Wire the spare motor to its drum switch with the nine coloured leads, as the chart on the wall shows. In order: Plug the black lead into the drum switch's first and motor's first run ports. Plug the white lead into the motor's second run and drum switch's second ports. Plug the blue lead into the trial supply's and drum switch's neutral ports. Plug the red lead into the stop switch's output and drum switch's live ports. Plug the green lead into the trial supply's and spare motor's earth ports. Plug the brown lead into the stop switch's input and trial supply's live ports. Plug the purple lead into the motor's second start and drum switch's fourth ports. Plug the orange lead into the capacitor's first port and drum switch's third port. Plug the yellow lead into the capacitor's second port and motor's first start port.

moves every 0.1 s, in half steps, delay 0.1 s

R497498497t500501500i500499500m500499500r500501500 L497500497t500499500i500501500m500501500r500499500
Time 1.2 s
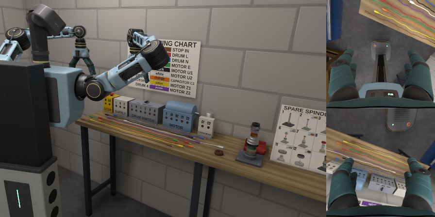C518 R465557550500600499401500515111t519434631i519566631m481566631r481434631e492519481 L386555577500600500599500485112t519566631i519434631m481434631r481566631e314513556

R497496497t500512500i500488500m500488500r500512500 L496496498t500488500i500512500m500512500r500488500
R497492497 L497492497
R496490498t500511500i500489500m500489500r500511500 L496490498t500489500i500511500m500511500r500489500
Rt500510499i500490499m500490499r500510499 L497492497t500489500i500511500m500511500r500489500
Rt500511500i500490500m500490500r500510500 Lt500489500i500511500m500511500r500489500
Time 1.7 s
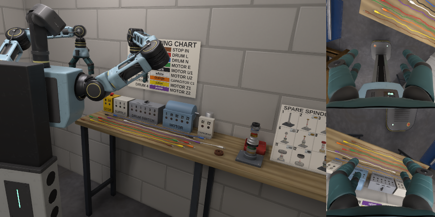C518 R465556550500600499401500515090t519447631i519554632m481554632r481446632e492518481 L386554577500600500599500485091t519553631i519446631m481446631r481554631e314513555

Rt500511500i500489500m500489500r500511500 Lt500489500i500511500m500511500r500489500
R499498498t500512500i500489500m500489500r500511500 Lt500489500i500511500m500511500r500489500
Rt500512500i500489500m500489500r500511500 Lt500489500i500511500m500511500r500489500
Rt500512500i500489500m500489500r500511500 Lt500489500i500511500m500511500r500489500
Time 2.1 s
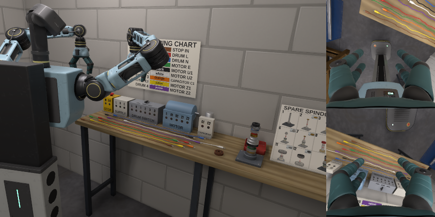C518 R465555550500600499401500515064t519461631i519542631m481542631r481458631e492518481 L386554577500600500599500485065t519540631i519458632m481458632r481542631e314513555

Rt500512500i500489500m500489500r500511500 Lt500488500i500511500m500511500r500489500
R496498495t500512500i500488500m500488500r500512500 L496498498t500488500i500512500m500512500r500488500
Rt500512500i500488500m500488500r500512500 L495498497t500487500i500512500m500512500r500488500
Rt500511500i500487500m500487500r500513500 Lt500488499i500513499m500513499r500487499
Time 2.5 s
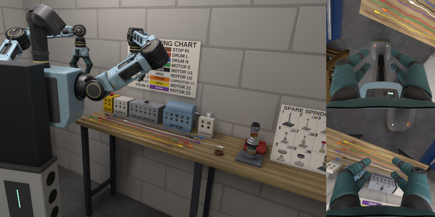C518 R465555550500600499401500515037t519476631i519529632m481529632r481471632e492518481 L386554577500600500599500485038t519525632i519471632m481471632r481529632e314513555

Rt500506500i500488500m500488500r500512500 Lt500494499i500512499m500512499r500488499
R496498498t500504500i500494500m500494500r500506500 Lt500496500i500506500m500506500r500494500
Rt500502499i500497499m500497499r500503499 Lt500500501i500502500m500502500r500498500
Rt500501500i500498500m500498500r500502500 Lt500492498i500510497m500510497r500490497
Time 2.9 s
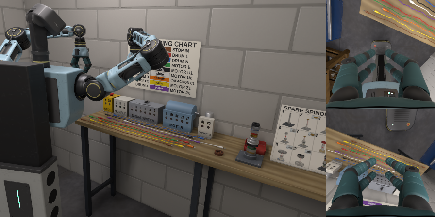C518 R465555550500600499401500515017t519484631i519518632m481518632r481482632e492518481 L386554577500600500599500485018t519516631i519482631m481482631r481518631e314513555

R497496497 L496498498t500497499i500504499m500504499r500496499
R497490497e498490501 L496490498t500501500i500501500m500501500r500499500e500492500
R497476497i500499500m500499500r500501500e498476501 L496476498t500504501e500478500
R497458497e500460503 L497458497e503462500
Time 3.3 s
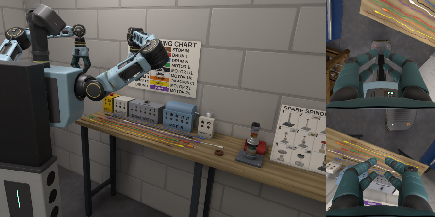C518 R465555550500600499401500515015t519485631i519516632m481516632r481484632e492517481 L386553577500600500599500485012t519514631i519486630m481486630r481514630e314512555

R496442498e497446503 L497442497e503450500
R496432498e497440503 L497434497e504444499
R497436497e497440503 L499436498e503442500
R499436498e498440501 L499438498e503442500
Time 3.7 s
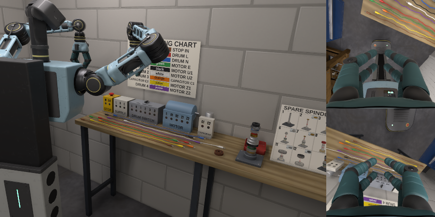C518 R465546550500600499401500515015t519485631i519516631m481516631r481484631e491508481 L386544577500600500599500485015t519516631i519485631m481485631r481515631e314504555

R499440498e498440501 L499442498e501442502
R497440500e498440501 L496440498e500442500
R496442498e500442503 L496444498e500444500
R496444498e500444503 L496444498e500444500
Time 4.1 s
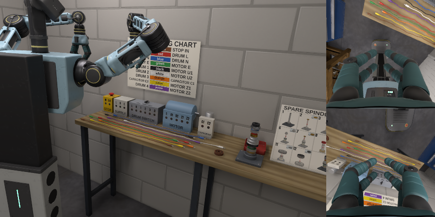C518 R465537550500600499401500515015t519485631i519516631m481516631r481484631e491501481 L386536577500600500599500485015t519516631i519485631m481485631r481515631e314497555

R497442497e498444501 L497444497e501446502
R497444497e500444500 L497444497e501446502
R497452497e503446500 L497452497e500448503
R497466497e504458502 L496466498e498458504
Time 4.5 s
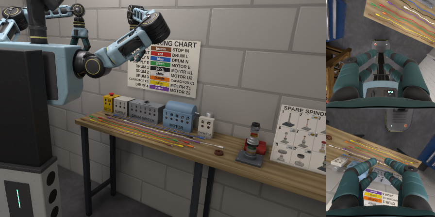C518 R465528550500600499401500515015t519485631i519516631m481516631r481484631e491490481 L386526577500600500599500485015t519516631i519485631m481485631r481515631e314486555

L496482498
hold
hold
hold
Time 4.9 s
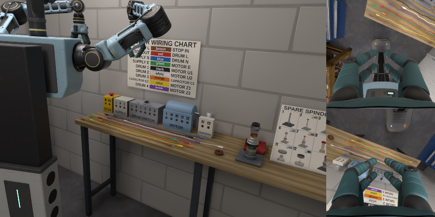C518 R465525550500600499401500515015t519485631i519516631m481516631r481484631e492488481 L386523577500600500599500485015t519516631i519485631m481485631r481515631e314483555

hold
L501500494499500496500
L511504488495498491500
R496498498 L526508479489494480500
L546512468479488468500e490514510
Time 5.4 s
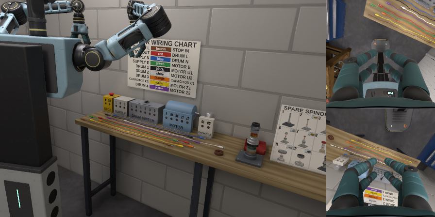C518 R465525550500600499401500515015t519485631i519516631m481516631r481484631e492487481 L387524576502600499599498485015t519516631i519485631m481485631r481515631e313483556

L566512454469480456500e484518513
L581506442457472444500e479524515
L594490431444462435500e471532518
L604470428429452429500e466542522
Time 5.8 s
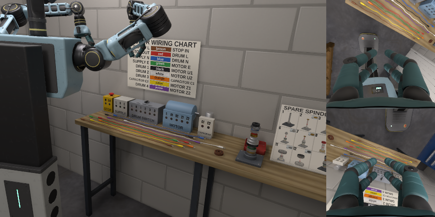C518 R465525550500600499401500515015t519485631i519516631m481516631r481484631e492487481 L399525569526595484596474498015t519516631i519485631m481485631r481516631e311486558

L608444433413442424500e462548523
L604416447396430422500e458554524
L591390475380420422500e451560522
L571374517364410428500e444566520
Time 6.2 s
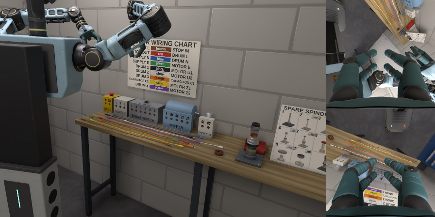C518 R465525550500600499401500515015t519485631i519516631m481516631r481484631e492487481 L417516558567563461574449545015t519516631i519484631m481484631r481516631e305493561

L541374570349402432500e439574516
L505390627336396438500e435580512
L462428681325390444500
L417484722317386450500
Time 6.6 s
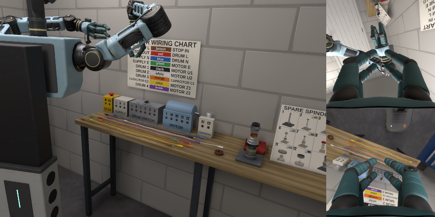C518 R465525550500600499401500515015t519485631i519516631m481516631r481484631e492487481 L425496569598505479521493598015t519516631i519484631m481484631r481516631e295504563

L372556738315380460500e420590488
L333632726317378471500e421592479
L303702683321380486500e421588469
L286752617327384499500e424580461
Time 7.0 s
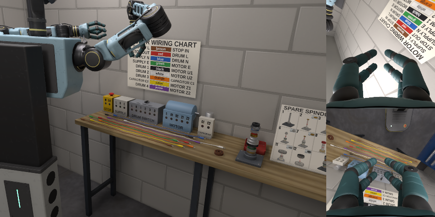C518 R465525550500600499401500515015t519485631i519516631m481516631r481484631e492488481 L406503607589497546475579555015t519516631i519484631m481484631r481516631e283517560

L279774546335392513500e427564454
L282772473345402525500e433552449
L291748415356414535500e440542448
L307710371368426540500e450536451
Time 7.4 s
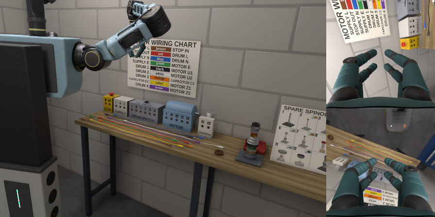C518 R465524550500600499401500515015t519485631i519516631m481516631r481484631e492488481 L372545616553554566466584458015t519516631i519484631m481484631r481516631e271527552

L324668347382438545500e458528454
L347626341397450545500e464518459
L369588349412462544500e473512467
L394556370428472538500e483512475
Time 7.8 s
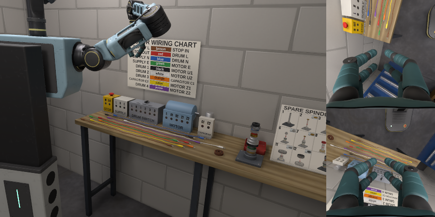C518 R465524550500600499401500515015t519485631i519516631m481516631r481484631e492487481 L344573593519593531476535409015t519516631i519484631m481484631r481516631e264530544

L419534394444480533500
L445518426462486523500
L466508455476492515500
hold
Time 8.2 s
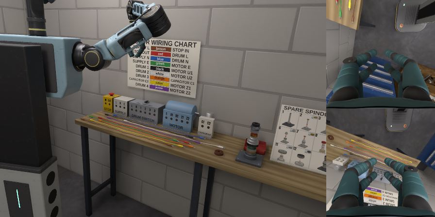C518 R465524550500600499401500515015t519485631i519516631m481516631r481484631e492487481 L331579577502600504484504401015t519516631i519484631m481484631r481516631e262531541

hold
hold
hold
hold
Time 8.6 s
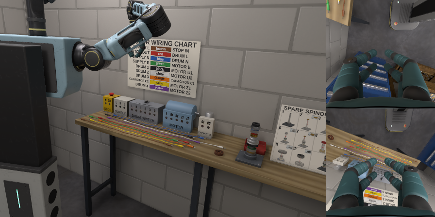C518 R465524550500600499401500515015t519485631i519516631m481516631r481484631e492487481 L330579575500600500485500401015t519516631i519484631m481484631r481516631e262531541

hold
L500500497
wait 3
R493502498501498504500 L500498497
R480506501503494513500e502504499
R460512504506488529500e503508495
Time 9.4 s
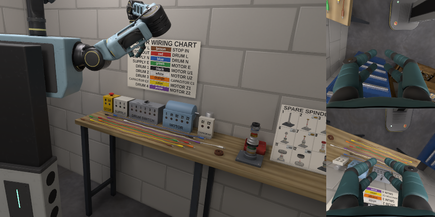C518 R464525550499600499401499514015t519485631i519516631m481516631r481484631e492488481 L330579575500600500485500401015t519516631i519484631m481484631r481516631e262532541

R436514511509482546500e506512492
R412512515516478564500e510518490
R390500523524476581500e514524486
R374480533534480599500e517532483
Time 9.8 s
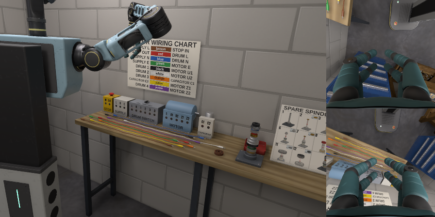C518 R456527552479598502402479506015t519485631i519516631m481516631r481484631e493489480 L330579575500600500485500401015t519516631i519484631m481484631r481516631e262532541

R371452548542490612500e519538482
R385422565551506623500e522546482
R416396587554528629500e523552481
R463384610552552628500e525558483
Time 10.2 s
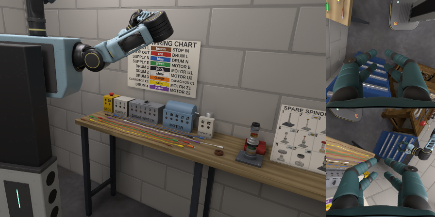C518 R432519560425563519434426488015t519485631i519516631m481516631r481484631e496495477 L330579575500600500485500401015t519516631i519484631m481484631r481516631e262532541

R522396632542580621500e524564485
R583440646520602607500e524568488
R630510647491618590500e522570490
R653600631456622569500e520572496
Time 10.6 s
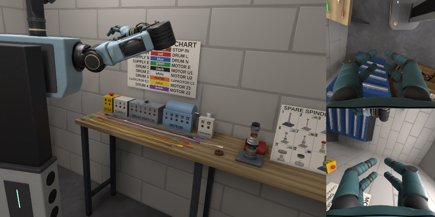C518 R435502582420502560486402485015t519485631i519516631m481516631r481484631e499504475 L330579575500600500485500401015t519516631i519484631m481484631r481516631e262532541

R645692593421614546500e519572498
R621758541392596523500e515566503
R602778486377574504500e511556504 L499500498
R599758440375556489500e507540502
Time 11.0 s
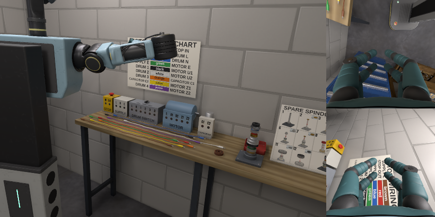C518 R459530598466518592514404524015t519485631i519516631m481516631r481484631e502514475 L330579575500600500485500401015t519516631i519484631m481484631r481516631e262532541

R605716407379542478500e504530502
R610670385386532471500e503524503
R604630371393524473500e503522503
R589598366400516478500e504522505
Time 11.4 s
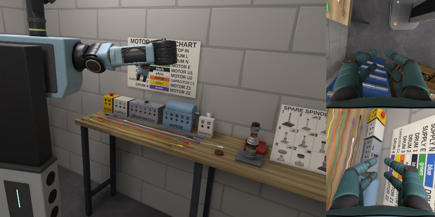C518 R476565585491572568517433573015t519485631i519516631m481516631r481484631e502517474 L330579575500600500485500401015t519516631i519484631m481484631r481516631e262532541

R569572364408510485500e502516506
R552550370417504490500e503518507
R538530382427500495500
R524516400439498498500
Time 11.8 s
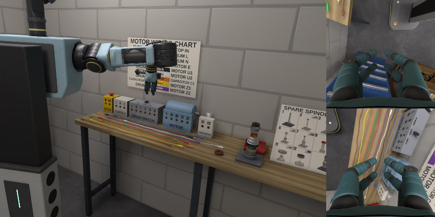C518 R488578564500596528517473595015t519485631i519516631m481516631r481484631e502518473 L330579575500600500485500401015t519516631i519484631m481484631r481516631e262532541

R518508421452498501500
R510502443466498499500
R505500465480498501500
hold
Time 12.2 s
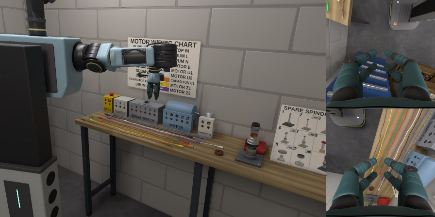C518 R491579551500600503516497599015t519485631i519516631m481516631r481484631e502519474 L330579575500600500485500401015t519516631i519484631m481484631r481516631e262532541

R501500492494500499500
hold
hold
R499498498
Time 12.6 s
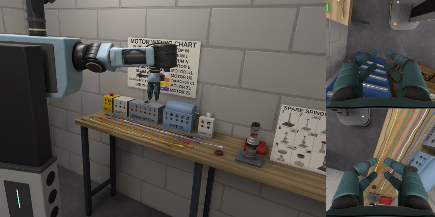C518 R491579550500600500516500599015t519485631i519516631m481516631r481484631e502519474 L330579575500600500485500401015t519516631i519484631m481484631r481516631e262532541

E502500
E519499
E549497
E581495
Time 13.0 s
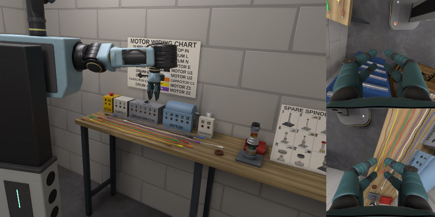C518 R491579550500600500516500599015t519485631i519516631m481516631r481484631e502519474 L330579575500600500485500401015t519516631i519484631m481484631r481516631e262532541

E602493
E601493
E578495
hold
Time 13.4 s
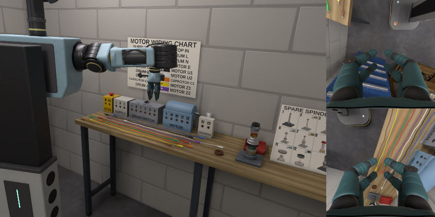C518 R491579550500600500516500599015t519485631i519516631m481516631r481484631e502519474 L330579575500600500485500401015t519516631i519484631m481484631r481516631e262532541

hold
hold
hold
hold
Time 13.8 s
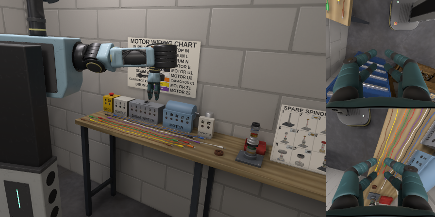C518 R491579550500600500516500599015t519485631i519516631m481516631r481484631e502519474 L330579575500600500485500401015t519516631i519484631m481484631r481516631e262532541

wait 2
B502498498
B507490490
B514479479
B521467468
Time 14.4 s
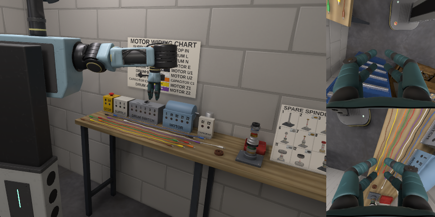C518 R493578549501600500518500598015t519485631i519516631m481516631r481484631e507519473 L333579577501600500483500401015t519516631i519484631m481484631r481516631e268532546

B527458459
B532451452
B535446447
B536443445
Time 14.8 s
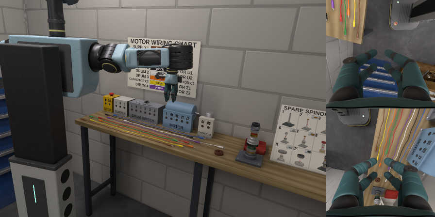C518 R522580543500600500529500596015t519485631i519516631m481516631r481484631e526519465 L367579590500600500471500404015t519516631i519484631m481484631r481516631e300532569

B535444446
B533447449
B530453454
B525461461
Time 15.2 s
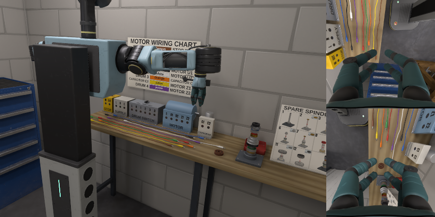C518 R552580531500600500542500591015t519485631i519516631m481516631r481484631e542519455 L404579599500600500459499409015t519516631i519484631m481484631r481516631e329532584

B519471471
B512482482
hold
hold
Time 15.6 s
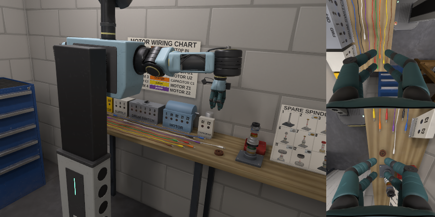C518 R571580520500600500550500587015t519485631i519516631m481516631r481484631e554519446 L430579601499600500450499413015t519516631i519484631m481484631r481516631e353531593

hold
hold
hold
hold
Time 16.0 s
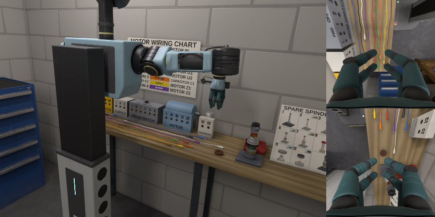C518 R569579521500600500550500587015t519485631i519516631m481516631r481484631e554519446 L428579601500600500451500413015t519516631i519484631m481484631r481516631e353532594

hold
hold
hold
hold
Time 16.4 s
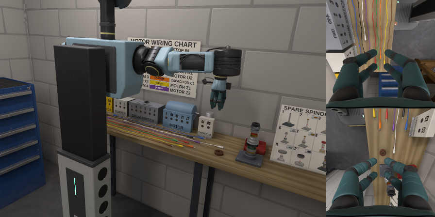C518 R570579521500600500550500587015t519485631i519516631m481516631r481484631e554519446 L429579601500600500451500413015t519516631i519484631m481484631r481516631e353532594

hold
hold
R491510517 L490510515
R479520537 L480520534
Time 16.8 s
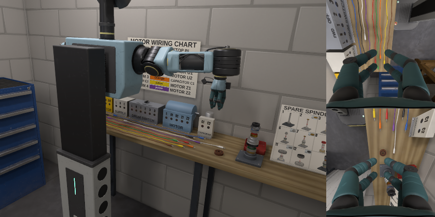C518 R570579521500600500550500587015t519485631i519516631m481516631r481484631e554520446 L429579601500600500451500413015t519516631i519484631m481484631r481516631e353532594

R467530564 L465532561
R457536586 L458536584
R450536606 L447536601
R443532619502498499500 L442532613502498499500
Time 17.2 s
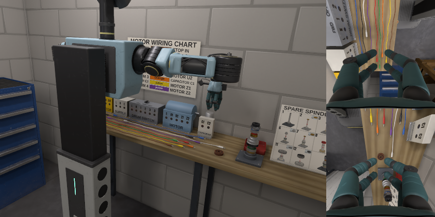C518 R566584531500600499550501587015t519485631i519516631m481516631r481484631e559531457 L424584611500600499450499413015t519516631i519484631m481484631r481516631e350532592

R438528627 L436530619
R436530628502498499500 L436532619
R441546618 L439548612
R447570606 L447568601
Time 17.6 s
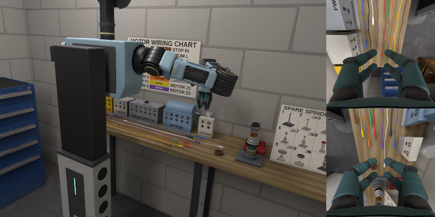C518 R558589548500600500549501587015t519485631i519516631m481516631r481484631e560542472 L416589627500600499451499413015t519516631i519484631m481484631r481516631e349532591

R458598584 L458596581
R467618564 L468616562
R475632546e473546545 L476630543e530536513
R482636533 L481636531e536540514
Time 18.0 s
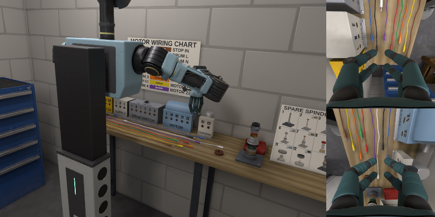C518 R550602563499600499549501587015t519485631i519516631m481516631r481484631e556552487 L409602642500600499451499413015t519516631i519484631m481484631r481516631e352536592

R487630521 L488628523
R492618514 L491616517
R495594507 L496592509
R498572501 L497568504
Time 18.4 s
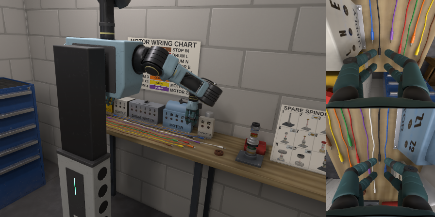C518 R548624569500600499549501587015t519485631i519516631m481516631r481484631e551560494 L406625647500600499451499413015t519516631i519484631m481484631r481516631e358544594

R499546498 L500544500502500499500
R501528497 L499526498
hold
R501506497
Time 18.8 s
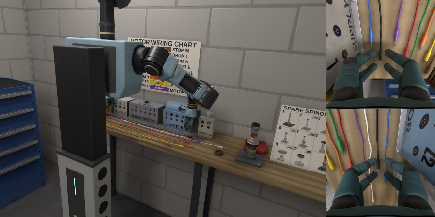C518 R547632569500600500549500587015t519485631i519516631m481516631r481484631e549562494 L406632648500600499451499413015t519516631i519484631m481484631r481516631e360546594

L501502497
L501500497
hold
hold
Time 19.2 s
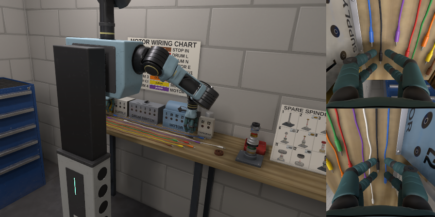C518 R548633569500600500549500587015t519485631i519516631m481516631r481484631e549562494 L406633648500600500451500413015t519516631i519484631m481484631r481516631e360547594

hold
hold
R501500497
R503500496 L501498497
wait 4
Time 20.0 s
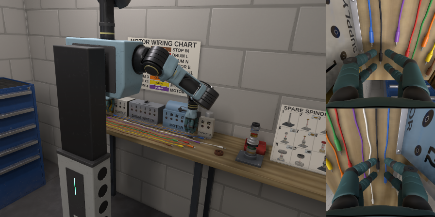C518 R548633569500600500549500587015t519485631i519516631m481516631r481484631e549562494 L406633648500600500451500413015t519516631i519484631m481484631r481516631e360547594

R497504495498500497500t500501500i500498500m500498500r500502500 L501504497503500505500t500497499i500504499m500504499r500496499
R494510494495500491500 L503510496505500509500t500491497i500514495m500514495r500486495
R491524492492500486500 L503522494509500516500t500496499i500506498m500507498r500494498
R490534490490500483500t500501500 L503534494510500517500t500490496i500515493m500515493r500485493
R490538490491502484500 L503538494509500516500t500504502i500494503m500494503r500506503
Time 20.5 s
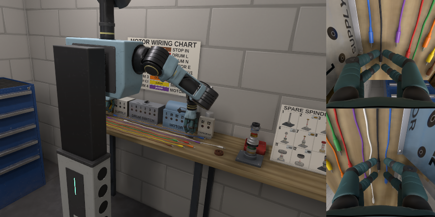C518 R547635568504600497549500587012t519486631i519514631m481514631r481486631e548563495 L406635648495600502451500413001t519510629i519493628m481493628r481508628e362548595

R493534492 L502536495m500493503r500507503
R495526496 L501524497505500504500i500491504
R498516497499500498500 L500516496
R498508497
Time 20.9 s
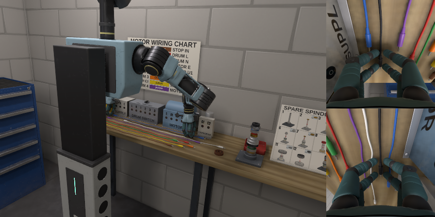C518 R546640568510599494550500587011t519486631i519514631m481514631r481486631e546565497 L407640647490599505451500413010t519514631i519488631m481488631r481513631e365550595

hold
hold
hold
Lt500487497i500517492
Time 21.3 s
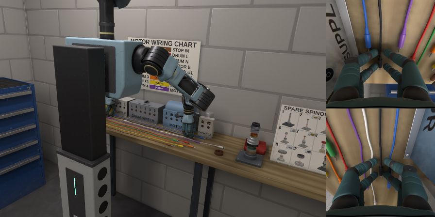C518 R546640567510599494550500587011t519487631i519514631m481514631r481486631e546565497 L406641647490599506451500413010t519513631i519487631m481487631r481514631e365550595

Rt500499500 Lt500486497i500518492
hold
Lt500492497
L500502500t500492497
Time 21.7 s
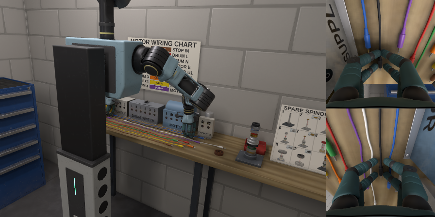C518 R546641567510599494550500587011t519486631i519514631m481514631r481486631e546565497 L406641647490599506451500413000t519506630i519493629m481487631r481514631e365550595

hold
hold
hold
hold
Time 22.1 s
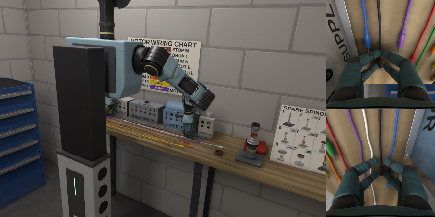C518 R546641567510599494550500587011t519486631i519514631m481514631r481486631e546565497 L406641647490599506451500413000t519506630i519493629m481487631r481514631e365550595

hold
Rt500514497i500483492
Rt500515497i500482492
Rt500513497
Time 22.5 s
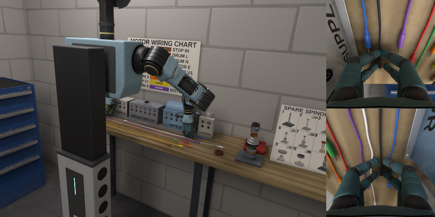C518 R546641567510599494550500587000t519493630i519507629m481514631r481486631e546565497 L406641647490599506451500413000t519506630i519493629m481487631r481514631e365550595

hold
hold
hold
hold
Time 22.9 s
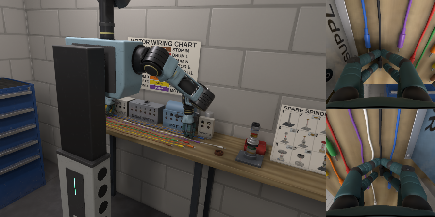C518 R546641567510599494550501587000t519494630i519507629m481514631r481486631e546565497 L406641647490599506451500413000t519506630i519493629m481487631r481514631e365550595

hold
hold
R502502499505500509500 L500500500495500491500
R502500499511500519500 L500498500489500481500
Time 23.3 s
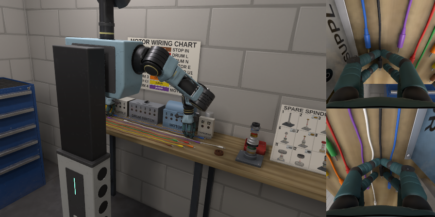C518 R546641567509599494549501587000t519494630i519507629m481514631r481486631e546565497 L406641647490599505451500413000t519506630i519493629m481487631r481514631e365550595

R503498498518500529500 L498496501483500470500
R503494498523500537500 L498492501478500462500
R504490495526500543500 L496490500477500455500
R504490495527500544500 L496490500476500454500
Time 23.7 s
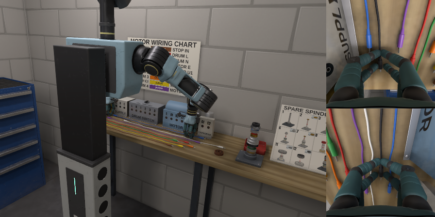C518 R546640568491600504549500587000t519494631i519507629m481514631r481486631e548565491 L407640647508600494451499413000t519506630i519493629m481487631r481514631e363551594

R504492495527500547500 L496490500476500454500
R504494495526500545500 L497492502474500455500
R507494496524500542500 L497494502476500458500
R505494497521500534500 L497496499480500465500
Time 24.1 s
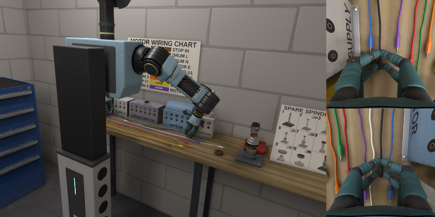C518 R546639567470594516549501587000t519494631i519507629m481514631r481486631e549565487 L406639647529594483451499413000t519506630i519493629m481487631r481514631e363553593

R503496496515500523500 L499496498488500475500
hold
R500500496504500507500
L499498498499500498500
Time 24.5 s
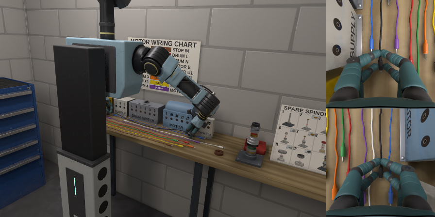C518 R547639567458588524549500587000t519494631i519507629m481514631r481486631e548566484 L406639647542588476451500413000t519506630i519493629m481487631r481514631e367556594

hold
hold
hold
hold
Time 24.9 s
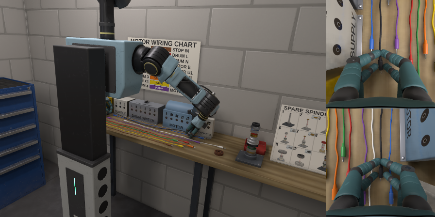C518 R547639567458587524549500587000t519494631i519507629m481514631r481486631e548566484 L406639647542587476451499413000t519506630i519493629m481487631r481514631e368556594

hold
Lm500515493r500485493
hold
Lm500518492r500482492
Lm500517491r500483491
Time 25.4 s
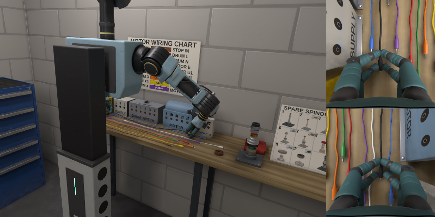C518 R547639567458587524549500587000t519494631i519507629m481514631r481486631e548566484 L406639647542587476451499413000t519506630i519493629m481489630r481511630e368556594

hold
hold
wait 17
Rt500495500i500508503m500501500r500499500
Rt500488500i500511503m500502500r500498500
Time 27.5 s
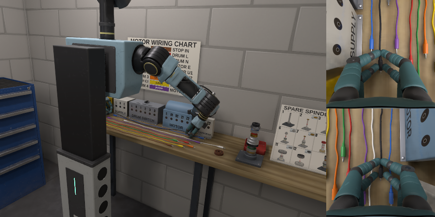C518 R547639567458587524549500587000t519494631i519507629m481514631r481486631e548566484 L406639647542587476451499413000t519506630i519493629m481490630r481511629e368556594

Rt500486500i500512503
Rt500493501i500506502m500503500
R499498498i500501500
R497496499497500495500t500502501
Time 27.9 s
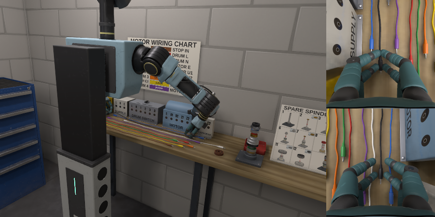C518 R547639567458587524549500587019t519482631i519517632m481515631r481485631e548566484 L406639647542587476451499413000t519506630i519493629m481490630r481511629e368556594

R498492501492500486500t500502500
R496486500486500476500m500499500
R494482501482500469500m500499500
R494478501478502462500
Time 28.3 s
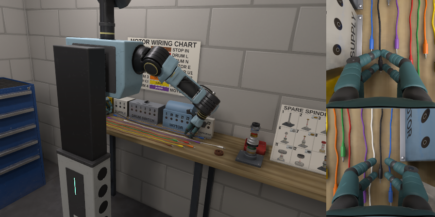C518 R546638567465591520549500587016t519484631i519516631m481516631r481485631e549565485 L406639647542587476451499413000t519506630i519493629m481490630r481511629e368556594

R494478501476502458500e510482529
R497478502477500460500
R497480502479500463500
R498484501483500470500
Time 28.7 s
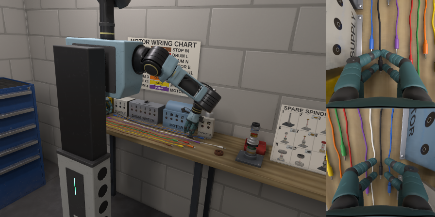C518 R546635568485599508549500587015t519484631i519516631m481516631r481485631e551562489 L406639647542587476451499413000t519506630i519493629m481490630r481511629e368556594

R499488498486500476500
R501492497491500484500
R503494496494500490500
hold
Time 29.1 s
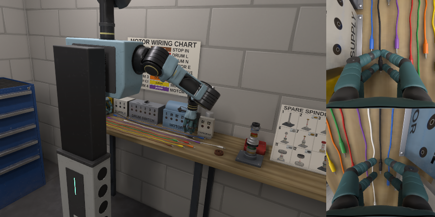C518 R546633568498600501550500587015t519484631i519516631m481516631r481485631e550562492 L406639647542587476451499413000t519506630i519493629m481490630r481511629e368556594

hold
hold
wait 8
R501504497497502495500t500502500i500498500m500498500r500502500
R498510497494502490500t500504498i500494498m500494498r500506498
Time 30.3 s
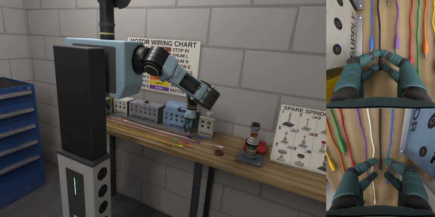C518 R546633568499600500550500587015t519484631i519516631m481516631r481485631e550562493 L406639647542587476451499413000t518506630i519493629m481490630r481511630e368556594

R496524497491504484500t500501500i500499500m500499500r500501500
R495534498490504483500i500499500
R496538497491504484500t500499501
R497534499m500501500r500499500
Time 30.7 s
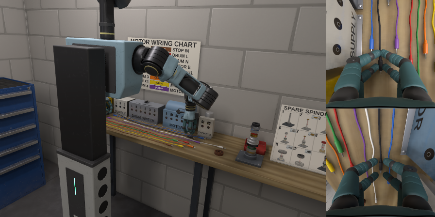C518 R546636567506600496551501586011t519486631i519513631m481513631r481487631e549563495 L406639647542587476451499413000t518506630i519493629m481490630r481511630e368556594

R499524498
R501516497 L500498496
hold
hold
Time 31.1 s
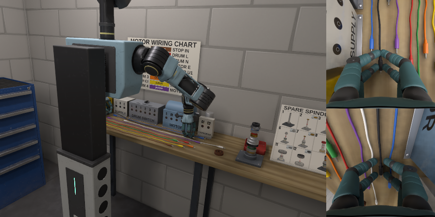C518 R546640567510599493552501585011t519486631i519514631m481514631r481486631e546565497 L406639647542587476451499413000t518506630i519493629m481490630r481511630e368556594

hold
hold
hold
R501504497
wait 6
Ri500501500
hold
hold
hold
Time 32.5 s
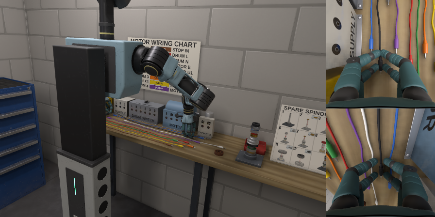C518 R546640567510599493552501586011t518486631i519514631m481514631r481486631e546565497 L406639647542587476451499413000t518505630i519493629m481490630r481511630e368556594

Rt500503500i500497500
Rt500511497i500485493
Ri500485493
Rt500515495i500485493
Rt500517494i500487492
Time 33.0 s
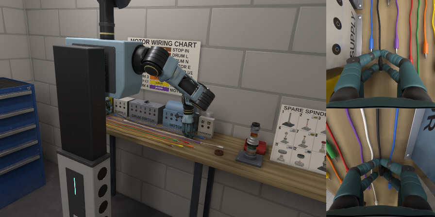C518 R546641567510599493552501586000t518493630i519507628m481514631r481486631e546565497 L406639647542587476451499413000t518506630i519493629m481490630r481511630e368556594

Rt500517494i500489494
Ri500489494
hold
Ri500487494
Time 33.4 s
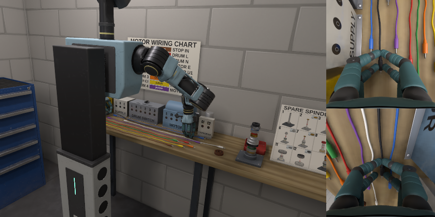C518 R546641567510599493552500586000t518497630i519510629m481514631r481486631e546565497 L406639647542587476451499413000t518506630i519493629m481490630r481511630e368556594

hold
hold
hold
R502500499505500509500
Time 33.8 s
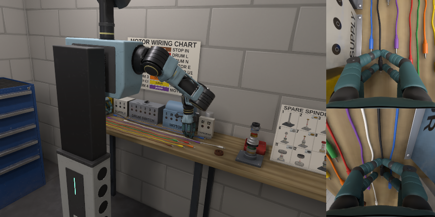C518 R546641567510599493552500586000t518497630i519510629m481514631r481486631e546565497 L406639647542587476451499413000t518506630i519493629m481490630r481511630e368556594

R503500498512500516500
R503496496518500529500
R503494494523500537500
R503492494526502543500
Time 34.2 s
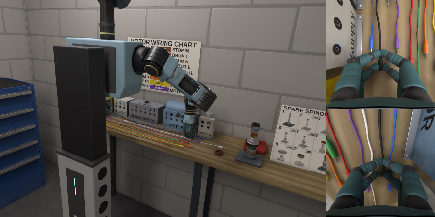C518 R546641567498600501552501586000t518498630i519510629m481514631r481486631e548565493 L406639647542587476451499413000t518506630i519493629m481490629r481511630e368556594

R504492495527502544500
R506492494528500546500
R505492497528500546500
R507494496525500541500
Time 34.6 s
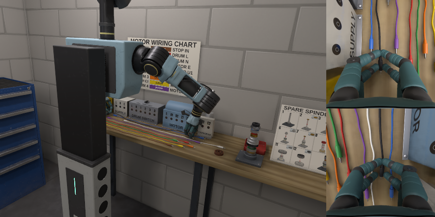C518 R546639567474595515552501586000t518498630i519510629m481514631r481486631e549565486 L406639647542587476451499413000t518506630i519493629m481490629r481511630e368556594

R504496495521500534500
R503498496515500523500
hold
hold
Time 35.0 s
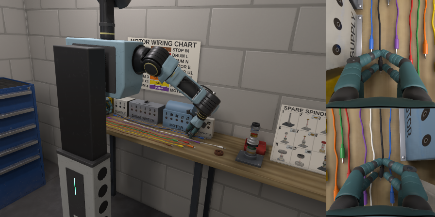C518 R546639567459588524552500586000t518499630i519510629m481514631r481486631e549566484 L406639647542587476451499413000t518506630i519493629m481490629r481511630e368556594

hold
hold
hold
hold
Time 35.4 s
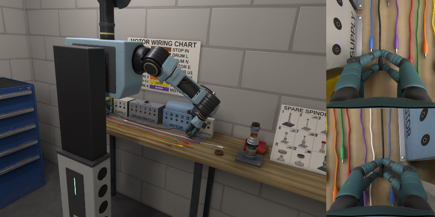C518 R546639567459588525552500586000t518499630i519510629m481514631r481486631e549566484 L406639647542587476451499413000t518506630i519493629m481490629r481511630e368556594

hold
hold
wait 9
Rm500501501r500515494
Rm500485494
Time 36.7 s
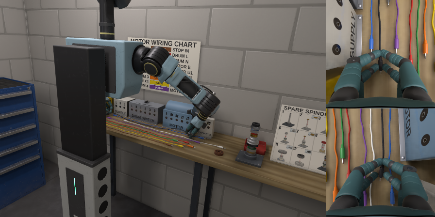C518 R546639567459588524552500586000t518499630i519510629m481514631r481486631e549566484 L406639647542587476451499413000t518506630i519494628m481490629r481511630e368556594

Rr500514494
Rm500484493r500515492
hold
hold
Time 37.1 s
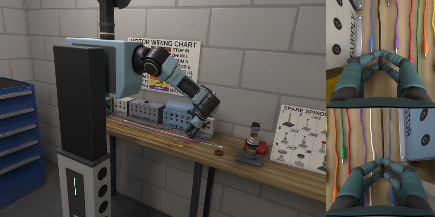C518 R546639567459588524552500586000t518499630i519510629m481514631r481492629e549566484 L406639647542587476451499413000t518506630i519494628m481490629r481511630e368556594

hold
hold
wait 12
R497490499497500495500 L501490497504500507500
R495480498493500488500 L503480494508500514500e470474501
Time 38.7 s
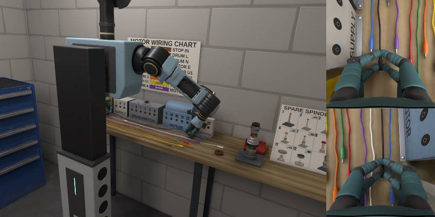C518 R546639567459588524552500586000t518499630i519510629m481514631r481492629e549566484 L406639647541588476451499413000t518505630i519494628m481490629r481511630e367556594

R490466499487498477500 L505466488513502523500
R484452495483496470500 L507452480517504530500
R479438491479494463500 L507438471521506534500
R474424487477490460500e520466514 L507424464523510537500
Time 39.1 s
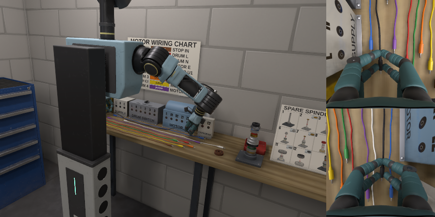C518 R544633567472595516550500586000t518499630i519510629m481514631r481492629e551563483 L407633646528595483450499414000t518505630i519494628m481490629r481511629e359548593

R468412479477486460500e520464516 L506412453526514538500
R461402471479482459500 L504404442525518536500
R451396461481476462500 L501396428524524535500
R443390452484472463500 L499390418522528531500
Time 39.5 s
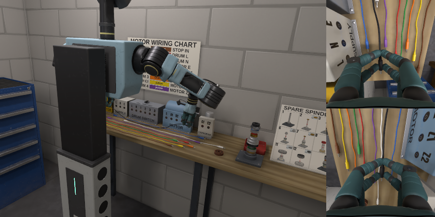C518 R539618563493600504543499590000t518499630i519510629m481514631r481492629e554557485 L408618638507600496442501418000t518505630i519494628m481490629r481511630e350540590

R436390444487468468500 L496390408519532526500
R431394438490464474500 L497392401516534521500
R426400434492462482500 L496400392511538515500
R422406431493458488500 L499406388508540509500
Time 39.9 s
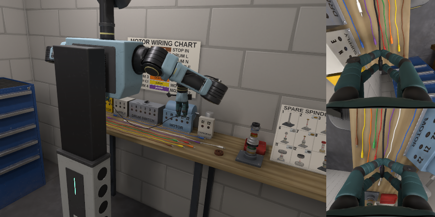C518 R529602554509600499525499597000t518499630i519510629m481514631r481493629e556553485 L407601624495600507429502430000t518505630i519494628m481490629r481511630e342533585

R421412432496456493500e514460508 L500414383504544507500
R419420433496452497500e517446513 L506418384500546504500
R419428438497450502500e518442515 L515428395497548502500
R424438446496450505500e513448523 L526438412494548501500
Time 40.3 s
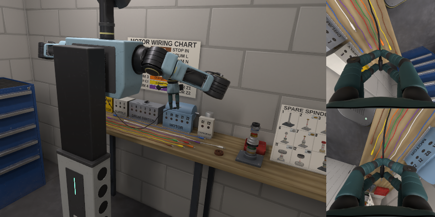C518 R516588544512599501501499600000t518499630i519510629m481514631r481493629e559546486 L408588606495599511414502449000t518505630i519494628m481490629r481511630e337527579

R432450465495450507500e509464527 L541450434491550500500
R441462485495450507500e504468536 L552460450490550499500
R449472499496450509500e499472539 L558472460490550499500
R451480502496450509500e497480539 L559480462490550499500
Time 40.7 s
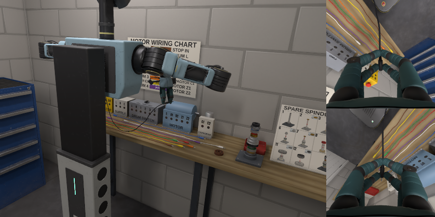C518 R507582540510600502477500597000t518500630i519510629m481514631r481493629e560541490 L414582597498600509405500470000t518505630i519494628m481490629r481511630e339527581

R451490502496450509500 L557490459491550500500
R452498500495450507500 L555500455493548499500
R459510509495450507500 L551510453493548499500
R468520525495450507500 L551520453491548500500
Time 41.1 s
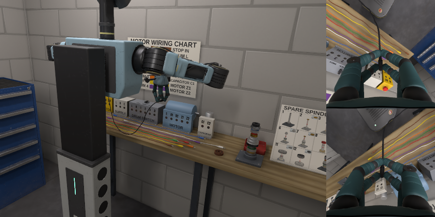C518 R499581541504600502449501586000t518500630i519510629m481514631r481493629e558540498 L424580590500600505400500500000t518505630i519494628m481490629r481511630e348532590

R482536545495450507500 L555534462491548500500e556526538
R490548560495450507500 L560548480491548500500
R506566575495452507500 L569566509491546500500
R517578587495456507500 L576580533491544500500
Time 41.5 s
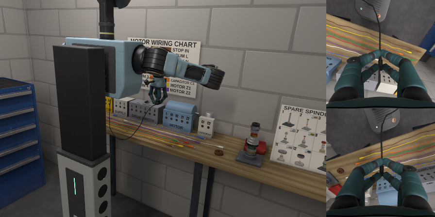C518 R496586548501600499430501571000t518500630i519510629m481509629r481497626e556542502 L432586586499600500403499523000t518505630i519494628m481490629r481511630e355535594

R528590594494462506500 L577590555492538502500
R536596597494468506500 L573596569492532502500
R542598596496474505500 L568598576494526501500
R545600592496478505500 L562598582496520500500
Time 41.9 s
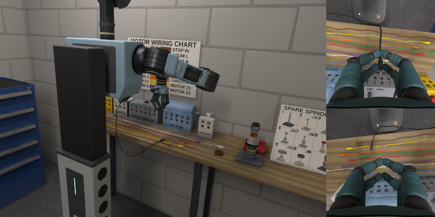C518 R501602565497600494416501554000t518500630i519510629m481509629r481498626e551548509 L445602596497600494410500544000t519505630i519494628m481490629r481511630e370544600

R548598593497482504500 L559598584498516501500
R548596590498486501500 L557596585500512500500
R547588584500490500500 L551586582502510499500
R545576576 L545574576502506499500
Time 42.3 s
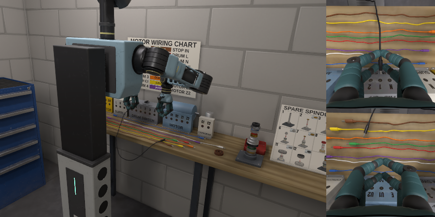C518 R508617579496599490411501546000t518500630i519510629m481509629r481498626e544552517 L455617609495600492414500551000t519505630i519494628m481490629r481511630e383550600

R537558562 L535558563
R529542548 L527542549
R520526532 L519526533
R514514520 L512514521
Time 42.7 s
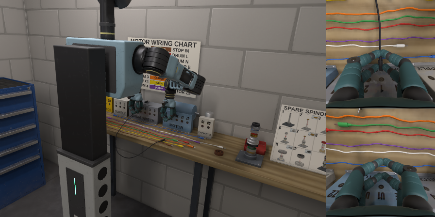C518 R514626588496599490410500545000t518500630i519510629m481509629r481498626e538554522 L460626618495600492415500553000t519505630i519494628m481490629r481511630e391553600

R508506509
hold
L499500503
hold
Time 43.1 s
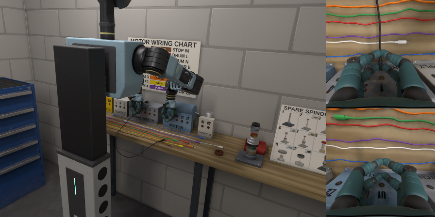C518 R515626590496600491411501545000t518500630i519510629m481509629r481498626e538554523 L461627619495600493415500552000t519505630i519494628m481490629r481511630e392553600

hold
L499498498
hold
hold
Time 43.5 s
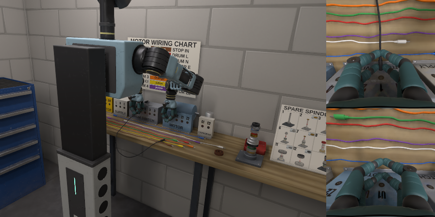C518 R515626590496600491411501545000t518500630i519510629m481509629r481498626e538554523 L460627620495600493415500552000t519505630i519494628m481490629r481511630e392553600

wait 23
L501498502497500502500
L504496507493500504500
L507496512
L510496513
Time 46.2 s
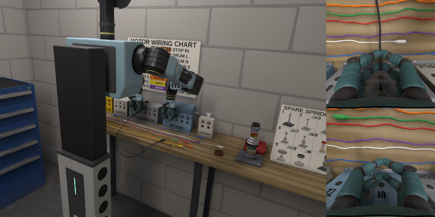C518 R515626590496600491411501545000t518500630i519510629m481509629r481498626e538554523 L461626621494599490415500552000t519505630i519494628m481490629r481511630e395553600

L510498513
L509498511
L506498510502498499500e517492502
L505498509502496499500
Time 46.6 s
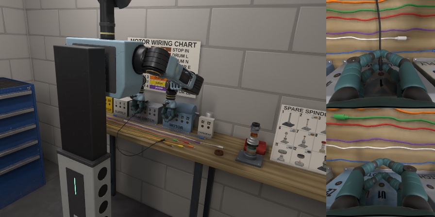C518 R515626590496600491411501545000t518500630i519510629m481509629r481498626e538554523 L462626623493599490415500552000t519505630i519494628m481490629r481511630e397552599

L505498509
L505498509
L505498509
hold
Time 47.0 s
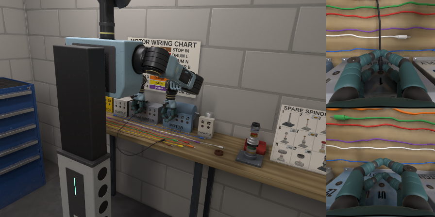C518 R515626590496600491411500545000t518500630i519510629m481509629r481498626e537554523 L463626624494599490414500551000t519505630i519494628m481490629r481511629e399552600

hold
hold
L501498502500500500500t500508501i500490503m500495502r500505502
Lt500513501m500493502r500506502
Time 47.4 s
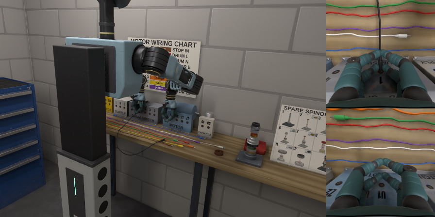C518 R515626590496600491411501545000t518500630i519510629m481509629r481498626e537554523 L463626624494599490414500551000t519506630i519493629m481489630r481511630e399552600

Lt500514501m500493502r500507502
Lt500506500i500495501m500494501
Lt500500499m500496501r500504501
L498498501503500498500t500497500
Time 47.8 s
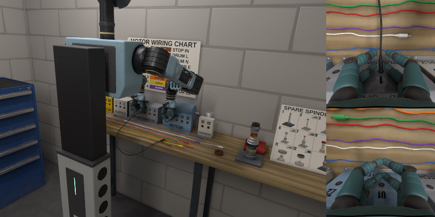C518 R515626590496600491411500545000t518500630i519510629m481509629r481498626e537554523 L463626624494599490414500551017t519517631i519485631m481482631r481517631e399552600

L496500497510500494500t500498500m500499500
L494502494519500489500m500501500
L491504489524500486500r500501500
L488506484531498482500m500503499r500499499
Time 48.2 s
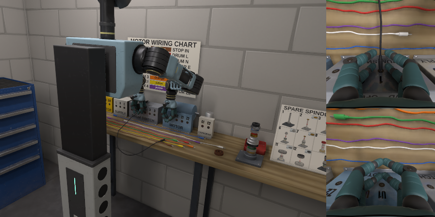C518 R515627590496600491411500545000t518500630i519510629m481509629r481498626e538554523 L463627624499600499414499550015t519516631i519484631m481482632r481518632e394552600

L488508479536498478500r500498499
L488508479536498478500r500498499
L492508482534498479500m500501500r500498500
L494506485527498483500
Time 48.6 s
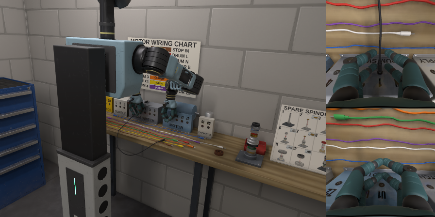C518 R515626590496600491411501545000t518500630i519510629m481509629r481498626e538554523 L462628622510598518413500549015t519516631i519484631m481484631r481517631e384553599

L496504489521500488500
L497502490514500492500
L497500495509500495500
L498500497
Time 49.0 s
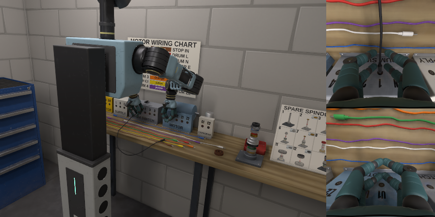C518 R515626590496600491411501545000t518500630i519510629m481509629r481498626e538554523 L461629621515595527413500549015t519516631i519484631m481484631r481516631e380554598

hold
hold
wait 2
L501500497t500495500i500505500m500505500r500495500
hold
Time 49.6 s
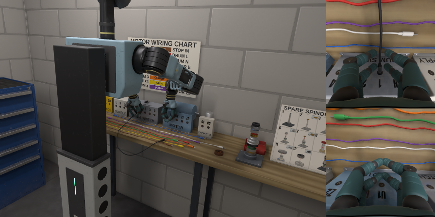C518 R515626590496600491411501545000t518500630i519510629m481509629r481498626e538554523 L461629621516595528413500549014t519515631i519485631m481485631r481515631e379554598

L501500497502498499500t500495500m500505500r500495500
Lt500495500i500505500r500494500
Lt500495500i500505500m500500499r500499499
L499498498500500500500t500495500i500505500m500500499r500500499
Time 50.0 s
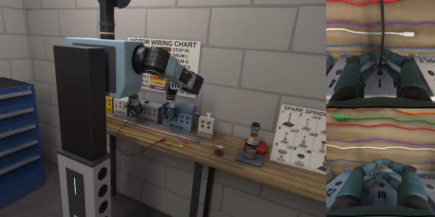C518 R515626590496600491411501545000t518500630i519510629m481509629r481498626e538554523 L461629621516594529412500548003t519509631i519490631m481487632r481511632e380554598

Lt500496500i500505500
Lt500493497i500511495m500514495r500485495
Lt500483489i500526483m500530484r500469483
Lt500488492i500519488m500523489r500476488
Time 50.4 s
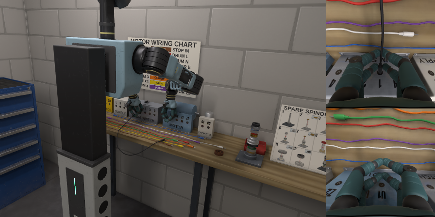C518 R515626590496600491411501545000t518500630i519510629m481509629r481498626e538554523 L461629621516595528412500548000t519505631i519494631m481488631r481510631e379554598

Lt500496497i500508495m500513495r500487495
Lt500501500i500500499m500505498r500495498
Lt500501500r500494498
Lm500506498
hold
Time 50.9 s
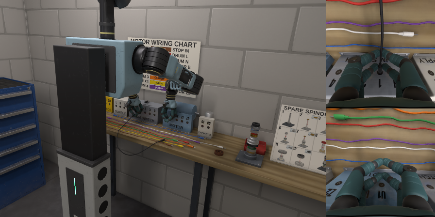C518 R515626590496600491411501545000t518500630i519510629m481509629r481498626e538554523 L461629621516595528412500548000t519507630i519493630m481487631r481510632e379554598

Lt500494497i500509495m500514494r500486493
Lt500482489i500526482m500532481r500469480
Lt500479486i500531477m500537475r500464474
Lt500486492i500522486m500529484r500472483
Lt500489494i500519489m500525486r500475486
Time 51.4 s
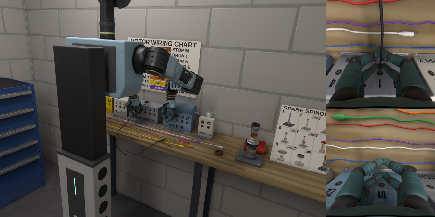C518 R515626590496600491411501545000t518500630i519510629m481509629r481498626e538554523 L461629621516595528412500548000t519505628i519495629m481489631r481509631e380554598

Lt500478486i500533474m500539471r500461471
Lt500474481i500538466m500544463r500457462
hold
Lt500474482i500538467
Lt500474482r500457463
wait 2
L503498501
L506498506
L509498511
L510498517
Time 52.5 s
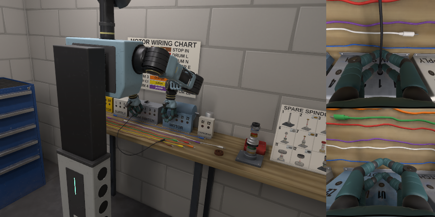C518 R514626590496600491411501545000t518500630i519510629m481509629r481498626e538554523 L461629621516595528412500548000t519504628i519495629m481489631r481509631e380554598

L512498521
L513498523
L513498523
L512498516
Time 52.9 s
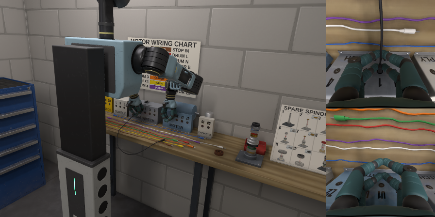C518 R514626590496600491411501545000t518500630i519510629m481509629r481498626e537554523 L462629623515595528412500548000t519504628i519495629m481489631r481509631e382554598

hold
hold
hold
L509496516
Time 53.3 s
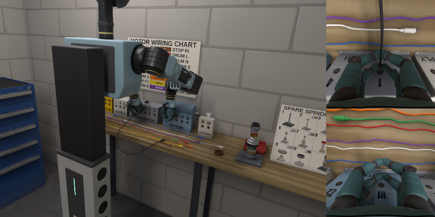C518 R514626590496600492411501545000t518500630i519510629m481509629r481498626e537554523 L462629623515595528412500548000t519504628i519495629m481490631r481509631e382554598

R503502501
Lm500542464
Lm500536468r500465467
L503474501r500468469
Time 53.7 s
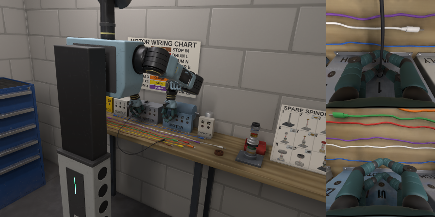C518 R515627591496600491411501545000t518500630i519510629m481509629r481498626e538554523 L463632625515595527412500548000t519504628i519495629m481495629r481500628e383555598

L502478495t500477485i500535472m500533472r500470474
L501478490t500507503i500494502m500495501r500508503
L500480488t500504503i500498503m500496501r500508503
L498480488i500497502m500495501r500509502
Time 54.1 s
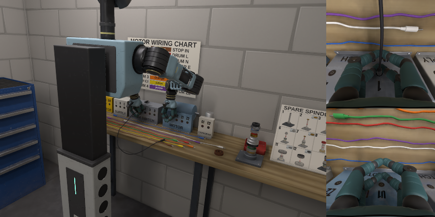C518 R515627590496600491411501545000t518500630i519510629m481509629r481498626e538554523 L463630625515595528412500548000t519508630i519493630m481491631r481507631e382554598

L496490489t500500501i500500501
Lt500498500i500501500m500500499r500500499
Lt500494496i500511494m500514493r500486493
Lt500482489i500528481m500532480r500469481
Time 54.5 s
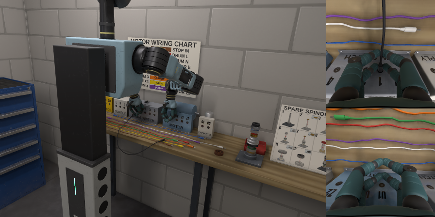C518 R515627590496600491411501545000t518500630i519510629m481509629r481498626e538554523 L463629623516595528412500548000t519507630i519493630m481488631r481511631e381554598

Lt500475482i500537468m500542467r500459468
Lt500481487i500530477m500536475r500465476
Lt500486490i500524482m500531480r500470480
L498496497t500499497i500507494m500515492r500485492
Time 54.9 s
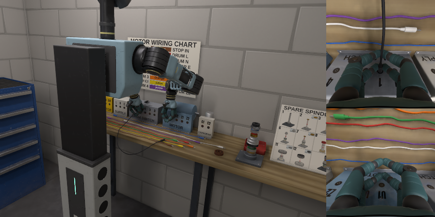C518 R515627590496600491411501545000t518500630i519510629m481509629r481498626e538554523 L463629623516595528412500548000t519505628i519496629m481490630r481509630e381554598

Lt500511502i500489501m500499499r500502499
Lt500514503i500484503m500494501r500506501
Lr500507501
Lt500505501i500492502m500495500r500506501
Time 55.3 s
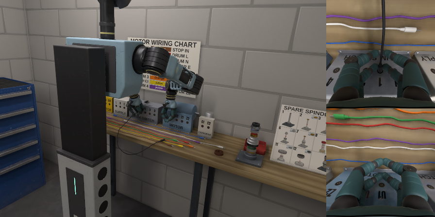C518 R515627590496600491411501545000t518500630i519510629m481509629r481498626e538554523 L462629623516595528412500548018t519518630i519484630m481486631r481514631e381554598

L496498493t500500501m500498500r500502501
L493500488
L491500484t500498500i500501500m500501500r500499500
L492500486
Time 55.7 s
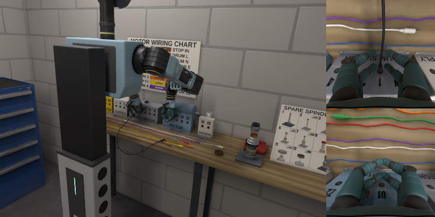C518 R515627590496600491411501545000t518500630i519510629m481509629r481498626e537554523 L462629622516595529412500548020t519518631i519482631m481484631r481516631e380554598

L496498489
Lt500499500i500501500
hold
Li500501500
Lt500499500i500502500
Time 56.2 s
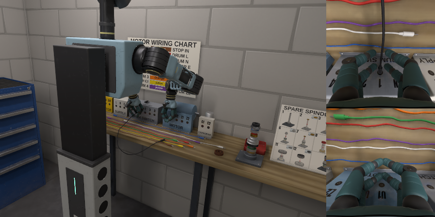C518 R515627590496600491411501545000t518500630i519510629m481509629r481498626e537554523 L461629621516595528412500548016t519516631i519484631m481484631r481516631e380554598

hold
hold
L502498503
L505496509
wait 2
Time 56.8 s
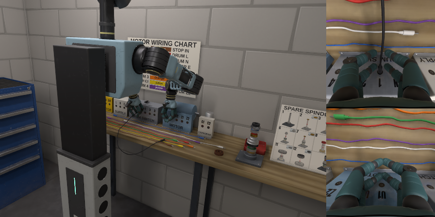C518 R515627590496600491411501545000t518500630i519510629m481509629r481498626e538554523 L462629622516595528412500548015t519516631i519485631m481484631r481516631e380554598

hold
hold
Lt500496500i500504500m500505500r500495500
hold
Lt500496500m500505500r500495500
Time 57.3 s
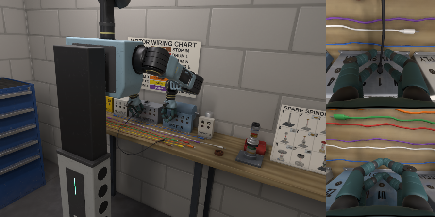C518 R515627590496600491411501545000t518500630i519510629m481509629r481498626e538554523 L462629622516595528412500548010t519513631i519487631m481487631r481513631e380554598

Lt500496500i500504500m500499500r500495500
Lt500496501i500504501m500499500r500499500
Lt500496500
Lt500495500i500504500
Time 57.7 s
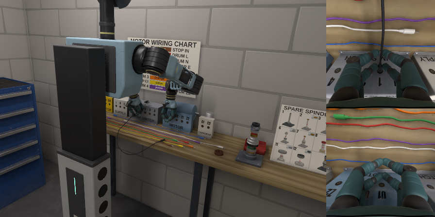C518 R515627590496600491411501545000t518500630i519510629m481509629r481498626e538554523 L462629622516595529412500548001t519509631i519491631m481486632r481512632e380554598

Lt500499499i500502499m500503499r500497499
Lt500492496i500513493m500515494r500484493
Lt500482489i500528482m500531483r500469482
Lt500473481i500539467m500542468r500458466
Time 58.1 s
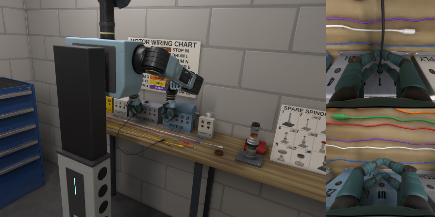C518 R515627590496600491411501545000t518500630i519510629m481509629r481498626e537554523 L462629622516595528412500548000t519505630i519495630m481488631r481509631e380554598

Lt500478486i500533475m500537474r500463473
Lt500478485i500534473m500538472r500463471
Lt500473481i500539465m500543464r500458463
hold
hold
Lr500458463
Lt500474481
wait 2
L503498501
L505498504
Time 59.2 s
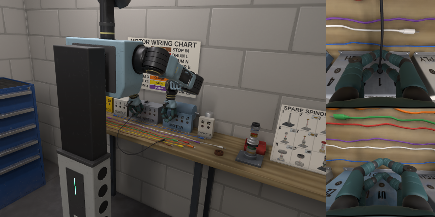C518 R515627590496600491411501545000t518500630i519510629m481509629r481498626e538554523 L462629623516595528412500548000t519504629i519495630m481489631r481509631e380554598

L505496509
L507496512
L509498516
L510498517
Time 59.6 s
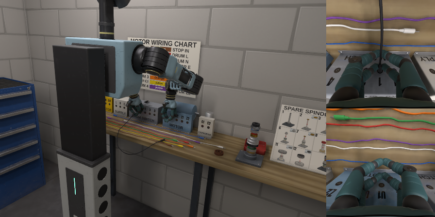C518 R514626590496600491411501545000t518500630i519510629m481509629r481498626e537554523 L462629623515595528412500548000t519504629i519495630m481489631r481509631e381554598

L511498519
hold
hold
L510496517
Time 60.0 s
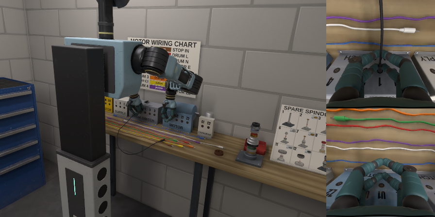C518 R514626589496600492411501545000t518500630i519510629m481509629r481498626e537554523 L462629623515595528412500548000t519504629i519495630m481489631r481508630e382554598

hold
hold
hold
L506494506t500479485i500533472m500538472r500463471
L503494501t500485490i500526481m500531480r500469480
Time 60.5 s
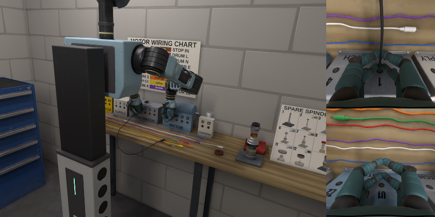C518 R514626590496600491411501545000t518500630i519510629m481509629r481498626e537554523 L463629624515595528412500548000t519504629i519495630m481489631r481508630e382554598

L500494496t500491494i500518488m500524487r500477487e495492503
L498496492t500497497i500508494m500515493r500485493
Lt500503501i500498500m500505498r500495498
Lt500504501i500497500m500504498r500495498
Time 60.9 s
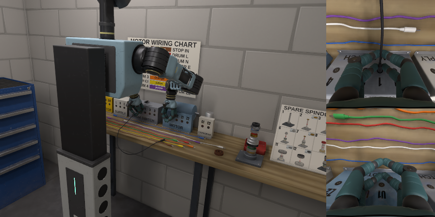C518 R515627590496600491411501545000t518500630i519510629m481509629r481498626e537554523 L462629623516595528412500548000t519507628i519494629m481488631r481510631e381553599

Li500497501
Lt500496498i500506497m500513495r500486494
Lt500483490i500524484m500530482r500469481
Lt500473481i500537468m500543466r500457464
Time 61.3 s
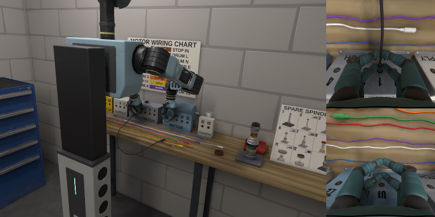C518 R515627590496600491411501545000t518500630i519510629m481509629r481498626e538554523 L462629623516595528412500548000t519506628i519495628m481488631r481509631e381553599

Lt500477484i500533472m500541468r500459467
Lt500479488i500530477m500538472r500462471
Lt500475484i500535469m500543464r500458463
Li500536469
hold
Lt500474483
Li500537469
Li500537468
Lt500478486i500534473m500539470r500461468
Lt500483490i500527481m500533478r500467477
Lt500489494i500519488m500526485r500474484
Lt500495498i500510494m500517492r500482491
Lt500502501i500501500m500508497r500492497
L498496497t500504501i500497501m500504498r500495498
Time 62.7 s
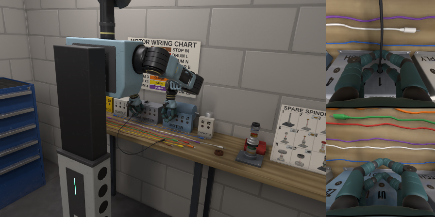C518 R515627590496600491411501545000t518500630i519510629m481509629r481498626e538554523 L462629623516595528412500548000t519506628i519495628m481489631r481509631e381553598

Li500497501r500495498
Lt500501500i500500499m500507497r500492497
Lt500487493i500519488m500526486r500474485
Lt500475484i500534473m500540471r500460469
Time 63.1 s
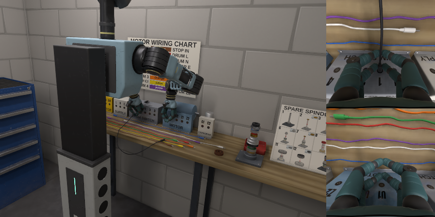C518 R515627590496600491411501545000t518500630i519510629m481509629r481498626e538554523 L462629623516595528412500548000t519509629i519493628m481487631r481510631e381553598

Lt500474482i500535469m500543465r500457463
Lt500475483i500535470m500543464r500458463
Lt500475483
Lt500474483i500535470
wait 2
Li500536469
Lt500474482
Lt500473482
Li500537469
hold
Lt500473482
Li500537468
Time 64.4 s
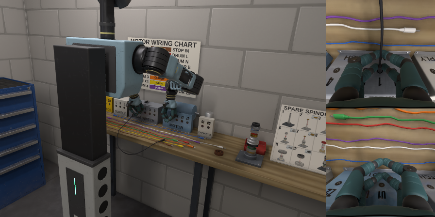C518 R515627590496600491411501545000t518500630i519510629m481509629r481498626e538554523 L462629623516595528412500548000t519505628i519496628m481489631r481508631e381553598

Rt500505497i500496500m500499501r500499502
R494494485502502499500t500484501i500506502m500507502r500486505 Lt500476485i500533473m500540470r500461468
R486486467505504497500i500506502m500507502 Lt500482489i500527481m500533478r500467477
R476480438510510497500 Lt500487493i500519488m500526485r500474484
R471478413511518496500t500494501 Lt500494497i500510494m500518492r500483491
R469482391510528497500i500501500 Lt500501500i500500499m500508497r500492496
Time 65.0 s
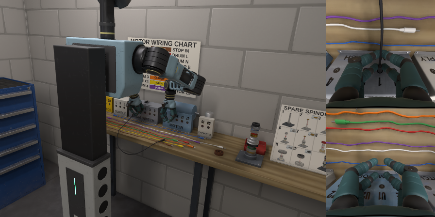C518 R512625585498600495412500548015t518485631i519516631m481515631r481485631e543554516 L462629623516595528412500548000t519506629i519496628m481488631r481509631e381553598

R467490376507536496500 Lt500503501i500496501m500504498r500496498
R467500367505540497500t500501500i500499500r500501500 Lr500495498
R467510365503542498500r500501500 Lt500501500i500499500m500507497r500492497
R472520373502538499500 Lt500486493i500519488m500526486r500474485
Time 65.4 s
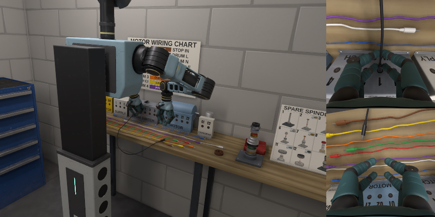C518 R507623566500600500422500563016t518484631i519516631m481516631r481484631e550556502 L462629623516595528412500548000t519509630i519493629m481487631r481510631e381553598

R477528386500534500500 Lt500475484i500534473m500540471r500460469
R481532410498524501500 Lt500474482i500536469m500543465r500457463
R487532432498516501500 Lt500481487i500528478m500537473r500463472
R491526455r500499500 Lt500487492i500520486m500530482r500470481
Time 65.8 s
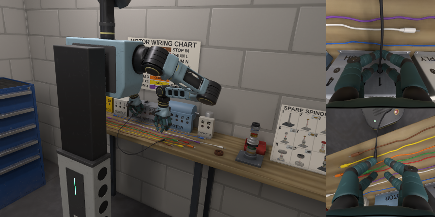C518 R504628550500600501434499575014t518484631i519515631m481516631r481485631e553558491 L462629623516595528412500548000t519505628i519496627m481489631r481508631e381553598

R494518473 Lt500482488i500526480m500535475r500465474
R496512484 Lt500475482i500534469m500543464r500458462
Li500535470
Lt500474483r500458463
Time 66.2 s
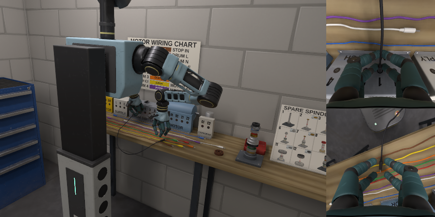C518 R503631545500600500436499577014t518484631i519515631m481516631r481484631e553559489 L462629623516595528412500548000t519506627i519496627m481489631r481509631e381553598

Li500535470
hold
Li500536470
Lt500473482
hold
Li500537469
hold
Lt500477485i500533474m500539470r500461469
R499500498501502497500t500501499i500498499m500498499r500502499 Lt500482490i500526482m500533479r500467478
R499506498504504495500t500506498i500491497m500491497r500509497e499500507 Lt500488494i500518489m500525486r500475485
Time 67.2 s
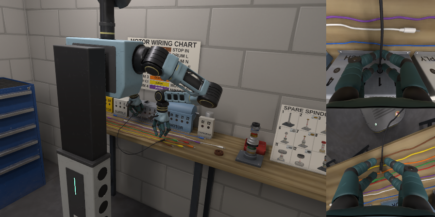C518 R503631545500600500436500577014t518485631i519515631m481516631r481484631e553559489 L462629623516595528412500548000t519506628i519496628m481489631r481509631e381553598

R497516499507508492500t500501499i500497499m500497499r500503499 Lt500494497i500509495m500516492r500483492
R497528499510510485500t500507498i500489496m500489496r500511496 Lt500501500i500499500m500507497r500493497
R496538500511512482500t500498502i500503502m500503502r500497502 Lt500503501i500496501m500504498r500495498
R497540499510510485500t500501500i500497499m500497499r500503499
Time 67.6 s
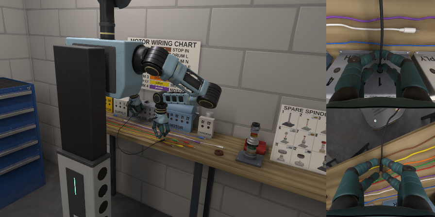C518 R503635545506600504440500580001t518490629i519507629m481508629r481492629e551561490 L462629623516595528412500548000t519508629i519494629m481488631r481510631e381553598

R497536499t500496502i500506503m500506503r500494503 Lt500500499i500500499m500507498r500492497
R499526498504504495500i500505501 Lt500486492i500519488m500526486r500474485
R499516498t500498501 Lt500475484i500534473m500540471r500460469
Lt500474482i500535469m500543465r500457463
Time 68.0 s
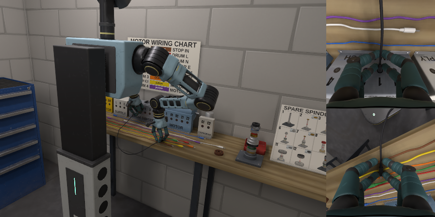C518 R503639546510599507443500582010t518486631i519512631m481512631r481487631e550563491 L462629623516595528412500548000t519506628i519495627m481488631r481509631e381553599

Rm500501500r500499500 Lt500481488i500528478m500537473r500463472
Ri500501501 Lt500477484i500533472m500541467r500459465
Lt500475483i500535470m500543464r500458463
hold
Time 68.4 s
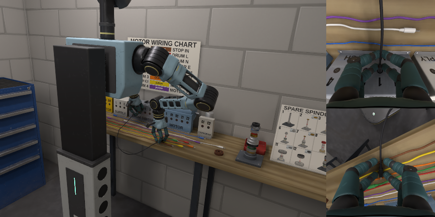C518 R503640546511599507443500582011t518486631i519513631m481514631r481486631e550563491 L462629623516595528412500548000t519505627i519496627m481489631r481508631e381554598

Lt500474483
Ri500502501 Li500536470
hold
Li500536469
Lt500473482
Lt500475483i500535470m500541466r500459464
Lt500480488i500529478m500536474r500464473
Ri500503501 Lt500486492i500521486m500529482r500471481
Lt500492496i500513492m500521489r500479488
Lt500498499i500504498m500512495r500488494
Lt500504501i500496501m500504498r500496498
Lt500504501i500496501r500495498
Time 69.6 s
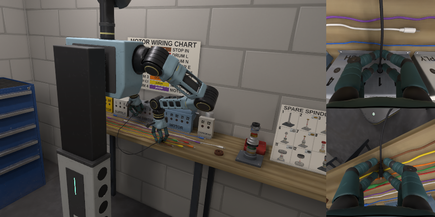C518 R503640546510599507443500582011t518486631i519513631m481514631r481486631e550563491 L462629623516595528412500548000t519507629i519495628m481488631r481510631e381553598

hold
Lt500494498i500508496m500515494r500484493
Lt500481490i500526483m500532481r500468479
Lt500472481i500538468m500544465r500457463
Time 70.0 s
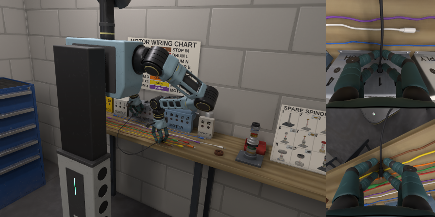C518 R503640546510599507443500582011t518486631i519513631m481514631r481486631e550563491 L462629623516595528412500548000t519506628i519495627m481488631r481509631e381553599

Ri500503502 Lt500477484i500532473m500541468r500459467
Lt500482489i500526482m500534477r500466476
Ri500504502 Lt500474482i500535470m500542464r500458462
hold
Ri500504501
Lr500458463
Lt500480487i500529478m500537473r500463472
Lt500485492i500521486m500530481r500469480
Ri500504501 Lt500491496i500513492m500522488r500477487
Lt500498499i500504498m500513494r500486493
Lt500504501i500495502m500504498r500495498
Ri500504501 Lt500504501i500495502r500495498
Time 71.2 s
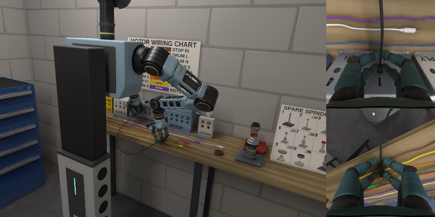C518 R503640546510599507443500582011t518486631i519514631m481514631r481486631e550563491 L462629623516595528412500548000t519508629i519495627m481488631r481510631e381553598

Lt500503501
Lt500494498i500508496m500515494r500485493
Lt500481490i500526483m500532481r500468479
R499504498 Lt500472480i500538467m500544464r500457462
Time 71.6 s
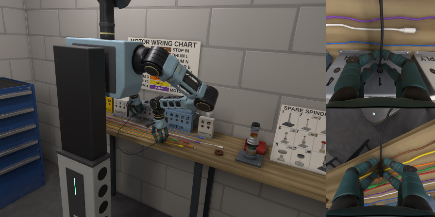C518 R503640546510599507443500582011t518486631i519514631m481514631r481486631e550563491 L462629623516595528412500548000t519507628i519496627m481488631r481509631e381553598

Ri500504502 Lt500476484i500532473m500541468r500459466
Lt500483489i500525481m500535476r500465475
Ri500505502 Lt500476483i500533470m500542464r500458463
Lt500475483i500534470
hold
Lt500477485i500532474m500540468r500460467
Lt500483489i500525481m500534476r500465475
Rt500503500i500498500 Lt500488494i500518489m500527484r500472483
Rt500511497i500485493 Lt500495498i500509495m500519491r500480490
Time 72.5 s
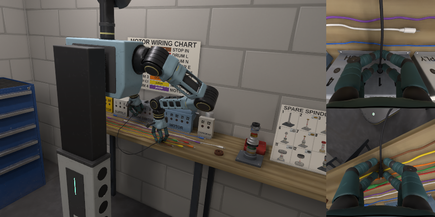C518 R503640546510599507443500582011t518486631i519513631m481514631r481486631e550563491 L462629623516595528412500548000t519506627i519496626m481489631r481509631e381554598

Lt500501501i500500501m500510496r500490496
Ri500486493 Lt500505502i500494502m500504498r500495498
R499500498i500490495 Lm500504498
Lt500501500i500498500m500507497r500492496
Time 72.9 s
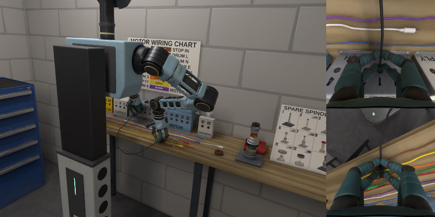C518 R503640546510599507443500582000t518493630i519506628m481514631r481486631e549563491 L462629623516595528412500548000t519509629i519493628m481488631r481510631e381553599

Lt500486493i500519489m500526486r500474485
Lt500475484i500534474m500540471r500460470
Lt500474482i500535470m500543465r500457464
Lt500479486i500529477m500539471r500462470
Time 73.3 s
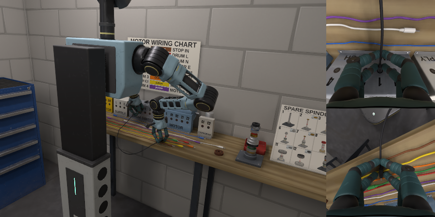C518 R503641546511599507443500582000t518493630i519506628m481514631r481486631e549564491 L462629623516595528412500548000t519506627i519496626m481489631r481509631e381554598

Lt500475483i500534471m500543464r500458463
Lt500474483
Li500535471
hold
Lt500473483
Lt500473482i500535470
hold
R499498498495500507500 Li500536470
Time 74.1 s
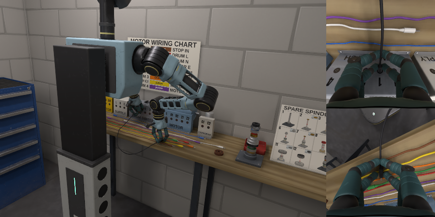C518 R503641546511599507443500582000t518493630i519506628m481514631r481486631e549564491 L462629623516595528412500548000t519506628i519497627m481489631r481508631e381554598

R501496497488500516500 Lt500472482
R502494499481500527500
R502492499474500535500 Lt500472481i500536469
R503490501472500541500
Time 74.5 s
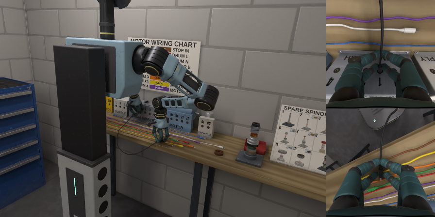C518 R503640545499600498443501582000t518493630i519506628m481514631r481486631e550562491 L462629623516595528412500548000t519505629i519497628m481489631r481508631e381554598

R504490503472500543500 Lt500474482i500534471m500541467r500459466
R504490503470500544500 Lt500480487i500528479m500535475r500465474
R504492503470500544500 Lt500486491i500521486m500528483r500472482
R502492503474500540500 Lt500492495i500512493m500520490r500480489
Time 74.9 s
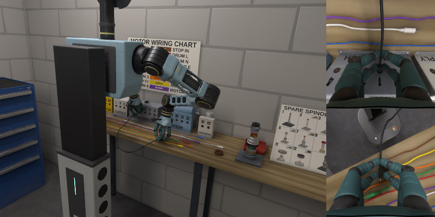C518 R503639546476595482442501582000t518493630i519505628m481514631r481486631e551561492 L462629623516595528412500548000t519506629i519496628m481489631r481509631e381554598

R501492502477500533500 Lt500498499i500503498m500511495r500489495
R502494499485502522500 Lt500503501i500496501m500504498r500495498
R502496499490500515500 Li500496501r500495498
hold
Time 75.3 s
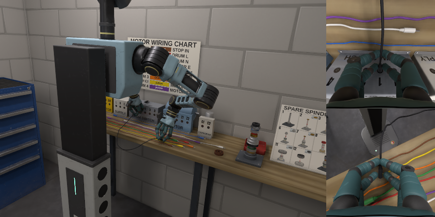C518 R503638546462588473443501582000t518493630i519505628m481514631r481486631e550562494 L462629623516595528412500548000t519509630i519493628m481487631r481510631e381553598

R499500498 Lt500496498i500505498m500511495r500488495
Lt500483491i500523486m500529484r500471483
Lt500473482i500536471m500542468r500458466
Li500534471m500542467r500458465
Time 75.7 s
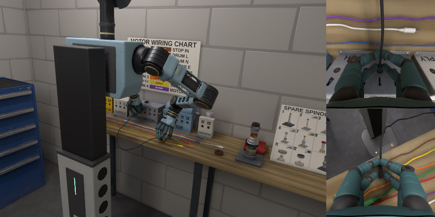C518 R503638546461588472442501582000t518493630i519505628m481514631r481486631e549562494 L462629623516595528412500548000t519506628i519496627m481489631r481509631e381554598

Lt500482488i500527479m500535475r500464474
Lt500488493i500519487m500528483r500472482
Lt500494497i500511493m500520490r500480489
Lt500501500i500501499m500511496r500489495
Lt500505502i500494502m500504499r500495498
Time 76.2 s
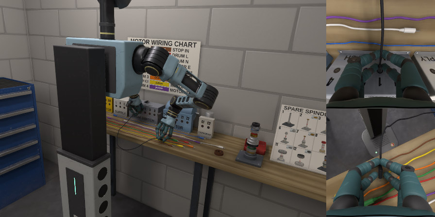C518 R503638546461588472442501582000t518493630i519505628m481514631r481486631e549562494 L462629623516595528412500548000t519507628i519496627m481489631r481509631e381553598

Lr500495498
hold
Lt500495498i500507497m500513494r500486494
Lt500481490i500525484m500530482r500469481
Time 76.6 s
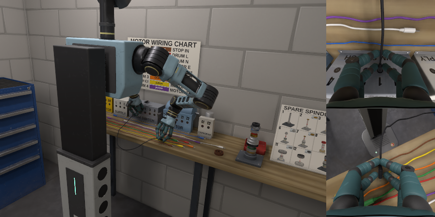C518 R503638546461588472442501582000t518493630i519505628m481514631r481486631e549562494 L462629623516595528412500548004t519511630i519491629m481488631r481510631e381553598

Lt500472481i500538469m500543466r500457464
Lt500476483i500532472m500541467r500459465
Lt500476484i500533472m500542466r500458464
Lt500475483i500534470m500542464r500458462
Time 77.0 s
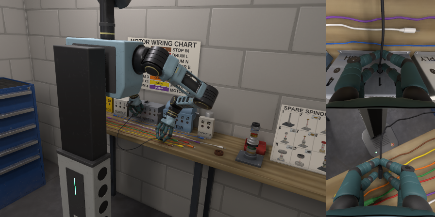C518 R503638546461588472442501582000t518493630i519505628m481514631r481486631e549562494 L462629623516595528412500548000t519506627i519497626m481489631r481509631e381554598

Lt500474483
Li500535470
Li500535471
hold
Lt500473482i500536470
Lt500474482i500535469
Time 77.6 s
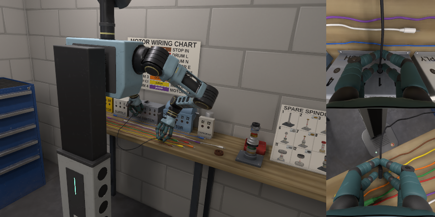C518 R503638546461588472442501582000t518493630i519505628m481514631r481486631e549562494 L462629623516595528412500548000t519506628i519496627m481489631r481509631e381554598

Lt500478486i500530476m500537472r500462470
Lt500484491i500523484m500531480r500469479
Lt500490495i500514491m500523487r500476486
Lt500496498i500506496m500514493r500485492
Lt500503501i500496501m500505498r500495497
Lt500504502i500495502m500504499r500495498
Lt500503501
Lt500495498i500506497m500513494r500486494
Lt500482490i500525484m500530482r500469481
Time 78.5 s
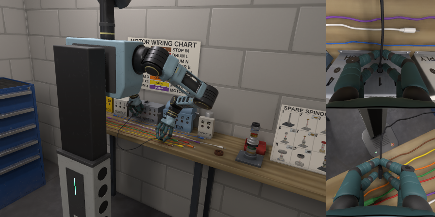C518 R503638546461588472442501582000t518493630i519505628m481514631r481486631e549562494 L462629623516595528412500548002t519510630i519492629m481487631r481510631e381553598

R499502498 Lt500472481i500537468m500543465r500457464
Lt500476483i500533471m500542466r500458465
Lt500482488i500526480m500535475r500465473
Lt500488493i500518488m500528483r500472482
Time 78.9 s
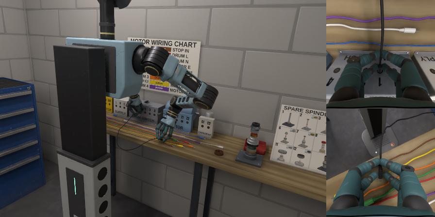C518 R503638546461588472442501582000t518493630i519505628m481514631r481486631e549562494 L462629623516595528412500548000t519506627i519496626m481489631r481509631e381554598

Lt500494497i500510494m500520490r500480489
Lt500501501i500501500m500511496r500489495
Lt500505502i500494502m500504498r500495498
Li500494502m500504498r500495498
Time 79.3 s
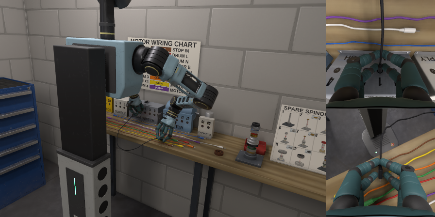C518 R503638546461588472442501582000t518493630i519505628m481514631r481486631e549562494 L462629623516595528412500548000t519508629i519495627m481488631r481510631e381553599

Rm500499500r500502500
Rm500485493r500515493 Lt500488494i500516491m500524488r500476487
Lt500476485i500533476m500539473r500461471
Rm500485493r500515493 Lt500472481i500537468m500544464r500456462
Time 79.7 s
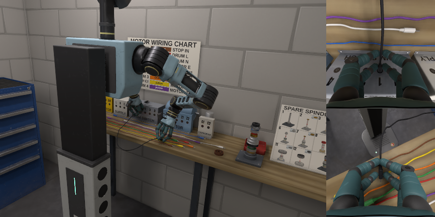C518 R503638546461588472442501582000t518493630i519505628m481512631r481488631e549562494 L462629623516595528412500548000t519509629i519493627m481488631r481510631e381553598

Rm500485493r500515493 Lt500477486i500532475m500540469r500460467
Lt500475483i500534471m500542464r500458462
Lt500474483
Li500535471
hold
Lt500473483
hold
Lt500473482i500536470
Lt500476484i500533474m500539469r500460467
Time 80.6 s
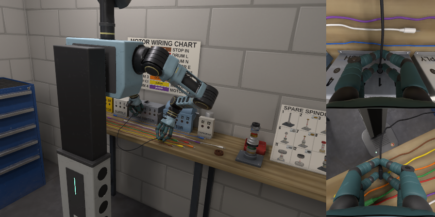C518 R503638546461588472442501582000t518493630i519505628m481511630r481489630e549562494 L462629623516595528412500548000t519506628i519496627m481489631r481509631e381554598

Lt500481488i500526481m500533477r500466475
Lt500487493i500519488m500526485r500473483
R498498497501500497500 Lt500493497i500510494m500518491r500481490
R498490497505500493500 Lt500499500i500501500m500509497r500491496
R495478496510500485500 Lt500503501i500496501m500504498r500495498
R491460496517498477500 Lt500503501i500496501m500504498r500495498
R486440496521494472500
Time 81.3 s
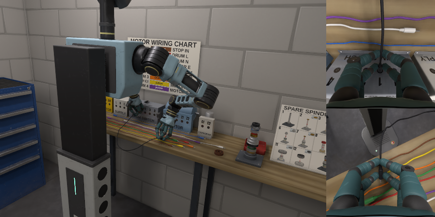C518 R503636546467591476442501582000t518493630i519505628m481511630r481489630e551561493 L462629623516595528412500548000t519509630i519493629m481487631r481510631e381553598

R485414502525486467500e522462502 Lt500494497i500509496m500515494r500484493
R484392512526480469500 Lt500481489i500527483m500532481r500468479
R486378528524472473500 Lt500472480i500538467m500544464r500457462
R491376549519466480500 Lt500476484i500532473m500541469r500459467
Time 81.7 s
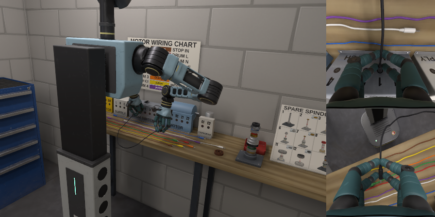C518 R501621547484598487435500576000t518493630i519505627m481511630r481489630e554555494 L462629623516595528412500548000t519506628i519496627m481489631r481509631e381554598

R503392579513460486500 Lt500483489i500525481m500534477r500466475
R515420604508460491500 Lt500489494i500517489m500526485r500473484
R525460621504462495500 Lt500495497i500508495m500518491r500481490
R533500628503468496500 Lt500501501i500499500m500508497r500490496
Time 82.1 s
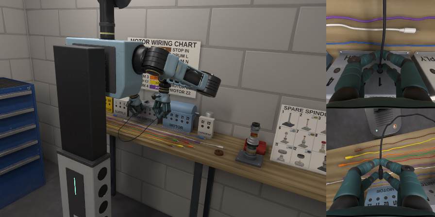C518 R502608559493599490422500563000t518493630i519505627m481511630r481489630e553551502 L462629623516595528412500548000t519506628i519496627m481489631r481509631e381554599

R537542619502474499500 Lt500504502i500494502m500504499r500495498
R538572607502482499500 Lt500504502m500504498
R536586588502488499500 Lt500503501
R532586569 Lt500488493i500517490m500524487r500476486
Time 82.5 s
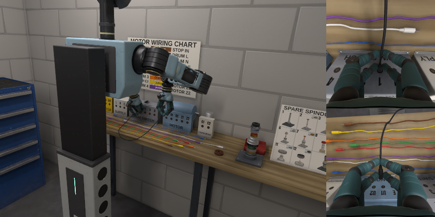C518 R508615580494599489414501551000t518493630i519505627m481511630r481489630e544552517 L462629623516595528412500548003t519511630i519491629m481487631r481510631e381553599

R527572552503496498500 Lt500475484i500533475m500539472r500462471
R522554538 Lt500472481i500537468m500544464r500457462
R516532525 Lt500480488i500528479m500538473r500463472
R512518516 Lt500486492i500520486m500530481r500469480
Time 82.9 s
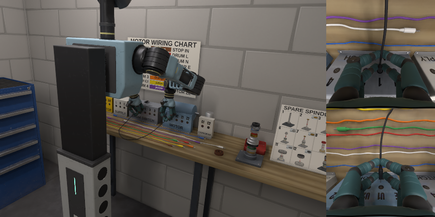C518 R512625588495599489413501549000t518493630i519505627m481511630r481489630e538555522 L462629623516595528412500548000t519506627i519497626m481489631r481509631e381554598

Lt500492496i500512493m500522488r500477487
Lt500499500i500503499m500513494r500486494
R502500499 Lt500505503i500494503m500504499r500496498
Lt500505502i500494502r500495498
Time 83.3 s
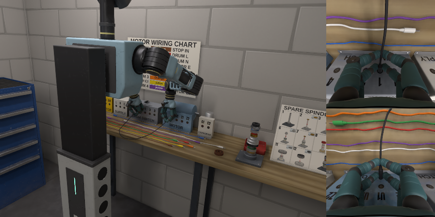C518 R513626589495599490413501549000t518493630i519505627m481511630r481489630e537555523 L462629623516595528412500548000t519508629i519495627m481488631r481510631e381553598

Li500495502
Lt500494497i500508496m500515493r500484493
R499500498 Lt500480489i500526483m500532480r500468479
Lt500471481i500538468m500544464r500457463
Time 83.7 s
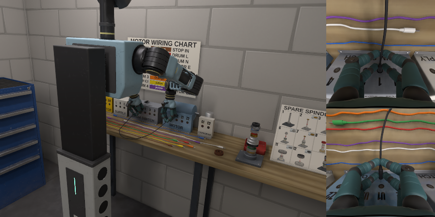C518 R513626589495599490413501549000t518493630i519505627m481511630r481489630e537555523 L462629623516595528412500548000t519507628i519496626m481488631r481509631e381553599

Lt500477485i500531474m500541468r500460467
Lt500484490i500523483m500534477r500466476
Lt500490494i500515490m500526484r500473483
Lt500496498i500507496m500518491r500481490
Lt500502501i500498501m500509496r500491496
Lt500505502i500493503m500504498r500496498
Lt500505502
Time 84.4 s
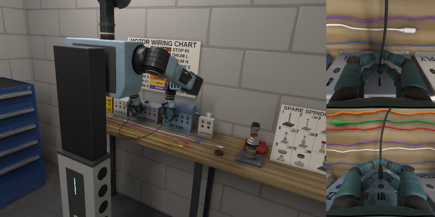C518 R513626589495599490413501549000t518493630i519505627m481511630r481489630e537555523 L462629623516595528412500548000t519508628i519495626m481488631r481509631e381553598

Lt500501500i500499500m500509496r500491496
Lt500486493i500520488m500527485r500472484
Lt500474483i500535472m500541469r500459468
Lt500474482i500534470m500544464r500457462
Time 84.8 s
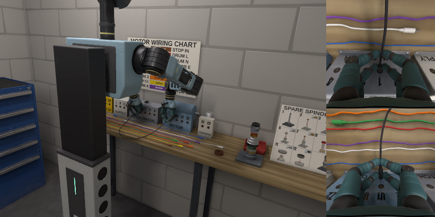C518 R513626589495599490413501549000t518493630i519505627m481511630r481489630e537555523 L462629623516595528412500548000t519508628i519494626m481488631r481509631e381553598

Lt500476484i500532473m500542465r500458464
Lt500475484i500533473m500542465r500458463
Lt500474484
Li500533473
Lt500473483i500534472
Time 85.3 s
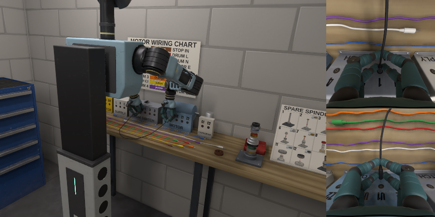C518 R513626590495599490413501549000t518493630i519505627m481511630r481489630e537555523 L462629623516595528412500548000t519506628i519497626m481489630r481508631e381554598

hold
Lt500473482i500535471
Lt500477485i500531476m500538471r500462469
Lt500482490i500524484m500532479r500468478
Lt500488494i500516490m500525486r500475485
Lt500494498i500507496m500516493r500483492
Lt500501501i500498501m500507498r500493497
R502498499 Lt500503501i500495502m500504498r500495498
R504496503501500502500 Lr500495498
R504496507499498503500 Lm500505498
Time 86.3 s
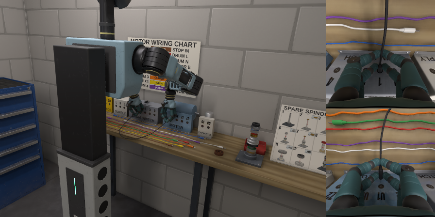C518 R513626590495599490413501549000t518493630i519505627m481511630r481489630e537555523 L462629623516595528412500548000t519509630i519494628m481487631r481510631e381553599

R506496510 Lt500490495i500514492m500521490r500479489
R507498512 Lt500478486i500530478m500536476r500464474
R509498511 Lt500472480i500537467m500544463r500457461
R508498509 Lt500479486i500530476m500539471r500461470
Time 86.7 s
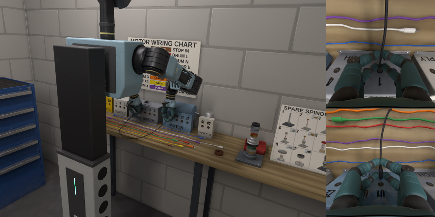C518 R514626591494599490413500549000t518493630i519505627m481511630r481489630e536555524 L462629623516595528412500548000t519506628i519496627m481488631r481509631e381553598

R507498508 Lt500485491i500522484m500532479r500468478
R506498506 Lt500491495i500514491m500524487r500476486
R507498508 Lt500497499i500505497m500515493r500484492
Lt500504502i500496502m500506498r500494498
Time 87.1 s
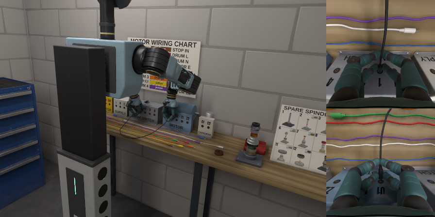C518 R515626593494599489413500549000t518493630i519505627m481511630r481489630e534554526 L462629623516595528412500548000t519506628i519496626m481489631r481509631e381554598

Lt500505502i500494502m500504498r500495498
R504498503 Lr500495498
Lt500497499i500503499m500511496r500489495
Lt500483491i500523486m500529483r500471482
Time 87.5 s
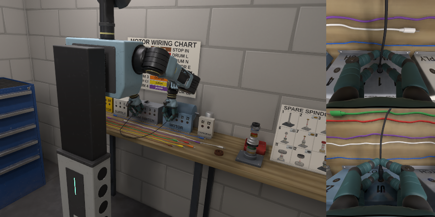C518 R516626594494599489413500549000t518493630i519505627m481511630r481489630e534554526 L462629623516595528412500548004t519511630i519491628m481487631r481510632e381553598

Lt500472482i500536471m500542468r500458466
Lt500476484m500541467r500459466
Lt500483489i500525482m500535476r500465475
Lt500489494i500516490m500527484r500473483
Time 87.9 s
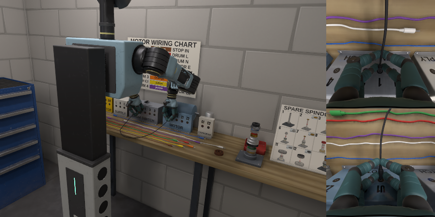C518 R516626594494599490413500549000t518493630i519505627m481511630r481489630e534554526 L462629623516595528412500548000t519506628i519497626m481489631r481508631e381554598

Lt500495497i500508495m500519490r500481489
Lt500501501i500499501m500510496r500490495
Lt500505502i500493503m500504498r500496498
Lt500505502r500495498
Lt500502501i500497501m500507498r500493497
Lt500487493i500518489m500526486r500474485
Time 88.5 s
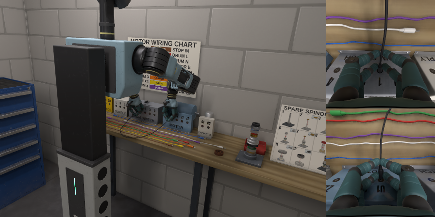C518 R516626594494599490413500549000t518493630i519505627m481511630r481489630e534554526 L462629623516595528412500548004t519511630i519491628m481487631r481510631e381553598

Lt500474484i500534474m500540471r500460470
Rt500490501i500513504m500505501r500494501 Lt500473481i500536469m500543464r500457462
Rt500489501i500515504m500506501 Lt500480487i500528478m500539471r500462470
Rt500489501i500516505m500507501r500493501 Lt500485491i500520486m500532479r500468478
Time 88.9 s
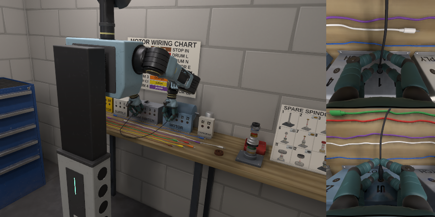C518 R516626594494599490413500549009t518486631i519512630m481513630r481486630e534554526 L462629623516595528412500548000t519506627i519497625m481489631r481508631e381554598

Rt500497500i500506502m500505501r500495501 Lt500491496i500512493m500524487r500476486
R501498497503500498500t500501500i500499500r500496501 Lt500498499i500504498m500515493r500484492
R500500496507500496500m500502501e510494494 Lt500504503i500495503m500506498r500494498
R498502492514500492500t500502500 Lt500505502i500493503m500504498r500496498
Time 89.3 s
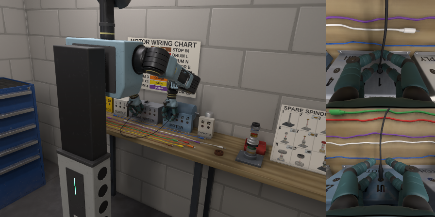C518 R516626594495599491413500549018t518483631i519518632m481518631r481482631e534554526 L462629623516595528412500548000t519507628i519496626m481488631r481509631e381554598

R496504489521502488500m500499500r500500501 Lt500504502r500495498
R494506485530502483500m500498500r500502500 Lt500491496i500511494m500520490r500479489
R492506482535502480500m500497499r500503499 Lt500478487i500530479m500536476r500464474
R492508482538500478500 Lt500471480i500538468m500544464r500457462
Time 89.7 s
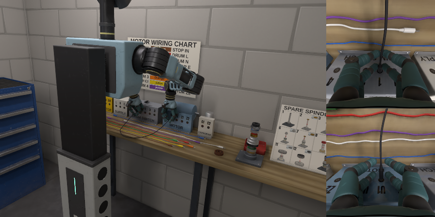C518 R515627593504600505413501549015t518485631i519516631m481517632r481483632e540554520 L462629623516595528412500548000t519506628i519496626m481489631r481509631e381554599

R490506483538500481500 Lt500477484i500531474m500541467r500459465
R491506484532500484500r500501500 Lt500483489i500524482m500535475r500465474
R493504488525500488500 Lt500489493i500516489m500528483r500472482
R494504490517500490500 Lt500495497i500508495m500519490r500480489
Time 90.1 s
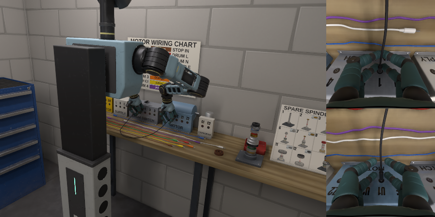C518 R514628591513596523413500550015t518485631i519516631m481516631r481484631e544555514 L462629623516595528412500548000t519506628i519497625m481489631r481508631e381554598

R496502493512500493500 Lt500501501i500499501m500510496r500489495
Lt500505503i500492504m500503499r500496498
Lt500505502i500492503
R501500497502500499500 Lt500500499i500499500m500511496r500489495
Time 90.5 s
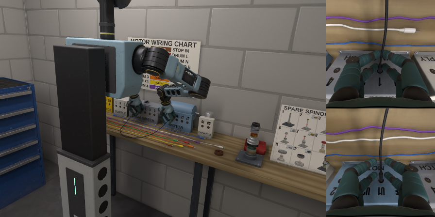C518 R514629591516595528413500550015t518485631i519516631m481516631r481484631e545556513 L462629623516595528412500548003t519511630i519492628m481488631r481510631e381554598

Lt500484491i500521486m500529483r500471482
Lt500473482i500536471m500542467r500458466
Lt500475482i500534470m500543463r500457462
R498498497 Lt500481488i500526479m500538471r500462470
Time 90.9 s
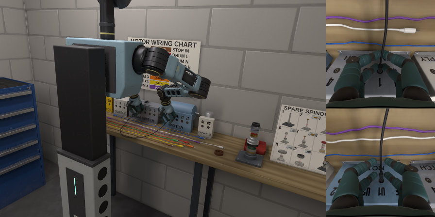C518 R514629591516595528413500550015t518485631i519516631m481516631r481484631e545556513 L462629623516595528412500548000t519506627i519497625m481490631r481508631e381554598

Lt500487492i500519486m500531479r500468478
Lt500493497i500511493m500524487r500476486
Lt500499500i500503499m500515493r500485492
Lt500505503i500493503m500505498r500494497
Lt500506503i500492504m500504498r500496498
Lm500504498r500495498
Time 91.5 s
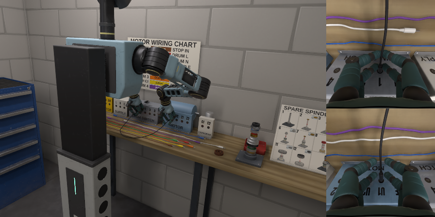C518 R514629591516595528413500550015t518485631i519516631m481516631r481484631e545556513 L462629623516595528412500548002t519510629i519492627m481488631r481510631e381554598

Lt500497499i500503499m500511495r500488495
Lt500482491i500524486m500529483r500471482
Lt500472481i500537470m500541467r500458466
Lt500475482i500534470m500543464r500457462
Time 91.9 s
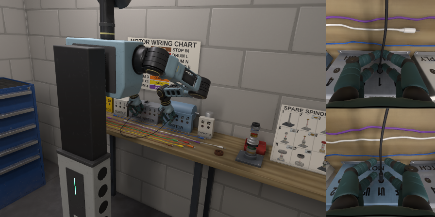C518 R514629591516595528413500550015t518485631i519516631m481516631r481484631e545556513 L462629623516595528412500548000t519506627i519497625m481489631r481508631e381554598

Lt500481487i500526479m500537472r500462470
Lt500487492i500519487m500531480r500470479
Lt500493497i500511494m500523488r500477487
Lt500499500i500502499m500514494r500486493
Lt500505503i500493503m500505498r500495498
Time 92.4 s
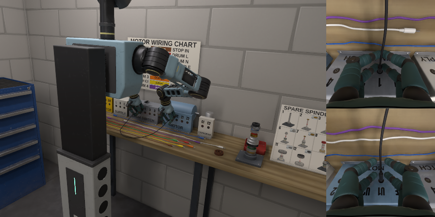C518 R514629591516595528413500550015t518485631i519516631m481516631r481484631e545556513 L462629623516595528412500548000t519507628i519496625m481489631r481509631e381554598

Lt500505502i500492503m500504498r500496498
hold
Lt500489494i500515492m500524488r500476487
Lt500476485i500533476m500538473r500461471
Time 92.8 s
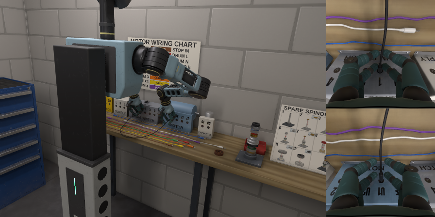C518 R514629591516595528413500550015t518485631i519516631m481516631r481484631e545556513 L462629623516595528412500548002t519510629i519492627m481488631r481510631e381554598

Lt500472481i500538469m500543464r500457462
Lt500479486i500529477m500540469r500460467
Lt500484491i500522484m500533477r500467476
Lt500490495i500514491m500526485r500474484
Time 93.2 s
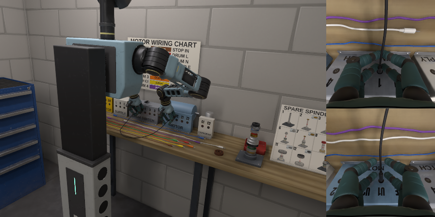C518 R514629591516595528413500550015t518485631i519516631m481516631r481484631e545556513 L462629623516595528412500548000t519506627i519497625m481489631r481508631e381554598

Lt500496499i500506497m500518491r500483491
Lt500502502i500496502m500508497r500492496
Lt500506503i500492504m500504499r500496498
Rt500502500i500497500m500498500r500503500 Lm500504498
Rt500504500i500495500m500496500r500505500 Lt500495497i500507496m500516492r500483491
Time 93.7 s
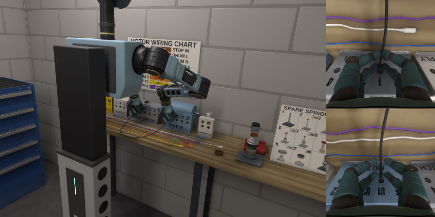C518 R514629591516595528413500550014t518485631i519516631m481516631r481485631e545556513 L462629623516595528412500548004t519511630i519491628m481488631r481510631e381554598

Rt500504500i500495500m500496500r500505500 Lt500480488i500527482m500533479r500467478
Rt500505500i500495500m500496500r500505500 Lt500470479i500538467m500543463r500456462
Rt500505500i500495500m500501500r500503500 Lt500476483i500532472m500542465r500458463
Rt500505500i500495500m500501500r500500499 Lt500482489i500524482m500536474r500464473
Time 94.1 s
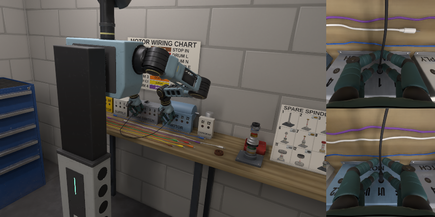C518 R514629591516595528413500550003t518491631i519510631m481513631r481489632e545556513 L462629623516595528412500548000t519506627i519497624m481490630r481507630e381554598

Rt500505500i500495500r500500499 Lt500488493i500517489m500529482r500471481
Rt500501500i500497499m500496499r500505499 Lt500494497i500509495m500521489r500479488
Rt500509495i500485492m500482493r500519492 Lt500500501i500500501m500512494r500488494
Ri500484491m500481492 Lt500506503i500491504m500503498r500497498
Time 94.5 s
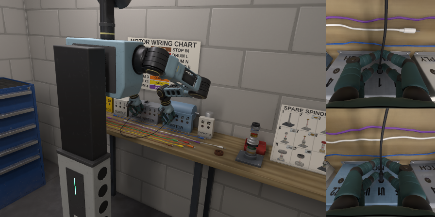C518 R514629591516595528413500550000t518494631i519506631m481513631r481490631e545556513 L462629623516595528412500548000t519508628i519496625m481489631r481509631e381554598

Rt500515492i500477486m500474487r500526486 Lr500496498
Rt500524484i500464472m500461472r500539471 Lt500502501i500495502m500506498r500493497
Rt500529479i500459463m500456463r500544461 Lt500486493i500518490m500525487r500474486
Rr500544462 Lt500474484i500534474m500539472r500461470
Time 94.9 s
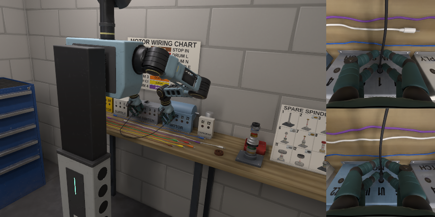C518 R514629591516595528413500550000t518496629i519505630m481511631r481492631e545556513 L462629623516595528412500548000t519509629i519493627m481488631r481509631e381554598

Lt500473481i500537468m500543464r500457462
Rt500527480 Lt500479486i500529477m500539470r500461468
Lt500485491i500521485m500533478r500468477
Lt500491495i500513491m500525485r500475484
Lt500497499i500505497m500517492r500483491
Lt500503502i500496502m500507497r500493497
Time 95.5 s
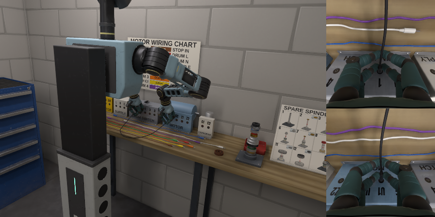C518 R514629591516595528413500550000t518496629i519505630m481511631r481492631e545556513 L462629623516595528412500548000t519507627i519496625m481489631r481508631e381554598

Lt500506503i500492504m500503499r500496499
R502500499 Lr500495498
R504500503 Lt500496498i500506498m500514494r500485493
R507500508 Lt500481489i500526483m500532480r500468479
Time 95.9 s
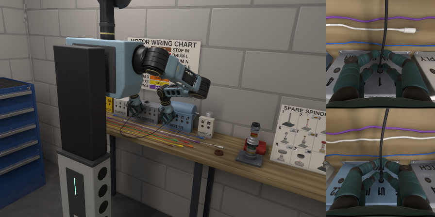C518 R514629591516595528413500550000t518496629i519505630m481511631r481492631e545556513 L462629623516595528412500548004t519511630i519491628m481488631r481510632e381554598

R510498513 Lt500471480i500539467m500543464r500457462
R513498518502500499500 Li500533471m500543464
R515498522 Lt500482488i500525480m500537473r500464471
R515498523 Lt500487493i500518488m500530481r500471480
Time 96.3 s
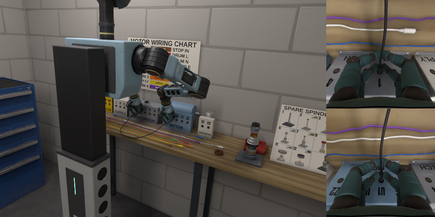C518 R514629592516595528413500550000t518496629i519505630m481511631r481492631e544556513 L462629623516595528412500548000t519506627i519497625m481489631r481507631e381554598

R515498522 Lt500493497i500510494m500522488r500478487
R513500518 Lt500499500i500501499m500513493r500487493
Rm500457464 Lt500506503i500492503m500503498r500497498
Li500492503r500496498
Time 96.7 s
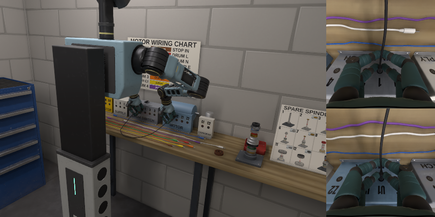C518 R515628593516594528413500549000t518496629i519505630m481511631r481492631e544556514 L462629623516595528412500548000t519508628i519494626m481488631r481509631e381554598

Li500494503
Lt500488494i500516492m500524488r500476487
Lt500475484i500533476m500539473r500461471
Lt500472480i500538468m500544464r500456462
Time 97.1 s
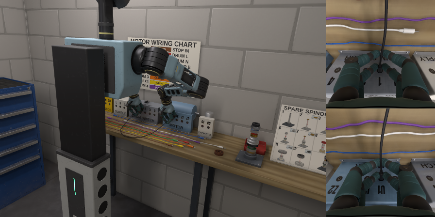C518 R515628593516594529413500550000t518496629i519505630m481511631r481492631e544556514 L462628623516595529412500548000t519506627i519496625m481489631r481509631e381554598

Lt500479486i500529476m500540469r500460467
R507502508 Lt500476484i500532473m500542465r500458463
R504502503 Li500533473
R501502497 Lt500475484
R498502492 Li500534473
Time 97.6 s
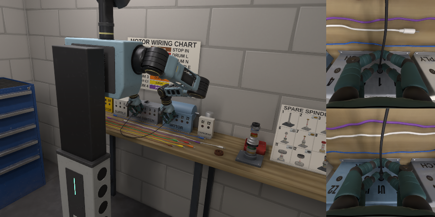C518 R515628593516594529413500550000t518496629i519505630m481511631r481492631e544556514 L462629623516595528412500548000t519506627i519497625m481489630r481509631e381554599

Lt500474483r500458462
Lt500473483i500534472m500542465
R497500495 Lt500473482i500534471
Lt500476485i500531476m500539470r500461468
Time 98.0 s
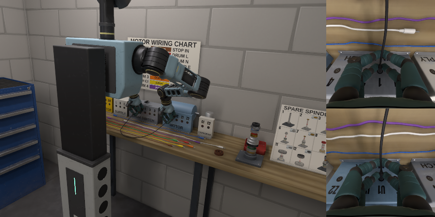C518 R515629593517594529413500550000t518496629i519505630m481511631r481492631e544556513 L462629623516595528412500548000t519506628i519497626m481489630r481508631e381554599

Lt500482489i500524483m500533478r500467476
Lt500487494i500517490m500525486r500474484
Lt500494497i500508496m500517492r500482491
Lt500500501i500499500m500507497r500492496
Lt500503501i500495502m500504499r500495498
Li500495502r500495498
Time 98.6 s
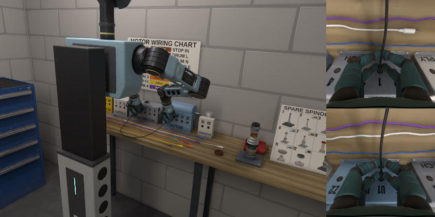C518 R515628592517594529413500550000t518496629i519505630m481511631r481492631e544556513 L462629623516595528412500548000t519508629i519495627m481488631r481510631e381554599

hold
Lt500491495i500512493m500519491r500481490
Lt500479487i500529479m500535477r500465476
Lt500472480i500537467m500544463r500456462
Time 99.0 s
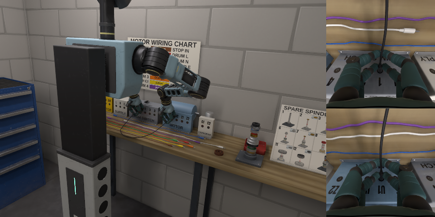C518 R515628593517594529413500550000t518496629i519505630m481511631r481492631e544556513 L462629623516595528412500548000t519506628i519496627m481489631r481509631e381554598

Lt500479486i500530475m500539470r500461469
Lt500485491i500523484m500532479r500467478
Lt500491495i500515491m500524486r500475485
Lt500497499i500506497m500516493r500483492
Lt500503502i500497502m500506498r500493497
Lt500505502i500494502m500504498r500495498
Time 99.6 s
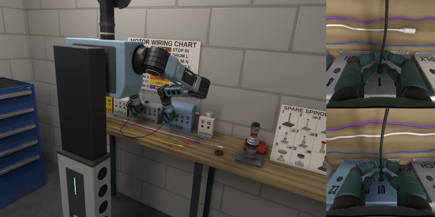C518 R515628592517594529413500550000t518496629i519505630m481511631r481492631e544556513 L462629623516595528412500548000t519507628i519495627m481488631r481509631e381553598

Lt500504502i500494502m500504498r500495498
Lt500499500i500501500m500509497r500490496
Lt500484492i500521488m500527485r500473484
Lt500473482i500536472m500541469r500459468
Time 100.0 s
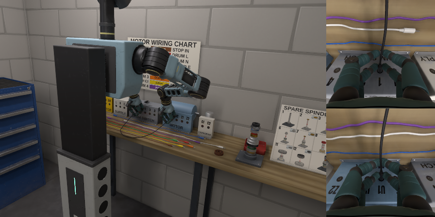C518 R515628592517594529413500550000t518496629i519505630m481511631r481492631e544556513 L462629623516595528412500548000t519507629i519495627m481488631r481509631e381553598

Lt500475482i500534470m500543465r500457463
Lt500481488i500527479m500537474r500463472
Lt500488493i500519487m500529482r500470481
Lt500494497i500511494m500521489r500478488
Lt500499500i500502499m500512495r500487494
Ri500460463r500543462 Lt500505502i500494502m500505498r500495497
Rt500522485i500465471m500461471r500538470 Lt500506502i500492503m500504499r500496498
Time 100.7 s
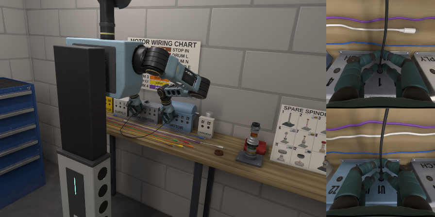C518 R515628592517594529413500550000t518496629i519505630m481511631r481492631e544556513 L462629623516595528412500548000t519507628i519495627m481488631r481509631e381553598

Rt500508495i500483489m500478488r500520488 Lt500510502i500488503m500501499r500500499
Rt500493501i500505500m500499499r500499499 Lt500510502i500488503m500498500r500504500
Rt500489502i500511501m500504500r500493500 Lm500497500r500505500
Ri500513501m500505500r500493500 Lt500503501m500497500r500505500
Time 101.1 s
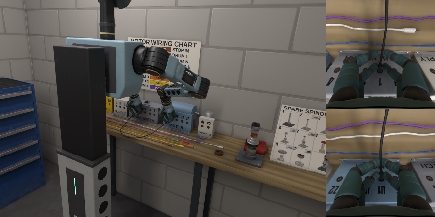C518 R515629592517594529413500550000t518492629i519506630m481512631r481490631e544556513 L462628623516595528412500548018t519518631i519484630m481486631r481512631e381553599

Ri500508501r500493500 Lt500499500i500499501r500503500
Rr500497500 Lm500499500r500501500
Rm500500501 Lt500498500i500502501
Rm500499500r500501500 Li500502500
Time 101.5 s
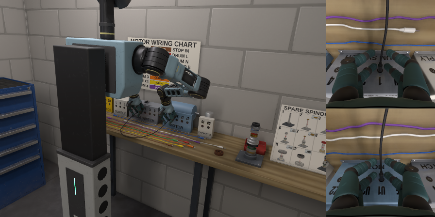C518 R515629592516594529413500550015t518485631i519516631m481516631r481483631e544556513 L462628623516595529412500548020t519518631i519482631m481484631r481516631e381553599

Lt500499500
R496490493500502500500 L497484490498496501500t500499500
R493476488498506501500 L492466482497490502500i500501500
R488464484497512504500 L486448471493480504500t500499500
R486458480496518505500 L480440465488472507500t500499500i500502500
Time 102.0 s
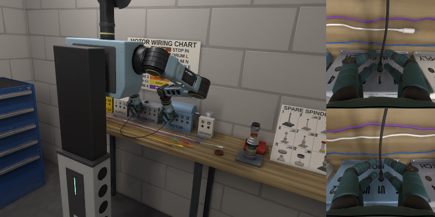C518 R514627591517594528414500551015t518485631i519516631m481516631r481484631e545556513 L462626622515595528411500546018t519517631i519483631m481484631r481516631e380552599

R483458478492522507500 L479440463483464507500t500499500i500501500
R482460476490524506500 L479444466479458507500
R480462477491526508500e498488513 L480452468479454507500
R481464479491528508500 L479458471478452506500
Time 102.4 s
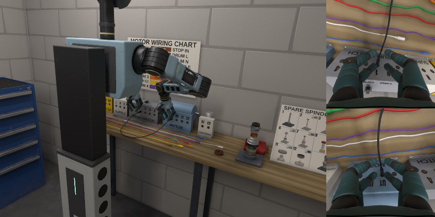C518 R512620588516596523421499561015t518485631i519516631m481516631r481484631e545554513 L458617616507597522404501528016t519516631i519484631m481484631r481516631e379550600

R481468479489530509500 L479464475480452505500
R481470479489532509500 L479470480479452503500
R481472479490534510500 L480476484480450502500
R481474479490536510500 L481482490484450500500
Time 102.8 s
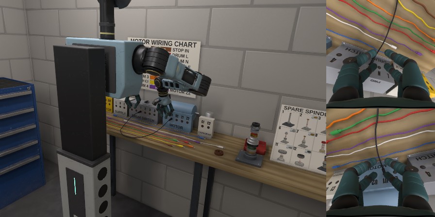C518 R509615585515598515432500573015t518485631i519516631m481516631r481484631e545553515 L455611613501599511400500502015t519516631i519484631m481484631r481516631e378550600

R479474480492538511500 L481486495487448501500
R479476480492542511500 L481490499490448499500e488496500
R479478480492544511500 L481494504492448498500
R481480479494548510500 L482500508494448497500
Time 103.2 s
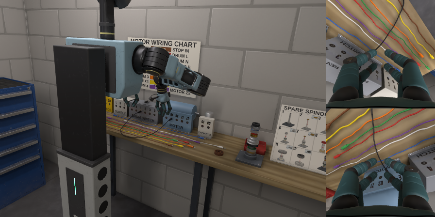C518 R506612581511599508449499586015t518485631i519516631m481516631r481484631e544554515 L452609612499600503404500474015t519516631i519484631m481484631r481516631e376549599

R482480480495548512500 L483504510495450498500
R482484480497550511500 L485510513497452499500
R484486484499552510500 L486514515497454499500
R484488484498552508500 L487518514499456498500
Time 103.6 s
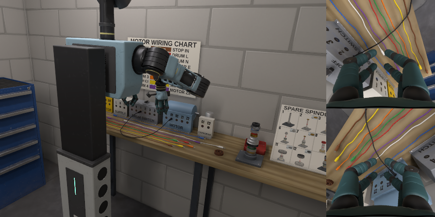C518 R503609578507600503473499596015t518485631i519516631m481516631r481484631e544556515 L449610614499600500414500449015t519516631i519484631m481484631r481516631e374550599

R485488486498552505500 L487522514500458500500
R485490486498552505500e496506497 L489524513502462499500
R488490486500552504500 L489530513502464499500
R488492486500552504500 L489534513502466499500
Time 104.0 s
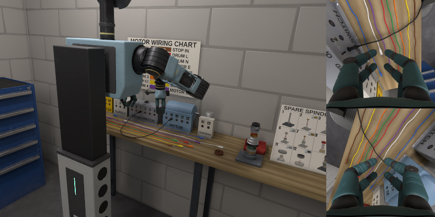C518 R500607576503600500502500600015t518485631i519516631m481516631r481484631e543557514 L447614616500600500428500430015t519516631i519484631m481484631r481516631e373551598

R489494485500552504500 L490540510500470500500
R490496487502552503500 L492546509500472500500
R490496487501548502500 L493552508500476500500
R492496491501544502500 L494556506502478499500
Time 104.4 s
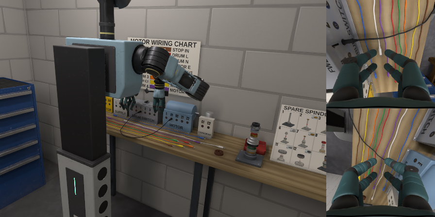C518 R498606575501600500530500595015t518485631i519516631m481516631r481484631e542559513 L446621619500600499441500419015t519516631i519484631m481484631r481516631e374554597

R493498492501536502500 L494556506502484499500
R496498493500526500500 L497552502502490499500
R497500495500516500500 L498542501500494500500
L499528498
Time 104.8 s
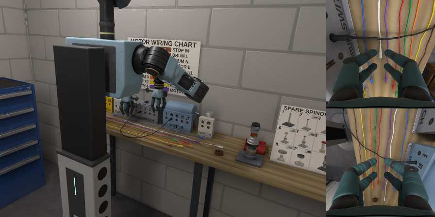C518 R497606574501600500548500588015t518485631i519516631m481516631r481484631e542561512 L445629620500600500448500414015t519516631i519484631m481484631r481516631e375557595

L499516498
hold
hold
hold
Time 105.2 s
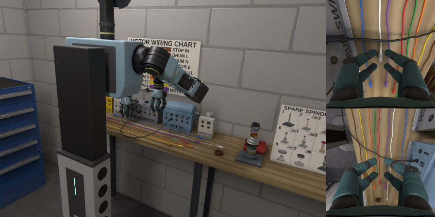C518 R497606574501600500550500587015t518485631i519516631m481516631r481484631e542561512 L445632620500600499449499414015t519516631i519484631m481484631r481516631e375558595

hold
L501504497505500504500t500498499i500502499m500503499r500497499
L501512497508500509500t500493498i500510497m500511496r500489496
L502526495511498515500t500496499i500505498m500506498r500494498
L503536494512498516500t500492497i500513495m500513495r500487495
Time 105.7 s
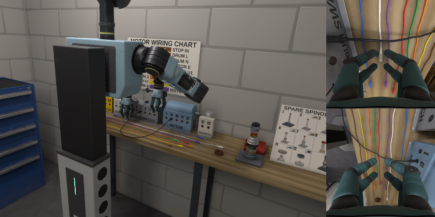C518 R497606574501600500550500587015t518485631i519516631m481516631r481484631e542561512 L445634620497600502449500414008t519512630i519488630m481489630r481511630e377559595

L503538494509498516500t500503501i500496502m500496502r500505502
L502534495506500510500
L501524497
R498498497 L499516498t500502501
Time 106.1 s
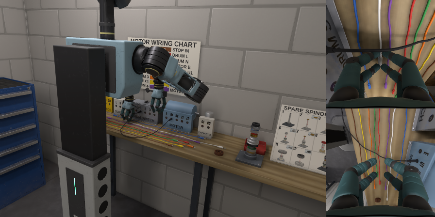C518 R497606574501600500550500587015t518485631i519516631m481516631r481484631e542561512 L445640619489599506450500414008t519513630i519488630m481489630r481512630e382561594

hold
Lm500499500
hold
hold
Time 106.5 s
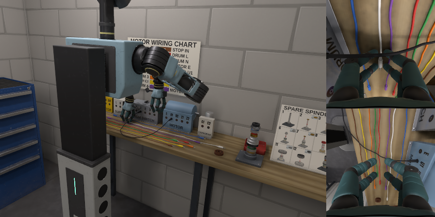C518 R497606573501600500550500587015t518485631i519516631m481516631r481484631e542561512 L445641619489599506450500414011t519514631i519487631m481487631r481514631e382562594

Lt500492499i500509498
Lt500485497i500518492
Lt500486497i500517492
hold
hold
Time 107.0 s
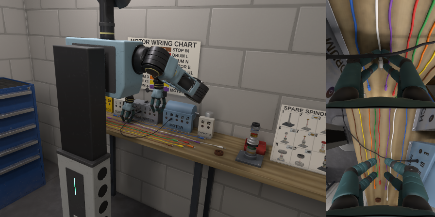C518 R497606573501600500550500587015t518485631i519516631m481516631r481484631e542561512 L445641619489599506449500414000t519506630i519493629m481486631r481514631e382562594

hold
hold
hold
hold
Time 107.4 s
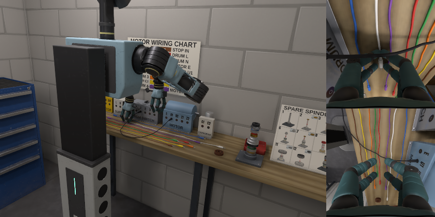C518 R497606573501600500550500587015t518485631i519516631m481516631r481484631e542561512 L445641619489599506449500414000t519506630i519493629m481486631r481514631e382562594

L500502500495500491500e490494503
L500500500489500481500
L498498501482500469500
L497494499478500462500
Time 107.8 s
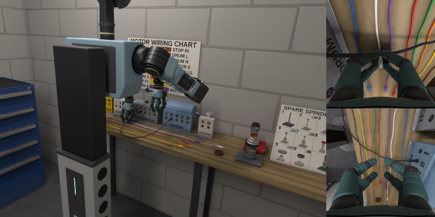C518 R497606574501600500550500587015t518485631i519516631m481516631r481484631e542561513 L446641619495600503449500414000t519505630i519493629m481486631r481514631e379561594

L495492498475500456500
L495490498473500456500
L496492500472500454500
L497492502473500456500
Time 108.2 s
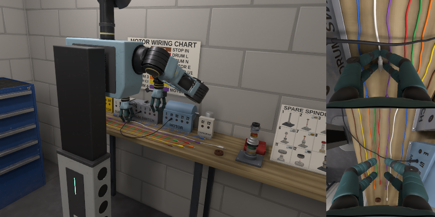C518 R497606574501600500550500587015t518485631i519516631m481516631r481484631e542561512 L445640619514599491449499414000t519505630i519493629m481486631r481514631e372560593

L495494503476498458500
L495494503480498465500
L497496502486498476500
L500498500492500486500
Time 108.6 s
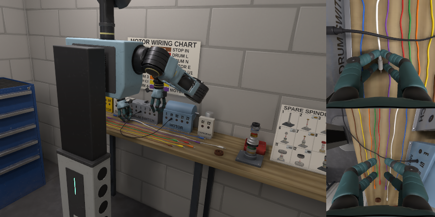C518 R497606574501600500550500587015t518485631i519516631m481516631r481484631e542561512 L445639619537590477449499414000t519505630i519493629m481487631r481514631e366561590

L501498497496500493500
hold
hold
hold
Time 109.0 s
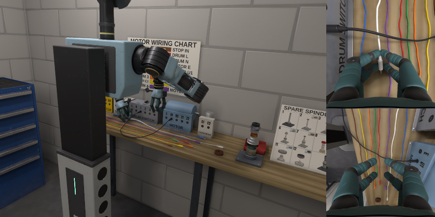C518 R497606574501600500550500587015t518485631i519516631m481516631r481484631e542561513 L445639619541587475449499414000t519505630i519493629m481487631r481514631e366562589

Lm500509498r500491498
Lm500515493r500484493
Lm500518492r500483492
Lm500518492r500482492
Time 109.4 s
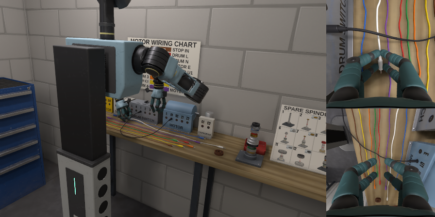C518 R497606574501600500550500587015t518485631i519516631m481516631r481484631e542561513 L445639619541587475449499414000t519505631i519493629m481489630r481511630e366562589

Lm500517491r500482491
hold
hold
hold
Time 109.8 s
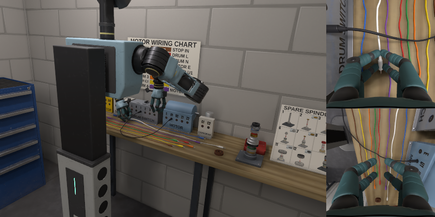C518 R497606574501600500550500587015t518485631i519516631m481516631r481484631e542561512 L445639619541587475449499414000t519506631i519493629m481489630r481511630e366562589

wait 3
R516500488
R534500479
R557500466 L501498497501500502500
R574498456 L501496497
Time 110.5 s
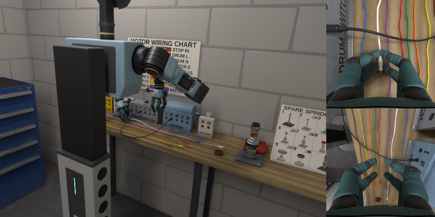C518 R500606572501600500550500587015t518485631i519516631m481516631r481484631e544560509 L445639619541587475449499414000t519506631i519493629m481489630r481511630e366562589

R588498448e550476426 L501494497504500503500
R596498442 L501494497504500503500
R599500440 L501494497
R603500438 L501496497502500503500
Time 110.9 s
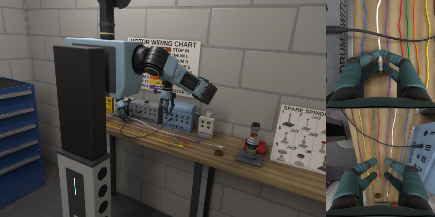C518 R513606564501600500550499587015t518485631i519516631m481516631r481484631e552557496 L445638619540588476449499414000t519506631i519493629m481489630r481511630e366561590

R604500439 L501496497502500503500
R603500438 L501494497502500503500
R602498440 L501494497502500503500
R601500439 L501494497502500503500
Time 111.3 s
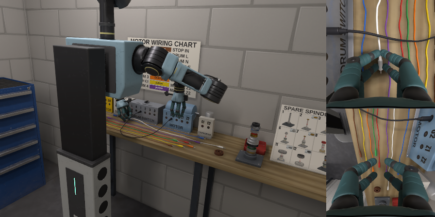C518 R528606556500600500550499587015t518485631i519516631m481516631r481484631e556552485 L445638619539589477449499414000t519506631i519493629m481489630r481511630e366561590

R602498440 L499494498503500505500
R602500440 L499494498503500505500
R602498440 L499494498503500505500
R602498440 L499494498503500505500
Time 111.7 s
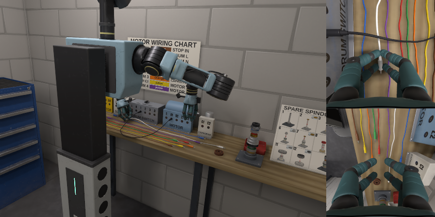C518 R546606546500600500550500587015t518485631i519516631m481516631r481484631e559544469 L445637619536591478449499414000t519506631i519493629m481489630r481511630e366560590

R602498440 L499492498503500505500
R602498440 L499492498504500507500
R602500440 L498490497504500507500
R602500440 L498490497507500508500
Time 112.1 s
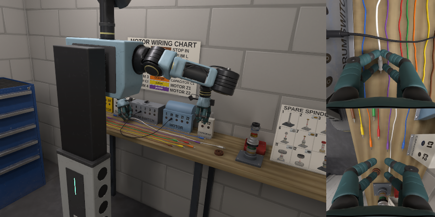C518 R560606538500600500550500587015t518485631i519516631m481516631r481484631e559538462 L445636619534592479449499414000t519506631i519493629m481489630r481511630e366560591

R603500442 L498486497508500509500
R598500449 L498482497508500514500
R575502478 L495472498513500523500
R544508512 L490462499518498531500
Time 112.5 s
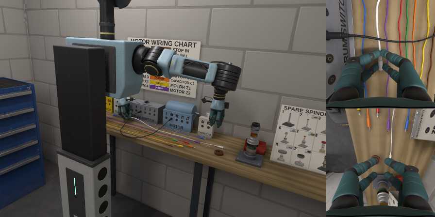C518 R578606528500600500550500587015t518485631i519516631m481516631r481484631e558533456 L445634619528595483449500414000t519506631i519493629m481489630r481511630e367558592

R505518550 L482456501521498534500
R477530573 L477456504521496534500
R460542575e505550566 L475462505517498530500
R454548565 L477468504514498524500e510482513
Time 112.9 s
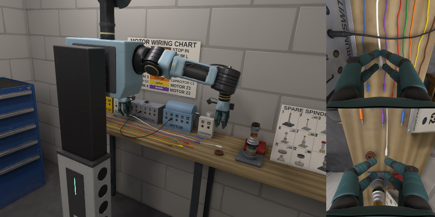C518 R580610535500600500550500587015t518485631i519516631m481516631r481484631e559540464 L443628619511599494451500413000t519506631i519493629m481489630r481511630e368555594

R461544545 L482478501510498517500
R468538529 L487484501507498512500
R477526515 L490490499
R485516506
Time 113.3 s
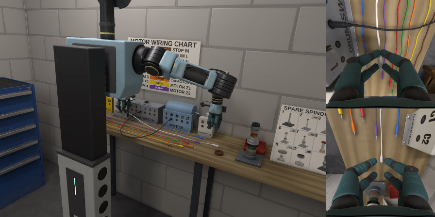C518 R575617543501600500550500587015t518485631i519516631m481516631r481484631e559544470 L440624620501600500452500412000t519506631i519493629m481489630r481511630e368553595

R490508503
L497498499501500502500
hold
hold
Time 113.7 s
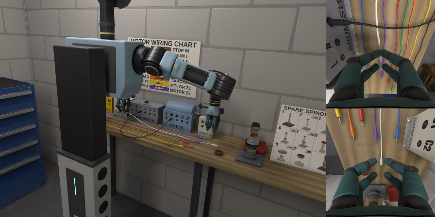C518 R573618544501600500550500587015t518485631i519516631m481516631r481484631e559545470 L439624620500600500452500412000t519506631i519493629m481489630r481511630e368553595

hold
hold
hold
R497498499
L497500499
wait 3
R503514496498500497500t500502499i500497499m500497499r500503499
R506534494496502493500t500509497i500487495m500487495r500513495
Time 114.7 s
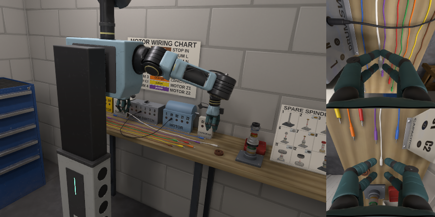C518 R573618544501600500550500587015t518485631i519516631m481516631r481484631e559545470 L439624620500600500452500412000t519506631i519493629m481489630r481511630e368553595

R512560493491502489500t500503499i500495499m500495499r500505499
R514580492492502486500t500509496i500486494m500486494r500514494
R514586492492502486500t500496502i500505503m500506503r500495503
R509584492494502490500i500506503r500494503
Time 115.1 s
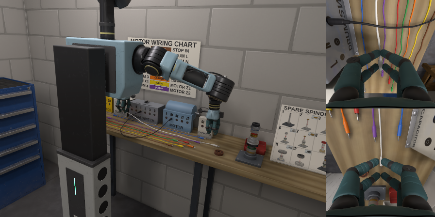C518 R575628543506600496551500586000t518492628i519506627m481506628r481493628e558550474 L439624620500600500452500412000t519506631i519493629m481489630r481511630e368553595

R504568495495502491500
R502552495
R501534497
R499520498
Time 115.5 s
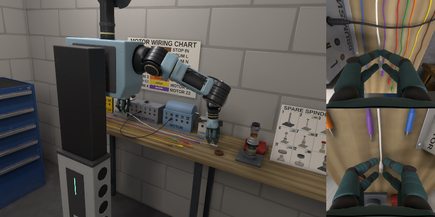C518 R577639542510599493552501586010t518486631i519513631m481513631r481487631e556554477 L439624620500600500452500412000t519506631i519493629m481489630r481511630e368553595

hold
hold
hold
Rt500508499
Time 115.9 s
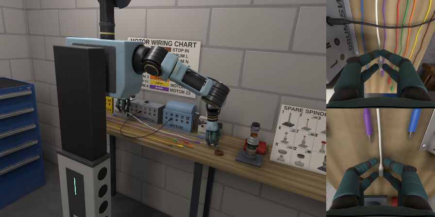C518 R577640542510599493552500586011t518486631i519513631m481514631r481487631e556555477 L439624620500600500452500412000t519506631i519493629m481489630r481511630e368553595

Rt500519495i500484493
Rt500522493i500482492
Rt500508497
Rt500502498
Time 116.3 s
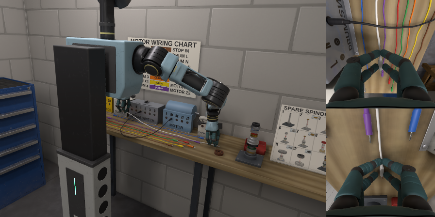C518 R577641542510599493552500586000t518497630i519510630m481514631r481487631e556555477 L439624620500600500452500412000t519506631i519493629m481489630r481511630e368553595

Rt500500499
hold
hold
hold
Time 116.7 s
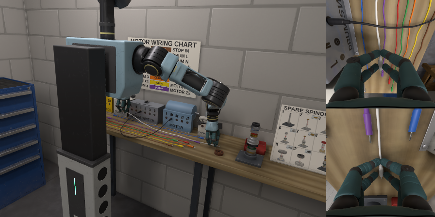C518 R577641542510599493552500586000t518494630i519506629m481514631r481487631e556555477 L439624620500600500452500412000t519506631i519493629m481489630r481511630e368553595

hold
R499498498505500509500
R499496498511500519500
R501494497519500530500
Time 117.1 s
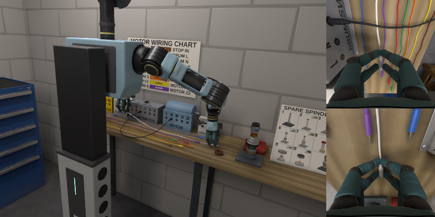C518 R577641542507600495551501586000t518494630i519506629m481514631r481487631e556555477 L439624620500600500452500412000t519506631i519493629m481489630r481511630e368553595

R503492496524500539500
R504492495526500543500
R503492496527500544500
R503492498527500544500
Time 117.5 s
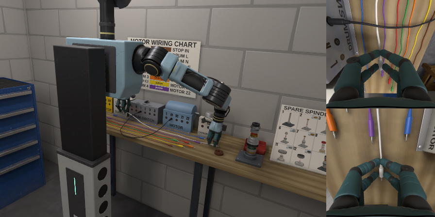C518 R577640542485599508551501586000t518494630i519506629m481514631r481487631e556554474 L439624620500600500452500412000t519506631i519493629m481489630r481511630e368553595

R503494498529500543500
R503494496527500540500
R503496496521500534500
R500496496515500523500
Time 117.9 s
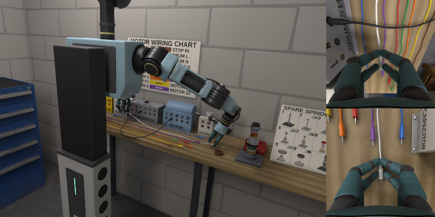C518 R577639542464591521551500586000t518494630i519506629m481514631r481487631e555556475 L439624620500600500452500412000t519506631i519493629m481489630r481511630e368553595

R499498498508500514500
hold
hold
hold
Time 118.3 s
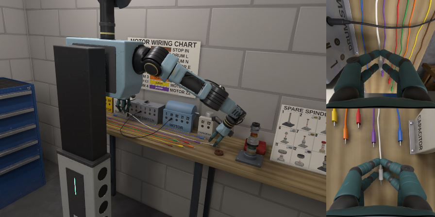C518 R577639542458587524551500586000t518494630i519506629m481514631r481487631e554558476 L439624620500600500452500412000t519506631i519493629m481489630r481511630e368553595

hold
Rt500491501i500510503m500502500r500498500
hold
Rt500492501r500498500
hold
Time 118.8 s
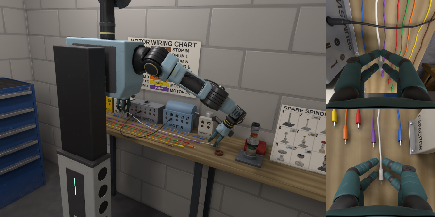C518 R577639542458588524551501586011t518486631i519513631m481515631r481485631e554558477 L439624620500600500452500412000t519506631i519493629m481489630r481511630e368553595

Ri500502500
R496494497496500493500
R496490500492500486500
R494486501486500476500
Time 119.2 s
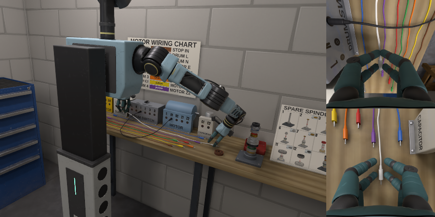C518 R577638542460588524551500586014t518485631i519515631m481516631r481485631e554557476 L439624620500600500452500412000t519506631i519493629m481489630r481511630e368553595

R494480501482500469500
R492478502478500462500
R492476502476500458500
R494476501477500460500e512476500
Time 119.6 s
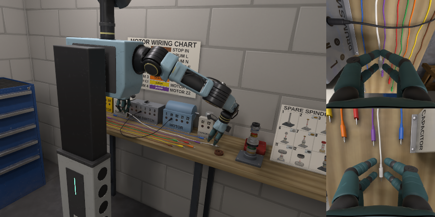C518 R576636542478597513551500586014t518485631i519515631m481516631r481485631e556553472 L439624620500600500452500412000t519506631i519493629m481489630r481511630e368553595

R497478502479500463500
R497484499482500471500
R497488499485500478500
R499492498491500484500
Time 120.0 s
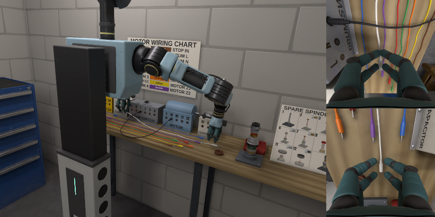C518 R577633542495600502551500586014t518485631i519515631m481516631r481485631e557550473 L439624620500600500452500412000t519506631i519493629m481489630r481511630e368553595

R499494498494500490500
hold
hold
R499498498
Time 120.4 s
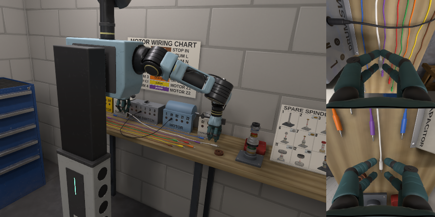C518 R577632542500600500551500586014t518485631i519515631m481516631r481485631e557550473 L439624620500600500452500412000t519506631i519493629m481489630r481511630e368553595

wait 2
R499504498498500497500t500503499i500497499m500496499r500504499
R497510499495500491500t500506498i500491497m500491497r500509497
R496524500491498484500t500503499i500497499m500496499r500504499
R496534500490498483500t500499501i500501501m500501501r500499501
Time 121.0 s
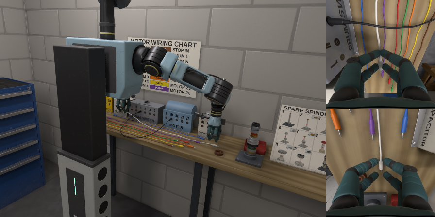C518 R577634542503600498551500586005t518489630i519510629m481510630r481490630e557551474 L439624620500600500452500412000t519506631i519493629m481489630r481511630e368553595

R496538500491498484500t500497501
R497534499m500503501
R499524498
R499516498r500499500
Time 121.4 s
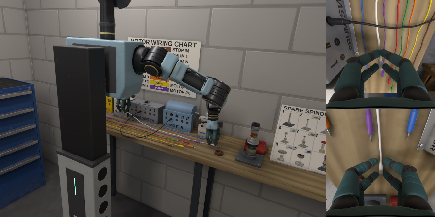C518 R577640542510599494550501586011t518486631i519513631m481513631r481487631e556554477 L439624620500600500452500412000t519506631i519493629m481489630r481511630e368553595

hold
hold
hold
hold
Rt500514497i500488496
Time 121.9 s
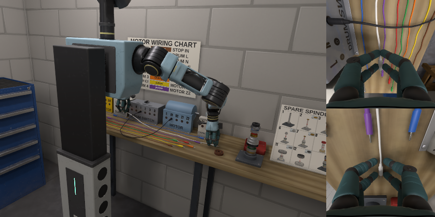C518 R577640542510599494550500586011t518486631i519513631m481514631r481486631e556555477 L439624620500600500452500412000t519506631i519493629m481489630r481511630e368553595

Rt500518496i500485493
hold
Ri500489494
hold
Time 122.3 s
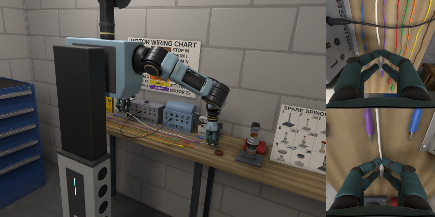C518 R577641542510599494550500586000t518496630i519510630m481514631r481486631e556555477 L439624620500600500452500412000t519506631i519493629m481489630r481511630e368553595

Ri500487494
hold
hold
hold
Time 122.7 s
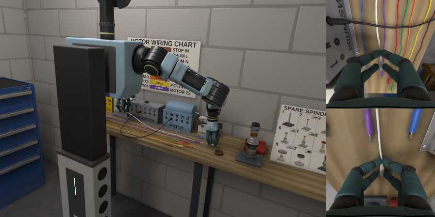C518 R577641542510599494550500586000t518496630i519510630m481514631r481486631e556555477 L439624620500600500452500412000t519506631i519493629m481489630r481511630e368553595

hold
R499498498507500508500
R499498498510500517500
R501496497517500530500
R500494496522500538500
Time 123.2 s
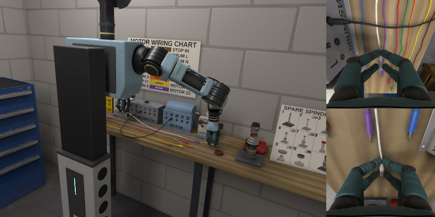C518 R577641542503600498550501587000t518496630i519510630m481514631r481486631e556554476 L439624620500600500452500412000t519506631i519493629m481489630r481511630e368553595

R503492496526500543500
R503492496527502544500
R504492495527500544500
R504492495527500544500
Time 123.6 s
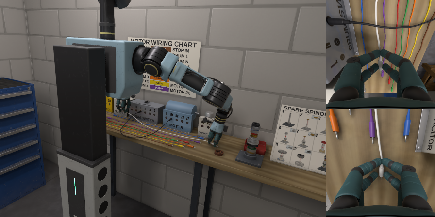C518 R577640542479597511550501586000t518496630i519510630m481514631r481486631e556554474 L439624620500600500452500412000t519506631i519493629m481489630r481511630e368553595

R503494496525500541500
R502496499521500534500
R499496498515500523500
R499498498508500514500
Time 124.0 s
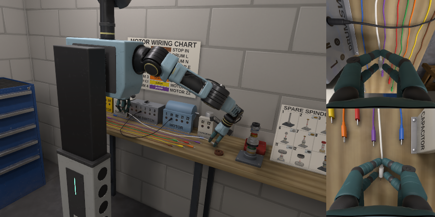C518 R577639542460589523550500587000t518497630i519510630m481514631r481486631e555557476 L439624620500600500452500412000t519505631i519493629m481489630r481511630e368553595

hold
hold
R499498498
hold
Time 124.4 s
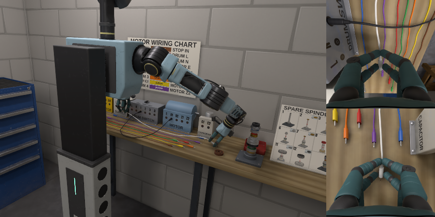C518 R577639542458588524550500587000t518497630i519510630m481514631r481486631e554558477 L439624620500600500452500412000t519505631i519493629m481489630r481511630e368553595

hold
Rm500487495r500515493
Rm500484493
Rm500485493r500515493
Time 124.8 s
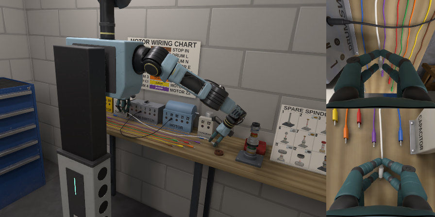C518 R577639542458588524550501586000t518497630i519510630m481512630r481490630e554558477 L439624620500600500452500412000t519505631i519493629m481489630r481511630e368553595

Rm500485493r500515493
hold
hold
hold
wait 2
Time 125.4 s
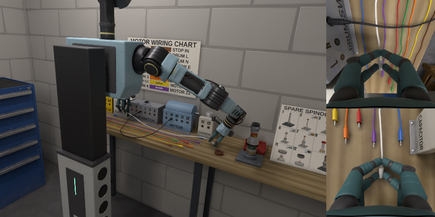C518 R577639542458588524550500586000t518497630i519509630m481511630r481490630e554557477 L439624620500600500452500412000t519505631i519493629m481489630r481511630e368553595

hold
hold
hold
hold
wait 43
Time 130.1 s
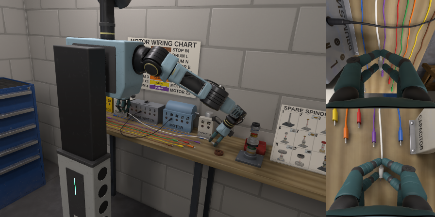C518 R577639542458588524550501586000t518497630i519509629m481511630r481490630e554558477 L439624620500600500452500412000t519505631i519493628m481489630r481511630e368553595

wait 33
R495490498496500493500
R490482499492500486500 L498498497
R485472497485500477500 L495498491499500503500
R477466492481500470500 L489498485
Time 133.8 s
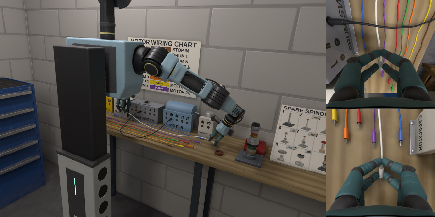C518 R576637542463591521550501586000t518497630i519509629m481511630r481490630e555555474 L439624620499600500452500412000t519505631i519493628m481489630r481511630e368553595

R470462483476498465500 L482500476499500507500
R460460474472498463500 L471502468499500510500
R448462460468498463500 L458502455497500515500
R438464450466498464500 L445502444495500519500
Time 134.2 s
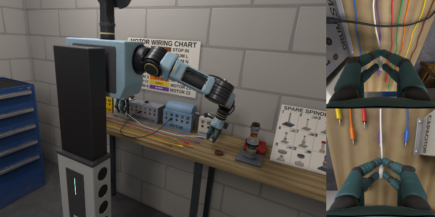C518 R571631538482598506550503587000t518497630i519509629m481511630r481490630e557549468 L436624616495600500452497412000t519505631i519493628m481489630r481511630e366553594

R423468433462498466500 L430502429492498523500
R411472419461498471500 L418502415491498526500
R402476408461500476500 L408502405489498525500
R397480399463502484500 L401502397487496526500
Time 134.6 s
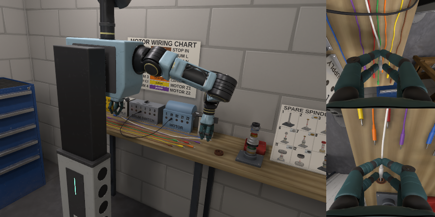C518 R559627527499599487550512586000t518497630i519509629m481511630r481490630e558544463 L424624604483598496453488412000t519505631i519493628m481489630r481511630e360552592

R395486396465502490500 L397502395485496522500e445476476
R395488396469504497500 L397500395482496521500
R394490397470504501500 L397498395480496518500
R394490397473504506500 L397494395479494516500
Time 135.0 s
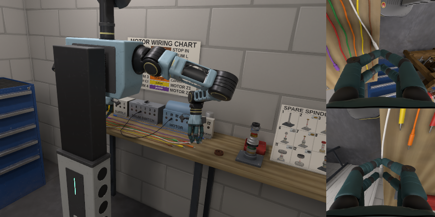C518 R543625511504596471553523582000t518497630i519509629m481511630r481490630e557542458 L408625587472595488457476413000t519505630i519494628m481494628r481505628e351548588

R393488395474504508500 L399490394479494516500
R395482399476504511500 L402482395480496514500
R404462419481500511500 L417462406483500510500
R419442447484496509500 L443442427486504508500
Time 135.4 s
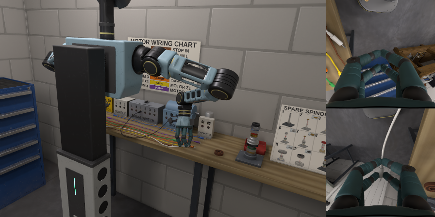C518 R526622495499591460553535578000t518497630i519509629m481511630r481490630e557539455 L392622571466591478461465415000t519505630i519494628m481494628r481505628e341541581

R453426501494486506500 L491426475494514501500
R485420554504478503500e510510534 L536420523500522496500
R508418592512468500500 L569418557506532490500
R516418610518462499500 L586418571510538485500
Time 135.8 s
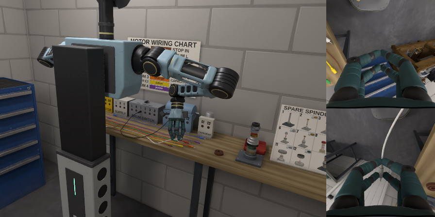C518 R521610499502592460545535582000t518497630i519509629m481511630r481490630e558540458 L394610570465591480452464420000t519505630i519494628m481494628r481505628e340538581

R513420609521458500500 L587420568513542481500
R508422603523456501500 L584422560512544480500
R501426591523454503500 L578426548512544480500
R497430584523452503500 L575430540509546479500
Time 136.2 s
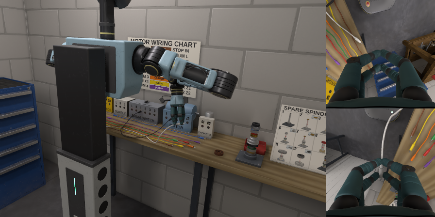C518 R523598516510596473524524594000t518497630i519509629m481511630r481490630e559543467 L407598581471596493432475431000t519505630i519494628m481494628r481505628e347540587

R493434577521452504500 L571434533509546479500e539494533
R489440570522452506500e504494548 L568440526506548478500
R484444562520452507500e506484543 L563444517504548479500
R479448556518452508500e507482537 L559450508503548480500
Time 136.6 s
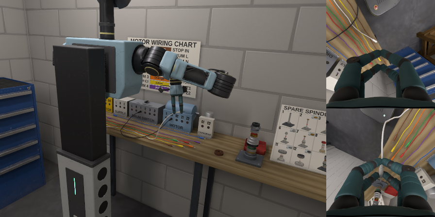C518 R522588528512598487498514599000t518497630i519509629m481511630r481490630e560543474 L419588586482598503414486450000t519505630i519494628m481494628r481505628e353539592

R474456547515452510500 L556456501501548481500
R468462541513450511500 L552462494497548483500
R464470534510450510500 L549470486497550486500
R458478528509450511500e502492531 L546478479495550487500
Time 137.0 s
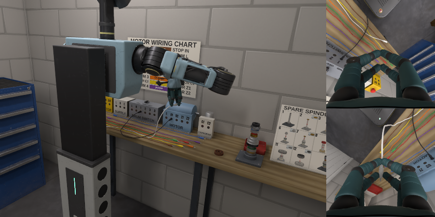C518 R517582536509600497472505596000t518497630i519509629m481511630r481490630e560542480 L428582586492600506403494475000t519505630i519494628m481494628r481505628e357539595

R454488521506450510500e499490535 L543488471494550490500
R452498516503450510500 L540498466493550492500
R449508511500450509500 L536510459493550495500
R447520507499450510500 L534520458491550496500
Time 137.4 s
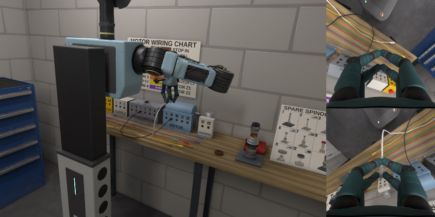C518 R510581539504600501446501584000t518497630i519509629m481511630r481490630e560541485 L435581581498600504400498502000t519505630i519494628m481494628r481505628e363540598

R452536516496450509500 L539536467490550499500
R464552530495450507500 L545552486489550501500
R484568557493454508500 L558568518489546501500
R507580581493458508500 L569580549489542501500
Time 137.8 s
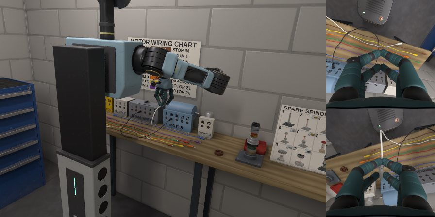C518 R504588543500600499426501567000t518497630i519508629m481511630r481490630e558546492 L442588578498600499404499529000t519505630i519494628m481494628r481505628e370545599

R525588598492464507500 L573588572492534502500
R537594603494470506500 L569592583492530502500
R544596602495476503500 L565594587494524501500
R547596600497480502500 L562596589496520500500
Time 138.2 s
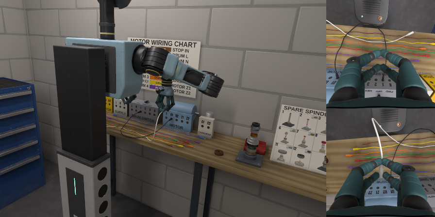C518 R508602559496600493415500552000t518497630i519508629m481511630r481490630e554551500 L453602590495600493411499546000t519505630i519494628m481494628r481505628e379550600

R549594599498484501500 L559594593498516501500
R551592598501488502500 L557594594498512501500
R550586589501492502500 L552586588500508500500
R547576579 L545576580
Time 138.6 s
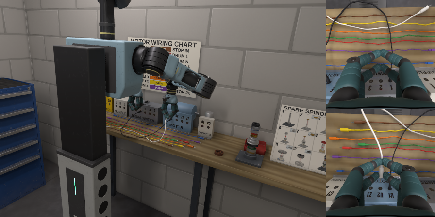C518 R516617575495599491411500545000t518497630i519508629m481511630r481490630e547555509 L463617604493599491415499553000t519505630i519494628m481494628r481505628e391554599

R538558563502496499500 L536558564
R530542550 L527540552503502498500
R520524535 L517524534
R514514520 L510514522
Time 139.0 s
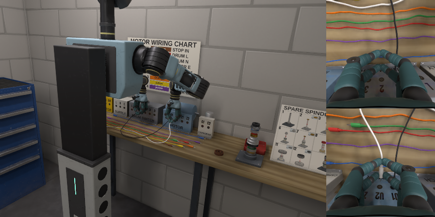C518 R521625584495599490410500543000t518497630i519508629m481511630r481490630e542557516 L468625613493599491416499554000t519505630i519494628m481494628r481505628e399556598

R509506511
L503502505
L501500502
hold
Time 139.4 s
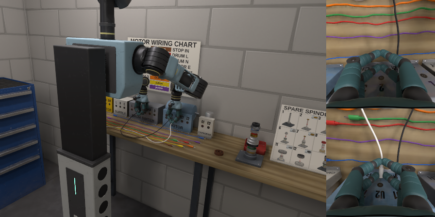C518 R522626586496599491410500543000t518497630i519508629m481511630r481490630e541557517 L469626615494599492416499554000t519505630i519494628m481494628r481505628e400556597

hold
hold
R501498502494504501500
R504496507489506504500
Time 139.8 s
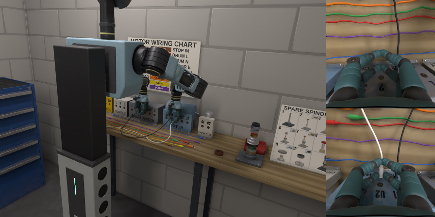C518 R522626586496600491410500544000t518497630i519508629m481511630r481490630e541557517 L469627615494599492416499554000t519505630i519494628m481494628r481505628e400556597

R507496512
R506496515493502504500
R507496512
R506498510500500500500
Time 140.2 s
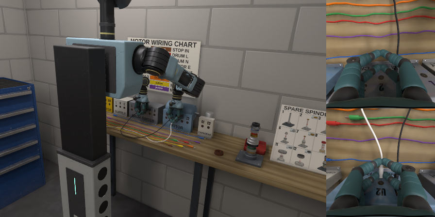C518 R523626588493599486411500546000t518497630i519508629m481511630r481490630e538556521 L469627615494599492416499554000t519505630i519494628m481494628r481505628e400556597

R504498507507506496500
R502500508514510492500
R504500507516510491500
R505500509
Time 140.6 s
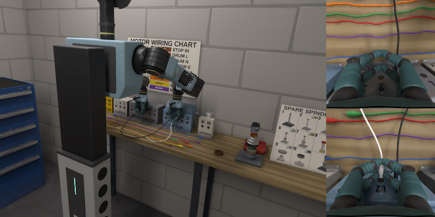C518 R524626589495599491413500549000t518497630i519508629m481512630r481490630e539556520 L469626615494599492416499554000t519505630i519494628m481494628r481505628e400556597

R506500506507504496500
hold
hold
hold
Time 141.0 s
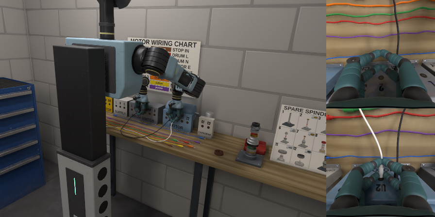C518 R524626590497600494413500550000t518497630i519508629m481512630r481490630e539557520 L468626615494599492416499554000t519505630i519494628m481494628r481505628e400556597

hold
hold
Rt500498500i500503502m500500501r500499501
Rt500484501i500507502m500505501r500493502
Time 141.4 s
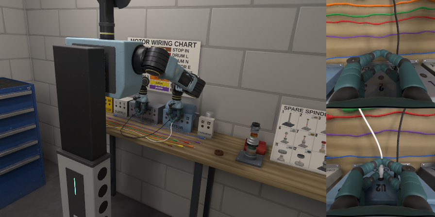C518 R524626590497600494413500550000t518497630i519509629m481512630r481490630e539557520 L468626615494599492416499554000t519505630i519494628m481494628r481505628e400556597

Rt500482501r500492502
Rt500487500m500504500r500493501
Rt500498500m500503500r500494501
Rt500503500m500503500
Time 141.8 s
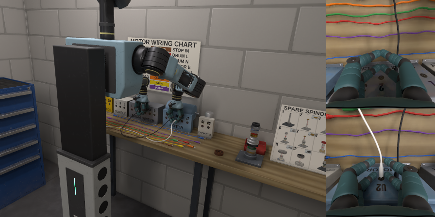C518 R524626590497600494413501550018t518481631i519515631m481516631r481483632e539557519 L469626615494599492416499554000t519505630i519494628m481494628r481505628e400556597

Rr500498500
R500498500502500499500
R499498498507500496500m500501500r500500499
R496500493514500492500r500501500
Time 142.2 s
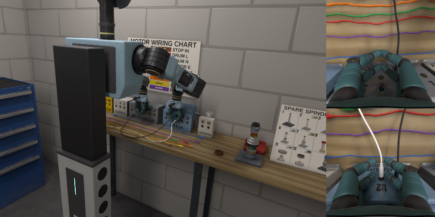C518 R525627590498600496413501550015t518484631i519515631m481517631r481481632e540557519 L469627615494599492416499554000t519505630i519494628m481494628r481505628e400556597

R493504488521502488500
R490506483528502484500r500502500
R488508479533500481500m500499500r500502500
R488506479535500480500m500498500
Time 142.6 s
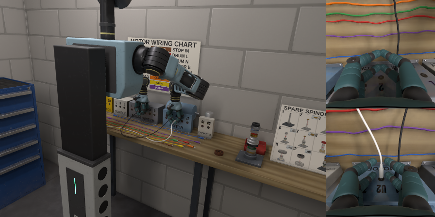C518 R524627589506599509414501551015t518484631i519515631m481517631r481483631e544558512 L469627615494599492416499554000t519505630i519494628m481494628r481505628e400556597

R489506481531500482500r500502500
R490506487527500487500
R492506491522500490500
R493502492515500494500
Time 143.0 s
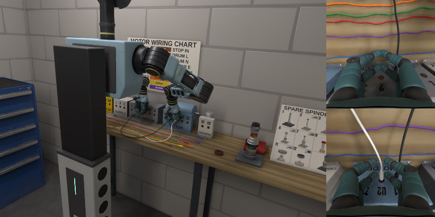C518 R523628587514596524414500551015t518484631i519515631m481516631r481484631e547560506 L469627615494599492416499554000t519505630i519494628m481494628r481505628e400556597

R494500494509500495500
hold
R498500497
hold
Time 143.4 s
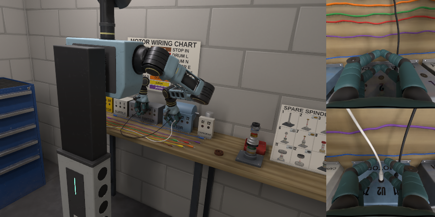C518 R522629586516595528414500551015t518484631i519515631m481516631r481485631e547560504 L469627615494599492416499554000t519505630i519494628m481494628r481505628e400556597

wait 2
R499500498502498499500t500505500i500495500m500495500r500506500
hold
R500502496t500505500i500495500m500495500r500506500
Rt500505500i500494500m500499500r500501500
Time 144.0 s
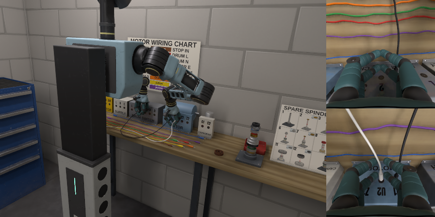C518 R522629586517594529413500550009t518487631i519512631m481513631r481488632e547560504 L469627615494599492416499554000t519505630i519494628m481494628r481505628e400556597

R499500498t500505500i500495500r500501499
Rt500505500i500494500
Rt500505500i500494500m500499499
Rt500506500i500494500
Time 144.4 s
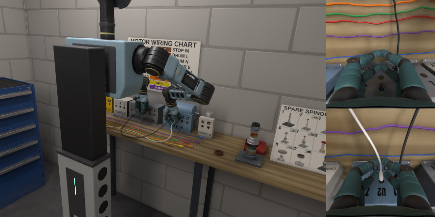C518 R522629586517594529413500550000t518493631i519507632m481513632r481488632e547560504 L469627615494599492416499554000t519505630i519494628m481494628r481505628e400556597

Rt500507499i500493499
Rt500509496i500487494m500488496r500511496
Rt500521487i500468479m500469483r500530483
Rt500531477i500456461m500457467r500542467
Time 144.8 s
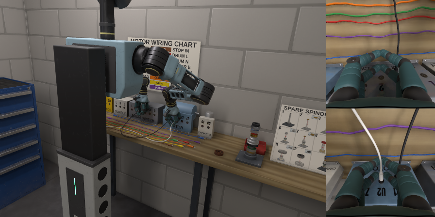C518 R522629586517594529413500550000t519495632i519506633m481512631r481490631e547560504 L469627615494599492416499554000t519505630i519494628m481494628r481505628e400556597

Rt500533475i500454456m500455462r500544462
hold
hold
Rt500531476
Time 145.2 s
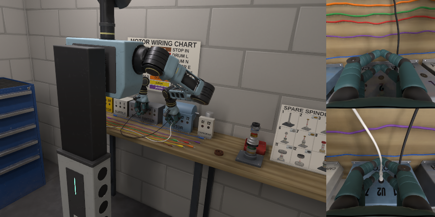C518 R522629586517594529413500550000t519496631i519506632m481511631r481491631e547560504 L469627615494599492416499554000t519505630i519494628m481494628r481505628e400556597

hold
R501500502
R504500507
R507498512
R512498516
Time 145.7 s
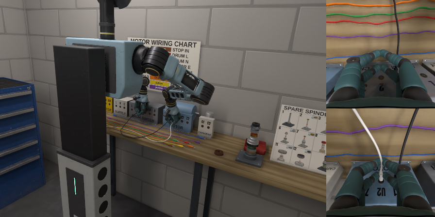C518 R522629586516594529413500550000t519497631i519506632m481511631r481491631e547560504 L469626615494600492416499554000t519505630i519494628m481494628r481505628e400556597

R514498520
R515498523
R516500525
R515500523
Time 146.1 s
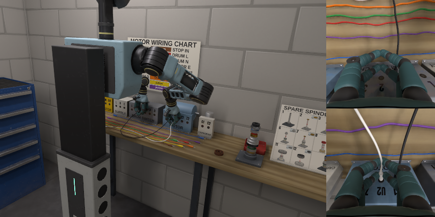C518 R523629587516595528413500550000t519497631i519506632m481511631r481491631e547560505 L468626615494600492416499554000t519505630i519494628m481494628r481505628e400556597

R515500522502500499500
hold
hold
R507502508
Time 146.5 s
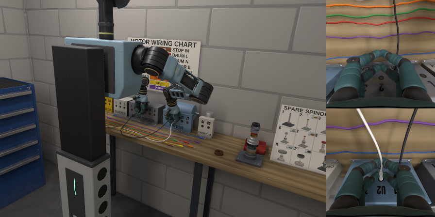C518 R523629588516594529413500549000t519497630i519506632m481511631r481491631e546560506 L468626615494600492416499554000t519505630i519494628m481494628r481505628e401556597

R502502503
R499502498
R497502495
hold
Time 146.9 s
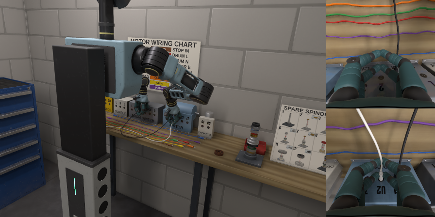C518 R523629588517594529413500549000t519497630i519506632m481511631r481491631e547560505 L469627615494599492416499554000t519505630i519494628m481494628r481505628e401556597

hold
hold
hold
Rt500527480i500458462m500459468r500540468
Rt500513490i500474481m500474484r500525484
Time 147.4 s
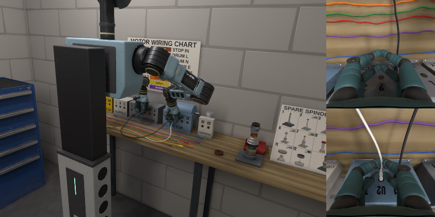C518 R523629588517594529413500549000t519497630i519506632m481511631r481491631e547560505 L469627615494599492416499554000t519505630i519494628m481494628r481505628e400556597

Rt500495499i500500496m500496498r500503498
Rt500488501i500510499m500505500r500494500
Rt500488501i500512499m500505500r500493500
Rt500492501i500509501m500505500r500494500
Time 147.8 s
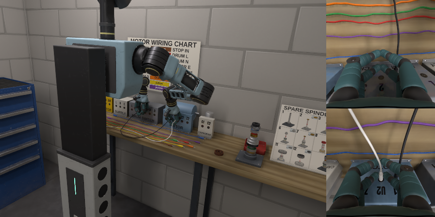C518 R523629588517594529413500549004t519489630i519509630m481513631r481488631e547560505 L469627615494599492416499554000t519505630i519494628m481494628r481505628e400556597

Rt500498500m500503500
Rm500501500r500499500
R498498497m500499500r500501500
R495498491
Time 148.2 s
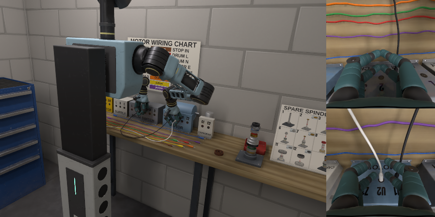C518 R523629588517594529413500549015t519484631i519516631m481517631r481483631e547560504 L469627615494599492416499554000t519505630i519494628m481494628r481505628e400556597

R494498490
R494498490
hold
hold
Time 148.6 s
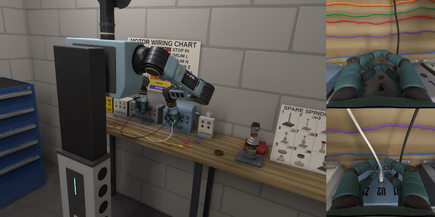C518 R522629586517594529413500550015t519485631i519516631m481516631r481484631e547560504 L469627615494599492416499554000t519505630i519494628m481494628r481505628e400556597

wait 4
R501496502
R504494507
hold
hold
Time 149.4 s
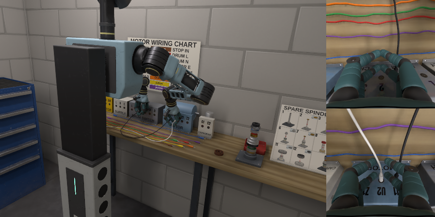C518 R523629587516594529413500549015t519485631i519516631m481516631r481484631e547560504 L469627615494599492416499554000t519505630i519494628m481494628r481505628e400556597

R501498502
R500498500501500502500
hold
hold
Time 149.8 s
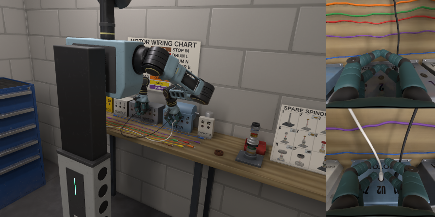C518 R523628587516594529413500549015t519485631i519516631m481516631r481484631e547560504 L469627615494599492416499554000t519505630i519494628m481494628r481505628e400556597

hold
Rt500504500i500495500m500496500r500504500
hold
Rt500504500i500495500m500495500r500504500
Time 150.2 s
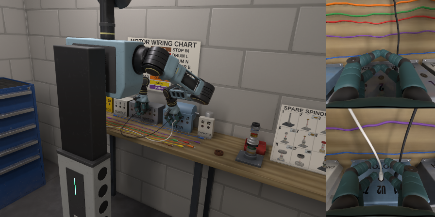C518 R523628587516594529413499549009t519487631i519513631m481514631r481487631e547560504 L469627615494599492416499554000t519505630i519494628m481494628r481505628e400556597

Rt500504500i500495500m500498500r500504500
Rt500504500i500495500m500501500r500504500
Rt500504500i500495500m500501500r500499500
Rt500504501i500495500r500499500
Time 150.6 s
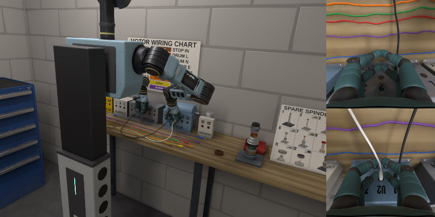C518 R523628587516594529413499549000t519492631i519508631m481514631r481489631e547560504 L469627615494599492416499554000t519505630i519494628m481494628r481505628e400556597

Rt500504501i500495500
Rt500505500i500494500
Rt500507499i500493499
Rt500510495i500486493m500486495r500513495
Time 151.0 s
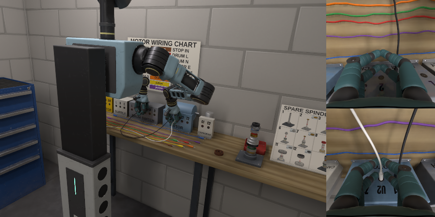C518 R523628587516594529413499549000t519494632i519506633m481514631r481488631e547560504 L469627615494599492416499554000t519505630i519494628m481494628r481505628e400556597

Rt500521488i500469480m500470484r500529484
Rt500530478i500457462m500458469r500541469
Rt500532475i500455456m500456463r500543463
hold
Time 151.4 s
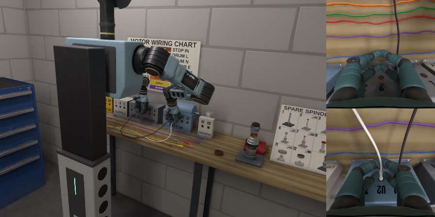C518 R523628587516594529413499549000t519497631i519505632m481511631r481491630e547560504 L469627615494599492416499554000t519505630i519494628m481494628r481505628e400556597

hold
hold
hold
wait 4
R499502498
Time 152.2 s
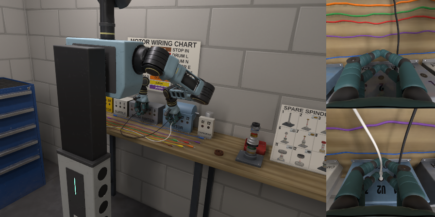C518 R523628587516594529413499549000t519497630i519506632m481510631r481491630e547560504 L469627615494599492416499554000t519505630i519494628m481494628r481505628e400556597

hold
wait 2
R502500499
R504500503
R507500508
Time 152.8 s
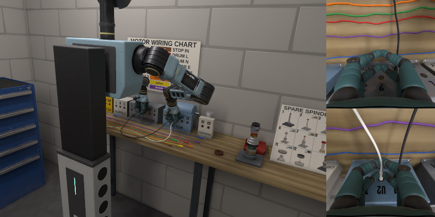C518 R523628588516594529413499549000t519497630i519506632m481511631r481491630e547560504 L469627615494599492416499554000t519505630i519494628m481494628r481505628e400556597

R507500512r500542464
R509500516
R512500516t500530477
R513500518
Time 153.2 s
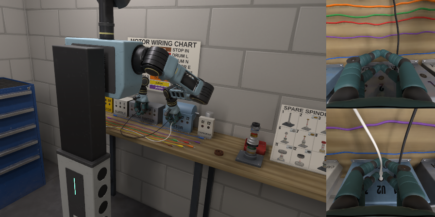C518 R523628588516594529413499549000t519497630i519506632m481510631r481491630e547560505 L468626615494600492416499554000t519505630i519494628m481494628r481505628e400556597

hold
R513500518
hold
Rt500529478i500456459m500464470r500535470
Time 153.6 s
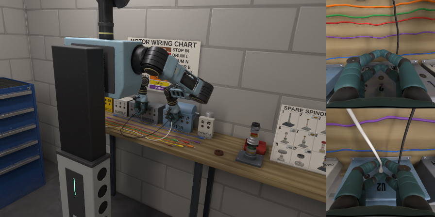C518 R524627589516594530413499549000t519497630i519506632m481506628r481496628e547560505 L468626615494600492416499554000t519505630i519494628m481494628r481505628e401556597

Rt500530477i500455457m500463468r500536468
hold
hold
hold
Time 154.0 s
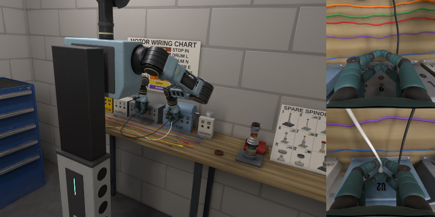C518 R524627589516594530413499549000t519497630i519506632m481506628r481496628e547560506 L468626615494600492416499554000t519505630i519494628m481494628r481505628e401556597

R506510506
R503510501
R501510497
R500510496
R499510494
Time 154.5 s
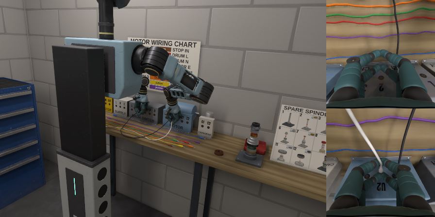C518 R524627589516594530413499549000t519497630i519506632m481506629r481496628e547560505 L468626615494599492416499554000t519505630i519494628m481494628r481505628e401556597

hold
hold
hold
hold
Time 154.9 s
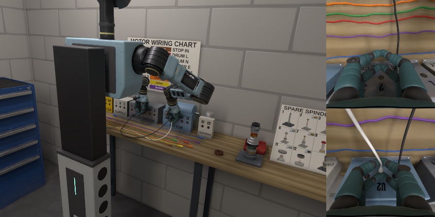C518 R524627589516594531413499549000t519497630i519506632m481506629r481496628e547560505 L469627615494599492416499554000t519505630i519494628m481494628r481505628e400556597

Rt499521485i500464471m500471479r500528479
Rt499503496i500488490m500491495r500508495
Rt500489500i500507498m500507502r500491502
Rt500488501i500511499m500509502r500489503
Rt500489501i500512500m500510503
Rt500495501m500510503r500492502
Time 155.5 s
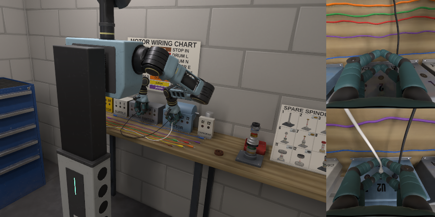C518 R524628588516594530413499549008t519487630i519511630m481510629r481489630e547560504 L469627615494599492416499554000t519505630i519494628m481494628r481505628e400556597

Ri500503500m500506502r500497501
Rt500501500m500502500
R493498492i500499500m500499500
R489500485
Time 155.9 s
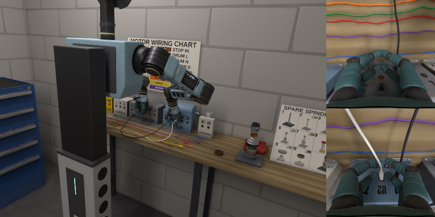C518 R524629588516594529413499549016t519484631i519517630m481517631r481484631e547560504 L469626615494599492416499554000t519505630i519494628m481494628r481505628e400556597

R490502483i500499501
R492502486
R495500491
hold
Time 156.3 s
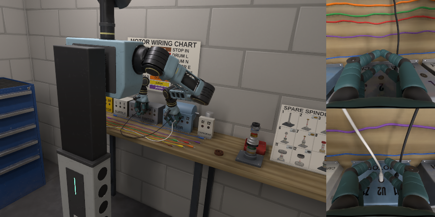C518 R523629586516594529413499549015t519484631i519516631m481516631r481484631e547560503 L469626615494599492416499554000t519505630i519494628m481494628r481505628e400556597

hold
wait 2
R502498503499500498500
R502496508
R502496508
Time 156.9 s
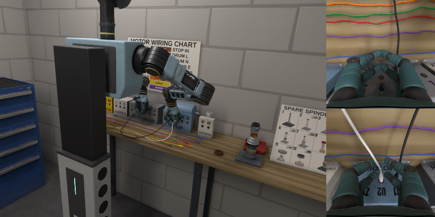C518 R523629586516594529413500549015t519484631i519516631m481516631r481484631e547560504 L469626615494599492416499554000t519505630i519494628m481494628r481505628e400556597

hold
hold
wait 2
R499498498t500504500i500494500m500495500r500506500
hold
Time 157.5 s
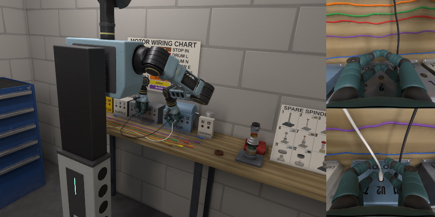C518 R523628587516594529413500549015t519484631i519516631m481516631r481484631e547560504 L469627615494599492416499554000t519505630i519494628m481494628r481505628e400556597

Rt500504500i500494500m500495500r500506500
Rt500504500i500494500r500501500
Rt500504500i500494499m500500499
Rt500504500m500500499
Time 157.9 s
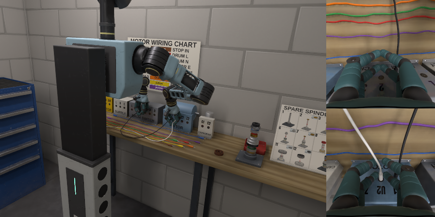C518 R523628587516594529413500549002t519490631i519509632m481513632r481488632e547560504 L469627615494599492416499554000t519505630i519494628m481494628r481505628e400556597

Rt500505500r500501499
Rt500501500i500499500m500498500r500503499
Rt500507496i500487493m500486494r500515493
Rt500502498i500494497m500494498r500507497
Rt500501499i500495498r500506498
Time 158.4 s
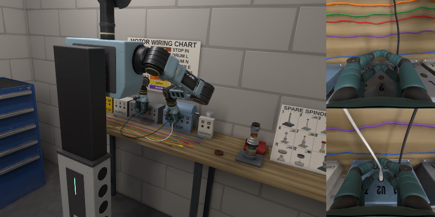C518 R523628587516594529413500549000t519493630i519505630m481512631r481489631e547560504 L469627615494599492416499554000t519505630i519494628m481494628r481505628e400556597

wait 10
Ri500497498
hold
hold
Rt500501499i500498499m500496499r500505498
Rt500497500i500503500m500499499r500501499
Rt500493501i500509501m500502500r500497500
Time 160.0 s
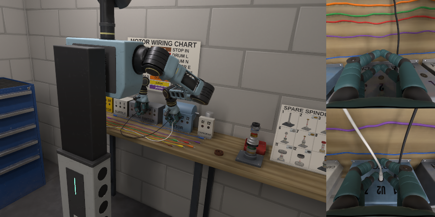C518 R523628587516594529413500549000t519492630i519505630m481512631r481489631e547560504 L469627615494599492416499554000t519505630i519494628m481494628r481505628e400556597

Rt500493501i500510501m500503500r500496500
Rr500496500
Rm500502500
hold
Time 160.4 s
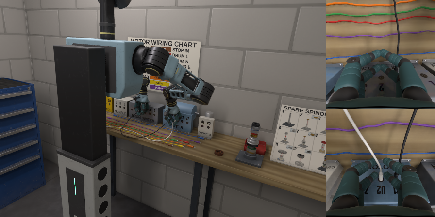C518 R523628587516594529413500549013t519485631i519515631m481515631r481485631e547560504 L469627615494599492416499554000t519505630i519494628m481494628r481505628e400556597

hold
hold
R499498498
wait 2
Rt500506500i500494500m500495500r500505500
R499498498
Rt500506500i500494500r500505500
Rt500506500i500494500m500499500r500505500
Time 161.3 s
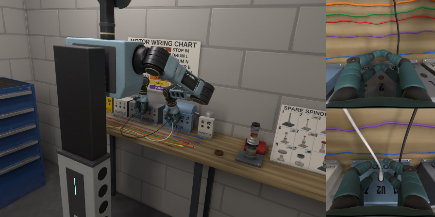C518 R523628587516594529413500549006t519489631i519511631m481513631r481487631e547560504 L469627615494599492416499554000t519505630i519494628m481494628r481505628e400556597

Rt500506500i500494500m500501500r500501500
Rt500503499i500495498m500495498r500506498
Rt500511493i500481489m500479490r500521489
Rt500515490i500476484m500473485r500526485
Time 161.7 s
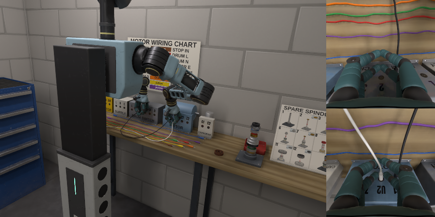C518 R523628587516594529413500550000t519494631i519506631m481512631r481490631e547560504 L469627615494599492416499554000t519505630i519494628m481494628r481505628e400556597

Rt500510495i500485492m500481492r500518492
R499498498t500519489i500472481m500468481r500531480
Rt500528480i500460465m500456465r500543464
Rt500529479i500460463m500456463r500544462
hold
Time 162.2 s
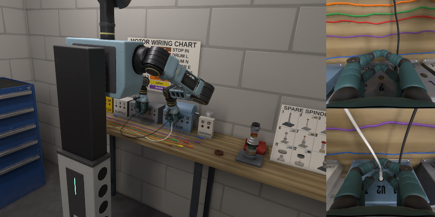C518 R523628587516594529413500549000t519496629i519505630m481510631r481491631e547560504 L469627615494599492416499554000t519505630i519494628m481494628r481505628e400556597

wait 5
R501498502
R503498505
R505498509
R508498514500502500500
R510498517
R511500519
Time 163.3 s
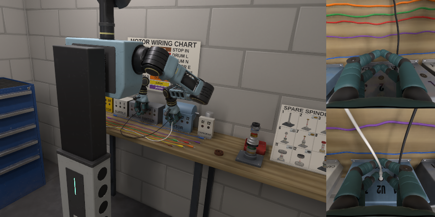C518 R523628588516595528413500550000t519496629i519505630m481510631r481491631e546560505 L468626615494600492416499554000t519505630i519494628m481494628r481505628e400556597

R514500520
R514500520
R513502518500500500500
R509508511i500460464m500463468r500537467e499494510
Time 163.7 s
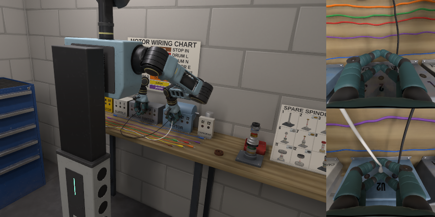C518 R524627589517594529413500550000t519496629i519505630m481505628r481496628e546560506 L468626615494600492416499554000t519505630i519494628m481494628r481505628e401556597

Rm500462467
hold
hold
hold
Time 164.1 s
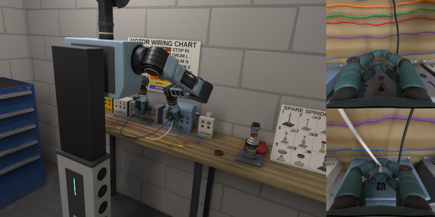C518 R524627589516594529413500550000t519496629i519505630m481505629r481496629e547559507 L468626615494600492416499554000t519505630i519494628m481494628r481505628e401556597

hold
R505508504
R503508501
R501508497
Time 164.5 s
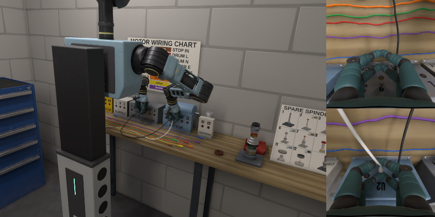C518 R524627589517594529413500550000t519496629i519505630m481505629r481496629e547559507 L468626615494600492416499554000t519505630i519494628m481494628r481505628e401556597

R499508494
hold
hold
hold
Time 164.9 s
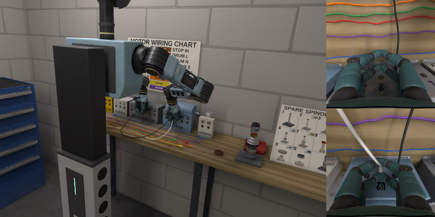C518 R524627589517594529413500550000t519496629i519505630m481506629r481496629e547559506 L469627615494599492416499554000t519505630i519494628m481494628r481505628e400556597

hold
Rt500525483i500463468m500465471r500535471
Rt500512492i500479485m500479487r500520487
Rt500495500i500501498m500501499r500498499
Rt500489502i500511501m500510502r500489502
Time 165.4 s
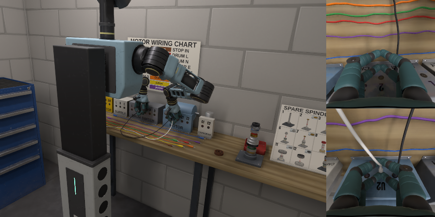C518 R524627589517594529413500550000t519494629i519505629m481506629r481495629e547559506 L469627615494599492416499554000t519505630i519494628m481494628r481505628e400556597

Rt500490502i500512502
R498506497i500512502m500510503
Ri500505501m500507502
Ri500501500m500503501
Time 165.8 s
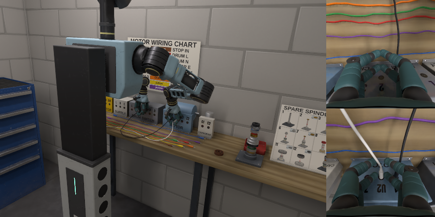C518 R524628589516595528413500550016t519485631i519517631m481516631r481485631e547559506 L469627615494599492416499554000t519505630i519494628m481494628r481505628e400556597

R496500493m500501500
R491502484m500499500
R489502481i500499500
R490502483
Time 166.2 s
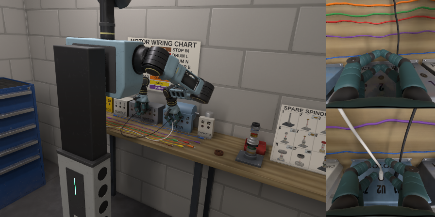C518 R523628587516595528413500550016t519484631i519516631m481516631r481485631e547559505 L469627615494599492416499554000t519505630i519494628m481494628r481505628e400556597

R493500488
R496500493
hold
hold
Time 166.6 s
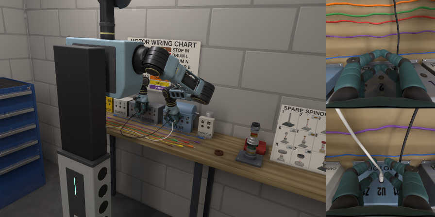C518 R522629586516595528413500550015t519484631i519516631m481516631r481485631e547560504 L469627615494599492416499554000t519505630i519494628m481494628r481505628e400556597

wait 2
R500498504
R503498510
R503496510
R503498505502500499500
hold
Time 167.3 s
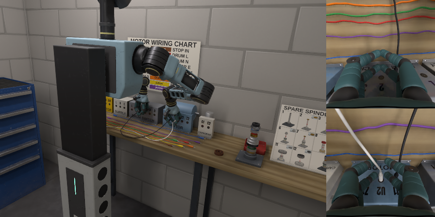C518 R523629587516595528413500550015t519484631i519516631m481516631r481485631e547560505 L469627615494599492416499554000t519505630i519494628m481494628r481505628e400556597

hold
hold
Rt500505500i500495500m500495500r500504500
hold
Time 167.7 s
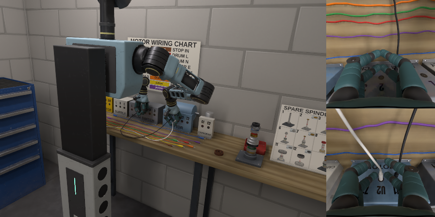C518 R523629587517594529413500550015t519484631i519516631m481516631r481485631e547560505 L469627615494599492416499554000t519505630i519494628m481494628r481505628e400556597

Rt500505500m500495500r500504500
Rt500505500i500495500r500504500
Rt500505500i500495500m500500499r500499500
Rt500505500m500500499r500499500
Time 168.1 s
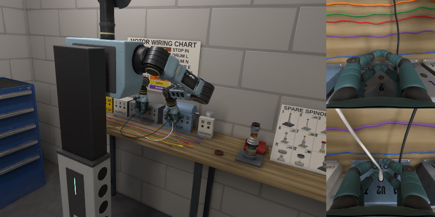C518 R523628587517594529413500550003t519491631i519510631m481512632r481488631e547560505 L469627615494599492416499554000t519505630i519494628m481494628r481505628e400556597

Rt500504500i500495500
Rt500503499i500495498m500493498r500507498
Rt500512493i500480489m500477490r500522490
Rt500508495i500487493m500485494r500515494
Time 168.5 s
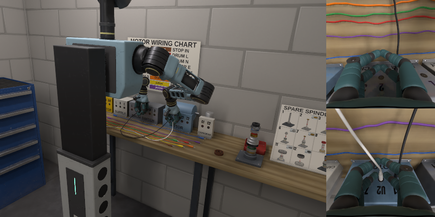C518 R523629587517594529413500550000t519494631i519507631m481512631r481488631e547560505 L469627615494599492416499554000t519505630i519494628m481494628r481505628e400556597

Rt500502499i500496498m500494498r500506498
Rt500513494i500480489m500478489r500522489
Rt500524485i500465474m500463474r500537474
Rt500529478i500459463m500456463r500544463
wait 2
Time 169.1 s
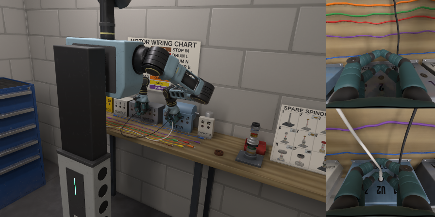C518 R523628587517594529413500550000t519497629i519506630m481510631r481490631e547560505 L469627615494599492416499554000t519505630i519494628m481494628r481505628e400556597

Rt499527480
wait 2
R501498502t500527480
R503498505
R506498510
R508498514
R510500517
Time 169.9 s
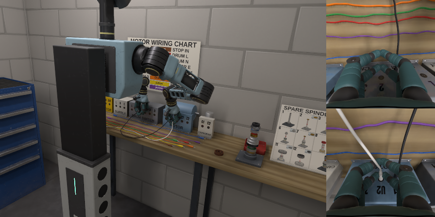C518 R523628588517594528413500550000t519497629i519506630m481510631r481490631e547560505 L468626615494600492416499554000t519505630i519494628m481494628r481505628e400556597

R511500519
R512500521
R514500520
hold
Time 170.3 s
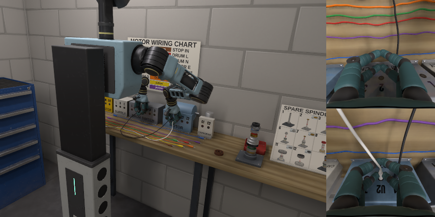C518 R523628589516594528413500550000t519497629i519506630m481510630r481490631e546560506 L468626615494600492416499554000t519505630i519494628m481494628r481505628e401556597

hold
R507510508i500460464m500464469r500536469
Ri500459463m500463468r500537468
hold
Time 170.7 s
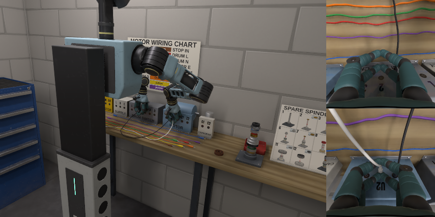C518 R524627590517594529413500550000t519497629i519506630m481505628r481495628e546559507 L468626615494600492416499554000t519505630i519494628m481494628r481505628e401556597

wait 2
R505510504
R503510501
R502510499
R500510496
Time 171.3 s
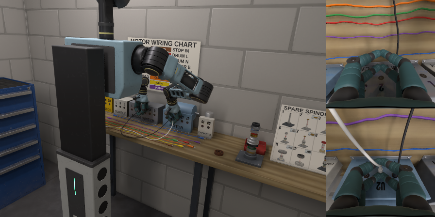C518 R524627590517594530413500550000t519497629i519506630m481505628r481495629e547559506 L468626615494600492416499554000t519505630i519494628m481494628r481505628e401556597

hold
hold
hold
Ri500460463m500463468 Lt500507500i500491503m500490503r500509503
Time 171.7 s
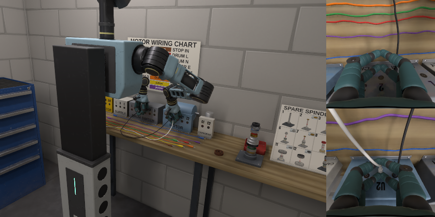C518 R524627590517594530413500550000t519497629i519506630m481505628r481495629e547559506 L469626615494599492416499554000t519505630i519494628m481494628r481505628e400556597

Rt499519487i500468475m500471479r500529479 Lt500511501i500490503m500489504r500511503
Rt499502497i500490493m500491495r500509495 Lm500490503
Rt500489501i500508500m500508502r500492502
Rt500488502i500510501m500510503r500490502 Lt500502500
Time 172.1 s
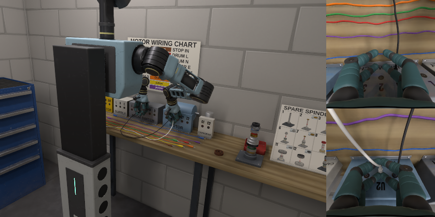C518 R524627590517594530413500550000t519494629i519505630m481505628r481494629e547559506 L468626615494599492416499554013t519515631i519485631m481485631r481515631e400556597

Rt500488502m500510503r500490503 Lm500500501r500501500
Rt500495501m500510503r500492502 Lm500501500
Rt500499500m500506502r500496501
R495494496m500502500r500499500 L498494497
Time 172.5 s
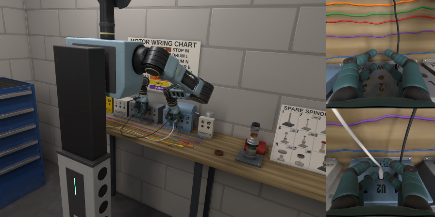C518 R524629589517594529413500550015t519483631i519514631m481515631r481484631e547560506 L469627615494599492416499554016t519516631i519484631m481484631r481516631e400556597

R493478488498506501500t500501500 L491480489505494497500
R489462481496512505500t500501500m500499499 L484464479509490495500e460486511
R488448470492522507500m500499500 L473452469512480493500
R487442464489528509500 L467450461510470494500
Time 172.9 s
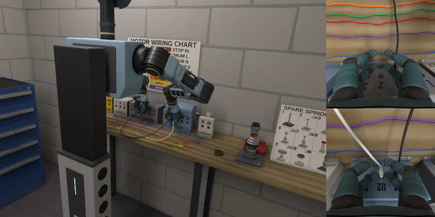C518 R523625588516595527415500553015t519484631i519515631m481516631r481484631e548559505 L468623614495600495414499551016t519516631i519484631m481485631r481516631e395555599

R489444460487534510500 L461454460509460495500
R491450459485538511500 L460462461505454497500
R495456459485540513500 L459470464503450498500
R498462460485540513500 L458476466502448499500
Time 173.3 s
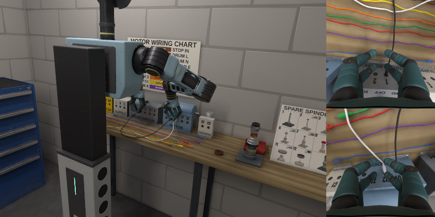C518 R521617581515597518426499567014t519484631i519515631m481516631r481484631e549557504 L462616608499600500405499532016t519516631i519484631m481485631r481516631e386554599

R502466460487540514500 L458480466500448500500
R505470460489540513500 L457484469500450500500
R509474463491540512500 L457488472498450501500
R509478463491538512500 L456490474500450500500
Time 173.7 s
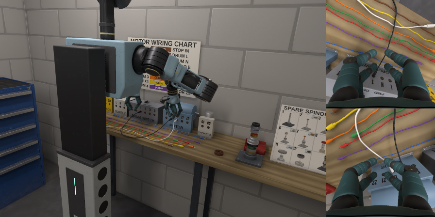C518 R522612575511599509442499582014t519484631i519515631m481516631r481484631e551556502 L455613603500600500400500505016t519516631i519484631m481485631r481516631e378554598

R512482464492538511500e512490480 L455492477500448500500
R514484464494538510500 L453496478500450500500
R519486464496538509500 L453498478498450501500
R521488463498538508500 L452500479498450501500
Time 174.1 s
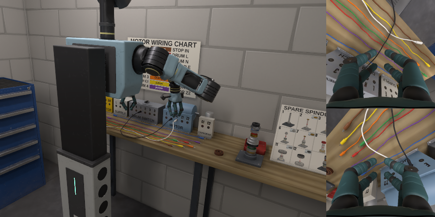C518 R524609570506600503461499592014t519484631i519515631m481516631r481484631e553555498 L448612600500600500403500477016t519516631i519484631m481485631r481516631e371553596

R522488465497538506500 L450502480498448501500
R523490464497538506500 L449504483500448500500
R524492466498538505500 L449506483500450500500
R527494466499536503500 L450506485500450500500
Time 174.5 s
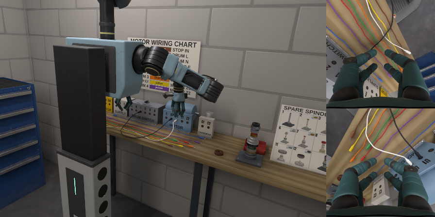C518 R527607565503600501478500598014t519484631i519515631m481516631r481484631e554554494 L442612597500600499411500454016t519516631i519484631m481485631r481516631e365553594

R530494467499538503500 L448508486499450503500
R530496467499538503500 L449510487501450502500
R531496466499538503500 L447514488500450500500
R532498468500536500500 L447516488500450500500
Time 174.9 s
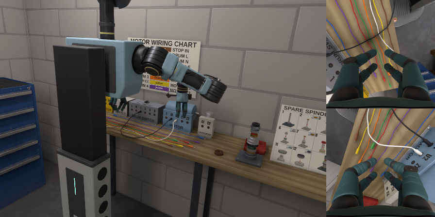C518 R532606559501600500501500600014t519484631i519515631m481516631r481484631e556553486 L433614595500600500430500429016t519516631i519484631m481485631r481516631e356551590

R532498468500536500500 L447518488500448500500
R532498471500536500500 L449518487500448500500
R532498471500536500500 L450522489500448500500
R533500472500536500500 L453526490500450500500
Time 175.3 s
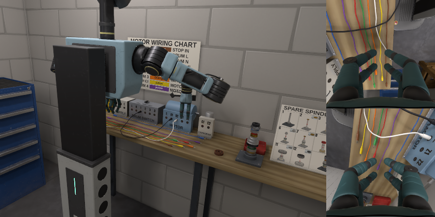C518 R537606555500600500521500598014t519484631i519515631m481516631r481484631e557551480 L425617594501600500452500412016t519516631i519484631m481485631r481516631e349547586

R534500474500534500500 L453532490500450500500
R533500477500534500500 L455538489500450500500
R529500479500530500500 L460546490500454500500
R525498484500526500500 L467550491500460500500
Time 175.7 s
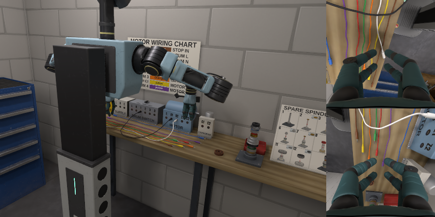C518 R542606551500600500539500592014t519484631i519515631m481516631r481484631e558549475 L417622592501600500478500402016t519516631i519484631m481485631r481516631e344545583

R518498487500520500500 L477552492500470500500
R511500491 L485548494500480500500
R506500494499508498500 L491538496500488500500
L495524498
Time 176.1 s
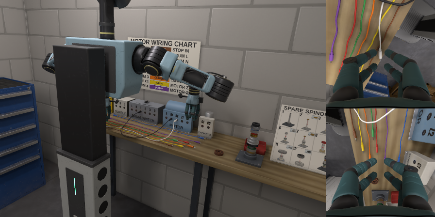C518 R545606549500600500549500587014t519484631i519515631m481516631r481484631e558548474 L414630591501600499495499400016t519516631i519484631m481485631r481516631e343547581

hold
R499498498500500500500 L499504498
hold
hold
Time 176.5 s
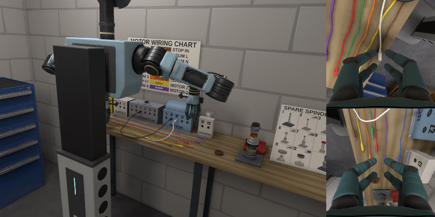C518 R545606549500600500550500587014t519484631i519515631m481516631r481484631e558548474 L414633591501600499496499400016t519516631i519484631m481485631r481516631e344547581

hold
L502506499501500506500t500497499i500503499m500503499r500497499e512508509
L504512500501502511500t500492497i500512496m500512496r500489496
L509524500501502518500t500497499i500505499m500505499r500496499
L509532500501502522500t500492497i500512495m500512495r500488495
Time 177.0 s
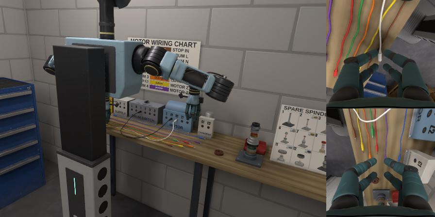C518 R545606549500600500550500587014t519484631i519515631m481516631r481484631e558548474 L414634592496600500496500400004t519511629i519491629m481492629r481510629e346549583

L506536499501502518500t500503502i500495502m500495502r500504502
L503534498502502512500m500494502
L501526497
L499516498
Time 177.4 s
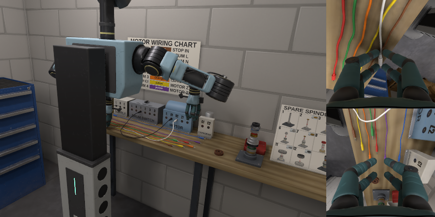C518 R546606549500600500550500587014t519484631i519515631m481516631r481484631e558548474 L415640592488599500495500400009t519513631i519488630m481488630r481512630e351555584

L499508498
hold
Lt500501500
hold
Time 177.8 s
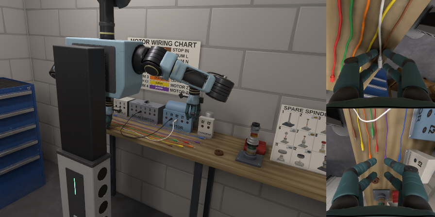C518 R546606549500600500550500587014t519484631i519515631m481516631r481484631e558548474 L415641591488599501495500400010t519513631i519487631m481487631r481513631e352556584

hold
Lt500490499i500511498
Lt500489499i500511499
hold
hold
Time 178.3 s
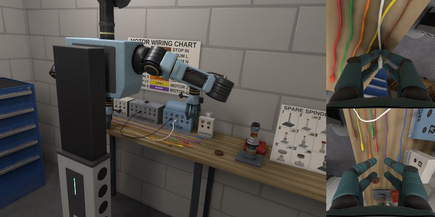C518 R546606549500600500550500587014t519484631i519515631m481516631r481484631e558548474 L415640591488599501495500400000t519507631i519492631m481487631r481513631e352556584

Li500507498
Li500508498
hold
Li500509498
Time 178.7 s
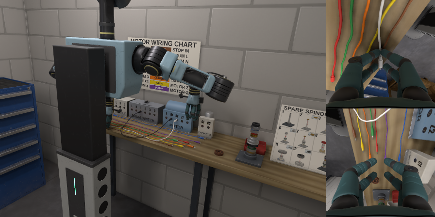C518 R546606549500600500550500587014t519484631i519515631m481516631r481484631e558548474 L415640591488599501495500400000t519508632i519493632m481487631r481513631e351556584

Li500508498
hold
hold
L497504499500500491500
L497502499497500479500
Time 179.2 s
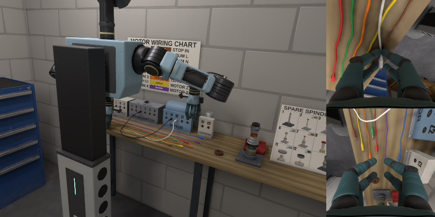C518 R546606549500600500550500587014t519484631i519515631m481516631r481484631e558548474 L415640591488599501495500400000t518508632i519493632m481487631r481513631e351556584

L496500497496500465500
L496498497496500456500
L496494497498500451500t500493498i500508498
L495494498498500448500
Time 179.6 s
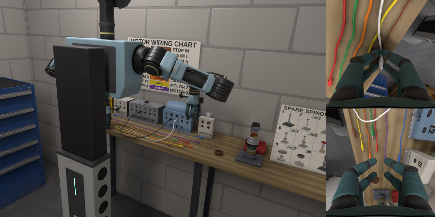C518 R546606549500600500550500587014t519484631i519515631m481516631r481484631e558548474 L415641591506600499495499400000t519508632i519494632m481487631r481514631e344549581

L495492498497500446500
L495494498497500446500
L495494498496500452500
L494496501498498460500
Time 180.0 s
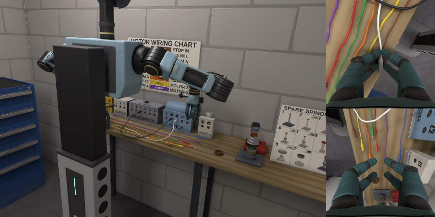C518 R545606549500600500550500587014t519484631i519515631m481516631r481484631e558548474 L415639591533594497494499400000t519507632i519494633m481487631r481514631e337540577

L495498503499498470500
hold
hold
hold
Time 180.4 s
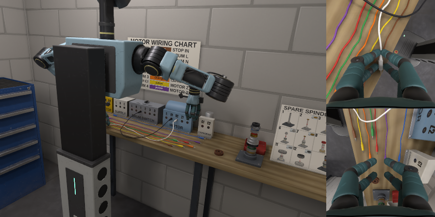C518 R545606549500600500550500587014t519484631i519515631m481516631r481484631e558548474 L415639591547588497495499400000t518507632i519494633m481488630r481514631e336538576

L499500498499500498500
hold
hold
hold
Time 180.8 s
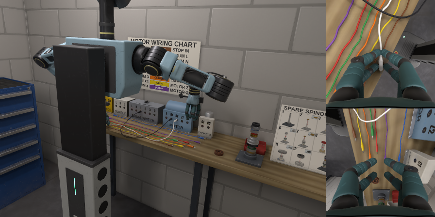C518 R545606549500600500550500587014t519484631i519515631m481516631r481484631e558548474 L415639592548588497495499400000t518507632i519494633m481488630r481514631e336537576

hold
Lm500501501r500484494
Lm500518492
Lr500482492
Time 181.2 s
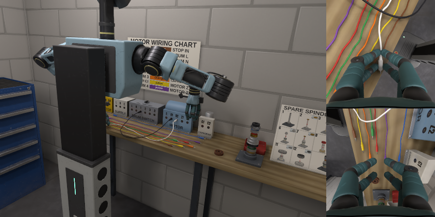C518 R545606549500600500550500587014t519484631i519515631m481516631r481484631e558548474 L415639591548588497495499400000t519507632i519494633m481487631r481510630e336537576

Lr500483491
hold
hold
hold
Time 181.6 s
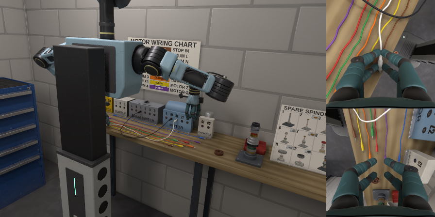C518 R545606549500600500550500587014t519484631i519515631m481516631r481484631e558548474 L415639592548588497495499400000t519507632i519493633m481488630r481510630e336537576

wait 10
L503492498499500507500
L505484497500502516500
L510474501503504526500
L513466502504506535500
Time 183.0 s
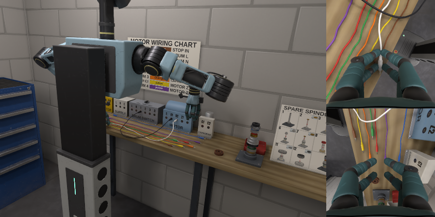C518 R545606549500600500550500587014t519484631i519515631m481516631r481484631e558548474 L415637591542591496494499400000t519507632i519493633m481488630r481510630e336538576

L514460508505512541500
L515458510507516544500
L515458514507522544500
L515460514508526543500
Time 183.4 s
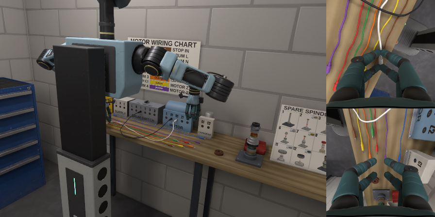C518 R545606549500600500550500587014t519484631i519515631m481516631r481484631e558548474 L417631593521598497487499401000t518506632i519494633m481493628r481505627e340542579

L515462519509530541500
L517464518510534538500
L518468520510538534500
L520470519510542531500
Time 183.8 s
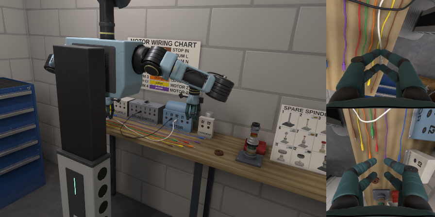C518 R545606549500600500550500587014t519484631i519515631m481516631r481484631e558548474 L419626596500600500470500405000t519506632i519494633m481493628r481505627e347548584

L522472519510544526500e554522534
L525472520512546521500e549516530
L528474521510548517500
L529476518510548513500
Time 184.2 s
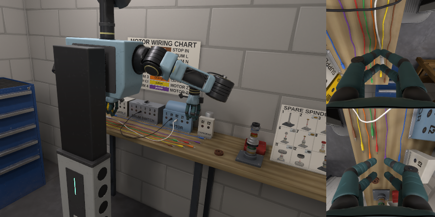C518 R546606549500600500550500587014t519484631i519515631m481516631r481484631e558548474 L423622600488599508447500415000t519506632i519494633m481493628r481505627e355551589

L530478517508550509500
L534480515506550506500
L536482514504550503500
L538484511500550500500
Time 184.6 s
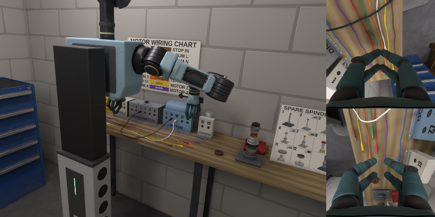C518 R546606549500600500550500587014t519484631i519515631m481516631r481484631e558548474 L428618603486598514427500432000t519506632i519494633m481493628r481505627e360553591

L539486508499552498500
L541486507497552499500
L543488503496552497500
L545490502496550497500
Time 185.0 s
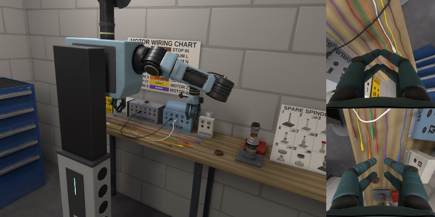C518 R546606549500600500550500587014t519484631i519515631m481516631r481484631e558548474 L435616604491598516410499455000t519506632i519494633m481493628r481505627e364553593

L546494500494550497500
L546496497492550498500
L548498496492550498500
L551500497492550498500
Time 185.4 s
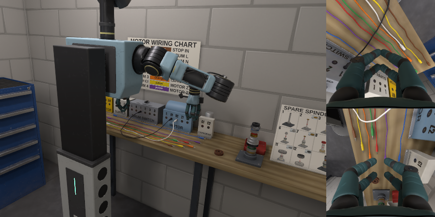C518 R546606549500600500550500587014t519484631i519515631m481516631r481484631e558548474 L442616604497599514402499482000t519506632i519494633m481493628r481505627e368553595

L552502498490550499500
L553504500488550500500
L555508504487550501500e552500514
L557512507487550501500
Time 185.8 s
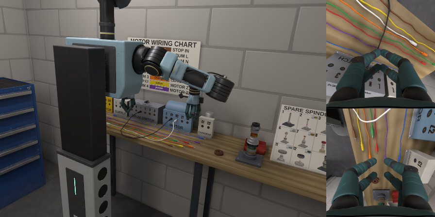C518 R546606549500600500550500587014t519484631i519515631m481516631r481484631e558548474 L451616604500600509400499509000t519506632i519494633m481493628r481505627e375554597

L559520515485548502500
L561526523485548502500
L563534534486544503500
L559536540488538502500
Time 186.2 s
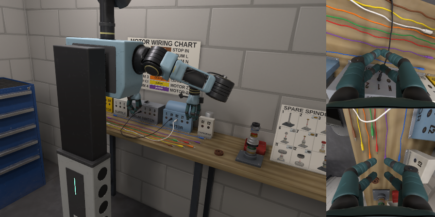C518 R546606549500600500550500587014t519484631i519515631m481516631r481484631e558548474 L460620607499600501405499532000t519506632i519494633m481493628r481505627e383554598

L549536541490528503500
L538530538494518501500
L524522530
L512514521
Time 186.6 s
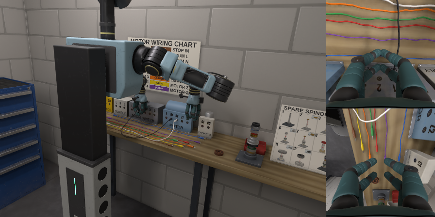C518 R546606549500600500550500587014t519484631i519515631m481516631r481484631e558548473 L468626613497600495412500547000t519506632i519494633m481493628r481505627e396556598

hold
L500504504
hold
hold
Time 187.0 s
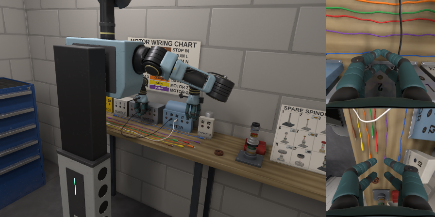C518 R546606549500600500550500587014t519484631i519515631m481516631r481484631e558548473 L469627615497600495412500547000t519506632i519494633m481493628r481505627e398556598

hold
hold
L490478490503496498500t500509499i500490498m500491503r500511504
L482460480505492497500t500510499m500490503r500512504
L470444471508480498500
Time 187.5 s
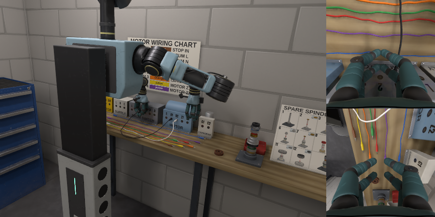C518 R546606549500600500550500587014t519484631i519515631m481516631r481484631e558548473 L468625614498600497411500546006t519512631i519489632m481489630r481510630e396556598

L460442465508470498500t500504500
L453448462506460499500m500498500
L450456464502454499500r500501500
L447466468500450500500
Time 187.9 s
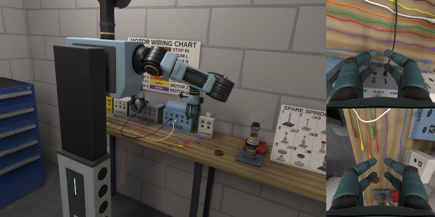C518 R546606549500600500550500587014t519484631i519515631m481516631r481484631e558548473 L462616609500600501404500528015t519516631i519484631m481484631r481516631e386554599

L446474473500448500500e449490499
L446482478500448500500r500499500
L445488480500448500500
L445492483498450501500
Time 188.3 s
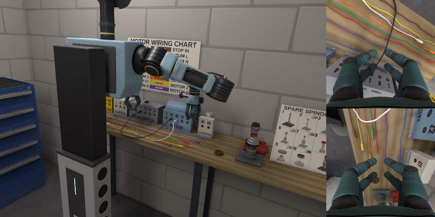C518 R546606549500600500550500587014t519484631i519515631m481516631r481484631e558548474 L454613605500600501400500501015t519516631i519484631m481484631r481516631e377553598

L442494487498450501500
L442498491498450501500
L441502494498448501500
L441506497500448500500
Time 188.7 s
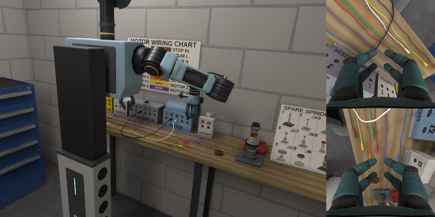C518 R546606549500600500550500587014t519484631i519515631m481516631r481484631e558548474 L445612603500600500404500473015t519516631i519484631m481484631r481515631e369552596

L439510498500448500500
L437514499500450500500
L436518500500450500500
L436520501500450500500
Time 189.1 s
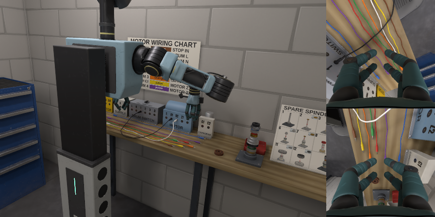C518 R546606549500600500550500587014t519484631i519515631m481516631r481484631e558548474 L435614603500600500415500447015t519516631i519484631m481484631r481515631e360550593

L436526501500450500500
L437534499500450500500
L436544497499450503500
L444556495501454502500
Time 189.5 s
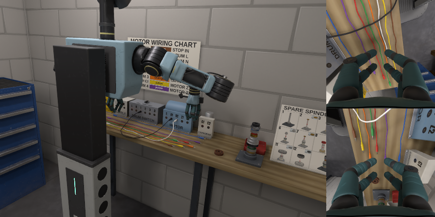C518 R546606549500600500550500587014t519484631i519515631m481516631r481484631e558548474 L426619604500600500433500426015t519516631i519484631m481484631r481515631e352548589

L452564493500460500500
L467564494500472500500
L478556494
L488540495500492500500
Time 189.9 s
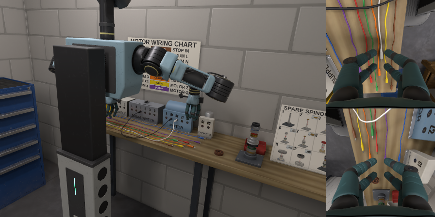C518 R545606549500600500550500587014t519484631i519515631m481516631r481484631e558548474 L419629603500600500447499415015t519516631i519484631m481484631r481515631e349549586

L495524496
L498512497
hold
hold
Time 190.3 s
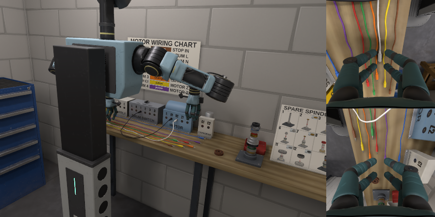C518 R546606549500600500550500587014t519484631i519515631m481516631r481484631e558548474 L419633603500600500448499414015t519516631i519484631m481484631r481515631e349550585

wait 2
L491500505502500503500t500495500i500505500m500505500r500495500
L481500511507500508500
L465502520511500515500t500495500i500505500r500495500
L454504524514498520500t500494500i500505500m500505500r500495500
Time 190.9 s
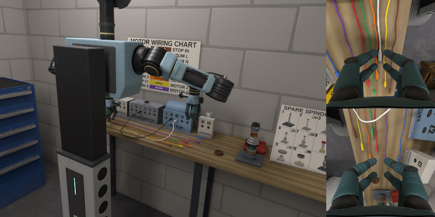C518 R546606549500600500550500587014t519484631i519515631m481516631r481484631e558548474 L417633604497600501448500414008t519512631i519488631m481488631r481512631e349550585

L442506531515498523500t500495500i500505500m500505500r500495500
L435508535516498528500t500494500i500505500m500505500r500495500
L441516533514498524500i500505500m500505500r500496500
L453526527512498521500t500495498i500507497m500506497r500494497
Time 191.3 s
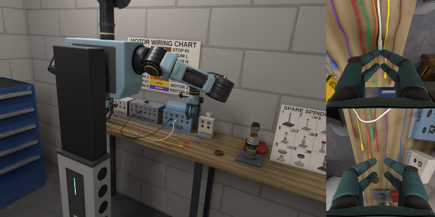C518 R545606549500600500550500587014t519484631i519515631m481516631r481484631e558548474 L408634609485598509449500414000t519506632i519492632m481492631r481507631e349549585

L472532516t500492496i500512494m500511495r500488494
L485530506t500495498i500507497m500506498r500493497e512508505
L496522500m500505498
L497514499
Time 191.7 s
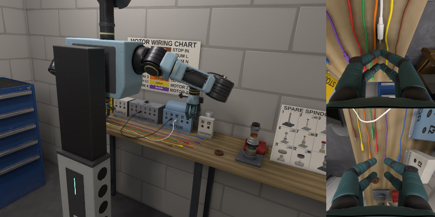C518 R545606549500600500550500587014t519484631i519515631m481516631r481484631e558548474 L403639612478597512450500413000t519505631i519493631m481493631r481506631e350551586

L499508498t500496498i500506498r500494498
Lt500485491i500523487m500522487r500477487
Lt500474482i500537471m500536472r500463471
Lt500469476i500544460m500543461r500458460
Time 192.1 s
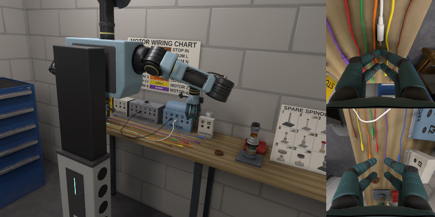C518 R546606549500600500550500587014t519484631i519515631m481516631r481484631e558548474 L403640612478597513450500413000t518504630i519494631m481494631r481504631e350551586

Lt500470478m500542462
Lt500471478i500543461r500459461
Lt500474481i500540466m500538467r500462466
Lt500488492i500524484m500522485r500478484
Lt500506500i500500498m500499498r500502498
Lt500513501i500490500m500490500r500512500
Lm500490501r500511501
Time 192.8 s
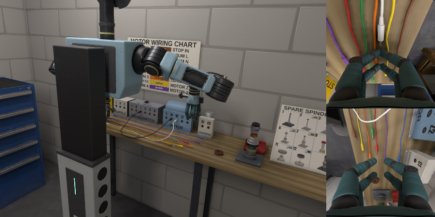C518 R546606549500600500550500587014t519484631i519515631m481516631r481484631e558548474 L403640612478597513450500413000t518507630i519494630m481493630r481506630e350551586

hold
Lt500505502i500492502
Lt500503501i500494501
Lt500503501i500494501
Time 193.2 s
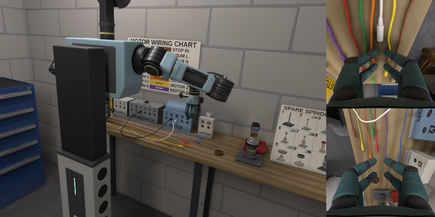C518 R546606549500600500550500587014t519484631i519515631m481516631r481484631e558548474 L403640612478597513450500413012t518515630i519486630m481485631r481515631e350551586

Li500495501
L501502497
L504502495
L511502491499500498500
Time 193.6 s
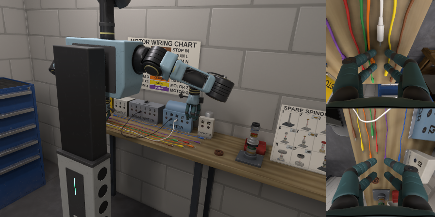C518 R546606549500600500550500587014t519484631i519515631m481516631r481484631e558548474 L403640612478597513450500413017t518516631i519483631m481484631r481516631e351551586

L520502486497500495500i500497502
L529502482496500493500i500498502
L534504479495500491500t501501501
L537504477495500491500i500499501
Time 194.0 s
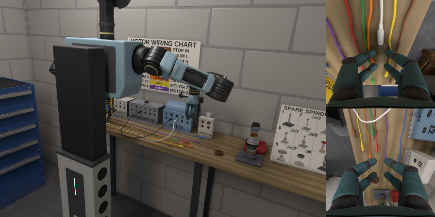C518 R545606549500600500550500587014t519484631i519515631m481516631r481484631e558548474 L406640611480597512450500413019t518517631i519482631m481484631r481516631e351552586

L539504476495502491500t500499500i500499501
L541504475495502491500
L541504475495500491500t500499500
L539504476495500491500t500499500i500499501
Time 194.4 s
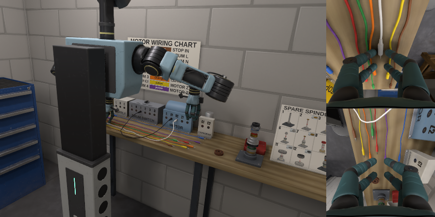C518 R545606549500600500550500587014t519484631i519515631m481516631r481484631e558548474 L413640607485598509450500414017t518517631i519483632m481484631r481516631e353554586

L534504479496500493500
L527504483496500493500i500499500
L519504485t500499499
L512504489
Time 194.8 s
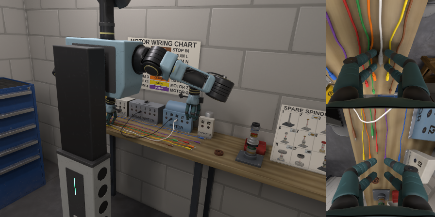C518 R545606549500600500550500587014t519484631i519515631m481516631r481484631e558548474 L418640604489599507450500413016t518516631i519484631m481484631r481516631e355556586

hold
L504502495
Lt500501501
hold
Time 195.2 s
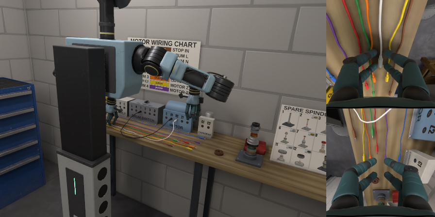C518 R545606549500600500550500587014t519484631i519515631m481516631r481484631e558548474 L419641603490599507450501413014t518515630i519484631m481484631r481516631e355556586

hold
L499504498
L499506498
Lt501502500
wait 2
Li500498501
hold
Lt500502501
Lt500485498i500517493
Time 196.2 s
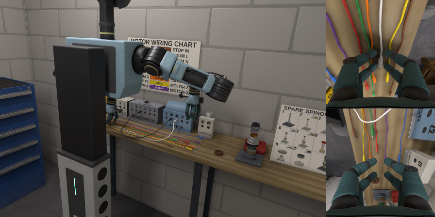C518 R546606549500600500550500587014t519484631i519515631m481516631r481484631e558548474 L419641603490599507450501413015t519516631i519485631m481484631r481516631e355556586

Lt500484497i500518492
hold
hold
L500504500500500500500t500493498
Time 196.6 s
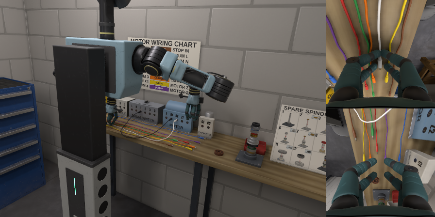C518 R546606549500600500550500587014t519484631i519515631m481516631r481484631e558548474 L419641603490599506450500413000t519506630i519493628m481484631r481516631e355556586

hold
hold
hold
hold
hold
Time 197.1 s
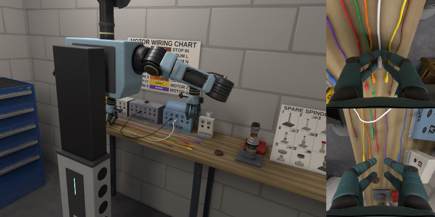C518 R545606549500600500550500587014t519484631i519515631m481516631r481484631e558548474 L419641603490599506450500414000t519506630i519493628m481484631r481516631e355556586

L500504500495500491500
L498502501489500481500
L498500501483500470500
L496496500478500462500
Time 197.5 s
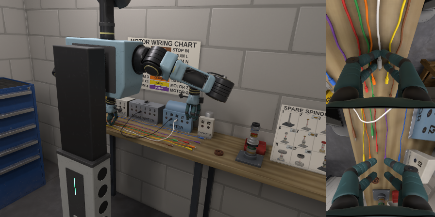C518 R546606549500600500550500587014t519484631i519515631m481516631r481484631e558548474 L419641603497600501450499414000t519506630i519493628m481484631r481516631e353554586

L496492500475500456500
L496492500473500456500
L494492501472498454500
L495494503474498455500
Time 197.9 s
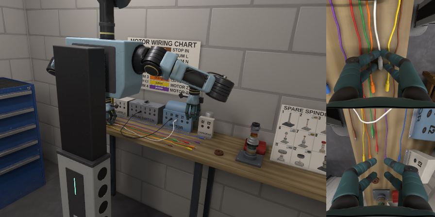C518 R545606549500600500550500587014t519484631i519515631m481516631r481484631e558548474 L419640602520597487449499414000t519505630i519493628m481485631r481516631e347549583

L495496503476498458500
L496496505480498465500
L497498504486500476500
L498500501491500484500
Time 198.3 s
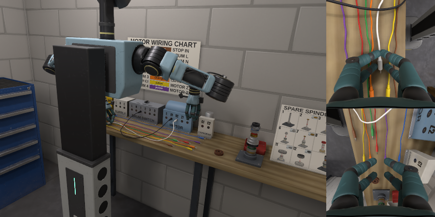C518 R545606549500600500550500587014t519484631i519515631m481516631r481484631e558548474 L419639603538589476450499414000t519505630i519494627m481485631r481516631e344547581

L500500500
hold
hold
hold
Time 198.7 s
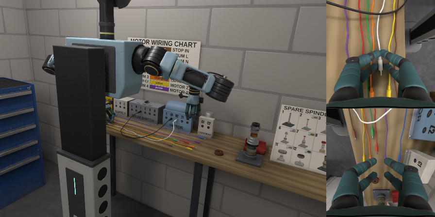C518 R545606549500600500550500587014t519484631i519515631m481516631r481484631e558548474 L419639603542587475450499414000t519505630i519494627m481485631r481516631e344548581

Lt500496498i500507497
Lt500499499i500502499m500499500
Lt500502500i500498500r500501500
Lt500503500i500497500m500497500r500503500
Li500501500
hold
L499500498501500502500
L501500497504498507500
L501498497508496514500m500498501r500502501
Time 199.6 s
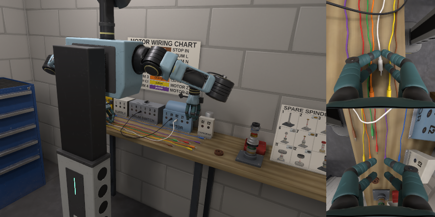C518 R545606549500600500550500587014t519484631i519515631m481516631r481484631e558548474 L419639603541588475449499414000t519508630i519493628m481484630r481518631e344548581

L504498495512494521500
L504496495517494527500t500499500m500498501
L506496494520494535500m500499500r500497500
L506498494523494540500t500505501i500497502m500502500r500495500
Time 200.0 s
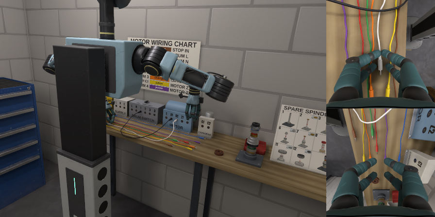C518 R545606549500600500550500587014t519484631i519515631m481516631r481484631e558548474 L419639603531593482452499412000t519508630i519493628m481482631r481519632e345548582

L507500496524494542500i500495502m500505500
L508502498525494544500i500494502m500504500
L506504499524496542500t500502500i500495502e542530522
L505504497522496538500
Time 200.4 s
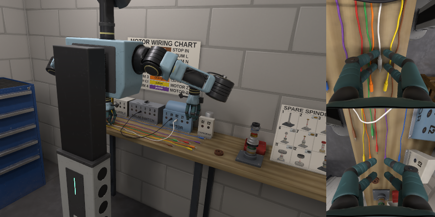C518 R545606549500600500550500587014t519484631i519515631m481516631r481484631e558548474 L420639602510599494455499411008t519513631i519489629m481485631r481515632e350552585

L503506498518498531500
L503506496515498526500
L501508497510500517500
L499506498507500512500
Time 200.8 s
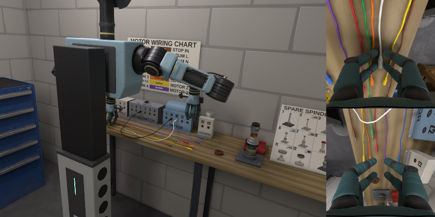C518 R546606549500600500550500587014t519484631i519515631m481516631r481484631e558548474 L420640602493600503457500410011t519513631i519487631m481486631r481514632e355556587

L499504498
hold
Lt500501500
hold
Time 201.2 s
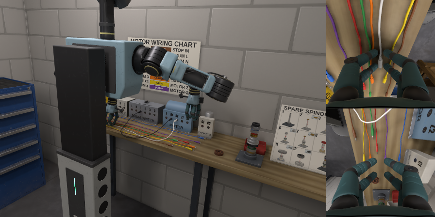C518 R546606549500600500550500587014t519484631i519515631m481516631r481484631e558548474 L420641602489599505456500410010t519513631i519487631m481486631r481514632e356556587

Li500499500
Li500499501
Lt500488499i500512498
Lt500487499
L497506499t500489499i500510498
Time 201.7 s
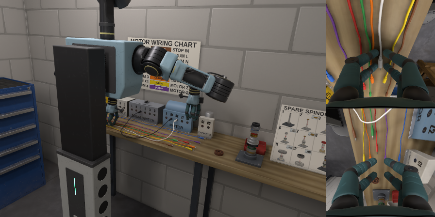C518 R546606549500600500550500587014t519484631i519515631m481516631r481484631e558548474 L420641602489599505456500410000t519507631i519492630m481486631r481514632e357557587

Li500507498
hold
hold
hold
hold
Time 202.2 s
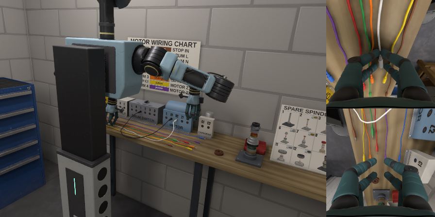C518 R546606549500600500550500587014t519484631i519515631m481516631r481484631e558548474 L420640602489599505456500410000t519506631i519492631m481486631r481514632e356556587

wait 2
L497504502495500491500
L497504502491500480500
L496502500484500468500
L496498500480500461500
L495494498477500455500t500494498
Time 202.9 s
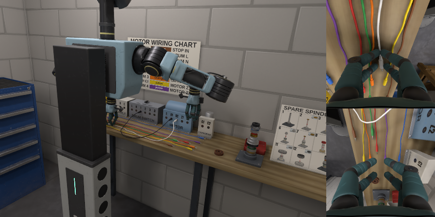C518 R546606549500600500550500587014t519484631i519515631m481516631r481484631e558548474 L420641602500600500456499410000t519506632i519492631m481486631r481514632e352553586

L495492498478500453500
L494494501477500451500
L495494503477498451500
L494496506480498456500
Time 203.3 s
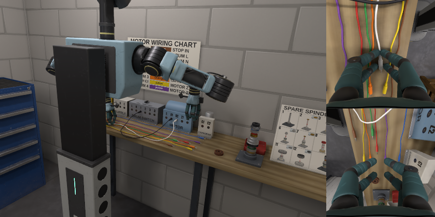C518 R545606549500600500550500587014t519484631i519515631m481516631r481484631e558548474 L420640602524596487455499410000t519506632i519491631m481486631r481513631e345548583

L496498505484498463500
L497498502490498474500m500499501
L498500501493500483500r500501501
hold
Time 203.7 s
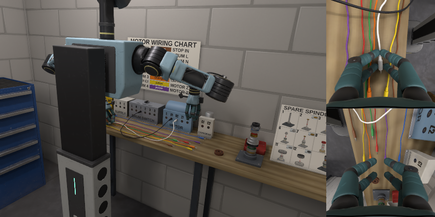C518 R545606549500600500550500587014t519484631i519515631m481516631r481484631e558548474 L420639602541589479456499410000t519505632i519492631m481486631r481514631e343547581

hold
hold
hold
Lm500509498r500491497
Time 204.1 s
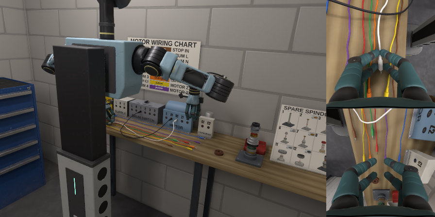C518 R545606549500600500550500587014t519484631i519515631m481516631r481484631e558548474 L420639603543588478456499410000t519505632i519492631m481487631r481514632e343547581

Lm500518492r500483492
Lm500517492
Lm500515493r500486493
hold
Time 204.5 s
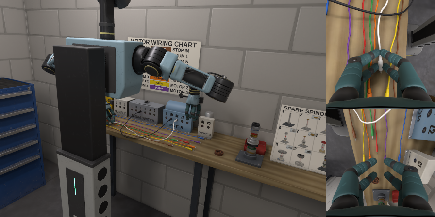C518 R546606549500600500550500587014t519484631i519515631m481516631r481484631e558548474 L420639603543588478456499410000t519505632i519492631m481489630r481511630e343547581

Lm500514494
Lr500486494
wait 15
L499500498
L501496497503500505500
L503492496507500512500
L504486495510500522500
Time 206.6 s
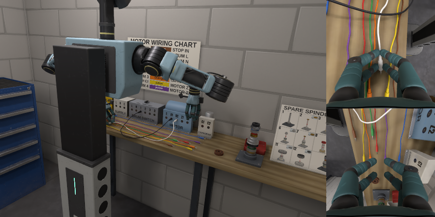C518 R545606549500600500550500587014t519484631i519515631m481516631r481484631e558548474 L420639603542588479456499410000t519505632i519492631m481489630r481511631e343547581

L505482497515500531500
L507480496518502536500
L509480500522502538500
L509482500523504540500
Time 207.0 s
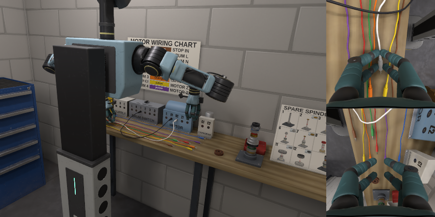C518 R545606549500600500550500587014t519484631i519515631m481516631r481484631e558548474 L420637602527595485455499411000t519505632i519492631m481489630r481511631e345547583

L507484501524504542500
L507486501524504542500
L506486503524504542500e550528527
L506488503523506540500
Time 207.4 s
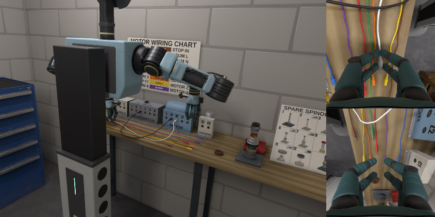C518 R545606549500600500550500587014t519484631i519515631m481516631r481484631e558548474 L421634603505600497454500411000t519505631i519492631m481489630r481511631e351551586

L505490504522506538500
L504494503519506533500
L503496501516504528500
L502496499512502521500
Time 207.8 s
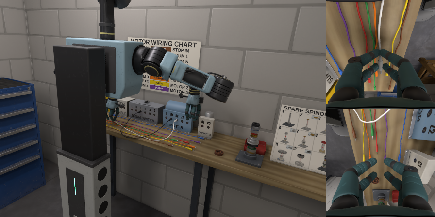C518 R546606549500600500550500587014t519484631i519515631m481516631r481484631e558548474 L422633604486599508451500413000t519505631i519492631m481489630r481511631e358555589

L500496500508502514500
L500498500505502509500
hold
hold
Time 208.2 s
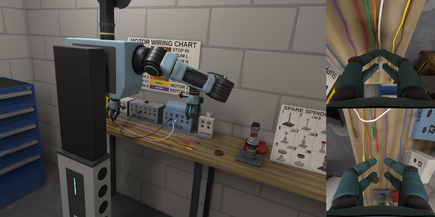C518 R546606549500600500550500587014t519484631i519515631m481516631r481484631e558548474 L422633604478597513450500413000t519505631i519492631m481489630r481511631e361556590

hold
L502496503501506502500
L507492508503514505500
L514488513505526509500
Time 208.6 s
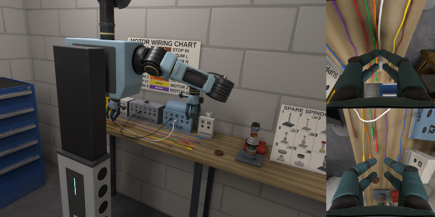C518 R546606549500600500550500587014t519484631i519515631m481516631r481484631e558548474 L422632605477596514448500415000t519505631i519492631m481489630r481511631e362557590

L519486517508534509500
L525482520508540509500
L528478521509544508500
L530476520509546508500
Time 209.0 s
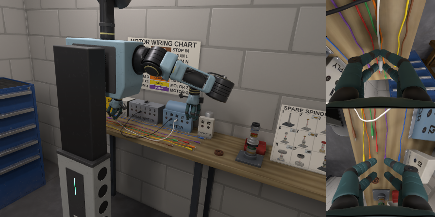C518 R546606549500600500550500587014t519484631i519515631m481516631r481484631e558548474 L425630608476595521434500425000t519505631i519492631m481489630r481511631e364557592

L533476518509548508500
L533476518508550507500
L537474516507550505500
L537474513505550502500
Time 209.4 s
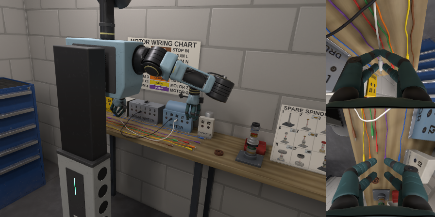C518 R546606549500600500550500587014t519484631i519515631m481516631r481484631e558548474 L431626611479592532417500444000t519505631i519492631m481489630r481511631e368556593

L536472512505548502500
L533476509503542501500e509482511
L530480508503534501500
L524484505500526500500
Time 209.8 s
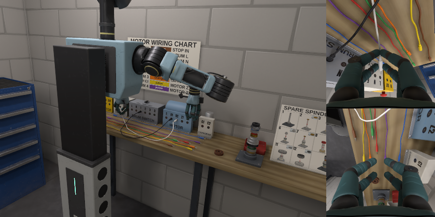C518 R546606549500600500550500587014t519484631i519515631m481516631r481484631e558548474 L437622613487591539405500469000t519505631i519492631m481489630r481511631e370554595

L518488504500518500500
L509492500499512498500
hold
hold
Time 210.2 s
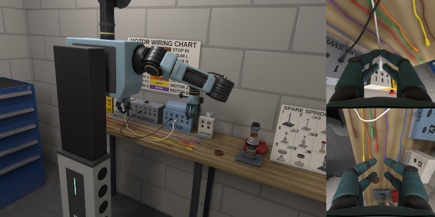C518 R546606549500600500550500587014t519484631i519515631m481516631r481484631e558548474 L440621614491591539403500477000t519505631i519492631m481489630r481511631e370553596

hold
hold
L505498497498506501500
L514496492496514500500
L525494488490524499500
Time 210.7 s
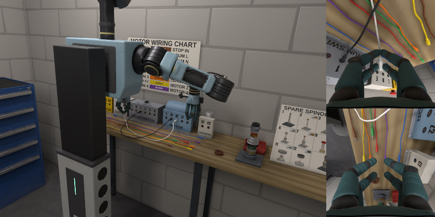C518 R546606549500600500550500587014t519484631i519515631m481516631r481484631e558548474 L441620614492592539402500480000t519505631i519492631m481489630r481511631e370553596

L532492484487532498500
L539490480486538499500
L542490481483540498500
L547492481479542500500
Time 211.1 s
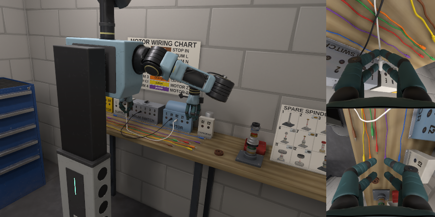C518 R546606549500600500550500587014t519484631i519515631m481516631r481484631e558548474 L447619611499594533400500499000t519505631i519492631m481489630r481511631e372552597

L546494483478542501500
L547498485477542504500
L546500488477542504500
L543504492475540505500
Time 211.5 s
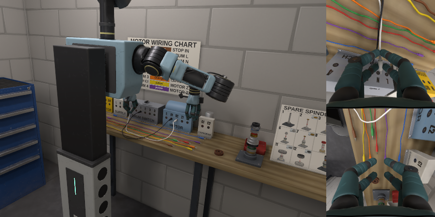C518 R546606549500600500550500587014t519484631i519515631m481516631r481484631e558548474 L454619608504598521402499522000t519505631i519492631m481489630r481511631e377552598

L544508496473538509500
L543514503471534510500
L545516511470532512500
L543520519470528512500
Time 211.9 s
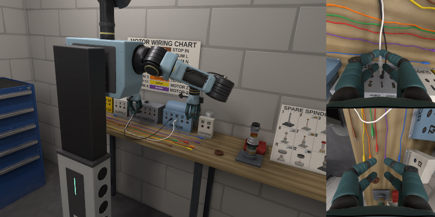C518 R546606549500600500550500587014t519484631i519515631m481516631r481484631e558548474 L461621608501600505409499541000t519505631i519492631m481489630r481511631e385552600

L540520526473524513500
L533522530478516510500
L528520530485510506500
L519516526491506505500
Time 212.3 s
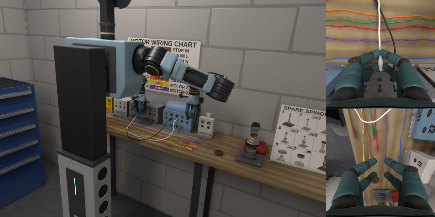C518 R546606549500600500550500587014t519484631i519515631m481516631r481484631e558548474 L467625612494599491414499550000t519505631i519492631m481489630r481511631e397553599

L511510519
hold
L500502504502500499500
hold
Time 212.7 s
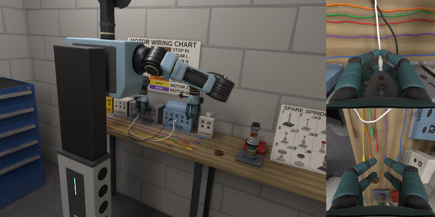C518 R546606549500600500550500587014t519484631i519515631m481516631r481484631e558548473 L469626615493599489414499552000t519505631i519492631m481489630r481511631e401554598

hold
hold
L498498505495500503500
L500496509491502505500
L503494514491502505500
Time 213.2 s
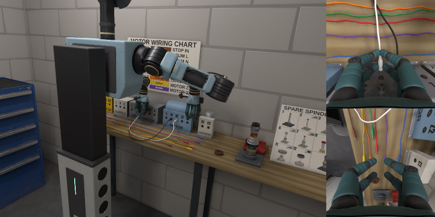C518 R546606549500600500550500587014t519484631i519515631m481516631r481484631e558548473 L469627615492599489414499552000t519505631i519492631m481489630r481511631e403554598

L507496517
L508496514
L507498512
L506498510502496499500
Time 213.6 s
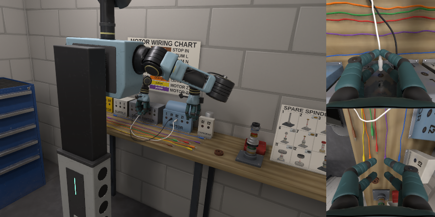C518 R546606549500600500550500587014t519484631i519515631m481516631r481484631e558548473 L470626618490598485415499553000t519505631i519492631m481489630r481511631e406553598

L505498509505492497500
L505498509505490497500
L504498511
hold
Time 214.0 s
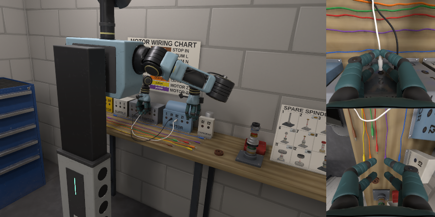C518 R546606549500600500550500587014t519484631i519515631m481516631r481484631e558548474 L471626619492599487413499549000t519505631i519492631m481489631r481511630e407553597

hold
hold
hold
hold
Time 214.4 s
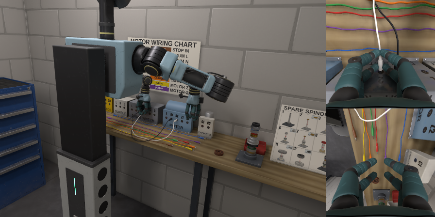C518 R546606549500600500550500587014t519484631i519515631m481516631r481484631e558548474 L471626619492599488413499549000t519505631i519492631m481489631r481511630e407553597

Lt500512500i500491500m500495501r500505501
Lt500515499i500489500m500494501r500506501
Lt500515499r500507501
L501498506t500504500i500496500m500495500
Lt500498500m500495500r500504500
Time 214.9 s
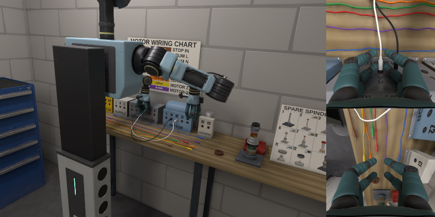C518 R545606549500600500550500587014t519484631i519515631m481516631r481484631e558548474 L471626619492599488413499549020t519519631i519483631m481486631r481516631e407553597

Li500502500
Lt500498500
Li500501500m500496500
L502498503502498499500
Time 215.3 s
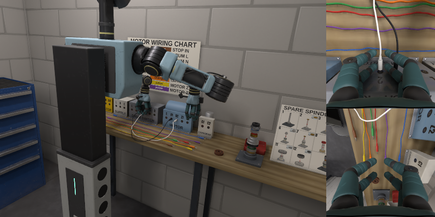C518 R545606549500600500550500587014t519484631i519515631m481516631r481484631e558548474 L471626619493599488413499549015t519516631i519484631m481485631r481517631e407553597

L501500502507498496500r500501500e490494506
L499502498514498492500m500496501
L494502494521500488500
L490504487528500484500
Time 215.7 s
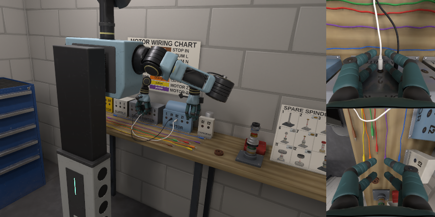C518 R546606549500600500550500587014t519484631i519515631m481516631r481484631e558548474 L472627620496600495413499548015t519516631i519484631m481482631r481518631e403553599

L486508483535500480500r500499500
L486510480537500477500m500502500r500498500
L486508480537500477500m500503500
L490508483532500480500
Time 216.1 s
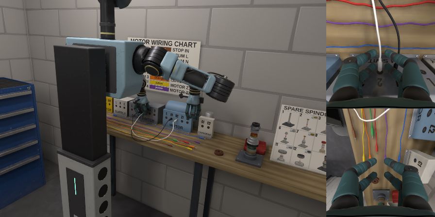C518 R546606549500600500550500587014t519484631i519515631m481516631r481484631e558548473 L470628618507599515412499548015t519516631i519484631m481482631r481516631e393554599

L493506488525500484500
L495504491518500487500
L497502495
L497500495507500496500
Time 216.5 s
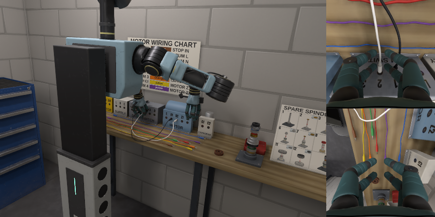C518 R546606549500600500550500587014t519484631i519515631m481516631r481484631e558548474 L470629617515595527412500548015t519516631i519484631m481484631r481516631e388555599

L496500497
hold
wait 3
Lt500496500i500505500m500506500r500495500
L496500497
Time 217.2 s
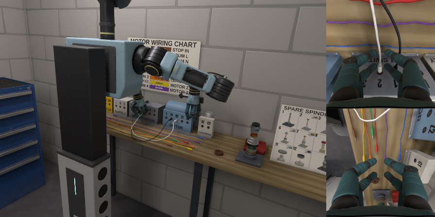C518 R546606549500600500550500587014t519484631i519515631m481516631r481484631e558548474 L469629617515595528412500548015t519516631i519484631m481484631r481516631e387555598

Lt500495500i500505500m500506500r500495500
Lt500495500i500505500m500501499r500495500
Lt500495500i500505500m500501499r500499500
Lt500495500i500505500
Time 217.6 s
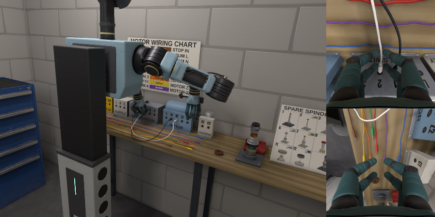C518 R546606549500600500550500587014t519484631i519515631m481516631r481484631e558548474 L469629617516595528412500548003t519510631i519490631m481487632r481512632e387555598

Lt500495500i500505500
Lt500493497i500511495m500514495r500485494
Lt500482489i500527482m500531483r500469482
Lt500472480i500540466m500544467r500456466
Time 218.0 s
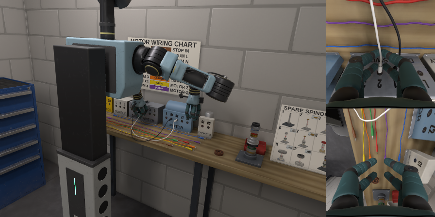C518 R546606549500600500550500587014t519484631i519515631m481516631r481484631e558548474 L469629617515595528412500548000t519506631i519494631m481488631r481510631e387555598

Lt500471478i500542461m500546461r500455461
Li500541462
hold
hold
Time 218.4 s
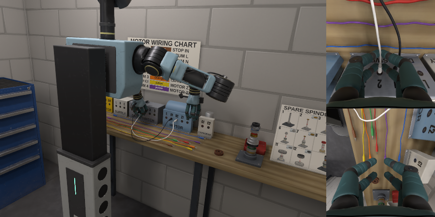C518 R546606549500600500550500587014t519484631i519515631m481516631r481484631e558548473 L469629617515595528412500548000t519504629i519495630m481489631r481509631e387555598

L501498502t500473480
L503498505
L506498510
L507498517
L510498522502502499500
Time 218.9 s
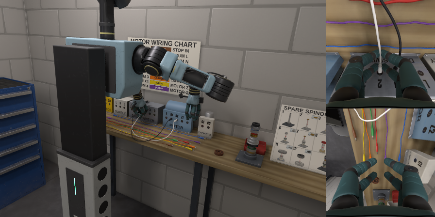C518 R545606549500600500550500587014t519484631i519515631m481516631r481484631e558548474 L470629617515595528412500548000t519504629i519495630m481489631r481509631e388555598

L511498524
L513498523
L513498523
hold
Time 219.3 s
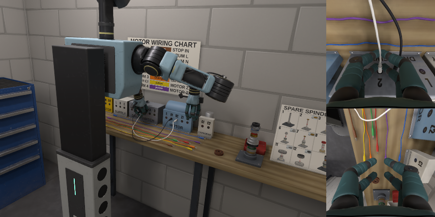C518 R545606548500600500550500587014t519484631i519515631m481516631r481484631e558548474 L470629618515595528413500549000t519504629i519495630m481489631r481509631e389555598

L507498517m500545462
hold
hold
L503498510
L499498503
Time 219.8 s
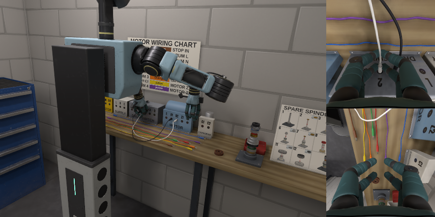C518 R545606548500600500550500587014t519484631i519515631m481516631r481484631e558548474 L470629618516595528413500549000t519504629i519495630m481489631r481509631e389555599

L496498497
L495500496
L496498493
L497498495
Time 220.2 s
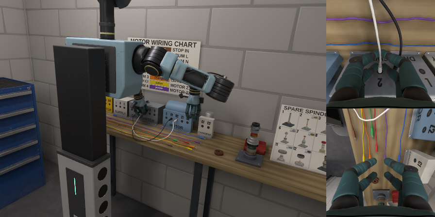C518 R546606549500600500550500587014t519484631i519515631m481516631r481484631e558548474 L470629618516595528413500549000t519504629i519495630m481489631r481509631e388555599

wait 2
Lt500476483i500538467m500542466r500459466
Lt500489493i500522485m500527484r500474484
Lt500505500i500499498m500504497r500497497
Lt500511502i500490501m500495500r500507500
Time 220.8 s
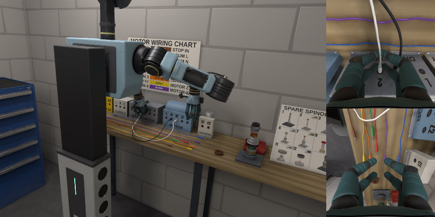C518 R546606549500600500550500587014t519484631i519515631m481516631r481484631e558548473 L470629618516595528413500549000t519504629i519495630m481489631r481509631e388555599

Lt500511502i500488501r500507500
Lt500507502i500491502m500496500r500507500
Lr500503500
Li500499500m500499500
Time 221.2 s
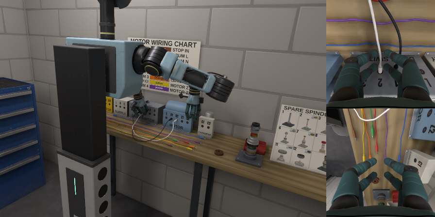C518 R546606549500600500550500587014t519484631i519515631m481516631r481484631e558548473 L470629617516595528413500549015t519516631i519485631m481484631r481516631e388555598

R499506503 L495490496500496500500r500499500
R501514506 L489472488498490501500m500501500
R504522511 L481454479495482503500
R505526513 L474442474489474504500e490476510
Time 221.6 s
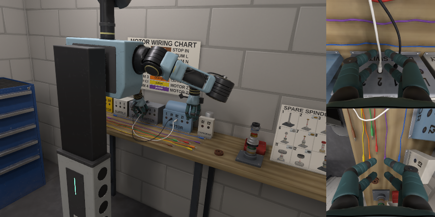C518 R546607550500600500550500587014t519484631i519515631m481516631r481484631e558549474 L469627617515595528411500546015t519516631i519485631m481484631r481516631e387554599

R507524517 L468442472485466506500
R509520516 L464444477481460506500
R509516516 L460450479479458507500
R506512515 L459456484479456507500
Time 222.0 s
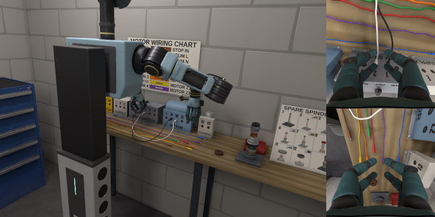C518 R547611552500600500550500587014t519484631i519515631m481516631r481484631e557551477 L465618613508597523405501530015t519516631i519485631m481485631r481516631e384551600

R505510513 L457462490480454505500
R505506513 L454468496480454505500
R506506510 L453472501480452502500
R506504510 L451478507482452501500
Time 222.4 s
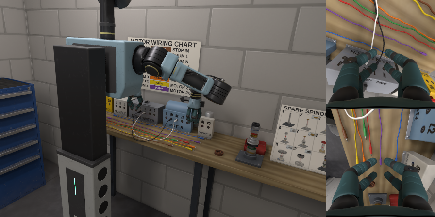C518 R549613555500600500550500587014t519484631i519515631m481516631r481484631e557552479 L458612611501599513400500506015t519516631i519485631m481485631r481516631e380549600

R506504510 L450482512486452499500
R504502511 L449486520488452500500
R504502511 L448490525490452499500
R504502511 L446496530493452499500
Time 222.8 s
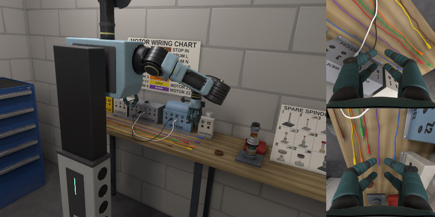C518 R550614556500600500550500587014t519484631i519515631m481516631r481484631e557553481 L450609613499600505402500479015t519516631i519485631m481485631r481516631e374548599

R505504509 L445500533495450498500
R505504509 L444504539495450498500
R505506509 L443510541496450497500
R503508510 L443514546497450499500
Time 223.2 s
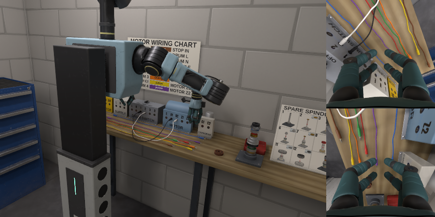C518 R551615558500600500550500587014t519484631i519515631m481516631r481484631e556554482 L442610619500600501411500454015t519516631i519485631m481485631r481516631e367547597

R505512509 L443520550500450500500
R506516510 L443526550500450500500
R506524510 L443538553500450500500
R506536510 L445550554502452499500
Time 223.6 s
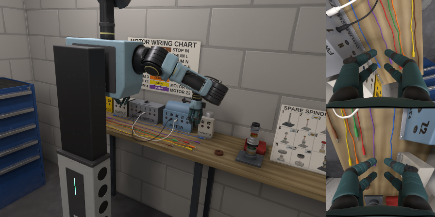C518 R552617560500600500550500587014t519484631i519515631m481516631r481484631e555555484 L433613627500600500427500432015t519516631i519485631m481485631r481516631e363547596

R506548510 L451566551502454499500e497510495
R506560510 L458578544502460499500
R504562507e488516520 L470578533503470501500
R503558505 L481568520501482502500
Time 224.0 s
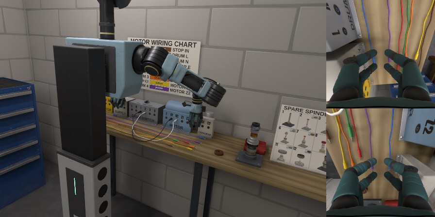C518 R553625562500600499550500587014t519484631i519515631m481516631r481484631e554558487 L425624635500600499446500416015t519516631i519485631m481485631r481516631e363549595

R501546502 L490550510503490501500
R501530497 L495532503
R499516498 L497516499502498499500
L499506498
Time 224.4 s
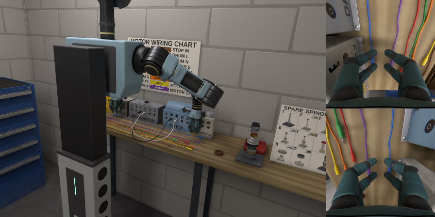C518 R553632563500600500550500587014t519484631i519515631m481516631r481484631e553559488 L424632637500600500451500413015t519516631i519485631m481485631r481516631e365552594

R499502498
hold
L501500497
hold
hold
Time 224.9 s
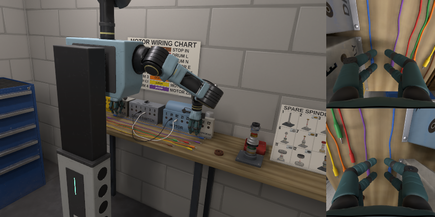C518 R553633563500600500550500587014t519484631i519515631m481516631r481484631e552559488 L424633637500600500452500412015t519516631i519485631m481485631r481516631e365552594

hold
Lt500497500i500491500m500490500r500497500
Li500485501m500485501
Li500485501m500485501
Li500484500m500485500
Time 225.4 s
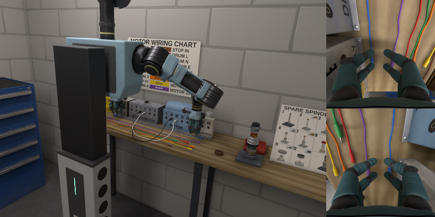C518 R553632563500600500550500587014t519484631i519515631m481516631r481484631e552559488 L424633637500600500452500413023t519513631i519473632m481473632r481513631e365552594

Li500485499m500485499
hold
hold
Li500497500
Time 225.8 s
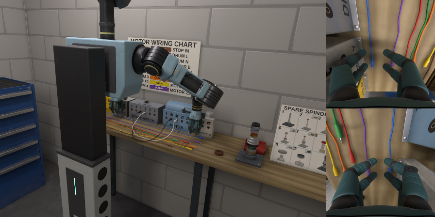C518 R553632563500600500550500587014t519484631i519515631m481516631r481484631e552559488 L424633637500600500452500413037t519513631i519460631m481460631r481513631e365552594

Lm500499500
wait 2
Rt500503500i500513500m500512500r500504500
Ri500515501m500514501
Ri500515501m500515501
Ri500516500m500515500
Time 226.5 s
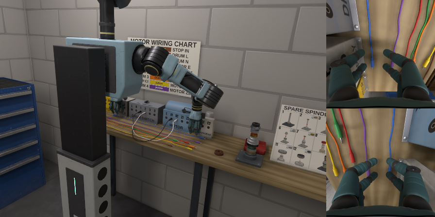C518 R553632563500600500550500587022t519487631i519525631m481526632r481487631e552559488 L424633637500600500452500413038t519513631i519458631m481459631r481513631e365552594

Ri500514499m500514499
hold
hold
hold
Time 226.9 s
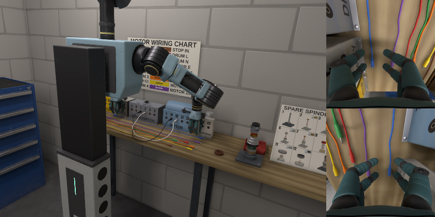C518 R553632563500600500550500587036t519487631i519540631m481540631r481488631e552559488 L424633637500600500452500413038t519513631i519458631m481459631r481513631e365552594

Ri500501500
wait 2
R499508498 L499508498
R500516500 L498516497
R502528499 L498528497
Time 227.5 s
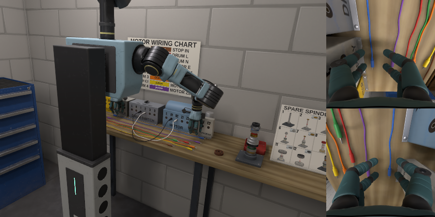C518 R553633563500600500550500587038t519487631i519541631m481541631r481488631e552560488 L424634637500600500452500413038t519513631i519458631m481459631r481513631e365552594

R502534499 L498534497
R502534499 L499534498
R499528498500500500500 L501528497
R499520498 L501520497500500500500
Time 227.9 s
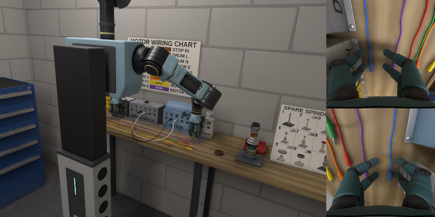C518 R554639563500600500550500587038t519487631i519541631m481541631r481488631e551562490 L424639637500600500452500412038t519513631i519458631m481459631r481513631e367554594

L499512498
R499506498
hold
hold
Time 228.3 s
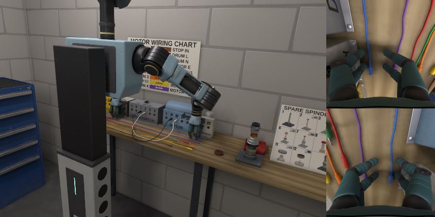C518 R554640563500600500550500587038t519487631i519541631m481541631r481488631e550562490 L424640637500600500452500412038t519513631i519458631m481459631r481513631e368555594

hold
Li500507500m500509500
Li500515501m500514501
Li500514501m500514501
Li500513501m500513501
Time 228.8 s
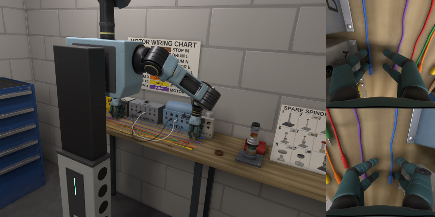C518 R554640563500600500550500587038t519487631i519541631m481541631r481488631e550562490 L424640637500600500452500412028t519513631i519469632m481469632r481513631e368555594

Li500513500m500513500
Li500513499m500514499
Li500511499m500512499
Lm500506499
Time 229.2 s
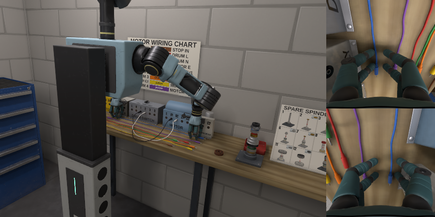C518 R554640563500600500550500587038t519487631i519541631m481541631r481488631e550562490 L424640637500600500452500412016t519513631i519481632m481482632r481513631e368555594

hold
Lm500499500
Lm500499500
hold
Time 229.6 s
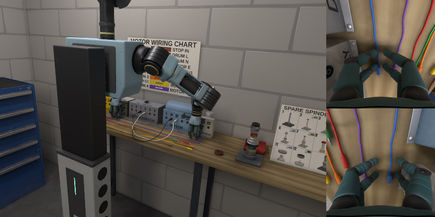C518 R554640563500600500550500587038t519487631i519541631m481541631r481488631e550562490 L424640637500600500452500412011t519513631i519486631m481485631r481513631e368555594

hold
hold
hold
Ri500489500m500489500
Ri500487501m500486501
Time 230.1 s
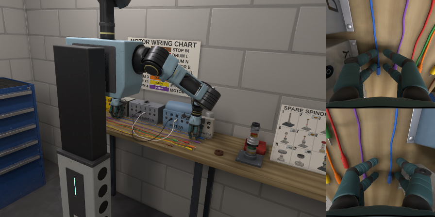C518 R554640563500600500550500587037t519487631i519541631m481541631r481488631e550562490 L424640637500600500452500412011t519513631i519486631m481485631r481513631e368555594

Ri500487501m500486501
Ri500488501m500487500
Ri500488500m500487499
Ri500487499m500488499
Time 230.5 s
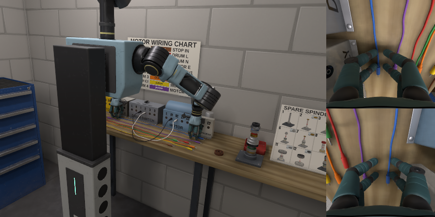C518 R554640563500600500550500587023t519487631i519526632m481526632r481488631e550562490 L424640637500600500452500412011t519513631i519486631m481485631r481513631e368555594

Ri500489499
hold
hold
hold
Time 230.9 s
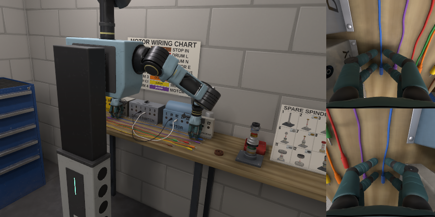C518 R554640563500600500550500587011t519487631i519515631m481516631r481488631e550562490 L424640637500600500452500412011t519513631i519486631m481485631r481513631e368555594

hold
hold
R499498498499500498500 L499498498501500502500
R507496496493502488500 L494496506507502512500
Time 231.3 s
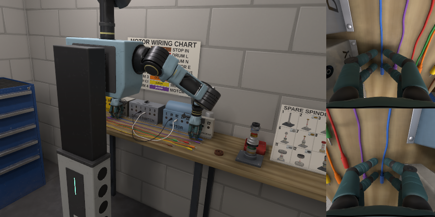C518 R554640563500600500550500587010t519487631i519514631m481515631r481488631e550562490 L424640637500600500452500412011t519513631i519486631m481485631r481513631e368555594

R516494496488502479500 L487494514512502521500
R525496491488502479500 L481496520512502521500
R527498487492502486500 L477498520
R522502485 L480502514
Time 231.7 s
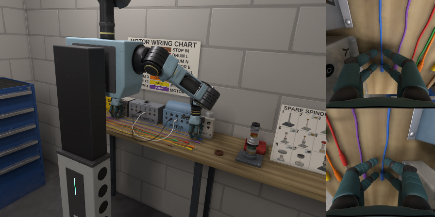C518 R556640562509599494551500586010t519487631i519514631m481515631r481488631e550562492 L422640639491599504451499413010t519513631i519486631m481485631r481513631e370555595

R513504490 L485504506
R506504494 L491504500
R501504497 L497504499
hold
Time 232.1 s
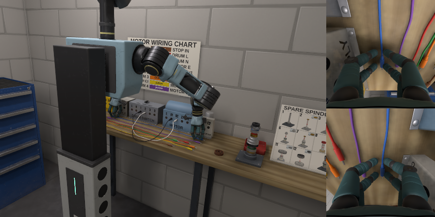C518 R559640561511599493551500586010t519487631i519513631m481515631r481488631e550562492 L419641641489599505451499413010t519513631i519486631m481485631r481513631e369555595

Ri500501500 Lt499499499
Rt499501501i500501501
Ri500502501 L499502498
Li500499500r500499500
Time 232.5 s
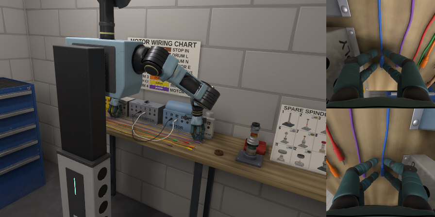C518 R558640561510599494551500586010t519488631i519514631m481515631r481488631e550562492 L419641641490599505451500413009t518512631i519487631m481485631r481513631e370555595

Ri500502501 Lt500501501i500498501r500499501
L499502498
R502502499 L499500498r500499501
R503500501 L498498497t501501500
R504498503 L500498496i500498502r500499500
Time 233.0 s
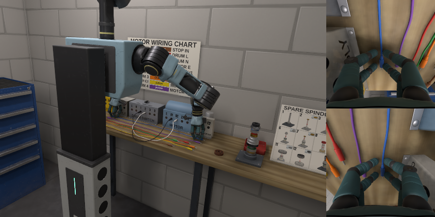C518 R558640561510599493551500586010t518488632i519514631m481515631r481488631e550562492 L419641641490599505451500413010t518512631i519486631m481485631r481512632e369555595

R504500503 L499498494r500499499
Rt501499499i500499499 L499500494i500499501r500500498
R502504499t502499498i500498499 L499504494i500500499r500501499
Ri500498498 Lt500499500i500501499
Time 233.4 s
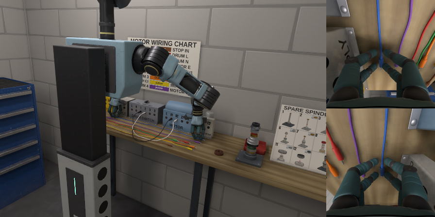C518 R559640562511599493551500586010t518488631i519514631m481515631r481488631e550562492 L419640640490599506451500413012t519513631i519485632m481485631r481511631e369555594

Rt500499500i500498499 Li500503498
R499502498t499500501 Li500504498
Ri500500501 Li500505498
Rt498500501i500501501 L499502498t499501500
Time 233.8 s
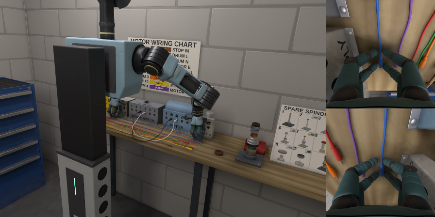C518 R559641562510599493551500586008t519488630i519512630m481515631r481488631e550562492 L419641640490599505451500413008t519512631i519487630m481485631r481512631e369555594

Rt498500502 Lt499502501i500500501
Ri500502501 Lt499503501i500498501
Rt499499502i500503501 Lt499501501i500506499
Rt500498501i500501500 Lt500491499i500508498
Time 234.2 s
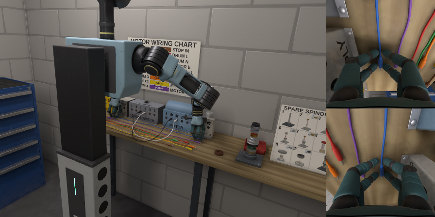C518 R559640562510599493551500586008t518489632i519513631m481515631r481488631e550562493 L419641640490599505451499413007t518512631i519488630m481485631r481512631e369555594

Rt501497500 Li500510498
Rt502496500 Li500504499
Rt503495499
hold
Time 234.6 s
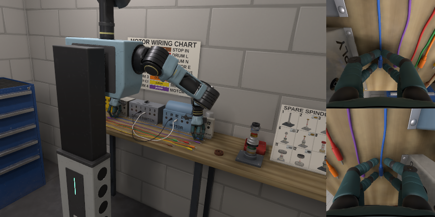C518 R559640562510599493551500586010t519488631i519514631m481515631r481488631e550562493 L419641640490599505451499413000t518507631i519493630m481485631r481512631e369555594

Li500503499
Rt499499500i500501501
Rt497502501i500501502
Rt495505501 Li500503499
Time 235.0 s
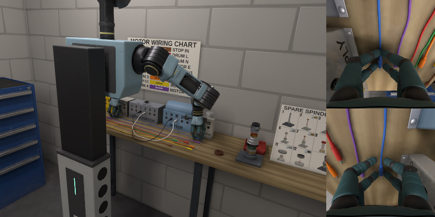C518 R559641562511599494551500586013t520484631i519514631m481515631r481488631e550562493 L419641640490599505451499413000t518506631i519492630m481485631r481512631e369555594

Rt494508501
Rt495508500i500502502
Rt499506499i500502501
Rt503501499
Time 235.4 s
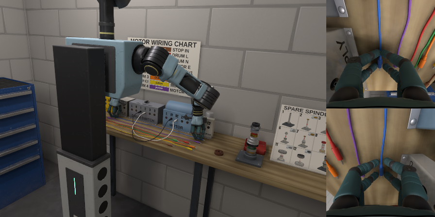C518 R559640562511599494551500586004t514492632i519513632m481515631r481488631e550562492 L419641640490599505451499413000t518506631i519492630m481485631r481512631e369555594

Rt504496499i500503499
Rt503494500i500504499
Rt502502499i500493497
Rt501505499i500487496
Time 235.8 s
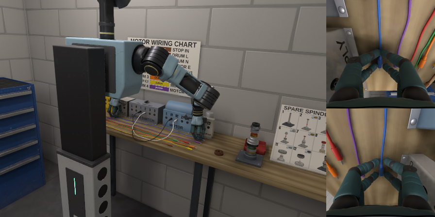C518 R559641562511599494551500586007t518490630i519514630m481515631r481488631e550562492 L419641640489599505451499413000t518506631i519492630m481485631r481512631e369555594

Rt502509498i500487497
Rt502510498
Rt502511498
Rt502512497
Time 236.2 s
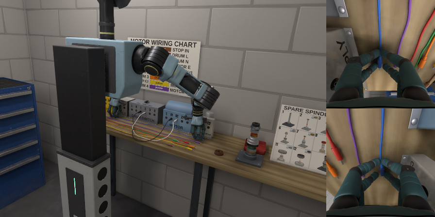C518 R559641561510599493551500586000t519494631i519509630m481515631r481488631e550562493 L419641640490599505451499413000t518506631i519492630m481485631r481512631e369555594

Rt501511495
R500504500t501509493
Rt501508491
Rt501505492
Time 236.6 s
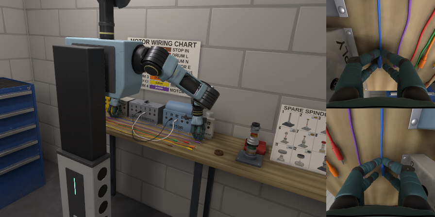C518 R559641561510599493551500586000t519496630i519510631m481515631r481488631e550562493 L419641640490599505451499413000t518506631i519492630m481485631r481512631e369555594

Rt500501498
Rt499500501
Rt499499503
hold
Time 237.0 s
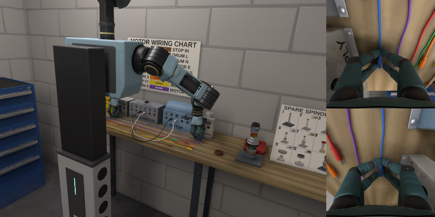C518 R559641562511599494551500586000t519495629i519507630m481515631r481488631e550562493 L419641640490599505451499413000t518506631i519492630m481485631r481512631e369555594

hold
hold
R499500498505500509500 L500500500497498490500
R501498497511500519500 L498498501489498481500
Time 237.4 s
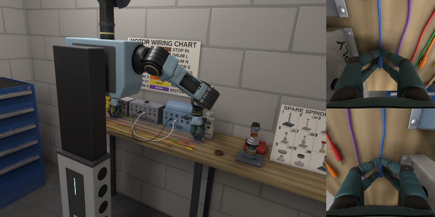C518 R559641562511599493551500586000t519494630i519507630m481515631r481488631e550562493 L419641640490599505451499413000t518506631i519492630m481485631r481512631e369555594

R501496497517500530500 L498496501483500470500
R503492498523500537500 L497494499478500462500t500496499
R503492496526500543500 L496492497475500456500
R504492495527500544500 L496492500476500454500
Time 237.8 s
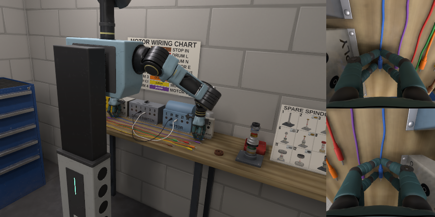C518 R559640562495600502551501586000t519494630i519507630m481515631r481488631e551561487 L419641640505600496451499413000t518506631i519492630m481485631r481512631e365555593

R504492495528500546500 L494492501475500452500
R506492494527500544500 L495492503476500454500
R504494495525500541500 L495494503476500458500
R504496495521500534500 L497496502480500465500
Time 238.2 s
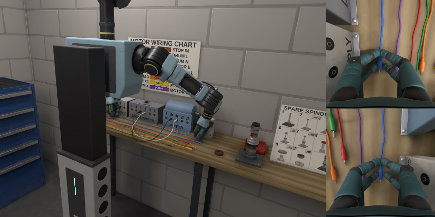C518 R559639561471594516551501586000t519494630i519507630m481515631r481488631e551562484 L419639640529594482451499413000t518505631i519492630m481485631r481512631e364556591

R503498496515500523500 L498498501486500476500
L499498498
R499498498504500507500
hold
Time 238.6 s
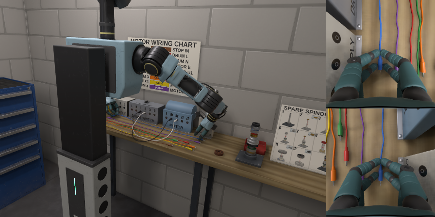C518 R560639561460588524551500586000t519494630i519507630m481515631r481488631e551563483 L419639640541588476450499413000t518505631i519492630m481485631r481512631e365558591

hold
hold
hold
hold
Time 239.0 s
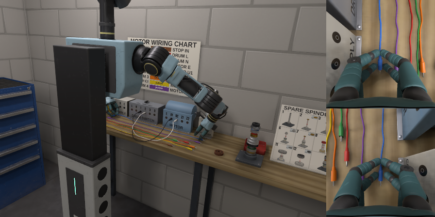C518 R559639561458588524551501586000t519494630i519507630m481515631r481488631e551563484 L419639640541588475450499413000t518505631i519492630m481485631r481512631e365558591

hold
Lm500514496r500486494
Lm500517493
Lm500518492r500484492
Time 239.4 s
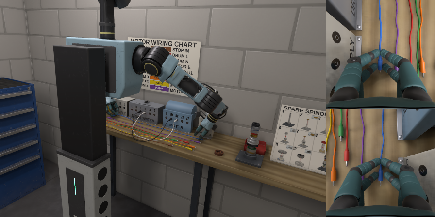C518 R559639561458588524551501586000t519494630i519507630m481515631r481488631e551563484 L419639640541588475450499413000t518505631i519492630m481488631r481510630e365558591

Lm500518492r500483491
hold
hold
hold
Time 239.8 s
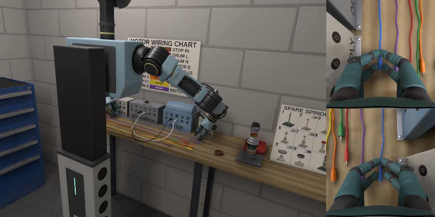C518 R559639561458588524551501586000t519494630i519507630m481515631r481488631e551563484 L419639640541588475450499413000t518505631i519492630m481488631r481509630e365558591

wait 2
R499500498t500490501i500509501r500497500
R499500498499500498500
R497496499496500493500t500492501r500497500
R497490499492500486500
R496484500486500476500
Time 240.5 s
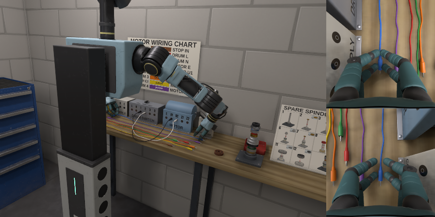C518 R559639562460589523551501586013t519485631i519515631m481515631r481485631e551563483 L419639640541588475450499413000t518505631i519492630m481488631r481509630e365558591

R494482501482500469500
R492478502478500462500e514478508
R492478502476500458500
R495478498477500460500
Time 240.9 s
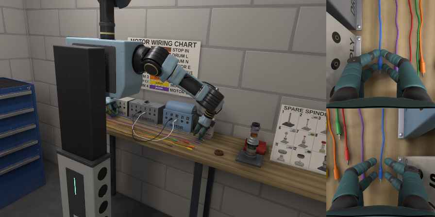C518 R559636562476596514551500586015t519485631i519516631m481515631r481485631e553560484 L419639640541588475450499413000t518505631i519492630m481488631r481509630e365558591

R495480498479498463500
R496484497483498470500
R498486497487498477500
R500492496491500484500
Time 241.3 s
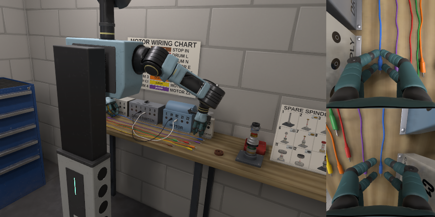C518 R559633561495600503550500586015t519485631i519516631m481515631r481485631e553558486 L419639640541588475450499413000t518505631i519492630m481488631r481509630e365558591

R500494496494500490500
hold
R500498496
hold
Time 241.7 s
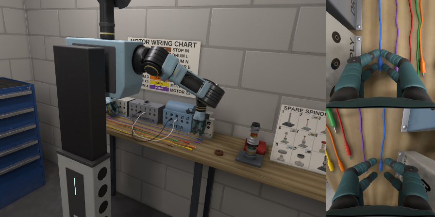C518 R559633561500600500550500587015t519485631i519516631m481515631r481485631e553558487 L419639640541588475450499413000t518505631i519492630m481488631r481509630e365558591

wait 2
R499504498498502497500t500501500i500499500r500501500
R499512498495504491500t500505498i500493498m500493498r500507498
R499524498490506487500t500501500i500499500m500499500r500501500
R500534500488508484500t500506498i500492497m500492497r500508497 L499498498499500498500
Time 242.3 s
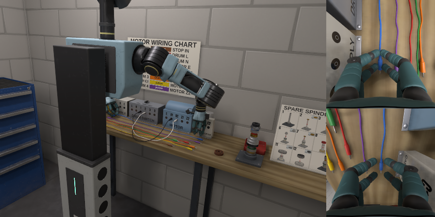C518 R559633561502600499551500586012t519486631i519514631m481515631r481486631e553559487 L419639640541588475450499413000t518505631i519492630m481488631r481509630e365558591

R500536500490506487500t500499501i500502501m500502501r500498501
R500534500494504490500m500502501
R499524498t500497501
R498518497i500502501
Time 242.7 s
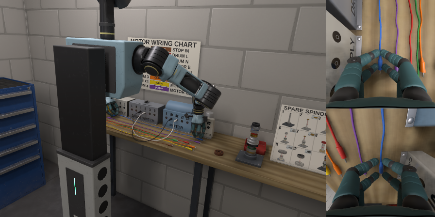C518 R559639561509599493554501584009t519487631i519513631m481513631r481487631e551562492 L419639640542587475451499413000t518505631i519492630m481488631r481509630e365558591

hold
hold
hold
hold
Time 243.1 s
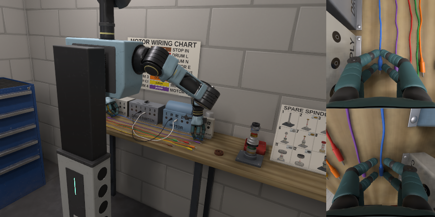C518 R559640561510599493554500584011t519486631i519514631m481514631r481486631e550562492 L419639640542587475451499413000t518505631i519492630m481488631r481509630e365558591

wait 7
Ri500501501
hold
Rt500504500i500496500
Rt500514498i500489497
Rt500513498
Ri500491498
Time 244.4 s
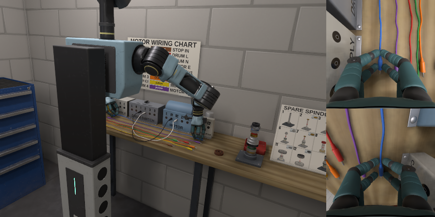C518 R559641561510599493554500584000t519493630i519509630m481514631r481486631e550562492 L419639640542587475450499413000t518505631i519492630m481488631r481509630e366558591

Rt500503499i500494499
Rt500502500
Ri500495499
Rt500501500
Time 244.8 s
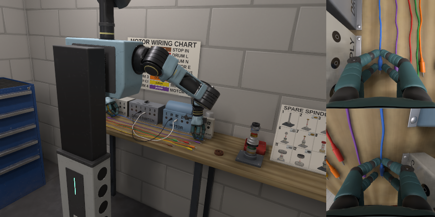C518 R559640561510599493554500584000t519494631i519509631m481514631r481486631e550562492 L419639640542587475450499413000t518505631i519492630m481488631r481509630e366558591

Ri500497500
hold
hold
hold
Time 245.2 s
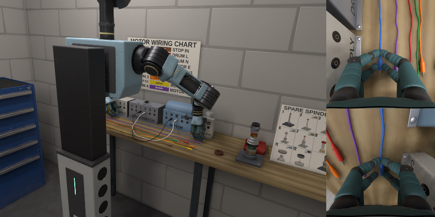C518 R559640561510599493554500584000t519493632i519509632m481514631r481486631e550562492 L419639640542587475450499413000t518505631i519492630m481488631r481509630e366558591

R500502496505500509500
R500500496511500519500
R502498495518500529500
R503496496523500537500t500503499i500495499
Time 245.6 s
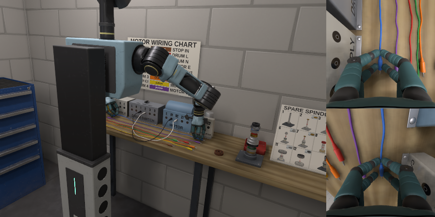C518 R559641561505600496554501584000t519493632i519509632m481514631r481486631e551562491 L419639640542587475450499413000t518505631i519492630m481488631r481509630e366558591

R504494495528500542500i500494498
R504492495529500543500
R506492494530500545500
R504494495529500543500
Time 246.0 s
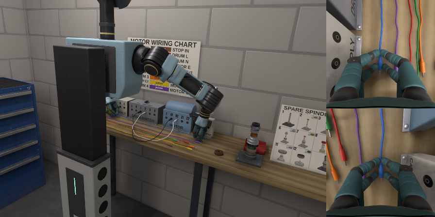C518 R559640561480597512554501584000t519493632i519508632m481514631r481486631e552561484 L419639640542587475450499413000t518505631i519492630m481488631r481509630e365558591

R504496495527500540500
R504496495523500533500
R503496496515500523500
hold
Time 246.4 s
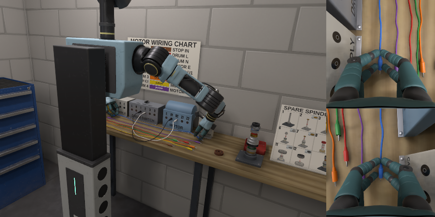C518 R559639561462589524554500584000t519493632i519508632m481514631r481486631e551563482 L419639640542587475450499413000t518505631i519492630m481488631r481509630e365558591

hold
hold
hold
hold
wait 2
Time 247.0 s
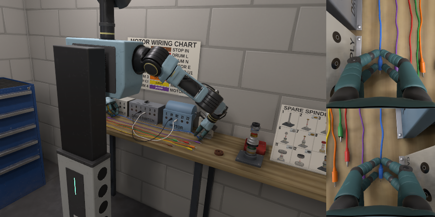C518 R559639561459588525554501584000t519493632i519508632m481514631r481486631e551563482 L419639640542587475450499413000t518505631i519492630m481488631r481509630e365558591

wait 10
Rm500499500r500501500
Rm500485493r500515493
hold
Rm500485493r500515493
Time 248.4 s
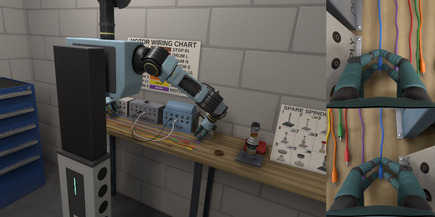C518 R559639561459588525554501584000t519493632i519508632m481512630r481488631e551563482 L419639640542587475450499413000t518505631i519492630m481488631r481509630e365558591

Rm500485493r500515493
hold
hold
hold
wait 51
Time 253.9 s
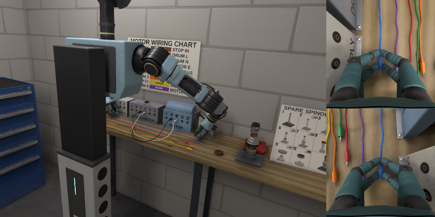C518 R559639561459588525554501584000t519493632i519508632m481511630r481489630e551563482 L419639640542587475450499413000t518505631i519492630m481488631r481509630e365558591

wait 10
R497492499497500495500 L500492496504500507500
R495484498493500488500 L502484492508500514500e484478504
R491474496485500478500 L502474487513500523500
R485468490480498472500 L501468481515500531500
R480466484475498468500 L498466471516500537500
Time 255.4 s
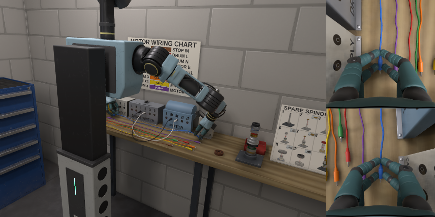C518 R559636561466592521554501584000t519493632i519508632m481511630r481489630e552561481 L419637639535591479451499413000t518505631i519492630m481488631r481509630e362554592

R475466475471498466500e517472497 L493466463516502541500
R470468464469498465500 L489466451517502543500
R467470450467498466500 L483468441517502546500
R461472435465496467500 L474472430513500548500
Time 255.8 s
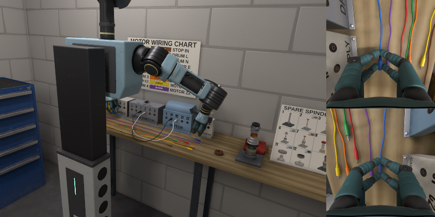C518 R556632557481598508553503585000t519494632i519507632m481506628r481494628e554557480 L418632635517598486450496413000t518505631i519492630m481488631r481509630e358551592

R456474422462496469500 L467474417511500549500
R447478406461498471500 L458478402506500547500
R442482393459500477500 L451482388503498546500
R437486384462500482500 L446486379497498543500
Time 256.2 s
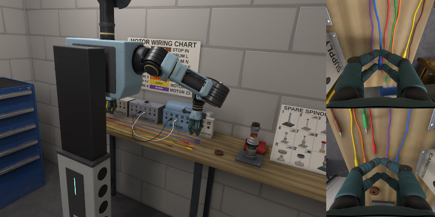C518 R550628546499599489553510584000t519494632i519507632m481506628r481494628e556555478 L413628623492599494452490413000t518505631i519492630m481488631r481509629e355548591

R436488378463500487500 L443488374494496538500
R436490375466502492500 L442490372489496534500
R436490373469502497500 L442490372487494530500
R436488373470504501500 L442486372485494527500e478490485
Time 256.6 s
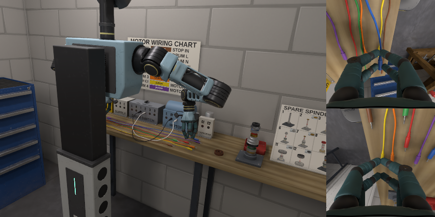C518 R540626527508595471554521581000t519494632i519507632m481506628r481494628e556553472 L404626604471595492457480412000t518505631i519492630m481488631r481509629e351547588

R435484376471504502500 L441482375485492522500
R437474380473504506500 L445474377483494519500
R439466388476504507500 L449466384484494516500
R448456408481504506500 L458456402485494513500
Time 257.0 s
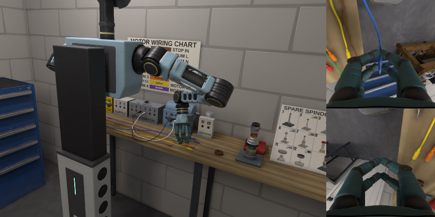C518 R529623506507590456556533576000t519494632i519507632m481506628r481494628e556549463 L394623582459590484463468413000t518505631i519492630m481488631r481509629e345544585

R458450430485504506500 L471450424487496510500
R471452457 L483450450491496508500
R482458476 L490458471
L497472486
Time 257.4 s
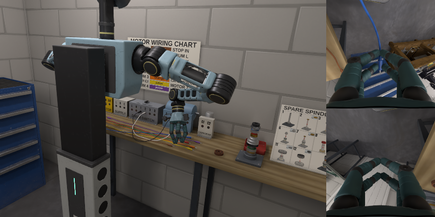C518 R523615495504587450556539573000t519494632i519507632m481506628r481494628e557544459 L390615571455587478467461414000t518505631i519492630m481488631r481509629e342541583

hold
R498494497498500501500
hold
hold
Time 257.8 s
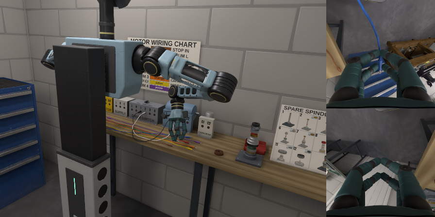C518 R522613494503586449556540572000t519494632i519507632m481506628r481494628e557543459 L390613570455586477468460414000t518505631i519492630m481488631r481509629e342540583

R499500498
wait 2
R499498498507498501500t500491499i500509499m500510503r500490503
R502496503515496503500
R508494518525492504500i500508500m500510503r500490503
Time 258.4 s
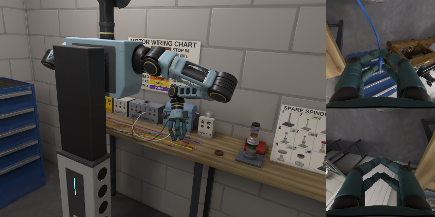C518 R522613494503587450556540573003t519490631i519510631m481508629r481492629e557542458 L390613570455586477468460414000t518505631i519492630m481488631r481509629e342540583

R515494540532490505500t500496500
R520496560540486505500m500502501r500498501
R523496577542484506500
R523500590542482506500
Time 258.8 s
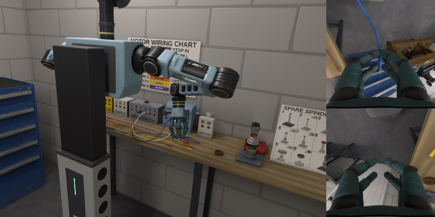C518 R524612501503594466550528582014t519485631i519515631m481516631r481484631e557537455 L389613569455586477468460414000t518505631i519492630m481488631r481509629e342540583

R524502604540480505500
R528506615533480506500
R531508625528480505500
R535512632523482503500e503554567
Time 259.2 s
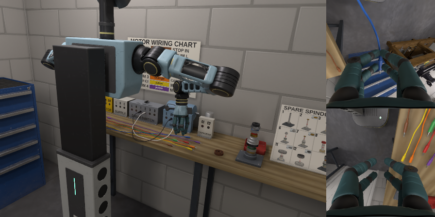C518 R528613518502599486541512591015t519484631i519515631m481516631r481484631e558541459 L390613569455586477468460414000t518505631i519492630m481488631r481509629e342540583

R535516636518482504500e501556580
R535522636515482503500
R534528634513482502500
R535538632510482501500
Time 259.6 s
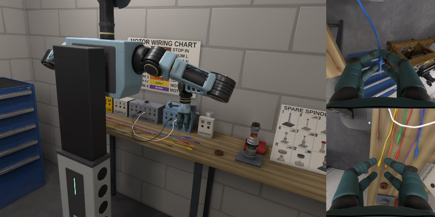C518 R534616539501600495531505595015t519484631i519515631m481516631r481484631e557550472 L390613570455586477468460414000t518505631i519492630m481488631r481509629e342540583

R532546626507484501500
R528556611505486502500
R521562589504488500500
R516560560
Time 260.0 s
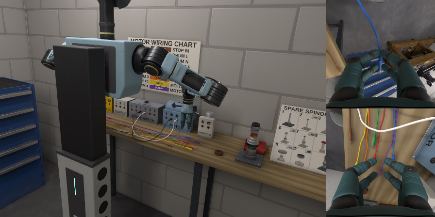C518 R540623559499600498523502597015t519484631i519515631m481516631r481484631e554558487 L390613570455586477468460414000t518505631i519492630m481488631r481509629e342540583

R509550536503494498500
R504536516
R501524506
hold
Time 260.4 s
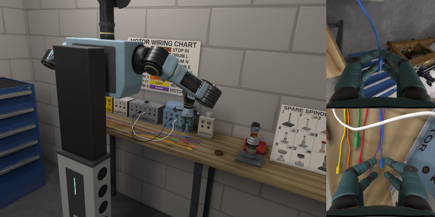C518 R541631565500600499520501598015t519484631i519515631m481516631r481484631e551561492 L389613570455586477468460414000t518505631i519492630m481488631r481509629e342540582

R500506500
hold
hold
hold
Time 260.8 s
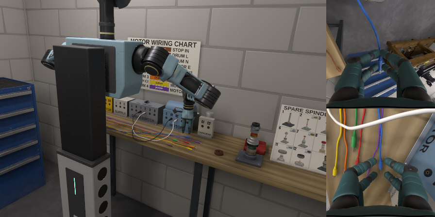C518 R541633565500600499520501598015t519484631i519515631m481516631r481484631e551561492 L389613570455586477468460414000t518505631i519492630m481488631r481509629e342540583

hold
R497504499500500496500i500498500m500499500r500502500
R495512498499500489500t500504498i500492497m500492497r500508497
R491526500499500482500t500501500i500499500m500499500r500502500
R491536500498500480500t500506499i500491497m500491497r500509497
R491538500497500483500t500509497i500486494m500486494r500514494
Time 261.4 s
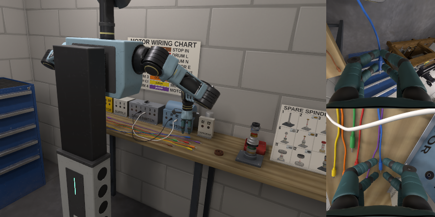C518 R541635565506600498520500598009t519486630i519512630m481512630r481488630e549563493 L389613570455586477468460414000t518505631i519492630m481488631r481509629e342540583

R496534500t500499501i500503501m500502501r500497501
R497524499
R498514497501500497500t500495502i500509503
R499508494
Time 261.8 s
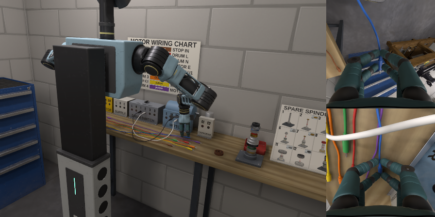C518 R540640566512599497520500598005t519488630i519509630m481510630r481490630e548564495 L389613570455586477468460414000t518505631i519492630m481488631r481509629e342540583

hold
hold
R500504496
Rt500497501
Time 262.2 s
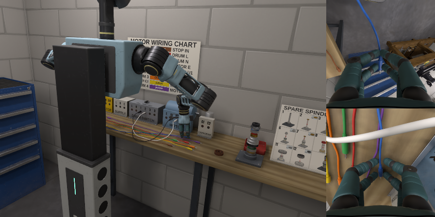C518 R540640566512599498520500598009t519488630i519514631m481513631r481486631e548564495 L389613569455586477468460414000t518505631i519492630m481488631r481509629e342540583

R500504496t500496502
hold
hold
R502502495t500495502
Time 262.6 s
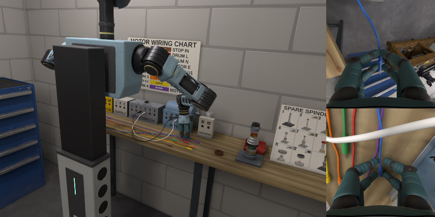C518 R540640566512599498520500598009t518488630i519514631m481513631r481486631e548564495 L389613570455586477468460414000t518505631i519492630m481488631r481509629e342540583

R502500495
R503500494t500494502
R502502492
Rt500494502
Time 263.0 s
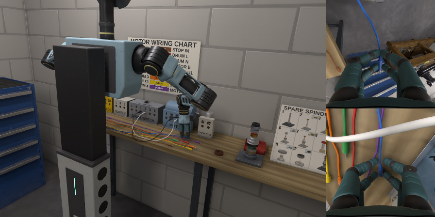C518 R540640565512599498520500598010t519487631i519514631m481513631r481486631e548564494 L389613570455586477468460414000t518505631i519492630m481488631r481509629e342540583

R501506493
R502506495
Rt500494502
hold
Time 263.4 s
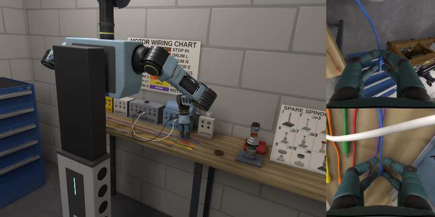C518 R540640565512599498520500598010t519487631i519514631m481513631r481486631e548564494 L389613570455586477468460414000t518505631i519492630m481488631r481509629e342540583

hold
Rt500508499i500491498
hold
hold
Rt500505499
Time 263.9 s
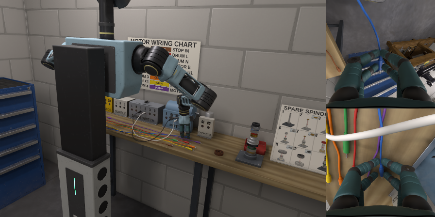C518 R540641565512599497520500598000t519492630i519508630m481513631r481486631e548564494 L389613569455586477468460414000t518505631i519492630m481488631r481509629e342540583

Rt500507499
Rt500508498
Rt499510497
Rt499510496
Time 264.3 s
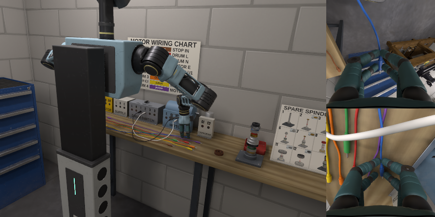C518 R540640565512599497520500598000t519494631i519509631m481514631r481486631e548564494 L389613569455586477468460414000t518505631i519492630m481488631r481509629e342540583

Rt499510495
Rt500508494i500490496
Rt500507493i500487495
Rt500502498i500487495
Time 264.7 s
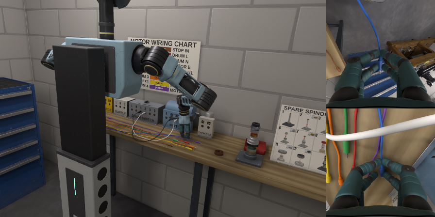C518 R540641565512599498520500598000t518496629i519509630m481514631r481486631e548564494 L389613570455586477468460414000t518505631i519492630m481488631r481509629e342540583

Rt501500500i500487495
Ri500487495
Rt500501500i500487494
R500502496499500503500t500501500i500494497
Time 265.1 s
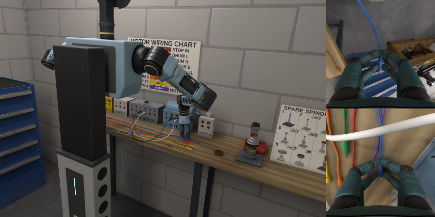C518 R540641565512599498520500598000t519494630i519506630m481514631r481486631e548564494 L389613570455586477468460414000t518505631i519492630m481488631r481509629e342540583

R500500496502500512500i500497499
R503498496504500523500t500503500i500498499
R503496496508500535500t500504500i500498499
R503494496509500545500t500503500i500498499
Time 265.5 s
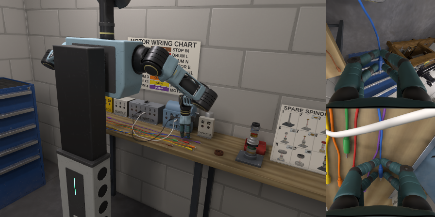C518 R540641565503600499520500598000t518494631i519507630m481514631r481486631e549564492 L389613570455586477468460414000t518505631i519492630m481488631r481509629e342540583

R504492495511500549500t500501499e513490479
R505492497511500551500
R505492497511500551500
R505492497511500551500
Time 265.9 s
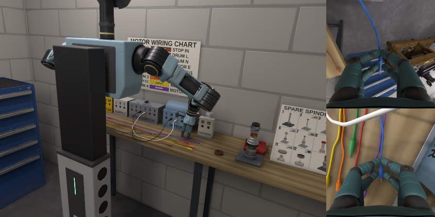C518 R540640564479598504520500598000t518494630i519507630m481514631r481486631e550563490 L389613569455586477468460414000t518505631i519492630m481488631r481509629e342540583

R503494498511500544500
R503496498509500536500
R501498497507500524500
R501498497503500514500
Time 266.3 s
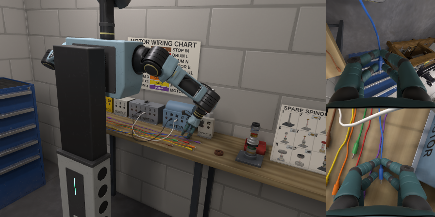C518 R540639565455589509520500598000t518494630i519507630m481514631r481486631e549564489 L390613569455586477468460414000t518505631i519492630m481488631r481509629e342540582

hold
hold
hold
R499500498t500496501i500505501m500499500r500501500
Rt500491501i500508501m500502500r500498500
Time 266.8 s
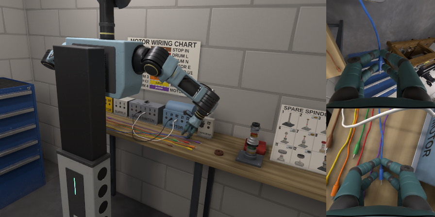C518 R540639564453588510520500598000t518494630i519507630m481514631r481486631e549564489 L389613570455586477468460414000t518505631i519492630m481488631r481509629e342540583

Ri500508501
Rm500503500r500497500
hold
R499496498500500496500
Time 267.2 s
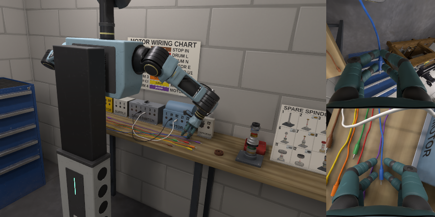C518 R540639564453588510520500598014t518485631i519515631m481515631r481485631e549564489 L389613570455586477468460414000t518505631i519492630m481488631r481509629e342540583

R497492499498500488500m500502500
R496488500496500477500m500501500
R493482499495500466500m500499500r500501500
R493480499493500458500m500499500
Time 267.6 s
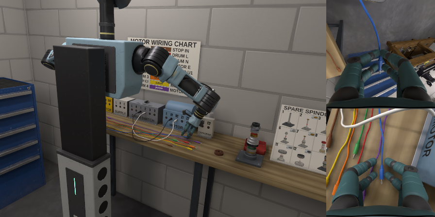C518 R540638565460591508520500598014t518485631i519515631m481517631r481484631e550563488 L390613570455586477468460414000t518505631i519492630m481488631r481509629e342540583

R494476501490500453500
R494478501490500453500
R496478505492500457500
R497482504494500464500
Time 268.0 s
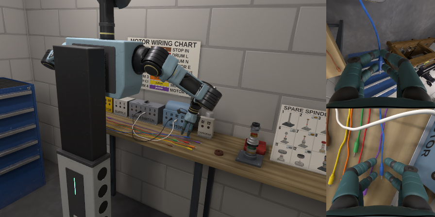C518 R540635565483599503520500598014t518485631i519515631m481516631r481485631e551561489 L389613569455586477468460414000t518505631i519492630m481488631r481509629e342541583

R500486504496500472500
R503490501496500481500
R503494501498500488500
R503496501498500492500
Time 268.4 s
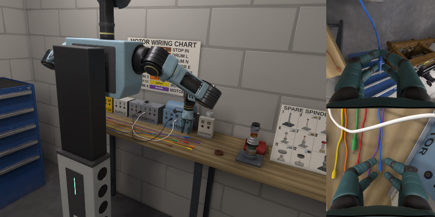C518 R540633565498600501520500598014t518485631i519515631m481516631r481485631e551561491 L389613570455586477468460414000t518505631i519492630m481488631r481509629e342540583

hold
hold
R501500497
hold
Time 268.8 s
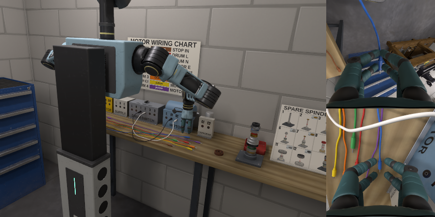C518 R541633566501600500520500598014t518485631i519515631m481516631r481485631e551561492 L389613570455586477468460414000t518505631i519492630m481488631r481509629e342540583

hold
R499504498500502496500t500502499i500497499m500498499r500502499
R497512499499502489500t500506498i500490497m500491497r500509497
R495524498496504484500t500503499i500495498m500496499r500505499
R493536499496504481500t500507498i500488496m500489496r500511496
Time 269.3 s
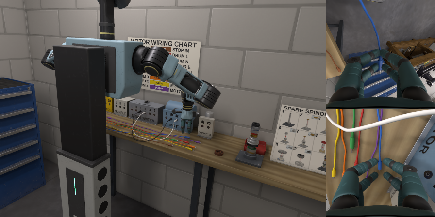C518 R541634566503600499521500598007t518488630i519511630m481512630r481489630e551561492 L389613569455586477468460414000t518505631i519492630m481488631r481509629e342540583

R493538499496504484500t500498502i500504502m500503502r500496502
R495534498t500497501
R496524497499502494500
R498514497i500504501
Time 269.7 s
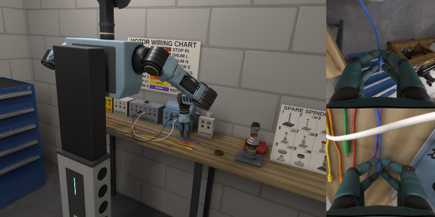C518 R540640566512599497523501597009t518487631i519512631m481512631r481487631e548564495 L389613570455586477468460414000t518505631i519492630m481488631r481509629e342540583

R499508494
hold
R499504494
Rt500499501i500501500
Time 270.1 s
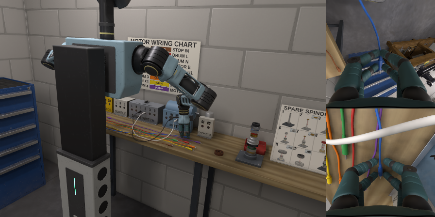C518 R540640565512599497523500597010t518487630i519513631m481513631r481486631e548564495 L389613569455586477468460414000t518505631i519492630m481488631r481509629e342540583

hold
R500504496
hold
hold
Rt500497502
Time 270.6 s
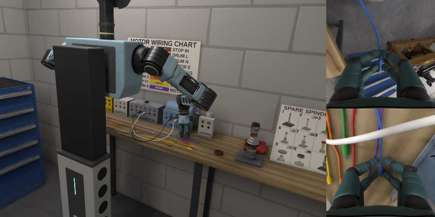C518 R540641565512599497523500597010t518488631i519514631m481513631r481486631e548564495 L389613569455586477468460414000t518505631i519492630m481488631r481509629e342541583

Ri500501501
Rt500508499i500497500
Rt500510498i500490498
Rt501515496i500488497
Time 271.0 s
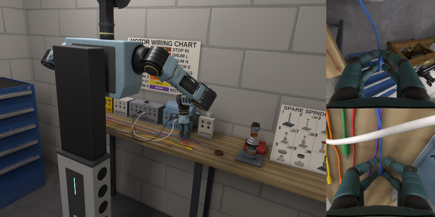C518 R540640565512599497523500597010t518488631i519514631m481513631r481486631e548564495 L389613569455586477468460414000t518505631i519492630m481488631r481509629e342541583

Rt500508498i500488497
Rt500502500i500488497
Rt500500499i500488496
Rt500500499i500486494
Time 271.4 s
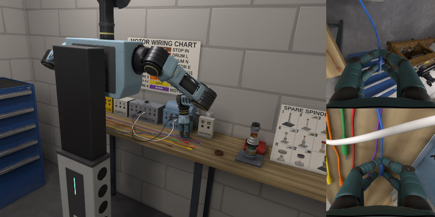C518 R540640566512599497523500597000t518495631i519510631m481513631r481486631e548564495 L389613570455586477468460414000t518505631i519492630m481488631r481509629e342540583

Ri500485493
Ri500485492
Rt500503499i500485492
Rt500505498
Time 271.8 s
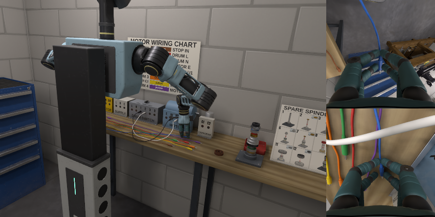C518 R540641566512599497523500597000t518493630i519507630m481513631r481486631e548564495 L389613570455586477468460414000t518505631i519492630m481488631r481509629e342540583

Rt501507498i500485492
Rt501508497
Rt501510497
hold
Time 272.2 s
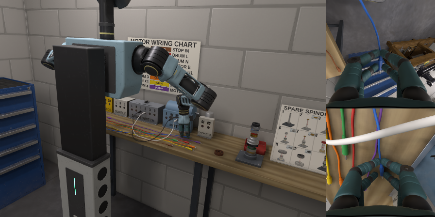C518 R540641565512599497523500597000t519493630i519508630m481514631r481486631e548564495 L389613570455586477468460414000t518505631i519492630m481488631r481509629e342540583

hold
R501502497503500510500
R503500496505500520500
R503498496508500535500t500500498i500496498
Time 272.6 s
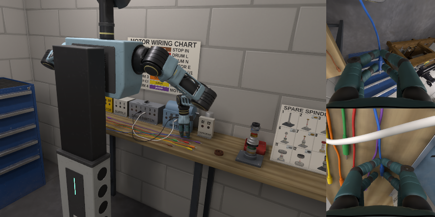C518 R540641565510599498523500597000t519494631i519508631m481514631r481486631e548564494 L389613569455586477468460414000t518505631i519492630m481488631r481509629e342541583

R503496496510500542500
R505494497511500549500t500501499
R505492497512500550500t500502500
R505492497513500552500
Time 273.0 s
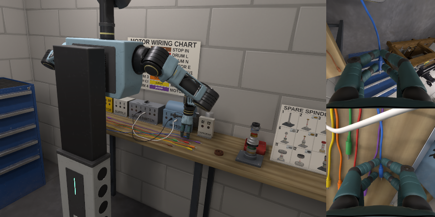C518 R540640565488599502523501597000t519493630i519508630m481514631r481486631e550564490 L389613570455586477468460414000t518505631i519492630m481488631r481509629e342540582

R505492497513500552500e501498490
R505494497512500546500
R503496498510500538500
R502498499508500526500
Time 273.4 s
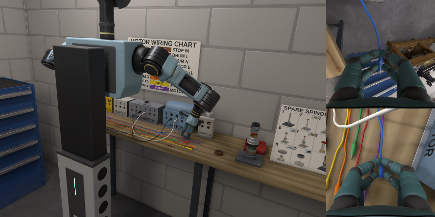C518 R540639565461592508523501597000t519493631i519508630m481514631r481486631e550564489 L390613570455586477468460414000t518505631i519492630m481488631r481509629e342540583

R502498499504500516500
hold
hold
R499500498
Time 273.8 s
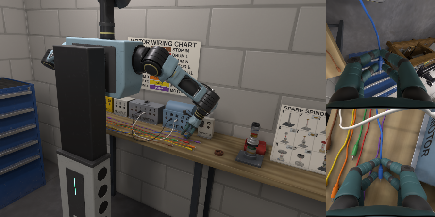C518 R540639565453588511523500597000t519493631i519508630m481513631r481486631e549564489 L389613569455586477468460414000t518505631i519492630m481488631r481509629e342540583

hold
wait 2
Rm500489497r500511497
Rm500484493r500516493
Rm500486494r500514494
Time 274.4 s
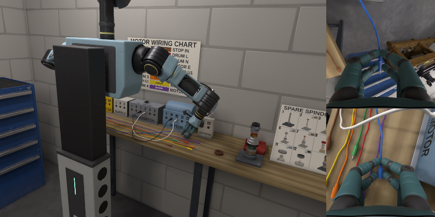C518 R540639565453588511523500597000t519493631i519508630m481511631r481489631e549564489 L389613570455586477468460414000t518505631i519492630m481488631r481509629e342540583

hold
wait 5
R497492499499500494500
R495486498497500486500
R491476500495500475500
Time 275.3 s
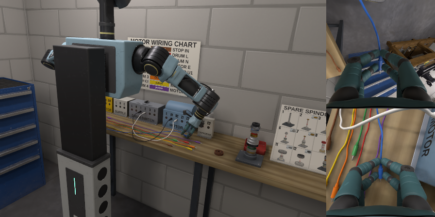C518 R540638565454588510523500597000t519493631i519508630m481511631r481489631e549564489 L390613570455586477468460414000t518505631i519492630m481488631r481509629e342540583

R488472500494500469500
R487470501491500464500
R487470501490500462500
R487472501491500459500
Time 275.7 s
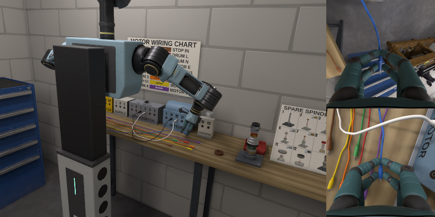C518 R539634565472596506523500597000t519493631i519508630m481511631r481489631e551561488 L389613569455586477468460414000t518505631i519492630m481488631r481509629e342540583

R488474502491500459500
R489478501493500463500
R490482503494500469500
R494488501494500478500
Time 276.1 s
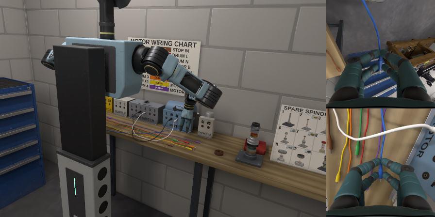C518 R537631566493600502523500597000t519493631i519508630m481511631r481489631e552560490 L389613570455586477468460414000t518505631i519492630m481488631r481509629e342540583

R496492500496500484500
R497494499497500490500
hold
hold
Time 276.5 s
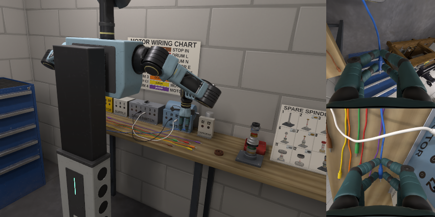C518 R537630566500600500523500597000t519493631i519508630m481511631r481489631e551560492 L389613570455586477468460414000t518505631i519492630m481488631r481509629e342540583

hold
R494496478496504493500 L500498500505502497500
R490494458491506489500 L499498503509504495500
R483490429484510484500 L501498506514506492500
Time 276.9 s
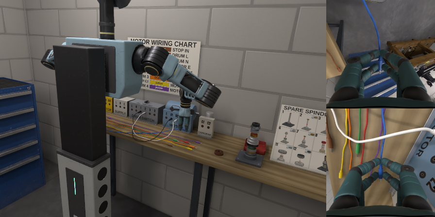C518 R536629564503600498524501597000t519493631i519508630m481511631r481489631e552560491 L390613570455587479467462414000t518505631i519492630m481488631r481509629e342540582

R477488407480512481500 L502498508516506491500
R474486388476516481500 L506498510514506492500
R470486377472518483500e512490464 L510500510512504493500
R467486372470520487500e511488462 L511500508
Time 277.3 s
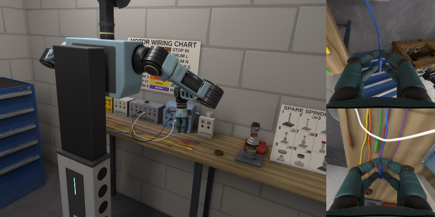C518 R533627548512598486532509594000t519493631i519508630m481511631r481489631e553559485 L390613572459590487463470412000t518505631i519492630m481488631r481509629e341539581

R466486370469520490500 L510500501
R466486370470522492500 L506498494500500500500
R465484368469522494500 L504500486497500502500
R463482369471522498500 L503500480493498504500
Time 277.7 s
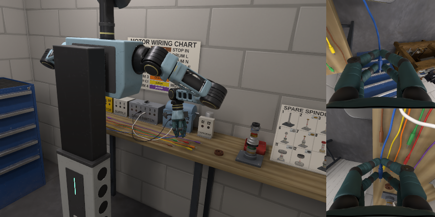C518 R528625530514595472541520589000t519493631i519508630m481511631r481489631e554557480 L392613572459591488462471412000t518505631i519492630m481488631r481509629e341539582

R463478369473522501500 L503500477491496505500
R463472374474522503500 L507500480490496506500
R463466381475522505500 L508500482488496507500
R466462400478518506500 L508500486488496507500
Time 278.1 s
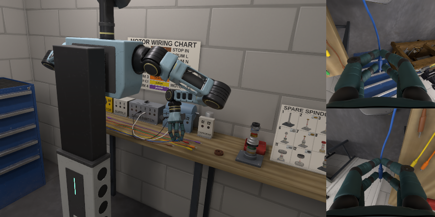C518 R522621508509590457552532579000t519493631i519508630m481511631r481489631e556553468 L393613569457588482465465413000t518505631i519492630m481488631r481509629e343542583

R472458422482514505500 L509500488490496506500
R479458447489510504500 L507500492
R487462468 L506498494497498502500
hold
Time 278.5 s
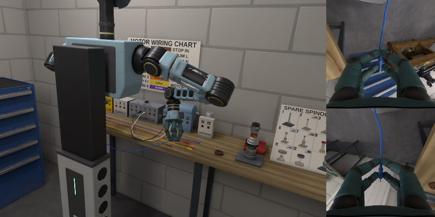C518 R518615497505587450556539573000t519493631i519508630m481511631r481489631e557548463 L394613567455586477467460414000t518505631i519492630m481488631r481509629e345544584

R496486493497502502500
hold
R499498498 L499500498
hold
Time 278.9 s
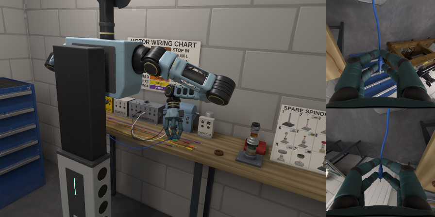C518 R517613497503586449556540572000t519493631i519508630m481511631r481489631e557548463 L394613567455586477468460414000t518505631i519492630m481488631r481509629e346544585

hold
hold
hold
hold
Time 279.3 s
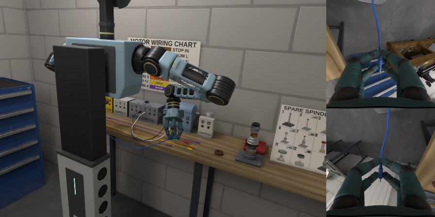C518 R518613497503586449556541572000t519493631i519508630m481511631r481489631e557548463 L394613567455586477468460414000t518505631i519492630m481488631r481509629e346544585

hold
hold
hold
hold
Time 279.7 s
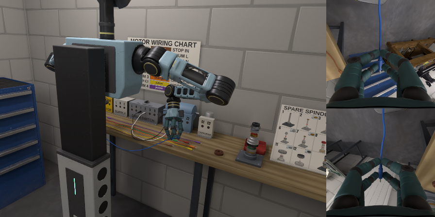C518 R518613497503586449556541572000t519493631i519508630m481511631r481489631e557548463 L394613567455586477468460414000t518505631i519492630m481488631r481509629e346544585

hold
hold
hold
hold
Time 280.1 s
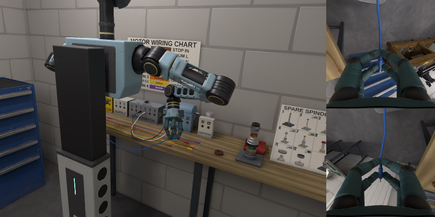C518 R518613497503586449556541572000t519493631i519508630m481511631r481489631e557548463 L394613567455586477468460414000t518505631i519492630m481488631r481509629e346544585

hold
hold
hold
hold
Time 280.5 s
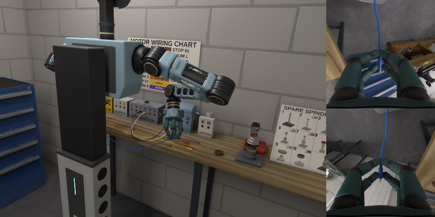C518 R518613497503586449556541572000t519493631i519508630m481511631r481489631e557548463 L394613567455586477468460414000t518505631i519492630m481488631r481509629e346544585

B500506500
B500516500
B500529500
B500541500
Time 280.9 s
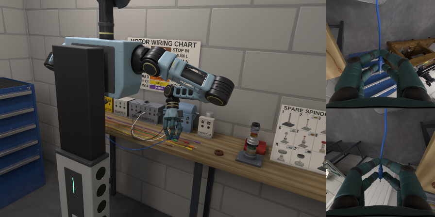C518 R514613499503586449556541572000t519493631i519508630m481511631r481489631e552548466 L390612569454586477468460414000t518505631i519492630m481488631r481509629e340544587

B501551500
B501559501
B501563501
B500564500
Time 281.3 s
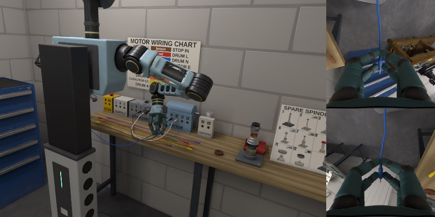C518 R492613511503586449556541572000t519493631i519508630m481511631r481489631e532548478 L369613581455586477468460414000t518505631i519492630m481488631r481509629e320544599

B501562500
B501557500
B500550501
B500541500
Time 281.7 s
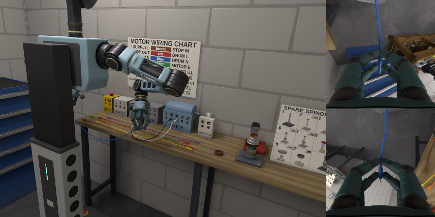C518 R471613523504586449556541572000t519493631i519508630m481511631r481489631e511548489 L348613594455586477468460414000t518505631i519492630m481488631r481509629e300544611

B500530500
B500516500
hold
hold
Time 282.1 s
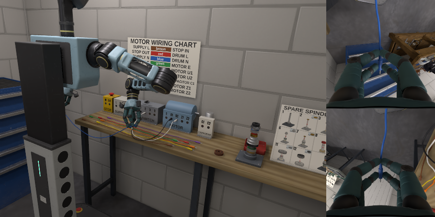C518 R464613527504586449556541572000t519493631i519508630m481511631r481489631e504547493 L341613597455586476468460414000t518505631i519492630m481488631r481509629e293545615

hold
hold
hold
hold
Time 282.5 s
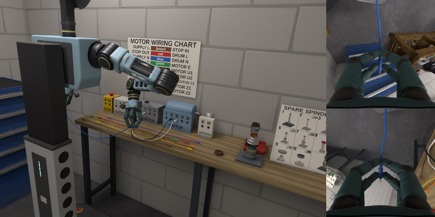C518 R465613527503586449556541572000t519493631i519508630m481511631r481489631e504548493 L342613597455586477468460414000t518505631i519492630m481488631r481509629e293544615

hold
hold
hold
hold
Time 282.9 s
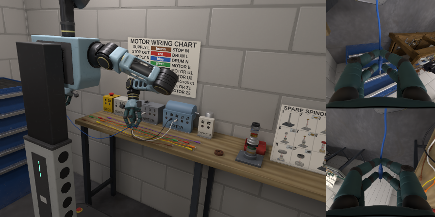C518 R465613527503586449556541572000t519493631i519508630m481511631r481489631e504548493 L341613597455586477468460414000t518505631i519492630m481488631r481509629e293544615

R499486514502494503500 L511486508498506497500
R497472531506486506500 L523474517497514490500
R494456551510476510500 L541456525497524486500
R491444562513468511500 L551444529497532483500
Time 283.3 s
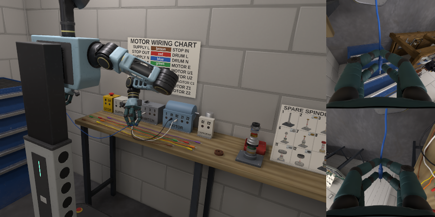C518 R465610531504587451551540576000t519493631i519508630m481511631r481489631e505548496 L344610599457587478462460417000t518505631i519492630m481488631r481509629e294544616

R485436568518460511500e509502552 L559436527500538479500
R480432571521456509500e512490562 L560432526502542478500
R479432574523454508500e514478570 L565432526504544475500
R479432576525454507500e513468573 L567434529505546476500
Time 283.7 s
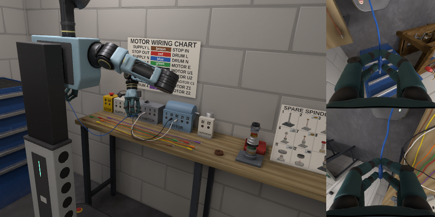C518 R463600543509592462530534589000t519493631i519508630m481511631r481489631e506548505 L354599604463592487440466427000t518505631i519492630m481488631r481509629e299544620

R480436578525456507500e512462571 L569438530507546475500e539484533
R477440577525456509500e510454568 L569440530507546475500e539476533
R475444574525456509500e508450564 L568444526506546474500e536466528
R470448569524454510500e504448557 L564448519504546475500e531466526
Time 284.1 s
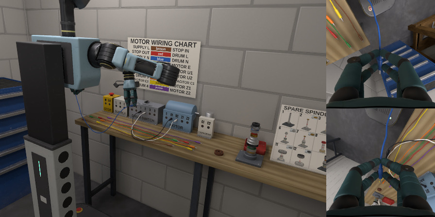C518 R459590556512597477506522597000t519493631i519507630m481511631r481489631e508541516 L366590609475597498420478444000t518505631i519492630m481488631r481509629e305541625

R465452561523454508500e502458552 L562452513504546475500
R461456556521452509500 L558458506503546477500
R453464547519452510500 L556464498502546478500
R447470541516452512500 L554470490498548480500
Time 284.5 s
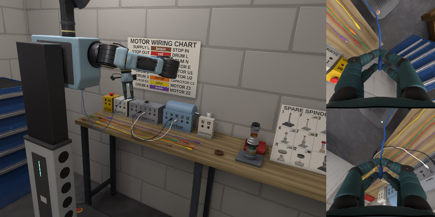C518 R454584564512599490483512598000t519493631i519507630m481511631r481489631e508536522 L375584611486599505408489463000t518505631i519492630m481488631r481509629e308538627

R440478531512452514500 L551480481495548482500
R434486525510450513500 L546488472494550485500
R437498531507450512500 L543498467491550489500
R444510543502448512500 L543508467492550493500
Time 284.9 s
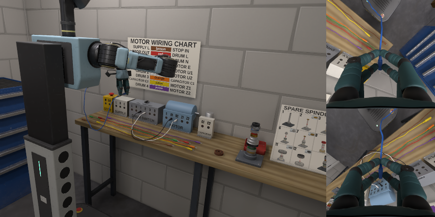C518 R444580571506600500454503589000t519493631i519507630m481511631r481489631e505536532 L384580608497600504400498492000t518505631i519492630m481488631r481509629e314538630

R454524558499450510500 L549524482489550497500
R465538572497450511500 L561540502487550498500
R477558586494452510500 L570558527484548500500
R490576597492452511500 L577574547483546503500
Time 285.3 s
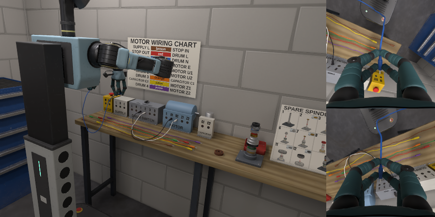C518 R437585581500600499431501573000t519493631i519507630m481511631r481489631e500540541 L393586607498600498402499520000t518505631i519492630m481488631r481509629e322542631

R507590602490458510500 L576588563481542504500
R519598604491464509500 L573596574484536504500
R532602601493472508500 L568602581484528504500
R538604600494476506500 L564602586489522504500
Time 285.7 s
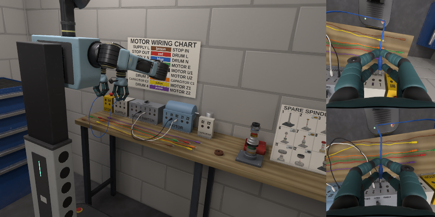C518 R439600598496600492417501556000t519493631i519507630m481511631r481489631e495545548 L405600617494599488408499540000t518505631i519492630m481488631r481509629e332547631

R546604598494482506500 L560602590490518503500e577524494
R549602596495486503500 L558600591492514502500e583528488
R548592590499490503500 L553592587497510502500
R544580579500494500500 L547580579498506501500
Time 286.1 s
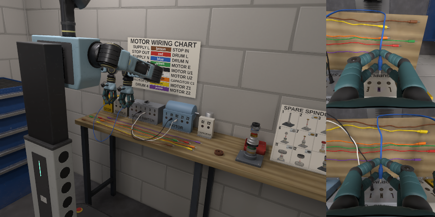C518 R446616614494599487412500548000t519493631i519507630m481511631r481489631e486550555 L415616631490598483412499548000t518505631i519492630m481488631r481509629e345552630

R538562564 L536560565
R532544549 L527544552
R520528532 L517526534
R513516520 L510516522
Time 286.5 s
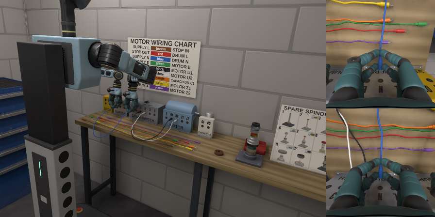C518 R451625623494599487412501547000t519493631i519507630m481511631r481489631e479552560 L420625641489598482413499550000t518505631i519492630m481488631r481509629e354554627

R508508509
L503502505
L501500502
hold
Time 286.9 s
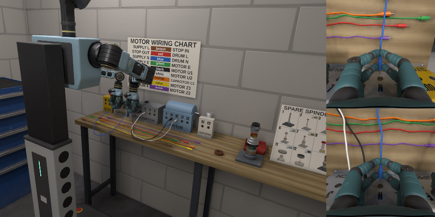C518 R452626625494599488412501547000t519493631i519507630m481511631r481489631e478552560 L421626642489598483413499550000t518505631i519492630m481488631r481509629e356554627

hold
hold
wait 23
R504498503497498504500 L500502500509498495500
R506498506494498506500 L501504502517496490500
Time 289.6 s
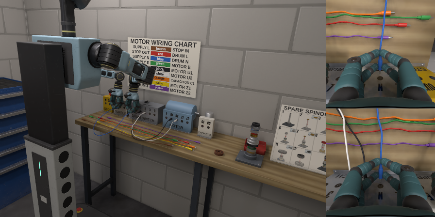C518 R452626625494599488412500547000t519493631i519507630m481511631r481489631e478552560 L421626643490598484413499549000t518505631i519492630m481488631r481509629e356554627

R509498511 L504504507517496490500
R508498514 L506500510
R509498511 L507498512
R508498509 L507498512
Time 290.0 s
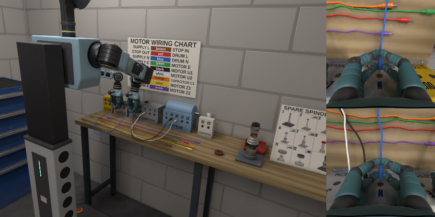C518 R453626627492599485412500547000t519493631i519507630m481511631r481489631e475552563 L422626644494599491412499548000t518505631i519492630m481488631r481509629e353554627

R507498508503502498500 L508498509
R505500509507506496500 L508498509
R505500509 L505498509
R505500509505506497500 L505498509502500499500
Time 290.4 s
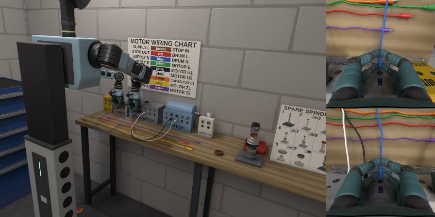C518 R454626628493599487412500548000t519493631i519507630m481511631r481489631e474552563 L423626646494599491412499548000t518505631i519492630m481488631r481509629e355554627

hold
L504498507
hold
hold
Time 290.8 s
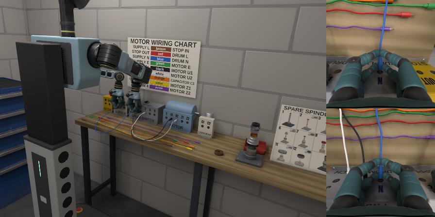C518 R454626629493599488413500550000t519493631i519507630m481511631r481489631e474552563 L423626647494599491412499548000t518505631i519492630m481488631r481509629e356554627

hold
hold
R504498503500500500500
hold
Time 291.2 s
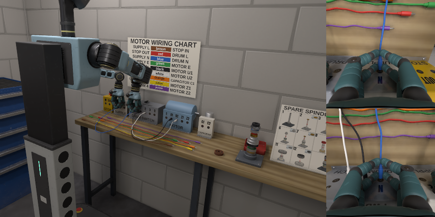C518 R454626629493599489413500549000t519493631i519507630m481511631r481489631e474552563 L423626647494599491412499548000t518505631i519492630m481488631r481509629e356554627

hold
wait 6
Rt500495500i500505501m500498499r500502499 Lt500502500i500497501m500508498r500494498
Rt500489501i500509502m500506501r500495501 Lt500513499i500492500m500496500r500508502
Rt500488500i500508501r500494500 Lt500514499m500495500r500509502
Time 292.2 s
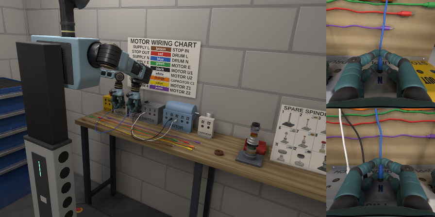C518 R454626629493599489413500549001t519492630i519509630m481512631r481488631e474552563 L423626647494599491412499548000t518506631i519491631m481488631r481510630e356554627

Rt500494500m500506500r500494500 Lt500509500i500495500r500509502
R503498501t500499500m500505500 Lt500502500m500496500
R502498499502500499500t500502500 L500500500503500498500
R501500497507500496500 L498502497509500495500
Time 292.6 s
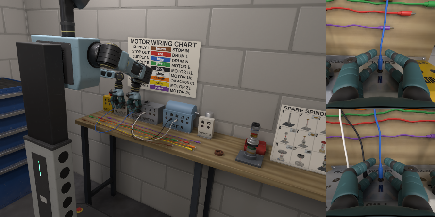C518 R454626629494599489413500549016t519483631i519515631m481516631r481484631e474552563 L423626647495600492412499548016t518517631i519485631m481484631r481518632e356554627

R499502494516500491500 L496504493516500491500r500499500
R496504489524500486500 L495506487521500488500r500498499
R493506483531500482500 L490506483528500484500m500501500r500497499
R491506480537500479500m500498500r500502500 L488506479535500480500m500502500
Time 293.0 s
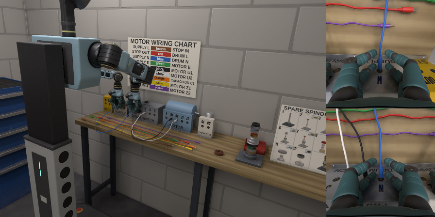C518 R455627629498600496413500549015t519484631i519515631m481518631r481482631e478552560 L423627647498600499412499548015t518516631i519485631m481482631r481518632e352554628

R490508478538500478500 L488506479536500478500
R489508481537500479500m500497500e531502469 L489508481532500480500
R491508484531500482500 L494508485527502483500r500499500
R494506490525500488500 L496506489521502488500
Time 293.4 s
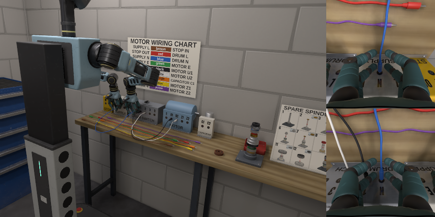C518 R453628626511598519413500550015t519484631i519515631m481516631r481484631e486553553 L422628644510598519412500548015t518516631i519485631m481484631r481516631e341556628

R495504491517500493500 L496504493516500491500
R497502495511500496500 L497500495510500494500
R497500495
L498498497
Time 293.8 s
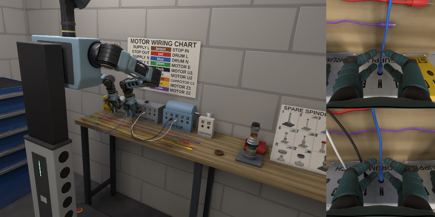C518 R453629626515595528413499550015t519484631i519515631m481515631r481484631e487554551 L421629644515595527412500548015t518516631i519485631m481484631r481516631e339557628

hold
hold
hold
R501500497501500497500t500504500i500495500m500495500r500504500 Lt500496500i500504500m500505500r500495500
L501500497502500499500
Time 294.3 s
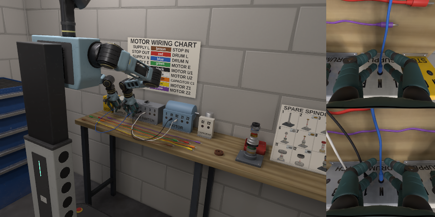C518 R453629626516595529413499550013t519485631i519515631m481515631r481484631e487554551 L421629643515595528412500548014t518516631i519485631m481485631r481515631e339557628

Rt500504500m500495500r500504500 Li500504500m500505500
Rt500504500i500495500m500499500r500504500 Lt500496500i500504500m500502500r500495500
Rt500504500i500495500r500505500 Lt500496501i500504501m500499500r500500499
Rt500504500r500499500 Li500504501r500500499
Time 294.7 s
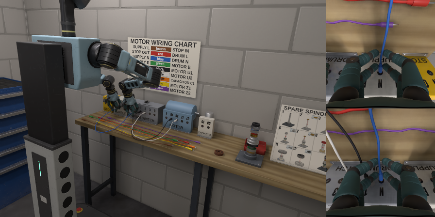C518 R453629625517594529413500550002t519490631i519509631m481513632r481488631e487554551 L421629643516595529412500548004t518511631i519490631m481487632r481512632e339557628

Rt500504500i500495500r500499500 Lt500496500i500505500m500500499
Rt500501500i500499500m500497499r500502499 Lt500496500i500503500m500502500
Rt500508496i500487494m500485494r500516494 Lt500492496i500512493m500514494r500487495
Rt500518489i500472481m500469482r500532482 L499498498t500482489i500527482m500529484r500471484
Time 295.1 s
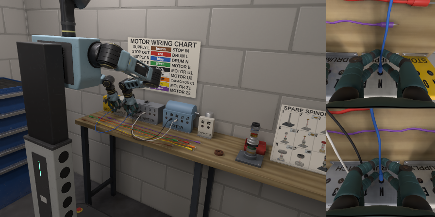C518 R453629626517594529413500550000t519493631i519506631m481512631r481489631e487554551 L421629643516595529412500548000t518507631i519494631m481488631r481512630e339557628

Rt500528481i500461466m500457467r500542467 Lt500479486i500532476m500534478r500467479
Rt500528479i500460462m500455462r500543463 Lt500486492i500523486m500525486r500476487
Ri500460463r500543463 Lt500485492i500524485m500526485r500474486
Lt500475483i500537468m500540469r500461470
Lt500473480i500540463m500543464r500458465
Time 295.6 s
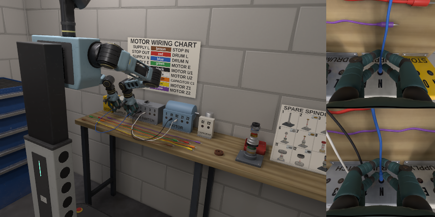C518 R453629626517594529413500550000t519495629i519504630m481511631r481491631e487554551 L421629643516595528412500548000t518505629i519495630m481490630r481510630e339557628

Rt500527481
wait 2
R501498502 L501498502t501474481
R504498507 L504498507
R507498512 L507498512
R510498517 L510498517
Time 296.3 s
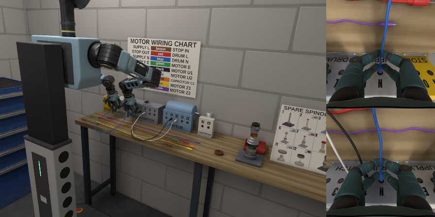C518 R453629626517594529413500550000t519496629i519504630m481511631r481491631e487554551 L422629644516595528412500548000t519504629i519495630m481490630r481510630e339557628

R512500521 L512500521
R514500522 L513500523
R514500522 L513500523
R513502520 L513500523
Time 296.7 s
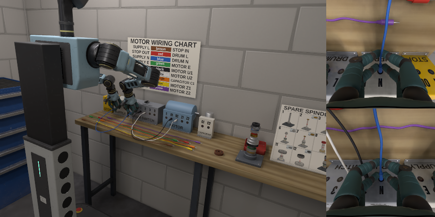C518 R454629627516594529413500549000t519496629i519504630m481511631r481491631e486554552 L422629645516595528412500548000t519504629i519495630m481490630r481510630e341557628

hold
hold
hold
R507502508 L505500509
R504502503 L501500502
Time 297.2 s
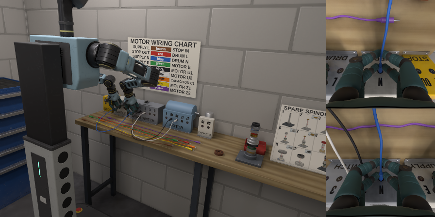C518 R454629627517594529413500549000t519496629i519504630m481511631r481491631e486554553 L422629645516595528413500548000t519504629i519495630m481490630r481510630e341557628

R501502497 L499500498e493494504
R499502494 L497500495
L497500495
L497500495
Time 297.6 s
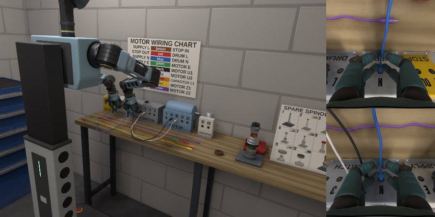C518 R454629627517594529413500549000t519496629i519504630m481511631r481491631e487554552 L422629645516595529412500548000t519504629i519495630m481490630r481510630e340556628

hold
hold
Ri500461464m500457463r500542464 Li500539464m500542465
Rt500519488i500469476m500464475r500534476 Lt500482488i500531476m500534476r500467477
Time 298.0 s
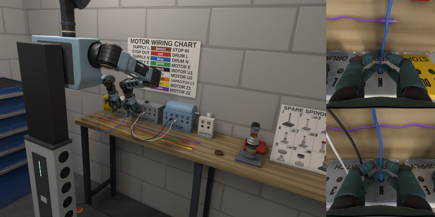C518 R454629627517594529413500550000t519496629i519504630m481511631r481491631e487554552 L422629645516594529413500548000t519504629i519495630m481490630r481510630e339556628

Rt500503497i500491493m500485492r500513492 Lt500498498i500509494m500514493r500487494
Rt500491502i500509501m500502500r500496500 Lt500510502i500491500m500497500r500504500
R498500497t500490502i500511501m500505500r500493500 Lt500510502i500489501m500495500r500506501
Rr500493501 Lm500495501r500506501
Rm500504500 Lm500496501r500505501
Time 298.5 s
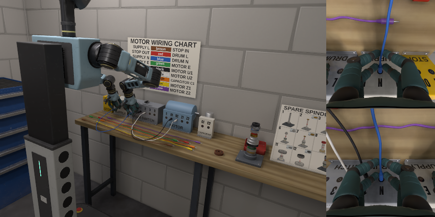C518 R454629627517594529413500550008t519487630i519511630m481514631r481487630e487554552 L422629645516595529412500548008t519513630i519489630m481486631r481513631e339556628

Rm500501500r500498501 Li500497501m500498501r500502501
R498496497 L498496497m500500499
R498480488498506501500r500501500 L496480489498494501500m500501500r500499500
R496462477497512502500 L491462480497488502500
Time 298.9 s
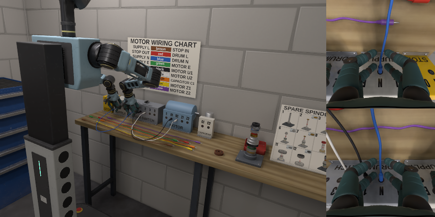C518 R453629627517594529413500550014t519485631i519515631m481516631r481483631e487554552 L422629644516595528412500548015t519515631i519485631m481484631r481517632e339556628

R500446463491522505500 L486446471491478505500
R508442452488530507500 L481442467488470507500
R516442443485536511500e528476480 L479444463483464507500
R524448436485542513500e533476472 L478448464481460506500
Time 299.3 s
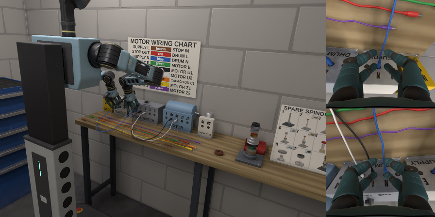C518 R454620620517596522421500561014t519485631i519515631m481516631r481484631e491551549 L419620640510596525406500535015t519515631i519484631m481485631r481516631e338554629

R534454433484544516500 L478454464479458507500
R541460429484546516500 L477460467479456507500
R551466428485546515500 L476466470480454505500
R558470424487546514500 L477470472481454504500
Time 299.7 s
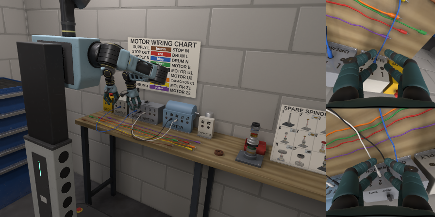C518 R460613609512599510438500578014t519485631i519515631m481516631r481484631e497548542 L416613634502599515401500513015t519515631i519484631m481485631r481516631e338553629

R568476421489546513500 L476476474482454501500
R575480417492548514500 L476478477484454500500
R586486415493548513500 L473484481488452500500
R593490411494548510500 L474488482490452499500
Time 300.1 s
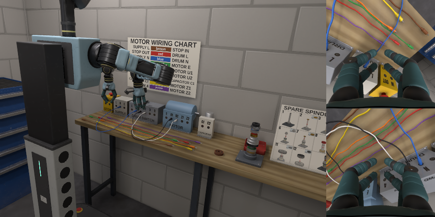C518 R471610597507600503460500591014t519485631i519515631m481516631r481484631e504546528 L412610631499600506401500487015t519515631i519484631m481485631r481516631e335554629

R600494409496548509500 L473494485490452499500
R605496409497548506500 L474498487492452498500
R608500410497548506500 L474502490495454498500
R610504411497548504500 L475504493497454499500
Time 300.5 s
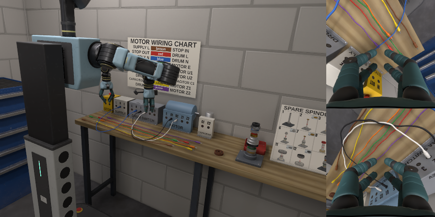C518 R487609583502600501485500599014t519485631i519515631m481516631r481484631e508541510 L408609628499600502408500462015t519515631i519484631m481485631r481516631e331555628

R611508412497546504500 L475508496497456499500e477502497
R612512414499544503500 L475512496497456499500
R613516416500542500500 L476518498497458499500
R612522417500542500500 L476522498499458498500
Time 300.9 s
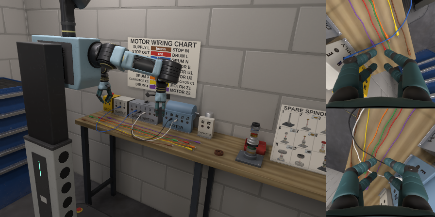C518 R503611571500600500506500600014t519485631i519515631m481516631r481484631e508537499 L405611628500600500418500443015t519515631i519484631m481485631r481516631e329556627

R613528419499542498500 L477528499500458500500
R612534421499542498500 L476536502500458500500
R609544425499542498500 L479546503500460500500
R603554431499540498500 L480556505500462500500
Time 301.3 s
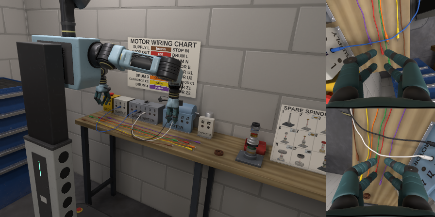C518 R523617557500600499532501595014t519485631i519515631m481516631r481484631e506533488 L401616628500600499435500424015t519515631i519484631m481485631r481516631e324558625

R589564441499534498500 L482566505500466500500
R570570454499528498500 L486570503502472499500
R545566470501520497500 L490566503502480499500
R526554481e505514520 L492556502
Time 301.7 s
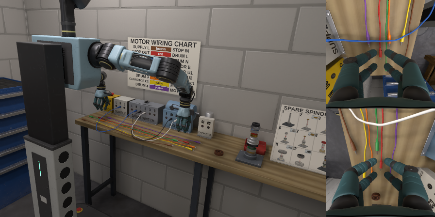C518 R536627549500600499548501588014t519485631i519515631m481516631r481484631e506535489 L399627629500600500449499414015t519515631i519484631m481485631r481516631e323562623

R509538492502506499500e504510519 L496538500
R503522498 L496524500
hold
R497504499 L497506499
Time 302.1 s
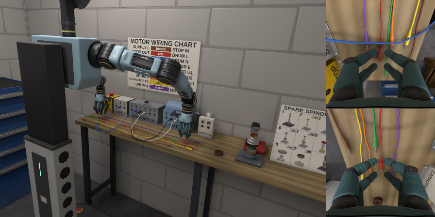C518 R538633548500600500550500587014t519485631i519515631m481516631r481484631e507537491 L399632629500600500451500413015t519515631i519484631m481485631r481516631e324563622

hold
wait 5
R496496500
hold
hold
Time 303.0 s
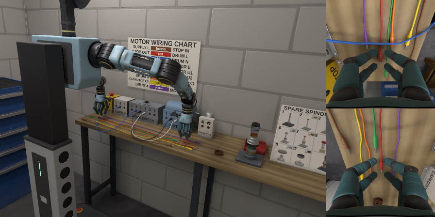C518 R538633548500600500550500587014t519485631i519515631m481516631r481484631e507537491 L399633629500600500451500413015t519515631i519484631m481485631r481516631e324564622

hold
hold
R496504500497500495500t500502499i500497499m500496499r500504499 L497504499502498503500t500498500i500504499m500505499r500496499
R495512503494500490500t500507497i500489496m500488495r500512495 L498512501505498509500t500493498i500511496m500512496r500488496
R493524504491500484500t500503499i500495498m500494498r500506498 L498524501508498514500t500497499i500505498m500506498r500494498
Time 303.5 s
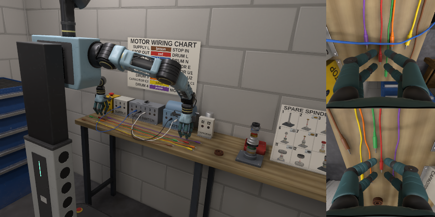C518 R537633548502600498550500587010t519487630i519513630m481513630r481488630e507537492 L399633629498600501451500413010t519513631i519488630m481488631r481512630e324564622

R494532506489502481500t500507497i500488495m500488495r500512495 L498534501510500517500t500500501i500499501m500498501r500502501
R493536504491502484500t500497502i500505502m500505502r500495502 L500538500508500514500i500495502m500494502
R495532503i500506503m500506503 L500534500t500502501r500505502
R496524500497500495500r500493503 L497524499503500505500
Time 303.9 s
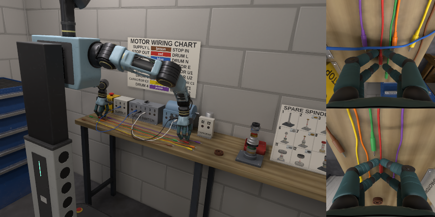C518 R537639549510599493551501586005t519488630i519510629m481510629r481490629e507540495 L399639630490599505452499413010t519513631i519487631m481487631r481513631e330566621

R497514499 L496514497
L496508497
R497502499 L496504497
hold
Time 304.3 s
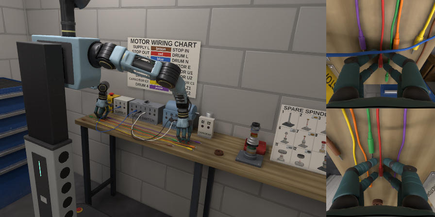C518 R537640549511599493551500586010t519487631i519513631m481513631r481487631e507541496 L399641629489599505451499413011t519513631i519486631m481486631r481514631e330567620

Rt500499500
hold
Lt500501500
hold
Rt500499501i500502501
Lt500487498i500513497
hold
Li500510498
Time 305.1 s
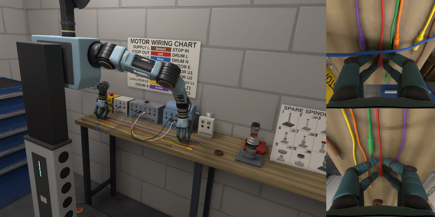C518 R537640549511599493551500586010t519487631i519513631m481513631r481487631e507541496 L399641629489599505451499413001t519508630i519491630m481486631r481514631e330567620

Ri500502501 Li500508498
Li500510497
hold
Rt500498501 Li500511497
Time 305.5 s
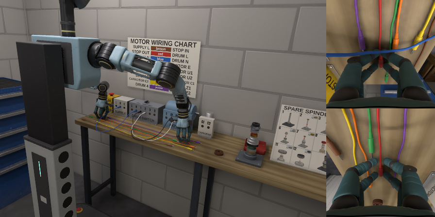C518 R537640549511599493551500586010t519487631i519513631m481513631r481487631e507541496 L399641629489599505451499413000t519506631i519492631m481486631r481514631e330567620

L497504499
hold
Ri500503501
hold
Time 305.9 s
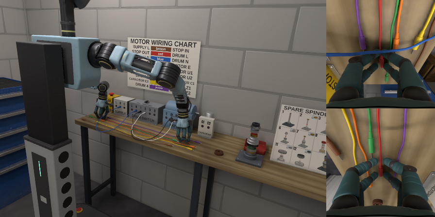C518 R537640549511599493551501586010t518487631i519513631m481513631r481487631e507541496 L399640629490599505451500413000t519507631i519493631m481486631r481514631e330567620

hold
Rt500512498i500487497
Rt500513497
hold
Ri500492497
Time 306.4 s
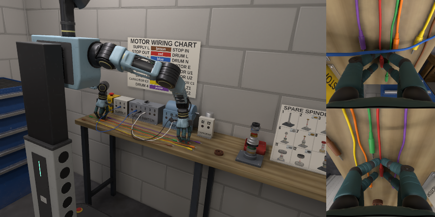C518 R537640549511599493551501586000t518493631i519508631m481513631r481487631e507541496 L399640629490599505451500413000t519507631i519493631m481486631r481514631e330567620

Ri500491497
hold
hold
hold
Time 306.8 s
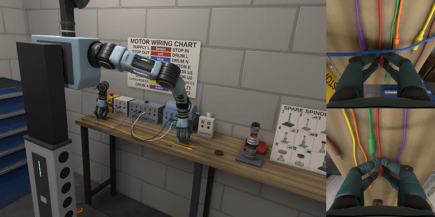C518 R537640549511599493551501586000t518493631i519507631m481513631r481487631e507541496 L399640629490599505451500413000t519507631i519493631m481486631r481514631e330567620

hold
hold
R499500498505500509500 L497502499495500491500
R499498498510500517500 L496502497489500481500
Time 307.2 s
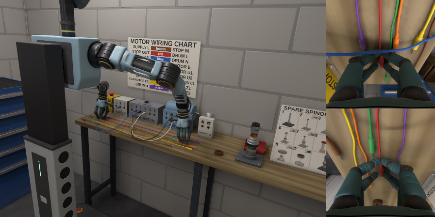C518 R537640549510599493551501586000t518493631i519507631m481513631r481487631e507541496 L399640629490599505451500413000t519507631i519493631m481486631r481514631e330567620

R499496498517500530500 L495498498482500469500
R499494498523500537500 L495496498478500462500
R501492497526500543500 L494494501474500457500i500510496
R503490496527500544500 L494494501473500456500e438482491
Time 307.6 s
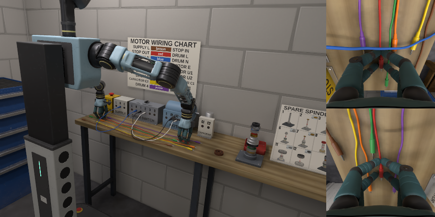C518 R537640549492600503550501586000t518493631i519507631m481514631r481487631e507541495 L399640629508599494451499413000t519507632i519493632m481486631r481514631e321566619

R503492496527500544500 L494494501474500453500
R504492500529500543500 L495492503474500453500
R503494498526500538500 L493494504477500458500
R502494499521500534500 L493496504480500465500
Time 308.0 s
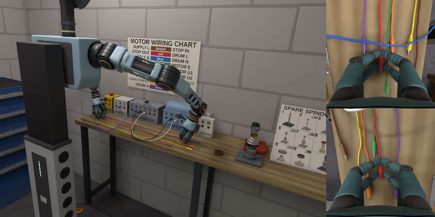C518 R537639549468593517550501587000t518494631i519507631m481514631r481487631e506545498 L399639629532593480451498413000t519507632i519493632m481487631r481514631e312563617

R499496498515500523500 L495498503486500476500
L496500500491500484500
R497498499
R497498499501500502500 L497500499
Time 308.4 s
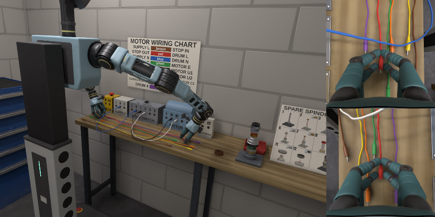C518 R537639549459588523550500587000t518494631i519507631m481514631r481487631e505548501 L398639629541588475451499413000t519507632i519494632m481487631r481514631e309563616

hold
hold
hold
hold
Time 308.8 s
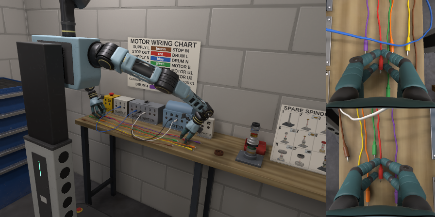C518 R537639549459588524550500587000t518494631i519507631m481514631r481487631e505549501 L398639629542587475451499413000t519507632i519494632m481487631r481514631e309563616

Lr500492499
Lm500511497r500484493
Lm500518492
Lr500482491
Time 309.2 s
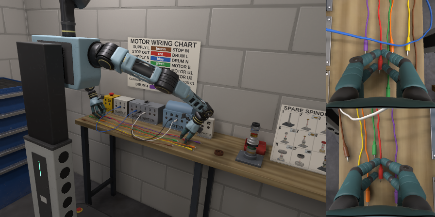C518 R537639549459588523550500587000t518494631i519507631m481514631r481487631e505548501 L398639629542587475451499413000t519507631i519494632m481487631r481509630e309563616

Lr500483491
hold
hold
hold
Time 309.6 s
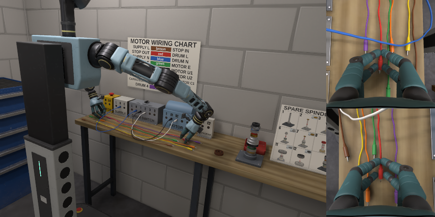C518 R537639549459588523550500587000t518494631i519507631m481514631r481487631e505548501 L398639629542587475451499413000t519507631i519494632m481488631r481509630e309563616

hold
Rm500484493r500515493
hold
Rm500482492r500517492
Rm500482491r500517491
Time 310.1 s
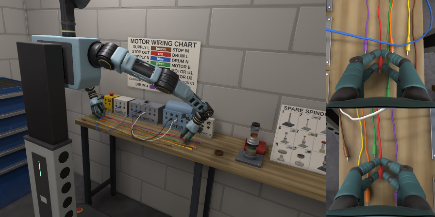C518 R537639549459588523550500587000t518494631i519507631m481511630r481489630e505548501 L398639629542587475451499413000t519507631i519494632m481488631r481509630e309563616

hold
hold
hold
hold
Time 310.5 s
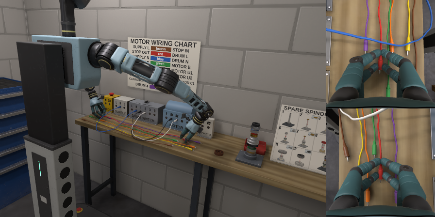C518 R537639549459588523550500587000t518494631i519507631m481511630r481489630e505548501 L398639629542587475451499413000t519507631i519494632m481488631r481509630e309563616

hold
hold
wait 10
R496490500496500493500 L499492498504500507500
R493482499492500486500 L500484496508500514500
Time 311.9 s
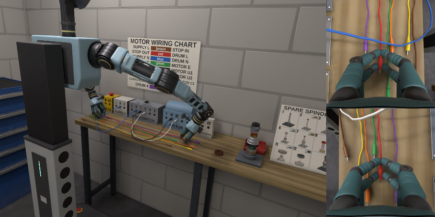C518 R537639549459588523550500587000t518494631i519507631m481511630r481489630e505548501 L398639629542587475451499413000t519507631i519494632m481488631r481509630e309563616

R486472499485500477500 L498472492514500524500
R477464497479500471500 L495464487518500531500
R465458494475500464500 L486458483520500539500
R456454490471498461500 L477456479520502544500
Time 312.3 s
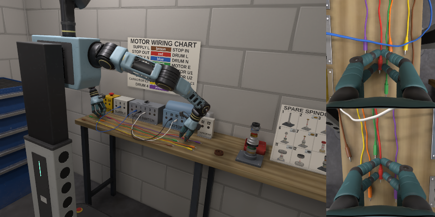C518 R535635549470594515550502587000t518494631i519507631m481511630r481489630e506540493 L398635628530593481451498413000t519507631i519494632m481488631r481509630e311561618

R443456484470498462500 L463456475517502548500
R434456480468498463500 L451458470517502550500
R423458472466498464500 L436460463515500551500
R411460465464500465500 L423460456513500552500
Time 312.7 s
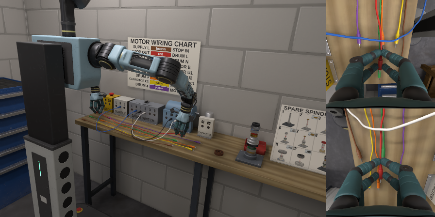C518 R527628546491600499550506586000t518494631i519507631m481511630r481490630e506533486 L392628624506599490451494413000t519507631i519494632m481488631r481509630e314560621

R398462456461500467500 L404464448508498551500
R383466451459502472500 L391466440503498551500
R373472445460504479500 L377472436498496545500
R367476439463506487500 L371476433493496541500e452476488
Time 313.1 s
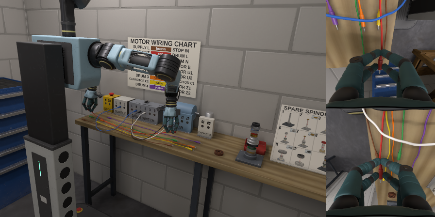C518 R512623539508597479552514584000t518494631i519507631m481511630r481490629e505532484 L377623616480598495455486412000t519506631i519494632m481488631r481509630e311558621

R365480438467506494500 L368480432489494534500e437466482
R364484437469506499500 L367484430486494528500
R364486437472506504500 L367484430483492523500
R364484437474506507500 L370484431481492520500
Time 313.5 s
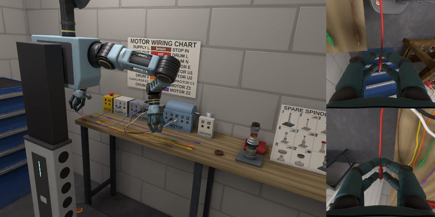C518 R491619529512592462555525579000t518494631i519507631m481511630r481490629e505534485 L356620606463593490460475412000t519506631i519494632m481488631r481509630e300552617

R370474449478504510500 L380472437481494515500
R384460469481502511500 L400460453481498511500
R418446518491492509500e510528550 L451444491489508504500
R454434565501480506500e513526568 L504432532495518496500
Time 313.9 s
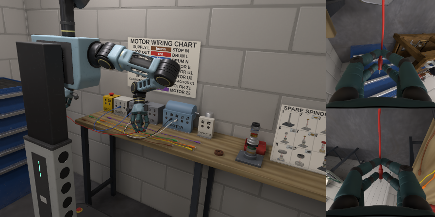C518 R471615522508588453555535575000t518494631i519507631m481511630r481490629e506539489 L338615597457588481465464414000t519506631i519494632m481488631r481509630e289541611

R479428601512468505500 L547426563502530487500
R489424616516462505500 L566426577506536483500
R488426614519458505500 L570428575507542480500
R483428608522456506500 L569430569508542477500
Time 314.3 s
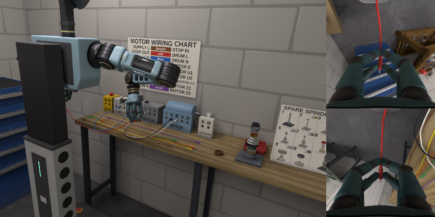C518 R468604537513591460542532585000t518494631i519507631m481511630r481490629e508542502 L344604606460591488450468419000t519506631i519494632m481488631r481509630e291540615

R474432597523454508500e505496575 L563432559507544475500
R469434588524452510500e503480574 L559434552507544475500
R464438582522452511500e503470571 L555438545505544476500
R460442575522452511500e501462568 L551442538502544476500
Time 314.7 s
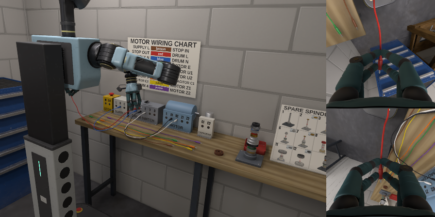C518 R464593553517595476518521596000t518494631i519507631m481511630r481490629e508540514 L355594616471596500429478433000t519506631i519494632m481488631r481509630e294539618

R454448565520454512500 L547448531501544477500
R447452557519452513500 L542452522499546478500
R440456548517452514500 L538456515497546479500
R433462540514452513500 L534462508496546481500
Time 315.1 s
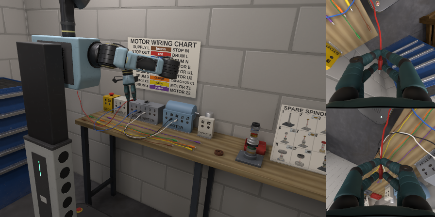C518 R457585564515598490492511599000t518494631i519507631m481511630r481490629e508536523 L363585622484599506413488452000t519506631i519494632m481488631r481509630e295537619

R426470532511452515500 L531470501495546482500
R417478524508450514500e482490565 L529478495494546485500
R409486514505450513500e475480574 L526486490493546488500
R405496510502450512500e470484577 L525496484492548491500e503498505
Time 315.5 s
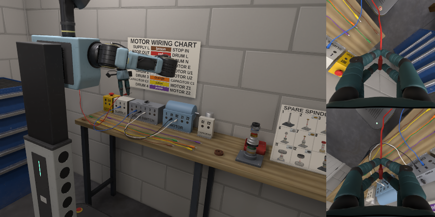C518 R445580570510600499465504594000t518494631i519507631m481511630r481490629e505535534 L368581622494600506403496476000t519506631i519494631m481488631r481509630e295536619

R412508524500450512500 L521508479492548493500
R428520547498450513500 L520520475491548496500
R445536574495450512500 L517534472490548499500
R462550592494450510500 L519550476488546500500
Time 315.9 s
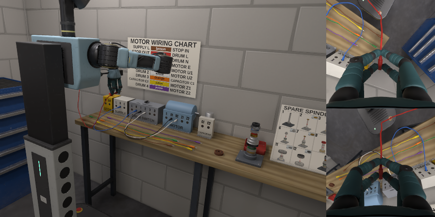C518 R431582575504600501441501581000t518494631i519507631m481511630r481490629e499535546 L371582619499600502400499502000t519506631i519494631m481488631r481509630e297537620

R480568603492454511500 L531566506488544500500
R495580610491458509500 L545578539489540501500
R512590612493464508500 L557586569489534501500
R526594612493470508500 L563592584492528502500
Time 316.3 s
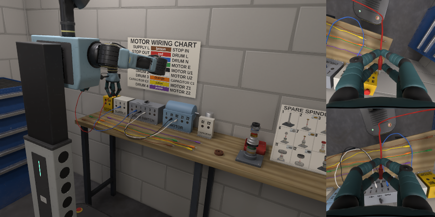C518 R427592591498600496423501563000t518494631i519507631m481511630r481490629e492540553 L376593621498600496403499526000t519506631i519494631m481488631r481509630e303543623

R536596608495476507500 L563594591494522501500
R543598605494480506500 L562596594497518502500
R548598602496484505500 L559596593497516502500
R550596598497488504500 L557594594498512501500
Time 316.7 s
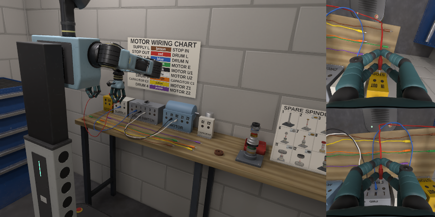C518 R432607609495599490415501552000t518494631i519507631m481511630r481490629e485545558 L386608636495599491407499538000t519506631i519494631m481488631r481509630e315551626

R550590589499492503500 L553586587500508500500
R547578579500494500500 L548574581502506499500
R541562564 L539556565
R532544549 L528540551
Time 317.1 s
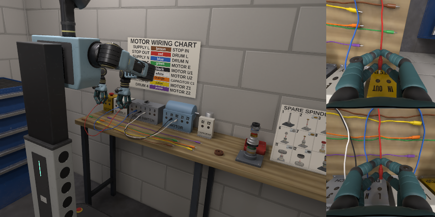C518 R439621623494599488412500547000t518494631i519507631m481511630r481490629e475549564 L395622649494599489410499543000t519506631i519494631m481488631r481509630e328556627

R522528531 L520524535
R517518518 L512512521
L509504511
R506504503 L505502504
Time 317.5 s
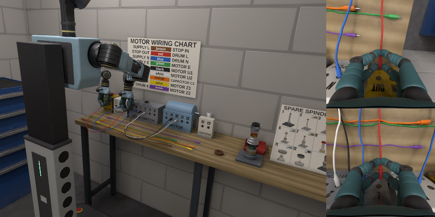C518 R443625629494599488412501547000t518494631i519507631m481511630r481490629e471550566 L398626655494599490410499543000t519506631i519494631m481488631r481509630e333557628

L503500501
hold
hold
hold
hold
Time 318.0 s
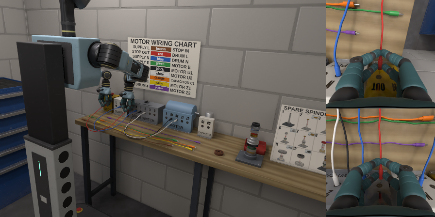C518 R443626630495599489412501547000t518494631i519507631m481511630r481490629e470551566 L398626656495599491410499543000t519506631i519494631m481488631r481509630e333557628

R504500495
L503498496
R503500494 Le506494503
hold
hold
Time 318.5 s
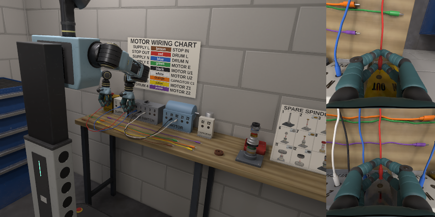C518 R443626629495599489412501547000t518494631i519507631m481511630r481490629e471551566 L398626656495599491410499543000t519506631i519494631m481488631r481509630e334556628

hold
R501498497
hold
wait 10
R504498500496502505500 L501498502498500501500
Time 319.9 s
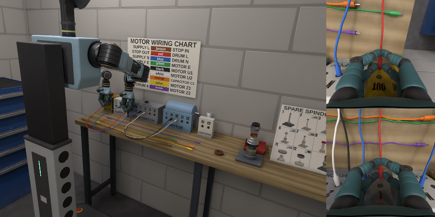C518 R444626629495599489412501547000t518494631i519507631m481511630r481490629e471551566 L398626656495599491410499543000t519506631i519494631m481488631r481509630e334556628

R506498503492504507500 L503498505497502502500
R509498509492504507500 L506496510
R508498509 L510498513
R508498509 L510498513
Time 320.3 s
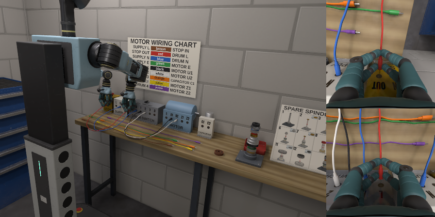C518 R445626631491598485413500549000t518494631i519507631m481511630r481490629e467550567 L399626657494599489410499544000t519506631i519494631m481488631r481509630e336556628

R507498508 L509498511
R507498508 L506498510503504498500
R507498508502502499500 L505498509507508496500
R505498509 L505498509507510496500
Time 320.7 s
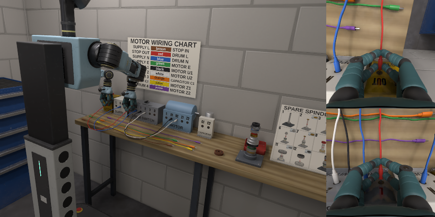C518 R445626632491598485413500549000t518494631i519506631m481511630r481490629e465550568 L400626659494599490411499545000t519506631i519494631m481488631r481509630e338555628

R507498508 L505498509
hold
hold
hold
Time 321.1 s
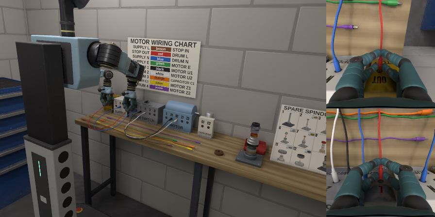C518 R446626633491598485413500550000t519495631i519506631m481511630r481490629e463550569 L400626660495600492412499548000t519506631i519494631m481488631r481509630e338555628

hold
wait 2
Rt500499499i500500499m500492497r500506498 Lt500500499i500502498m500507498r500493497
Rt500488500i500511500m500506501r500494502 Lt500511499i500488499m500496500r500507501
Rt500486500i500513500m500506501r500493502 Lt500513499i500486499m500496500r500509501
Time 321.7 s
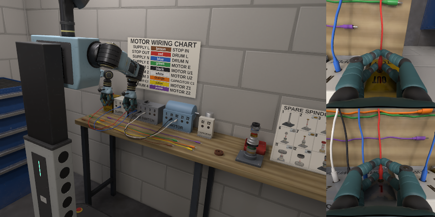C518 R446626633491599486413500550000t519492630i519508631m481512631r481488630e463550569 L400626660495600492412499548000t519508631i519493631m481487631r481510630e338555628

Rt500491501i500508501m500507501r500493502 Lt500509500m500496500r500509501
Rt500498500 Lt500502501i500496500m500496500r500507501
R503498501502500499500t500502500i500499500r500495501 L503500501502500499500i500501501
R502500499507500496500t500502500m500505500 L503500496507500496500
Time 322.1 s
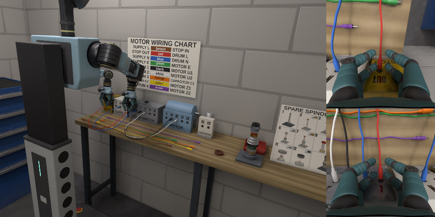C518 R446626633492599486413500549017t519483631i519516631m481515631r481483632e464550569 L400626660495600493412499548018t519517631i519483631m481484631r481519631e338555628

R502500495514500492500r500497500 L501500493512500493500t500499500r500501500
R500502491519500489500 L499502489516500491500i500501500r500499500
R497504486524500486500r500500499 L495504487521500488500r500498500
R493506483530500483500m500499500r500501500 L493506483526500485500m500501500r500497500
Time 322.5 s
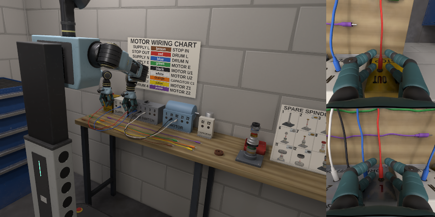C518 R446627633497600495413500550015t519485631i519516631m481519631r481481632e471550565 L401627660500600500412499548016t519516631i519484631m481482631r481519631e332556628

R491506480535500480500m500497500r500503499 L489506481528500484500m500502500r500497500
R490506483537500479500r500503500e543498474 L489506481530500483500
R491506484536500482500m500497500e536496478 L492506482528500484500
R492506486531500485500 L494506485526500485500
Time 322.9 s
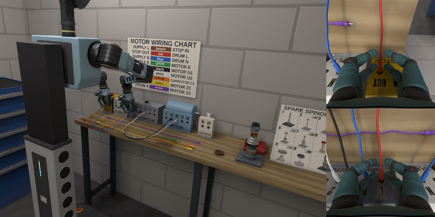C518 R445628632509599515413500550015t519485631i519516631m481517631r481484631e478551561 L399628658508598516412499548015t519516631i519484631m481484631r481516631e323557626

R495506487525500488500 L498504488520500487500
R496504489519500489500 L497502490516500488500
R498502492514500492500
R497502495509500495500 L499500494507500496500
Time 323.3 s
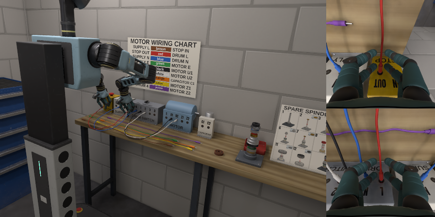C518 R445629630515595527413500550015t519485631i519516631m481516631r481484631e481551559 L399629657514595526412500548015t519516631i519484631m481484631r481516631e319557624

L500500496
hold
L499500498502500499500
hold
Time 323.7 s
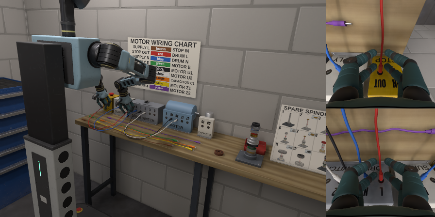C518 R444629630516595528413500550015t519485631i519516631m481516631r481484631e481551559 L399629657515595527412500548015t519516631i519484631m481484631r481516631e318557624

hold
hold
R501500497502500499500t500504500i500495500m500495500r500506500 Lt500495500i500505500m500505500r500494500
hold
Rt500504500i500495500m500495500r500506500 Lt500495500i500505500m500505500r500494500
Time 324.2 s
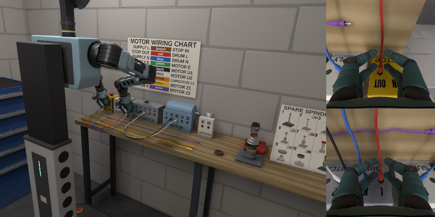C518 R444629630516594529413500550011t519486631i519514631m481514631r481486631e481551559 L399629657516595528412500548012t519514631i519486631m481486631r481514631e318557624

Rt500504500i500495500m500499500r500501500 Lt500495500i500505500r500494500
Rt500504500i500495500 Lt500495500i500505500m500500499r500499500
Rt500504500i500495500 Lt500495500i500505500m500500499r500500499
Rt500504500i500495500r500501499 Lt500499499i500502499m500504498r500495498
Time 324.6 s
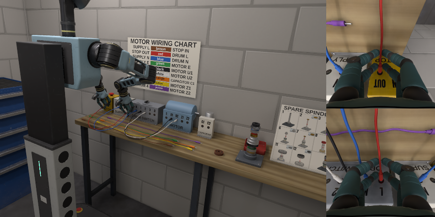C518 R444629630516594529413500550001t519491631i519508631m481513632r481488632e481551559 L399629657515595528412500548000t519508631i519492631m481486632r481511632e318557624

Rt500504500i500495500 Lt500492496i500512494m500516494r500483493
Rt500505500i500494500 Lt500482489i500528482m500532483r500468481
Rt500506500 Lt500479486i500532477m500536477r500464475
Rt500507500i500494499 Lt500472479i500540464m500545463r500456461
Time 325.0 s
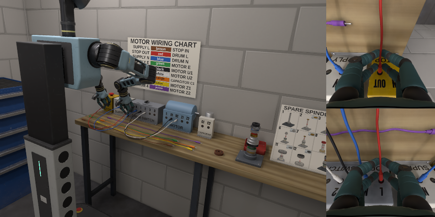C518 R444629630516594529413500550000t519493632i519507632m481513632r481488631e481551559 L399629657515595528412500548000t519505630i519494630m481488631r481509631e318557624

Rt500509495i500486493m500488495r500512495 Lt500473480
Rt500522487i500466478m500469483r500531483 Lr500456461
Rt500531476i500454459m500456466r500543467
Rt500533475i500453455m500454462r500544463
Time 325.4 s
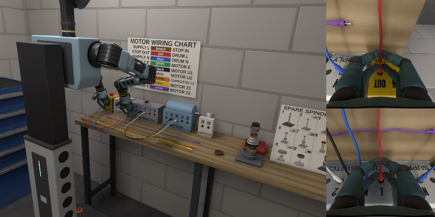C518 R444629630516594529413500550000t519495632i519506633m481511631r481490631e481551559 L399629657515595528412500548000t519504629i519495630m481489631r481509631e318557624

Rm500455462
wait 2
R503500501 L503498501
R506500506 L505498504
R509500511 L508498509
R512498516 L511498515502500499500
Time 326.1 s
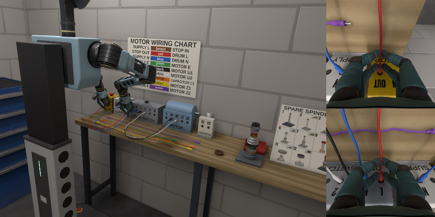C518 R444629630516594529413500550000t519497631i519506633m481510631r481491631e481551559 L399629657515595528412500548000t519504629i519495630m481489631r481509631e318557624

R515500519 L513498520
R516500521 L514498522
R516502521 L514500522
R516502521 L514500522
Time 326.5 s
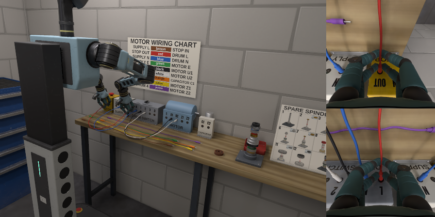C518 R445629631516594529413500549000t519497631i519506633m481510631r481491630e480551559 L399629658516595528412500548000t519504629i519495630m481489631r481509631e320558624

R515502519
hold
hold
hold
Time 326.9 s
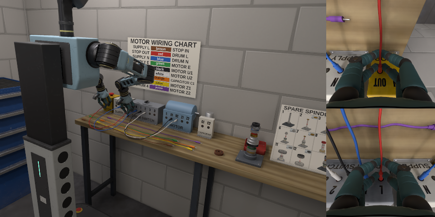C518 R445629632516594529413500549000t519497631i519506633m481510631r481491630e480551559 L400629658515595528412500548000t519504629i519495630m481489631r481509631e321558624

R508502507 L507498508
R504502500 L503498501
R503502496 L500498496
R501502493 L498498492
R500502491
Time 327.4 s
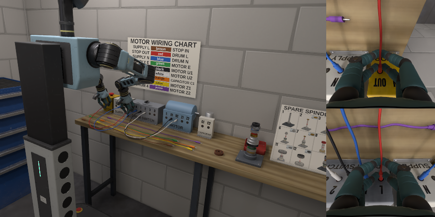C518 R445629632516594529413500549000t519497631i519506633m481510631r481491630e481551559 L400629658516595528412500548000t519504629i519495630m481489631r481509631e319558624

hold
L499498494
hold
hold
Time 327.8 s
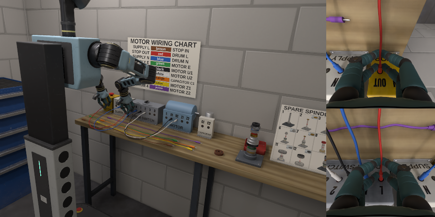C518 R445629632516594529413500550000t519497631i519506633m481510631r481491630e481551559 L399629658516595528412500548000t519504629i519495630m481489631r481509631e319557624

Rt500528479i500456461m500458467r500540468 Lt500477484i500537469m500541468r500459467
Rt500514490i500473481m500473484r500525485 Lt500489494i500521486m500526485r500475484
Rt500495499i500499496m500496498r500503498 Lt500506500i500499498m500504497r500498497
Rt500488501i500510499m500505500r500494501 Lt500511502i500490501m500495500r500507500
Rt500488501i500512499m500505500r500493501 Lt500510502m500495500r500507500
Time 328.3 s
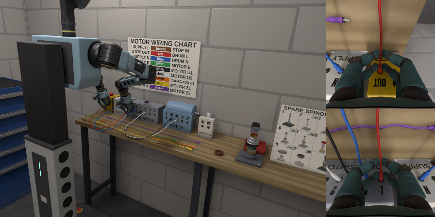C518 R445629632516594529413500550000t519492630i519507631m481513631r481489631e481551559 L399629658516595528412500548000t519509629i519493629m481487631r481511631e318557624

Rt500492501i500510501m500504500r500493501 Lm500496500r500507500
Rt500498500i500505500r500496500 Lr500503500
R500500500i500501500m500501500r500499500 Lm500499500
R499494498500502500500m500499500 L499488494498496501500m500501500r500499500
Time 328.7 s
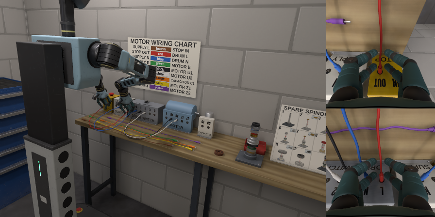C518 R445629631516594529413500550015t519484631i519516631m481517631r481483631e481551559 L399629657516595528412500548014t519515631i519485631m481484631r481517631e318557624

R498484492500504500500r500501500 L494470485497490502500m500501500
R497474486498506501500 L488452475495482503500
R496468481498508501500 L483442466490474506500
R499468478497512502500 L481440462486466508500
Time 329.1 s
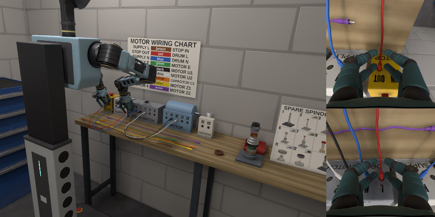C518 R445627630517594528414500551015t519485631i519516631m481516631r481484631e482551558 L398624655513595527410500543014t519515631i519485631m481484631r481516631e318557624

R501470477495514503500 L478444462482460508500e503482510
R502472476493516504500 L478450462479456507500
R504474475493516504500 L477456463479454507500
R504474475494516506500 L476462465480454505500
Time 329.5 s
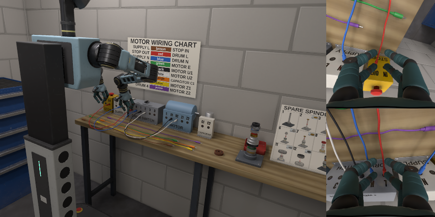C518 R445622626517596524419500559015t519485631i519516631m481515631r481484631e484549557 L394615649504598519402500520014t519516631i519485631m481485631r481516631e317553625

R508476473494516506500 L475468468481452504500
R508478473494516506500 L473474469480452502500
R511478471492518507500 L474478471482452501500
R513480470492518507500 L474482473484452500500
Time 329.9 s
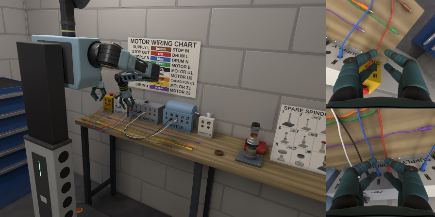C518 R446618622516597519424499566015t519485631i519516631m481515631r481484631e486548555 L390611644499600509400500494014t519516631i519485631m481485631r481516631e315553625

R515480469492520507500 L475486475488450500500
R516482468492520507500 L473490476490450499500
R517482465492522507500e521488484 L471494477493450499500
R521482463492522507500 L470500480495450498500
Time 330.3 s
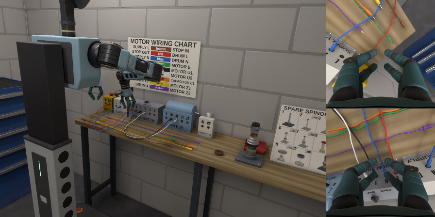C518 R448615617514598514432499573015t519485631i519516631m481515631r481484631e490547553 L386609640499600503405500467014t519516631i519485631m481485631r481516631e311552624

R524482461493524508500 L471504482495450498500
R528482457493524508500 L471508484496450497500
R534482454493526508500 L471510484497450499500
R540484448493530508500 L470516487499448498500
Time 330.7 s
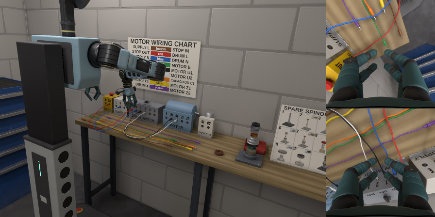C518 R452612611511599509442499582015t519485631i519516631m481515631r481484631e494545548 L381610638500600500418500443014t519516631i519485631m481485631r481516631e306552621

R547484441492534511500 L471522489500448500500
R559486433492538511500 L472530491500450500500
R571486421494542510500 L475536493500454500500
R585490414494546510500 L479544496500460500500
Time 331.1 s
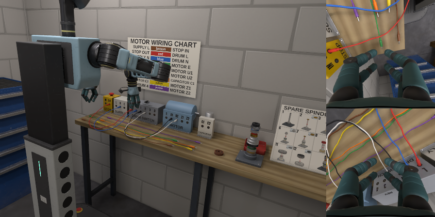C518 R459610603507600504457499590015t519485631i519516631m481515631r481484631e499545541 L377614637500600499434500425014t519516631i519485631m481485631r481516631e303552619

R594494406496550509500 L485550497500468500500
R602498404498550508500 L490552499500476500500
R608504403498550505500 L493554499500482500500
R611508403497548504500 L496556500500486500500
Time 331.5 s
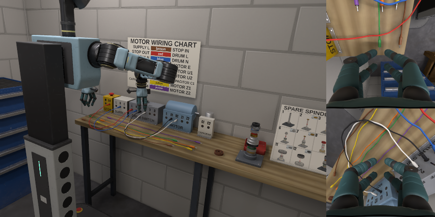C518 R476609587502600501485499599015t519485631i519516631m481515631r481484631e507541518 L375623637500600499450499414014t519516631i519485631m481485631r481516631e302554617

R611512403497548504500 L497556502
R612516405499548503500 L498556501502494499500e511516499
R613520407498546501500 L497554499
R613526411500546500500 L497548499
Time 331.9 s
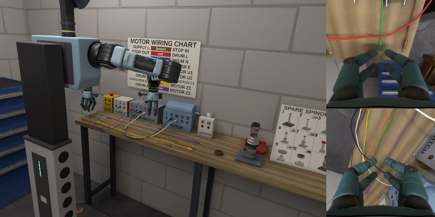C518 R494612572500600500512500599015t519485631i519516631m481515631r481484631e508537500 L374632637500600499453499412014t519516631i519485631m481485631r481516631e303557616

R612534414499544498500 L497544499
R608548419499544498500 L501538497500500500500
R605562425499542498500 L506530494
R590572436500538500500 L516520491
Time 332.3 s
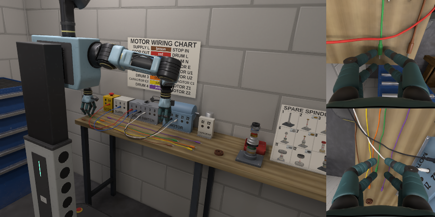C518 R511619559500600500535500594015t519485631i519516631m481515631r481484631e507533489 L374638637500600499454499411014t519516631i519485631m481485631r481516631e305560616

R571576451500530500500 L528512484
R546568467499520498500 L535506480
R524552482 L532502480
R509534492501506497500e503506514 L525500484
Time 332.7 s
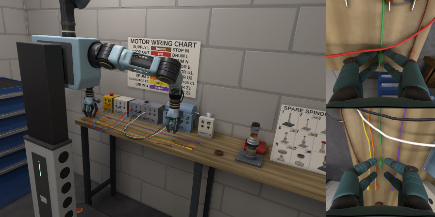C518 R521630553500600499548501588015t519485631i519516631m481515631r481484631e506535490 L379640634500600499454499411014t519516631i519485631m481485631r481516631e308562616

R501518497 L516500488
L509500492
R497502499
hold
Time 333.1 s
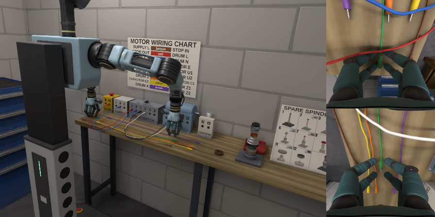C518 R522633553501600500549500587015t519485631i519516631m481515631r481484631e507535491 L382640633500600499454499411014t519516631i519485631m481485631r481516631e310563616

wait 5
R496500500 L497500499
hold
hold
R497498499
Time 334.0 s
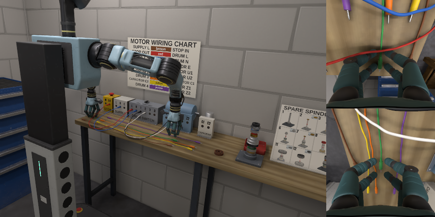C518 R521633553501600500549500587015t519485631i519516631m481515631r481484631e507535491 L382640633500600499454499411014t519516631i519485631m481485631r481516631e310564616

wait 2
R497504499498500497500t500502499i500497499m500496499r500504499 L497500499503502505500t500497499i500505499m500505499r500495499
R496510500495502491500t500507497i500490496m500489496r500511496 L497500499507504508500t500490496i500516494m500515494r500485494
R495522503490502487500t500503499i500495498m500495498r500505498 L499502498511506515500t500483492i500525487m500524488r500476488
R493532504488504484500t500507498i500490496m500489496r500511496 L499502498512506516500t500485493i500522488m500522489r500478489
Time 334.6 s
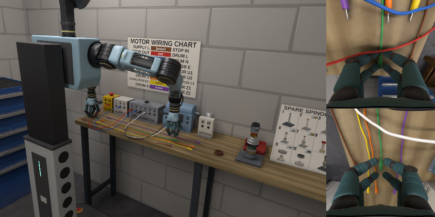C518 R521634553504600498549500587004t519489629i519510629m481509629r481491629e507536492 L382640633496600502452500412000t519508628i519496627m481495627r481505627e311564616

R493536504491504484500t500497502i500504502m500505502r500495502 L500504500509506516500t500506503i500490504m500491504r500508504
R494534501494502490500 L499504498506504510500
R496524500
R497516499 L497502499r500506503
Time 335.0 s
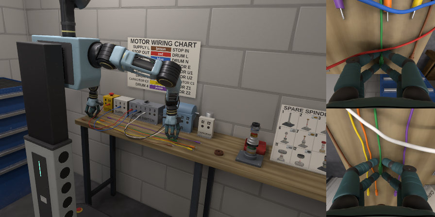C518 R521639554510599493551501586008t519487631i519512630m481511630r481488630e507539496 L382641633490599506450500413006t519512630i519490630m481489630r481510630e314565617

Lr500505502
Lt500502501
Li500496501r500501500
Lt499503501r500499499
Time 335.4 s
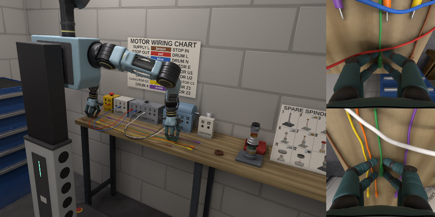C518 R521641554510599493550501586010t518487631i519513631m481513631r481486631e507540497 L382641633490599506450500413008t519512630i519488630m481486631r481515632e315565617

Ri500501501 Li500495501
hold
Lt500488499i500512498
Li500513497
hold
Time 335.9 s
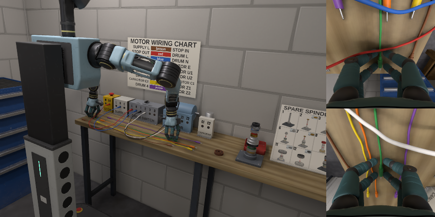C518 R521640554510599493550501586010t518486631i519513631m481513631r481486631e507540497 L381641633490599506450500413000t518507631i519492630m481486631r481514631e315565617

hold
Ri500502501
Rt500499500 Li500508497
hold
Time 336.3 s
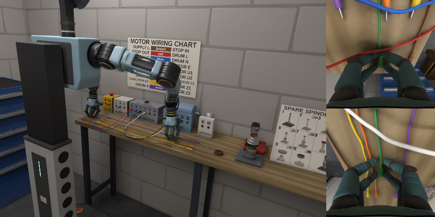C518 R521640554510599493550501586010t518486631i519513631m481513631r481486631e507540497 L381640633490599506450500413000t518506631i519491631m481486631r481514631e315565617

hold
Ri500503501
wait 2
Rt500513498i500487497
hold
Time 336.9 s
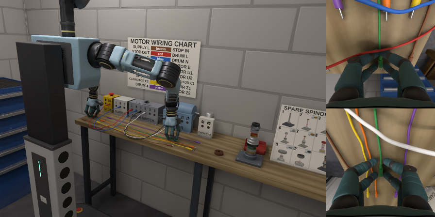C518 R521641554510599494550500586008t518488631i519512631m481513631r481486631e507540497 L381640633490599506450500413000t518506631i519492631m481486631r481514631e315565617

hold
Rt500505499i500493498
Rt500504499i500493498
hold
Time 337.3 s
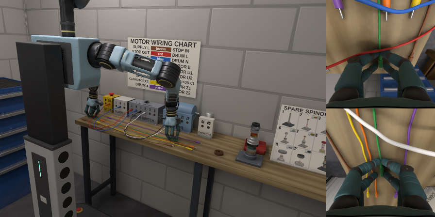C518 R520640554510599493550501586000t518493631i519508631m481513631r481486631e507540497 L381640633490599506450500413000t518506631i519492631m481486631r481514631e315565617

R499502498t500503499
Rt500503500i500494499
Rt500502500
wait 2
R499502498504500507500 L498502501495500491500
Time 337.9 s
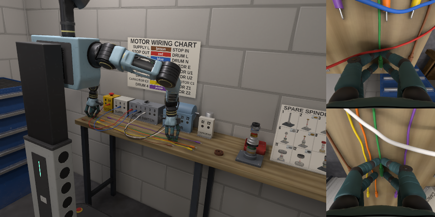C518 R520640554510599494550500586000t518493632i519508632m481513631r481486631e507540496 L381640633490599506450500413000t518506631i519492631m481486631r481514631e315565617

R501500497510500517500 L498500501490500483500
R500498496517500530500 L497498502483500470500
R500496496522500538500 L496496500478498462500
R503492496526500543500i500493498 L494494501476498456500t500494497
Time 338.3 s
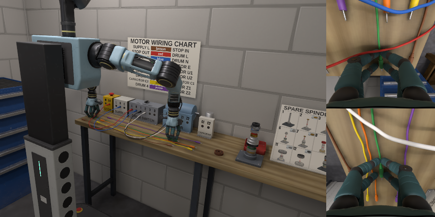C518 R520640554497600500550501586000t518492632i519507632m481513631r481486631e507539494 L382641633502600498450499414000t518506632i519492631m481486631r481514631e309563616

R503492496527500544500 L493492499472500454500
R505492497529500543500 L492492502472500454500
R505494497527500544500 L493494504472500454500
R504494500525500541500 L496496505477498458500
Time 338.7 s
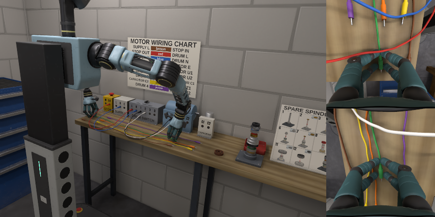C518 R520639553473595514550501587000t518492632i519506632m481513631r481486631e507539493 L381639633526595483449498414000t518506631i519492631m481486631r481514631e302560613

R503494498521500534500 L496496505480498465500
R502496499515500523500 L497498502488498475500t500495498
R500496500510500513500 L497498502
L497498499496500493500
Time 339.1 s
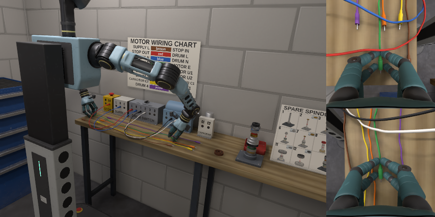C518 R521639554459588523550501587000t518492632i519506632m481513631r481486631e506542494 L381639633540588476450499413000t518505631i519492631m481486631r481514631e298559612

hold
hold
hold
hold
Lm500516493r500484493
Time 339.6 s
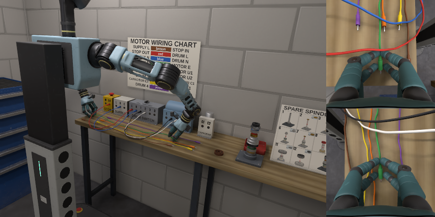C518 R521639554458588523550501587000t518492632i519506632m481513631r481486631e506542494 L381639633541588475450499414000t518505631i519492631m481486631r481514631e298559611

hold
Lm500518492r500483492
Lm500517491r500483491
hold
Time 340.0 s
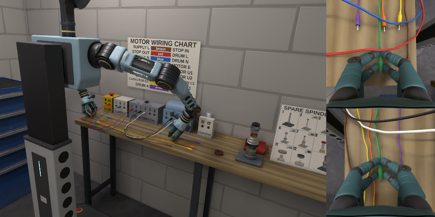C518 R521639554458588523550501587000t518492632i519506632m481513631r481486631e506542494 L381639633541588475450499414000t518505631i519492631m481489630r481511630e298559611

hold
hold
Lm500517492
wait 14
Rm500496500r500504500
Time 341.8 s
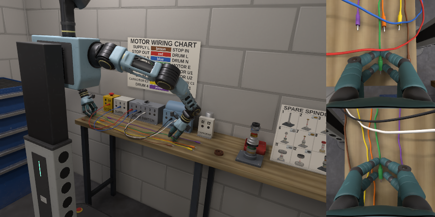C518 R521639554458588523550501587000t518492632i519506632m481513631r481486631e506542494 L381639633541588475450499414000t518505631i519492631m481489630r481511630e298559611

Rm500485493r500516493
Rr500515493
Rm500482492r500518492
Rm500482492r500518492
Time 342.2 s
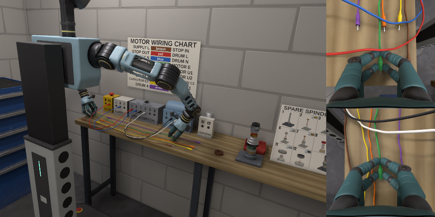C518 R521639554458588523550501587000t518492632i519506632m481511630r481489630e506542494 L381639633541588475450499414000t518505631i519492631m481489630r481511630e298559611

hold
Rm500483491r500517491
hold
hold
R496492500496500493500 L499492498506500506500
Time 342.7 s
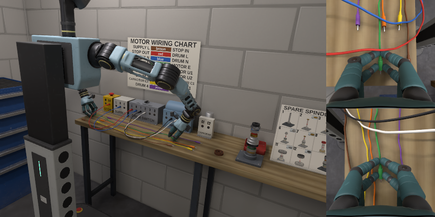C518 R521639554458588523550501587000t518492632i519506632m481511630r481489630e506542494 L381639633541588475450499414000t518505631i519492631m481489630r481511630e298559611

R493482499492500486500 L500484496508500514500
R486472499485500477500 L500472491514502524500
R479464496481500470500 L497464486516502532500
R472458491475498464500 L491460480520502539500
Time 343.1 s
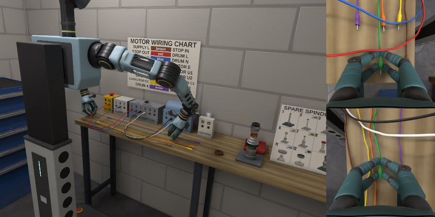C518 R519636553468593517550501587000t518492632i519506632m481511630r481489630e506538491 L381636632532593480449498414000t518505631i519492631m481489630r481511630e299557613

R464456486471498461500 L484456475521500546500
R457456481469498460500 L476456470520500548500e521492521
R450456476467498461500 L466458464518500549500
R440458467463500463500 L453458457515500551500
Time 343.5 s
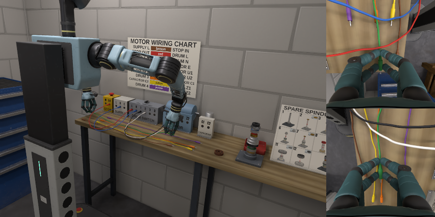C518 R515630551485599504549504587000t518492632i519506632m481511630r481489630e506534487 L378630629511599489450496414000t518505631i519492631m481489630r481511630e300556615

R431460458462500464500 L440460451513500552500
R417464446459502468500 L425462439509498552500
R402466436457502472500 L412466428503496551500
R391470424458504478500 L397470418495494549500
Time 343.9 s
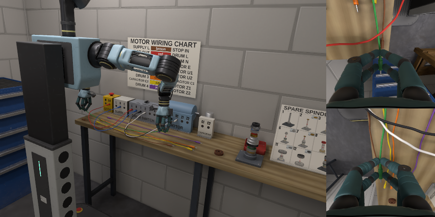C518 R502623543506598481552514585000t518492632i519506632m481511630r481489630e506533486 L367623620481598496453487413000t518505631i519492631m481489630r481511630e302555616

R382474417460506486500 L388474414489494543500
R380478413463506495500 L383478410484492537500
R378480413465508503500 L382480408480492530500
R376476414468506509500 L385476409479492523500
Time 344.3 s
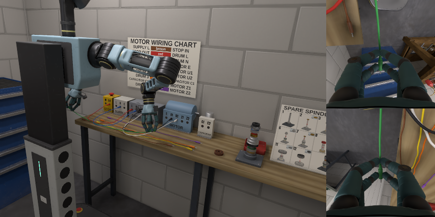C518 R484619529511592462555526579000t518492632i519506632m481511630r481489630e506535488 L349619606462592489461473412000t518505631i519492631m481489630r481511630e295551613

R385468425472504511500 L398466417479494519500
R424450474483496510500 L449448458484504509500
R472434532495484507500e511500533 L506432503491514500500
R513424577508472507500 L558424543500528491500
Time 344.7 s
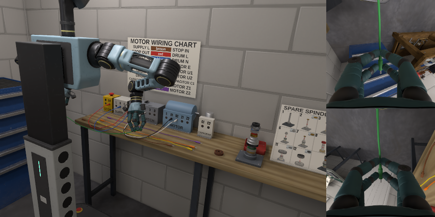C518 R470612523508588453553536577000t518492632i519506632m481511630r481489630e506537490 L338612598457588482462464415000t518505631i519492631m481489630r481511630e289544610

R535422595516464505500 L586422560505536484500
R542424596521460504500 L595424559507542480500e557516548
R540426588522458506500 L593428551508546477500e562498553
R536430576523456508500 L589430540507548475500e560480554
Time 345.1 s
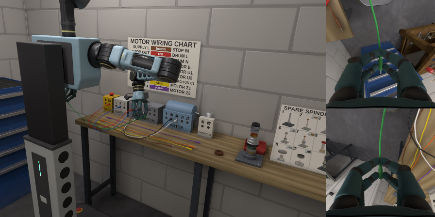C518 R476600538514593465536529589000t518492632i519506632m481511630r481489630e508534494 L352601607463593493442472424000t518505631i519492631m481489630r481511630e297546617

R532434569523454508500 L585434533505548476500e553470550
R530438561523454508500 L580438524502548476500e548462544
R526440554521454509500 L574442518502546476500e543466536
R521444546520454512500 L572446510501546477500e537474530
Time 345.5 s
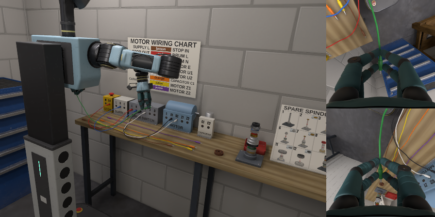C518 R481591549516597480512518598000t518492632i519506632m481511630r481489630e508531493 L366591612475597504421482441000t518505631i519492631m481489630r481511630e305541624

R514450538519454513500 L569450500499548478500e538474527
R511456528519454513500 L566456491497548479500e534474524
R508462523516454512500 L562462484495548480500e537478521
R506468515513452511500 L558468472493550483500
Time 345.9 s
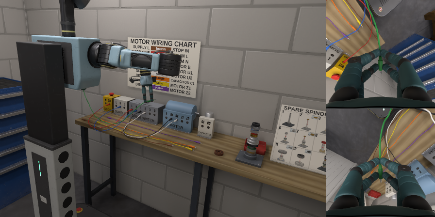C518 R484584555513599492489509599000t518492632i519506632m481511630r481489630e507528490 L376584612487599508409491461000t518505631i519492631m481489630r481511630e309538628

R500474509510452513500 L556476464492550486500
R497484504507452512500 L552486455491550489500
R495494498504452511500 L549494448491550489500
R492506493501452511500 L546506440491550491500
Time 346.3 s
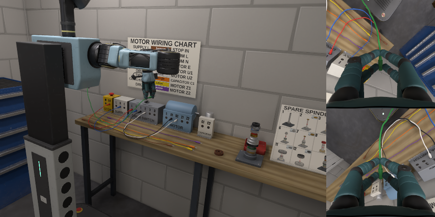C518 R484580557507600501460502592000t518492632i519506632m481511630r481489630e505526484 L386580606497600506400497491000t518505631i519492631m481489630r481511630e318538631

R490516490499452510500 L545516441491552496500
R488532486496452509500 L557532463490552499500
R490548490495452507500 L573546496488552500500
R506566515495454507500 L584566531487548501500
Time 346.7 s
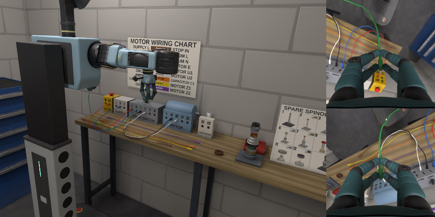C518 R482584555501600500437501578000t518492632i519506632m481511630r481489630e505526482 L395584599499600501402499519000t518505631i519492631m481489630r481511630e329542633

R525578548495458507500 L589580556488544502500
R540588576494464506500 L585590574488538502500
R548594590494470506500 L579594584490532503500
R552596597495474503500e516548606 L571596591492526502500
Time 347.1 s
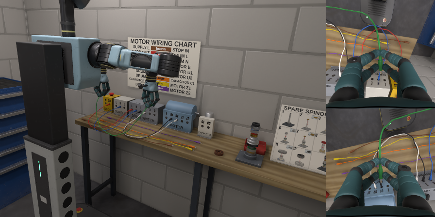C518 R486596562498600497423500564000t518492632i519505632m481511630r481489630e507529489 L408596607496600495408499539000t518505631i519492631m481489630r481511630e336545632

R552596597497480502500 L566598594494520501500
R554596596498484501500 L563598596496516500500
R554594596500488500500 L560596595497512499500
R551588591499490498500 L553588590499508498500
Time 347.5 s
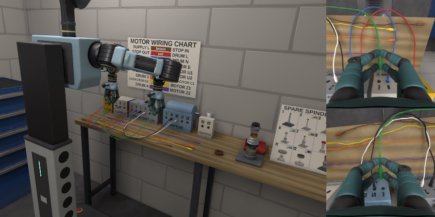C518 R496613580495600493416500554000t518492632i519505632m481511630r481489630e509539510 L420613623493599490414499550000t518505631i519492631m481489630r481511630e348551630

R544576583501494497500 L546576582499506498500
R535558567 L535560567
R527540552 L526544554
R518524536 L516528537
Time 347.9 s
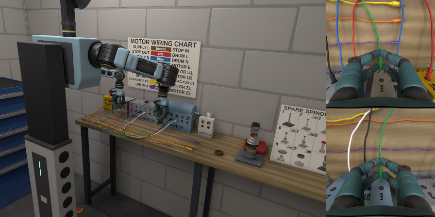C518 R502624590496600492414500552000t518492632i519505632m481511630r481489630e506544520 L427623634493599489415500553000t518505631i519492631m481489630r481511630e355553627

R510514522 L508516523
R504506511 L502506512
R501502506 L499502507
hold
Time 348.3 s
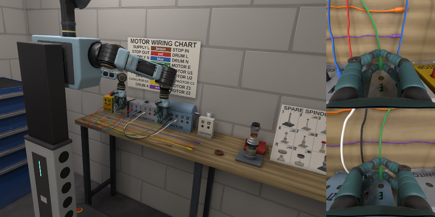C518 R505626594496600493414500552000t518492632i519505632m481511630r481489630e504547525 L429626637493599490415500553000t518505631i519492631m481489630r481511630e360554626

hold
hold
hold
hold
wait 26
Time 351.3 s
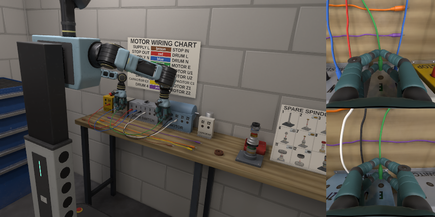C518 R505626595497600494415500552000t518492632i519505632m481511630r481489630e504547525 L429626638493599490415500552000t518505631i519493631m481489630r481511630e360554626

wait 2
R502496503490498506500 L500498504497500504500
R504494507481498511500 L504496507494498506500
R507494512482498512500 L507496512492498507500
R506494515 L508498514495498503500
R505496513 L507498512
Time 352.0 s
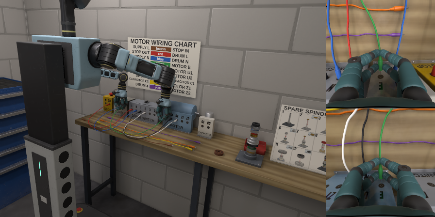C518 R506626596491599485414500551000t518492632i519505632m481511630r481489630e502547532 L430626639491599487415499552000t518505631i519493631m481489630r481511630e364553624

R504496511 L503498510
R502498508501498497500 L503498510503496498500
R503498510504496495500 L503498510505494497500
R503498510 L505500509505492497500
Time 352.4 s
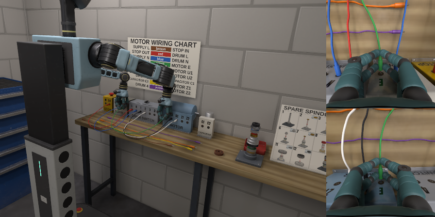C518 R507626598491598485414500551000t518492632i519505632m481511630r481489630e501548534 L431626641491599487414499551000t518505631i519493631m481489630r481511630e365553624

R503498510 L505498509
hold
L502498508
hold
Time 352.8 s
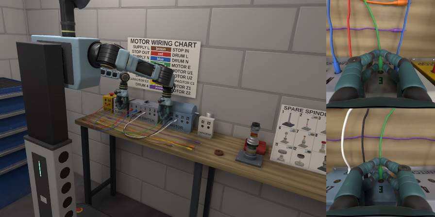C518 R507626598492599486413500550000t518492632i519505632m481511630r481489630e501548534 L432626642492599488413499549000t518505631i519493631m481489630r481511630e366553623

hold
hold
hold
hold
hold
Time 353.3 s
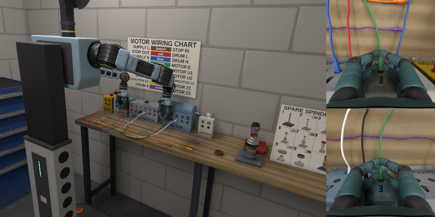C518 R507626599493599486413500550000t518492632i519505632m481511630r481489630e501548534 L432626642493599489413499549000t518505631i519493631m481489630r481511630e366553623

hold
hold
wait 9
Rt500493499i500510499m500504501r500496501 Lt500511500i500492500m500495501r500505501
Rt500490498i500513498m500506501r500494501 Lt500514500m500494502r500506502
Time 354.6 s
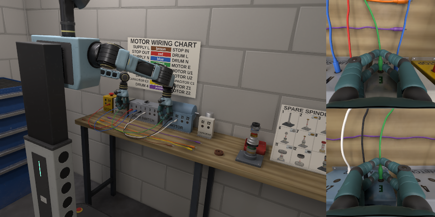C518 R507626599493599486413500550000t518492632i519506632m481511630r481489630e501548534 L432626642493599489413499549000t518506631i519492630m481489630r481511630e366553623

Rt500492499i500514498m500507501r500493501 Lt500515500m500493502r500507502
Ri500506500 Lt500506500i500496501m500494501
Ri500501501m500501501r500496501 Lt500499500r500504501
R500500500505500497500t500501500i500498501m500499500 L499498503503498498500m500496500
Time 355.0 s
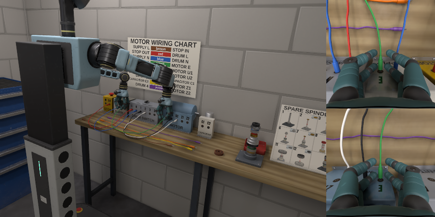C518 R507626599493599486413500550017t518484631i519517631m481517631r481483631e501548534 L431626642493599489413499549017t518518631i519485631m481485631r481517631e366553623

R499502498510500494500 L497500499507498496500
R499504494517500490500r500499500 L495502496514498492500
R496504489523498487500 L493504492519500489500r500501500
R492504486528498484500r500501500 L490504487525500484500r500499500
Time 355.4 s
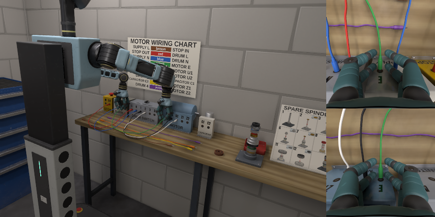C518 R508627599497600494413501550015t518485631i519516631m481516631r481482632e503547529 L432627642496600496412499548015t518516631i519485631m481482631r481518632e361553625

R488504484531500482500r500502500 L488506484529500482500m500501500
R488506484535500480500e518490437 L487506482532500480500m500503499r500498499
R489506485535500480500 L488508484533500481500r500498499
R490506487532500484500 L491508484530500481500m500502500
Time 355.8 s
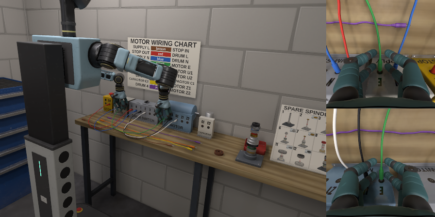C518 R507628597508599512413501550015t518485631i519516631m481516631r481484632e506546519 L430628640506599513412499548015t518516631i519485631m481483631r481516631e353555627

R491506489529500486500 L492506486525500484500r500499500
R492506491524500489500 L494504490520500487500e479500503
R493502492517500490500 L493502492516500491500
R494500494512500493500 L495502496510500494500
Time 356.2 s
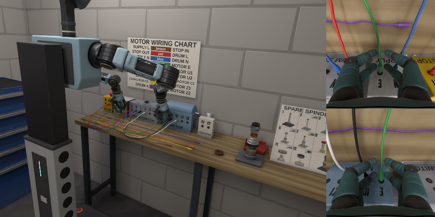C518 R506629596515596525413500550015t518485631i519516631m481516631r481484632e507545512 L430629639514596525412500548015t518516631i519485631m481484631r481516631e348555628

R495500496 L496502497507500496500
hold
R497500499502500499500
hold
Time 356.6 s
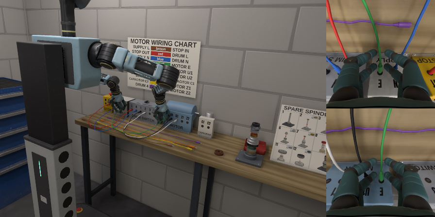C518 R506629595516595528413500550015t518485631i519516631m481516631r481484632e507545511 L430629639515595528412500548015t518516631i519485631m481484631r481516631e348555628

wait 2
R497498499502498499500t500504501i500495500m500495500r500506500 Lt500495500i500506500m500506500r500495500
L497498499502502499500
Rt500505500i500495500m500495500r500506499 Li500506500r500495500
Rt500506500i500495500m500494500r500506500 Lt500495500i500506500m500501500r500495500
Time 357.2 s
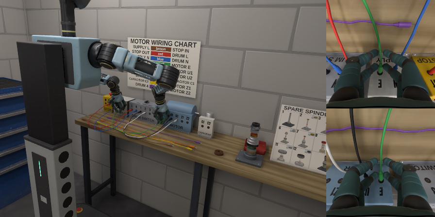C518 R506629595517594529413500549007t518489632i519512631m481513632r481488632e507545510 L430629639516595529412500548006t518511631i519490631m481488632r481512631e347555628

Rt500506500i500495500m500499500r500501500 L497498499t500495500i500506499r500500499
Rt500506500i500495500m500500499r500501499 Lm500501499r500500499
Rt500501499i500498499m500495498r500505498 Lt500497500i500501500m500503499r500498499
Rt500510494i500484492m500480491r500520491 Lt500493496i500513494m500516493r500484494
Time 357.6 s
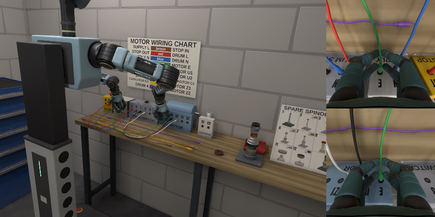C518 R506629595517594529413500549000t518494632i519508632m481513632r481488632e507545510 L430629639516594529413500549000t518507631i519493631m481487632r481512631e347555628

Rt500522486i500468478m500464478r500536478 Lt500482490i500528482m500531483r500469483
Rt500530477i500458462m500454461r500546460 Lt500473481i500540466m500542467r500458467
Rm500454461 Lt500472479i500541461m500545462r500456462
Rt500529479 Li500541462m500544462
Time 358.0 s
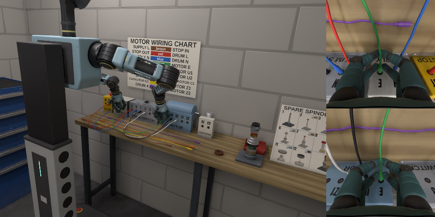C518 R506629596517594529413500549000t518496629i519506630m481510631r481491631e507545510 L430629639516594529413500549000t518505629i519496630m481489631r481509631e347555628

Lr500457463
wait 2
R500500504 L499498503
R502500508 L501498506
R505498513 L504498511
R510498517 L507498517
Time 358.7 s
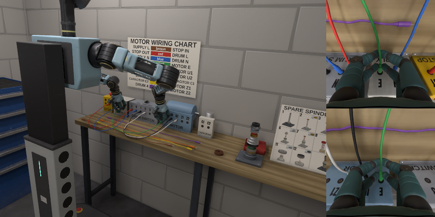C518 R506629596516594529413500549000t518496629i519506630m481510631r481491631e507546511 L430629639516594529413500549000t518504629i519496630m481490631r481509631e348555628

R512498521 L510500522
R514500524 L511500524
R514500524 L513500523499500498500
R512500525 L511500524t500476483i500538465m500542466r500459466
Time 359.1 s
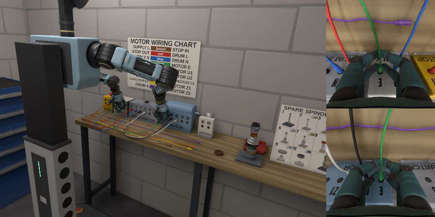C518 R506629596516594529413500549000t518496629i519506630m481510631r481491631e507546512 L430629640515595528413500549000t518504629i519496630m481490631r481509631e349555627

L511500524t500481488i500532475m500536475r500465475
Lt500480487i500533473m500537473r500463473
Lt501474480i500540462m500544462r500457462
hold
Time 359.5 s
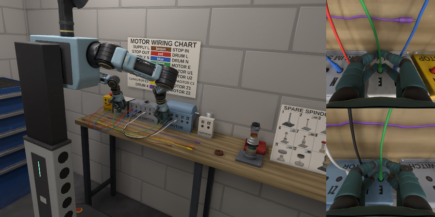C518 R507629597517594529413500549000t518496629i519506630m481510631r481491631e506546513 L431629641516595528413500549000t518505629i519496630m481489631r481509631e349555627

hold
R506500510 L503500510t500473481i500540462
R502500503 L499500503
R499502498 L496500497
R495502496 L494500494
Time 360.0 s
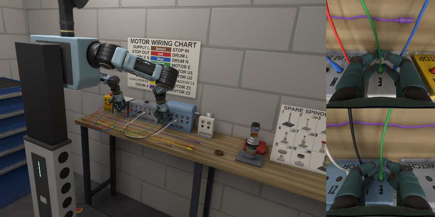C518 R507629597517594529413500549000t518496629i519506630m481510631r481491631e507546512 L431629640516595528413500549000t519505628i519496630m481490631r481509631e348555628

R495500496
R495500496 L495498496
hold
hold
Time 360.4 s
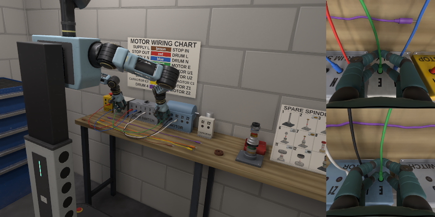C518 R506629597517594529413500549000t518496629i519506630m481510631r481491631e507546511 L431629640516595528413500549000t519505628i519496630m481490631r481509631e348555628

Rt500527480i500460464m500455462r500545461 Lt500474482i500540463m500543463r500457463
Rt500520487i500468476m500463474r500536474 Lt500481488i500531475m500535474r500466475
Rt500503497i500490493m500485492r500514492 Lt500497498i500509493m500515492r500487493
Rt500490501i500508500m500503499r500496499 Lt500509502i500491500m500497499r500504500
Rt500488502i500511501m500505500r500494500 Lt500510502i500489501m500495500r500507500
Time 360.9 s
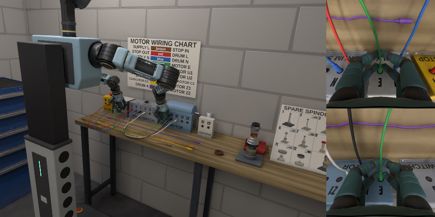C518 R506629597517594529413500549000t518495629i519506630m481511631r481490631e507546511 L430629640516595528413500549000t519506629i519495630m481489631r481510631e348555628

Ri500512502m500506500r500494500 Lm500495500r500507500
Rt500495501i500506501r500495500 Lt500505501m500496500
Ri500502501m500502500r500498500 Lt500502501m500499500r500502500
Rr500501500 L497496499500498500500r500499500
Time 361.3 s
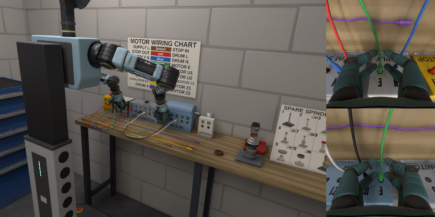C518 R506629596517594529413500549016t518484631i519516631m481517631r481483631e507546511 L430629640516595528413500549014t519515631i519485631m481483631r481517631e347555628

R497490495500502500500m500499500r500501500 L492480491498494501500r500499500
R494478490498504501500 L486462483497488502500
R491470484498508501500 L475446473491478505500
R488466484497508502500 L469440469488470507500
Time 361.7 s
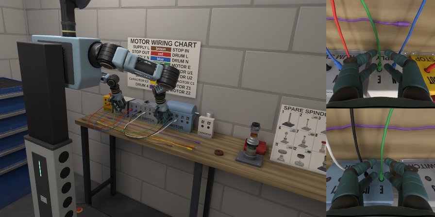C518 R506627595517594528414500551015t518484631i519516631m481516631r481484631e507545510 L429624638514595527410500544015t519516631i519485631m481484631r481516631e346554628

R490468483495510503500 L463442466483462507500
R492468482493512504500 L456448467481456506500
R492472482493512504500 L452454467479454507500
R492472482494514506500 L447460468478452506500
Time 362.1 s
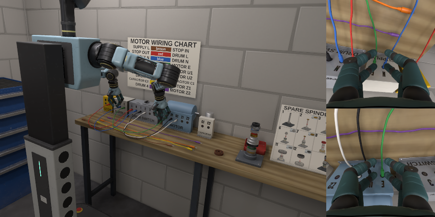C518 R505622593516596525417500556015t518484631i519516631m481516631r481484631e508543508 L423616633506598520403501523015t519516631i519485631m481484631r481516631e343553629

R493476479494514506500 L444466470480452505500e468494504
R493476479494514506500 L439472470480452502500e461494504
R493478479491514505500 L436476472482452501500
R494478476491514505500 L432482472484450500500
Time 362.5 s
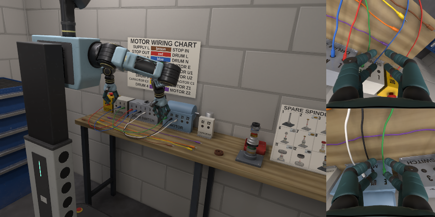C518 R504619590515597521421499561015t518484631i519516631m481516631r481484631e508542507 L415611628501599511400501501015t519516631i519485631m481484631r481516631e339552630

R494478476492516507500 L426486475486450499500
R495478475492516507500 L422490475488450500500
R494480473492518507500 L418494477490448499500
R494480473492518507500 L416498476493448499500
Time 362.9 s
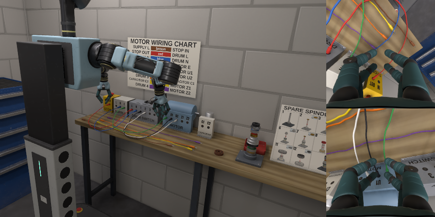C518 R503615586513598515427500569015t518484631i519516631m481516631r481484631e508540505 L402609624500600504404501471015t519516631i519485631m481484631r481516631e326552629

R497482470492520507500 L412504478493448499500
R496482468491520509500 L410508479496448500500
R497482463491522509500 L409512480497450499500
R498482460491524509500 L410516482497450499500
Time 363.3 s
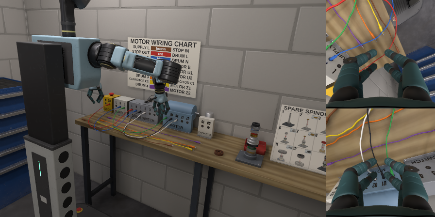C518 R503613581511599510434500575015t518484631i519516631m481516631r481484631e508539503 L390610621500600501415501448015t519516631i519485631m481484631r481516631e315551626

R501484453493528508500 L409522485498450501500
R502486446494532510500 L413530487498448501500
R504488434492538511500 L420540492498452501500
R509490422492544511500 L429552496500456500500
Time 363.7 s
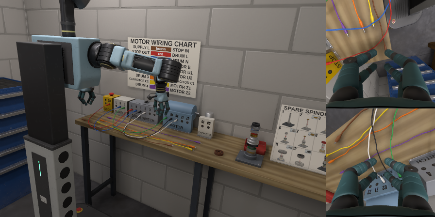C518 R503610573506600505449499586015t518484631i519516631m481516631r481484631e508536497 L375614619500600500435500424015t519516631i519485631m481484631r481516631e299546619

R510494412494548510500 L445560501500464500500
R514498407496550509500 L462568505500472500500
R515506404497550506500 L476570506500482500500
R519514402498550505500 L485572506500488500500
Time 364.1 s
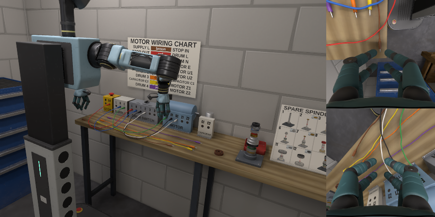C518 R505609561502600501470499595015t518484631i519516631m481516631r481484631e507532488 L368623619500600500448500415015t519516631i519485631m481484631r481516631e295545616

R522526405499550503500 L492572502
R523536407499552503500 L496568500
R526556412500552500500 L501558497
R529574422500550500500 L506548494
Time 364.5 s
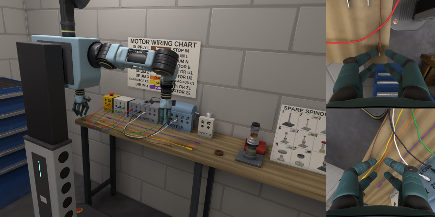C518 R509615544501600501501499600015t518484631i519516631m481516631r481484631e502525476 L367636620500600499451499413015t519516631i519485631m481484631r481516631e296551615

R526586440500540500500 L517532490e523520508
R521588460500528500500 L527520483
R512570480499516498500 L533508481
R506552490499508498500 L529502482
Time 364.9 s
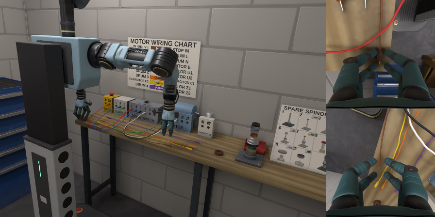C518 R513628537500600500520500598015t518484631i519516631m481516631r481484631e502526477 L370640618500600500451500413015t519516631i519485631m481484631r481516631e300554616

R500528496 L522500486
R498514497500502500500 L513500490500498500500
L506500494
R497502499
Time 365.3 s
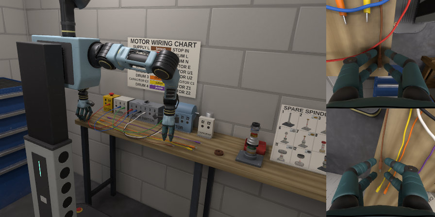C518 R513632536501600500522500598015t518484631i519516631m481516631r481484631e503528478 L373640616500600500452500412015t519516631i519485631m481484631r481516631e302556616

hold
hold
hold
R497504499500502496500i500499500 L501500497504502503500t500499500
R496510500499506489500t500505499i500491497m500491497r500509497 L501500497507502508500t500495498i500507498m500507498r500493498
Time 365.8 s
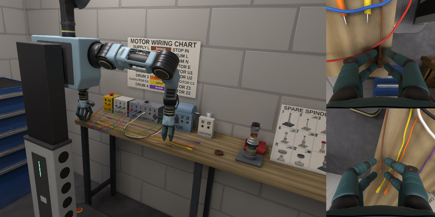C518 R513633536500600500522500598015t518484631i519516631m481516631r481484631e503528479 L374640616500600500452500412015t519516631i519485631m481484631r481516631e303556617

R494524501496510484500t500502500i500498500m500498500r500502500 L503502498508502514500t500498500i500501500m500502500r500498500
R492534502495512480500t500507497i500488495m500488495r500512495 L503504498510500517500t500494498i500509497m500509497r500491497
R494538501495510482500t500499501i500501501m500502501r500498501 L502504499509500516500t500501501i500499501m500499501r500502501
R494534501498506488500i500503501 Li500498501r500502501
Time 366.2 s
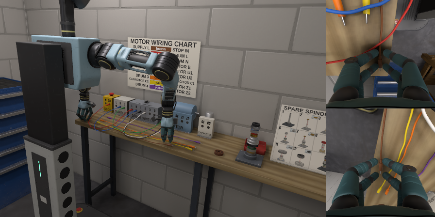C518 R512637536508600497527500596004t518489629i519509629m481509629r481491629e504531481 L374641616493600504451500413006t519511630i519490630m481489630r481511629e307559617

R496524500 L499502498
R497516499
Rm500502501 Lt500503501i500497501
hold
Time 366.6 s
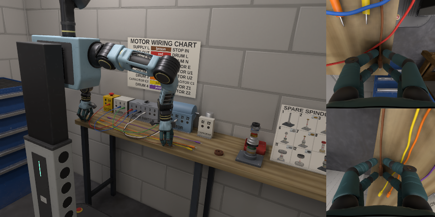C518 R512640536512599496529500596010t518486631i519513631m481513631r481487631e504533483 L374641616490599506451500413008t519512630i519488630m481487631r481513631e308560618

Li500497501
Lt500504501i500497501
hold
Ri500501501 Li500496501
L498502501t500504501
Ri500502501 L498498501
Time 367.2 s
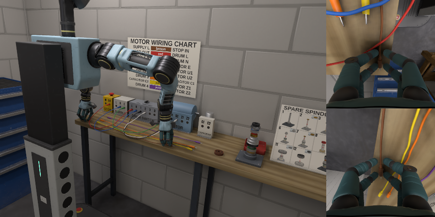C518 R512640536512599496529500596010t518486631i519513631m481514631r481487631e504533483 L374641616490599506451500413010t519513631i519487630m481487631r481514631e308560618

Rt501500501 L499498503
L497498504t500503501i500496501
L499500503i500497501
L498504501t500499500i500500501m500501500r500499500
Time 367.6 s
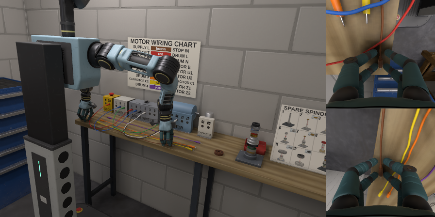C518 R512640536512599496529500596010t518486631i519513631m481514631r481487631e504533483 L374640617490599506451500413016t519516631i519484631m481487631r481514631e308560618

Rt501499500i500502501 Lt500495498i500508498m500507498r500493498
Lt500490496i500514495m500512495r500488495
Lt500490496i500515493m500514494r500487494
Ri500503501 Lt500502501i500497501m500494502r500505502
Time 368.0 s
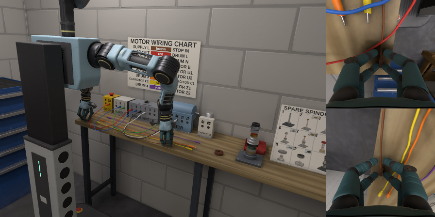C518 R512640536512599496529500596010t519486631i519513631m481514631r481487631e504533483 L374641617490599506451500413002t519510629i519492629m481493629r481507629e308560618

R497504499 Lm500490503r500509503
Lt500506503i500490504m500488504r500511504
Li500495502
Rt500499500i500504501 Lt500493500i500507499m500497501r500502501
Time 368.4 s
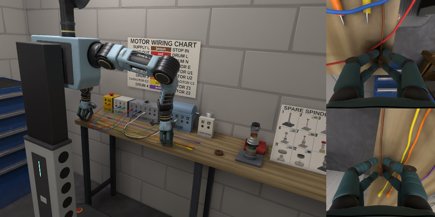C518 R512640536512599496529500596010t519486631i519513631m481514631r481487631e504533483 L374641617490599506451500413007t519512630i519489630m481485631r481514631e308560618

Lt500486498i500512497
Lt500482497
Lt500482495i500508498
Rt499499501i500504501 Lt500483494
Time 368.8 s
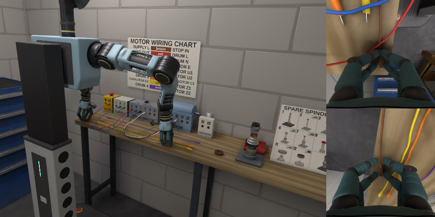C518 R512640536512599497529500596011t519486631i519513631m481514631r481487631e504533483 L374640616490599505451500413000t519505631i519491631m481483632r481515632e308560618

Lt500485492
Lt500495495
Lt500501497
Lt500502499
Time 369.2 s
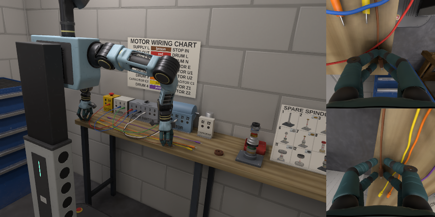C518 R512640536512599497529500596011t518487631i519514631m481514631r481487631e504533483 L374640616490599506451500413000t519503631i519491631m481483632r481515632e308560618

L498504501t500501499
hold
Ri500503502 Lt500499499
hold
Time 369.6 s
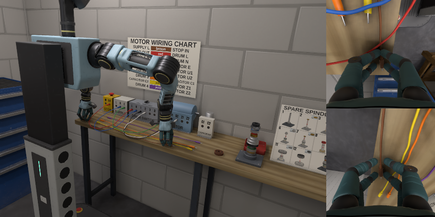C518 R512640536512599496529500596011t518486631i519514631m481514631r481487631e504533483 L374641617490599506451500413000t519507630i519493631m481483632r481515632e308560618

Rt500498501
hold
Rt501513498i500487497
Rt501514497i500486496
Ri500487496
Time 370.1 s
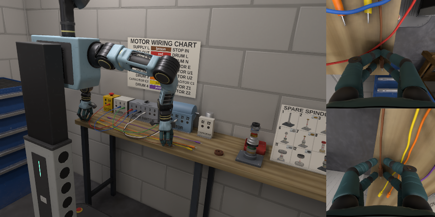C518 R512640536512599497529500596003t519491631i519510631m481514631r481487631e504533483 L374641617490599506451500413000t519507630i519494630m481483632r481515632e308560618

Rt500503500i500495499
Rt500501501i500496500
Rt500500501i500497500
hold
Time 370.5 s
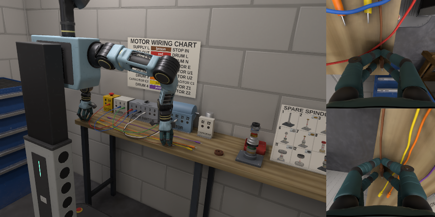C518 R512640536512599496529500596000t519493631i519509631m481514631r481487631e504533483 L374641617490599506451500413000t519507630i519494630m481483632r481515632e308560618

hold
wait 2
R499504498502500508500 L497500499496500493500
R501502497506500519500 L496500497490500483500
R501500497510500534500 L496498497482500471500
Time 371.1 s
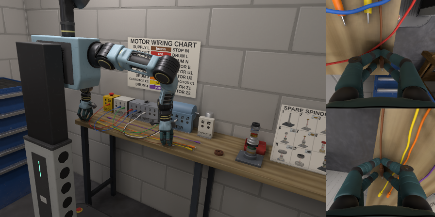C518 R512640537511599497529500596000t519493632i519508631m481514631r481487631e504533483 L374641617491599505451500413000t519507630i519494630m481483632r481515632e308560618

R501496497512500542500 L495496498477500463500
R503494498515500547500t500503499i500495498 L494492501476500456500
R503490498516500549500t500504499 L494492501474500453500
R504492500517500550500 L494492501474500453500
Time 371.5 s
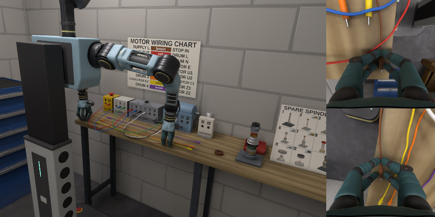C518 R512640536488599503529501596000t519493632i519508632m481514631r481487631e504532482 L374640617511599493451499413000t519507630i519495630m481484632r481515632e298553615

R504492500517500550500 L495494503474500453500
R505494502516500544500 L495496503477498458500
R503496501514500538500 L496498505482498464500
R500496500509500525500 L496498505488498475500
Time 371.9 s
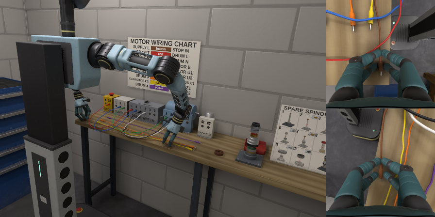C518 R512639536463592510528501596000t519494632i519508632m481514631r481487631e505535484 L374639616534592480451499413000t519507630i519495630m481484632r481515632e292548612

R500498500506500515500 L497500502491500484500
L498500501495500491500
hold
hold
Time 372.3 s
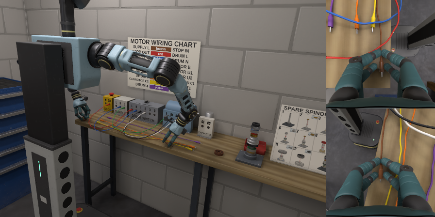C518 R513639536455588514528500596000t519494632i519508632m481514631r481487631e505536486 L374639617542588476451499413000t519507630i519495630m481484632r481515632e291547611

hold
Lm500499500
hold
Rm500497500r500515494
Rm500482492
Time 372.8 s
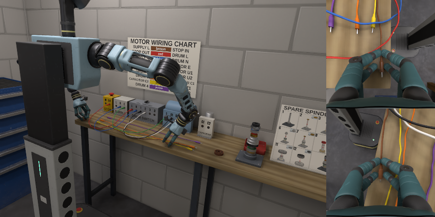C518 R513639536454588514528500596000t519494632i519508632m481514631r481487631e505536486 L374639617542587476451499413000t519507630i519495630m481485631r481515632e291547611

Rr500516493
R497500499r500517491
hold
hold
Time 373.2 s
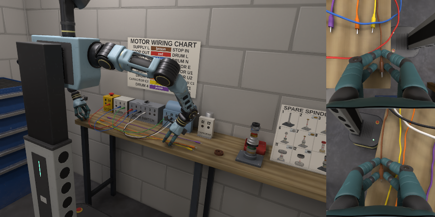C518 R513639536454588514528500596000t519494632i519508632m481513631r481491629e505536486 L374639617542587476451499413000t519507630i519495630m481485631r481515632e291547611

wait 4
Lt500499500i500503499
Lt500499500i500499500m500501500
Lt500502500i500498500m500498500r500502500
Lt500504500i500496500m500495500r500505500
Lt500505500i500496500
Li500497500
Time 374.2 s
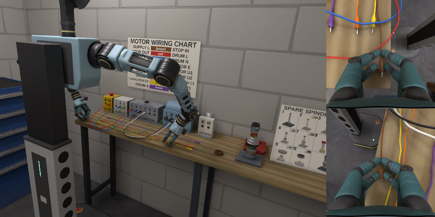C518 R512639536455588514528500596000t519494632i519508632m481513631r481491629e505536486 L374639617542587476451499413002t519510631i519492630m481483631r481517632e291547611

Lm500497500r500503500
Lm500497500
L499500498502500503500r500502500
L499498498506500510500r500502500
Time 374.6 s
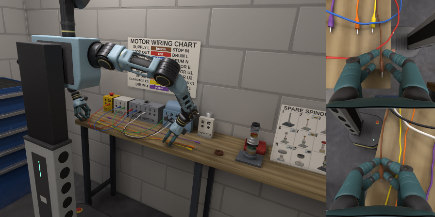C518 R512639536455588514528500596000t519494632i519508632m481513631r481491629e505536486 L374639617542587476451499413007t519513631i519490630m481480631r481520631e291547611

L502498495511500519500
L503496494516500528500t500501500i500497500m500500501r500498500
L506496494520500535500t500502500i500496500m500504500r500495500
L504494495523500542500t500502500i500495500m500506500
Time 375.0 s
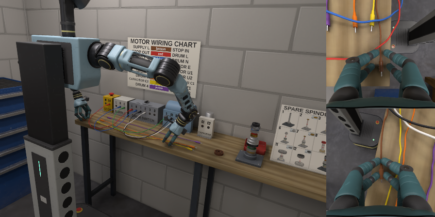C518 R512639536455588514528500596000t519494632i519508632m481513631r481491629e505536486 L374639616533592480451499413008t519513631i519489631m481479631r481521632e292548612

L503494498526500543500
L502494499524500539500t500501500r500498500
L502496499521500534500e541526520
L500496500517500527500
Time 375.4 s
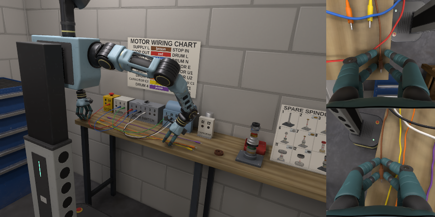C518 R512639536455588514528500596000t519494632i519508632m481513631r481491629e505536486 L375638616510599494451499413014t519515631i519485631m481484631r481516631e299553615

L499498498513500520500
L496498497
L496498497504500507500
hold
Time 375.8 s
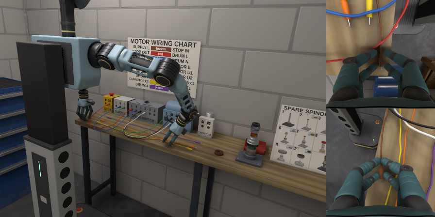C518 R512639536455588514528500596000t519494632i519508632m481513631r481491629e505536486 L374638616501600500451500413015t519515631i519485631m481484631r481516631e302555617

hold
L497500499
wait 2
L497500499502498503500t500498500i500502500m500504499r500495499
L497500499504494507500t500492497i500511496m500512495r500487495
L497502499508492514500t500497499i500504499m500505498r500494498
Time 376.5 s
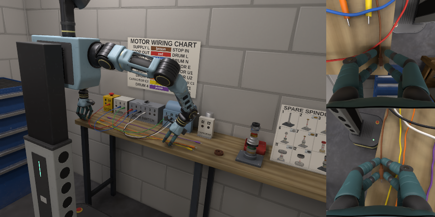C518 R512639536455588514528500596000t519494632i519508632m481513631r481491629e505536486 L374638616499600500452500412013t519514631i519485630m481486631r481514631e303556617

L497506499509490516500t500501501i500499501m500498501r500502501
L497512499509490516500r500506502
L497518499507492512500
L497518499m500498501
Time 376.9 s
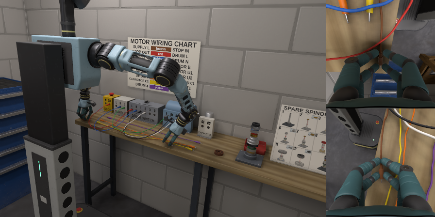C518 R512639536455588514528500596000t519494632i519508632m481513631r481491629e505536486 L374639617491600504456500410010t519513631i519487631m481487630r481513631e307559618

hold
L497506499
hold
hold
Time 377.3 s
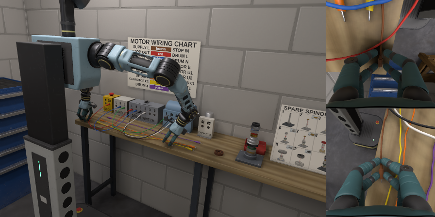C518 R512639536455588514528500596000t519494632i519508632m481513631r481491629e505536486 L374640616489599505458500409011t519514631i519486631m481486631r481514631e308560618

Lt500487497i500511497
hold
Lt500489498i500510498
Lt500498500i500502500
Lt500499501i500500501
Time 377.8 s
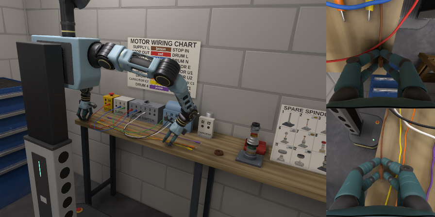C518 R512639536455588514528500596000t519494632i519508632m481513631r481491629e505536486 L374641616489599505458500409000t519506630i519491630m481486631r481514631e308560618

Li500499501
hold
hold
hold
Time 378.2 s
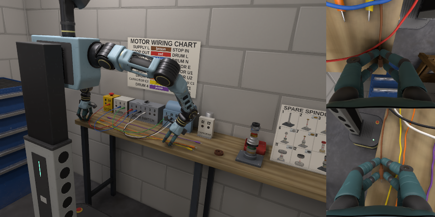C518 R512639536455588514528500596000t519494632i519508632m481513631r481491629e505536486 L374640616489599505458500409000t519505631i519490631m481486631r481514631e308560618

hold
L498504501495500491500
L498502501489500481500
L496500500484500468500
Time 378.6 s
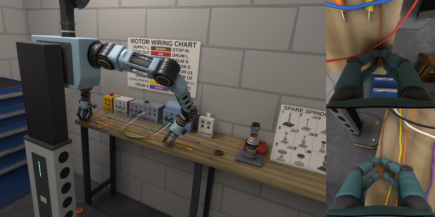C518 R512639536455588514528500596000t519494632i519508632m481513631r481491629e505536486 L374641616491600504457500410000t518506631i519490631m481486631r481514631e306559617

L496498500480500461500t500497500i500502500
L493494499479500454500t500496499i500504499
L494492501478500453500
L494492501477500451500
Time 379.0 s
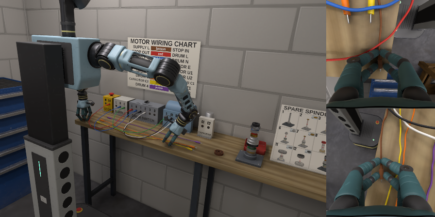C518 R513639536454588514528500596000t519494632i519508632m481513631r481491629e505536486 L374640616511599493457499410000t519505632i519490632m481486631r481514631e297552614

L495494503477500451500
L495496503478498457500
L493496504484498463500
L495498503488498475500
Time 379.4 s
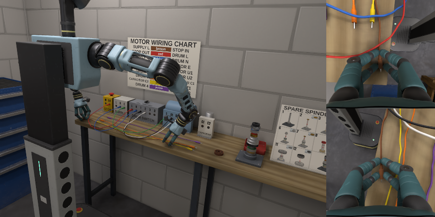C518 R512639536454588514528500596000t519494632i519508632m481513631r481491629e505536486 L373639616535592482457498410000t519505632i519490632m481487631r481514631e291547611

L497498502493500483500
L498500501
hold
hold
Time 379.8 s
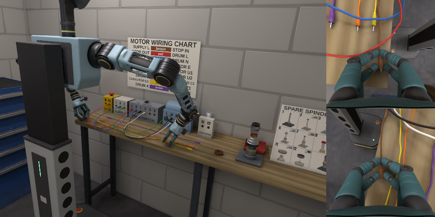C518 R512639536455588514528500596000t519494632i519508632m481513631r481491629e505536486 L373639617543588478457499410000t519505632i519490632m481487631r481514631e290546611

hold
hold
Lm500502501r500485494
Lm500515493
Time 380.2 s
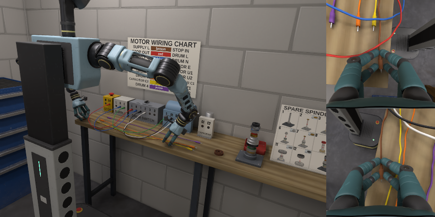C518 R512639536455588514528500596000t519494632i519508632m481513631r481491629e505536486 L373639617543587478457499410000t519505632i519490632m481488631r481512630e290546611

Lr500485493
Lr500485493
hold
hold
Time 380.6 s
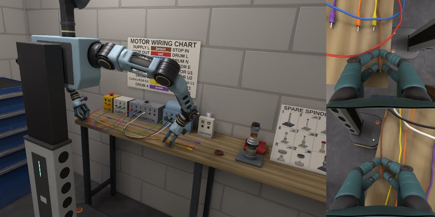C518 R512639536455588514528500596000t519494632i519508632m481513631r481491629e505536486 L373639617543587478457499410000t519505632i519490632m481488630r481510630e290546611

hold
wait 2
R496490500499500494500 L501492497504500507500
R493482499494500485500 L502484495506500515500
R487472498491500475500 L503472494512500525500
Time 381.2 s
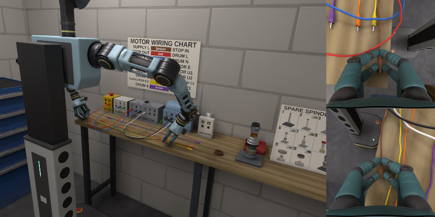C518 R512638537456589513528500596000t519494632i519508632m481513631r481491629e505536485 L373638616542588479457499410000t519505632i519490632m481488630r481509629e290546611

R482466496486502467500 L500466491514500533500
R475460496485502460500 L495460491515502540500
R469458497481502458500 L490458490516502544500
R461456496478504457500 L481458487515504547500
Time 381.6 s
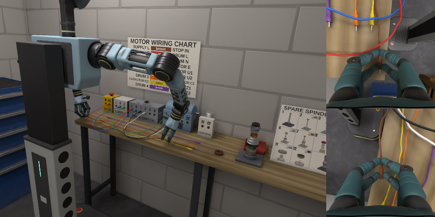C518 R509633536475597505529502596000t519494632i519508632m481513631r481491629e503529479 L373633615523596486456497410000t519504632i519490632m481488630r481509629e292546613

R456458495476504456500 L473458485514504549500
R449460492472508458500 L462460482512504550500
R443462488470510459500 L454462480508504551500e533512523
R433466483466512464500 L441464473503502551500e527506519
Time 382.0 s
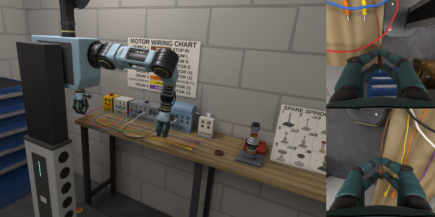C518 R502626534497600491533509594000t519494632i519508632m481513631r481491629e502526477 L367627613497600492456492410000t519504632i519490632m481488630r481509629e296549616

R424468479464516468500 L431466470499502551500
R412470474460518474500 L416470465492500548500
R401470471460522481500e519548558 L404472460489498545500
R390470468460524490500e516550562 L395470456481498540500
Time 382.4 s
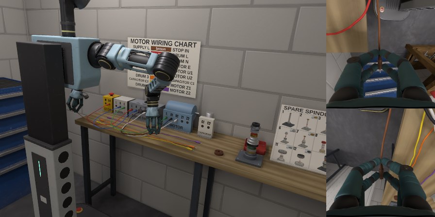C518 R490621530511595471544521587000t519494632i519508632m481513631r481491629e504532483 L355622608472595490460479411000t519504632i519490632m481488630r481509629e297548617

R386466465460526497500 L394466454478496535500
R398460470466522501500 L408458458478496526500
R417454475472518504500 L429454464481496520500
R445454483482512505500 L456454474486498512500
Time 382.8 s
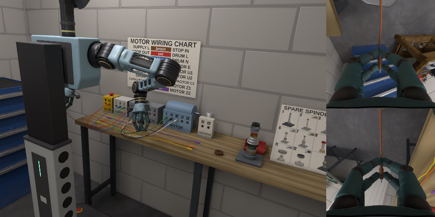C518 R473615525508588454555535576000t519494632i519508632m481513631r481491629e506538491 L340616601458589480466465413000t519504632i519490632m481488630r481509629e291542614

R465462490 L477460483
R481474495 L490474490
R492486498497502502500
hold
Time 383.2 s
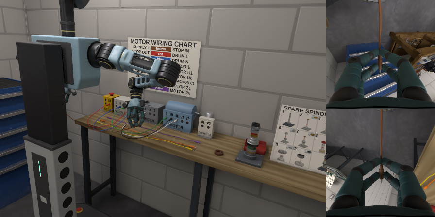C518 R469610524505586450556539573000t519494632i519508632m481513631r481491629e507538492 L337611599455587477467461414000t519504632i519490632m481488630r481509629e289539612

L499498498498500501500
hold
hold
hold
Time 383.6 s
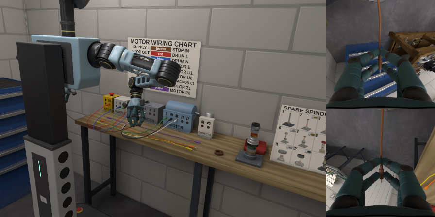C518 R469610524504586449556540572000t519494632i519508632m481513631r481491629e507538492 L337610599455586477468460414000t519504632i519490632m481488630r481509629e289539613

hold
hold
hold
R499502498
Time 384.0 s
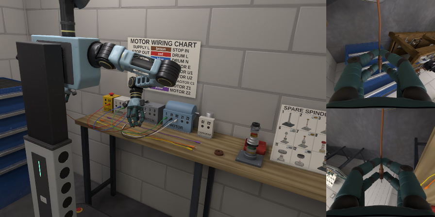C518 R469610524504586449556540572000t519494632i519508632m481513631r481491629e507538492 L337610599455586477468460414000t519504631i519490632m481488630r481509629e289539613

hold
hold
hold
hold
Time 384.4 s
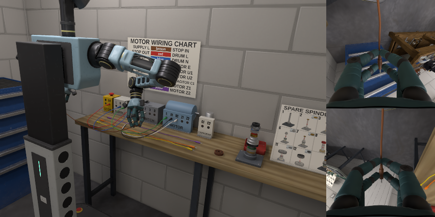C518 R469610524504586449556540572000t519494632i519508632m481513631r481491629e507538492 L337610599455586477468460414000t519504631i519490632m481488630r481509629e289539613

hold
B500502500
B500512500
R499498498 B499526500
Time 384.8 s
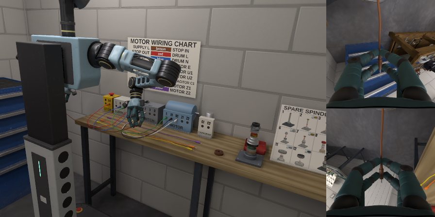C518 R469611525504586449556540572000t519494632i519508632m481513631r481491629e505538493 L337610599455586477468460414000t519504631i519490632m481488630r481509629e288539613

B499541500
B499551500
B499556500
B498556499
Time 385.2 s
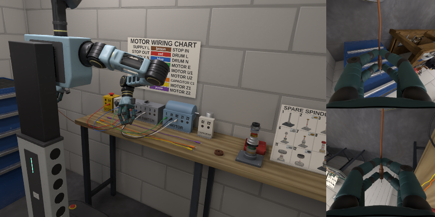C518 R450610534504586449556540572000t519494632i519508632m481513631r481491629e488538502 L318611609455586477468460414000t519504631i519490632m481488630r481509629e271539622

B498550499
R506502494 B499539500
B500525500
hold
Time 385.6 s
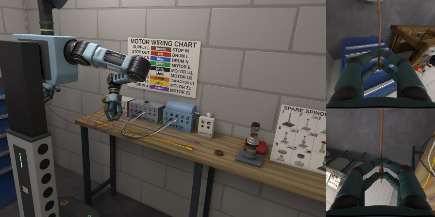C518 R435610542505586449557540572000t519494632i519508632m481513631r481491629e473538509 L303611617455586477467460414000t519504631i519490632m481488630r481509629e256540630

hold
hold
hold
hold
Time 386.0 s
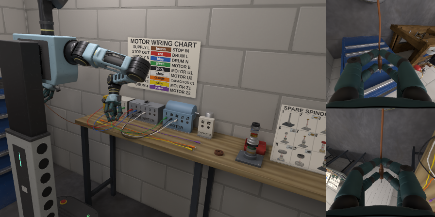C518 R437611542504586449556540572000t519494632i519508632m481513631r481491629e473538510 L305610617455586477467460414000t519504631i519490632m481488630r481509629e256539631

hold
hold
hold
hold
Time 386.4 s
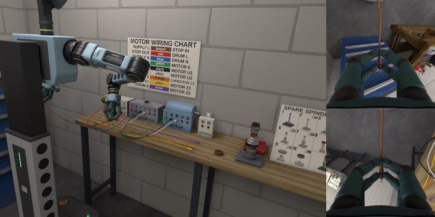C518 R436610542504586449556540572000t519494632i519508632m481513631r481491629e473538510 L304610617455586477467460414000t519504631i519490632m481488630r481509629e256539631

hold
hold
R498498501 L500498500
R499488514502494503500 L511488508498506497500
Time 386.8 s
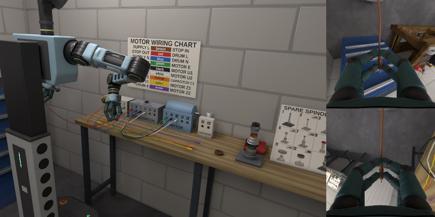C518 R436610542504586449556540572000t519494632i519508632m481513631r481491629e473538510 L304610617455586477467460414000t519504631i519490632m481488630r481509629e256539631

R499474531506486506500 L525476516498514492500
R497460548510478510500 L541460523498524488500
R494448559513470511500 L551450526497530483500
R491442569516464512500 L560442526498536480500
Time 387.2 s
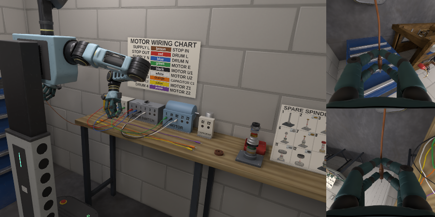C518 R436606547505588452549540577000t519494632i519508632m481513631r481491629e474538511 L308606620457588479459460418000t519504631i519490632m481488630r481509629e257540632

R487438574519460510500 L565438525500540479500
R486438577521460509500 L569438528503542477500
R485440580523458508500 L571440529505544476500
R484444578523458508500 L571444529505544476500
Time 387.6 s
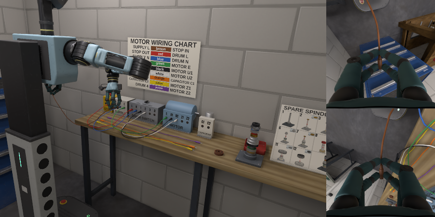C518 R434596561509593464527532591000t519494632i519508632m481513631r481491629e475538520 L320596625465593489436468430000t519504631i519490632m481488630r481509629e263541637

R481448577525458507500 L570448527505544476500
R478450572525458507500 L568452524505544476500e539492529
R476454567522458506500 L567454517505542476500e535482529
R471456562522458506500 L564458512505542476500e533480525
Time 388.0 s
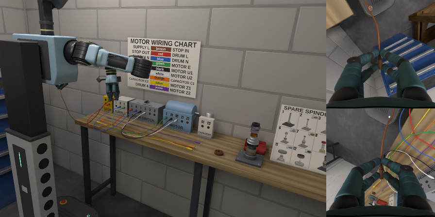C518 R431588573512597479504520598000t519494632i519508632m481513631r481491629e475538528 L332588630476597499418479448000t519504631i519490632m481488630r481509629e270540642

R468460557521458509500 L562460504503544477500
R462466551519456510500 L559466499502544478500
R458470547518456511500 L557470491500546479500
R451476539515454510500 L555478483498546480500
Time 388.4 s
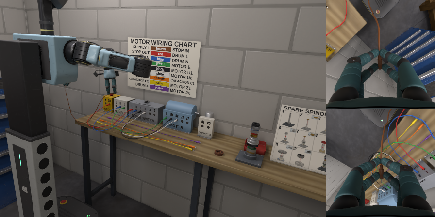C518 R426582582511599492480510597000t519494632i519508632m481513631r481491629e475538535 L342582630488599505406490469000t519504631i519490632m481488630r481509629e275538645

R445482533513454511500 L551484476496546484500
R440490524509454511500e488502548 L549492468495548487500
R436496520506454510500 L546500463492548491500
R439506525503454510500 L549510468492548493500
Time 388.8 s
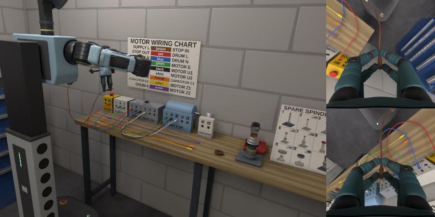C518 R417580588506600500456503590000t519494632i519508632m481513631r481491629e473538543 L350580626497600505400497494000t519504631i519490632m481488630r481509629e281540647

R447514537500454509500 L554520479491548496500
R459526553498454508500 L563534497489548497500
R468536566496454509500 L571548515488548500500
R480548575493456508500 L575566536488546500500
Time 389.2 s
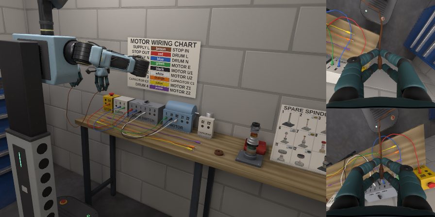C518 R409583595502600500435501576000t519494632i519508632m481513631r481491629e470541552 L360585624498600499402499521000t519504631i519490632m481488630r481509629e289544649

R492556580495458507500 L578580553488542502500
R505564582495464507500 L576590565489536501500
R516568581497470506500 L571594573490530503500
R524572579496476505500 L565596578492524502500
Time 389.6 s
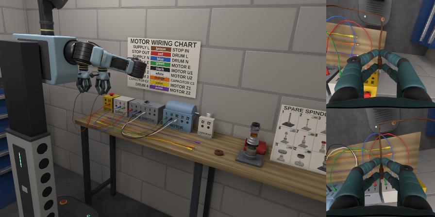C518 R409593608498600496420501560000t519494632i519508631m481513631r481491629e465545559 L372598634496600493409499541000t519504631i519490632m481488630r481509629e299548649

R530574577497480504500 L561596583492520502500e563520494
R535576579497484502500 L558596587495516503500
R538578580499488503500 L556594588497512502500
R540574576 L549586583498508501500
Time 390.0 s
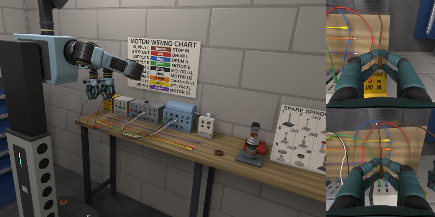C518 R413605621496600493414501552000t519494632i519508631m481513631r481491629e461548564 L382614647492599488414499551000t519504632i519490632m481488630r481509629e310552648

R539566570500496500500 L542574575
R534552557502498499500 L534556561
R528538546 L526540550503502498500
R519524530 L517526534
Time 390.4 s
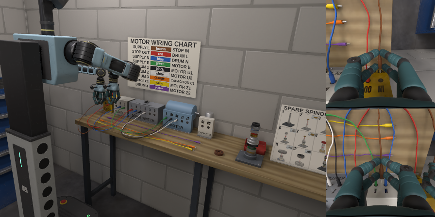C518 R419614631496600492413501550000t519494632i519508631m481513631r481491629e456550568 L388624657491599487415499553000t519504632i519490632m481488630r481509629e320554645

R513514518 L510514522
R507508508 L504506511
hold
hold
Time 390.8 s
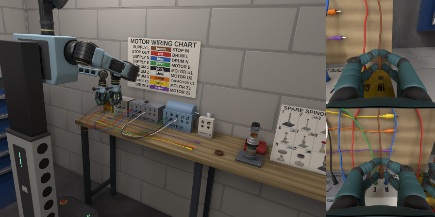C518 R421616634496600493413501550000t519494632i519508631m481513631r481491629e455551569 L390626660491599488415499553000t519504632i519490632m481488630r481509629e323554644

R500500500 L500500500
hold
hold
hold
R499498498
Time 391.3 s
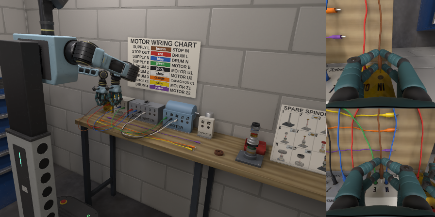C518 R421616634497600493413500550000t519494632i519508631m481513631r481491629e455551569 L390626661492599489415499553000t519504631i519490632m481488630r481509629e323554644

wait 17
L498496501499498498500
L501496506499496498500
L504496511
L508496514
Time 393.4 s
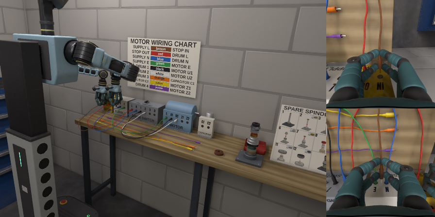C518 R421616634497600493413500550000t519494632i519508631m481513631r481491629e455551569 L390626662492599488414500552000t519504631i519490632m481488630r481509629e323554644

L508498514500498500500
L509498511
L507500508505496497500
L504500507512494493500
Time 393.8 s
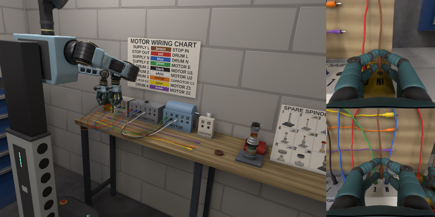C518 R421616634497600493413500550000t519494632i519508631m481513631r481491629e455551569 L392626664493599488414500551000t519504631i519490632m481488630r481509629e326554644

L503500505512494493500
L502500508510496494500
hold
hold
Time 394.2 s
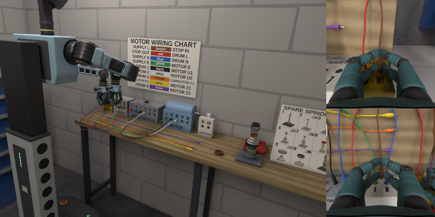C518 R421616634497600493413500550000t519494632i519508631m481513631r481491629e455551569 L392626665496600493413500549000t519504631i519490632m481487630r481509629e324554644

hold
hold
hold
Lt500513499i500493499m500497501r500508502
Lt500515499i500492499m500496501r500509502
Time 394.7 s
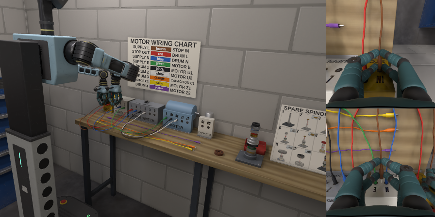C518 R421616634497600493413500550000t519494632i519508631m481513631r481491629e455551569 L392627665496600494413500549000t519504631i519490632m481487630r481509629e324554644

Lt500514499m500496501r500510502
Lt500504500i500497500r500505501
L500498500502498499500t500499500m500497500r500501500
L498500497507498496500t500497501r500498500
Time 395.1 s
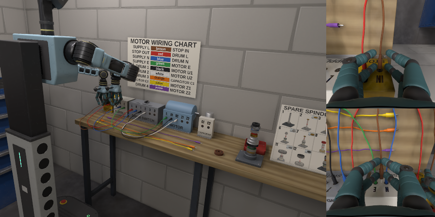C518 R421616634497600493413501550000t519494632i519508631m481513631r481491629e455551569 L392626665496600494413500549019t519518631i519483631m481484631r481518631e323554644

L496502493512498493500i500501500
L493504488519498489500
L491506484526500485500m500500501
L489506481531500482500m500502500
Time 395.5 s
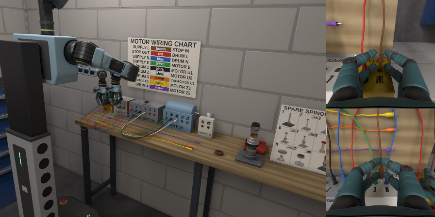C518 R421616634496600493413500550000t519494632i519508631m481513631r481491629e455551569 L392627665499600500412500548016t519516631i519484631m481482631r481516631e320555645

L488506479533500481500
L489508481530500481500
L491506484527500483500
L492506486520500486500
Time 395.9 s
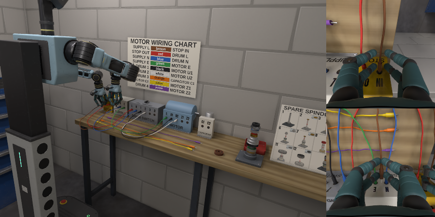C518 R421616634497600493413500550000t519494632i519508631m481513631r481491629e455551569 L391628662510598519412500548015t519516631i519484631m481484631r481516631e310557645

L496504489516500491500
L498502492510500494500
hold
hold
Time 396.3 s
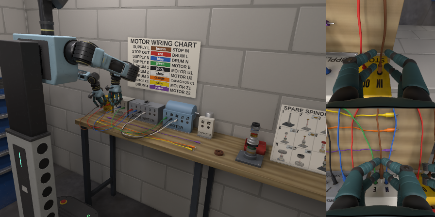C518 R421616634497600493413500550000t519494632i519508631m481513631r481491629e455551569 L390629661515595527412500548015t519516631i519484631m481484631r481516631e307557645

hold
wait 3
L499498498502502499500t500494500i500504501m500505500r500495500
L499500498
Lt500494500i500504500m500505500r500494500
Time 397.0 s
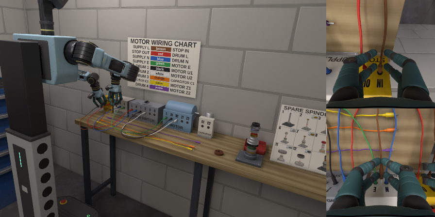C518 R421616634497600493413500550000t519494632i519508631m481513631r481491629e455551569 L390629661516595528413501549009t519512632i519486631m481487631r481513631e307558645

Lt500494500i500506500m500506500r500494500
L499498498501500502500t500494500i500506500m500501500r500499500
Lt500494500r500500499
Lt500494500i500506500
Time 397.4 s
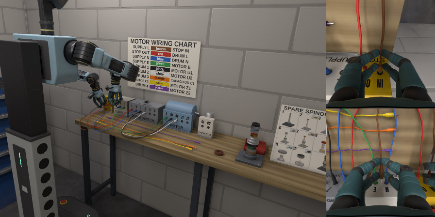C518 R421616634497600493413501550000t519494632i519508631m481513631r481491629e455551569 L390629661516595528413500549000t519506632i519491632m481487632r481512632e307558645

Lt500494499i500506499m500501499
Li500508499
Lt500491496i500512495m500511496r500491497
Lt500479487i500530481m500530484r500472485
Lt500469477i500543464m500543468r500459470
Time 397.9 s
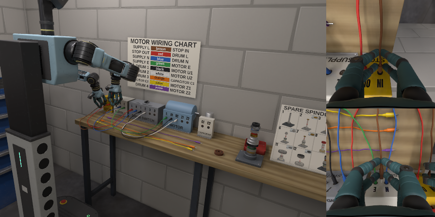C518 R421616634497600493413500550000t519494632i519508631m481513631r481491629e455551569 L390629661516595528413500549000t519504632i519493633m481489631r481510631e307558645

Lt500466473i500546457m500545461r500457463
Lt500467474
L497500499t500468475m500544462
hold
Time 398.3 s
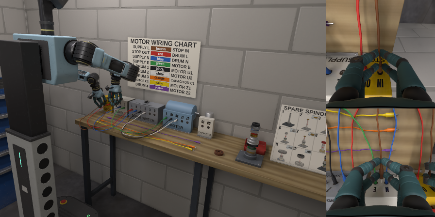C518 R421616634497600493413500550000t519494632i519508631m481513631r481491629e455551569 L390629661516595528413500549000t519502631i519493632m481490631r481509631e307558645

hold
Lr500458464
L500500500
L502498503
L505498509
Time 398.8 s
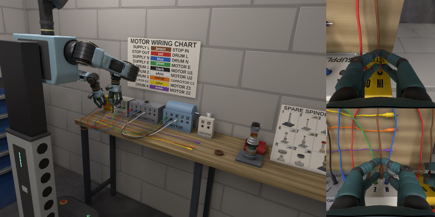C518 R421616634497600493413500550000t519494632i519508631m481513631r481491629e455551569 L390629661516595528413500549000t519502631i519493632m481490631r481509630e307558645

L508498514
L511498519
L513498523
L512500525
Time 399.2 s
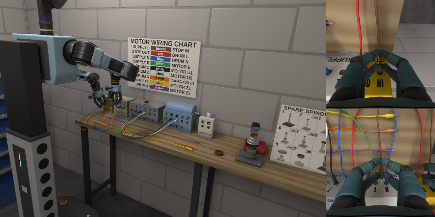C518 R420616633497600493413500550000t519494632i519508631m481513631r481491629e455551569 L391629662515595528413500549000t519502631i519493632m481490631r481509630e309558645

L512500525
L512500525
hold
hold
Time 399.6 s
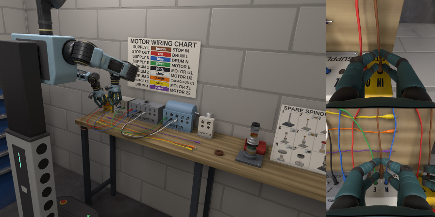C518 R420616633497600493413500550000t519494632i519508631m481513631r481491629e455551569 L392629663516595528413500549000t519502631i519493632m481490631r481509630e309557645

hold
hold
L503502510
L499502503
L496502497
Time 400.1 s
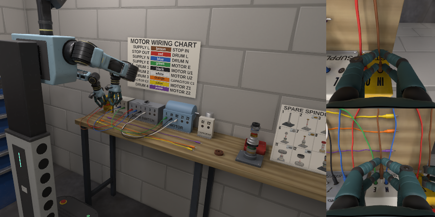C518 R420616634497600493413500550000t519494632i519508631m481513631r481491629e455551570 L392628663516595528413500549000t519502631i519493632m481490631r481509630e309557645

L495502496
L494502494
hold
hold
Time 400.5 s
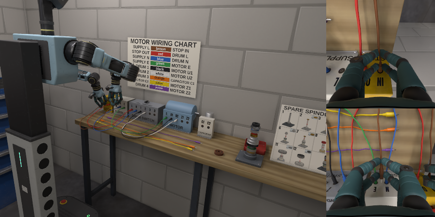C518 R421617634496600493413500550000t519494632i519508631m481513631r481491629e455551569 L391629663516594529413500549000t519502631i519493632m481490631r481509630e308558645

hold
Li500545459m500544463
Lt500477483i500536471m500535474r500466476
Lt500497495i500513490m500515492r500487493
Lt500511500i500494498m500497499r500504500
Lt500513501i500490500m500495500r500507501
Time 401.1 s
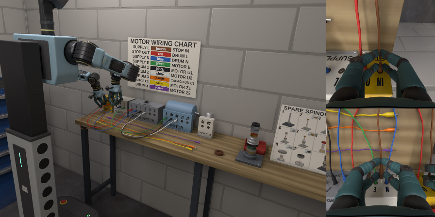C518 R421616634496600493413500550000t519494632i519508631m481513631r481491629e455551569 L391629663516594529413500549000t519504630i519493631m481489631r481510630e308558645

Lt500512501i500489501m500495500r500507501
Lt500506501i500493501
Lt500501500i500498500m500499500r500502500
L501496497
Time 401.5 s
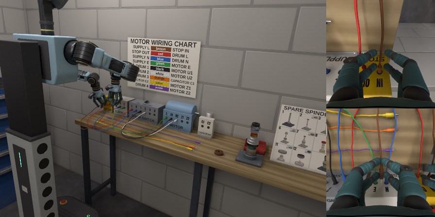C518 R421616634497600493413501550000t519494632i519508631m481513631r481491629e455551569 L391629662516595529413500549017t519517631i519484631m481484631r481516631e308558645

L495480491498500501500m500501500r500499500
L487460485495500503500
L473438476486500508500
R495498498498500501500 L461424471477500513500
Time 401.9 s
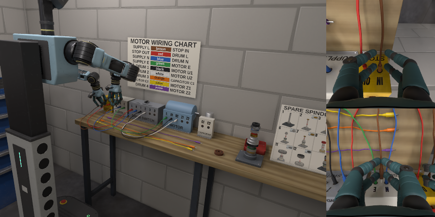C518 R421616634496600493413500550000t519494632i519508631m481513631r481491629e455551569 L390626661515595527413500549016t519516631i519484631m481484631r481516631e306556646

R492500502 L448420469469500518500
R483502507497500502500 L437424469463500521500
R469510518493500504500 L419430470463500521500
R454518528490498506500 L404438469469500518500
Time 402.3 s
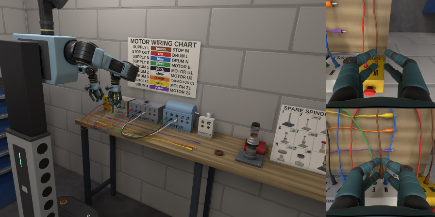C518 R419617635496600492413501550000t519494632i519508631m481513631r481491629e453551571 L382614656507599512413500549016t519516631i519484631m481484631r481516631e300551648

R449530540490498506500 L397452468479500512500e425468501
R456540548491498505500 L401468471489500509500
R473542545495500503500 L418482473
R490536540 L436492476
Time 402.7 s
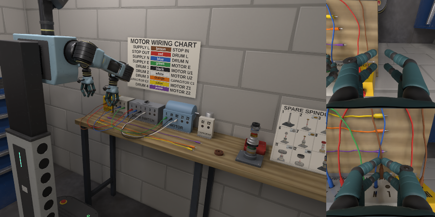C518 R412622641493599485413501549000t519494632i519508631m481513631r481491629e441553580 L366607652501600502413500549016t519516631i519484631m481484631r481516631e288546648

R502524529 L458496482
R508514518 L475498489498500501500
R508506509 L489498492
hold
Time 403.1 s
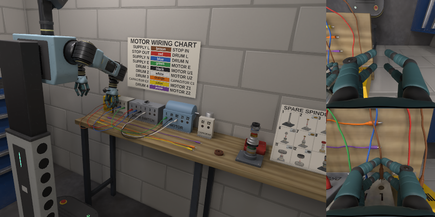C518 R412626646492598484413501550000t519494632i519508631m481513631r481491629e435553583 L359606649500600501413500549016t519516631i519484631m481484631r481516631e283545646

hold
hold
hold
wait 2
R502498495 L503498496
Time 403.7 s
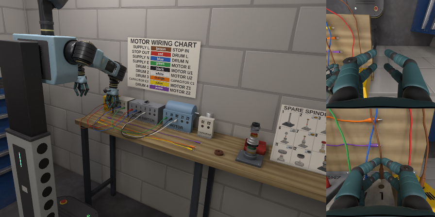C518 R412626647492599485413501549000t519494632i519508631m481513631r481491629e435553583 L359606649500600500413500549016t519516631i519484631m481484631r481516631e283545646

hold
hold
hold
hold
R503498501503500501500
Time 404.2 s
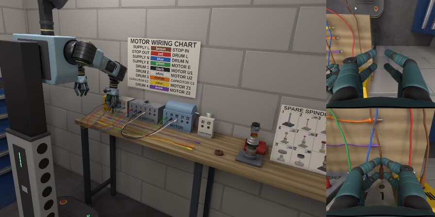C518 R412626647492599485413501549000t519494632i519508631m481513631r481491629e436553583 L359606649500600500413500549016t519516631i519484631m481484631r481516631e283545646

R505498504504502500500
R507500508
R509500511
R509498511
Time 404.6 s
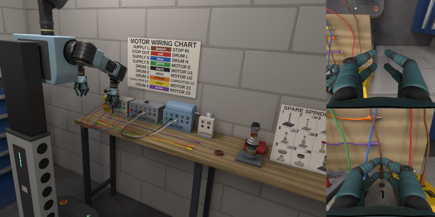C518 R413626648492599487414500550000t519494632i519508631m481513631r481491629e435553583 L359606649500600500413500549016t519516631i519484631m481484631r481516631e283545646

R508498509
R507498508
R507498508
R507498508
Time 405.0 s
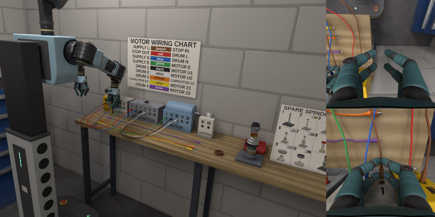C518 R414626650492599487413500550000t519494632i519508631m481513631r481491629e433552584 L359606649500600500413500549016t519516631i519484631m481484631r481516631e283545646

R508498507
hold
R506498503
hold
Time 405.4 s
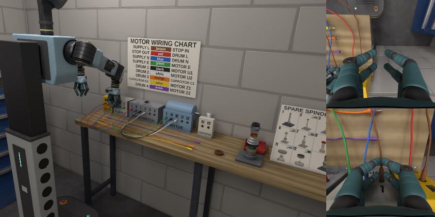C518 R415626651492599487413500550000t519494632i519508631m481513631r481491629e432552585 L359606649500600500413500549016t519516631i519484631m481484631r481516631e283545646

hold
hold
Rt500489498i500508499m500503500r500492502
Rt500487498i500510499r500490502
Rt500488498i500510499m500504500r500490502
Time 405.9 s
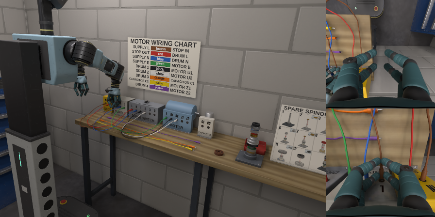C518 R415626651492599487413500550004t519490631i519510631m481514631r481489630e432552585 L359606649500600500413500549016t519516631i519484631m481484631r481516631e283545646

Rt500497500i500504500r500492502
R503498501502502499500m500503500
R502498499505502497500t500503501i500499501
R500500496510500494500
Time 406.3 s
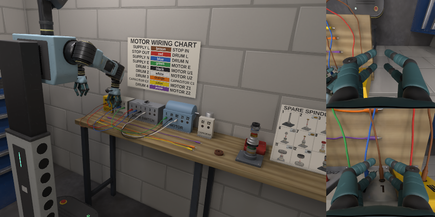C518 R415626651493599488413500550018t519483630i519517630m481515631r481481632e432552585 L359606649500600500413500549016t519516631i519484631m481484631r481516631e283545646

R498502492517500490500r500500501e541500479
R496504489524500486500i500499500r500501500
R493504483530500483500r500502500
R492506482531500482500m500499500r500503499
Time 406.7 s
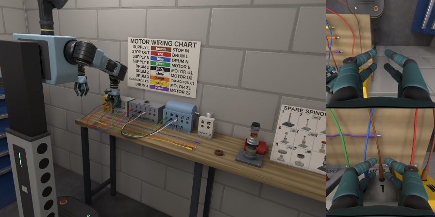C518 R415627651498600496413500550015t519485631i519516631m481517631r481481632e438552582 L359606649500600500413500549016t519516631i519484631m481484631r481516631e283545646

R490506483533500481500r500503499
R491508484533500481500m500498500
R490506487531500485500m500499500
R493506488527500487500
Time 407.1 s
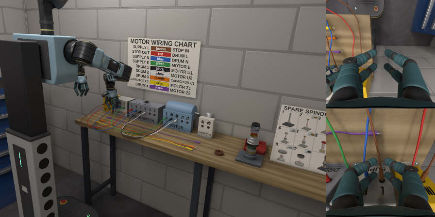C518 R414628649510598516413501550015t519485631i519516631m481516631r481484631e446554576 L359606649500600500413500549016t519516631i519484631m481484631r481516631e283545646

R494504490522498490500
R496502493516498491500
R499502494
R500500496505500497500
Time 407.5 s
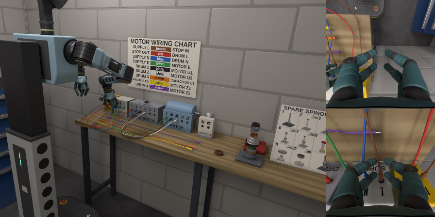C518 R413629648515595527413500550015t519485631i519516631m481516631r481484631e448555574 L359606649500600500413500549016t519516631i519484631m481484631r481516631e283545646

hold
hold
hold
hold
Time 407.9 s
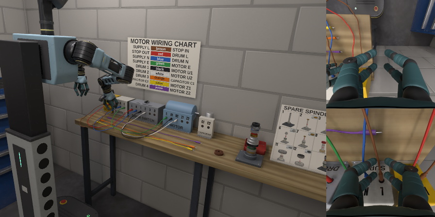C518 R413629648516595528413500550015t519485631i519516631m481516631r481484631e448555573 L359606649500600500413500549016t519516631i519484631m481484631r481516631e283545646

hold
R499500498t500505500i500495500m500495500r500506500
hold
Rt500505500i500495500m500495500
R499500498t500505500i500495500m500495500r500503500
Rt500505500i500495500m500500499r500501499
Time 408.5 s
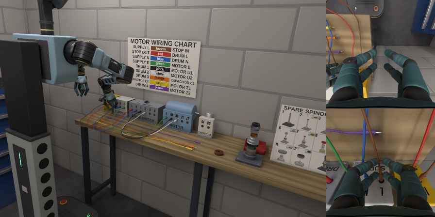C518 R413629648516595528413500550004t519490631i519510631m481512632r481488632e448555573 L359606649500600500413500549016t519516631i519484631m481484631r481516631e283545646

Rt500505500i500495500m500500499
Rt500505500i500495500
Rt500505500i500494500
Rt500506500i500494500
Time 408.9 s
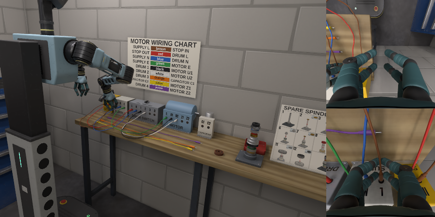C518 R413629648516595528413500550000t519494632i519507632m481513631r481488631e448555573 L359606649500600500413500549016t519516631i519484631m481484631r481516631e283545646

Rt500503499i500496499
Rt500511494i500483491m500485494r500515494
Rt500522486i500467478m500469483r500531483
Rt500532477i500456461m500458468r500542468
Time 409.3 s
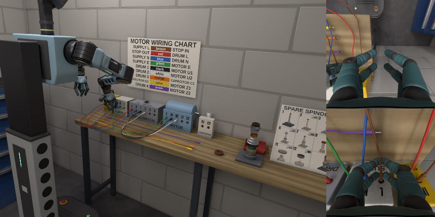C518 R413629648516595528413500550000t519496632i519506632m481511631r481490631e448555573 L359606649500600500413500549016t519516631i519484631m481484631r481516631e283545646

Rt500533475i500455457m500456464r500543464
Ri500455457
Rr500542464
Rt500531476
hold
R502498499
R504498503
R507498508
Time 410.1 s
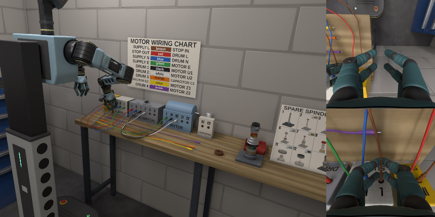C518 R413629648516595528413500550000t519497631i519506632m481511630r481491630e448555574 L359606649500600500413500549016t519516631i519484631m481484631r481516631e283545646

R510498513502502499500
R512498516
R514500520
R515500522
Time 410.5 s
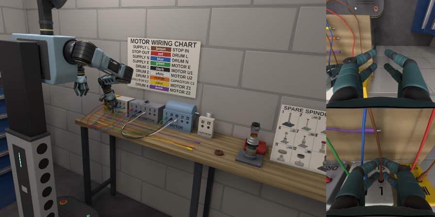C518 R413629649516594529413500550000t519497631i519506632m481511630r481491630e447555574 L359606649500600500413500549016t519516631i519484631m481484631r481516631e283545646

R515500519
R512500514
hold
hold
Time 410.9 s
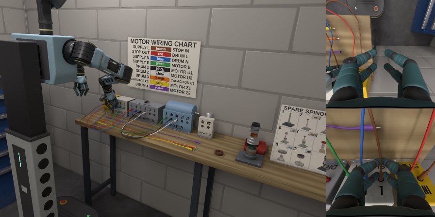C518 R414629650516594529413500550000t519497631i519506632m481511630r481491630e446555575 L359606648500600501413500549016t519516631i519484631m481484631r481516631e283545646

hold
R507500508
R503500501
R500500496
R498500492
hold
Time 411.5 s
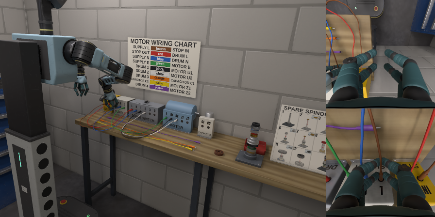C518 R414629650516594529413500550000t519497631i519506632m481511630r481491630e447555574 L359606649500600500413500549016t519516631i519484631m481484631r481516631e283545646

hold
hold
hold
Rt500528479i500458462m500460468r500540468
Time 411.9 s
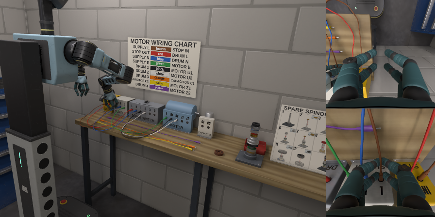C518 R414629650517594529414500550000t519497631i519506632m481511630r481491630e447555574 L359606649500600500413500549016t519516631i519484631m481484631r481516631e283545646

Rt500513491i500474482m500474485r500525485
Rt500494499i500499496m500496498r500503498
Rt500487501i500509499m500505501r500494501
Rt500489501i500510500r500493501
Rm500505501r500494501
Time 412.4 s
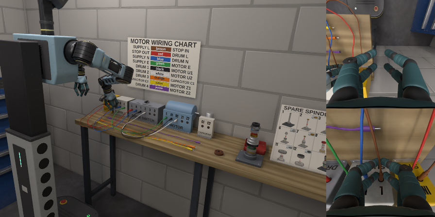C518 R413629650517594529414500550003t519489631i519509630m481513631r481488631e447555574 L359606649500600500413500549016t519516631i519484631m481484631r481516631e283545646

Rm500503500r500497500
Rm500501500
R499488494498502501500r500501500 L501500497500498500500
R494470485497508502500m500499500 L501500497500496500500
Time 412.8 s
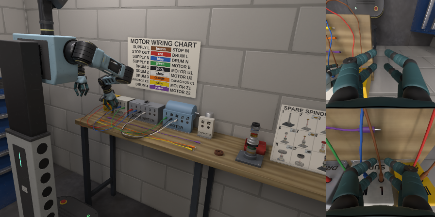C518 R413629649517594529414500550015t519484631i519515631m481517631r481484631e447555574 L359606649500600500413500549016t519516631i519484631m481484631r481516631e283545646

R486452476493518504500 L498498497500492500500
R481442467490526506500e507480508 L498498497500486500500
R478440464487536510500 L496498497500478500500
R479442463485540513500 L497498499500472500500
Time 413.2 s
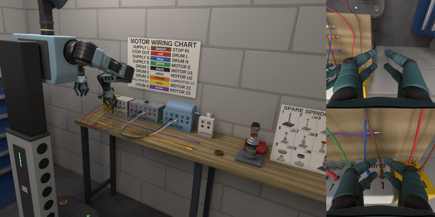C518 R412622646517596524419500558015t519484631i519516631m481516631r481485631e449553574 L359606649500600500410500544016t519516631i519484631m481484631r481516631e283546646

R479448463483544514500 L496498500500468500500
R483452466484546516500 L496500500500466500500
R486460467486548515500 L495500498501464502500
R487464468486548517500 L496500500501462502500
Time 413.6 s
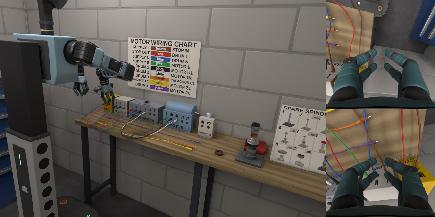C518 R408614640513598512435500576015t519484631i519516631m481516631r481485631e449552575 L358606649500600500404500528016t519516631i519484631m481484631r481516631e282546646

R491470471490548515500 L494498501501460502500
R494474473492548514500 L495498503500460500500
R498478476493550513500 L495498503502458499500
R501482477494550510500 L495498503502456499500
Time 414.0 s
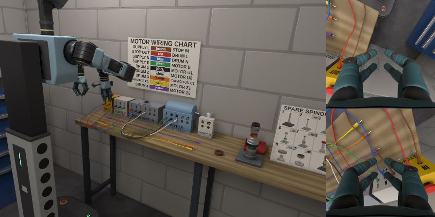C518 R407610636507600504457500590015t519484631i519516631m481516631r481485631e450553573 L357606650499600500400499507016t519516631i519484631m481484631r481516631e281546645

R503484480496550509500 L495500503502454499500
R506486483498550508500e510502490 L493500504500452500500
R509490483499550507500 L493500504500450500500
R510492485498550505500 L494498506500450500500
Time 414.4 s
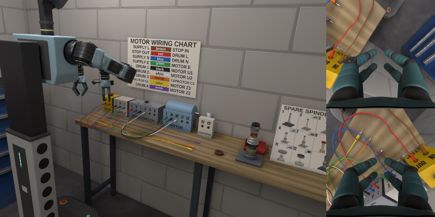C518 R407607633503600501483500599015t519484631i519516631m481516631r481485631e452554571 L357606651500600500402500482016t519516631i519484631m481484631r481516631e280547645

R511494487499550503500 L494498506500448500500
R512496489499548503500 L492498507500448500500
R513498490501546502500 L492498507500448500500
R513498490500544500500 L492498507501450502500
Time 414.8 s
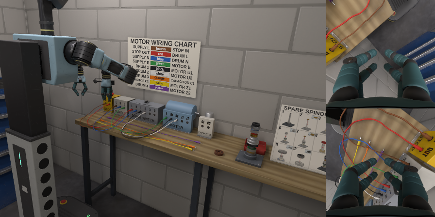C518 R409606632500600500510500599015t519484631i519516631m481516631r481485631e453555569 L355606652500600499411500455016t519516631i519484631m481484631r481516631e279547644

R513500490500542500500 L493500508501450502500e496496500
R512498493500538500500 L492500509503450501500
R512500493500536500500 L492500509502450499500
R512500493500532500500 L492498509502452499500
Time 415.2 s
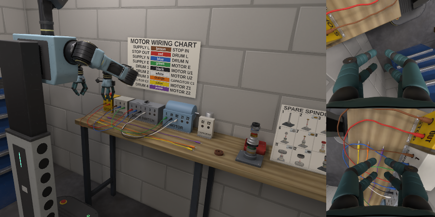C518 R411606631500600500532500595015t519484631i519516631m481516631r481485631e454556567 L354606654499600500427499432016t519516631i519484631m481484631r481516631e278547644

R510500494500528500500 L491498508500456500500
R509498495500522500500 L492498507500462500500
R505498497502516499500 L494498506500472500500
R503498498502512499500 L497498504500480500500
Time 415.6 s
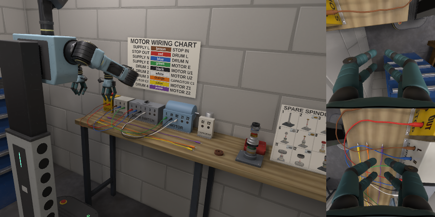C518 R412606630500600499546501589015t519484631i519516631m481516631r481485631e454557566 L353606656500600500445500417016t519516631i519484631m481484631r481516631e277547643

L498500501500488500500
hold
hold
hold
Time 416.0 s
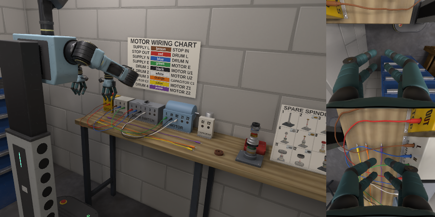C518 R413606630500600500550500587015t519484631i519516631m481516631r481485631e454557566 L353606656500600499451499413016t519516631i519484631m481484631r481516631e277547643

hold
B500497500
B500490500
B500483500
B500475500
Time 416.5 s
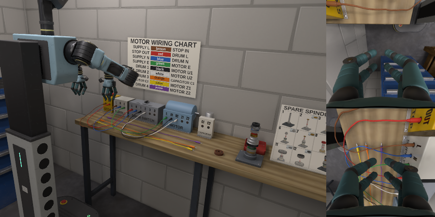C518 R414606629501600500550500587015t519484631i519516631m481516631r481485631e457557564 L354606655500600499451499413016t519516631i519484631m481484631r481516631e280547642

L506496494 B500469500
B500462500
B500456499
B500449499
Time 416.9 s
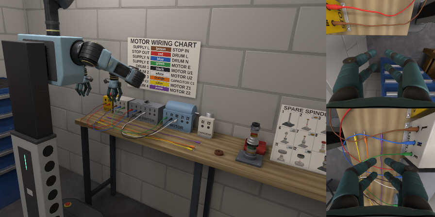C518 R427606622500600500550500587015t519484631i519516631m481516631r481485631e470557557 L366606648500600499451500413016t519516631i519484631m481484631r481516631e293547634

B500444499
B500440500
B500436500
B500432500
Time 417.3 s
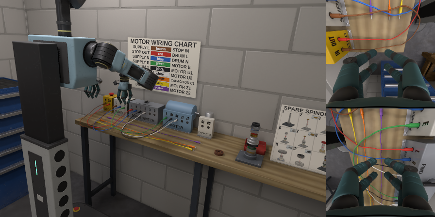C518 R447606611500600500550500587015t519484631i519516631m481516631r481485631e491557545 L387606637500600499451500413016t519516631i519484631m481484631r481516631e315547623

B500428499
B500426499
B500425499
B500424499
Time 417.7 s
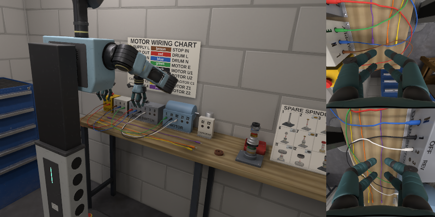C518 R473606596500600500550500587015t519484631i519516631m481516631r481485631e517557530 L413606622500600499451500413016t519516631i519484631m481484631r481516631e341547608

B500424499
B500424500
B500425500
B500427500
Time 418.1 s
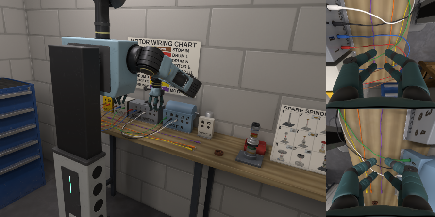C518 R500606581500600500550500586015t519484631i519516631m481516631r481485631e545557514 L440606607500600500450499413016t519516631i519484631m481484631r481516631e368547592

B500431499
B500434499
B500438499
B500442500
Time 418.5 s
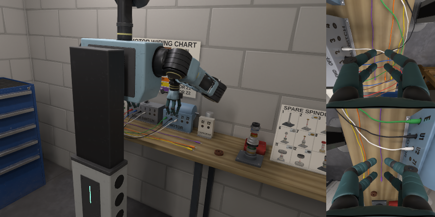C518 R522606568500600500550500586015t519484631i519516631m481516631r481485631e563557504 L462606594500600500450500413016t519516631i519484631m481484631r481516631e387547582

B500447500
B500453500
B500459499
B500466499
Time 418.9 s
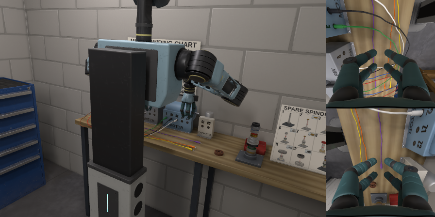C518 R544606556500600500550500586015t519484631i519516631m481516631r481485631e586557490 L484606582500600500450500413016t519516631i519484631m481484631r481516631e409547569

B500472500
B500480500
B500487500
hold
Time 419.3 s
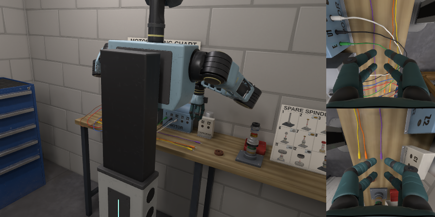C518 R552606551500600500551500586015t519484631i519516631m481516631r481485631e593557486 L492606577500600500450500413016t519516631i519484631m481484631r481516631e416547565

hold
hold
R499520498
R502542496500498500500
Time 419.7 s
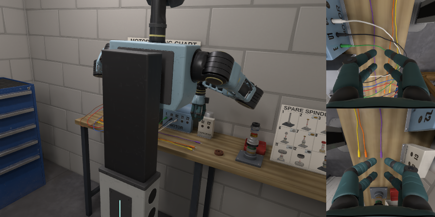C518 R553606550500600500551500586015t519484631i519516631m481516631r481485631e594557486 L493606577500600499450500413016t519516631i519484631m481484631r481516631e418547564

R506574494
R506592494
R504600495500498500500
R504598495500496500500
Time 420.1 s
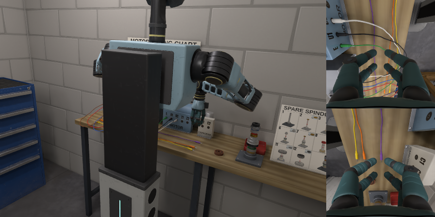C518 R554617550500600499550500587015t519484631i519516631m481516631r481485631e592561484 L493606577500600500450500413016t519516631i519484631m481484631r481516631e418547564

R505582497
R507562496
R504540495502498499500
R502522496
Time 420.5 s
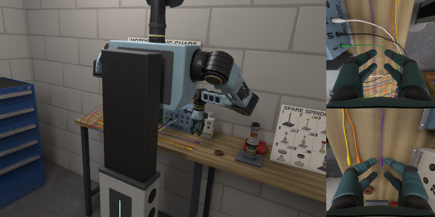C518 R554630550500600499548501587015t519484631i519516631m481516631r481485631e589565483 L493606577500600500450500413016t519516631i519484631m481484631r481516631e418547564

R501512497
hold
hold
hold
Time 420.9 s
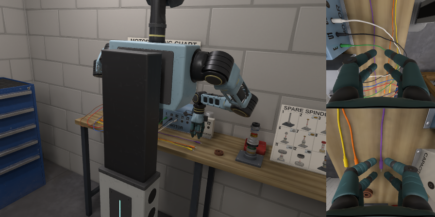C518 R554632550501600499548500588015t519484631i519516631m481516631r481485631e589565483 L493606577500600500450500413016t519516631i519484631m481484631r481516631e418547564

hold
R499504498498500497500t500503499i500496499m500496499r500505499
R497512499495500491500t500507497i500490496m500490496r500510496
R494526501492500486500t500503499i500496498m500496498r500504498
R492536502490502483500t500499501i500501501m500501501r500498501
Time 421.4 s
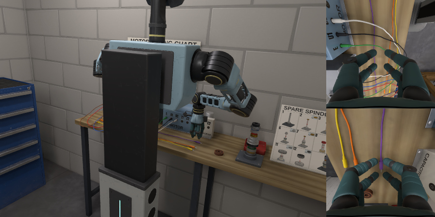C518 R554634550504600497548500588004t519489629i519510629m481510629r481491629e587566485 L493606577500600500450500413016t519516631i519484631m481484631r481516631e418547564

R494538501492502486500i500504502r500495502
R496534500t500498501
R499524498500500496500
R501516497m500501500
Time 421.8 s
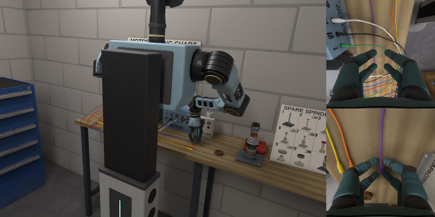C518 R554640550510599493549501587011t519486631i519513631m481513631r481487631e582567488 L493606577500600500450500413016t519516631i519484631m481484631r481516631e418547564

R500508496
hold
hold
Ri500501500
hold
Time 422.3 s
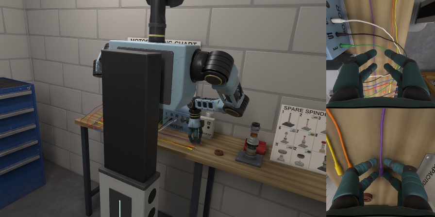C518 R553641550510599494549500587011t519487631i519514631m481514631r481486631e582567488 L493606577500600500450500413016t519516631i519484631m481484631r481516631e418547565

hold
Rt500513498i500488497
hold
Ri500489498
R502504499t500507499
R502504499499500498500
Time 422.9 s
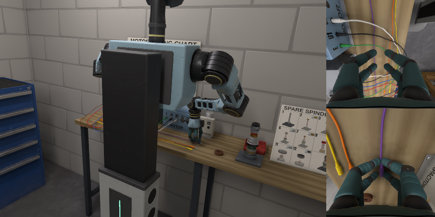C518 R553641550510599494549500587000t519494631i519509630m481514631r481486631e582567488 L493606576500600500450500413016t519516631i519484631m481484631r481516631e418547565

Ri500492497
Ri500491497
hold
hold
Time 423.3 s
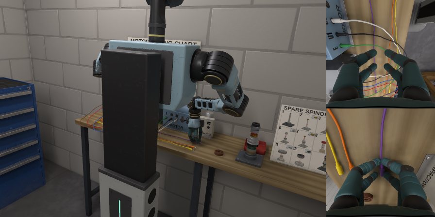C518 R553640550510599493548501588000t518494631i519509631m481514631r481486631e582567488 L493606576500600500450500413016t519516631i519484631m481484631r481516631e418547565

hold
R503504498505500509500i500490497
R503502498510500517500e527500475
R505500497517500529500i500489497
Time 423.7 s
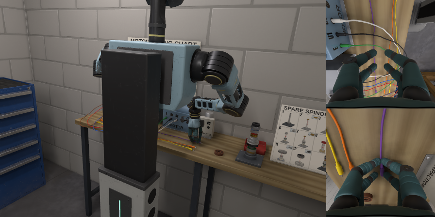C518 R553640550508599494548501588000t518494632i519508631m481514631r481486631e583567487 L493606577500600500450500413016t519516631i519484631m481484631r481516631e418547565

R504498495522500538500
R504494495525502543500t500508497
R504492495526500545500
R506492494527500547500
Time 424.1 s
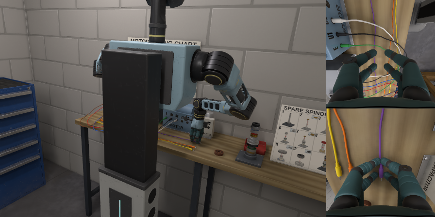C518 R553640550489599506548501588000t519494632i519507632m481514631r481486631e590569478 L493606577500600499450500413016t519516631i519484631m481484631r481516631e417547565

R506494494526500545500
R507496496524500542500
R507498496520502535500
R505498497514500524500
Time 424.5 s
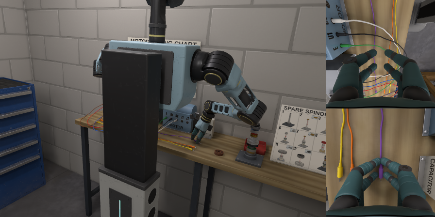C518 R554639550466592518548500588000t519495632i519507632m481514631r481486631e594570468 L493606577500600500450500413016t519516631i519484631m481484631r481516631e418547565

R502500496509500516500
hold
hold
hold
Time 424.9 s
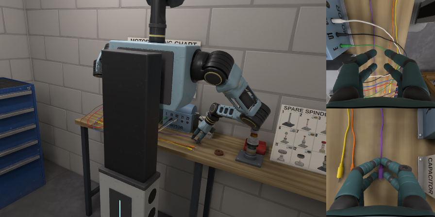C518 R554639550458588523548500588000t519495632i519507632m481514631r481487631e595571465 L493606577500600500450500413016t519516631i519484631m481484631r481516631e418547565

hold
Rm500482492r500518492
hold
Rm500484493r500516493
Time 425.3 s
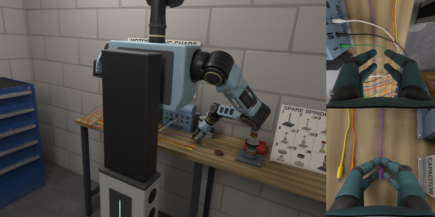C518 R554639550458588523548500588000t519495632i519507632m481511630r481489630e595571465 L493606577500600500450500413016t519516631i519484631m481484631r481516631e418547565

R499500498
Rr500514493
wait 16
R497492499496500493500
R497482499492500486500
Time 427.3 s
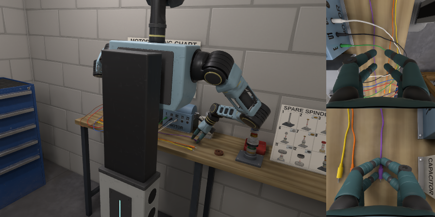C518 R554639550458588523548500588000t519495632i519507632m481511630r481489630e595571466 L493606577500600500450500413016t519516631i519484631m481484631r481516631e418547565

R501468497486500476500
R506456494482500469500e508470537 L501498497
R517444490479502464500 L502498496
R529434483479502459500 L507500496
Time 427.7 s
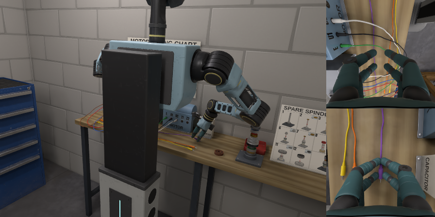C518 R554634550469594516548501588000t519495632i519507632m481511630r481489630e596567470 L493606577500600500450500413016t519516631i519484631m481484631r481516631e418547565

R543424475475502457500 L512500493
R555416468475500457500 L520500491
R562408467476500458500 L528500489
R563402466478502462500 L539502487
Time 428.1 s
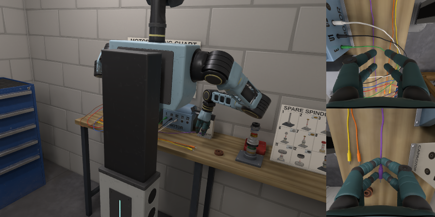C518 R562623546491600505549500587000t519495632i519507632m481511630r481489630e599560474 L495606576500600499450499413016t519516631i519484631m481484631r481516631e420548565

R557398467481502467500 L550504483
R554394469480502470500 L560504479
R549390472482500473500e523436519 L568506477500498500500
R549390472483500475500e526416522 L574506476
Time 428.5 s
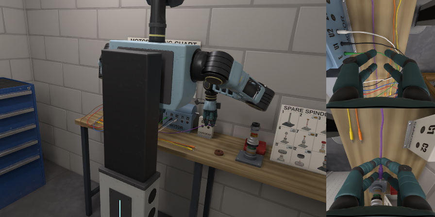C518 R571607541509599495550500587000t519495632i519507632m481511630r481489630e602553476 L503607574500600499450499413016t519516631i519484631m481484631r481516631e428551567

R553392472485500478500e533396513 L574510476
R560398468486502480500e533388502 L570510474
R569404463487502482500e533386486 L564512475
R576412459488500484500e529390474 L558514476
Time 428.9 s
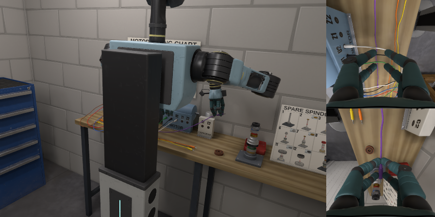C518 R579593537520597489550500587000t519495632i519507632m481511630r481489630e607541478 L513608571499600499451498413016t519516631i519484631m481484631r481516631e437554568

R582420455489500485500e526400462 L551516480e537510497
R589426454490500487500e521410453 L545516481501498497500
R592434452490502487500e518430448 L539516484
R594438451491502489500 L535514485
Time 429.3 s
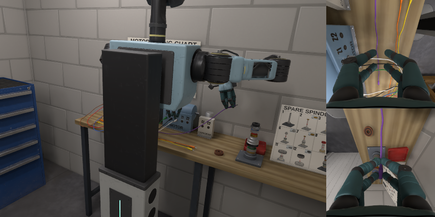C518 R593579530529594483550500587000t519495632i519507632m481511630r481489630e612522470 L523611567500600499451499413016t519516631i519484631m481484631r481516631e447556567

R596444450493500488500 L530516488502500499500
R597446449493500488500e512466440 L525516488
R599450448493500488500e510472441 L523516487
R600454449493500488500e508478445 L521516488
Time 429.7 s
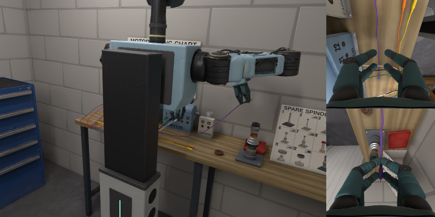C518 R609570522535592480550500587000t519495632i519507632m481511630r481489630e614516460 L528614565500600499451499413016t519516631i519484631m481484631r481516631e452557566

R600456449492500491500e506486446 L517516490
R600460449492500491500 L516516491
R592464452495500491500 L512514493
R581468456495500491500 L509512492
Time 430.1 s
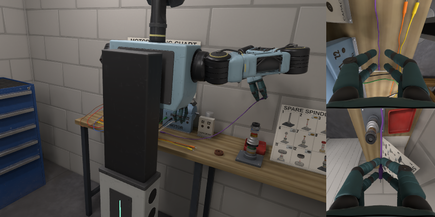C518 R625563515539589477550501587000t519495632i519507632m481511630r481489630e615515451 L531616564500600499451499413016t519516631i519484631m481484631r481516631e455558565

R565474465496500493500 L506510494
R549480472496500493500 L504508495
R531486482
R519492489 L499504498
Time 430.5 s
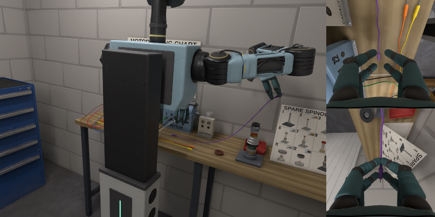C518 R636559509542587475550501587000t519495632i519507632m481511630r481489630e615515446 L533618563500600499451499413016t519516631i519484631m481484631r481516631e456559564

hold
R502496496
hold
hold
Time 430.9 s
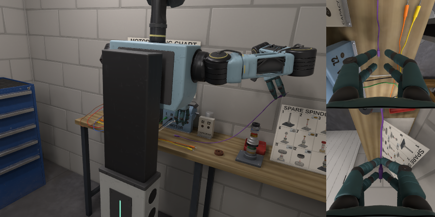C518 R638559508543587474550501587000t519495632i519507632m481511630r481489630e615515446 L533619563500600499451500413016t519516631i519484631m481484631r481516631e456559564

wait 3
R496498500
L496498500
hold
hold
R495498499
hold
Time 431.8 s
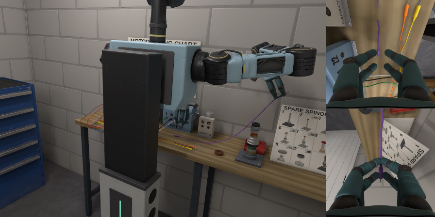C518 R638559508543587474550501587000t519495632i519507632m481511630r481489630e615515446 L533619563500600499451500413016t519516631i519484631m481484631r481516631e456559564

hold
hold
R497498499
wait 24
L496516505502498503500t500499500i500501500m500502500r500498500
L493536508505494509500t500495498i500507497m500508497r500492497
L493562511507492512500t500499500i500501500m500501500r500499500
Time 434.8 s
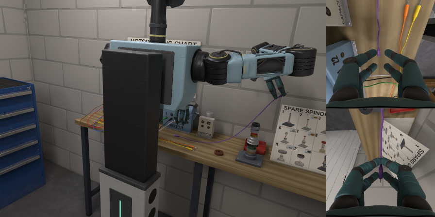C518 R638559508543587474550501587000t519495632i519507632m481511630r481489630e615515446 L533620563499600500452500412015t519515631i519485631m481485631r481515631e457559564

L493580511508490514500t500494498i500508497m500508497r500492497
L493586511508492514500t500501501i500499501m500498501r500503501
L493584508506494510500
L494568506506496506500
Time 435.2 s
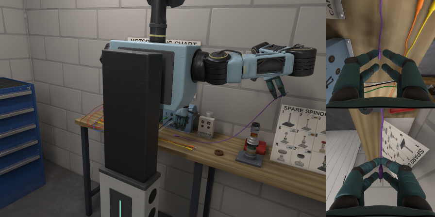C518 R638559508543587474550501587000t519495632i519507632m481511630r481489630e615515446 L532632565491600503456499410007t519512630i519489630m481490630r481511630e462563560

L495552503i500498501r500502501
L496532500
L496520500
L497510499
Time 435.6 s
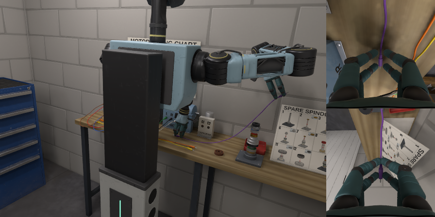C518 R638559508543587474550501587000t519495632i519507632m481511630r481489630e615515446 L531640566489599505458500409011t519514631i519487631m481487631r481514631e463565558

hold
hold
hold
hold
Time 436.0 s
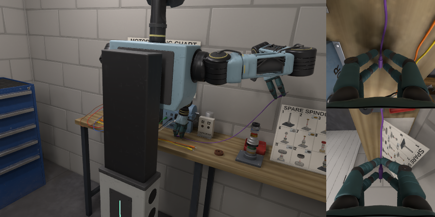C518 R638559508543587474550501587000t519495632i519507632m481511630r481489630e615515446 L531641566490599505457500410011t519514631i519487631m481487631r481514631e463565558

hold
Li500499501
hold
hold
Lt500501500i500498501
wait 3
Li500497501
Lt500488498i500512497
Lt500486498i500513497
Lt500489499
Lt500497500i500504499
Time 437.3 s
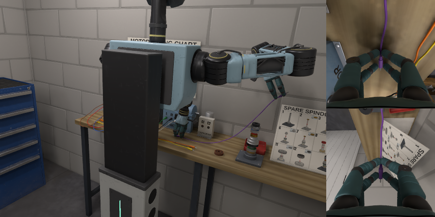C518 R638559508543587474550501587000t519495632i519507632m481511630r481489630e615515446 L531641566490599505457500409000t518507630i519492630m481487631r481514631e463565558

Lt500499500i500504499
Lt500501501i500503500
hold
hold
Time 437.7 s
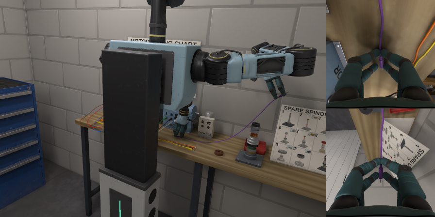C518 R638559508543587474550501587000t519495632i519507632m481511630r481489630e615515446 L531641566490599505457500409000t518507631i519492631m481487631r481514631e463565558

hold
hold
hold
L496502498495500491500
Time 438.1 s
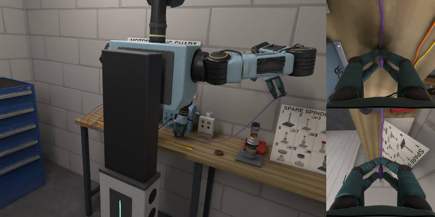C518 R638559508543587474550501587000t519495632i519507632m481511630r481489630e615515446 L531640566490599505458500409000t518507632i519492632m481487631r481514631e463565558

L495502499490500483500
L495500499485500470500e442502512
L493496500480500461500i500504499
L493494500477500456500t500498500i500505499
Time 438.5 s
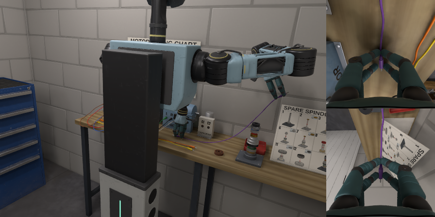C518 R638559508543587474550501587000t519495632i519507632m481511630r481489630e615515446 L532641566500600500457500409000t518508632i519492632m481487631r481514631e456566560

L491492501478500453500
L492492502477500451500
L492494502478500453500
L493494504480500456500i500504498
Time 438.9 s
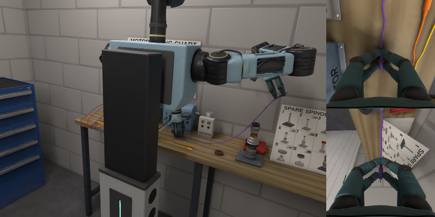C518 R638559508543587474550501587000t519495632i519507632m481511630r481489630e615515446 L531640566524596488457499410000t518508633i519493632m481487631r481514631e443567559

L495496503484500463500
L495498503488500475500
L496498500493500483500
hold
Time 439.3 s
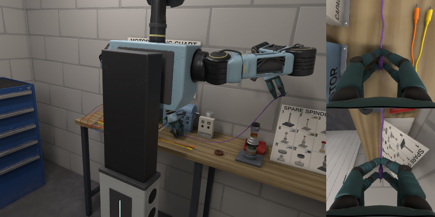C518 R638559508543587474550501587000t519495632i519507632m481511630r481489630e615515446 L531639566542589479457499410000t518508633i519494632m481487631r481514631e437569558

L499500498498500497500
L499500498
hold
hold
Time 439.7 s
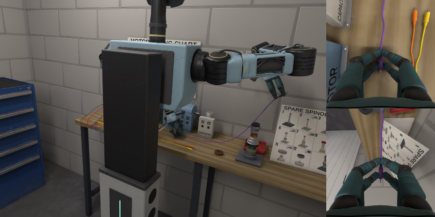C518 R638559508543587474550501587000t519495632i519507632m481511630r481489630e615515446 L531639566543587478457499410000t518508633i519494632m481487631r481514631e436569558

hold
hold
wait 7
Lr500486495
Lm500517492r500482492
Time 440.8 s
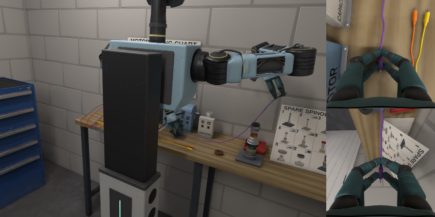C518 R638559508543587474550501587000t519495632i519507632m481511630r481489630e615515446 L531639566543587478457499410000t518508633i519494632m481487631r481514631e436569558

Lm500518492r500482492
Lr500483491
hold
Lt500498499
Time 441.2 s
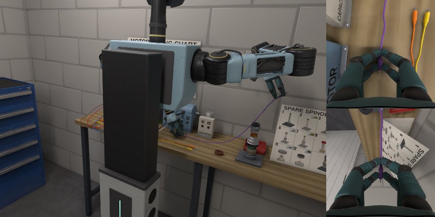C518 R638559508543587474550501587000t519495632i519507632m481511630r481489630e615515446 L531639566543587478457499410000t518507633i519494632m481488630r481509630e436569558

hold
hold
hold
hold
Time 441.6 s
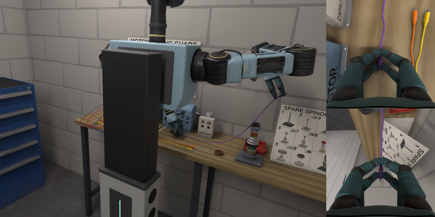C518 R638559508543587474550501587000t519495632i519507632m481511630r481489630e615515446 L531639566543587478457499410000t518507632i519494632m481488630r481509630e436569558

hold
hold
hold
hold
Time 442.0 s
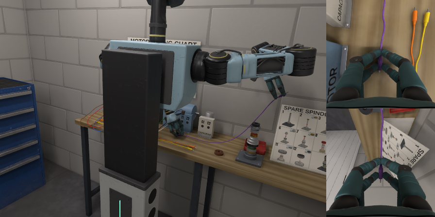C518 R638559508543587474550501587000t519495632i519507632m481511630r481489630e615515446 L531639566543587478457499410000t518507632i519494632m481488630r481509630e436569558

hold
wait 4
L499498498
L501492497503500505500
R496498500 L502484496506500515500
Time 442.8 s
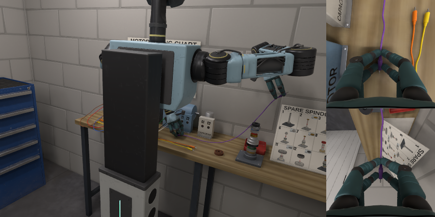C518 R638559508543587474550501587000t519495632i519507632m481511630r481489630e615515446 L531639566543587478457499410000t518507632i519494632m481488630r481509630e436569558

R494498501 L504470495511500524500
R490498503 L506460494516500532500
R483500507501500502500 L504450495519500537500
R474500510502500503500 L500442500521500541500
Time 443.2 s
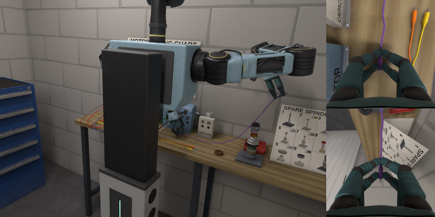C518 R637559509543587474550501587000t519495632i519507632m481511630r481489630e615515446 L532635566532593483457499410000t518507632i519494632m481488630r481509630e441566560

R460502518504500507500 L491430505522500543500
R446504526508500509500 L481420511523500544500e555454528
R430504538509500511500 L464408521521502545500e543446531
R418506545508500514500 L447398528520502544500
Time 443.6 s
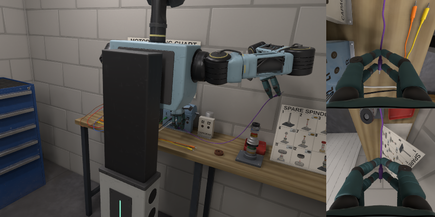C518 R631559512540589477550500587000t519495632i519507632m481511630r481489630e615515449 L530624567510599495457500410000t518507632i519494632m481488630r481509630e449560565

R412506548509500516500 L433392536517504538500
R416506546509500516500e494492545 L424390541516504532500
R424506541508502514500e493492541 L421390543513504527500
R431504537507502512500e493492536 L418388542510504522500e467434526
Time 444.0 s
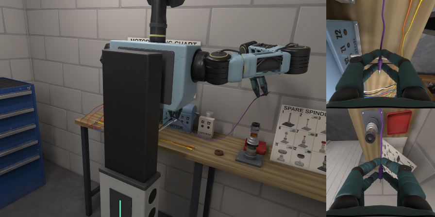C518 R618561520533592481550500587000t519495632i519507632m481511630r481489630e614514456 L520608573491599505455500410000t518507632i519494632m481488630r481509630e448551569

R440504532506500510500 L418388542507504517500e456414528
R445504529506500510500 L418388542505504513500e450396526
R449502524506500510500 L420386541503502510500e446392519
R453502522505500509500 L420386541501502509500e443398510
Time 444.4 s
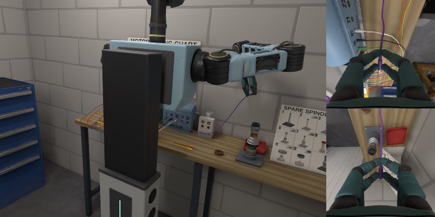C518 R609562525528595483550500586000t519495632i519507632m481511630r481489630e614513461 L508591580483598510453501412000t518507632i519494632m481488630r481509630e439537573

R458502519505500509500 L423386539500502507500e441404502
R463502519506500506500e496498516 L427390537e443412493
R468502516e495502519 L436404532499502503500e450422489
R473502513503500505500 L446418526499502503500e461436488
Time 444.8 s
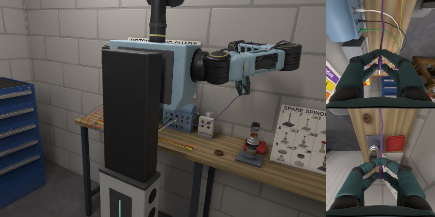C518 R602562529524596486551500586000t519495632i519507632m481511630r481489630e613513464 L496573586480597511452500412000t518507632i519494632m481488630r481509630e430523573

R480500509 L458438519
R487500505502500503500 L471454514
L483472507
L490486503
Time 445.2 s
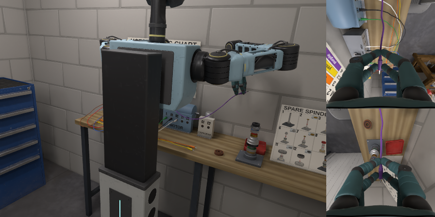C518 R599562531522597487551500586000t519495632i519507632m481511630r481489630e612513465 L490563590479597511451500413000t518507632i519494632m481488630r481509630e425517571

hold
hold
hold
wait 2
L500498496
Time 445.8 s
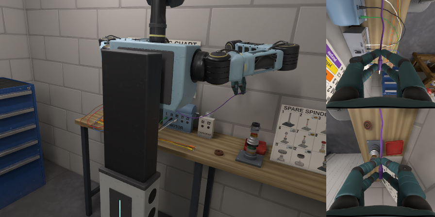C518 R599562531522597487550500586000t519495632i519507632m481511630r481489630e612513465 L489562590479597511451500413000t518507632i519494632m481488630r481509630e425517571

R501500497 L501498495
hold
L501500497
hold
L499500498
hold
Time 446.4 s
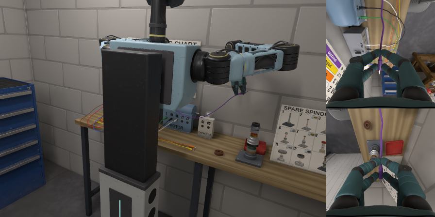C518 R599563531522597487550500586000t519495632i519507632m481511630r481489630e612513465 L489563590479597511451500413000t518507632i519494632m481488630r481509630e425517571

hold
B499508500
B499522500
B498533500
B498533500
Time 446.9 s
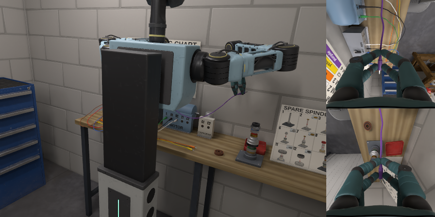C518 R596563532521597487551500586000t519495632i519507632m481511630r481489630e606513469 L486562591478597512451500413000t518507632i519494632m481488630r481509630e419517574

B498522500
hold
hold
hold
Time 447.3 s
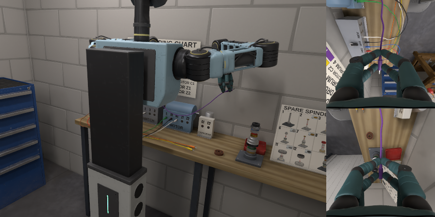C518 R584562538523596487550500586000t519495632i519507632m481511630r481489630e600513471 L474563597480597511452500413000t518507632i519494632m481488630r481509630e413517577

hold
hold
R484494505
hold
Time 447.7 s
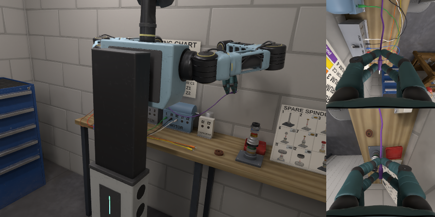C518 R588563536522597487551500586000t519495632i519507632m481511630r481489630e601513471 L478562595479597511451500413000t518507632i519494632m481488630r481509630e414517577

hold
hold
hold
hold
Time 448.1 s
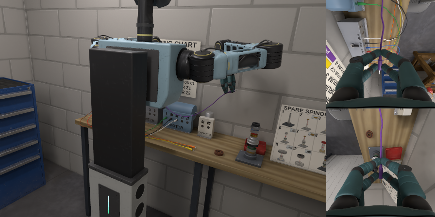C518 R588563536522597487551500586000t519495632i519507632m481511630r481489630e601513471 L478562596479597511451500413000t518507632i519494632m481488630r481509630e414517577

hold
R480498489501492502500 L489500485498508497500
R463500480503484505500 L483502471497516495500
R441504465504474507500 L474504450496526493500
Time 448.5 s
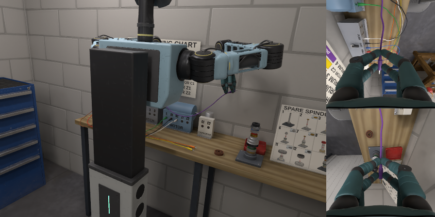C518 R587563536522597487550500587000t519495632i519507632m481511630r481489630e601513471 L477563595479597511451500413000t518507632i519494632m481488630r481509630e414517577

R423510454505466509500 L468508436493532492500
R406516448503458510500 L461516423492538491500
R396522447503452512500 L458524418491544492500
R389528448503450512500 L456530419491546492500
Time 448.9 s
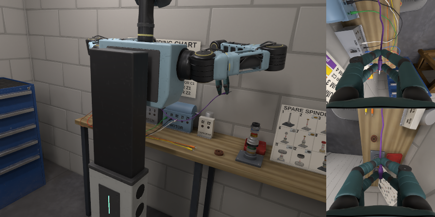C518 R575564529519598494532499595000t519495632i519507632m481511630r481489630e602515466 L473564585486598512435500424000t518507632i519494632m481488630r481509630e403519572

R387532452500450512500e501506506 L459532420490548494500
R389534455500450512500e494504522 L461534423490548494500
R390536462499448510500 L465536430491548496500
R395536470499448510500 L475536448491550496500
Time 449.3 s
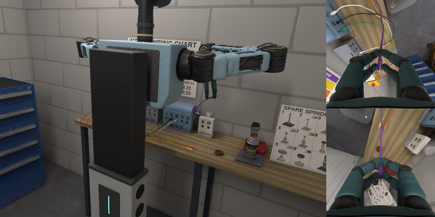C518 R557569522515599500505500600000t519495632i519507632m481511630r481489630e602516468 L466569573493599510418500443000t518507632i519494632m481488630r481509630e393522567

R399534477499448510500 L485534465491550496500
R404532490499448510500 L492532482491550496500
R410530501497448511500 L497530490492548498500
R416528511496448509500 L498528492490548499500
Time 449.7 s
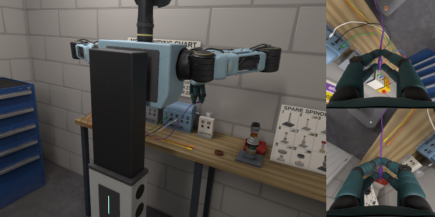C518 R542575519510599502477500597000t519495632i519507632m481511630r481489630e599517477 L464575568497600507405500467000t518507632i519494632m481487631r481509630e389524563

R422528522496448509500 L498526492490548499500
R431530533496448509500 L497528490490548499500
R438532545497448511500e463518563 L497530490490548499500
R451538558494450510500e462522559 L500538496490548499500
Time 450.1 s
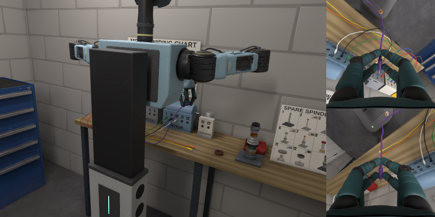C518 R530579523505600502451501587000t519495632i519507632m481511630r481489630e594520489 L463580567499600503400499493000t518507632i519494632m481487631r481509630e387525562

R460548571493450511500e465528555 L507546508488548500500
R478564586491452512500e463536549 L521562532487546501500
R492576599490454515500 L533574557486542504500e553520541
R510590605489460513500 L544588576486538504500e570522550
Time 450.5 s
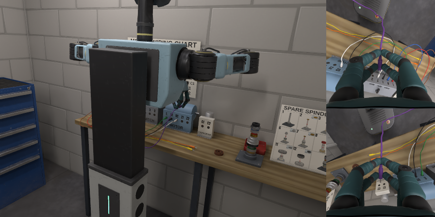C518 R523587534499600497429501570000t519495632i519507632m481511630r481489630e588525497 L465588569499600496402499519000t518507632i519494632m481487631r481509630e391528565

R522596607489464513500 L550594587487532505500
R534602603488472511500 L552600590489526504500
R539602600490476510500 L553600592490522503500
R545602599491482508500 L553600592492516502500
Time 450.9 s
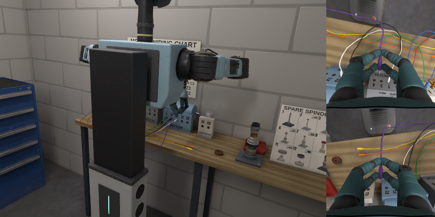C518 R526602552493599488417501556000t519495632i519507632m481511630r481489630e580534504 L472603583494599488407499536000t518507632i519494632m481487631r481509630e404532573

R549600597494486506500 L553598592495514503500
R549592589497490502500 L552588586497508502500
R545580578498494501500 L547576577500506500500
R539562563 L539558563
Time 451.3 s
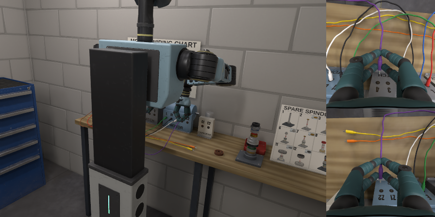C518 R533618567491598483413500549000t519495632i519507632m481511630r481489630e568543510 L480618597491598483410499543000t518507632i519494632m481487631r481509630e420539577

R530544548 L531542549
R522526531 L521526532
R515514519 L514512520
L509504508
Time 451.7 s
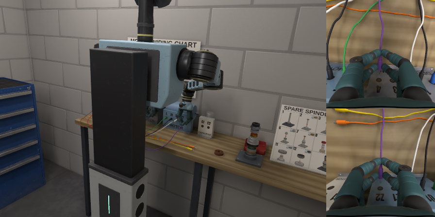C518 R537625575490598482412500548000t519495632i519507632m481511630r481489630e559546513 L484625605491598483410499544000t518507632i519494632m481487631r481509630e427542577

R506502503
L503500501
R501500497
hold
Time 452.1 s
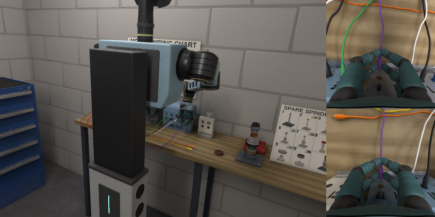C518 R538626576491598483412500548000t519495632i519507632m481511630r481489630e556547514 L486626606491598484410499544000t518507632i519494632m481487631r481509630e429543577

hold
hold
R503498498501498502500 L503496501497500502500
R505498501499496503500 L505496504495500503500
R508498507 L508496509495500503500
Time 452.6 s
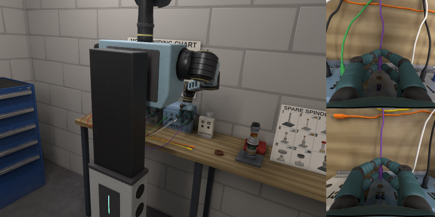C518 R538626576491598483412500548000t519495632i519507632m481511630r481489630e556547514 L486626606491598484410499544000t518507632i519494632m481487631r481509630e430543577

R508498509 L509496511
R508498509 L507496512
R506498506502500499500 L508498509
R506498506507502496500 L505498509507506496500e508496502
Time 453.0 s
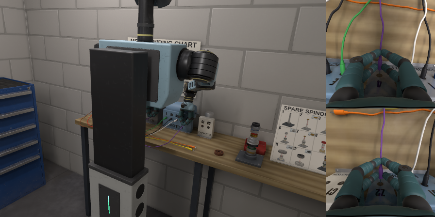C518 R539626579490598482412500547000t519495632i519507632m481511630r481489630e550547516 L487626609490598482410499544000t518507632i519494632m481487631r481509630e434544577

R506498503510506494500 L506500506510510494500e499492503
R506498503510506494500 L506500506513510495500
R506498503507506496500 L507500508
R507498505 L507498508505504497500
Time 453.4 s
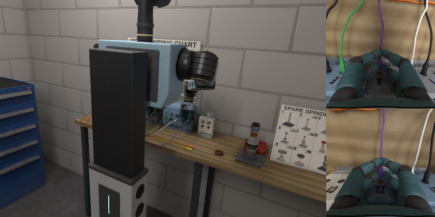C518 R540626580492599486413500549000t519495632i519507632m481511630r481489630e553547515 L487626610492599487412499548000t518507632i519494632m481488631r481509630e433542578

L506498506503502498500
hold
hold
R504498500
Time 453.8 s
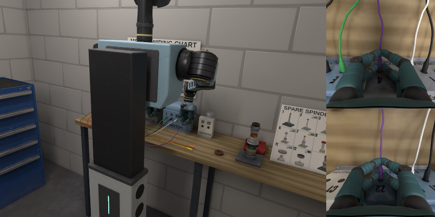C518 R540626580493599487413500549000t519495632i519507632m481511630r481489630e552547515 L488626610492599488413499549000t518507632i519494632m481488631r481509630e433542578

hold
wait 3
Rt500499499i500500498m500500501r500501501 Lt500503498i500495499m500503500r500498500
Rt500487499i500510498m500506501r500495501 Lt500508499i500489499m500496501r500508502
Rt500486499i500511498m500506501r500494501 Lt500508499i500487499r500509502
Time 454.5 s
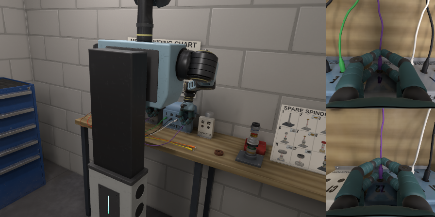C518 R540626580493599487413500549000t519495632i519507632m481511630r481489630e553547515 L488626610493599489412499548000t518508632i519493631m481487631r481509630e433542578

Rt500491500i500508500m500506501 Li500493500m500496500r500509501
Rt500498500i500503500r500498500 Lm500498500
Rm500504500 Li500501500m500500499r500505500
R503498501500502500500r500501500 Lr500503500
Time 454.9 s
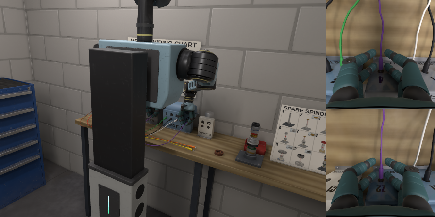C518 R540626580493599488413500549016t519483631i519516631m481516632r481483631e553547515 L488626610493599489412499548016t518515631i519483631m481483631r481518631e433542578

R502498499505502497500 L498498501503502498500m500501500r500502500
R501500497510502494500 L497500499509502495500r500501500
R498502492517502490500e560486484 L494502494516500491500
R496504486524502486500 L492506491523500487500r500499500
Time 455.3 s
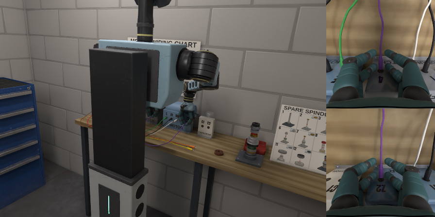C518 R541627580496600493413500549016t519484631i519516631m481518631r481484631e558546514 L488626611495600493413499549015t518516631i519484631m481484631r481519631e430542578

R493506481533502481500 L488506484531500482500
R491506477539500480500m500499500 L488508479536500479500r500497500
R490506475539500480500m500497500 L491506477538500478500
R490506478537500481500 L492506479536500479500
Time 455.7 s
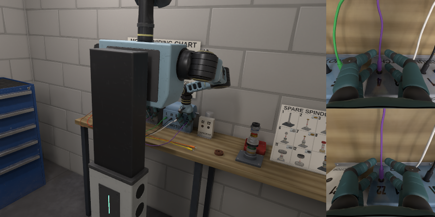C518 R540628579506599509413501550016t519484631i519516631m481518631r481484631e567543511 L487628609503600509412499548015t518516631i519484631m481484631r481517631e422541577

R493506483530500485500 L495506484529502483500
R496506489525500488500 L497504488522502485500
R496504493517500493500 L498504489515500489500
R499502494510500494500 L498500492509500492500
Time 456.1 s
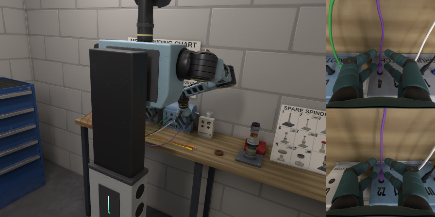C518 R539629577515595527413500550016t519484631i519516631m481516631r481484631e572541508 L486629607513596525413500549015t518516631i519484631m481484631r481516631e413541575

hold
L500498496
hold
hold
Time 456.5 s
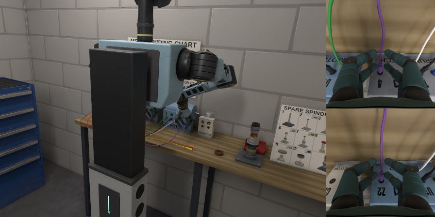C518 R539629577516594529413500550016t519484631i519516631m481516631r481484631e572541508 L486629607515595527413500549015t518516631i519484631m481484631r481516631e412541574

hold
R501500497t500504500i500496500m500495500r500505500 L501498497503500501500t500495500i500504500m500506500r500494500
R501500497502500499500
Rt500504500i500496500m500495500r500505500 Lt500495500m500506500
R501500497t500504500i500496500m500499500r500505500 Lt500495500i500504501m500501500r500499500
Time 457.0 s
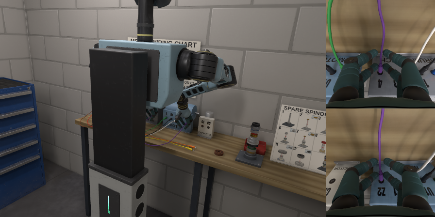C518 R539629577517594529413500550010t519487631i519513631m481513631r481488631e572541508 L486629607515595528413500549008t518512631i519487631m481488632r481512632e412541574

Rt500504500i500496500r500501499 Lt500495500i500504500
Rt500504500i500496500r500500499 Lt500495500i500504500r500499499
Rt500504500i500496500 Lt500496500i500505500m500501499
Rt500504500i500496500 Lt500495500i500505500
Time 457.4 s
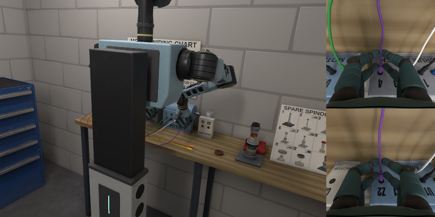C518 R539629577517594529413500550000t519492631i519509631m481513632r481488631e572542508 L486629607515595528413499549000t518506631i519491631m481487632r481513632e412541574

Rt500504500i500496500 Lt500495500i500505500
Rt500505500i500495500 Lt500495500i500506500
Rt500505500i500495500 Li500507499
Rt500506499i500494499 Lt500496498i500505498m500503499r500498499
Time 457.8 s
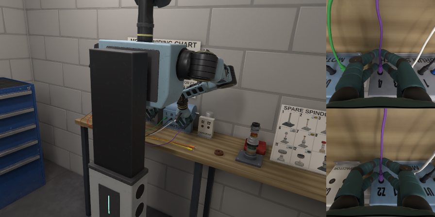C518 R539629577517594529413500550000t519494632i519508632m481513632r481488631e572542508 L486629607515595528413499549000t518504633i519492633m481487632r481512631e412541574

Rt500503499i500496498m500497499 Lt500487494i500517491m500515494r500485494
Rt500515492i500477488m500478490r500520491 Lt500477485i500533478m500531482r500470482
Rt500526482i500462471m500463475r500535477 Lt500468476i500544462m500543467r500458468
Rt500533474i500454457m500455462r500543464 Lt500467473i500546457m500544462r500457463
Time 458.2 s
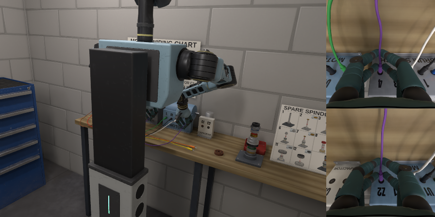C518 R539629577517594529413500550000t519496632i519507632m481511631r481490630e572542508 L486629607515595528413499549000t518502631i519493632m481489631r481510630e412541574

Lt500468475
Ri500455458 Lr500458464
Rt500531476r500541465
hold
L499498498
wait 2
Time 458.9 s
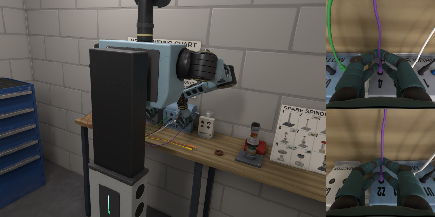C518 R539629577517594529413500550000t519497631i519506632m481511631r481491630e572542508 L486629607515595528413499549000t518501631i519493632m481489631r481509630e412541574

hold
R503498501 L503498501
R506498506 L506498506
R509498511 L509498511
R511500515 L512498516
R514500520 L514498520
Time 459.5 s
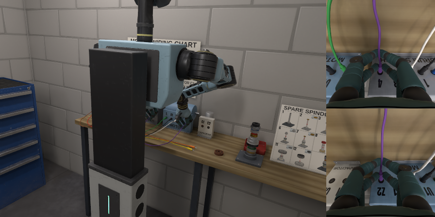C518 R539629577517594529413500550000t519497631i519506632m481510631r481491630e572542508 L486629607515595528413499549000t518501631i519493632m481489631r481509630e413542574

R515500522 L515498522
R516500523 L513498523
R515502522 L513500523
hold
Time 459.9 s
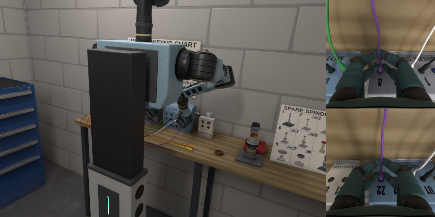C518 R540629579517594529413500550000t519497631i519506632m481510631r481491630e571542509 L487629609515595528413499549000t518501631i519493632m481490631r481509630e414542575

Rm500457463
hold
hold
R508502507 L507500508
R504502500e503492501 L504500502
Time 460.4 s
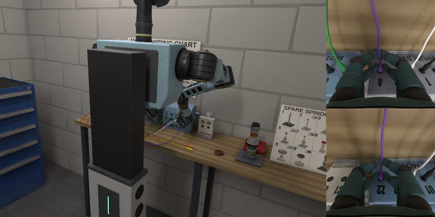C518 R540629579517594529413500550000t519497631i519506632m481510631r481491630e571542509 L487629609515595528413499549000t518501631i519493632m481490631r481509630e414542575

R501502495 L501500497
R498502492 L497500495
L497498495
L499498494
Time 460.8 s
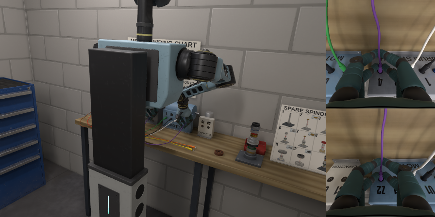C518 R540629578517594529413500550000t519497631i519506632m481510631r481491630e572541509 L487629609515595528413500549000t518501631i519493632m481490631r481509630e413542575

hold
hold
hold
hold
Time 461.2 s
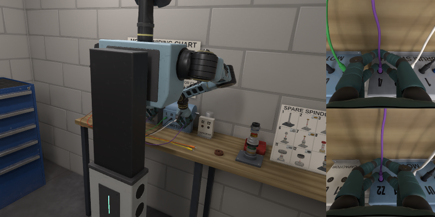C518 R540629578517594529413500550000t519497631i519506632m481510631r481491630e572541509 L487629608515595528413499549000t518501631i519493632m481490631r481509630e412541575

Rt500530477i500456459m500457464r500541466 Lt500469476i500545458m500543464r500458465
Rt500522484i500464472m500465475r500533477 Lt500478484i500537471m500535475r500466476
Rt500503495i500487491m500486492r500513493 Lt500498495i500514490m500515492r500487493
Rt500489500i500507498m500503499r500496500 Lt500512500i500494498m500497500r500504500
Rt500488501i500511500m500505500r500494501 Lt500513500i500491499m500495500r500506500
Rm500505500r500493501 Lm500495500r500506501
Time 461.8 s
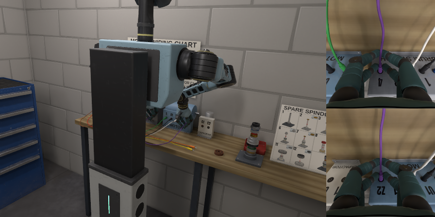C518 R539629578517594529413500550000t519491630i519507630m481513630r481489630e572541508 L487629608515595528413500549000t518508630i519492630m481488631r481512631e412541574

Ri500507501m500504501 Lm500496500r500505501
Rt500499500i500502500m500501500r500498500 Lm500499500r500502500
R501496497 L501498497
R496482489498506501500m500499500r500501500 L498488492500496500500r500499500
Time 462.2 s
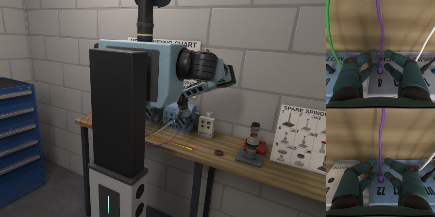C518 R539629578517594529413500550015t519484631i519516631m481516631r481483631e572541508 L487629608515595528413499549015t518516631i519485631m481484631r481516631e412541574

R492462479497512502500 L496474486498492501500
R487446469492522507500 L494462478497488502500e492482502
R484442461489530509500 L494458473495484503500e495480503
R485442458485536511500 L493458472493480504500
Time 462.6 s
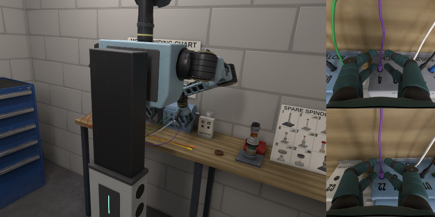C518 R538625576517595527416500554015t519484631i519515631m481516631r481484631e573539508 L486626607514595528411500546015t518516631i519484631m481484631r481516631e411540574

R487448454484540512500 L495462471490476503500
R487454454483542514500 L496464470489474504500
R489460453484544516500 L498468469487474505500
R494466453487546517500 L498468469487472505500
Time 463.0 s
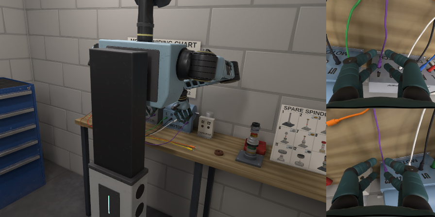C518 R536616568515598515431500572015t519484631i519515631m481515631r481484631e576535507 L485619602509597524406500533015t518516631i519484631m481484631r481516631e410537575

R495470452488546516500e522492485 L499470466487470505500
R500476452490546515500e526490481 L499472466489468504500
R500480452492548514500 L499474466488468503500
R504486451494548513500 L500476463488466503500
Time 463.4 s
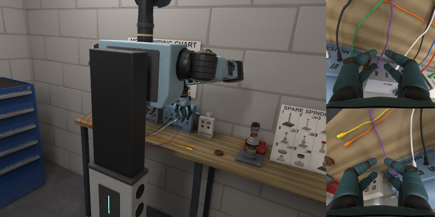C518 R535612562510599507448499585015t519484631i519515631m481515631r481484631e579534504 L484615598503598519402500520015t518516631i519484631m481484631r481516631e411537575

R506490450494548510500 L501478462487464501500
R508494449494548510500 L501478462488460500500
R510498448496548509500 L502480460488458500500
R512502449497548506500 L502482460488456500500
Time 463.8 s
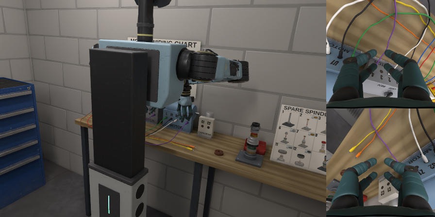C518 R536610554504600501475500597015t519484631i519515631m481515631r481484631e585535499 L484611591500599512400500497015t518516631i519484631m481484631r481516631e411536575

R513506451499548505500 L503482457488454500500
R515510454499546503500 L504484459490454499500
R516514456499544503500 L506486458492452498500e506494503
R515518459498542501500 L506488458495452499500e504496502
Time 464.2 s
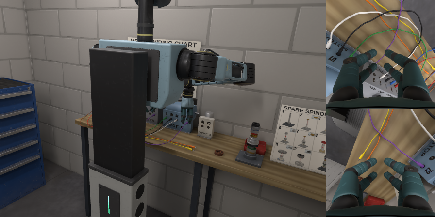C518 R538611546501600500501500600015t519484631i519515631m481515631r481484631e590536493 L485609585498600506404500473015t518516631i519484631m481484631r481516631e411536575

R516520461500540500500 L506488458495452499500
R516524463500538500500 L504490459495452499500
R516528468500534500500 L505492460496452498500
R515532470500532500500e510510481 L505494460496452498500
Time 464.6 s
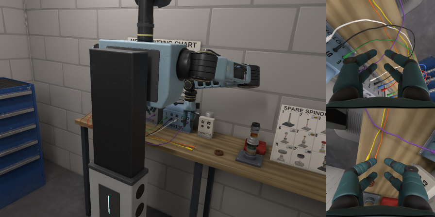C518 R540614540501600500523500597015t519484631i519515631m481515631r481484631e593538488 L486607578498600502414499448015t518516631i519484631m481484631r481516631e412536575

R514536476500530500500 L508494461498450497500
R515542478500528500500 L508494461498450497500
R514548480500526500500 L506496462499452498500
R512554484500522500500 L505496465499456498500
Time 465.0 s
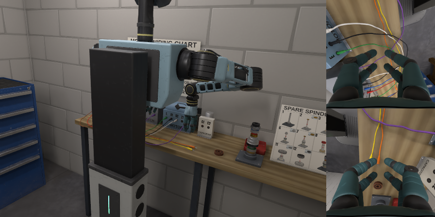C518 R542620537501600499539500592015t519484631i519515631m481515631r481484631e594541486 L487606573500600500432500427015t518516631i519484631m481484631r481516631e412537575

R509556488500518500500 L504498470499460498500
R507554492500512500500 L503498477500470500500
R505548493500508500500 L502498483500478500500
R502536496
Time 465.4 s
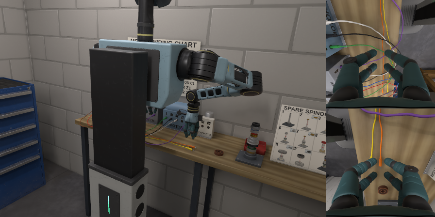C518 R544629535501600499548501588015t519484631i519515631m481515631r481484631e593545485 L488606568500600500448500414015t518516631i519484631m481484631r481516631e412538575

R501522497
R499512498
R499504498
hold
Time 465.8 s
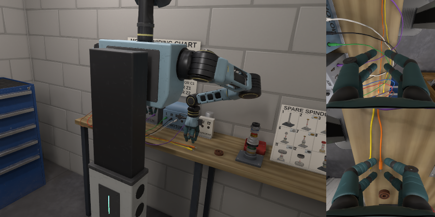C518 R544633535500600499549501587015t519484631i519515631m481515631r481484631e592546485 L488606567500600500451500413015t518516631i519484631m481484631r481516631e412539575

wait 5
R498500501
hold
hold
hold
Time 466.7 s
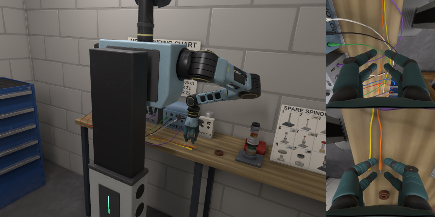C518 R544633535500600499549501587015t519484631i519515631m481515631r481484631e592547485 L488606567500600500451500413015t518516631i519484631m481484631r481516631e412539575

R501498497
hold
R501502497501502497500t500502499i500497499m500496499r500504499
R498506497499502494500t500509497i500487495m500486495r500514495
R496518498496502489500t500504499i500494498m500494498r500506498
R495528499491502484500t500510497i500485494m500485494r500515494
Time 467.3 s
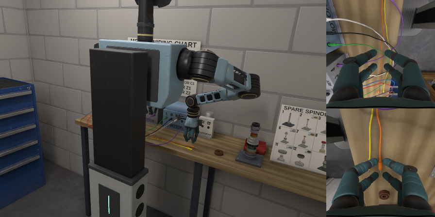C518 R544634535503600498549500587001t519490629i519508628m481507628r481492628e591547486 L488606567500600500451500413015t518516631i519484631m481484631r481516631e412539575

R495536499490502483500t500496502i500506503m500507503r500494503e466516541
R495536499m500507503
R497528499498500492500
R499520498500500496500
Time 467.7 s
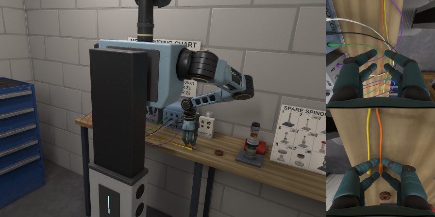C518 R544640535510599494550500587009t519487631i519512630m481512631r481488631e587550491 L488606568500600500451500413015t518516631i519484631m481484631r481516631e412539575

R499512498
R501506497
hold
R501504497
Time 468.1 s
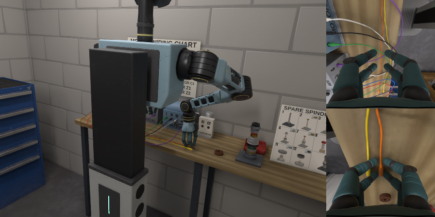C518 R543641535511599494550500587010t519487631i519513631m481513631r481487631e586550492 L488606567500600500451500413015t518516631i519484631m481484631r481516631e412539575

hold
Rt500499501
Rt500509499i500490498
Rt500513498i500487497
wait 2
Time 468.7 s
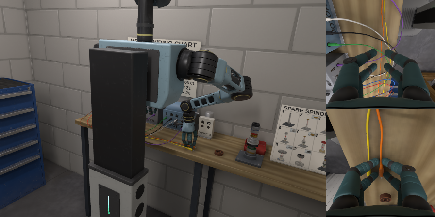C518 R543641535511599494550500587000t519493630i519508630m481513631r481487631e586550491 L488606567500600500451500413015t518516631i519484631m481484631r481516631e412539575

hold
hold
hold
hold
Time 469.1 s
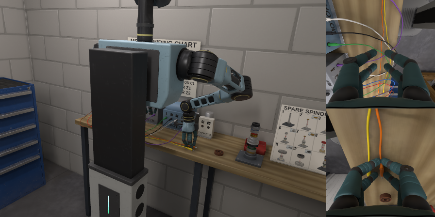C518 R543640535511599494550500587000t519493631i519508631m481513631r481487631e586550491 L488606567500600500451500413015t518516631i519484631m481484631r481516631e412539575

hold
hold
R502502499505500509500
R503502498511500519500
R503498498517500529500
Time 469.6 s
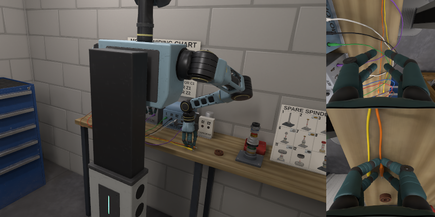C518 R543641535510599494550500587000t519493631i519508631m481513631r481487631e586550491 L488606567500600500451500413015t518516631i519484631m481484631r481516631e412539575

R504496495522500538500t500507498
R504492495525500543500
R504492495526500545500t500507498
R503492494527500547500
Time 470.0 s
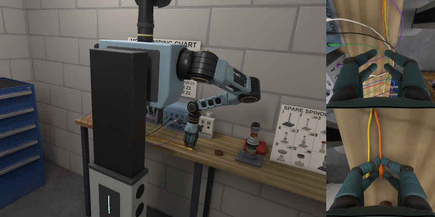C518 R543640535492600504550500587000t519494631i519508631m481514631r481487631e592550482 L488606568500600500451500413015t518516631i519484631m481484631r481516631e412539575

R506494494526500545500e527498427
R506494494524500542500e521496437
R505496497520500535500
R503498498514502524500
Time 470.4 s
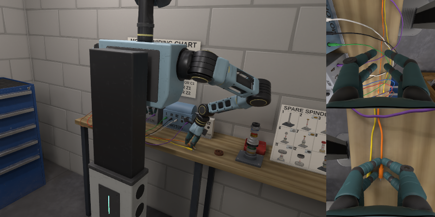C518 R544639535466592519549501587000t519495632i519509631m481514631r481487631e598549468 L488606567500600500451500413015t518516631i519484631m481484631r481516631e412539575

R502500499509502516500
hold
hold
R499500498
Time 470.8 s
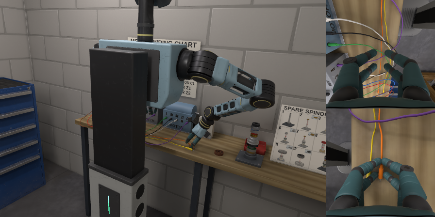C518 R544639535458588524550501587000t519495632i519509631m481513631r481487631e598550465 L488606567500600500451500413015t518516631i519484631m481484631r481516631e412539575

hold
hold
Rm500491498r500509498
Rm500482492r500518492
Rm500483492r500517492
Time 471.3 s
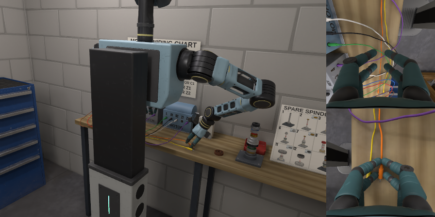C518 R544639535458588524550501587000t519495632i519509631m481511631r481489631e598550465 L488606567500600500451500413015t518516631i519484631m481484631r481516631e412539575

hold
hold
Rr500514493
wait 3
R496492500496500493500
R494482501492500486500
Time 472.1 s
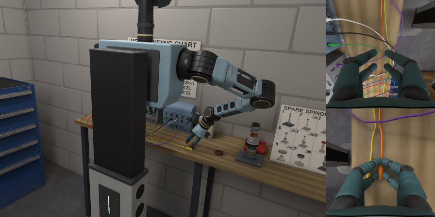C518 R544639535458588524550501587000t519495632i519509631m481511630r481489630e598550465 L488606567500600500451500413015t518516631i519484631m481484631r481516631e412539575

R493468504486500476500
R491458505484500468500
R492446507481500463500 L501498497
R493436508478500457500 L502498496
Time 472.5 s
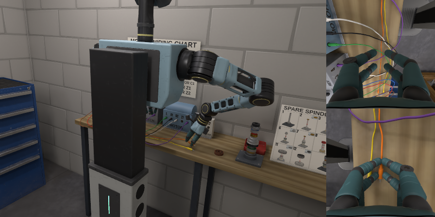C518 R543634535469594517550501587000t519495632i519509631m481511630r481489630e598547471 L488606567500600500451500413015t518516631i519484631m481484631r481516631e412539575

R496422509475500457500e483458579 L508496493
R496412509474500455500 L512494493
R498398508475502457500 L521492488
R500388507476500458500 L529488486
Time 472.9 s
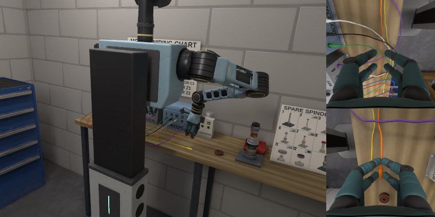C518 R543623537492600505550500587000t519495632i519509631m481511630r481489630e595540482 L489605567500600500451500413015t518516631i519484631m481484631r481516631e414539576

R502382503478500462500 L537486481
R507380500481500467500 L544484477e548498512
R517382490483500471500 L548484475e553498511
R529386483485500474500e496436514 L550486474e556498509
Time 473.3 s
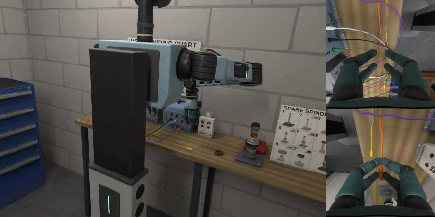C518 R544605537512599494550499586000t519496631i519508631m481511630r481489630e592531491 L495603564500600500451500413015t518516631i519484631m481484631r481516631e421539577

R546394471485500478500e508438493 L546490476e539500508
R559404462487500482500 L543494478
R570416453488500484500 L539498480
R578424448489502485500 L536500482
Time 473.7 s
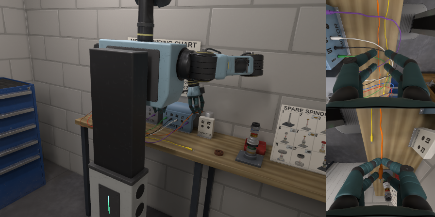C518 R552588533523597488550499587000t519496631i519508631m481511630r481489630e595522487 L502602561500600499451499413015t518516631i519484631m481484631r481516631e429539578

R585434444490500487500 L531502482
R589440442490502487500e531466425 L526504485
R591446441491500489500e527458418 L523506487
R592448440491500489500e523462415 L519508489
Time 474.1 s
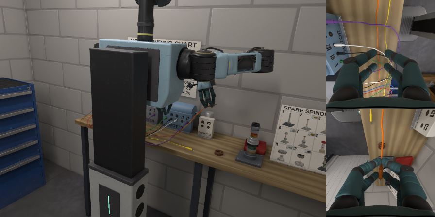C518 R565578525530594484550499586000t519496631i519508631m481511630r481489630e600517475 L507603558500600499451499413015t518516631i519484631m481484631r481516631e434541578

R592452440492500491500e519474413 L517508490
R594456439492500491500 L516508488
R596460438494500490500 L515510489
R597462435494500490500 L515510489
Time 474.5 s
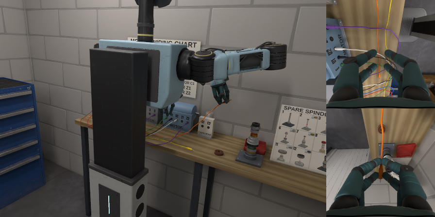C518 R580571516534592481550499586000t519496631i519508631m481511630r481489630e603514461 L510604557500600500451499413015t518516631i519484631m481484631r481516631e438542578

R597464435494500490500 L511512491
R597466435492502491500 L511512491
R597468435492500491500 L509512492
R596468438493500492500 L509512492
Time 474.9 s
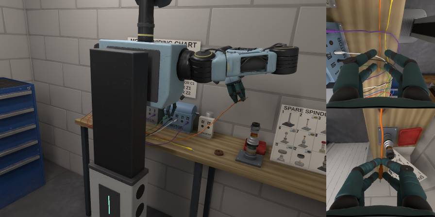C518 R596565506539590478550499586000t519496631i519508631m481511630r481489630e604516446 L513606555500600499451499413015t518516631i519484631m481484631r481516631e440543577

R589472442495500491500 L508510493
R578476448496500493500 L506510494
R563482457496500493500 L504508495
R547486466 L501506497
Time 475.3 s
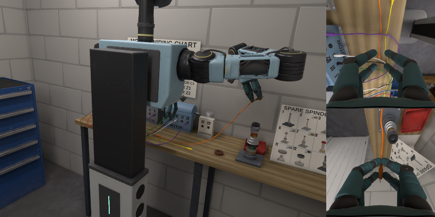C518 R610561497542588476550499586000t519496631i519508631m481511630r481489630e602519435 L515608554500600500451499413015t518516631i519484631m481484631r481516631e442544577

R531490478 L499504498
R517492486
hold
R502496496499500498500
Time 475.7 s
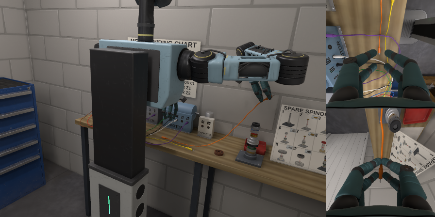C518 R616559494543587475550499586000t519496631i519508631m481511630r481489630e601520432 L515608554500600499451499413015t518516631i519484631m481484631r481516631e442544577

R499498498
hold
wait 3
R496498500 L497500499
L496500500
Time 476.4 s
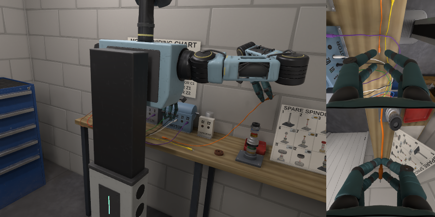C518 R616559494544586475550499586000t519496631i519508631m481511630r481489630e601520432 L515608554500600499451500413015t518516631i519484631m481484631r481516631e442544577

hold
R495498499
hold
hold
hold
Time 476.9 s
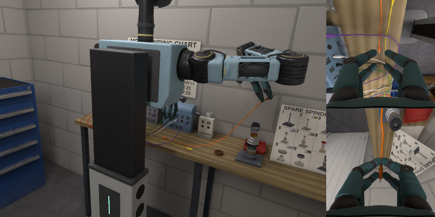C518 R616559494544586475550499586000t519496631i519508631m481511630r481489630e601520432 L515609554500600499451499413015t518516631i519484631m481484631r481516631e442544577

hold
B500492500
B501479500
B502464500
B503455500
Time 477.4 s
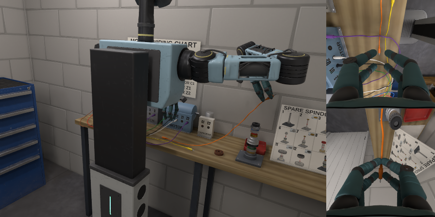C518 R619558492545586475550499586000t519496631i519508631m481511630r481489630e608520429 L518609553501600499451500413015t518516631i519484631m481484631r481516631e448544573

L510500494 B503450500
B503451500
R494496501 B502458500
B501471500
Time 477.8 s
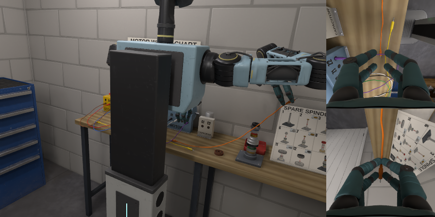C518 R640560482543587475550499586000t519496631i519508631m481511630r481489630e625520420 L538609543499600500451499413015t518516631i519484631m481484631r481516631e466544564

B501487500
hold
hold
hold
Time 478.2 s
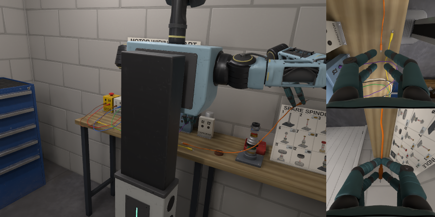C518 R643559480544586475550499587000t519496631i519508631m481511630r481489630e629520419 L541609541500600499451500413015t518516631i519484631m481484631r481516631e468544563

hold
hold
hold
hold
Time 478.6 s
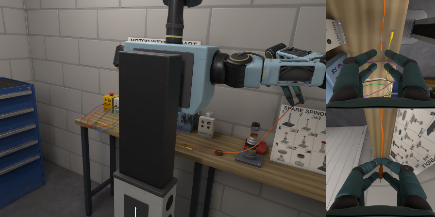C518 R643559480544586475550499586000t519496631i519508631m481511630r481489630e628520418 L542609541500600499451499413015t518516631i519484631m481484631r481516631e469544563

hold
hold
hold
hold
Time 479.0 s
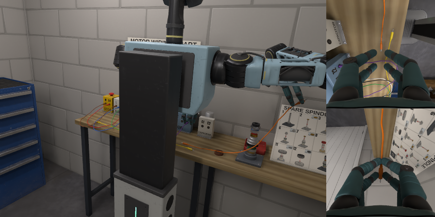C518 R643559480544586475550499586000t519496631i519508631m481511630r481489630e628520418 L542609541500600499451499413015t518516631i519484631m481484631r481516631e469544563

hold
hold
hold
hold
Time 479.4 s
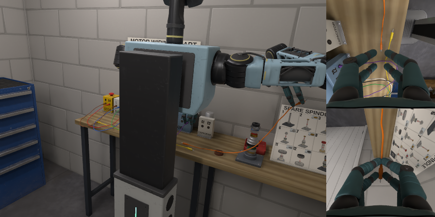C518 R643559480544586475550499586000t519496631i519508631m481511630r481489630e628520418 L542609541500600500451499413015t518516631i519484631m481484631r481516631e469544563

hold
hold
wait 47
L496518498
L495538496
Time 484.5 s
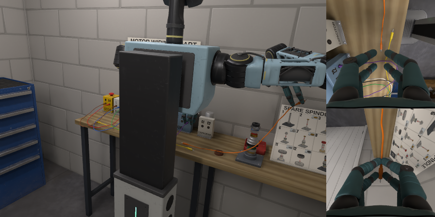C518 R643559480544586475550499586000t519496631i519508631m481511630r481489630e628520418 L542609541500600499451500413015t518516631i519484631m481484631r481516631e469545563

L494566494
L496582493
L496592493499500498500
L497588495
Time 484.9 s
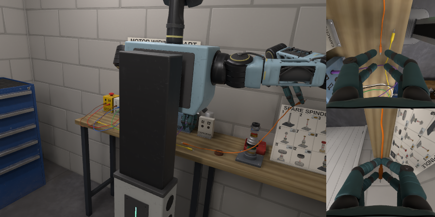C518 R643559480544586475550499586000t519496631i519508631m481511630r481489630e628520418 L541621540499600499451499413015t518516631i519484631m481484631r481516631e469550561

L496574498
L497556499
L497536499
L497520499
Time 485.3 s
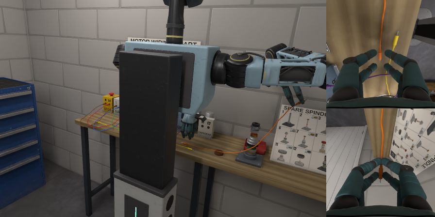C518 R643559480544586475550499586000t519496631i519508631m481511630r481489630e628520418 L541631540500600499451499413015t518516631i519484631m481484631r481516631e470555559

L496510498
hold
hold
hold
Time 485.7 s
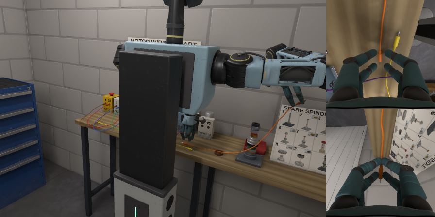C518 R643559480544586475550499586000t519496631i519508631m481511630r481489630e628520418 L541632540500600499451499413015t518516631i519484631m481484631r481516631e470555559

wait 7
L498506501504500502500t500499500i500503499m500503499r500496499
L500512500507500508500t500491497i500514494m500514494r500485494e526498497
L500526500511498515500t500497499i500506498m500506498r500493498
L500534500510498517500t500489496i500516493m500516493r500484493
L499538498509500516500t500503502i500494503m500494503r500507503
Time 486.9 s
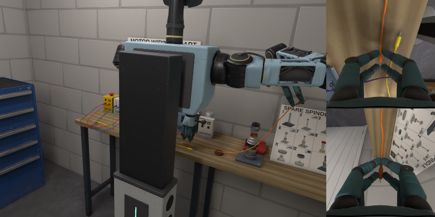C518 R643559480544586475550499586000t519496631i519508631m481511630r481489630e628520418 L542634540497600502452500413002t518511629i519492628m481492628r481507628e473555558

L499534498
L497526499
L497516499
hold
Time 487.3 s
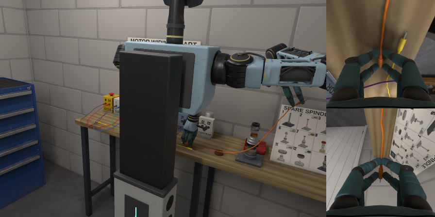C518 R643559480544586475550499586000t519496631i519508631m481511630r481489630e628520418 L542640540490599505452500412009t518513631i519488630m481487631r481513631e478558555

L497504499
hold
Lt501501501i500499501
Lt501502501
Li500498501
hold
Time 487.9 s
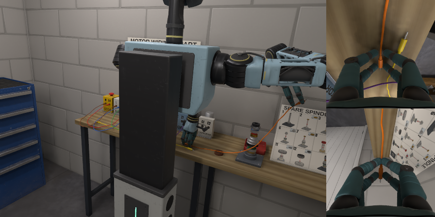C518 R643559480544586475550499586000t519496631i519508631m481511630r481489630e628520419 L542641540490599505452500413010t519513631i519487631m481486631r481513631e478558555

hold
hold
Li500497501
Lt500503501
hold
hold
Li500496501
Lt500491499i500509498
Lt500487498i500513497
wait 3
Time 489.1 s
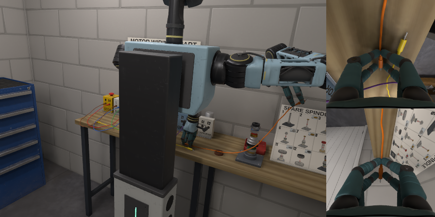C518 R643559480544586475550499586000t519496631i519508631m481511630r481489630e628520419 L542641540490599505451500413000t518507631i519492631m481486631r481513631e478558555

hold
hold
hold
hold
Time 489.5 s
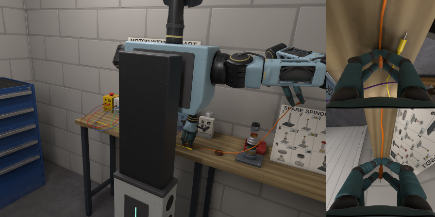C518 R643559480544586475550499586000t519496631i519508631m481511630r481489630e628520419 L542640540490599505451500413000t518507631i519492631m481486631r481513631e478558555

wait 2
L497502502497498490500
L497502502492498482500
L494500501483498471500
L494496501478500462500t500493498
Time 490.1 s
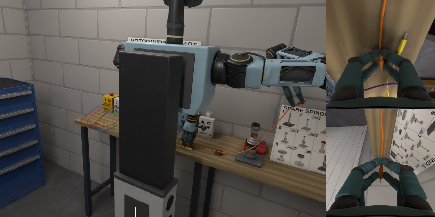C518 R643559480544586475550499586000t519496631i519508631m481511630r481489630e628520419 L542641540496600502452500412000t518506631i519492631m481486631r481513631e476558556

L493494500475500457500t500492497
L494492501475500452500
L491494501473500453500e410498501
L494494501473500453500
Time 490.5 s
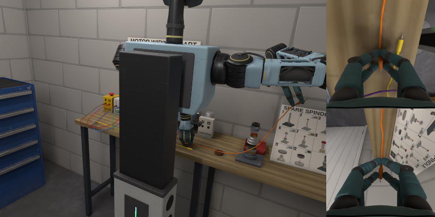C518 R643559480544586475550499586000t519496631i519508631m481511630r481489630e628520418 L542640540518598489452500412000t518505632i519492631m481486631r481514631e463558558

L494496501476500458500
L495496503480500465500
L495498503486500476500
L497500502491500484500
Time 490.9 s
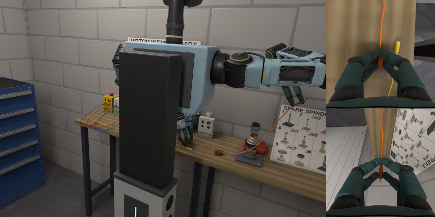C518 R643559480544586475550499586000t519496631i519508631m481511630r481489630e628520418 L541639540540589477451499413000t518505631i519492631m481487631r481513631e449558557

hold
hold
hold
hold
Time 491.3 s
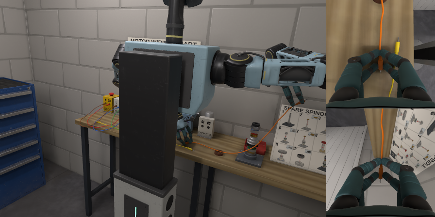C518 R643559480544586475550499586000t519496631i519508631m481511630r481489630e628520418 L541639540543587475451499413000t518505631i519492631m481487631r481514631e448559556

Lm500509499r500491498
Lm500518492r500482492
Lm500517492r500483492
Lm500515492
hold
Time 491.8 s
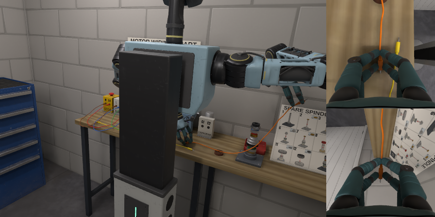C518 R643559480544586475550499586000t519496631i519508631m481511630r481489630e628520418 L541639540543587475451499413000t518505631i519492631m481489630r481511630e448559556

hold
Lm499515493
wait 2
L500492496503500505500
R496500500 L501484495508500514500
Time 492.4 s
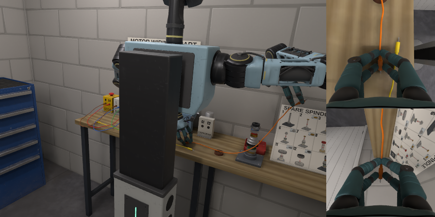C518 R643559480544586475550499586000t519496631i519508631m481511630r481489630e628520418 L541639540542587475451499413000t518505631i519492631m481489630r481511630e448559556

R493500500 L504472495513500523500
R489504502501500502500 L505462497517500529500
R483510503 L505452497520498535500
R474516508502500503500 L501444497524500537500
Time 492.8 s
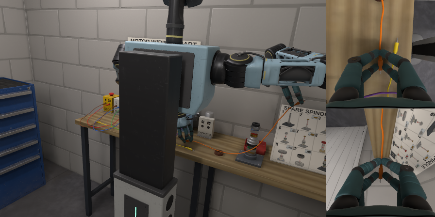C518 R642560481543587475550499586000t519496631i519508631m481511630r481489630e628520419 L542634540529594482451499413000t518505631i519492631m481489630r481511630e454556558

R459528512504500507500 L491434501526500541500
R444538519505500509500 L480426505526500541500e560454521
R426552524507500512500 L461414513524500542500
R411564530508500514500 L444406519523500540500
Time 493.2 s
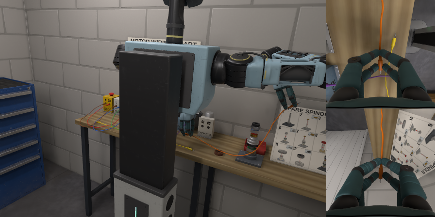C518 R635566483540589477550500586000t519496631i519508631m481511630r481489630e629520421 L539623540509599495452500412000t518505631i519492631m481489630r481510630e462550562

R403570533509500516500 L424404525519500537500
R401570532509500516500 L410408529517500534500
R406566529509500516500e507500549 L399416533514500529500
R412562528509500516500e506498547 L391422535512500525500
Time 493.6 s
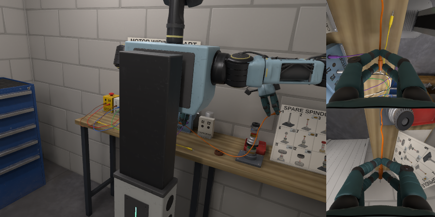C518 R620577489533592481550500586000t519496631i519508631m481511630r481489630e631521429 L527609545491599506452501412000t519504631i519492631m481489630r481510630e459542564

R420558525508500514500 L386432538509500520500
R424554525508498514500 L381438538507500517500
R430550522507498512500 L381446538504500511500
R436544521506500510500 L383454537503500510500
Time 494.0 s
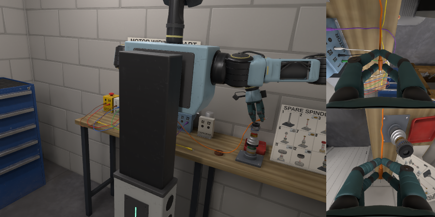C518 R608586493527595485550500587000t519496631i519508631m481511630r481489630e631521437 L509599551483598511452501413000t519504631i519492631m481489630r481510630e444535564

R447538517505500509500 L396462532
R457530513505500509500 L410470529
R470522508 L431480521
R480514505503500505500 L451486515
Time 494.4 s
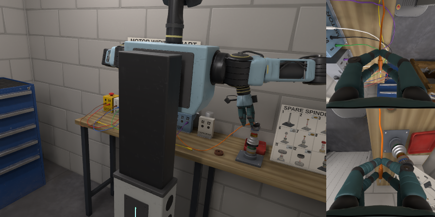C518 R600591496523596487550500587000t519496631i519508631m481511630r481489630e631523442 L494593557481597511451501413000t519504631i519492631m481489630r481510630e429531558

R488508503 L472492507
hold
hold
L497498499
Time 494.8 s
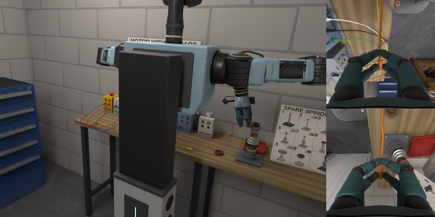C518 R599592496522597487550500587000t519496631i519508631m481511630r481489630e631523443 L490592558480597511451500413000t519504631i519492631m481489630r481510630e425530556

hold
hold
hold
hold
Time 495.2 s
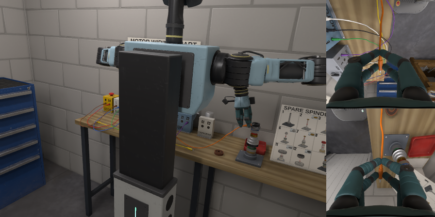C518 R599592496522597487550500587000t519496631i519508631m481511630r481489630e631523443 L490592558480597511452500413000t519504631i519492631m481489630r481510630e425530556

R502500496 L501500497
hold
hold
hold
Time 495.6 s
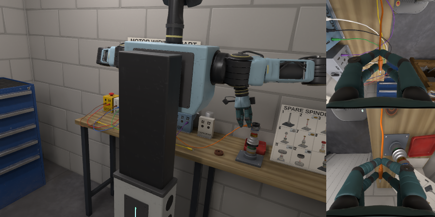C518 R599593496521597487550500587000t519496631i519508631m481511630r481489630e631523443 L490592558480597511452500413000t519504631i519492631m481489630r481510630e425530557

hold
B500501500
B499508500
B498520500
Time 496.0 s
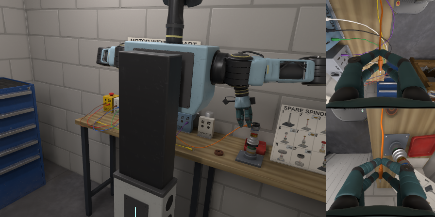C518 R599593496521597487550500587000t519496631i519508631m481511630r481489630e631523443 L490592558480597511452500413000t519504631i519492631m481489630r481510630e425530557

L496500500 B497528500
B497525500
hold
hold
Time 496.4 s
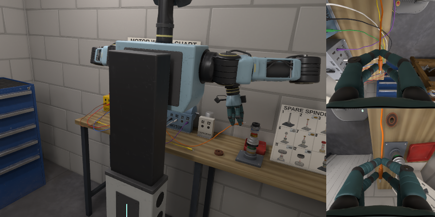C518 R589592501522597487550500587000t519496631i519508631m481511630r481489630e623523447 L480593562480597511452500412000t519504631i519492631m481489630r481510630e417530560

hold
hold
hold
hold
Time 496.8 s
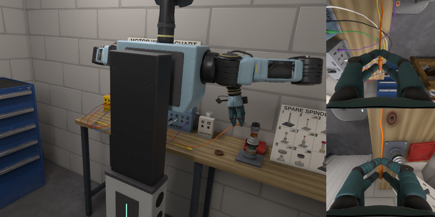C518 R592593499521597487550500586000t519496631i519508631m481511630r481489630e622523446 L483592561479597512451500413000t519504631i519492631m481489630r481510630e417530561

hold
hold
hold
hold
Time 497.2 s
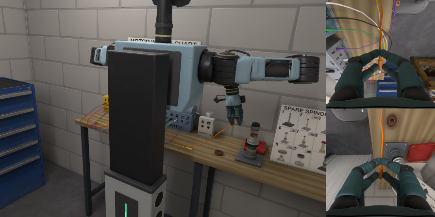C518 R590592500522597487550500587000t519496631i519508631m481511630r481489630e622523446 L481593562480597511452500413000t519504631i519492631m481489630r481510630e417530560

hold
hold
hold
hold
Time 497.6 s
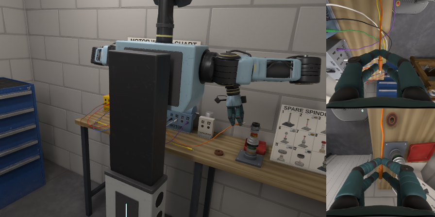C518 R590593500522597487550500587000t519496631i519508631m481511630r481489630e622523446 L481592562480597511451500413000t519504631i519492631m481489630r481510630e417530561

hold
hold
hold
R489488497501492502500 L493488495499506498500
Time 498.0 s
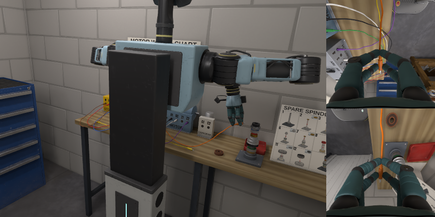C518 R590593500521597487550500587000t519496631i519508631m481511630r481489630e622523446 L482592562480597511452500413000t519504631i519492631m481489630r481510630e417530561

R477474497502484503500 L486476492498514497500
R464462498504474507500 L480462489496524493500
R452456497505468509500 L474456487495532491500
R443456498503460510500 L473456493493540492500
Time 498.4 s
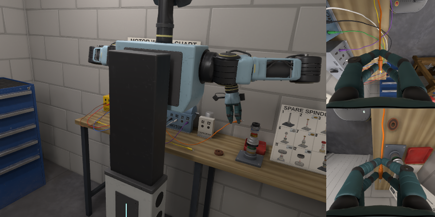C518 R586588500520598491540500592000t519496631i519508631m481511630r481489630e622522446 L479588561484598512443500418000t519504631i519492631m481489630r481510630e412528557

R438458501503456510500 L475458501493544492500
R437464506502454511500 L475464510492546493500
R437470515502452511500 L476468514492546493500
R437476518501452509500 L476474514493546495500
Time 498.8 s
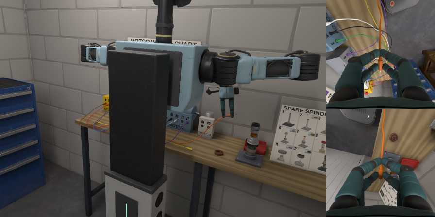C518 R576582501516599497517500599000t519496631i519508631m481511630r481489630e622520450 L475582562491599511424500434000t519504631i519492631m481489630r481510630e404526551

R437480518501452509500 L475480512493548495500
R435486515499452510500e487484554 L472486512494548497500
R434490513499452510500 L470488508494548497500
R432494509498450508500 L469492506494546497500
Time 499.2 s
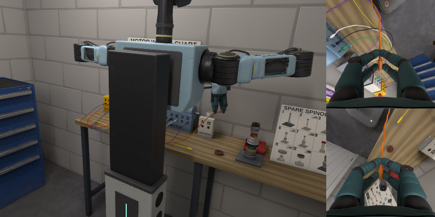C518 R567579504513599500493500600000t519496631i519508631m481511630r481489630e621518456 L472579564495599509412500453000t519504631i519492631m481489630r481510630e400525547

R430496510500450507500 L467496503493546500500
R433500516498450508500 L464500502493546500500
R438502524498452508500 L462502499493548500500
R445508532498452508500 L460506495493548500500
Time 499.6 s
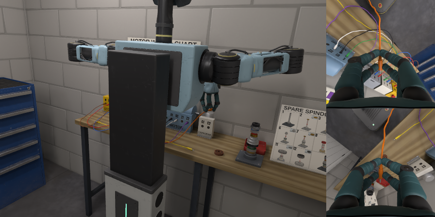C518 R555579507508600502464501593000t519496631i519508631m481511630r481489630e617517468 L466579565498600506402500480000t519504631i519492631m481489630r481510630e394524539

R449512539498452508500 L460512495493548500500
R455518547496452509500 L464518502493546500500
R460526555494452510500 L471526514491546501500
R471538565494452510500 L485538534489546502500
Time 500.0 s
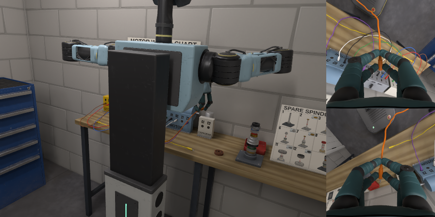C518 R548581513504600501443501582000t519496631i519508631m481511630r481489630e614518475 L460581565500600503400500503000t519504631i519492631m481489630r481510630e391524533

R478550575492452509500 L498550552489546502500
R492566586490454510500 L510564570489544502500
R506580594488458511500e464542546 L520578583489540504500
R519588597488464511500e464548542 L529588590490536506500
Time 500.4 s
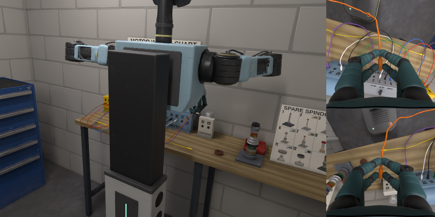C518 R544591527498600494422502563000t519496631i519508631m481510630r481489630e607525486 L460591575498600495405500530000t519504631i519492631m481489630r481510630e395525541

R529594599488470511500e459546542 L535592593491530505500
R536596595489476509500 L540596590493526504500e586532585
R542598593491480508500 L543594591495520503500
R546596591492484507500 L546594591496516505500
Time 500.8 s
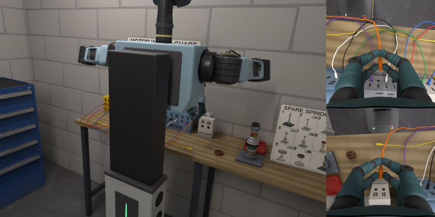C518 R549606543493599486413501550000t519496631i519508631m481510630r481489630e600533493 L466606590495599489411500545000t519504631i519492631m481489630r481510630e408530554

R549594589494486506500 L547592590498512504500
R548586583 L548584583499508503500
R545576574498494501500 L546572575501506502500
R537558560 L538554561
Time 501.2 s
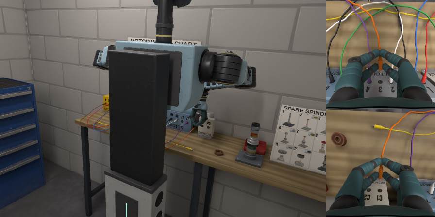C518 R556620557491598481410500544000t519496631i519508631m481510630r481489630e589542499 L473620604492599486413500550000t519504631i519492631m481489630r481510630e424537563

R530542545 L530540545
R521524529 L521524529
R514514517 L514512517
L508504509
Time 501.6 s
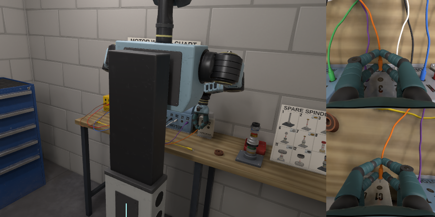C518 R560626563492598481410501544000t519496631i519508631m481510630r481489630e580545503 L477626610492599487414500551000t519504631i519492631m481489630r481510630e433541566

R505502501 L505500504
L503500501502500499500
hold
hold
hold
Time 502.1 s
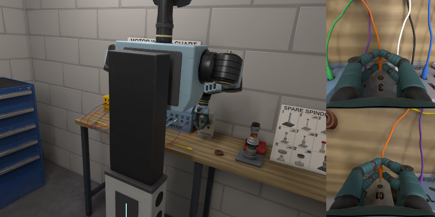C518 R560626564492598482410501544000t519496631i519508631m481510630r481489630e579546503 L477626611492599487414500551000t519504631i519492631m481489630r481510630e433541566

hold
hold
L502496496
R501498495
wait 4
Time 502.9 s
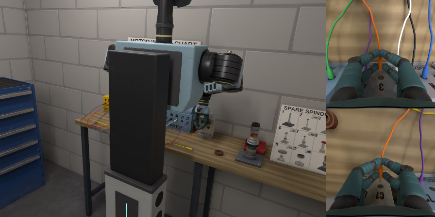C518 R560626564492598482410501544000t519496631i519508631m481510630r481489630e579546503 L477626611492599487414500551000t519504631i519492631m481489630r481510630e433541566

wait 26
R502498499501498502500 L500498500503502498500
R504496502503498501500 L502500503505504497500
R506496506 L505500509
R507496508 L507500512
R507498508 L510498513
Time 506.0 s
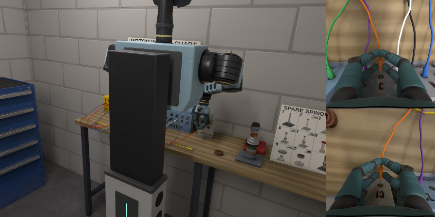C518 R561626565492598483410500543000t519496631i519508631m481510630r481489630e579546503 L478626612493599489414500552000t519504631i519492631m481489630r481510630e434541566

R507498508 L509498511
R504498507503506498500 L508498509503498501500
R504498507507514496500 L508496507503494501500
R504500507509514495500 L508496507
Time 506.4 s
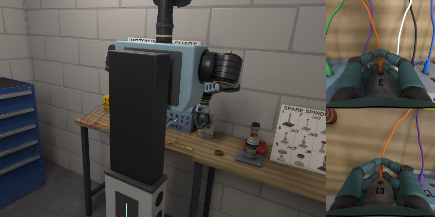C518 R562626567492598483410500544000t519496631i519508631m481511630r481489630e577546504 L479627614493599490414499552000t519504631i519492631m481489630r481511630e436542566

R507500508507512496500 L509496508502494499500
hold
hold
L504498502500500500500
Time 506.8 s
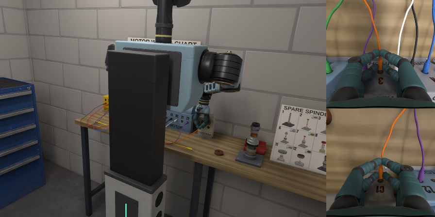C518 R562626568493599487413500550000t519496631i519508631m481511630r481489630e577546504 L480626615494599490413499549000t519504631i519492631m481489630r481511630e438542566

hold
hold
hold
hold
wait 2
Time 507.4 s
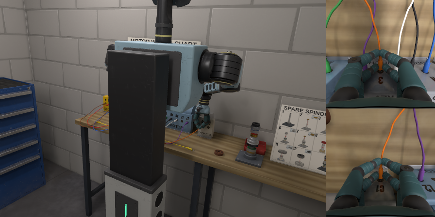C518 R562626568493599487413500550000t519496631i519508631m481511630r481489630e577546504 L480627615494599490413499549000t519504631i519492631m481489630r481511630e438542567

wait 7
Rt500500499i500501500m500495499r500505499 Lt500500499i500500499m500505499r500495499
Rt500486499i500509500m500506501r500495501 Lt500514500i500491500m500495501r500506501
Rt500484499i500510500m500506501r500494501 Lt500516500i500490500m500494501r500507501
Rt500488500i500506500m500506501r500494500 Lt500511500i500493500
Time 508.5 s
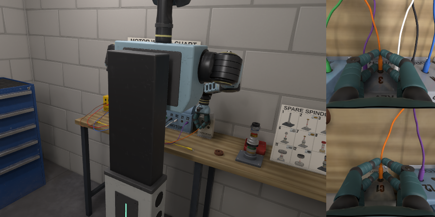C518 R562626568493599488413500550011t519486631i519514631m481514631r481487631e577546504 L480626615494599490413499549011t519514631i519487631m481486631r481514631e437542567

Rt500497500m500503500r500495500 Lt500502500i500498500m500495501r500505500
R505498497502498499500t500502501m500500499 L503498501502500499500
R504500495508498498500m500499499 L503498498505500497500
R502500492512498493500t500502500m500499500 L500500496512500493500
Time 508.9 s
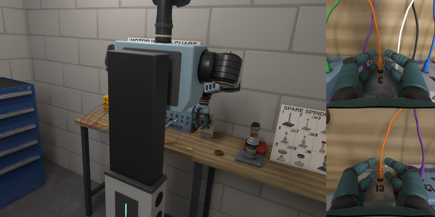C518 R562626568494599488413501550017t519483631i519516631m481517631r481483631e578546503 L480627615494599491413499549016t519516631i519484631m481483632r481518631e437542566

R500502488519500489500e548484484 L498502492517500490500m500499500
R496504486524500486500e551480480 L495502487523500487500r500499500
R494506482530500485500r500501500e553478476 L492504482526500485500m500501499
R492506482534500483500r500502500 L491504480529500483500m500502499r500497500
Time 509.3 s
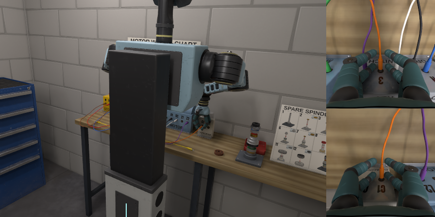C518 R562627568500600499413501550015t519485631i519516631m481516631r481482631e585544501 L480627615499600501413499549015t519516631i519484631m481482632r481518631e431541565

R491506480536500482500 L491506480531500482500
R492506482534500483500r500502500 L493506483528500481500m500502500
R494506485530498485500 L494506485527500482500
R496504489524498489500 L495504487522500485500
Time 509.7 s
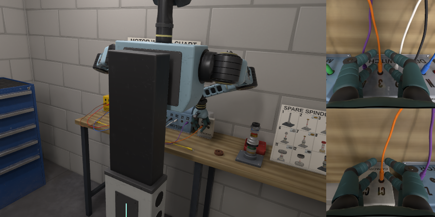C518 R561628565511597520413500550015t519485631i519516631m481516631r481484631e593540497 L478628613510598519413499549015t519516631i519484631m481484631r481516631e419540560

R496504489517500490500 L497502490519500489500
R498502492512500493500 L498500492512500493500
R499502494509500495500 L499500494509500495500
R500500496505500497500
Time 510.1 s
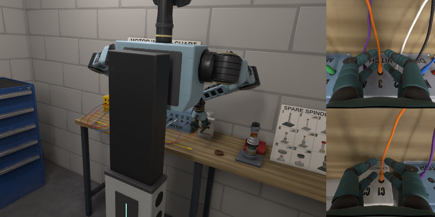C518 R561629564516595528413500550015t519485631i519516631m481516631r481484631e594540496 L478629612515595527413500549015t519516631i519484631m481485631r481516631e415539558

hold
hold
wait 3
R501500497t500503500i500497500m500496500r500504500 Lt500497500i500503500m500503500r500497500
R500502500t500505500i500495500m500495500r500505500 L501496497500498500500t500496500i500505500m500505500r500495500
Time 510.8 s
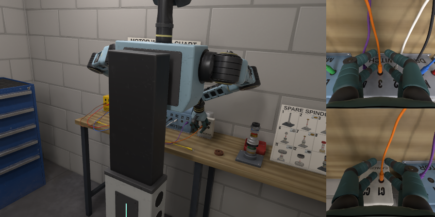C518 R560629564517594529413500550015t519485631i519516631m481516631r481484631e594540496 L478629612515595528413500549015t519516631i519484631m481485631r481516631e414539557

Rm500495500r500505500 Lt500496500m500505500
Rt500505500i500495500m500499500r500505500 Lt500496500i500505500m500505500r500495500
Rt500505500i500495500m500501500r500501500 Lt500496500i500505500m500500499r500499500
Rt500505500i500495500 L502498499t500496500i500505500m500500499r500500499
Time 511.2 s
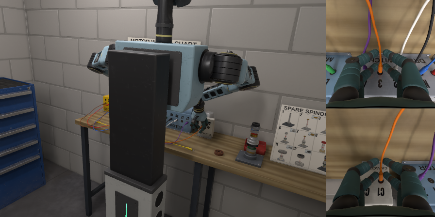C518 R560629565517594529413500550004t519490631i519511631m481513632r481488632e594540496 L478629612515595528412500548005t519511631i519490631m481488632r481512632e414539558

Rt500505500i500495500 Lt500495500i500505500r500500499
Rt500505500i500495500 Lt500495500i500504500
Rt500505500i500494500 Lt500497499i500505498m500506498r500493498
Rt500506499i500493499 Lt500495497i500510495m500511496r500488496
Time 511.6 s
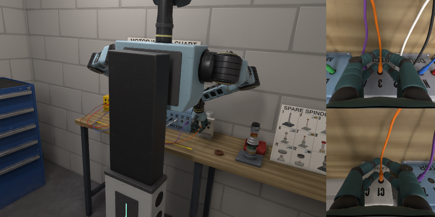C518 R560629565517594529413500550000t519494632i519508632m481514632r481488632e593540496 L478629612515595528412500548000t519507631i519493632m481487631r481513631e415539558

Rt500503499i500495498m500497499r500503499 Lt500499498i500504497m500505498r500494498
Rt500516492i500476487m500478490r500522490 Lt500498499i500505498m500506498r500494498
Rt500527482i500461471m500462476r500537475 Lt500487493i500521488m500523489r500477489
Rt500533474i500454457m500455463r500544462 Lt500475485i500535473m500538474r500463474
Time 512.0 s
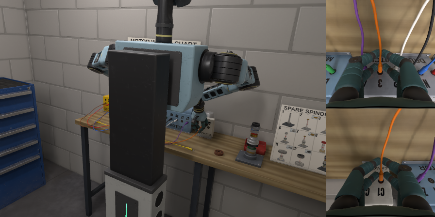C518 R560629565517594529413500550000t519496632i519507633m481512631r481490631e593540496 L478629612515595528412500548000t519507630i519494631m481488631r481511631e415539558

Lt500470478i500541462m500544463r500456463
Lt500471479m500543464
Rt500530476
hold
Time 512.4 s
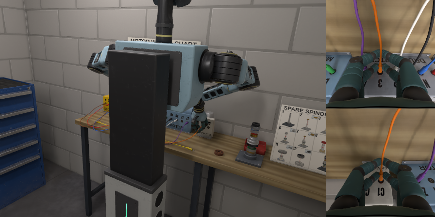C518 R560629565517594529413500550000t519498630i519507632m481511631r481491631e594540496 L478629612515595528412500548000t518505629i519496630m481489630r481509631e415539558

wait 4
R503500501t500530477 L503498501
R506500506 L505498504
R509500511 L508498509e515498510
R512500516 L511498515
R514500520 L514498520
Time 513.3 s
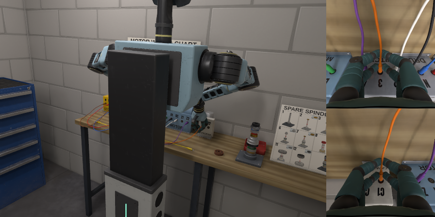C518 R560629565516594528413500550000t519498630i519507632m481511631r481491631e593541497 L478629612515595528412500548000t519505629i519496630m481489630r481509631e416539558

R516500523 L515498522
R517500525 L515500522
R518500527 L515500522
hold
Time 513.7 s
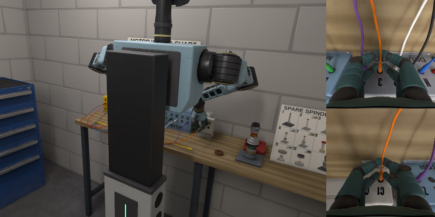C518 R561629566516595528413500550000t519498630i519507632m481511631r481491631e592541497 L479628613515595528412500548000t518505629i519496630m481489630r481509631e418539559

Rm500457464 L512500516
hold
hold
hold
R508504509 L507500508
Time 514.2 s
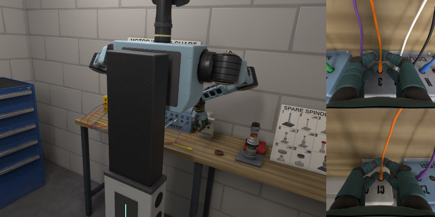C518 R561629567517594528413500550000t519498630i519507632m481511631r481491631e592541497 L479629614515595527412500548000t519505629i519496630m481489630r481509631e418539560

R504504502 L503500501
R502504499 L501500497
R500504496e501494502 L499500494
L499498494
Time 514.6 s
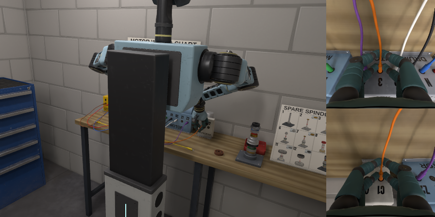C518 R561629566517594529413500550000t519498630i519507632m481511631r481491631e593541497 L479629614515595528412500548000t518505629i519496630m481489630r481509631e417539559

R500502496
hold
hold
hold
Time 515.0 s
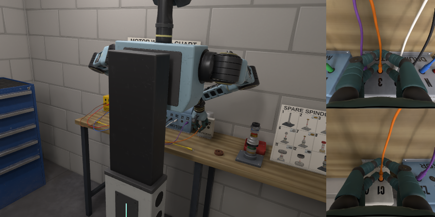C518 R561629566517594529413500550000t519498630i519507632m481511631r481491631e593540497 L479629613515595528412500548000t518505629i519496630m481489630r481509631e416539559

Rt499527480i500458463m500460469r500540468 Lt500475483i500537468m500540469r500460468
Rt500512491i500474482m500475485r500525485 Lt500488493i500521485m500526485r500475485
Rt500494499i500499496m500496498r500503498 Lt500505500i500498498m500504498r500497498
Rt500487501i500509499m500505500r500494500 Lt500511502i500489501m500495501r500506501
Rt500488501i500511499r500493500 Lm500495501r500506501
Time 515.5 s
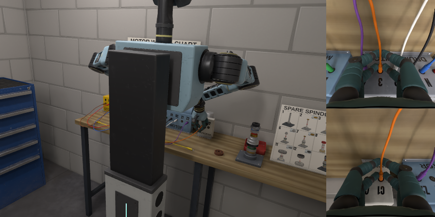C518 R561629566517594529413500550000t519492630i519507630m481513631r481489631e593540497 L479629613515595528412500548000t519509630i519493629m481488631r481512631e416539558

Rt500492501i500509501m500505500r500493500 Lm500495500r500506500
Rm500503500r500496500 Lm500497500r500503500
Ri500501500m500501500r500499500 Lm500499500r500501500
R498490492500504500500m500499500r500501500 L500492493500498500500r500499500
R492472486498510501500 L497480488500496500500m500501500
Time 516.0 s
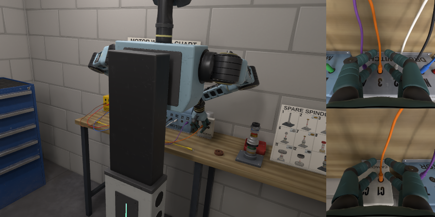C518 R561629566517594529413500550015t519484631i519516631m481517631r481483631e593540497 L478629613515595528412500548015t519516631i519485631m481484631r481516631e415539558

R486454476496518505500 L496468481498490501500
R480442470492528507500 L495460475495486503500
R476442463487536510500 L496458472493482504500
R474446462485542511500 L496460470491480505500
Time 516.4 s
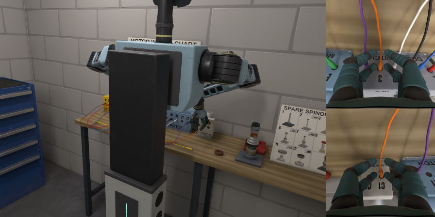C518 R559623563517595525419500558015t519484631i519516631m481516631r481484631e595536497 L478624611513595527410500543015t519516631i519485631m481484631r481516631e413537557

R474452462485544513500 L498464469489476504500
R474458462486546515500 L497466467489476504500
R474464459486548515500e505490497 L499468466489474504500
R474468459488548516500e507490496 L500472463489472504500
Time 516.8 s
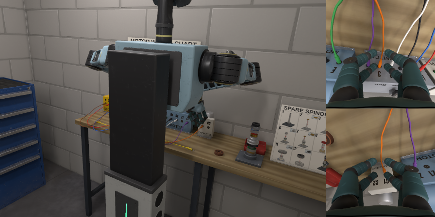C518 R555615557515598513435499576015t519484631i519516631m481516631r481484631e595535496 L477618606508597523405500532015t519516631i519485631m481484631r481515631e412535557

R477472460490548515500 L501474462489472504500
R477478460492548514500 L501474462488470503500
R477482460494550513500 L503476461488468503500
R476486458495550512500 L502476460488466503500
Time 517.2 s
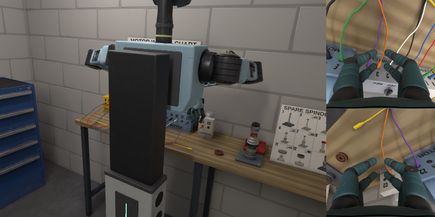C518 R551611551509599505457500590015t519484631i519516631m481516631r481484631e597534495 L477614600503598518401500516015t519516631i519485631m481484631r481515631e411534556

R478490457497550511500 L503478457488464503500
R478494457498550508500 L505478456487462501500
R478498457498550508500 L507480452488460500500
R480502456500550507500 L508482449488458500500
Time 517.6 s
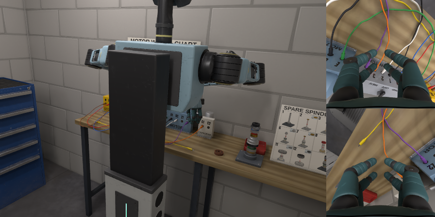C518 R547610544504600501484499599015t519484631i519516631m481516631r481484631e599535493 L477611594499599511400500497015t519516631i519485631m481484631r481515631e411534556

R480506456499550505500e508508491 L507484448490456499500
R482510457500550504500e507508492 L509484444490452499500
R483514459499550503500 L508486442492450498500
R484518461501548502500 L510486441492450498500
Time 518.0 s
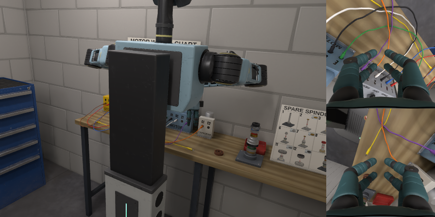C518 R543611538502600500511500599015t519484631i519516631m481516631r481484631e601537491 L478609586498600506404500472015t519516631i519485631m481484631r481515631e410533556

R486522464501544502500 L510488441494450497500
R488526468500542500500 L512490440494450497500
R490530471500538500500 L512492440495450499500e495494499
R492534474500536500500 L512492440495450499500
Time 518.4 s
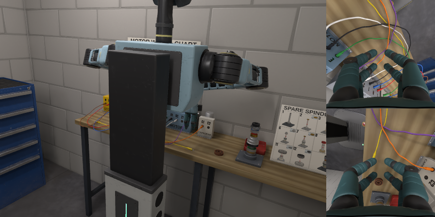C518 R541614533501600500535500594015t519484631i519516631m481516631r481484631e601540490 L480607577499600502415500447015t519516631i519485631m481484631r481515631e409533555

R493540481500534500500 L511492443497450499500
R496546481500532500500 L511494443497448499500
R498552485500528500500 L512496445499450498500
R500556488501522502500 L510496448499456498500
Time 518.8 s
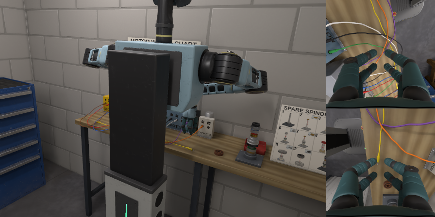C518 R540620530501600499550500586015t519484631i519516631m481516631r481484631e600543489 L481606569499600500431500428015t519516631i519485631m481484631r481515631e409533555

R500556493501518502500e491528496 L509498456499464498500
R500552496503512501500e490522499 L507498468499474498500
R500544496502508499500 L504498479500482500500
R501530497 L502498487
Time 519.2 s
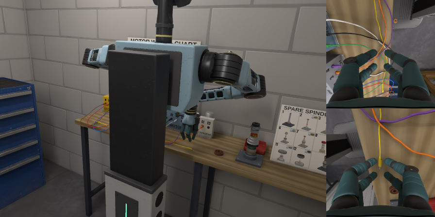C518 R540630529501600499560500580015t519484631i519516631m481516631r481484631e599549489 L483606562501600499449500414015t519516631i519485631m481484631r481515631e408533554

R501518497
hold
R501504497
hold
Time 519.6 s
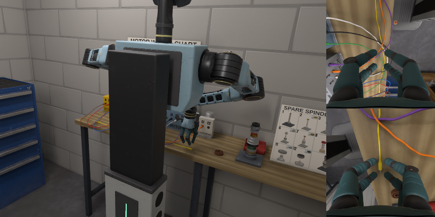C518 R540633529501600500561499579015t519484631i519516631m481516631r481484631e598550489 L483606561500600499452500413015t519516631i519485631m481484631r481515631e409533554

hold
hold
R501504497496500498500m500501500
R499510498493500492500t500506498i500491497m500491497r500509497
R498522497489500488500t500502500i500498500m500498500r500502500
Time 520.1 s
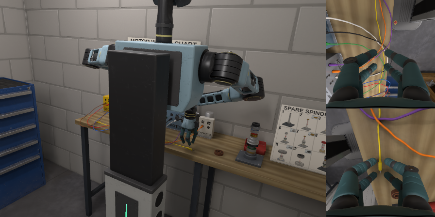C518 R540633529502600499561500579015t519484631i519515630m481516631r481484631e597550489 L483606561500600499451500413015t519516631i519485631m481484631r481515631e409533554

R496532498488500486500t500508497i500488495m500487495r500513495
R496534498490500487500t500498501i500503501m500502501r500498501
R498532497t500506498i500491497m500491497r500510497
R501524497497500495500t500496502i500506503m500506503r500494503
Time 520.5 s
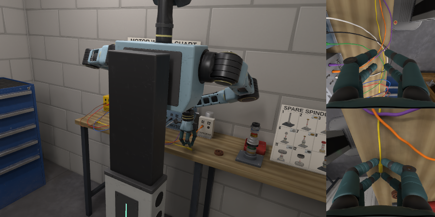C518 R540638529509599492561501579004t519489630i519509628m481509629r481491629e592553493 L483606561500600499451500413015t519516631i519485631m481484631r481515631e409533554

R501516497
hold
hold
hold
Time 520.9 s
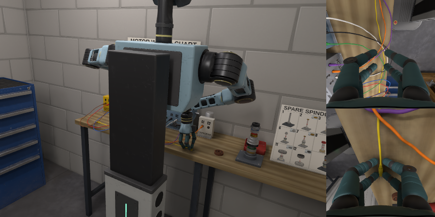C518 R540641529510599492561500579008t519487630i519512630m481513631r481487631e590554493 L483606561500600499451500413015t519516631i519485631m481484631r481515631e409533555

Rt500508499i500492498
Rt500512499i500488498
R501502497
Ri500492498
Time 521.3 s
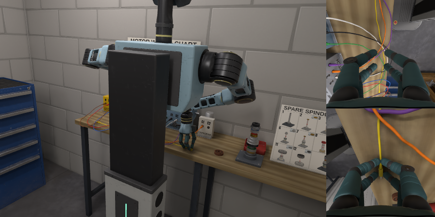C518 R539640529510599492561501579000t519493631i519508631m481513631r481487631e590554493 L483606561500600499451500413015t519516631i519485631m481484631r481515631e409533555

hold
R503504498500500500500
hold
hold
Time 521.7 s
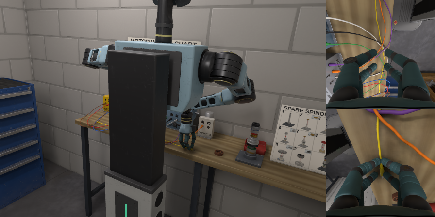C518 R539640529510599492561501579000t519494631i519508631m481513631r481487631e591554493 L483606561500600499451500413015t519516631i519485631m481484631r481515631e409533555

hold
R503502498507500508500
R503500498513500515500
R502498496522500526500
R504496495527500535500e561494446
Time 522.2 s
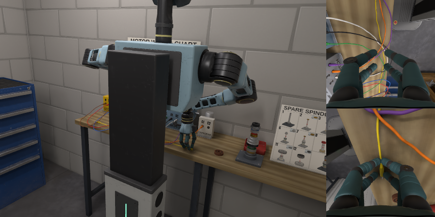C518 R540641529505600495561501579000t519494632i519508631m481513631r481487631e594554490 L483606561500600499451500413015t519516631i519485631m481484631r481515631e409533555

R503492494530500540500 L501498497500500500500
R505492493531500542500
R505492493531500542500
R506494494531500542500 L501500497
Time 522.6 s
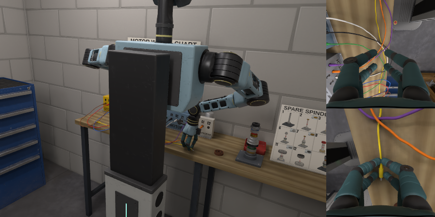C518 R540640529484598511561501579000t519494632i519508631m481513631r481487631e605553479 L483606561501600499451500413015t519516631i519485631m481484631r481515631e409533554

R504496495529500539500
R504496495525500532500
R502498496517500522500
R502498496
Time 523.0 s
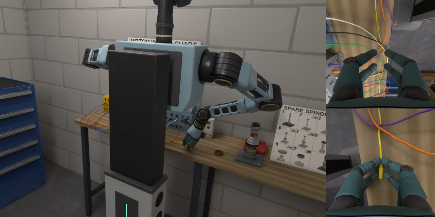C518 R540639529467591524561501580000t519494632i519508631m481513631r481487631e609554470 L483606561501600499451500413015t519516631i519485631m481484631r481515631e409533554

R501500497506500506500
hold
hold
hold
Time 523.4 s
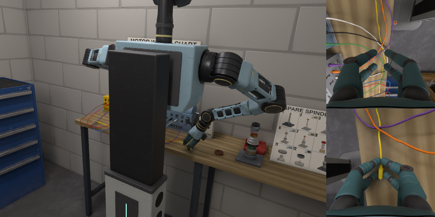C518 R540639529462588529561500580000t519494631i519508631m481513631r481487631e611555467 L483606561500600499451499413015t519516631i519485631m481484631r481515631e409533555

hold
Rm500485493r500501500
Rr500518492
Rm500483492
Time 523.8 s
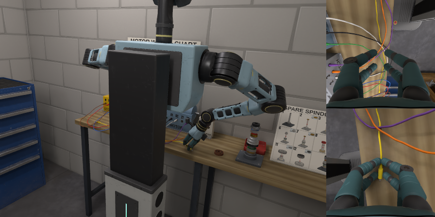C518 R540639529462588529561500580000t519494632i519508631m481510630r481487631e611555467 L483606561500600499451499413015t519516631i519485631m481484631r481515631e409533555

Rm500483491
hold
hold
hold
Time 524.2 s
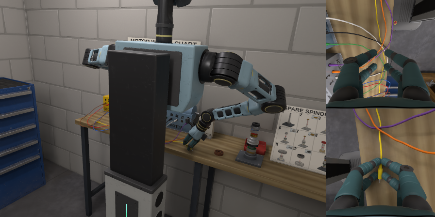C518 R540639529462588529561500580000t519494631i519508631m481509629r481487631e611555467 L483606561500600499451499413015t519516631i519485631m481484631r481515631e409533555

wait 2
R499490498495500496500
R497482499490500487500
R495468503484498479500
R495458503479498471500e484470560 L501498497
R500444500476496466500 L502498496
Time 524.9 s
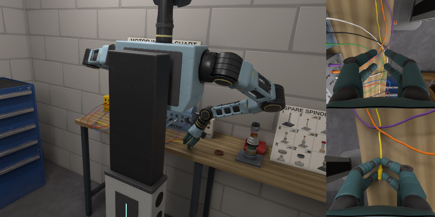C518 R540636529468592524560501580000t519494631i519508631m481509629r481487631e609553472 L483606561500600499451499413015t519516631i519485631m481484631r481515631e409533555

R505434497473494460500 L508496493
R510424494472492459500 L515496489
R516412491470490460500 L523494484
R518400487472490459500e474434563 L537492476
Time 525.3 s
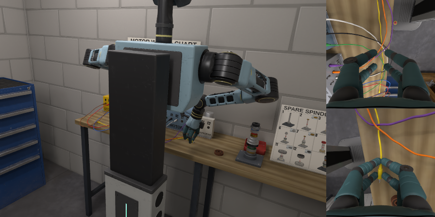C518 R541626528487599509558500582000t519495631i519508631m481509629r481487631e606545482 L485606560500600499451499413015t519516631i519485631m481484631r481515631e410534556

R520390486473488460500 L553488467
R520384486476490463500 L568486458
R522380485479492468500 L580484454e582516543
R530382480482494473500 L587484450e591516542
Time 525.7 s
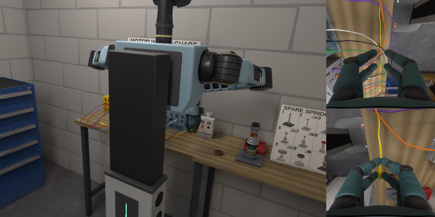C518 R544609526507600496553500585000t519495631i519507631m481509629r481487631e603535490 L493604555500600499451499413015t519516631i519485631m481484631r481515631e419537561

R541388474484494477500 L587484450e595514537
R556398465485496478500 L580488451
R566408458487498482500 L572492456
R578418451488500484500 L563496461
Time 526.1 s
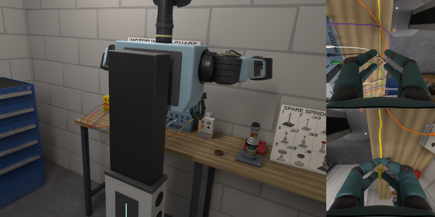C518 R551592523520597488551500586000t519495631i519507631m481509629r481487631e605525488 L506602548500600499452499412015t519516631i519485631m481484631r481515631e434539566

R583428448489500485500e543452443 L554500466
R591436445492500486500e543440431 L548502470
R593442444493500488500e541440423 L541504474
R596446442493500488500e541450414 L535504477
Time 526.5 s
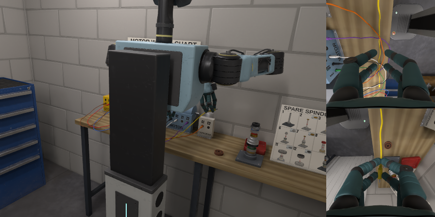C518 R565581515527595484550500586000t519495631i519507631m481509629r481487631e612517478 L515602543500600499452499412015t519516631i519485631m481484631r481515631e443541568

R595450441491500489500e538450406 L530506480
R597454440492500491500e532462403 L527506482
R599458439492500491500e529474398 L523508484
R599460439493500492500 L522508485
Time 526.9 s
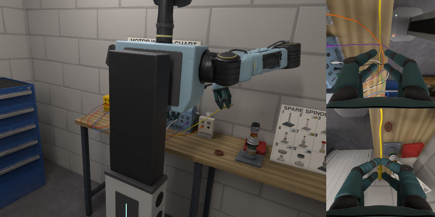C518 R580573506532593481550500586000t519495631i519507631m481509629r481487631e618510462 L520603540500600499452499413015t519516631i519485631m481484631r481515631e449543568

R600464440495500491500 L520508486
R601464439495500491500 L518508487
R600466438494500490500 L515510489
R600468438494500490500 L513510490
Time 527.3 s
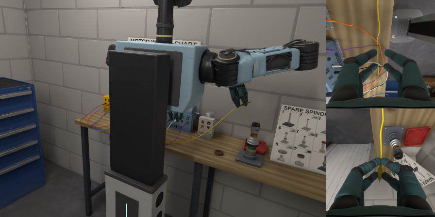C518 R594568498535591480550500587000t519495631i519507631m481509629r481487631e621511449 L523604538500600499452499412015t519516631i519485631m481484631r481515631e452544568

R600470438494500490500 L511510491
R600472438493500492500 L511510491
R599472439493502492500e487522409 L509512492
R593474442495502491500e482514420 L508510493
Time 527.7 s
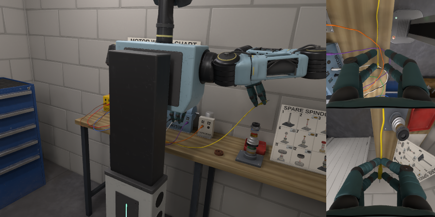C518 R613563487539589477550500587000t519495631i519507631m481509629r481487631e621517428 L526606537500600499452499413015t519516631i519485631m481484631r481515631e455545567

R583476448e479506431 L506510494
R565482460496500493500e484504449 L504508495
R548486470e488506463
R530492480e492506479
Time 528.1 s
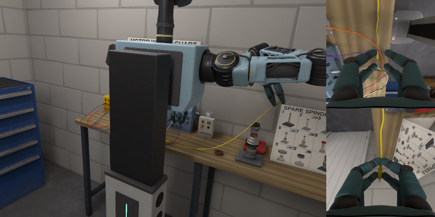C518 R626559479542587475551500586000t519495631i519507631m481509629r481487631e618518418 L527608536500600499452499413015t519516631i519485631m481484631r481515631e457546567

R518494487e495502487
R508496493 L499500498
hold
hold
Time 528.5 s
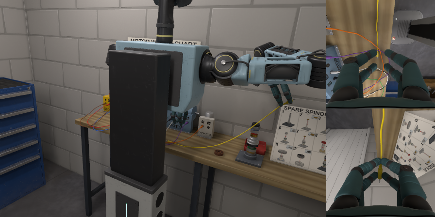C518 R629559478543587474550501586000t519495631i519507631m481509629r481487631e617519417 L527608536501600499452499413015t519516631i519485631m481484631r481515631e457546567

R499498498 L497500499
hold
hold
hold
hold
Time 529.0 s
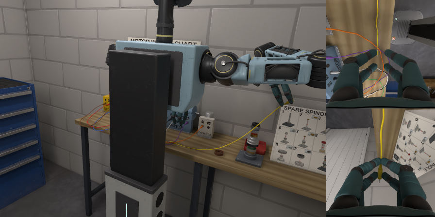C518 R630559478543586474550501586000t519495631i519507631m481509629r481487631e617519416 L527608536501600499452499413015t519516631i519485631m481484631r481515631e457546567

hold
R495498499 L496500500
R493498500 L495500503
hold
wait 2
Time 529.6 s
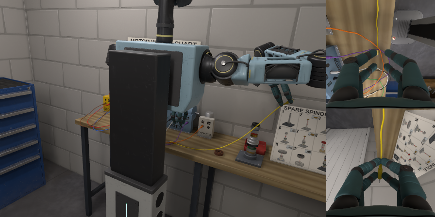C518 R629559478543586474550501586000t519495631i519507631m481509629r481487631e617518417 L527608536501600499452499412015t519516631i519485631m481484631r481515631e456546567

hold
hold
B500492500
B501479500
B502468500
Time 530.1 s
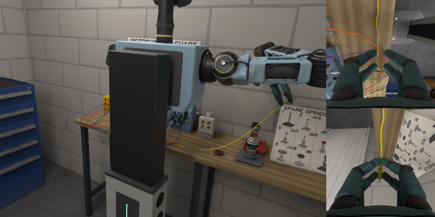C518 R630558477544586474550501586000t519495631i519507631m481509629r481487631e620518415 L529608535501600498452499412015t519516631i519485631m481484631r481515631e459546565

B503465500
R509504492 B502471500
hold
hold
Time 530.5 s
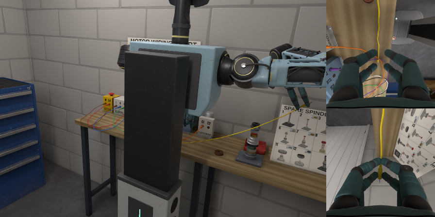C518 R645560470542587475550501586000t519495631i519507631m481509629r481487631e630518410 L543608529500600499452499413015t519516631i519485631m481484631r481515631e470546560

hold
L486500504
hold
hold
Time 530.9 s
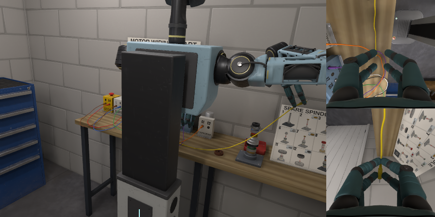C518 R640558472544586474550501586000t519495631i519507631m481509629r481487631e630518410 L538608530501600498452499412015t519516631i519485631m481484631r481515631e469546560

hold
hold
hold
hold
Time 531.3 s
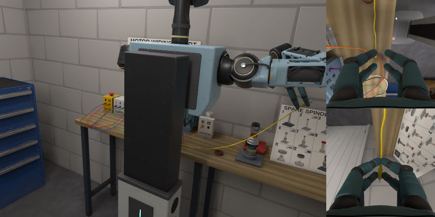C518 R642559471543586474550501586000t519495631i519507631m481509629r481487631e630518410 L540608530500600499452499413015t519516631i519485631m481484631r481515631e469546560

hold
hold
hold
hold
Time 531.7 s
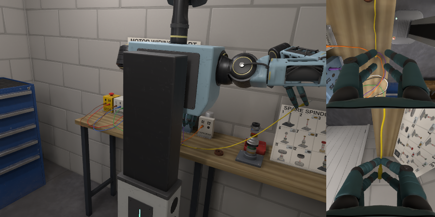C518 R642559471543586474550501586000t519495631i519507631m481509629r481487631e630518410 L540608530500600499452499412015t519516631i519485631m481484631r481515631e469546560

hold
hold
R508498498 L505504497
R521498497 L518510494
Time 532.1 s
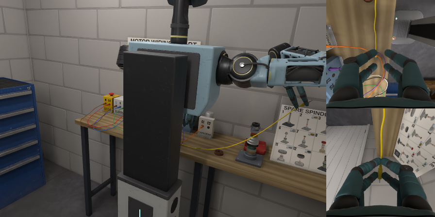C518 R642559471543586474550501586000t519495631i519507631m481509629r481487631e630518410 L540608530501600499452499412015t519516631i519485631m481484631r481515631e469546560

R538500494 L532516491
R550500490 L542522489
R559500487 L550526487
R564498486 L553528488
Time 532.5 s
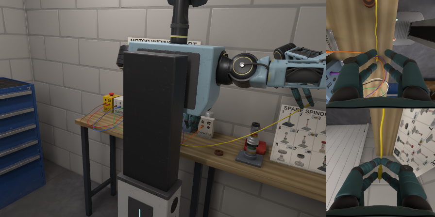C518 R649559470543587474550501586000t519495631i519507631m481509629r481487631e630522409 L546612528500600499452499412015t519516631i519485631m481484631r481515631e476548559

R562498487 L550526487
R554498490 L544524488
R543498491 L536520491
R531498494 L528514493
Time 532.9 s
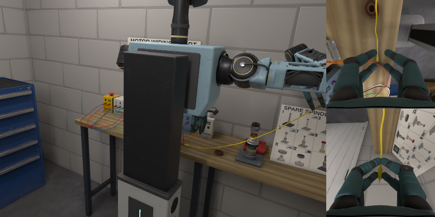C518 R659559469543587474550501586000t519495631i519507631m481509629r481487631e629524408 L554616527500600499452499412015t519516631i519485631m481484631r481515631e483551556

R520498495 L518510494
R511498496501500497500 L510506497
hold
L499500498502500499500
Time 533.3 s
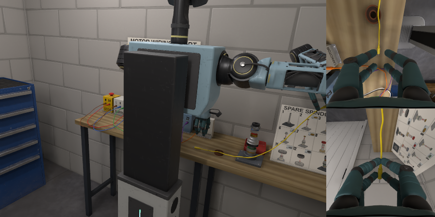C518 R662559468543586474550500586000t519495631i519507631m481509629r481487631e629525407 L557617526500600499452499413015t519516631i519485631m481484631r481515631e486552555

R497498499 L499500498
hold
hold
R497498499
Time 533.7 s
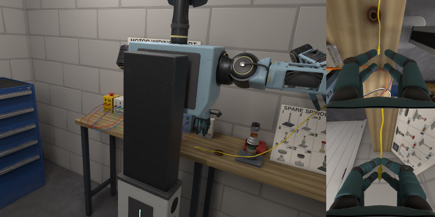C518 R662559468544586474550500586000t519495631i519507631m481509629r481487631e629525407 L557617526500600499452500413015t519516631i519485631m481484631r481515631e486552555

hold
hold
hold
hold
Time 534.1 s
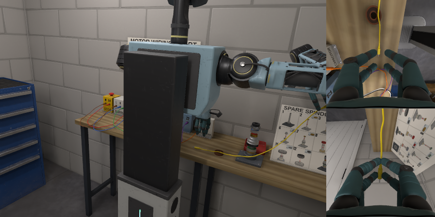C518 R662559468544586474550500586000t519495631i519507631m481509629r481487631e629525407 L557617526501600499452500413015t519516631i519485631m481484631r481515631e486552555

hold
hold
L497516502502502503500t500499500i500501500m500501500r500499500
L496536505504504507500t500495499i500507498m500507498r500493498
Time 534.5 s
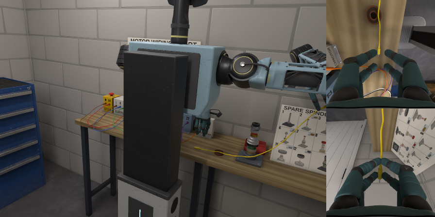C518 R662559468544586474550500586000t519495631i519507631m481509629r481487631e629525407 L557618526500600499451500413015t519516631i519485631m481485631r481515631e486552554

L497564506507508512500t500499500i500501500m500501500r500499500
L497584506508510514500t500499500
L497592506508508514500m500498501r500502501
L496588505508506509500
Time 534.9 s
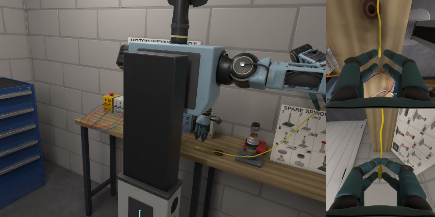C518 R662559468544586474550500586000t519495631i519507631m481509629r481487631e629525407 L557630527493600503448499415011t519514631i519487631m481486631r481514631e490556551

L497570502
L496554500
L496534500
L497520499
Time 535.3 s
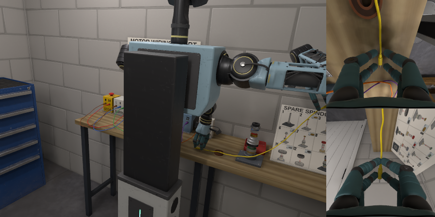C518 R662559468544586474550500586000t519495631i519507631m481509629r481487631e629525407 L556640528490599505447499415011t519514631i519486631m481486631r481514631e492560547

L497510499
hold
L497504499500500500500
hold
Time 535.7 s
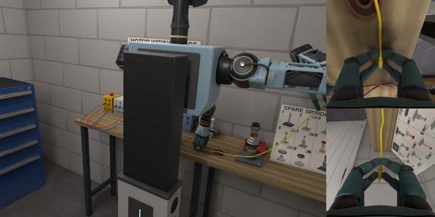C518 R662559468544586474550500586000t519495631i519507631m481509629r481487631e629524407 L556641528491599505447500415011t518513631i519486631m481486631r481514631e492560547

Lt500501500
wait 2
L497502499
hold
Li500499501
hold
Lt500499501i500502501
Lt500487498i500513497
Li500512497
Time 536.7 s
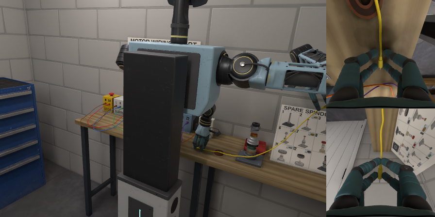C518 R662559468544586474550500586000t519495631i519507631m481509629r481487631e629524407 L556640528491599505447500415007t518512631i519489631m481486631r481514631e492560547

Lt500490499i500509498
Lt500492498i500509497
hold
hold
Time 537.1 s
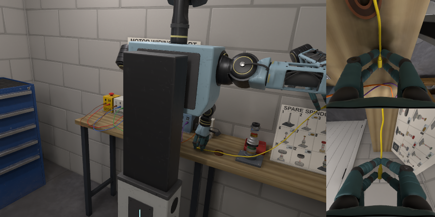C518 R662559468544586474550500586000t519495631i519507631m481509629r481487631e629524408 L556640528491599505446499416001t518508632i519490631m481486631r481514631e492560547

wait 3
L498502501495500491500e489496509
L497500502490500483500
L497498502481500472500
L494496501476500463500
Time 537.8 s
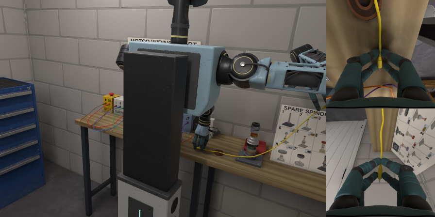C518 R663559468544586474550500586000t519495631i519507631m481509629r481487631e629524408 L557641528498600501446499416001t518507632i519490631m481486631r481514631e488560549

L493494500473500458500
L491492501472500456500
L492492502471500454500
L492494502471500457500
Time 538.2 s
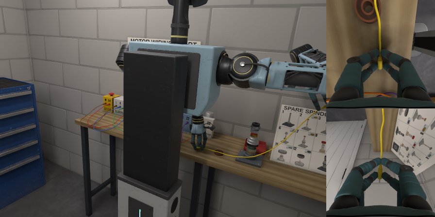C518 R662559468544586474550500586000t519495631i519507631m481509629r481487631e629525407 L556640528520597486446499416001t518507632i519490631m481486631r481514631e474561552

L495496503473500460500
L495496503478500466500
L496498500484500477500
L496498500491498484500
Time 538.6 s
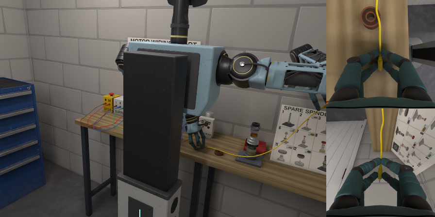C518 R662559468544586474550500586000t519495631i519507631m481509629r481487631e629525407 L556639528538589474446499416001t518507632i519490631m481486631r481514631e464563552

L497500499
hold
hold
hold
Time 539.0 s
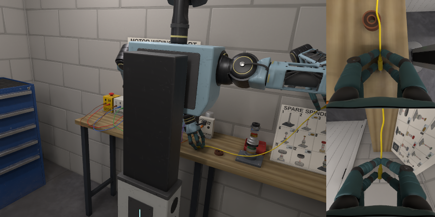C518 R662559468544586474550500586000t519495631i519507631m481509629r481487631e629525407 L556639528541587473446499416001t518507632i519490631m481486631r481514631e462563552

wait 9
Lm500506500r500494500
Lm500518492r500482492
hold
Lm500515492
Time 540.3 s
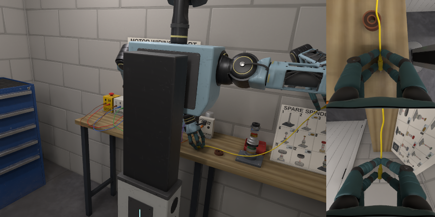C518 R662559468544586474550500586000t519495631i519507631m481509629r481487631e629525407 L556639528541587473446499416001t518507632i519490631m481489631r481511631e462563552

Lr500486493
hold
hold
hold
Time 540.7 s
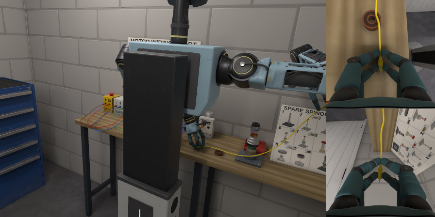C518 R662559468544586474550500586000t519495631i519507631m481509629r481487631e629525407 L556639528541587473446499416001t518507632i519490631m481490630r481510630e462563552

hold
hold
hold
hold
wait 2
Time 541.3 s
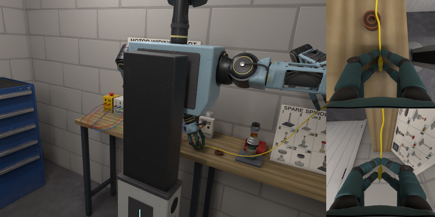C518 R662559468544586474550500586000t519495631i519507631m481509629r481487631e629525407 L556639528541587473446499416001t518507632i519490631m481489630r481511630e462563552

hold
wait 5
R487498501503494505500 L499492498503502505500e514490508
R473496502507490512500 L500482496507502512500
R455496503511484519500 L501468495514502520500
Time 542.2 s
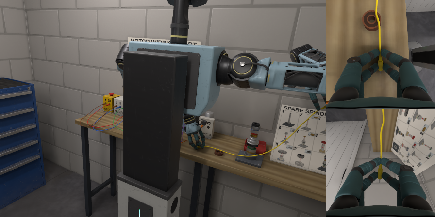C518 R662559468543587475549500587000t519495631i519507631m481509629r481487631e629526407 L556638528540588473446499416001t518507632i519490631m481489630r481511630e463562553

R442498503512478525500e491524480 L502456492518502527500
R423504507512472530500e489522481 L499442491522506534500
R408510509512466532500e488512479 L495430491525508536500
R392518513512462532500e486510476 L488418491526512538500
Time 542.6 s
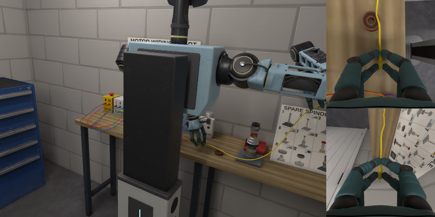C518 R653559470533593486538500592000t519495631i519507631m481509629r481487631e627530404 L556632527527595481444499417001t518507632i519490631m481489630r481511630e471558555

R381524518508460530500e490500478 L482410489527516535500
R371530521506456527500e494492490 L474404487526520533500
R365536527502454524500e502488499 L469400486524524530500
R366540540502452520500 L463400484522526526500
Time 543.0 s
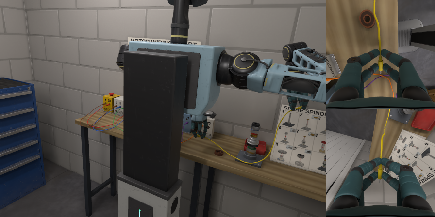C518 R637562472522597495520500598000t519495631i519507631m481509629r481487631e626530401 L554620526510599492439500421001t518507632i519490631m481489630r481511630e478551557

R371542553501452518500 L459402484520528523500
R379542570499452514500 L454406485515530519500
R382542579498452513500 L450408485512534514500
R378538581500452512500e533418622 L445412485508536509500
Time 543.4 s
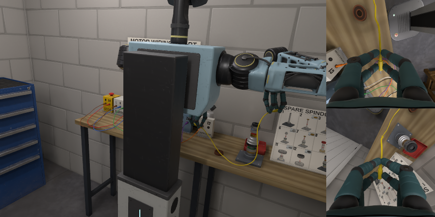C518 R617569480514599500495501600000t519495631i519507631m481509629r481487631e629524407 L548605524497600503428500430001t518507632i519490631m481489630r481511630e483543559

R373536576500450512500e521418633 L439418487506538506500
R364532564499450510500 L436424489502542503500
R360530553501450509500 L432430491499544503500
R356530539499452510500 L433438495497546502500
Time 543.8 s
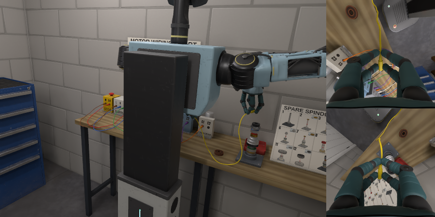C518 R596575493509600502466502594000t519495631i519507631m481509629r481487631e633508434 L538590522496600509414501449001t518507632i519490631m481489630r481511630e478535562

R355530533499454510500 L431446500494548501500
R367530537497456511500e464472645 L433458508493550500500
R382530552496456509500 L434468517491552501500
R403532568496458509500 L438480524491552501500
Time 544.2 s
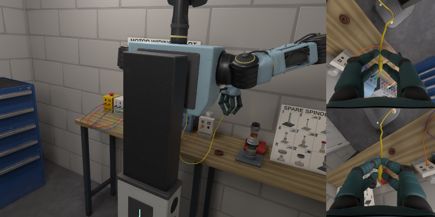C518 R574580500505600501444501583000t519495631i519507631m481509629r481487631e628503457 L528582522498600507404500473001t519507632i519490631m481489630r481511630e466531564

R418536577496462509500 L443490533491552501500
R432540583496464509500 L450502541491550501500
R445546585496466509500 L455514549492550502500
R460556587494468510500 L460528560490550503500
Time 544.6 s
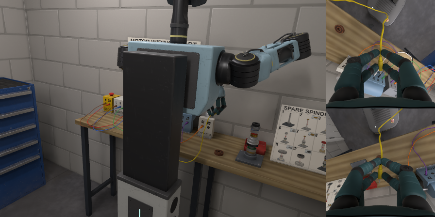C518 R563585510501600499429502571000t519495631i519507631m481509629r481487631e622505471 L520580527500600504400500498001t519507632i519490631m481489630r481511630e455530563

R472564592493470508500 L469542571490550503500
R486576596492472509500e453558566 L484562585490550503500
R497582599491472508500 L498578596490546503500e473516490
R509586596492476507500 L512590601492540502500
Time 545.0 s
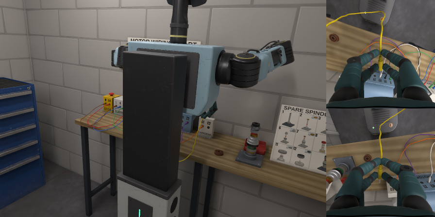C518 R557594524497600494418501558000t519495631i519507631m481509629r481487631e615513483 L515586538499600498403499525001t519507632i519490631m481489630r481511630e443532560

R517584590494480506500 L522596603492534502500
R524582581496484505500 L530600600495528503500
R525578576496488505500 L536602599495524503500
R530576573498490504500 L541602596497518502500
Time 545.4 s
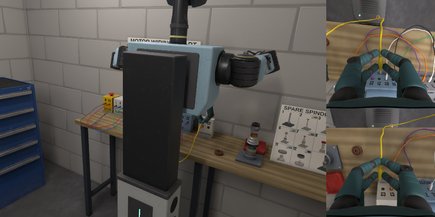C518 R560609541494599487412501547000t519495631i519507631m481509629r481487631e606526493 L518603556496600493411499545001t519507632i519490631m481489630r481511630e446537560

R531572570499492503500 L545600594498514501500
R532566567 L545590587
R529556559500496500500 L543578579502506499500
R527544547 L539558563
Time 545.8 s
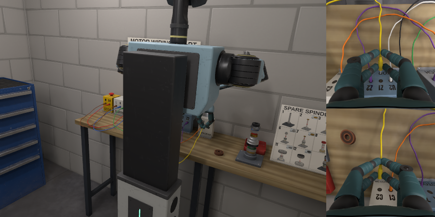C518 R564620552493599485410500543000t519495631i519507631m481509629r481487631e597536497 L525619571493599490415499552001t519507632i519490631m481489630r481511630e457544561

R521532536 L531542549
R516520523 L522524531
R511512515 L515514519
L509506508
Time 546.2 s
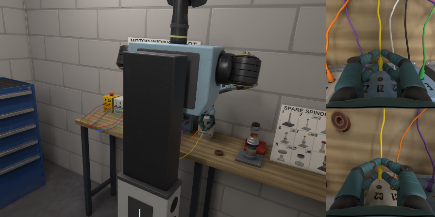C518 R568626558493599484409500542000t519495631i519507631m481509629r481487631e590541499 L529626579494599491415499553001t519508632i519490631m481489630r481511630e464547560

hold
R502500499
hold
hold
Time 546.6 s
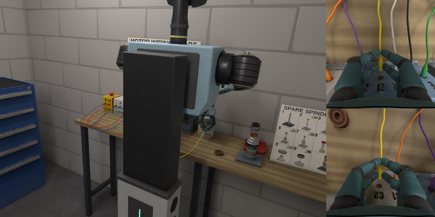C518 R568626559493599485409500543000t519495631i519507631m481509629r481487631e589542499 L530626580494599491415499553001t519508632i519491631m481489630r481511630e465547560

hold
hold
hold
R501498495 L502498496
R503498494 L504498495
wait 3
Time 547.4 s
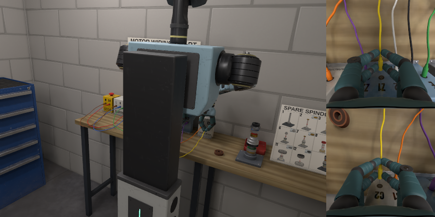C518 R569626559493599485409500542000t519495631i519507631m481509629r481487631e590542499 L530626580494599491415499553001t519508632i519491631m481489630r481511630e465547560

hold
hold
hold
hold
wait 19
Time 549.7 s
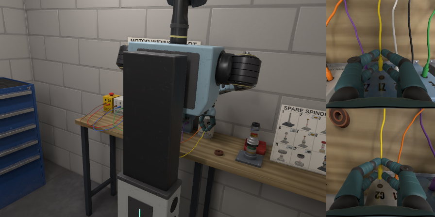C518 R569626559493599485409500543000t519495631i519507631m481509629r481487631e590542499 L530626580494599491415499553000t519508632i519492631m481489630r481511630e465547560

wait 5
R501498502498502501500 L500498500503496498500
R501498506495502503500 L502498503507492496500e499494503
R502496508 L505498509
R502496508 L507498512
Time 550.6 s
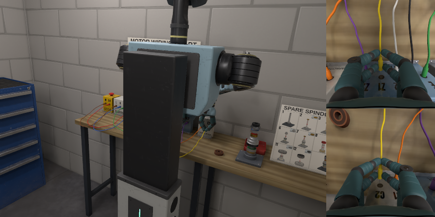C518 R569626560493598484410500543000t519495631i519507631m481509629r481487631e588542499 L531626580495600493414499552000t519508632i519492631m481489630r481511630e465547560

R507496508 L510498513502498499500
R507498508500502500500 L509498511
R506500506503508498500 L508498509
R504500507508514498500 L507498508
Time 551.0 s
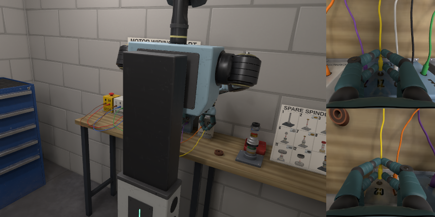C518 R570626562492598483410500544000t519495631i519507631m481509629r481487631e583544500 L532626583496600494413499550000t519508632i519492631m481489630r481511630e466546560

R504500507509514495500 L507498508
R506498506507510496500 L507498508
R507498505 L507498508
hold
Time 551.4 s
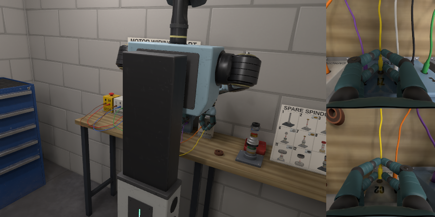C518 R569626563493599486413500549000t519495631i519507631m481509629r481487631e584544500 L532626584496600494413499550000t519508632i519492631m481489630r481511630e468546560

hold
hold
hold
Rt500492499i500507500m500505502r500499500 Lt500505499i500493501m500496502r500504501
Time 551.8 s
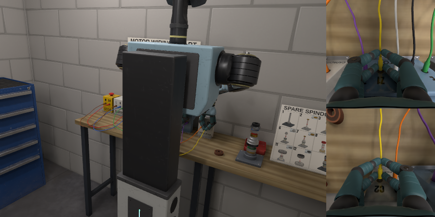C518 R570626563493599487413500549000t519495631i519507631m481509629r481487631e584544500 L533626585496600494413499550000t519508632i519492631m481489630r481511630e468546560

Rt500487499i500508500m500509503r500497500 Lt500509498i500491500m500494501r500506501
Rt500486500m500509503r500496500 Lt500510498i500489500m500494501r500506501
Rt500494501m500508502 Lt500506499i500494500
Rm500507501r500499500 Lt500501500i500499500m500499500r500501500
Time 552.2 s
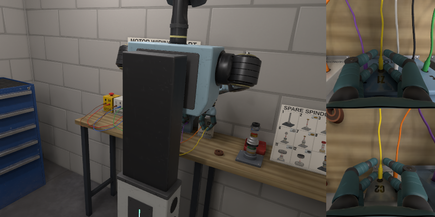C518 R570626563493599488413500549015t519483631i519514631m481515631r481484631e585544500 L533626585496600494413499550017t519517630i519484631m481484631r481516631e468546560

R502498499503504498500t500502500i500501500 L499500498503500498500r500499500
R501498497507504496500e525482495 L498502497507500496500t500498501m500501500
R499500494514504492500 L494504494512500493500
R498500489519502489500t500501500m500502500 L492504491517500490500
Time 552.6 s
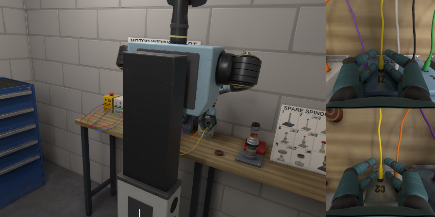C518 R570627563495599491413500549015t519484631i519515631m481518632r481484631e589541499 L533627585497600496413499550016t519516631i519484631m481484631r481516631e466546560

R495502484526502485500m500500499 L492504486523500487500
R493504481531500482500m500498499 L491504484526498485500
R493504481533500481500m500497499 L492504482528498484500
R493506481534500483500m500497500 L493506483528498484500
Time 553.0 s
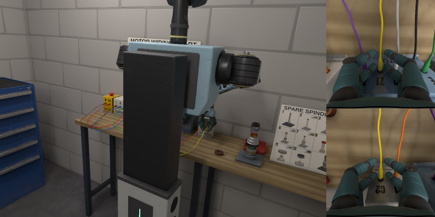C518 R570627562504600505414501550014t519484631i519515631m481519631r481484631e596535497 L532627584504600509413499549015t519515631i519484631m481484631r481516631e459546560

R494506482532500484500 L494506485526500485500
R493506483529498486500m500498500 L495506487523500487500
R495504487524498489500e508492498 L496504489519500489500
R497504490517500490500e505504497 L497502490513500490500
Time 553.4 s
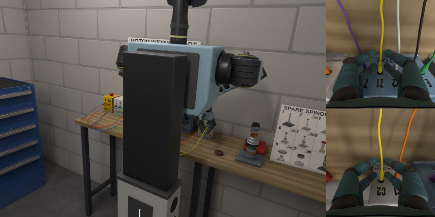C518 R569629560513597522413500550014t519484631i519515631m481516631r481484631e599531497 L531628582512597522413499549015t519515631i519484631m481484631r481516631e454547559

R499502494512500493500 L496502493510500494500
hold
R500500496 Lt500501500
R500500496502500499500
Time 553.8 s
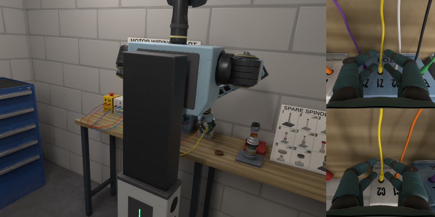C518 R569629560516595528413500550014t519484631i519515631m481516631r481484631e599532496 L531629582515595528413500549015t519515631i519484631m481484631r481516631e452547559

hold
R501498497 L501498497
hold
hold
hold
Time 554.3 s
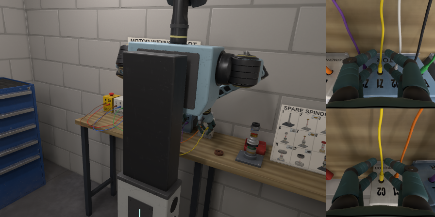C518 R569629560517594529413500550014t519484631i519515631m481516631r481484631e600532496 L531629582515595528413499549016t519516631i519484631m481484631r481516631e452547559

Rt500505500i500496500m500495500r500505500 L501498497501500497500t500495500i500504500m500505500r500494500
R502500499
Rt500505500i500496500m500495500r500505500 L499498498t500495500i500504500m500505500
Rt500505500i500496500m500494500r500505500 Lt500495500i500505500m500501500r500499500
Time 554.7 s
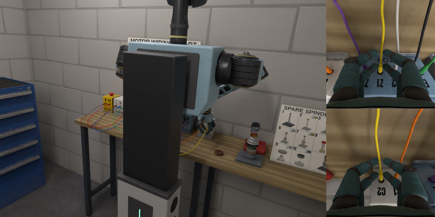C518 R569629560517594529413500550007t519489631i519512631m481513631r481487631e600532496 L531629582516595528413500549009t519512631i519487631m481487631r481512632e452547559

Rt500505500i500496500m500500499r500501500 Lt500495500
Rt500505500i500496500m500500499 Lt500495500i500505500
Rt500505500i500496500m500500499r500500499 Lt500495500i500505500
Rt500505499i500496500 Lt500495500i500505500
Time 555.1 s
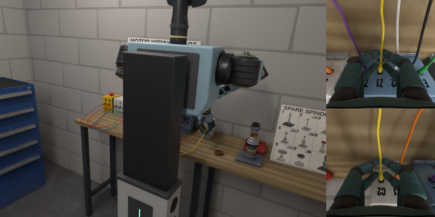C518 R569629560517594529413500550000t519494632i519508631m481513631r481488632e599532496 L531629582516595528413500549000t519506631i519492631m481487632r481512632e451547559

Rt500506500i500495500 Lt500494499i500505500
Ri500494500 Lt500495499i500506499
Ri500493499 Lt500495499i500507499
Rt500504498 Lt500494497i500508496m500507497r500493497
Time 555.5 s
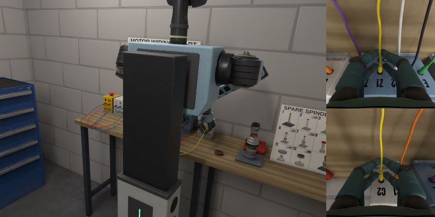C518 R569629560517594529413500550000t519496633i519508633m481513631r481487631e599532496 L531629582516595528413500549000t519505632i519492633m481487632r481512632e451547559

Rt500516491i500477487m500480491r500519491 Lt500484491i500524487m500523489r500477489
Rt500528481i500462471m500464477r500535477 Lt500473482i500538471m500537475r500463475
Rt500535473i500454456m500456463r500543464 Lt500467475i500545458m500545463r500456463
Ri500455457 Lt500468475r500457463
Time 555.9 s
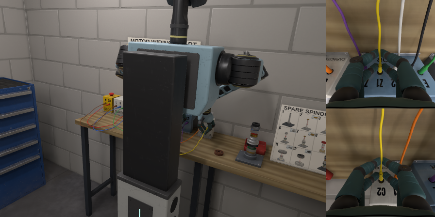C518 R569629560517594529413500550000t519498632i519507632m481511631r481491630e599532496 L531629582516595528413500549000t519502631i519493632m481489631r481509631e451547559

Rt499533474m500457464 Li500545458
Rr500541465
hold
R502498499t500533474 L502498499
R504498502 L504498502
R507498508 L507498508
R510500513 L510498513
R512500516 L513498518
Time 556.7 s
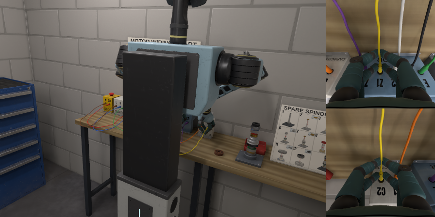C518 R569629560516594529413500550000t519498631i519507632m481511631r481491630e599533496 L531629582516595528413500549000t519502631i519493632m481489631r481509631e452547559

R514500520 L515500522
R515500522 L515500522m500544463
R515502522 L513500523
R515502522 L511502519e509492504
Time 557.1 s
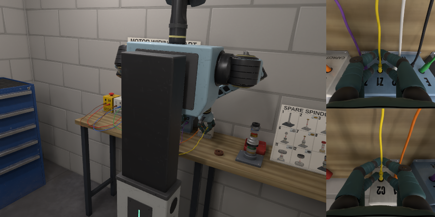C518 R570629562516594529413500550000t519498631i519507632m481511631r481491630e598534496 L532629583516595528413500549000t519502631i519493632m481489631r481509631e454548559

hold
R511502515
hold
hold
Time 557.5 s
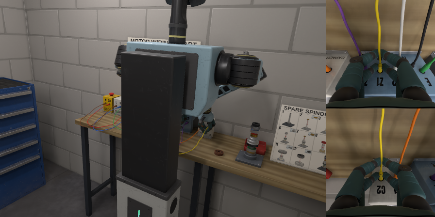C518 R570629562516594529413500550000t519498631i519507632m481511631r481491630e598534496 L532629583516595528413500549000t519502631i519493632m481489631r481509631e454547559

R507502508 L508500509
R503502501 L504500502
R501502497 L501500497
R499502494 L499500494
R499502494 L499500494
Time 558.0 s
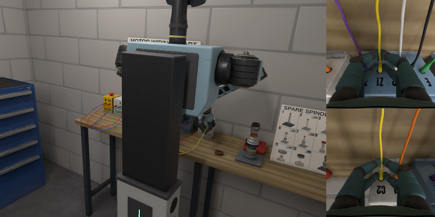C518 R570629562517594529413500550000t519498631i519507632m481511631r481491630e599533496 L532629583516595528413500549000t519502631i519493632m481489631r481509631e453546559

hold
hold
hold
Rt499529478i500458463m500461469r500538470 Lt500473480i500542464m500541468r500461468
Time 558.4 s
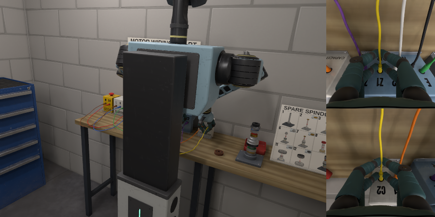C518 R570629562517594529413500550000t519498631i519507632m481511631r481491630e599533496 L532629583516595528413500549000t519502631i519493632m481489631r481509631e453546559

Rt500511491i500477483m500477486r500521487 Lt500490492i500523484m500523486r500478486
Rt500488498i500505496m500502498r500496499 Lt500512499i500495497m500498498r500503498
Rt500480500i500516499m500512500r500487501 Lt500520500i500484499m500489500r500513500
R499500494t500479501i500519501m500513501r500485502 Lt500517501m500487500r500515500
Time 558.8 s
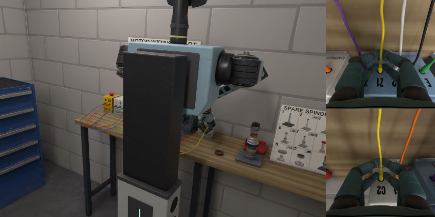C518 R570629561517594529413500550004t519489630i519509629m481514630r481487630e599533496 L532629583516595528413500549004t519511630i519491630m481486630r481513630e453546559

Rt500488501i500514501m500512501r500487501 Lt500512501m500488501r500514501
Ri500506501m500505501r500495501 Lt500506501m500495501r500506501
Rt500501500m500501500r500499500 L499498498r500501500
R499490494m500499500r500501500 L497488495498500501500t500503500
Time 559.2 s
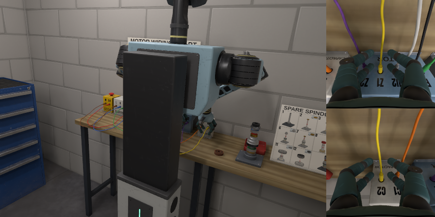C518 R570629561517594529413500550029t519477631i519523631m481524631r481476631e599533496 L532629583516595528413500549029t519523631i519478631m481477631r481523631e453546559

R495472487498500501500 L493472488497500502500t500502500r500499500
R487450477493500504500 L487450477491500505500m500501500
R481432467484500509500 L483432466484500509500
R478424457474500515500e522456490 L478424457474500515500t500499500
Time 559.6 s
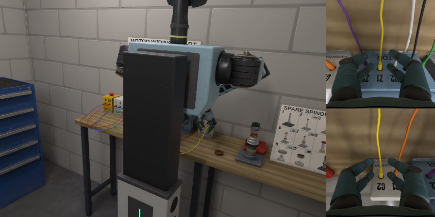C518 R568623558515595526413500550029t519478631i519523631m481523631r481477631e602529495 L530623580514596524413501549031t519525631i519477631m481477631r481523631e450544560

R475424452467500519500 L475424452468500521500t500498500
R472428443465504520500 L470428444464498521500
R466432429467508519500 L459430433465494520500
R466434413472514516500 L444434424472486516500
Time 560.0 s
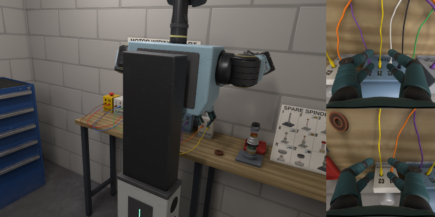C518 R564613552507599512414500551029t519478631i519523631m481523631r481477631e604524494 L526613573505599510412500548030t519523631i519477631m481477631r481523631e449540560

R466440397481524511500e536462470 L432440417481474511500
R470446388488534507500e535460468 L421446414490466506500
R474452383495542503500e536454463 L415452417493458504500
R479458387497542502500 L417458423497458502500
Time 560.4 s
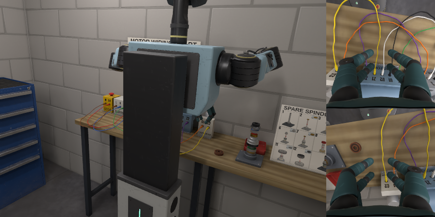C518 R558603534501600502423500564029t519478631i519523631m481523631r481477631e611516488 L513603559500600500406500533029t519523631i519477631m481477631r481522631e438535558

R483464399497540502500 L424464433497460502500
R488470415497536502500 L436470445498464501500
R492476431498530501500 L449476455498470501500
R495484447497522499500 L462482466499478503500
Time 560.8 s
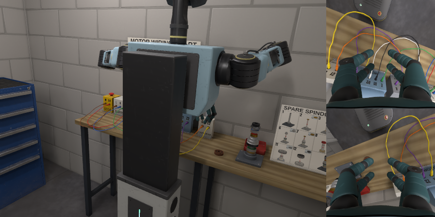C518 R556598520501600501437500578029t519478631i519523631m481523631r481477631e615512483 L502597550500600499401500513029t519523631i519477631m481477631r481522631e426533552

R496490465497514499500 L475488477499486503500
R497494479497508499500
L493496492498496501500
R500498493500502500500
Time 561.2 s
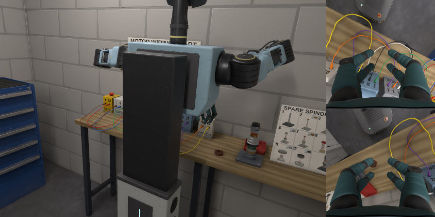C518 R555596516501600500442501582029t519478631i519523631m481523631r481477631e616511482 L499596548499600499400500507029t519523631i519477631m481477631r481522631e424532550

hold
R501500497
hold
hold
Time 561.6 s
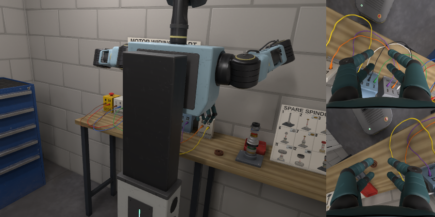C518 R555596515501600500443501582029t519478631i519523631m481523631r481477631e616511482 L499596547499600499400500507029t519523631i519477631m481477631r481522631e423532550

hold
hold
hold
hold
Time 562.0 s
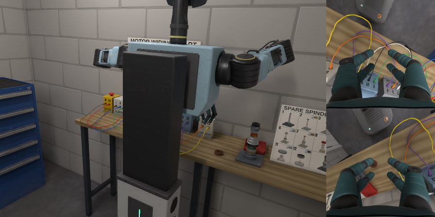C518 R555596515501600500443501582029t519478631i519523631m481523631r481477631e616511482 L499596547499600498400499507029t519523631i519477631m481477631r481522631e423532550

hold
hold
hold
hold
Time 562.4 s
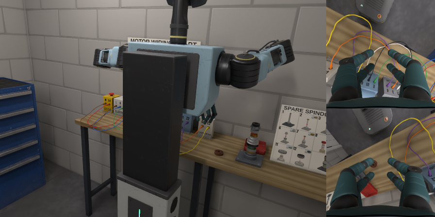C518 R555596515501600500443501582029t519478631i519523631m481523631r481477631e616511482 L499596547499600498400499507029t519523631i519477631m481477631r481522631e423532550

done
